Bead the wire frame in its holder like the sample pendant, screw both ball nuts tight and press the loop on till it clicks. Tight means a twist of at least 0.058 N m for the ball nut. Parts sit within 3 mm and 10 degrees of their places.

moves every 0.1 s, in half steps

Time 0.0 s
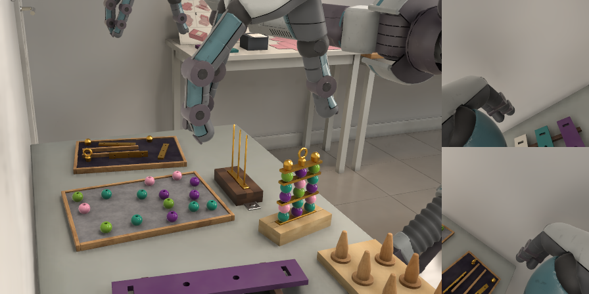C522 R470538508500600500409500459119t521486652i530630654m506630655e515541616 L517536362500600500591500542119t522514652i530370654m506370654e631545344

hold
Ri499500500m500498500
Ri497500500m500476498
Ri494500500m501446482
Ri493500499m502433454
Rm502452448
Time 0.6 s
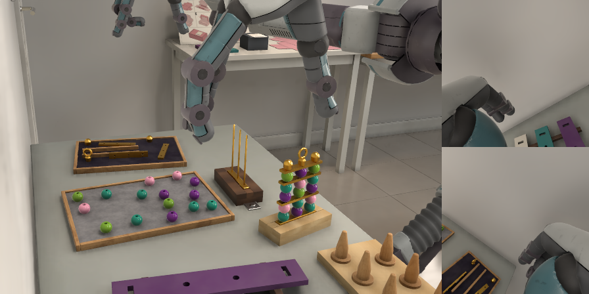C522 R470538508500600500409500459090t521486652i523627654m507565623e515541616 L517536362500600500591500542119t522514652i530370654m506370654e631545344

Rm502479463
hold
Rm501498492
Ri499499500m500500494
R500504492500498500500t500503501i499496500
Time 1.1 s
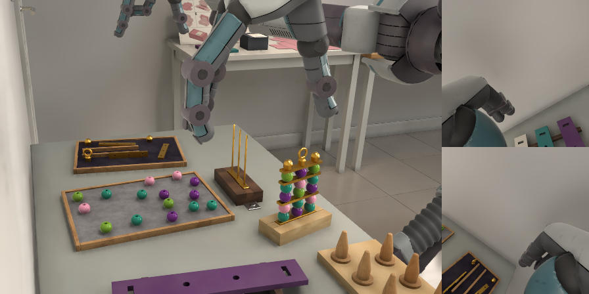C522 R470538508500600500409500459082t521486652i522623655m509554594e515541616 L517536362500600500591500542119t522514652i530370654m506370654e631545344

R502510479500496500500t500507501i500493500
R503520461500494500500t500510501i500493499
R502530447500492500500t500511501i500493499
R502534441500490500500t500510500i500493499
R504534438498488501500t500510500i500492500
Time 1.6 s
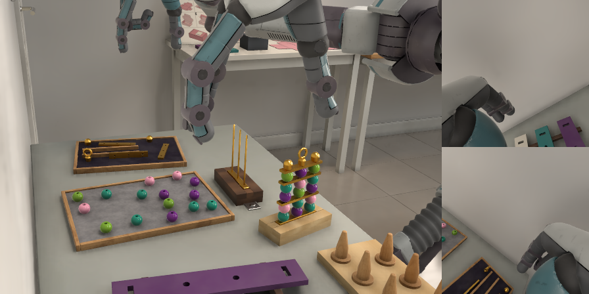C522 R470545496500600501412500453061t522501653i521610655m508555593e512544609 L517536362500600500591500542119t522514652i530370654m506370654e631545344

R504534438498490501500t500511500i500490496
R505536437500490500500t500509498i501489490
R504534438500490500500t500510493i502490485
R504536438498488501500t502510487i503491485
R504536438498488501500t502511482i502492490
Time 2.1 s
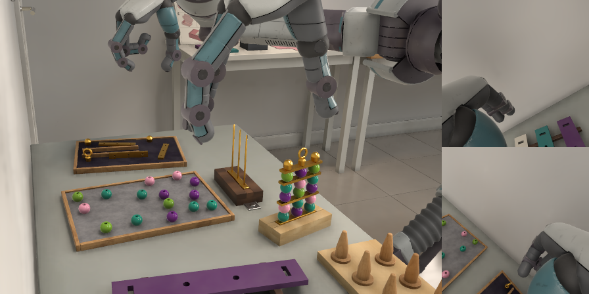C522 R471554480500600500417500444035t523519644i524592637m508555593e507548599 L517536362500600500591500542119t522514652i530370654m506370654e631545344

R504536440500490500500i502491496
R504534438500490500500t500507492i501490499
R504534438498490501500t500508498i500495500
R504534438498490501500t500510499i500495500
R504534438498488501500
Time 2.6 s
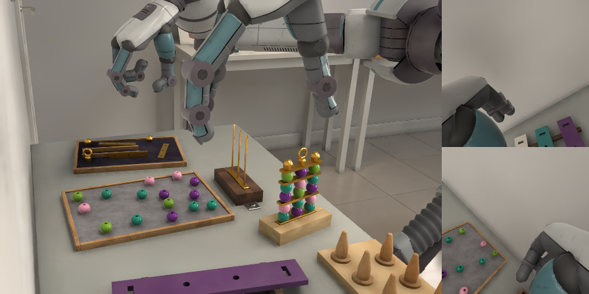C522 R472563463500600500422500437016t524532633i526582635m508555593e504552587 L517536362500600500591500542119t522514652i530370654m506370654e631545344

R504536438500488500500t500502500
R504536438500490500500t500501500i500499500
R504536438498490501500t500501500
R502538441498490501500t500499500i500499500
R503542442498490501500t501502499i501496499m500500499
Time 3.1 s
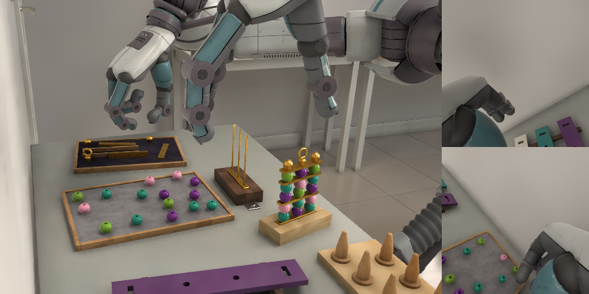C522 R472573447501600500429501430013t524534633i526580635m508555593e501557575 L517536362500600500591500542119t522514652i530370654m506370654e631545344

R503542444498490501500t500501500i500499500m500499500
R504548453501488502500t500502499i500499499
R503556463501488502500t500501500i500502500m500500501
R502556479498490501500
R500544492498494501500
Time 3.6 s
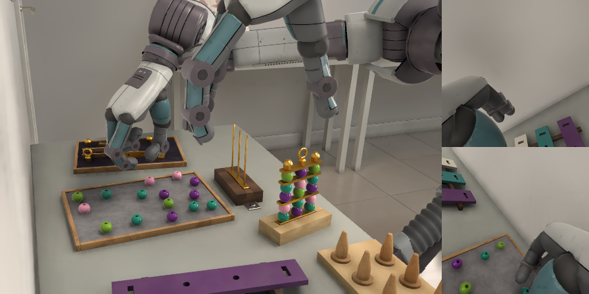C522 R473586438500600500436500423011t524536633i526580635m508554593e501563567 L517536362500600500591500542119t522514652i530370654m506370654e631545344

R500528500498496501500t500500501
hold
hold
hold
hold
R499518496
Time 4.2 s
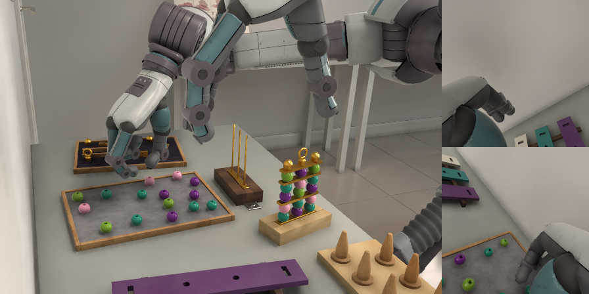C522 R473588438500600500437500422011t524536633i526580635m508554593e502565568 L517536362500600500591500542119t522514652i530370654m506370654e631545344

R498536492
R497544490
R498540492
R499534496
R499526498
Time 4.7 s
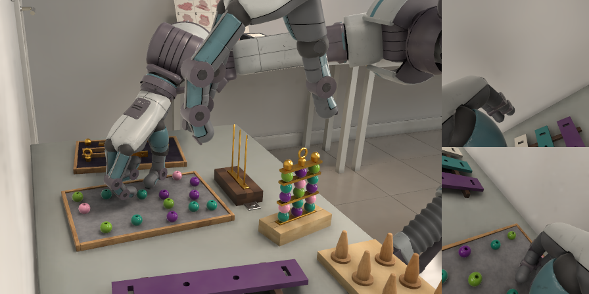C522 R472597436500600500437500422011t524536633i526580635m508554593e502570568 L517536362500600500591500542119t522514652i530370654m506370654e631545344

R500514500
hold
hold
R500500500t500502500i500499501
Rt500505500i500496501
Ri500495500
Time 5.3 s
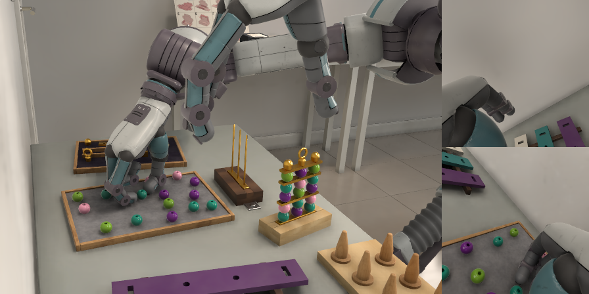C522 R472599436500600500437500422007t524539633i526578636m508554593e503570568 L517536362500600500591500542119t522514652i530370654m506370654e631545344

Ri500495500
Rt500502500i501495500
Rt500502500i501495500
Rt500499499i500499499m500500499
Rt500501498i500498498m500499496
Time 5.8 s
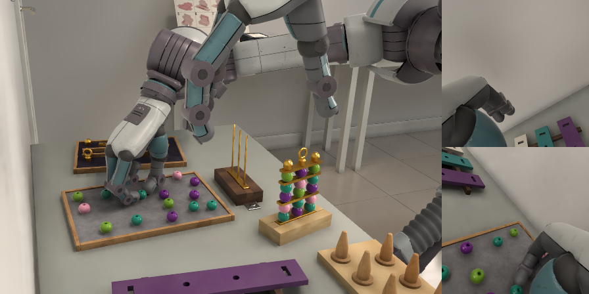C522 R472599436500600500437500422004t524540634i527574636m508554593e503570568 L517536362500600500591500542119t522514652i530370654m506370654e631545344

hold
Rt501504499i501496499m500500496
Rm500500496
Rm500500496
Rm500500496
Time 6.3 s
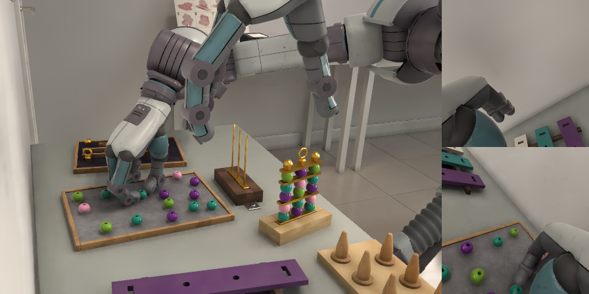C522 R472599436500600500437500422002t524541633i527573636m509554586e503570568 L517536362500600500591500542119t522514652i530370654m506370654e631545344

R500498500m500500496
R500486500
R500472500m500501497
R502468499
R506470500500498500500
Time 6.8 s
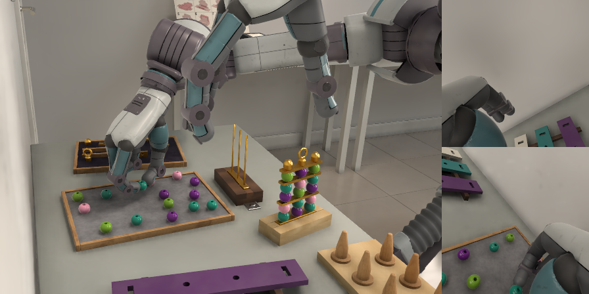C522 R473594436500600500437500422003t525541633i527573636m509555581e502568567 L517536362500600500591500542119t522514652i530370654m506370654e631545344

R520456504500496500500
R537438509500494500500
R559432513502492499500
R578436513502492499500
R588442514499490498500
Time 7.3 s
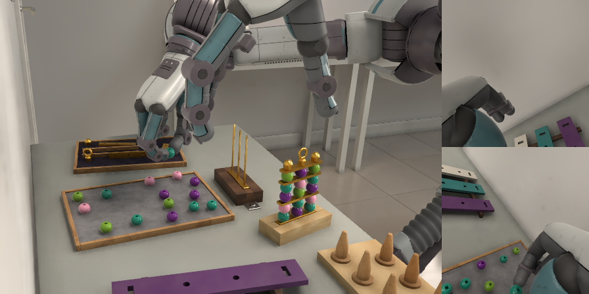C522 R486579438499600500442499419003t525541633i527573636m509555581e501562569 L517536362500600500591500542119t522514652i530370654m506370654e631545344

R591450517499490498500
R592454519501490497500
R591454517502492499500
R591458515502492499500
R583466516501492497500
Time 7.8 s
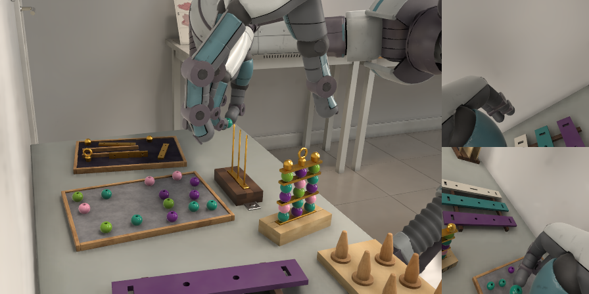C522 R508568442499600499448499415003t525541633i527573636m509555581e501556570 L517536362500600500591500542119t522514652i530370654m506370654e631545344

R556488512501494497500
R527506506501496497500
R509512501
hold
hold
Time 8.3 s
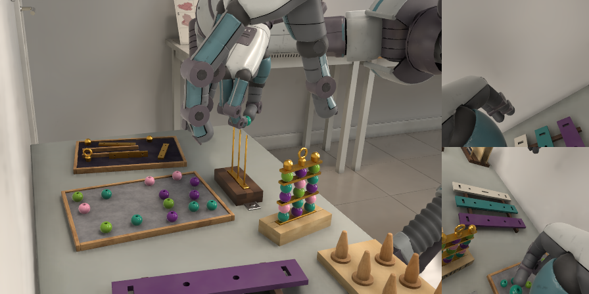C522 R516568444500600500451500413003t525541633i527573636m509555581e501556570 L517536362500600500591500542119t522514652i530370654m506370654e631545344

hold
R503510497
R505520496
R503526497
R499524498
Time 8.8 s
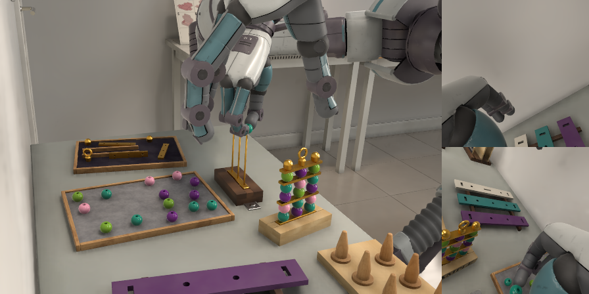C522 R516572443500600500451500413003t525541633i527573636m509555581e501558570 L517536362500600500591500542119t522514652i530370654m506370654e631545344

R500522500
R500520500
R500524500
R500528500
R500520500
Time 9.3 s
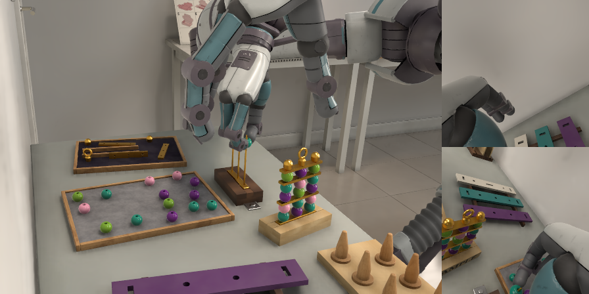C522 R516577443500600500451500413003t525541633i527573636m509555581e501561571 L517536362500600500591500542119t522514652i530370654m506370654e631545344

hold
hold
R502518499
R500540500
R500562500
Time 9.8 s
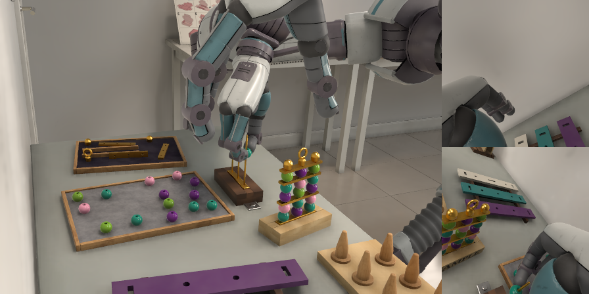C522 R516584443500600500451500413003t525541633i527573636m509555581e502564572 L517536362500600500591500542119t522514652i530370654m506370654e631545344

R500568500
R500560500
R500542500
R501522502
hold
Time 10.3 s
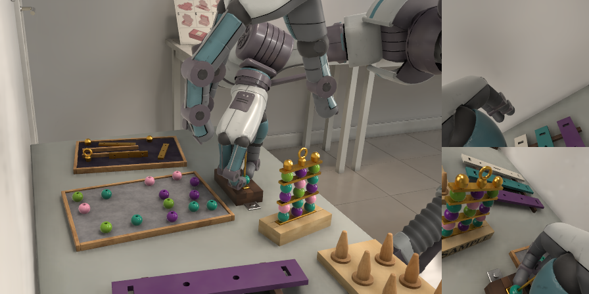C522 R516595443500600500451501413003t525541633i527573636m509555581e504571575 L517536362500600500591500542119t522514652i530370654m506370654e631545344

hold
hold
Rt500502500i500498499
Rt500500499i500499500
Rt500499500i500501500
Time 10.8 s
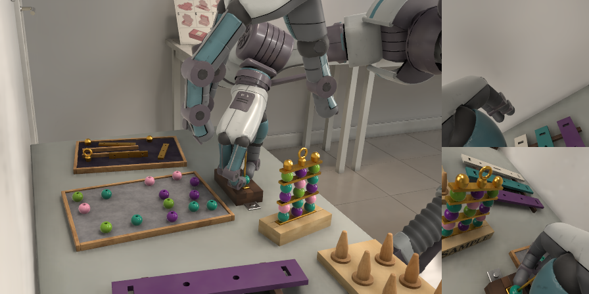C522 R516595443500600500451500413004t524540634i527573636m509555581e504571575 L517536362500600500591500542119t522514652i530370654m506370654e631545344

hold
Rt500499500i500501500
Rt500498500i500502500
Rt500494500i499506499m500500501
Rt500496500m500499506
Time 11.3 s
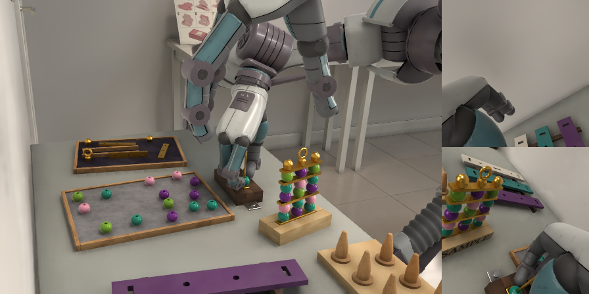C522 R516595443500600500451500413008t524537633i527576636m509555581e504571575 L517536362500600500591500542119t522514652i530370654m506370654e631545344

Rt500498500m500500507
Rt500501500m500500508
Rm500500506
hold
R499486498m500500502
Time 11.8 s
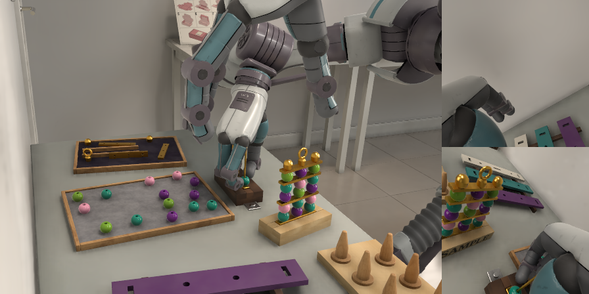C522 R516595443500600500451500413011t524536633i526580635m509554592e504571575 L517536362500600500591500542119t522514652i530370654m506370654e631545344

R499460498
R500430500
R500408500m500500501
R502410499
R502430499
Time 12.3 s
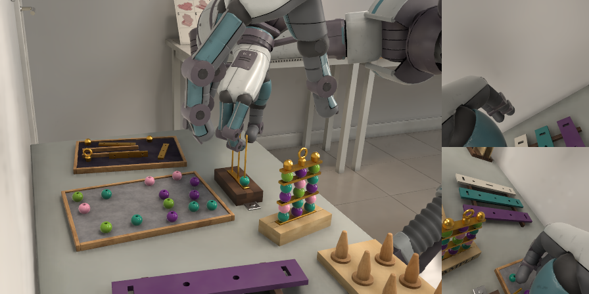C522 R516577443500600500451500413011t524536633i526580635m509554593e501561571 L517536362500600500591500542119t522514652i530370654m506370654e631545344

R500452500
R496462499
R478470496
R450478493
R423500489
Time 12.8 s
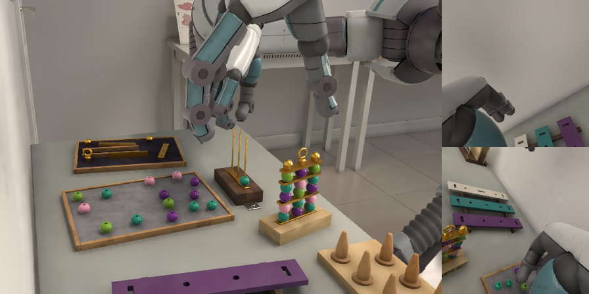C522 R510567442500600500451500413011t524536633i526580635m509554593e501556570 L517536362500600500591500542119t522514652i530370654m506370654e631545344

R412532486
R410558486
R412568486
R418572486
R425572488
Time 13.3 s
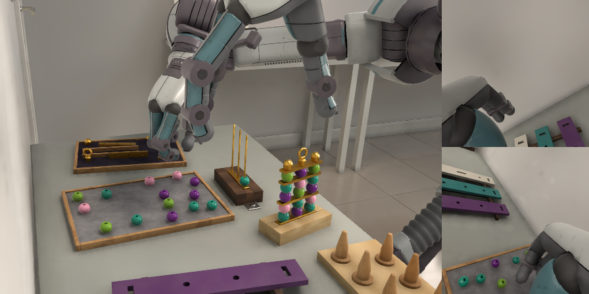C522 R487582439501600501451501413011t524536633i526580635m509554593e501563570 L517536362500600500591500542119t522514652i530370654m506370654e631545344

R443566493499500503500
R472550496
R491532499
hold
hold
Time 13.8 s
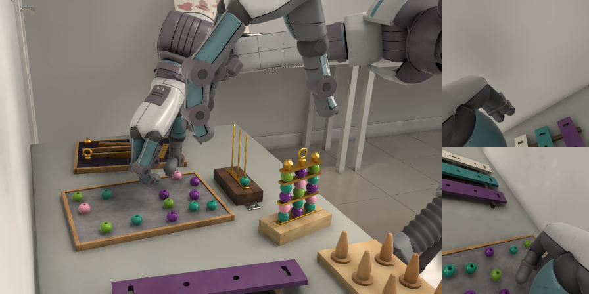C522 R481591438500600500451500413011t524536633i526580635m509554593e502568571 L517536362500600500591500542119t522514652i530370654m506370654e631545344

hold
hold
R500520494
R503536489
R503542489
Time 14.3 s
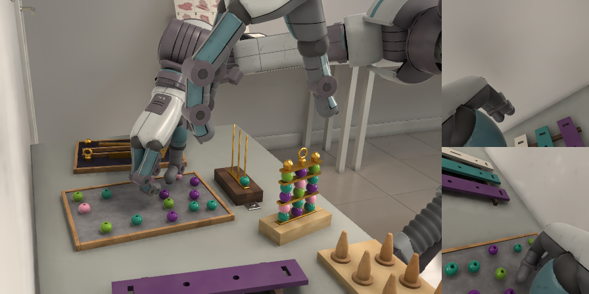C522 R482596436500600500451500413011t524536633i526580635m509554593e503570570 L517536362500600500591500542119t522514652i530370654m506370654e631545344

R500532494
R499520498
hold
hold
Rt500501500i500499500
Rt500504500i500495500
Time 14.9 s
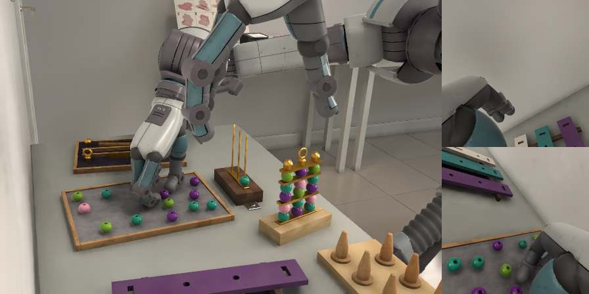C522 R482600436500600500451500413010t524536633i526580635m509554593e503572570 L517536362500600500591500542119t522514652i530370654m506370654e631545344

hold
Ri501495500
Rt500503500i501495500
Ri501495500
Rt500498500i499500500
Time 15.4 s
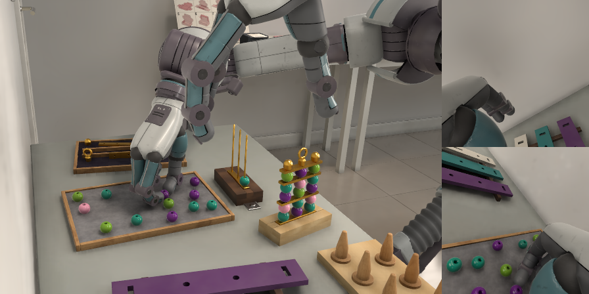C522 R482599436500600500451500413003t524540634i527573636m509554593e503572570 L517536362500600500591500542119t522514652i530370654m506370654e631545344

Rt500500499i500499499m500500498
Rt500502498i500498498m500499496
Rt501504498i501496498
Rm500500496
Rm500500496
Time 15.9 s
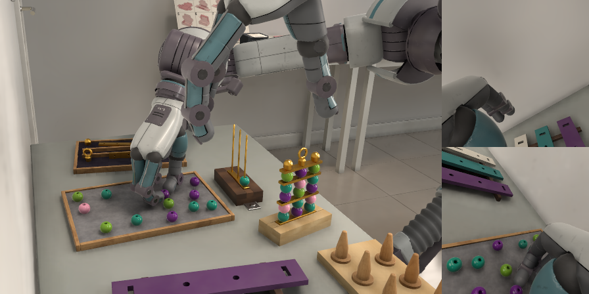C522 R482600436500600500451500413003t525540632i527572635m509554588e503572570 L517536362500600500591500542119t522514652i530370654m506370654e631545344

Ri500497499m500500496
R500498500m500500496
R500486500m500500496
R500472500
R502468499t500503499m500501498
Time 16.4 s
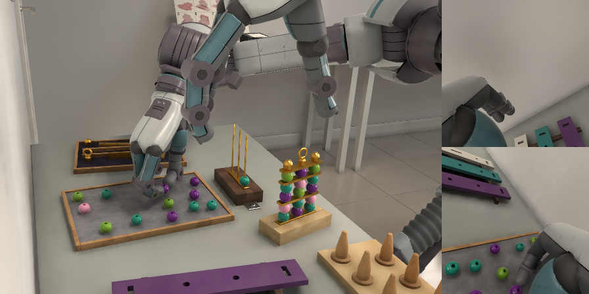C522 R482596436500600500451500413003t525540632i527572635m509554582e503571570 L517536362500600500591500542119t522514652i530370654m506370654e631545344

R504468501
R514454506
R525436513
R542424520
R557422528
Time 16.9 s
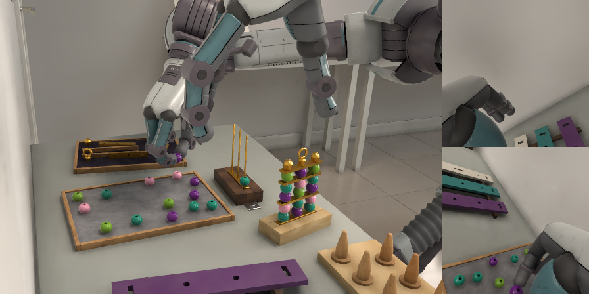C522 R487583438500600500451500413003t524540633i527572635m509555582e502564571 L517536362500600500591500542119t522514652i530370654m506370654e631545344

R567428531
R571432532
R573436533
R573442533
R569468533
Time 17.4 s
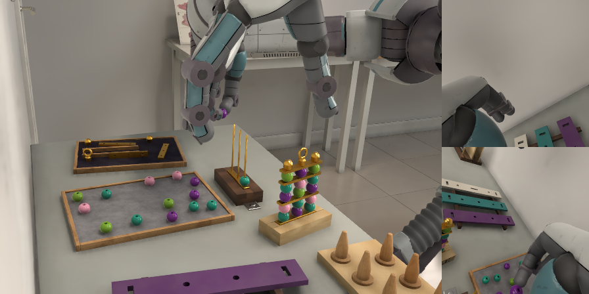C522 R507565447499600499451499413003t524540633i527572635m509555582e501556575 L517536362500600500591500542119t522514652i530370654m506370654e631545344

R556496526
R534518514
R512524505
R500518500
R498508501
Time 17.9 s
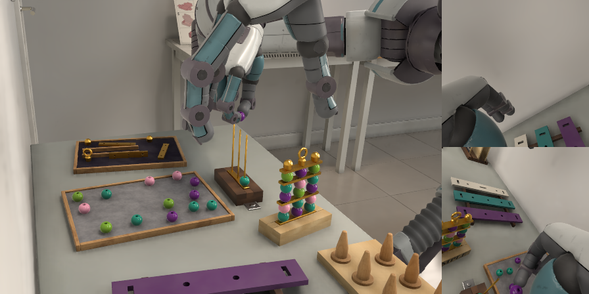C522 R513568450500600500451500413003t524540633i527572635m509555582e502557577 L517536362500600500591500542119t522514652i530370654m506370654e631545344

hold
hold
R501510497
R503520497
R501526497
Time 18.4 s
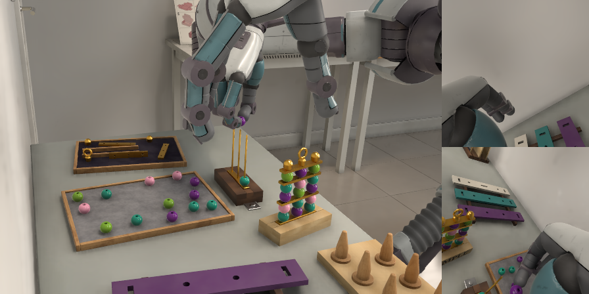C522 R514571450500600500451500413003t524540633i527572635m509555582e502558577 L517536362500600500591500542119t522514652i530370654m506370654e631545344

R500524500
R500522500
R500520500
R500524500e502506508
R500528500
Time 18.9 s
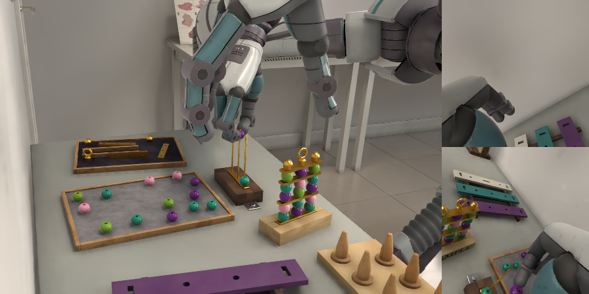C522 R513577450500600500451500413003t524540633i527572635m509555582e503561579 L517536362500600500591500542119t522514652i530370654m506370654e631545344

R500520500
hold
hold
hold
R500518500
R500540500
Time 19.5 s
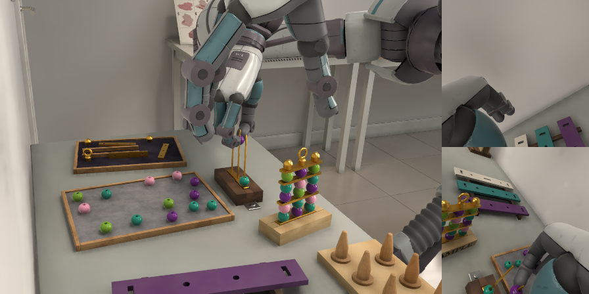C522 R513579450500600500451500413003t524540633i527572635m509555582e503562580 L517536362500600500591500542119t522514652i530370654m506370654e631545344

R500560500
R500566500
R500558500
R500542500
R502520499
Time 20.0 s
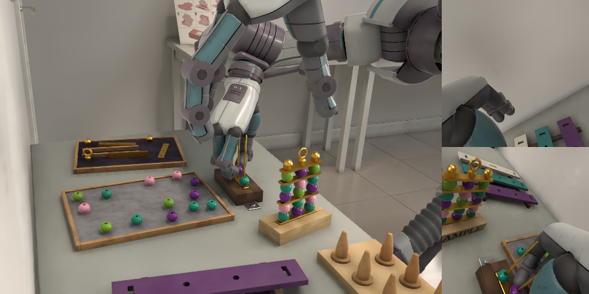C522 R513593450500600500451500413003t524540633i527572635m509555582e505570582 L517536362500600500591500542119t522514652i530370654m506370654e631545344

R501508502
hold
hold
Rt500502500m500501499
Rt500501500i500499500m500500499
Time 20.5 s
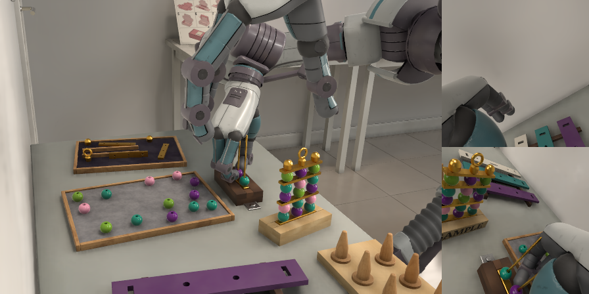C522 R513595450500600500451500413003t524540633i527572635m509555581e505571582 L517536362500600500591500542119t522514652i530370654m506370654e631545344

Rt500499500i500501500m500499500
Rm500499501
Rt500499500i500501500
Rt500499500i500501500
Rt500497500i499503500
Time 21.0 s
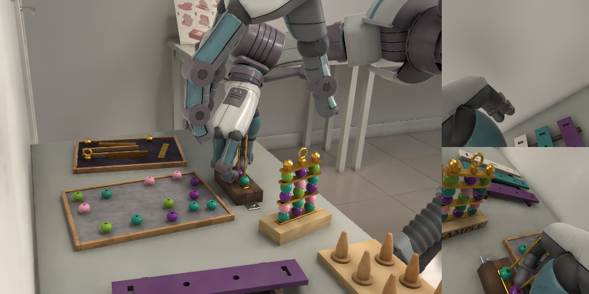C522 R513595450500600500451500413005t524539633i527574635m509554582e505571582 L517536362500600500591500542119t522514652i530370654m506370654e631545344

Rt500496500i499504500
Rt500497500i499505500m500500505
Rt500499500m500500508
Rt500501500m500500508
Ri500501500m500500506
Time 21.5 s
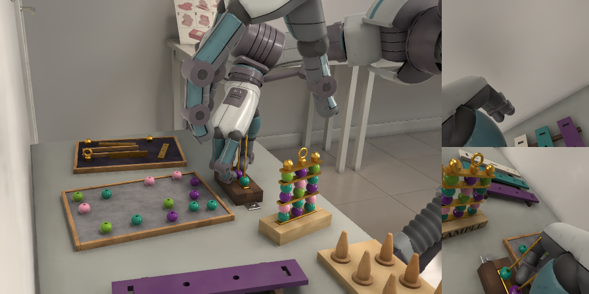C522 R513595450500600500451500413011t524536633i526580635m509554589e505571582 L517536362500600500591500542119t522514652i530370654m506370654e631545344

R500496500
R500474500
R500446500
R499416498m500501501
R501404497
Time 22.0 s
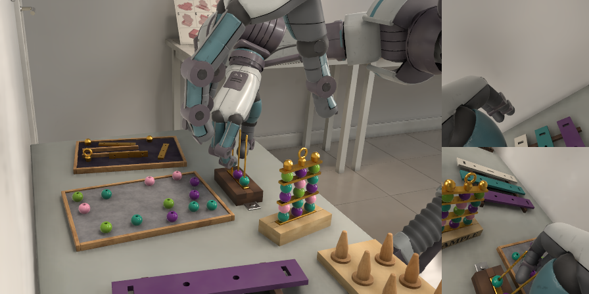C522 R513585450500600500451500413010t524536633i526580635m509554592e504566581 L517536362500600500591500542119t522514652i530370654m506370654e631545344

R502418499m500500501
R500442500
R494460495
R484472488
R461488468
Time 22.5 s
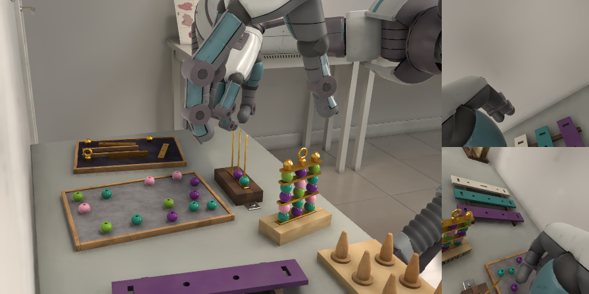C522 R512570449500600500451500413011t524536633i526580635m509554593e502558577 L517536362500600500591500542119t522514652i530370654m506370654e631545344

R438502448
R425516434
R420528431
R418536432
R418536432
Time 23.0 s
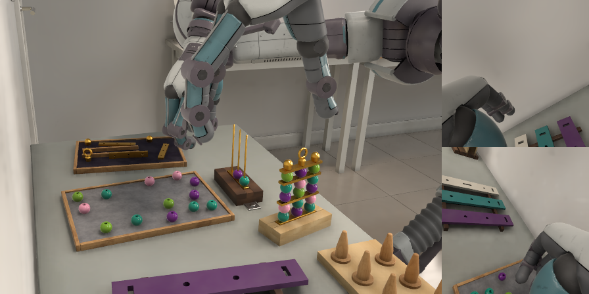C522 R494574433501600501451501413011t524536633i526580635m509554593e500559564 L517536362500600500591500542119t522514652i530370654m506370654e631545344

R420538433
R423544434
R429554441
R440558450
R466552471
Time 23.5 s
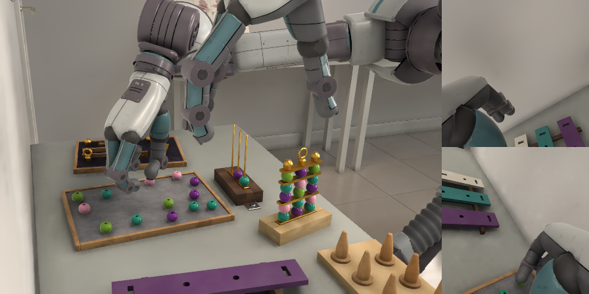C522 R475586418501600501451502413011t524536633i526580635m509554593e501563549 L517536362500600500591500542119t522514652i530370654m506370654e631545344

R488540489
R498522501
hold
hold
hold
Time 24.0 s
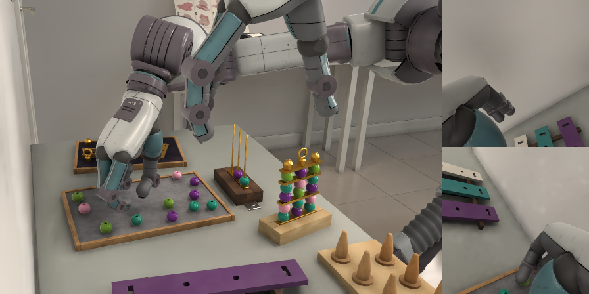C522 R473591416500600500451500413011t524536633i526580635m509554593e501565549 L517536362500600500591500542119t522514652i530370654m506370654e631545344

R502520493
R503536489
R501542491
R499532496
R500520500
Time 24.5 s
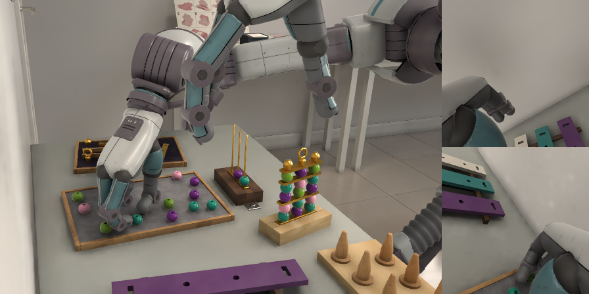C522 R473599415500600500451500413011t524536633i526580635m509554593e502569548 L517536362500600500591500542119t522514652i530370654m506370654e631545344

hold
hold
Rt500501500i500498500
Rt500504500i501495500
hold
Rt500503500i501495500
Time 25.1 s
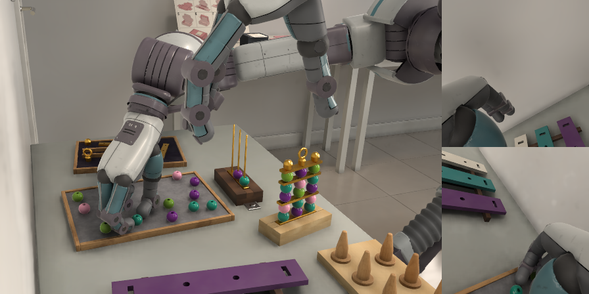C522 R473600415500600500451500413006t524539633i527576635m509554593e502569548 L517536362500600500591500542119t522514652i530370654m506370654e631545344

Rt500502500i500495500
Rt500502500i500495500
Rt500499500i500499499m500500499
Rt500501499i500498498m500500497
Rm500499496
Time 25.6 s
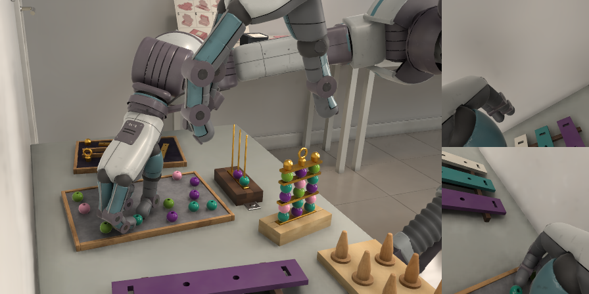C522 R473599415500600500451500413004t524539633i527573635m509554592e502569548 L517536362500600500591500542119t522514652i530370654m506370654e631545344

Rt500504499i500497499m500500496
Rm500500496
Rm500500496
Ri501496499m500500496
R500498500m500500496
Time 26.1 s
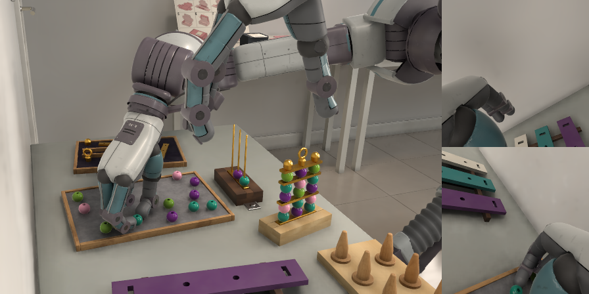C522 R473599415500600500451500413002t524541633i527573635m509554585e502569548 L517536362500600500591500542119t522514652i530370654m506370654e631545344

R500486500t501503499m500500496
R500474500
R502468499m500501498
R505470503
R514456517
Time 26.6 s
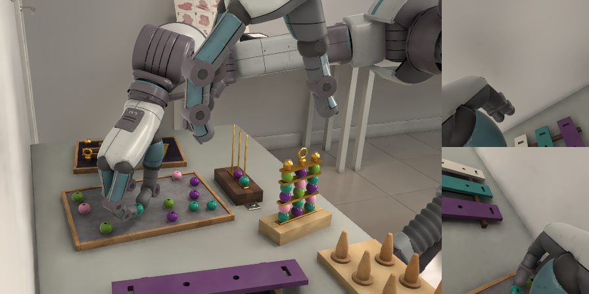C522 R474594415500600500451500413003t524540633i527572636m509555581e501566548 L517536362500600500591500542119t522514652i530370654m506370654e631545344

R525442534
R541436550
R555442562
R561450569
R563458573
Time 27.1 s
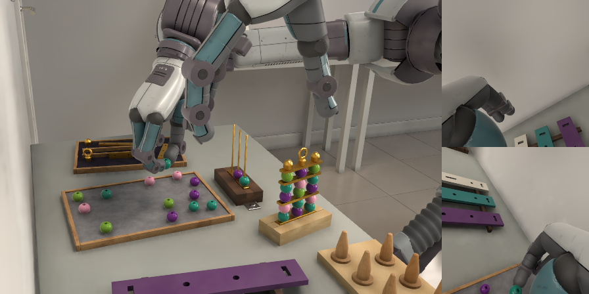C522 R485579428499600500451499413003t524540633i527572636m509555581e500561560 L517536362500600500591500542119t522514652i530370654m506370654e631545344

R563464574
R563464574
R566464576
R565464574
R563468573
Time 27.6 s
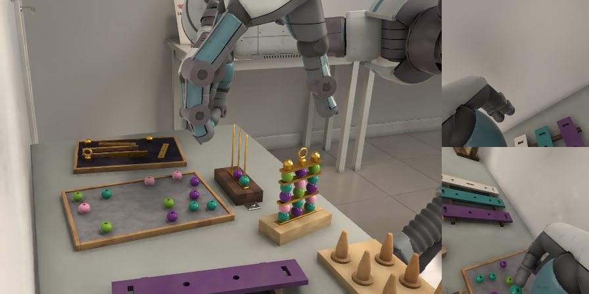C522 R502570447499600499451499413003t524540633i527572636m509555581e502557577 L517536362500600500591500542119t522514652i530370654m506370654e631545344

R558476565
R539492544
R519510521
hold
R500506500
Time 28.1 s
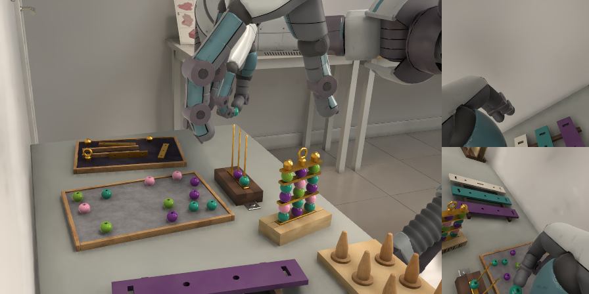C522 R511568457499600500451499413003t524540633i527572636m509555581e503556585 L517536362500600500591500542119t522514652i530370654m506370654e631545344

hold
hold
R501510497
R503522495
R501526496
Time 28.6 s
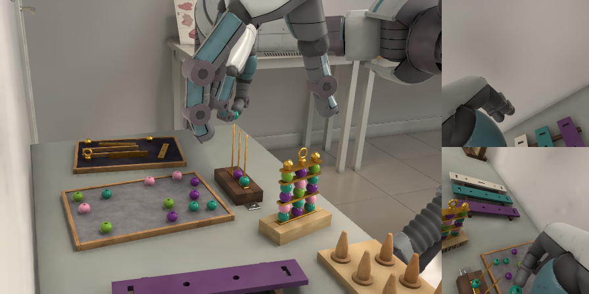C522 R511570456500600500451500413003t524540633i527572636m509555581e503557585 L517536362500600500591500542119t522514652i530370654m506370654e631545344

R499524498
R500520500
R501520502
R500530500
R500544500
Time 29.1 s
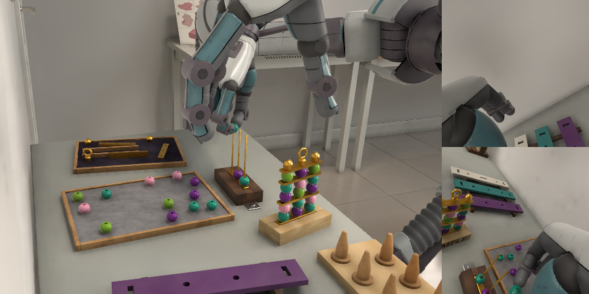C522 R511576456500600500451500413003t524540633i527572636m509555581e504561586 L517536362500600500591500542119t522514652i530370654m506370654e631545344

R500564500
R500578500
R503576501
R502558499
R500532500
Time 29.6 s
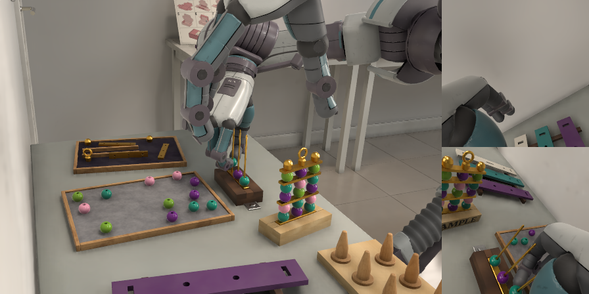C522 R511594456500600500451500413003t524540633i527572636m509555581e507570589 L517536362500600500591500542119t522514652i530370654m506370654e631545344

hold
hold
hold
Rt500503499i500497499
Rt500501500i500499500
Rt500499500i500501500
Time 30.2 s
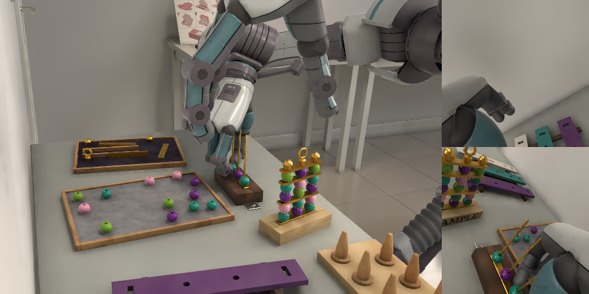C522 R511595456500600500451500413003t524540633i527572636m509555581e507571589 L517536362500600500591500542119t522514652i530370654m506370654e631545344

hold
Rt500499500
Rt500499500i500501500
Rt500497500i500503500
Rt500495499i499507499m500499504
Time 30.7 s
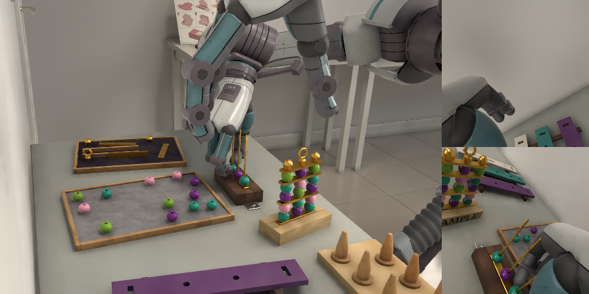C522 R511595456500600500451500413006t524538633i527575636m509555581e507571589 L517536362500600500591500542119t522514652i530370654m506370654e631545344

Rt500496500m500500507
Rt500499500m500500508
Rt500501500m500500507
Rm500500505
R500496500t500501500
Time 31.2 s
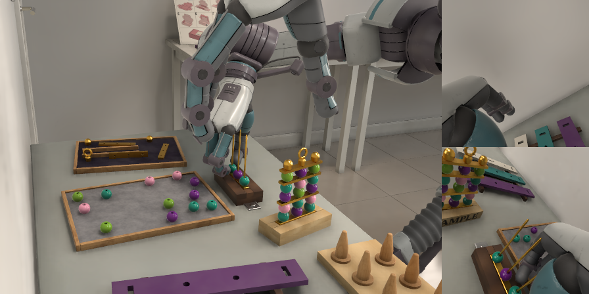C522 R511595456500600500451500413012t524536633i526581635m509554591e507571589 L517536362500600500591500542119t522514652i530370654m506370654e631545344

R500474500
R500448500m500500501
R500422500
R500410500
R499416498
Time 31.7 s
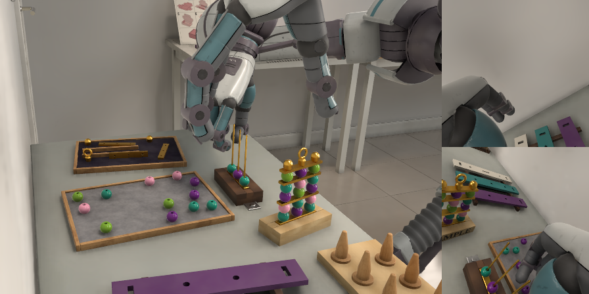C522 R511580456500600500451500413011t524536633i526581635m509554593e505563587 L517536362500600500591500542119t522514652i530370654m506370654e631545344

R500438500
R496460499
R487476498500502500500
R460492494
R432508490500504500500
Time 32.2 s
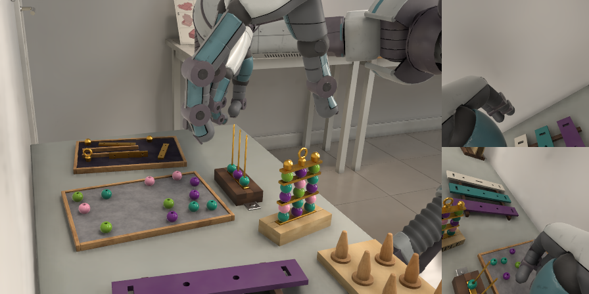C522 R507570456500600500450500413011t524536633i526581635m509554593e503558584 L517536362500600500591500542119t522514652i530370654m506370654e631545344

R412528486500506500500
R405542484500506500500
R405550484500506500500e501518497
R409554485498506501500
R416556487499506503500
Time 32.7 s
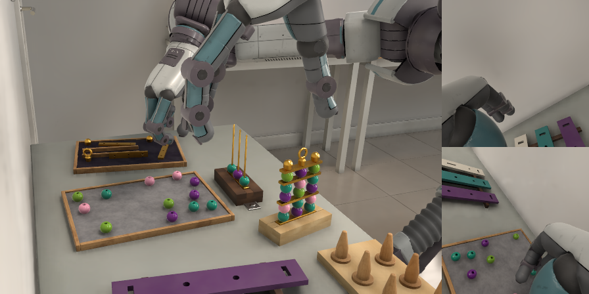C522 R484580452501600500446501416011t524536633i526581635m509554593e504562583 L517536362500600500591500542119t522514652i530370654m506370654e631545344

R427560489499506503500
R456552493
R482538497
R500518500
R503506501
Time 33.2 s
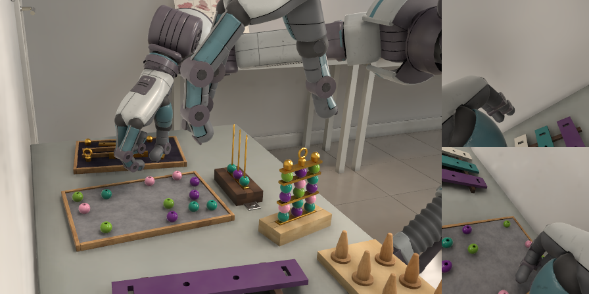C522 R474591450501600500444500417011t524536633i526581635m509554593e504567582 L517536362500600500591500542119t522514652i530370654m506370654e631545344

hold
hold
R500520494
R501536489
R501542491
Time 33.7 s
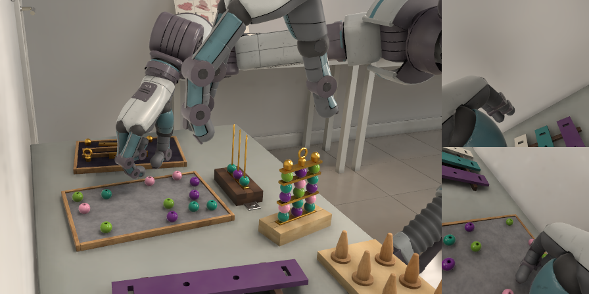C522 R474595449500600500444500417011t524536633i526581635m509554593e505569581 L517536362500600500591500542119t522514652i530370654m506370654e631545344

R499532496
R499520498
hold
hold
Rt500501500i500499500
Rt500504500i500495500
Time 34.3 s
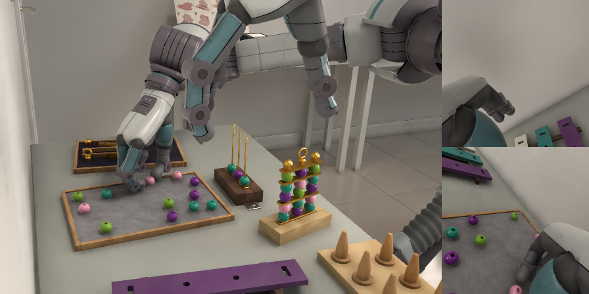C522 R474600449500600500444500417010t524537633i526580635m509554593e505571581 L517536362500600500591500542119t522514652i530370654m506370654e631545344

hold
Ri501495500
Rt500502500i501495500
Rt500502500i501495500
Rt500499500i499500500
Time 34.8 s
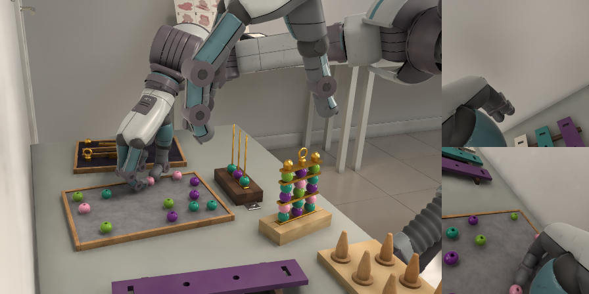C522 R474599449500600500444500417003t524540633i527573636m509554593e505571581 L517536362500600500591500542119t522514652i530370654m506370654e631545344

Rt500500499i500499499m500500499
Rt500502498i500498498m500499496
hold
Rt500503499i500497499m500500496
Rm500500496
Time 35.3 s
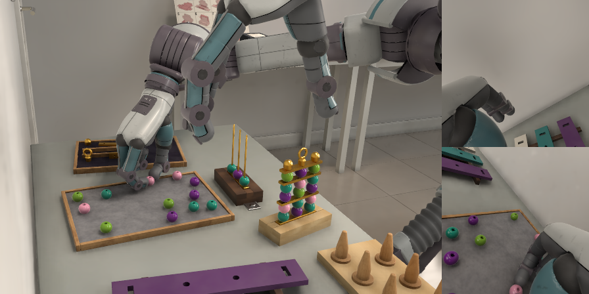C522 R474599449500600500444500417003t524541632i527573635m509554588e505571581 L517536362500600500591500542119t522514652i530370654m506370654e631545344

Rm500500496
R500498500m500500496
R500484500t501503499i501497499m500500496
R500470500
R502466499m500501497
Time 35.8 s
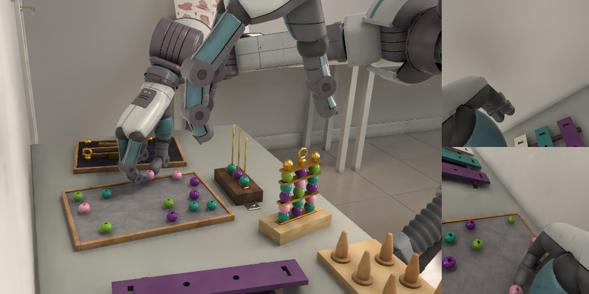C522 R474596449500600500444500417002t524541632i527573635m509554583e505570581 L517536362500600500591500542119t522514652i530370654m506370654e631545344

R506466500
R522450497500498500500
R542430495
R565422492502496499500
R579424490502494499500
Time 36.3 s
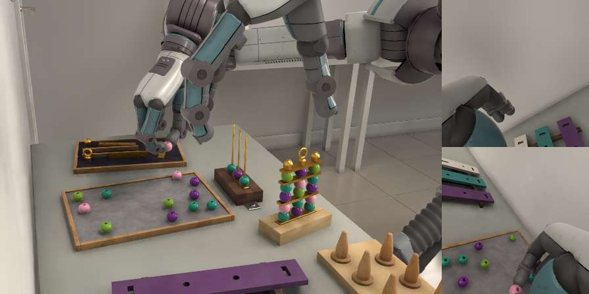C522 R484580448500600500446500416003t524541632i527573635m509555581e503563579 L517536362500600500591500542119t522514652i530370654m506370654e631545344

R585432490
R589438489500496500500
R591442490499496498500
R593446490501494497500
R587468489
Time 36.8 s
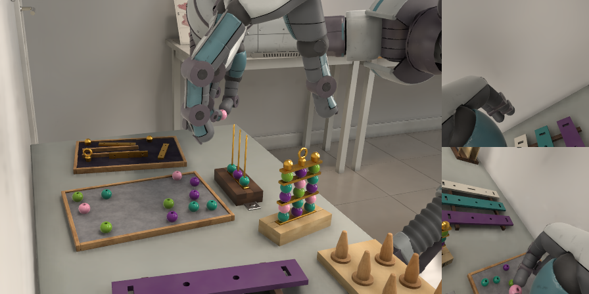C522 R508565445500600500449500414003t524541632i527573635m509555581e501555573 L517536362500600500591500542119t522514652i530370654m506370654e631545344

R575494491502496499500
R544518494
R514524498499498498500
R500520500499498498500
hold
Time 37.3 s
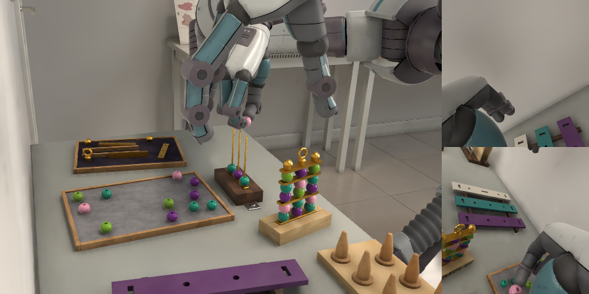C522 R515568444500600500451500413003t524541632i527573635m509555581e501556570 L516536362500600500591500542119t522514652i530370654m506370654e631545344

hold
hold
R499510498
R501520497
R501526497
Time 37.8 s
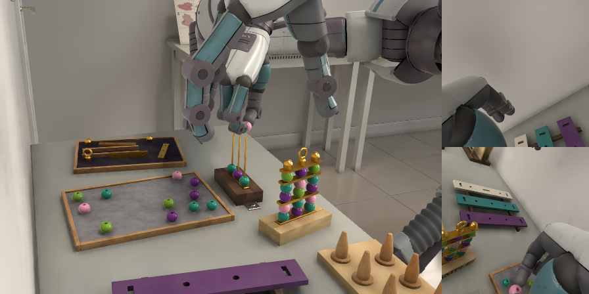C522 R516571443500600500451500413003t524541632i527573635m509555581e501557570 L517536362500600500591500542119t522514652i530370654m506370654e631545344

R499522498
R500520500
R502520499
R502524499
R500530500
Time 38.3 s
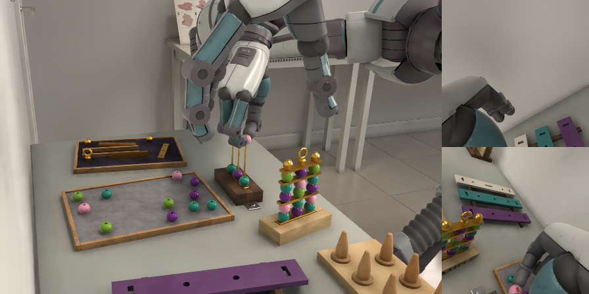C522 R516577443500600500451500413003t524541632i527573635m509555581e501561571 L517536362500600500591500542119t522514652i530370654m506370654e631545344

R498548501
R500566500
R500568500
R500552500
R500528500
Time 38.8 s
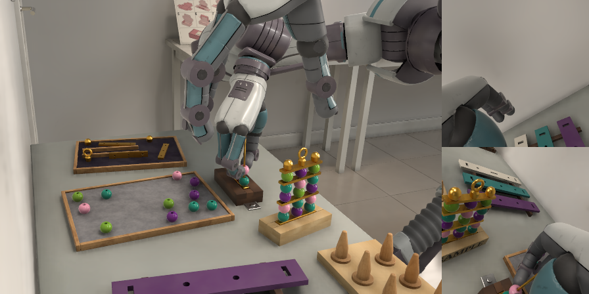C522 R515590443500600500451500413003t524541632i527573635m509555581e503569574 L517536362500600500591500542119t522514652i530370654m506370654e631545344

hold
hold
hold
Rt500502500i500498499
Rt500499500i500499500
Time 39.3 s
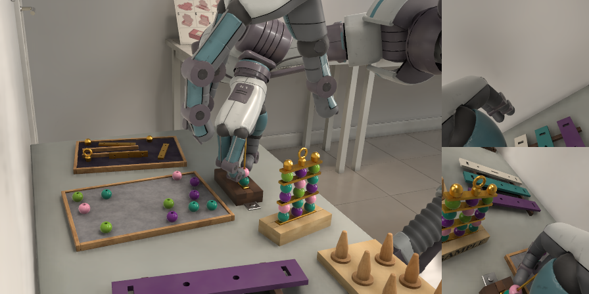C522 R516591443500600500451500413003t524541633i527573635m509555581e503569574 L517536362500600500591500542119t522514652i530370654m506370654e631545344

Ri500501500
hold
Rt500499500i500502500
Ri500502500
Rt500495500i499504500
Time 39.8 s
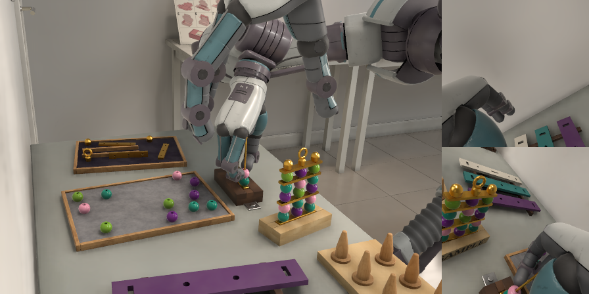C522 R516591443500600500451500413006t524539633i527575635m509555581e503569574 L517536362500600500591500542119t522514652i530370654m506370654e631545344

Rt500496500i499505500m500499504
Rt500498500m500500507
Rm500500508
Rm500500507
Ri500501500m500500505
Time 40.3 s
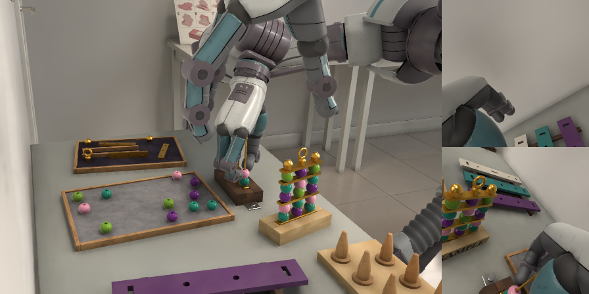C522 R516591443500600500451500413011t524536633i526580635m509554590e503569574 L517536362500600500591500542119t522514652i530370654m506370654e631545344

R500486500
R500460500m500500502
R500432500
R500414500
R500420500
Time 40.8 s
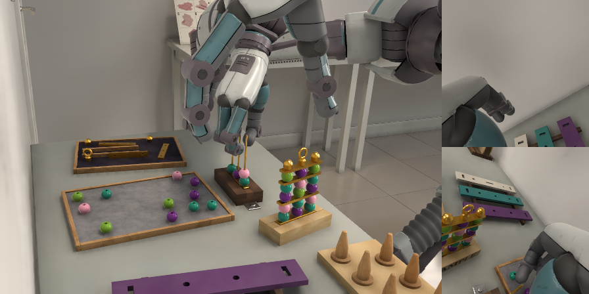C522 R515577443500600500451500413011t524536633i526580635m509554593e502563572 L517536362500600500591500542119t522514652i530370654m506370654e631545344

R499448498
R489468497500502500500
R470474497500506500500
R442482495500510500500
R413500490500514500500
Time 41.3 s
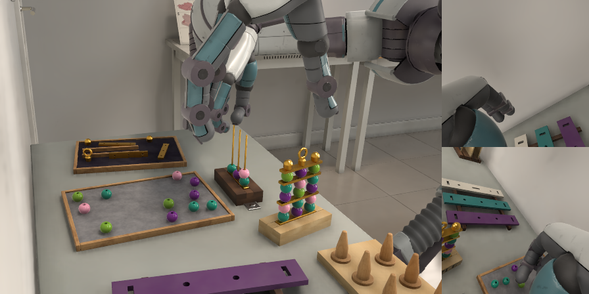C522 R507569443500600500446500416011t524536633i526580635m509554593e501557570 L517536362500600500591500542119t522514652i530370654m506370654e631545344

R395518487500516500500
R391528486500516500500
R391532488501516502500
R391532488499518503500
R391534488499518503500
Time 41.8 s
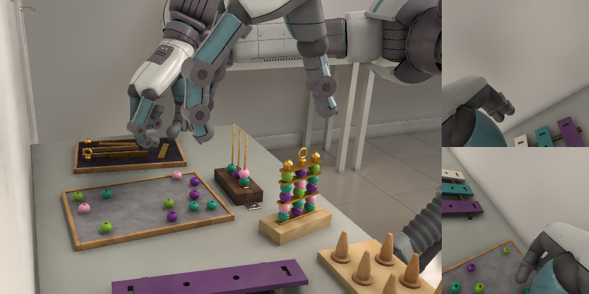C522 R479576439501600500434501425011t524536633i526580635m509554593e501559568 L517536362500600500591500542119t522514652i530370654m506370654e631545344

R393538487499516503500
R402546487499516503500
R413558490499516503500
R439558494499514503500
R472548496501510502500
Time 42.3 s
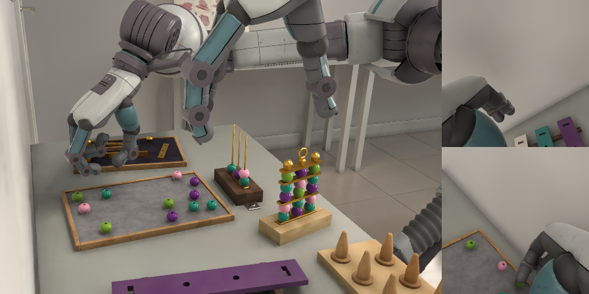C522 R458589437501600500425501434011t524536633i526580635m509554593e501563564 L516536362500600500591500542119t522514652i530370654m506370654e631545344

R494530500
R502514499499502503500
hold
hold
hold
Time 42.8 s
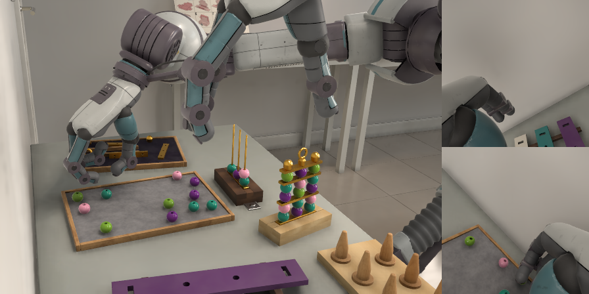C522 R458591437500600500424500435011t524536633i526580635m509554593e501565564 L517536362500600500591500542119t522514652i530370654m506370654e631545344

R498520494
R499538490
R499542490
R499532496
R500520500
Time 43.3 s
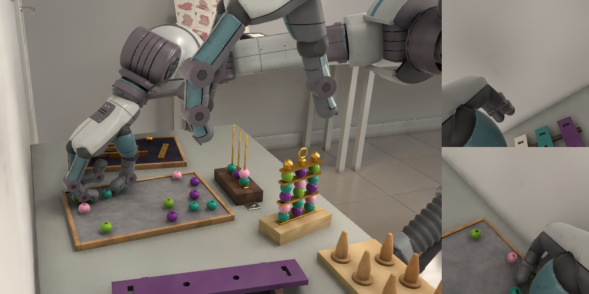C522 R457599436500600500424500435011t524536633i526580635m509554593e502568563 L517536362500600500591500542119t522514652i530370654m506370654e631545344

hold
hold
Rt500501500i500498500
Rt500505500i500495500
hold
Ri501495500
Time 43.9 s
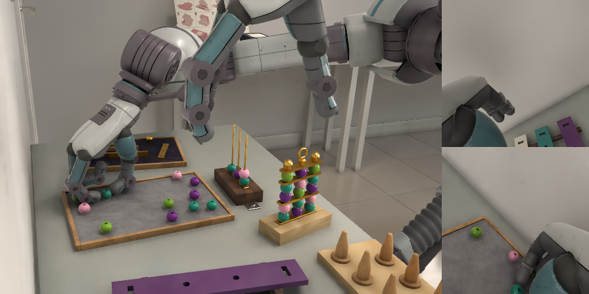C522 R457600436500600500424500435007t524539633i526577635m509554593e502569563 L517536362500600500591500542119t522514652i530370654m506370654e631545344

Ri501495500
Rt500497500i500499500
Rt500499500i500499499m500500499
Rt500502499i500498498m500499496
Rt500502499
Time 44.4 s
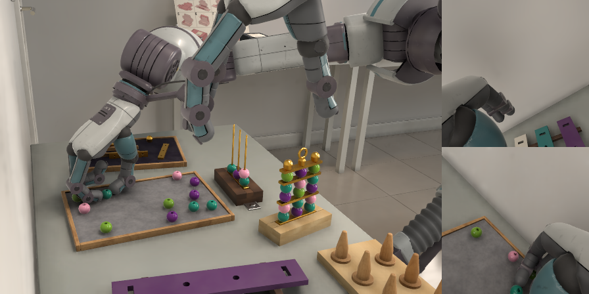C522 R457600436500600500424500435005t524539633i527574635m509554592e502569563 L517536362500600500591500542119t522514652i530370654m506370654e631545344

Rt500504499i500496499m500500496
Rm500500496
Rm500500496
Rm500500496
R500498500m500500496
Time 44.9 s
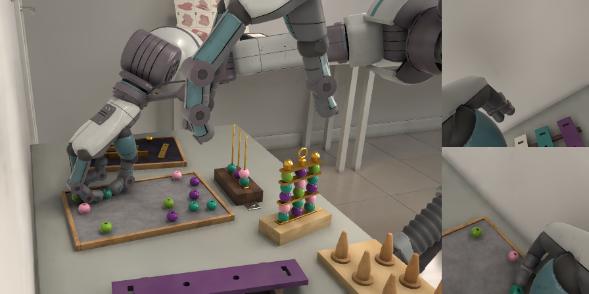C522 R457600436500600500424500435003t524540633i527573635m509554585e502569563 L517536362500600500591500542119t522514652i530370654m506370654e631545344

R500486500t501504499
R500472500i501496499m500501498
R502466499
R507470502500498500500
R521458506502492499500
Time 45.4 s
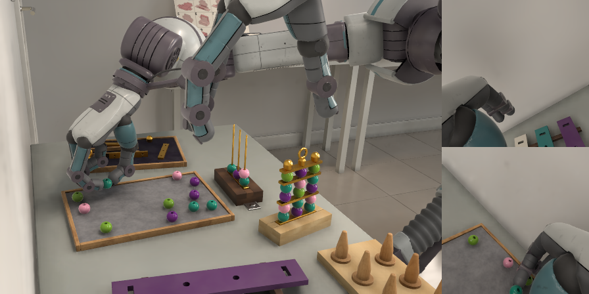C522 R458594436500600500424500434003t524540633i527572636m509555582e501566563 L517536362500600500591500542119t522514652i530370654m506370654e631545344

R540440513502488499500
R564434518500486500500
R582444522500486500500
R592454526499484498500
R594458527501484497500
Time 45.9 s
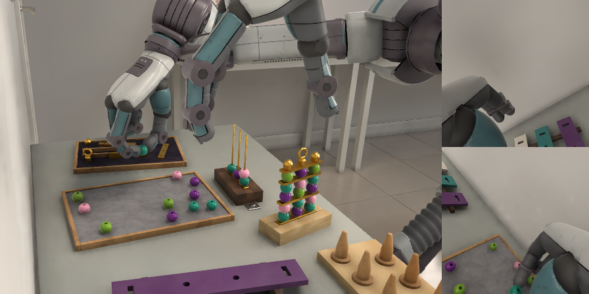C522 R475579440499600500433499426003t524540633i527572636m509555582e501560570 L517536362500600500591500542119t522514652i530370654m506370654e631545344

R594462527501484497500
R596464526501484497500
R598466526501484497500
R596466526501484497500
R593468523499486498500
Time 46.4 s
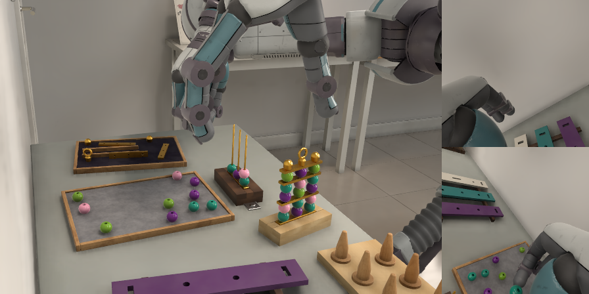C522 R500570447499600500444499417003t524540633i527572636m509555582e501557576 L517536362500600500591500542119t522514652i530370654m506370654e631545344

R584476522501486497500
R557494515501490497500
R530508507501494497500
R509512501
hold
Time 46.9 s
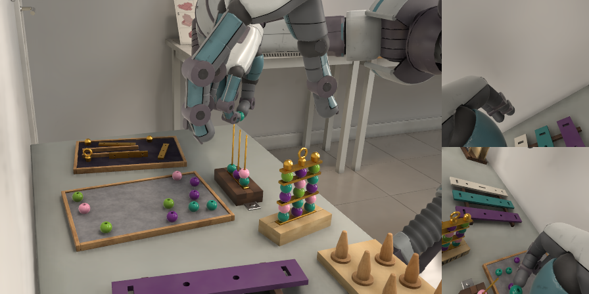C522 R513568450500600500450500413003t524540633i527572636m509555582e502556578 L517536362500600500591500542119t522514652i530370654m506370654e631545344

hold
hold
R504510499
R505520496
R503524497
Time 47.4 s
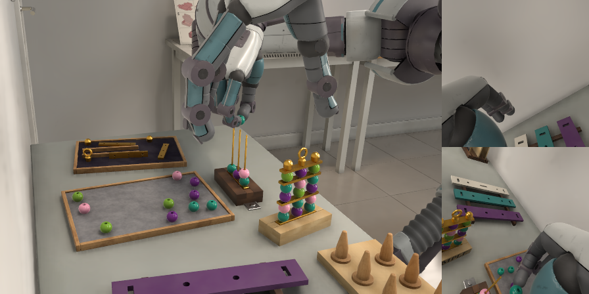C522 R513570450500600500450500413003t524540633i527572636m509555582e502557578 L517536362500600500591500542119t522514652i530370654m506370654e631545344

R501520497
R500520500
R500520500
R500524500
R500530500
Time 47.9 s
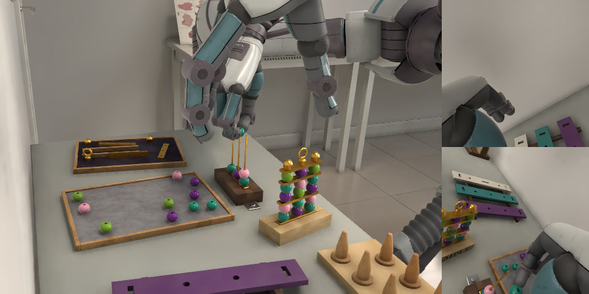C522 R513576450500600500450500413003t524540633i527572636m509555582e502560578 L517536362500600500591500542119t522514652i530370654m506370654e631545344

R500550500
R500568500
R501566502
R500550500
R500526500
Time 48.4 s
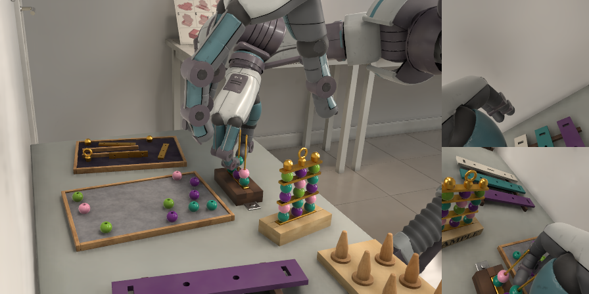C522 R513590450500600500450500413003t524540633i527572636m509555582e504568581 L517536362500600500591500542119t522514652i530370654m506370654e631545344

R500510500
hold
hold
Rt500502500i500498499
Rt500499500i500499500
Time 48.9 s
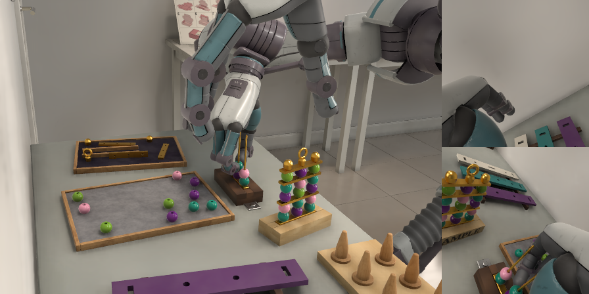C522 R513591450500600500450500413003t524540633i527572636m509555582e504569581 L517536362500600500591500542119t522514652i530370654m506370654e631545344

Ri500501500
hold
Rt500499500i500502500
hold
Rt500494500i499505499m500500501
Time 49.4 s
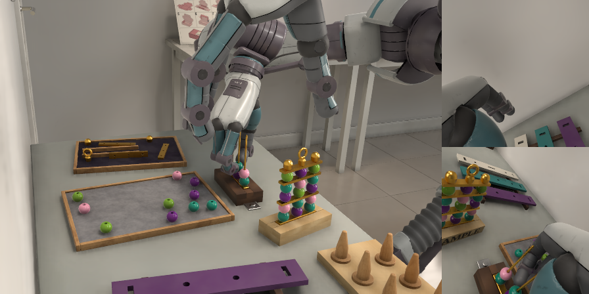C522 R513591450500600500450500413006t524538633i527574636m509555582e504569581 L517536362500600500591500542119t522514652i530370654m506370654e631545344

Rt500496500i499506500m500499505
Rt500498500i499505500m500500507
Rt500501500m500500508
Rm500500506
Rt500501500
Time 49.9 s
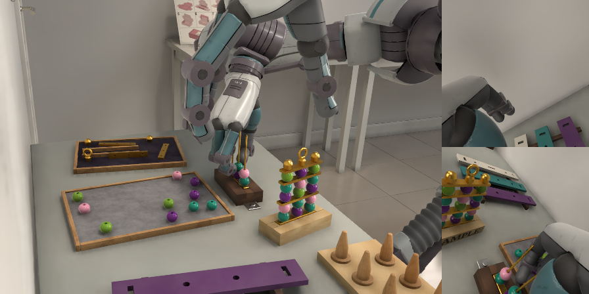C522 R513591450500600500450500413012t524535633i526580636m509554590e504569581 L517536362500600500591500542119t522514652i530370654m506370654e631545344

R500486500m500500502
R500458500
R500432500
R500416500
R502424499
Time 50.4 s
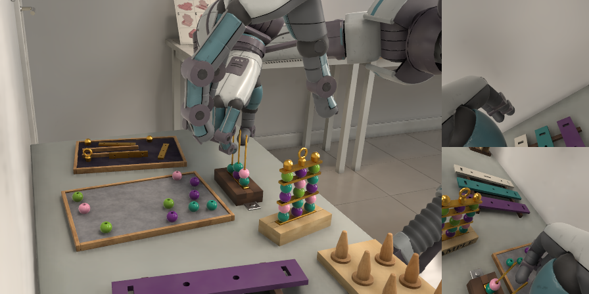C522 R513579450500600500450500413011t524536633i526580636m509554593e503562579 L517536362500600500591500542119t522514652i530370654m506370654e631545344

R500446500
R490468503500504500500
R471470507500510500500
R446482515500518500500
R417502522500526500500
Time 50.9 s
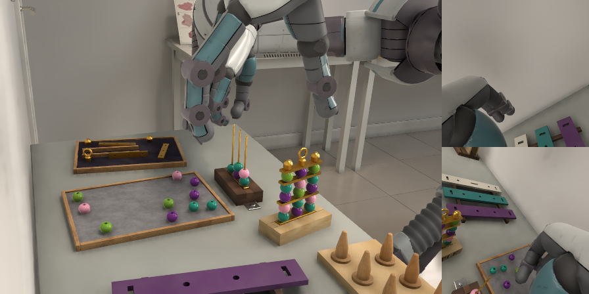C522 R508569451500600500445500417011t524536633i526580636m509554593e502557579 L517536362500600500591500542119t522514652i530370654m506370654e631545344

R403530526500530500500
R402548527500532500500
R423570522501532502500
R454588513501530502500
R480586504501524502500
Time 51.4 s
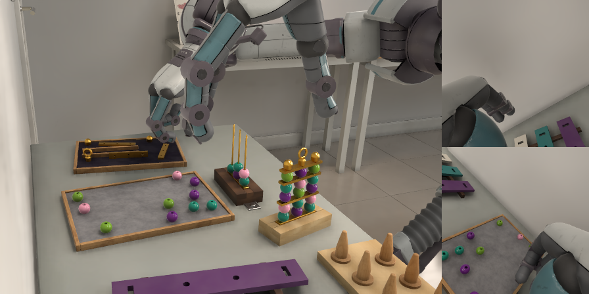C522 R487583457501600500424501435011t524536633i526580636m509554593e504563585 L517536362500600500591500542119t522514652i530370654m506370654e631545344

R496562501501518502500
R502536499501510502500
hold
hold
R500500500
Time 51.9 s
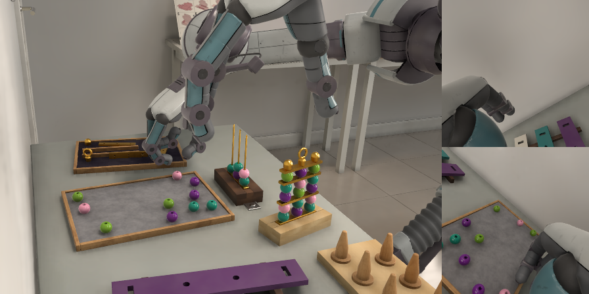C522 R487591457500600500419500442011t524536633i526580636m509554593e505567585 L517536362500600500591500542119t522514652i530370654m506370654e631545344

hold
R499510496
R498528492
R495540491
R496538493
R499526496
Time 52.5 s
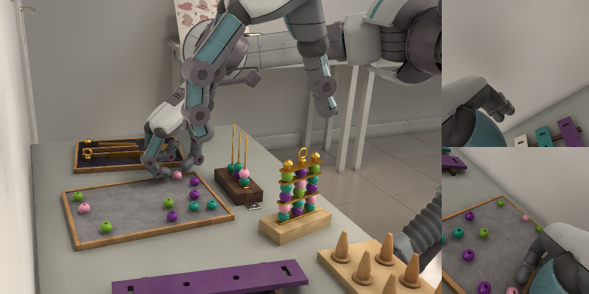C522 R486598456500600500419500442011t524536633i526580636m509554593e505570584 L517536362500600500591500542119t522514652i530370654m506370654e631545344

hold
hold
Rt500501500i500497499
Rt500504500i501494500
hold
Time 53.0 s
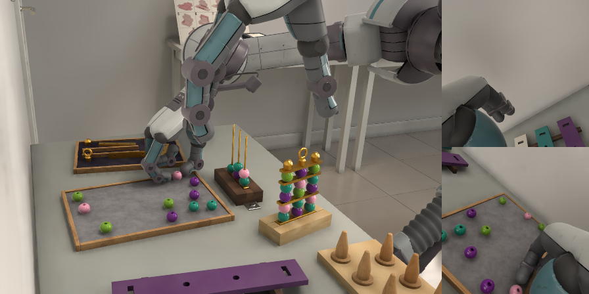C522 R486600456500600500419500442008t524537633i526578635m509554593e506571584 L517536362500600500591500542119t522514652i530370654m506370654e631545344

Ri500495500
Rt500502500i500494500
Rt500502500
Rt500499499i500499499
Rt501502498i501498497m500500496
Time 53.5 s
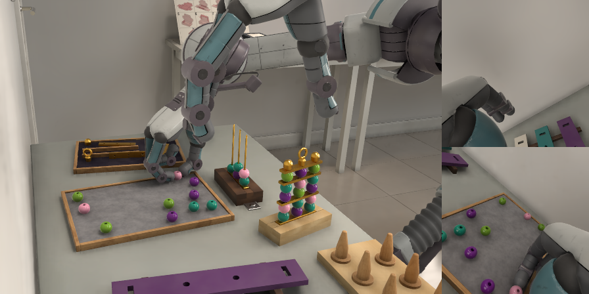C522 R486599456500600500419500442004t524539634i527572636m509554593e506571584 L517536362500600500591500542119t522514652i530370654m506370654e631545344

hold
Rt501505499i501496499m500500496
Rt500504499m500500496
Rm500500496
Rm500500496
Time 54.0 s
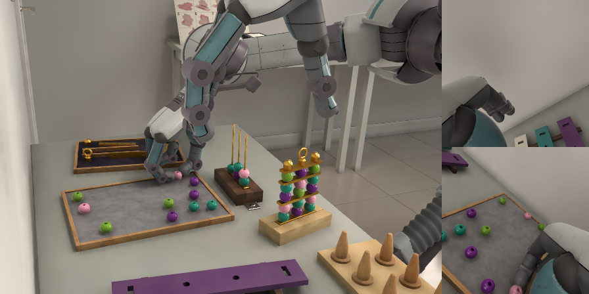C522 R486600456500600500419500442003t524540633i527572636m509554587e506571584 L517536362500600500591500542119t522514652i530370654m506370654e631545344

R500498500m500500496
R500486500
R500472500m500501497
R500466500500498500500
R504466501500494500500
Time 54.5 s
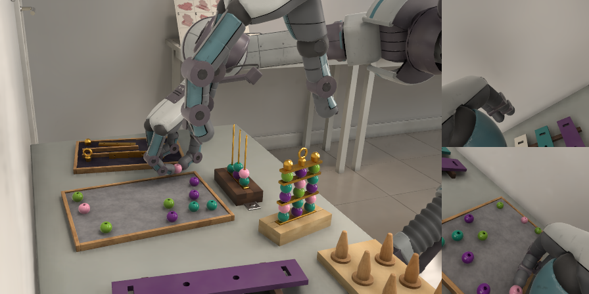C522 R486595456500600500419500441003t524540633i527572636m509555581e505569584 L517536362500600500591500542119t522514652i530370654m506370654e631545344

R515446500500486500500
R528424502500480500500
R545412503500474500500
R558412503500472500500
R566414504499472498500
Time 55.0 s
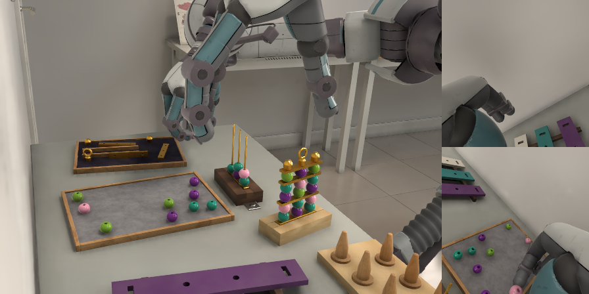C522 R495577456499600500431499427003t524540633i527572636m509555581e504560584 L517536362500600500591500542119t522514652i530370654m506370654e631545344

R570422503499474498500
R568448504499474498500
R562478504501474497500e499486504
R539506503501480497500
R513522500499488498500
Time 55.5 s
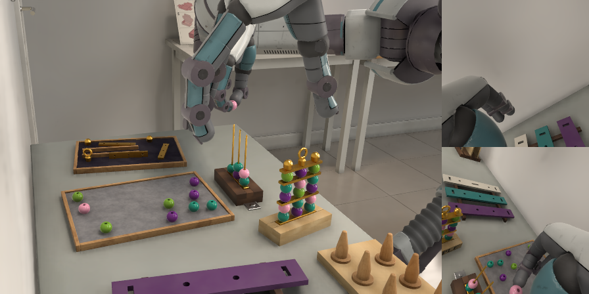C522 R510566457499600500449500414003t524540633i527572636m509555581e503555584 L517536362500600500591500542119t522514652i530370654m506370654e631545344

R500522500
hold
hold
hold
R501510497
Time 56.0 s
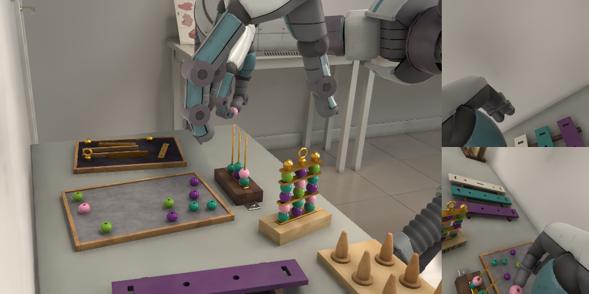C522 R510568457500600500451500413003t524540633i527572636m509555581e503557585 L517536362500600500591500542119t522514652i530370654m506370654e631545344

R503520495
R501526497
R500522500
R500520500
R502520499
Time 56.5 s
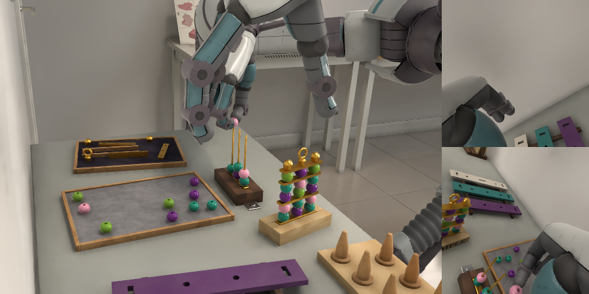C522 R511574456500600500451500413003t524540633i527572636m509555581e504559586 L517536362500600500591500542119t522514652i530370654m506370654e631545344

R500524500
R500530500
R500550500
R500566500
R500566500
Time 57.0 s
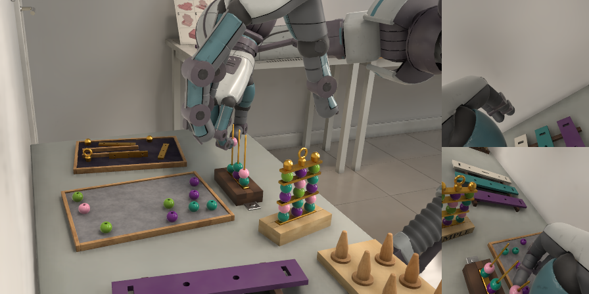C522 R511584456500600500451500413003t524540633i527572636m509555581e505565588 L517536362500600500591500542119t522514652i530370654m506370654e631545344

R500552500
R500528500
hold
R500500500
hold
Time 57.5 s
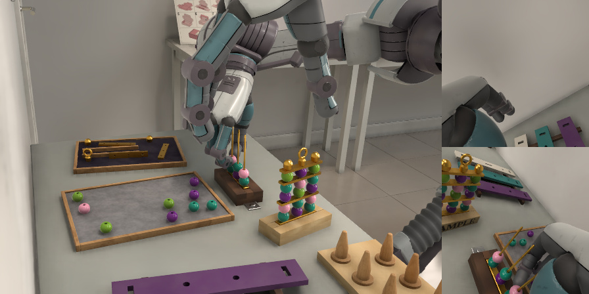C522 R511591456500600500451500413003t524540633i527572636m509555581e507569589 L517536362500600500591500542119t522514652i530370654m506370654e631545344

Rt501502499
Rt500501500i500499500
Rt500499500i500501500
hold
Rt500499500i500501500
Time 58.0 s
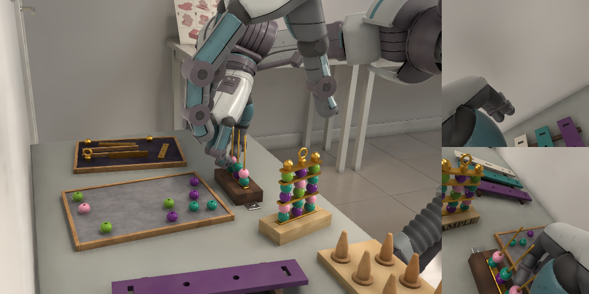C522 R511591456500600500451500413005t524539633i527573636m509555581e507569589 L517536362500600500591500542119t522514652i530370654m506370654e631545344

Rt500499500i500501500
Rt500497500i500503500
Rt500495500i499507500m500499504
Rt500496500i499506499m500500507
Rt500499500m500499509
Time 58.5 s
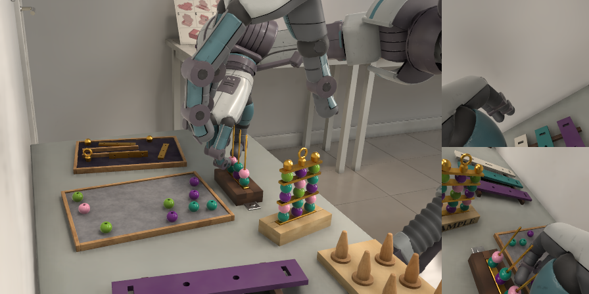C522 R511591456500600500451500413011t524535633i527578636m509555583e507569589 L517536362500600500591500542119t522514652i530370654m506370654e631545344

Rt500502500m500500507
Rt500502500m500500505
R500496500i500498500
R500472500i499500500
R500446500t500502499i500498499
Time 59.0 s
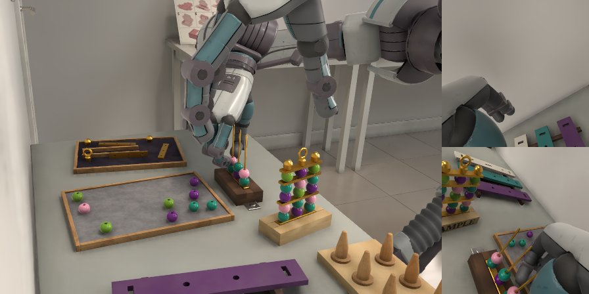C522 R511589456500600500451500413010t524536633i526579635m509554592e506568589 L517536362500600500591500542119t522514652i530370654m506370654e631545344

R500422500t500501500i500499500
R502414499t500499500i500499500
R502432499t500501500i500498500m500500499
R498458501502504499500t500500501i500499500m500500501
R487476511502514499500t501500500
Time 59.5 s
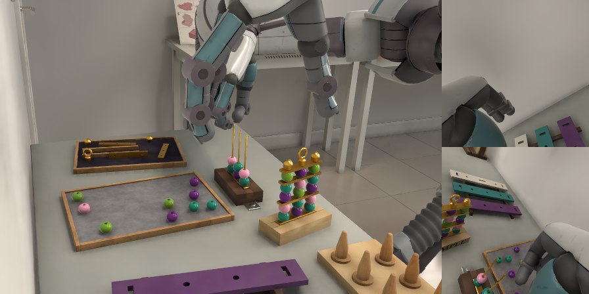C522 R511572456500600500450500413008t524537633i526577635m509554592e504559585 L517536362500600500591500542119t522514652i530370654m506370654e631545344

R474480523500526500500t500502499i500498499m500500499
R465492534501534502500t500500499i500501500m499500500
R458506540500536500500t500502500i500499500m500500499
R456518541500538500500t500503500i500498500m500500496
R456522541500538500500
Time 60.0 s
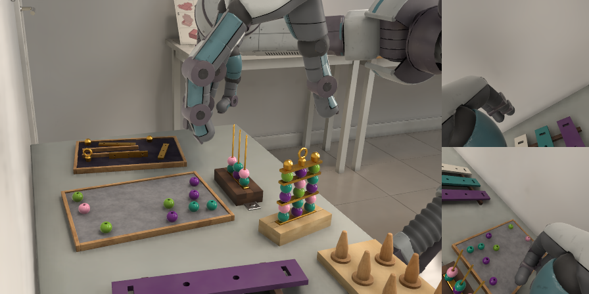C522 R502571465501600499427500431006t524539633i526576635m509554591e505557591 L517536362500600500591500542119t522514652i530370654m506370654e631545344

R460522538503538501500t500500501i500501501m500500502
R460524538503538501500m500500503
R458524540501538502500
R458526540500538500500m500500501
R458526540502538499500m500500501
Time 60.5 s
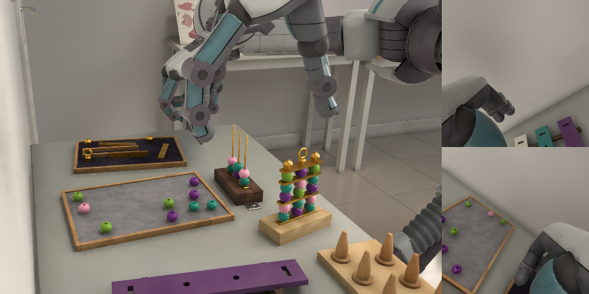C522 R491577475500600499408500460006t524539634i526577636m509554592e507559596 L517536362500600500591500542119t522514652i530370654m506370654e631545344

R460528538503538501500
R459528536501538502500e504500513
R461530535501538502500e503502510
R463534535502538499500
R468540531502536499500
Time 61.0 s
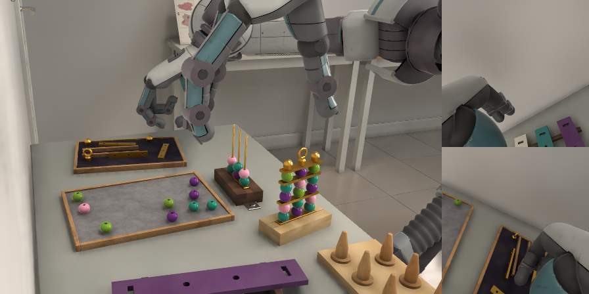C522 R481585485500600499400500494006t524539634i526577636m509554593e508561599 L517536362500600500591500542119t522514652i530370654m506370654e631545344

R481538519503530501500e499502496
R494534506501522502500e496486495
R501520497501512502500e496486493
hold
hold
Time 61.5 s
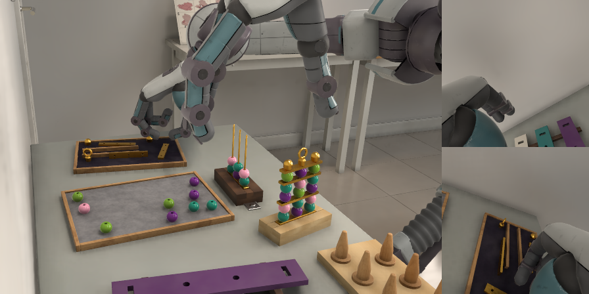C522 R478592488500600500401500511006t524539634i526577636m509554593e508560598 L517536362500600500591500542119t522514652i530370654m506370654e631545344

hold
R496518501500502500500
R492532500500504500500
R494536500
R496526499
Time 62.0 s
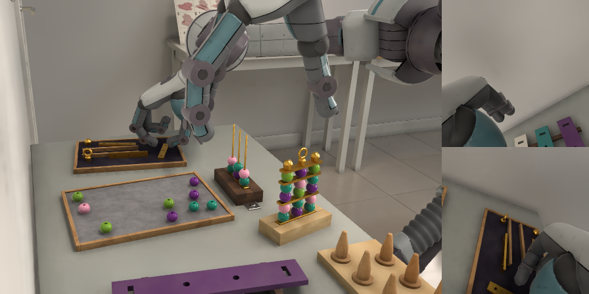C522 R477597488500600500401500513006t524539634i526577636m509554593e508562598 L517536362500600500591500542119t522514652i530370654m506370654e631545344

R498520501
R501516502
R501510502
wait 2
R502502499
R502500499t500502499i500499500
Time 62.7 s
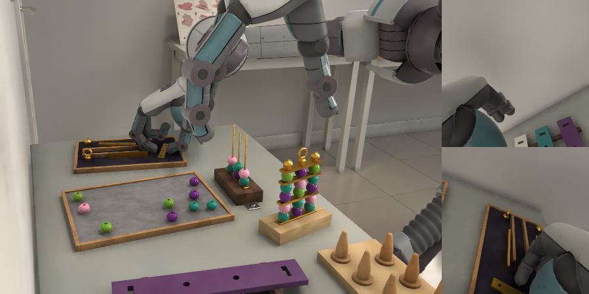C522 R477600488499600500401499513006t524539634i527577635m509554593e509563598 L517536362500600500591500542119t522514652i530370654m506370654e631545344

Rt500505499i500495500
R500500500t500505500
Ri501495500
Rt500503500i501495500
Rt500503500i501495500
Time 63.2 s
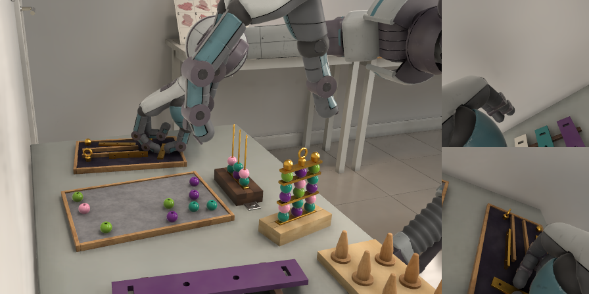C522 R477600488499600500401499513000t524544634i527571636m509554593e509563598 L517536362500600500591500542119t522514652i530370654m506370654e631545344

Rt500499500i499500500
Rt500501498i500498498m500500499
Rt500502498m500499496
Rt500504498i500496498
Rm500500496
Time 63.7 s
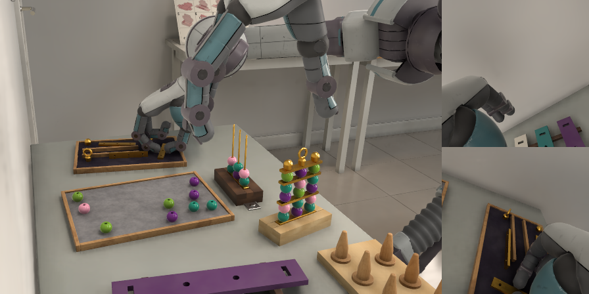C522 R477600488500600500401500513000t524544633i527571635m509554589e509563598 L517536362500600500591500542119t522514652i530370654m506370654e631545344

Rm500500496
Ri501497499m500500496
R500498500m500500496
R500492500
R500484500m500501497
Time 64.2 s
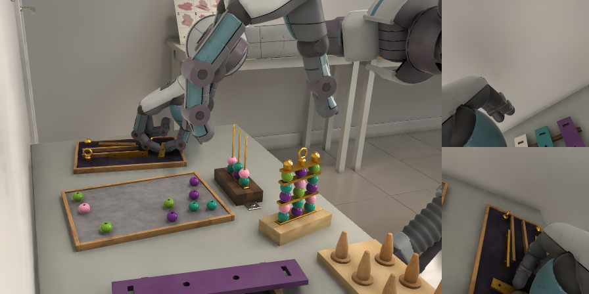C522 R477599488500600500401500513000t524544633i528571636m509554583e508563598 L517536362500600500591500542119t522514652i530370654m506370654e631545344

R500480500
R500480500
R501476497500498500500
R506466494499494498500
R522448478499488498500e490458482
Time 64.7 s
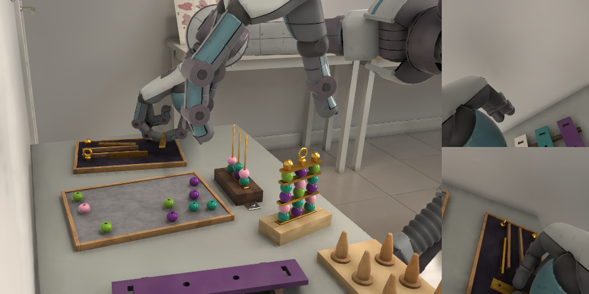C522 R478592487500600500400500510000t524544633i528571636m509555582e508560598 L517536362500600500591500542119t522514652i530370654m506370654e631545344

R542434460500484500500e484438469
R557432442501482502500e480428456
R567440433500482500500e481424445
R571450427499480498500e483422440
R573454427499480498500e486430435
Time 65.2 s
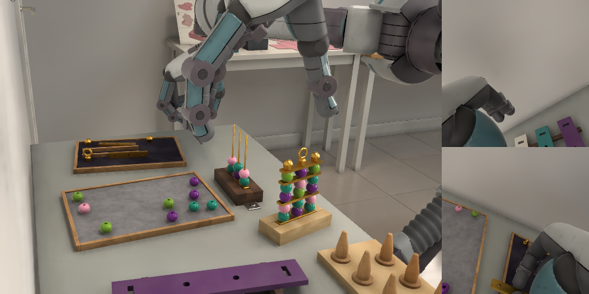C522 R494576471500600500400500493000t524544633i528571636m509555582e503542587 L517536362500600500591500542119t522514652i530370654m506370654e631545344

R574458428500480500500e490424436
R574460428500480500500e493434431
R572460429499480498500e494454428
R567468433499482498500e496458434
R546488454499486498500e502462453
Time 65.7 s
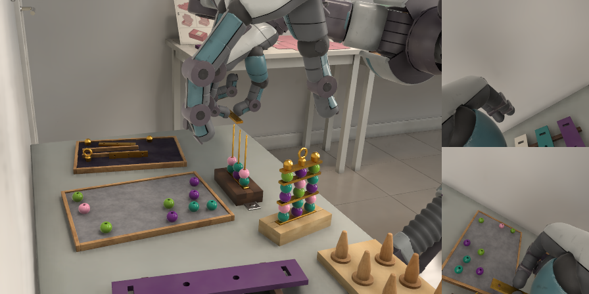C522 R512567452499600500403499476000t524544633i528571636m509555582e501527569 L517536362500600500591500542119t522514652i530370654m506370654e631545344

R524506476499492498500e502474480
R506510494e502490499
hold
hold
R500500500
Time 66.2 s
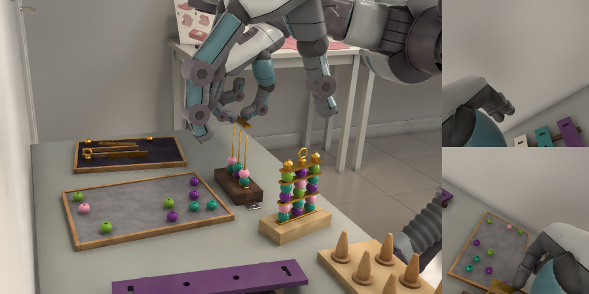C522 R514568451500600500403500474000t524544633i528571636m509555582e501523566 L517536363500600500591500542119t522514652i530370654m506370654e631545344

hold
R499508498
R499516498500502500500t501503499i500496498m500500499
R499518498
R499514498500502500500
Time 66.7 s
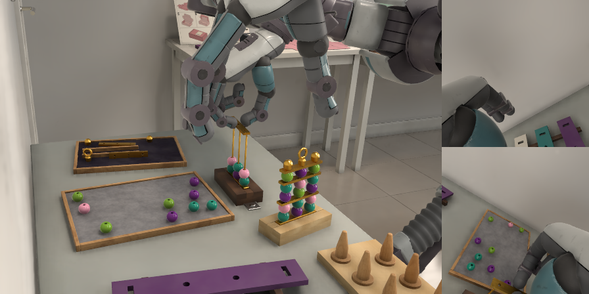C522 R514571450500600500403500475000t524544633i527571635m509555581e501525566 L517536362500600500591500542119t522514652i530370654m506370654e631545344

R499512498
R500510500
R500508500
R500510500
hold
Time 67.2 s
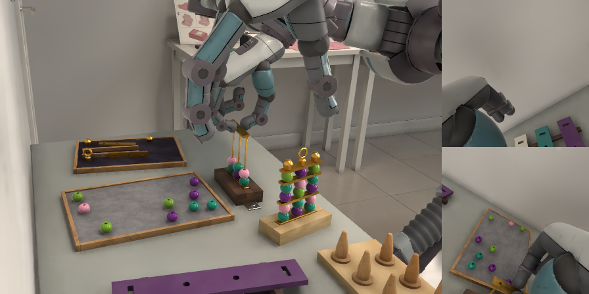C522 R514573450500600500403500475000t524545632i527571636m509555581e501526565 L517536362500600500591500542119t522514652i530370654m506370654e631545344

hold
hold
hold
R500494500
R500484500
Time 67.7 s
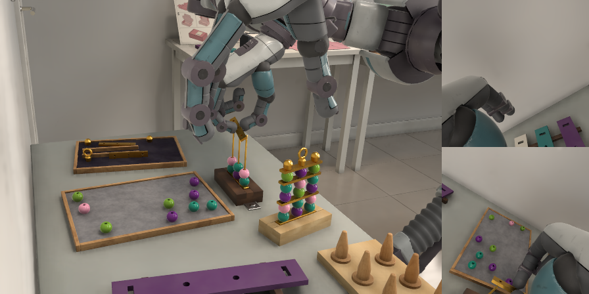C522 R514572450500600500403500475000t525545632i527571636m509555581e501526565 L517536362500600500591500542119t522514652i530370654m506370654e631545344

R501474502
R501474504
R501482504
hold
hold
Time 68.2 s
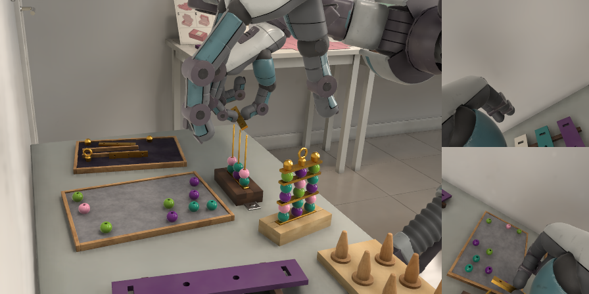C522 R514568451500600500403500476000t525545632i527571636m509555581e501523566 L517536362500600500591500542119t522514652i530370654m506370654e631545344

hold
hold
R491490497
R477484493
R447500485
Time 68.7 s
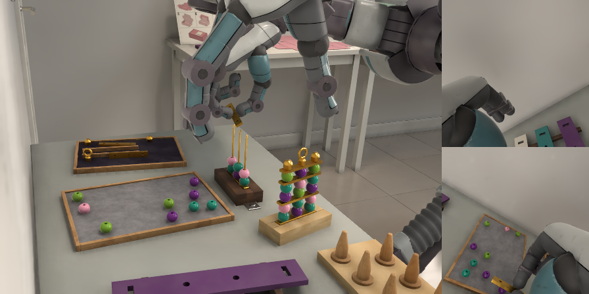C522 R511566450500600500403500475000t525545632i527571636m509555581e501523566 L517536362500600500591500542119t522514652i530370654m506370654e631545344

R419528477
R404550474
R403560472e495532497
R408566474
R415570476
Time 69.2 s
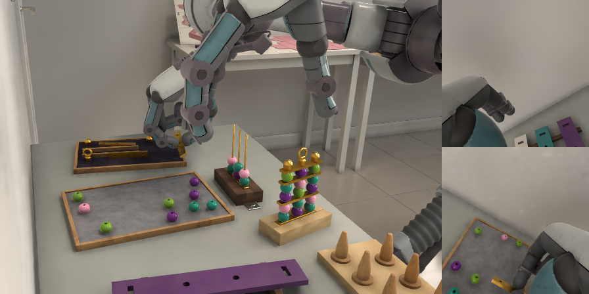C522 R487580443501600501403501476000t525545632i527571636m509555581e500530565 L517536362500600500591500542119t522514652i530370654m506370654e631545344

R436582482t499501500i501495497
R457588489
R479572494
R495548497
R502528499
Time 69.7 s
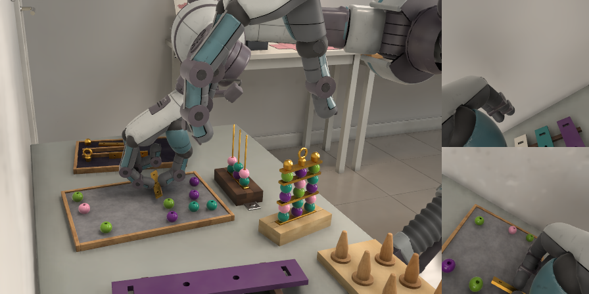C522 R479596441501600500403501476000t524545633i527570635m509555581e499540563 L516536362500600500591500542119t522514652i530370654m506370654e631545344

R502522499499500503500i501497498
R500514500t500501500i500499499
Rt500499500i500501500
hold
Rt500498500i500501500
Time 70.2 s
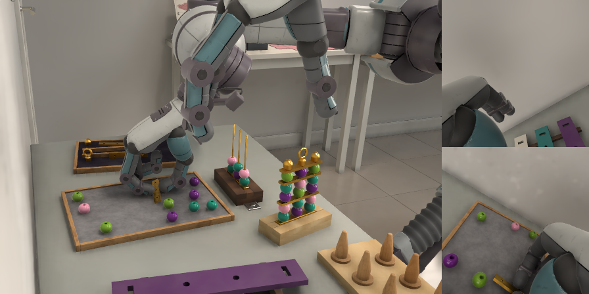C522 R479599441500600500403500476000t524544633i527571636m509555581e499542564 L517536362500600500591500542119t522514652i530370654m506370654e631545344

Ri500501500
Rt500496500i499505500m500500503
Rt500496500i499506500m500499507
Rt500497500m500499509
Rm500500507
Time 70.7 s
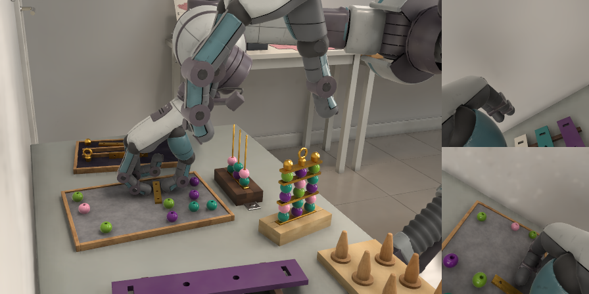C522 R479599441500600500403500476006t524539633i526577636m509554589e499542564 L517536362500600500591500542119t522514652i530370654m506370654e631545344

Rm500501505
hold
R500498500
R500482500
R500466500m500500501
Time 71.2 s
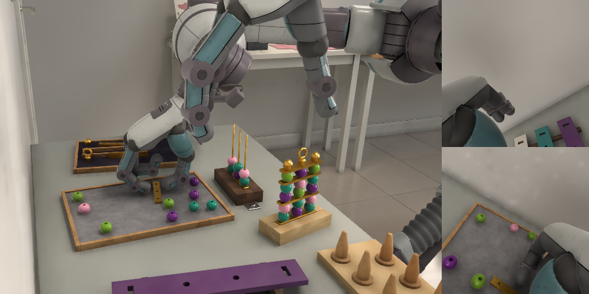C522 R479597441500600500403500476007t524539633i526578636m509555592e499541564 L517536362500600500591500542119t522514652i530370654m506370654e631545344

R503462503
R506472506
R504486507
hold
R500500500
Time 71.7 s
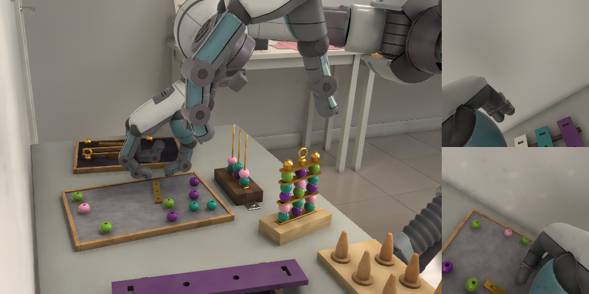C522 R480592442500600500403500476007t524539633i526578636m509555593e500538565 L517536362500600500591500542119t522514652i530370654m506370654e631545344

hold
hold
hold
R495516497500514500500
R494530494500526500500
R496534493500522500500
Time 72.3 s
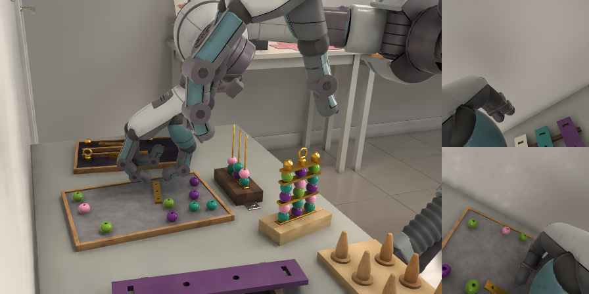C522 R479595442500600500401500484007t524539633i526578636m509555593e499540562 L517536363500600500591500542119t522514652i530370654m506370654e631545344

R496526495500512500500
R498522501500506500500
R500518500
R502510499
hold
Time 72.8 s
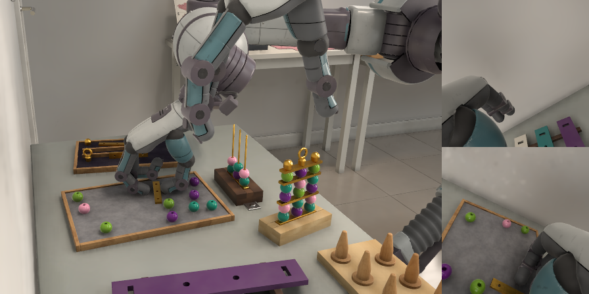C522 R479600441500600500400500491007t524539633i526577635m509555593e499542559 L517536363500600500591500542119t522514652i530370654m506370654e631545344

R502504499
hold
R500504500
hold
R500500500
R500498500t500501501i500499501
Rt500505500i501496500e500490500
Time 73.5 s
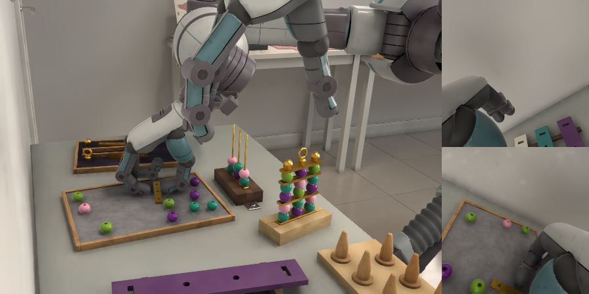C522 R479600441500600500400500490006t524539633i526577635m509555593e499542559 L517536362500600500591500542119t522514652i530370654m506370654e631545344

Ri501495500
Rt500504500i501495500
Rt500503500i500495500
Rt500503500i500495500
Rt500499500i500499500
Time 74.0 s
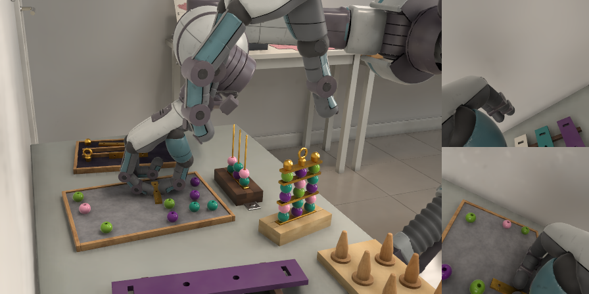C522 R479599441500600500400500490000t524544634i527571636m509555593e499541559 L517536362500600500591500542119t522514652i530370654m506370654e631545344

Rt500501498i500498498m500500499
Rt501503498i501497498m500499496
hold
Rt501504499i501496499m500500496
Rm500500496
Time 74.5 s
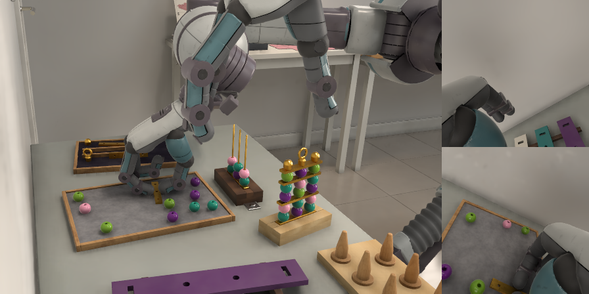C522 R479600441500600500400500490000t524543633i528570636m509554588e499541559 L517536362500600500591500542119t522514652i530370654m506370654e631545344

Rt500504498m500500496
R500500500m500500496
R500494500
R500486500m500500497
R500480500
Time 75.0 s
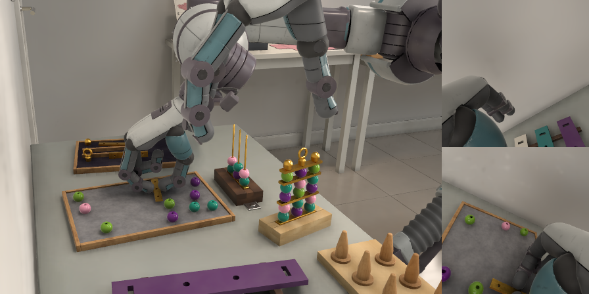C522 R479598441500600500400500490000t524544633i528570636m509554583e499540559 L517536362500600500591500542119t522514652i530370654m506370654e631545344

R500480500m500501497
R500480500
R504474501500498500500
R516454503500496500500
R530432509500494500500
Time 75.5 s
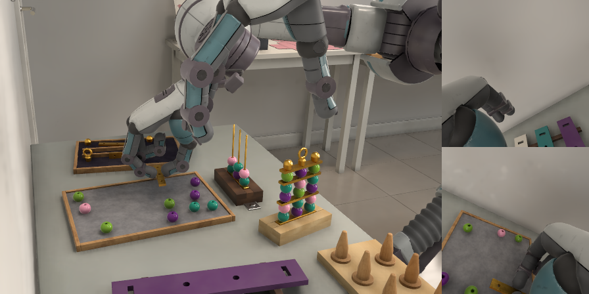C522 R481589441500600499401500488000t524544633i528570636m509555581e499537560 L516536362500600500591500542119t522514652i530370654m506370654e631545344

R548422514500494500500
R565424519502492499500
R572428521502492499500
R577432524502492499500
R581436525501492497500
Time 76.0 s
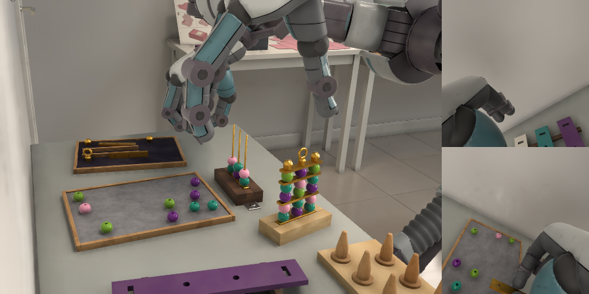C522 R498570447499600500402499482000t524544633i528570636m509555580e501527564 L517536362500600500591500542119t522514652i530370654m506370654e631545344

R583442524501492497500
R576468520501492497500
R562494518502492499500
R537518511e499502504
R512526505501498497500e499506504
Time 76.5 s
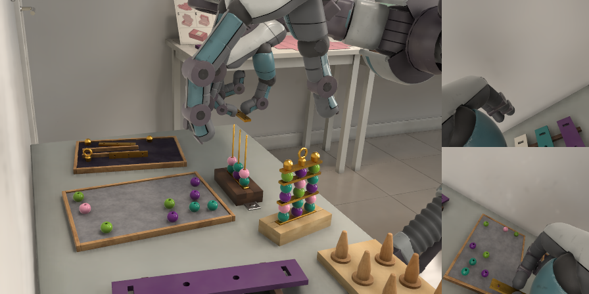C522 R514565451499600500403499476000t524544633i528570636m509555580e501523566 L517536362500600500591500542119t522514652i530370654m506370654e631545344

R500520500
hold
hold
hold
R501508497
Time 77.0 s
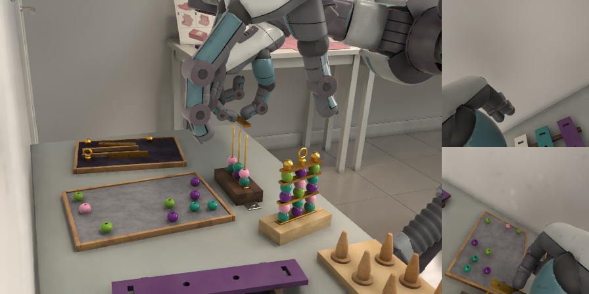C522 R514568451500600500403500476000t524544633i528570636m509555580e501524566 L517536362500600500591500542119t522514652i530370654m506370654e631545344

R503516495
R503520495
R503516495
R501512497
R500508500
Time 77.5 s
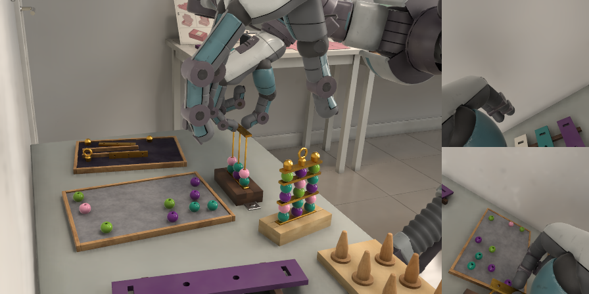C522 R514572450500600500403500476000t524544633i528570636m509555580e501526565 L517536362500600500591500542119t522514652i530370654m506370654e631545344

R500508500
R500508500
hold
hold
hold
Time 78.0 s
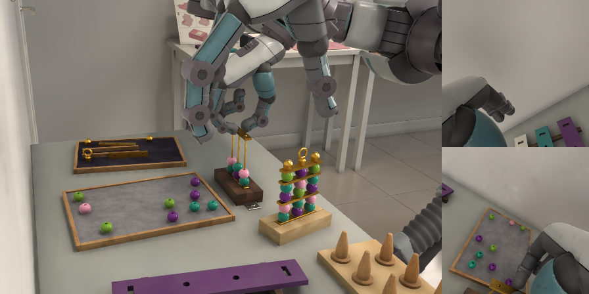C522 R514573450500600500403500476000t524544633i528570636m509555580e501527565 L517536362500600500591500542119t522514652i530370654m506370654e631545344

R500520500
R500540500t500503499i500496497
R500552500
R500550500
R501548502
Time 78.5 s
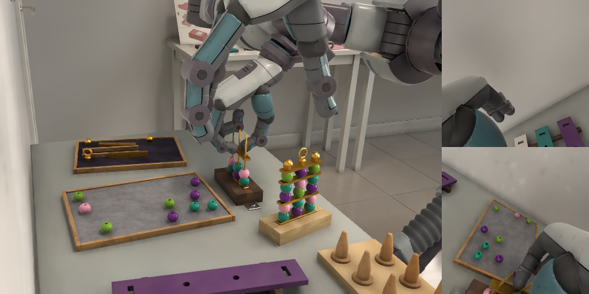C522 R514584450500600501403501476000t524543634i527570635m509555580e500532565 L517536362500600500591500542119t522514652i530370654m506370654e631545344

R500542500
R500526500
hold
hold
Rt501503499i501497499
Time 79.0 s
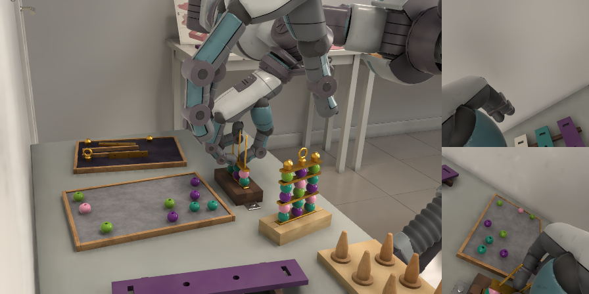C522 R514588450500600500403500476000t524543634i527570635m509555580e500535565 L517536362500600500591500542119t522514652i530370654m506370654e631545344

Rt500501500i500499500
Rt500499500i500501500
hold
Rt500498500i500502500
Rt500498500
Rt500496500i499503500
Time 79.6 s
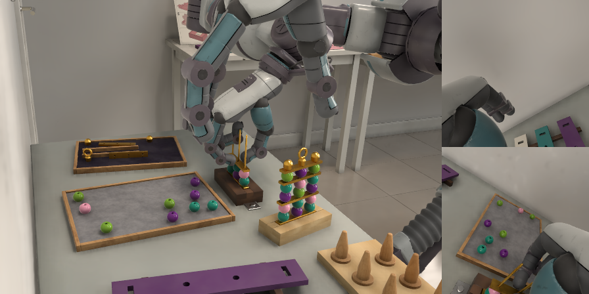C522 R514588450500600500403500476002t524541634i527572636m509555580e500535565 L517536362500600500591500542119t522514652i530370654m506370654e631545344

Ri499506500m500500503
Rt500498500m500501506
Rm500500508
Rt500501500m499501509
Rm499500507
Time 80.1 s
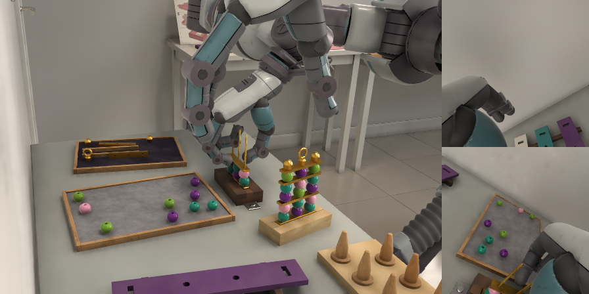C522 R514588450500600500403500476008t524538634i526577636m509555587e500535565 L517536362500600500591500542119t522514652i530370654m506370654e631545344

Rm499500508
Rm500499507
R500496500t500498500i500501500m500499502
R500474500t500497500i500503500m500499498
R500448500
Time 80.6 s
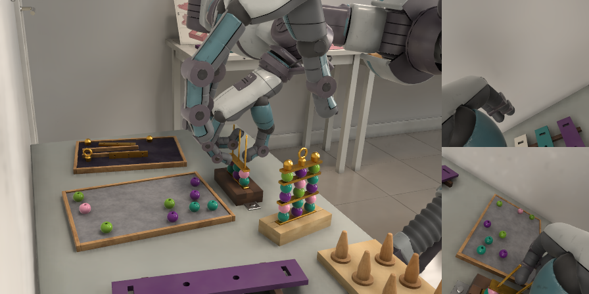C522 R514586450500600500403500476008t524538634i526579636m508554596e500534565 L517536362500600500591500542119t522514652i530370654m506370654e631545344

R500430500t500498499m500500498
R502428499m500500498e506456498
R500446500
R497466497
R481476481500502500500
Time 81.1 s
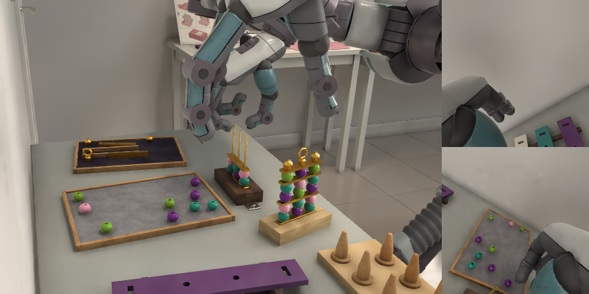C522 R514572450500600500403500476011t524536633i526581636m508554593e501526565 L517536362500600500591500542119t522514652i530370654m506370654e631545344

R464474459
R449486437500502500500
R436502424500504500500
R430518419
R430526419499504503500
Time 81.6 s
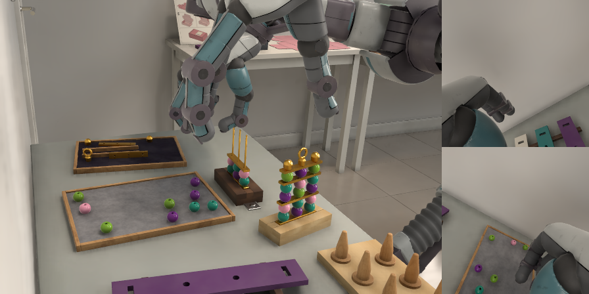C522 R502569436501600501402501478011t524536633i526581636m508554593e501525552 L517536362500600500591500542119t522514652i530370654m506370654e631545344

R436542424
R443558432497504503500
R461578458
R481588479499502503500
R494574495499502503500
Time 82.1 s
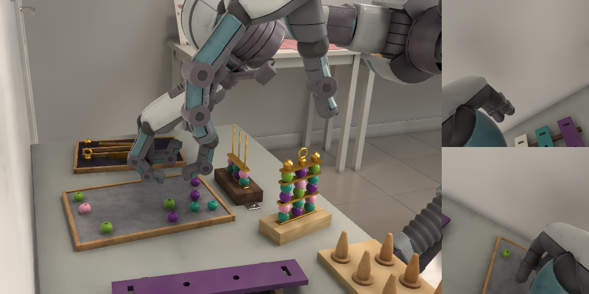C522 R488583420501600501402501481011t524536633i526581636m508554593e501534540 L517536362500600500591500542119t522514652i530370654m506370654e631545344

R500546500498502501500
R501520502
hold
hold
hold
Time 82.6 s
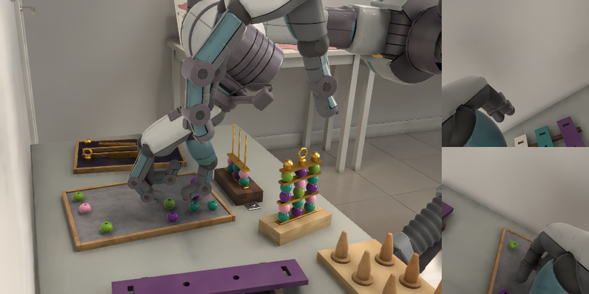C522 R488592420500600500402500482011t524536633i526581636m508554593e500537540 L517536362500600500591500542119t522514652i530370654m506370654e631545344

R496518495
R494536489
R495542491
R497532497
R498518501
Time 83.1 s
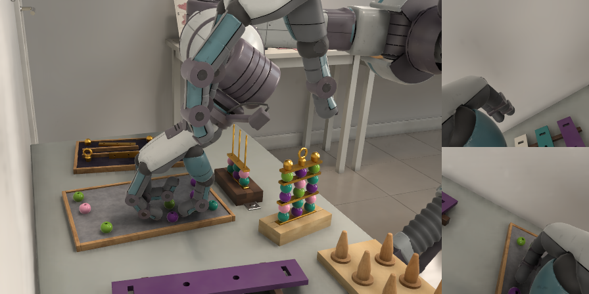C522 R487599418500600500402500482011t524536633i526581636m508554593e500541539 L517536362500600500591500542119t522514652i530370654m506370654e631545344

hold
R500500500
Rt500502501i500498500
Rt500505501i500495500
Rt500505500i500495500
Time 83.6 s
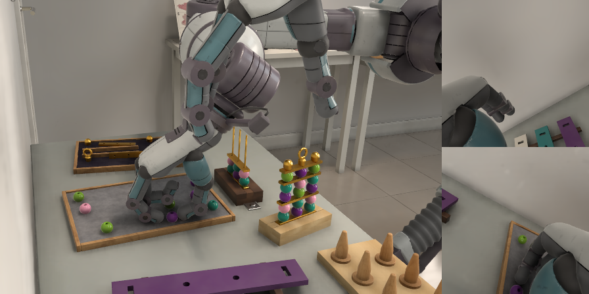C522 R487600419500600500402500482006t524539634i526578636m508554593e500541539 L517536362500600500591500542119t522514652i530370654m506370654e631545344

Ri500495500
Rt500502500i501495500
Rt500497500i500499500
Rt500499499i500498498m500500499
Rt501501498i501498498m501499496
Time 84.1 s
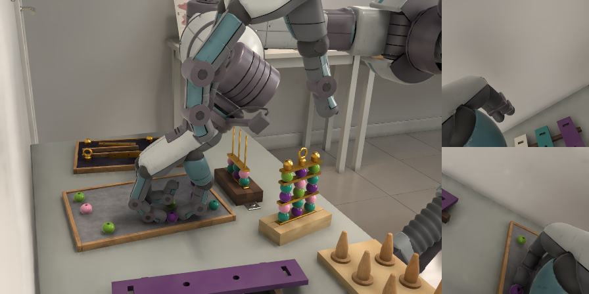C522 R487599419500600500402500482005t524539633i527574635m508554592e500541539 L517536362500600500591500542119t522514652i530370654m506370654e631545344

hold
Rt501503499i501496499m500500496
Rm500500496
Ri500497499m500500496
Rt500503499m500500496
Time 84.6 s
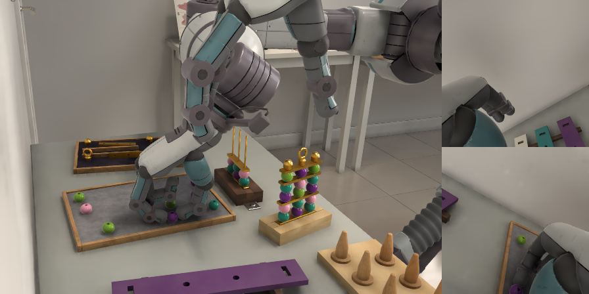C522 R487600419500600500402500482003t524540633i527573635m509553585e500541539 L517536362500600500591500542119t522514652i530370654m506370654e631545344

R500498500i500497499m500500496
R500484500m500501497
R500472500
R501468502500496500500t500504499m500502498
R503468503500490500500
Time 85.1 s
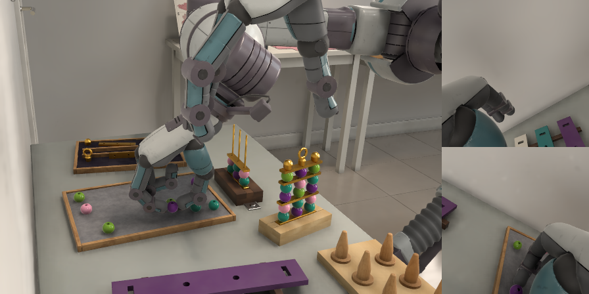C522 R487594419500600500402500480003t524540633i527573635m509555581e500539539 L517536362500600500591500542119t522514652i530370654m506370654e631545344

R512454511500480500500
R523438520500470500500
R533432532500466500500
R539434538500464500500e499464563
R545440542499464498500
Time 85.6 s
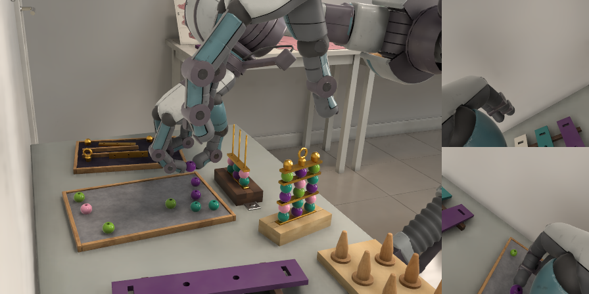C522 R495579426499600500411499454003t524540633i527573635m509556580e500532550 L517536362500600500591500542119t522514652i530370654m506370654e631545344

R547446544499462498500
R550450545499462498500
R550450547499464498500
R551452549499464498500
R551456549501464497500
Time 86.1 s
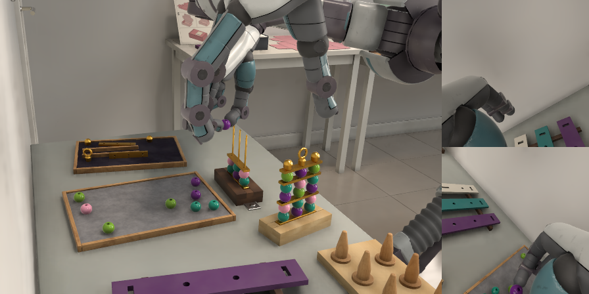C522 R508566438499600499431499427003t524540633i527573635m509556580e501527568 L517536362500600500591500542119t522514652i530370654m506370654e631545344

R548476546501464497500
R541502537501466497500
R524522524499474498500
R509528508499482498500
R500520500501490497500
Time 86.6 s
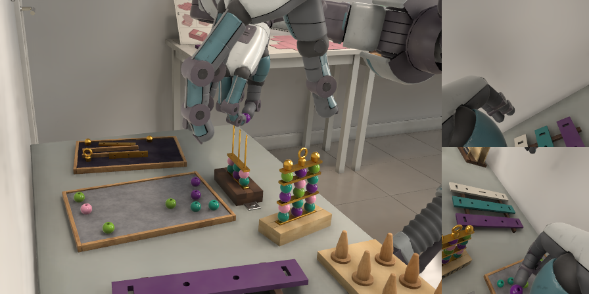C522 R515568444500600500450499413003t524540633i527573635m509556580e502531578 L517536362500600500591500542119t522514652i530370654m506370654e631545344

hold
R502500499
hold
R500502500
R501510497
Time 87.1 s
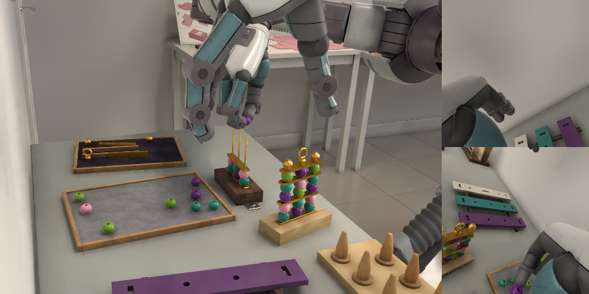C522 R515568444500600500451500413003t524540633i527573635m509556580e502531578 L517536362500600500591500542119t522514652i530370654m506370654e631545344

R505518494e499502496
R505522494e499504496
R503522497e499504498
R500520500e499512498
R500520500e499514503
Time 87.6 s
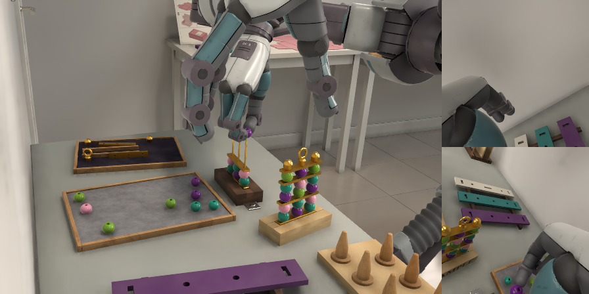C522 R516574443500600500451500413003t524540633i527573635m509556580e502533578 L517536362500600500591500542119t522514652i530370654m506370654e631545344

R500518500e499508504
R500518500
R500532500
R500550500
R500552500
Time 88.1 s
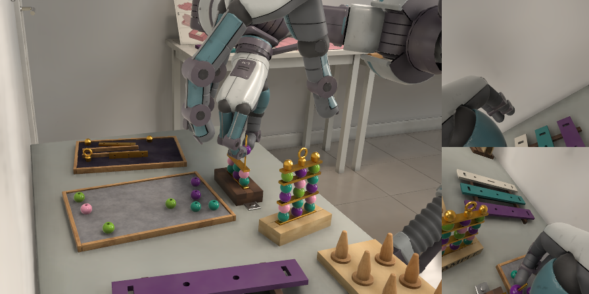C522 R516582443500600500451500413003t524540633i527573635m509556580e501537578 L517536362500600500591500542119t522514652i530370654m506370654e631545344

R500544500
R500524500
R500510500
hold
hold
Rt500502500
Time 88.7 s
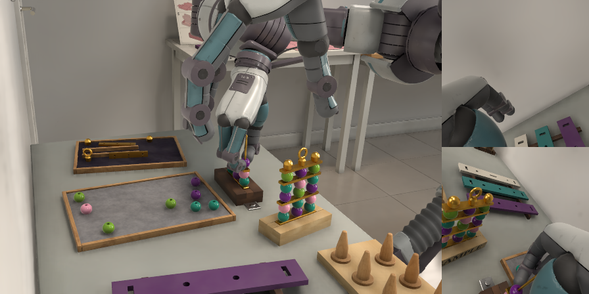C522 R516587443500600500451500413003t524540633i527573635m509556580e501541578 L517536362500600500591500542119t522514652i530370654m506370654e631545344

Rt500501500i500499500
Rt500500499i500501500
Rt500499500
Ri500501500
Rt500499500i500501500
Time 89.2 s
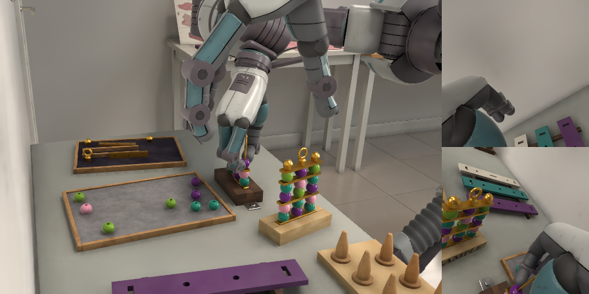C522 R516587443500600500451500413005t524539633i527574635m509556580e501541578 L517536362500600500591500542119t522514652i530370654m506370654e631545344

Rt500497500i499503500
Rt500495500i499504500
Rt500497500i499505500m500499503
Rm500499507
Rt501501500m500500507
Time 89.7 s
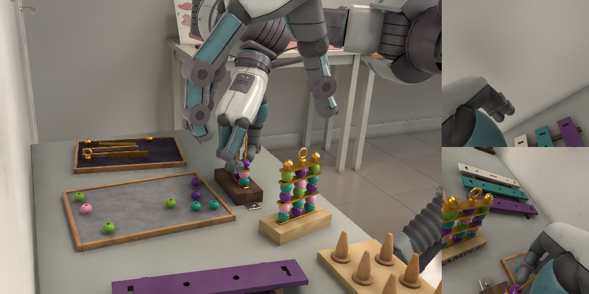C522 R516587443500600500451500413012t524535633i526579636m509555583e501541578 L517536362500600500591500542119t522514652i530370654m506370654e631545344

Rm500500507
R500496500t500501500m500500506
R500472500
R500446500
R500432500m500500501
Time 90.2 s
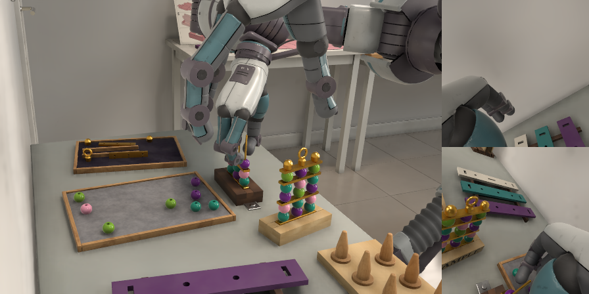C522 R516583443500600500451500413011t524536633i526580636m509555592e501538578 L517536362500600500591500542119t522514652i530370654m506370654e631545344

R500434500e503460495
R497450499
R492468494
R467482481500502500500
R441488464
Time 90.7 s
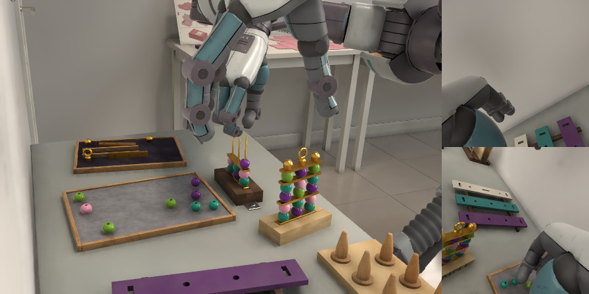C522 R513570442500600500451500413011t524536633i526580636m509554593e502532576 L517536362500600500591500542119t522514652i530370654m506370654e631545344

R419502450500504500500
R411516442500504500500e493506452
R406524442498504501500
R405528444499504503500
R405532444499504503500
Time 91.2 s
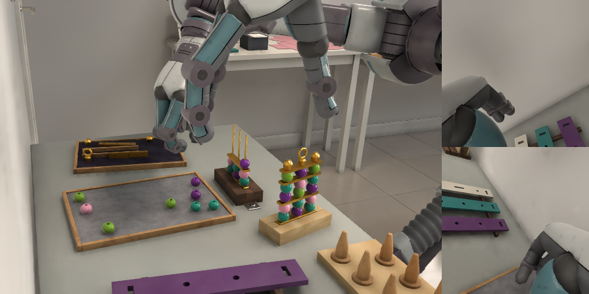C522 R490573428501600501448501415011t524536633i526580636m509554593e500534564 L517536362500600500591500542119t522514652i530370654m506370654e631545344

R407532443499506503500
R409534443
R411538444499504503500
R420550452499504503500
R435558462499504503500
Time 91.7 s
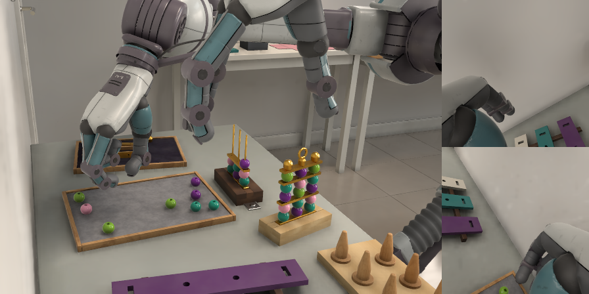C522 R467582414501600501445501417011t524536633i526580636m509554593e499540548 L517536362500600500591500542119t522514652i530370654m506370654e631545344

R464556478499504503500
R487540492
R500524500
hold
R500500500
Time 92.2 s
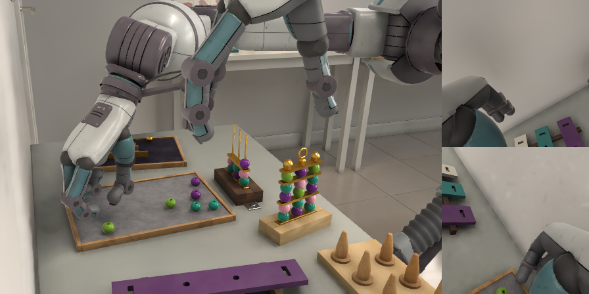C522 R463592411500600500443500418011t524536633i526580636m509555593e500545545 L517536362500600500591500542119t522514652i530370654m506370654e631545344

hold
R499502498e500494500
R502512493
R505522490
R507530489
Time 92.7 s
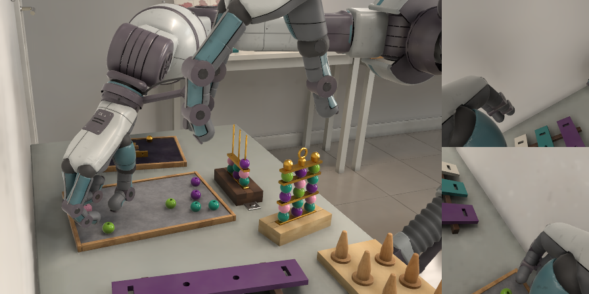C522 R463595410500600500443500418011t524536633i526580636m509555593e500545544 L517536362500600500591500542119t522514652i530370654m506370654e631545344

R503528491
R503524495
R502520499
R501512502
hold
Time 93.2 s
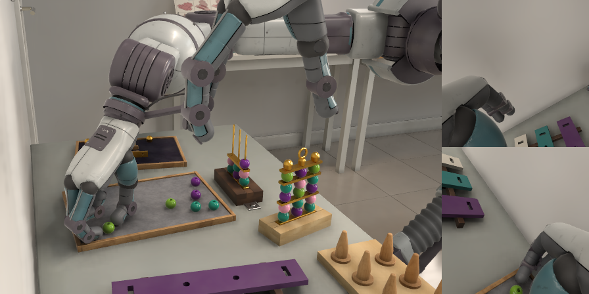C522 R464599409500600500443500418011t524536633i526580636m509554593e500548543 L517536362500600500591500542119t522514652i530370654m506370654e631545344

hold
Rt500503500i500496499
Rt500504501i501495500
Rt500504500i501495500
Rt500503500i500495500
Rt500502500i500495500
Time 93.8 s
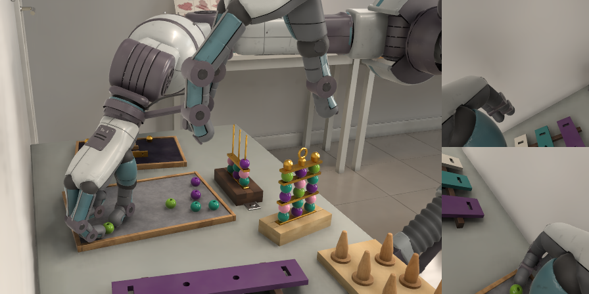C522 R464599409500600500443500418004t524540633i527575636m509554593e500548543 L517536362500600500591500542119t522514652i530370654m506370654e631545344

Rt500498500i500499500
Rt500500499i500498499m500500499
Rt501502498i501498498m500499496
hold
Rt501504499i501496499m500500496
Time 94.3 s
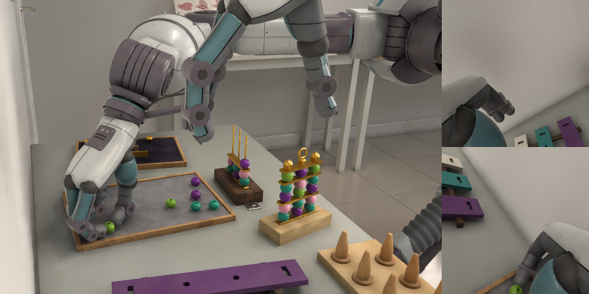C522 R464599409500600500443500418003t524540633i527573635m509554590e500548543 L517536362500600500591500542119t522514652i530370654m506370654e631545344

Rm500500496
Ri500497499m500500496
Ri500497499m500500496
R499492498m500500496
R499478498
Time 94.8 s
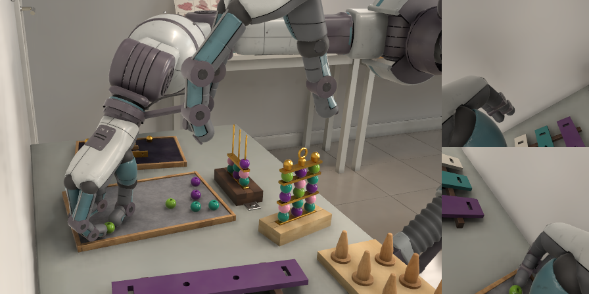C522 R464599409500600500443500418002t525541633i527572636m509554583e500548543 L517536362500600500591500542119t522514652i530370654m506370654e631545344

R500468500m500501498
R503466503
R515458514500498500500
R532442530
R552434546500496500500
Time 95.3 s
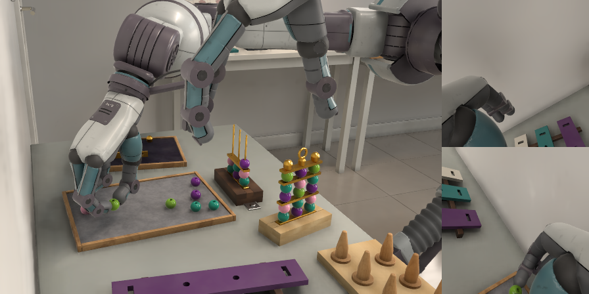C522 R467589411500600500444500417003t525541633i527572636m509555581e499543547 L517536362500600500591500542119t522514652i530370654m506370654e631545344

R569440558
R577452566499496498500
R580462569501496497500e503476575
R581464571501496497500e505474570
R583462570501496497500e507476569
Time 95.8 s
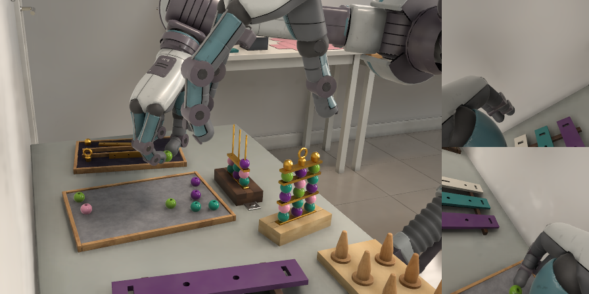C522 R484577426499600499447499416003t525541633i527572636m509555581e500536565 L517536362500600500591500542119t522514652i530370654m506370654e631545344

R585466570501496497500e508482567
R583466570501496497500e510482560
R580468569501496497500e512478559
R580472567501496497500
R566484555503496497500
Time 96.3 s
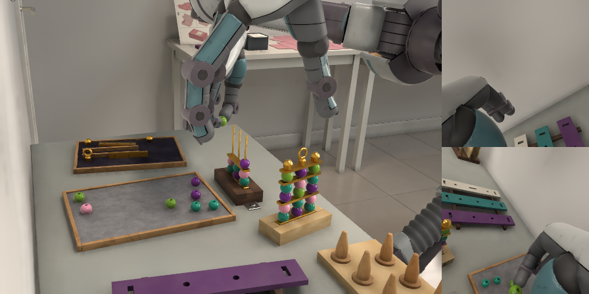C522 R505568444499600499449499414003t525541633i527572636m509555581e503531582 L517536362500600500591500542119t522514652i530370654m506370654e631546344

R540500534
R517514514501498497500
hold
R500504500
R500500500502500499500
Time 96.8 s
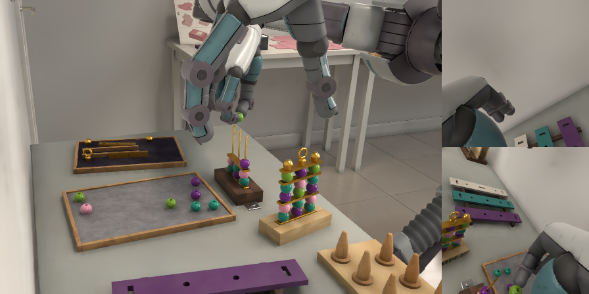C522 R512568450500600499451500413003t525541633i527572636m509555581e504532586 L517536362500600500591500542119t522514652i530370654m506370654e631546344

hold
hold
R501510497
R503522495
R503526497
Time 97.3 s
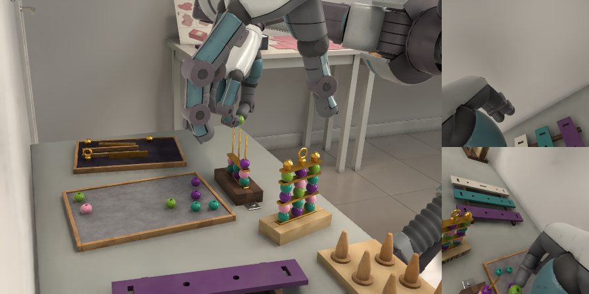C522 R513569450500600500451500413003t525541633i527572636m509555581e503533585 L517536362500600500591500542119t522514652i530370654m506370654e631545344

R502524499
R500520500
R500522500
R500532500t499503499i501496498m500500499
R500546500
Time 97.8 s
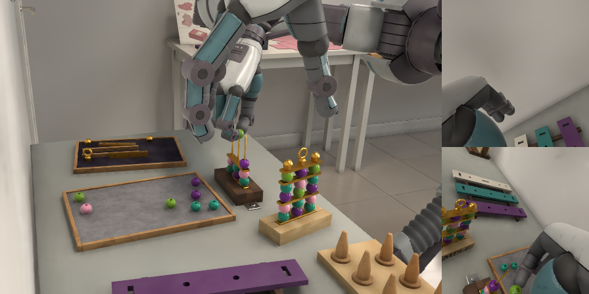C522 R513576450500600500451500413003t525541633i527572636m509555581e503536585 L517536362500600500591500542119t522514652i530370654m506370654e631545344

R500554500e500520506
R500552500e500522506
R500530500e500516506
Re500506500
R500502500
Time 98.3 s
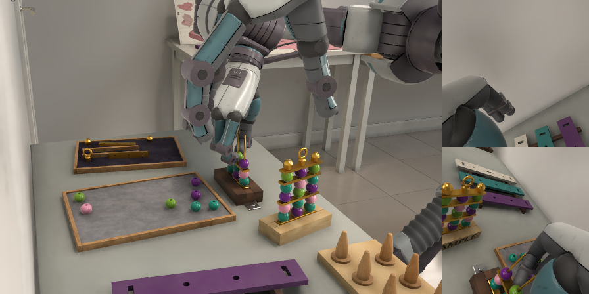C522 R513586450500600500451500413003t523541633i527572635m509555580e503541586 L517536362500600500591500542119t522514652i530370654m506370654e631545344

hold
R500500500i500497498
Rt500501500i500499500
Rt500499500i500501500
hold
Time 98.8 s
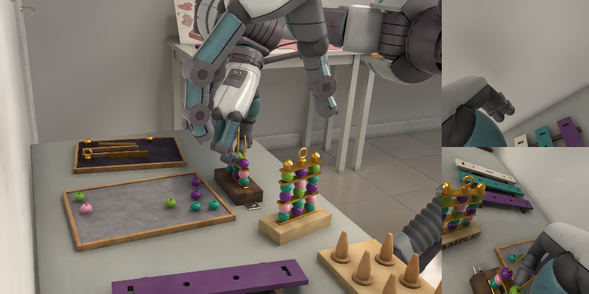C522 R513587450500600500451500413004t523540633i527573636m509555580e503540586 L517536362500600500591500542119t522514652i530370654m506370654e631545344

Rt500499500i500501500
Rt500499500i500501500
Rt500497500i500503500
Rt500494500i499507500m500499504
Rt501496500m500500507
Rt501499500m500499509
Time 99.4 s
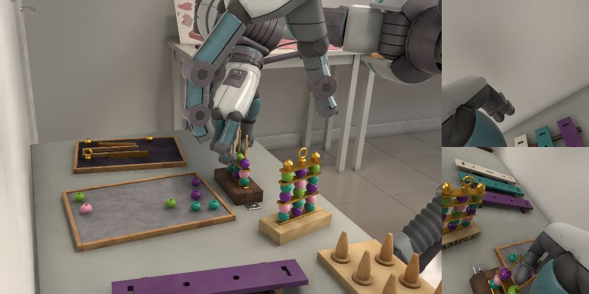C522 R513587450500600500451500413012t523535633i526579636m509554584e503540586 L517536362500600500591500542119t522514652i530370654m506370654e631545344

Rt501502500m500500507
Rm500500505
R500496500t500501500
R500474500m500500502
R500450500
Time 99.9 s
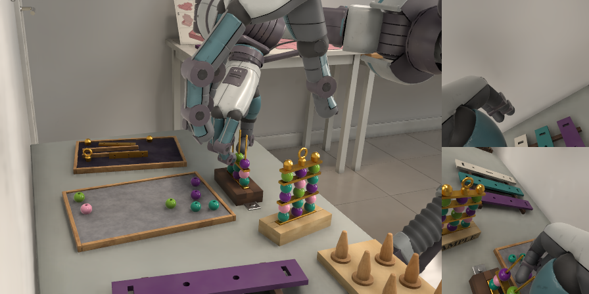C522 R513585450500600500451500413011t524536633i526581636m509554592e503540586 L517536362500600500591500542119t522514652i530370654m506370654e631545344

R500434500
R500434500
R500452500
R497466499
R487462492
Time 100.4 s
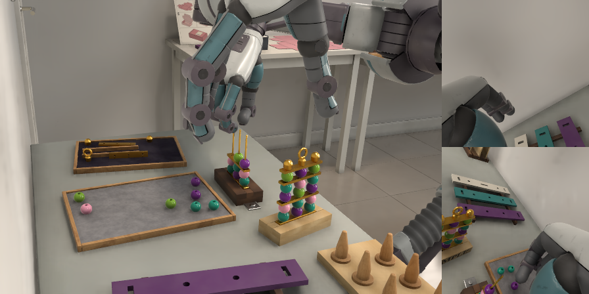C522 R513571450500600500451500413011t524536633i526581636m509554593e503533585 L517536362500600500591500542119t522514652i530370654m506370654e631545344

R472454484e499474484
R451484469e496486474
R432528458
R429566455
R438580463
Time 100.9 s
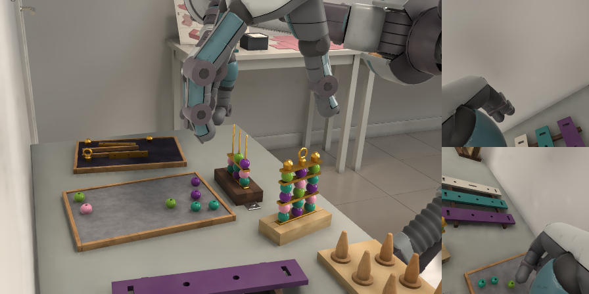C522 R500571442501600501451501413011t524536633i526581636m509554593e502534578 L517536362500600500591500542119t522514652i530370654m506370654e631546344

R461590477
R480592490
R494572495e499534504
R500546500e501518504
R500520500
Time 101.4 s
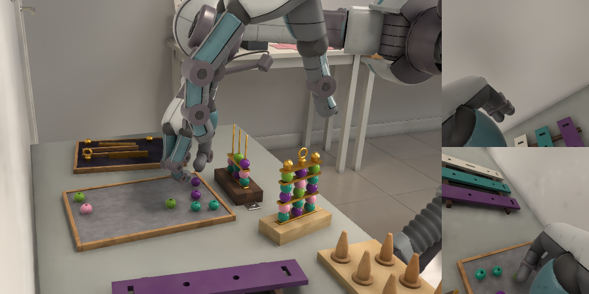C522 R494590438500600500451501413011t524536633i526581636m509554593e501543576 L517536362500600500591500542119t522514652i530370654m506370654e631545344

hold
R500502500
hold
R500502500
R503512495
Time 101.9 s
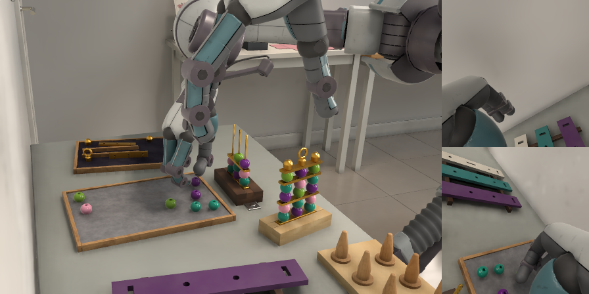C522 R494592438500600500451500413011t524536633i526581636m509554593e501544576 L517536362500600500591500542119t522514652i530370654m506370654e631545344

R505524490
R505530490
R502526493
R503524497
R502520499
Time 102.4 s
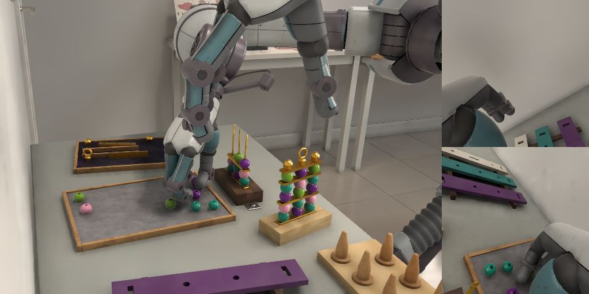C522 R495597437500600500451500413011t524536633i526581636m509554593e501547574 L517536362500600500591500542119t522514652i530370654m506370654e631545344

R500512500
hold
hold
Rt500502500i500496500
Rt500504500i501494500
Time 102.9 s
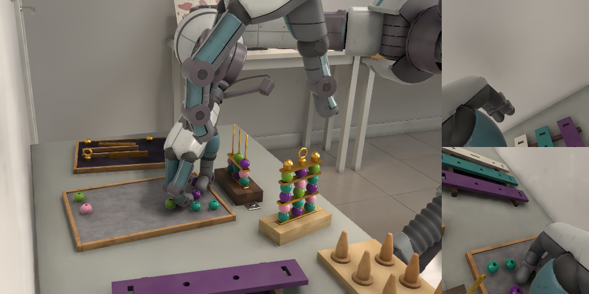C522 R495599436500600500451500413010t524537633i526580636m509554593e501548574 L517536362500600500591500542119t522514652i530370654m506370654e631545344

hold
Rt500503500i501494500
Rt500502500i501494500
Rt500499500i500497500
Rt500500499i500499498m500500499
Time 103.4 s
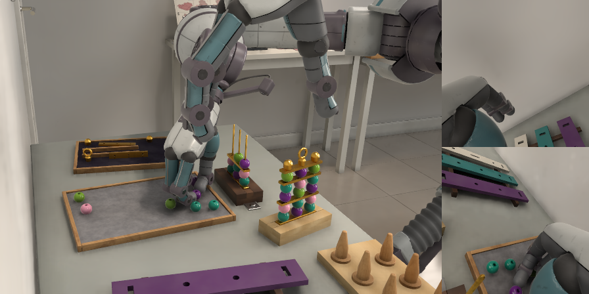C522 R495599436500600500451500413004t524539634i527572636m509554593e501548574 L517536362500600500591500542119t522514652i530370654m506370654e631545344

R500502500t500502498i500498497m500500496
hold
Rt501504499i501496499m500500496
Rm500500496
Rm500500496
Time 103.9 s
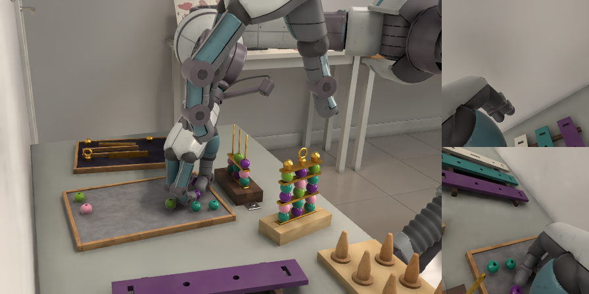C522 R495600436500600500451500413003t524540633i527572635m509554587e501548574 L517536362500600500591500542119t522514652i530370654m506370654e631545344

Rm500500496
R500492500i500497499m500500496
R500478500
R500468500m500501497
R500470500
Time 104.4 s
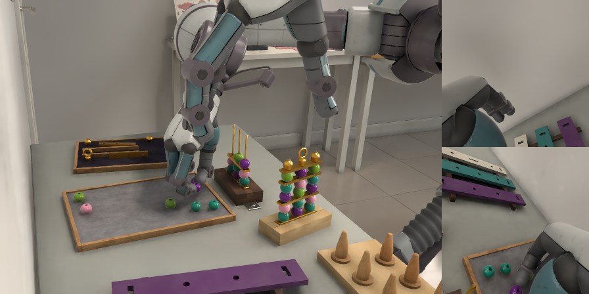C522 R495595437500600500451500413003t524540633i527572636m509555581e501546574 L517536362500600500591500542119t522514652i530370654m506370654e631545344

R503460501
R504438505
R508414512e502452512
R517406522e504446520
R529412539
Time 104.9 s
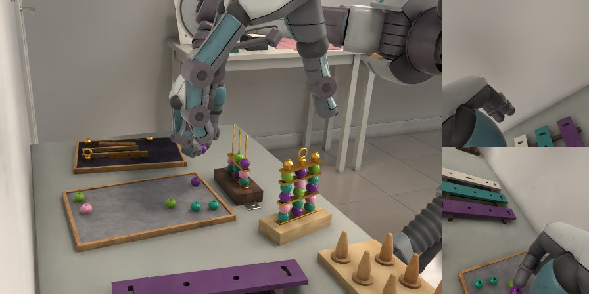C522 R498576440500600500451500413003t524540633i527572636m509555581e501537576 L517536362500600500591500542119t522514652i530370654m506370654e631546344

R541428556
R549450570
R553466576
R543486562
R525506534
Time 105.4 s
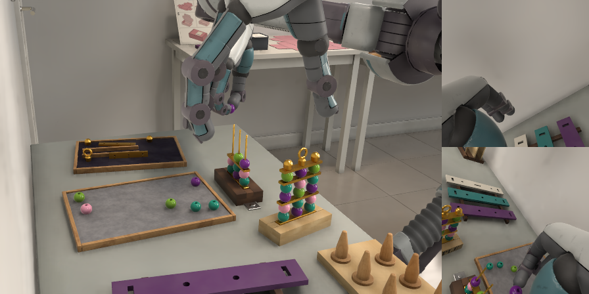C522 R510566456499600499451499413003t524540633i527572636m509555581e505532591 L517536363500600500591500542119t522514652i530370654m506370654e631546344

R510516512
hold
hold
hold
hold
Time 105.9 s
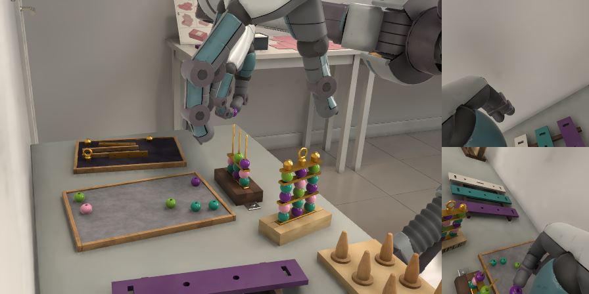C522 R510568457500600500451500413003t524540633i527572636m509555581e505533592 L517536362500600500591500542119t522514652i530370654m506370654e631546344

R502512499e501498502
R503522495
R503526495
R501524497
R500522500
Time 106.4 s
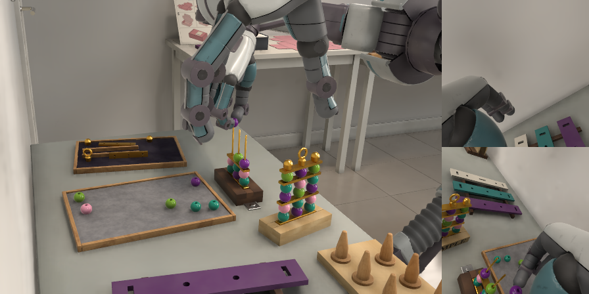C522 R511573456500600500451500413003t524540633i527572636m509555581e505534592 L517536362500600500591500542119t522514652i530370654m506370654e631546344

R500522500
R500532500
R500546500
R500554500
R501552502
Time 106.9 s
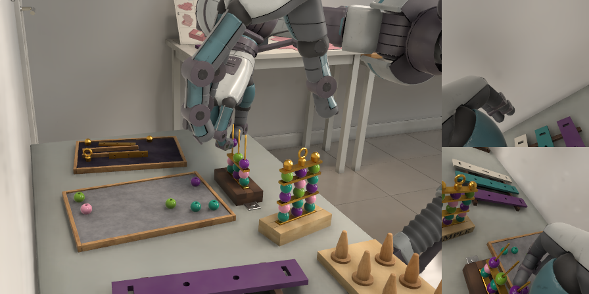C522 R511584456500600500451500413003t524540633i527572636m509555581e505540592 L517536362500600500591500542119t522514652i530370654m506370654e631546344

R501532502
hold
hold
R500500500
hold
hold
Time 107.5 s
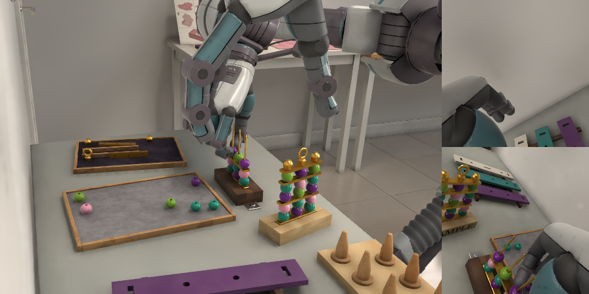C522 R511587456500600500451500413003t525540633i527572636m509555581e505542593 L517536362500600500591500542119t522514652i530370654m506370654e631546344

Rt500502499i500498499
Rt499500500i500499500
Rt500499500i500501500
Rt500499500
Rt500499500i500501500
Rt500498500i500502500
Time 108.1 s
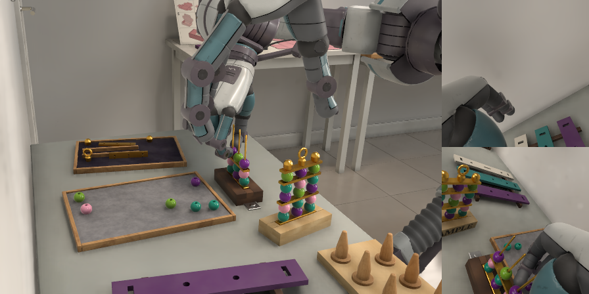C522 R511587456500600500451500413005t524539633i527573636m509555581e505542593 L517536362500600500591500542119t522514652i530370654m506370654e631546344

Rt500494500i499506499m500500501
Rt500495500i499507499m500499506
Rt500498500m500500507
Rt500502500m500500508
Rm500500506
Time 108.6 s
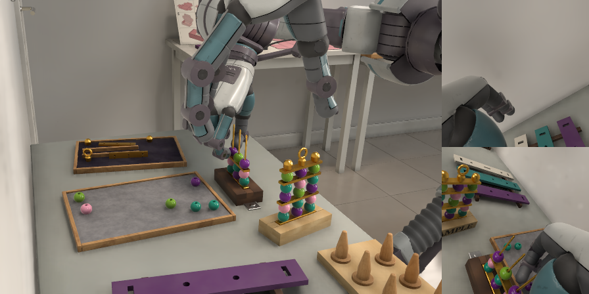C522 R511587456500600500451500413013t524535633i526580635m509555588e505542593 L517536362500600500591500542119t522514652i530370654m506370654e631546344

Rm500500505
R499484498e500486500
R499458498e500474500
R500438500e501468496
R503434501e501468496
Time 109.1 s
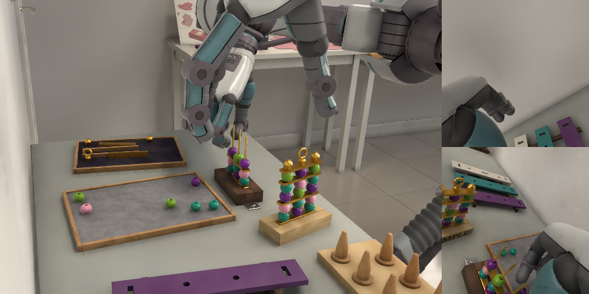C522 R511581456500600500451500413011t524536633i526581635m509555593e505538592 L517536362500600500591500542119t522514652i530370654m506370654e631545344

R499442498e500470494
R499460496500498500500e500478494
R488474481500496500500
R473482454500494500500
R460492427500492500500
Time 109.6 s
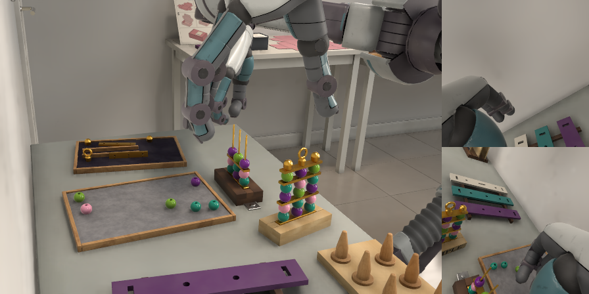C522 R508569452500600500453500412011t524536633i526581635m509555593e504533588 L517536363500600500591500542119t522514652i530370654m506370654e631545344

R453512410500490500500
R450532409500488500500e483518419
R451550413498488501500e487522425
R462566432498490501500
R477584459499490503500
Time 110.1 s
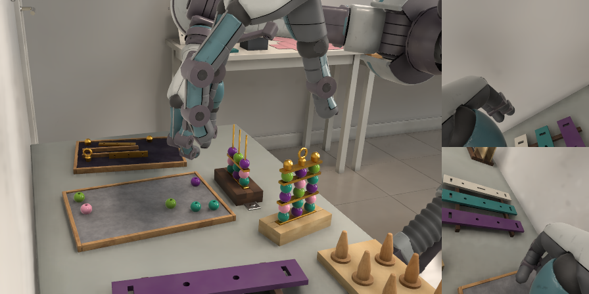C522 R497576431501600501461501408011t524536633i526581635m509555593e500537568 L517536362500600500591500542119t522514652i530370654m506370654e631545344

R490584482499492503500
R499564496496494501500
R501536502498496501500
hold
hold
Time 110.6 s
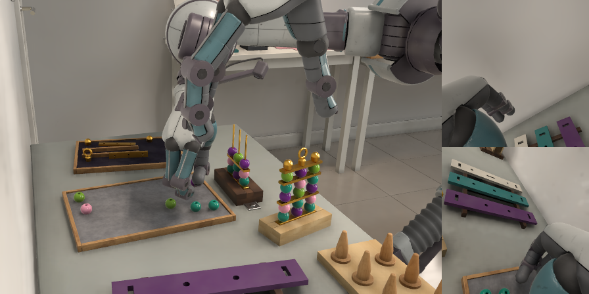C522 R495591428500600500467500406011t524536633i526581635m509555593e500545567 L517536362500600500591500542119t522514652i530370654m506370654e631545344

hold
R502518493
R505536488
R505542490
R501534496
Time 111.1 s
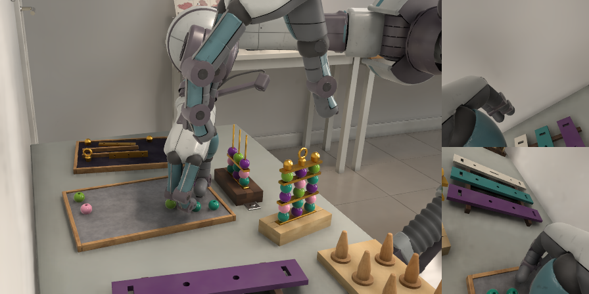C522 R496597426500600501467501406011t524536633i526581635m509555593e500548565 L517536362500600500591500542119t522514652i530370654m506370654e631545344

R499518498
R500506500
hold
Ri500498500
Rt500504500i501495500
hold
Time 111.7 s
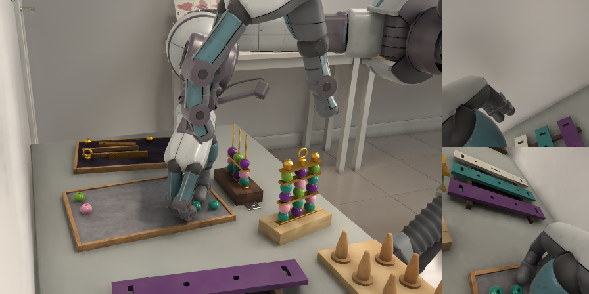C522 R496599426500600500467500406010t524536633i526580635m509555593e500550565 L517536362500600500591500542119t522514652i530370654m506370654e631545344

Ri501495500
Rt500502500i500495500
Rt500502500i500495500
Rt500498500i500500499
Rt500501499i500499499m500500498
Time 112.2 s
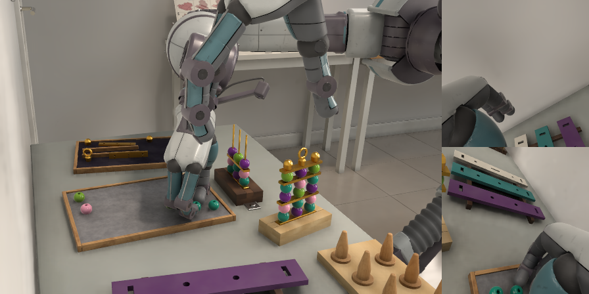C522 R496599426500600500467500406004t524540634i527573636m509555593e500550565 L517536362500600500591500542119t522514652i530370654m506370654e631545344

Rt500502498i500498498m500499496
Rt500504498i500497499
Rt500503499m500500496
Rm500500496
Ri500497499m500500496
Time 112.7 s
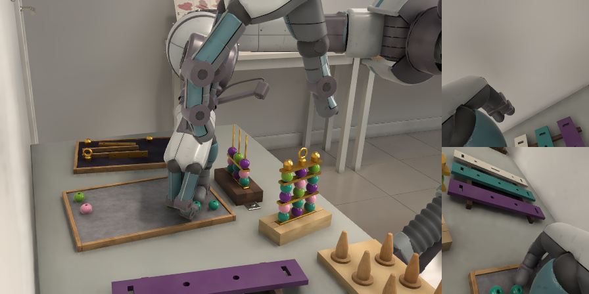C522 R496599426500600500467500406003t524541632i527573635m509554587e500550565 L517536362500600500591500542119t522514652i530370654m506370654e631545344

R500498500m500500496
R500486500m500500496
R500472500t501503499
R500468500m500501498
R503466501500502500500e500476500
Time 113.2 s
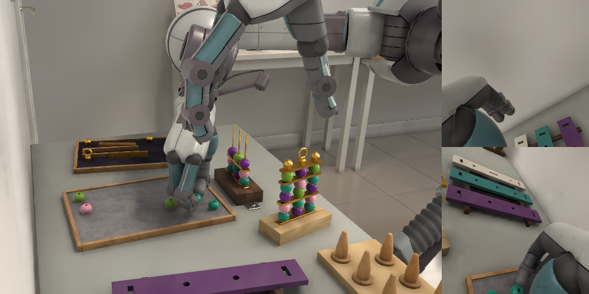C522 R496595426500600500467500406003t524541633i527573635m509554582e500548565 L517536362500600500591500542119t522514652i530370654m506370654e631545344

R509450508500506500500e500466508
R517428515500508500500
R529414526500508500500
R536410535500508500500
R542410539500508500500
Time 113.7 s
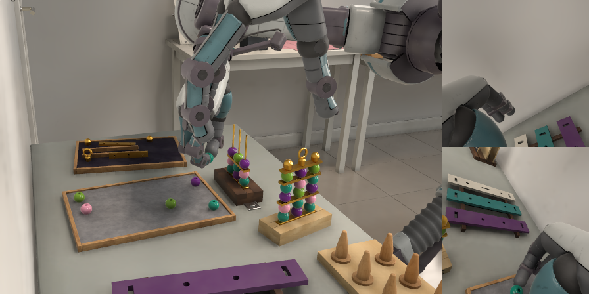C522 R501577431500600499461499408003t525541633i527573635m509555581e500538569 L517536362500600500591500542119t522514652i530370654m506370654e631545344

R545416542502508499500
R552418545502508499500e509448529
R552432545502508499500e510452531
R541480537501508497500e507478529
R527534525501508497500
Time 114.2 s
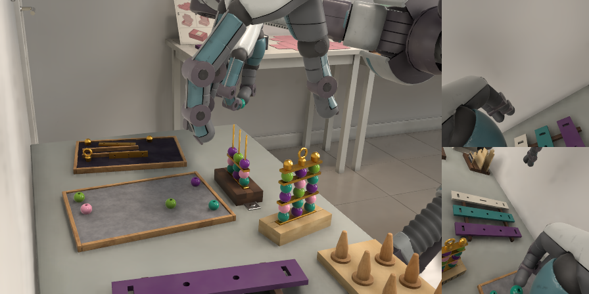C522 R513559441499600499454499411003t525541633i527573635m509555581e502527577 L517536362500600500591500542119t522514652i530370654m506370654e631545344

R512552511501506497500
R503542503502504499500
R500520500
hold
hold
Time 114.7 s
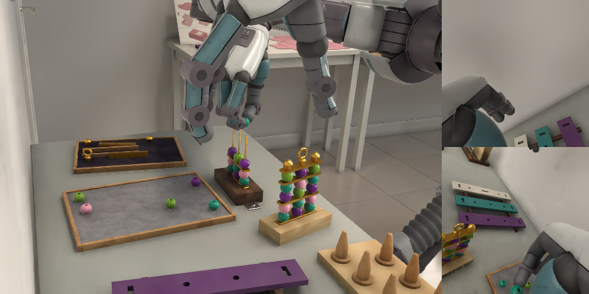C522 R515568444500600500451500413003t525541633i527573635m509555581e502530578 L517536362500600500591500542119t522514652i530370654m506370654e631545344

hold
R501510497
R505520496
R505524496
R504522499
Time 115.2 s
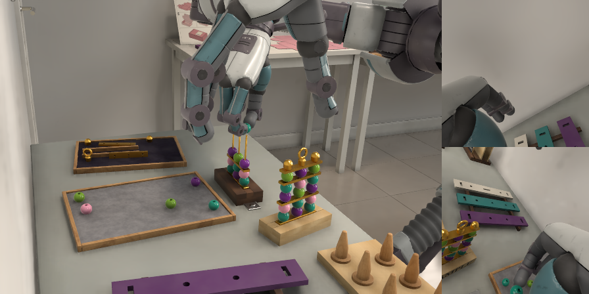C522 R516571443500600500451500413003t525541633i527573635m509555581e502532577 L517536362500600500591500542119t522514652i530370654m506370654e631545344

R502520499
R500522500
R500524500
R500528500
R500536500
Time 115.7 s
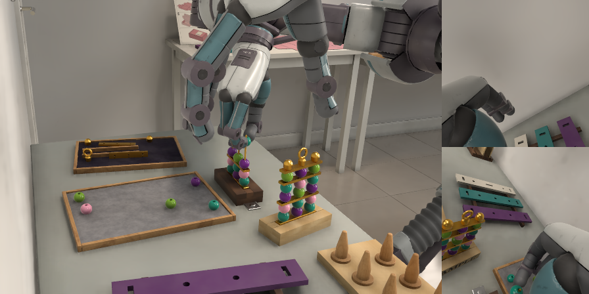C522 R516577443500600500451500413003t525541633i527573635m509555581e501536578 L517536362500600500591500542119t522514652i530370654m506370654e631545344

R500540500
R500528500
hold
hold
hold
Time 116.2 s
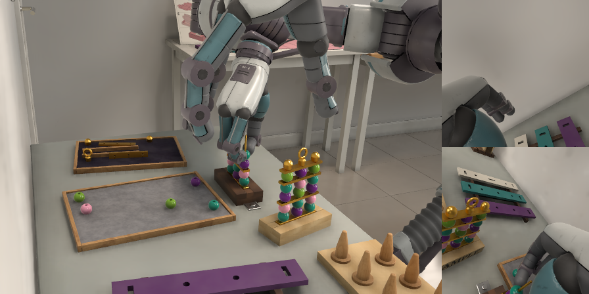C522 R516583443500600500451500413003t525541633i527573635m509555581e501539578 L517536362500600500591500542119t522514652i530370654m506370654e631545344

Rt500501500i501498500
Rt501500500i500499500
Rt500499500i500501500
hold
Rt500499500i500502500
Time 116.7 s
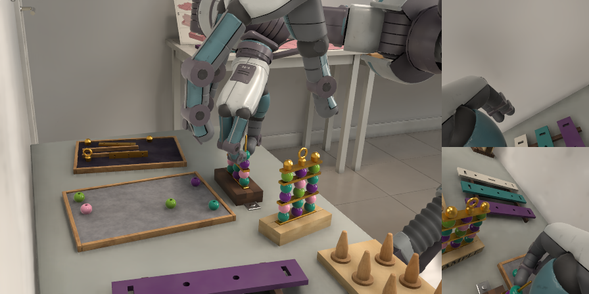C522 R516583443500600500451500413005t525539633i527574635m509555581e501539578 L517536362500600500591500542119t522514652i530370654m506370654e631545344

Rt500498500
Rt500495500i500504500
Rt500497500i499505500m500499503
Rm500499507
Rm500499509
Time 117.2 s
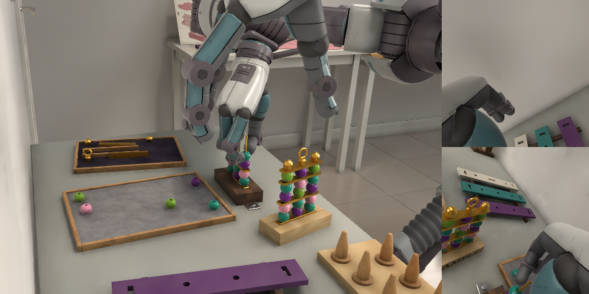C522 R516583443500600500451500413011t525536633i526579635m509554584e501539578 L517536362500600500591500542119t522514652i530370654m506370654e631545344

Ri500501500m500500507
Rt499500500m500500505
R500486500e501484502
R500460500
R500446500
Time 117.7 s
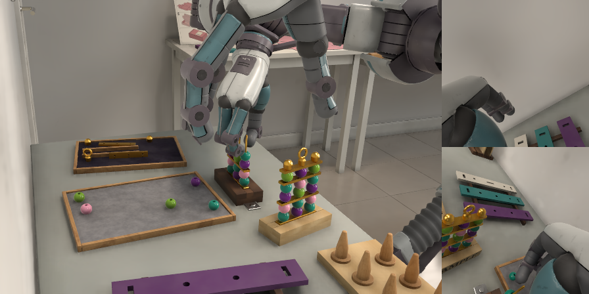C522 R516578443500600500451500413011t524536633i526580635m509554592e502536578 L517536362500600500591500542119t522514652i530370654m506370654e631545344

R500450500
R493460498
R484468497
R458478488500498500500
R426490477
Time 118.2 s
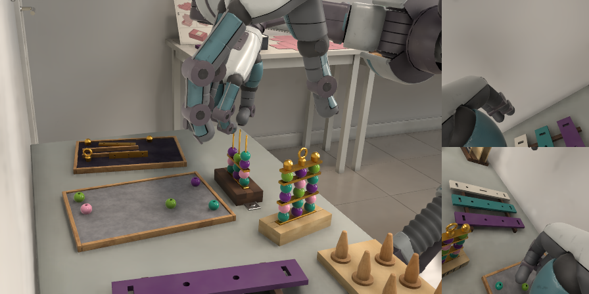C522 R510569441500600500452500412011t524536633i526580635m509554592e502532577 L517536362500600500591500542119t522514652i530370654m506370654e631545344

R403504472500496500500e496510489
R394516469e496512480
R394524469498496501500e495516478
R394526469
R394526469499498503500
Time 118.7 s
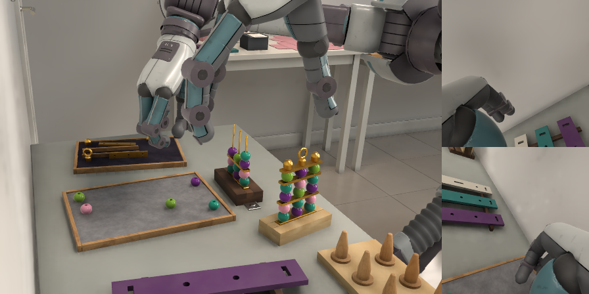C522 R483573434501600500454501411011t524536633i526580635m509554592e500535571 L517536362500600500591500542119t522514652i530370654m506370654e631545344

R394526469499496503500
R394530469
R394534469499498503500
R405542471499498503500
R421556475499496503500
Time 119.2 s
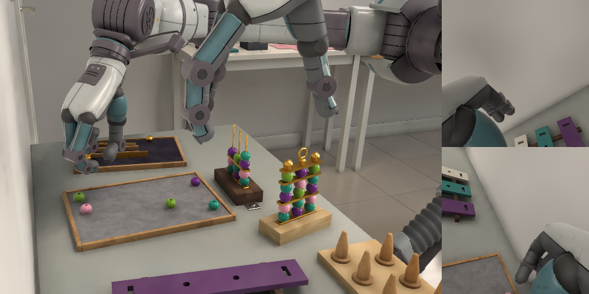C522 R457582426501600500457501410011t524536633i526580635m509554592e499542559 L517536362500600500591500542119t522514652i530370654m506370654e631545344

R447558483
R475550493
R495532497
hold
R502502499500498500500
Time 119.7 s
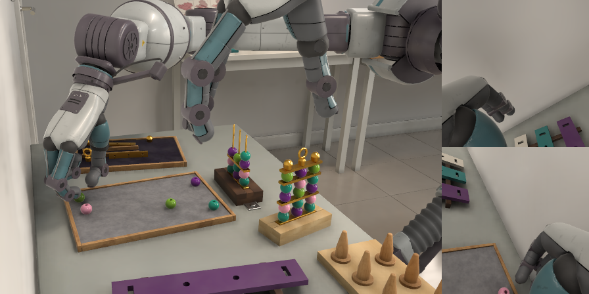C522 R452591424500600500458500409011t524536633i526580635m509554592e499547555 L517536362500600500591500542119t522514652i530370654m506370654e631545344

hold
R500500500500500500500
R499508498
R501518491
R503528489e499502490
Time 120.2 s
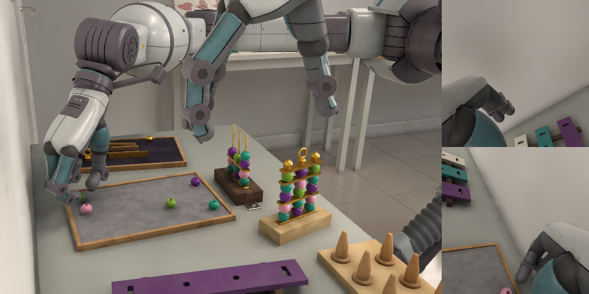C522 R452594423500600500459500409011t524536633i526580635m509554592e499548554 L517536362500600500591500542119t522514652i530370654m506370654e631545344

R503528489e500504492
R500524494
R501522497
R500516500
hold
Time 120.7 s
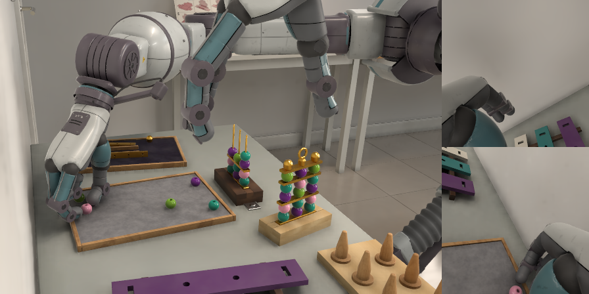C522 R452599422500600500458500409011t524536633i526580635m509554592e499550553 L517536362500600500591500542119t522514652i530370654m506370654e631545344

R500502500
Rt500502500i500498500
Rt500505500i500495500
hold
Ri501495500
Rt500502500i501495500
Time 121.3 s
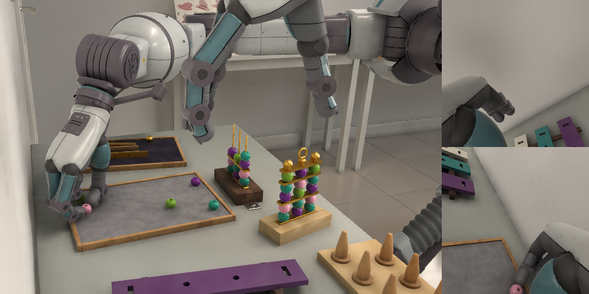C522 R452599422500600500458500409003t524540633i527574636m509554592e499550553 L517536362500600500591500542119t522514652i530370654m506370654e631545344

Rt500502500i501495500
Rt500499500i500499499
Rt501501499i500498498m500500497
Rm500499496
Rt501504499i501496499
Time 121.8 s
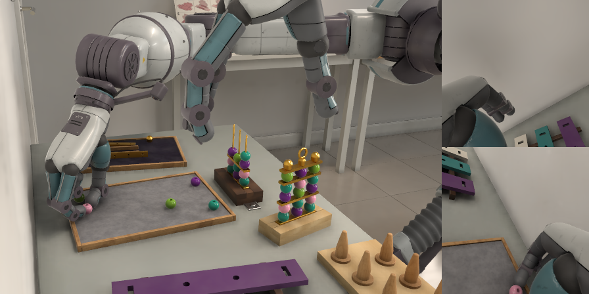C522 R452599422500600500458500409003t524540633i527573635m509553589e499550553 L517536362500600500591500542119t522514652i530370654m506370654e631545344

Rm500500496
Rm500500496
Rm500500496
R500498500m500500496
R500486500
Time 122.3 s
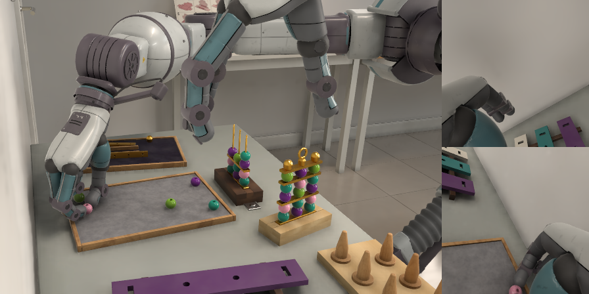C522 R452599422500600500458500409002t525541633i527572636m509553584e499550553 L517536362500600500591500542119t522514652i530370654m506370654e631545344

R500472500
R503462501m500501498
R509460503
R530448516500502500500
R555438527500504500500
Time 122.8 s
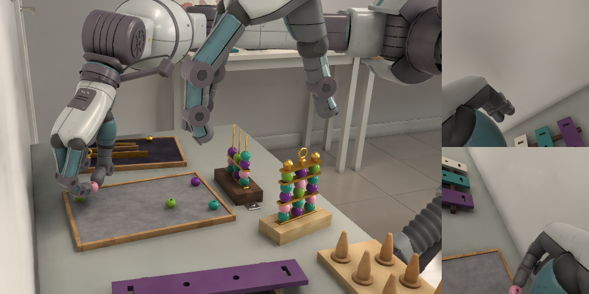C522 R456588424500600500458500409002t524541633i527572636m509555581e499546555 L517536362500600500591500542119t522514652i530370654m506370654e631545344

R577438539
R591446543502504499500
R598458545
R600464546501502497500e507472556
R599468548501504497500e509472554
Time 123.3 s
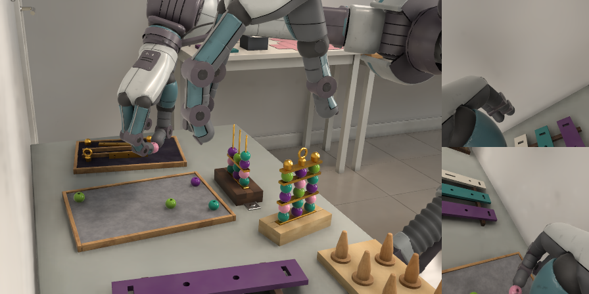C522 R480576435499600500455499411002t524541633i527572636m509555581e500538571 L517536362500600500591500542119t522514652i530370654m506370654e631545344

R599466548e509476548
R601466548501504497500e509476543
R600466546e509476543
R598468545501502497500e510476537
R591478543501502497500e509480529
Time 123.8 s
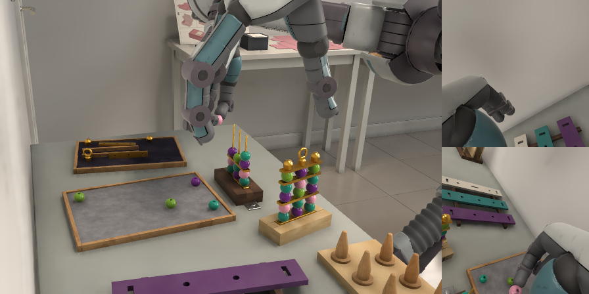C522 R506567447499600499452499412002t524541633i527572636m509555581e503532583 L517536362500600500591500542119t522514652i530370654m506370654e631546344

R564490530501502497500
R535510516501502497500
R512512505
hold
hold
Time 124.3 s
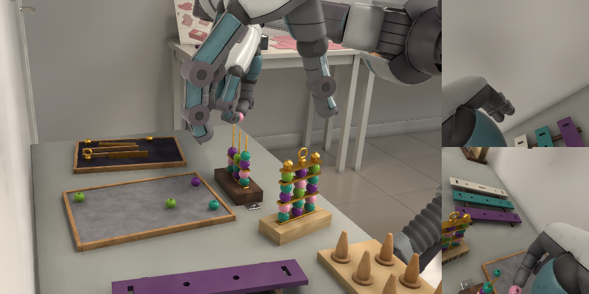C522 R513568450500600500451500413002t524541633i527572636m509555581e504531586 L517536362500600500591500542119t522514652i530370654m506370654e631546344

hold
R501510497
R503520495
R503526495
R501522497
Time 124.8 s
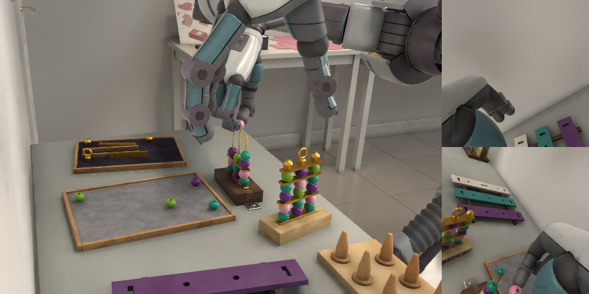C522 R513572450500600500451500413002t524541633i527572636m509555581e503533585 L517536362500600500591500542119t522514652i530370654m506370654e631546344

R500520500
R500520500
R500524500
R500528500
R500536500
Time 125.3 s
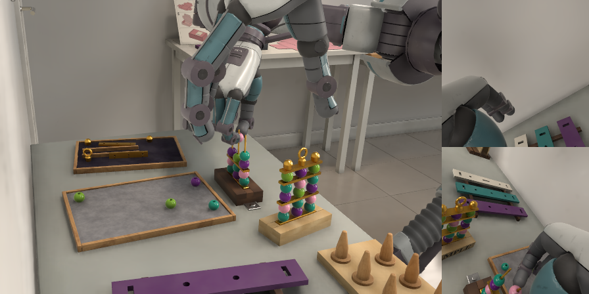C522 R513577449500600500451500413002t524541633i527572636m509555581e503536585 L517536362500600500591500542119t522514652i530370654m506370654e631546344

R501540502
R501528502
R500510500
hold
hold
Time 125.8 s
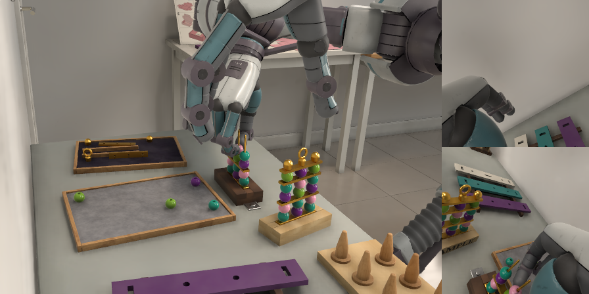C522 R513583450500600500451500413002t524541633i527572636m509555581e503539586 L517536362500600500591500542119t522514652i530370654m506370654e631546344

Rt500502499i500499499
Rt501500500i500499500
Rt500499500i500501500
Rt500499500
Rt500499500i500501500
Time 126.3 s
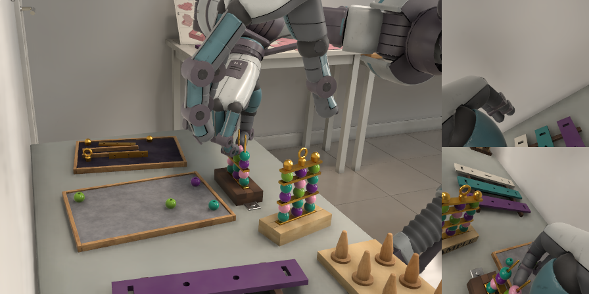C522 R513583450500600500451500413004t525539633i527573636m509555581e503539586 L517536362500600500591500542119t522514652i530370654m506370654e631546344

Rt500498500i500502500
Rt500494500i500506499m500500501
Rt500495500i499507500m500500506
Rt500498500i499505500m500500508
Rt500501500m500500508
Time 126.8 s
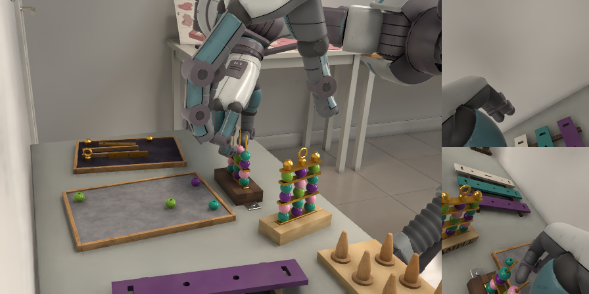C522 R513583450500600500451500413012t525534633i527580636m509554586e503539586 L517536362500600500591500542119t522514652i530370654m506370654e631546344

Rm499500506
hold
R500488500m500500502
R500464500e501478497
R500450500e502468499
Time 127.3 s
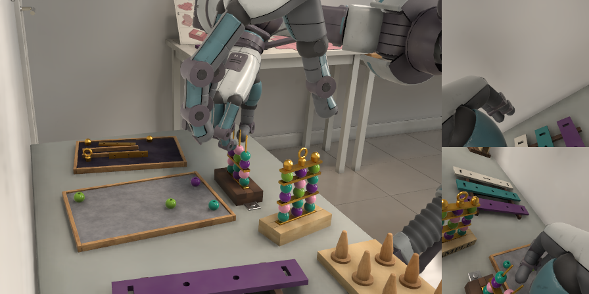C522 R513578450500600500451500413011t525536633i526580636m509554592e503537585 L516536362500600500591500542119t522514652i530370654m506370654e631545344

R502450499
R500462500
R497466499500496500500
R492468488500488500500
R483460467500482500500
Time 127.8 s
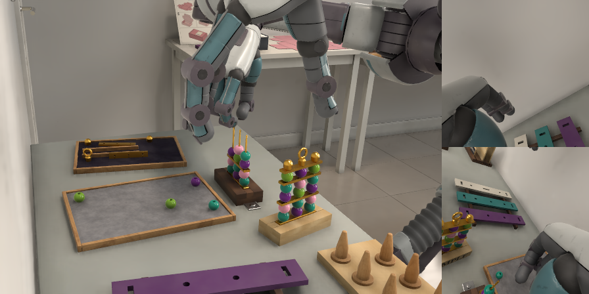C522 R512568448500600500456500410011t525536633i526580636m509554592e503532584 L517536362500600500591500542119t522514652i530370654m506370654e631545344

R472478446500478500500
R463516430500474500500
R463556428500472500500e488532441
R465574436500472500500
R475582453498474501500
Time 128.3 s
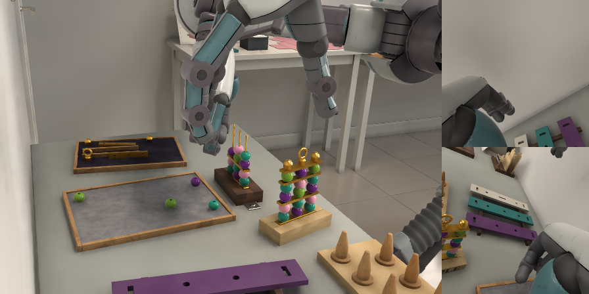C522 R504574433500600501476501403011t525536633i526580636m509554592e500537571 L517536362500600500591500542119t522514652i530370654m506370654e631545344

R486592475498474501500
R495580491498480501500
R499556498498486501500
R500528500498492501500
R500512500
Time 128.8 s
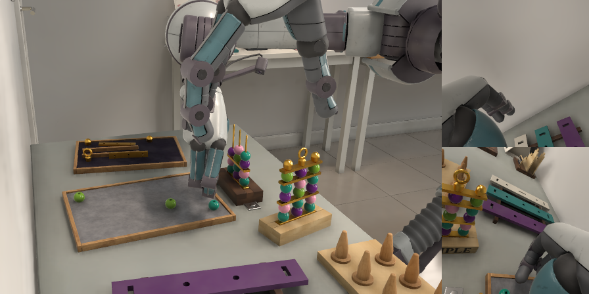C522 R502591429500600500492500400011t525536633i526580636m509554592e500548568 L517536362500600500591500542119t522514652i530370654m506370654e631545344

hold
hold
hold
R505518494
R507534489
R505542490e500512492
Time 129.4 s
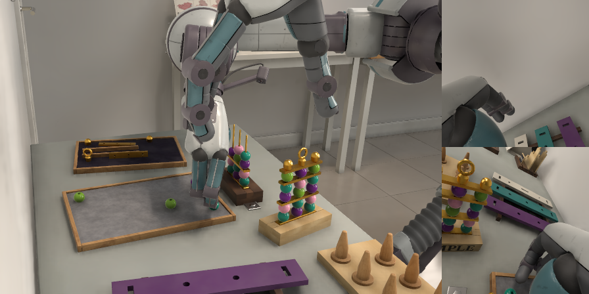C522 R503596428500600500492500400011t525536633i526580636m509554592e500550567 L517536362500600500591500542119t522514652i530370654m506370654e631545344

R502532493
R499518498
hold
hold
Rt500501500i500498500
Rt499504500i500495500
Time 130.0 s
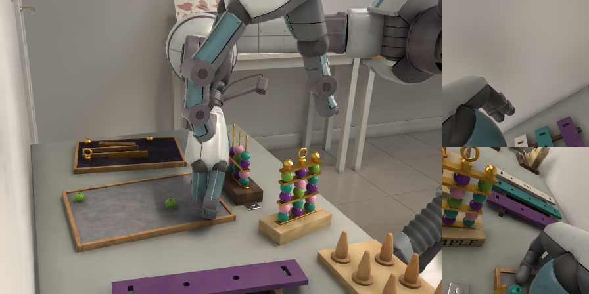C522 R503599427500600500492500400011t525536633i526580636m509554592e500551567 L517536362500600500591500542119t522514652i530370654m506370654e631545344

Ri500495500
Rt500504500i501495500
Ri501495500
Rt500502500i500495500
Rt500499499i500499499
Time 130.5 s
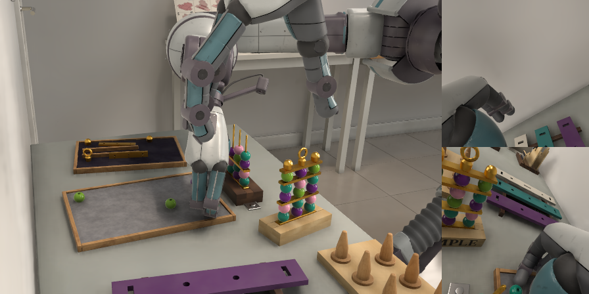C522 R503599427500600500492500400003t524540634i527573636m509554592e500551567 L517536362500600500591500542119t522514652i530370654m506370654e631545344

Rt500501498i500498498m500500498
Rt501502498m500499496
Rt501504499i501496499
Rm500500496
Rm500500496
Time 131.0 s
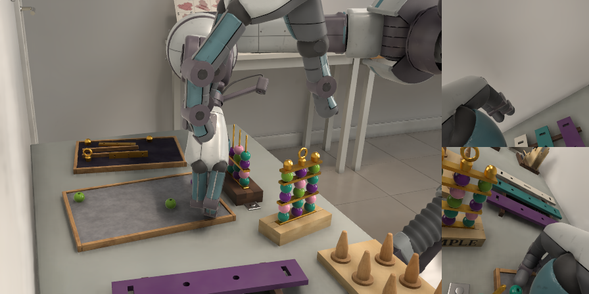C522 R503599427500600500492500400002t524540633i527572635m509553588e500551567 L517536362500600500591500542119t522514652i530370654m506370654e631545344

Rm500500496
R502498499m500500496
R500484500m500500497
R500470500
R500466500500502500500t500504499m500501498
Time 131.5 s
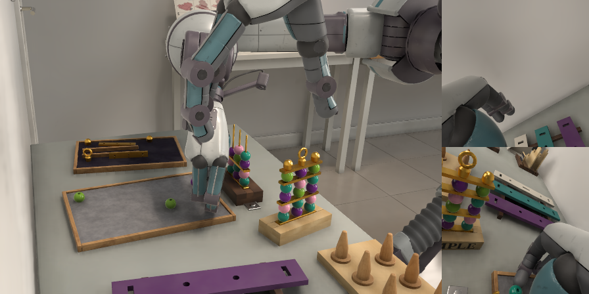C522 R503596427500600500492500400002t524540633i527572636m509554583e500550567 L517536362500600500591500542119t522514652i530370654m506370654e631545344

R501464502500506500500
R502442506500514500500
R502416514500522500500
R508404531500526500500
R514408550502526499500e507438542
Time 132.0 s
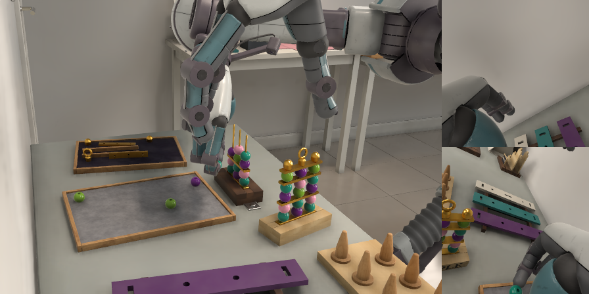C522 R504580430500600499478499402002t524541633i527572636m509555581e500541569 L517536362500600500591500542119t522514652i530370654m506370654e631545344

R517428574502526499500
R520448590502528499500
R521468598500526500500
R521478592500524500500
R516498564502518499500
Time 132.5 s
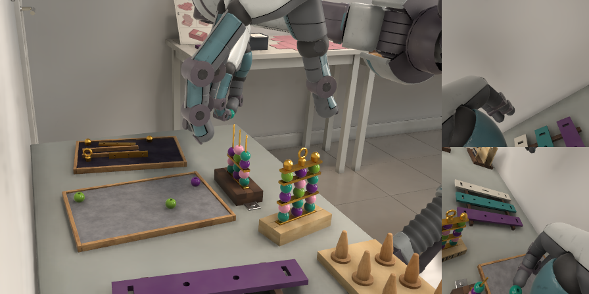C522 R509567450500600499457499409002t524541633i527572636m509555581e504532589 L517536362500600500591500542119t522514652i530370654m506370654e631545344

R508510531502512499500
R500514508
hold
R499502498502500499500
hold
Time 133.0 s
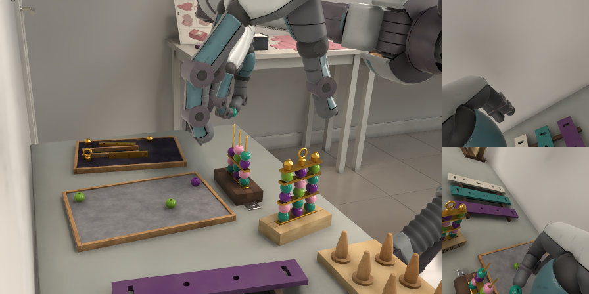C522 R510568457500600500451500413002t524541633i527572636m509555581e505533592 L517536362500600500591500542119t522514652i530370654m506370654e631545344

hold
R502510499
R503520497
R501524497
R501524497e500502500
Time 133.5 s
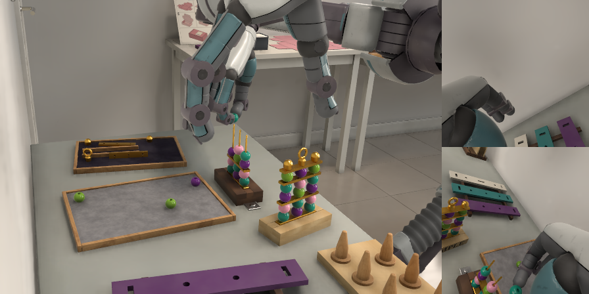C522 R511571456500600500451500413002t524541633i527572636m509555581e505534592 L517536362500600500591500542119t522514652i530370654m506370654e631545344

R500522500e501504502
R500520500
R500522500
R500528500
R500536500
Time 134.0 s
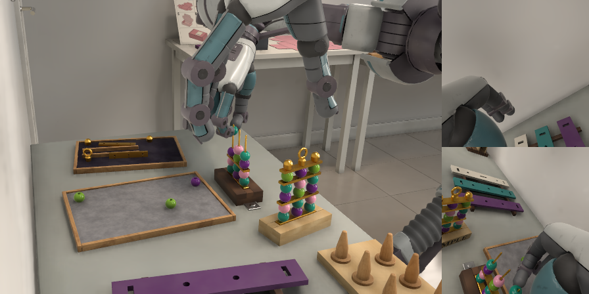C522 R511577456500600500451500413002t524541633i527572636m509555581e505537592 L517536362500600500591500542119t522514652i530370654m506370654e631545344

R500540500
R501528502
R500510500
hold
hold
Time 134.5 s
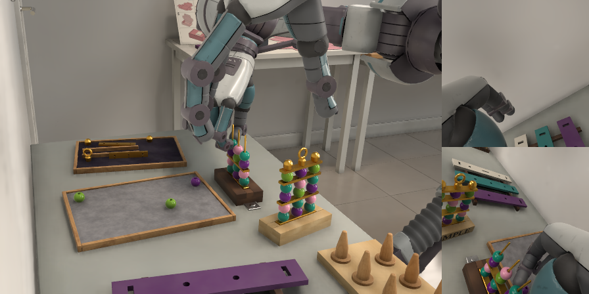C522 R511583456500600500451500413002t524541633i527572636m509555581e505540593 L517536362500600500591500542119t522514652i530370654m506370654e631545344

hold
Rt501502499
Rt500501500i500499500
Rt500499500i500501500
hold
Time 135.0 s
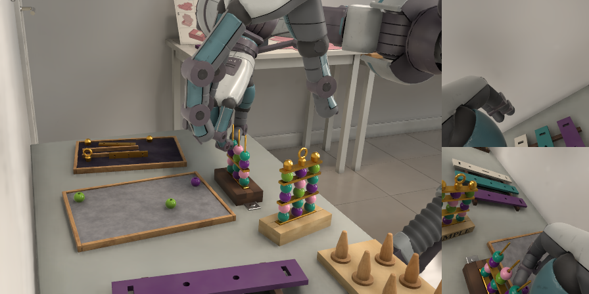C522 R511583456500600500451500413004t524540633i527573636m509555581e505540593 L517536362500600500591500542119t522514652i530370654m506370654e631545344

Rt500499500i500501500
Rt500499500i500501500
Rt500497500i500503500
Rt500494500i499507500m500500503
Rt500496500m500500507
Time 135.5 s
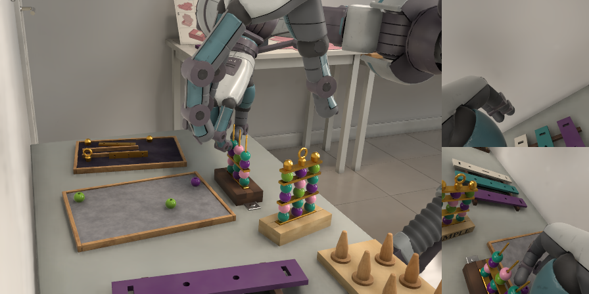C522 R511583456500600500451500413011t524535633i527578636m509555583e505540593 L517536362500600500591500542119t522514652i530370654m506370654e631545344

Rt500499500i499504499m500500508
Rt500502500m500500507
Rm500500505
R500496500
R500476500
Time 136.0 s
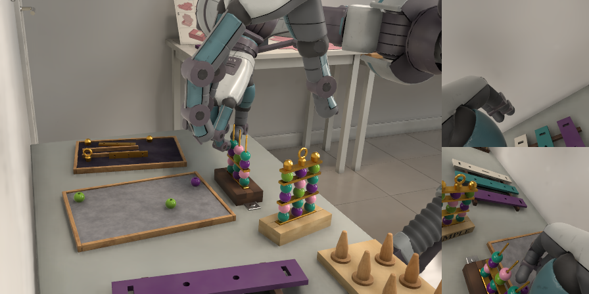C522 R511582456500600500451500413011t524536633i526581635m509554592e505540593 L517536362500600500591500542119t522514652i530370654m506370654e631545344

R500454500
R500446500e501468497
R500452500i500499500e501470497
R493464504500504500500t500504500i500495500e503478501
R482474510500510500500
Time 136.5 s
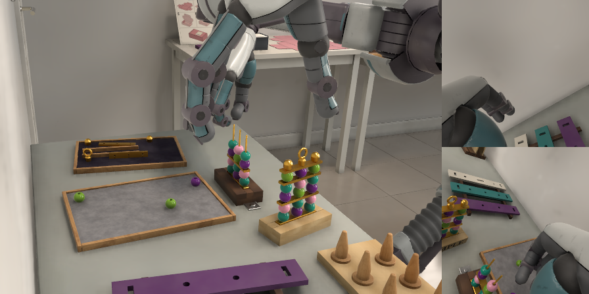C522 R510571457500600500449500414008t524538633i526578635m509554592e505534592 L517536362500600500591500542119t522514652i530370654m506370654e631545344

R455484523500520500500i501495500
R432498536500530500500t501503500i501495500
R416512545500534500500
R412522547500536500500t500503500
R412528547500536500500t500503500e510508526
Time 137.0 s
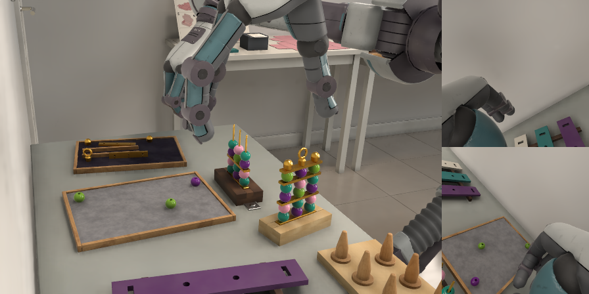C522 R491572467500600500427500431000t524542634i527572635m509554592e508534599 L517536362500600500591500542119t522514652i530370654m506370654e631545344

R414530546500538500500t500500499i500498499e509506522
R416530545501538502500t500500499i499500500
R414532546501536502500
R414536546503536501500t500503499i500498499m500500498
R416540545503536501500t500500501i500501500m500500501
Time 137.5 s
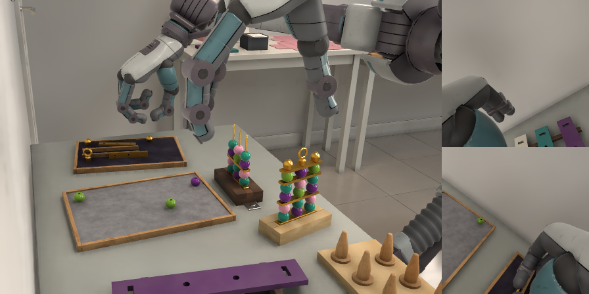C522 R469581479501600500409501459000t524544632i527571634m509555591e510538604 L517536362500600500591500542119t522514652i530370654m506370654e631545344

R429548539501536502500t500502500i500499500m499500500
R444556530501532502500t500501501i500501501m500500501
R469552516501524502500e496514495
R489538506501516502500
R499520498501508502500
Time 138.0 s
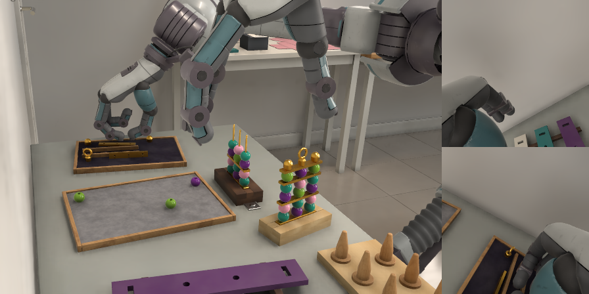C522 R459592485500600500402500480000t524545633i527571635m509554592e509542604 L517536362500600500591500542119t522514652i530370654m506370654e631546344

hold
hold
hold
R502514499
R503526497
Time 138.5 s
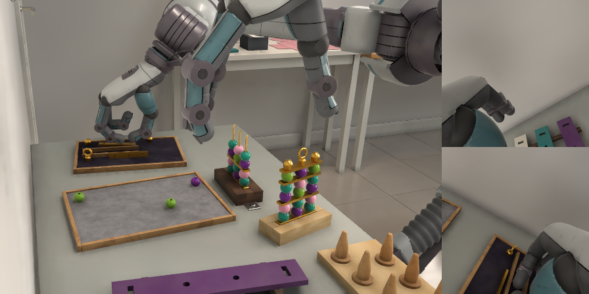C522 R459594484500600500402500481000t524545633i527571635m509554592e509542603 L517536362500600500591500542119t522514652i530370654m506370654e631546344

R504528492
R503516489
R503506489
R503502489
R503502489
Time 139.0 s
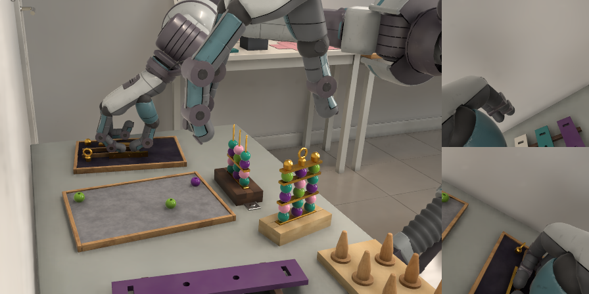C522 R460597482500600500402500480000t524545633i527571635m509554592e508544601 L517536362500600500591500542119t522514652i530370654m506370654e631546344

R502502487
R503500491
hold
hold
R500500500
R497500499500504500500
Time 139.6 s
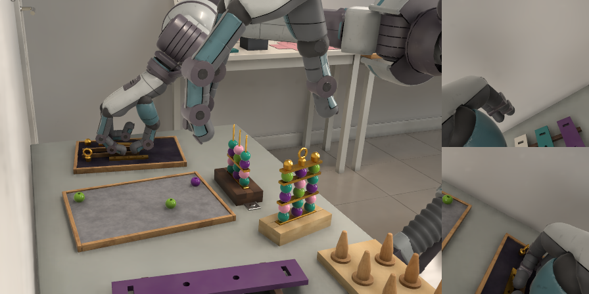C522 R460598480500600500402500480000t524545633i527571635m509554592e507544600 L517536362500600500591500542119t522514652i530370654m506370654e631546344

R494494495500522500500
R491488490500540500500
R485488486500550500500
R481492485502554499500
R479496486502554499500e481490426
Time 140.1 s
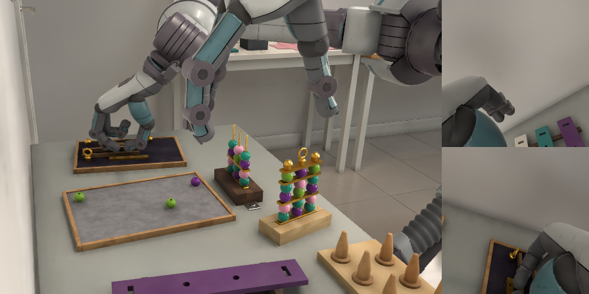C522 R457595478500600499401500514000t524545633i527571635m509554592e504544589 L517536362500600500591500542119t522514652i530370654m506370654e631546344

R478500484502554499500
R478500484503554501500
R481502485503550501500e488490428
R486500490502532499500e494484454
hold
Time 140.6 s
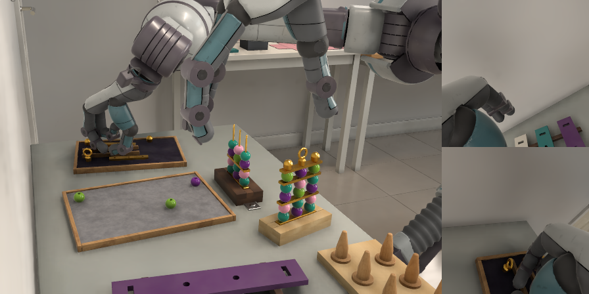C522 R452595474500600500415500553000t524545633i527571635m509554592e500541572 L517536362500600500591500542119t522514652i530370654m506370654e631545344

hold
hold
R501512502
R503522501
R501526502
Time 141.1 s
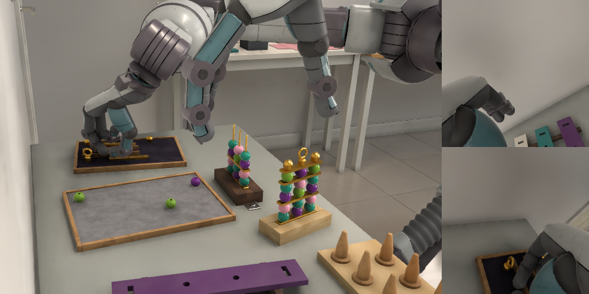C522 R452597475500600500416500554000t524545633i527571635m509554592e500542572 L517536362500600500591500542119t522514652i530370654m506370654e631545344

R501518502
R501510502
R501510502500500500500
Ri499501501
hold
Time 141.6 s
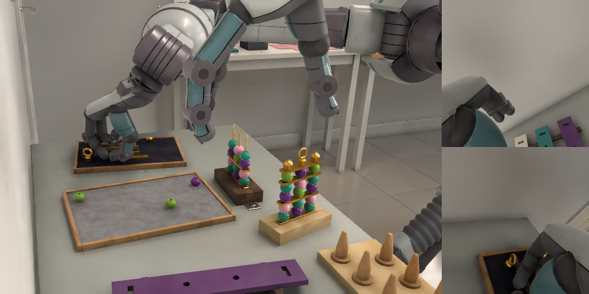C522 R452599475499600500416499554000t524545633i527571635m509554592e500543572 L517536362500600500591500542119t522514652i530370654m506370654e631545344

R500506500
R501496502
R501484502t500498500i499503501
R499476503500506500500t500494500i499506500e500482500
R497476505501512502500t500491500i499508500e499472490
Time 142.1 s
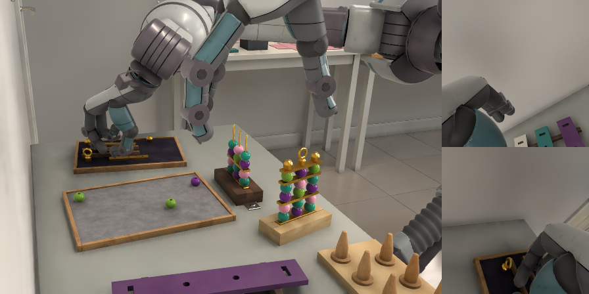C522 R452596475499600500417499556003t524542633i526576636m509554592e500541572 L517536363500600500591500542119t522514652i530370654m506370654e631545344

R495484510503528503500t500489501i499509499e499458477
R490490516503544503500t500489502i499510500e500444460
R489496518503552501500t500490501i499509499e501444458
R488498523504554501500e502448453
R489504524504554501500t500497499e504454453 Le500504500
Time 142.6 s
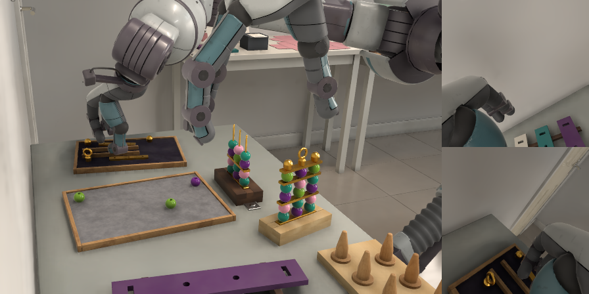C522 R450594480498600503446496584024t524527635i525589635m509554592e500529564 L517536362500600500591500542119t522514652i530370654m506370654e631545344

R486500523505554503500i500501500e504456453
R486500523505554503500e505458450 Le498504501
R490502520506548500500e506466452 Le500504500
R491496511504530499500e507472468
Re504492486 Le502496499
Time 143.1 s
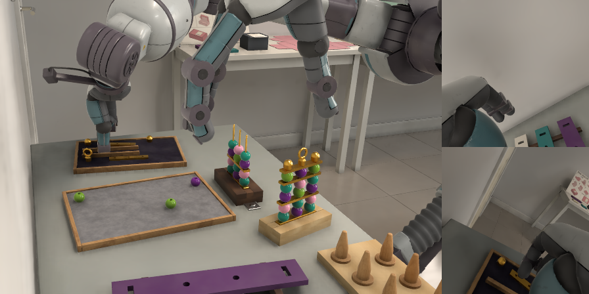C522 R448594485499600507481493598024t524527634i525589635m509554592e502519553 L517536362500600500591500542119t522514652i530370654m506370654e630546344

hold
hold
R502514499
R501522496e502496493
R501524496e503490491
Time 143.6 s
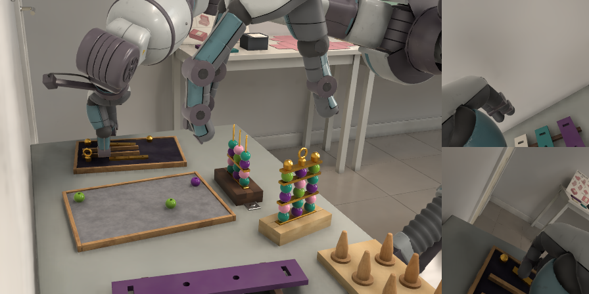C522 R448597484499600507481493598024t524527634i525589635m509554592e502519552 L517536362500600500591500542119t522514652i530370654m506370654e631545344

R499516498e503488491
R500512500t500499500e503488491
R501516502e502492493
Rt500498501e501496497
hold
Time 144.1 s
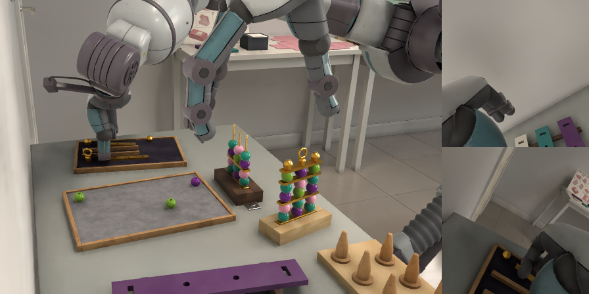C522 R448598484499600507481493598023t524528631i525589635m509554592e503516550 L517536362500600500591500542119t522514652i530370654m506370654e631545344

hold
Rt500497503
hold
R500506500t500497504
R501504497
R503506495t500497504
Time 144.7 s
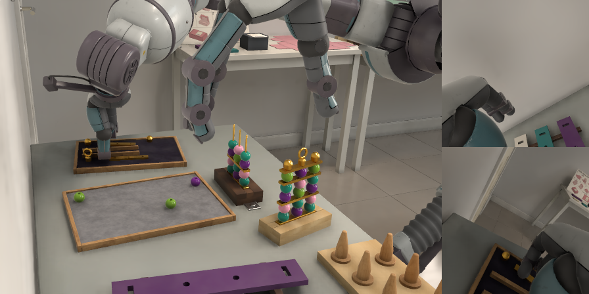C522 R448598484499600507481493598023t524528633i525589635m509554592e503516550 L517536362500600500591500542119t522514652i530370654m506370654e631545344

R503510495t500496503
R501512496t500495503
R499506498t500500499
hold
Rt501501498
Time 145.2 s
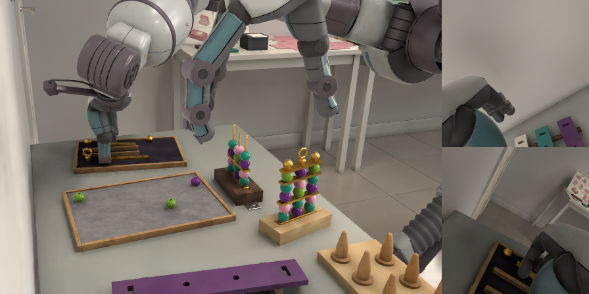C522 R448599483499600507481493598026t524526634i525589635m509554592e503516549 L517536362500600500591500542119t522514652i530370654m506370654e631545344

hold
hold
R513500502
R525500505
R532500507
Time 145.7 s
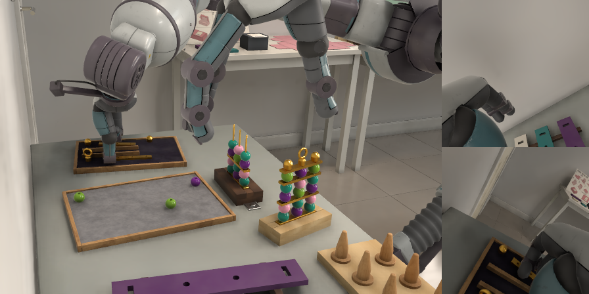C522 R451599484499600507481492598025t525527633i525589635m509554592e503516550 L517536362500600500591500542119t522514652i530370654m506370654e631545344

R532500507
R532500507
R532500507500500500500
R529500506e505482509
R525500505t499500500e506476500
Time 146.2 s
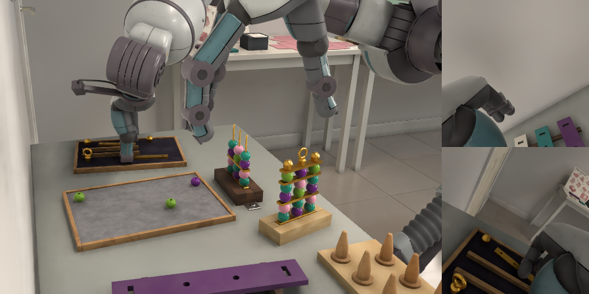C522 R459599486498600507481493598025t525527633i525589635m509554592e503514554 L517536362500600500591500542119t522514652i530370654m506370654e631545344

R515500502
R506498500
R500490500e504488499
R500480500t500501500i500499500e508476498
R506466498496502499500t500505500i500495500e508472506
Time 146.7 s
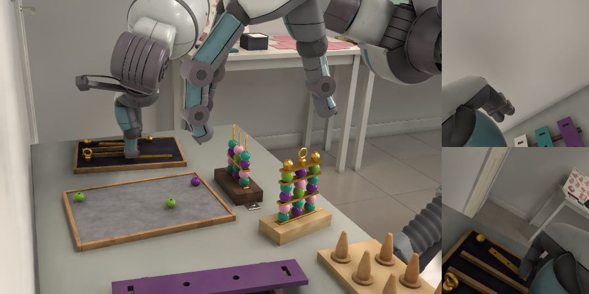C522 R461597486499600507481493598024t524527633i525589635m509554592e504509554 L517536362500600500591500542119t522514652i530370654m506370654e631545344

R515462493491504499500t500508500i501492500
R535470485491508499500t500511500i501490500
R555490474495508497500t500499500i500499500
R558498471496508499500t500500499i500499499m500500498
R548498474496506499500t500496500i500498500m500500501
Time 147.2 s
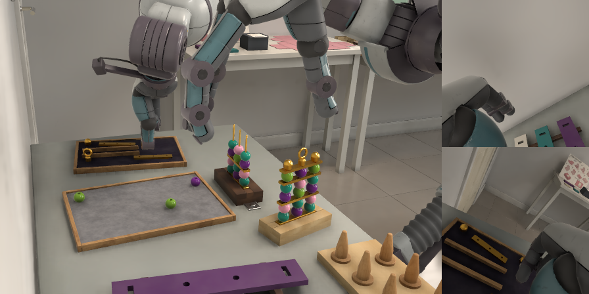C522 R472592480499600501487499599014t524533633i526581634m509554592e505506555 L517536362500600500591500542119t522514652i530370654m506370654e631545344

R527498487497504499500t500502501i500496501
R509500495t500503501i500497501
Rt500504500
Rt500504500
R500502500499502498500t500499500i500499500
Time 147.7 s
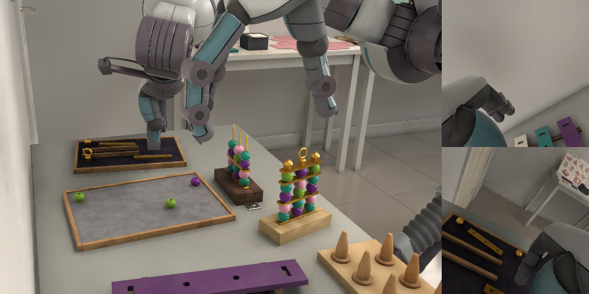C522 R474592479500600500488500599009t524537633i526578635m509554593e505506554 L517536362500600500591500542119t522514652i530370654m506370654e631545344

R499516503499504498500t500501499i500496499m500500498
R497532505500506500500t500499500i500499500m499500500
R497536505500506500500e496514493
R499528503t500502500i500502500m500500501
R500518500
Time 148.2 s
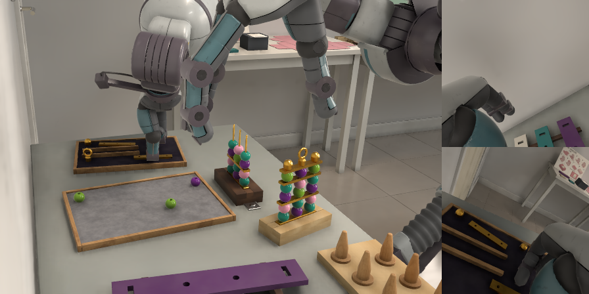C522 R473598480500600500492500600008t524537633i526577635m508554593e504509554 L517536362500600500591500542119t522514652i530370654m506370654e631545344

R500516500
R500510500
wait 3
R500500500t500501500i500499501
Rt500505500i500496501
hold
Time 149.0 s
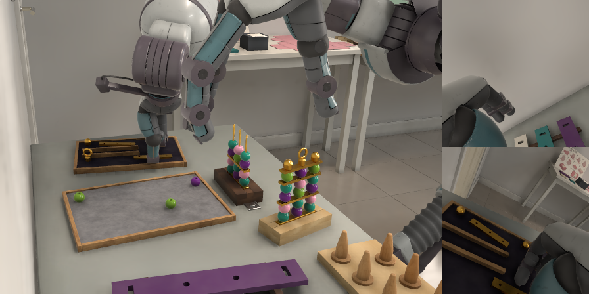C522 R473600480500600500492500600006t524539633i527577635m509554593e504510554 L517536362500600500591500542119t522514652i530370654m506370654e631545344

Rt500504500i500495500
Rt500503500i501495500
Ri501495500
Rt500499500i500498500
Rt500500499i500499499m500500499
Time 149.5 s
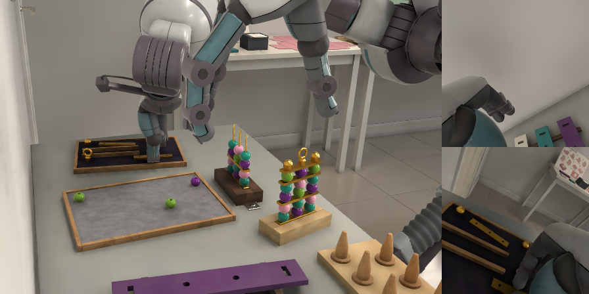C522 R473599480500600500492500600000t524544634i527570636m509554593e504510554 L517536362500600500591500542119t522514652i530370654m506370654e631545344

Rt500503498i500498498m500499496
hold
Rt501504499i501497499m500500496
Rm500500496
Rm500500496
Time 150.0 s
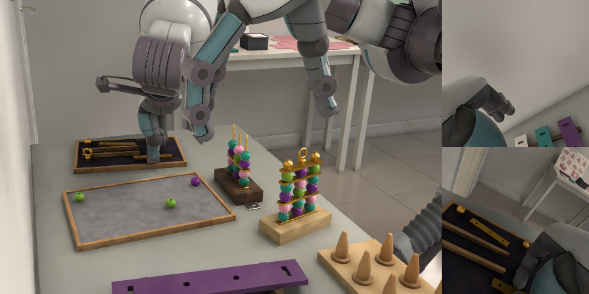C522 R473600480500600500492500600000t524544633i528571635m509554588e504510554 L517536362500600500591500542119t522514652i530370654m506370654e631545344

R498500501m500500496
R498492501
R500486500m500500497
R500480500
R500480500m500501497
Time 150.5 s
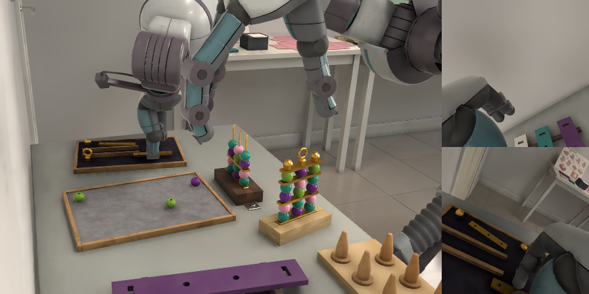C522 R473598480500600500492500600000t524544633i528571635m509554583e504509554 L517536362500600500591500542119t522514652i530370654m506370654e631545344

R501476497500492500500
R505470494500480500500
R520450485500458500500
R538434475500440500500e519446515
R554428464501430502500e523440514
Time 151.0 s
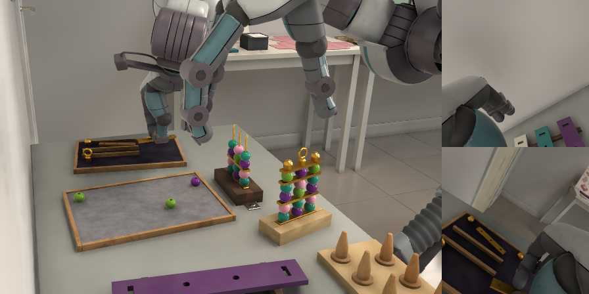C522 R476589478500600500471500596000t524544633i528571635m509555581e507501557 L516536362500600500591500542119t522514652i530370654m506370654e631545344

R564434457501428502500e522448516
R568444451500428500500e519458515
R570450449499426498500e517462515
R570452449499426498500e516466518
R572450450497428499500e515472520
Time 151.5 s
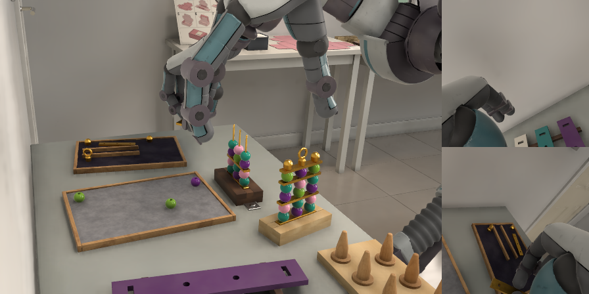C522 R494572464500600501415499552000t524544633i528571635m509555581e512490560 L517536362500600500591500542119t522514652i530370654m506370654e631545344

R574454449497428499500e503498522
R572458448497426499500e491522524
R567482452497428499500e478546524
R556504459497432499500e474558523
R535522477497448499500e478554524
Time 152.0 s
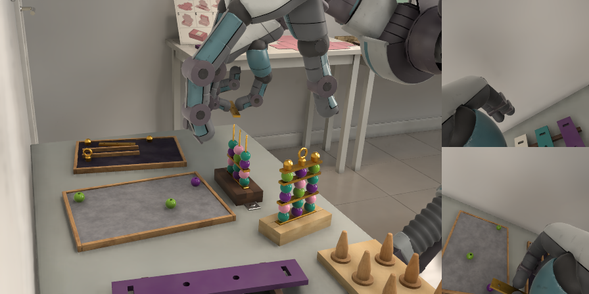C522 R512564452499600501400499490000t524544633i528571635m509555581e510495564 L517536362500600500591500542119t522514652i530370654m506370654e631545344

R512528492497468499500
R500522500497486497500
hold
R499502498499500498500
hold
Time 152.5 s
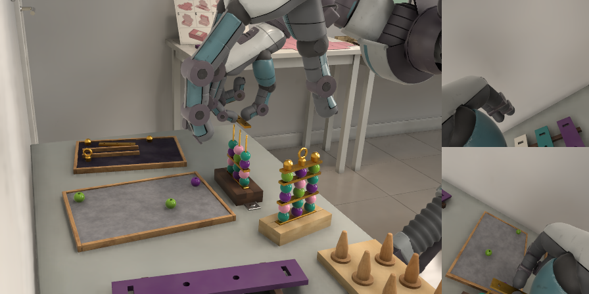C522 R514568451500600500403500475000t524544633i528571635m509555581e508500568 L517536362500600500591500542119t522514652i530370654m506370654e631545344

R499502498
R500508500
R499516498
R501518497
R501516496
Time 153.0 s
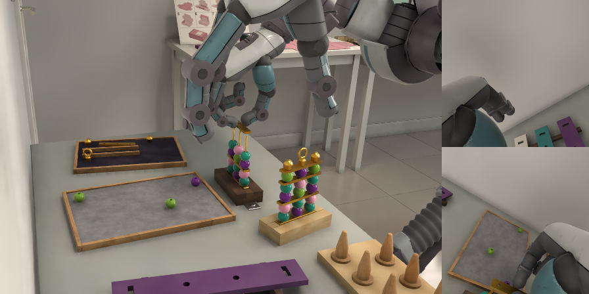C522 R514571450500600500403500476000t524544633i528571635m509555581e507502567 L517536362500600500591500542119t522514652i530370654m506370654e631545344

R501512497
R500510500
R501510502
R500512500
hold
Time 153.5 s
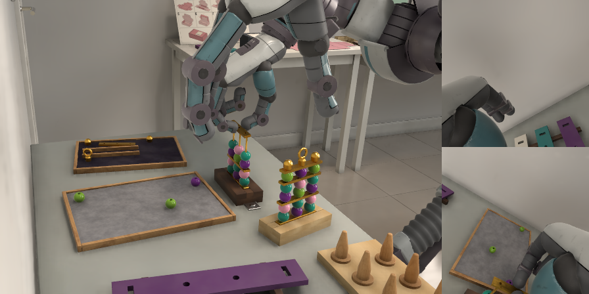C522 R514573450500600500403500475000t524545632i528571636m509555581e507503566 L517536362500600500591500542119t522514652i530370654m506370654e631545344

R498510501
hold
hold
hold
R500502500i500496498
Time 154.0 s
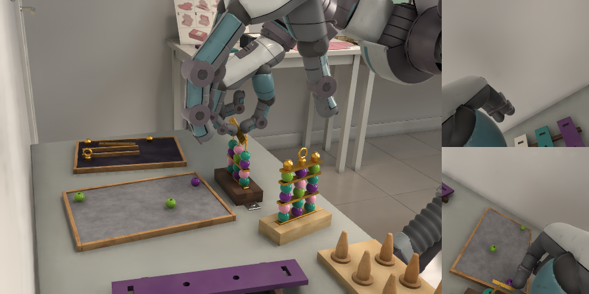C522 R514574450500600500403500476000t525546632i528570636m509555581e507503566 L517536362500600500591500542119t522514652i530370654m506370654e631545344

hold
hold
hold
R500490500t500502500
R500480500
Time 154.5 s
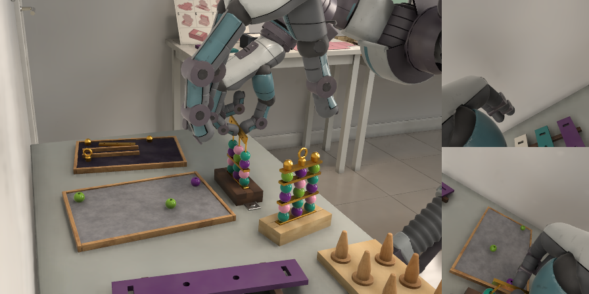C522 R514574450500600500403500476000t525546632i527568635m509555581e507503566 L517536362500600500591500542119t522514652i530370654m506370654e631545344

R499472503i500498499
R499472504i500497499
R499480504
hold
Rt500502500
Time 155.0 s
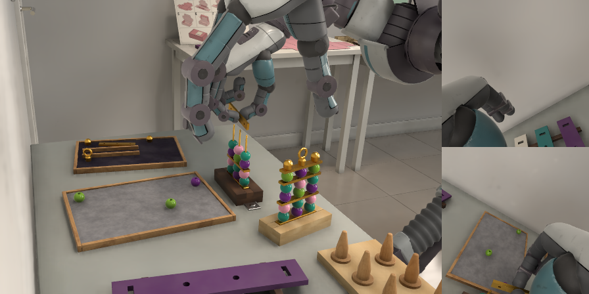C522 R514568450500600500403500476000t525547633i528568635m509555581e508501568 L517536362500600500591500542119t522514652i530370654m506370654e631545344

hold
R499498498
R492490496i501497499
R479486494e504490501
R450502487
R421526477
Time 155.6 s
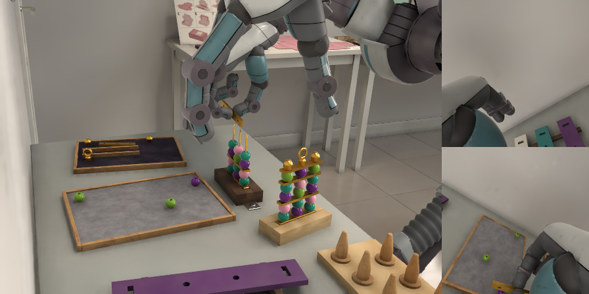C522 R509567449500600500403500476000t525547633i528567635m509555581e508501568 L517536362500600500591500542119t522514652i530370654m506370654e631545344

R405550471t501503499i500497498
R402560470e485538486
R407568473
R417570476
R436582482
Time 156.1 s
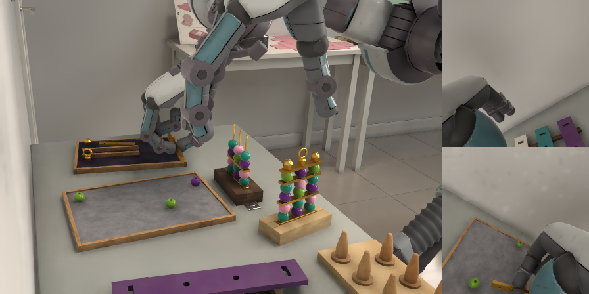C522 R485582442501600501403501476000t525547633i528567635m509555581e504511563 L517536362500600500591500542119t522514652i530370654m506370654e631545344

R458588488
R482572495
R495546497
R500528500
R503524501t500502499i500497499
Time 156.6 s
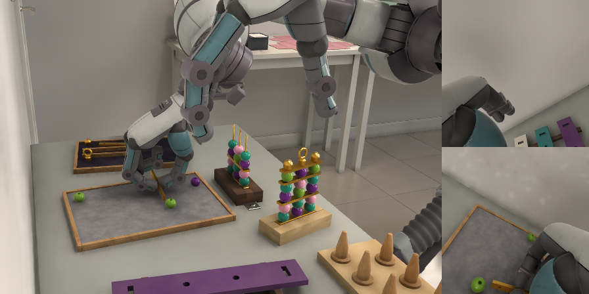C522 R480598440501600500403501476000t525547633i528567635m509555581e502521561 L517536362500600500591500542119t522514652i530370654m506370654e631545344

R500514500t500501500i500499500e500500500
Rt500499500i500501500
hold
Rt500499500i500501500
Rt500499500i500501500
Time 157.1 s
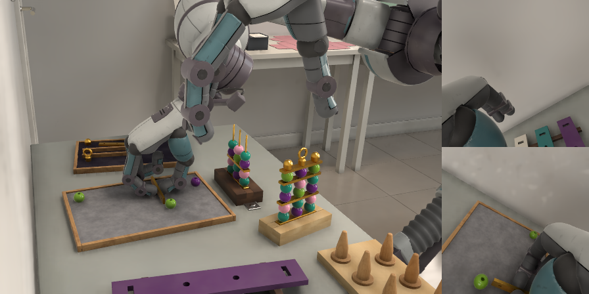C522 R480599440500600500403500476000t525546633i527569636m509555581e502521560 L517536362500600500591500542119t522514652i530370654m506370654e631546344

Rt500496500i499503500
Rt500493500i499508500m500499504
Rm500500507
Rt500497500m500500508
Rm500500507
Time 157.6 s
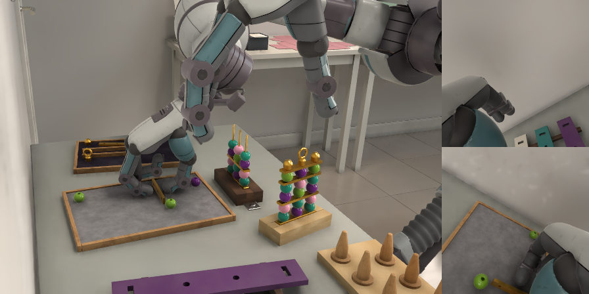C522 R480599440500600500403500476006t524539633i526577636m509555587e502521560 L517536362500600500591500542119t522514652i530370654m506370654e631546344

Rm500500505
hold
Rm500500502
Rt500499500i500501500
R500498500i500502500
R500496500
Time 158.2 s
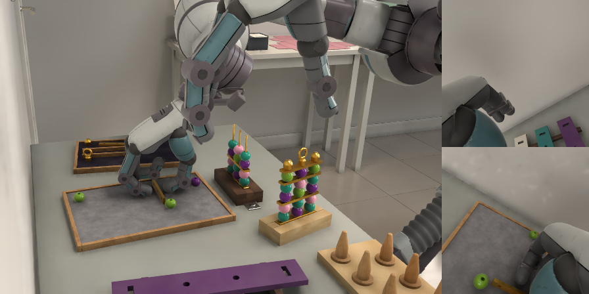C522 R480599440500600500403500476007t524539633i526578636m509554593e502521560 L517536362500600500591500542119t522514652i530370654m506370654e631546344

R496496499t500499500
R489498497
R486500496
R486502496
R486500496
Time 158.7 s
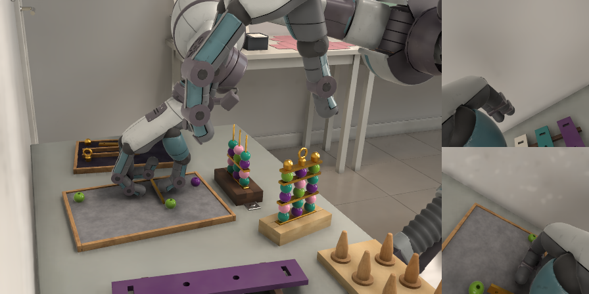C522 R477599440500600500403500476008t524538633i526579636m509554593e502521560 L517536362500600500591500542119t522514652i530370654m506370654e631546344

R489500497
R493500498
R496498501i500499499
R498484501t500501500
R503470501i500499500
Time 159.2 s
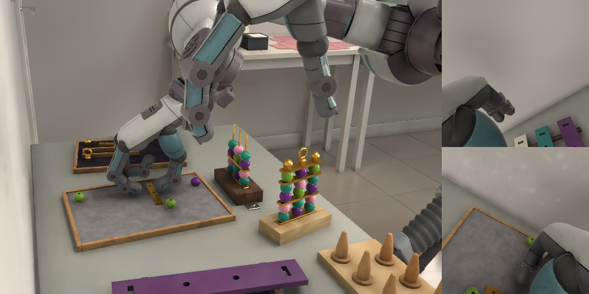C522 R475597439500600500403500476008t524538633i526578635m509554593e502521560 L517536362500600500591500542119t522514652i530370654m506370654e631546344

R509466503i500499500
R513474508
R511484507
hold
hold
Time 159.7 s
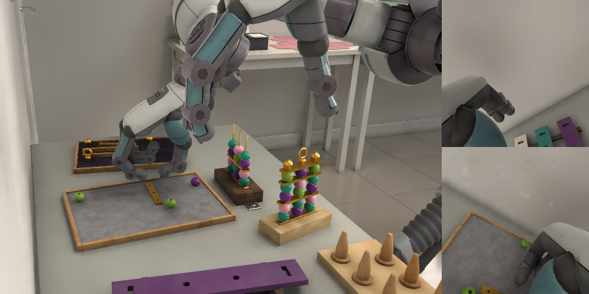C522 R478592441500600500403500476007t524539633i526578635m509554593e502518562 L517536362500600500591500542119t522514652i530370654m506370654e631546344

hold
hold
R501516496500496500500
R500532494500492500500
R500536494
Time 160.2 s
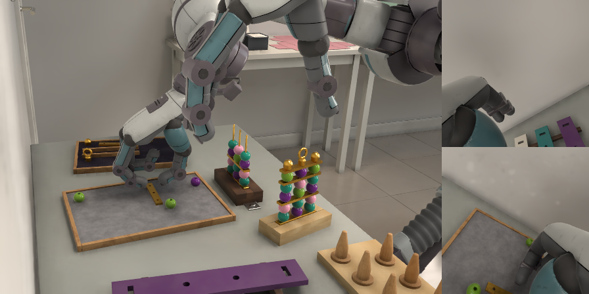C522 R478596440500600500404500472007t524539633i526578635m509554593e502520561 L517536362500600500591500542119t522514652i530370654m506370654e631546344

R499526496500496500500
R499520498
R500516500e499502498
hold
hold
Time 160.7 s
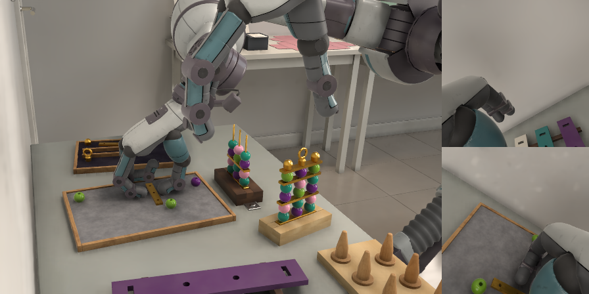C522 R477600439500600500404500471007t524539633i526577635m509554593e501521560 L517536362500600500591500542119t522514652i530370654m506370654e631545344

Ri500500501
hold
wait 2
R500500500t500501500i500499501
Rt500505500i500496501
R500500500
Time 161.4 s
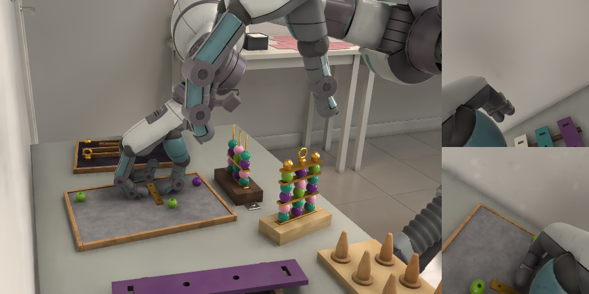C522 R477600439500600500404500471002t524542633i527574635m509554593e501521561 L517536362500600500591500542119t522514652i530370654m506370654e631545344

Ri501495500
Rt500503500i501495500
Rt500503500i501495500
Rt500499500i499500500
Rt500501498i500498498m500500498
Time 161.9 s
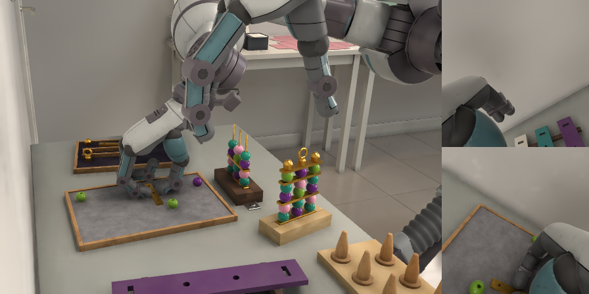C522 R478600439500600500404500471000t524543634i527570636m509554593e501521561 L517536362500600500591500542119t522514652i530370654m506370654e631545344

Rt500502498i500497498m500499496
Rt500504498
Rm500500496
Rm500500496
Rm500500496
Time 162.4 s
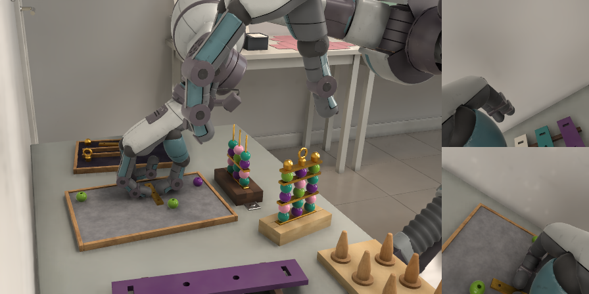C522 R478600439500600500404500471000t524543633i527570635m509554586e501521561 L517536362500600500591500542119t522514652i530370654m506370654e631545344

R500500500m500500496
R500494500
R500486500m500501497
R500480500
R500480500
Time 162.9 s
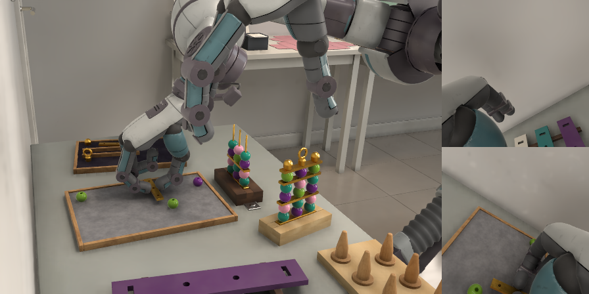C522 R478597439500600500404500471000t524544633i527571635m509555582e502520561 L517536362500600500591500542119t522514652i530370654m506370654e631545344

R501478502
R505474503
R516454505500502500500
R533432511
R551420515500502500500e514450517
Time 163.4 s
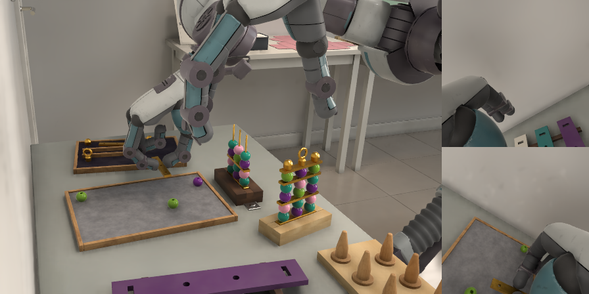C522 R482585441500600500404500472000t524544633i527571636m509555582e503515563 L516536362500600500591500542119t522514652i530370654m506370654e631545344

R567424521500502500500
R575428525
R579434525502502499500
R584438526
R584444526501502497500e518458509
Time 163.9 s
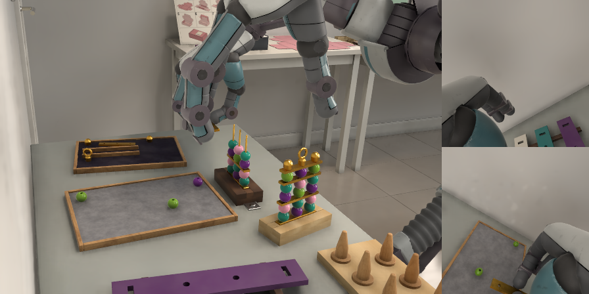C522 R500569446499600499404499474000t524544633i527571636m509555582e507504568 L517536362500600500591500542119t522514652i530370654m506370654e631545344

R577466524501504497500e514466504
R565494519e508478500
R539518511
R514526504
R502520499
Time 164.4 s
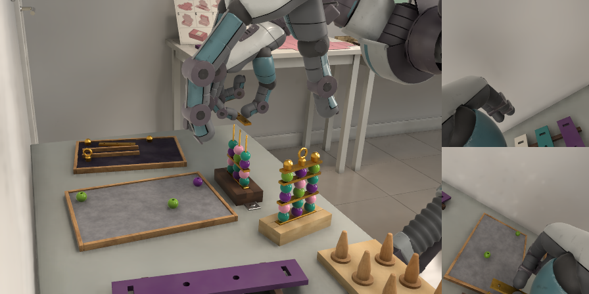C522 R514568451500600500403500475000t524544633i527571636m509555582e508500568 L517536362500600500591500542119t522514652i530370654m506370654e631545344

hold
hold
hold
R501510497
R503518495500502500500
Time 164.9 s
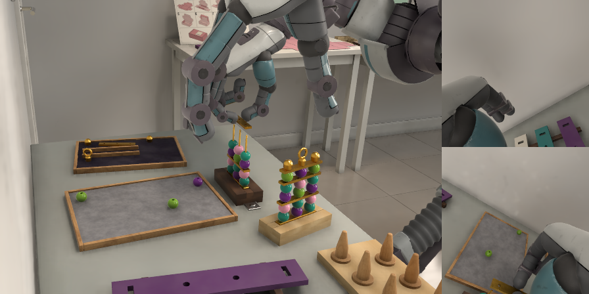C522 R514569450500600500403500476000t524544633i527571636m509555582e508500567 L517536362500600500591500542119t522514652i530370654m506370654e631545344

R503520495
R501514497
hold
R500502500
R500500500
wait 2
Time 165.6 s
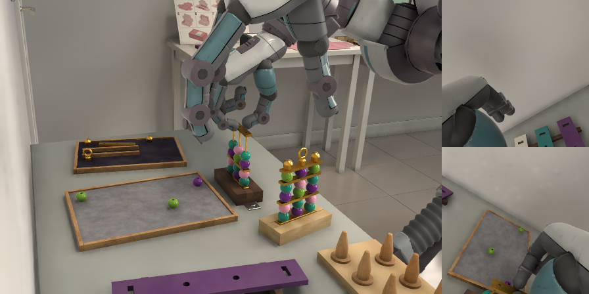C522 R514572450500600500403500476000t524544633i527571636m509555582e507502566 L517536362500600500591500542119t522514652i530370654m506370654e631545344

hold
R500502500
R500506500
R502510499t501503499i501496498m500501499
hold
hold
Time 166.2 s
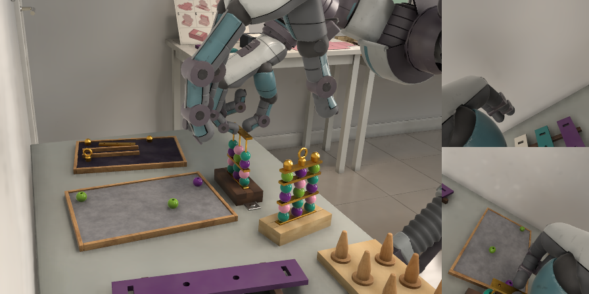C522 R515573450500600500403500476000t524543633i527570635m509556581e507502566 L517536362500600500591500542119t522514652i530370654m506370654e631545344

hold
R501514502
R500528500
R500534500
R500528500
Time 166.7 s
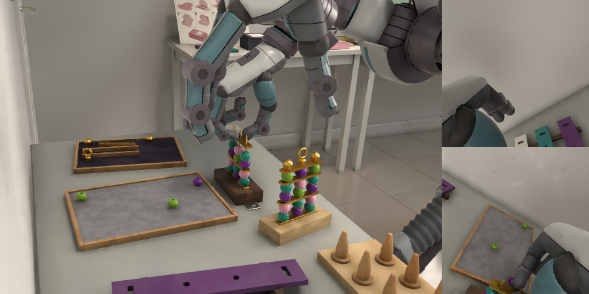C522 R515578450500600500403500476000t525543633i527570635m509556581e506505565 L517536362500600500591500542119t522514652i530370654m506370654e631545344

R500516500
R500506500
hold
hold
Rt500502499i500497498
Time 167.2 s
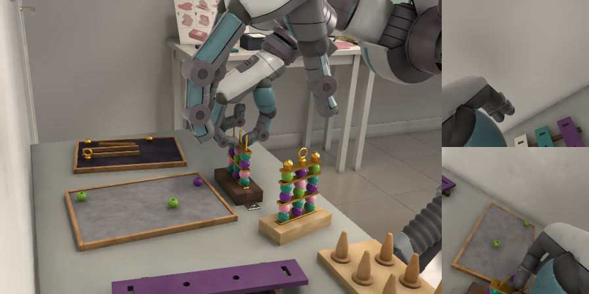C522 R515580450500600500403500476000t525543633i527570635m509556581e506506565 L517536362500600500591500542119t522514652i530370654m506370654e631545344

Rt500501500i500499500
Rt500499500i500501500
hold
Rt500498500i500502500
Rt500496500i499505500m500499504
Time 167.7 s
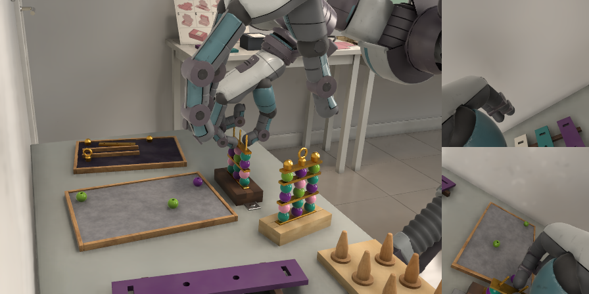C522 R515580450500600500403500476002t524542633i527572635m509556581e506506565 L517536362500600500591500542119t522514652i530370654m506370654e631545344

Rt500496500i499506500m500500507
Rt500498500m500500507
Rm500500507
Rm500499505
Rm500499504
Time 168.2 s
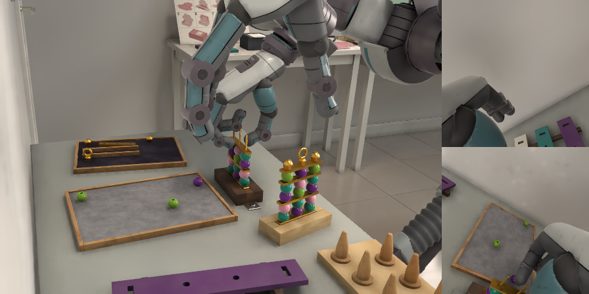C522 R515580450500600500403500476007t524539633i526577635m509555591e506506565 L517536362500600500591500542119t522514652i530370654m506370654e631545344

hold
R500496500t500499500i500502500
R500478500t500497500i500503500
R500458500e510474505
R500458500
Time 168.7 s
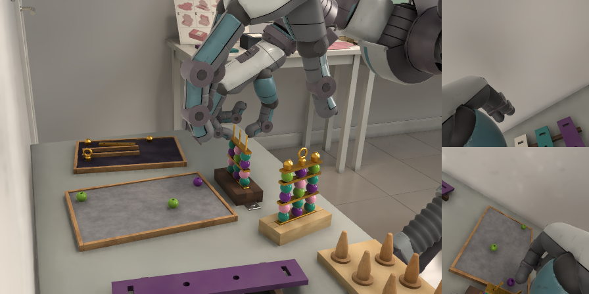C522 R514574450500600500403500476010t524537633i526580635m509554593e507504565 L517536362500600500591500542119t522514652i530370654m506370654e631545344

R497468499500498500500
R484474490500488500500
R469472481500478500500
R452482469500470500500
R439496459500466500500e494520506
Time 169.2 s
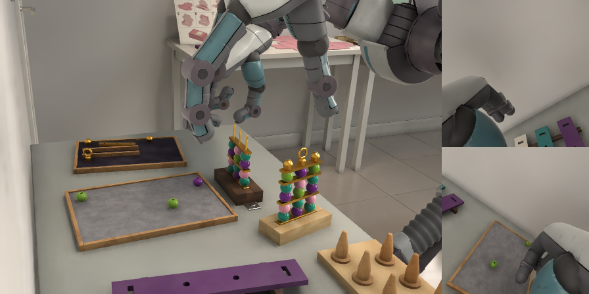C522 R509568446500600500407500463011t524536633i526580635m509554593e507503568 L517536362500600500591500542119t522514652i530370654m506370654e631545344

R433510454498464501500e491526505
R433518454498464501500
R434524458498464501500
R437530459498462501500
R442542462496462501500
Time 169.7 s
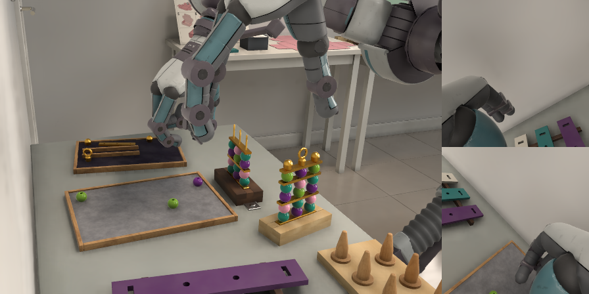C522 R490574434500600501426501432011t524536633i526580635m509554593e504511567 L517536362500600500591500542119t522514652i530370654m506370654e631545344

R452556469496464501500
R471570482498464501500
R489574491498466501500e491546511
R497562499498472501500
R500542500497482499500
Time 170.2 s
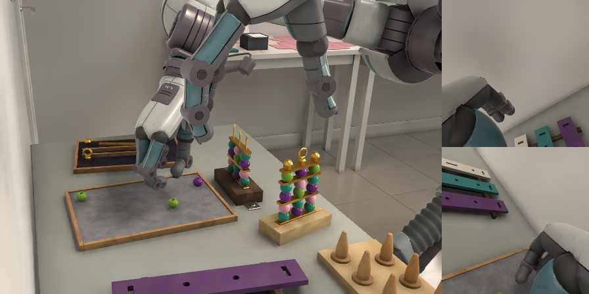C522 R485590430500600501449500414011t524536633i526580635m509554593e502523567 L517536362500600500591500542119t522514652i530370654m506370654e631545344

R501522502497492499500
R500508500
hold
hold
R505512494
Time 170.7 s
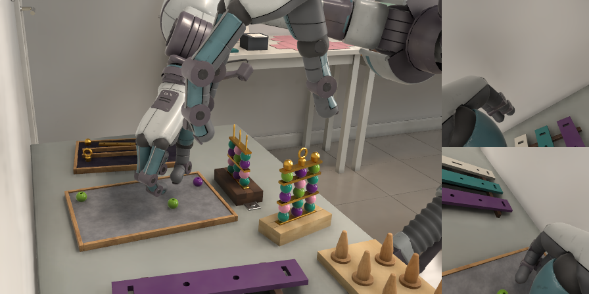C522 R485592430500600500450500413011t524536633i526580635m509554593e501525568 L517536362500600500591500542119t522514652i530370654m506370654e631545344

R508524491
R506532492
R503528495
R501522497
R502518499
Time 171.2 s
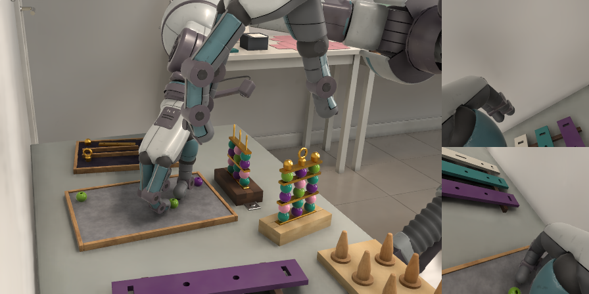C522 R486598428500600500450500413011t524536633i526580635m509554593e501529566 L517536362500600500591500542119t522514652i530370654m506370654e631545344

R500512500
hold
hold
Rt500503500i500498500
Rt500506500i500495500
Ri500495500
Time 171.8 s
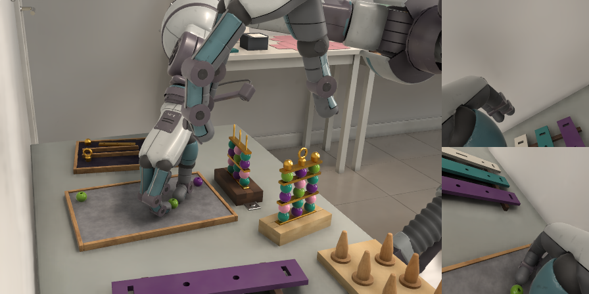C522 R486600428500600500450500413005t524540633i526577636m509554593e500530566 L517536362500600500591500542119t522514652i530370654m506370654e631545344

Ri501495500
Rt500498500i500498500
Rt500499499i500498499m500500499
Rt500501498i500497498m500500496
Ri500498498
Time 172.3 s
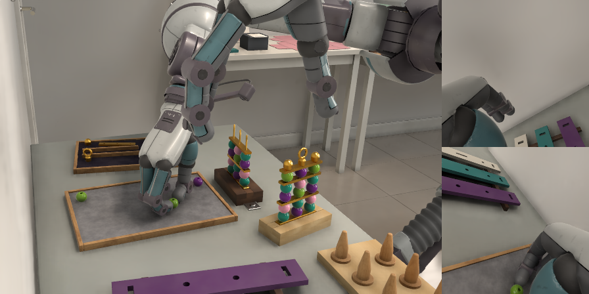C522 R486599428500600500450500413004t524540633i527574635m509554590e500530566 L517536362500600500591500542119t522514652i530370654m506370654e631545344

Rt500504499i500497499m500500496
Rm500500496
Rm500500496
R500498500m500500496
R500484500t501503499i501497499m500500496
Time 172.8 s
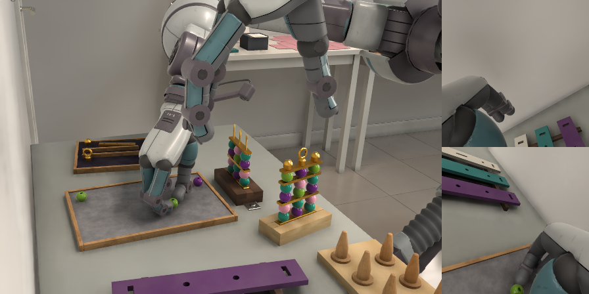C522 R486599428500600500450500413002t524541633i527574635m509554584e500530566 L517536362500600500591500542119t522514652i530370654m506370654e631545344

R500470500
R502462499m500501497
R508460504e505472503 Le502500499
R521440512
R538418522
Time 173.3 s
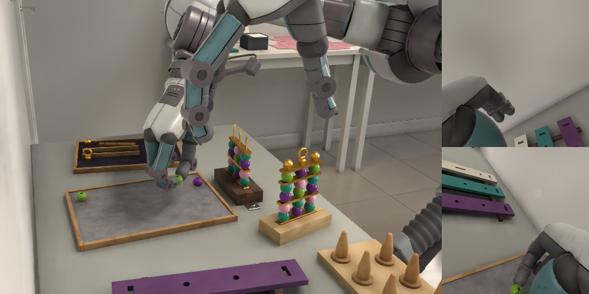C522 R489587430500600499450499413003t524541633i527573635m509555581e501524567 L517536362500600500591500542119t522514652i530370654m506370654e631545344

R558412530
R570416537502498499500e515452535
R576422541e517452534
R578428541e518454536
R576448541e516464537
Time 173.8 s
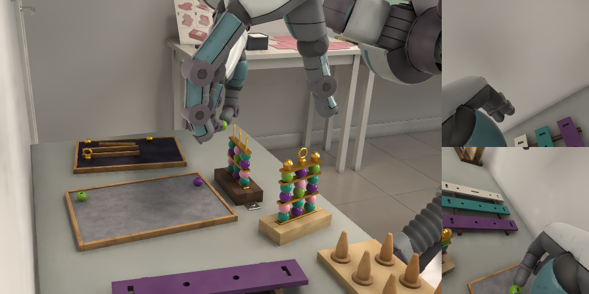C522 R508566440499600499451499413002t524542633i527573635m509555580e506512577 L517536362500600500591500542119t522514652i530370654m506370654e631545344

R569476539e513476527
R543508524
R515526508
R501526497
R499510498
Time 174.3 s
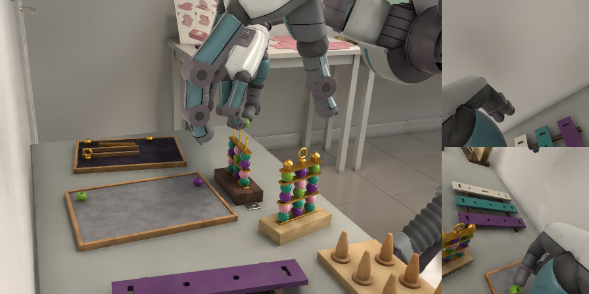C522 R515568444500600500451500413002t524542633i527573635m509555580e507511581 L517536362500600500591500542119t522514652i530370654m506370654e631545344

hold
hold
hold
hold
R501512497
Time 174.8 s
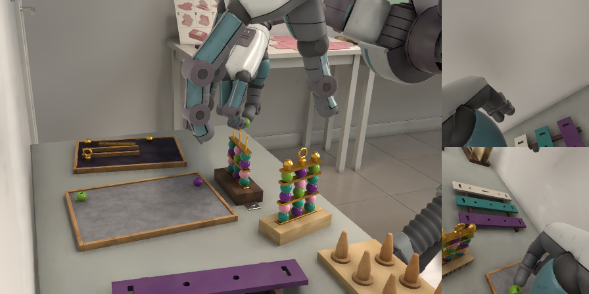C522 R515568444500600500451500413002t524542633i527573635m509555580e507511581 L517536362500600500591500542119t522514652i530370654m506370654e631545344

R505520494
R505524496
R502522499
R500522500
R500520500
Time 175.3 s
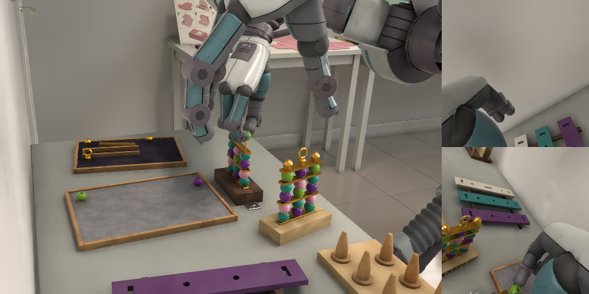C522 R516574443500600500451500413002t524542633i527573635m509555580e506513579 L517536362500600500591500542119t522514652i530370654m506370654e631545344

R500522500
R500524500
R500516500
hold
hold
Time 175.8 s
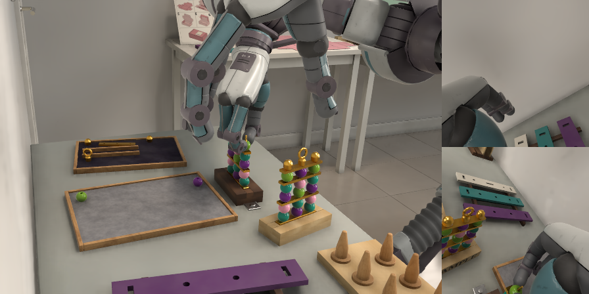C522 R516578443500600500451500413002t524542633i527573635m509555580e505516579 L517536362500600500591500542119t522514652i530370654m506370654e631545344

hold
R500500500
Rt501501500
Rt501500500i500499500
Rt500499500i500501500
hold
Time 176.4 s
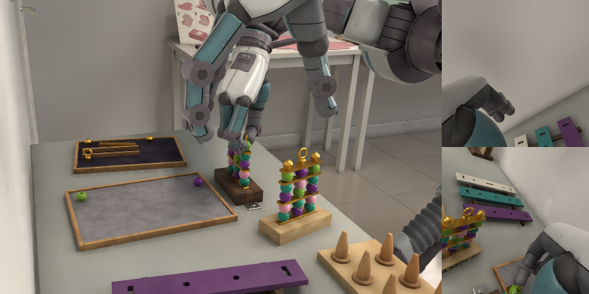C522 R516578443500600500451500413003t525541633i527573635m509555580e505516579 L517536362500600500591500542119t522514652i530370654m506370654e631545344

Rt500499500i500502500
Rt500498500i500502500
Rt500495500i500505500
Ri499505500m500500502
Rt500498500m500499506
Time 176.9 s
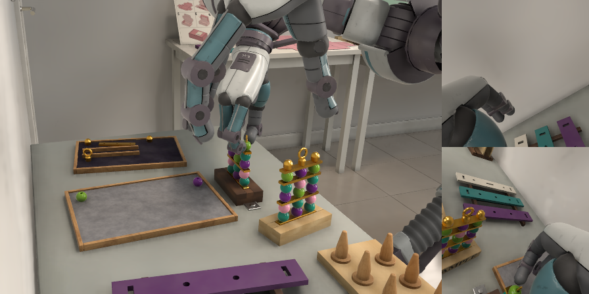C522 R516578443500600500451500413010t524537633i527579635m509555581e505516579 L517536362500600500591500542119t522514652i530370654m506370654e631545344

Rm500500507
Rm500500507
Rm500500506
R500490500m500500505e503488503
R500470500e507476502
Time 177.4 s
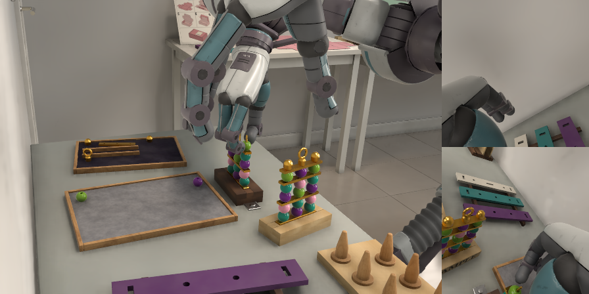C522 R516577443500600500451500413011t524536633i526580635m509554591e505515579 L517536362500600500591500542119t522514652i530370654m506370654e631545344

R500460500
R500466500
R492468502500494500500
R477454507500488500500
R454466514500482500500
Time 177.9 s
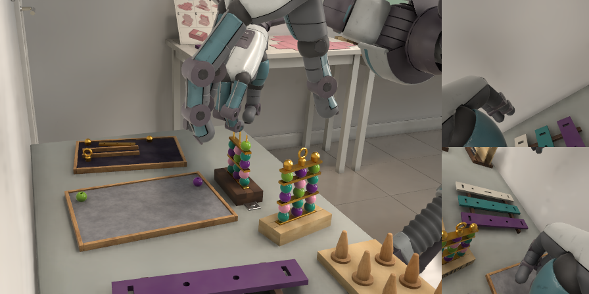C522 R514567444500600500455500411011t524536633i526580635m509555593e507511581 L517536362500600500591500542119t522514652i530370654m506370654e631545344

R430504524500480500500
R417548528500478500500e497548537
R419572528500476500500e496554533
R439584519500476500500e494556521
R466592511500478500500e493560511 Le500502500
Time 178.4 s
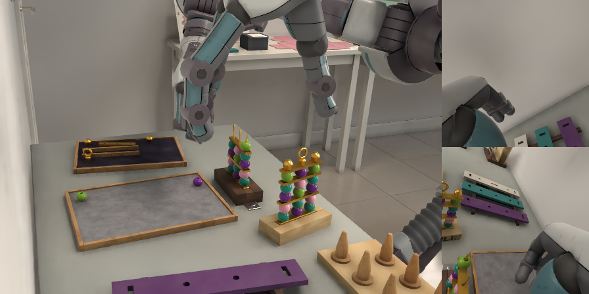C522 R497576450500600500472500404011t524536633i526580635m509555593e506522589 L516536362500600500591500542119t522514652i530370654m506370654e631545344

R487584504500482500500e493548504
R496558501498488501500
R502534499
R502512499500498500500
hold
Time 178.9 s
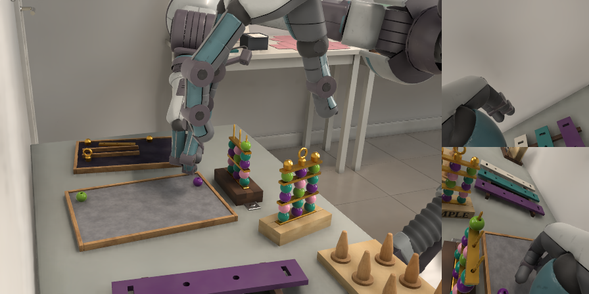C522 R494592450500600500483500401011t524536633i526580635m509555593e505530589 L517536362500600500591500542119t522514652i530370654m506370654e631545344

hold
R500500500
R501506497
R506518494
R508528491
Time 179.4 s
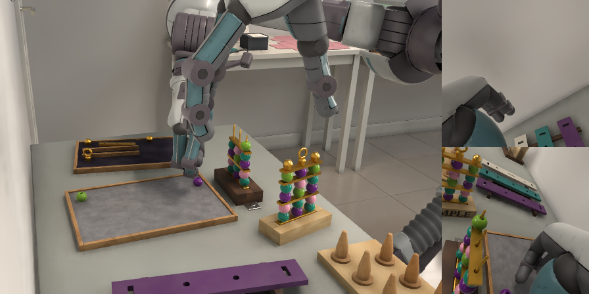C522 R495594450500600500483500401011t524536633i526580635m509555593e505531589 L517536362500600500591500542119t522514652i530370654m506370654e631545344

R506528492
R503524495
R502522499
R500518500
hold
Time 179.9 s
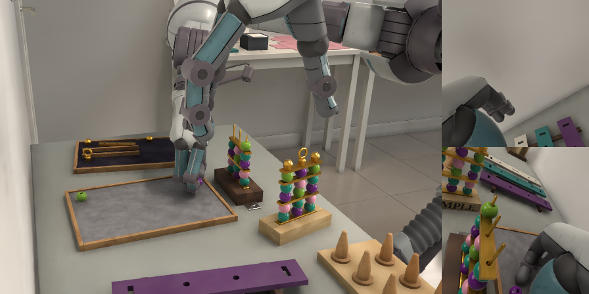C522 R496599449500600500483500401011t524536633i526580635m509555593e504534587 L517536362500600500591500542119t522514652i530370654m506370654e631545344

R500502500
Rt500501501i500498500
Rt499504500i500495500
hold
Rt500504500i501495500
Ri501495500
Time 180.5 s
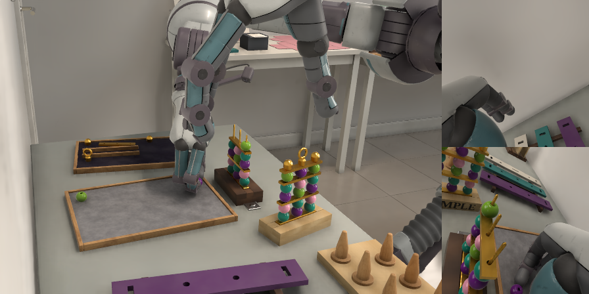C522 R496600449500600500483500401005t524540633i527575635m509555593e504534588 L517536362500600500591500542119t522514652i530370654m506370654e631545344

Ri501495500
Rt501499499i500499499
Rt501501498i500498498m500500496
hold
Rt500505499i500496499m500500496
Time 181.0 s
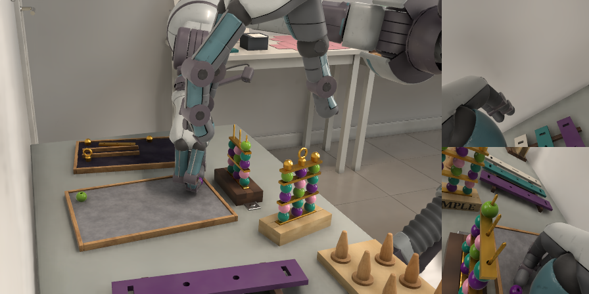C522 R496599449500600500483500401004t525540633i527573635m509555590e504534588 L517536362500600500591500542119t522514652i530370654m506370654e631545344

Rt500504499m500500496
Rm500500496
Rm500500496
R500498500m500500496
R500484500m500500496
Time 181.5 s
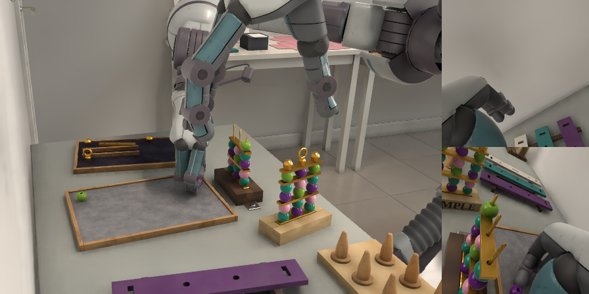C522 R496599449500600500483500401003t524541633i527572636m509555584e504534588 L517536362500600500591500542119t522514652i530370654m506370654e631545344

R500472500
R500468500500502500500e503478501
R502468499500504500500
R504450501500510500500
R511428501500516500500
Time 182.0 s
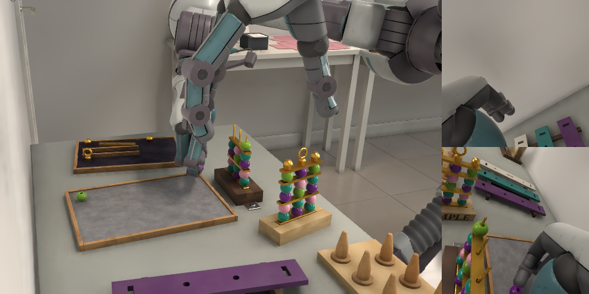C522 R496591449500600500480500402003t524541633i527572636m509555581e505529588 L517536362500600500591500542119t522514652i530370654m506370654e631545344

R520408502500520500500e510446505
R534404502500522500500e511442503
R549408503500522500500e513442500
R558420505502522499500e513440496
R556448505502522499500
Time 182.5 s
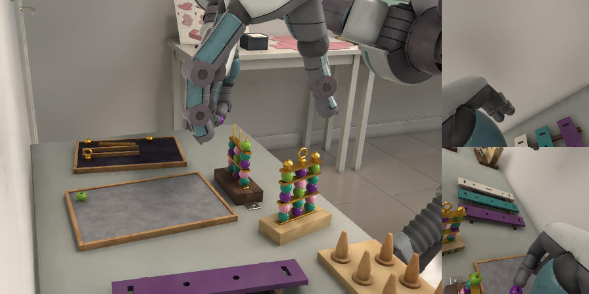C522 R506567449500600500461500408003t524541633i527572636m509555581e508515589 L517536362500600500591500542119t522514652i530370654m506370654e631545344

R550482505502520499500
R532512502500514500500
R511522501500508500500
R500520500
hold
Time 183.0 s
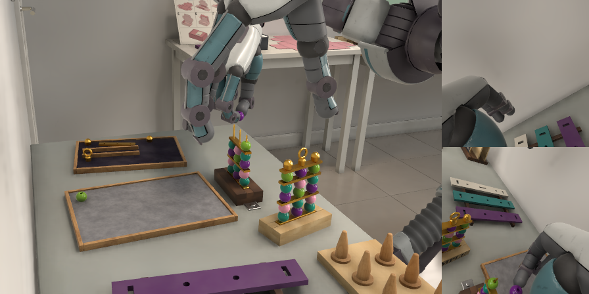C522 R513568450500600500451500413003t524541633i527572636m509555581e508512588 L517536362500600500591500542119t522514652i530370654m506370654e631545344

hold
hold
R504510499
R505520496
R505526496
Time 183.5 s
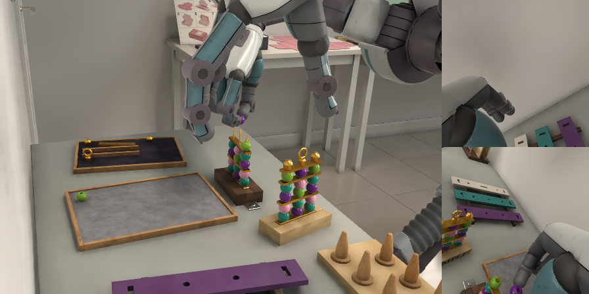C522 R513570450500600500451500413003t524541633i527572636m509555581e508513587 L517536362500600500591500542119t522514652i530370654m506370654e631545344

R501524497
R500520500
R500518500
R500522500e499502498
R500526500
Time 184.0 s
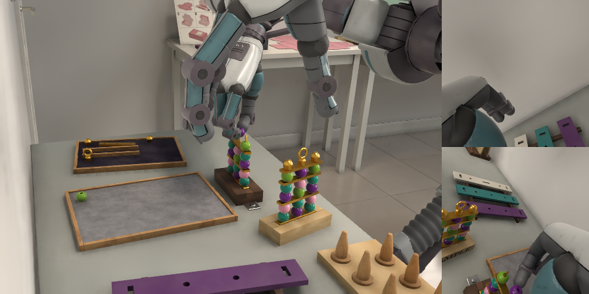C522 R513576449500600500451500413003t524541633i527572636m509555581e507515586 L517536362500600500591500542119t522514652i530370654m506370654e631545344

R500516500
hold
hold
hold
Rt500502500i500498499
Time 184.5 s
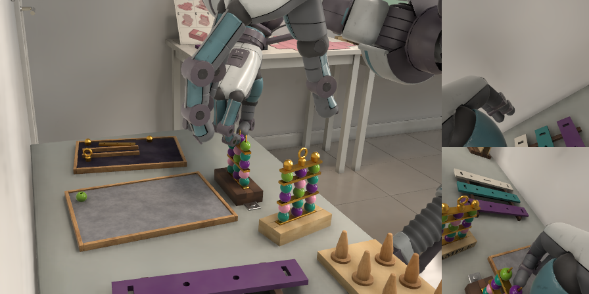C522 R513578449500600500451500413003t524541633i527572636m509555581e507516586 L517536362500600500591500542119t522514652i530370654m506370654e631545344

Rt500501500i500499500
Rt500499500i500501500
hold
Rt500499499i500501499
Rt500498500i500502500
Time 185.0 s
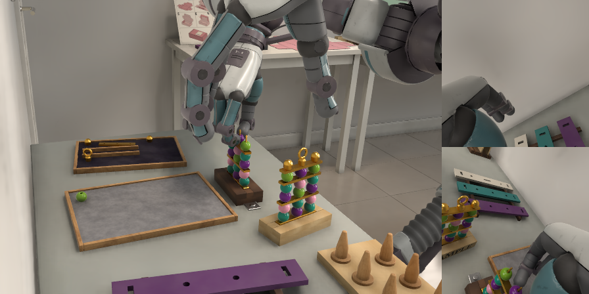C522 R513578449500600500451500413005t524539633i527574636m509555581e507516586 L517536362500600500591500542119t522514652i530370654m506370654e631545344

Rt500494501i499506500m500500501
Rt500495500i499506500m500499506
Rt500498500m500500507
Rt501501500m500500508
Rt500502500m499500506
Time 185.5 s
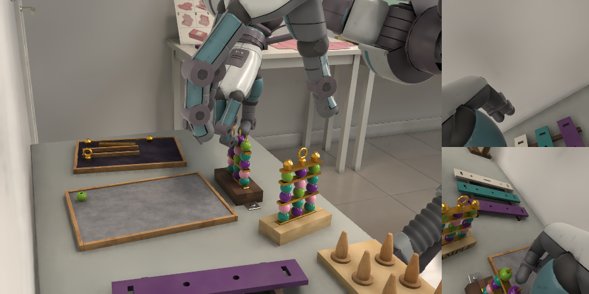C522 R513578449500600500451500413012t524535633i526580636m509554587e507516586 L517536362500600500591500542119t522514652i530370654m506370654e631545344

hold
R500490500t500501500m500500502
R500472500m500500501
R500462500m500500501
R500468500
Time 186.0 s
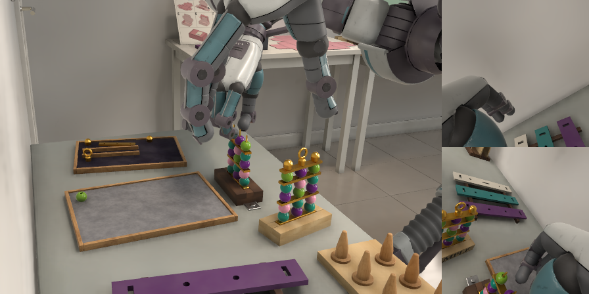C522 R513573450500600500451500413011t524536633i526580636m508554592e507514587 L517536362500600500591500542119t522514652i530370654m506370654e631545344

R484476497
R457478489
R429484482e498496488
R409500478
R398512476
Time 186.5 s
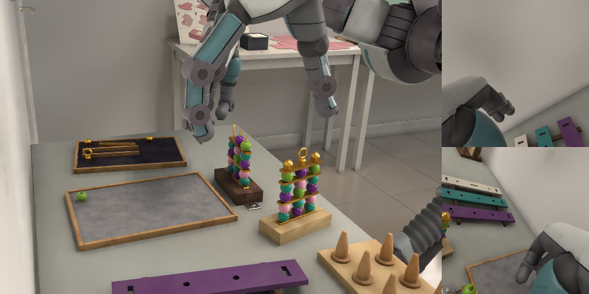C522 R503568447500600500451500413011t524536633i526580636m508554593e507514585 L517536362500600500591500542119t522514652i530370654m506370654e631545344

R395522474
R395524474e488522468
R395524474499502503500e490516468
R398524476
R400524475
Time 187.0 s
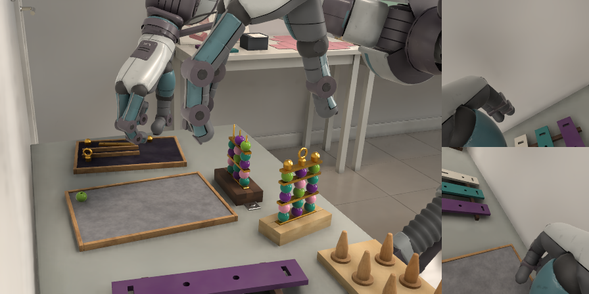C522 R474575440501600500451501413011t524536633i526580636m508554593e503520576 L517536362500600500591500542119t522514652i530370654m506370654e631545344

R397526474
R397532474e489528453
R409542476e492528454
R428556483e492534463 Le502498499
R453558490e495530477
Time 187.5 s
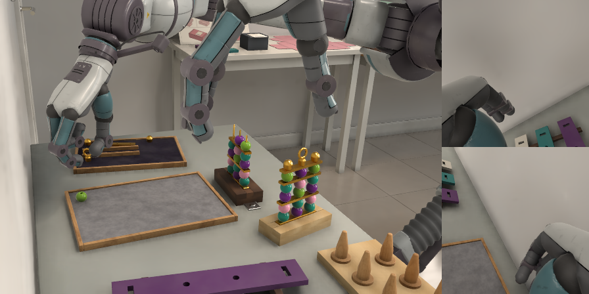C522 R449583434501600500451500413011t524536633i526580636m508554593e501527564 L517535362500600500591500542119t522514652i530370654m506370654e632544344

R480556496e494532487
R492522496e500508500
R503514501e499510503
Re501498504
hold
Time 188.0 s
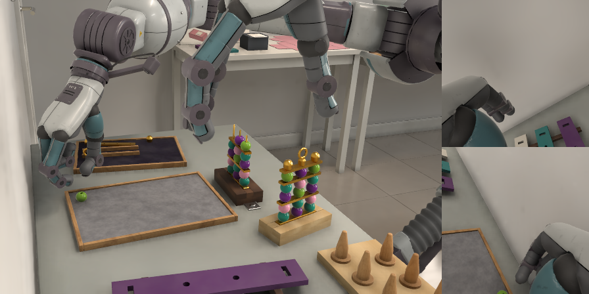C522 R447591434500600500451500413011t524536633i526580636m508554593e500532563 L517536362500600500591500542119t522514652i530370654m506370654e631545344

R499498498
R504514499
R511528494
R513538494
R507536496
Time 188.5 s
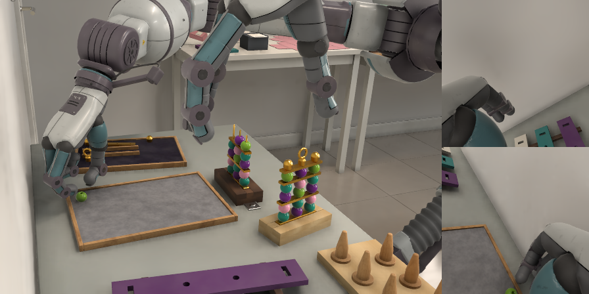C522 R448596433500600500451500413011t524536633i526580636m508554593e500533563 L517536362500600500591500542119t522514652i530370654m506370654e631545344

R501524497
R500512500
hold
Rt500501500i500498500
R500500500t500504500i501495500
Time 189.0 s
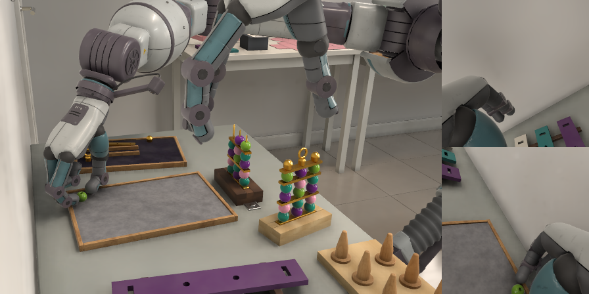C522 R449599433500600500451500413010t524536633i526580636m508554593e500535562 L517536362500600500591500542119t522514652i530370654m506370654e631545344

Ri501495500
Rt500504500i501495500
Ri500495500
Rt500502500i500495500
Rt500499499i500499499
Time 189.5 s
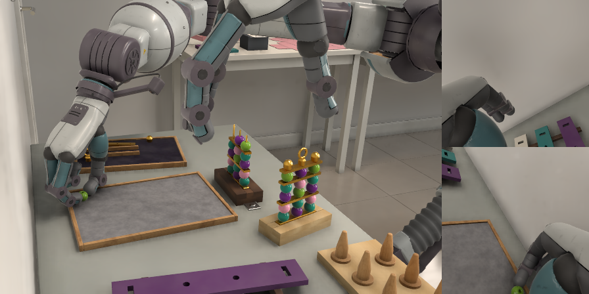C522 R448599433500600500451500413003t524540634i527573636m508554593e500535562 L517536362500600500591500542119t522514652i530370654m506370654e631545344

Rt500501498i500498498m500500498
Rt500502498m500499496
Rt501504499i501496499
Rm500500496
Rm500500496
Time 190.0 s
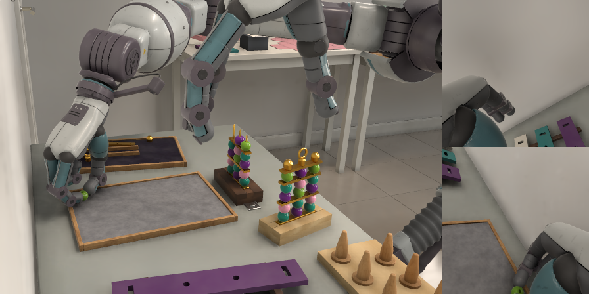C522 R448599433500600500451500413002t524541633i527572635m508553588e500535562 L517536362500600500591500542119t522514652i530370654m506370654e631545344

Rt500504499m500500496
R500498500m500500496
R500484500m500500497
R500470500m500501497
R503464501
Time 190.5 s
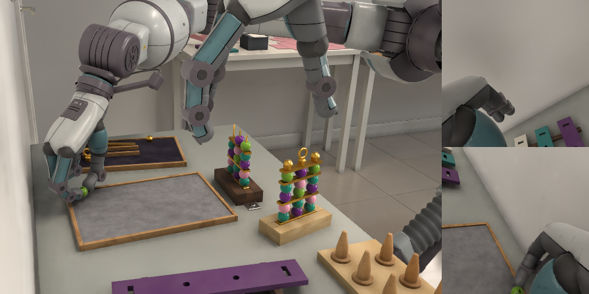C522 R448596433500600500451500413002t524541633i527572636m508554583e500534563 L517536362500600500591500542119t522514652i530370654m506370654e631545344

R509464503
R531450511
R557436522e508454539
R579436532
R594446538
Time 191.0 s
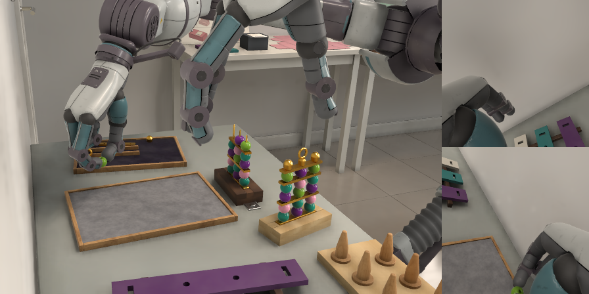C522 R459583437499600500451499413002t524541633i527572636m508554581e502525570 L517536362500600500591500542119t522514652i530370654m506370654e631545344

R598456538
R601462540
R602466539e516472552
R602464539e518470549
R603466541e519470546
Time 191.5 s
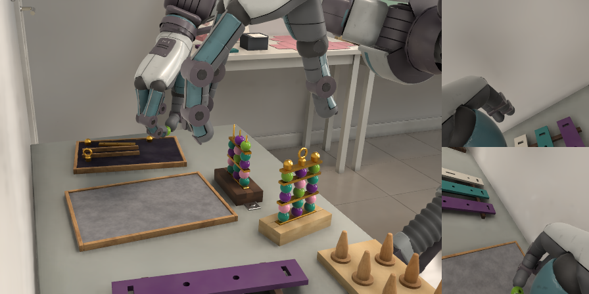C522 R485573447499600499450499413002t524541633i527572636m508554581e506518585 L517536362500600500591500542119t522514652i530370654m506370654e631545344

R603466541e518476543
R601470540e517476534
R593474536e516478531
R567494525e510488518
R535510512
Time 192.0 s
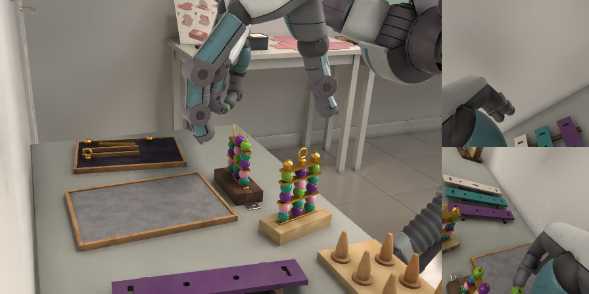C522 R509566456499600499450499413002t524541633i527572636m508554581e510513594 L517536362500600500591500542119t522514652i530370654m506370654e631545344

R509512503
hold
R500500500501500497500
hold
hold
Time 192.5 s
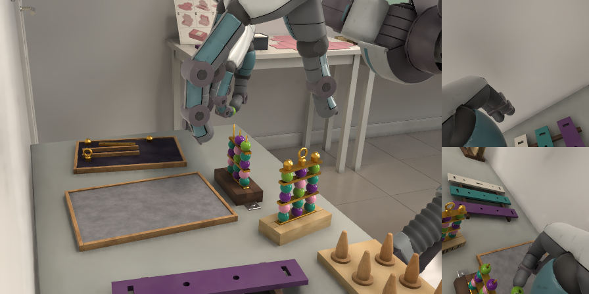C522 R510567456500600500450500413002t524541633i527572636m508554581e510513594 L517536362500600500591500542119t522514652i530370654m506370654e631545344

R506510498
R509520495
R509526495
R504524499
R502524499
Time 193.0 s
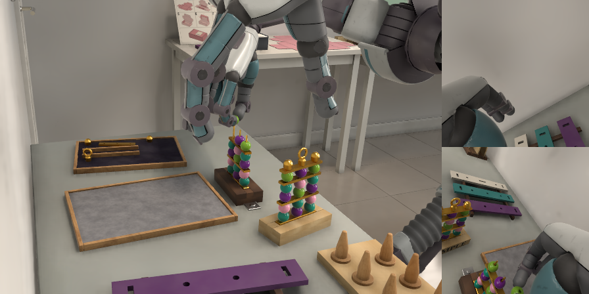C522 R512571456500600500450500413002t524541633i527572636m508554581e509515593 L517536362500600500591500542119t522514652i530370654m506370654e631545344

R500522500
R500524500
R500524500
R500516500
R500506500t501503499i500496498m500501499
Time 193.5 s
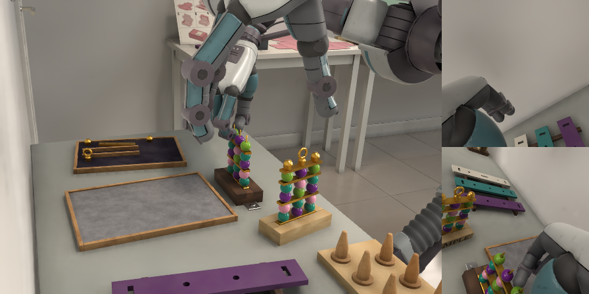C522 R512578456500600500450500413002t524541633i527572636m508554581e508518593 L517536362500600500591500542119t522514652i530370654m506370654e631545344

hold
hold
Rt500502500i500498499
Rt499500500i501500500m500499501
Ri500501500
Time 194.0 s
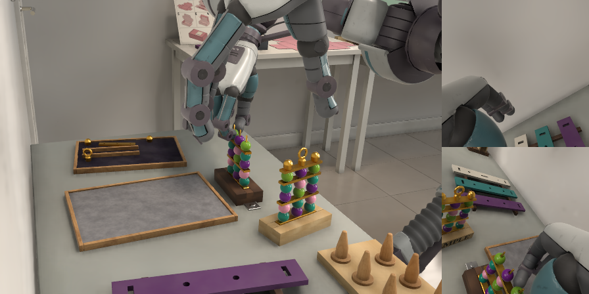C522 R512578456500600500450500413003t524541633i527572636m508555581e508518593 L517536362500600500591500542119t522514652i530370654m506370654e631545344

Rt500499500i500501500
Ri500501500
Rt501498500i500501500
Rt500494500i499505500
Ri499507499m500500505
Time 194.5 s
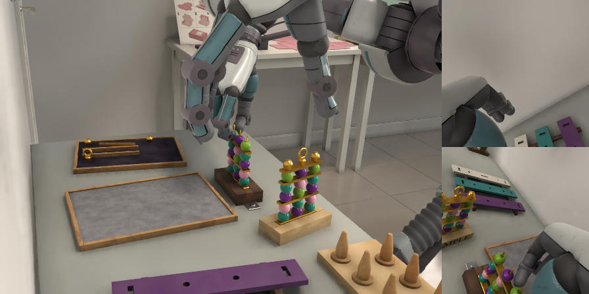C522 R512578456500600500450500413007t524538633i527575636m508554581e508518593 L517536362500600500591500542119t522514652i530370654m506370654e631545344

Rt500497500m500500508
Rt500501500i500502500m500500508
Rm500500506
hold
R500490500t500503500i500498500m500500503e503488503
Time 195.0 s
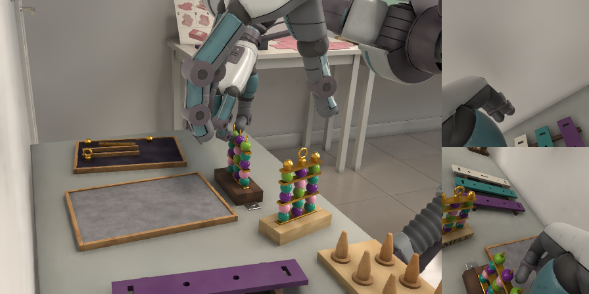C522 R512578456500600500450500413011t524536633i526580636m508554591e508518593 L517536362500600500591500542119t522514652i530370654m506370654e631545344

R500470500t500502499i500498499m500500501e505482503
R498460501t501500500i500499500m500500501e507476502
R498466501t500499500i500499500e505482503
R480474510t500501499i500497499m500500498
R452478526500502500500t500499500i500499500m500501500
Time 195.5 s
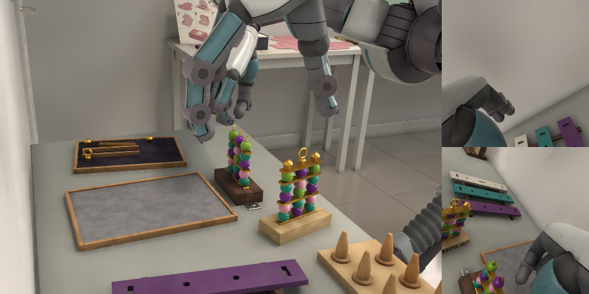C522 R511570456500600500450500413008t524537633i526578635m508554592e510514594 L517536362500600500591500542119t522514652i530370654m506370654e631545344

R422484539500506500500t500501500i500501500
R408498548500506500500m500500501
R401510552500506500500i500501500e514520544
R400516555500506500500e514522546
R399516553501506502500e512522538
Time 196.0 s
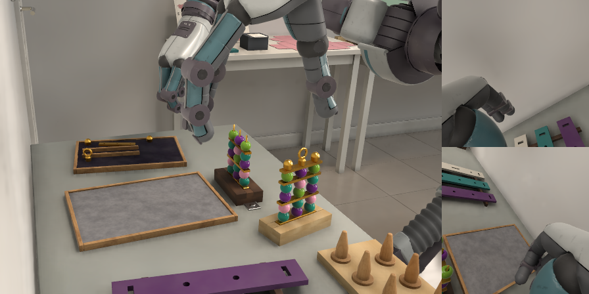C522 R488570469501600500446500416008t524538633i526578635m508554593e513519605 L517536362500600500591500542119t522514652i530370654m506370654e631545344

R399518553501506502500e510522531
R399520553501506502500e509522529
R399520553500506500500e507520523
R399520553500506500500e506518519
R401518552501508502500e504514513
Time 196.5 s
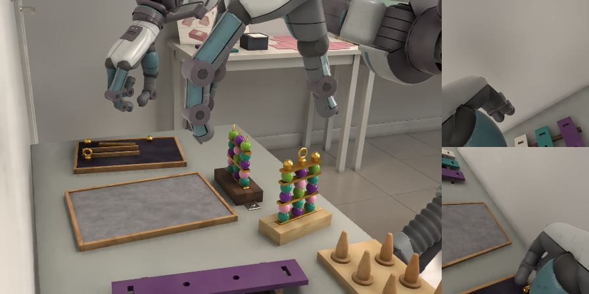C522 R461575483501600500442501418008t524538633i526578635m508554593e515524612 L517536362500600500591500542119t522514652i530370654m506370654e631545344

R401520552501506502500
R401524552501506502500
R410536547501506502500
R429556539501506502500
R452560526499506503500e495520497
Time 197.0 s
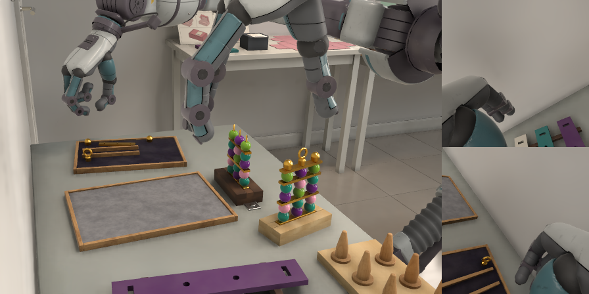C522 R438583495501600500438501421008t524538633i526578635m508554593e514530612 L517536362500600500591500542119t522514652i530370654m506370654e631545344

R478550511
R496530501501502502500
hold
hold
hold
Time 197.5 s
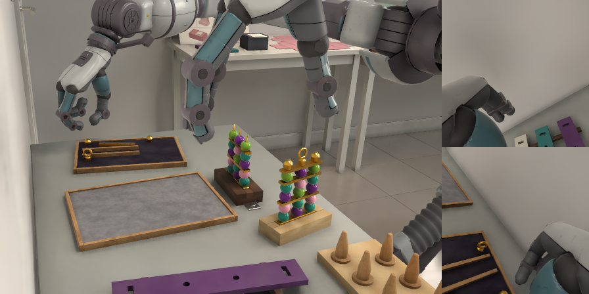C522 R435590497500600500436500423008t524538633i526578635m508554593e514532612 L517536362500600500591500542119t522514652i530370654m506370654e631545344

R500502500
hold
hold
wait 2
R500514494
R499528490
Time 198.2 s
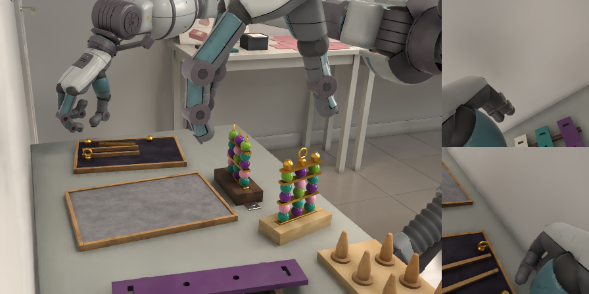C522 R435592496500600500436500423008t524538633i526578635m508554593e514533612 L517536362500600500591500542119t522514652i530370654m506370654e631545344

R499534490
R498528492
R499524496
R499520498
R500512500
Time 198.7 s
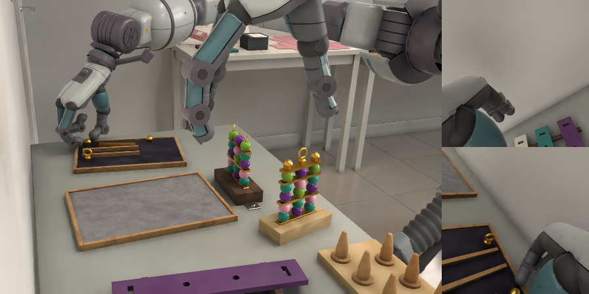C522 R435599495500600500436500423008t524538633i526578635m508554593e513535610 L517536362500600500591500542119t522514652i530370654m506370654e631545344

hold
R500500500
Rt500501500i500498500
Rt500505500i500495500
hold
Ri501495500
Rt500503500i501495500
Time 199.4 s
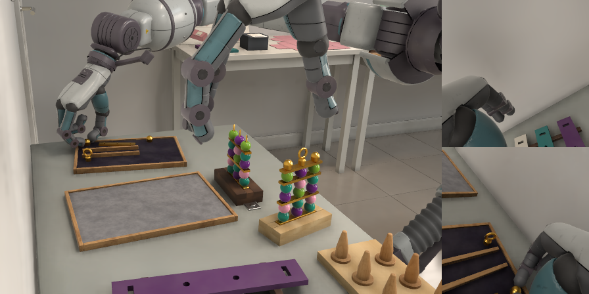C522 R435599495500600500436500423001t524542633i527574635m509554593e513536610 L517536362500600500591500542119t522514652i530370654m506370654e631545344

Ri501495500
Rt500499499i500499499
Rt500501498i500498498m500500497
Rm500499496
Rt501504499i501497499
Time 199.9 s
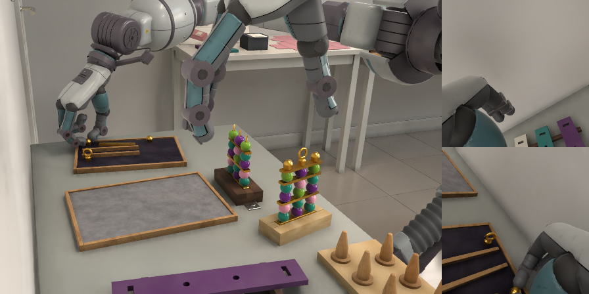C522 R435599495500600500436500423000t524542633i527571635m509554591e513536610 L517536362500600500591500542119t522514652i530370654m506370654e631545344

Rm500500496
Rm500500496
Ri500497499m500500496
Rm500500496
hold
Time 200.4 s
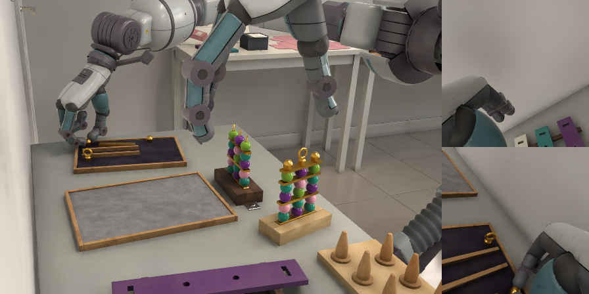C522 R435599495500600500436500423000t524543633i527571635m509554584e513536610 L517536362500600500591500542119t522514652i530370654m506370654e631545344

Rm500501497
hold
hold
R500484500
R500470500
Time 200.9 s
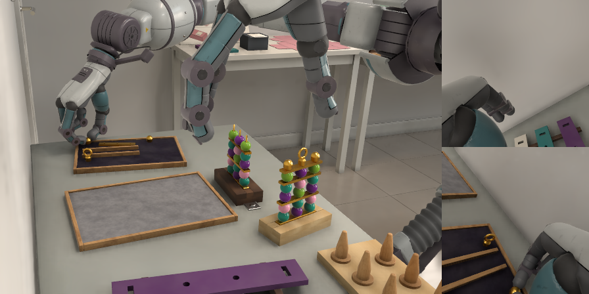C522 R435597495500600500436500423000t524543633i527571635m509555581e513535610 L517536362500600500591500542119t522514652i530370654m506370654e631545344

R503464497e503482501
R513470494e503482501
R539472484e503484503
R566472471e507482510
R589480462
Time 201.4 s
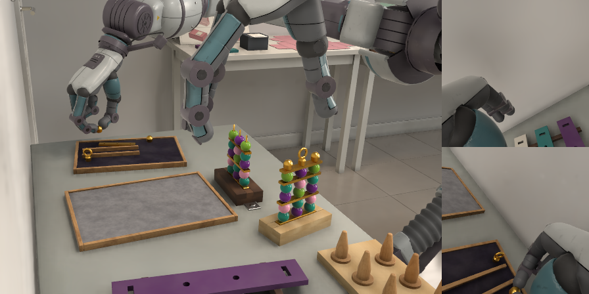C522 R444590490500600500436500423000t524543633i527571635m509555581e514531612 L517536362500600500591500542119t522514652i530370654m506370654e631545344

R597490457
R599502456
R596508457
R577524465e496498493
R554538477e496506493
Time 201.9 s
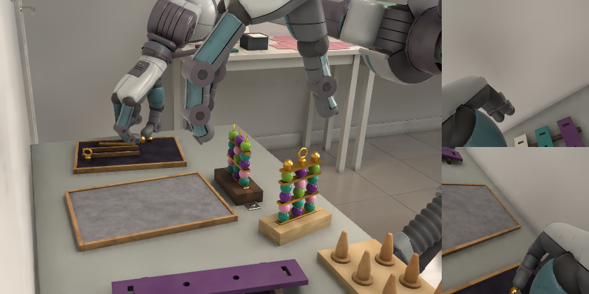C522 R467592480499600500436500423000t524543633i527571635m509555581e514530611 L517536362500600500591500542119t522514652i530370654m506370654e631545344

R526536490e496510495
R510528497e497510499
R500520500e499502498
R500520500499500498500e497506499
R499510498 Le503498501
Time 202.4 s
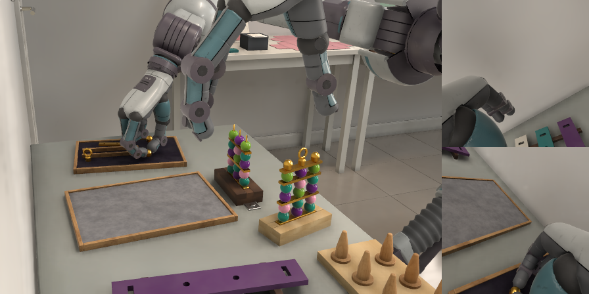C522 R469599479500600500436500423000t524543633i527571635m509555581e513531611 L517536362500600500591500542119t522514652i530370654m506370654e631545344

Re500506500
Le504490501
hold
hold
hold
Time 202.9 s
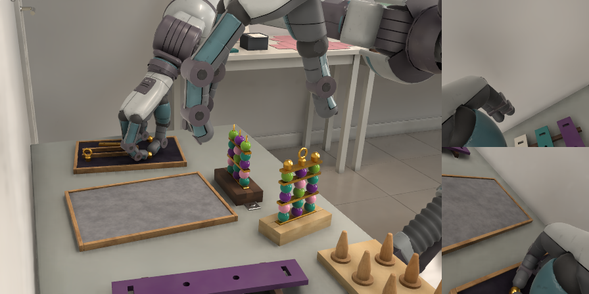C522 R469599479500600500436500423000t524543633i527571635m509555581e513533611 L516536362500600500591500542119t522514652i530370654m506370654e631545344

hold
Rt500502499i500498499
Rt500500499i500499500
Rt500499500i500501500
Rt500499500
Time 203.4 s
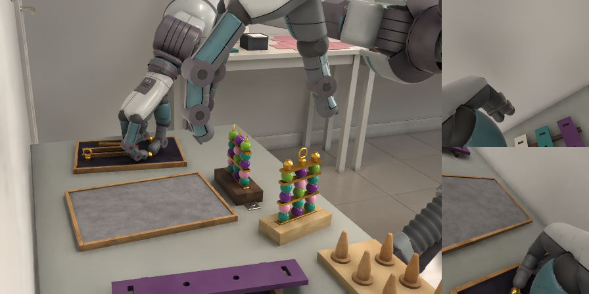C522 R469599479500600500436500423001t524542633i527572636m509555581e513533611 L517536362500600500591500542119t522514652i530370654m506370654e631545344

Rt500499500i500502500
Rt500498500
Rt500495500i499505500m500500501
Rt500496500i499505499m500499506
Rt500498501i499504500m500500507
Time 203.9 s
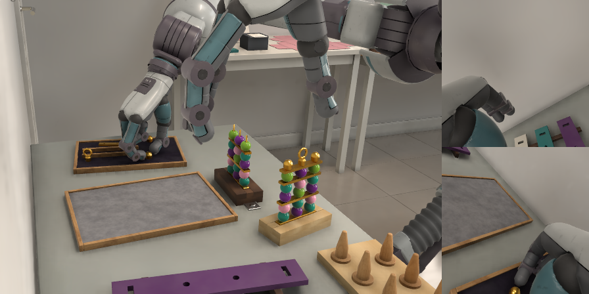C522 R469599479500600500436500423007t524538633i526577635m509554585e513533611 L517536362500600500591500542119t522514652i530370654m506370654e631545344

Ri500502500m500500508
Rm500500506
Rm500500504
hold
hold
R500496500m500500501
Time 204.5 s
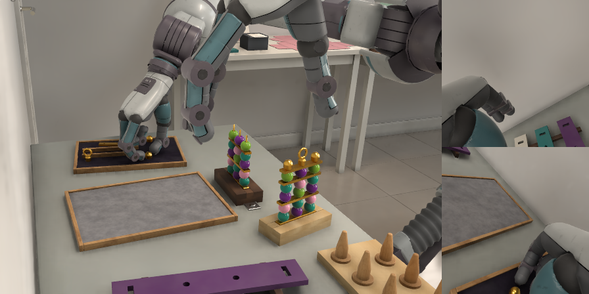C522 R469599479500600500436500423008t524538634i526578635m509554592e513533611 L517536362500600500591500542119t522514652i530370654m506370654e631545344

R500490500
R500484500e503488501 Le502500499
R500478500e503482501
R500472500e501484502
R500468500
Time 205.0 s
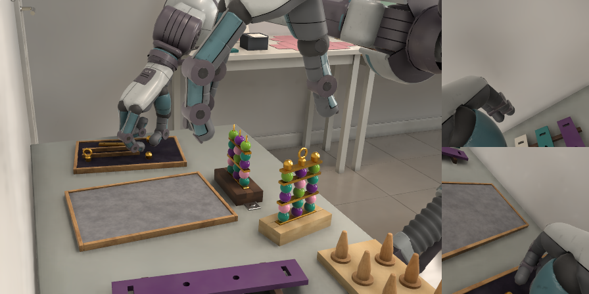C522 R469594479500600500436500423008t524538634i526578635m509554593e514530611 L517536362500600500591500542119t522514652i530370654m506370654e631545344

R495474504500504500500t500504500i500496500
R484480509500512500500t500502499i500498499m500500499
R472492519500522500500t500504498i500497498m500500497
R464494524500532500500t500502500i500498500m500501500
R458496528500536500500t500499500i500499500m500500501
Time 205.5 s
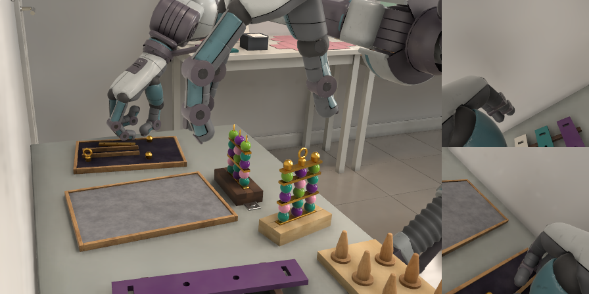C522 R463590483500600500423500436003t524542633i527575635m509554592e514529612 L517536362500600500591500542119t522514652i530370654m506370654e631546344

R456496526500538500500t500501500i500498500m500500498
R457494528501538502500t500499500i500501500m500500501
R457494528503536501500t500502500i500499500m499500500e497488490
R457496528502536499500t500501501i500500501m500500502e497486490
R457496528500538500500t500501500i500499500
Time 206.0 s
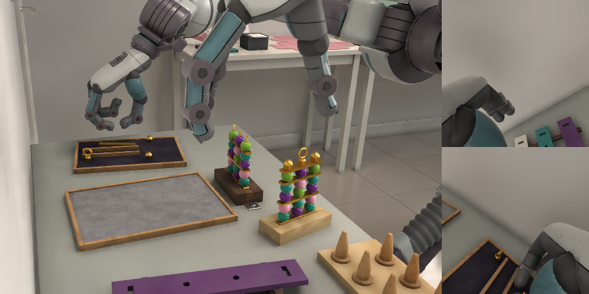C522 R452588491501600499406501465002t524542633i527574635m508554592e514527611 L517536362500600500591500542119t522514652i530370654m506370654e631545344

R457502528501538502500i500500501
R457504528503536501500
R467512521502534499500
R481520512500528500500
R495522504501518502500
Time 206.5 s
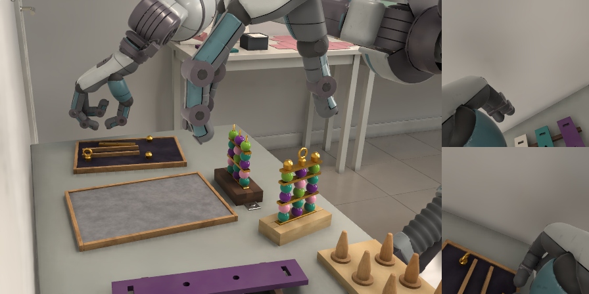C522 R444591496501600499400501494001t524542633i527574636m509554593e512527607 L517536362500600500591500542119t522514652i530370654m506370654e631545344

R498512501
hold
R500500500502500499500
hold
hold
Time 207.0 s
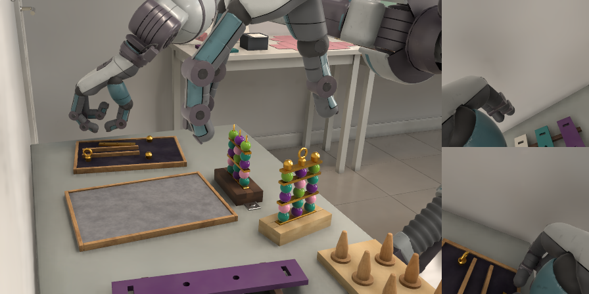C522 R444592496500600500400500495001t524542633i527574636m509554593e511528606 L517536362500600500591500542119t522514652i530370654m506370654e631545344

R499518498501500496500
R499534498499500490500
R499536498500500492500
R499524498e496500495
R500516500
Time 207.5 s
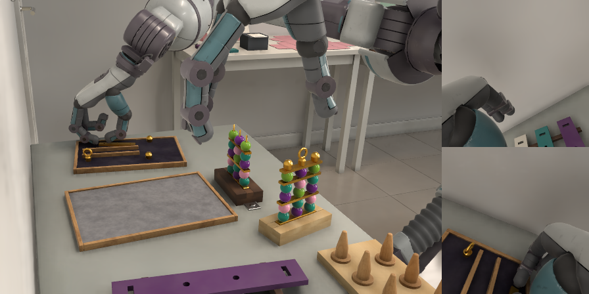C522 R444599496505600500400505496001t524542633i527574636m509554593e510529604 L516536362500600500591500542119t522514652i530370654m506370654e631546344

R500512500
hold
R500506500
Rt500499501
hold
Rt500499502
R500504500
R503502501
R513504502
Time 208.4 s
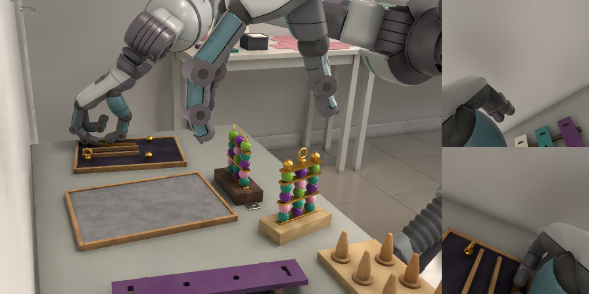C522 R444599496505600500400505495001t524543633i527574636m509554593e510529604 L517536362500600500591500542119t522514652i530370654m506370654e630546344

R528504502t500498502
R536504501i500500499
R539504503t500497502
R539504503
R539504503
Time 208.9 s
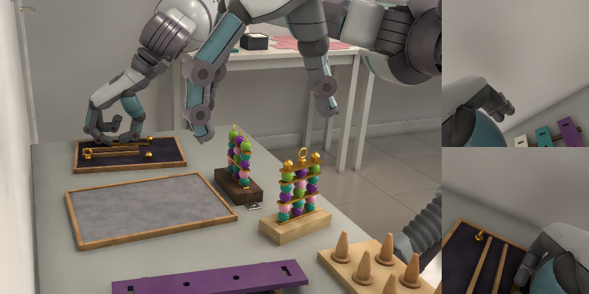C522 R452599496504600500400504496001t524543633i527575635m509554593e512530607 L517536362500600500591500542119t522514652i530370654m506370654e630546344

R538504501t500496502
R538504501
R539504503
R539504503
R534504502i500499500e504494505
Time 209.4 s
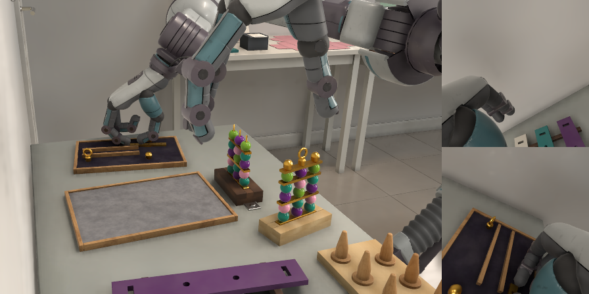C522 R462599497504600500400504496002t524542633i527575635m509554593e513530610 L517536362500600500591500542119t522514652i530370654m506370654e630546344

R528504502
R517504501
hold
hold
hold
hold
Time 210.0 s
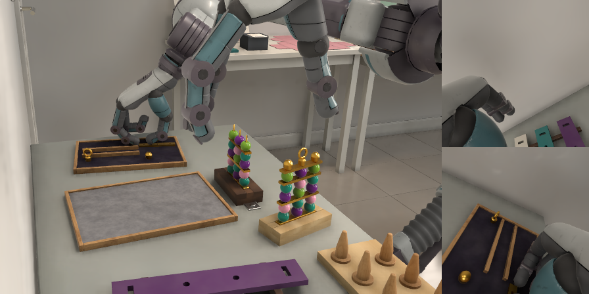C522 R465599497505600500400505496003t524541634i527574635m509554593e514529611 L517536362500600500591500542119t522514652i530370654m506370654e631545344

R502496499501502504500t500495501i499503500
R503486501500508508500
R502480499500534508500
R502476499501564504500t500500499i500501500
R503476497503584501500t500502499e467476414
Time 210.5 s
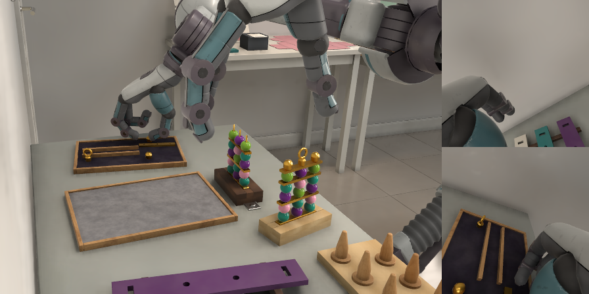C522 R466596497500600499402500519009t524537634i526577635m509554593e511528606 L517536363500600500591500542119t522514652i530370654m506370654e631545344

R507478496502592499500e466480406
R515486495502596499500e473460400
R522492495504596499500e482434395
R526494496504596499500e494410395
R525496494504594499500e499424404
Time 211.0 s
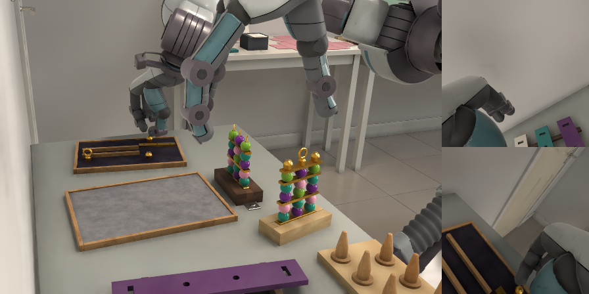C522 R469593496500600499441501581007t524539634i526577635m509554593e506515582 L517536362500600500591500542119t522514652i530370654m506370654e631545344

R525496494504594499500e500450420
R522498495501586497500e501466437
R512498498501554497500e502478460
R504498501501522497500
R503500501
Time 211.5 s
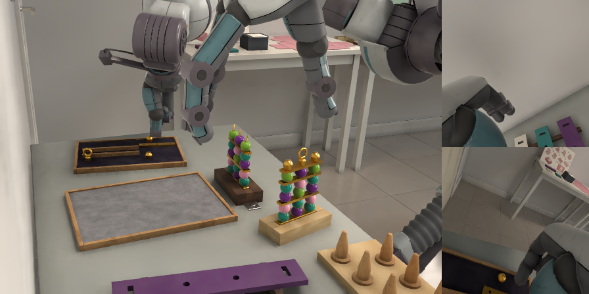C522 R474592495500600500503500600007t524539634i526577635m509554593e506506569 L517536362500600500591500542119t522514652i530370654m506370654e631546344

hold
R500502500500498500500
R505516503500488500500
R511530507500478500500
R511532509500482500500
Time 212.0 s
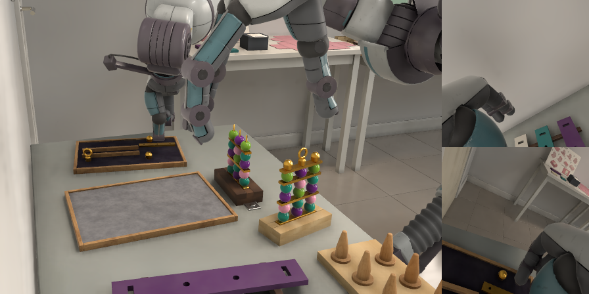C522 R476595496500600500496500600007t524539634i526577635m509554593e506507570 L517536362500600500591500542119t522514652i530370654m506370654e631546344

R506526505500490500500
R501520502
R500518500
R500510500
hold
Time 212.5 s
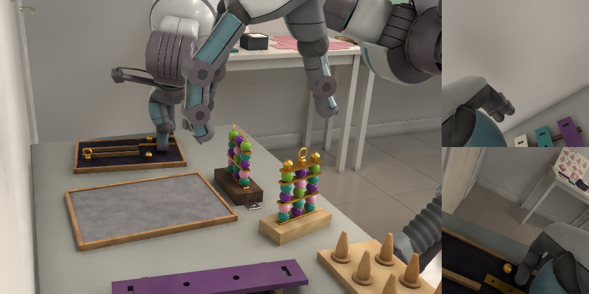C522 R476600497500600500491500600007t524539634i526577635m509554593e505509571 L517536362500600500591500542119t522514652i530370654m506370654e631545344

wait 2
R499502498
R499498498t500501500i500499501
Rt500505500i500496501
Ri500495500
Ri501495500
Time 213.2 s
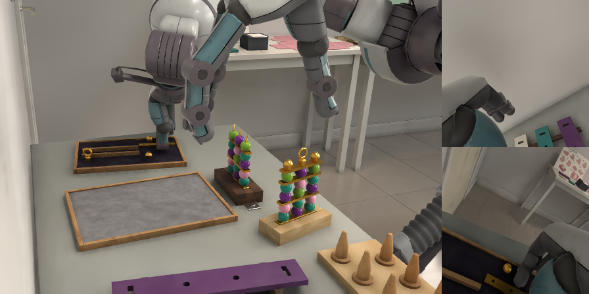C522 R476599497500600500491500600000t524543634i527573635m509554593e505509571 L517536362500600500591500542119t522514652i530370654m506370654e631546344

Rt500503500i501495500
Rt500503500i501495500
Rt500504500i500495500
Rt500501499i500498499
Rt501503497i501497497m500500496
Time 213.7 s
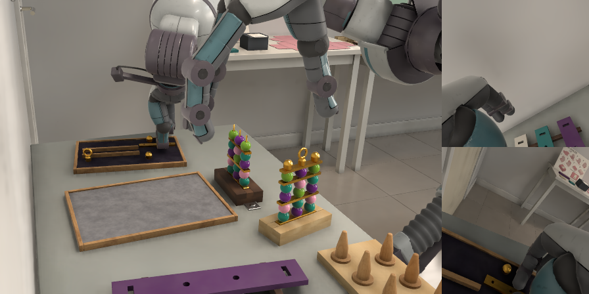C522 R476599497500600500491500600000t524544634i527570636m509554593e505509571 L517536362500600500591500542119t522514652i530370654m506370654e631546344

Ri501497497
Rt501505498i501495498m500500496
Rm500500496
hold
Rm500500496
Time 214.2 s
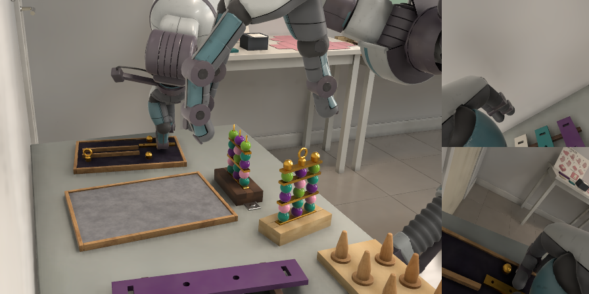C522 R476599497500600500491500600000t524544634i528570636m509554586e505509571 L517536362500600500591500542119t522514652i530370654m506370654e631546344

hold
R500500500t501506497i501495497m500500496
R500492500t501509496i501492496
R500486500t501510495i501491495m500501497
R500480500m500501497
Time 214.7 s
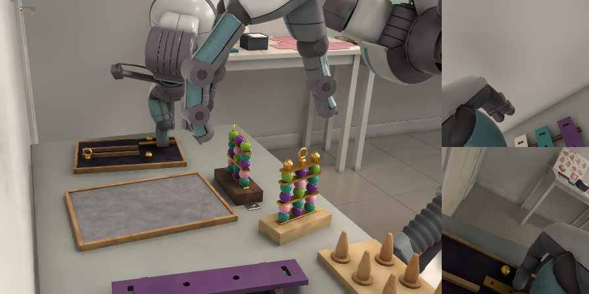C522 R476598497500600500492500600000t524544634i527570636m509555581e506509571 L517536362500600500591500542119t522514652i530370654m506370654e631546344

R500480500
R501476497500492500500
R506470494500478500500
R521452479500458500500e514462506
R534438462500442500500e518452503
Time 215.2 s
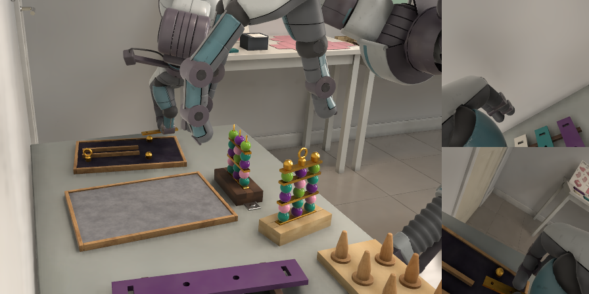C522 R479588494500600500471500596000t524544634i527570636m509555579e507504573 L516536362500600500591500542119t522514652i530370654m506370654e631546344

R547436443500432500500e518452496
R555446434500428500500e515460495
R559456429500426500500e513466489
R561462428498426501500e513470494
R563462428498426501500e511476494
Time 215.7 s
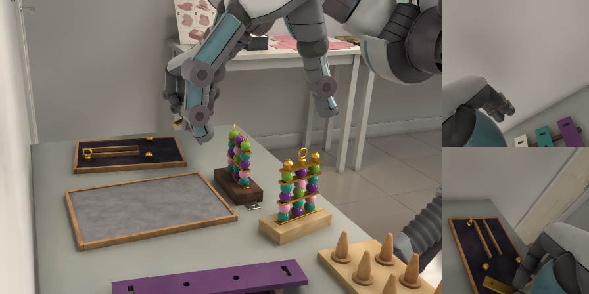C522 R493576476500600501418499558000t524544634i527570636m509555579e511493570 L517536362500600500591500542119t522514652i530370654m506370654e631545344

R563464428498426501500e510480497
R563464426497426499500e500502500
R563466426497426499500e487530504
R561470428497428499500e476552503
R556474432497432499500e481542500
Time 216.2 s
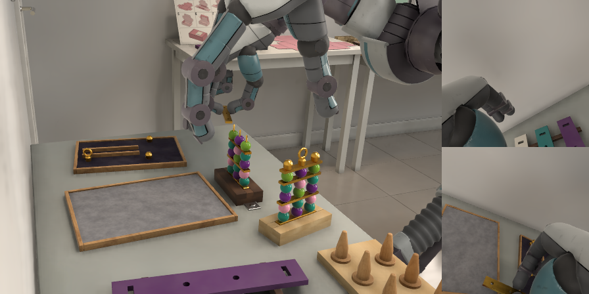C522 R510567457499600501400499495000t524544634i527570636m509555579e510496569 L517536362500600500591500542119t522514652i530370654m506370654e631545344

R537492453497448499500
R521508474497468497500
R508512491497484497500
hold
hold
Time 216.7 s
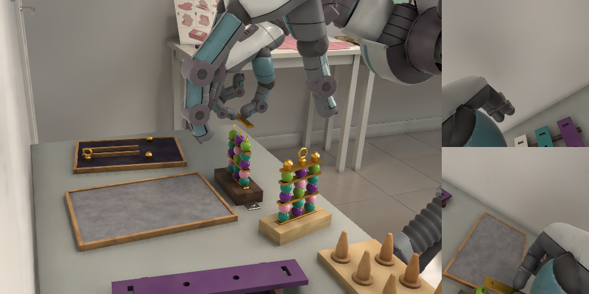C522 R514567452500600500403500474000t524544634i527570636m509555579e508500570 L517536362500600500591500542119t522514652i530370654m506370654e631546344

hold
R500510500500506500500
R498518501500508500500
R497520499500506500500
R497516499
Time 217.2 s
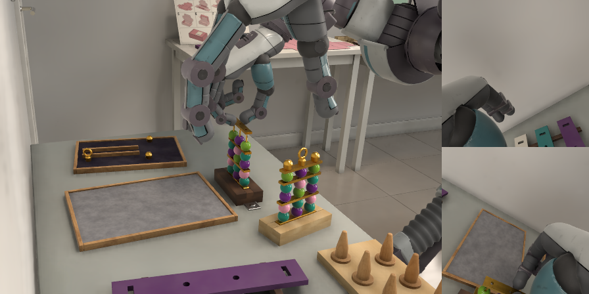C522 R513570452500600500403500478000t524544634i527570636m509555579e508501568 L517536362500600500591500542119t522514652i530370654m506370654e631546344

R500510500
hold
hold
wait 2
R503500501
R503502501
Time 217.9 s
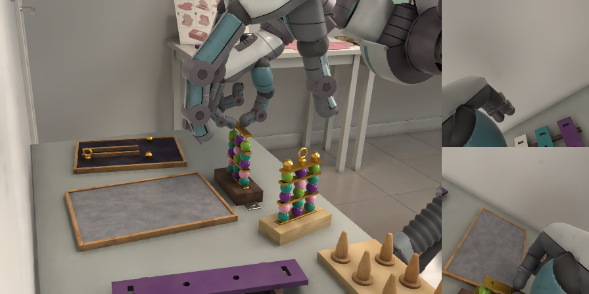C522 R514571452500600500402500478000t524544634i527570636m509555579e508502568 L517536362500600500591500542119t522514652i530370654m506370654e631546344

R500504500
R500506500
R500508500
hold
hold
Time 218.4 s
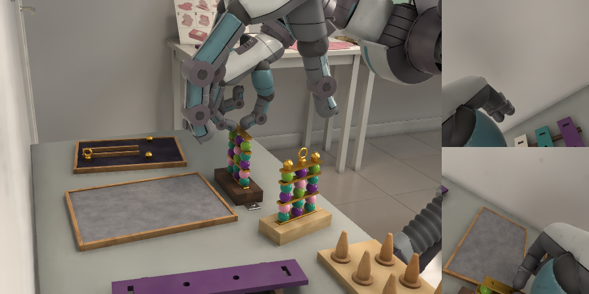C522 R514573452500600500402500478000t524544634i527570636m509555579e507503568 L517536362500600500591500542119t522514652i530370654m506370654e631546344

hold
R500506500
R500512500
R500512500
hold
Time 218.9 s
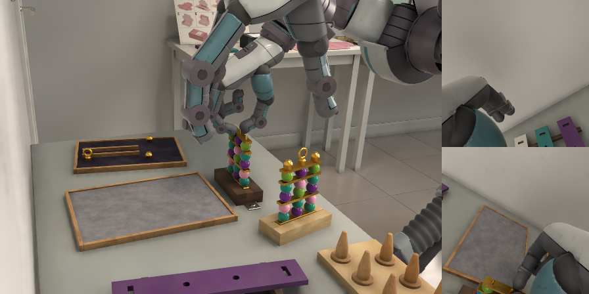C522 R514574452500600500402500478000t524544634i527570636m509555579e507504568 L517536362500600500591500542119t522514652i530370654m506370654e631546344

hold
hold
Rt501505498i501495498
Rt499500500i500499500
Rt500499500i500501500
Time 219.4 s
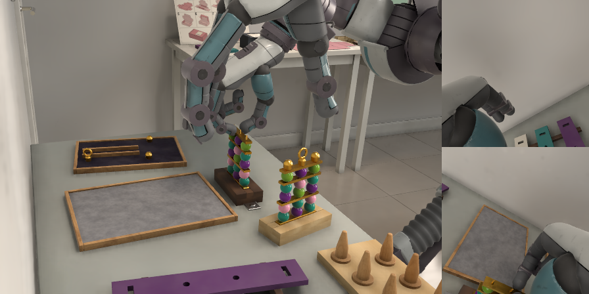C522 R514575452500600500402500478000t524543634i527570636m509555579e507504568 L517536362500600500591500542119t522514652i530370654m506370654e631546344

hold
Rt501498500i500502500
Rt500496500i499505500m500499506
Rt500495499i499507499m500500507
Rt500498499i499505499m500500507
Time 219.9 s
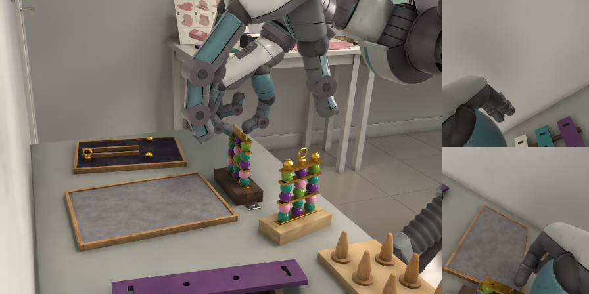C522 R514575452500600500402500478006t524539633i526576636m509555585e507504568 L517536362500600500591500542119t522514652i530370654m506370654e631546344

Rm500500507
Rm500499506
Rm500500505
hold
R500494500500498500500t500499500i500501500
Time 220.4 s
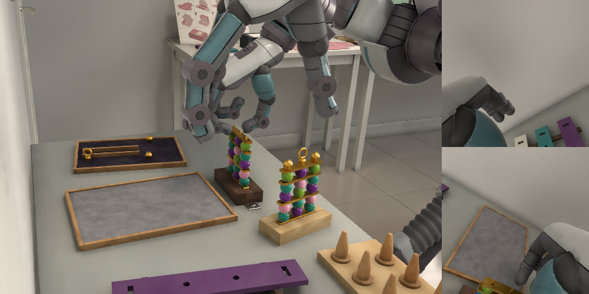C522 R514574452500600500403500478007t524539633i526577635m509555592e507504568 L517536362500600500591500542119t522514652i530370654m506370654e631546344

R500484500
R493474504500496500500
R481470512500488500500e508490537
R460480527500478500500
R436498543500470500500
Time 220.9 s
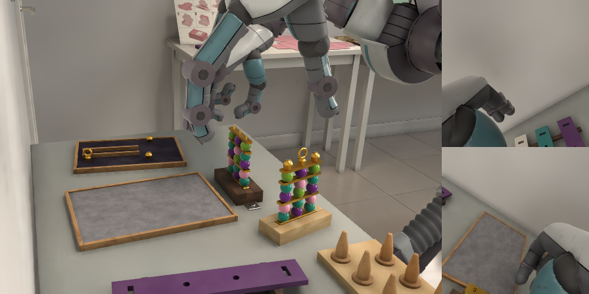C522 R508569456500600501406500466008t524538633i526578635m509555593e508503575 L517536362500600500591500542119t522514652i530370654m506370654e631545344

R418518553499464498500
R412526555497460499500e513556607
R414532554498460501500e517552600
R418532553498462501500e519548586
R418532553498462501500
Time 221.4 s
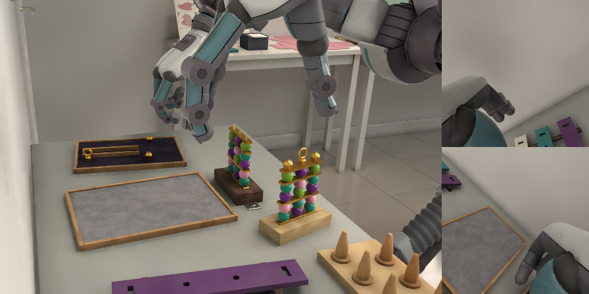C522 R487576470500600501423501436008t524538633i526578635m509555593e511515600 L517536362500600500591500542119t522514652i530370654m506370654e631545344

R418538553498462501500
R419544551498462501500
R428552544498462501500
R447552531498468501500
R476546516500476500500e501524510
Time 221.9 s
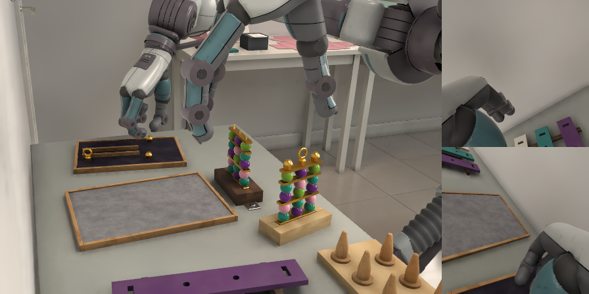C522 R470587480500600500445500416008t524538633i526578635m509555593e515528612 L517536362500600500591500542119t522514652i530370654m506370654e631545344

R495530504500486500500e501510502
R502514499
hold
hold
hold
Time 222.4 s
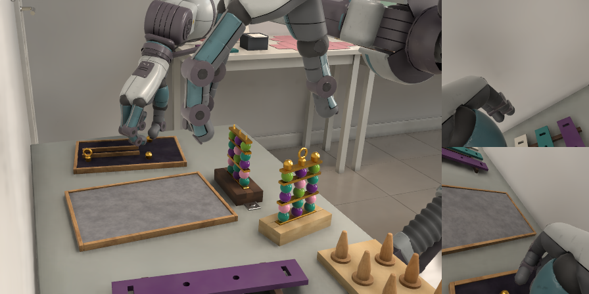C522 R470591481500600500451500413008t524538633i526578635m509555593e515529613 L517536362500600500591500542119t522514652i530370654m506370654e631545344

R498512494
R499526490
R498532488
R500528492
R499524496
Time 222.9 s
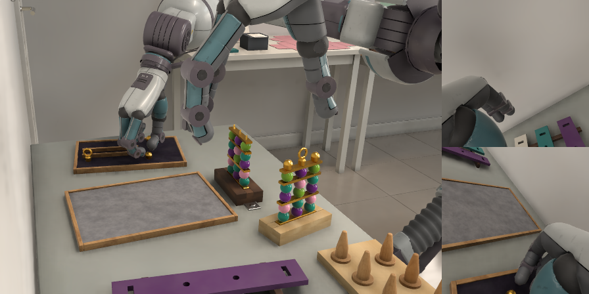C522 R469597479500600500451500413008t524538633i526578635m509555593e513531611 L517536362500600500591500542119t522514652i530370654m506370654e631545344

R499520498
R500512500
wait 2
Rt500502500i500498500
R500500500t500505500i500495500
hold
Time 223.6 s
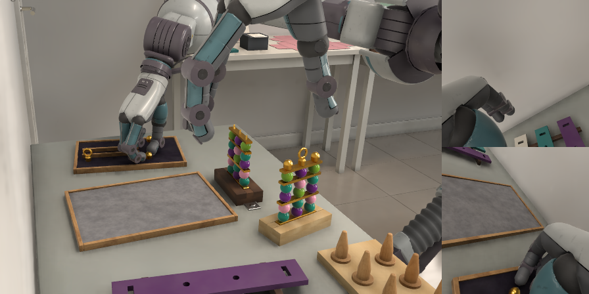C522 R469600479500600500451500413005t524540633i526576635m509555593e513532611 L517536362500600500591500542119t522514652i530370654m506370654e631545344

Ri501495500
Rt501503500i501495500
Rt500498500i500499500
Rt501500499i500499499m500500499
Rt500501498i500499498m500499496
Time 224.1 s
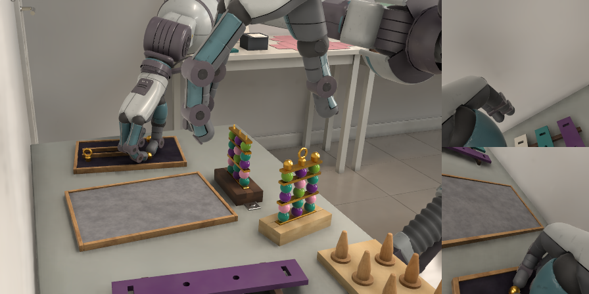C522 R469599479500600500451500413001t524542633i527572636m509555593e513532611 L517536362500600500591500542119t522514652i530370654m506370654e631545344

Rt501504499i501497499
Rm500500496
Rm500500496
Rt500503499i500497499m500500496
Rm500500496
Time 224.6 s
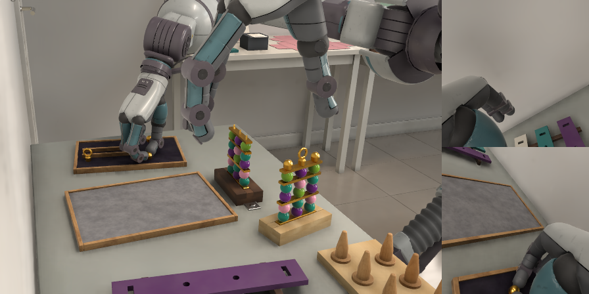C522 R469600479500600500451500413000t524543633i527571635m509554586e513532611 L517536362500600500591500542119t522514652i530370654m506370654e631545344

R500498500m500500496
R500486500i500496499
R500472500m500501497e503482501
R502468499
R507468496
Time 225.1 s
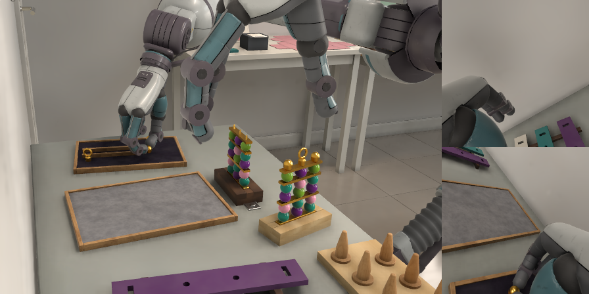C522 R469595479500600500451500413000t524543633i527571636m509555581e513530611 L517536362500600500591500542119t522514652i530370654m506370654e631545344

R522456489
R537436478
R559432469
R576436461e497460478
R583446457e496458474
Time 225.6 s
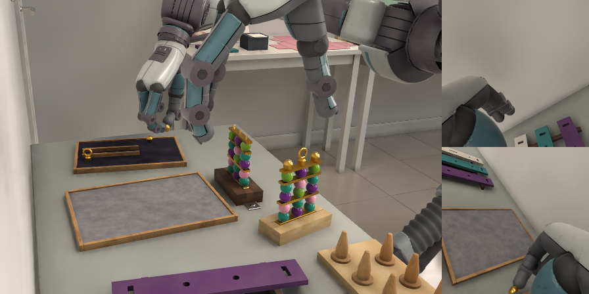C522 R481581472500600500451500413000t524543633i527571636m509555581e513523608 L517536362500600500591500542119t522514652i530370654m506370654e631545344

R584452455
R584454455
R586458454
R584462455e493462456
R579468458e494460456
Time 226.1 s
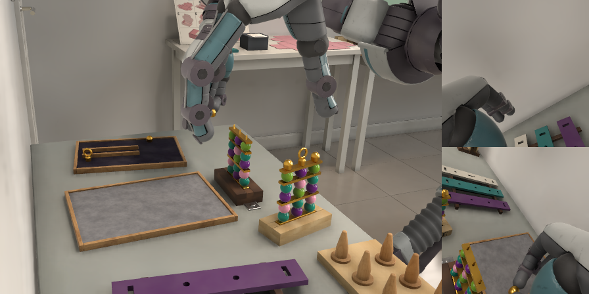C522 R503569460500600500450500413000t524543633i527571636m509555581e511514599 L517536362500600500591500542119t522514652i530370654m506370654e631546344

R552488473
R526506488
R508512498
hold
hold
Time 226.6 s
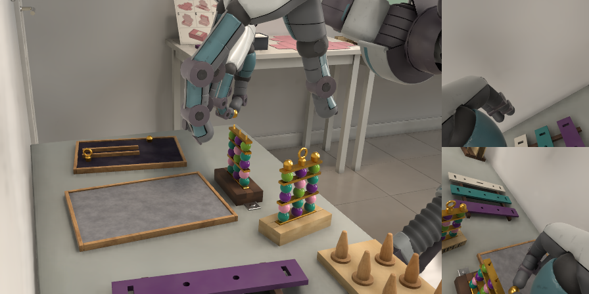C522 R510568457500600500450500413000t524543633i527571636m509555581e510511594 L516536362500600500591500542119t522514652i530370654m506370654e631545344

hold
R500510500
R500520500
R501522502
R501516502
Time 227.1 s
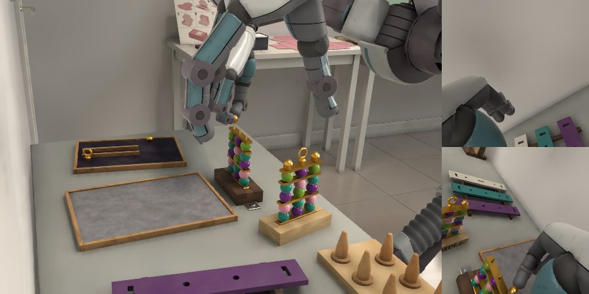C522 R511571457500600500451500413000t524543633i527571636m509555581e510513594 L517536362500600500591500542119t522514652i530370654m506370654e631545344

R500514500
R500514500
R500510500
hold
hold
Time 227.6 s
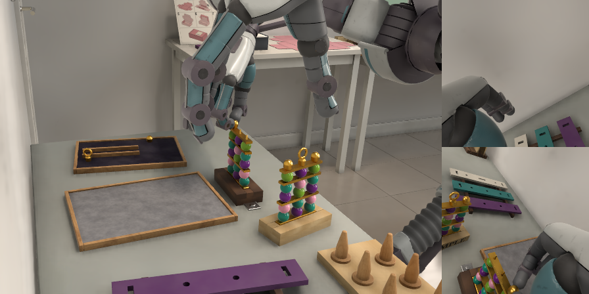C522 R511573457500600500451500413000t524544633i527570636m509555581e510514594 L517536362500600500591500542119t522514652i530370654m506370654e631545344

R501504502500534500500t501506499i501495497e490520480
R501504504502570499500t501507498i501493496e482518455
R503506503502592499500m500500499
R505506503503600501500
R505506503503606501500m500500498e489452392
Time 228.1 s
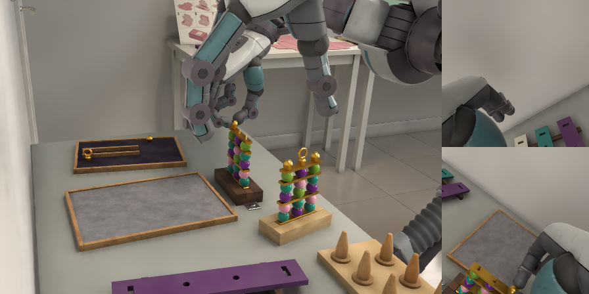C522 R511573458501600499407501464000t524544633i527570635m509555580e506514583 L517536362500600500591500542119t522514652i530370654m506370654e631546344

R505506503503612501500
R506506500504616501500e497460365
R508506500504616501500e516434365
R506506498505604503500t501504499i501496498e530416383
R501504496505562503500t500501500i500499500
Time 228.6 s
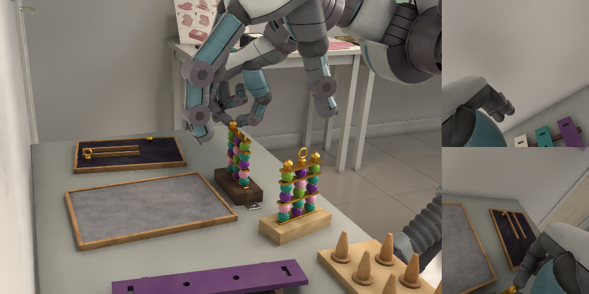C522 R513573458500600498416501555000t524544633i527570635m509555578e508499553 L517536362500600500591500542119t522514652i530370654m506370654e631545344

R496502495504524501500t500499500i500501500e512476465
R495502497
R497500499t501498500i500501500
Ri500501500
Rt500496500i499504500
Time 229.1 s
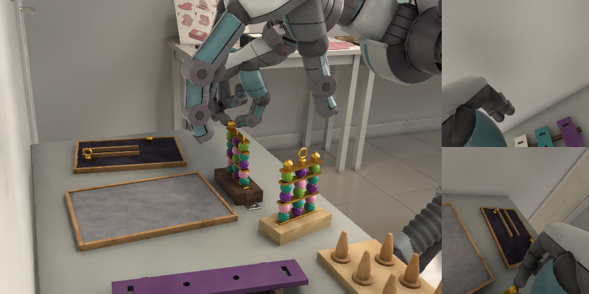C522 R512573457500600500419500558001t524542633i527572635m509555578e510496549 L517536362500600500591500542119t522514652i530370654m506370654e631545344

R500500500t500495500i499504500
Rt500497500m500500501
Ri500502500m500500502
hold
R500498500500486500500
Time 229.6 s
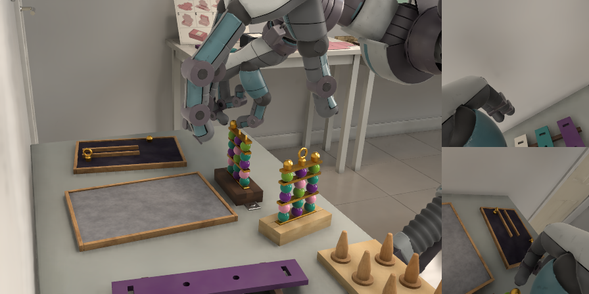C522 R512573457500600500418500558007t524538633i527576635m509555580e510496549 L517536362500600500591500542119t522514652i530370654m506370654e631545344

R496496501500450500500
R494494502500414500500e497506583
R494494502498398501500t500501500m500499504
R496496501498394501500e497526618
R497500499497394499500m500499506
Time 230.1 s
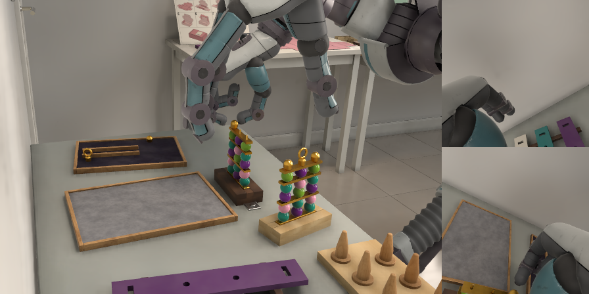C522 R511572457500600501401500483006t524539633i527577635m509554584e509498568 L517536363500600500591500542119t522514652i530370654m506370654e631545344

R499500498497396499500m500500506
R497500499496400499500i500501500m500500506e505556608
R497502499496406499500m500500505
R499502498496414499500e505548570
R499504498496420499500m500500502
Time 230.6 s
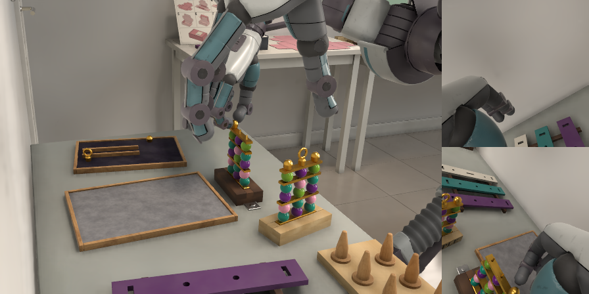C522 R511573456499600501447501415006t524539633i527577635m509554592e510511591 L517536362500600500591500542119t522514652i530370654m506370654e631546344

R497504497497430497500e500536534
R497502499497460497500
R497500499497486499500
hold
hold
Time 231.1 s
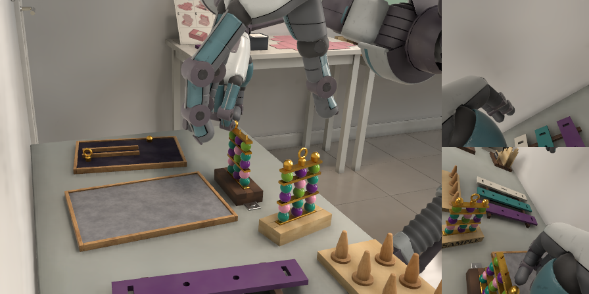C522 R511573456500600500470500405006t524539633i527578635m509554592e510515596 L517536362500600500591500542119t522514652i530370654m506370654e631545344

R502502499t501502501i500498500
R504506499t500505500i500495500
Rt500504500
Rt500504500i500495500
Rt500498500i500498500
R499500498500504500500t501500499i501498499
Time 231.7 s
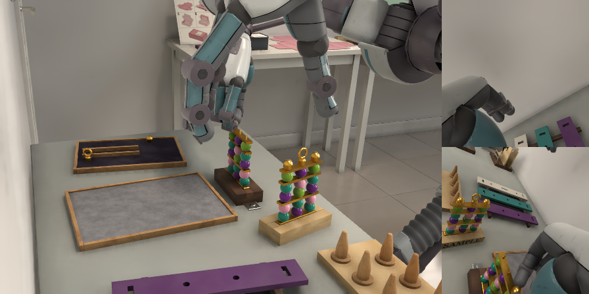C522 R512574456500600500470500405001t524542633i527573636m509554592e510516596 L517536362500600500591500542119t522514652i530370654m506370654e631545344

R500502500500530500500t501503498i501496498m500500497e491524492
R501502502502558499500t501506497i501495497m500499496e482544476
R499502503500578500500e480532464
R499500503500588500500t501507498i501495498m500500496
R501500502503594501500m500500496
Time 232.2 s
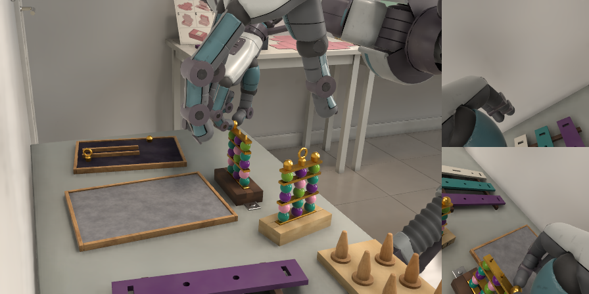C522 R511574457501600500433500426000t524543632i527571634m509553589e506520589 L517536362500600500591500542119t522514652i530370654m506370654e631546344

R503500501503600501500m500500496e487458399
R503502501503604501500m500500496
R503502501503606501500m500500496e498446381
R503502501504606501500e514418378
R503502501504606501500m500501497e526408383
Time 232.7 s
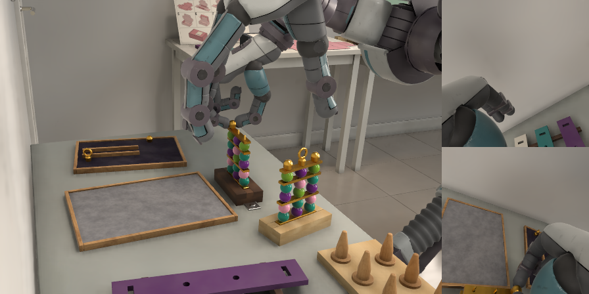C522 R512574457501600498401501516000t524544632i528571635m509554582e505508563 L517536362500600500591500542119t522514652i530370654m506370654e631546344

R503502503504596501500t501504499i500496499m500501499e529424399
R501500502504560501500t500501500i500499500m500500501
R499498503504524501500t500499500i500501500
hold
R499498503502490499500t500499500i500501500
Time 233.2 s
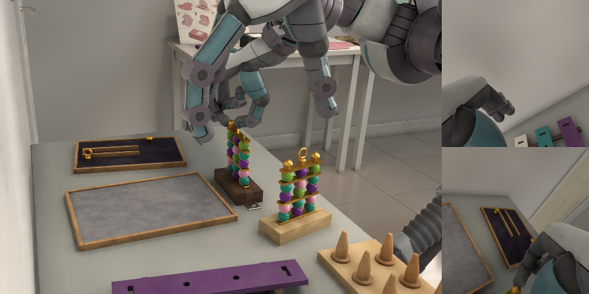C522 R512573458500600500419500558001t523542633i527573635m509554582e509498550 L517536362500600500591500542119t522514652i530370654m506370654e631546344

R499496498500454500500i500501500
R497492499500416500500t500497500i500503500e498500580
R496492501498398501500e499510603
R496494501498394501500t500499500m500500502e499522616
R497498499496394501500i499502500m500500504
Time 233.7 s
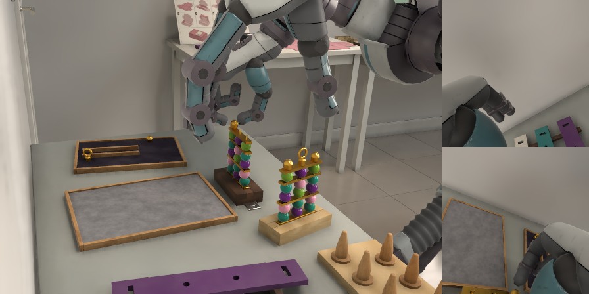C522 R512572457500600501400500494005t523539633i527576635m509554582e508500568 L517536363500600500591500542119t522514652i530370654m506370654e631545344

R499500498496396499500t501500500m500500507
R499502498497400499500m500500507e505552608
R497500499496406499500m500501506
R499500498496412499500e508544571
R499504498496418499500m500501502
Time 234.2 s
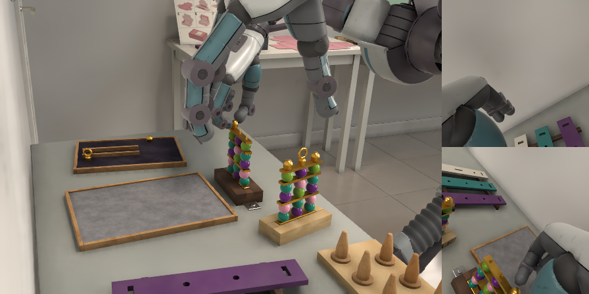C522 R511573457499600502440501420006t524540633i526577635m509554591e509511591 L517536362500600500591500542119t522514652i530370654m506370654e631546344

R499504496496428499500t500502500i500498500m500500502
R499506496497456497500t500505500i500495500
R497504499
R500502500t500499500i501495500
Rt500498501i500499500
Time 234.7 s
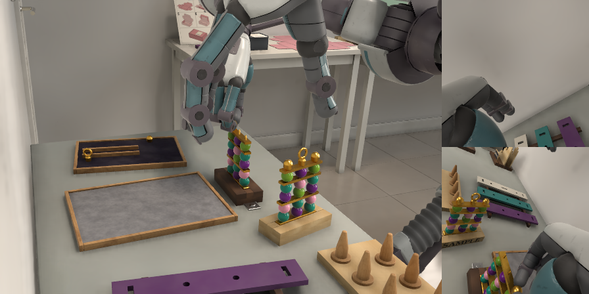C522 R511574456500600500470500405001t524543633i527573636m509554593e509517595 L517536362500600500591500542119t522514652i530370654m506370654e631546344

Rt500501499i500498498m500500498
R498500501500506500500t501506498i501496497m500499496
R498502501500532500500t501507497i501495497e497500490
R501500502500558500500i501495498m500500496e490516480
R503500501500576500500m500500496
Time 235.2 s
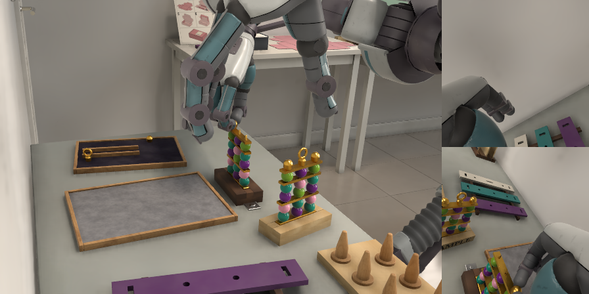C522 R511574456500600500456500410000t524543632i527572634m509553590e508518594 L517536362500600500591500542119t522514652i530370654m506370654e631545344

R501502502500586500500m500500496
R501502502503594501500t501506498i501495498m500500496
R501502502503600501500m500500496e489456399
R503504501503604501500
R503504501504606501500m500500496e495458378
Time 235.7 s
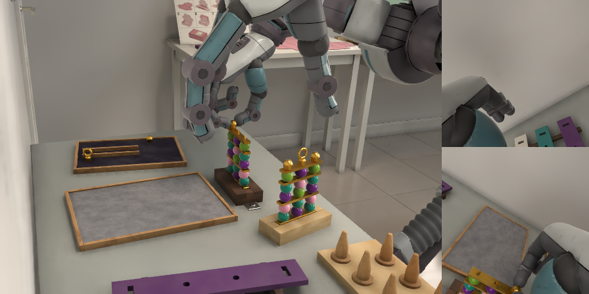C522 R511573457501600499405501470000t524544632i527572634m509554583e505511575 L517536362500600500591500542119t522514652i530370654m506370654e631545344

R503504501504606501500e503454377
R503504501504606501500e518434383
R503504501504596501500t501504499i500496499m500501499e529424399
R501502502505560503500t500501500i500499500m500500501
R499500503504522501500t500499500i500501500e512476471
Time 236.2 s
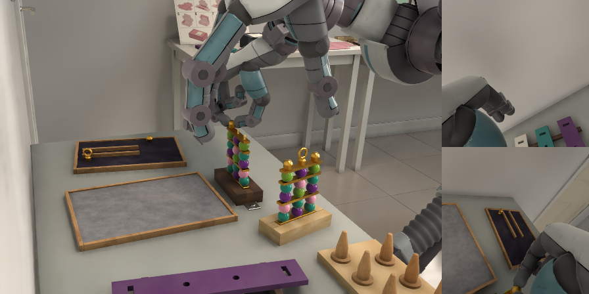C522 R512573457500600498416501555000t524544632i527572635m509554580e509497550 L517536362500600500591500542119t522514652i530370654m506370654e631546344

R497500503
R499498503502490499500t500499500i500501500
R500496500500454500500t500499500i500501500
R497494499500418500500t500497500i500503500
R496494501500398500500t500498500e497512604
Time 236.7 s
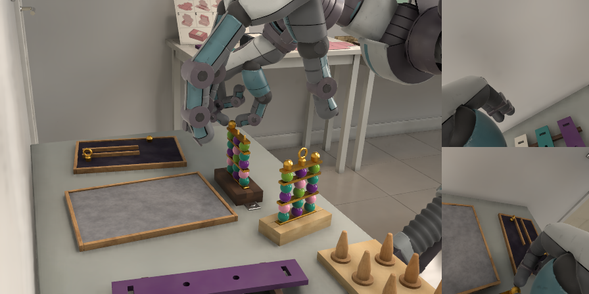C522 R512573457500600500405500531002t524541632i527574635m509554581e509497557 L517536362500600500591500542119t522514652i530370654m506370654e631545344

R496494501498394501500m500500503
R497496499496394501500m500500504e501536621
R499500498496396499500i499501500m500500507
R499500498496400499500t500500501m500500507
R497500499496406499500m500500506e506552592
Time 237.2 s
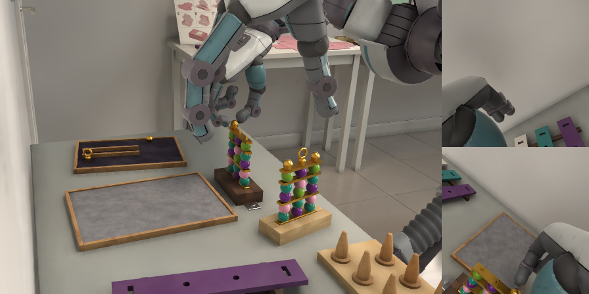C522 R512572457500600501418501443005t523540632i527576635m509554588e509506584 L517536362500600500591500542119t522514652i530370654m506370654e631546344

R497502499496412499500t501499501i500501501m500501504
R499502496497418499500m500501503
R499504496497428499500e500538534
R499502496496456499500
hold
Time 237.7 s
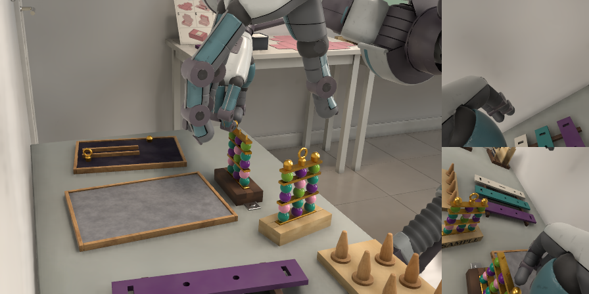C522 R511573456499600501469500405006t524539633i527577636m509555593e510515595 L517536362500600500591500542119t522514652i530370654m506370654e631546344

hold
R500500500499500498500
hold
hold
R498504501t500502500i500498500
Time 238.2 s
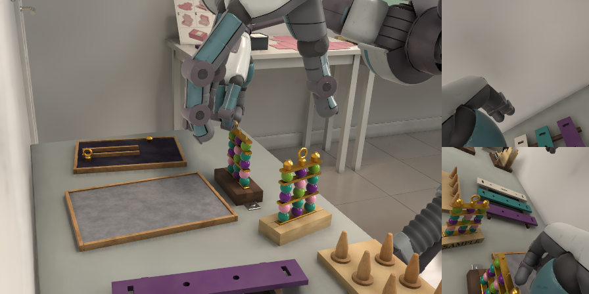C522 R511573456500600500470500405006t524539633i527577636m509555593e510516596 L517536362500600500591500542119t522514652i530370654m506370654e631546344

R498506501t500505500i501495500
hold
Rt500499500i501495500
Rt500499499i500499499
R500500500502504499500t500502498i500497498m500500498
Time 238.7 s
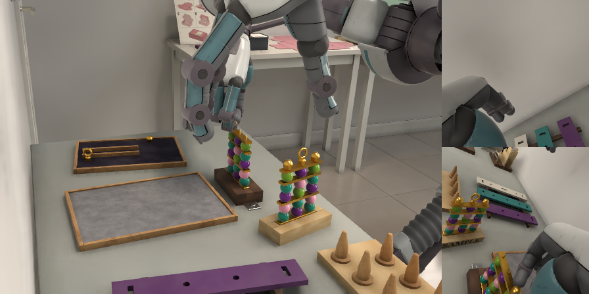C522 R511574456500600500470500405002t524541633i527572636m509555593e510516596 L517536362500600500591500542119t522514652i530370654m506370654e631546344

R501502502502530499500t500506497i500496497m500499496e496504493
R501502502500556500500t501507497i501495497e487528479
R501500502500574500500t501507498i501494498m500500496e480538462
R501500502500586500500m500500496
R501500502503594501500m500500496
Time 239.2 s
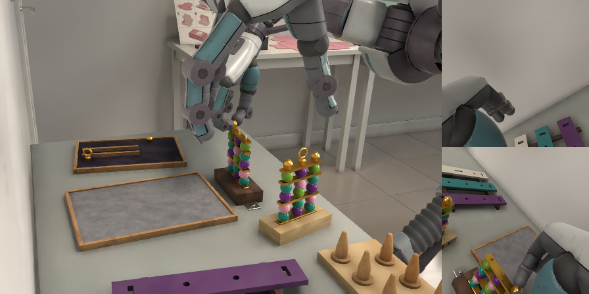C522 R511574457501600500428501431000t524543632i527571635m509554587e506521589 L517536363500600500591500542119t522514652i530370654m506370654e631545344

R503500501503598501500m500500496
R503502501503602501500m500500496e489458392
R501502502503606501500e495452384
R503502501504606501500m500500496e510424379
R504502501504606501500e523410381
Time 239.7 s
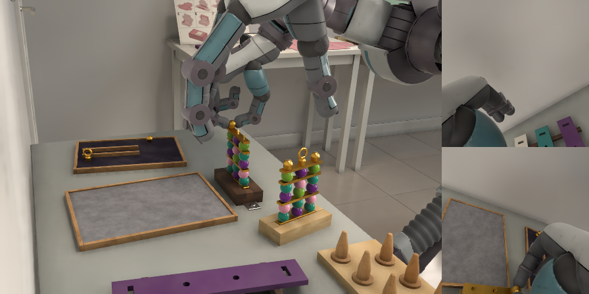C522 R511574457501600498401502514000t524543632i527571635m509554581e505509564 L517536362500600500591500542119t522514652i530370654m506370654e631545344

R505502503507600502500t501504499i501496498m500501499e529418392
R503500501504564501500t500501499i500498499m500500501
R498500501504526501500t500499500i500501500m500500502
R497500503
R499496503502494499500i500501500
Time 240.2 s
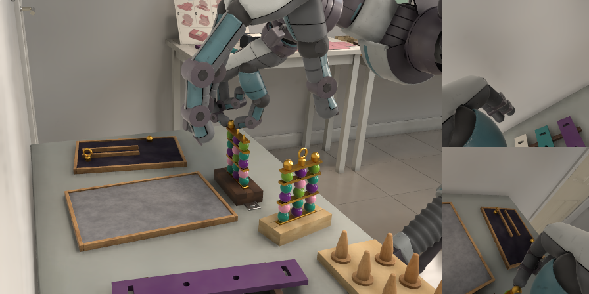C522 R512574458500600500419500558001t524542632i527572635m509554581e508498549 L517536362500600500591500542119t522514652i530370654m506370654e631546344

R500494500500458500500t501499500i500501500e501492537
R497494499498420501500t500497500i499503500
R498494501498398501500
R496496501498394501500t500498500i500503500m500500503e498524614
R497498499498394501500i500502500m500499504
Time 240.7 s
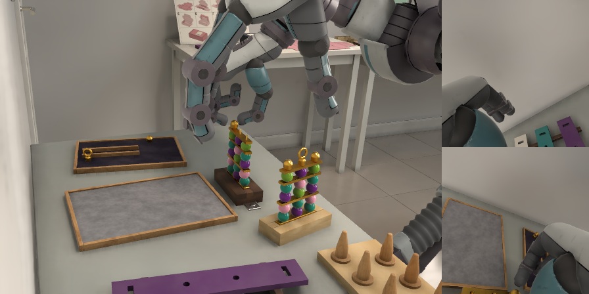C522 R511572457500600501400500496005t524539632i527575635m509554582e508500567 L517536363500600500591500542119t522514652i530370654m506370654e631545344

R499498496497394499500m500500507
R499500498496400499500t500500501m500500507e505554610
R497500499496406499500m500501506
R499502498496412499500e507546575
R499504498495416497500m499500502
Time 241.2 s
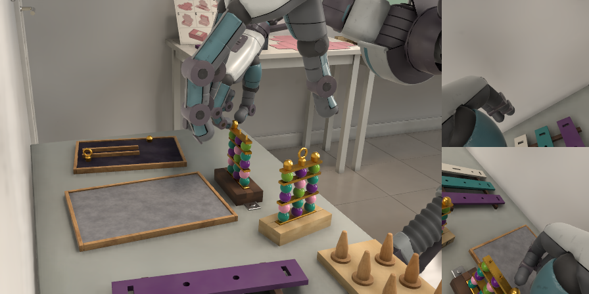C522 R511573457499600502433501426006t524539633i527577635m509554591e509511591 L517536362500600500591500542119t522514652i530370654m506370654e631546344

R497504497495426497500t500502500i500499500
R497504499497454499500t500505500i500495500m500500501
R499506498497482499500e500510506
Rt500504500i500495500
Rt500499500i500499500
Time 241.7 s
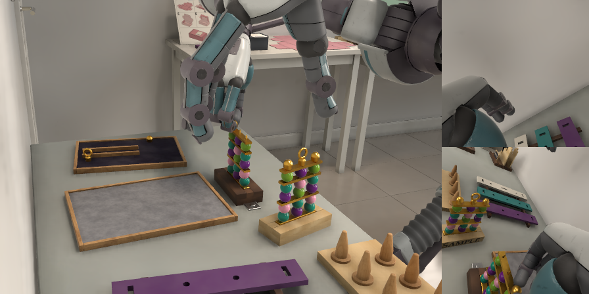C522 R511574456500600500470500405000t524543633i527573635m509554593e509517596 L517536362500600500591500542119t522514652i530370654m506370654e631545344

R500502500500500500500t501501499i501498499m500500499
R498502501500504500500t501504497i501496497m500500496
R501502502502530499500t501506497i501495497e496502495
R501500502502556499500m500500496e489516478
R501500502500574500500t501506498i501494498m500500496
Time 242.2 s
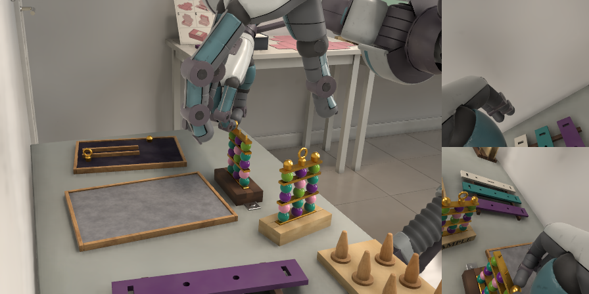C522 R511574456500600500452501412000t524543632i527571634m509554589e508518594 L517536362500600500591500542119t522514652i530370654m506370654e631545344

R501502502500584500500m500500496
R501500502503594501500m500500496
R503502501503600501500m500500496
R503502501503604501500e490458388
R501502502503606501500m500500496
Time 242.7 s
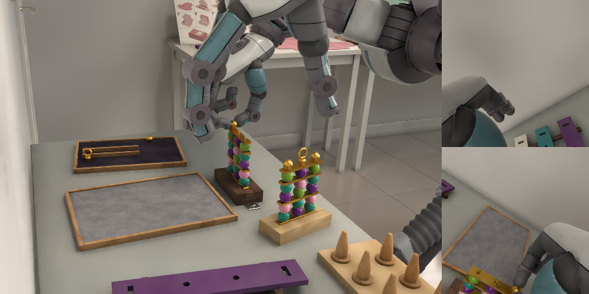C522 R511574457501600499405501468000t524543632i527571635m509555583e505512575 L517536362500600500591500542119t522514652i530370654m506370654e631545344

R503502501504606501500e507444374
R503504501506606500500e517430381
R504502501506598500500t501505499i501496499m500501499e528424395
R503500501504564501500t500502500i500499500m500500501
Rt500499500i500501500e512476471
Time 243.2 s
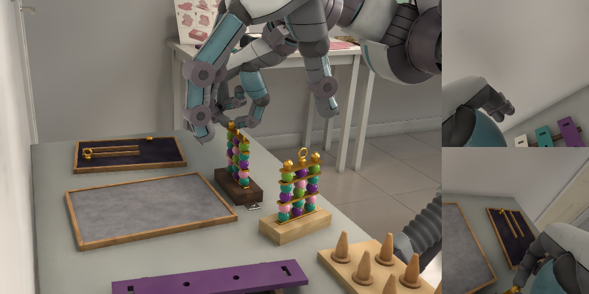C522 R512573457500600499417501556000t524543633i528571635m509555579e509498550 L517536362500600500591500542119t522514652i530370654m506370654e631546344

R497500503
R499496503503494501500t500499500
R500494500500458500500i500501500
R499494498500420500500t500497500i499503500
R496494501498400501500e498512599
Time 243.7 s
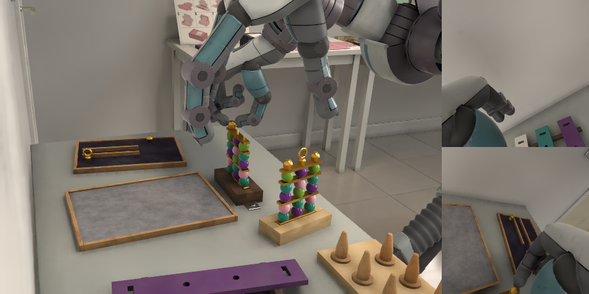C522 R512573457500600501406500533003t524541633i527573635m509555580e509497556 L517536362500600500591500542119t522514652i530370654m506370654e631546344

R496494501498394501500t500498500i499503500m500500503
R497496499498394501500i500502500
R497500499497394499500m500500505e502548619
R497500497496400499500i500501500m500500506
R497500499496406499500m500500507
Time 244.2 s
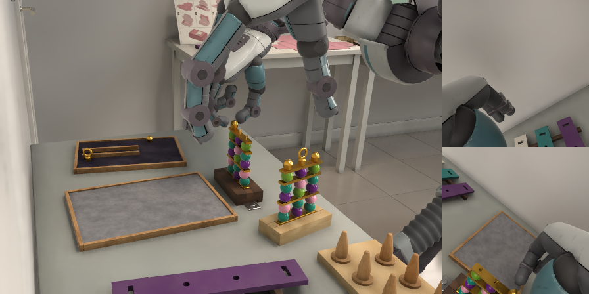C522 R511572457500600502417501444006t524539633i527577635m509554586e509505584 L517536362500600500591500542119t522514652i530370654m506370654e631546344

R499502498496412499500m500500506e504552574
R499502498495416497500
R499504496495426497500m500500502e503536535
R497502497496454499500
R499500498497482499500
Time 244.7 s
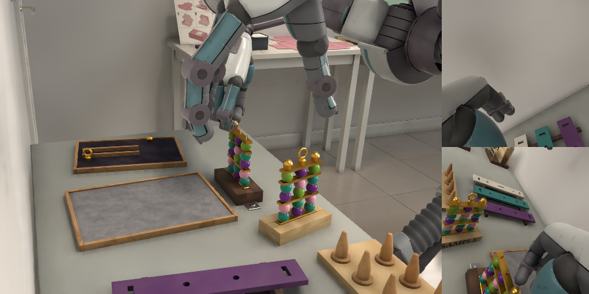C522 R511573456499600500468500405006t524539633i527577635m509554592e510515595 L517536362500600500591500542119t522514652i530370654m506370654e631546344

hold
Rm500500501
Rt501502500i500499500
R500502500t500505500i500496500
R500504500
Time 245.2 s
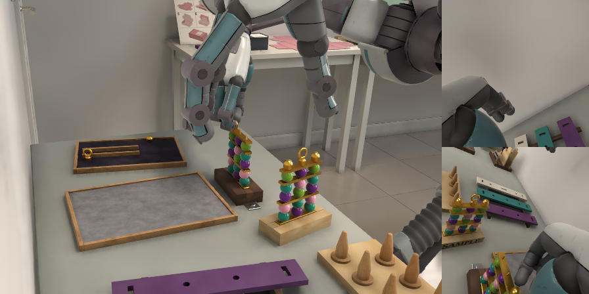C522 R511573456500600500470500405002t524542633i527575635m509554593e510515595 L517536362500600500591500542119t522514652i530370654m506370654e631546344

R502504499i500496500
Rt501497500i501496500
Rt501499500i500499500
R500502500500504500500t501502499i500498499m500500498
R499502503500528500500t501507498i501497498m500499496e496508495
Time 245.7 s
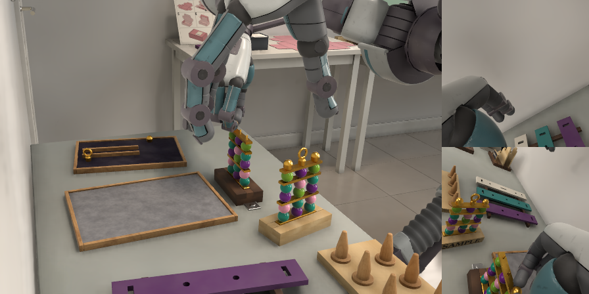C522 R511574456500600500467500406000t524542632i527572635m509554592e510516595 L517536362500600500591500542119t522514652i530370654m506370654e631546344

R499502503502556499500t501507497i501496497e485530480
R501502502502574499500t501507498i501494498m500500496e478538465
R501502502500586500500m500500496
R501502502501594502500m500500496
R500502500503600501500m500500496
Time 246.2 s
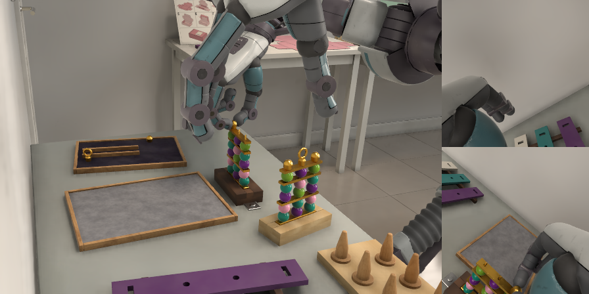C522 R511574457501600499413500451000t524544633i527571635m509554585e506519585 L517536362500600500591500542119t522514652i530370654m506370654e631546344

R501502502504602501500m500500496
R501504502504604501500e496452380
R503504501504606501500m500500496e512422377
R503504501504606501500e526404383
R503502503505600503500t501504498i501496498e528420397
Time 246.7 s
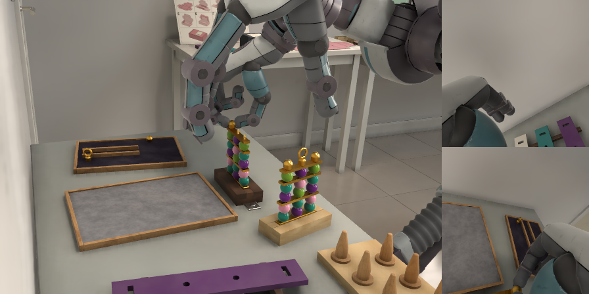C522 R512574457501600498409501541000t524544633i527571635m509554580e506503558 L517536362500600500591500542119t522514652i530370654m506370654e631545344

R501502502505564503500t500501499i500499499m500500501
R498500501504526501500t500499500i500501500m500500502
hold
R499496503502494499500t500499500i500501500
R500494500500458500500i500501500e501492537
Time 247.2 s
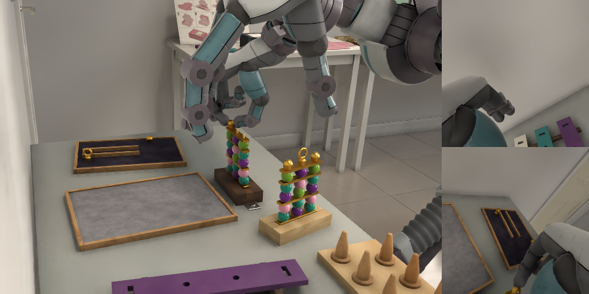C522 R512573457500600500416500554001t524542632i527573635m509554582e508498550 L517536362500600500591500542119t522514652i530370654m506370654e631546344

R497494499500418500500t500497500i499503500
R496494501498398501500e498510606
R496496501497394499500i499503500m500500503
R498496501497394499500i500502500
R499500498498396501500m500500505e502546619
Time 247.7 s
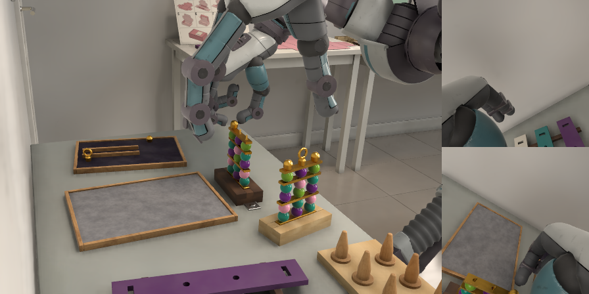C522 R511572457500600502405501468006t524539632i526577635m509554584e508502573 L517536363500600500591500542119t522514652i530370654m506370654e631545344

R499500496496400501500m500500506
R499500496496404499500m500500506e508548592
R499502498495410497500t501500501m500501505
R499504498495418497500
R497504499496426499500t500502501i500499501m500501502
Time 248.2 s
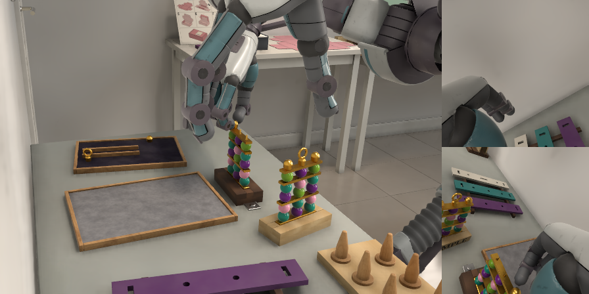C522 R511573456500600501451501413006t524539633i527577635m509554592e509514593 L517536362500600500591500542119t522514652i530370654m506370654e631546344

R497504499497454499500t500505500i500496500e500524521
R499504498497482499500i501495500
R501502497t500504500i501495500
Rt500498500i500495500
Rt501500499i500499499
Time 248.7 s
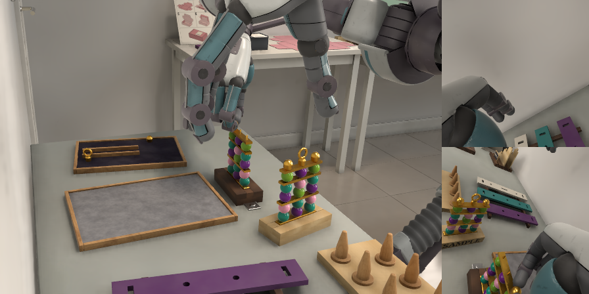C522 R511574456500600500470500405001t524542634i527572636m509555593e509517596 L517536362500600500591500542119t522514652i530370654m506370654e631546344

R498502501500504500500t501504498i500498498m500500497
R499502503502530499500t501508497i501496497m500499496e496506493
R501500502502556499500e488520481
R501500502500574500500i501494498m500500496
R501502502500586500500m500500496
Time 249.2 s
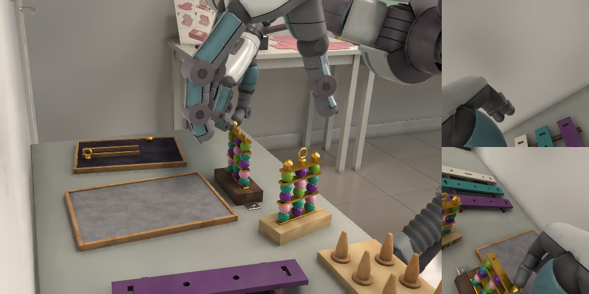C522 R511574457501600500434500425000t524544633i527571635m509554587e508519592 L517536362500600500591500542119t522514652i530370654m506370654e631545344

R501502502502594499500t501506498m500500496
R503502501503598501500m500500496e490454401
R501502502503602501500
R503502501504606501500m500500496e494458380
R503504501504606501500e505446377
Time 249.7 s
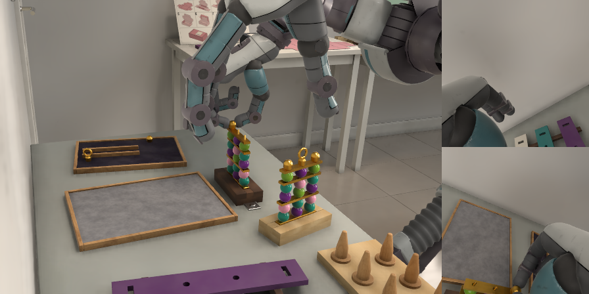C522 R512574457501600498400502505000t524543633i527571635m509554581e505510569 L517536362500600500591500542119t522514652i530370654m506370654e631545344

R503504501505606503500m500501497e517430381
R503502503505600503500t501505498i501496498e528424395
R503500501504564501500t500502500i500499500m500500501
R501500502504526499500t500499500i500501500
R497500503
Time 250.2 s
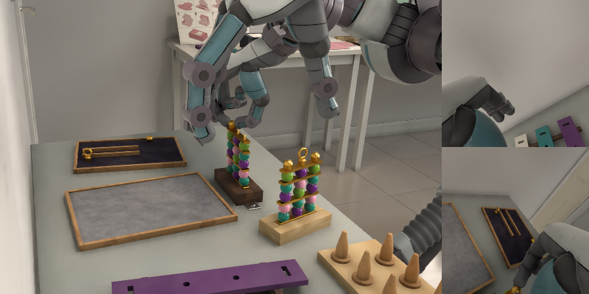C522 R512573457500600499419501558001t523542633i527572635m509555581e509498550 L517536362500600500591500542119t522514652i530370654m506370654e631546344

R499498503502494499500t500499500i500501500e504490501
R500496500501458502500t501499500i500501500e503490535
R499494498501420502500t500497500i499503500
R496492501500398500500t500496500
R496494501497394499500t500498500i500503500m500500501e497524618
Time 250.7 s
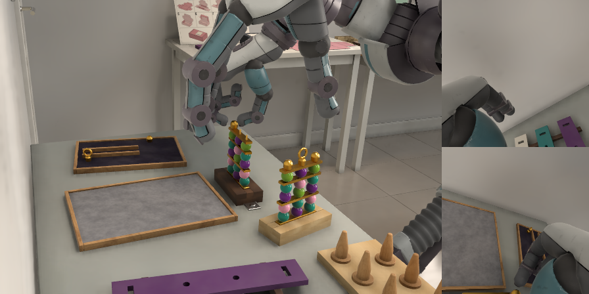C522 R512572457500600501400500505006t524539633i527575635m509555581e509498561 L517536362500600500591500542119t522514652i530370654m506370654e631546344

R496496499496394499500i500502500m500500502
R499498498496396501500m500499506
R499500498496400501500m500500507e505552608
R499502498496404499500m500500507
R499500496496410499500m500501506
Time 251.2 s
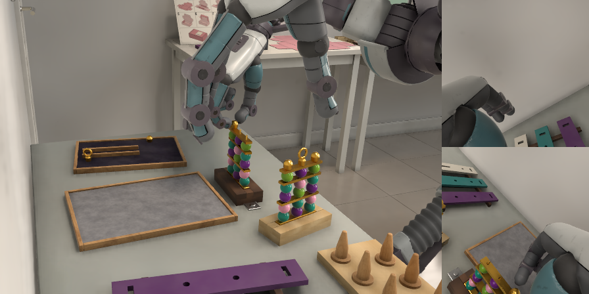C522 R511573456499600501433501426006t524539633i527577635m509554590e509508588 L517536362500600500591500542119t522514652i530370654m506370654e631546344

R499502498497418499500e504540553
R497504497497426499500
R499502496497454497500
R497500499497482497500
R500498500497496499500
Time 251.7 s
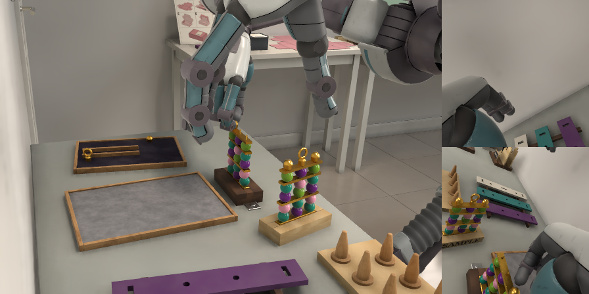C522 R511573456500600500470500405007t524539633i527577635m509555592e509516595 L517536362500600500591500542119t522514652i530370654m506370654e631545344

hold
Rt500502500i500499500
R500504500t500505500i500495500
R498506501
Rt500504500i500495500
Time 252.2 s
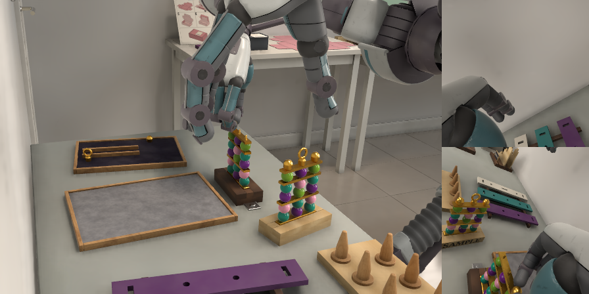C522 R511574456500600500470500405001t524543633i527573635m509555592e509516596 L517536362500600500591500542119t522514652i530370654m506370654e631545344

Rt500498500i500499500
Rt501500499i501498499
R500502500500506500500t501504498i501496497m500500496
R500502500500530500500t501506497i501494497e497502490
R501502502502556499500m500500496e486526477
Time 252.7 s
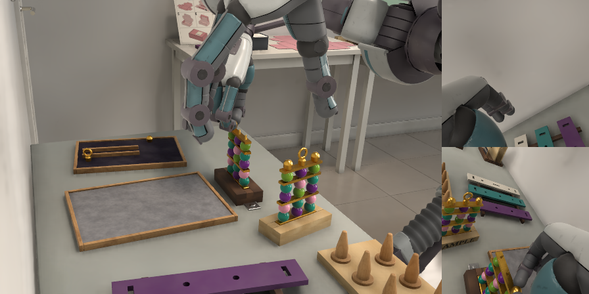C522 R511574456500600500457500410000t524543632i527571634m509555589e509516595 L517536362500600500591500542119t522514652i530370654m506370654e631546344

R501502502502574499500t501506498i501494498m500500496e479536460
R501502502500584500500m500500496
R501502502501592502500m500500496
R503502501503600501500m500500496
R503502501504604501500
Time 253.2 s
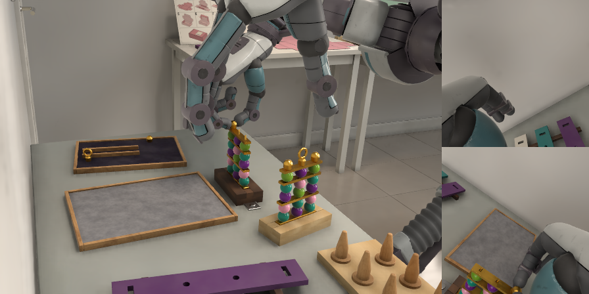C522 R511574457501600499405501468000t524543632i527571635m509555583e505517580 L517536362500600500591500542119t522514652i530370654m506370654e631545344

R503504501504606501500m500500496e494454380
R503504501504606501500e512420379
R505502503504606501500e528398384
R505502503504598501500t501504498i501496498m500501499e535406397
R503500501504564501500t500501500i500499500m500500501e526440431
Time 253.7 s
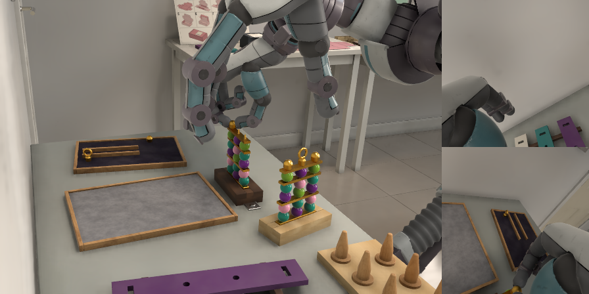C522 R512574457500600498416501554000t524543632i528571635m509555579e508499553 L517536362500600500591500542119t522514652i530370654m506370654e631546344

R498500501504526501500t500499500i500501500
R497498503
R499498503500492500500t500499500i500501500
R500496500500458500500i500501500
R497494499500420500500t500497500i499503500e498504572
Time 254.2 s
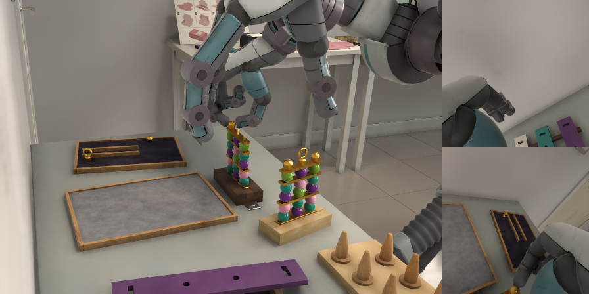C522 R512573457500600500409500542002t524541632i527573635m509555581e510496552 L517536362500600500591500542119t522514652i530370654m506370654e631546344

R496492499500400500500
R496494501498394501500t500498500i499503500m500500502e497524616
R498498501496394499500i500502500m500499504
R499498498496394499500t500501500i500502500m500500507e502546621
R499500496496398499500m500500507
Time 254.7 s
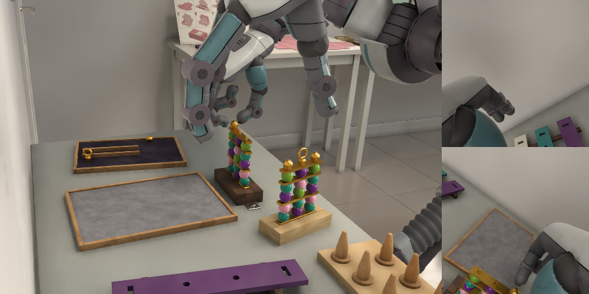C522 R511572457500600501412501452006t524539632i527577635m509554586e509502579 L517536362500600500591500542119t522514652i530370654m506370654e631545344

R499500496496404499500m499500507
R499504498496412499500t501500501e504552574
R497502499496418499500m500500503
R497502497496426499500t500501500i500499500m500500502
R499504496497452499500t500505500i500495500
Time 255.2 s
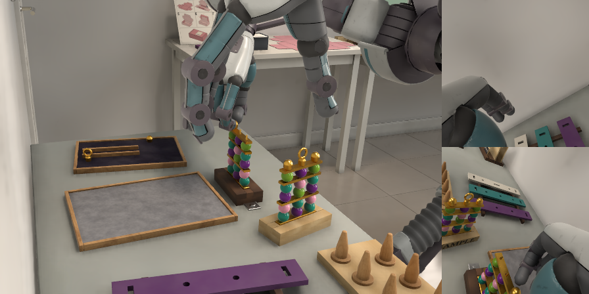C522 R511573456499600501467500406005t524540633i527577635m509554593e510514595 L517536362500600500591500542119t522514652i530370654m506370654e631545344

R499506498
Ri501495500e501498504
Rt500497500i501495500
Rt500500499i500499499m500500499
R500502500500504500500t500504498i500497498m500500497
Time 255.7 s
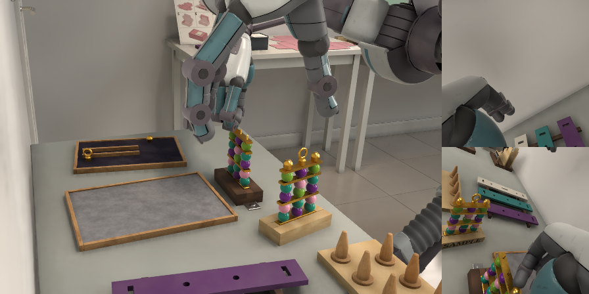C522 R512574456500600500470500405001t524542633i527572635m508554592e510515595 L517536362500600500591500542119t522514652i530370654m506370654e631545344

R499502503500530500500t501508497i501496497m500499496e492526494
R499502503500560500500t501506498m500500496e481550481
R499502503500578500500t501506498i501494498m500500496
R501502502502586499500m500500496
R503502501503594501500m500500496
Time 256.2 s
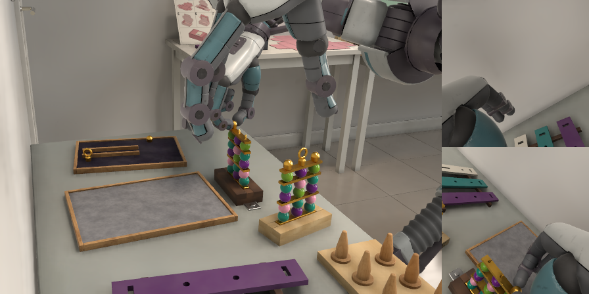C522 R511574457501600500422501438000t524544632i527571635m508554586e507519589 L517536363500600500591500542119t522514652i530370654m506370654e631545344

R503504501503600501500m500500496
R501504502503604501500
R501504502503606501500m500500496e493464378
R503504501504606501500e508434380
R505504503506606500500e526406383
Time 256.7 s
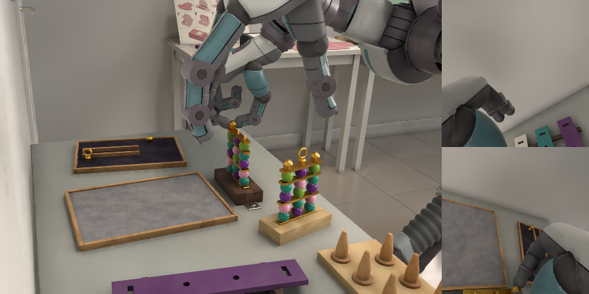C522 R512574457501600498401501516000t524544632i527571635m508554581e505509563 L517536362500600500591500542119t522514652i530370654m506370654e631545344

R503502503504596501500t501504498i501496498m500501499e533414397
R501500502504560501500t500501500i500499500m500500501
R499500503504524501500t500499500i500501500
R497500503
R498498501500490500500t500499500i500501500
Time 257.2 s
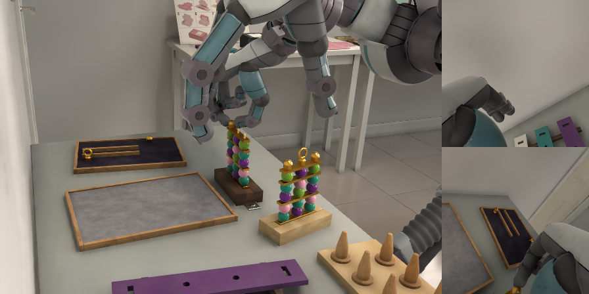C522 R512573458500600500418500558001t524542633i527572635m508554581e509498549 L517536362500600500591500542119t522514652i530370654m506370654e631546344

R499496498500454500500t500499500i499501500e500494540
R497494499500416500500t500497500i499504500
R496492501498398501500t500497500e500508605
R497494503498394501500t500498500m500500503
R497496499498394501500
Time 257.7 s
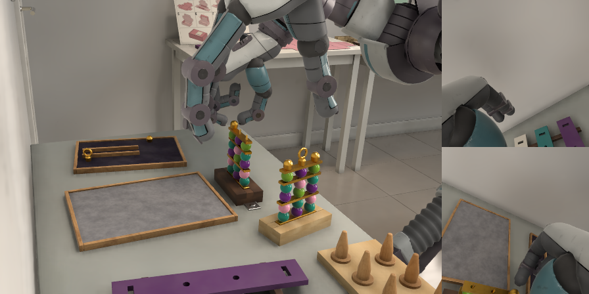C522 R512572457500600501401500485006t524539633i526576635m508554583e509499568 L517536363500600500591500542119t522514652i530370654m506370654e631546344

R499498496496396499500i500501500m500500506e502550619
R499500496496400499500m500500507
R497500499496404499500m500500507
R497502499496412499500e506548572
R499504498496418499500t500500501m500501503
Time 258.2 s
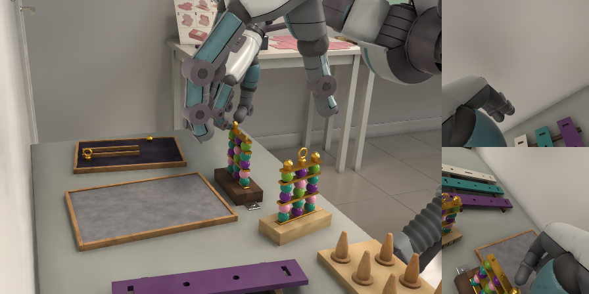C522 R511573456499600501446501416006t524539633i526577635m508554591e509511591 L517536362500600500591500542119t522514652i530370654m506370654e631546344

R499502496496428499500
R499502496497456497500
R497500499
hold
hold
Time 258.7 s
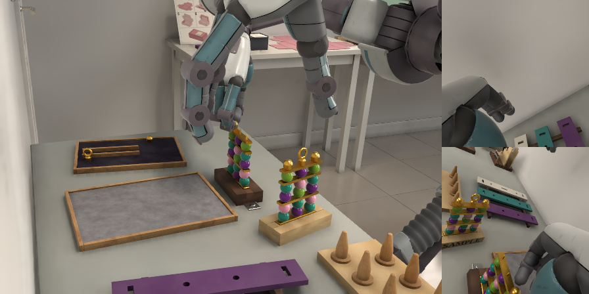C522 R511573456500600500470500405007t524539634i526577635m508555592e509517595 L517536362500600500591500542119t522514652i530370654m506370654e631545344

hold
hold
R500502500t500504500i500496500
R500504500t500505500i500495500
R500504500
Rt501499500i501495500
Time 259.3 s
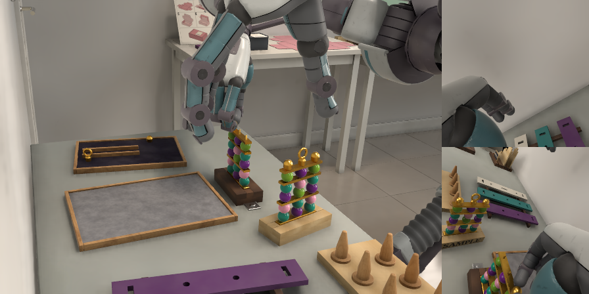C522 R511574456500600500470500405001t524543634i527573635m508555592e509517596 L517536362500600500591500542119t522514652i530370654m506370654e631545344

Ri500499500
R500502500500504500500t501501499i501498499m500500499
R500502500500530500500t500506497i500497497m500500496e498500492
R501502502500556500500t501507497i501495497e491510480
R501500502503574501500m500500496
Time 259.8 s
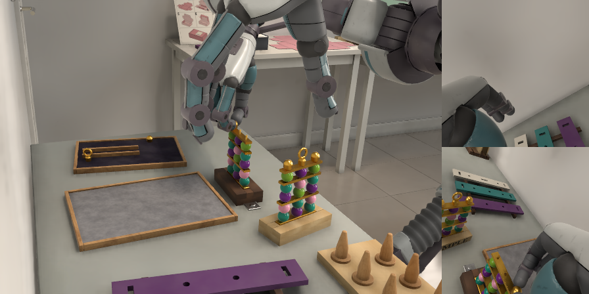C522 R511574456501600500446500416000t524543632i527571634m509555589e509518594 L517536362500600500591500542119t522514652i530370654m506370654e631545344

R501500502503584501500t501506498i501495498m500500496
R501500502503592501500m500500496
R501502502501600502500m500500496
R501502502503604501500t501506498i501494498m500500496
R503502501503606501500e495460378
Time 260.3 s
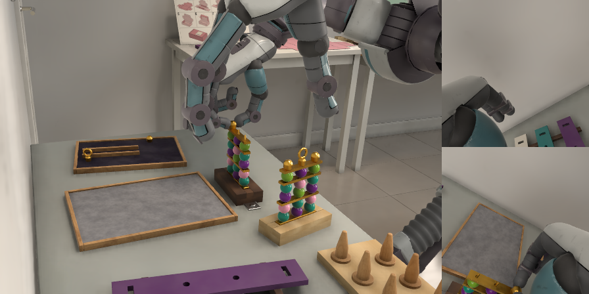C522 R511574457501600498401501486000t524543633i527571635m509555583e505511575 L517536362500600500591500542119t522514652i530370654m506370654e631545344

R503502501504606501500m500500496e501458378
R503502501504606501500e518432383
R503502501504598501500t501505498i501496498e530420394
R503500501504564501500t500502499i500499499m500500501e526442429
R501498502504526501500t500499500i500501500m500500502
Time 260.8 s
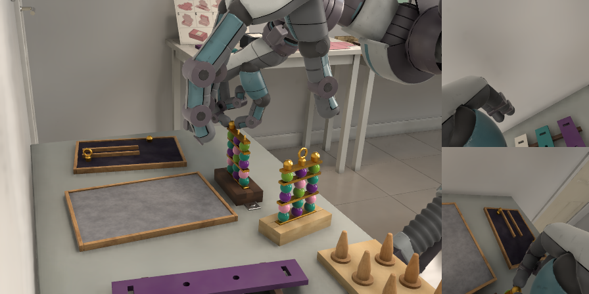C522 R512574457500600499418501557000t523543633i527571635m509555580e509496550 L517536362500600500591500542119t522514652i530370654m506370654e631545344

hold
R499496503502494499500t500499500i500501500
R498496501500458500500i500501500
R497494499500420500500t500497500i499503500e498502574
R498494501498400501500
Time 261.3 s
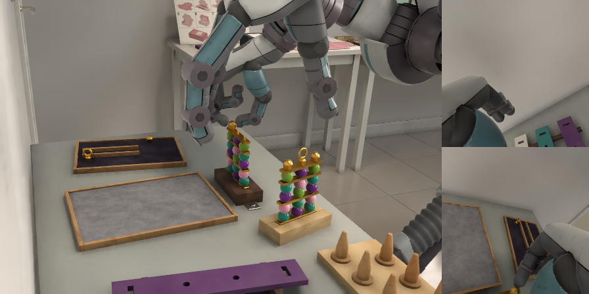C522 R512573457500600501403500524004t523540633i527574635m509555581e509496556 L517536362500600500591500542119t522514652i530370654m506370654e631546344

R498494501498394501500t500498500i499503500m500500504e498522614
R497498499498394501500i500502500m500499505
R497498497497394499500t501500500i500502500m500500507
R497500497496400499500m500500506e503554610
R497500499496404499500m500500505
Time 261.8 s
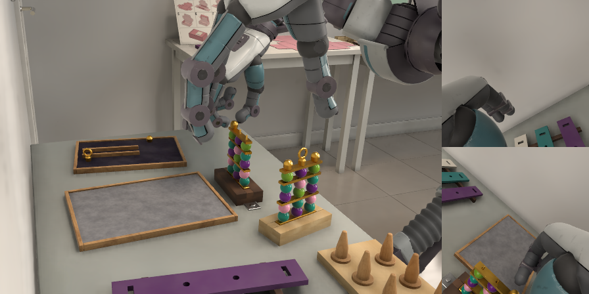C522 R511572456500600502417501444006t524539633i527577635m509554589e509505583 L517536362500600500591500542119t522514652i530370654m506370654e631546344

R500502500496412499500m500500504
R499504498496418499500e503546558
R497506497495426497500t500502500i500499500
R499506496497452497500t500505500i500496500
R497506499
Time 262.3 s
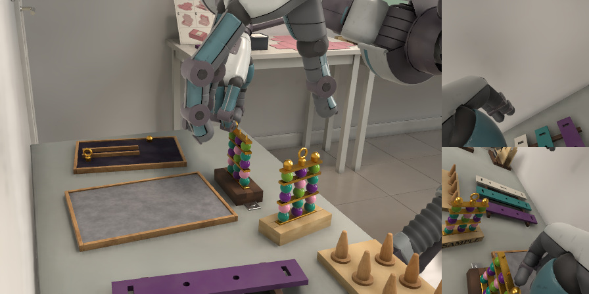C522 R511574456500600500470500405003t524542633i527575635m509554593e510515595 L516536362500600500591500542119t522514652i530370654m506370654e631546344

Ri500496500
Rt500497500i500496500
R502502499500500500500t500498500i500500501
R500502500500504500500t500501499i500499499m500500499
R501502502500530500500t501505498i501497497m500500496e494516494
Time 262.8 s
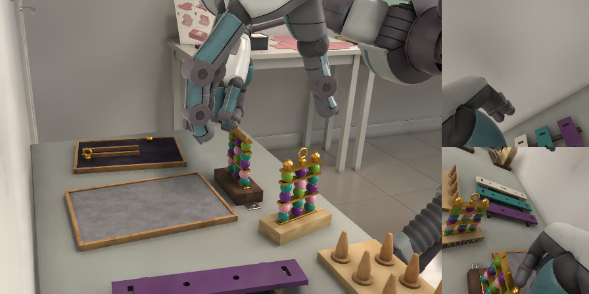C522 R511574456500600500467500406001t524542632i527572635m509554592e510516595 L517536362500600500591500542119t522514652i530370654m506370654e631546344

R501500502500560500500t501507498i501494497e489518478
R501500502500578500500i501495498m500500496
R501500502502586499500i501495498m500500496
R501500502503594501500t501506498i501495498m500500496
R501502502503600501500m500500496e490452402
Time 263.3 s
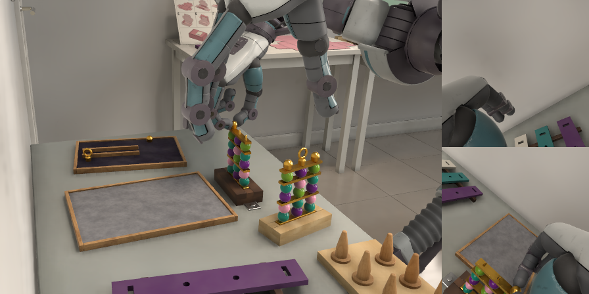C522 R511574457501600499412501453000t524544632i527571634m509554585e507514585 L517536362500600500591500542119t522514652i530370654m506370654e631546344

R501502502503604501500m500500496
R501502502503606503500m500500496e496456380
R503502501505606503500
R504502501504606501500m500501497e515442382
R503504501504596501500t501504499i500496499m500501499e525432400
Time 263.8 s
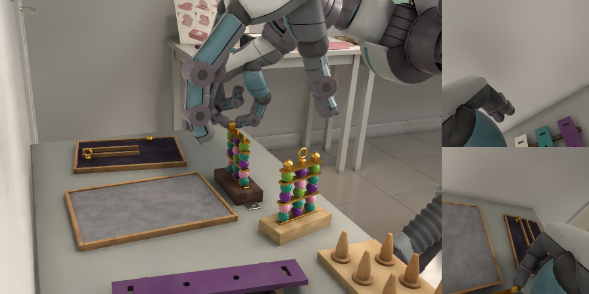C522 R512574457501600498406502534000t524544632i527571634m509555580e506503557 L517536362500600500591500542119t522514652i530370654m506370654e631546344

R501500502504560501500t500501500i500499500m500500501
R501500502504524501500t500499500i500501500
R497500503
R496496501502490499500t500499500i500501500
R497494499500454500500t500499500i500501500e502492539
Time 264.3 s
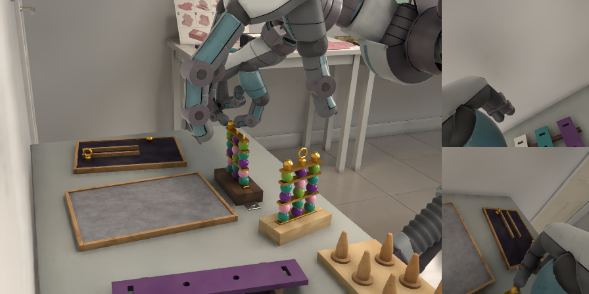C522 R512573457500600500415500553001t523542632i527573635m509555581e509498550 L516536362500600500591500542119t522514652i530370654m506370654e631546344

R499494498498418501500t500497500i500503500
R498494501498398501500m500500501
R496494501498394501500t501498500i500503500m500499504e497526616
R497496499498394501500m500499505
R499498498496394499500i499501500m500500507e504546620
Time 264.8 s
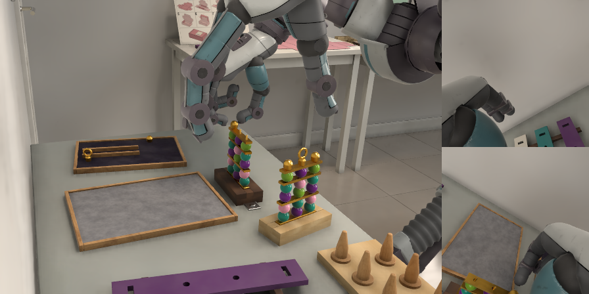C522 R511572457500600502406500467005t524539632i527576635m509554586e508501573 L517536363500600500591500542119t522514652i530370654m506370654e631545344

R499502498496400499500t500500501m500500506
R497500499496406499500m500500505
R499502496496412499500i500501501m500500503e506546572
R499504496496418499500m500501502
R499502496496428499500
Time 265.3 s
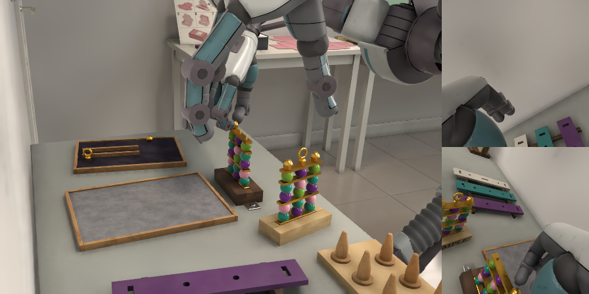C522 R511573456499600501458500409006t524539633i526577636m509554592e510513593 L517536362500600500591500542119t522514652i530370654m506370654e631546344

R497502499497456499500
Rm500500501
hold
R502498499
hold
Ri500499500
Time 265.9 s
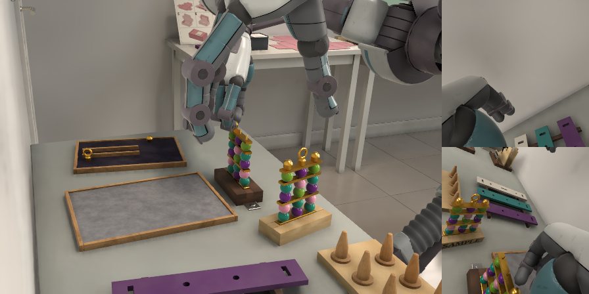C522 R511573456500600500470500405006t524539633i526577636m509554593e509516595 L517536362500600500591500542119t522514652i530370654m506370654e631546344

Rt500504500i500496500
R499504498t500505500i500495500
Ri501494500
Rt500498500i501494500
Rt500499500i500499499
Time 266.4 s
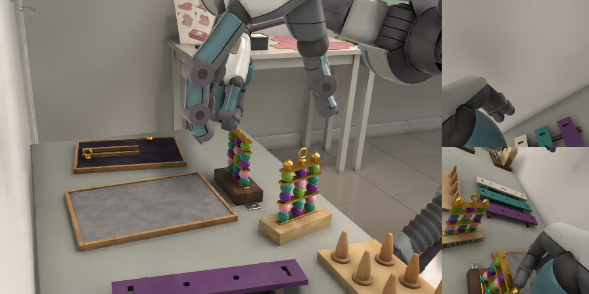C522 R511574456500600500470500405000t524542633i527572636m509554593e509517595 L517536362500600500591500542119t522514652i530370654m506370654e631546344

R502502499t501502499i500498498m500500498
R501502502500518500500t501506497i501496497m500499496
R501502502500546500500t501507497i501495497e492514488
R501502502500568500500m500500496
R501502502502580499500t501507498i501494498m500500496
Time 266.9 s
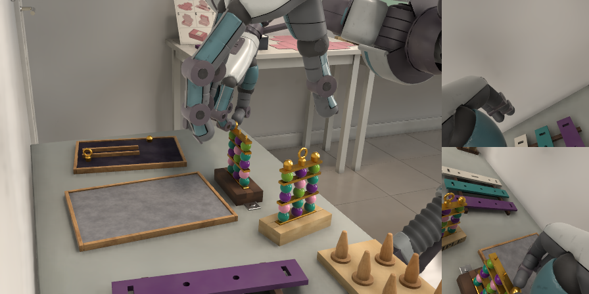C522 R511574456500600500439500421000t524543632i527571635m509554588e508518593 L517536363500600500591500542119t522514652i530370654m506370654e631546344

R501502502502590499500m500500496
R501502502502598499500m500500496
R501504502503602501500t502507497m500500496
R501504502503604501500e493458385
R503504503504606501500m500500496
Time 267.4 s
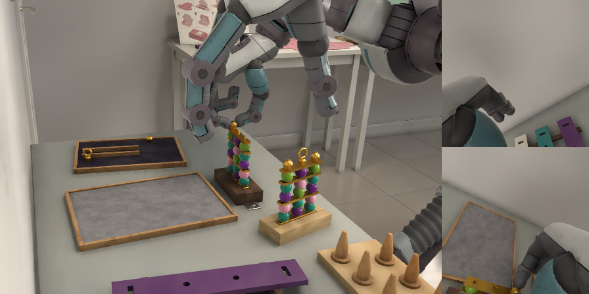C522 R511573457501600498400501498000t523543633i527570635m509554582e505509572 L517536362500600500591500542119t522514652i530370654m506370654e631545344

R503504503506606500500e510446379
R503504501506604500500m500501498e525426385
R503502501505580503500t501503499i500497499m500501500e528430416
R501502502504540501500t500500501i500499500m500500502
R499500503t500499500i500501500
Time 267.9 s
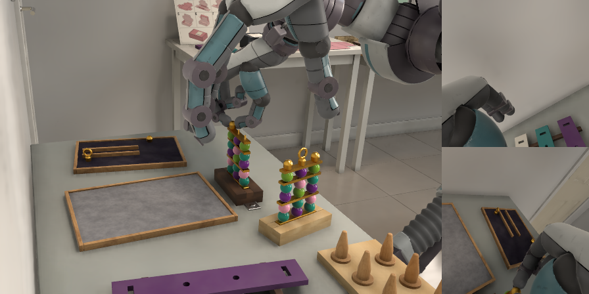C522 R512573457500600500419500558000t523542633i527570635m509554581e509496550 L517536362500600500591500542119t522514652i530370654m506370654e631545344

Rt500499500
R498498501500474500500t500499500i500502500
R497494499500432500500t500498500i500502500e501498556
R497492499500404500500t500496500i500504500
R498492501498394501500e498518612
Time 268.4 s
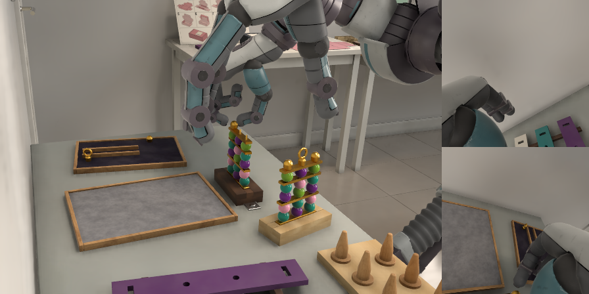C522 R512572457500600501401500513005t523539633i527574635m509554582e509496559 L517536362500600500591500542119t522514652i530370654m506370654e631546344

R498496501496394501500t500499500i499504500m500500503e498532620
R497498499496394501500m500500507
R497500499497398499500t501501500m500500508e502554613
R497500499497402499500t501501500m500500507
R499502498496408499500e506550580
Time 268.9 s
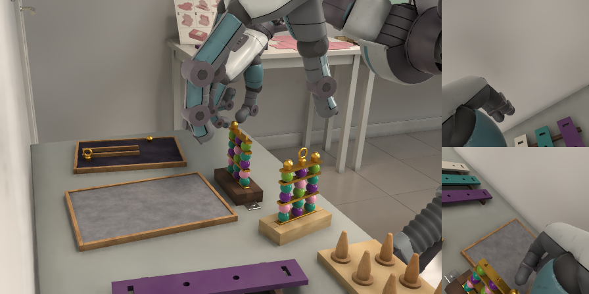C522 R511573456500600502428501430007t524539633i526577635m509554591e509507586 L517536362500600500591500542119t522514652i530370654m506370654e631546344

R499502498496414499500m500500503
R499502496496420499500
R497504497496442499500t500504500i500496500
R497506499497472497500t500505500i501495500e500518513
R500504500i501495500
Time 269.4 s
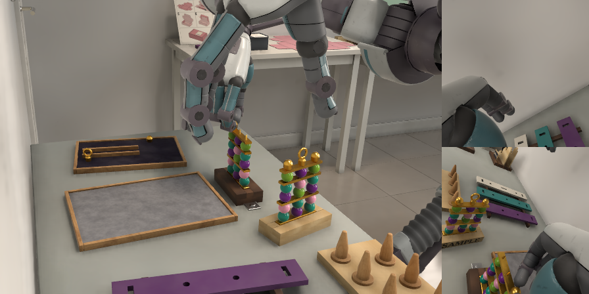C522 R511574456500600500470500405001t524542633i527574635m509554593e510515595 L516536362500600500591500542119t522514652i530370654m506370654e631546344

Rt500498500i501495500
R500500500500500500500t500498500i500499500
Rt501502499i500498499m500500499
R500502500500518500500t501505498i501496497m500499496e494516495
R501502502500548500500t501506498i501495497e489526485
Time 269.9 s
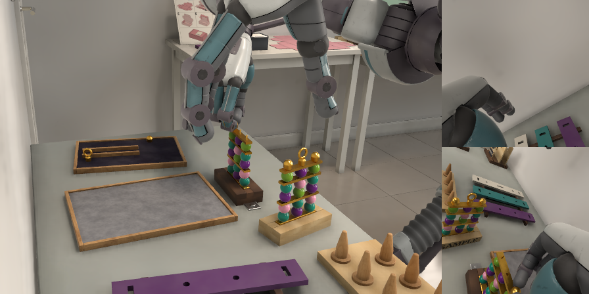C522 R511574456500600500462500408000t524543632i527571635m509553590e509516595 L517536362500600500591500542119t522514652i530370654m506370654e631546344

R501502502500572500500m500500496
R501502502500584500500t501506498i501494498m500500496
R501502502503592501500m500500496
R501502502503598501500m500500496e490452409
R501502502503602501500m500500496
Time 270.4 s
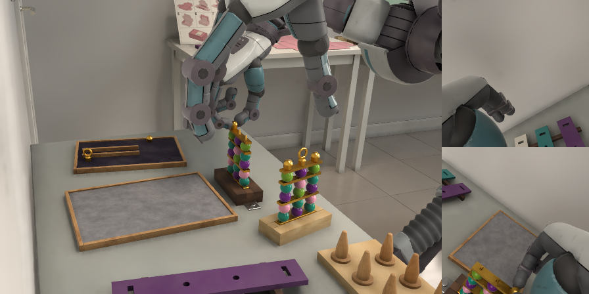C522 R511574457501600499407501463000t524543633i528570635m509553584e507512582 L517536362500600500591500542119t522514652i530370654m506370654e631545344

R503504501503604501500
R503504501504606501500t501507497m500500496e497466377
R503504501504606501500e510448379
R503504501504604501500t501506498m500501498e525430385
R503502501504576501500t500503499i500498499m500500501e523446419
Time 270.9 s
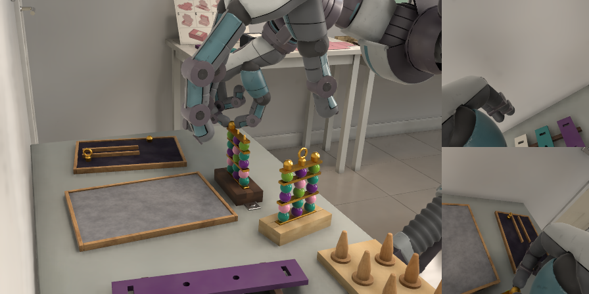C522 R512573457500600498410501544000t524543633i528570635m509554580e508500554 L517536362500600500591500542119t522514652i530370654m506370654e631545344

R501500502504536501500t500499500i500500501m500500502
R499500503i500501500
Rt500499500i500501500
R498496501502470499500t500499500i500502500
R497494499500430500500t500498500i500503500e499500563
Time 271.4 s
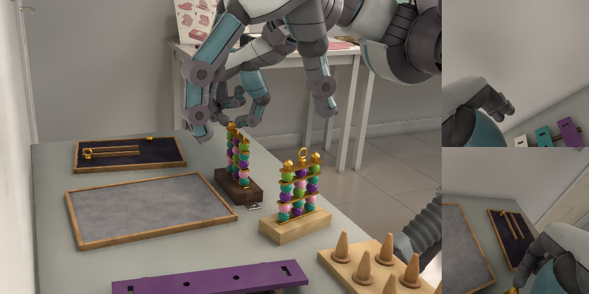C522 R512573457500600500414500552001t524541633i528572635m509554582e509497551 L517536362500600500591500542119t522514652i530370654m506370654e631546344

R497494499498402501500t501496500i500504500
R498494501498394501500t500498500m500500501e498518612
R498494501498394501500i499503500m500500503
R497496499496394499500t500501500m500500507
R497500497496398499500m500500508e504550614
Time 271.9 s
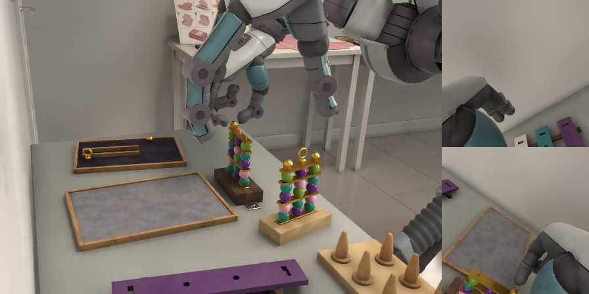C522 R511572457500600501410501456006t524539633i527577635m509553587e508503577 L517536362500600500591500542119t522514652i530370654m506370654e631545344

R497502497496404499500m500501507
R499500498496410499500
R499502498496416499500
R499502496496420499500m500500501e502540541
R499502496496444499500
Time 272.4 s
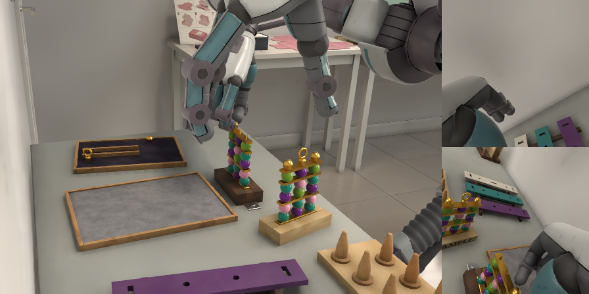C522 R511573456499600501465500406006t524539633i527577635m509554592e509514594 L517536362500600500591500542119t522514652i530370654m506370654e631545344

R497500499497474499500
hold
hold
R500502500
R500504500t500504500i500496500
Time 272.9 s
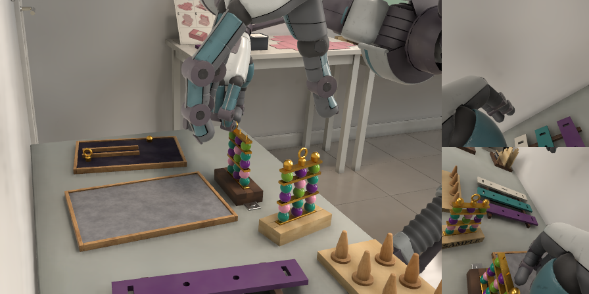C522 R511573456500600500470500405006t524539633i527577635m509554592e509516595 L517536362500600500591500542119t522514652i530370654m506370654e631545344

R500504500t500505500i500495500
Ri500495500
Rt500498500i501495500
R500500500500506500500t500499500i500499500
R500500500500530500500t500502498i500498498m500500499e496504495
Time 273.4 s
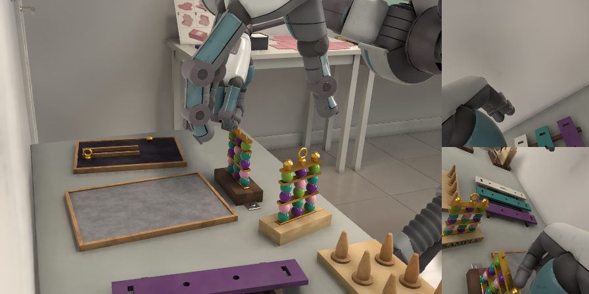C522 R511574456500600500467500406001t524541633i527572636m509554592e509516595 L517536362500600500591500542119t522514652i530370654m506370654e631545344

R501502502500556500500t501506497i501496497m500499496e490518480
R501502502500574500500t501507497i501495497
R501502502502584499500i501495498m500500496
R501500502503592501500m500500496
R501500502503600501500m500500496
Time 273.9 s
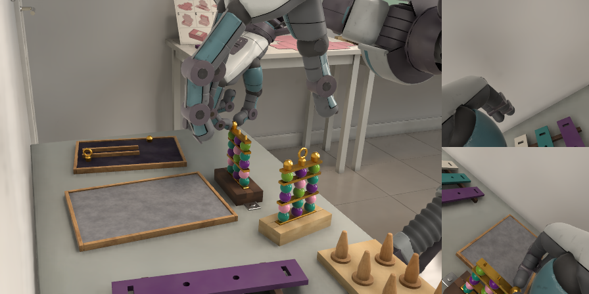C522 R511574457501600500418501443000t524543632i527571635m509554587e507515585 L517536362500600500591500542119t522514652i530370654m506370654e631545344

R503502501503604501500t501506498m500500496e490456390
R503502501503606501500i501494498m500500496
R503502501504606501500e501458378
R503502501504606501500m500500497e517434381
R503502501504598501500t501505498i501496498e530418396
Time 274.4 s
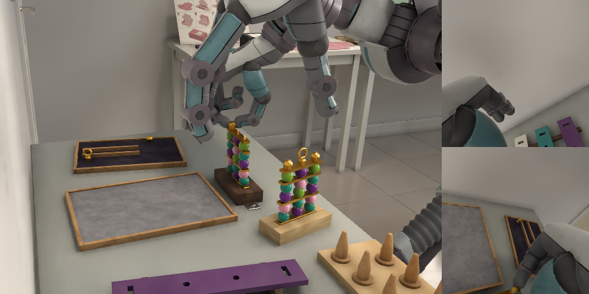C522 R512574457501600498406501533000t524543632i527571635m509554581e506503558 L517536362500600500591500542119t522514652i530370654m506370654e631545344

R503502501504564501500t500502499i500499499m500500501
R501500502504526501500t500499500i500501500e511478469
R499498504
R499496503502494499500i500501500
R499494498500458500500t500499500i499502500
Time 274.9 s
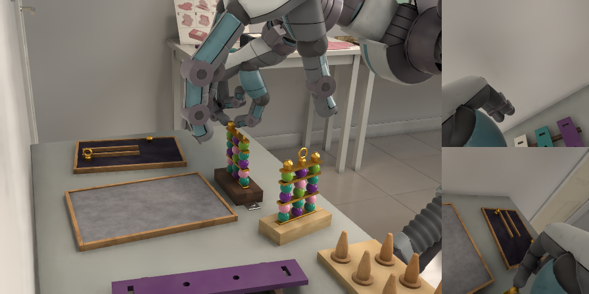C522 R512573457500600500416500555001t524542632i527572635m509554582e510496550 L517536362500600500591500542119t522514652i530370654m506370654e631546344

R497494499500418500500t500497500i499503500e498502574
R496494501500398500500i499504500m500500501
R496494501498394501500t500499500m500500504e499520616
R497498499497394499500i500502500m500500505
R499498498496396499500m500500506
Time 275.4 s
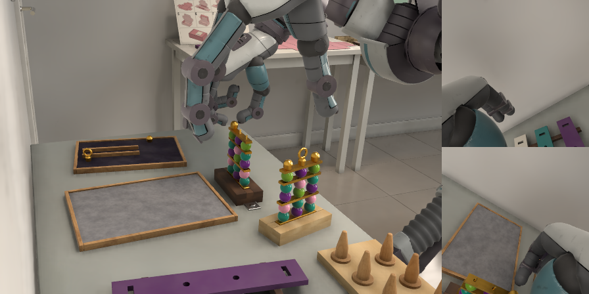C522 R511572457500600502405501468005t524540632i526576635m509554587e509500573 L517536363500600500591500542119t522514652i530370654m506370654e631545344

R499502498496400499500t500500501m500501506e503554610
R497502499496404499500i500501500
R499502498496412499500m500501503
R499502498496418499500e503546558
R497504497497426499500t500502500i500499500
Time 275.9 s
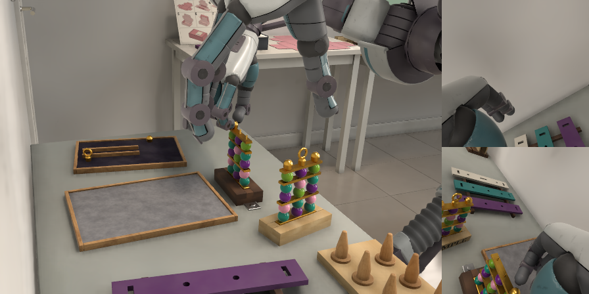C522 R512573456499600501457501410006t524540633i527577635m509555592e510512593 L517536362500600500591500542119t522514652i530370654m506370654e631546344

R497504497497452499500t500505500i500496500
R497506499
Rt500504500i500496500
R502502499t501498500i501496500
Ri501495500
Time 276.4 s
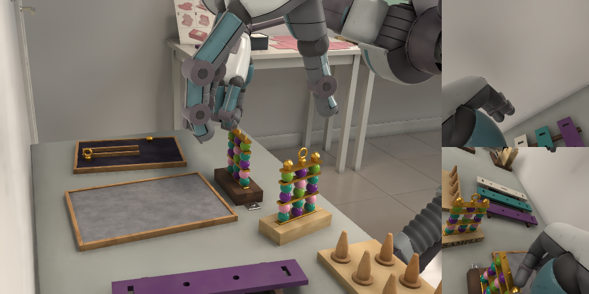C522 R511574456500600500470500405000t524543633i527573635m509555592e510516595 L517536362500600500591500542119t522514652i530370654m506370654e631546344

R500502500499504498500t501501499i500499499
R501502502500530500500t500505498i500498498m500500497e494516494
R501502502500560500500t501508497i501497497m500499496e489516478
R501502502500578500500i501496498
R501502502502586499500t501506498i501495498m500500496
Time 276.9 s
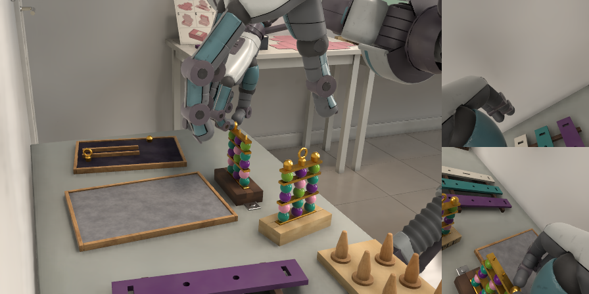C522 R511574457501600499433500426000t524544632i527572634m509554589e508517592 L517536363500600500591500542119t522514652i530370654m506370654e631545344

R501502502503594501500m500500496
R500502500503600501500m500500496e491452398
R501502502503604501500m500500496
R501502502503606501500
R503502501504606501500m500500496e499466379
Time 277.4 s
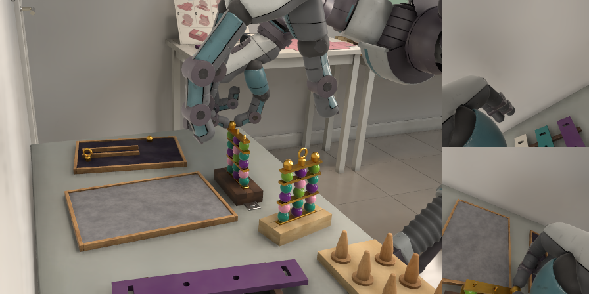C522 R512574457501600498400501507000t524544632i527572635m509554583e506508569 L517536362500600500591500542119t522514652i530370654m506370654e631546344

R504504501504606501500e517440379
R503502501504596501500t501504499i500496499m500500498e528430395
R503500501505560503500t500501500i500499500m500500501
R499500503504524501500t500499500i500501500m500500502
R499500503
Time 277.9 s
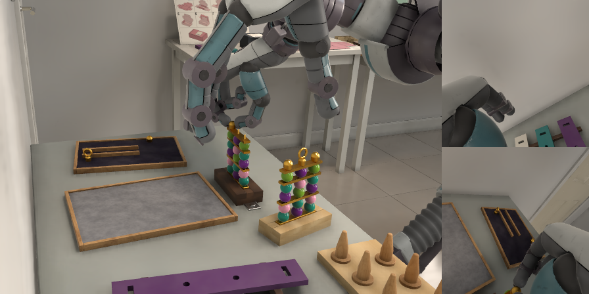C522 R512573457500600499418500558000t523543633i527572635m509554581e509497550 L517536362500600500591500542119t522514652i530370654m506370654e631546344

R497498503502490499500t500499500i500501500
R497494499500454500500t500499500i500502500
R497492499500418500500t500497500i500503500e499500576
R498492501498398501500i500503500m500500502e499508603
R498494501498394501500m500500505e499522616
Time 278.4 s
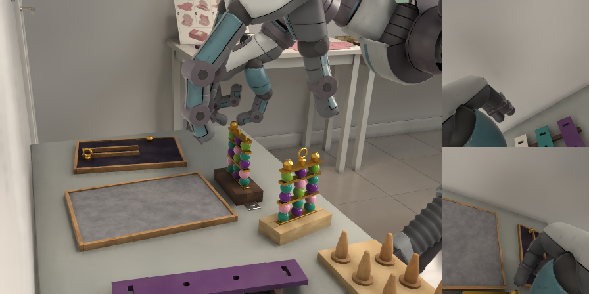C522 R512572457500600501400500504004t523540632i527576635m509554583e509498562 L517536362500600500591500542119t522514652i530370654m506370654e631545344

R497498499496394501500i499501500m500500506
R497500497496396499500i499501500m500500506e502548619
R497500497496400499500t501499501m500500505
R499498498496404499500m500500504
R499502498496412499500e506550572
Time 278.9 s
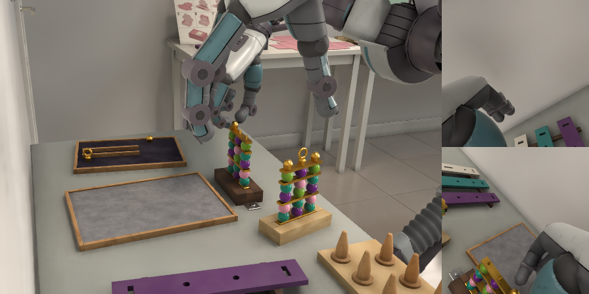C522 R512572456499600501434501424006t524539633i526577635m509554592e509509588 L517536362500600500591500542119t522514652i530370654m506370654e631545344

R497504499496418499500
R497502497497428499500
R499500496497456499500
hold
R500500500497498499500
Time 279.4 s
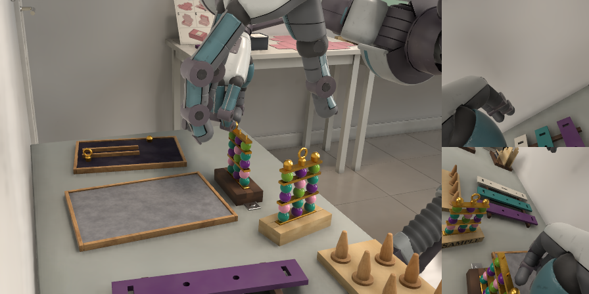C522 R511573456499600500470500405006t524539633i526577635m509554592e509516595 L517536362500600500591500542119t522514652i530370654m506370654e631546344

hold
hold
R500502500t500503500i500499501
R500504500t500506500i501496501
Ri501495500
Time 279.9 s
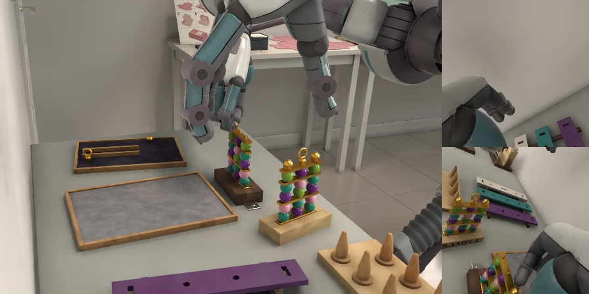C522 R511574456500600500470500405002t524542633i527575636m509554592e509517596 L517536362500600500591500542119t522514652i530370654m506370654e631546344

Rt500499500i501495500
Ri500495500m500500501
Rt500502498i500497498
R500502500t501509496i501494496m500500497
R501502502500504500500t502515493i502490493m500499496e503490501
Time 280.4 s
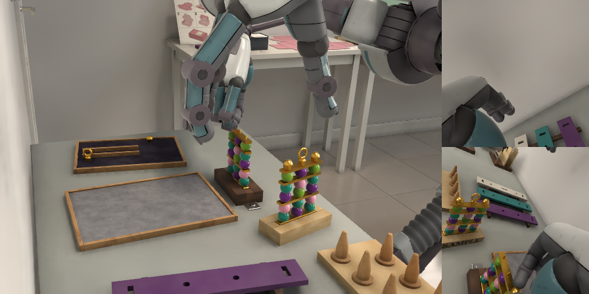C522 R511574456500600500470500405000t524543632i527570635m509554591e509517596 L517536362500600500591500542119t522514652i530370654m506370654e631546344

R501500502502530499500t502515493i502489493e497498490
R501500502502558499500t502515493i502487493m500500496e489514478
R501502502500574500500m500500496
R501502502500584500500i503487493m500500496
R501502502502592499500m500500496
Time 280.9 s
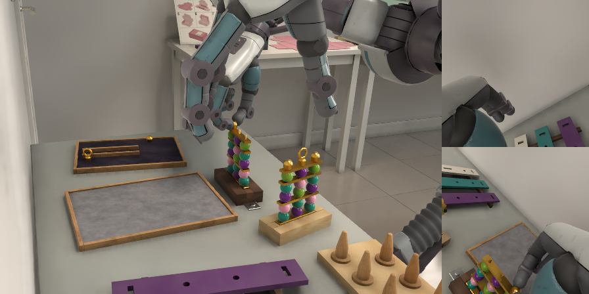C522 R511574457501600499428500430000t523544633i527571635m509553586e507516589 L517536362500600500591500542119t522514652i530370654m506370654e631546344

R503502501503600501500
R503502501503604501500m500500496e491456385
R503504501503606501500
R503504501504606501500t504515493m500501497e501458378
R503504501506606500500e517434379
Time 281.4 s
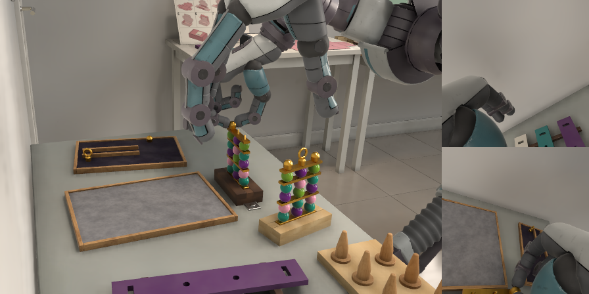C522 R512573457501600498401501515000t523544633i529571635m509554580e505507564 L517536362500600500591500542119t522514652i530370654m506370654e631546344

R503504501506598500500t503511495i500490495e529422392
R503502501504564501500t501504498i500496498m500500501e525444431
R501500502503526501500t500499500i501500500m500499501
Ri501501500
Rt500499500
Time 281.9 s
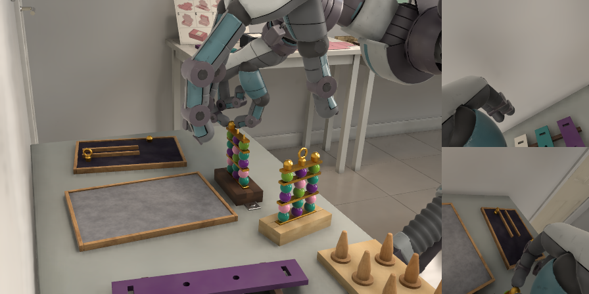C522 R512573458500600499418500558000t523543633i530571635m509554580e510496550 L517536362500600500591500542119t522514652i530370654m506370654e631546344

Rt500499500i499502500
R502498499502494499500t500497500i499504500
R499496498500458500500t500496500i500504500
R497494499500420500500t501498500i500503500m500500503e498500574
R497494503498400501500i499502500m500500505
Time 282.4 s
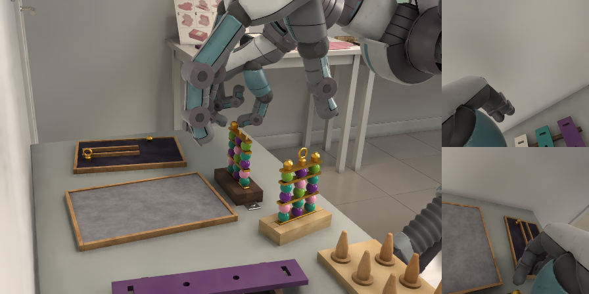C522 R512573457500600501403500524005t523539633i529576635m509554582e509496556 L517536362500600500591500542119t522514652i530370654m506370654e631546344

R497494503498396501500m500500507
R497498499497394499500i498501500m500500507e499536622
R497498497497394499500m500501506
R497498497496400499500m499501504
R497500499496406499500i499500500m499501503e504556593
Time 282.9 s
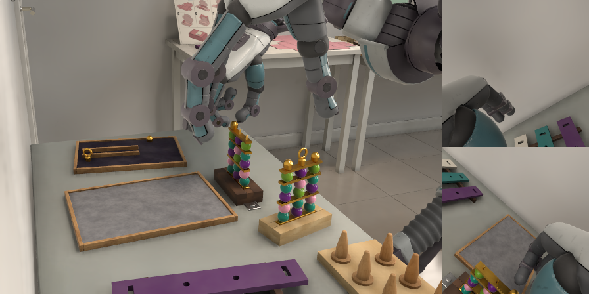C522 R511572456500600502422501438006t523539633i527577635m509554591e509505583 L517536362500600500591500542119t522514652i530370654m506370654e631545344

R499504498496412499500
R499504498496416499500m500500501e505542555
R497506497496426499500t501501500i500498500
R497504497497454499500t501505500i501495500
R500506500497482497500
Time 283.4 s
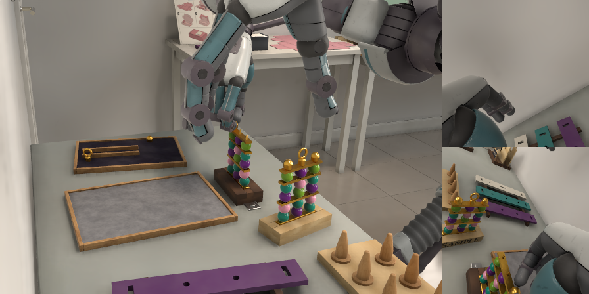C522 R511573456499600501470500405002t524542633i527574635m508554593e510515595 L517536362500600500591500542119t522514652i530370654m506370654e631545344

Ri501495500
R500502500t500497500i500495500
Rt500500499i500498499
Rt501507497i501494496m500500497
Rt502514494i502490493m500499496
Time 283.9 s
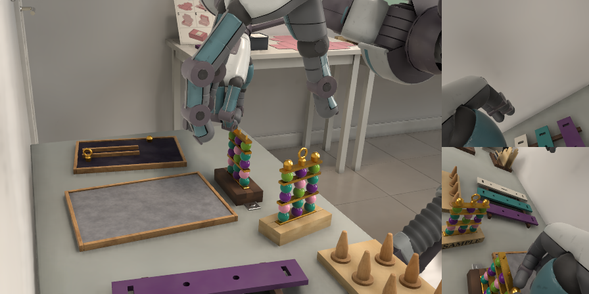C522 R511574456500600500470500405000t524543632i527570635m508554591e510516596 L517536362500600500591500542119t522514652i530370654m506370654e631545344

R501500502500504500500t502514494i502489494
R501502502502530499500t502515493i503487493m500500496e493518490
R501502502502560499500m500500496e488518481
R501502502500578500500m500500496
R501502502501586502500m500500496
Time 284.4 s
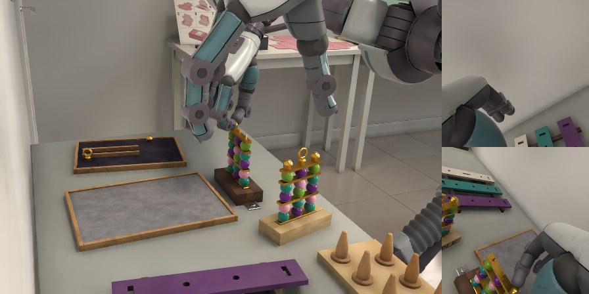C522 R511574457501600499433500426000t523544633i530570635m508554585e508517592 L517536362500600500591500542119t522514652i530370654m506370654e631545344

R501504502503594501500
R503504501503600501500m501500496e490452401
R503504501503604501500
R503504501504606501500t504515493m500501497
R503504501504606501500e499468377
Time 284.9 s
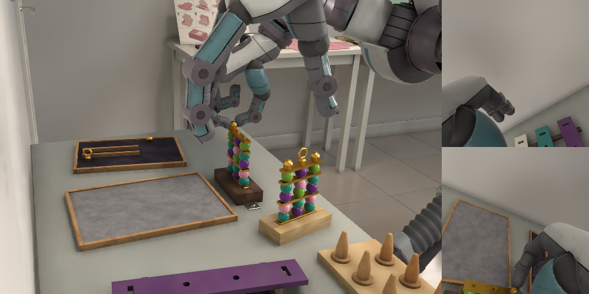C522 R512573457501600498400501498000t523544633i530570635m509554580e505508569 L517536362500600500591500542119t522514652i530370654m506370654e631545344

R502504499504606501500e515442382
R503504501504596501500t503510495i500490495m500501499e526432397
R501502502504560501500t501503499i500497499m501500500
R499502503504524501500t500499500i500501500m500499501
Rm500499501
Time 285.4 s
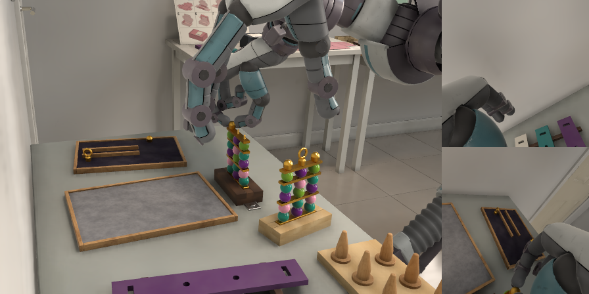C522 R512573457500600500419500558000t523543632i530571635m509555580e509498550 L517536362500600500591500542119t522514652i530370654m506370654e631546344

Rt500499500
R500500500t500499500i500502500
R501496497500490500500t500496500i500504500
R499494498500450500500e501492544
R496492499500412500500t501498500i499504500m500500504
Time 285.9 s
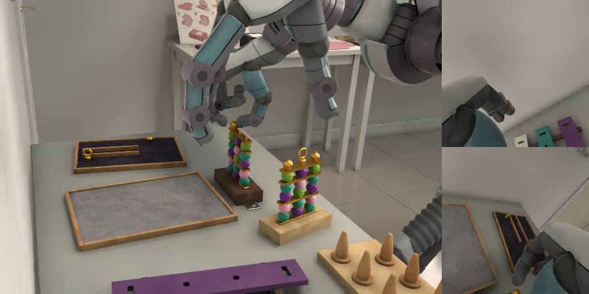C522 R512573457500600501408500538005t523539632i530575635m509554580e509497552 L517536362500600500591500542119t522514652i530370654m506370654e631546344

R496492501498392501500i499502500e498514612
R496496501497388499500i498501500m500500506e497530625
R497498499496390499500m500500507
R497500497496392499500i498501500m500500507e502554621
R499504498496400499500t501500501m500500505
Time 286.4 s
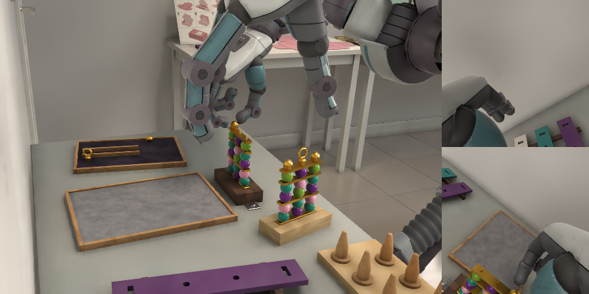C522 R511573457500600502412501453006t524539632i528577635m509554589e509505581 L517536362500600500591500542119t522514652i530370654m506370654e631546344

R499504498496406499500m500500503e507550588
R499502498496428499500
R497500499496464499500m500500501
hold
hold
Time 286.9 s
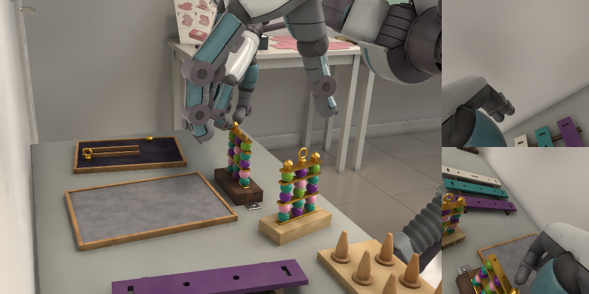C522 R511573456500600500445500417006t524539633i527578635m509554592e510512593 L517536362500600500591500542119t522514652i530370654m506370654e631546344

hold
R500504500t500504500i500497500
R500506500t500505500i500495500
hold
Rt500498500i501495500
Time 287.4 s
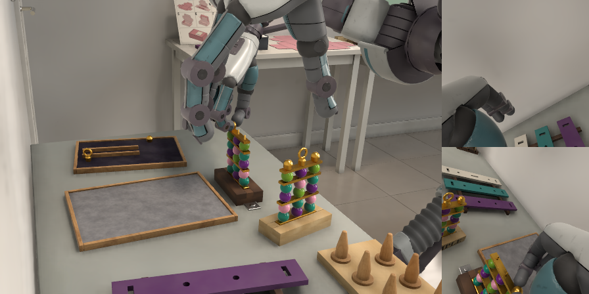C522 R511574456500600500444500417000t524543634i527573635m509554592e509513593 L517536362500600500591500542119t522514652i530370654m506370654e631546344

Rt500500499i500498499
Rt500507496i501494496m500500498
Rt501514493i502490494m500499496
R500500500500504500500t501514493i502489494
R501500502500534500500t502514494i502487494m500500496e495498477
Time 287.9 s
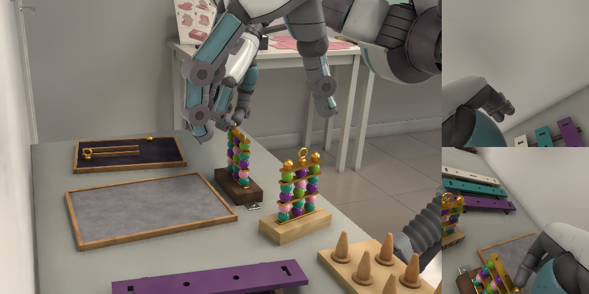C522 R511574456500600500442500419000t524544632i527572634m509553589e509513593 L517536362500600500591500542119t522514652i530370654m506370654e631546344

R501502504502568499500m500500496
R503502501502590499500t502511495i502490495m500500496
R501504502502602499500t503512494i502489494m500500496e492454400
R501504502503608501500t504514493i503487493m500500496
R501504504504614501500m500500496e498456368
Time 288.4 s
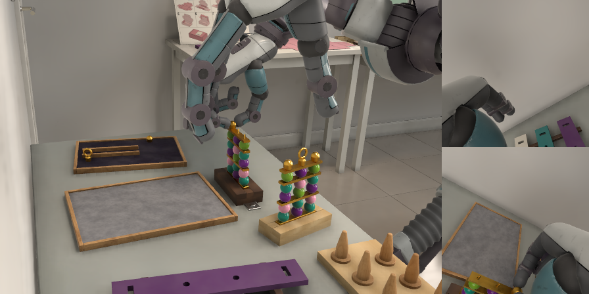C522 R512574457501600498400501490000t522544633i528571635m509554582e507505574 L517536362500600500591500542119t522514652i530370654m506370654e631545344

R503502501504604501500t503510496i501491496m500500498
R503502501504564501500t502502499i499498499m500500502
R500500500t501499500i499501500
Rt501499500i500502500
Rt500499500
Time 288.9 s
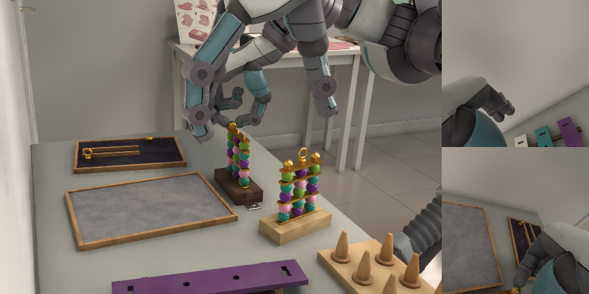C522 R512573457500600500404501528000t522543633i527573635m509554583e507502558 L517536363500600500591500542119t522514652i530370654m506370654e631546344

R500500500t500499500i499502500
R499498498t500497500i499503500
hold
Ri500502500m500500501
hold
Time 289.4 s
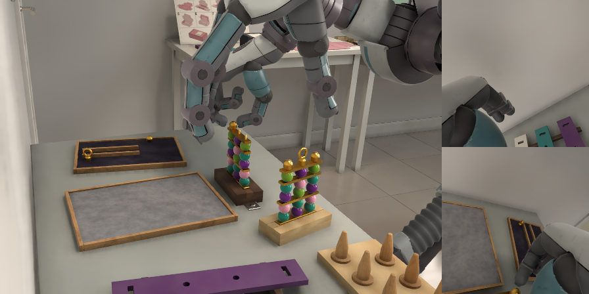C522 R512573457500600500404500528005t522540633i527576635m509554584e507501558 L517536362500600500591500542119t522514652i530370654m506370654e631546344

hold
R500496500t501499500i500501500
R500492500t500499500
R500486500t500499500
R499482503t500499500m500500503
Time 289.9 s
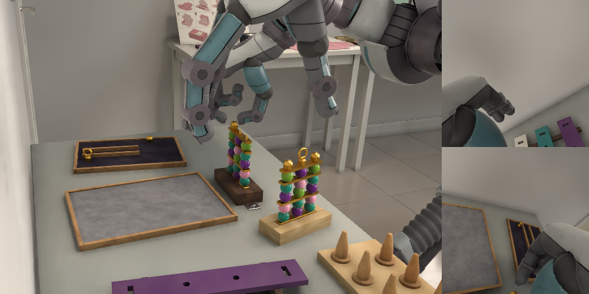C522 R512571457500600500404500528006t523539633i527577635m509554584e507501558 L517536362500600500591500542119t522514652i530370654m506370654e631546344

R491476511500494500500t501499500i500501500m500500506
R478474524500486500500m500501506
R456486545500476500500m500501505
R437502566500470500500e506520613
R428518577498468501500e511532629
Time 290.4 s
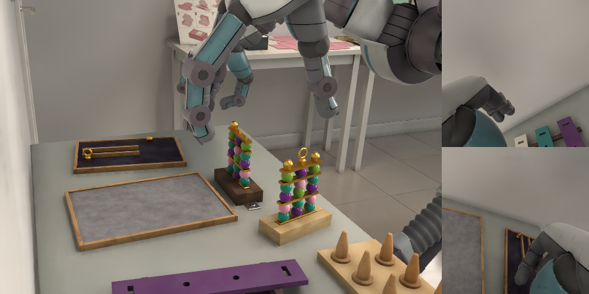C522 R504568466500600501401500513008t524538633i527578635m509554592e508502574 L517536362500600500591500542119t522514652i530370654m506370654e631546344

R428522579498466501500
R430528577498466501500m500500501
R428528577498466501500
R427530575498466501500e535550617
R428530577498466501500e540548607
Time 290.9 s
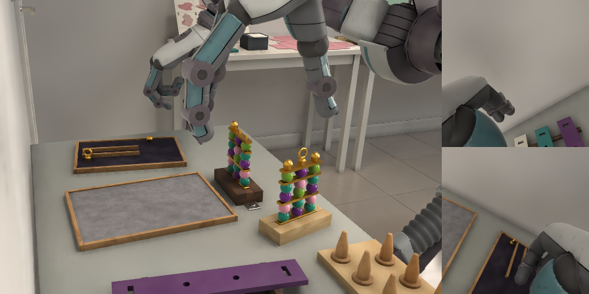C522 R483576488501600500402501479008t524538633i527578635m509554593e515515606 L517536362500600500591500542119t522514652i530370654m506370654e631546344

R429532575499468503500e541546598
R432538572499468503500
R441550560498468501500
R454560548500470500500
R475552527500478500500
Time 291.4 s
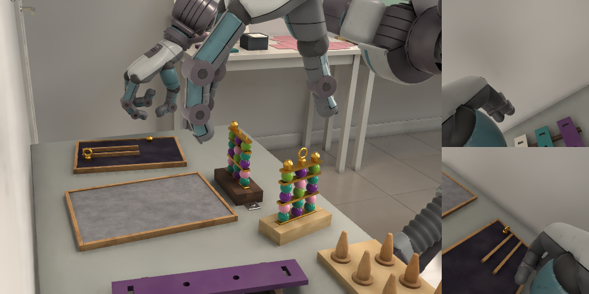C522 R468588504500600501412500453008t524538633i527578635m509554593e524527626 L517536363500600500591500542119t522514652i530370654m506370654e631546344

R492538509498486501500
R502518499
R502508499
R500500500500500500500
hold
hold
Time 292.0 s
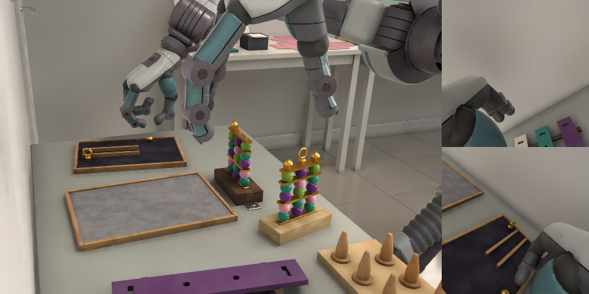C522 R468591504500600500414500449008t524538633i527578635m509554593e525529628 L517536362500600500591500542119t522514652i530370654m506370654e631545344

R496512495
R495524491
R495530491e493500492
R496528495
R497524497
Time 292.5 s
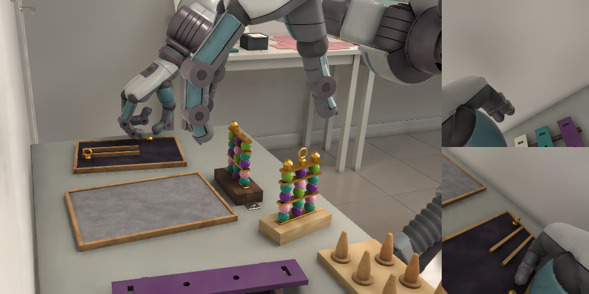C522 R467597503500600500414500449008t524538633i527578635m509554593e523530626 L517536362500600500591500542119t522514652i530370654m506370654e631546344

R500522500
R500512500
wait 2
Rt501502500i500499500
Rt500505500i500496500
Rt500505500
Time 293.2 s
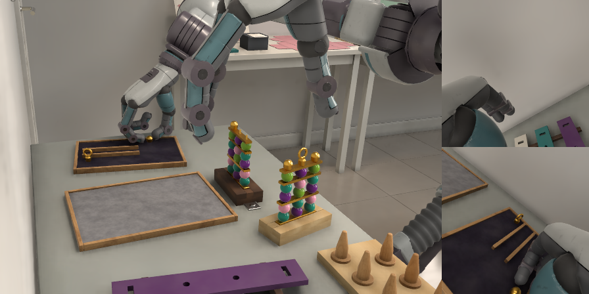C522 R467599502500600500414500449005t524540633i527577635m509554593e523531626 L517536362500600500591500542119t522514652i530370654m506370654e631545344

Ri500496500
Rt500503500i500496500
Ri500496500
Rt500499500i500501500
Rt501501499i500499499m500500498
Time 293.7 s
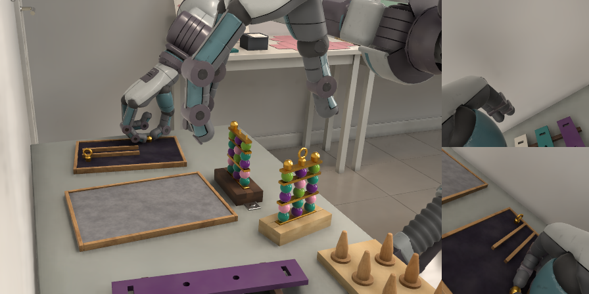C522 R467599502500600500414500449000t524543633i527572635m509554593e523531626 L517536362500600500591500542119t522514652i530370654m506370654e631546344

Rm500499496
Rt501503499i501497499
Rm500500496
Ri500497499m500500496
Ri500497499m500500496
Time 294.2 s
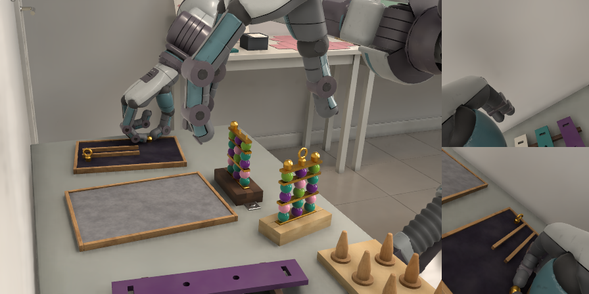C522 R467599502500600500414500449000t524544633i527572635m509554587e523531626 L517536362500600500591500542119t522514652i530370654m506370654e631546344

R500498500m500500496
R500486500t500503499m500500496
R500472500
R500468500500498500500m500501498
R505468494500496500500
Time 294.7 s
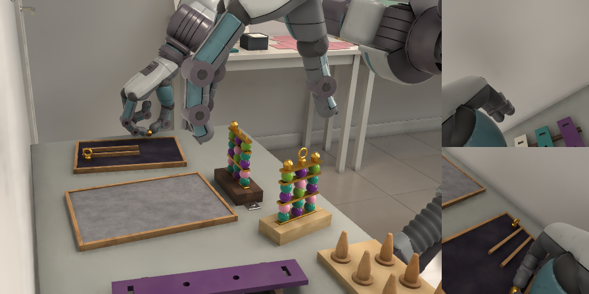C522 R467595503500600500414500449000t524544633i527571635m509554582e523530627 L517536362500600500591500542119t522514652i530370654m506370654e631545344

R515456481500492500500
R528440464500488500500
R544438446500484500500e487466473
R557446434500482500500e481464460
R563454426500482500500e477466455
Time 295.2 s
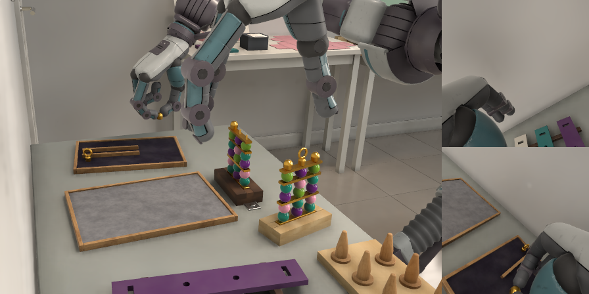C522 R476581492500600500420500439000t524544633i527571635m509555581e521523621 L517536362500600500591500542119t522514652i530370654m506370654e631546344

R564460423499482498500e475470447
R564462423499484498500e476466443
R564464423500484500500
R564464423500482500500
R564466423499482498500e480466435
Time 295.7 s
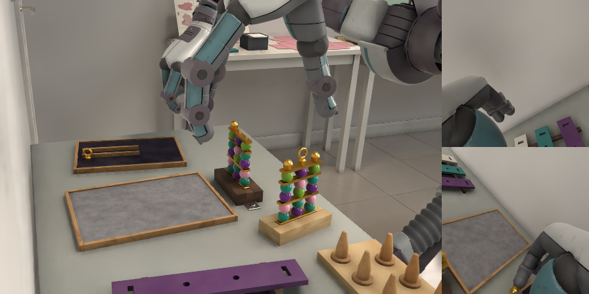C522 R491572474499600500429500429000t524544633i527571635m509555581e514515607 L517536362500600500591500542119t522514652i530370654m506370654e631546344

R564464423499482498500
R566464423500482500500
R566468423500482500500
R564474423499482498500e486472429
R556496430499484498500
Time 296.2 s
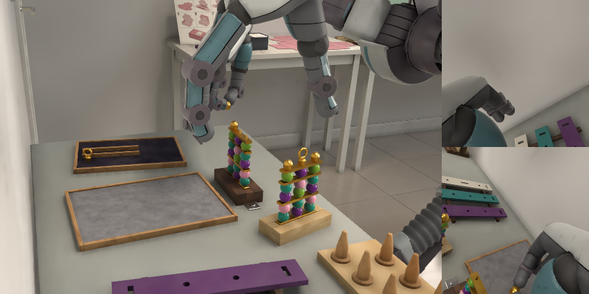C522 R509563452500600501443500418000t524544633i527571635m509555581e510507588 L517536362500600500591500542119t522514652i530370654m506370654e631546344

R547516443498486501500
R528528468498488501500
R510528491
R498520501
R499508503499498498500
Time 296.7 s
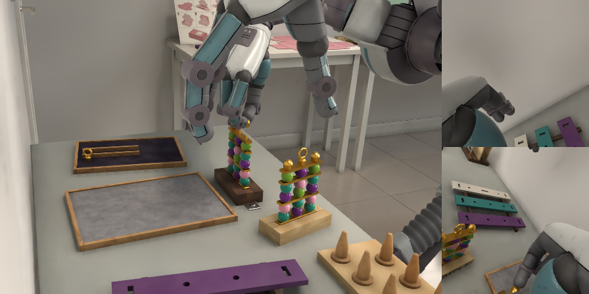C522 R515568444500600500450500413000t524544633i527571635m509555581e507509580 L517536362500600500591500542119t522514652i530370654m506370654e631546344

hold
hold
R502508499
R506516500
R504518501
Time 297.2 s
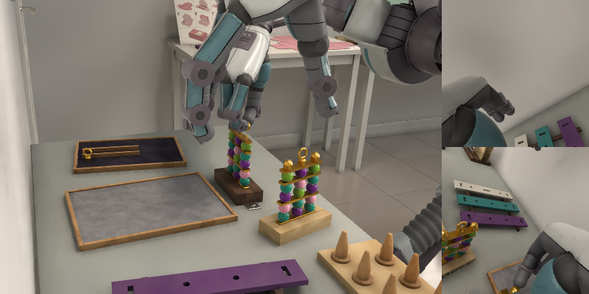C522 R516570444500600500451500413000t524544633i527571635m509555581e507510580 L517536362500600500591500542119t522514652i530370654m506370654e631546344

R502516499e499500498
R500514500
R502512499
R500508500
hold
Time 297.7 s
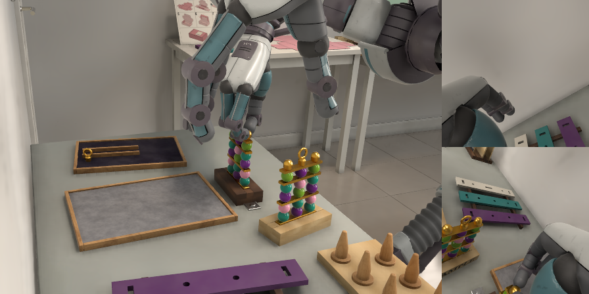C522 R516573444500600500451500413000t524544633i527571635m509555581e507511580 L517536362500600500591500542119t522514652i530370654m506370654e631545344

hold
hold
R501502502500538500500t501505498i501495498m500501499e495502478
R501504502500574500500t501506497i501494497
R501504502501592502500m500501498e499466425
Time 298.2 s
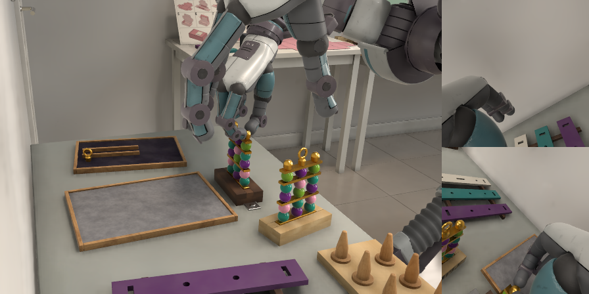C522 R516573444501600499425500434000t524544632i527571635m509556581e506510576 L517536363500600500591500542119t522514652i530370654m506370654e631545344

R501504502503600501500
R501504502503608501500e508450386
R501504502503616501500m500500499
R503504501504620501500e517468367
R503506501504624501500e526464370
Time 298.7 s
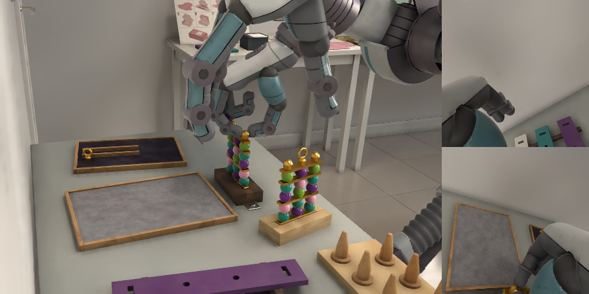C522 R517573444501600498404502527000t524544632i527571634m509556579e508500548 L517536362500600500591500542119t522514652i530370654m506370654e631546344

R503506501504616501500t501505499i501496499e541444384
R501504502505576503500t500502500i500499500e535450426
R499502503504532501500t500501500i500501500
R497502503t500499500
R497500503502494499500i500502500
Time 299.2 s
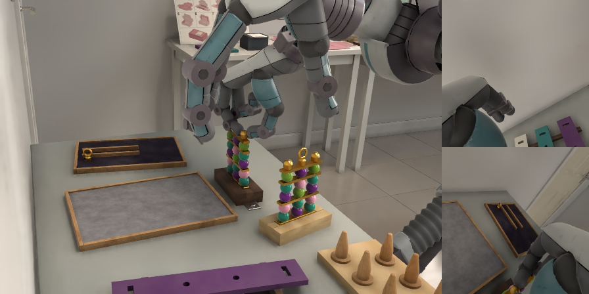C522 R517573445500600500425500566002t524542633i527572634m509556579e514492533 L517536362500600500591500542119t522514652i530370654m506370654e631546344

R496498501500454500500t500499500
R496496499500414500500t500498500i499503500e489496573
R496494501498394501500i499504500m500499504
R498492501498388501500m500499507e484512614
R497496499497388499500i500502501m500499508e481528626
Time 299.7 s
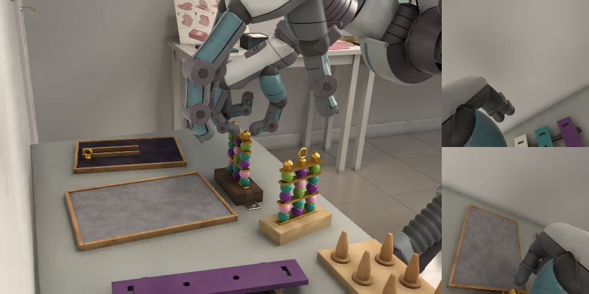C522 R516572444500600501400500493005t524540633i527576634m509555584e511493550 L517536363500600500591500542119t522514652i530370654m506370654e631546344

R497498497496388499500m500499507
R497500497496394499500m500500505e485554618
R499502498496400499500m500500504
R499500496496408499500t500500501m500500503
R499502496496416499500m500500503e495546563
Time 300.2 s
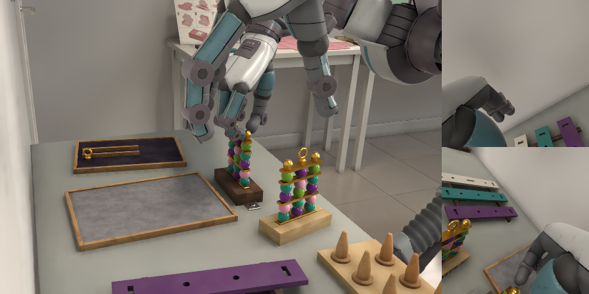C522 R516573443499600501443501418006t524540633i527577635m509554591e508505576 L517536362500600500591500542119t522514652i530370654m506370654e631546344

R499504496496422499500
R499502496496448499500
R497500499497478499500
hold
hold
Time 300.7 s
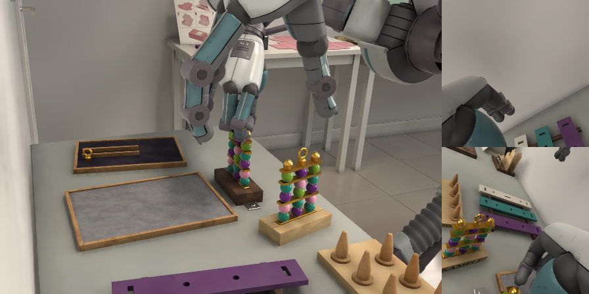C522 R516573443499600500470500404006t524540633i527577635m509554593e507510582 L517536362500600500591500542119t522514652i530370654m506370654e631545344

R502500499499500498500
hold
R500502500t500503500i500497500
R500504500t500505500i500495500
R500506500i500495500
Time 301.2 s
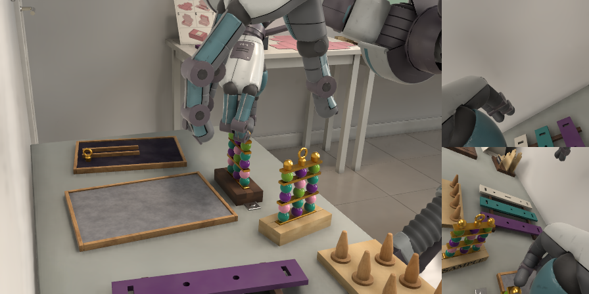C522 R516573443500600500470500404001t524543633i527573635m509554593e507511582 L517536362500600500591500542119t522514652i530370654m506370654e631545344

Rt500499500i500495500
Rt500500499i500499499
Rt501503498i501497498m500500498
R500504500500512500500t501507497i501496497m500499496e498506494
R501502502500540500500e491526484
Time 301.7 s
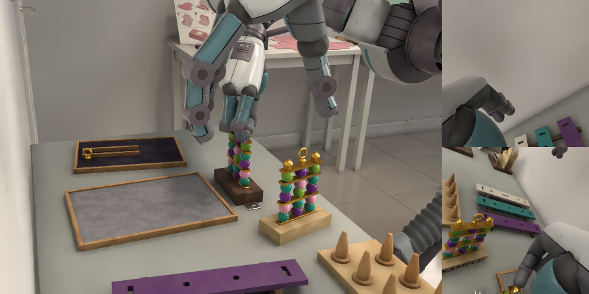C522 R516574443500600500464500407000t524543632i527571634m509554590e507512582 L517536362500600500591500542119t522514652i530370654m506370654e631545344

R501502502502566499500t501507498i501495498m500500496e482542470
R498502501502582499500t501506498m500500496e484524448
R501502502503590501500m500500496
R501502502503596501500m500500496
R503504501503604501500e502456394
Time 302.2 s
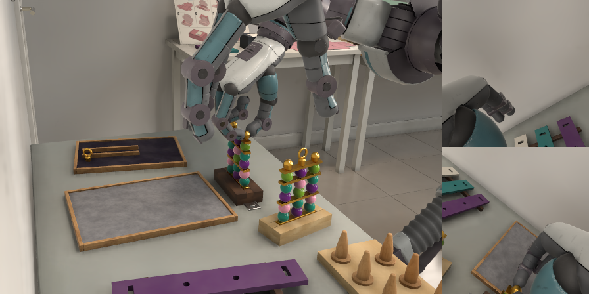C522 R516574444502600499409501458000t524544632i528571635m509554584e504514568 L517536362500600500591500542119t522514652i530370654m506370654e631546344

R501504502503610501500m500500496
R503504501505612503500e517450373
R503504503505612503500m500501497e535422378
R503504503504612501500e549406388
R503502503504600501500t501504499i500497499e540438408
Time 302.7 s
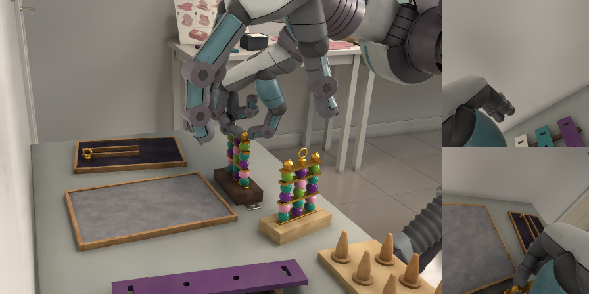C522 R517574444500600498415501552000t524543632i528571634m509555580e510498540 L517536362500600500591500542119t522514652i530370654m506370654e631546344

R501500502504560501500t500501500i500499500m500499501
R497500503t500500499i500501500
Rt500499500i500501500
R499498503502488499500i500502500
R498496501500448500500t500499500i500502500e496494539
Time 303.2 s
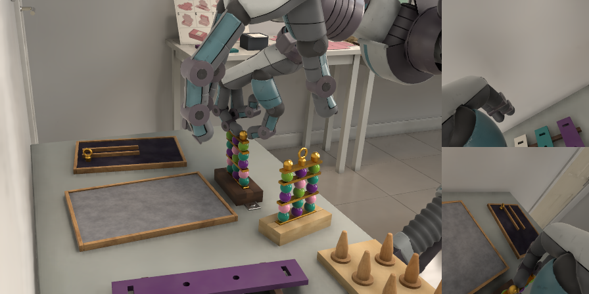C522 R517573444500600500421500561001t524542633i527573634m509554581e512495534 L517536362500600500591500542119t522514652i530370654m506370654e631546344

R496494499500410500500t500498500i500503500
R496492501498390501500i499503500m500500503e486502603
R496494501498388501500m500500506e484514616
R497496499496388501500m500500506
R499500496496388499500m500500505e485546624
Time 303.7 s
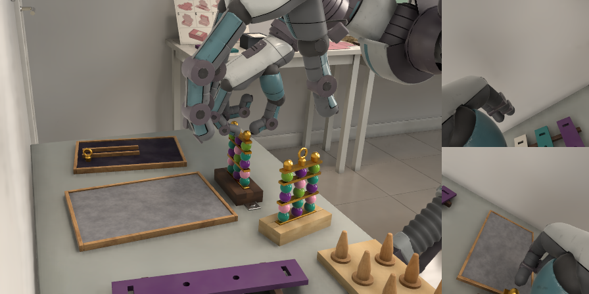C522 R516572444500600501405500470005t523540632i527576634m509554587e509497557 L517536362500600500591500542119t522514652i530370654m506370654e631546344

R499500496496392499500i500501501m500500504
R497500497496398499500t501500501m499501504e498538599
R499502498496408499500m499501504
R499500496496418499500e499534557
R499504496497430499500t500502500i500498500m500500502
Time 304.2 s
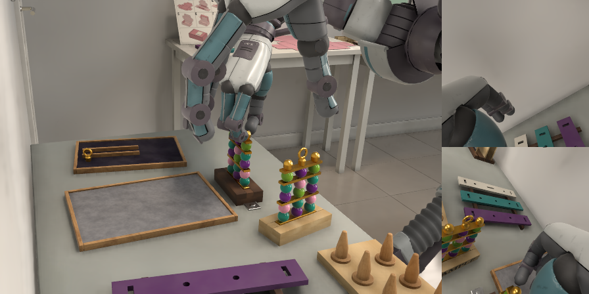C522 R516573443499600501453501412006t524539633i527577635m508554592e508507579 L517536362500600500591500542119t522514652i530370654m506370654e631546344

R497504497497456499500t500505500i500495500
R497504499
Rt500504500i501495500
R502502499499500498500t500499499i500499499
Rt501502498i501497498m500500498
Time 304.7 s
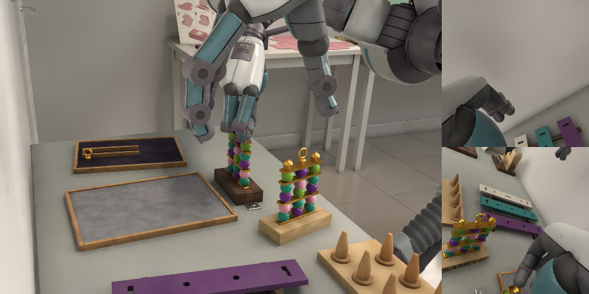C522 R516574443500600500470500404000t524543634i527573636m508554593e507510581 L517536362500600500591500542119t522514652i530370654m506370654e631546344

R500502500500506500500t501505497i501495497m500499496
R501502502500534500500t501506497e491526490
R501500502500562500500t501506498i501494498m500500496e482546476
R499500503500580500500m500500496e484530455
R499502503502588499500m500500496
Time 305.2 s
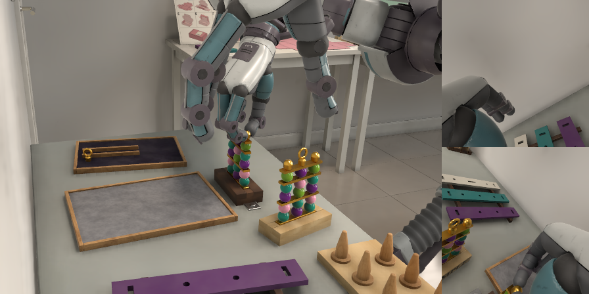C522 R516574444501600499432500427000t524543632i527571635m508554587e504516577 L517536362500600500591500542119t522514652i530370654m506370654e631546344

R501502502503596501500t501506498m500500496
R501502504503604501500m500500496
R501502504503608501500e507458382
R501504502504610501500m501500496e513456376
R503502501504612501500e531426379
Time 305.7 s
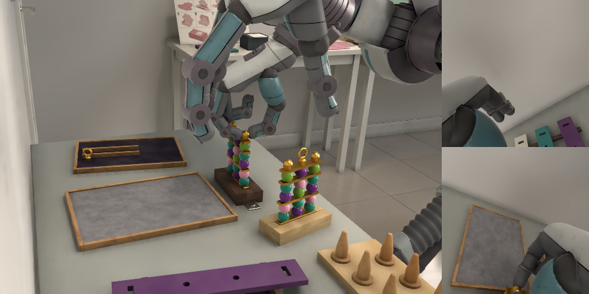C522 R517574444501600498401502512000t525543632i527571635m509554581e505507552 L517536362500600500591500542119t522514652i530370654m506370654e631545344

R503504503504614501500e545414383
R503502503505606503500t500505498i500496498m500501499e544428400
R501500504504568501500t500502500i500499500m500500501
R497500503t501500500i500501500
R495500504502506499500t500499500
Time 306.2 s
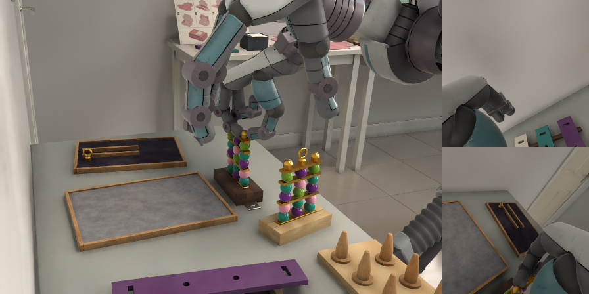C522 R517573444500600499425501566001t525542633i527572635m509554580e512495534 L517536362500600500591500542119t522514652i530370654m506370654e631546344

R499498503502494499500i500501500
R498496501502454499500t500499500i500502500e498492532
R496494499500414500500t500498500i500503500
R496492501498392501500i500503500e488498600
R496494501498388501500i500503500m500500504e485510614
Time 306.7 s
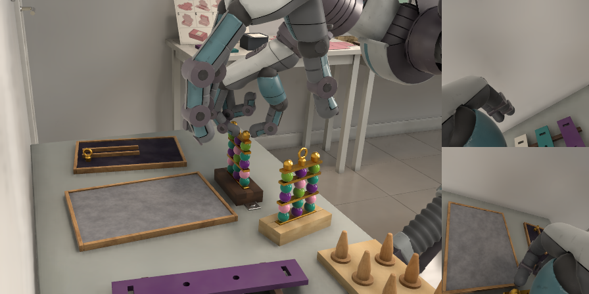C522 R517572444500600501401500513005t525539633i527575635m509554581e511494545 L517536362500600500591500542119t522514652i530370654m506370654e631546344

R497496499498388501500m499500506
R499500496496388499500i499501500m499500507e484544622
R499500496496392499500m499500506
R497500499496396499500m500501505e495542604
R499502498496404499500m500501504e499536584
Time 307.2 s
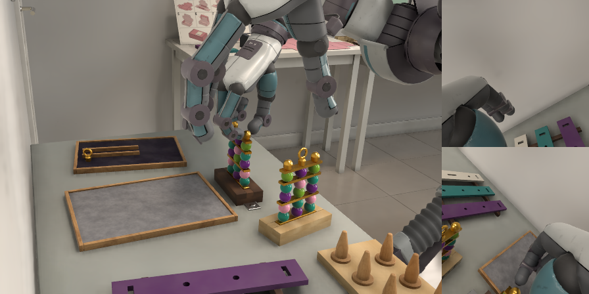C522 R516573444500600502432501426006t525539633i526577635m508554590e508502572 L517536362500600500591500542119t522514652i530370654m506370654e631546344

R499502496496414499500
R499502496496424499500m500500502
R497500497496452499500
R497500499497480499500
hold
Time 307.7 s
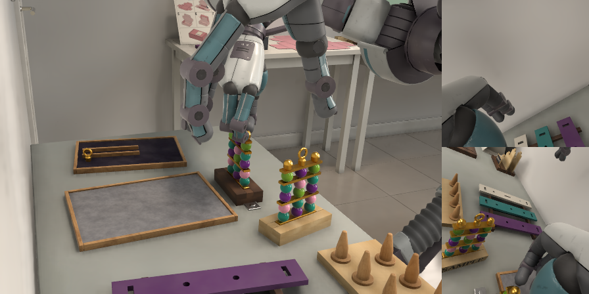C522 R516573443499600500471500404006t525539633i526577635m508554593e507510581 L516536362500600500591500542119t522514652i530370654m506370654e631546344

hold
hold
hold
R500502500t499503500i500498500
R499504498t500505500i501496500
R499504498
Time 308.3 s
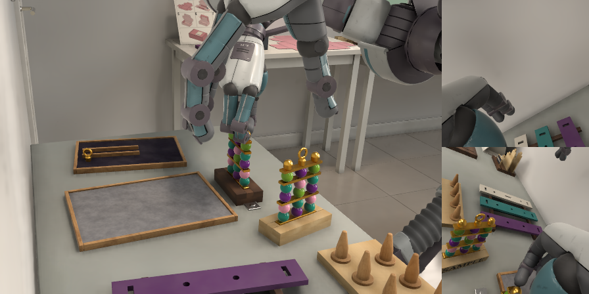C522 R516574443500600500471500404002t524542633i527574635m508554593e507511581 L517536362500600500591500542119t522514652i530370654m506370654e631546344

Rt500499500i500496500
Ri499500500
R500500500500504500500t500501499i500499499m500500499
R501502502500530500500t501505498i501497498m500500496e493518492
R501502502500560500500t501507498i501495498e484540476
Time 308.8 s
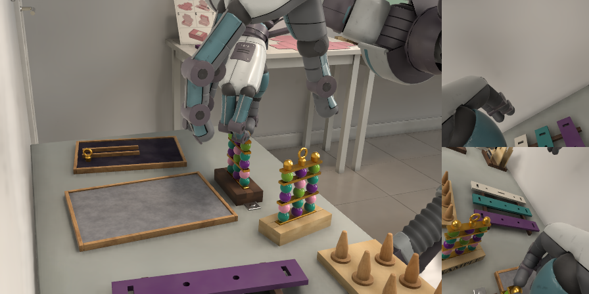C522 R516574443500600500463500407001t524542632i527572634m508554591e506512581 L517536362500600500591500542119t522514652i530370654m506370654e631546344

R501502502500578500500i501495498m500500496e484528457
R499500503502588499500i501495498m500500496
R499500503503596501500t501505498m500500496
R501502502503604501500m500500496
R503502503503608501500t501506498m500500496e507458382
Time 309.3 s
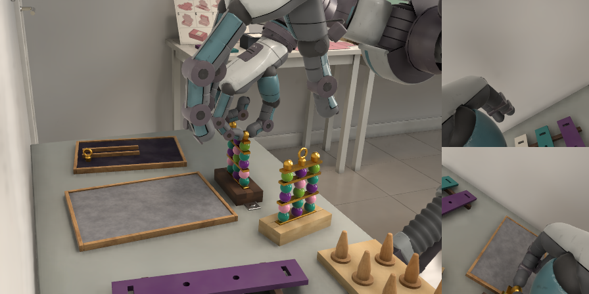C522 R516574444501600499404501471000t524544632i528571634m509554584e504511564 L517536362500600500591500542119t522514652i530370654m506370654e631545344

R503502503503610501500m500500496e513458376
R503502503504612501500e527440378
R503504503504612501500m500501497e541424382
R503502503505608503500t500504499i500496499e547424395
R501500502504572501500t500502500i500498500m501500500e533452433
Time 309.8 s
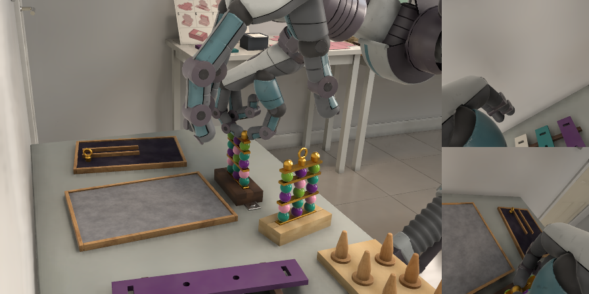C522 R518574444500600499421501561000t524543632i527571634m509555579e511496537 L517536362500600500591500542119t522514652i530370654m506370654e631545344

R497500503504532501500t500499500i500501500m500499502
R495498504
R497498503502496499500i500502500
R498496501500458500500t500500499
R498496501500418500500t500498500i500502500e489496571
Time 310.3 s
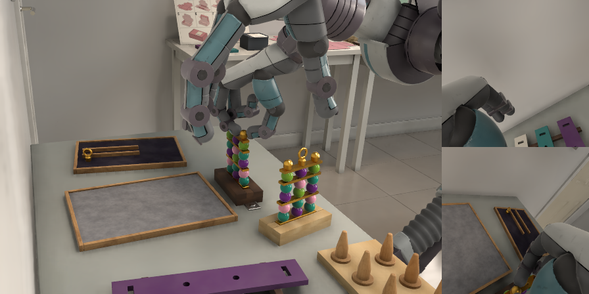C522 R517573444500600500414500551002t524542632i527573634m509554581e513493535 L517536362500600500591500542119t522514652i530370654m506370654e631546344

R496494501498394501500i500502500
R496494501497388499500i500502500m500500502e483514612
R497496499497388499500i499502500m500500504
R497498497497388499500m500500505e484540622
R499500496496392499500m500500505
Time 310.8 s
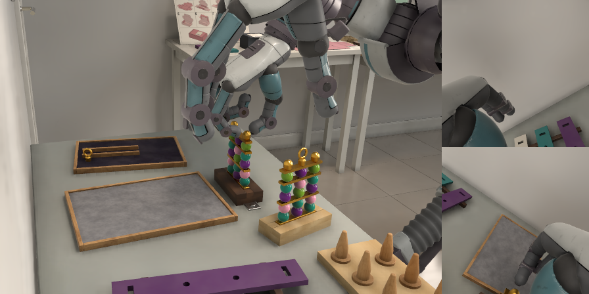C522 R516572444500600502410501457005t524539632i527576634m509554586e509497561 L517536362500600500591500542119t522514652i530370654m506370654e631545344

R499500496496398499500i500501501m500500506
R499502498496408499500t500500501i500501501m500500505e493552584
R499502498496416499500m500500504
R499502496496422499500
R497504497496444499500t500504500i500496500
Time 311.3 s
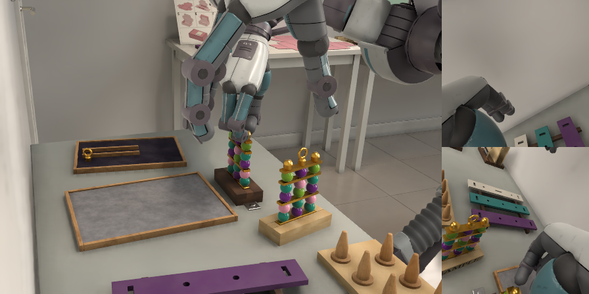C522 R516573443499600501465501406006t524539633i527577635m509554592e507510580 L517536362500600500591500542119t522514652i530370654m506370654e631546344

R497506499t500505500i500495500
Rt500505500i500495500e501500504
R502502499499500498500t500498500i500495500
Rt500500499i500499499
Rt501503498i501497498m500500498
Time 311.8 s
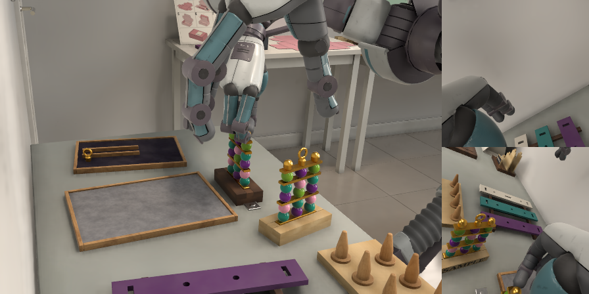C522 R516574443500600500470500404001t524541633i527572635m509554592e507512582 L517536362500600500591500542119t522514652i530370654m506370654e631546344

R498502501500522500500t501507497i501496497m500499496e494518494
R501502502502552499500e485538480
R501502502502574499500t501507498i501494498m500500496e482540462
R501500502500586500500m500500496
R501500502501594502500m500500496
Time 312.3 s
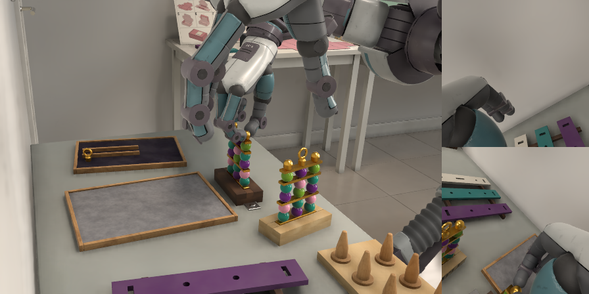C522 R516574444501600499425500434000t524543633i527571635m509553586e504517575 L517536362500600500591500542119t522514652i530370654m506370654e631546344

R501502502503600501500m500500496
R501502502504606501500m500500496
R503502501504610501500e510456377
R503504501505612503500m500501497e527424378
R503504503505612503500e542410380
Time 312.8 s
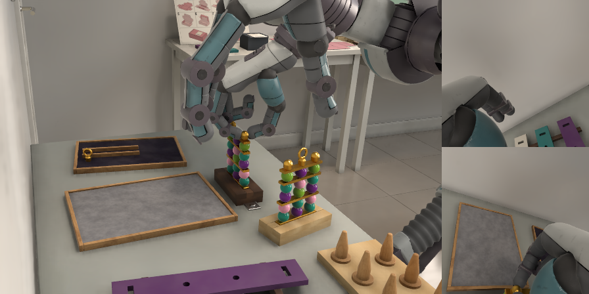C522 R517574444502600498401502514000t524544633i527571635m509554581e506506549 L517536362500600500591500542119t522514652i530370654m506370654e631545344

R503502503505612503500t502505498i501495498m500501498e547416391
R503502501504586501500t500503499i500498499m501500500e538442421
R499500503504542501500t499500500i500501500m500499501
R497500503
R497498503t500499500i500501500
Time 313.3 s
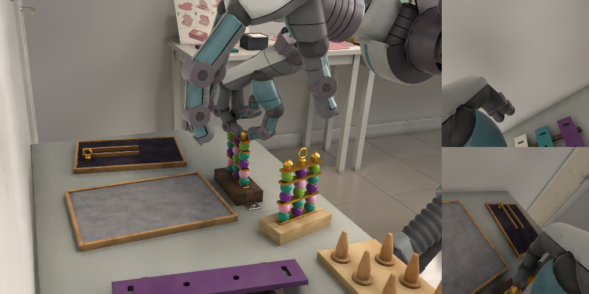C522 R517573444500600500425500566000t523542633i527572635m509554581e513493533 L517536362500600500591500542119t522514652i530370654m506370654e631546344

R498496501500474500500i500501500
R497494499500430500500t501499500i500502500e495490556
R496494501498400501500t501497500i500503500
R496494501498388501500t500498500m500500501e484508610
R496496501498388501500t500499500i499503500m500500504
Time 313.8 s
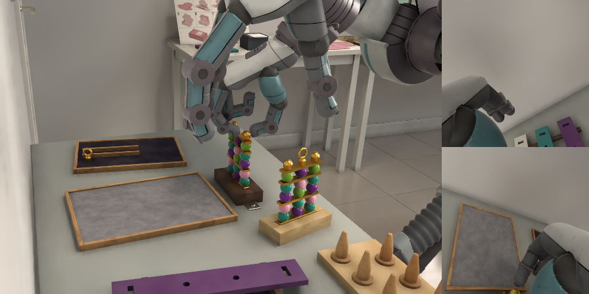C522 R517573444500600501401500511005t524539633i527575635m509554581e511493548 L517536362500600500591500542119t522514652i530370654m506370654e631546344

R497496497498388501500e481538626
R499498496497390499500m500500505e486544622
R499500496496396499500m500500506
R499500498496404499500m500501506
R499502498496414499500m500501505e493552571
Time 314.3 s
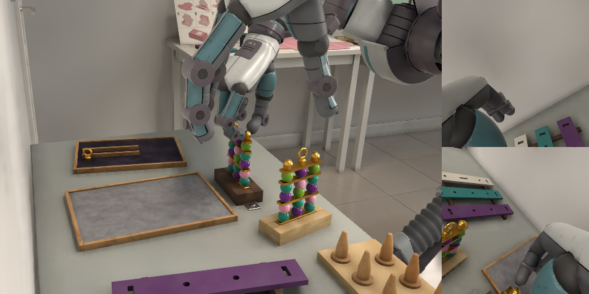C522 R516573443499600502438501421006t524539633i526577635m509554590e508504574 L517536362500600500591500542119t522514652i530370654m506370654e631546344

R497502497496420499500m500501503
R497502497496436499500m500500502
R497502499497466499500
R499500498
R501498497499498498500
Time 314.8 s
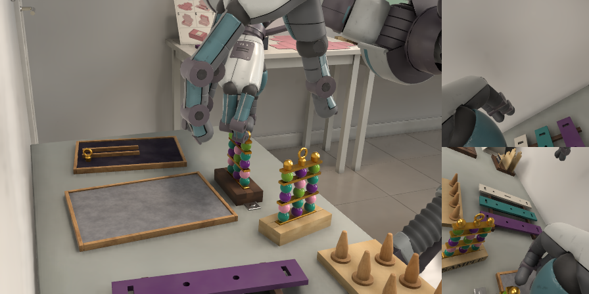C522 R516573443499600500470500405006t524540633i526577635m509554592e507512581 L517536362500600500591500542119t522514652i530370654m506370654e631546344

hold
hold
R500504500t500503500i500498500
R500506500t500505500i500496500
hold
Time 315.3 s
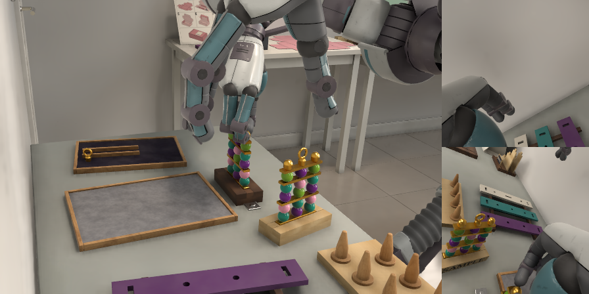C522 R516574443500600500471500404001t524543633i527574635m509554592e506512581 L517536362500600500591500542119t522514652i530370654m506370654e631546344

Rt500498500i500496500
Rt501498500i500500501
R500502500500506500500t501501499i500498499m500500499
R501502502500532500500t501506498i501497498m500500496e493518492
R501502502500560500500t501507498i501495497e484542476
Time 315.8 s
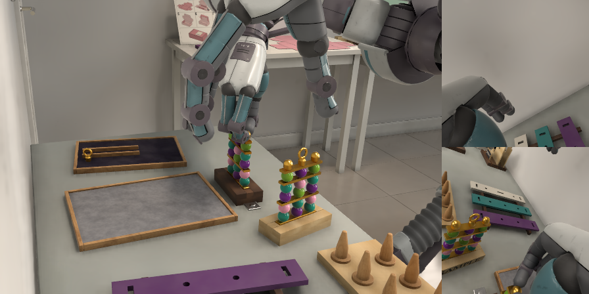C522 R516574443500600500462500407000t524542632i527572635m509554591e506513581 L517536362500600500591500542119t522514652i530370654m506370654e631546344

R501502502500578500500m500500496e484532455
R501500502502588499500t501506498i501495498m500500496
R501500502503594501500m500500496
R503502501503602501500i501494498m500500496e501458397
R501502502503608501500m500500496
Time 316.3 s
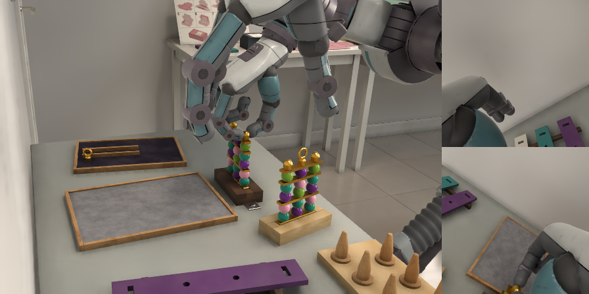C522 R516574444502600499408501462000t524544632i527572634m509554585e504513564 L517536362500600500591500542119t522514652i530370654m506370654e631545344

R503502501504610501500m500500496e517444375
R503502503505612503500e534416376
R503502503505612503500m500501497e545410383
R503502503504608501500t501505498i501496498e545426398
R501500502504572501500t500502499i500499499m500500501e533452433
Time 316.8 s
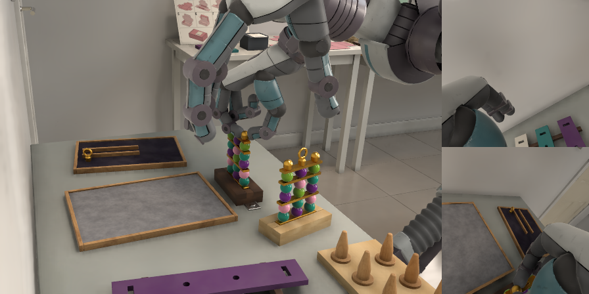C522 R518574444500600498421501562000t524543632i528571634m509555579e511496537 L517536362500600500591500542119t522514652i530370654m506370654e631545344

R497500503504530501500t500501500i500501500
R497498503t500499500
R499498503502496499500i500501500
R498496501500460500500t500499500i500501500
R496494499500418500500t500498500i499503500e489496571
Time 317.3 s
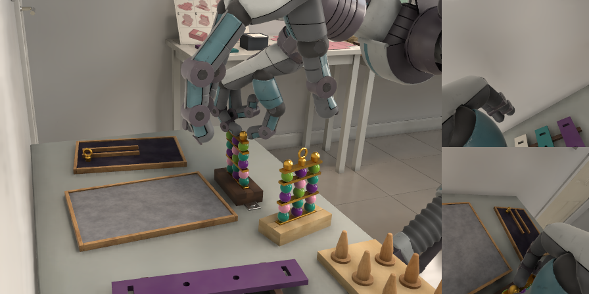C522 R517573444500600500414500551002t524542632i527573634m509554581e513493535 L517536362500600500591500542119t522514652i530370654m506370654e631546344

R496494501498394501500e487498598
R498494501497388499500i499503500m500499503
R497496499497388499500m500499506e482528621
R497496497496388501500
R499500496496392501500i500501501m500501506e487548617
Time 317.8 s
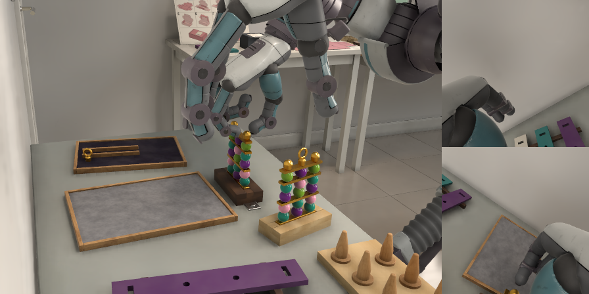C522 R516572444500600501410500457005t524540632i526576634m509553587e509497561 L517536362500600500591500542119t522514652i530370654m506370654e631545344

R499502498496398499500t500500501m500501505
R499500498496408499500m500501504
R499502498496416499500m500500503e494550567
R499502496497422499500t500501500i500499500
R499502496497444497500t500504500i500496500
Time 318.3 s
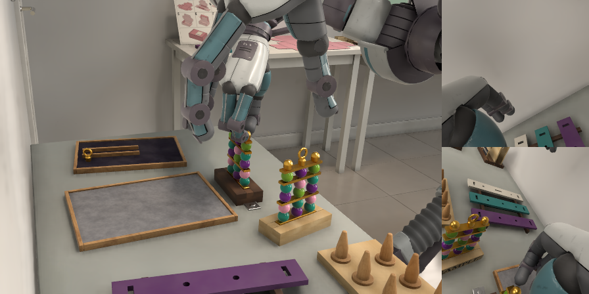C522 R516573443499600501465501406005t524540633i527577635m509554592e507509580 L517536362500600500591500542119t522514652i530370654m506370654e631545344

R497504497497474497500t500505500i500495500
R499504498i500495500
Rt501498500i501495500
Rt501500499i501498499
R500502500t501504497i501497497m500500497
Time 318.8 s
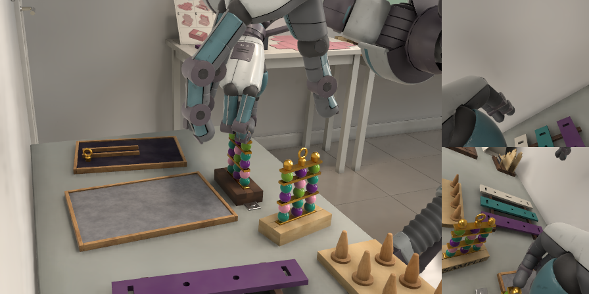C522 R516574443500600500471500404001t524541633i527572636m509554592e506512581 L517536362500600500591500542119t522514652i530370654m506370654e631545344

R498502501500522500500t501508497i501496497m500499496e496512493
R499502503500552500500e487536479
R501500502500574500500i501495498m500500496e483540459
R501500502500586500500m500500496
R501502502503594501500i501494498m500500496
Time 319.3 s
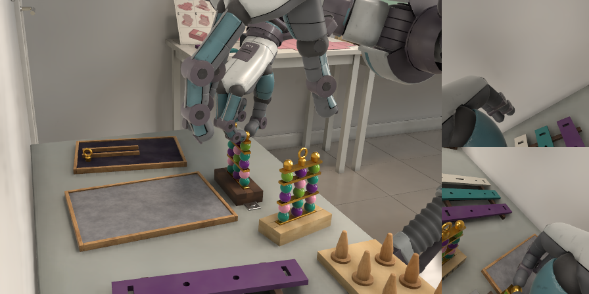C522 R516574444501600499425500434000t524544632i528572635m509554586e504517575 L517536362500600500591500542119t522514652i530370654m506370654e631545344

R501502502503600501500t501506498m500500496e501456403
R501502502503606501500
R501502504504610501500m500500496e512454377
R503504503504612501500e527428374
R503504503505612503500e542408382
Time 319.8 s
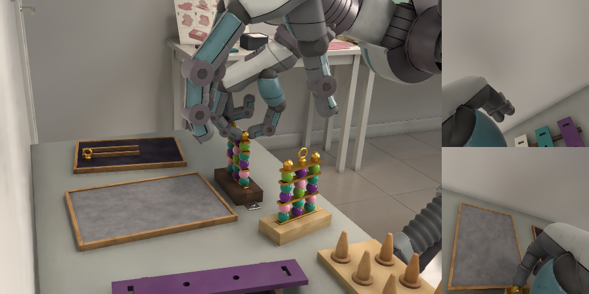C522 R517574444501600498403502524000t524544633i528571635m509554580e506505549 L517536362500600500591500542119t522514652i530370654m506370654e631545344

R503502503507612502500m500501498e549416388
R501502504504586501500t501503499i500498499m500501500e538444421
R499500503504542501500t500501500i500501500m500500501
R497498503503512501500t500499500
Ri500501500
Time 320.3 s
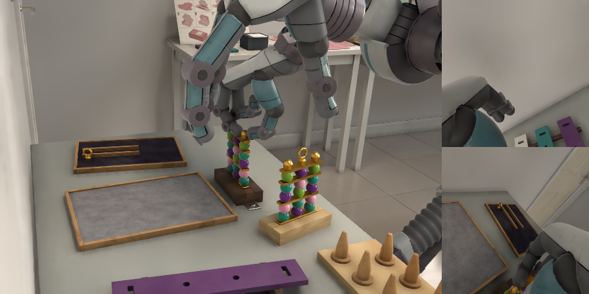C522 R517573444500600500425500566000t524542633i528572635m509554581e513493533 L517536362500600500591500542119t522514652i530370654m506370654e631546344

R497498503500472500500t500499500i500501500e499492523
R496496499500428500500t500499500i500502500
R496494501500400500500t500497500i500503500e486498590
R496492501498390501500t500498500i500503500m500500501
R497494499498388501500t500499500i499503500m500500503e482522621
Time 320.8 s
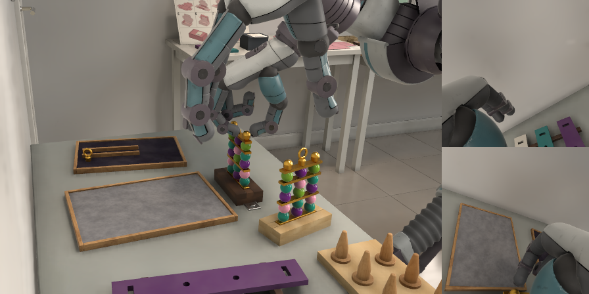C522 R517573444500600501401500511005t524539633i528575635m509554581e511493548 L517536362500600500591500542119t522514652i530370654m506370654e631546344

R497496497497386499500m500500504
R499498496497390499500m500500507e486544622
R497500497496396499500m500500507
R499500496496404499500i499500500m500501506
R499502498496414499500m500501504e493552571
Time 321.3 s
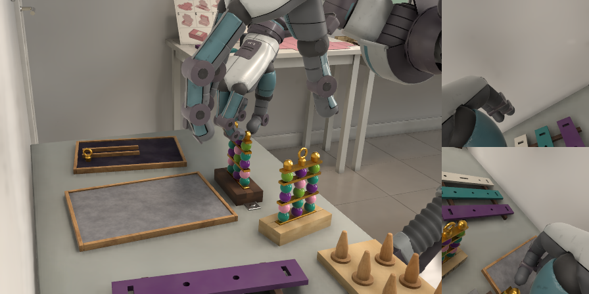C522 R516573443500600502439501421006t524539633i527577635m509554591e508504574 L517536362500600500591500542119t522514652i530370654m506370654e631546344

R499502498496420499500
R499502496496436499500m500500502
R497500497496466499500
R497500499
hold
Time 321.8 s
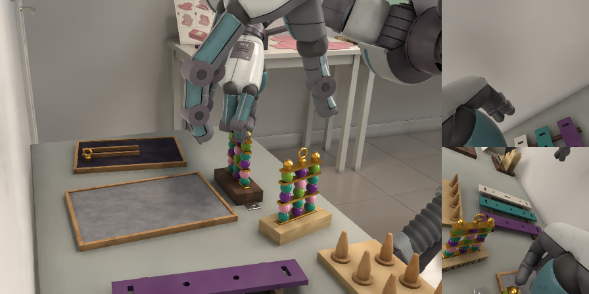C522 R516573443499600500470500404006t524539633i526577635m509554593e507511582 L517536362500600500591500542119t522514652i530370654m506370654e631546344

R502500499499500498500
R500500500
hold
Rt500503500i500497500
R502502499t500505500i500496500
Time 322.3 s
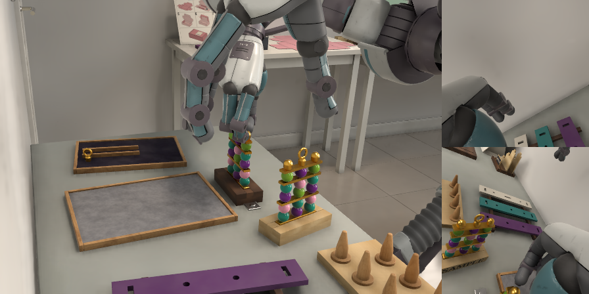C522 R516573443500600500470500404004t524541633i527576635m509554593e507512582 L517536362500600500591500542119t522514652i530370654m506370654e631546344

R502504499i500496500
Rt500499500i500495500
hold
Rt501501499i500499499m500500499
R500502500502514499500t501505498i500499498m500500497e497502499
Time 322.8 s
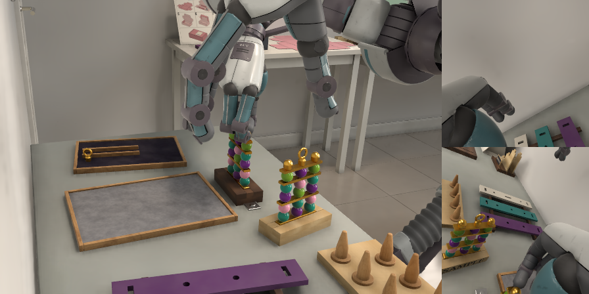C522 R516574443500600500470500405001t524542633i527571635m509554592e507512582 L517536362500600500591500542119t522514652i530370654m506370654e631546344

R501502502502542499500t501508497i501497497m500499496e490524482
R501502502503568501500t501506498i501496498m500500496e482540468
R499502503501582502500t501506498i501495498m500500496
R499502503501592502500m500500496
R501502502503598501500m500500496
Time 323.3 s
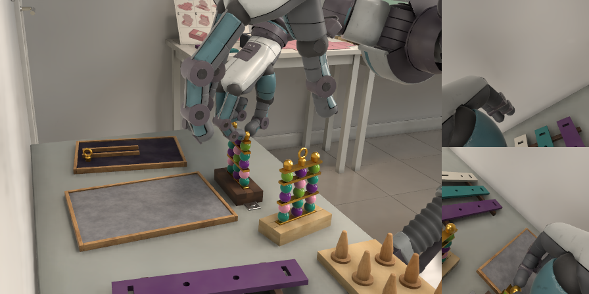C522 R516574444501600499417500444000t524544632i527572634m509554586e504515572 L517536362500600500591500542119t522514652i530370654m506370654e631545344

R503502501503604501500m500500496
R501504502503610501500e508462378
R503504501504612501500m500500496e519446374
R503504501504612501500e536420380
R503502503504612501500e548412386
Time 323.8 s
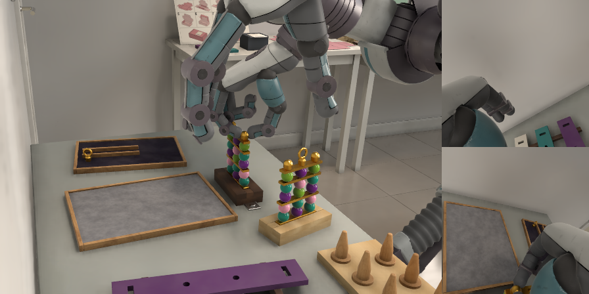C522 R517574444501600498407502537000t524544632i527571634m509554580e507502545 L517536362500600500591500542119t522514652i530370654m506370654e631545344

R503502503505596503500t501504499i500497499e539440410
R501500502504556501500t500501500i500499500m500500501
Rt500499500i500501500
R495498504
R499496503502482499500t500499500i500502500m500500501
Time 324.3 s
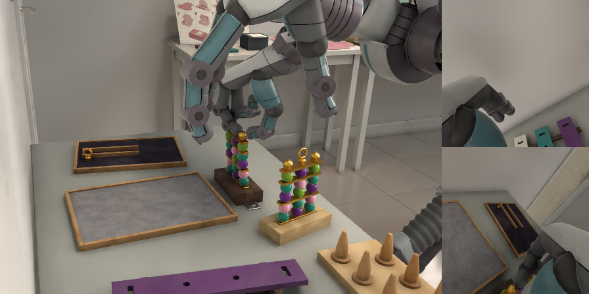C522 R517573445500600500425500566001t524542632i527572634m509554581e512495533 L516536363500600500591500542119t522514652i530370654m506370654e631545344

R498494501500442500500i500502500e495492545
R497494499498406501500t500498500i500503500m500500501
R496494499498390501500i499503500m500500504e486504603
R496496501498388501500i499503501m500500507
R497496499496388501500
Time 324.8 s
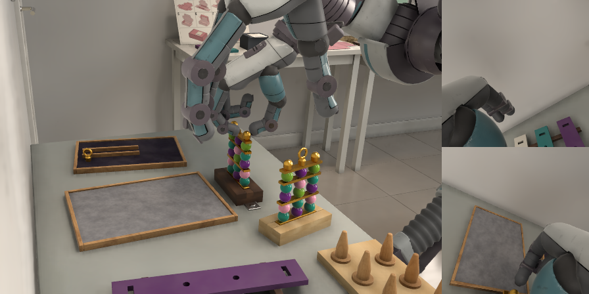C522 R516572444500600501401500487004t524540632i527576635m509554587e510496552 L517536363500600500591500542119t522514652i530370654m506370654e631546344

R499498496496390499500e486544622
R499500496496394499500m500500503
R499500496496398499500m500500503e497540597
R499502498496408499500t501499501m500500503e500534580
R499500496496418499500
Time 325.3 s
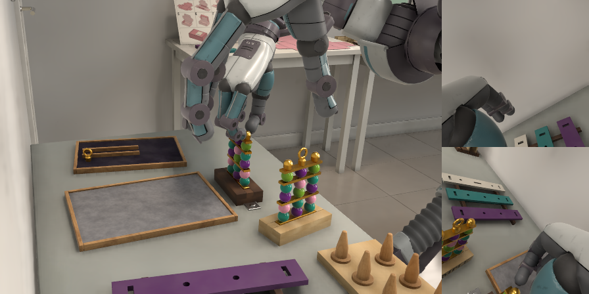C522 R516573443499600501448501414006t524539633i526577635m509554591e508505577 L517536362500600500591500542119t522514652i530370654m506370654e631546344

R499504496497432497500t500502501i500498501m500500502
R497506497497460497500t500505500i500496500
R497504499t500505500i501495500
Rt500499500i501495500
R502500499t500499500i500499500
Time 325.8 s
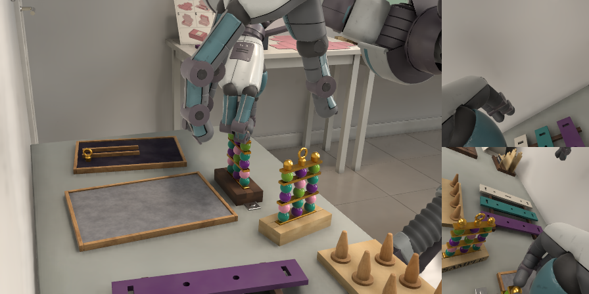C522 R516574443500600500471500404001t524542634i527572636m509554593e507511582 L517536362500600500591500542119t522514652i530370654m506370654e631546344

R500502500500500500500t500502498i500498498m500500498
R500502500500508500500t501506497i501497497m500499496
R501500502500538500500t501507497i501495497e492520488
R501500502500564500500m500500496e483544472
R499500503500580500500t501506498i501495498m500500496e485526452
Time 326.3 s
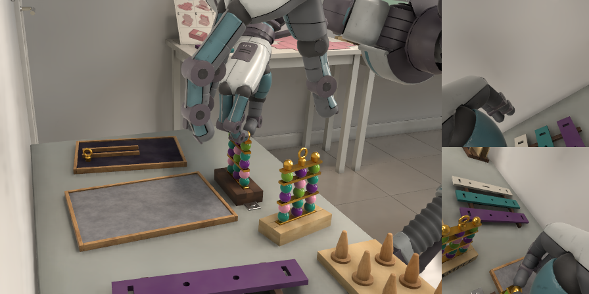C522 R516574443501600500443500418000t524543632i527572634m509553588e505516579 L517536362500600500591500542119t522514652i530370654m506370654e631545344

R499500503502590499500m500500496
R501500502503596501500i501494498m500500496
R503502501503604501500m500500496
R503502503503610501500e506460381
R503502503504612501500m500500497e515452376
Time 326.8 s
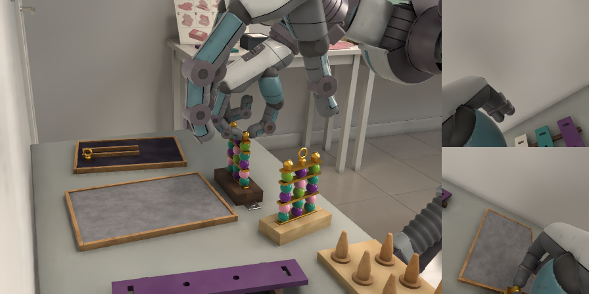C522 R517574444501600498400501494000t524544633i527571635m509553582e504510558 L517536362500600500591500542119t522514652i530370654m506370654e631545344

R503502503504612501500e533426378
R503502503504612501500m500501498e546414385
R501500504505602503500t500504499i500496499e543430405
R501500502504562501500t500502500i500499500m500500501
R499500503504524499500t501500500i500501500
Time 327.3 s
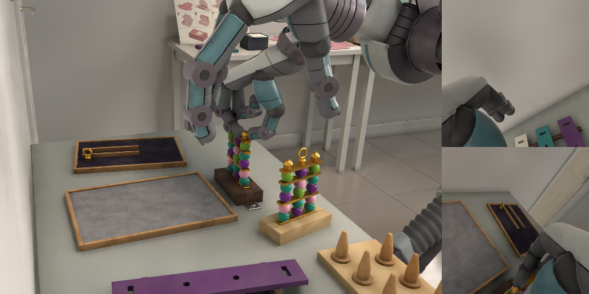C522 R518573444500600499425501566000t524542633i527571635m509554581e512494534 L517536362500600500591500542119t522514652i530370654m506370654e631546344

R497498503502504499500t500500499
R497498503502488499500t500500499i500502500
R498496501500450500500t500499500e497492537
R497494499500412500500t500497500i500504500
R496492499498392501500i500503500e487502598
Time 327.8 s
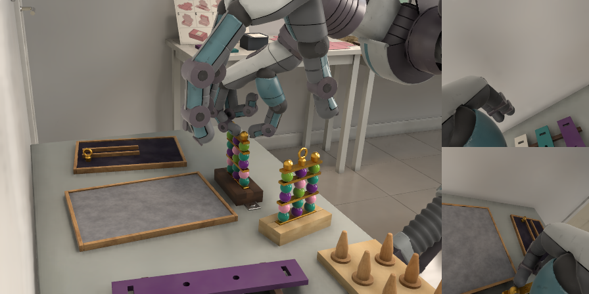C522 R517573444500600501405500531004t524540633i527575635m509554581e512493540 L517536362500600500591500542119t522514652i530370654m506370654e631546344

R496496501498388501500t500498500m500500504e482516617
R497498499498386501500i499501500m500500506
R499498496497388499500i499501500m500500507e483544625
R499500496496392499500m500501506
R499500496496396499500m500501505e495542604
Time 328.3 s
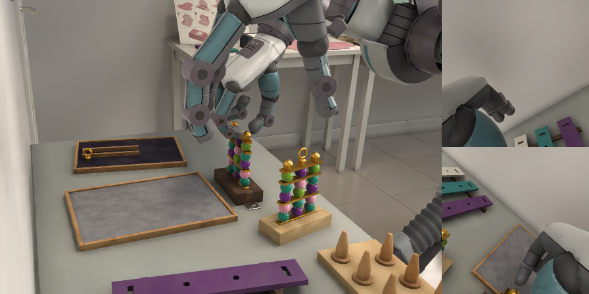C522 R516573444500600502421501438006t524539633i526577635m509554590e508501568 L517536362500600500591500542119t522514652i530370654m506370654e631546344

R499502498496406499500e501532582
R499500496496416499500
R499502496495426497500m500500501
R497502497495454497500
R497500499497482499500
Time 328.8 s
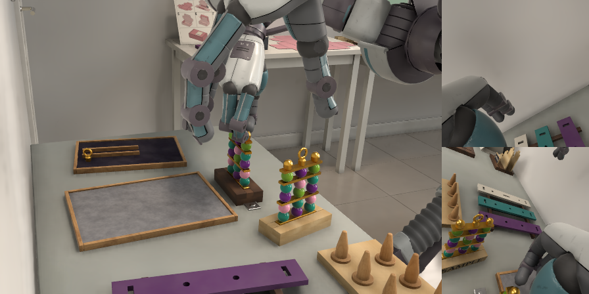C522 R516573443500600500470500405007t524539633i526577635m509554592e507510581 L516536362500600500591500542119t522514652i530370654m506370654e631546344

hold
hold
hold
R498500501
R498502501t500503500i500497500
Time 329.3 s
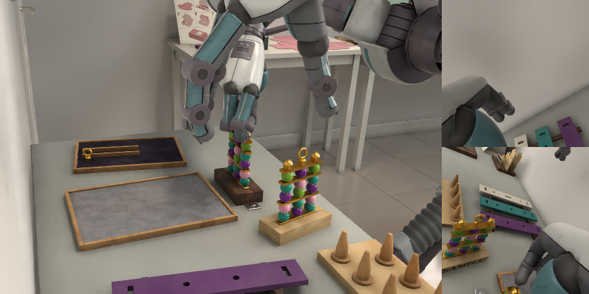C522 R516573443500600500470500404007t524539633i526577635m509554592e507510581 L517536362500600500591500542119t522514652i530370654m506370654e631545344

R499504498t500505500i501495500
R499504498
R500502500t500500501i501495500
Rt500497500i500498500
Rt500501499i500499499
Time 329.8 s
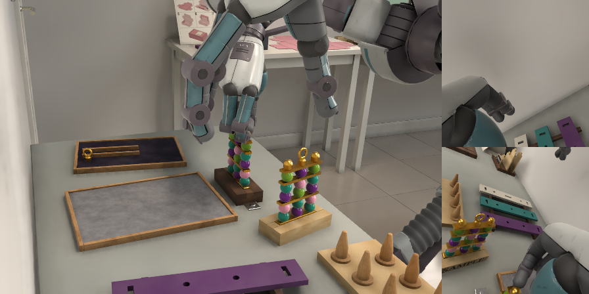C522 R516574443500600500470500404002t524541633i527571635m509554592e507511581 L517536362500600500591500542119t522514652i530370654m506370654e631545344

R500502500500516500500t500505498i500497498m500500496e497508497
R501502502500546500500t501507498i501495497e489526487
R501502502500570500500t501505498m500500496e483540466
R499502503500584500500t501506498i501494498m500500496
R499502503502592499500m500500496
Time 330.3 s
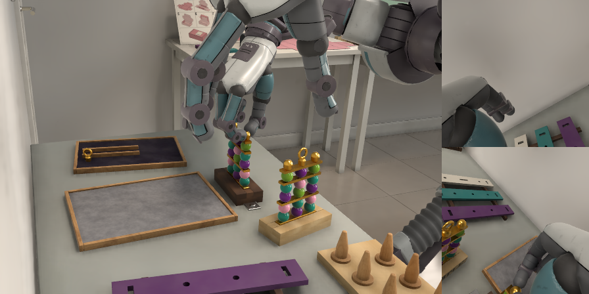C522 R516574444501600499427500432000t524543632i527571635m509555587e504516576 L517536363500600500591500542119t522514652i530370654m506370654e631545344

R501502502503598501500m500500496
R503502501503604501500m500500496
R503502503504610501500e508462378
R503504503504612501500m500500496e523440373
R503504501505612503500e539414379
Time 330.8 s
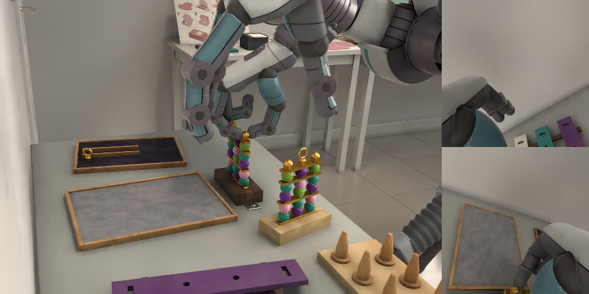C522 R517574444501600498402501520000t524543632i527570635m509555581e506505550 L517536362500600500591500542119t522514652i530370654m506370654e631546344

R503504501504612501500e548416386
R503502501504592501500t501503499i501497499e537446413
R501500502504550501500t500501500i500499500m500500501
Rt500499500i500501500
R497498503502502499500
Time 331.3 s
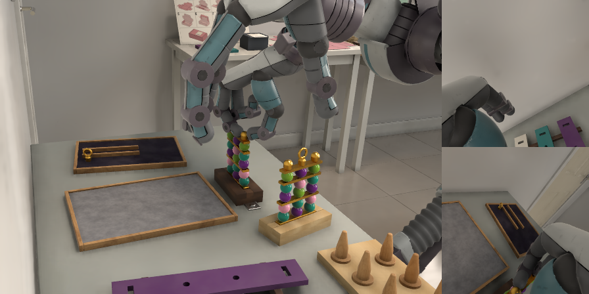C522 R517573444500600499425500566001t523541633i527571635m509555580e513494533 L517536362500600500591500542119t522514652i530370654m506370654e631546344

R499496503502480499500t501499500i500502500m500500501
R498494501500438500500t500499500e494494548
R496494499500404500500t500497500i499503500
R496494501498390501500t500498500i499504500m500500502e485506605
R498496501497388499500i499504500m500500503
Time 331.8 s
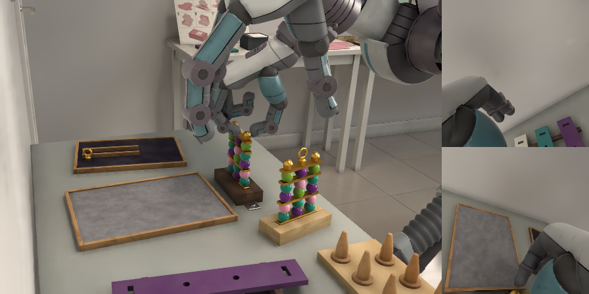C522 R516572444500600501400500505006t524539633i527575635m509554582e511494547 L517536362500600500591500542119t522514652i530370654m506370654e631546344

R497498499497388499500m500500504e484532622
R497500497497390499500m500500506
R499500496496394499500m500500507
R499502496496400499500m500500506e497538597
R499504498496410499500
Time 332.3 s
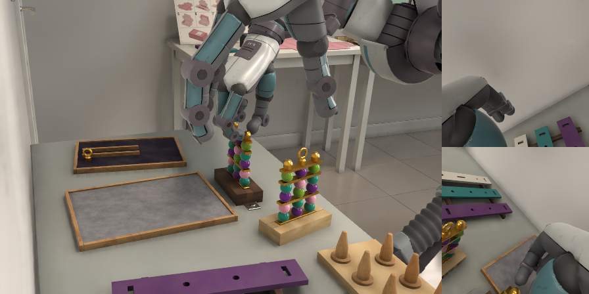C522 R516573443499600502437501422006t524539633i526577635m509554591e508503574 L516536363500600500591500542119t522514652i530370654m506370654e631546344

R499500496496418499500m499500502
R499502496495434497500t500503500i500498500e495538537
R497506499497464497500t500505501i500496501
R497504499497488499500i500496501m500500501
Rt501504500i501495500
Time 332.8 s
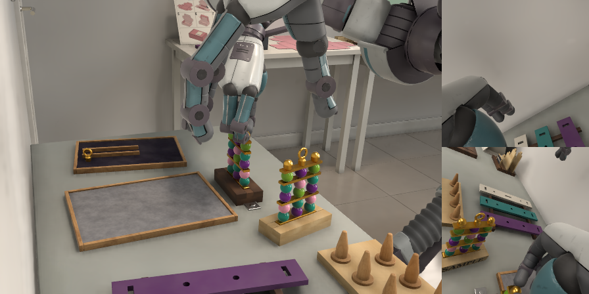C522 R516574443499600500471500404001t524543633i527573636m508554593e507509581 L517536362500600500591500542119t522514652i530370654m506370654e631546344

Rt501498500i501494500
Rt501500499i501498499
R500502500500512500500t500503498i500497498m500500498e497508497
R501502502502540499500t501507497i501496497m500499496e488528489
R501502502502566499500t501507497i501495497e480546471
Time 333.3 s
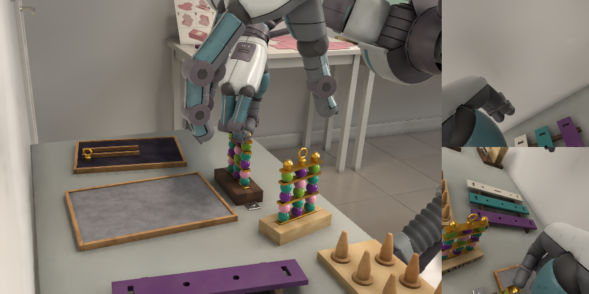C522 R516574443500600500454500411000t524543633i527571635m508554590e506512581 L517536362500600500591500542119t522514652i530370654m506370654e631546344

R499502503500582500500t501507497i501494497m500500496
R501502502500590500500t501507498m500500496
R501500502503596501500m500500496
R503502501503604501500m500500496
R501502502503610501500m500500496e509460376
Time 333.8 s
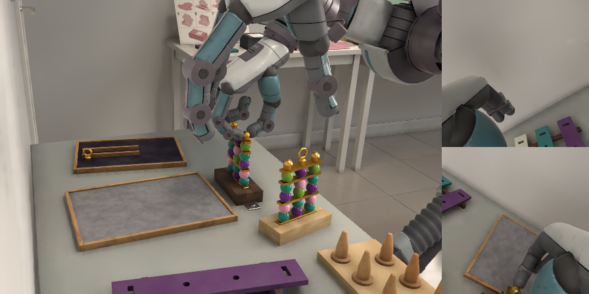C522 R516574444501600498403501476000t523543633i527571635m508554584e504510563 L517536362500600500591500542119t522514652i530370654m506370654e631545344

R503502501504612501500e517450375
R503502501504612501500m501500496e530436377
R503502501505612503500e542424386
R503502503505600503500t501504498i501496498m500501499e543432405
R501500502504560501500t500501500i500499500m499500502
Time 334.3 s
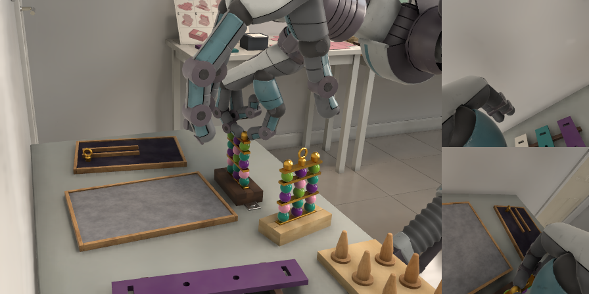C522 R518574444500600499423500564000t524543633i527571635m509554580e512495536 L517536362500600500591500542119t522514652i530370654m506370654e631545344

Rt500499500i500501500e512484479
R497498503
R499496503502486499500t500499500i500501500
R498496501500448500500i500502500
R496494499500410500500t500497500i499504500e489496577
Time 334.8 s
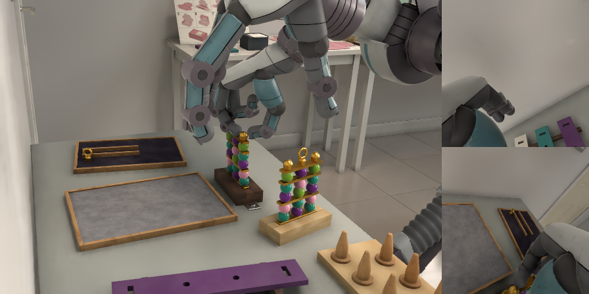C522 R517573444500600500412500547002t523541633i527573635m508554582e513493536 L517536362500600500591500542119t522514652i530370654m506370654e631546344

R496494499498390501500m500500501
R497494499498388501500t500499500i499504500m500500504e484514614
R497496499498388501500m500500506
R497498497496390499500m500500506e485544624
R497500499496394499500m500500505
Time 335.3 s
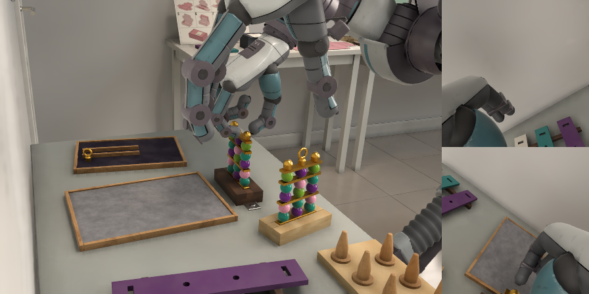C522 R516573444500600501412501452006t523539633i526577635m508553588e509498563 L517536362500600500591500542119t522514652i530370654m506370654e631546344

R499500498496400499500t501500500
R499502498496410499500m500500503e493552578
R499504496496418499500m500501502
R499502496496426499500m500501502
R499502496497454497500
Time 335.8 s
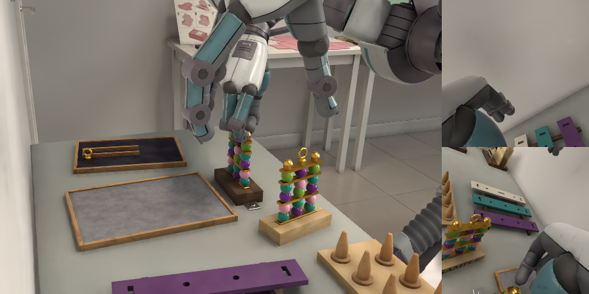C522 R516573443499600501468500405006t524539633i526578635m508554592e507510580 L517536362500600500591500542119t522514652i530370654m506370654e631545344

R497500499497482497500
hold
hold
hold
hold
R500504500t500503500i501497500
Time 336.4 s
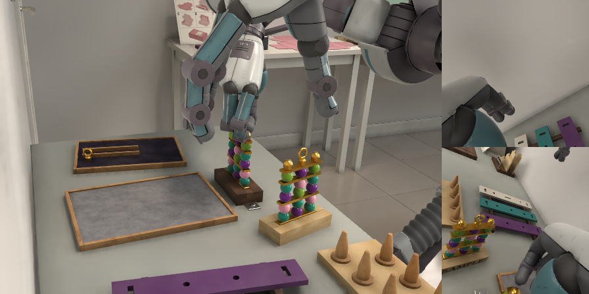C522 R516573443500600499471500404006t524539633i526578635m508554592e507512582 L517536362500600500591500542119t522514652i530370654m506370654e631545344

R502506499t500505500i501495500
hold
Rt500498500i500495500
Rt500498500i499500500
R500502500502506499500t500501499i500498499m500500499
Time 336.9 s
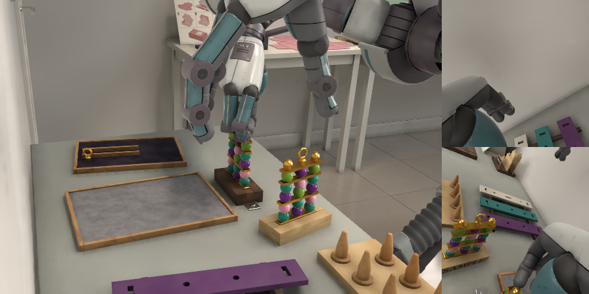C522 R516574443500600499471499404002t524541633i527572636m508554593e506513582 L517536362500600500591500542119t522514652i530370654m506370654e631545344

R500502500502532499500t501506498i501497498m500500496e494512487
R501500502503560501500t501507498i501494497e483540474
R499502503501578502500m500500496e484532455
R499502503500588500500t501506498i501494498m500500496
R501500502503594501500m500500496
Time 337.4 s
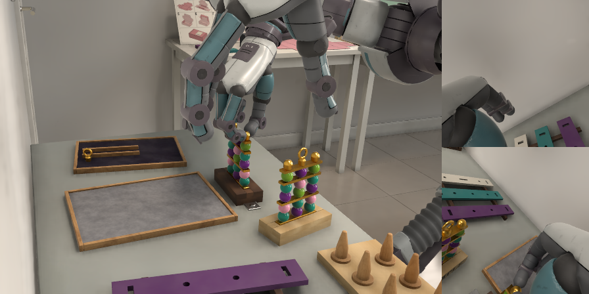C522 R516574444501600499427500432000t524543632i527571635m508554587e504517574 L517536362500600500591500542119t522514652i530370654m506370654e631546344

R503502501503602501500m500500496
R503502501503608501500m500500496e506458381
R503502501504610501500e516444378
R503504501504612501500m501500496e533418378
R503502501504612501500e545412383
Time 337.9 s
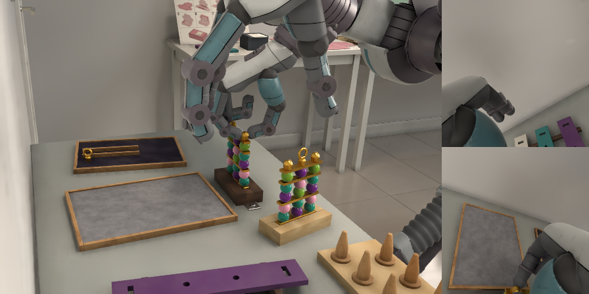C522 R517574444501600498402502520000t524543632i527571635m509555581e507504547 L517536362500600500591500542119t522514652i530370654m506370654e631545344

R503502503505608503500t501505498i501496498m500501498e547424395
R501500502504572501500t500502499i500498499m499500501e533454431
R499500503504530501500t499500500i500501500m499500502
R499498503t500499500
R499498503500496500500i500501500
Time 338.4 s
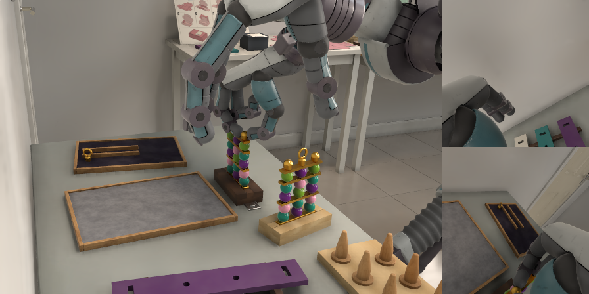C522 R517573444500600500425500566001t524542633i527572635m508555581e513493533 L517536362500600500591500542119t522514652i530370654m506370654e631546344

R498496501500460500500t501499500i500502500
R496494501500418500500t500498500i499503500e492492568
R496492501500394500500t500497500
R498494501498388501500t500498500i500503500m500499504e484512610
R497496499497388499500i500503500m500499506
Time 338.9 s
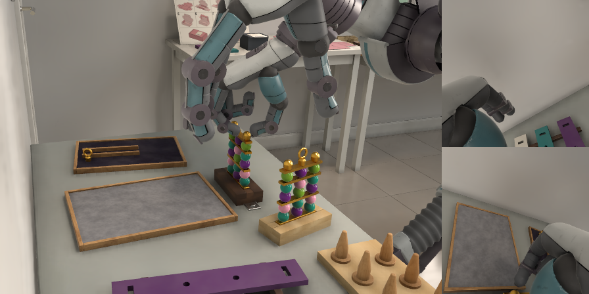C522 R517572444500600501401500515005t524539633i527575635m508555582e511493549 L517536362500600500591500542119t522514652i530370654m506370654e631545344

R497498497496388499500m500500507e485540624
R497500497496392499500m500500506
R499500498496398499500m500500505
R499500498496408499500e492554582
R499502496496416499500
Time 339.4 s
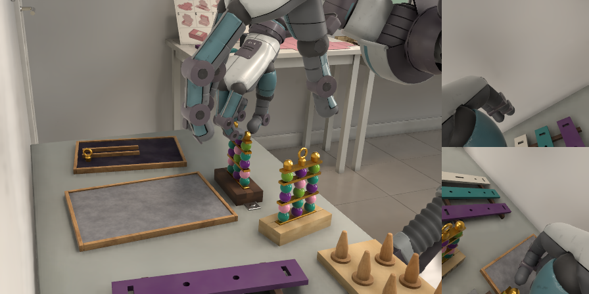C522 R516573444500600502436501423006t524539633i527577635m508554592e508505575 L517536362500600500591500542119t522514652i530370654m506370654e631546344

R501502496496422499500m500501501
R499504496496444499500t500504500i500496500e496534526
R497506499497474499500t500505500
Ri500495500
Rt500498500i500495500
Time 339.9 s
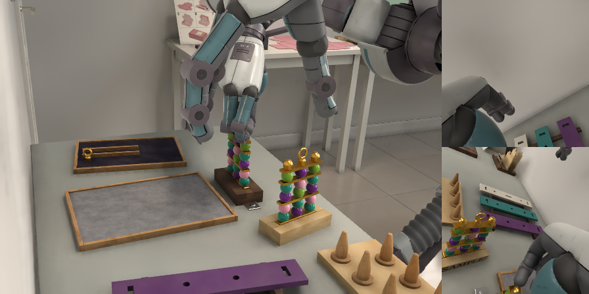C522 R516574443499600500471500404002t524542633i527574635m508554592e507511581 L517536362500600500591500542119t522514652i530370654m506370654e631546344

hold
Rt500500499i500499499
R500502500499522498500t501504499i501498498m500500497e494518494
R501502502499552498500t501507498i501496497m500500496e486540481
R501502502500574500500e482542462
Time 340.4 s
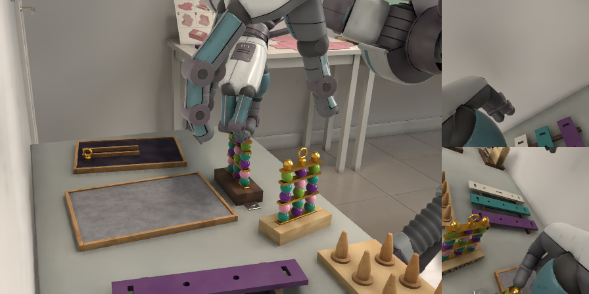C522 R516574443501600500455500411000t524542632i527571634m508555590e505515580 L517536362500600500591500542119t522514652i530370654m506370654e631546344

R499500503503586501500t501506498i501495498m500500496
R501500502503594501500m501500496
R503502501503600501500
R503502503503606501500t501506498m500500496e504458387
R501502504503610501500e511454381
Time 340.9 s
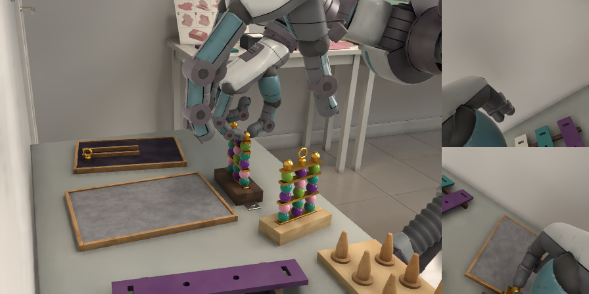C522 R517574444501600499403501474000t524543632i528571634m509555585e504511560 L517536362500600500591500542119t522514652i530370654m506370654e631546344

R501504502504612501500m500500496e528428376
R503504501504612501500e542412380
R503502503505612503500m500500497e549416388
R503500503505586503500t500503499i500497499m500500499e540440420
R499500503504542501500t500501500i500501500m500500502
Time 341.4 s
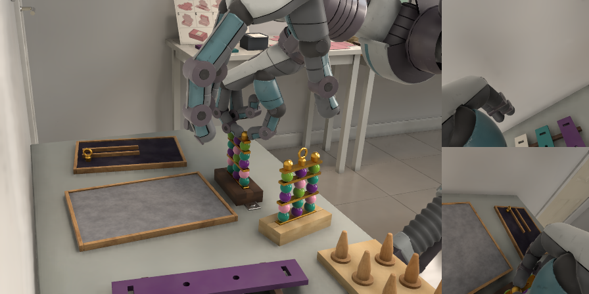C522 R518574444500600499422500563000t524543632i528571634m509555580e513493534 L517536362500600500591500542119t522514652i530370654m506370654e631545344

R497498503t500499500
Ri500501500
R498496501500472500500t500499500i500501500
R497496499500430500500t500498500i500502500e491496557
R496494499500400500500t500497500i500503500e488494590
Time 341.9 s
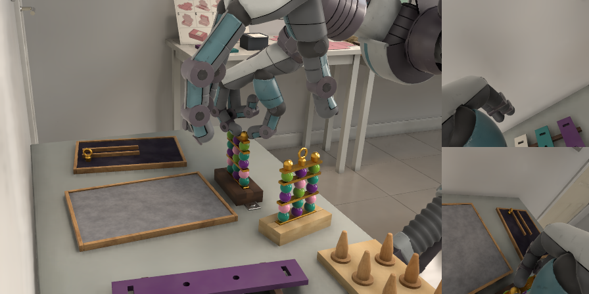C522 R517573444500600500412500548002t524541633i528573634m509555582e513492537 L517536362500600500591500542119t522514652i530370654m506370654e631546344

R496494501498388501500t500498500i499503500m500500502
R497494499497386499500i499503500m500500504
R497496499497388499500m500500505e482538623
R497498497496392499500i500501501m500500506
R499500496496396499500t500500501i500501501m500500505e489552611
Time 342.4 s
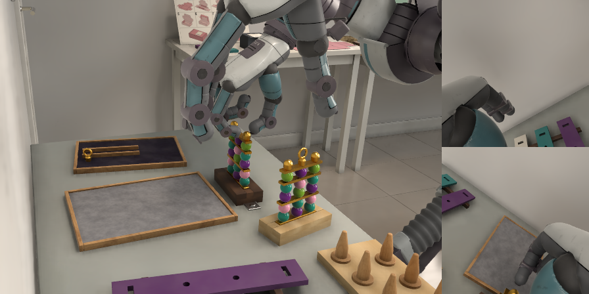C522 R516572444500600502411501454006t524539633i527577635m509554588e509498565 L517536362500600500591500542119t522514652i530370654m506370654e631546344

R499502496496402499500m500500504
R499500498496412499500m500500503e493552571
R499502498496420499500
R499500496496436499500e495536537
R499502496496466499500
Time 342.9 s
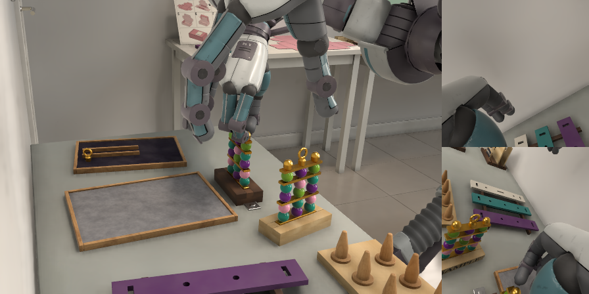C522 R516573443499600501462501407007t524539633i527577635m509554592e507510581 L517536362500600500591500542119t522514652i530370654m506370654e631546344

hold
hold
hold
hold
R501502502t500502500i500499500
Rt500505500i500495500
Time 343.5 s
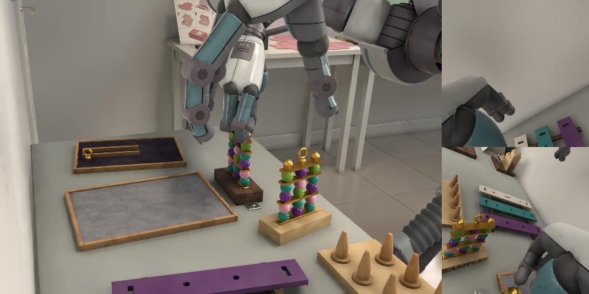C522 R516573443500600500470500405006t524539633i527577635m509554593e507511582 L517536362500600500591500542119t522514652i530370654m506370654e631546344

R498502501t500505500
Rt500504500i500495500
Rt500498500i500495500
Rt501501498i501497498
Rt501508496i501493496m500500497
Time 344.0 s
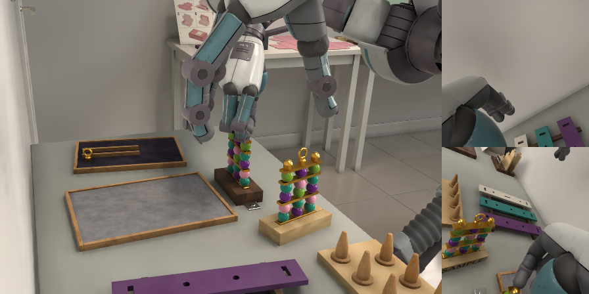C522 R516574443500600500470500405001t524541633i527571636m509554593e507511582 L517536362500600500591500542119t522514652i530370654m506370654e631546344

R501502502502504499500t502514493i503489493m500499496
R501502502502530499500t502515493i503488493e492520488
R501502502500560500500t502515493i503487493m500500496e483544478
R501502502500578500500m500500496e482536457
R501502502500588500500t503515493m500500496
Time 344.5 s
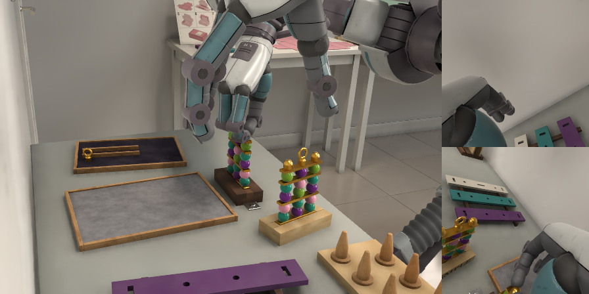C522 R516574443500600500445500416000t523544633i531571635m509554587e504517577 L517536362500600500591500542119t522514652i530370654m506370654e631546344

R501502502502594499500i499487493m500500496
R503502503503602501500e502456399
R501502504504608501500t505514493m500500496
R501504504504612501500e512458377
R503504503504612501500e527436378
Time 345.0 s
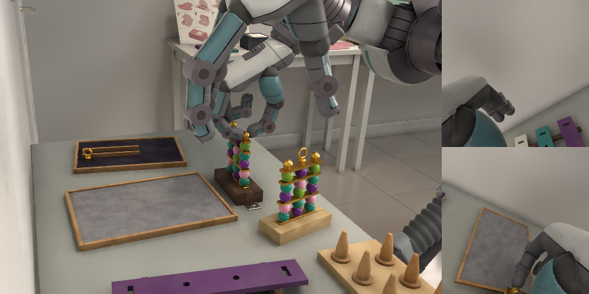C522 R517573444501600499400501500000t523544633i529571635m509554581e505508553 L517536362500600500591500542119t522514652i530370654m506370654e631546344

R503504503504612501500m500501498e545410383
R503504503504608501500t504512494i501488494e545424398
R499502504504574501500t502505498i500496498m500501500
R497502503t499500500i500501500m500499501
Rt500499500
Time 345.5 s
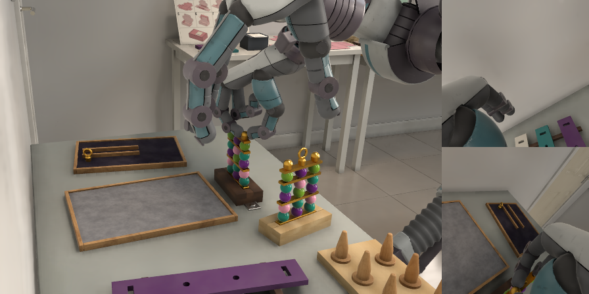C522 R518573444500600499425501566000t523543633i530570635m509555579e512495534 L517536362500600500591500542119t522514652i530370654m506370654e631546344

R499502503i500502500
R501500502t501499500i500502500
R500500500500496500500t500498500i500503500
R497496499500460500500t500497500i499505500m500500503e499490530
R496494499500418500500t500498500i498504500m500500507
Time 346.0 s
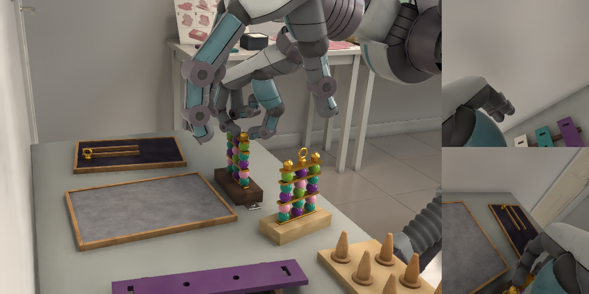C522 R517573444501600500418500558004t523540633i529575635m509554581e512494535 L517536362500600500591500542119t522514652i530370654m506370654e631546344

R496492501498394501500t501499500m500500507
R496494501498390501500m500500506e484512610
R497496499498388501500
R499496496496388501500i499500500m500500503e487536624
R499498496496392499500m500501503
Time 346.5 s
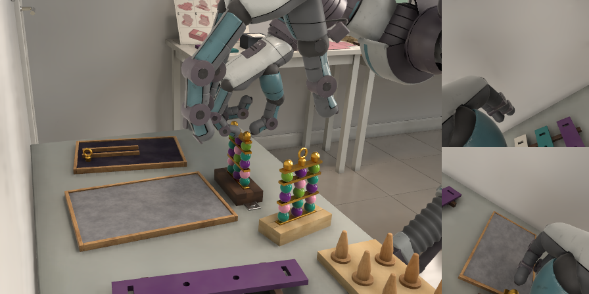C522 R516572444500600502406500466006t524539633i527577635m509554589e508499562 L517536362500600500591500542119t522514652i530370654m506370654e631546344

R499500498496396499500e494546607
R499504498496404499500m500501502e499538584
R499502496496414499500
R499502496497422497500t500501500i500499500
R497504497497448497500t500505500i500496500e495532525
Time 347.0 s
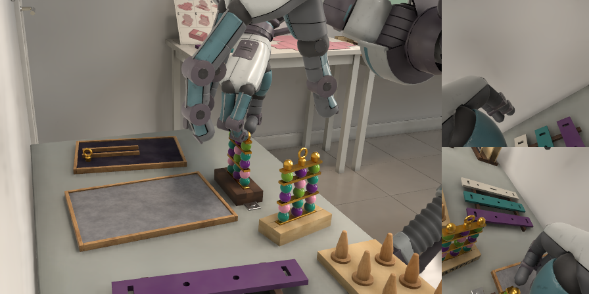C522 R517573443499600501461501408006t524539633i527577635m509555592e507509580 L517536362500600500591500542119t522514652i530370654m506370654e631546344

R497504499497478499500
Rt500504500i500495500
R502502499t500498500i500495500
Rt500499500i500499500
Rt501506497i501495497m500500498
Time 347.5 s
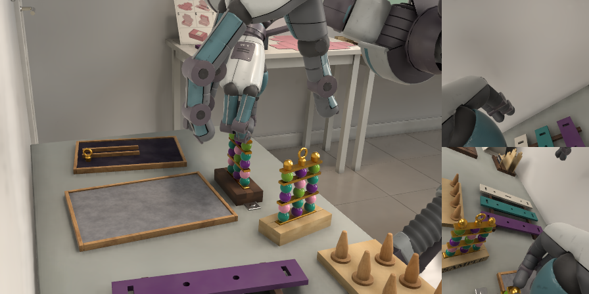C522 R516574443500600500471500404001t524542633i527571636m509555592e507510581 L517536362500600500591500542119t522514652i530370654m506370654e631546344

Rt502512494i502491494m500499496
R500500500500502500500t502515493i502488493
R501500502500524500500m500500496e494518494
R501502502500554500500t502515493i502487493m500500496e483546480
R501502502500576500500m500500496e481542460
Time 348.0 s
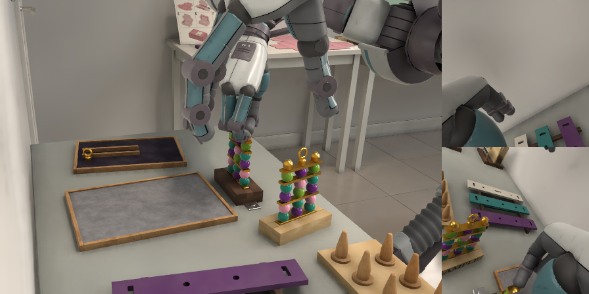C522 R516574443500600500454500411000t523544633i527571635m509554587e505515580 L517536362500600500591500542119t522514652i530370654m506370654e631546344

R499502503500588500500i503487493m500500496
R501502502502594499500m500500496
R503502501503600501500e502456399
R501504502503606501500m500500497
R501504502503612501500e510462377
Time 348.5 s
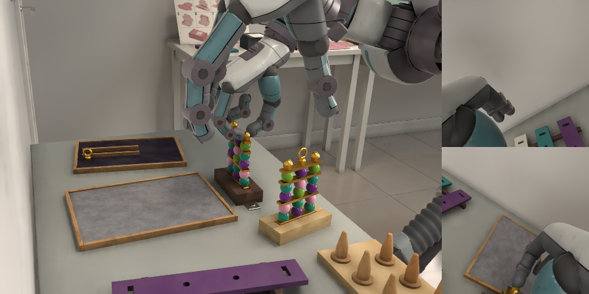C522 R516574444501600498403501476000t522544633i529571635m509554581e504510560 L517536362500600500591500542119t522514652i530370654m506370654e631546344

R501504504504612501500t505514493m500501498e526436376
R503504503506612500500e544410379
R503504503506612500500t505513494i501488494m500501499e547420391
R501502504505582503500t502506498i500495498
R497500503503538501500t499500500i499500500m500499501e514484466
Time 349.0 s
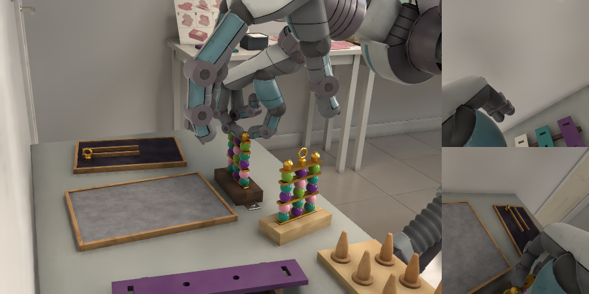C522 R518573444500600499422501563000t522544633i530570635m509556579e512495534 L517536362500600500591500542119t522514652i530370654m506370654e631546344

Rt500499500i500501500m500499501
Ri500502500
R501500502t500499500i500502500
Rt501497500i499504500m500500503
R499494498500468500500i499504500m500500504
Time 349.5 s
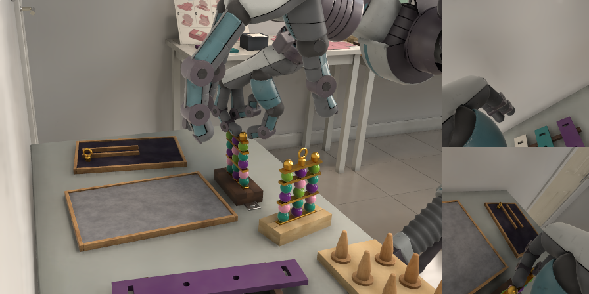C522 R517573445500600499425500566002t521542633i529573635m509554581e513494533 L517536362500600500591500542119t522514652i530370654m506370654e631546344

R497494499500424500500i499504500m500499506
R496492501500396500500t501499500i499502500m500500506e486500590
R496494501498390501500m500500505e486506607
R497496499496388501500m500500504
R497500497496388501500t501500500i499501500m500500503e483540625
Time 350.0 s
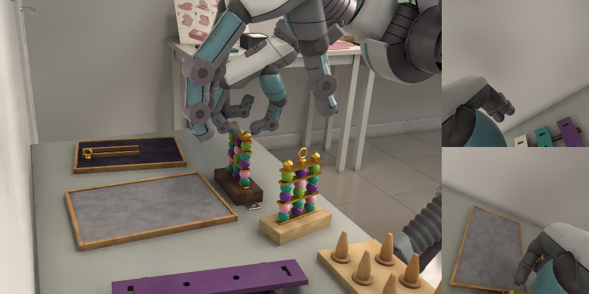C522 R517572444500600501401500489006t523539633i528577635m509554589e509496554 L517536363500600500591500542119t522514652i530370654m506370654e631545344

R497500497497390499500m500500503
R497500497497394499500e492546609
R499502498496402499500m500500502e499536590
R499502498496414499500
R499502496495422497500
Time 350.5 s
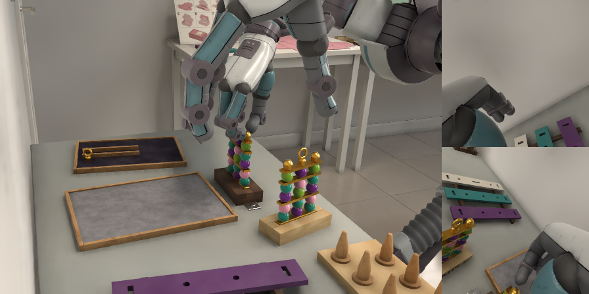C522 R516573443499600502441501419006t524539633i527578635m509554592e508505578 L517536362500600500591500542119t522514652i530370654m506370654e631545344

R497504497495442497500e495538531
R497502497496472499500
R499500498497492499500
R502498499
hold
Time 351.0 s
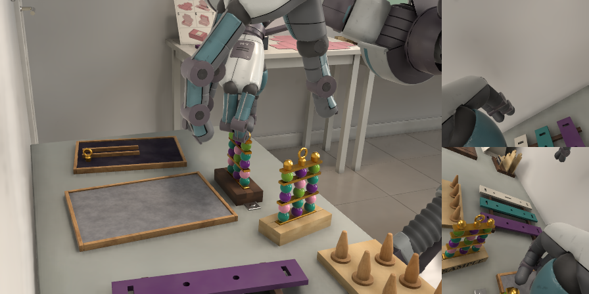C522 R516573443500600500471500404006t524539633i527578635m509554593e507510582 L517536362500600500591500542119t522514652i530370654m506370654e631546344

hold
hold
R500504500t501502501i500499501
R500506500t500505501i500496501
Ri500495500
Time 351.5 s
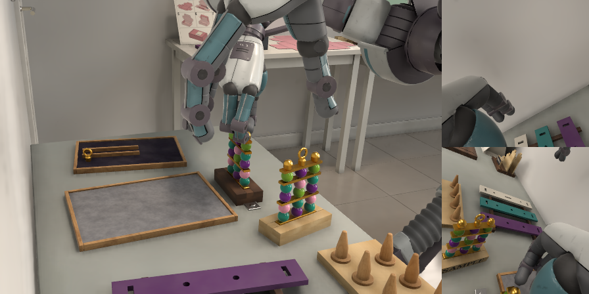C522 R516574443500600499471500404004t524541633i527576636m509554593e507510582 L517536362500600500591500542119t522514652i530370654m506370654e631546344

Rt500499500i500495500
Ri501495500
Rt501502499i501498499
Rt501509496i501493496m500500497
R500502500502506499500t502514493i502489493m500499496
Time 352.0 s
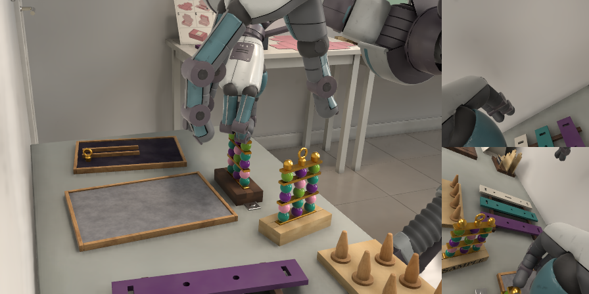C522 R516574443500600499471500404000t524543633i527571635m509554592e507511582 L517536362500600500591500542119t522514652i530370654m506370654e631546344

R501502502502532499500t502514493i502488493e492518488
R501502502502560499500t502515493i503487493m500500496e482544476
R499502503500578500500m500500496e483534459
R499502503501588502500m500500496
R501502502503594501500m500500496
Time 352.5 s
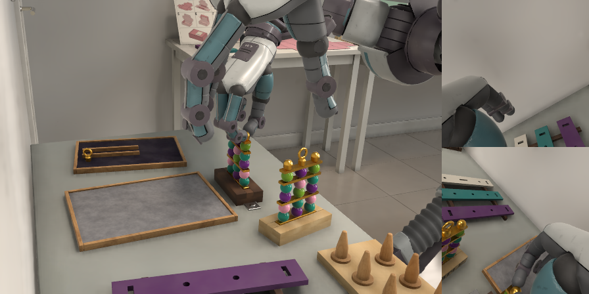C522 R516574444501600499427500432000t522544633i529571635m509553585e504515574 L517536363500600500591500542119t522514652i530370654m506370654e631546344

R503502503503602501500
R501502504503608501500t505514493m500500496e506458385
R501504504504612501500e512458377
R503504501504612501500e527436378
R503504501504612501500i500487493m500501498e543416384
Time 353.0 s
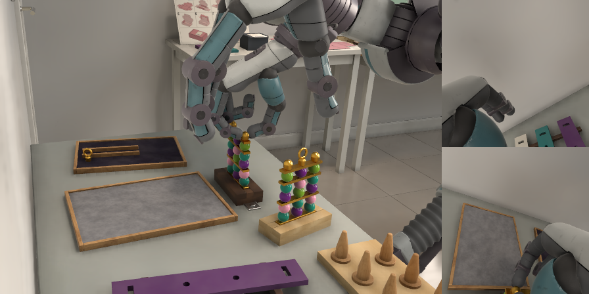C522 R517574444501600498402502520000t522544633i530571635m509553581e507504547 L517536362500600500591500542119t522514652i530370654m506370654e631546344

R503504503504608501500t504512495i500489494e547422397
R501502504504572501500t501505498i500496498m500501500
R497500503504530501500t500501500i501500500m500499501
R495500504t500499500i501501500
hold
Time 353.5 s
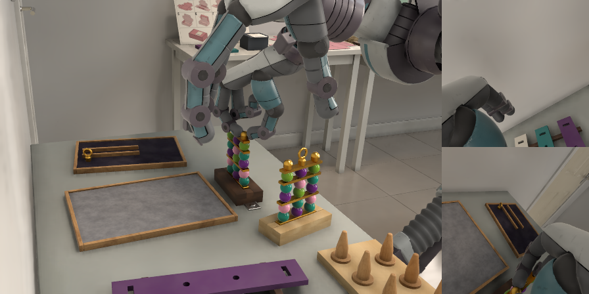C522 R517573444500600500425500566000t522543633i529571635m509554580e513494533 L517536362500600500591500542119t522514652i530370654m506370654e631546344

Rt500499500i501502500
R500498500500496500500t500498500i501503500
R497494499500458500500t501497500i500505500m500500503e498492532
R496492499500416500500i499504500m500500506
R498492501498390501500i498502500m500500506e486500601
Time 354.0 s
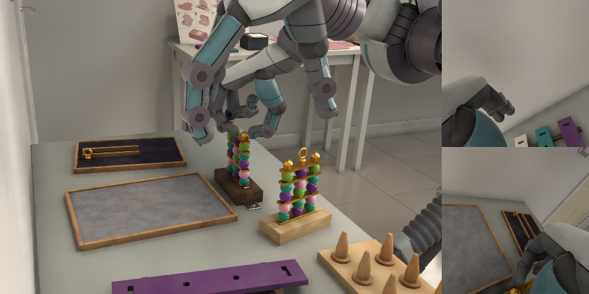C522 R517573444500600501409500542005t523540633i529576635m509553583e512493539 L517536362500600500591500542119t522514652i530370654m506370654e631546344

R498494501497384499500i498501500m500501506e482516617
R497498499497384499500t501500500
R497502497496386499500m500501504e483546627
R497504497496390499500m499500503
R499504496496396499500i499500500m499500504e493548603
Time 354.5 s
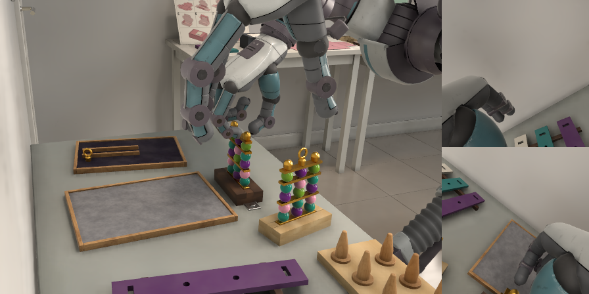C522 R516573444500600502416501446006t524539633i527577635m509554591e508501568 L517536362500600500591500542119t522514652i530370654m506370654e631546344

R499506498496424499500t500504500i499497500e499528571
R499506498496462499500t501505501i500496501
Rt500504500
R499502498t500499500i500495500
Rt500501498i500497498m500500499
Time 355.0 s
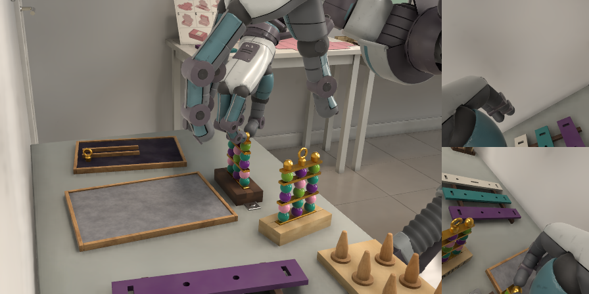C522 R516574443500600500440500420001t524543633i527573636m508554593e508505577 L517536362500600500591500542119t522514652i530370654m506370654e631546344

Rt501508496i501493496m500500497
Rt502514493i502489493m501499496
Rt502514494i502488494m501500496
R500500500500524500500t502514494i502487494m500500496e493514483
R501500502500562500500m500500496
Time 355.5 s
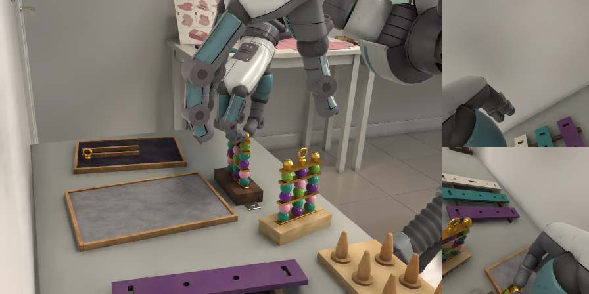C522 R516574443500600500435500424000t524544632i527571635m509554588e507506576 L517536362500600500591500542119t522514652i530370654m506370654e631546344

R501502504502590499500t503514493i503487493m500500496
R503502503502606499500m500500496
R503504503503612501500
R503504503504614501500m500500496e514466372
R503502503504606501500t502511495i500490495m500500498e524456383
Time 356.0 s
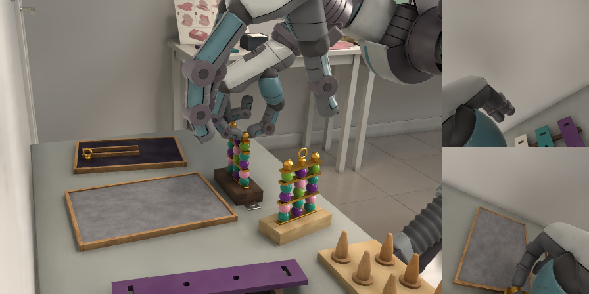C522 R516574444501600498400501494000t523544633i529571635m509554583e508499551 L517536362500600500591500542119t522514652i530370654m506370654e631546344

R501500502505568503500t501504499i500496499m500500501
R501500502503528503500t500499500i500501500
hold
Rt500499500i500501500
R498500501t500499500i500501500
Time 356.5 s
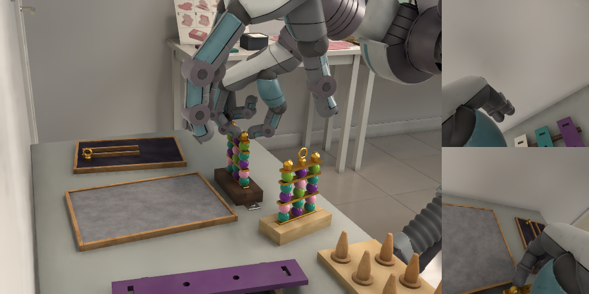C522 R517574445499600500406500534000t523543633i529572635m509554583e511495542 L517536363500600500591500542119t522514652i530370654m506370654e631546344

R499498498t500497500i500503500
Rt500496500i500504500
Rt500498500m500500502
hold
hold
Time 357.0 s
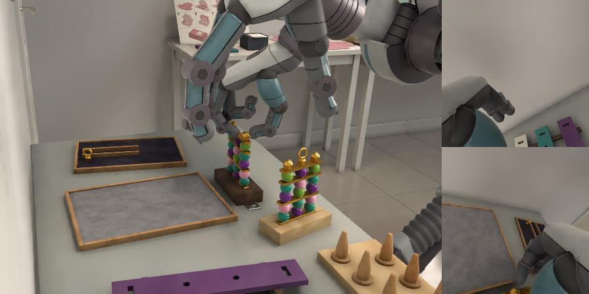C522 R517573444499600500406500534005t523539633i529576635m509554585e511495542 L517536362500600500591500542119t522514652i530370654m506370654e631546344

hold
R500496500t501499500i500501500
R500492500t501500500i499501500m500500502
R500486500
R498480501499498498500
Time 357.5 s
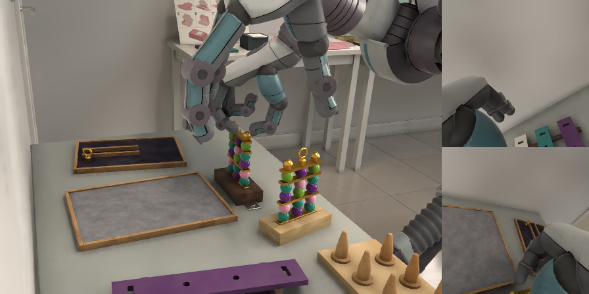C522 R517571444500600500406500534006t524539633i528577635m509554587e511494542 L517536362500600500591500542119t522514652i530370654m506370654e631546344

R487474506500492500500m500500503
R472470511500482500500i499500500m500500504
R448478523500474500500m500500504
R428490531500468500500m500501503e491510585
R417502535500464500500e490520593
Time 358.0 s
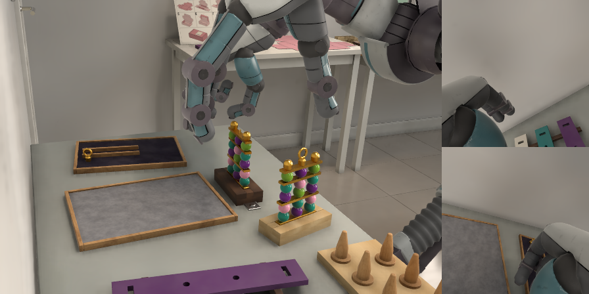C522 R505566449500600500401500514006t524539633i527577635m509554592e510494554 L517536362500600500591500542119t522514652i530370654m506370654e631546344

R414506533498462501500e492528593
R414512533498462501500m500500501e492536595
R417514535498462501500e495538585
R417516535498464501500
R417514535498464501500
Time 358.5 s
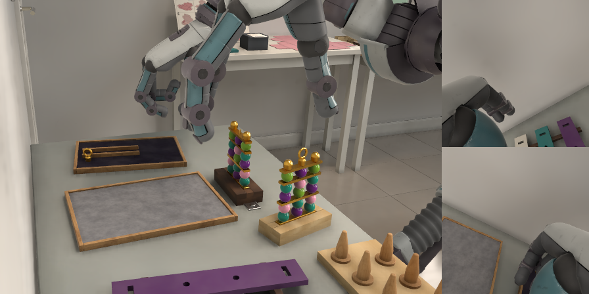C522 R485569457500600501401501484006t524539633i527577635m509554593e509502577 L517536362500600500591500542119t522514652i530370654m506370654e631546344

R417514535498462501500
R416514533498462501500
R414516533498464501500
R416516533498464501500e506532553
R417516535498462501500
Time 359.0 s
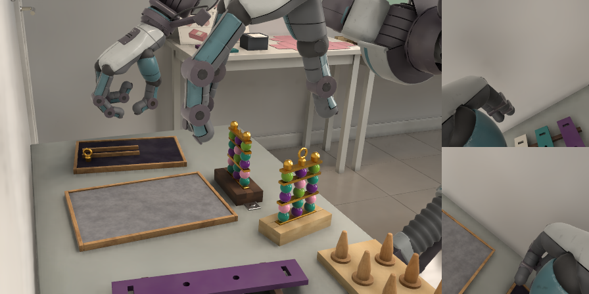C522 R461573467500600501414501449006t524539633i527577635m509554593e509512592 L517536362500600500591500542119t522514652i530370654m506370654e631546344

R417516535498462501500
R416522533498464501500
R419528530496464501500
R433544527498464501500
R452556521498466501500
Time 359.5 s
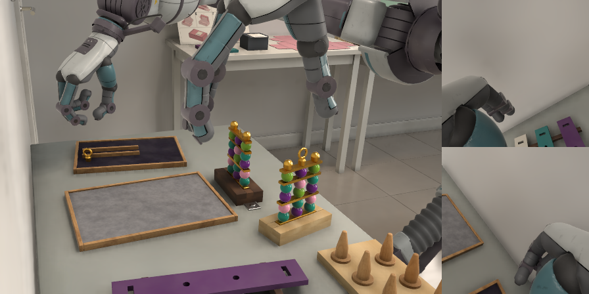C522 R442581475501600500436501424006t524539633i527577635m509554593e509523597 L517536362500600500591500542119t522514652i530370654m506370654e631546344

R476552510499474503500e494534500
R492538502499484503500e496518501
R499518498500492500500
R502508499500498500500
hold
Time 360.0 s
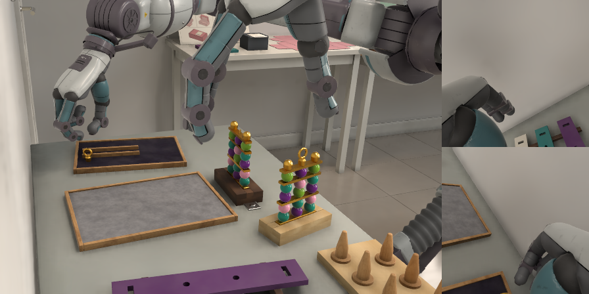C522 R440588475500600500444500417006t524539633i527577635m509554593e508528597 L517536362500600500591500542119t522514652i530370654m506370654e631546344

hold
R500514494
R500530487
R501536489
R498530494
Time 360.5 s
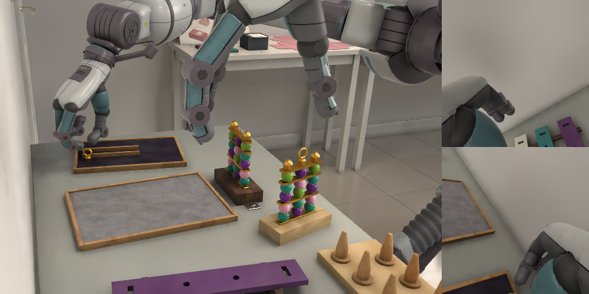C522 R440593474500600500444500417006t524539633i527577635m509554593e507530596 L517536362500600500591500542119t522514652i530370654m506370654e631546344

R500526500
R501524502
R500514500
R500506500
hold
Rt500501500i500498500
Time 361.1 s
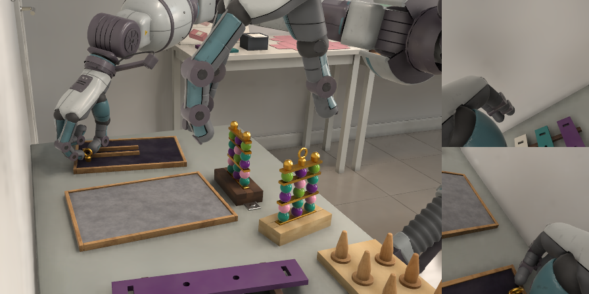C522 R440597474500600500444500417006t524539633i527577635m509554593e507532596 L517536362500600500591500542119t522514652i530370654m506370654e631546344

Rt500505500i500495500
hold
Ri500495500
Rt500503500i500495500
Ri500495500
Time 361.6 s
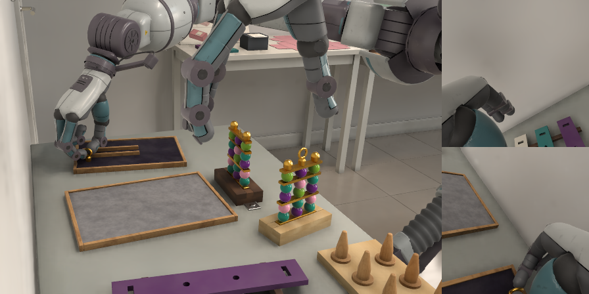C522 R440597474500600500444500417000t524544633i527571635m509554593e507532596 L517536362500600500591500542119t522514652i530370654m506370654e631546344

Rt500503500i500495500
Rt500504500
Rt501500500i500497500
Rt501500499i501498499m500500499
Rt501502498i501497497m500499496
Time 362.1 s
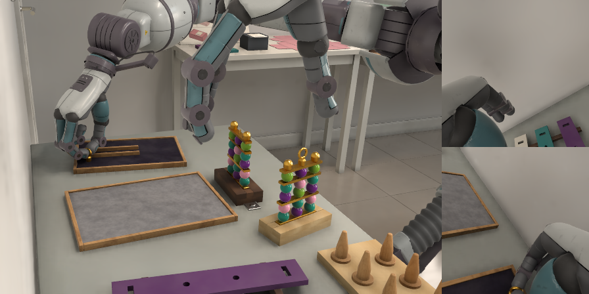C522 R440597474500600500444500417000t524546633i528566636m509554593e507532596 L517536362500600500591500542119t522514652i530370654m506370654e631546344

hold
Rt500504499i500497499m500500496
Rm500500496
Rm500500496
R500498500m500500496
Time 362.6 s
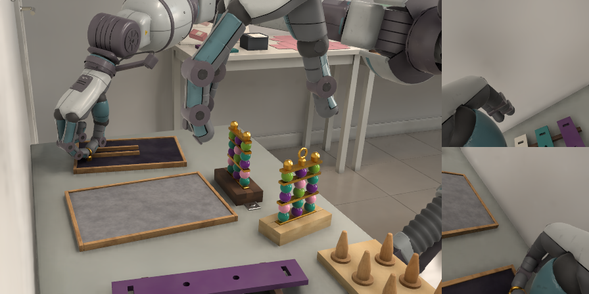C522 R440597474500600500444500417000t524547633i528566635m509554586e507532596 L517536362500600500591500542119t522514652i530370654m506370654e631546344

R500484500m500500496
R500470500
R502464499500502500500m500501497e501478497
R510464497500508500500
R532454490498516501500
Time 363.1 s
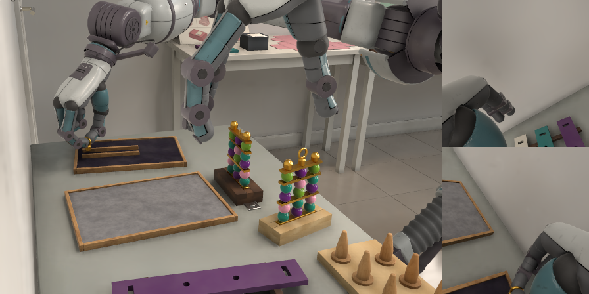C522 R440591474500600500443500418000t524547633i528566635m509555581e507528596 L517536362500600500591500542119t522514652i530370654m506370654e631546344

R558442484498522501500
R583440476497526503500
R598450471497528503500
R604464471499528503500e508460498
R604470471499530503500e504460486
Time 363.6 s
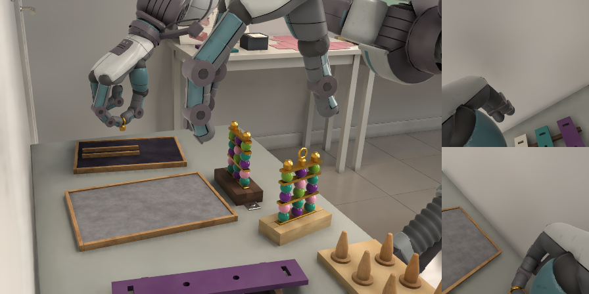C522 R459578468497600497426496432000t524547633i528566635m509555581e510519599 L517536362500600500591500542119t522514652i530370654m506370654e631545344

R606472469499530503500e500460475
R607472468499530503500e497462463
R606470469499528503500e497456451
R607472468499528503500e497452442
R605472467499530503500e497448430
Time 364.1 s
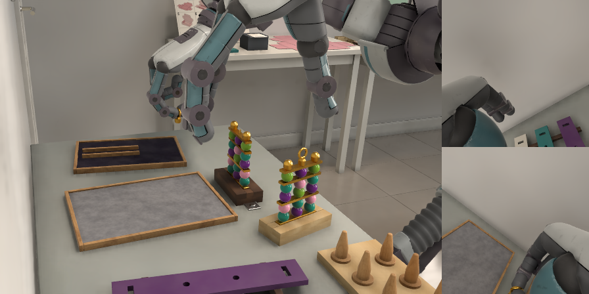C522 R486571460492600496412491454000t524547633i528566635m509555581e510508589 L517536362500600500591500542119t522514652i530370654m506370654e631546344

R605474467501530502500
R603476468503528501500e492468408
R597482469502526499500e488490407
R567498479501520497500e490500428
R534512489503514497500
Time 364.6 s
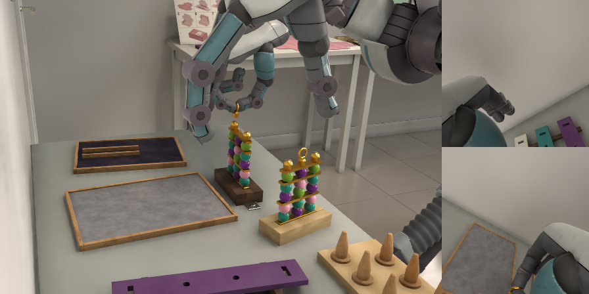C522 R513565452489599497403488479000t524547633i528566635m509555581e508501568 L517536362500600500591500542119t522514652i530370654m506370654e631545344

hold
R502506499
hold
hold
R501508497
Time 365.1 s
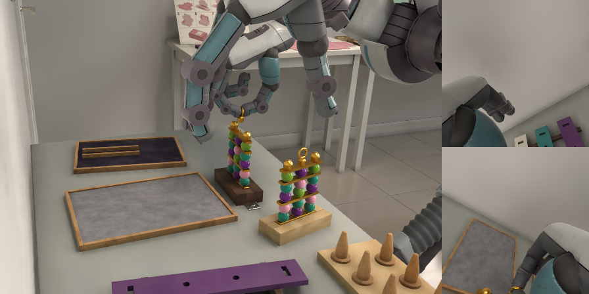C522 R514566452490599498402490482000t524547633i528566635m509555581e508501566 L517536362500600500591500542119t522514652i530370654m506370654e631545344

R500516494
R498518494
R499514498
R500512500
R500510500
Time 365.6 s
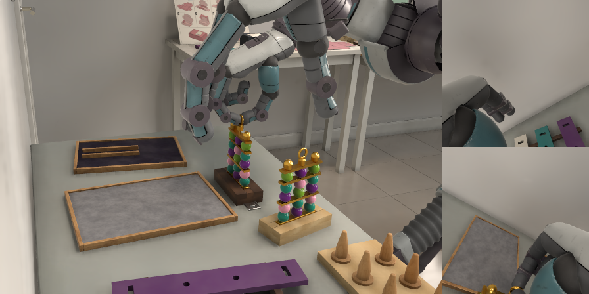C522 R514570451490599498402490482000t524547633i528566635m509555581e507503564 L517536362500600500591500542119t522514652i530370654m506370654e631545344

R500510500
R500508500
R500506500
hold
hold
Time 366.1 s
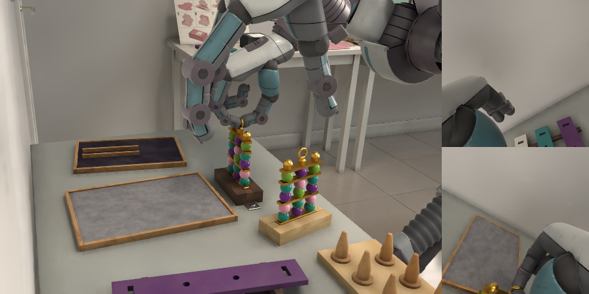C522 R514571451490599498402490482000t524547633i528566635m509555581e506504564 L517536362500600500591500542119t522514652i530370654m506370654e631545344

R500508500500500500500t501504498i501496498
R500512500t501505498m500501499
R500516500
R500518500m500501498
R500522500m500500499
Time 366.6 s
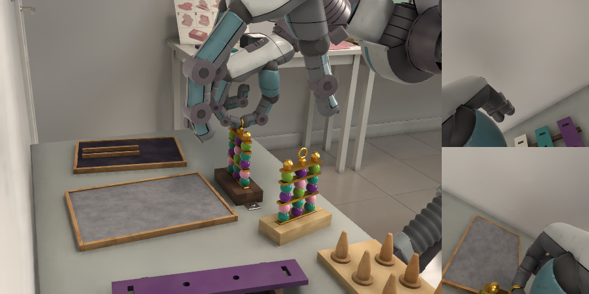C522 R514571451489599497402489482000t524547632i528566634m509556579e506504564 L517536363500600500591500542119t522514652i530370654m506370654e631545344

R500526500t501504499
R500528500
R498530501
R498534501
R498536501
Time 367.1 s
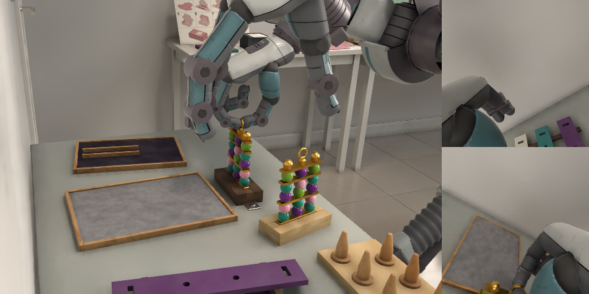C522 R514572451489599497402489482000t524547631i528566633m509556579e506505564 L517536363500600500591500542119t522514652i530370654m506370654e631545344

hold
hold
R497528499
R500520500
R500514500
R500506500
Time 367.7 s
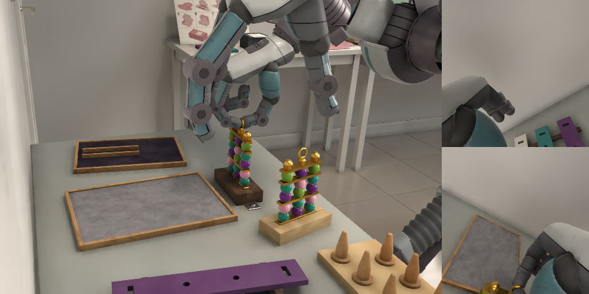C522 R514572451490599497402489482000t524547631i528566633m509556579e506505564 L517536362500600500591500542119t522514652i530370654m506370654e631545344

R497502499
R497498499
R500496500
R500494500t501505498i501495498
R500494500
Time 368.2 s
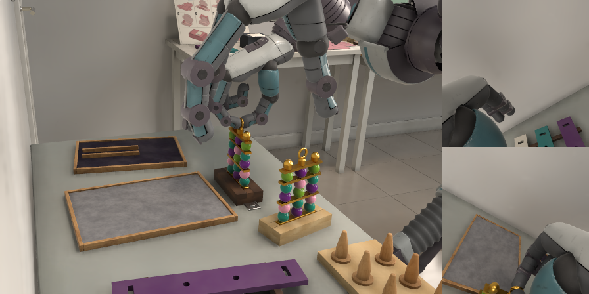C522 R514571451490599498402490482000t524547633i528565635m509556579e506504564 L517536362500600500591500542119t522514652i530370654m506370654e631545344

hold
hold
hold
R500502500
R500504500
R500506500
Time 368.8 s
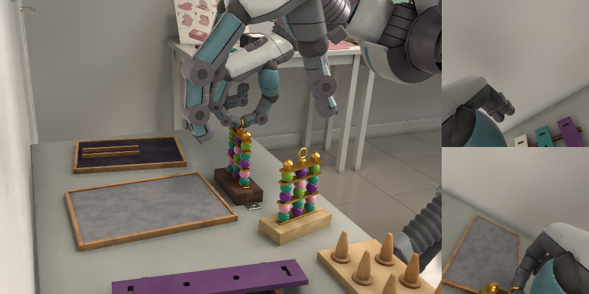C522 R514571451490599498402490482000t524547633i529565635m509556579e506504564 L517536362500600500591500542119t522514652i530370654m506370654e631545344

R500504500t500504498i500497498
Rt500501499i500499499
R500504500t500499500i500501500
R500504500
Rt500499501i500501501
Rt500498501i500502501
Rt500496501i500504501
Rt500491501i499511501m500499504
Rt500488501i498511500m500500507
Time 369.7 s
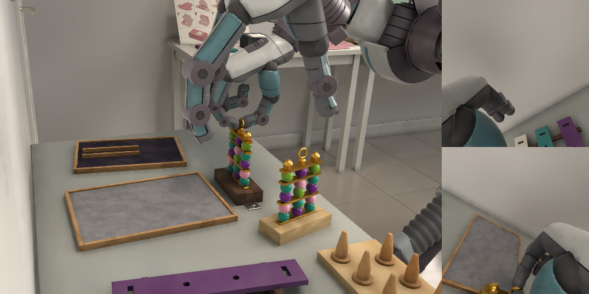C522 R514572451490599498402490482000t524544632i528571636m509556580e506505564 L517536362500600500591500542119t522514652i530370654m506370654e631545344

Rt500488502i498507500m500500507
Rt501490502m500500507
Rm500499506
Rt501496501m500499506
Rt501500501
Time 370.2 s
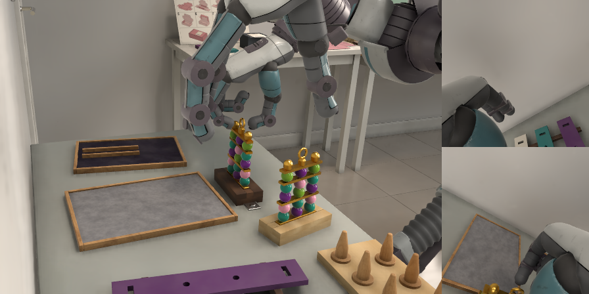C522 R514572451490599498402490482014t524532634i526578635m509554591e506505564 L517536362500600500591500542119t522514652i530370654m506370654e631545344

Rt500505500
Rt500507500
hold
hold
hold
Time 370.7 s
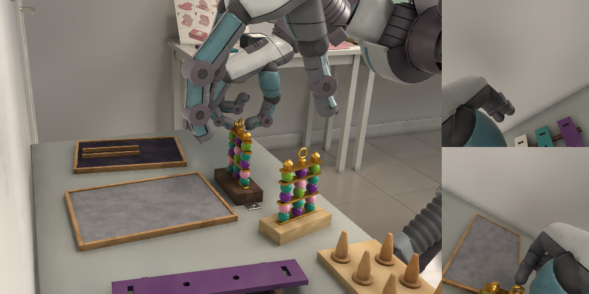C522 R514572451490599498402490482007t525538634i526578635m509554593e506505564 L517536362500600500591500542119t522514652i530370654m506370654e631545344

hold
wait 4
R500498500
R500484500501500497500e506484505
R500468500501500496500
R500460500
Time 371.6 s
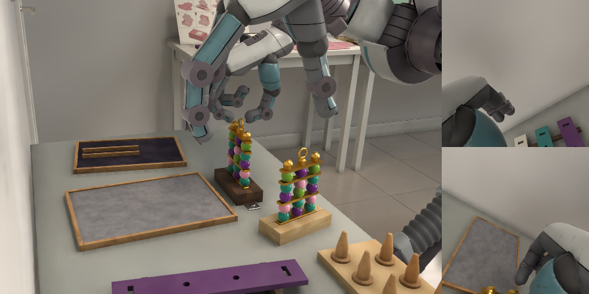C522 R514568451492600498402491482007t525539634i526578635m509554593e507502565 L517536362500600500591500542119t522514652i530370654m506370654e631546344

R500464500
R498468501499500498500
R498468501
R498454501501500497500
R502434499
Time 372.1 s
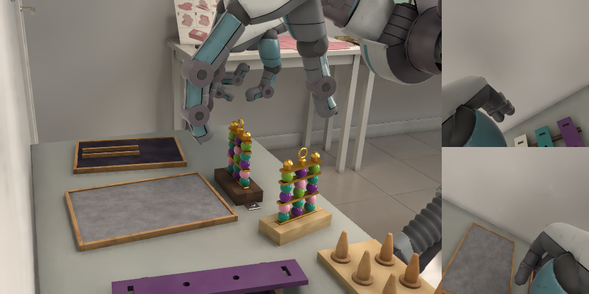C522 R514557451493600499402493482007t525539634i526578635m509554593e509499566 L517536362500600500591500542119t522514652i530370654m506370654e631546344

R511422503
R526426509e521456508
R543440516
R557452522
R555468521501500497500
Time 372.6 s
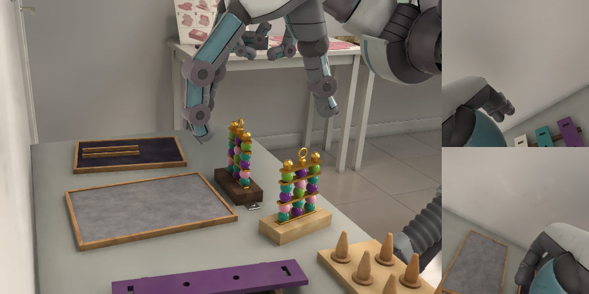C522 R522542454493600498402493481007t525539634i526578635m509554593e513489568 L517536362500600500591500542119t522514652i530370654m506370654e631546344

R541482516
R523494507
R508500504
hold
hold
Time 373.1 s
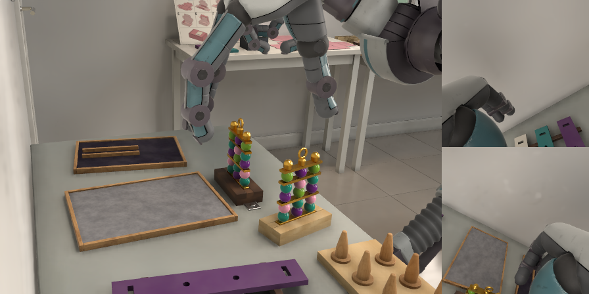C522 R528540456494600499402494482007t525539634i526578635m509554593e514487569 L517536362500600500591500542119t522514652i530370654m506370654e631546344

hold
hold
hold
hold
hold
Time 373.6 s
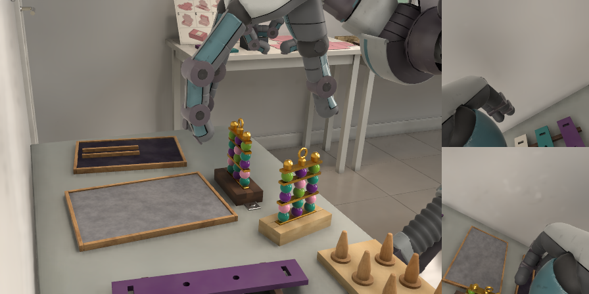C522 R528540456494600499402494482007t525539634i526578635m509554593e514487569 L517536362500600500591500542119t522514652i530370654m506370654e631546344

hold
hold
hold
hold
hold
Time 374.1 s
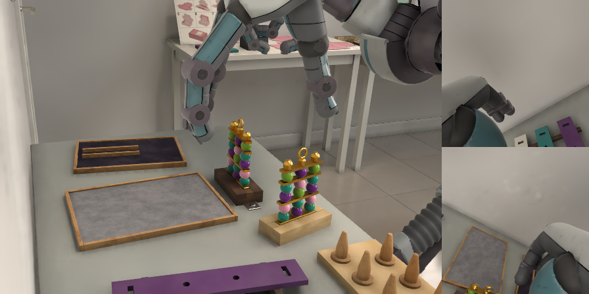C522 R528540456494600499402494482007t525539634i526578635m509554593e514487569 L517536362500600500591500542119t522514652i530370654m506370654e631546344

done
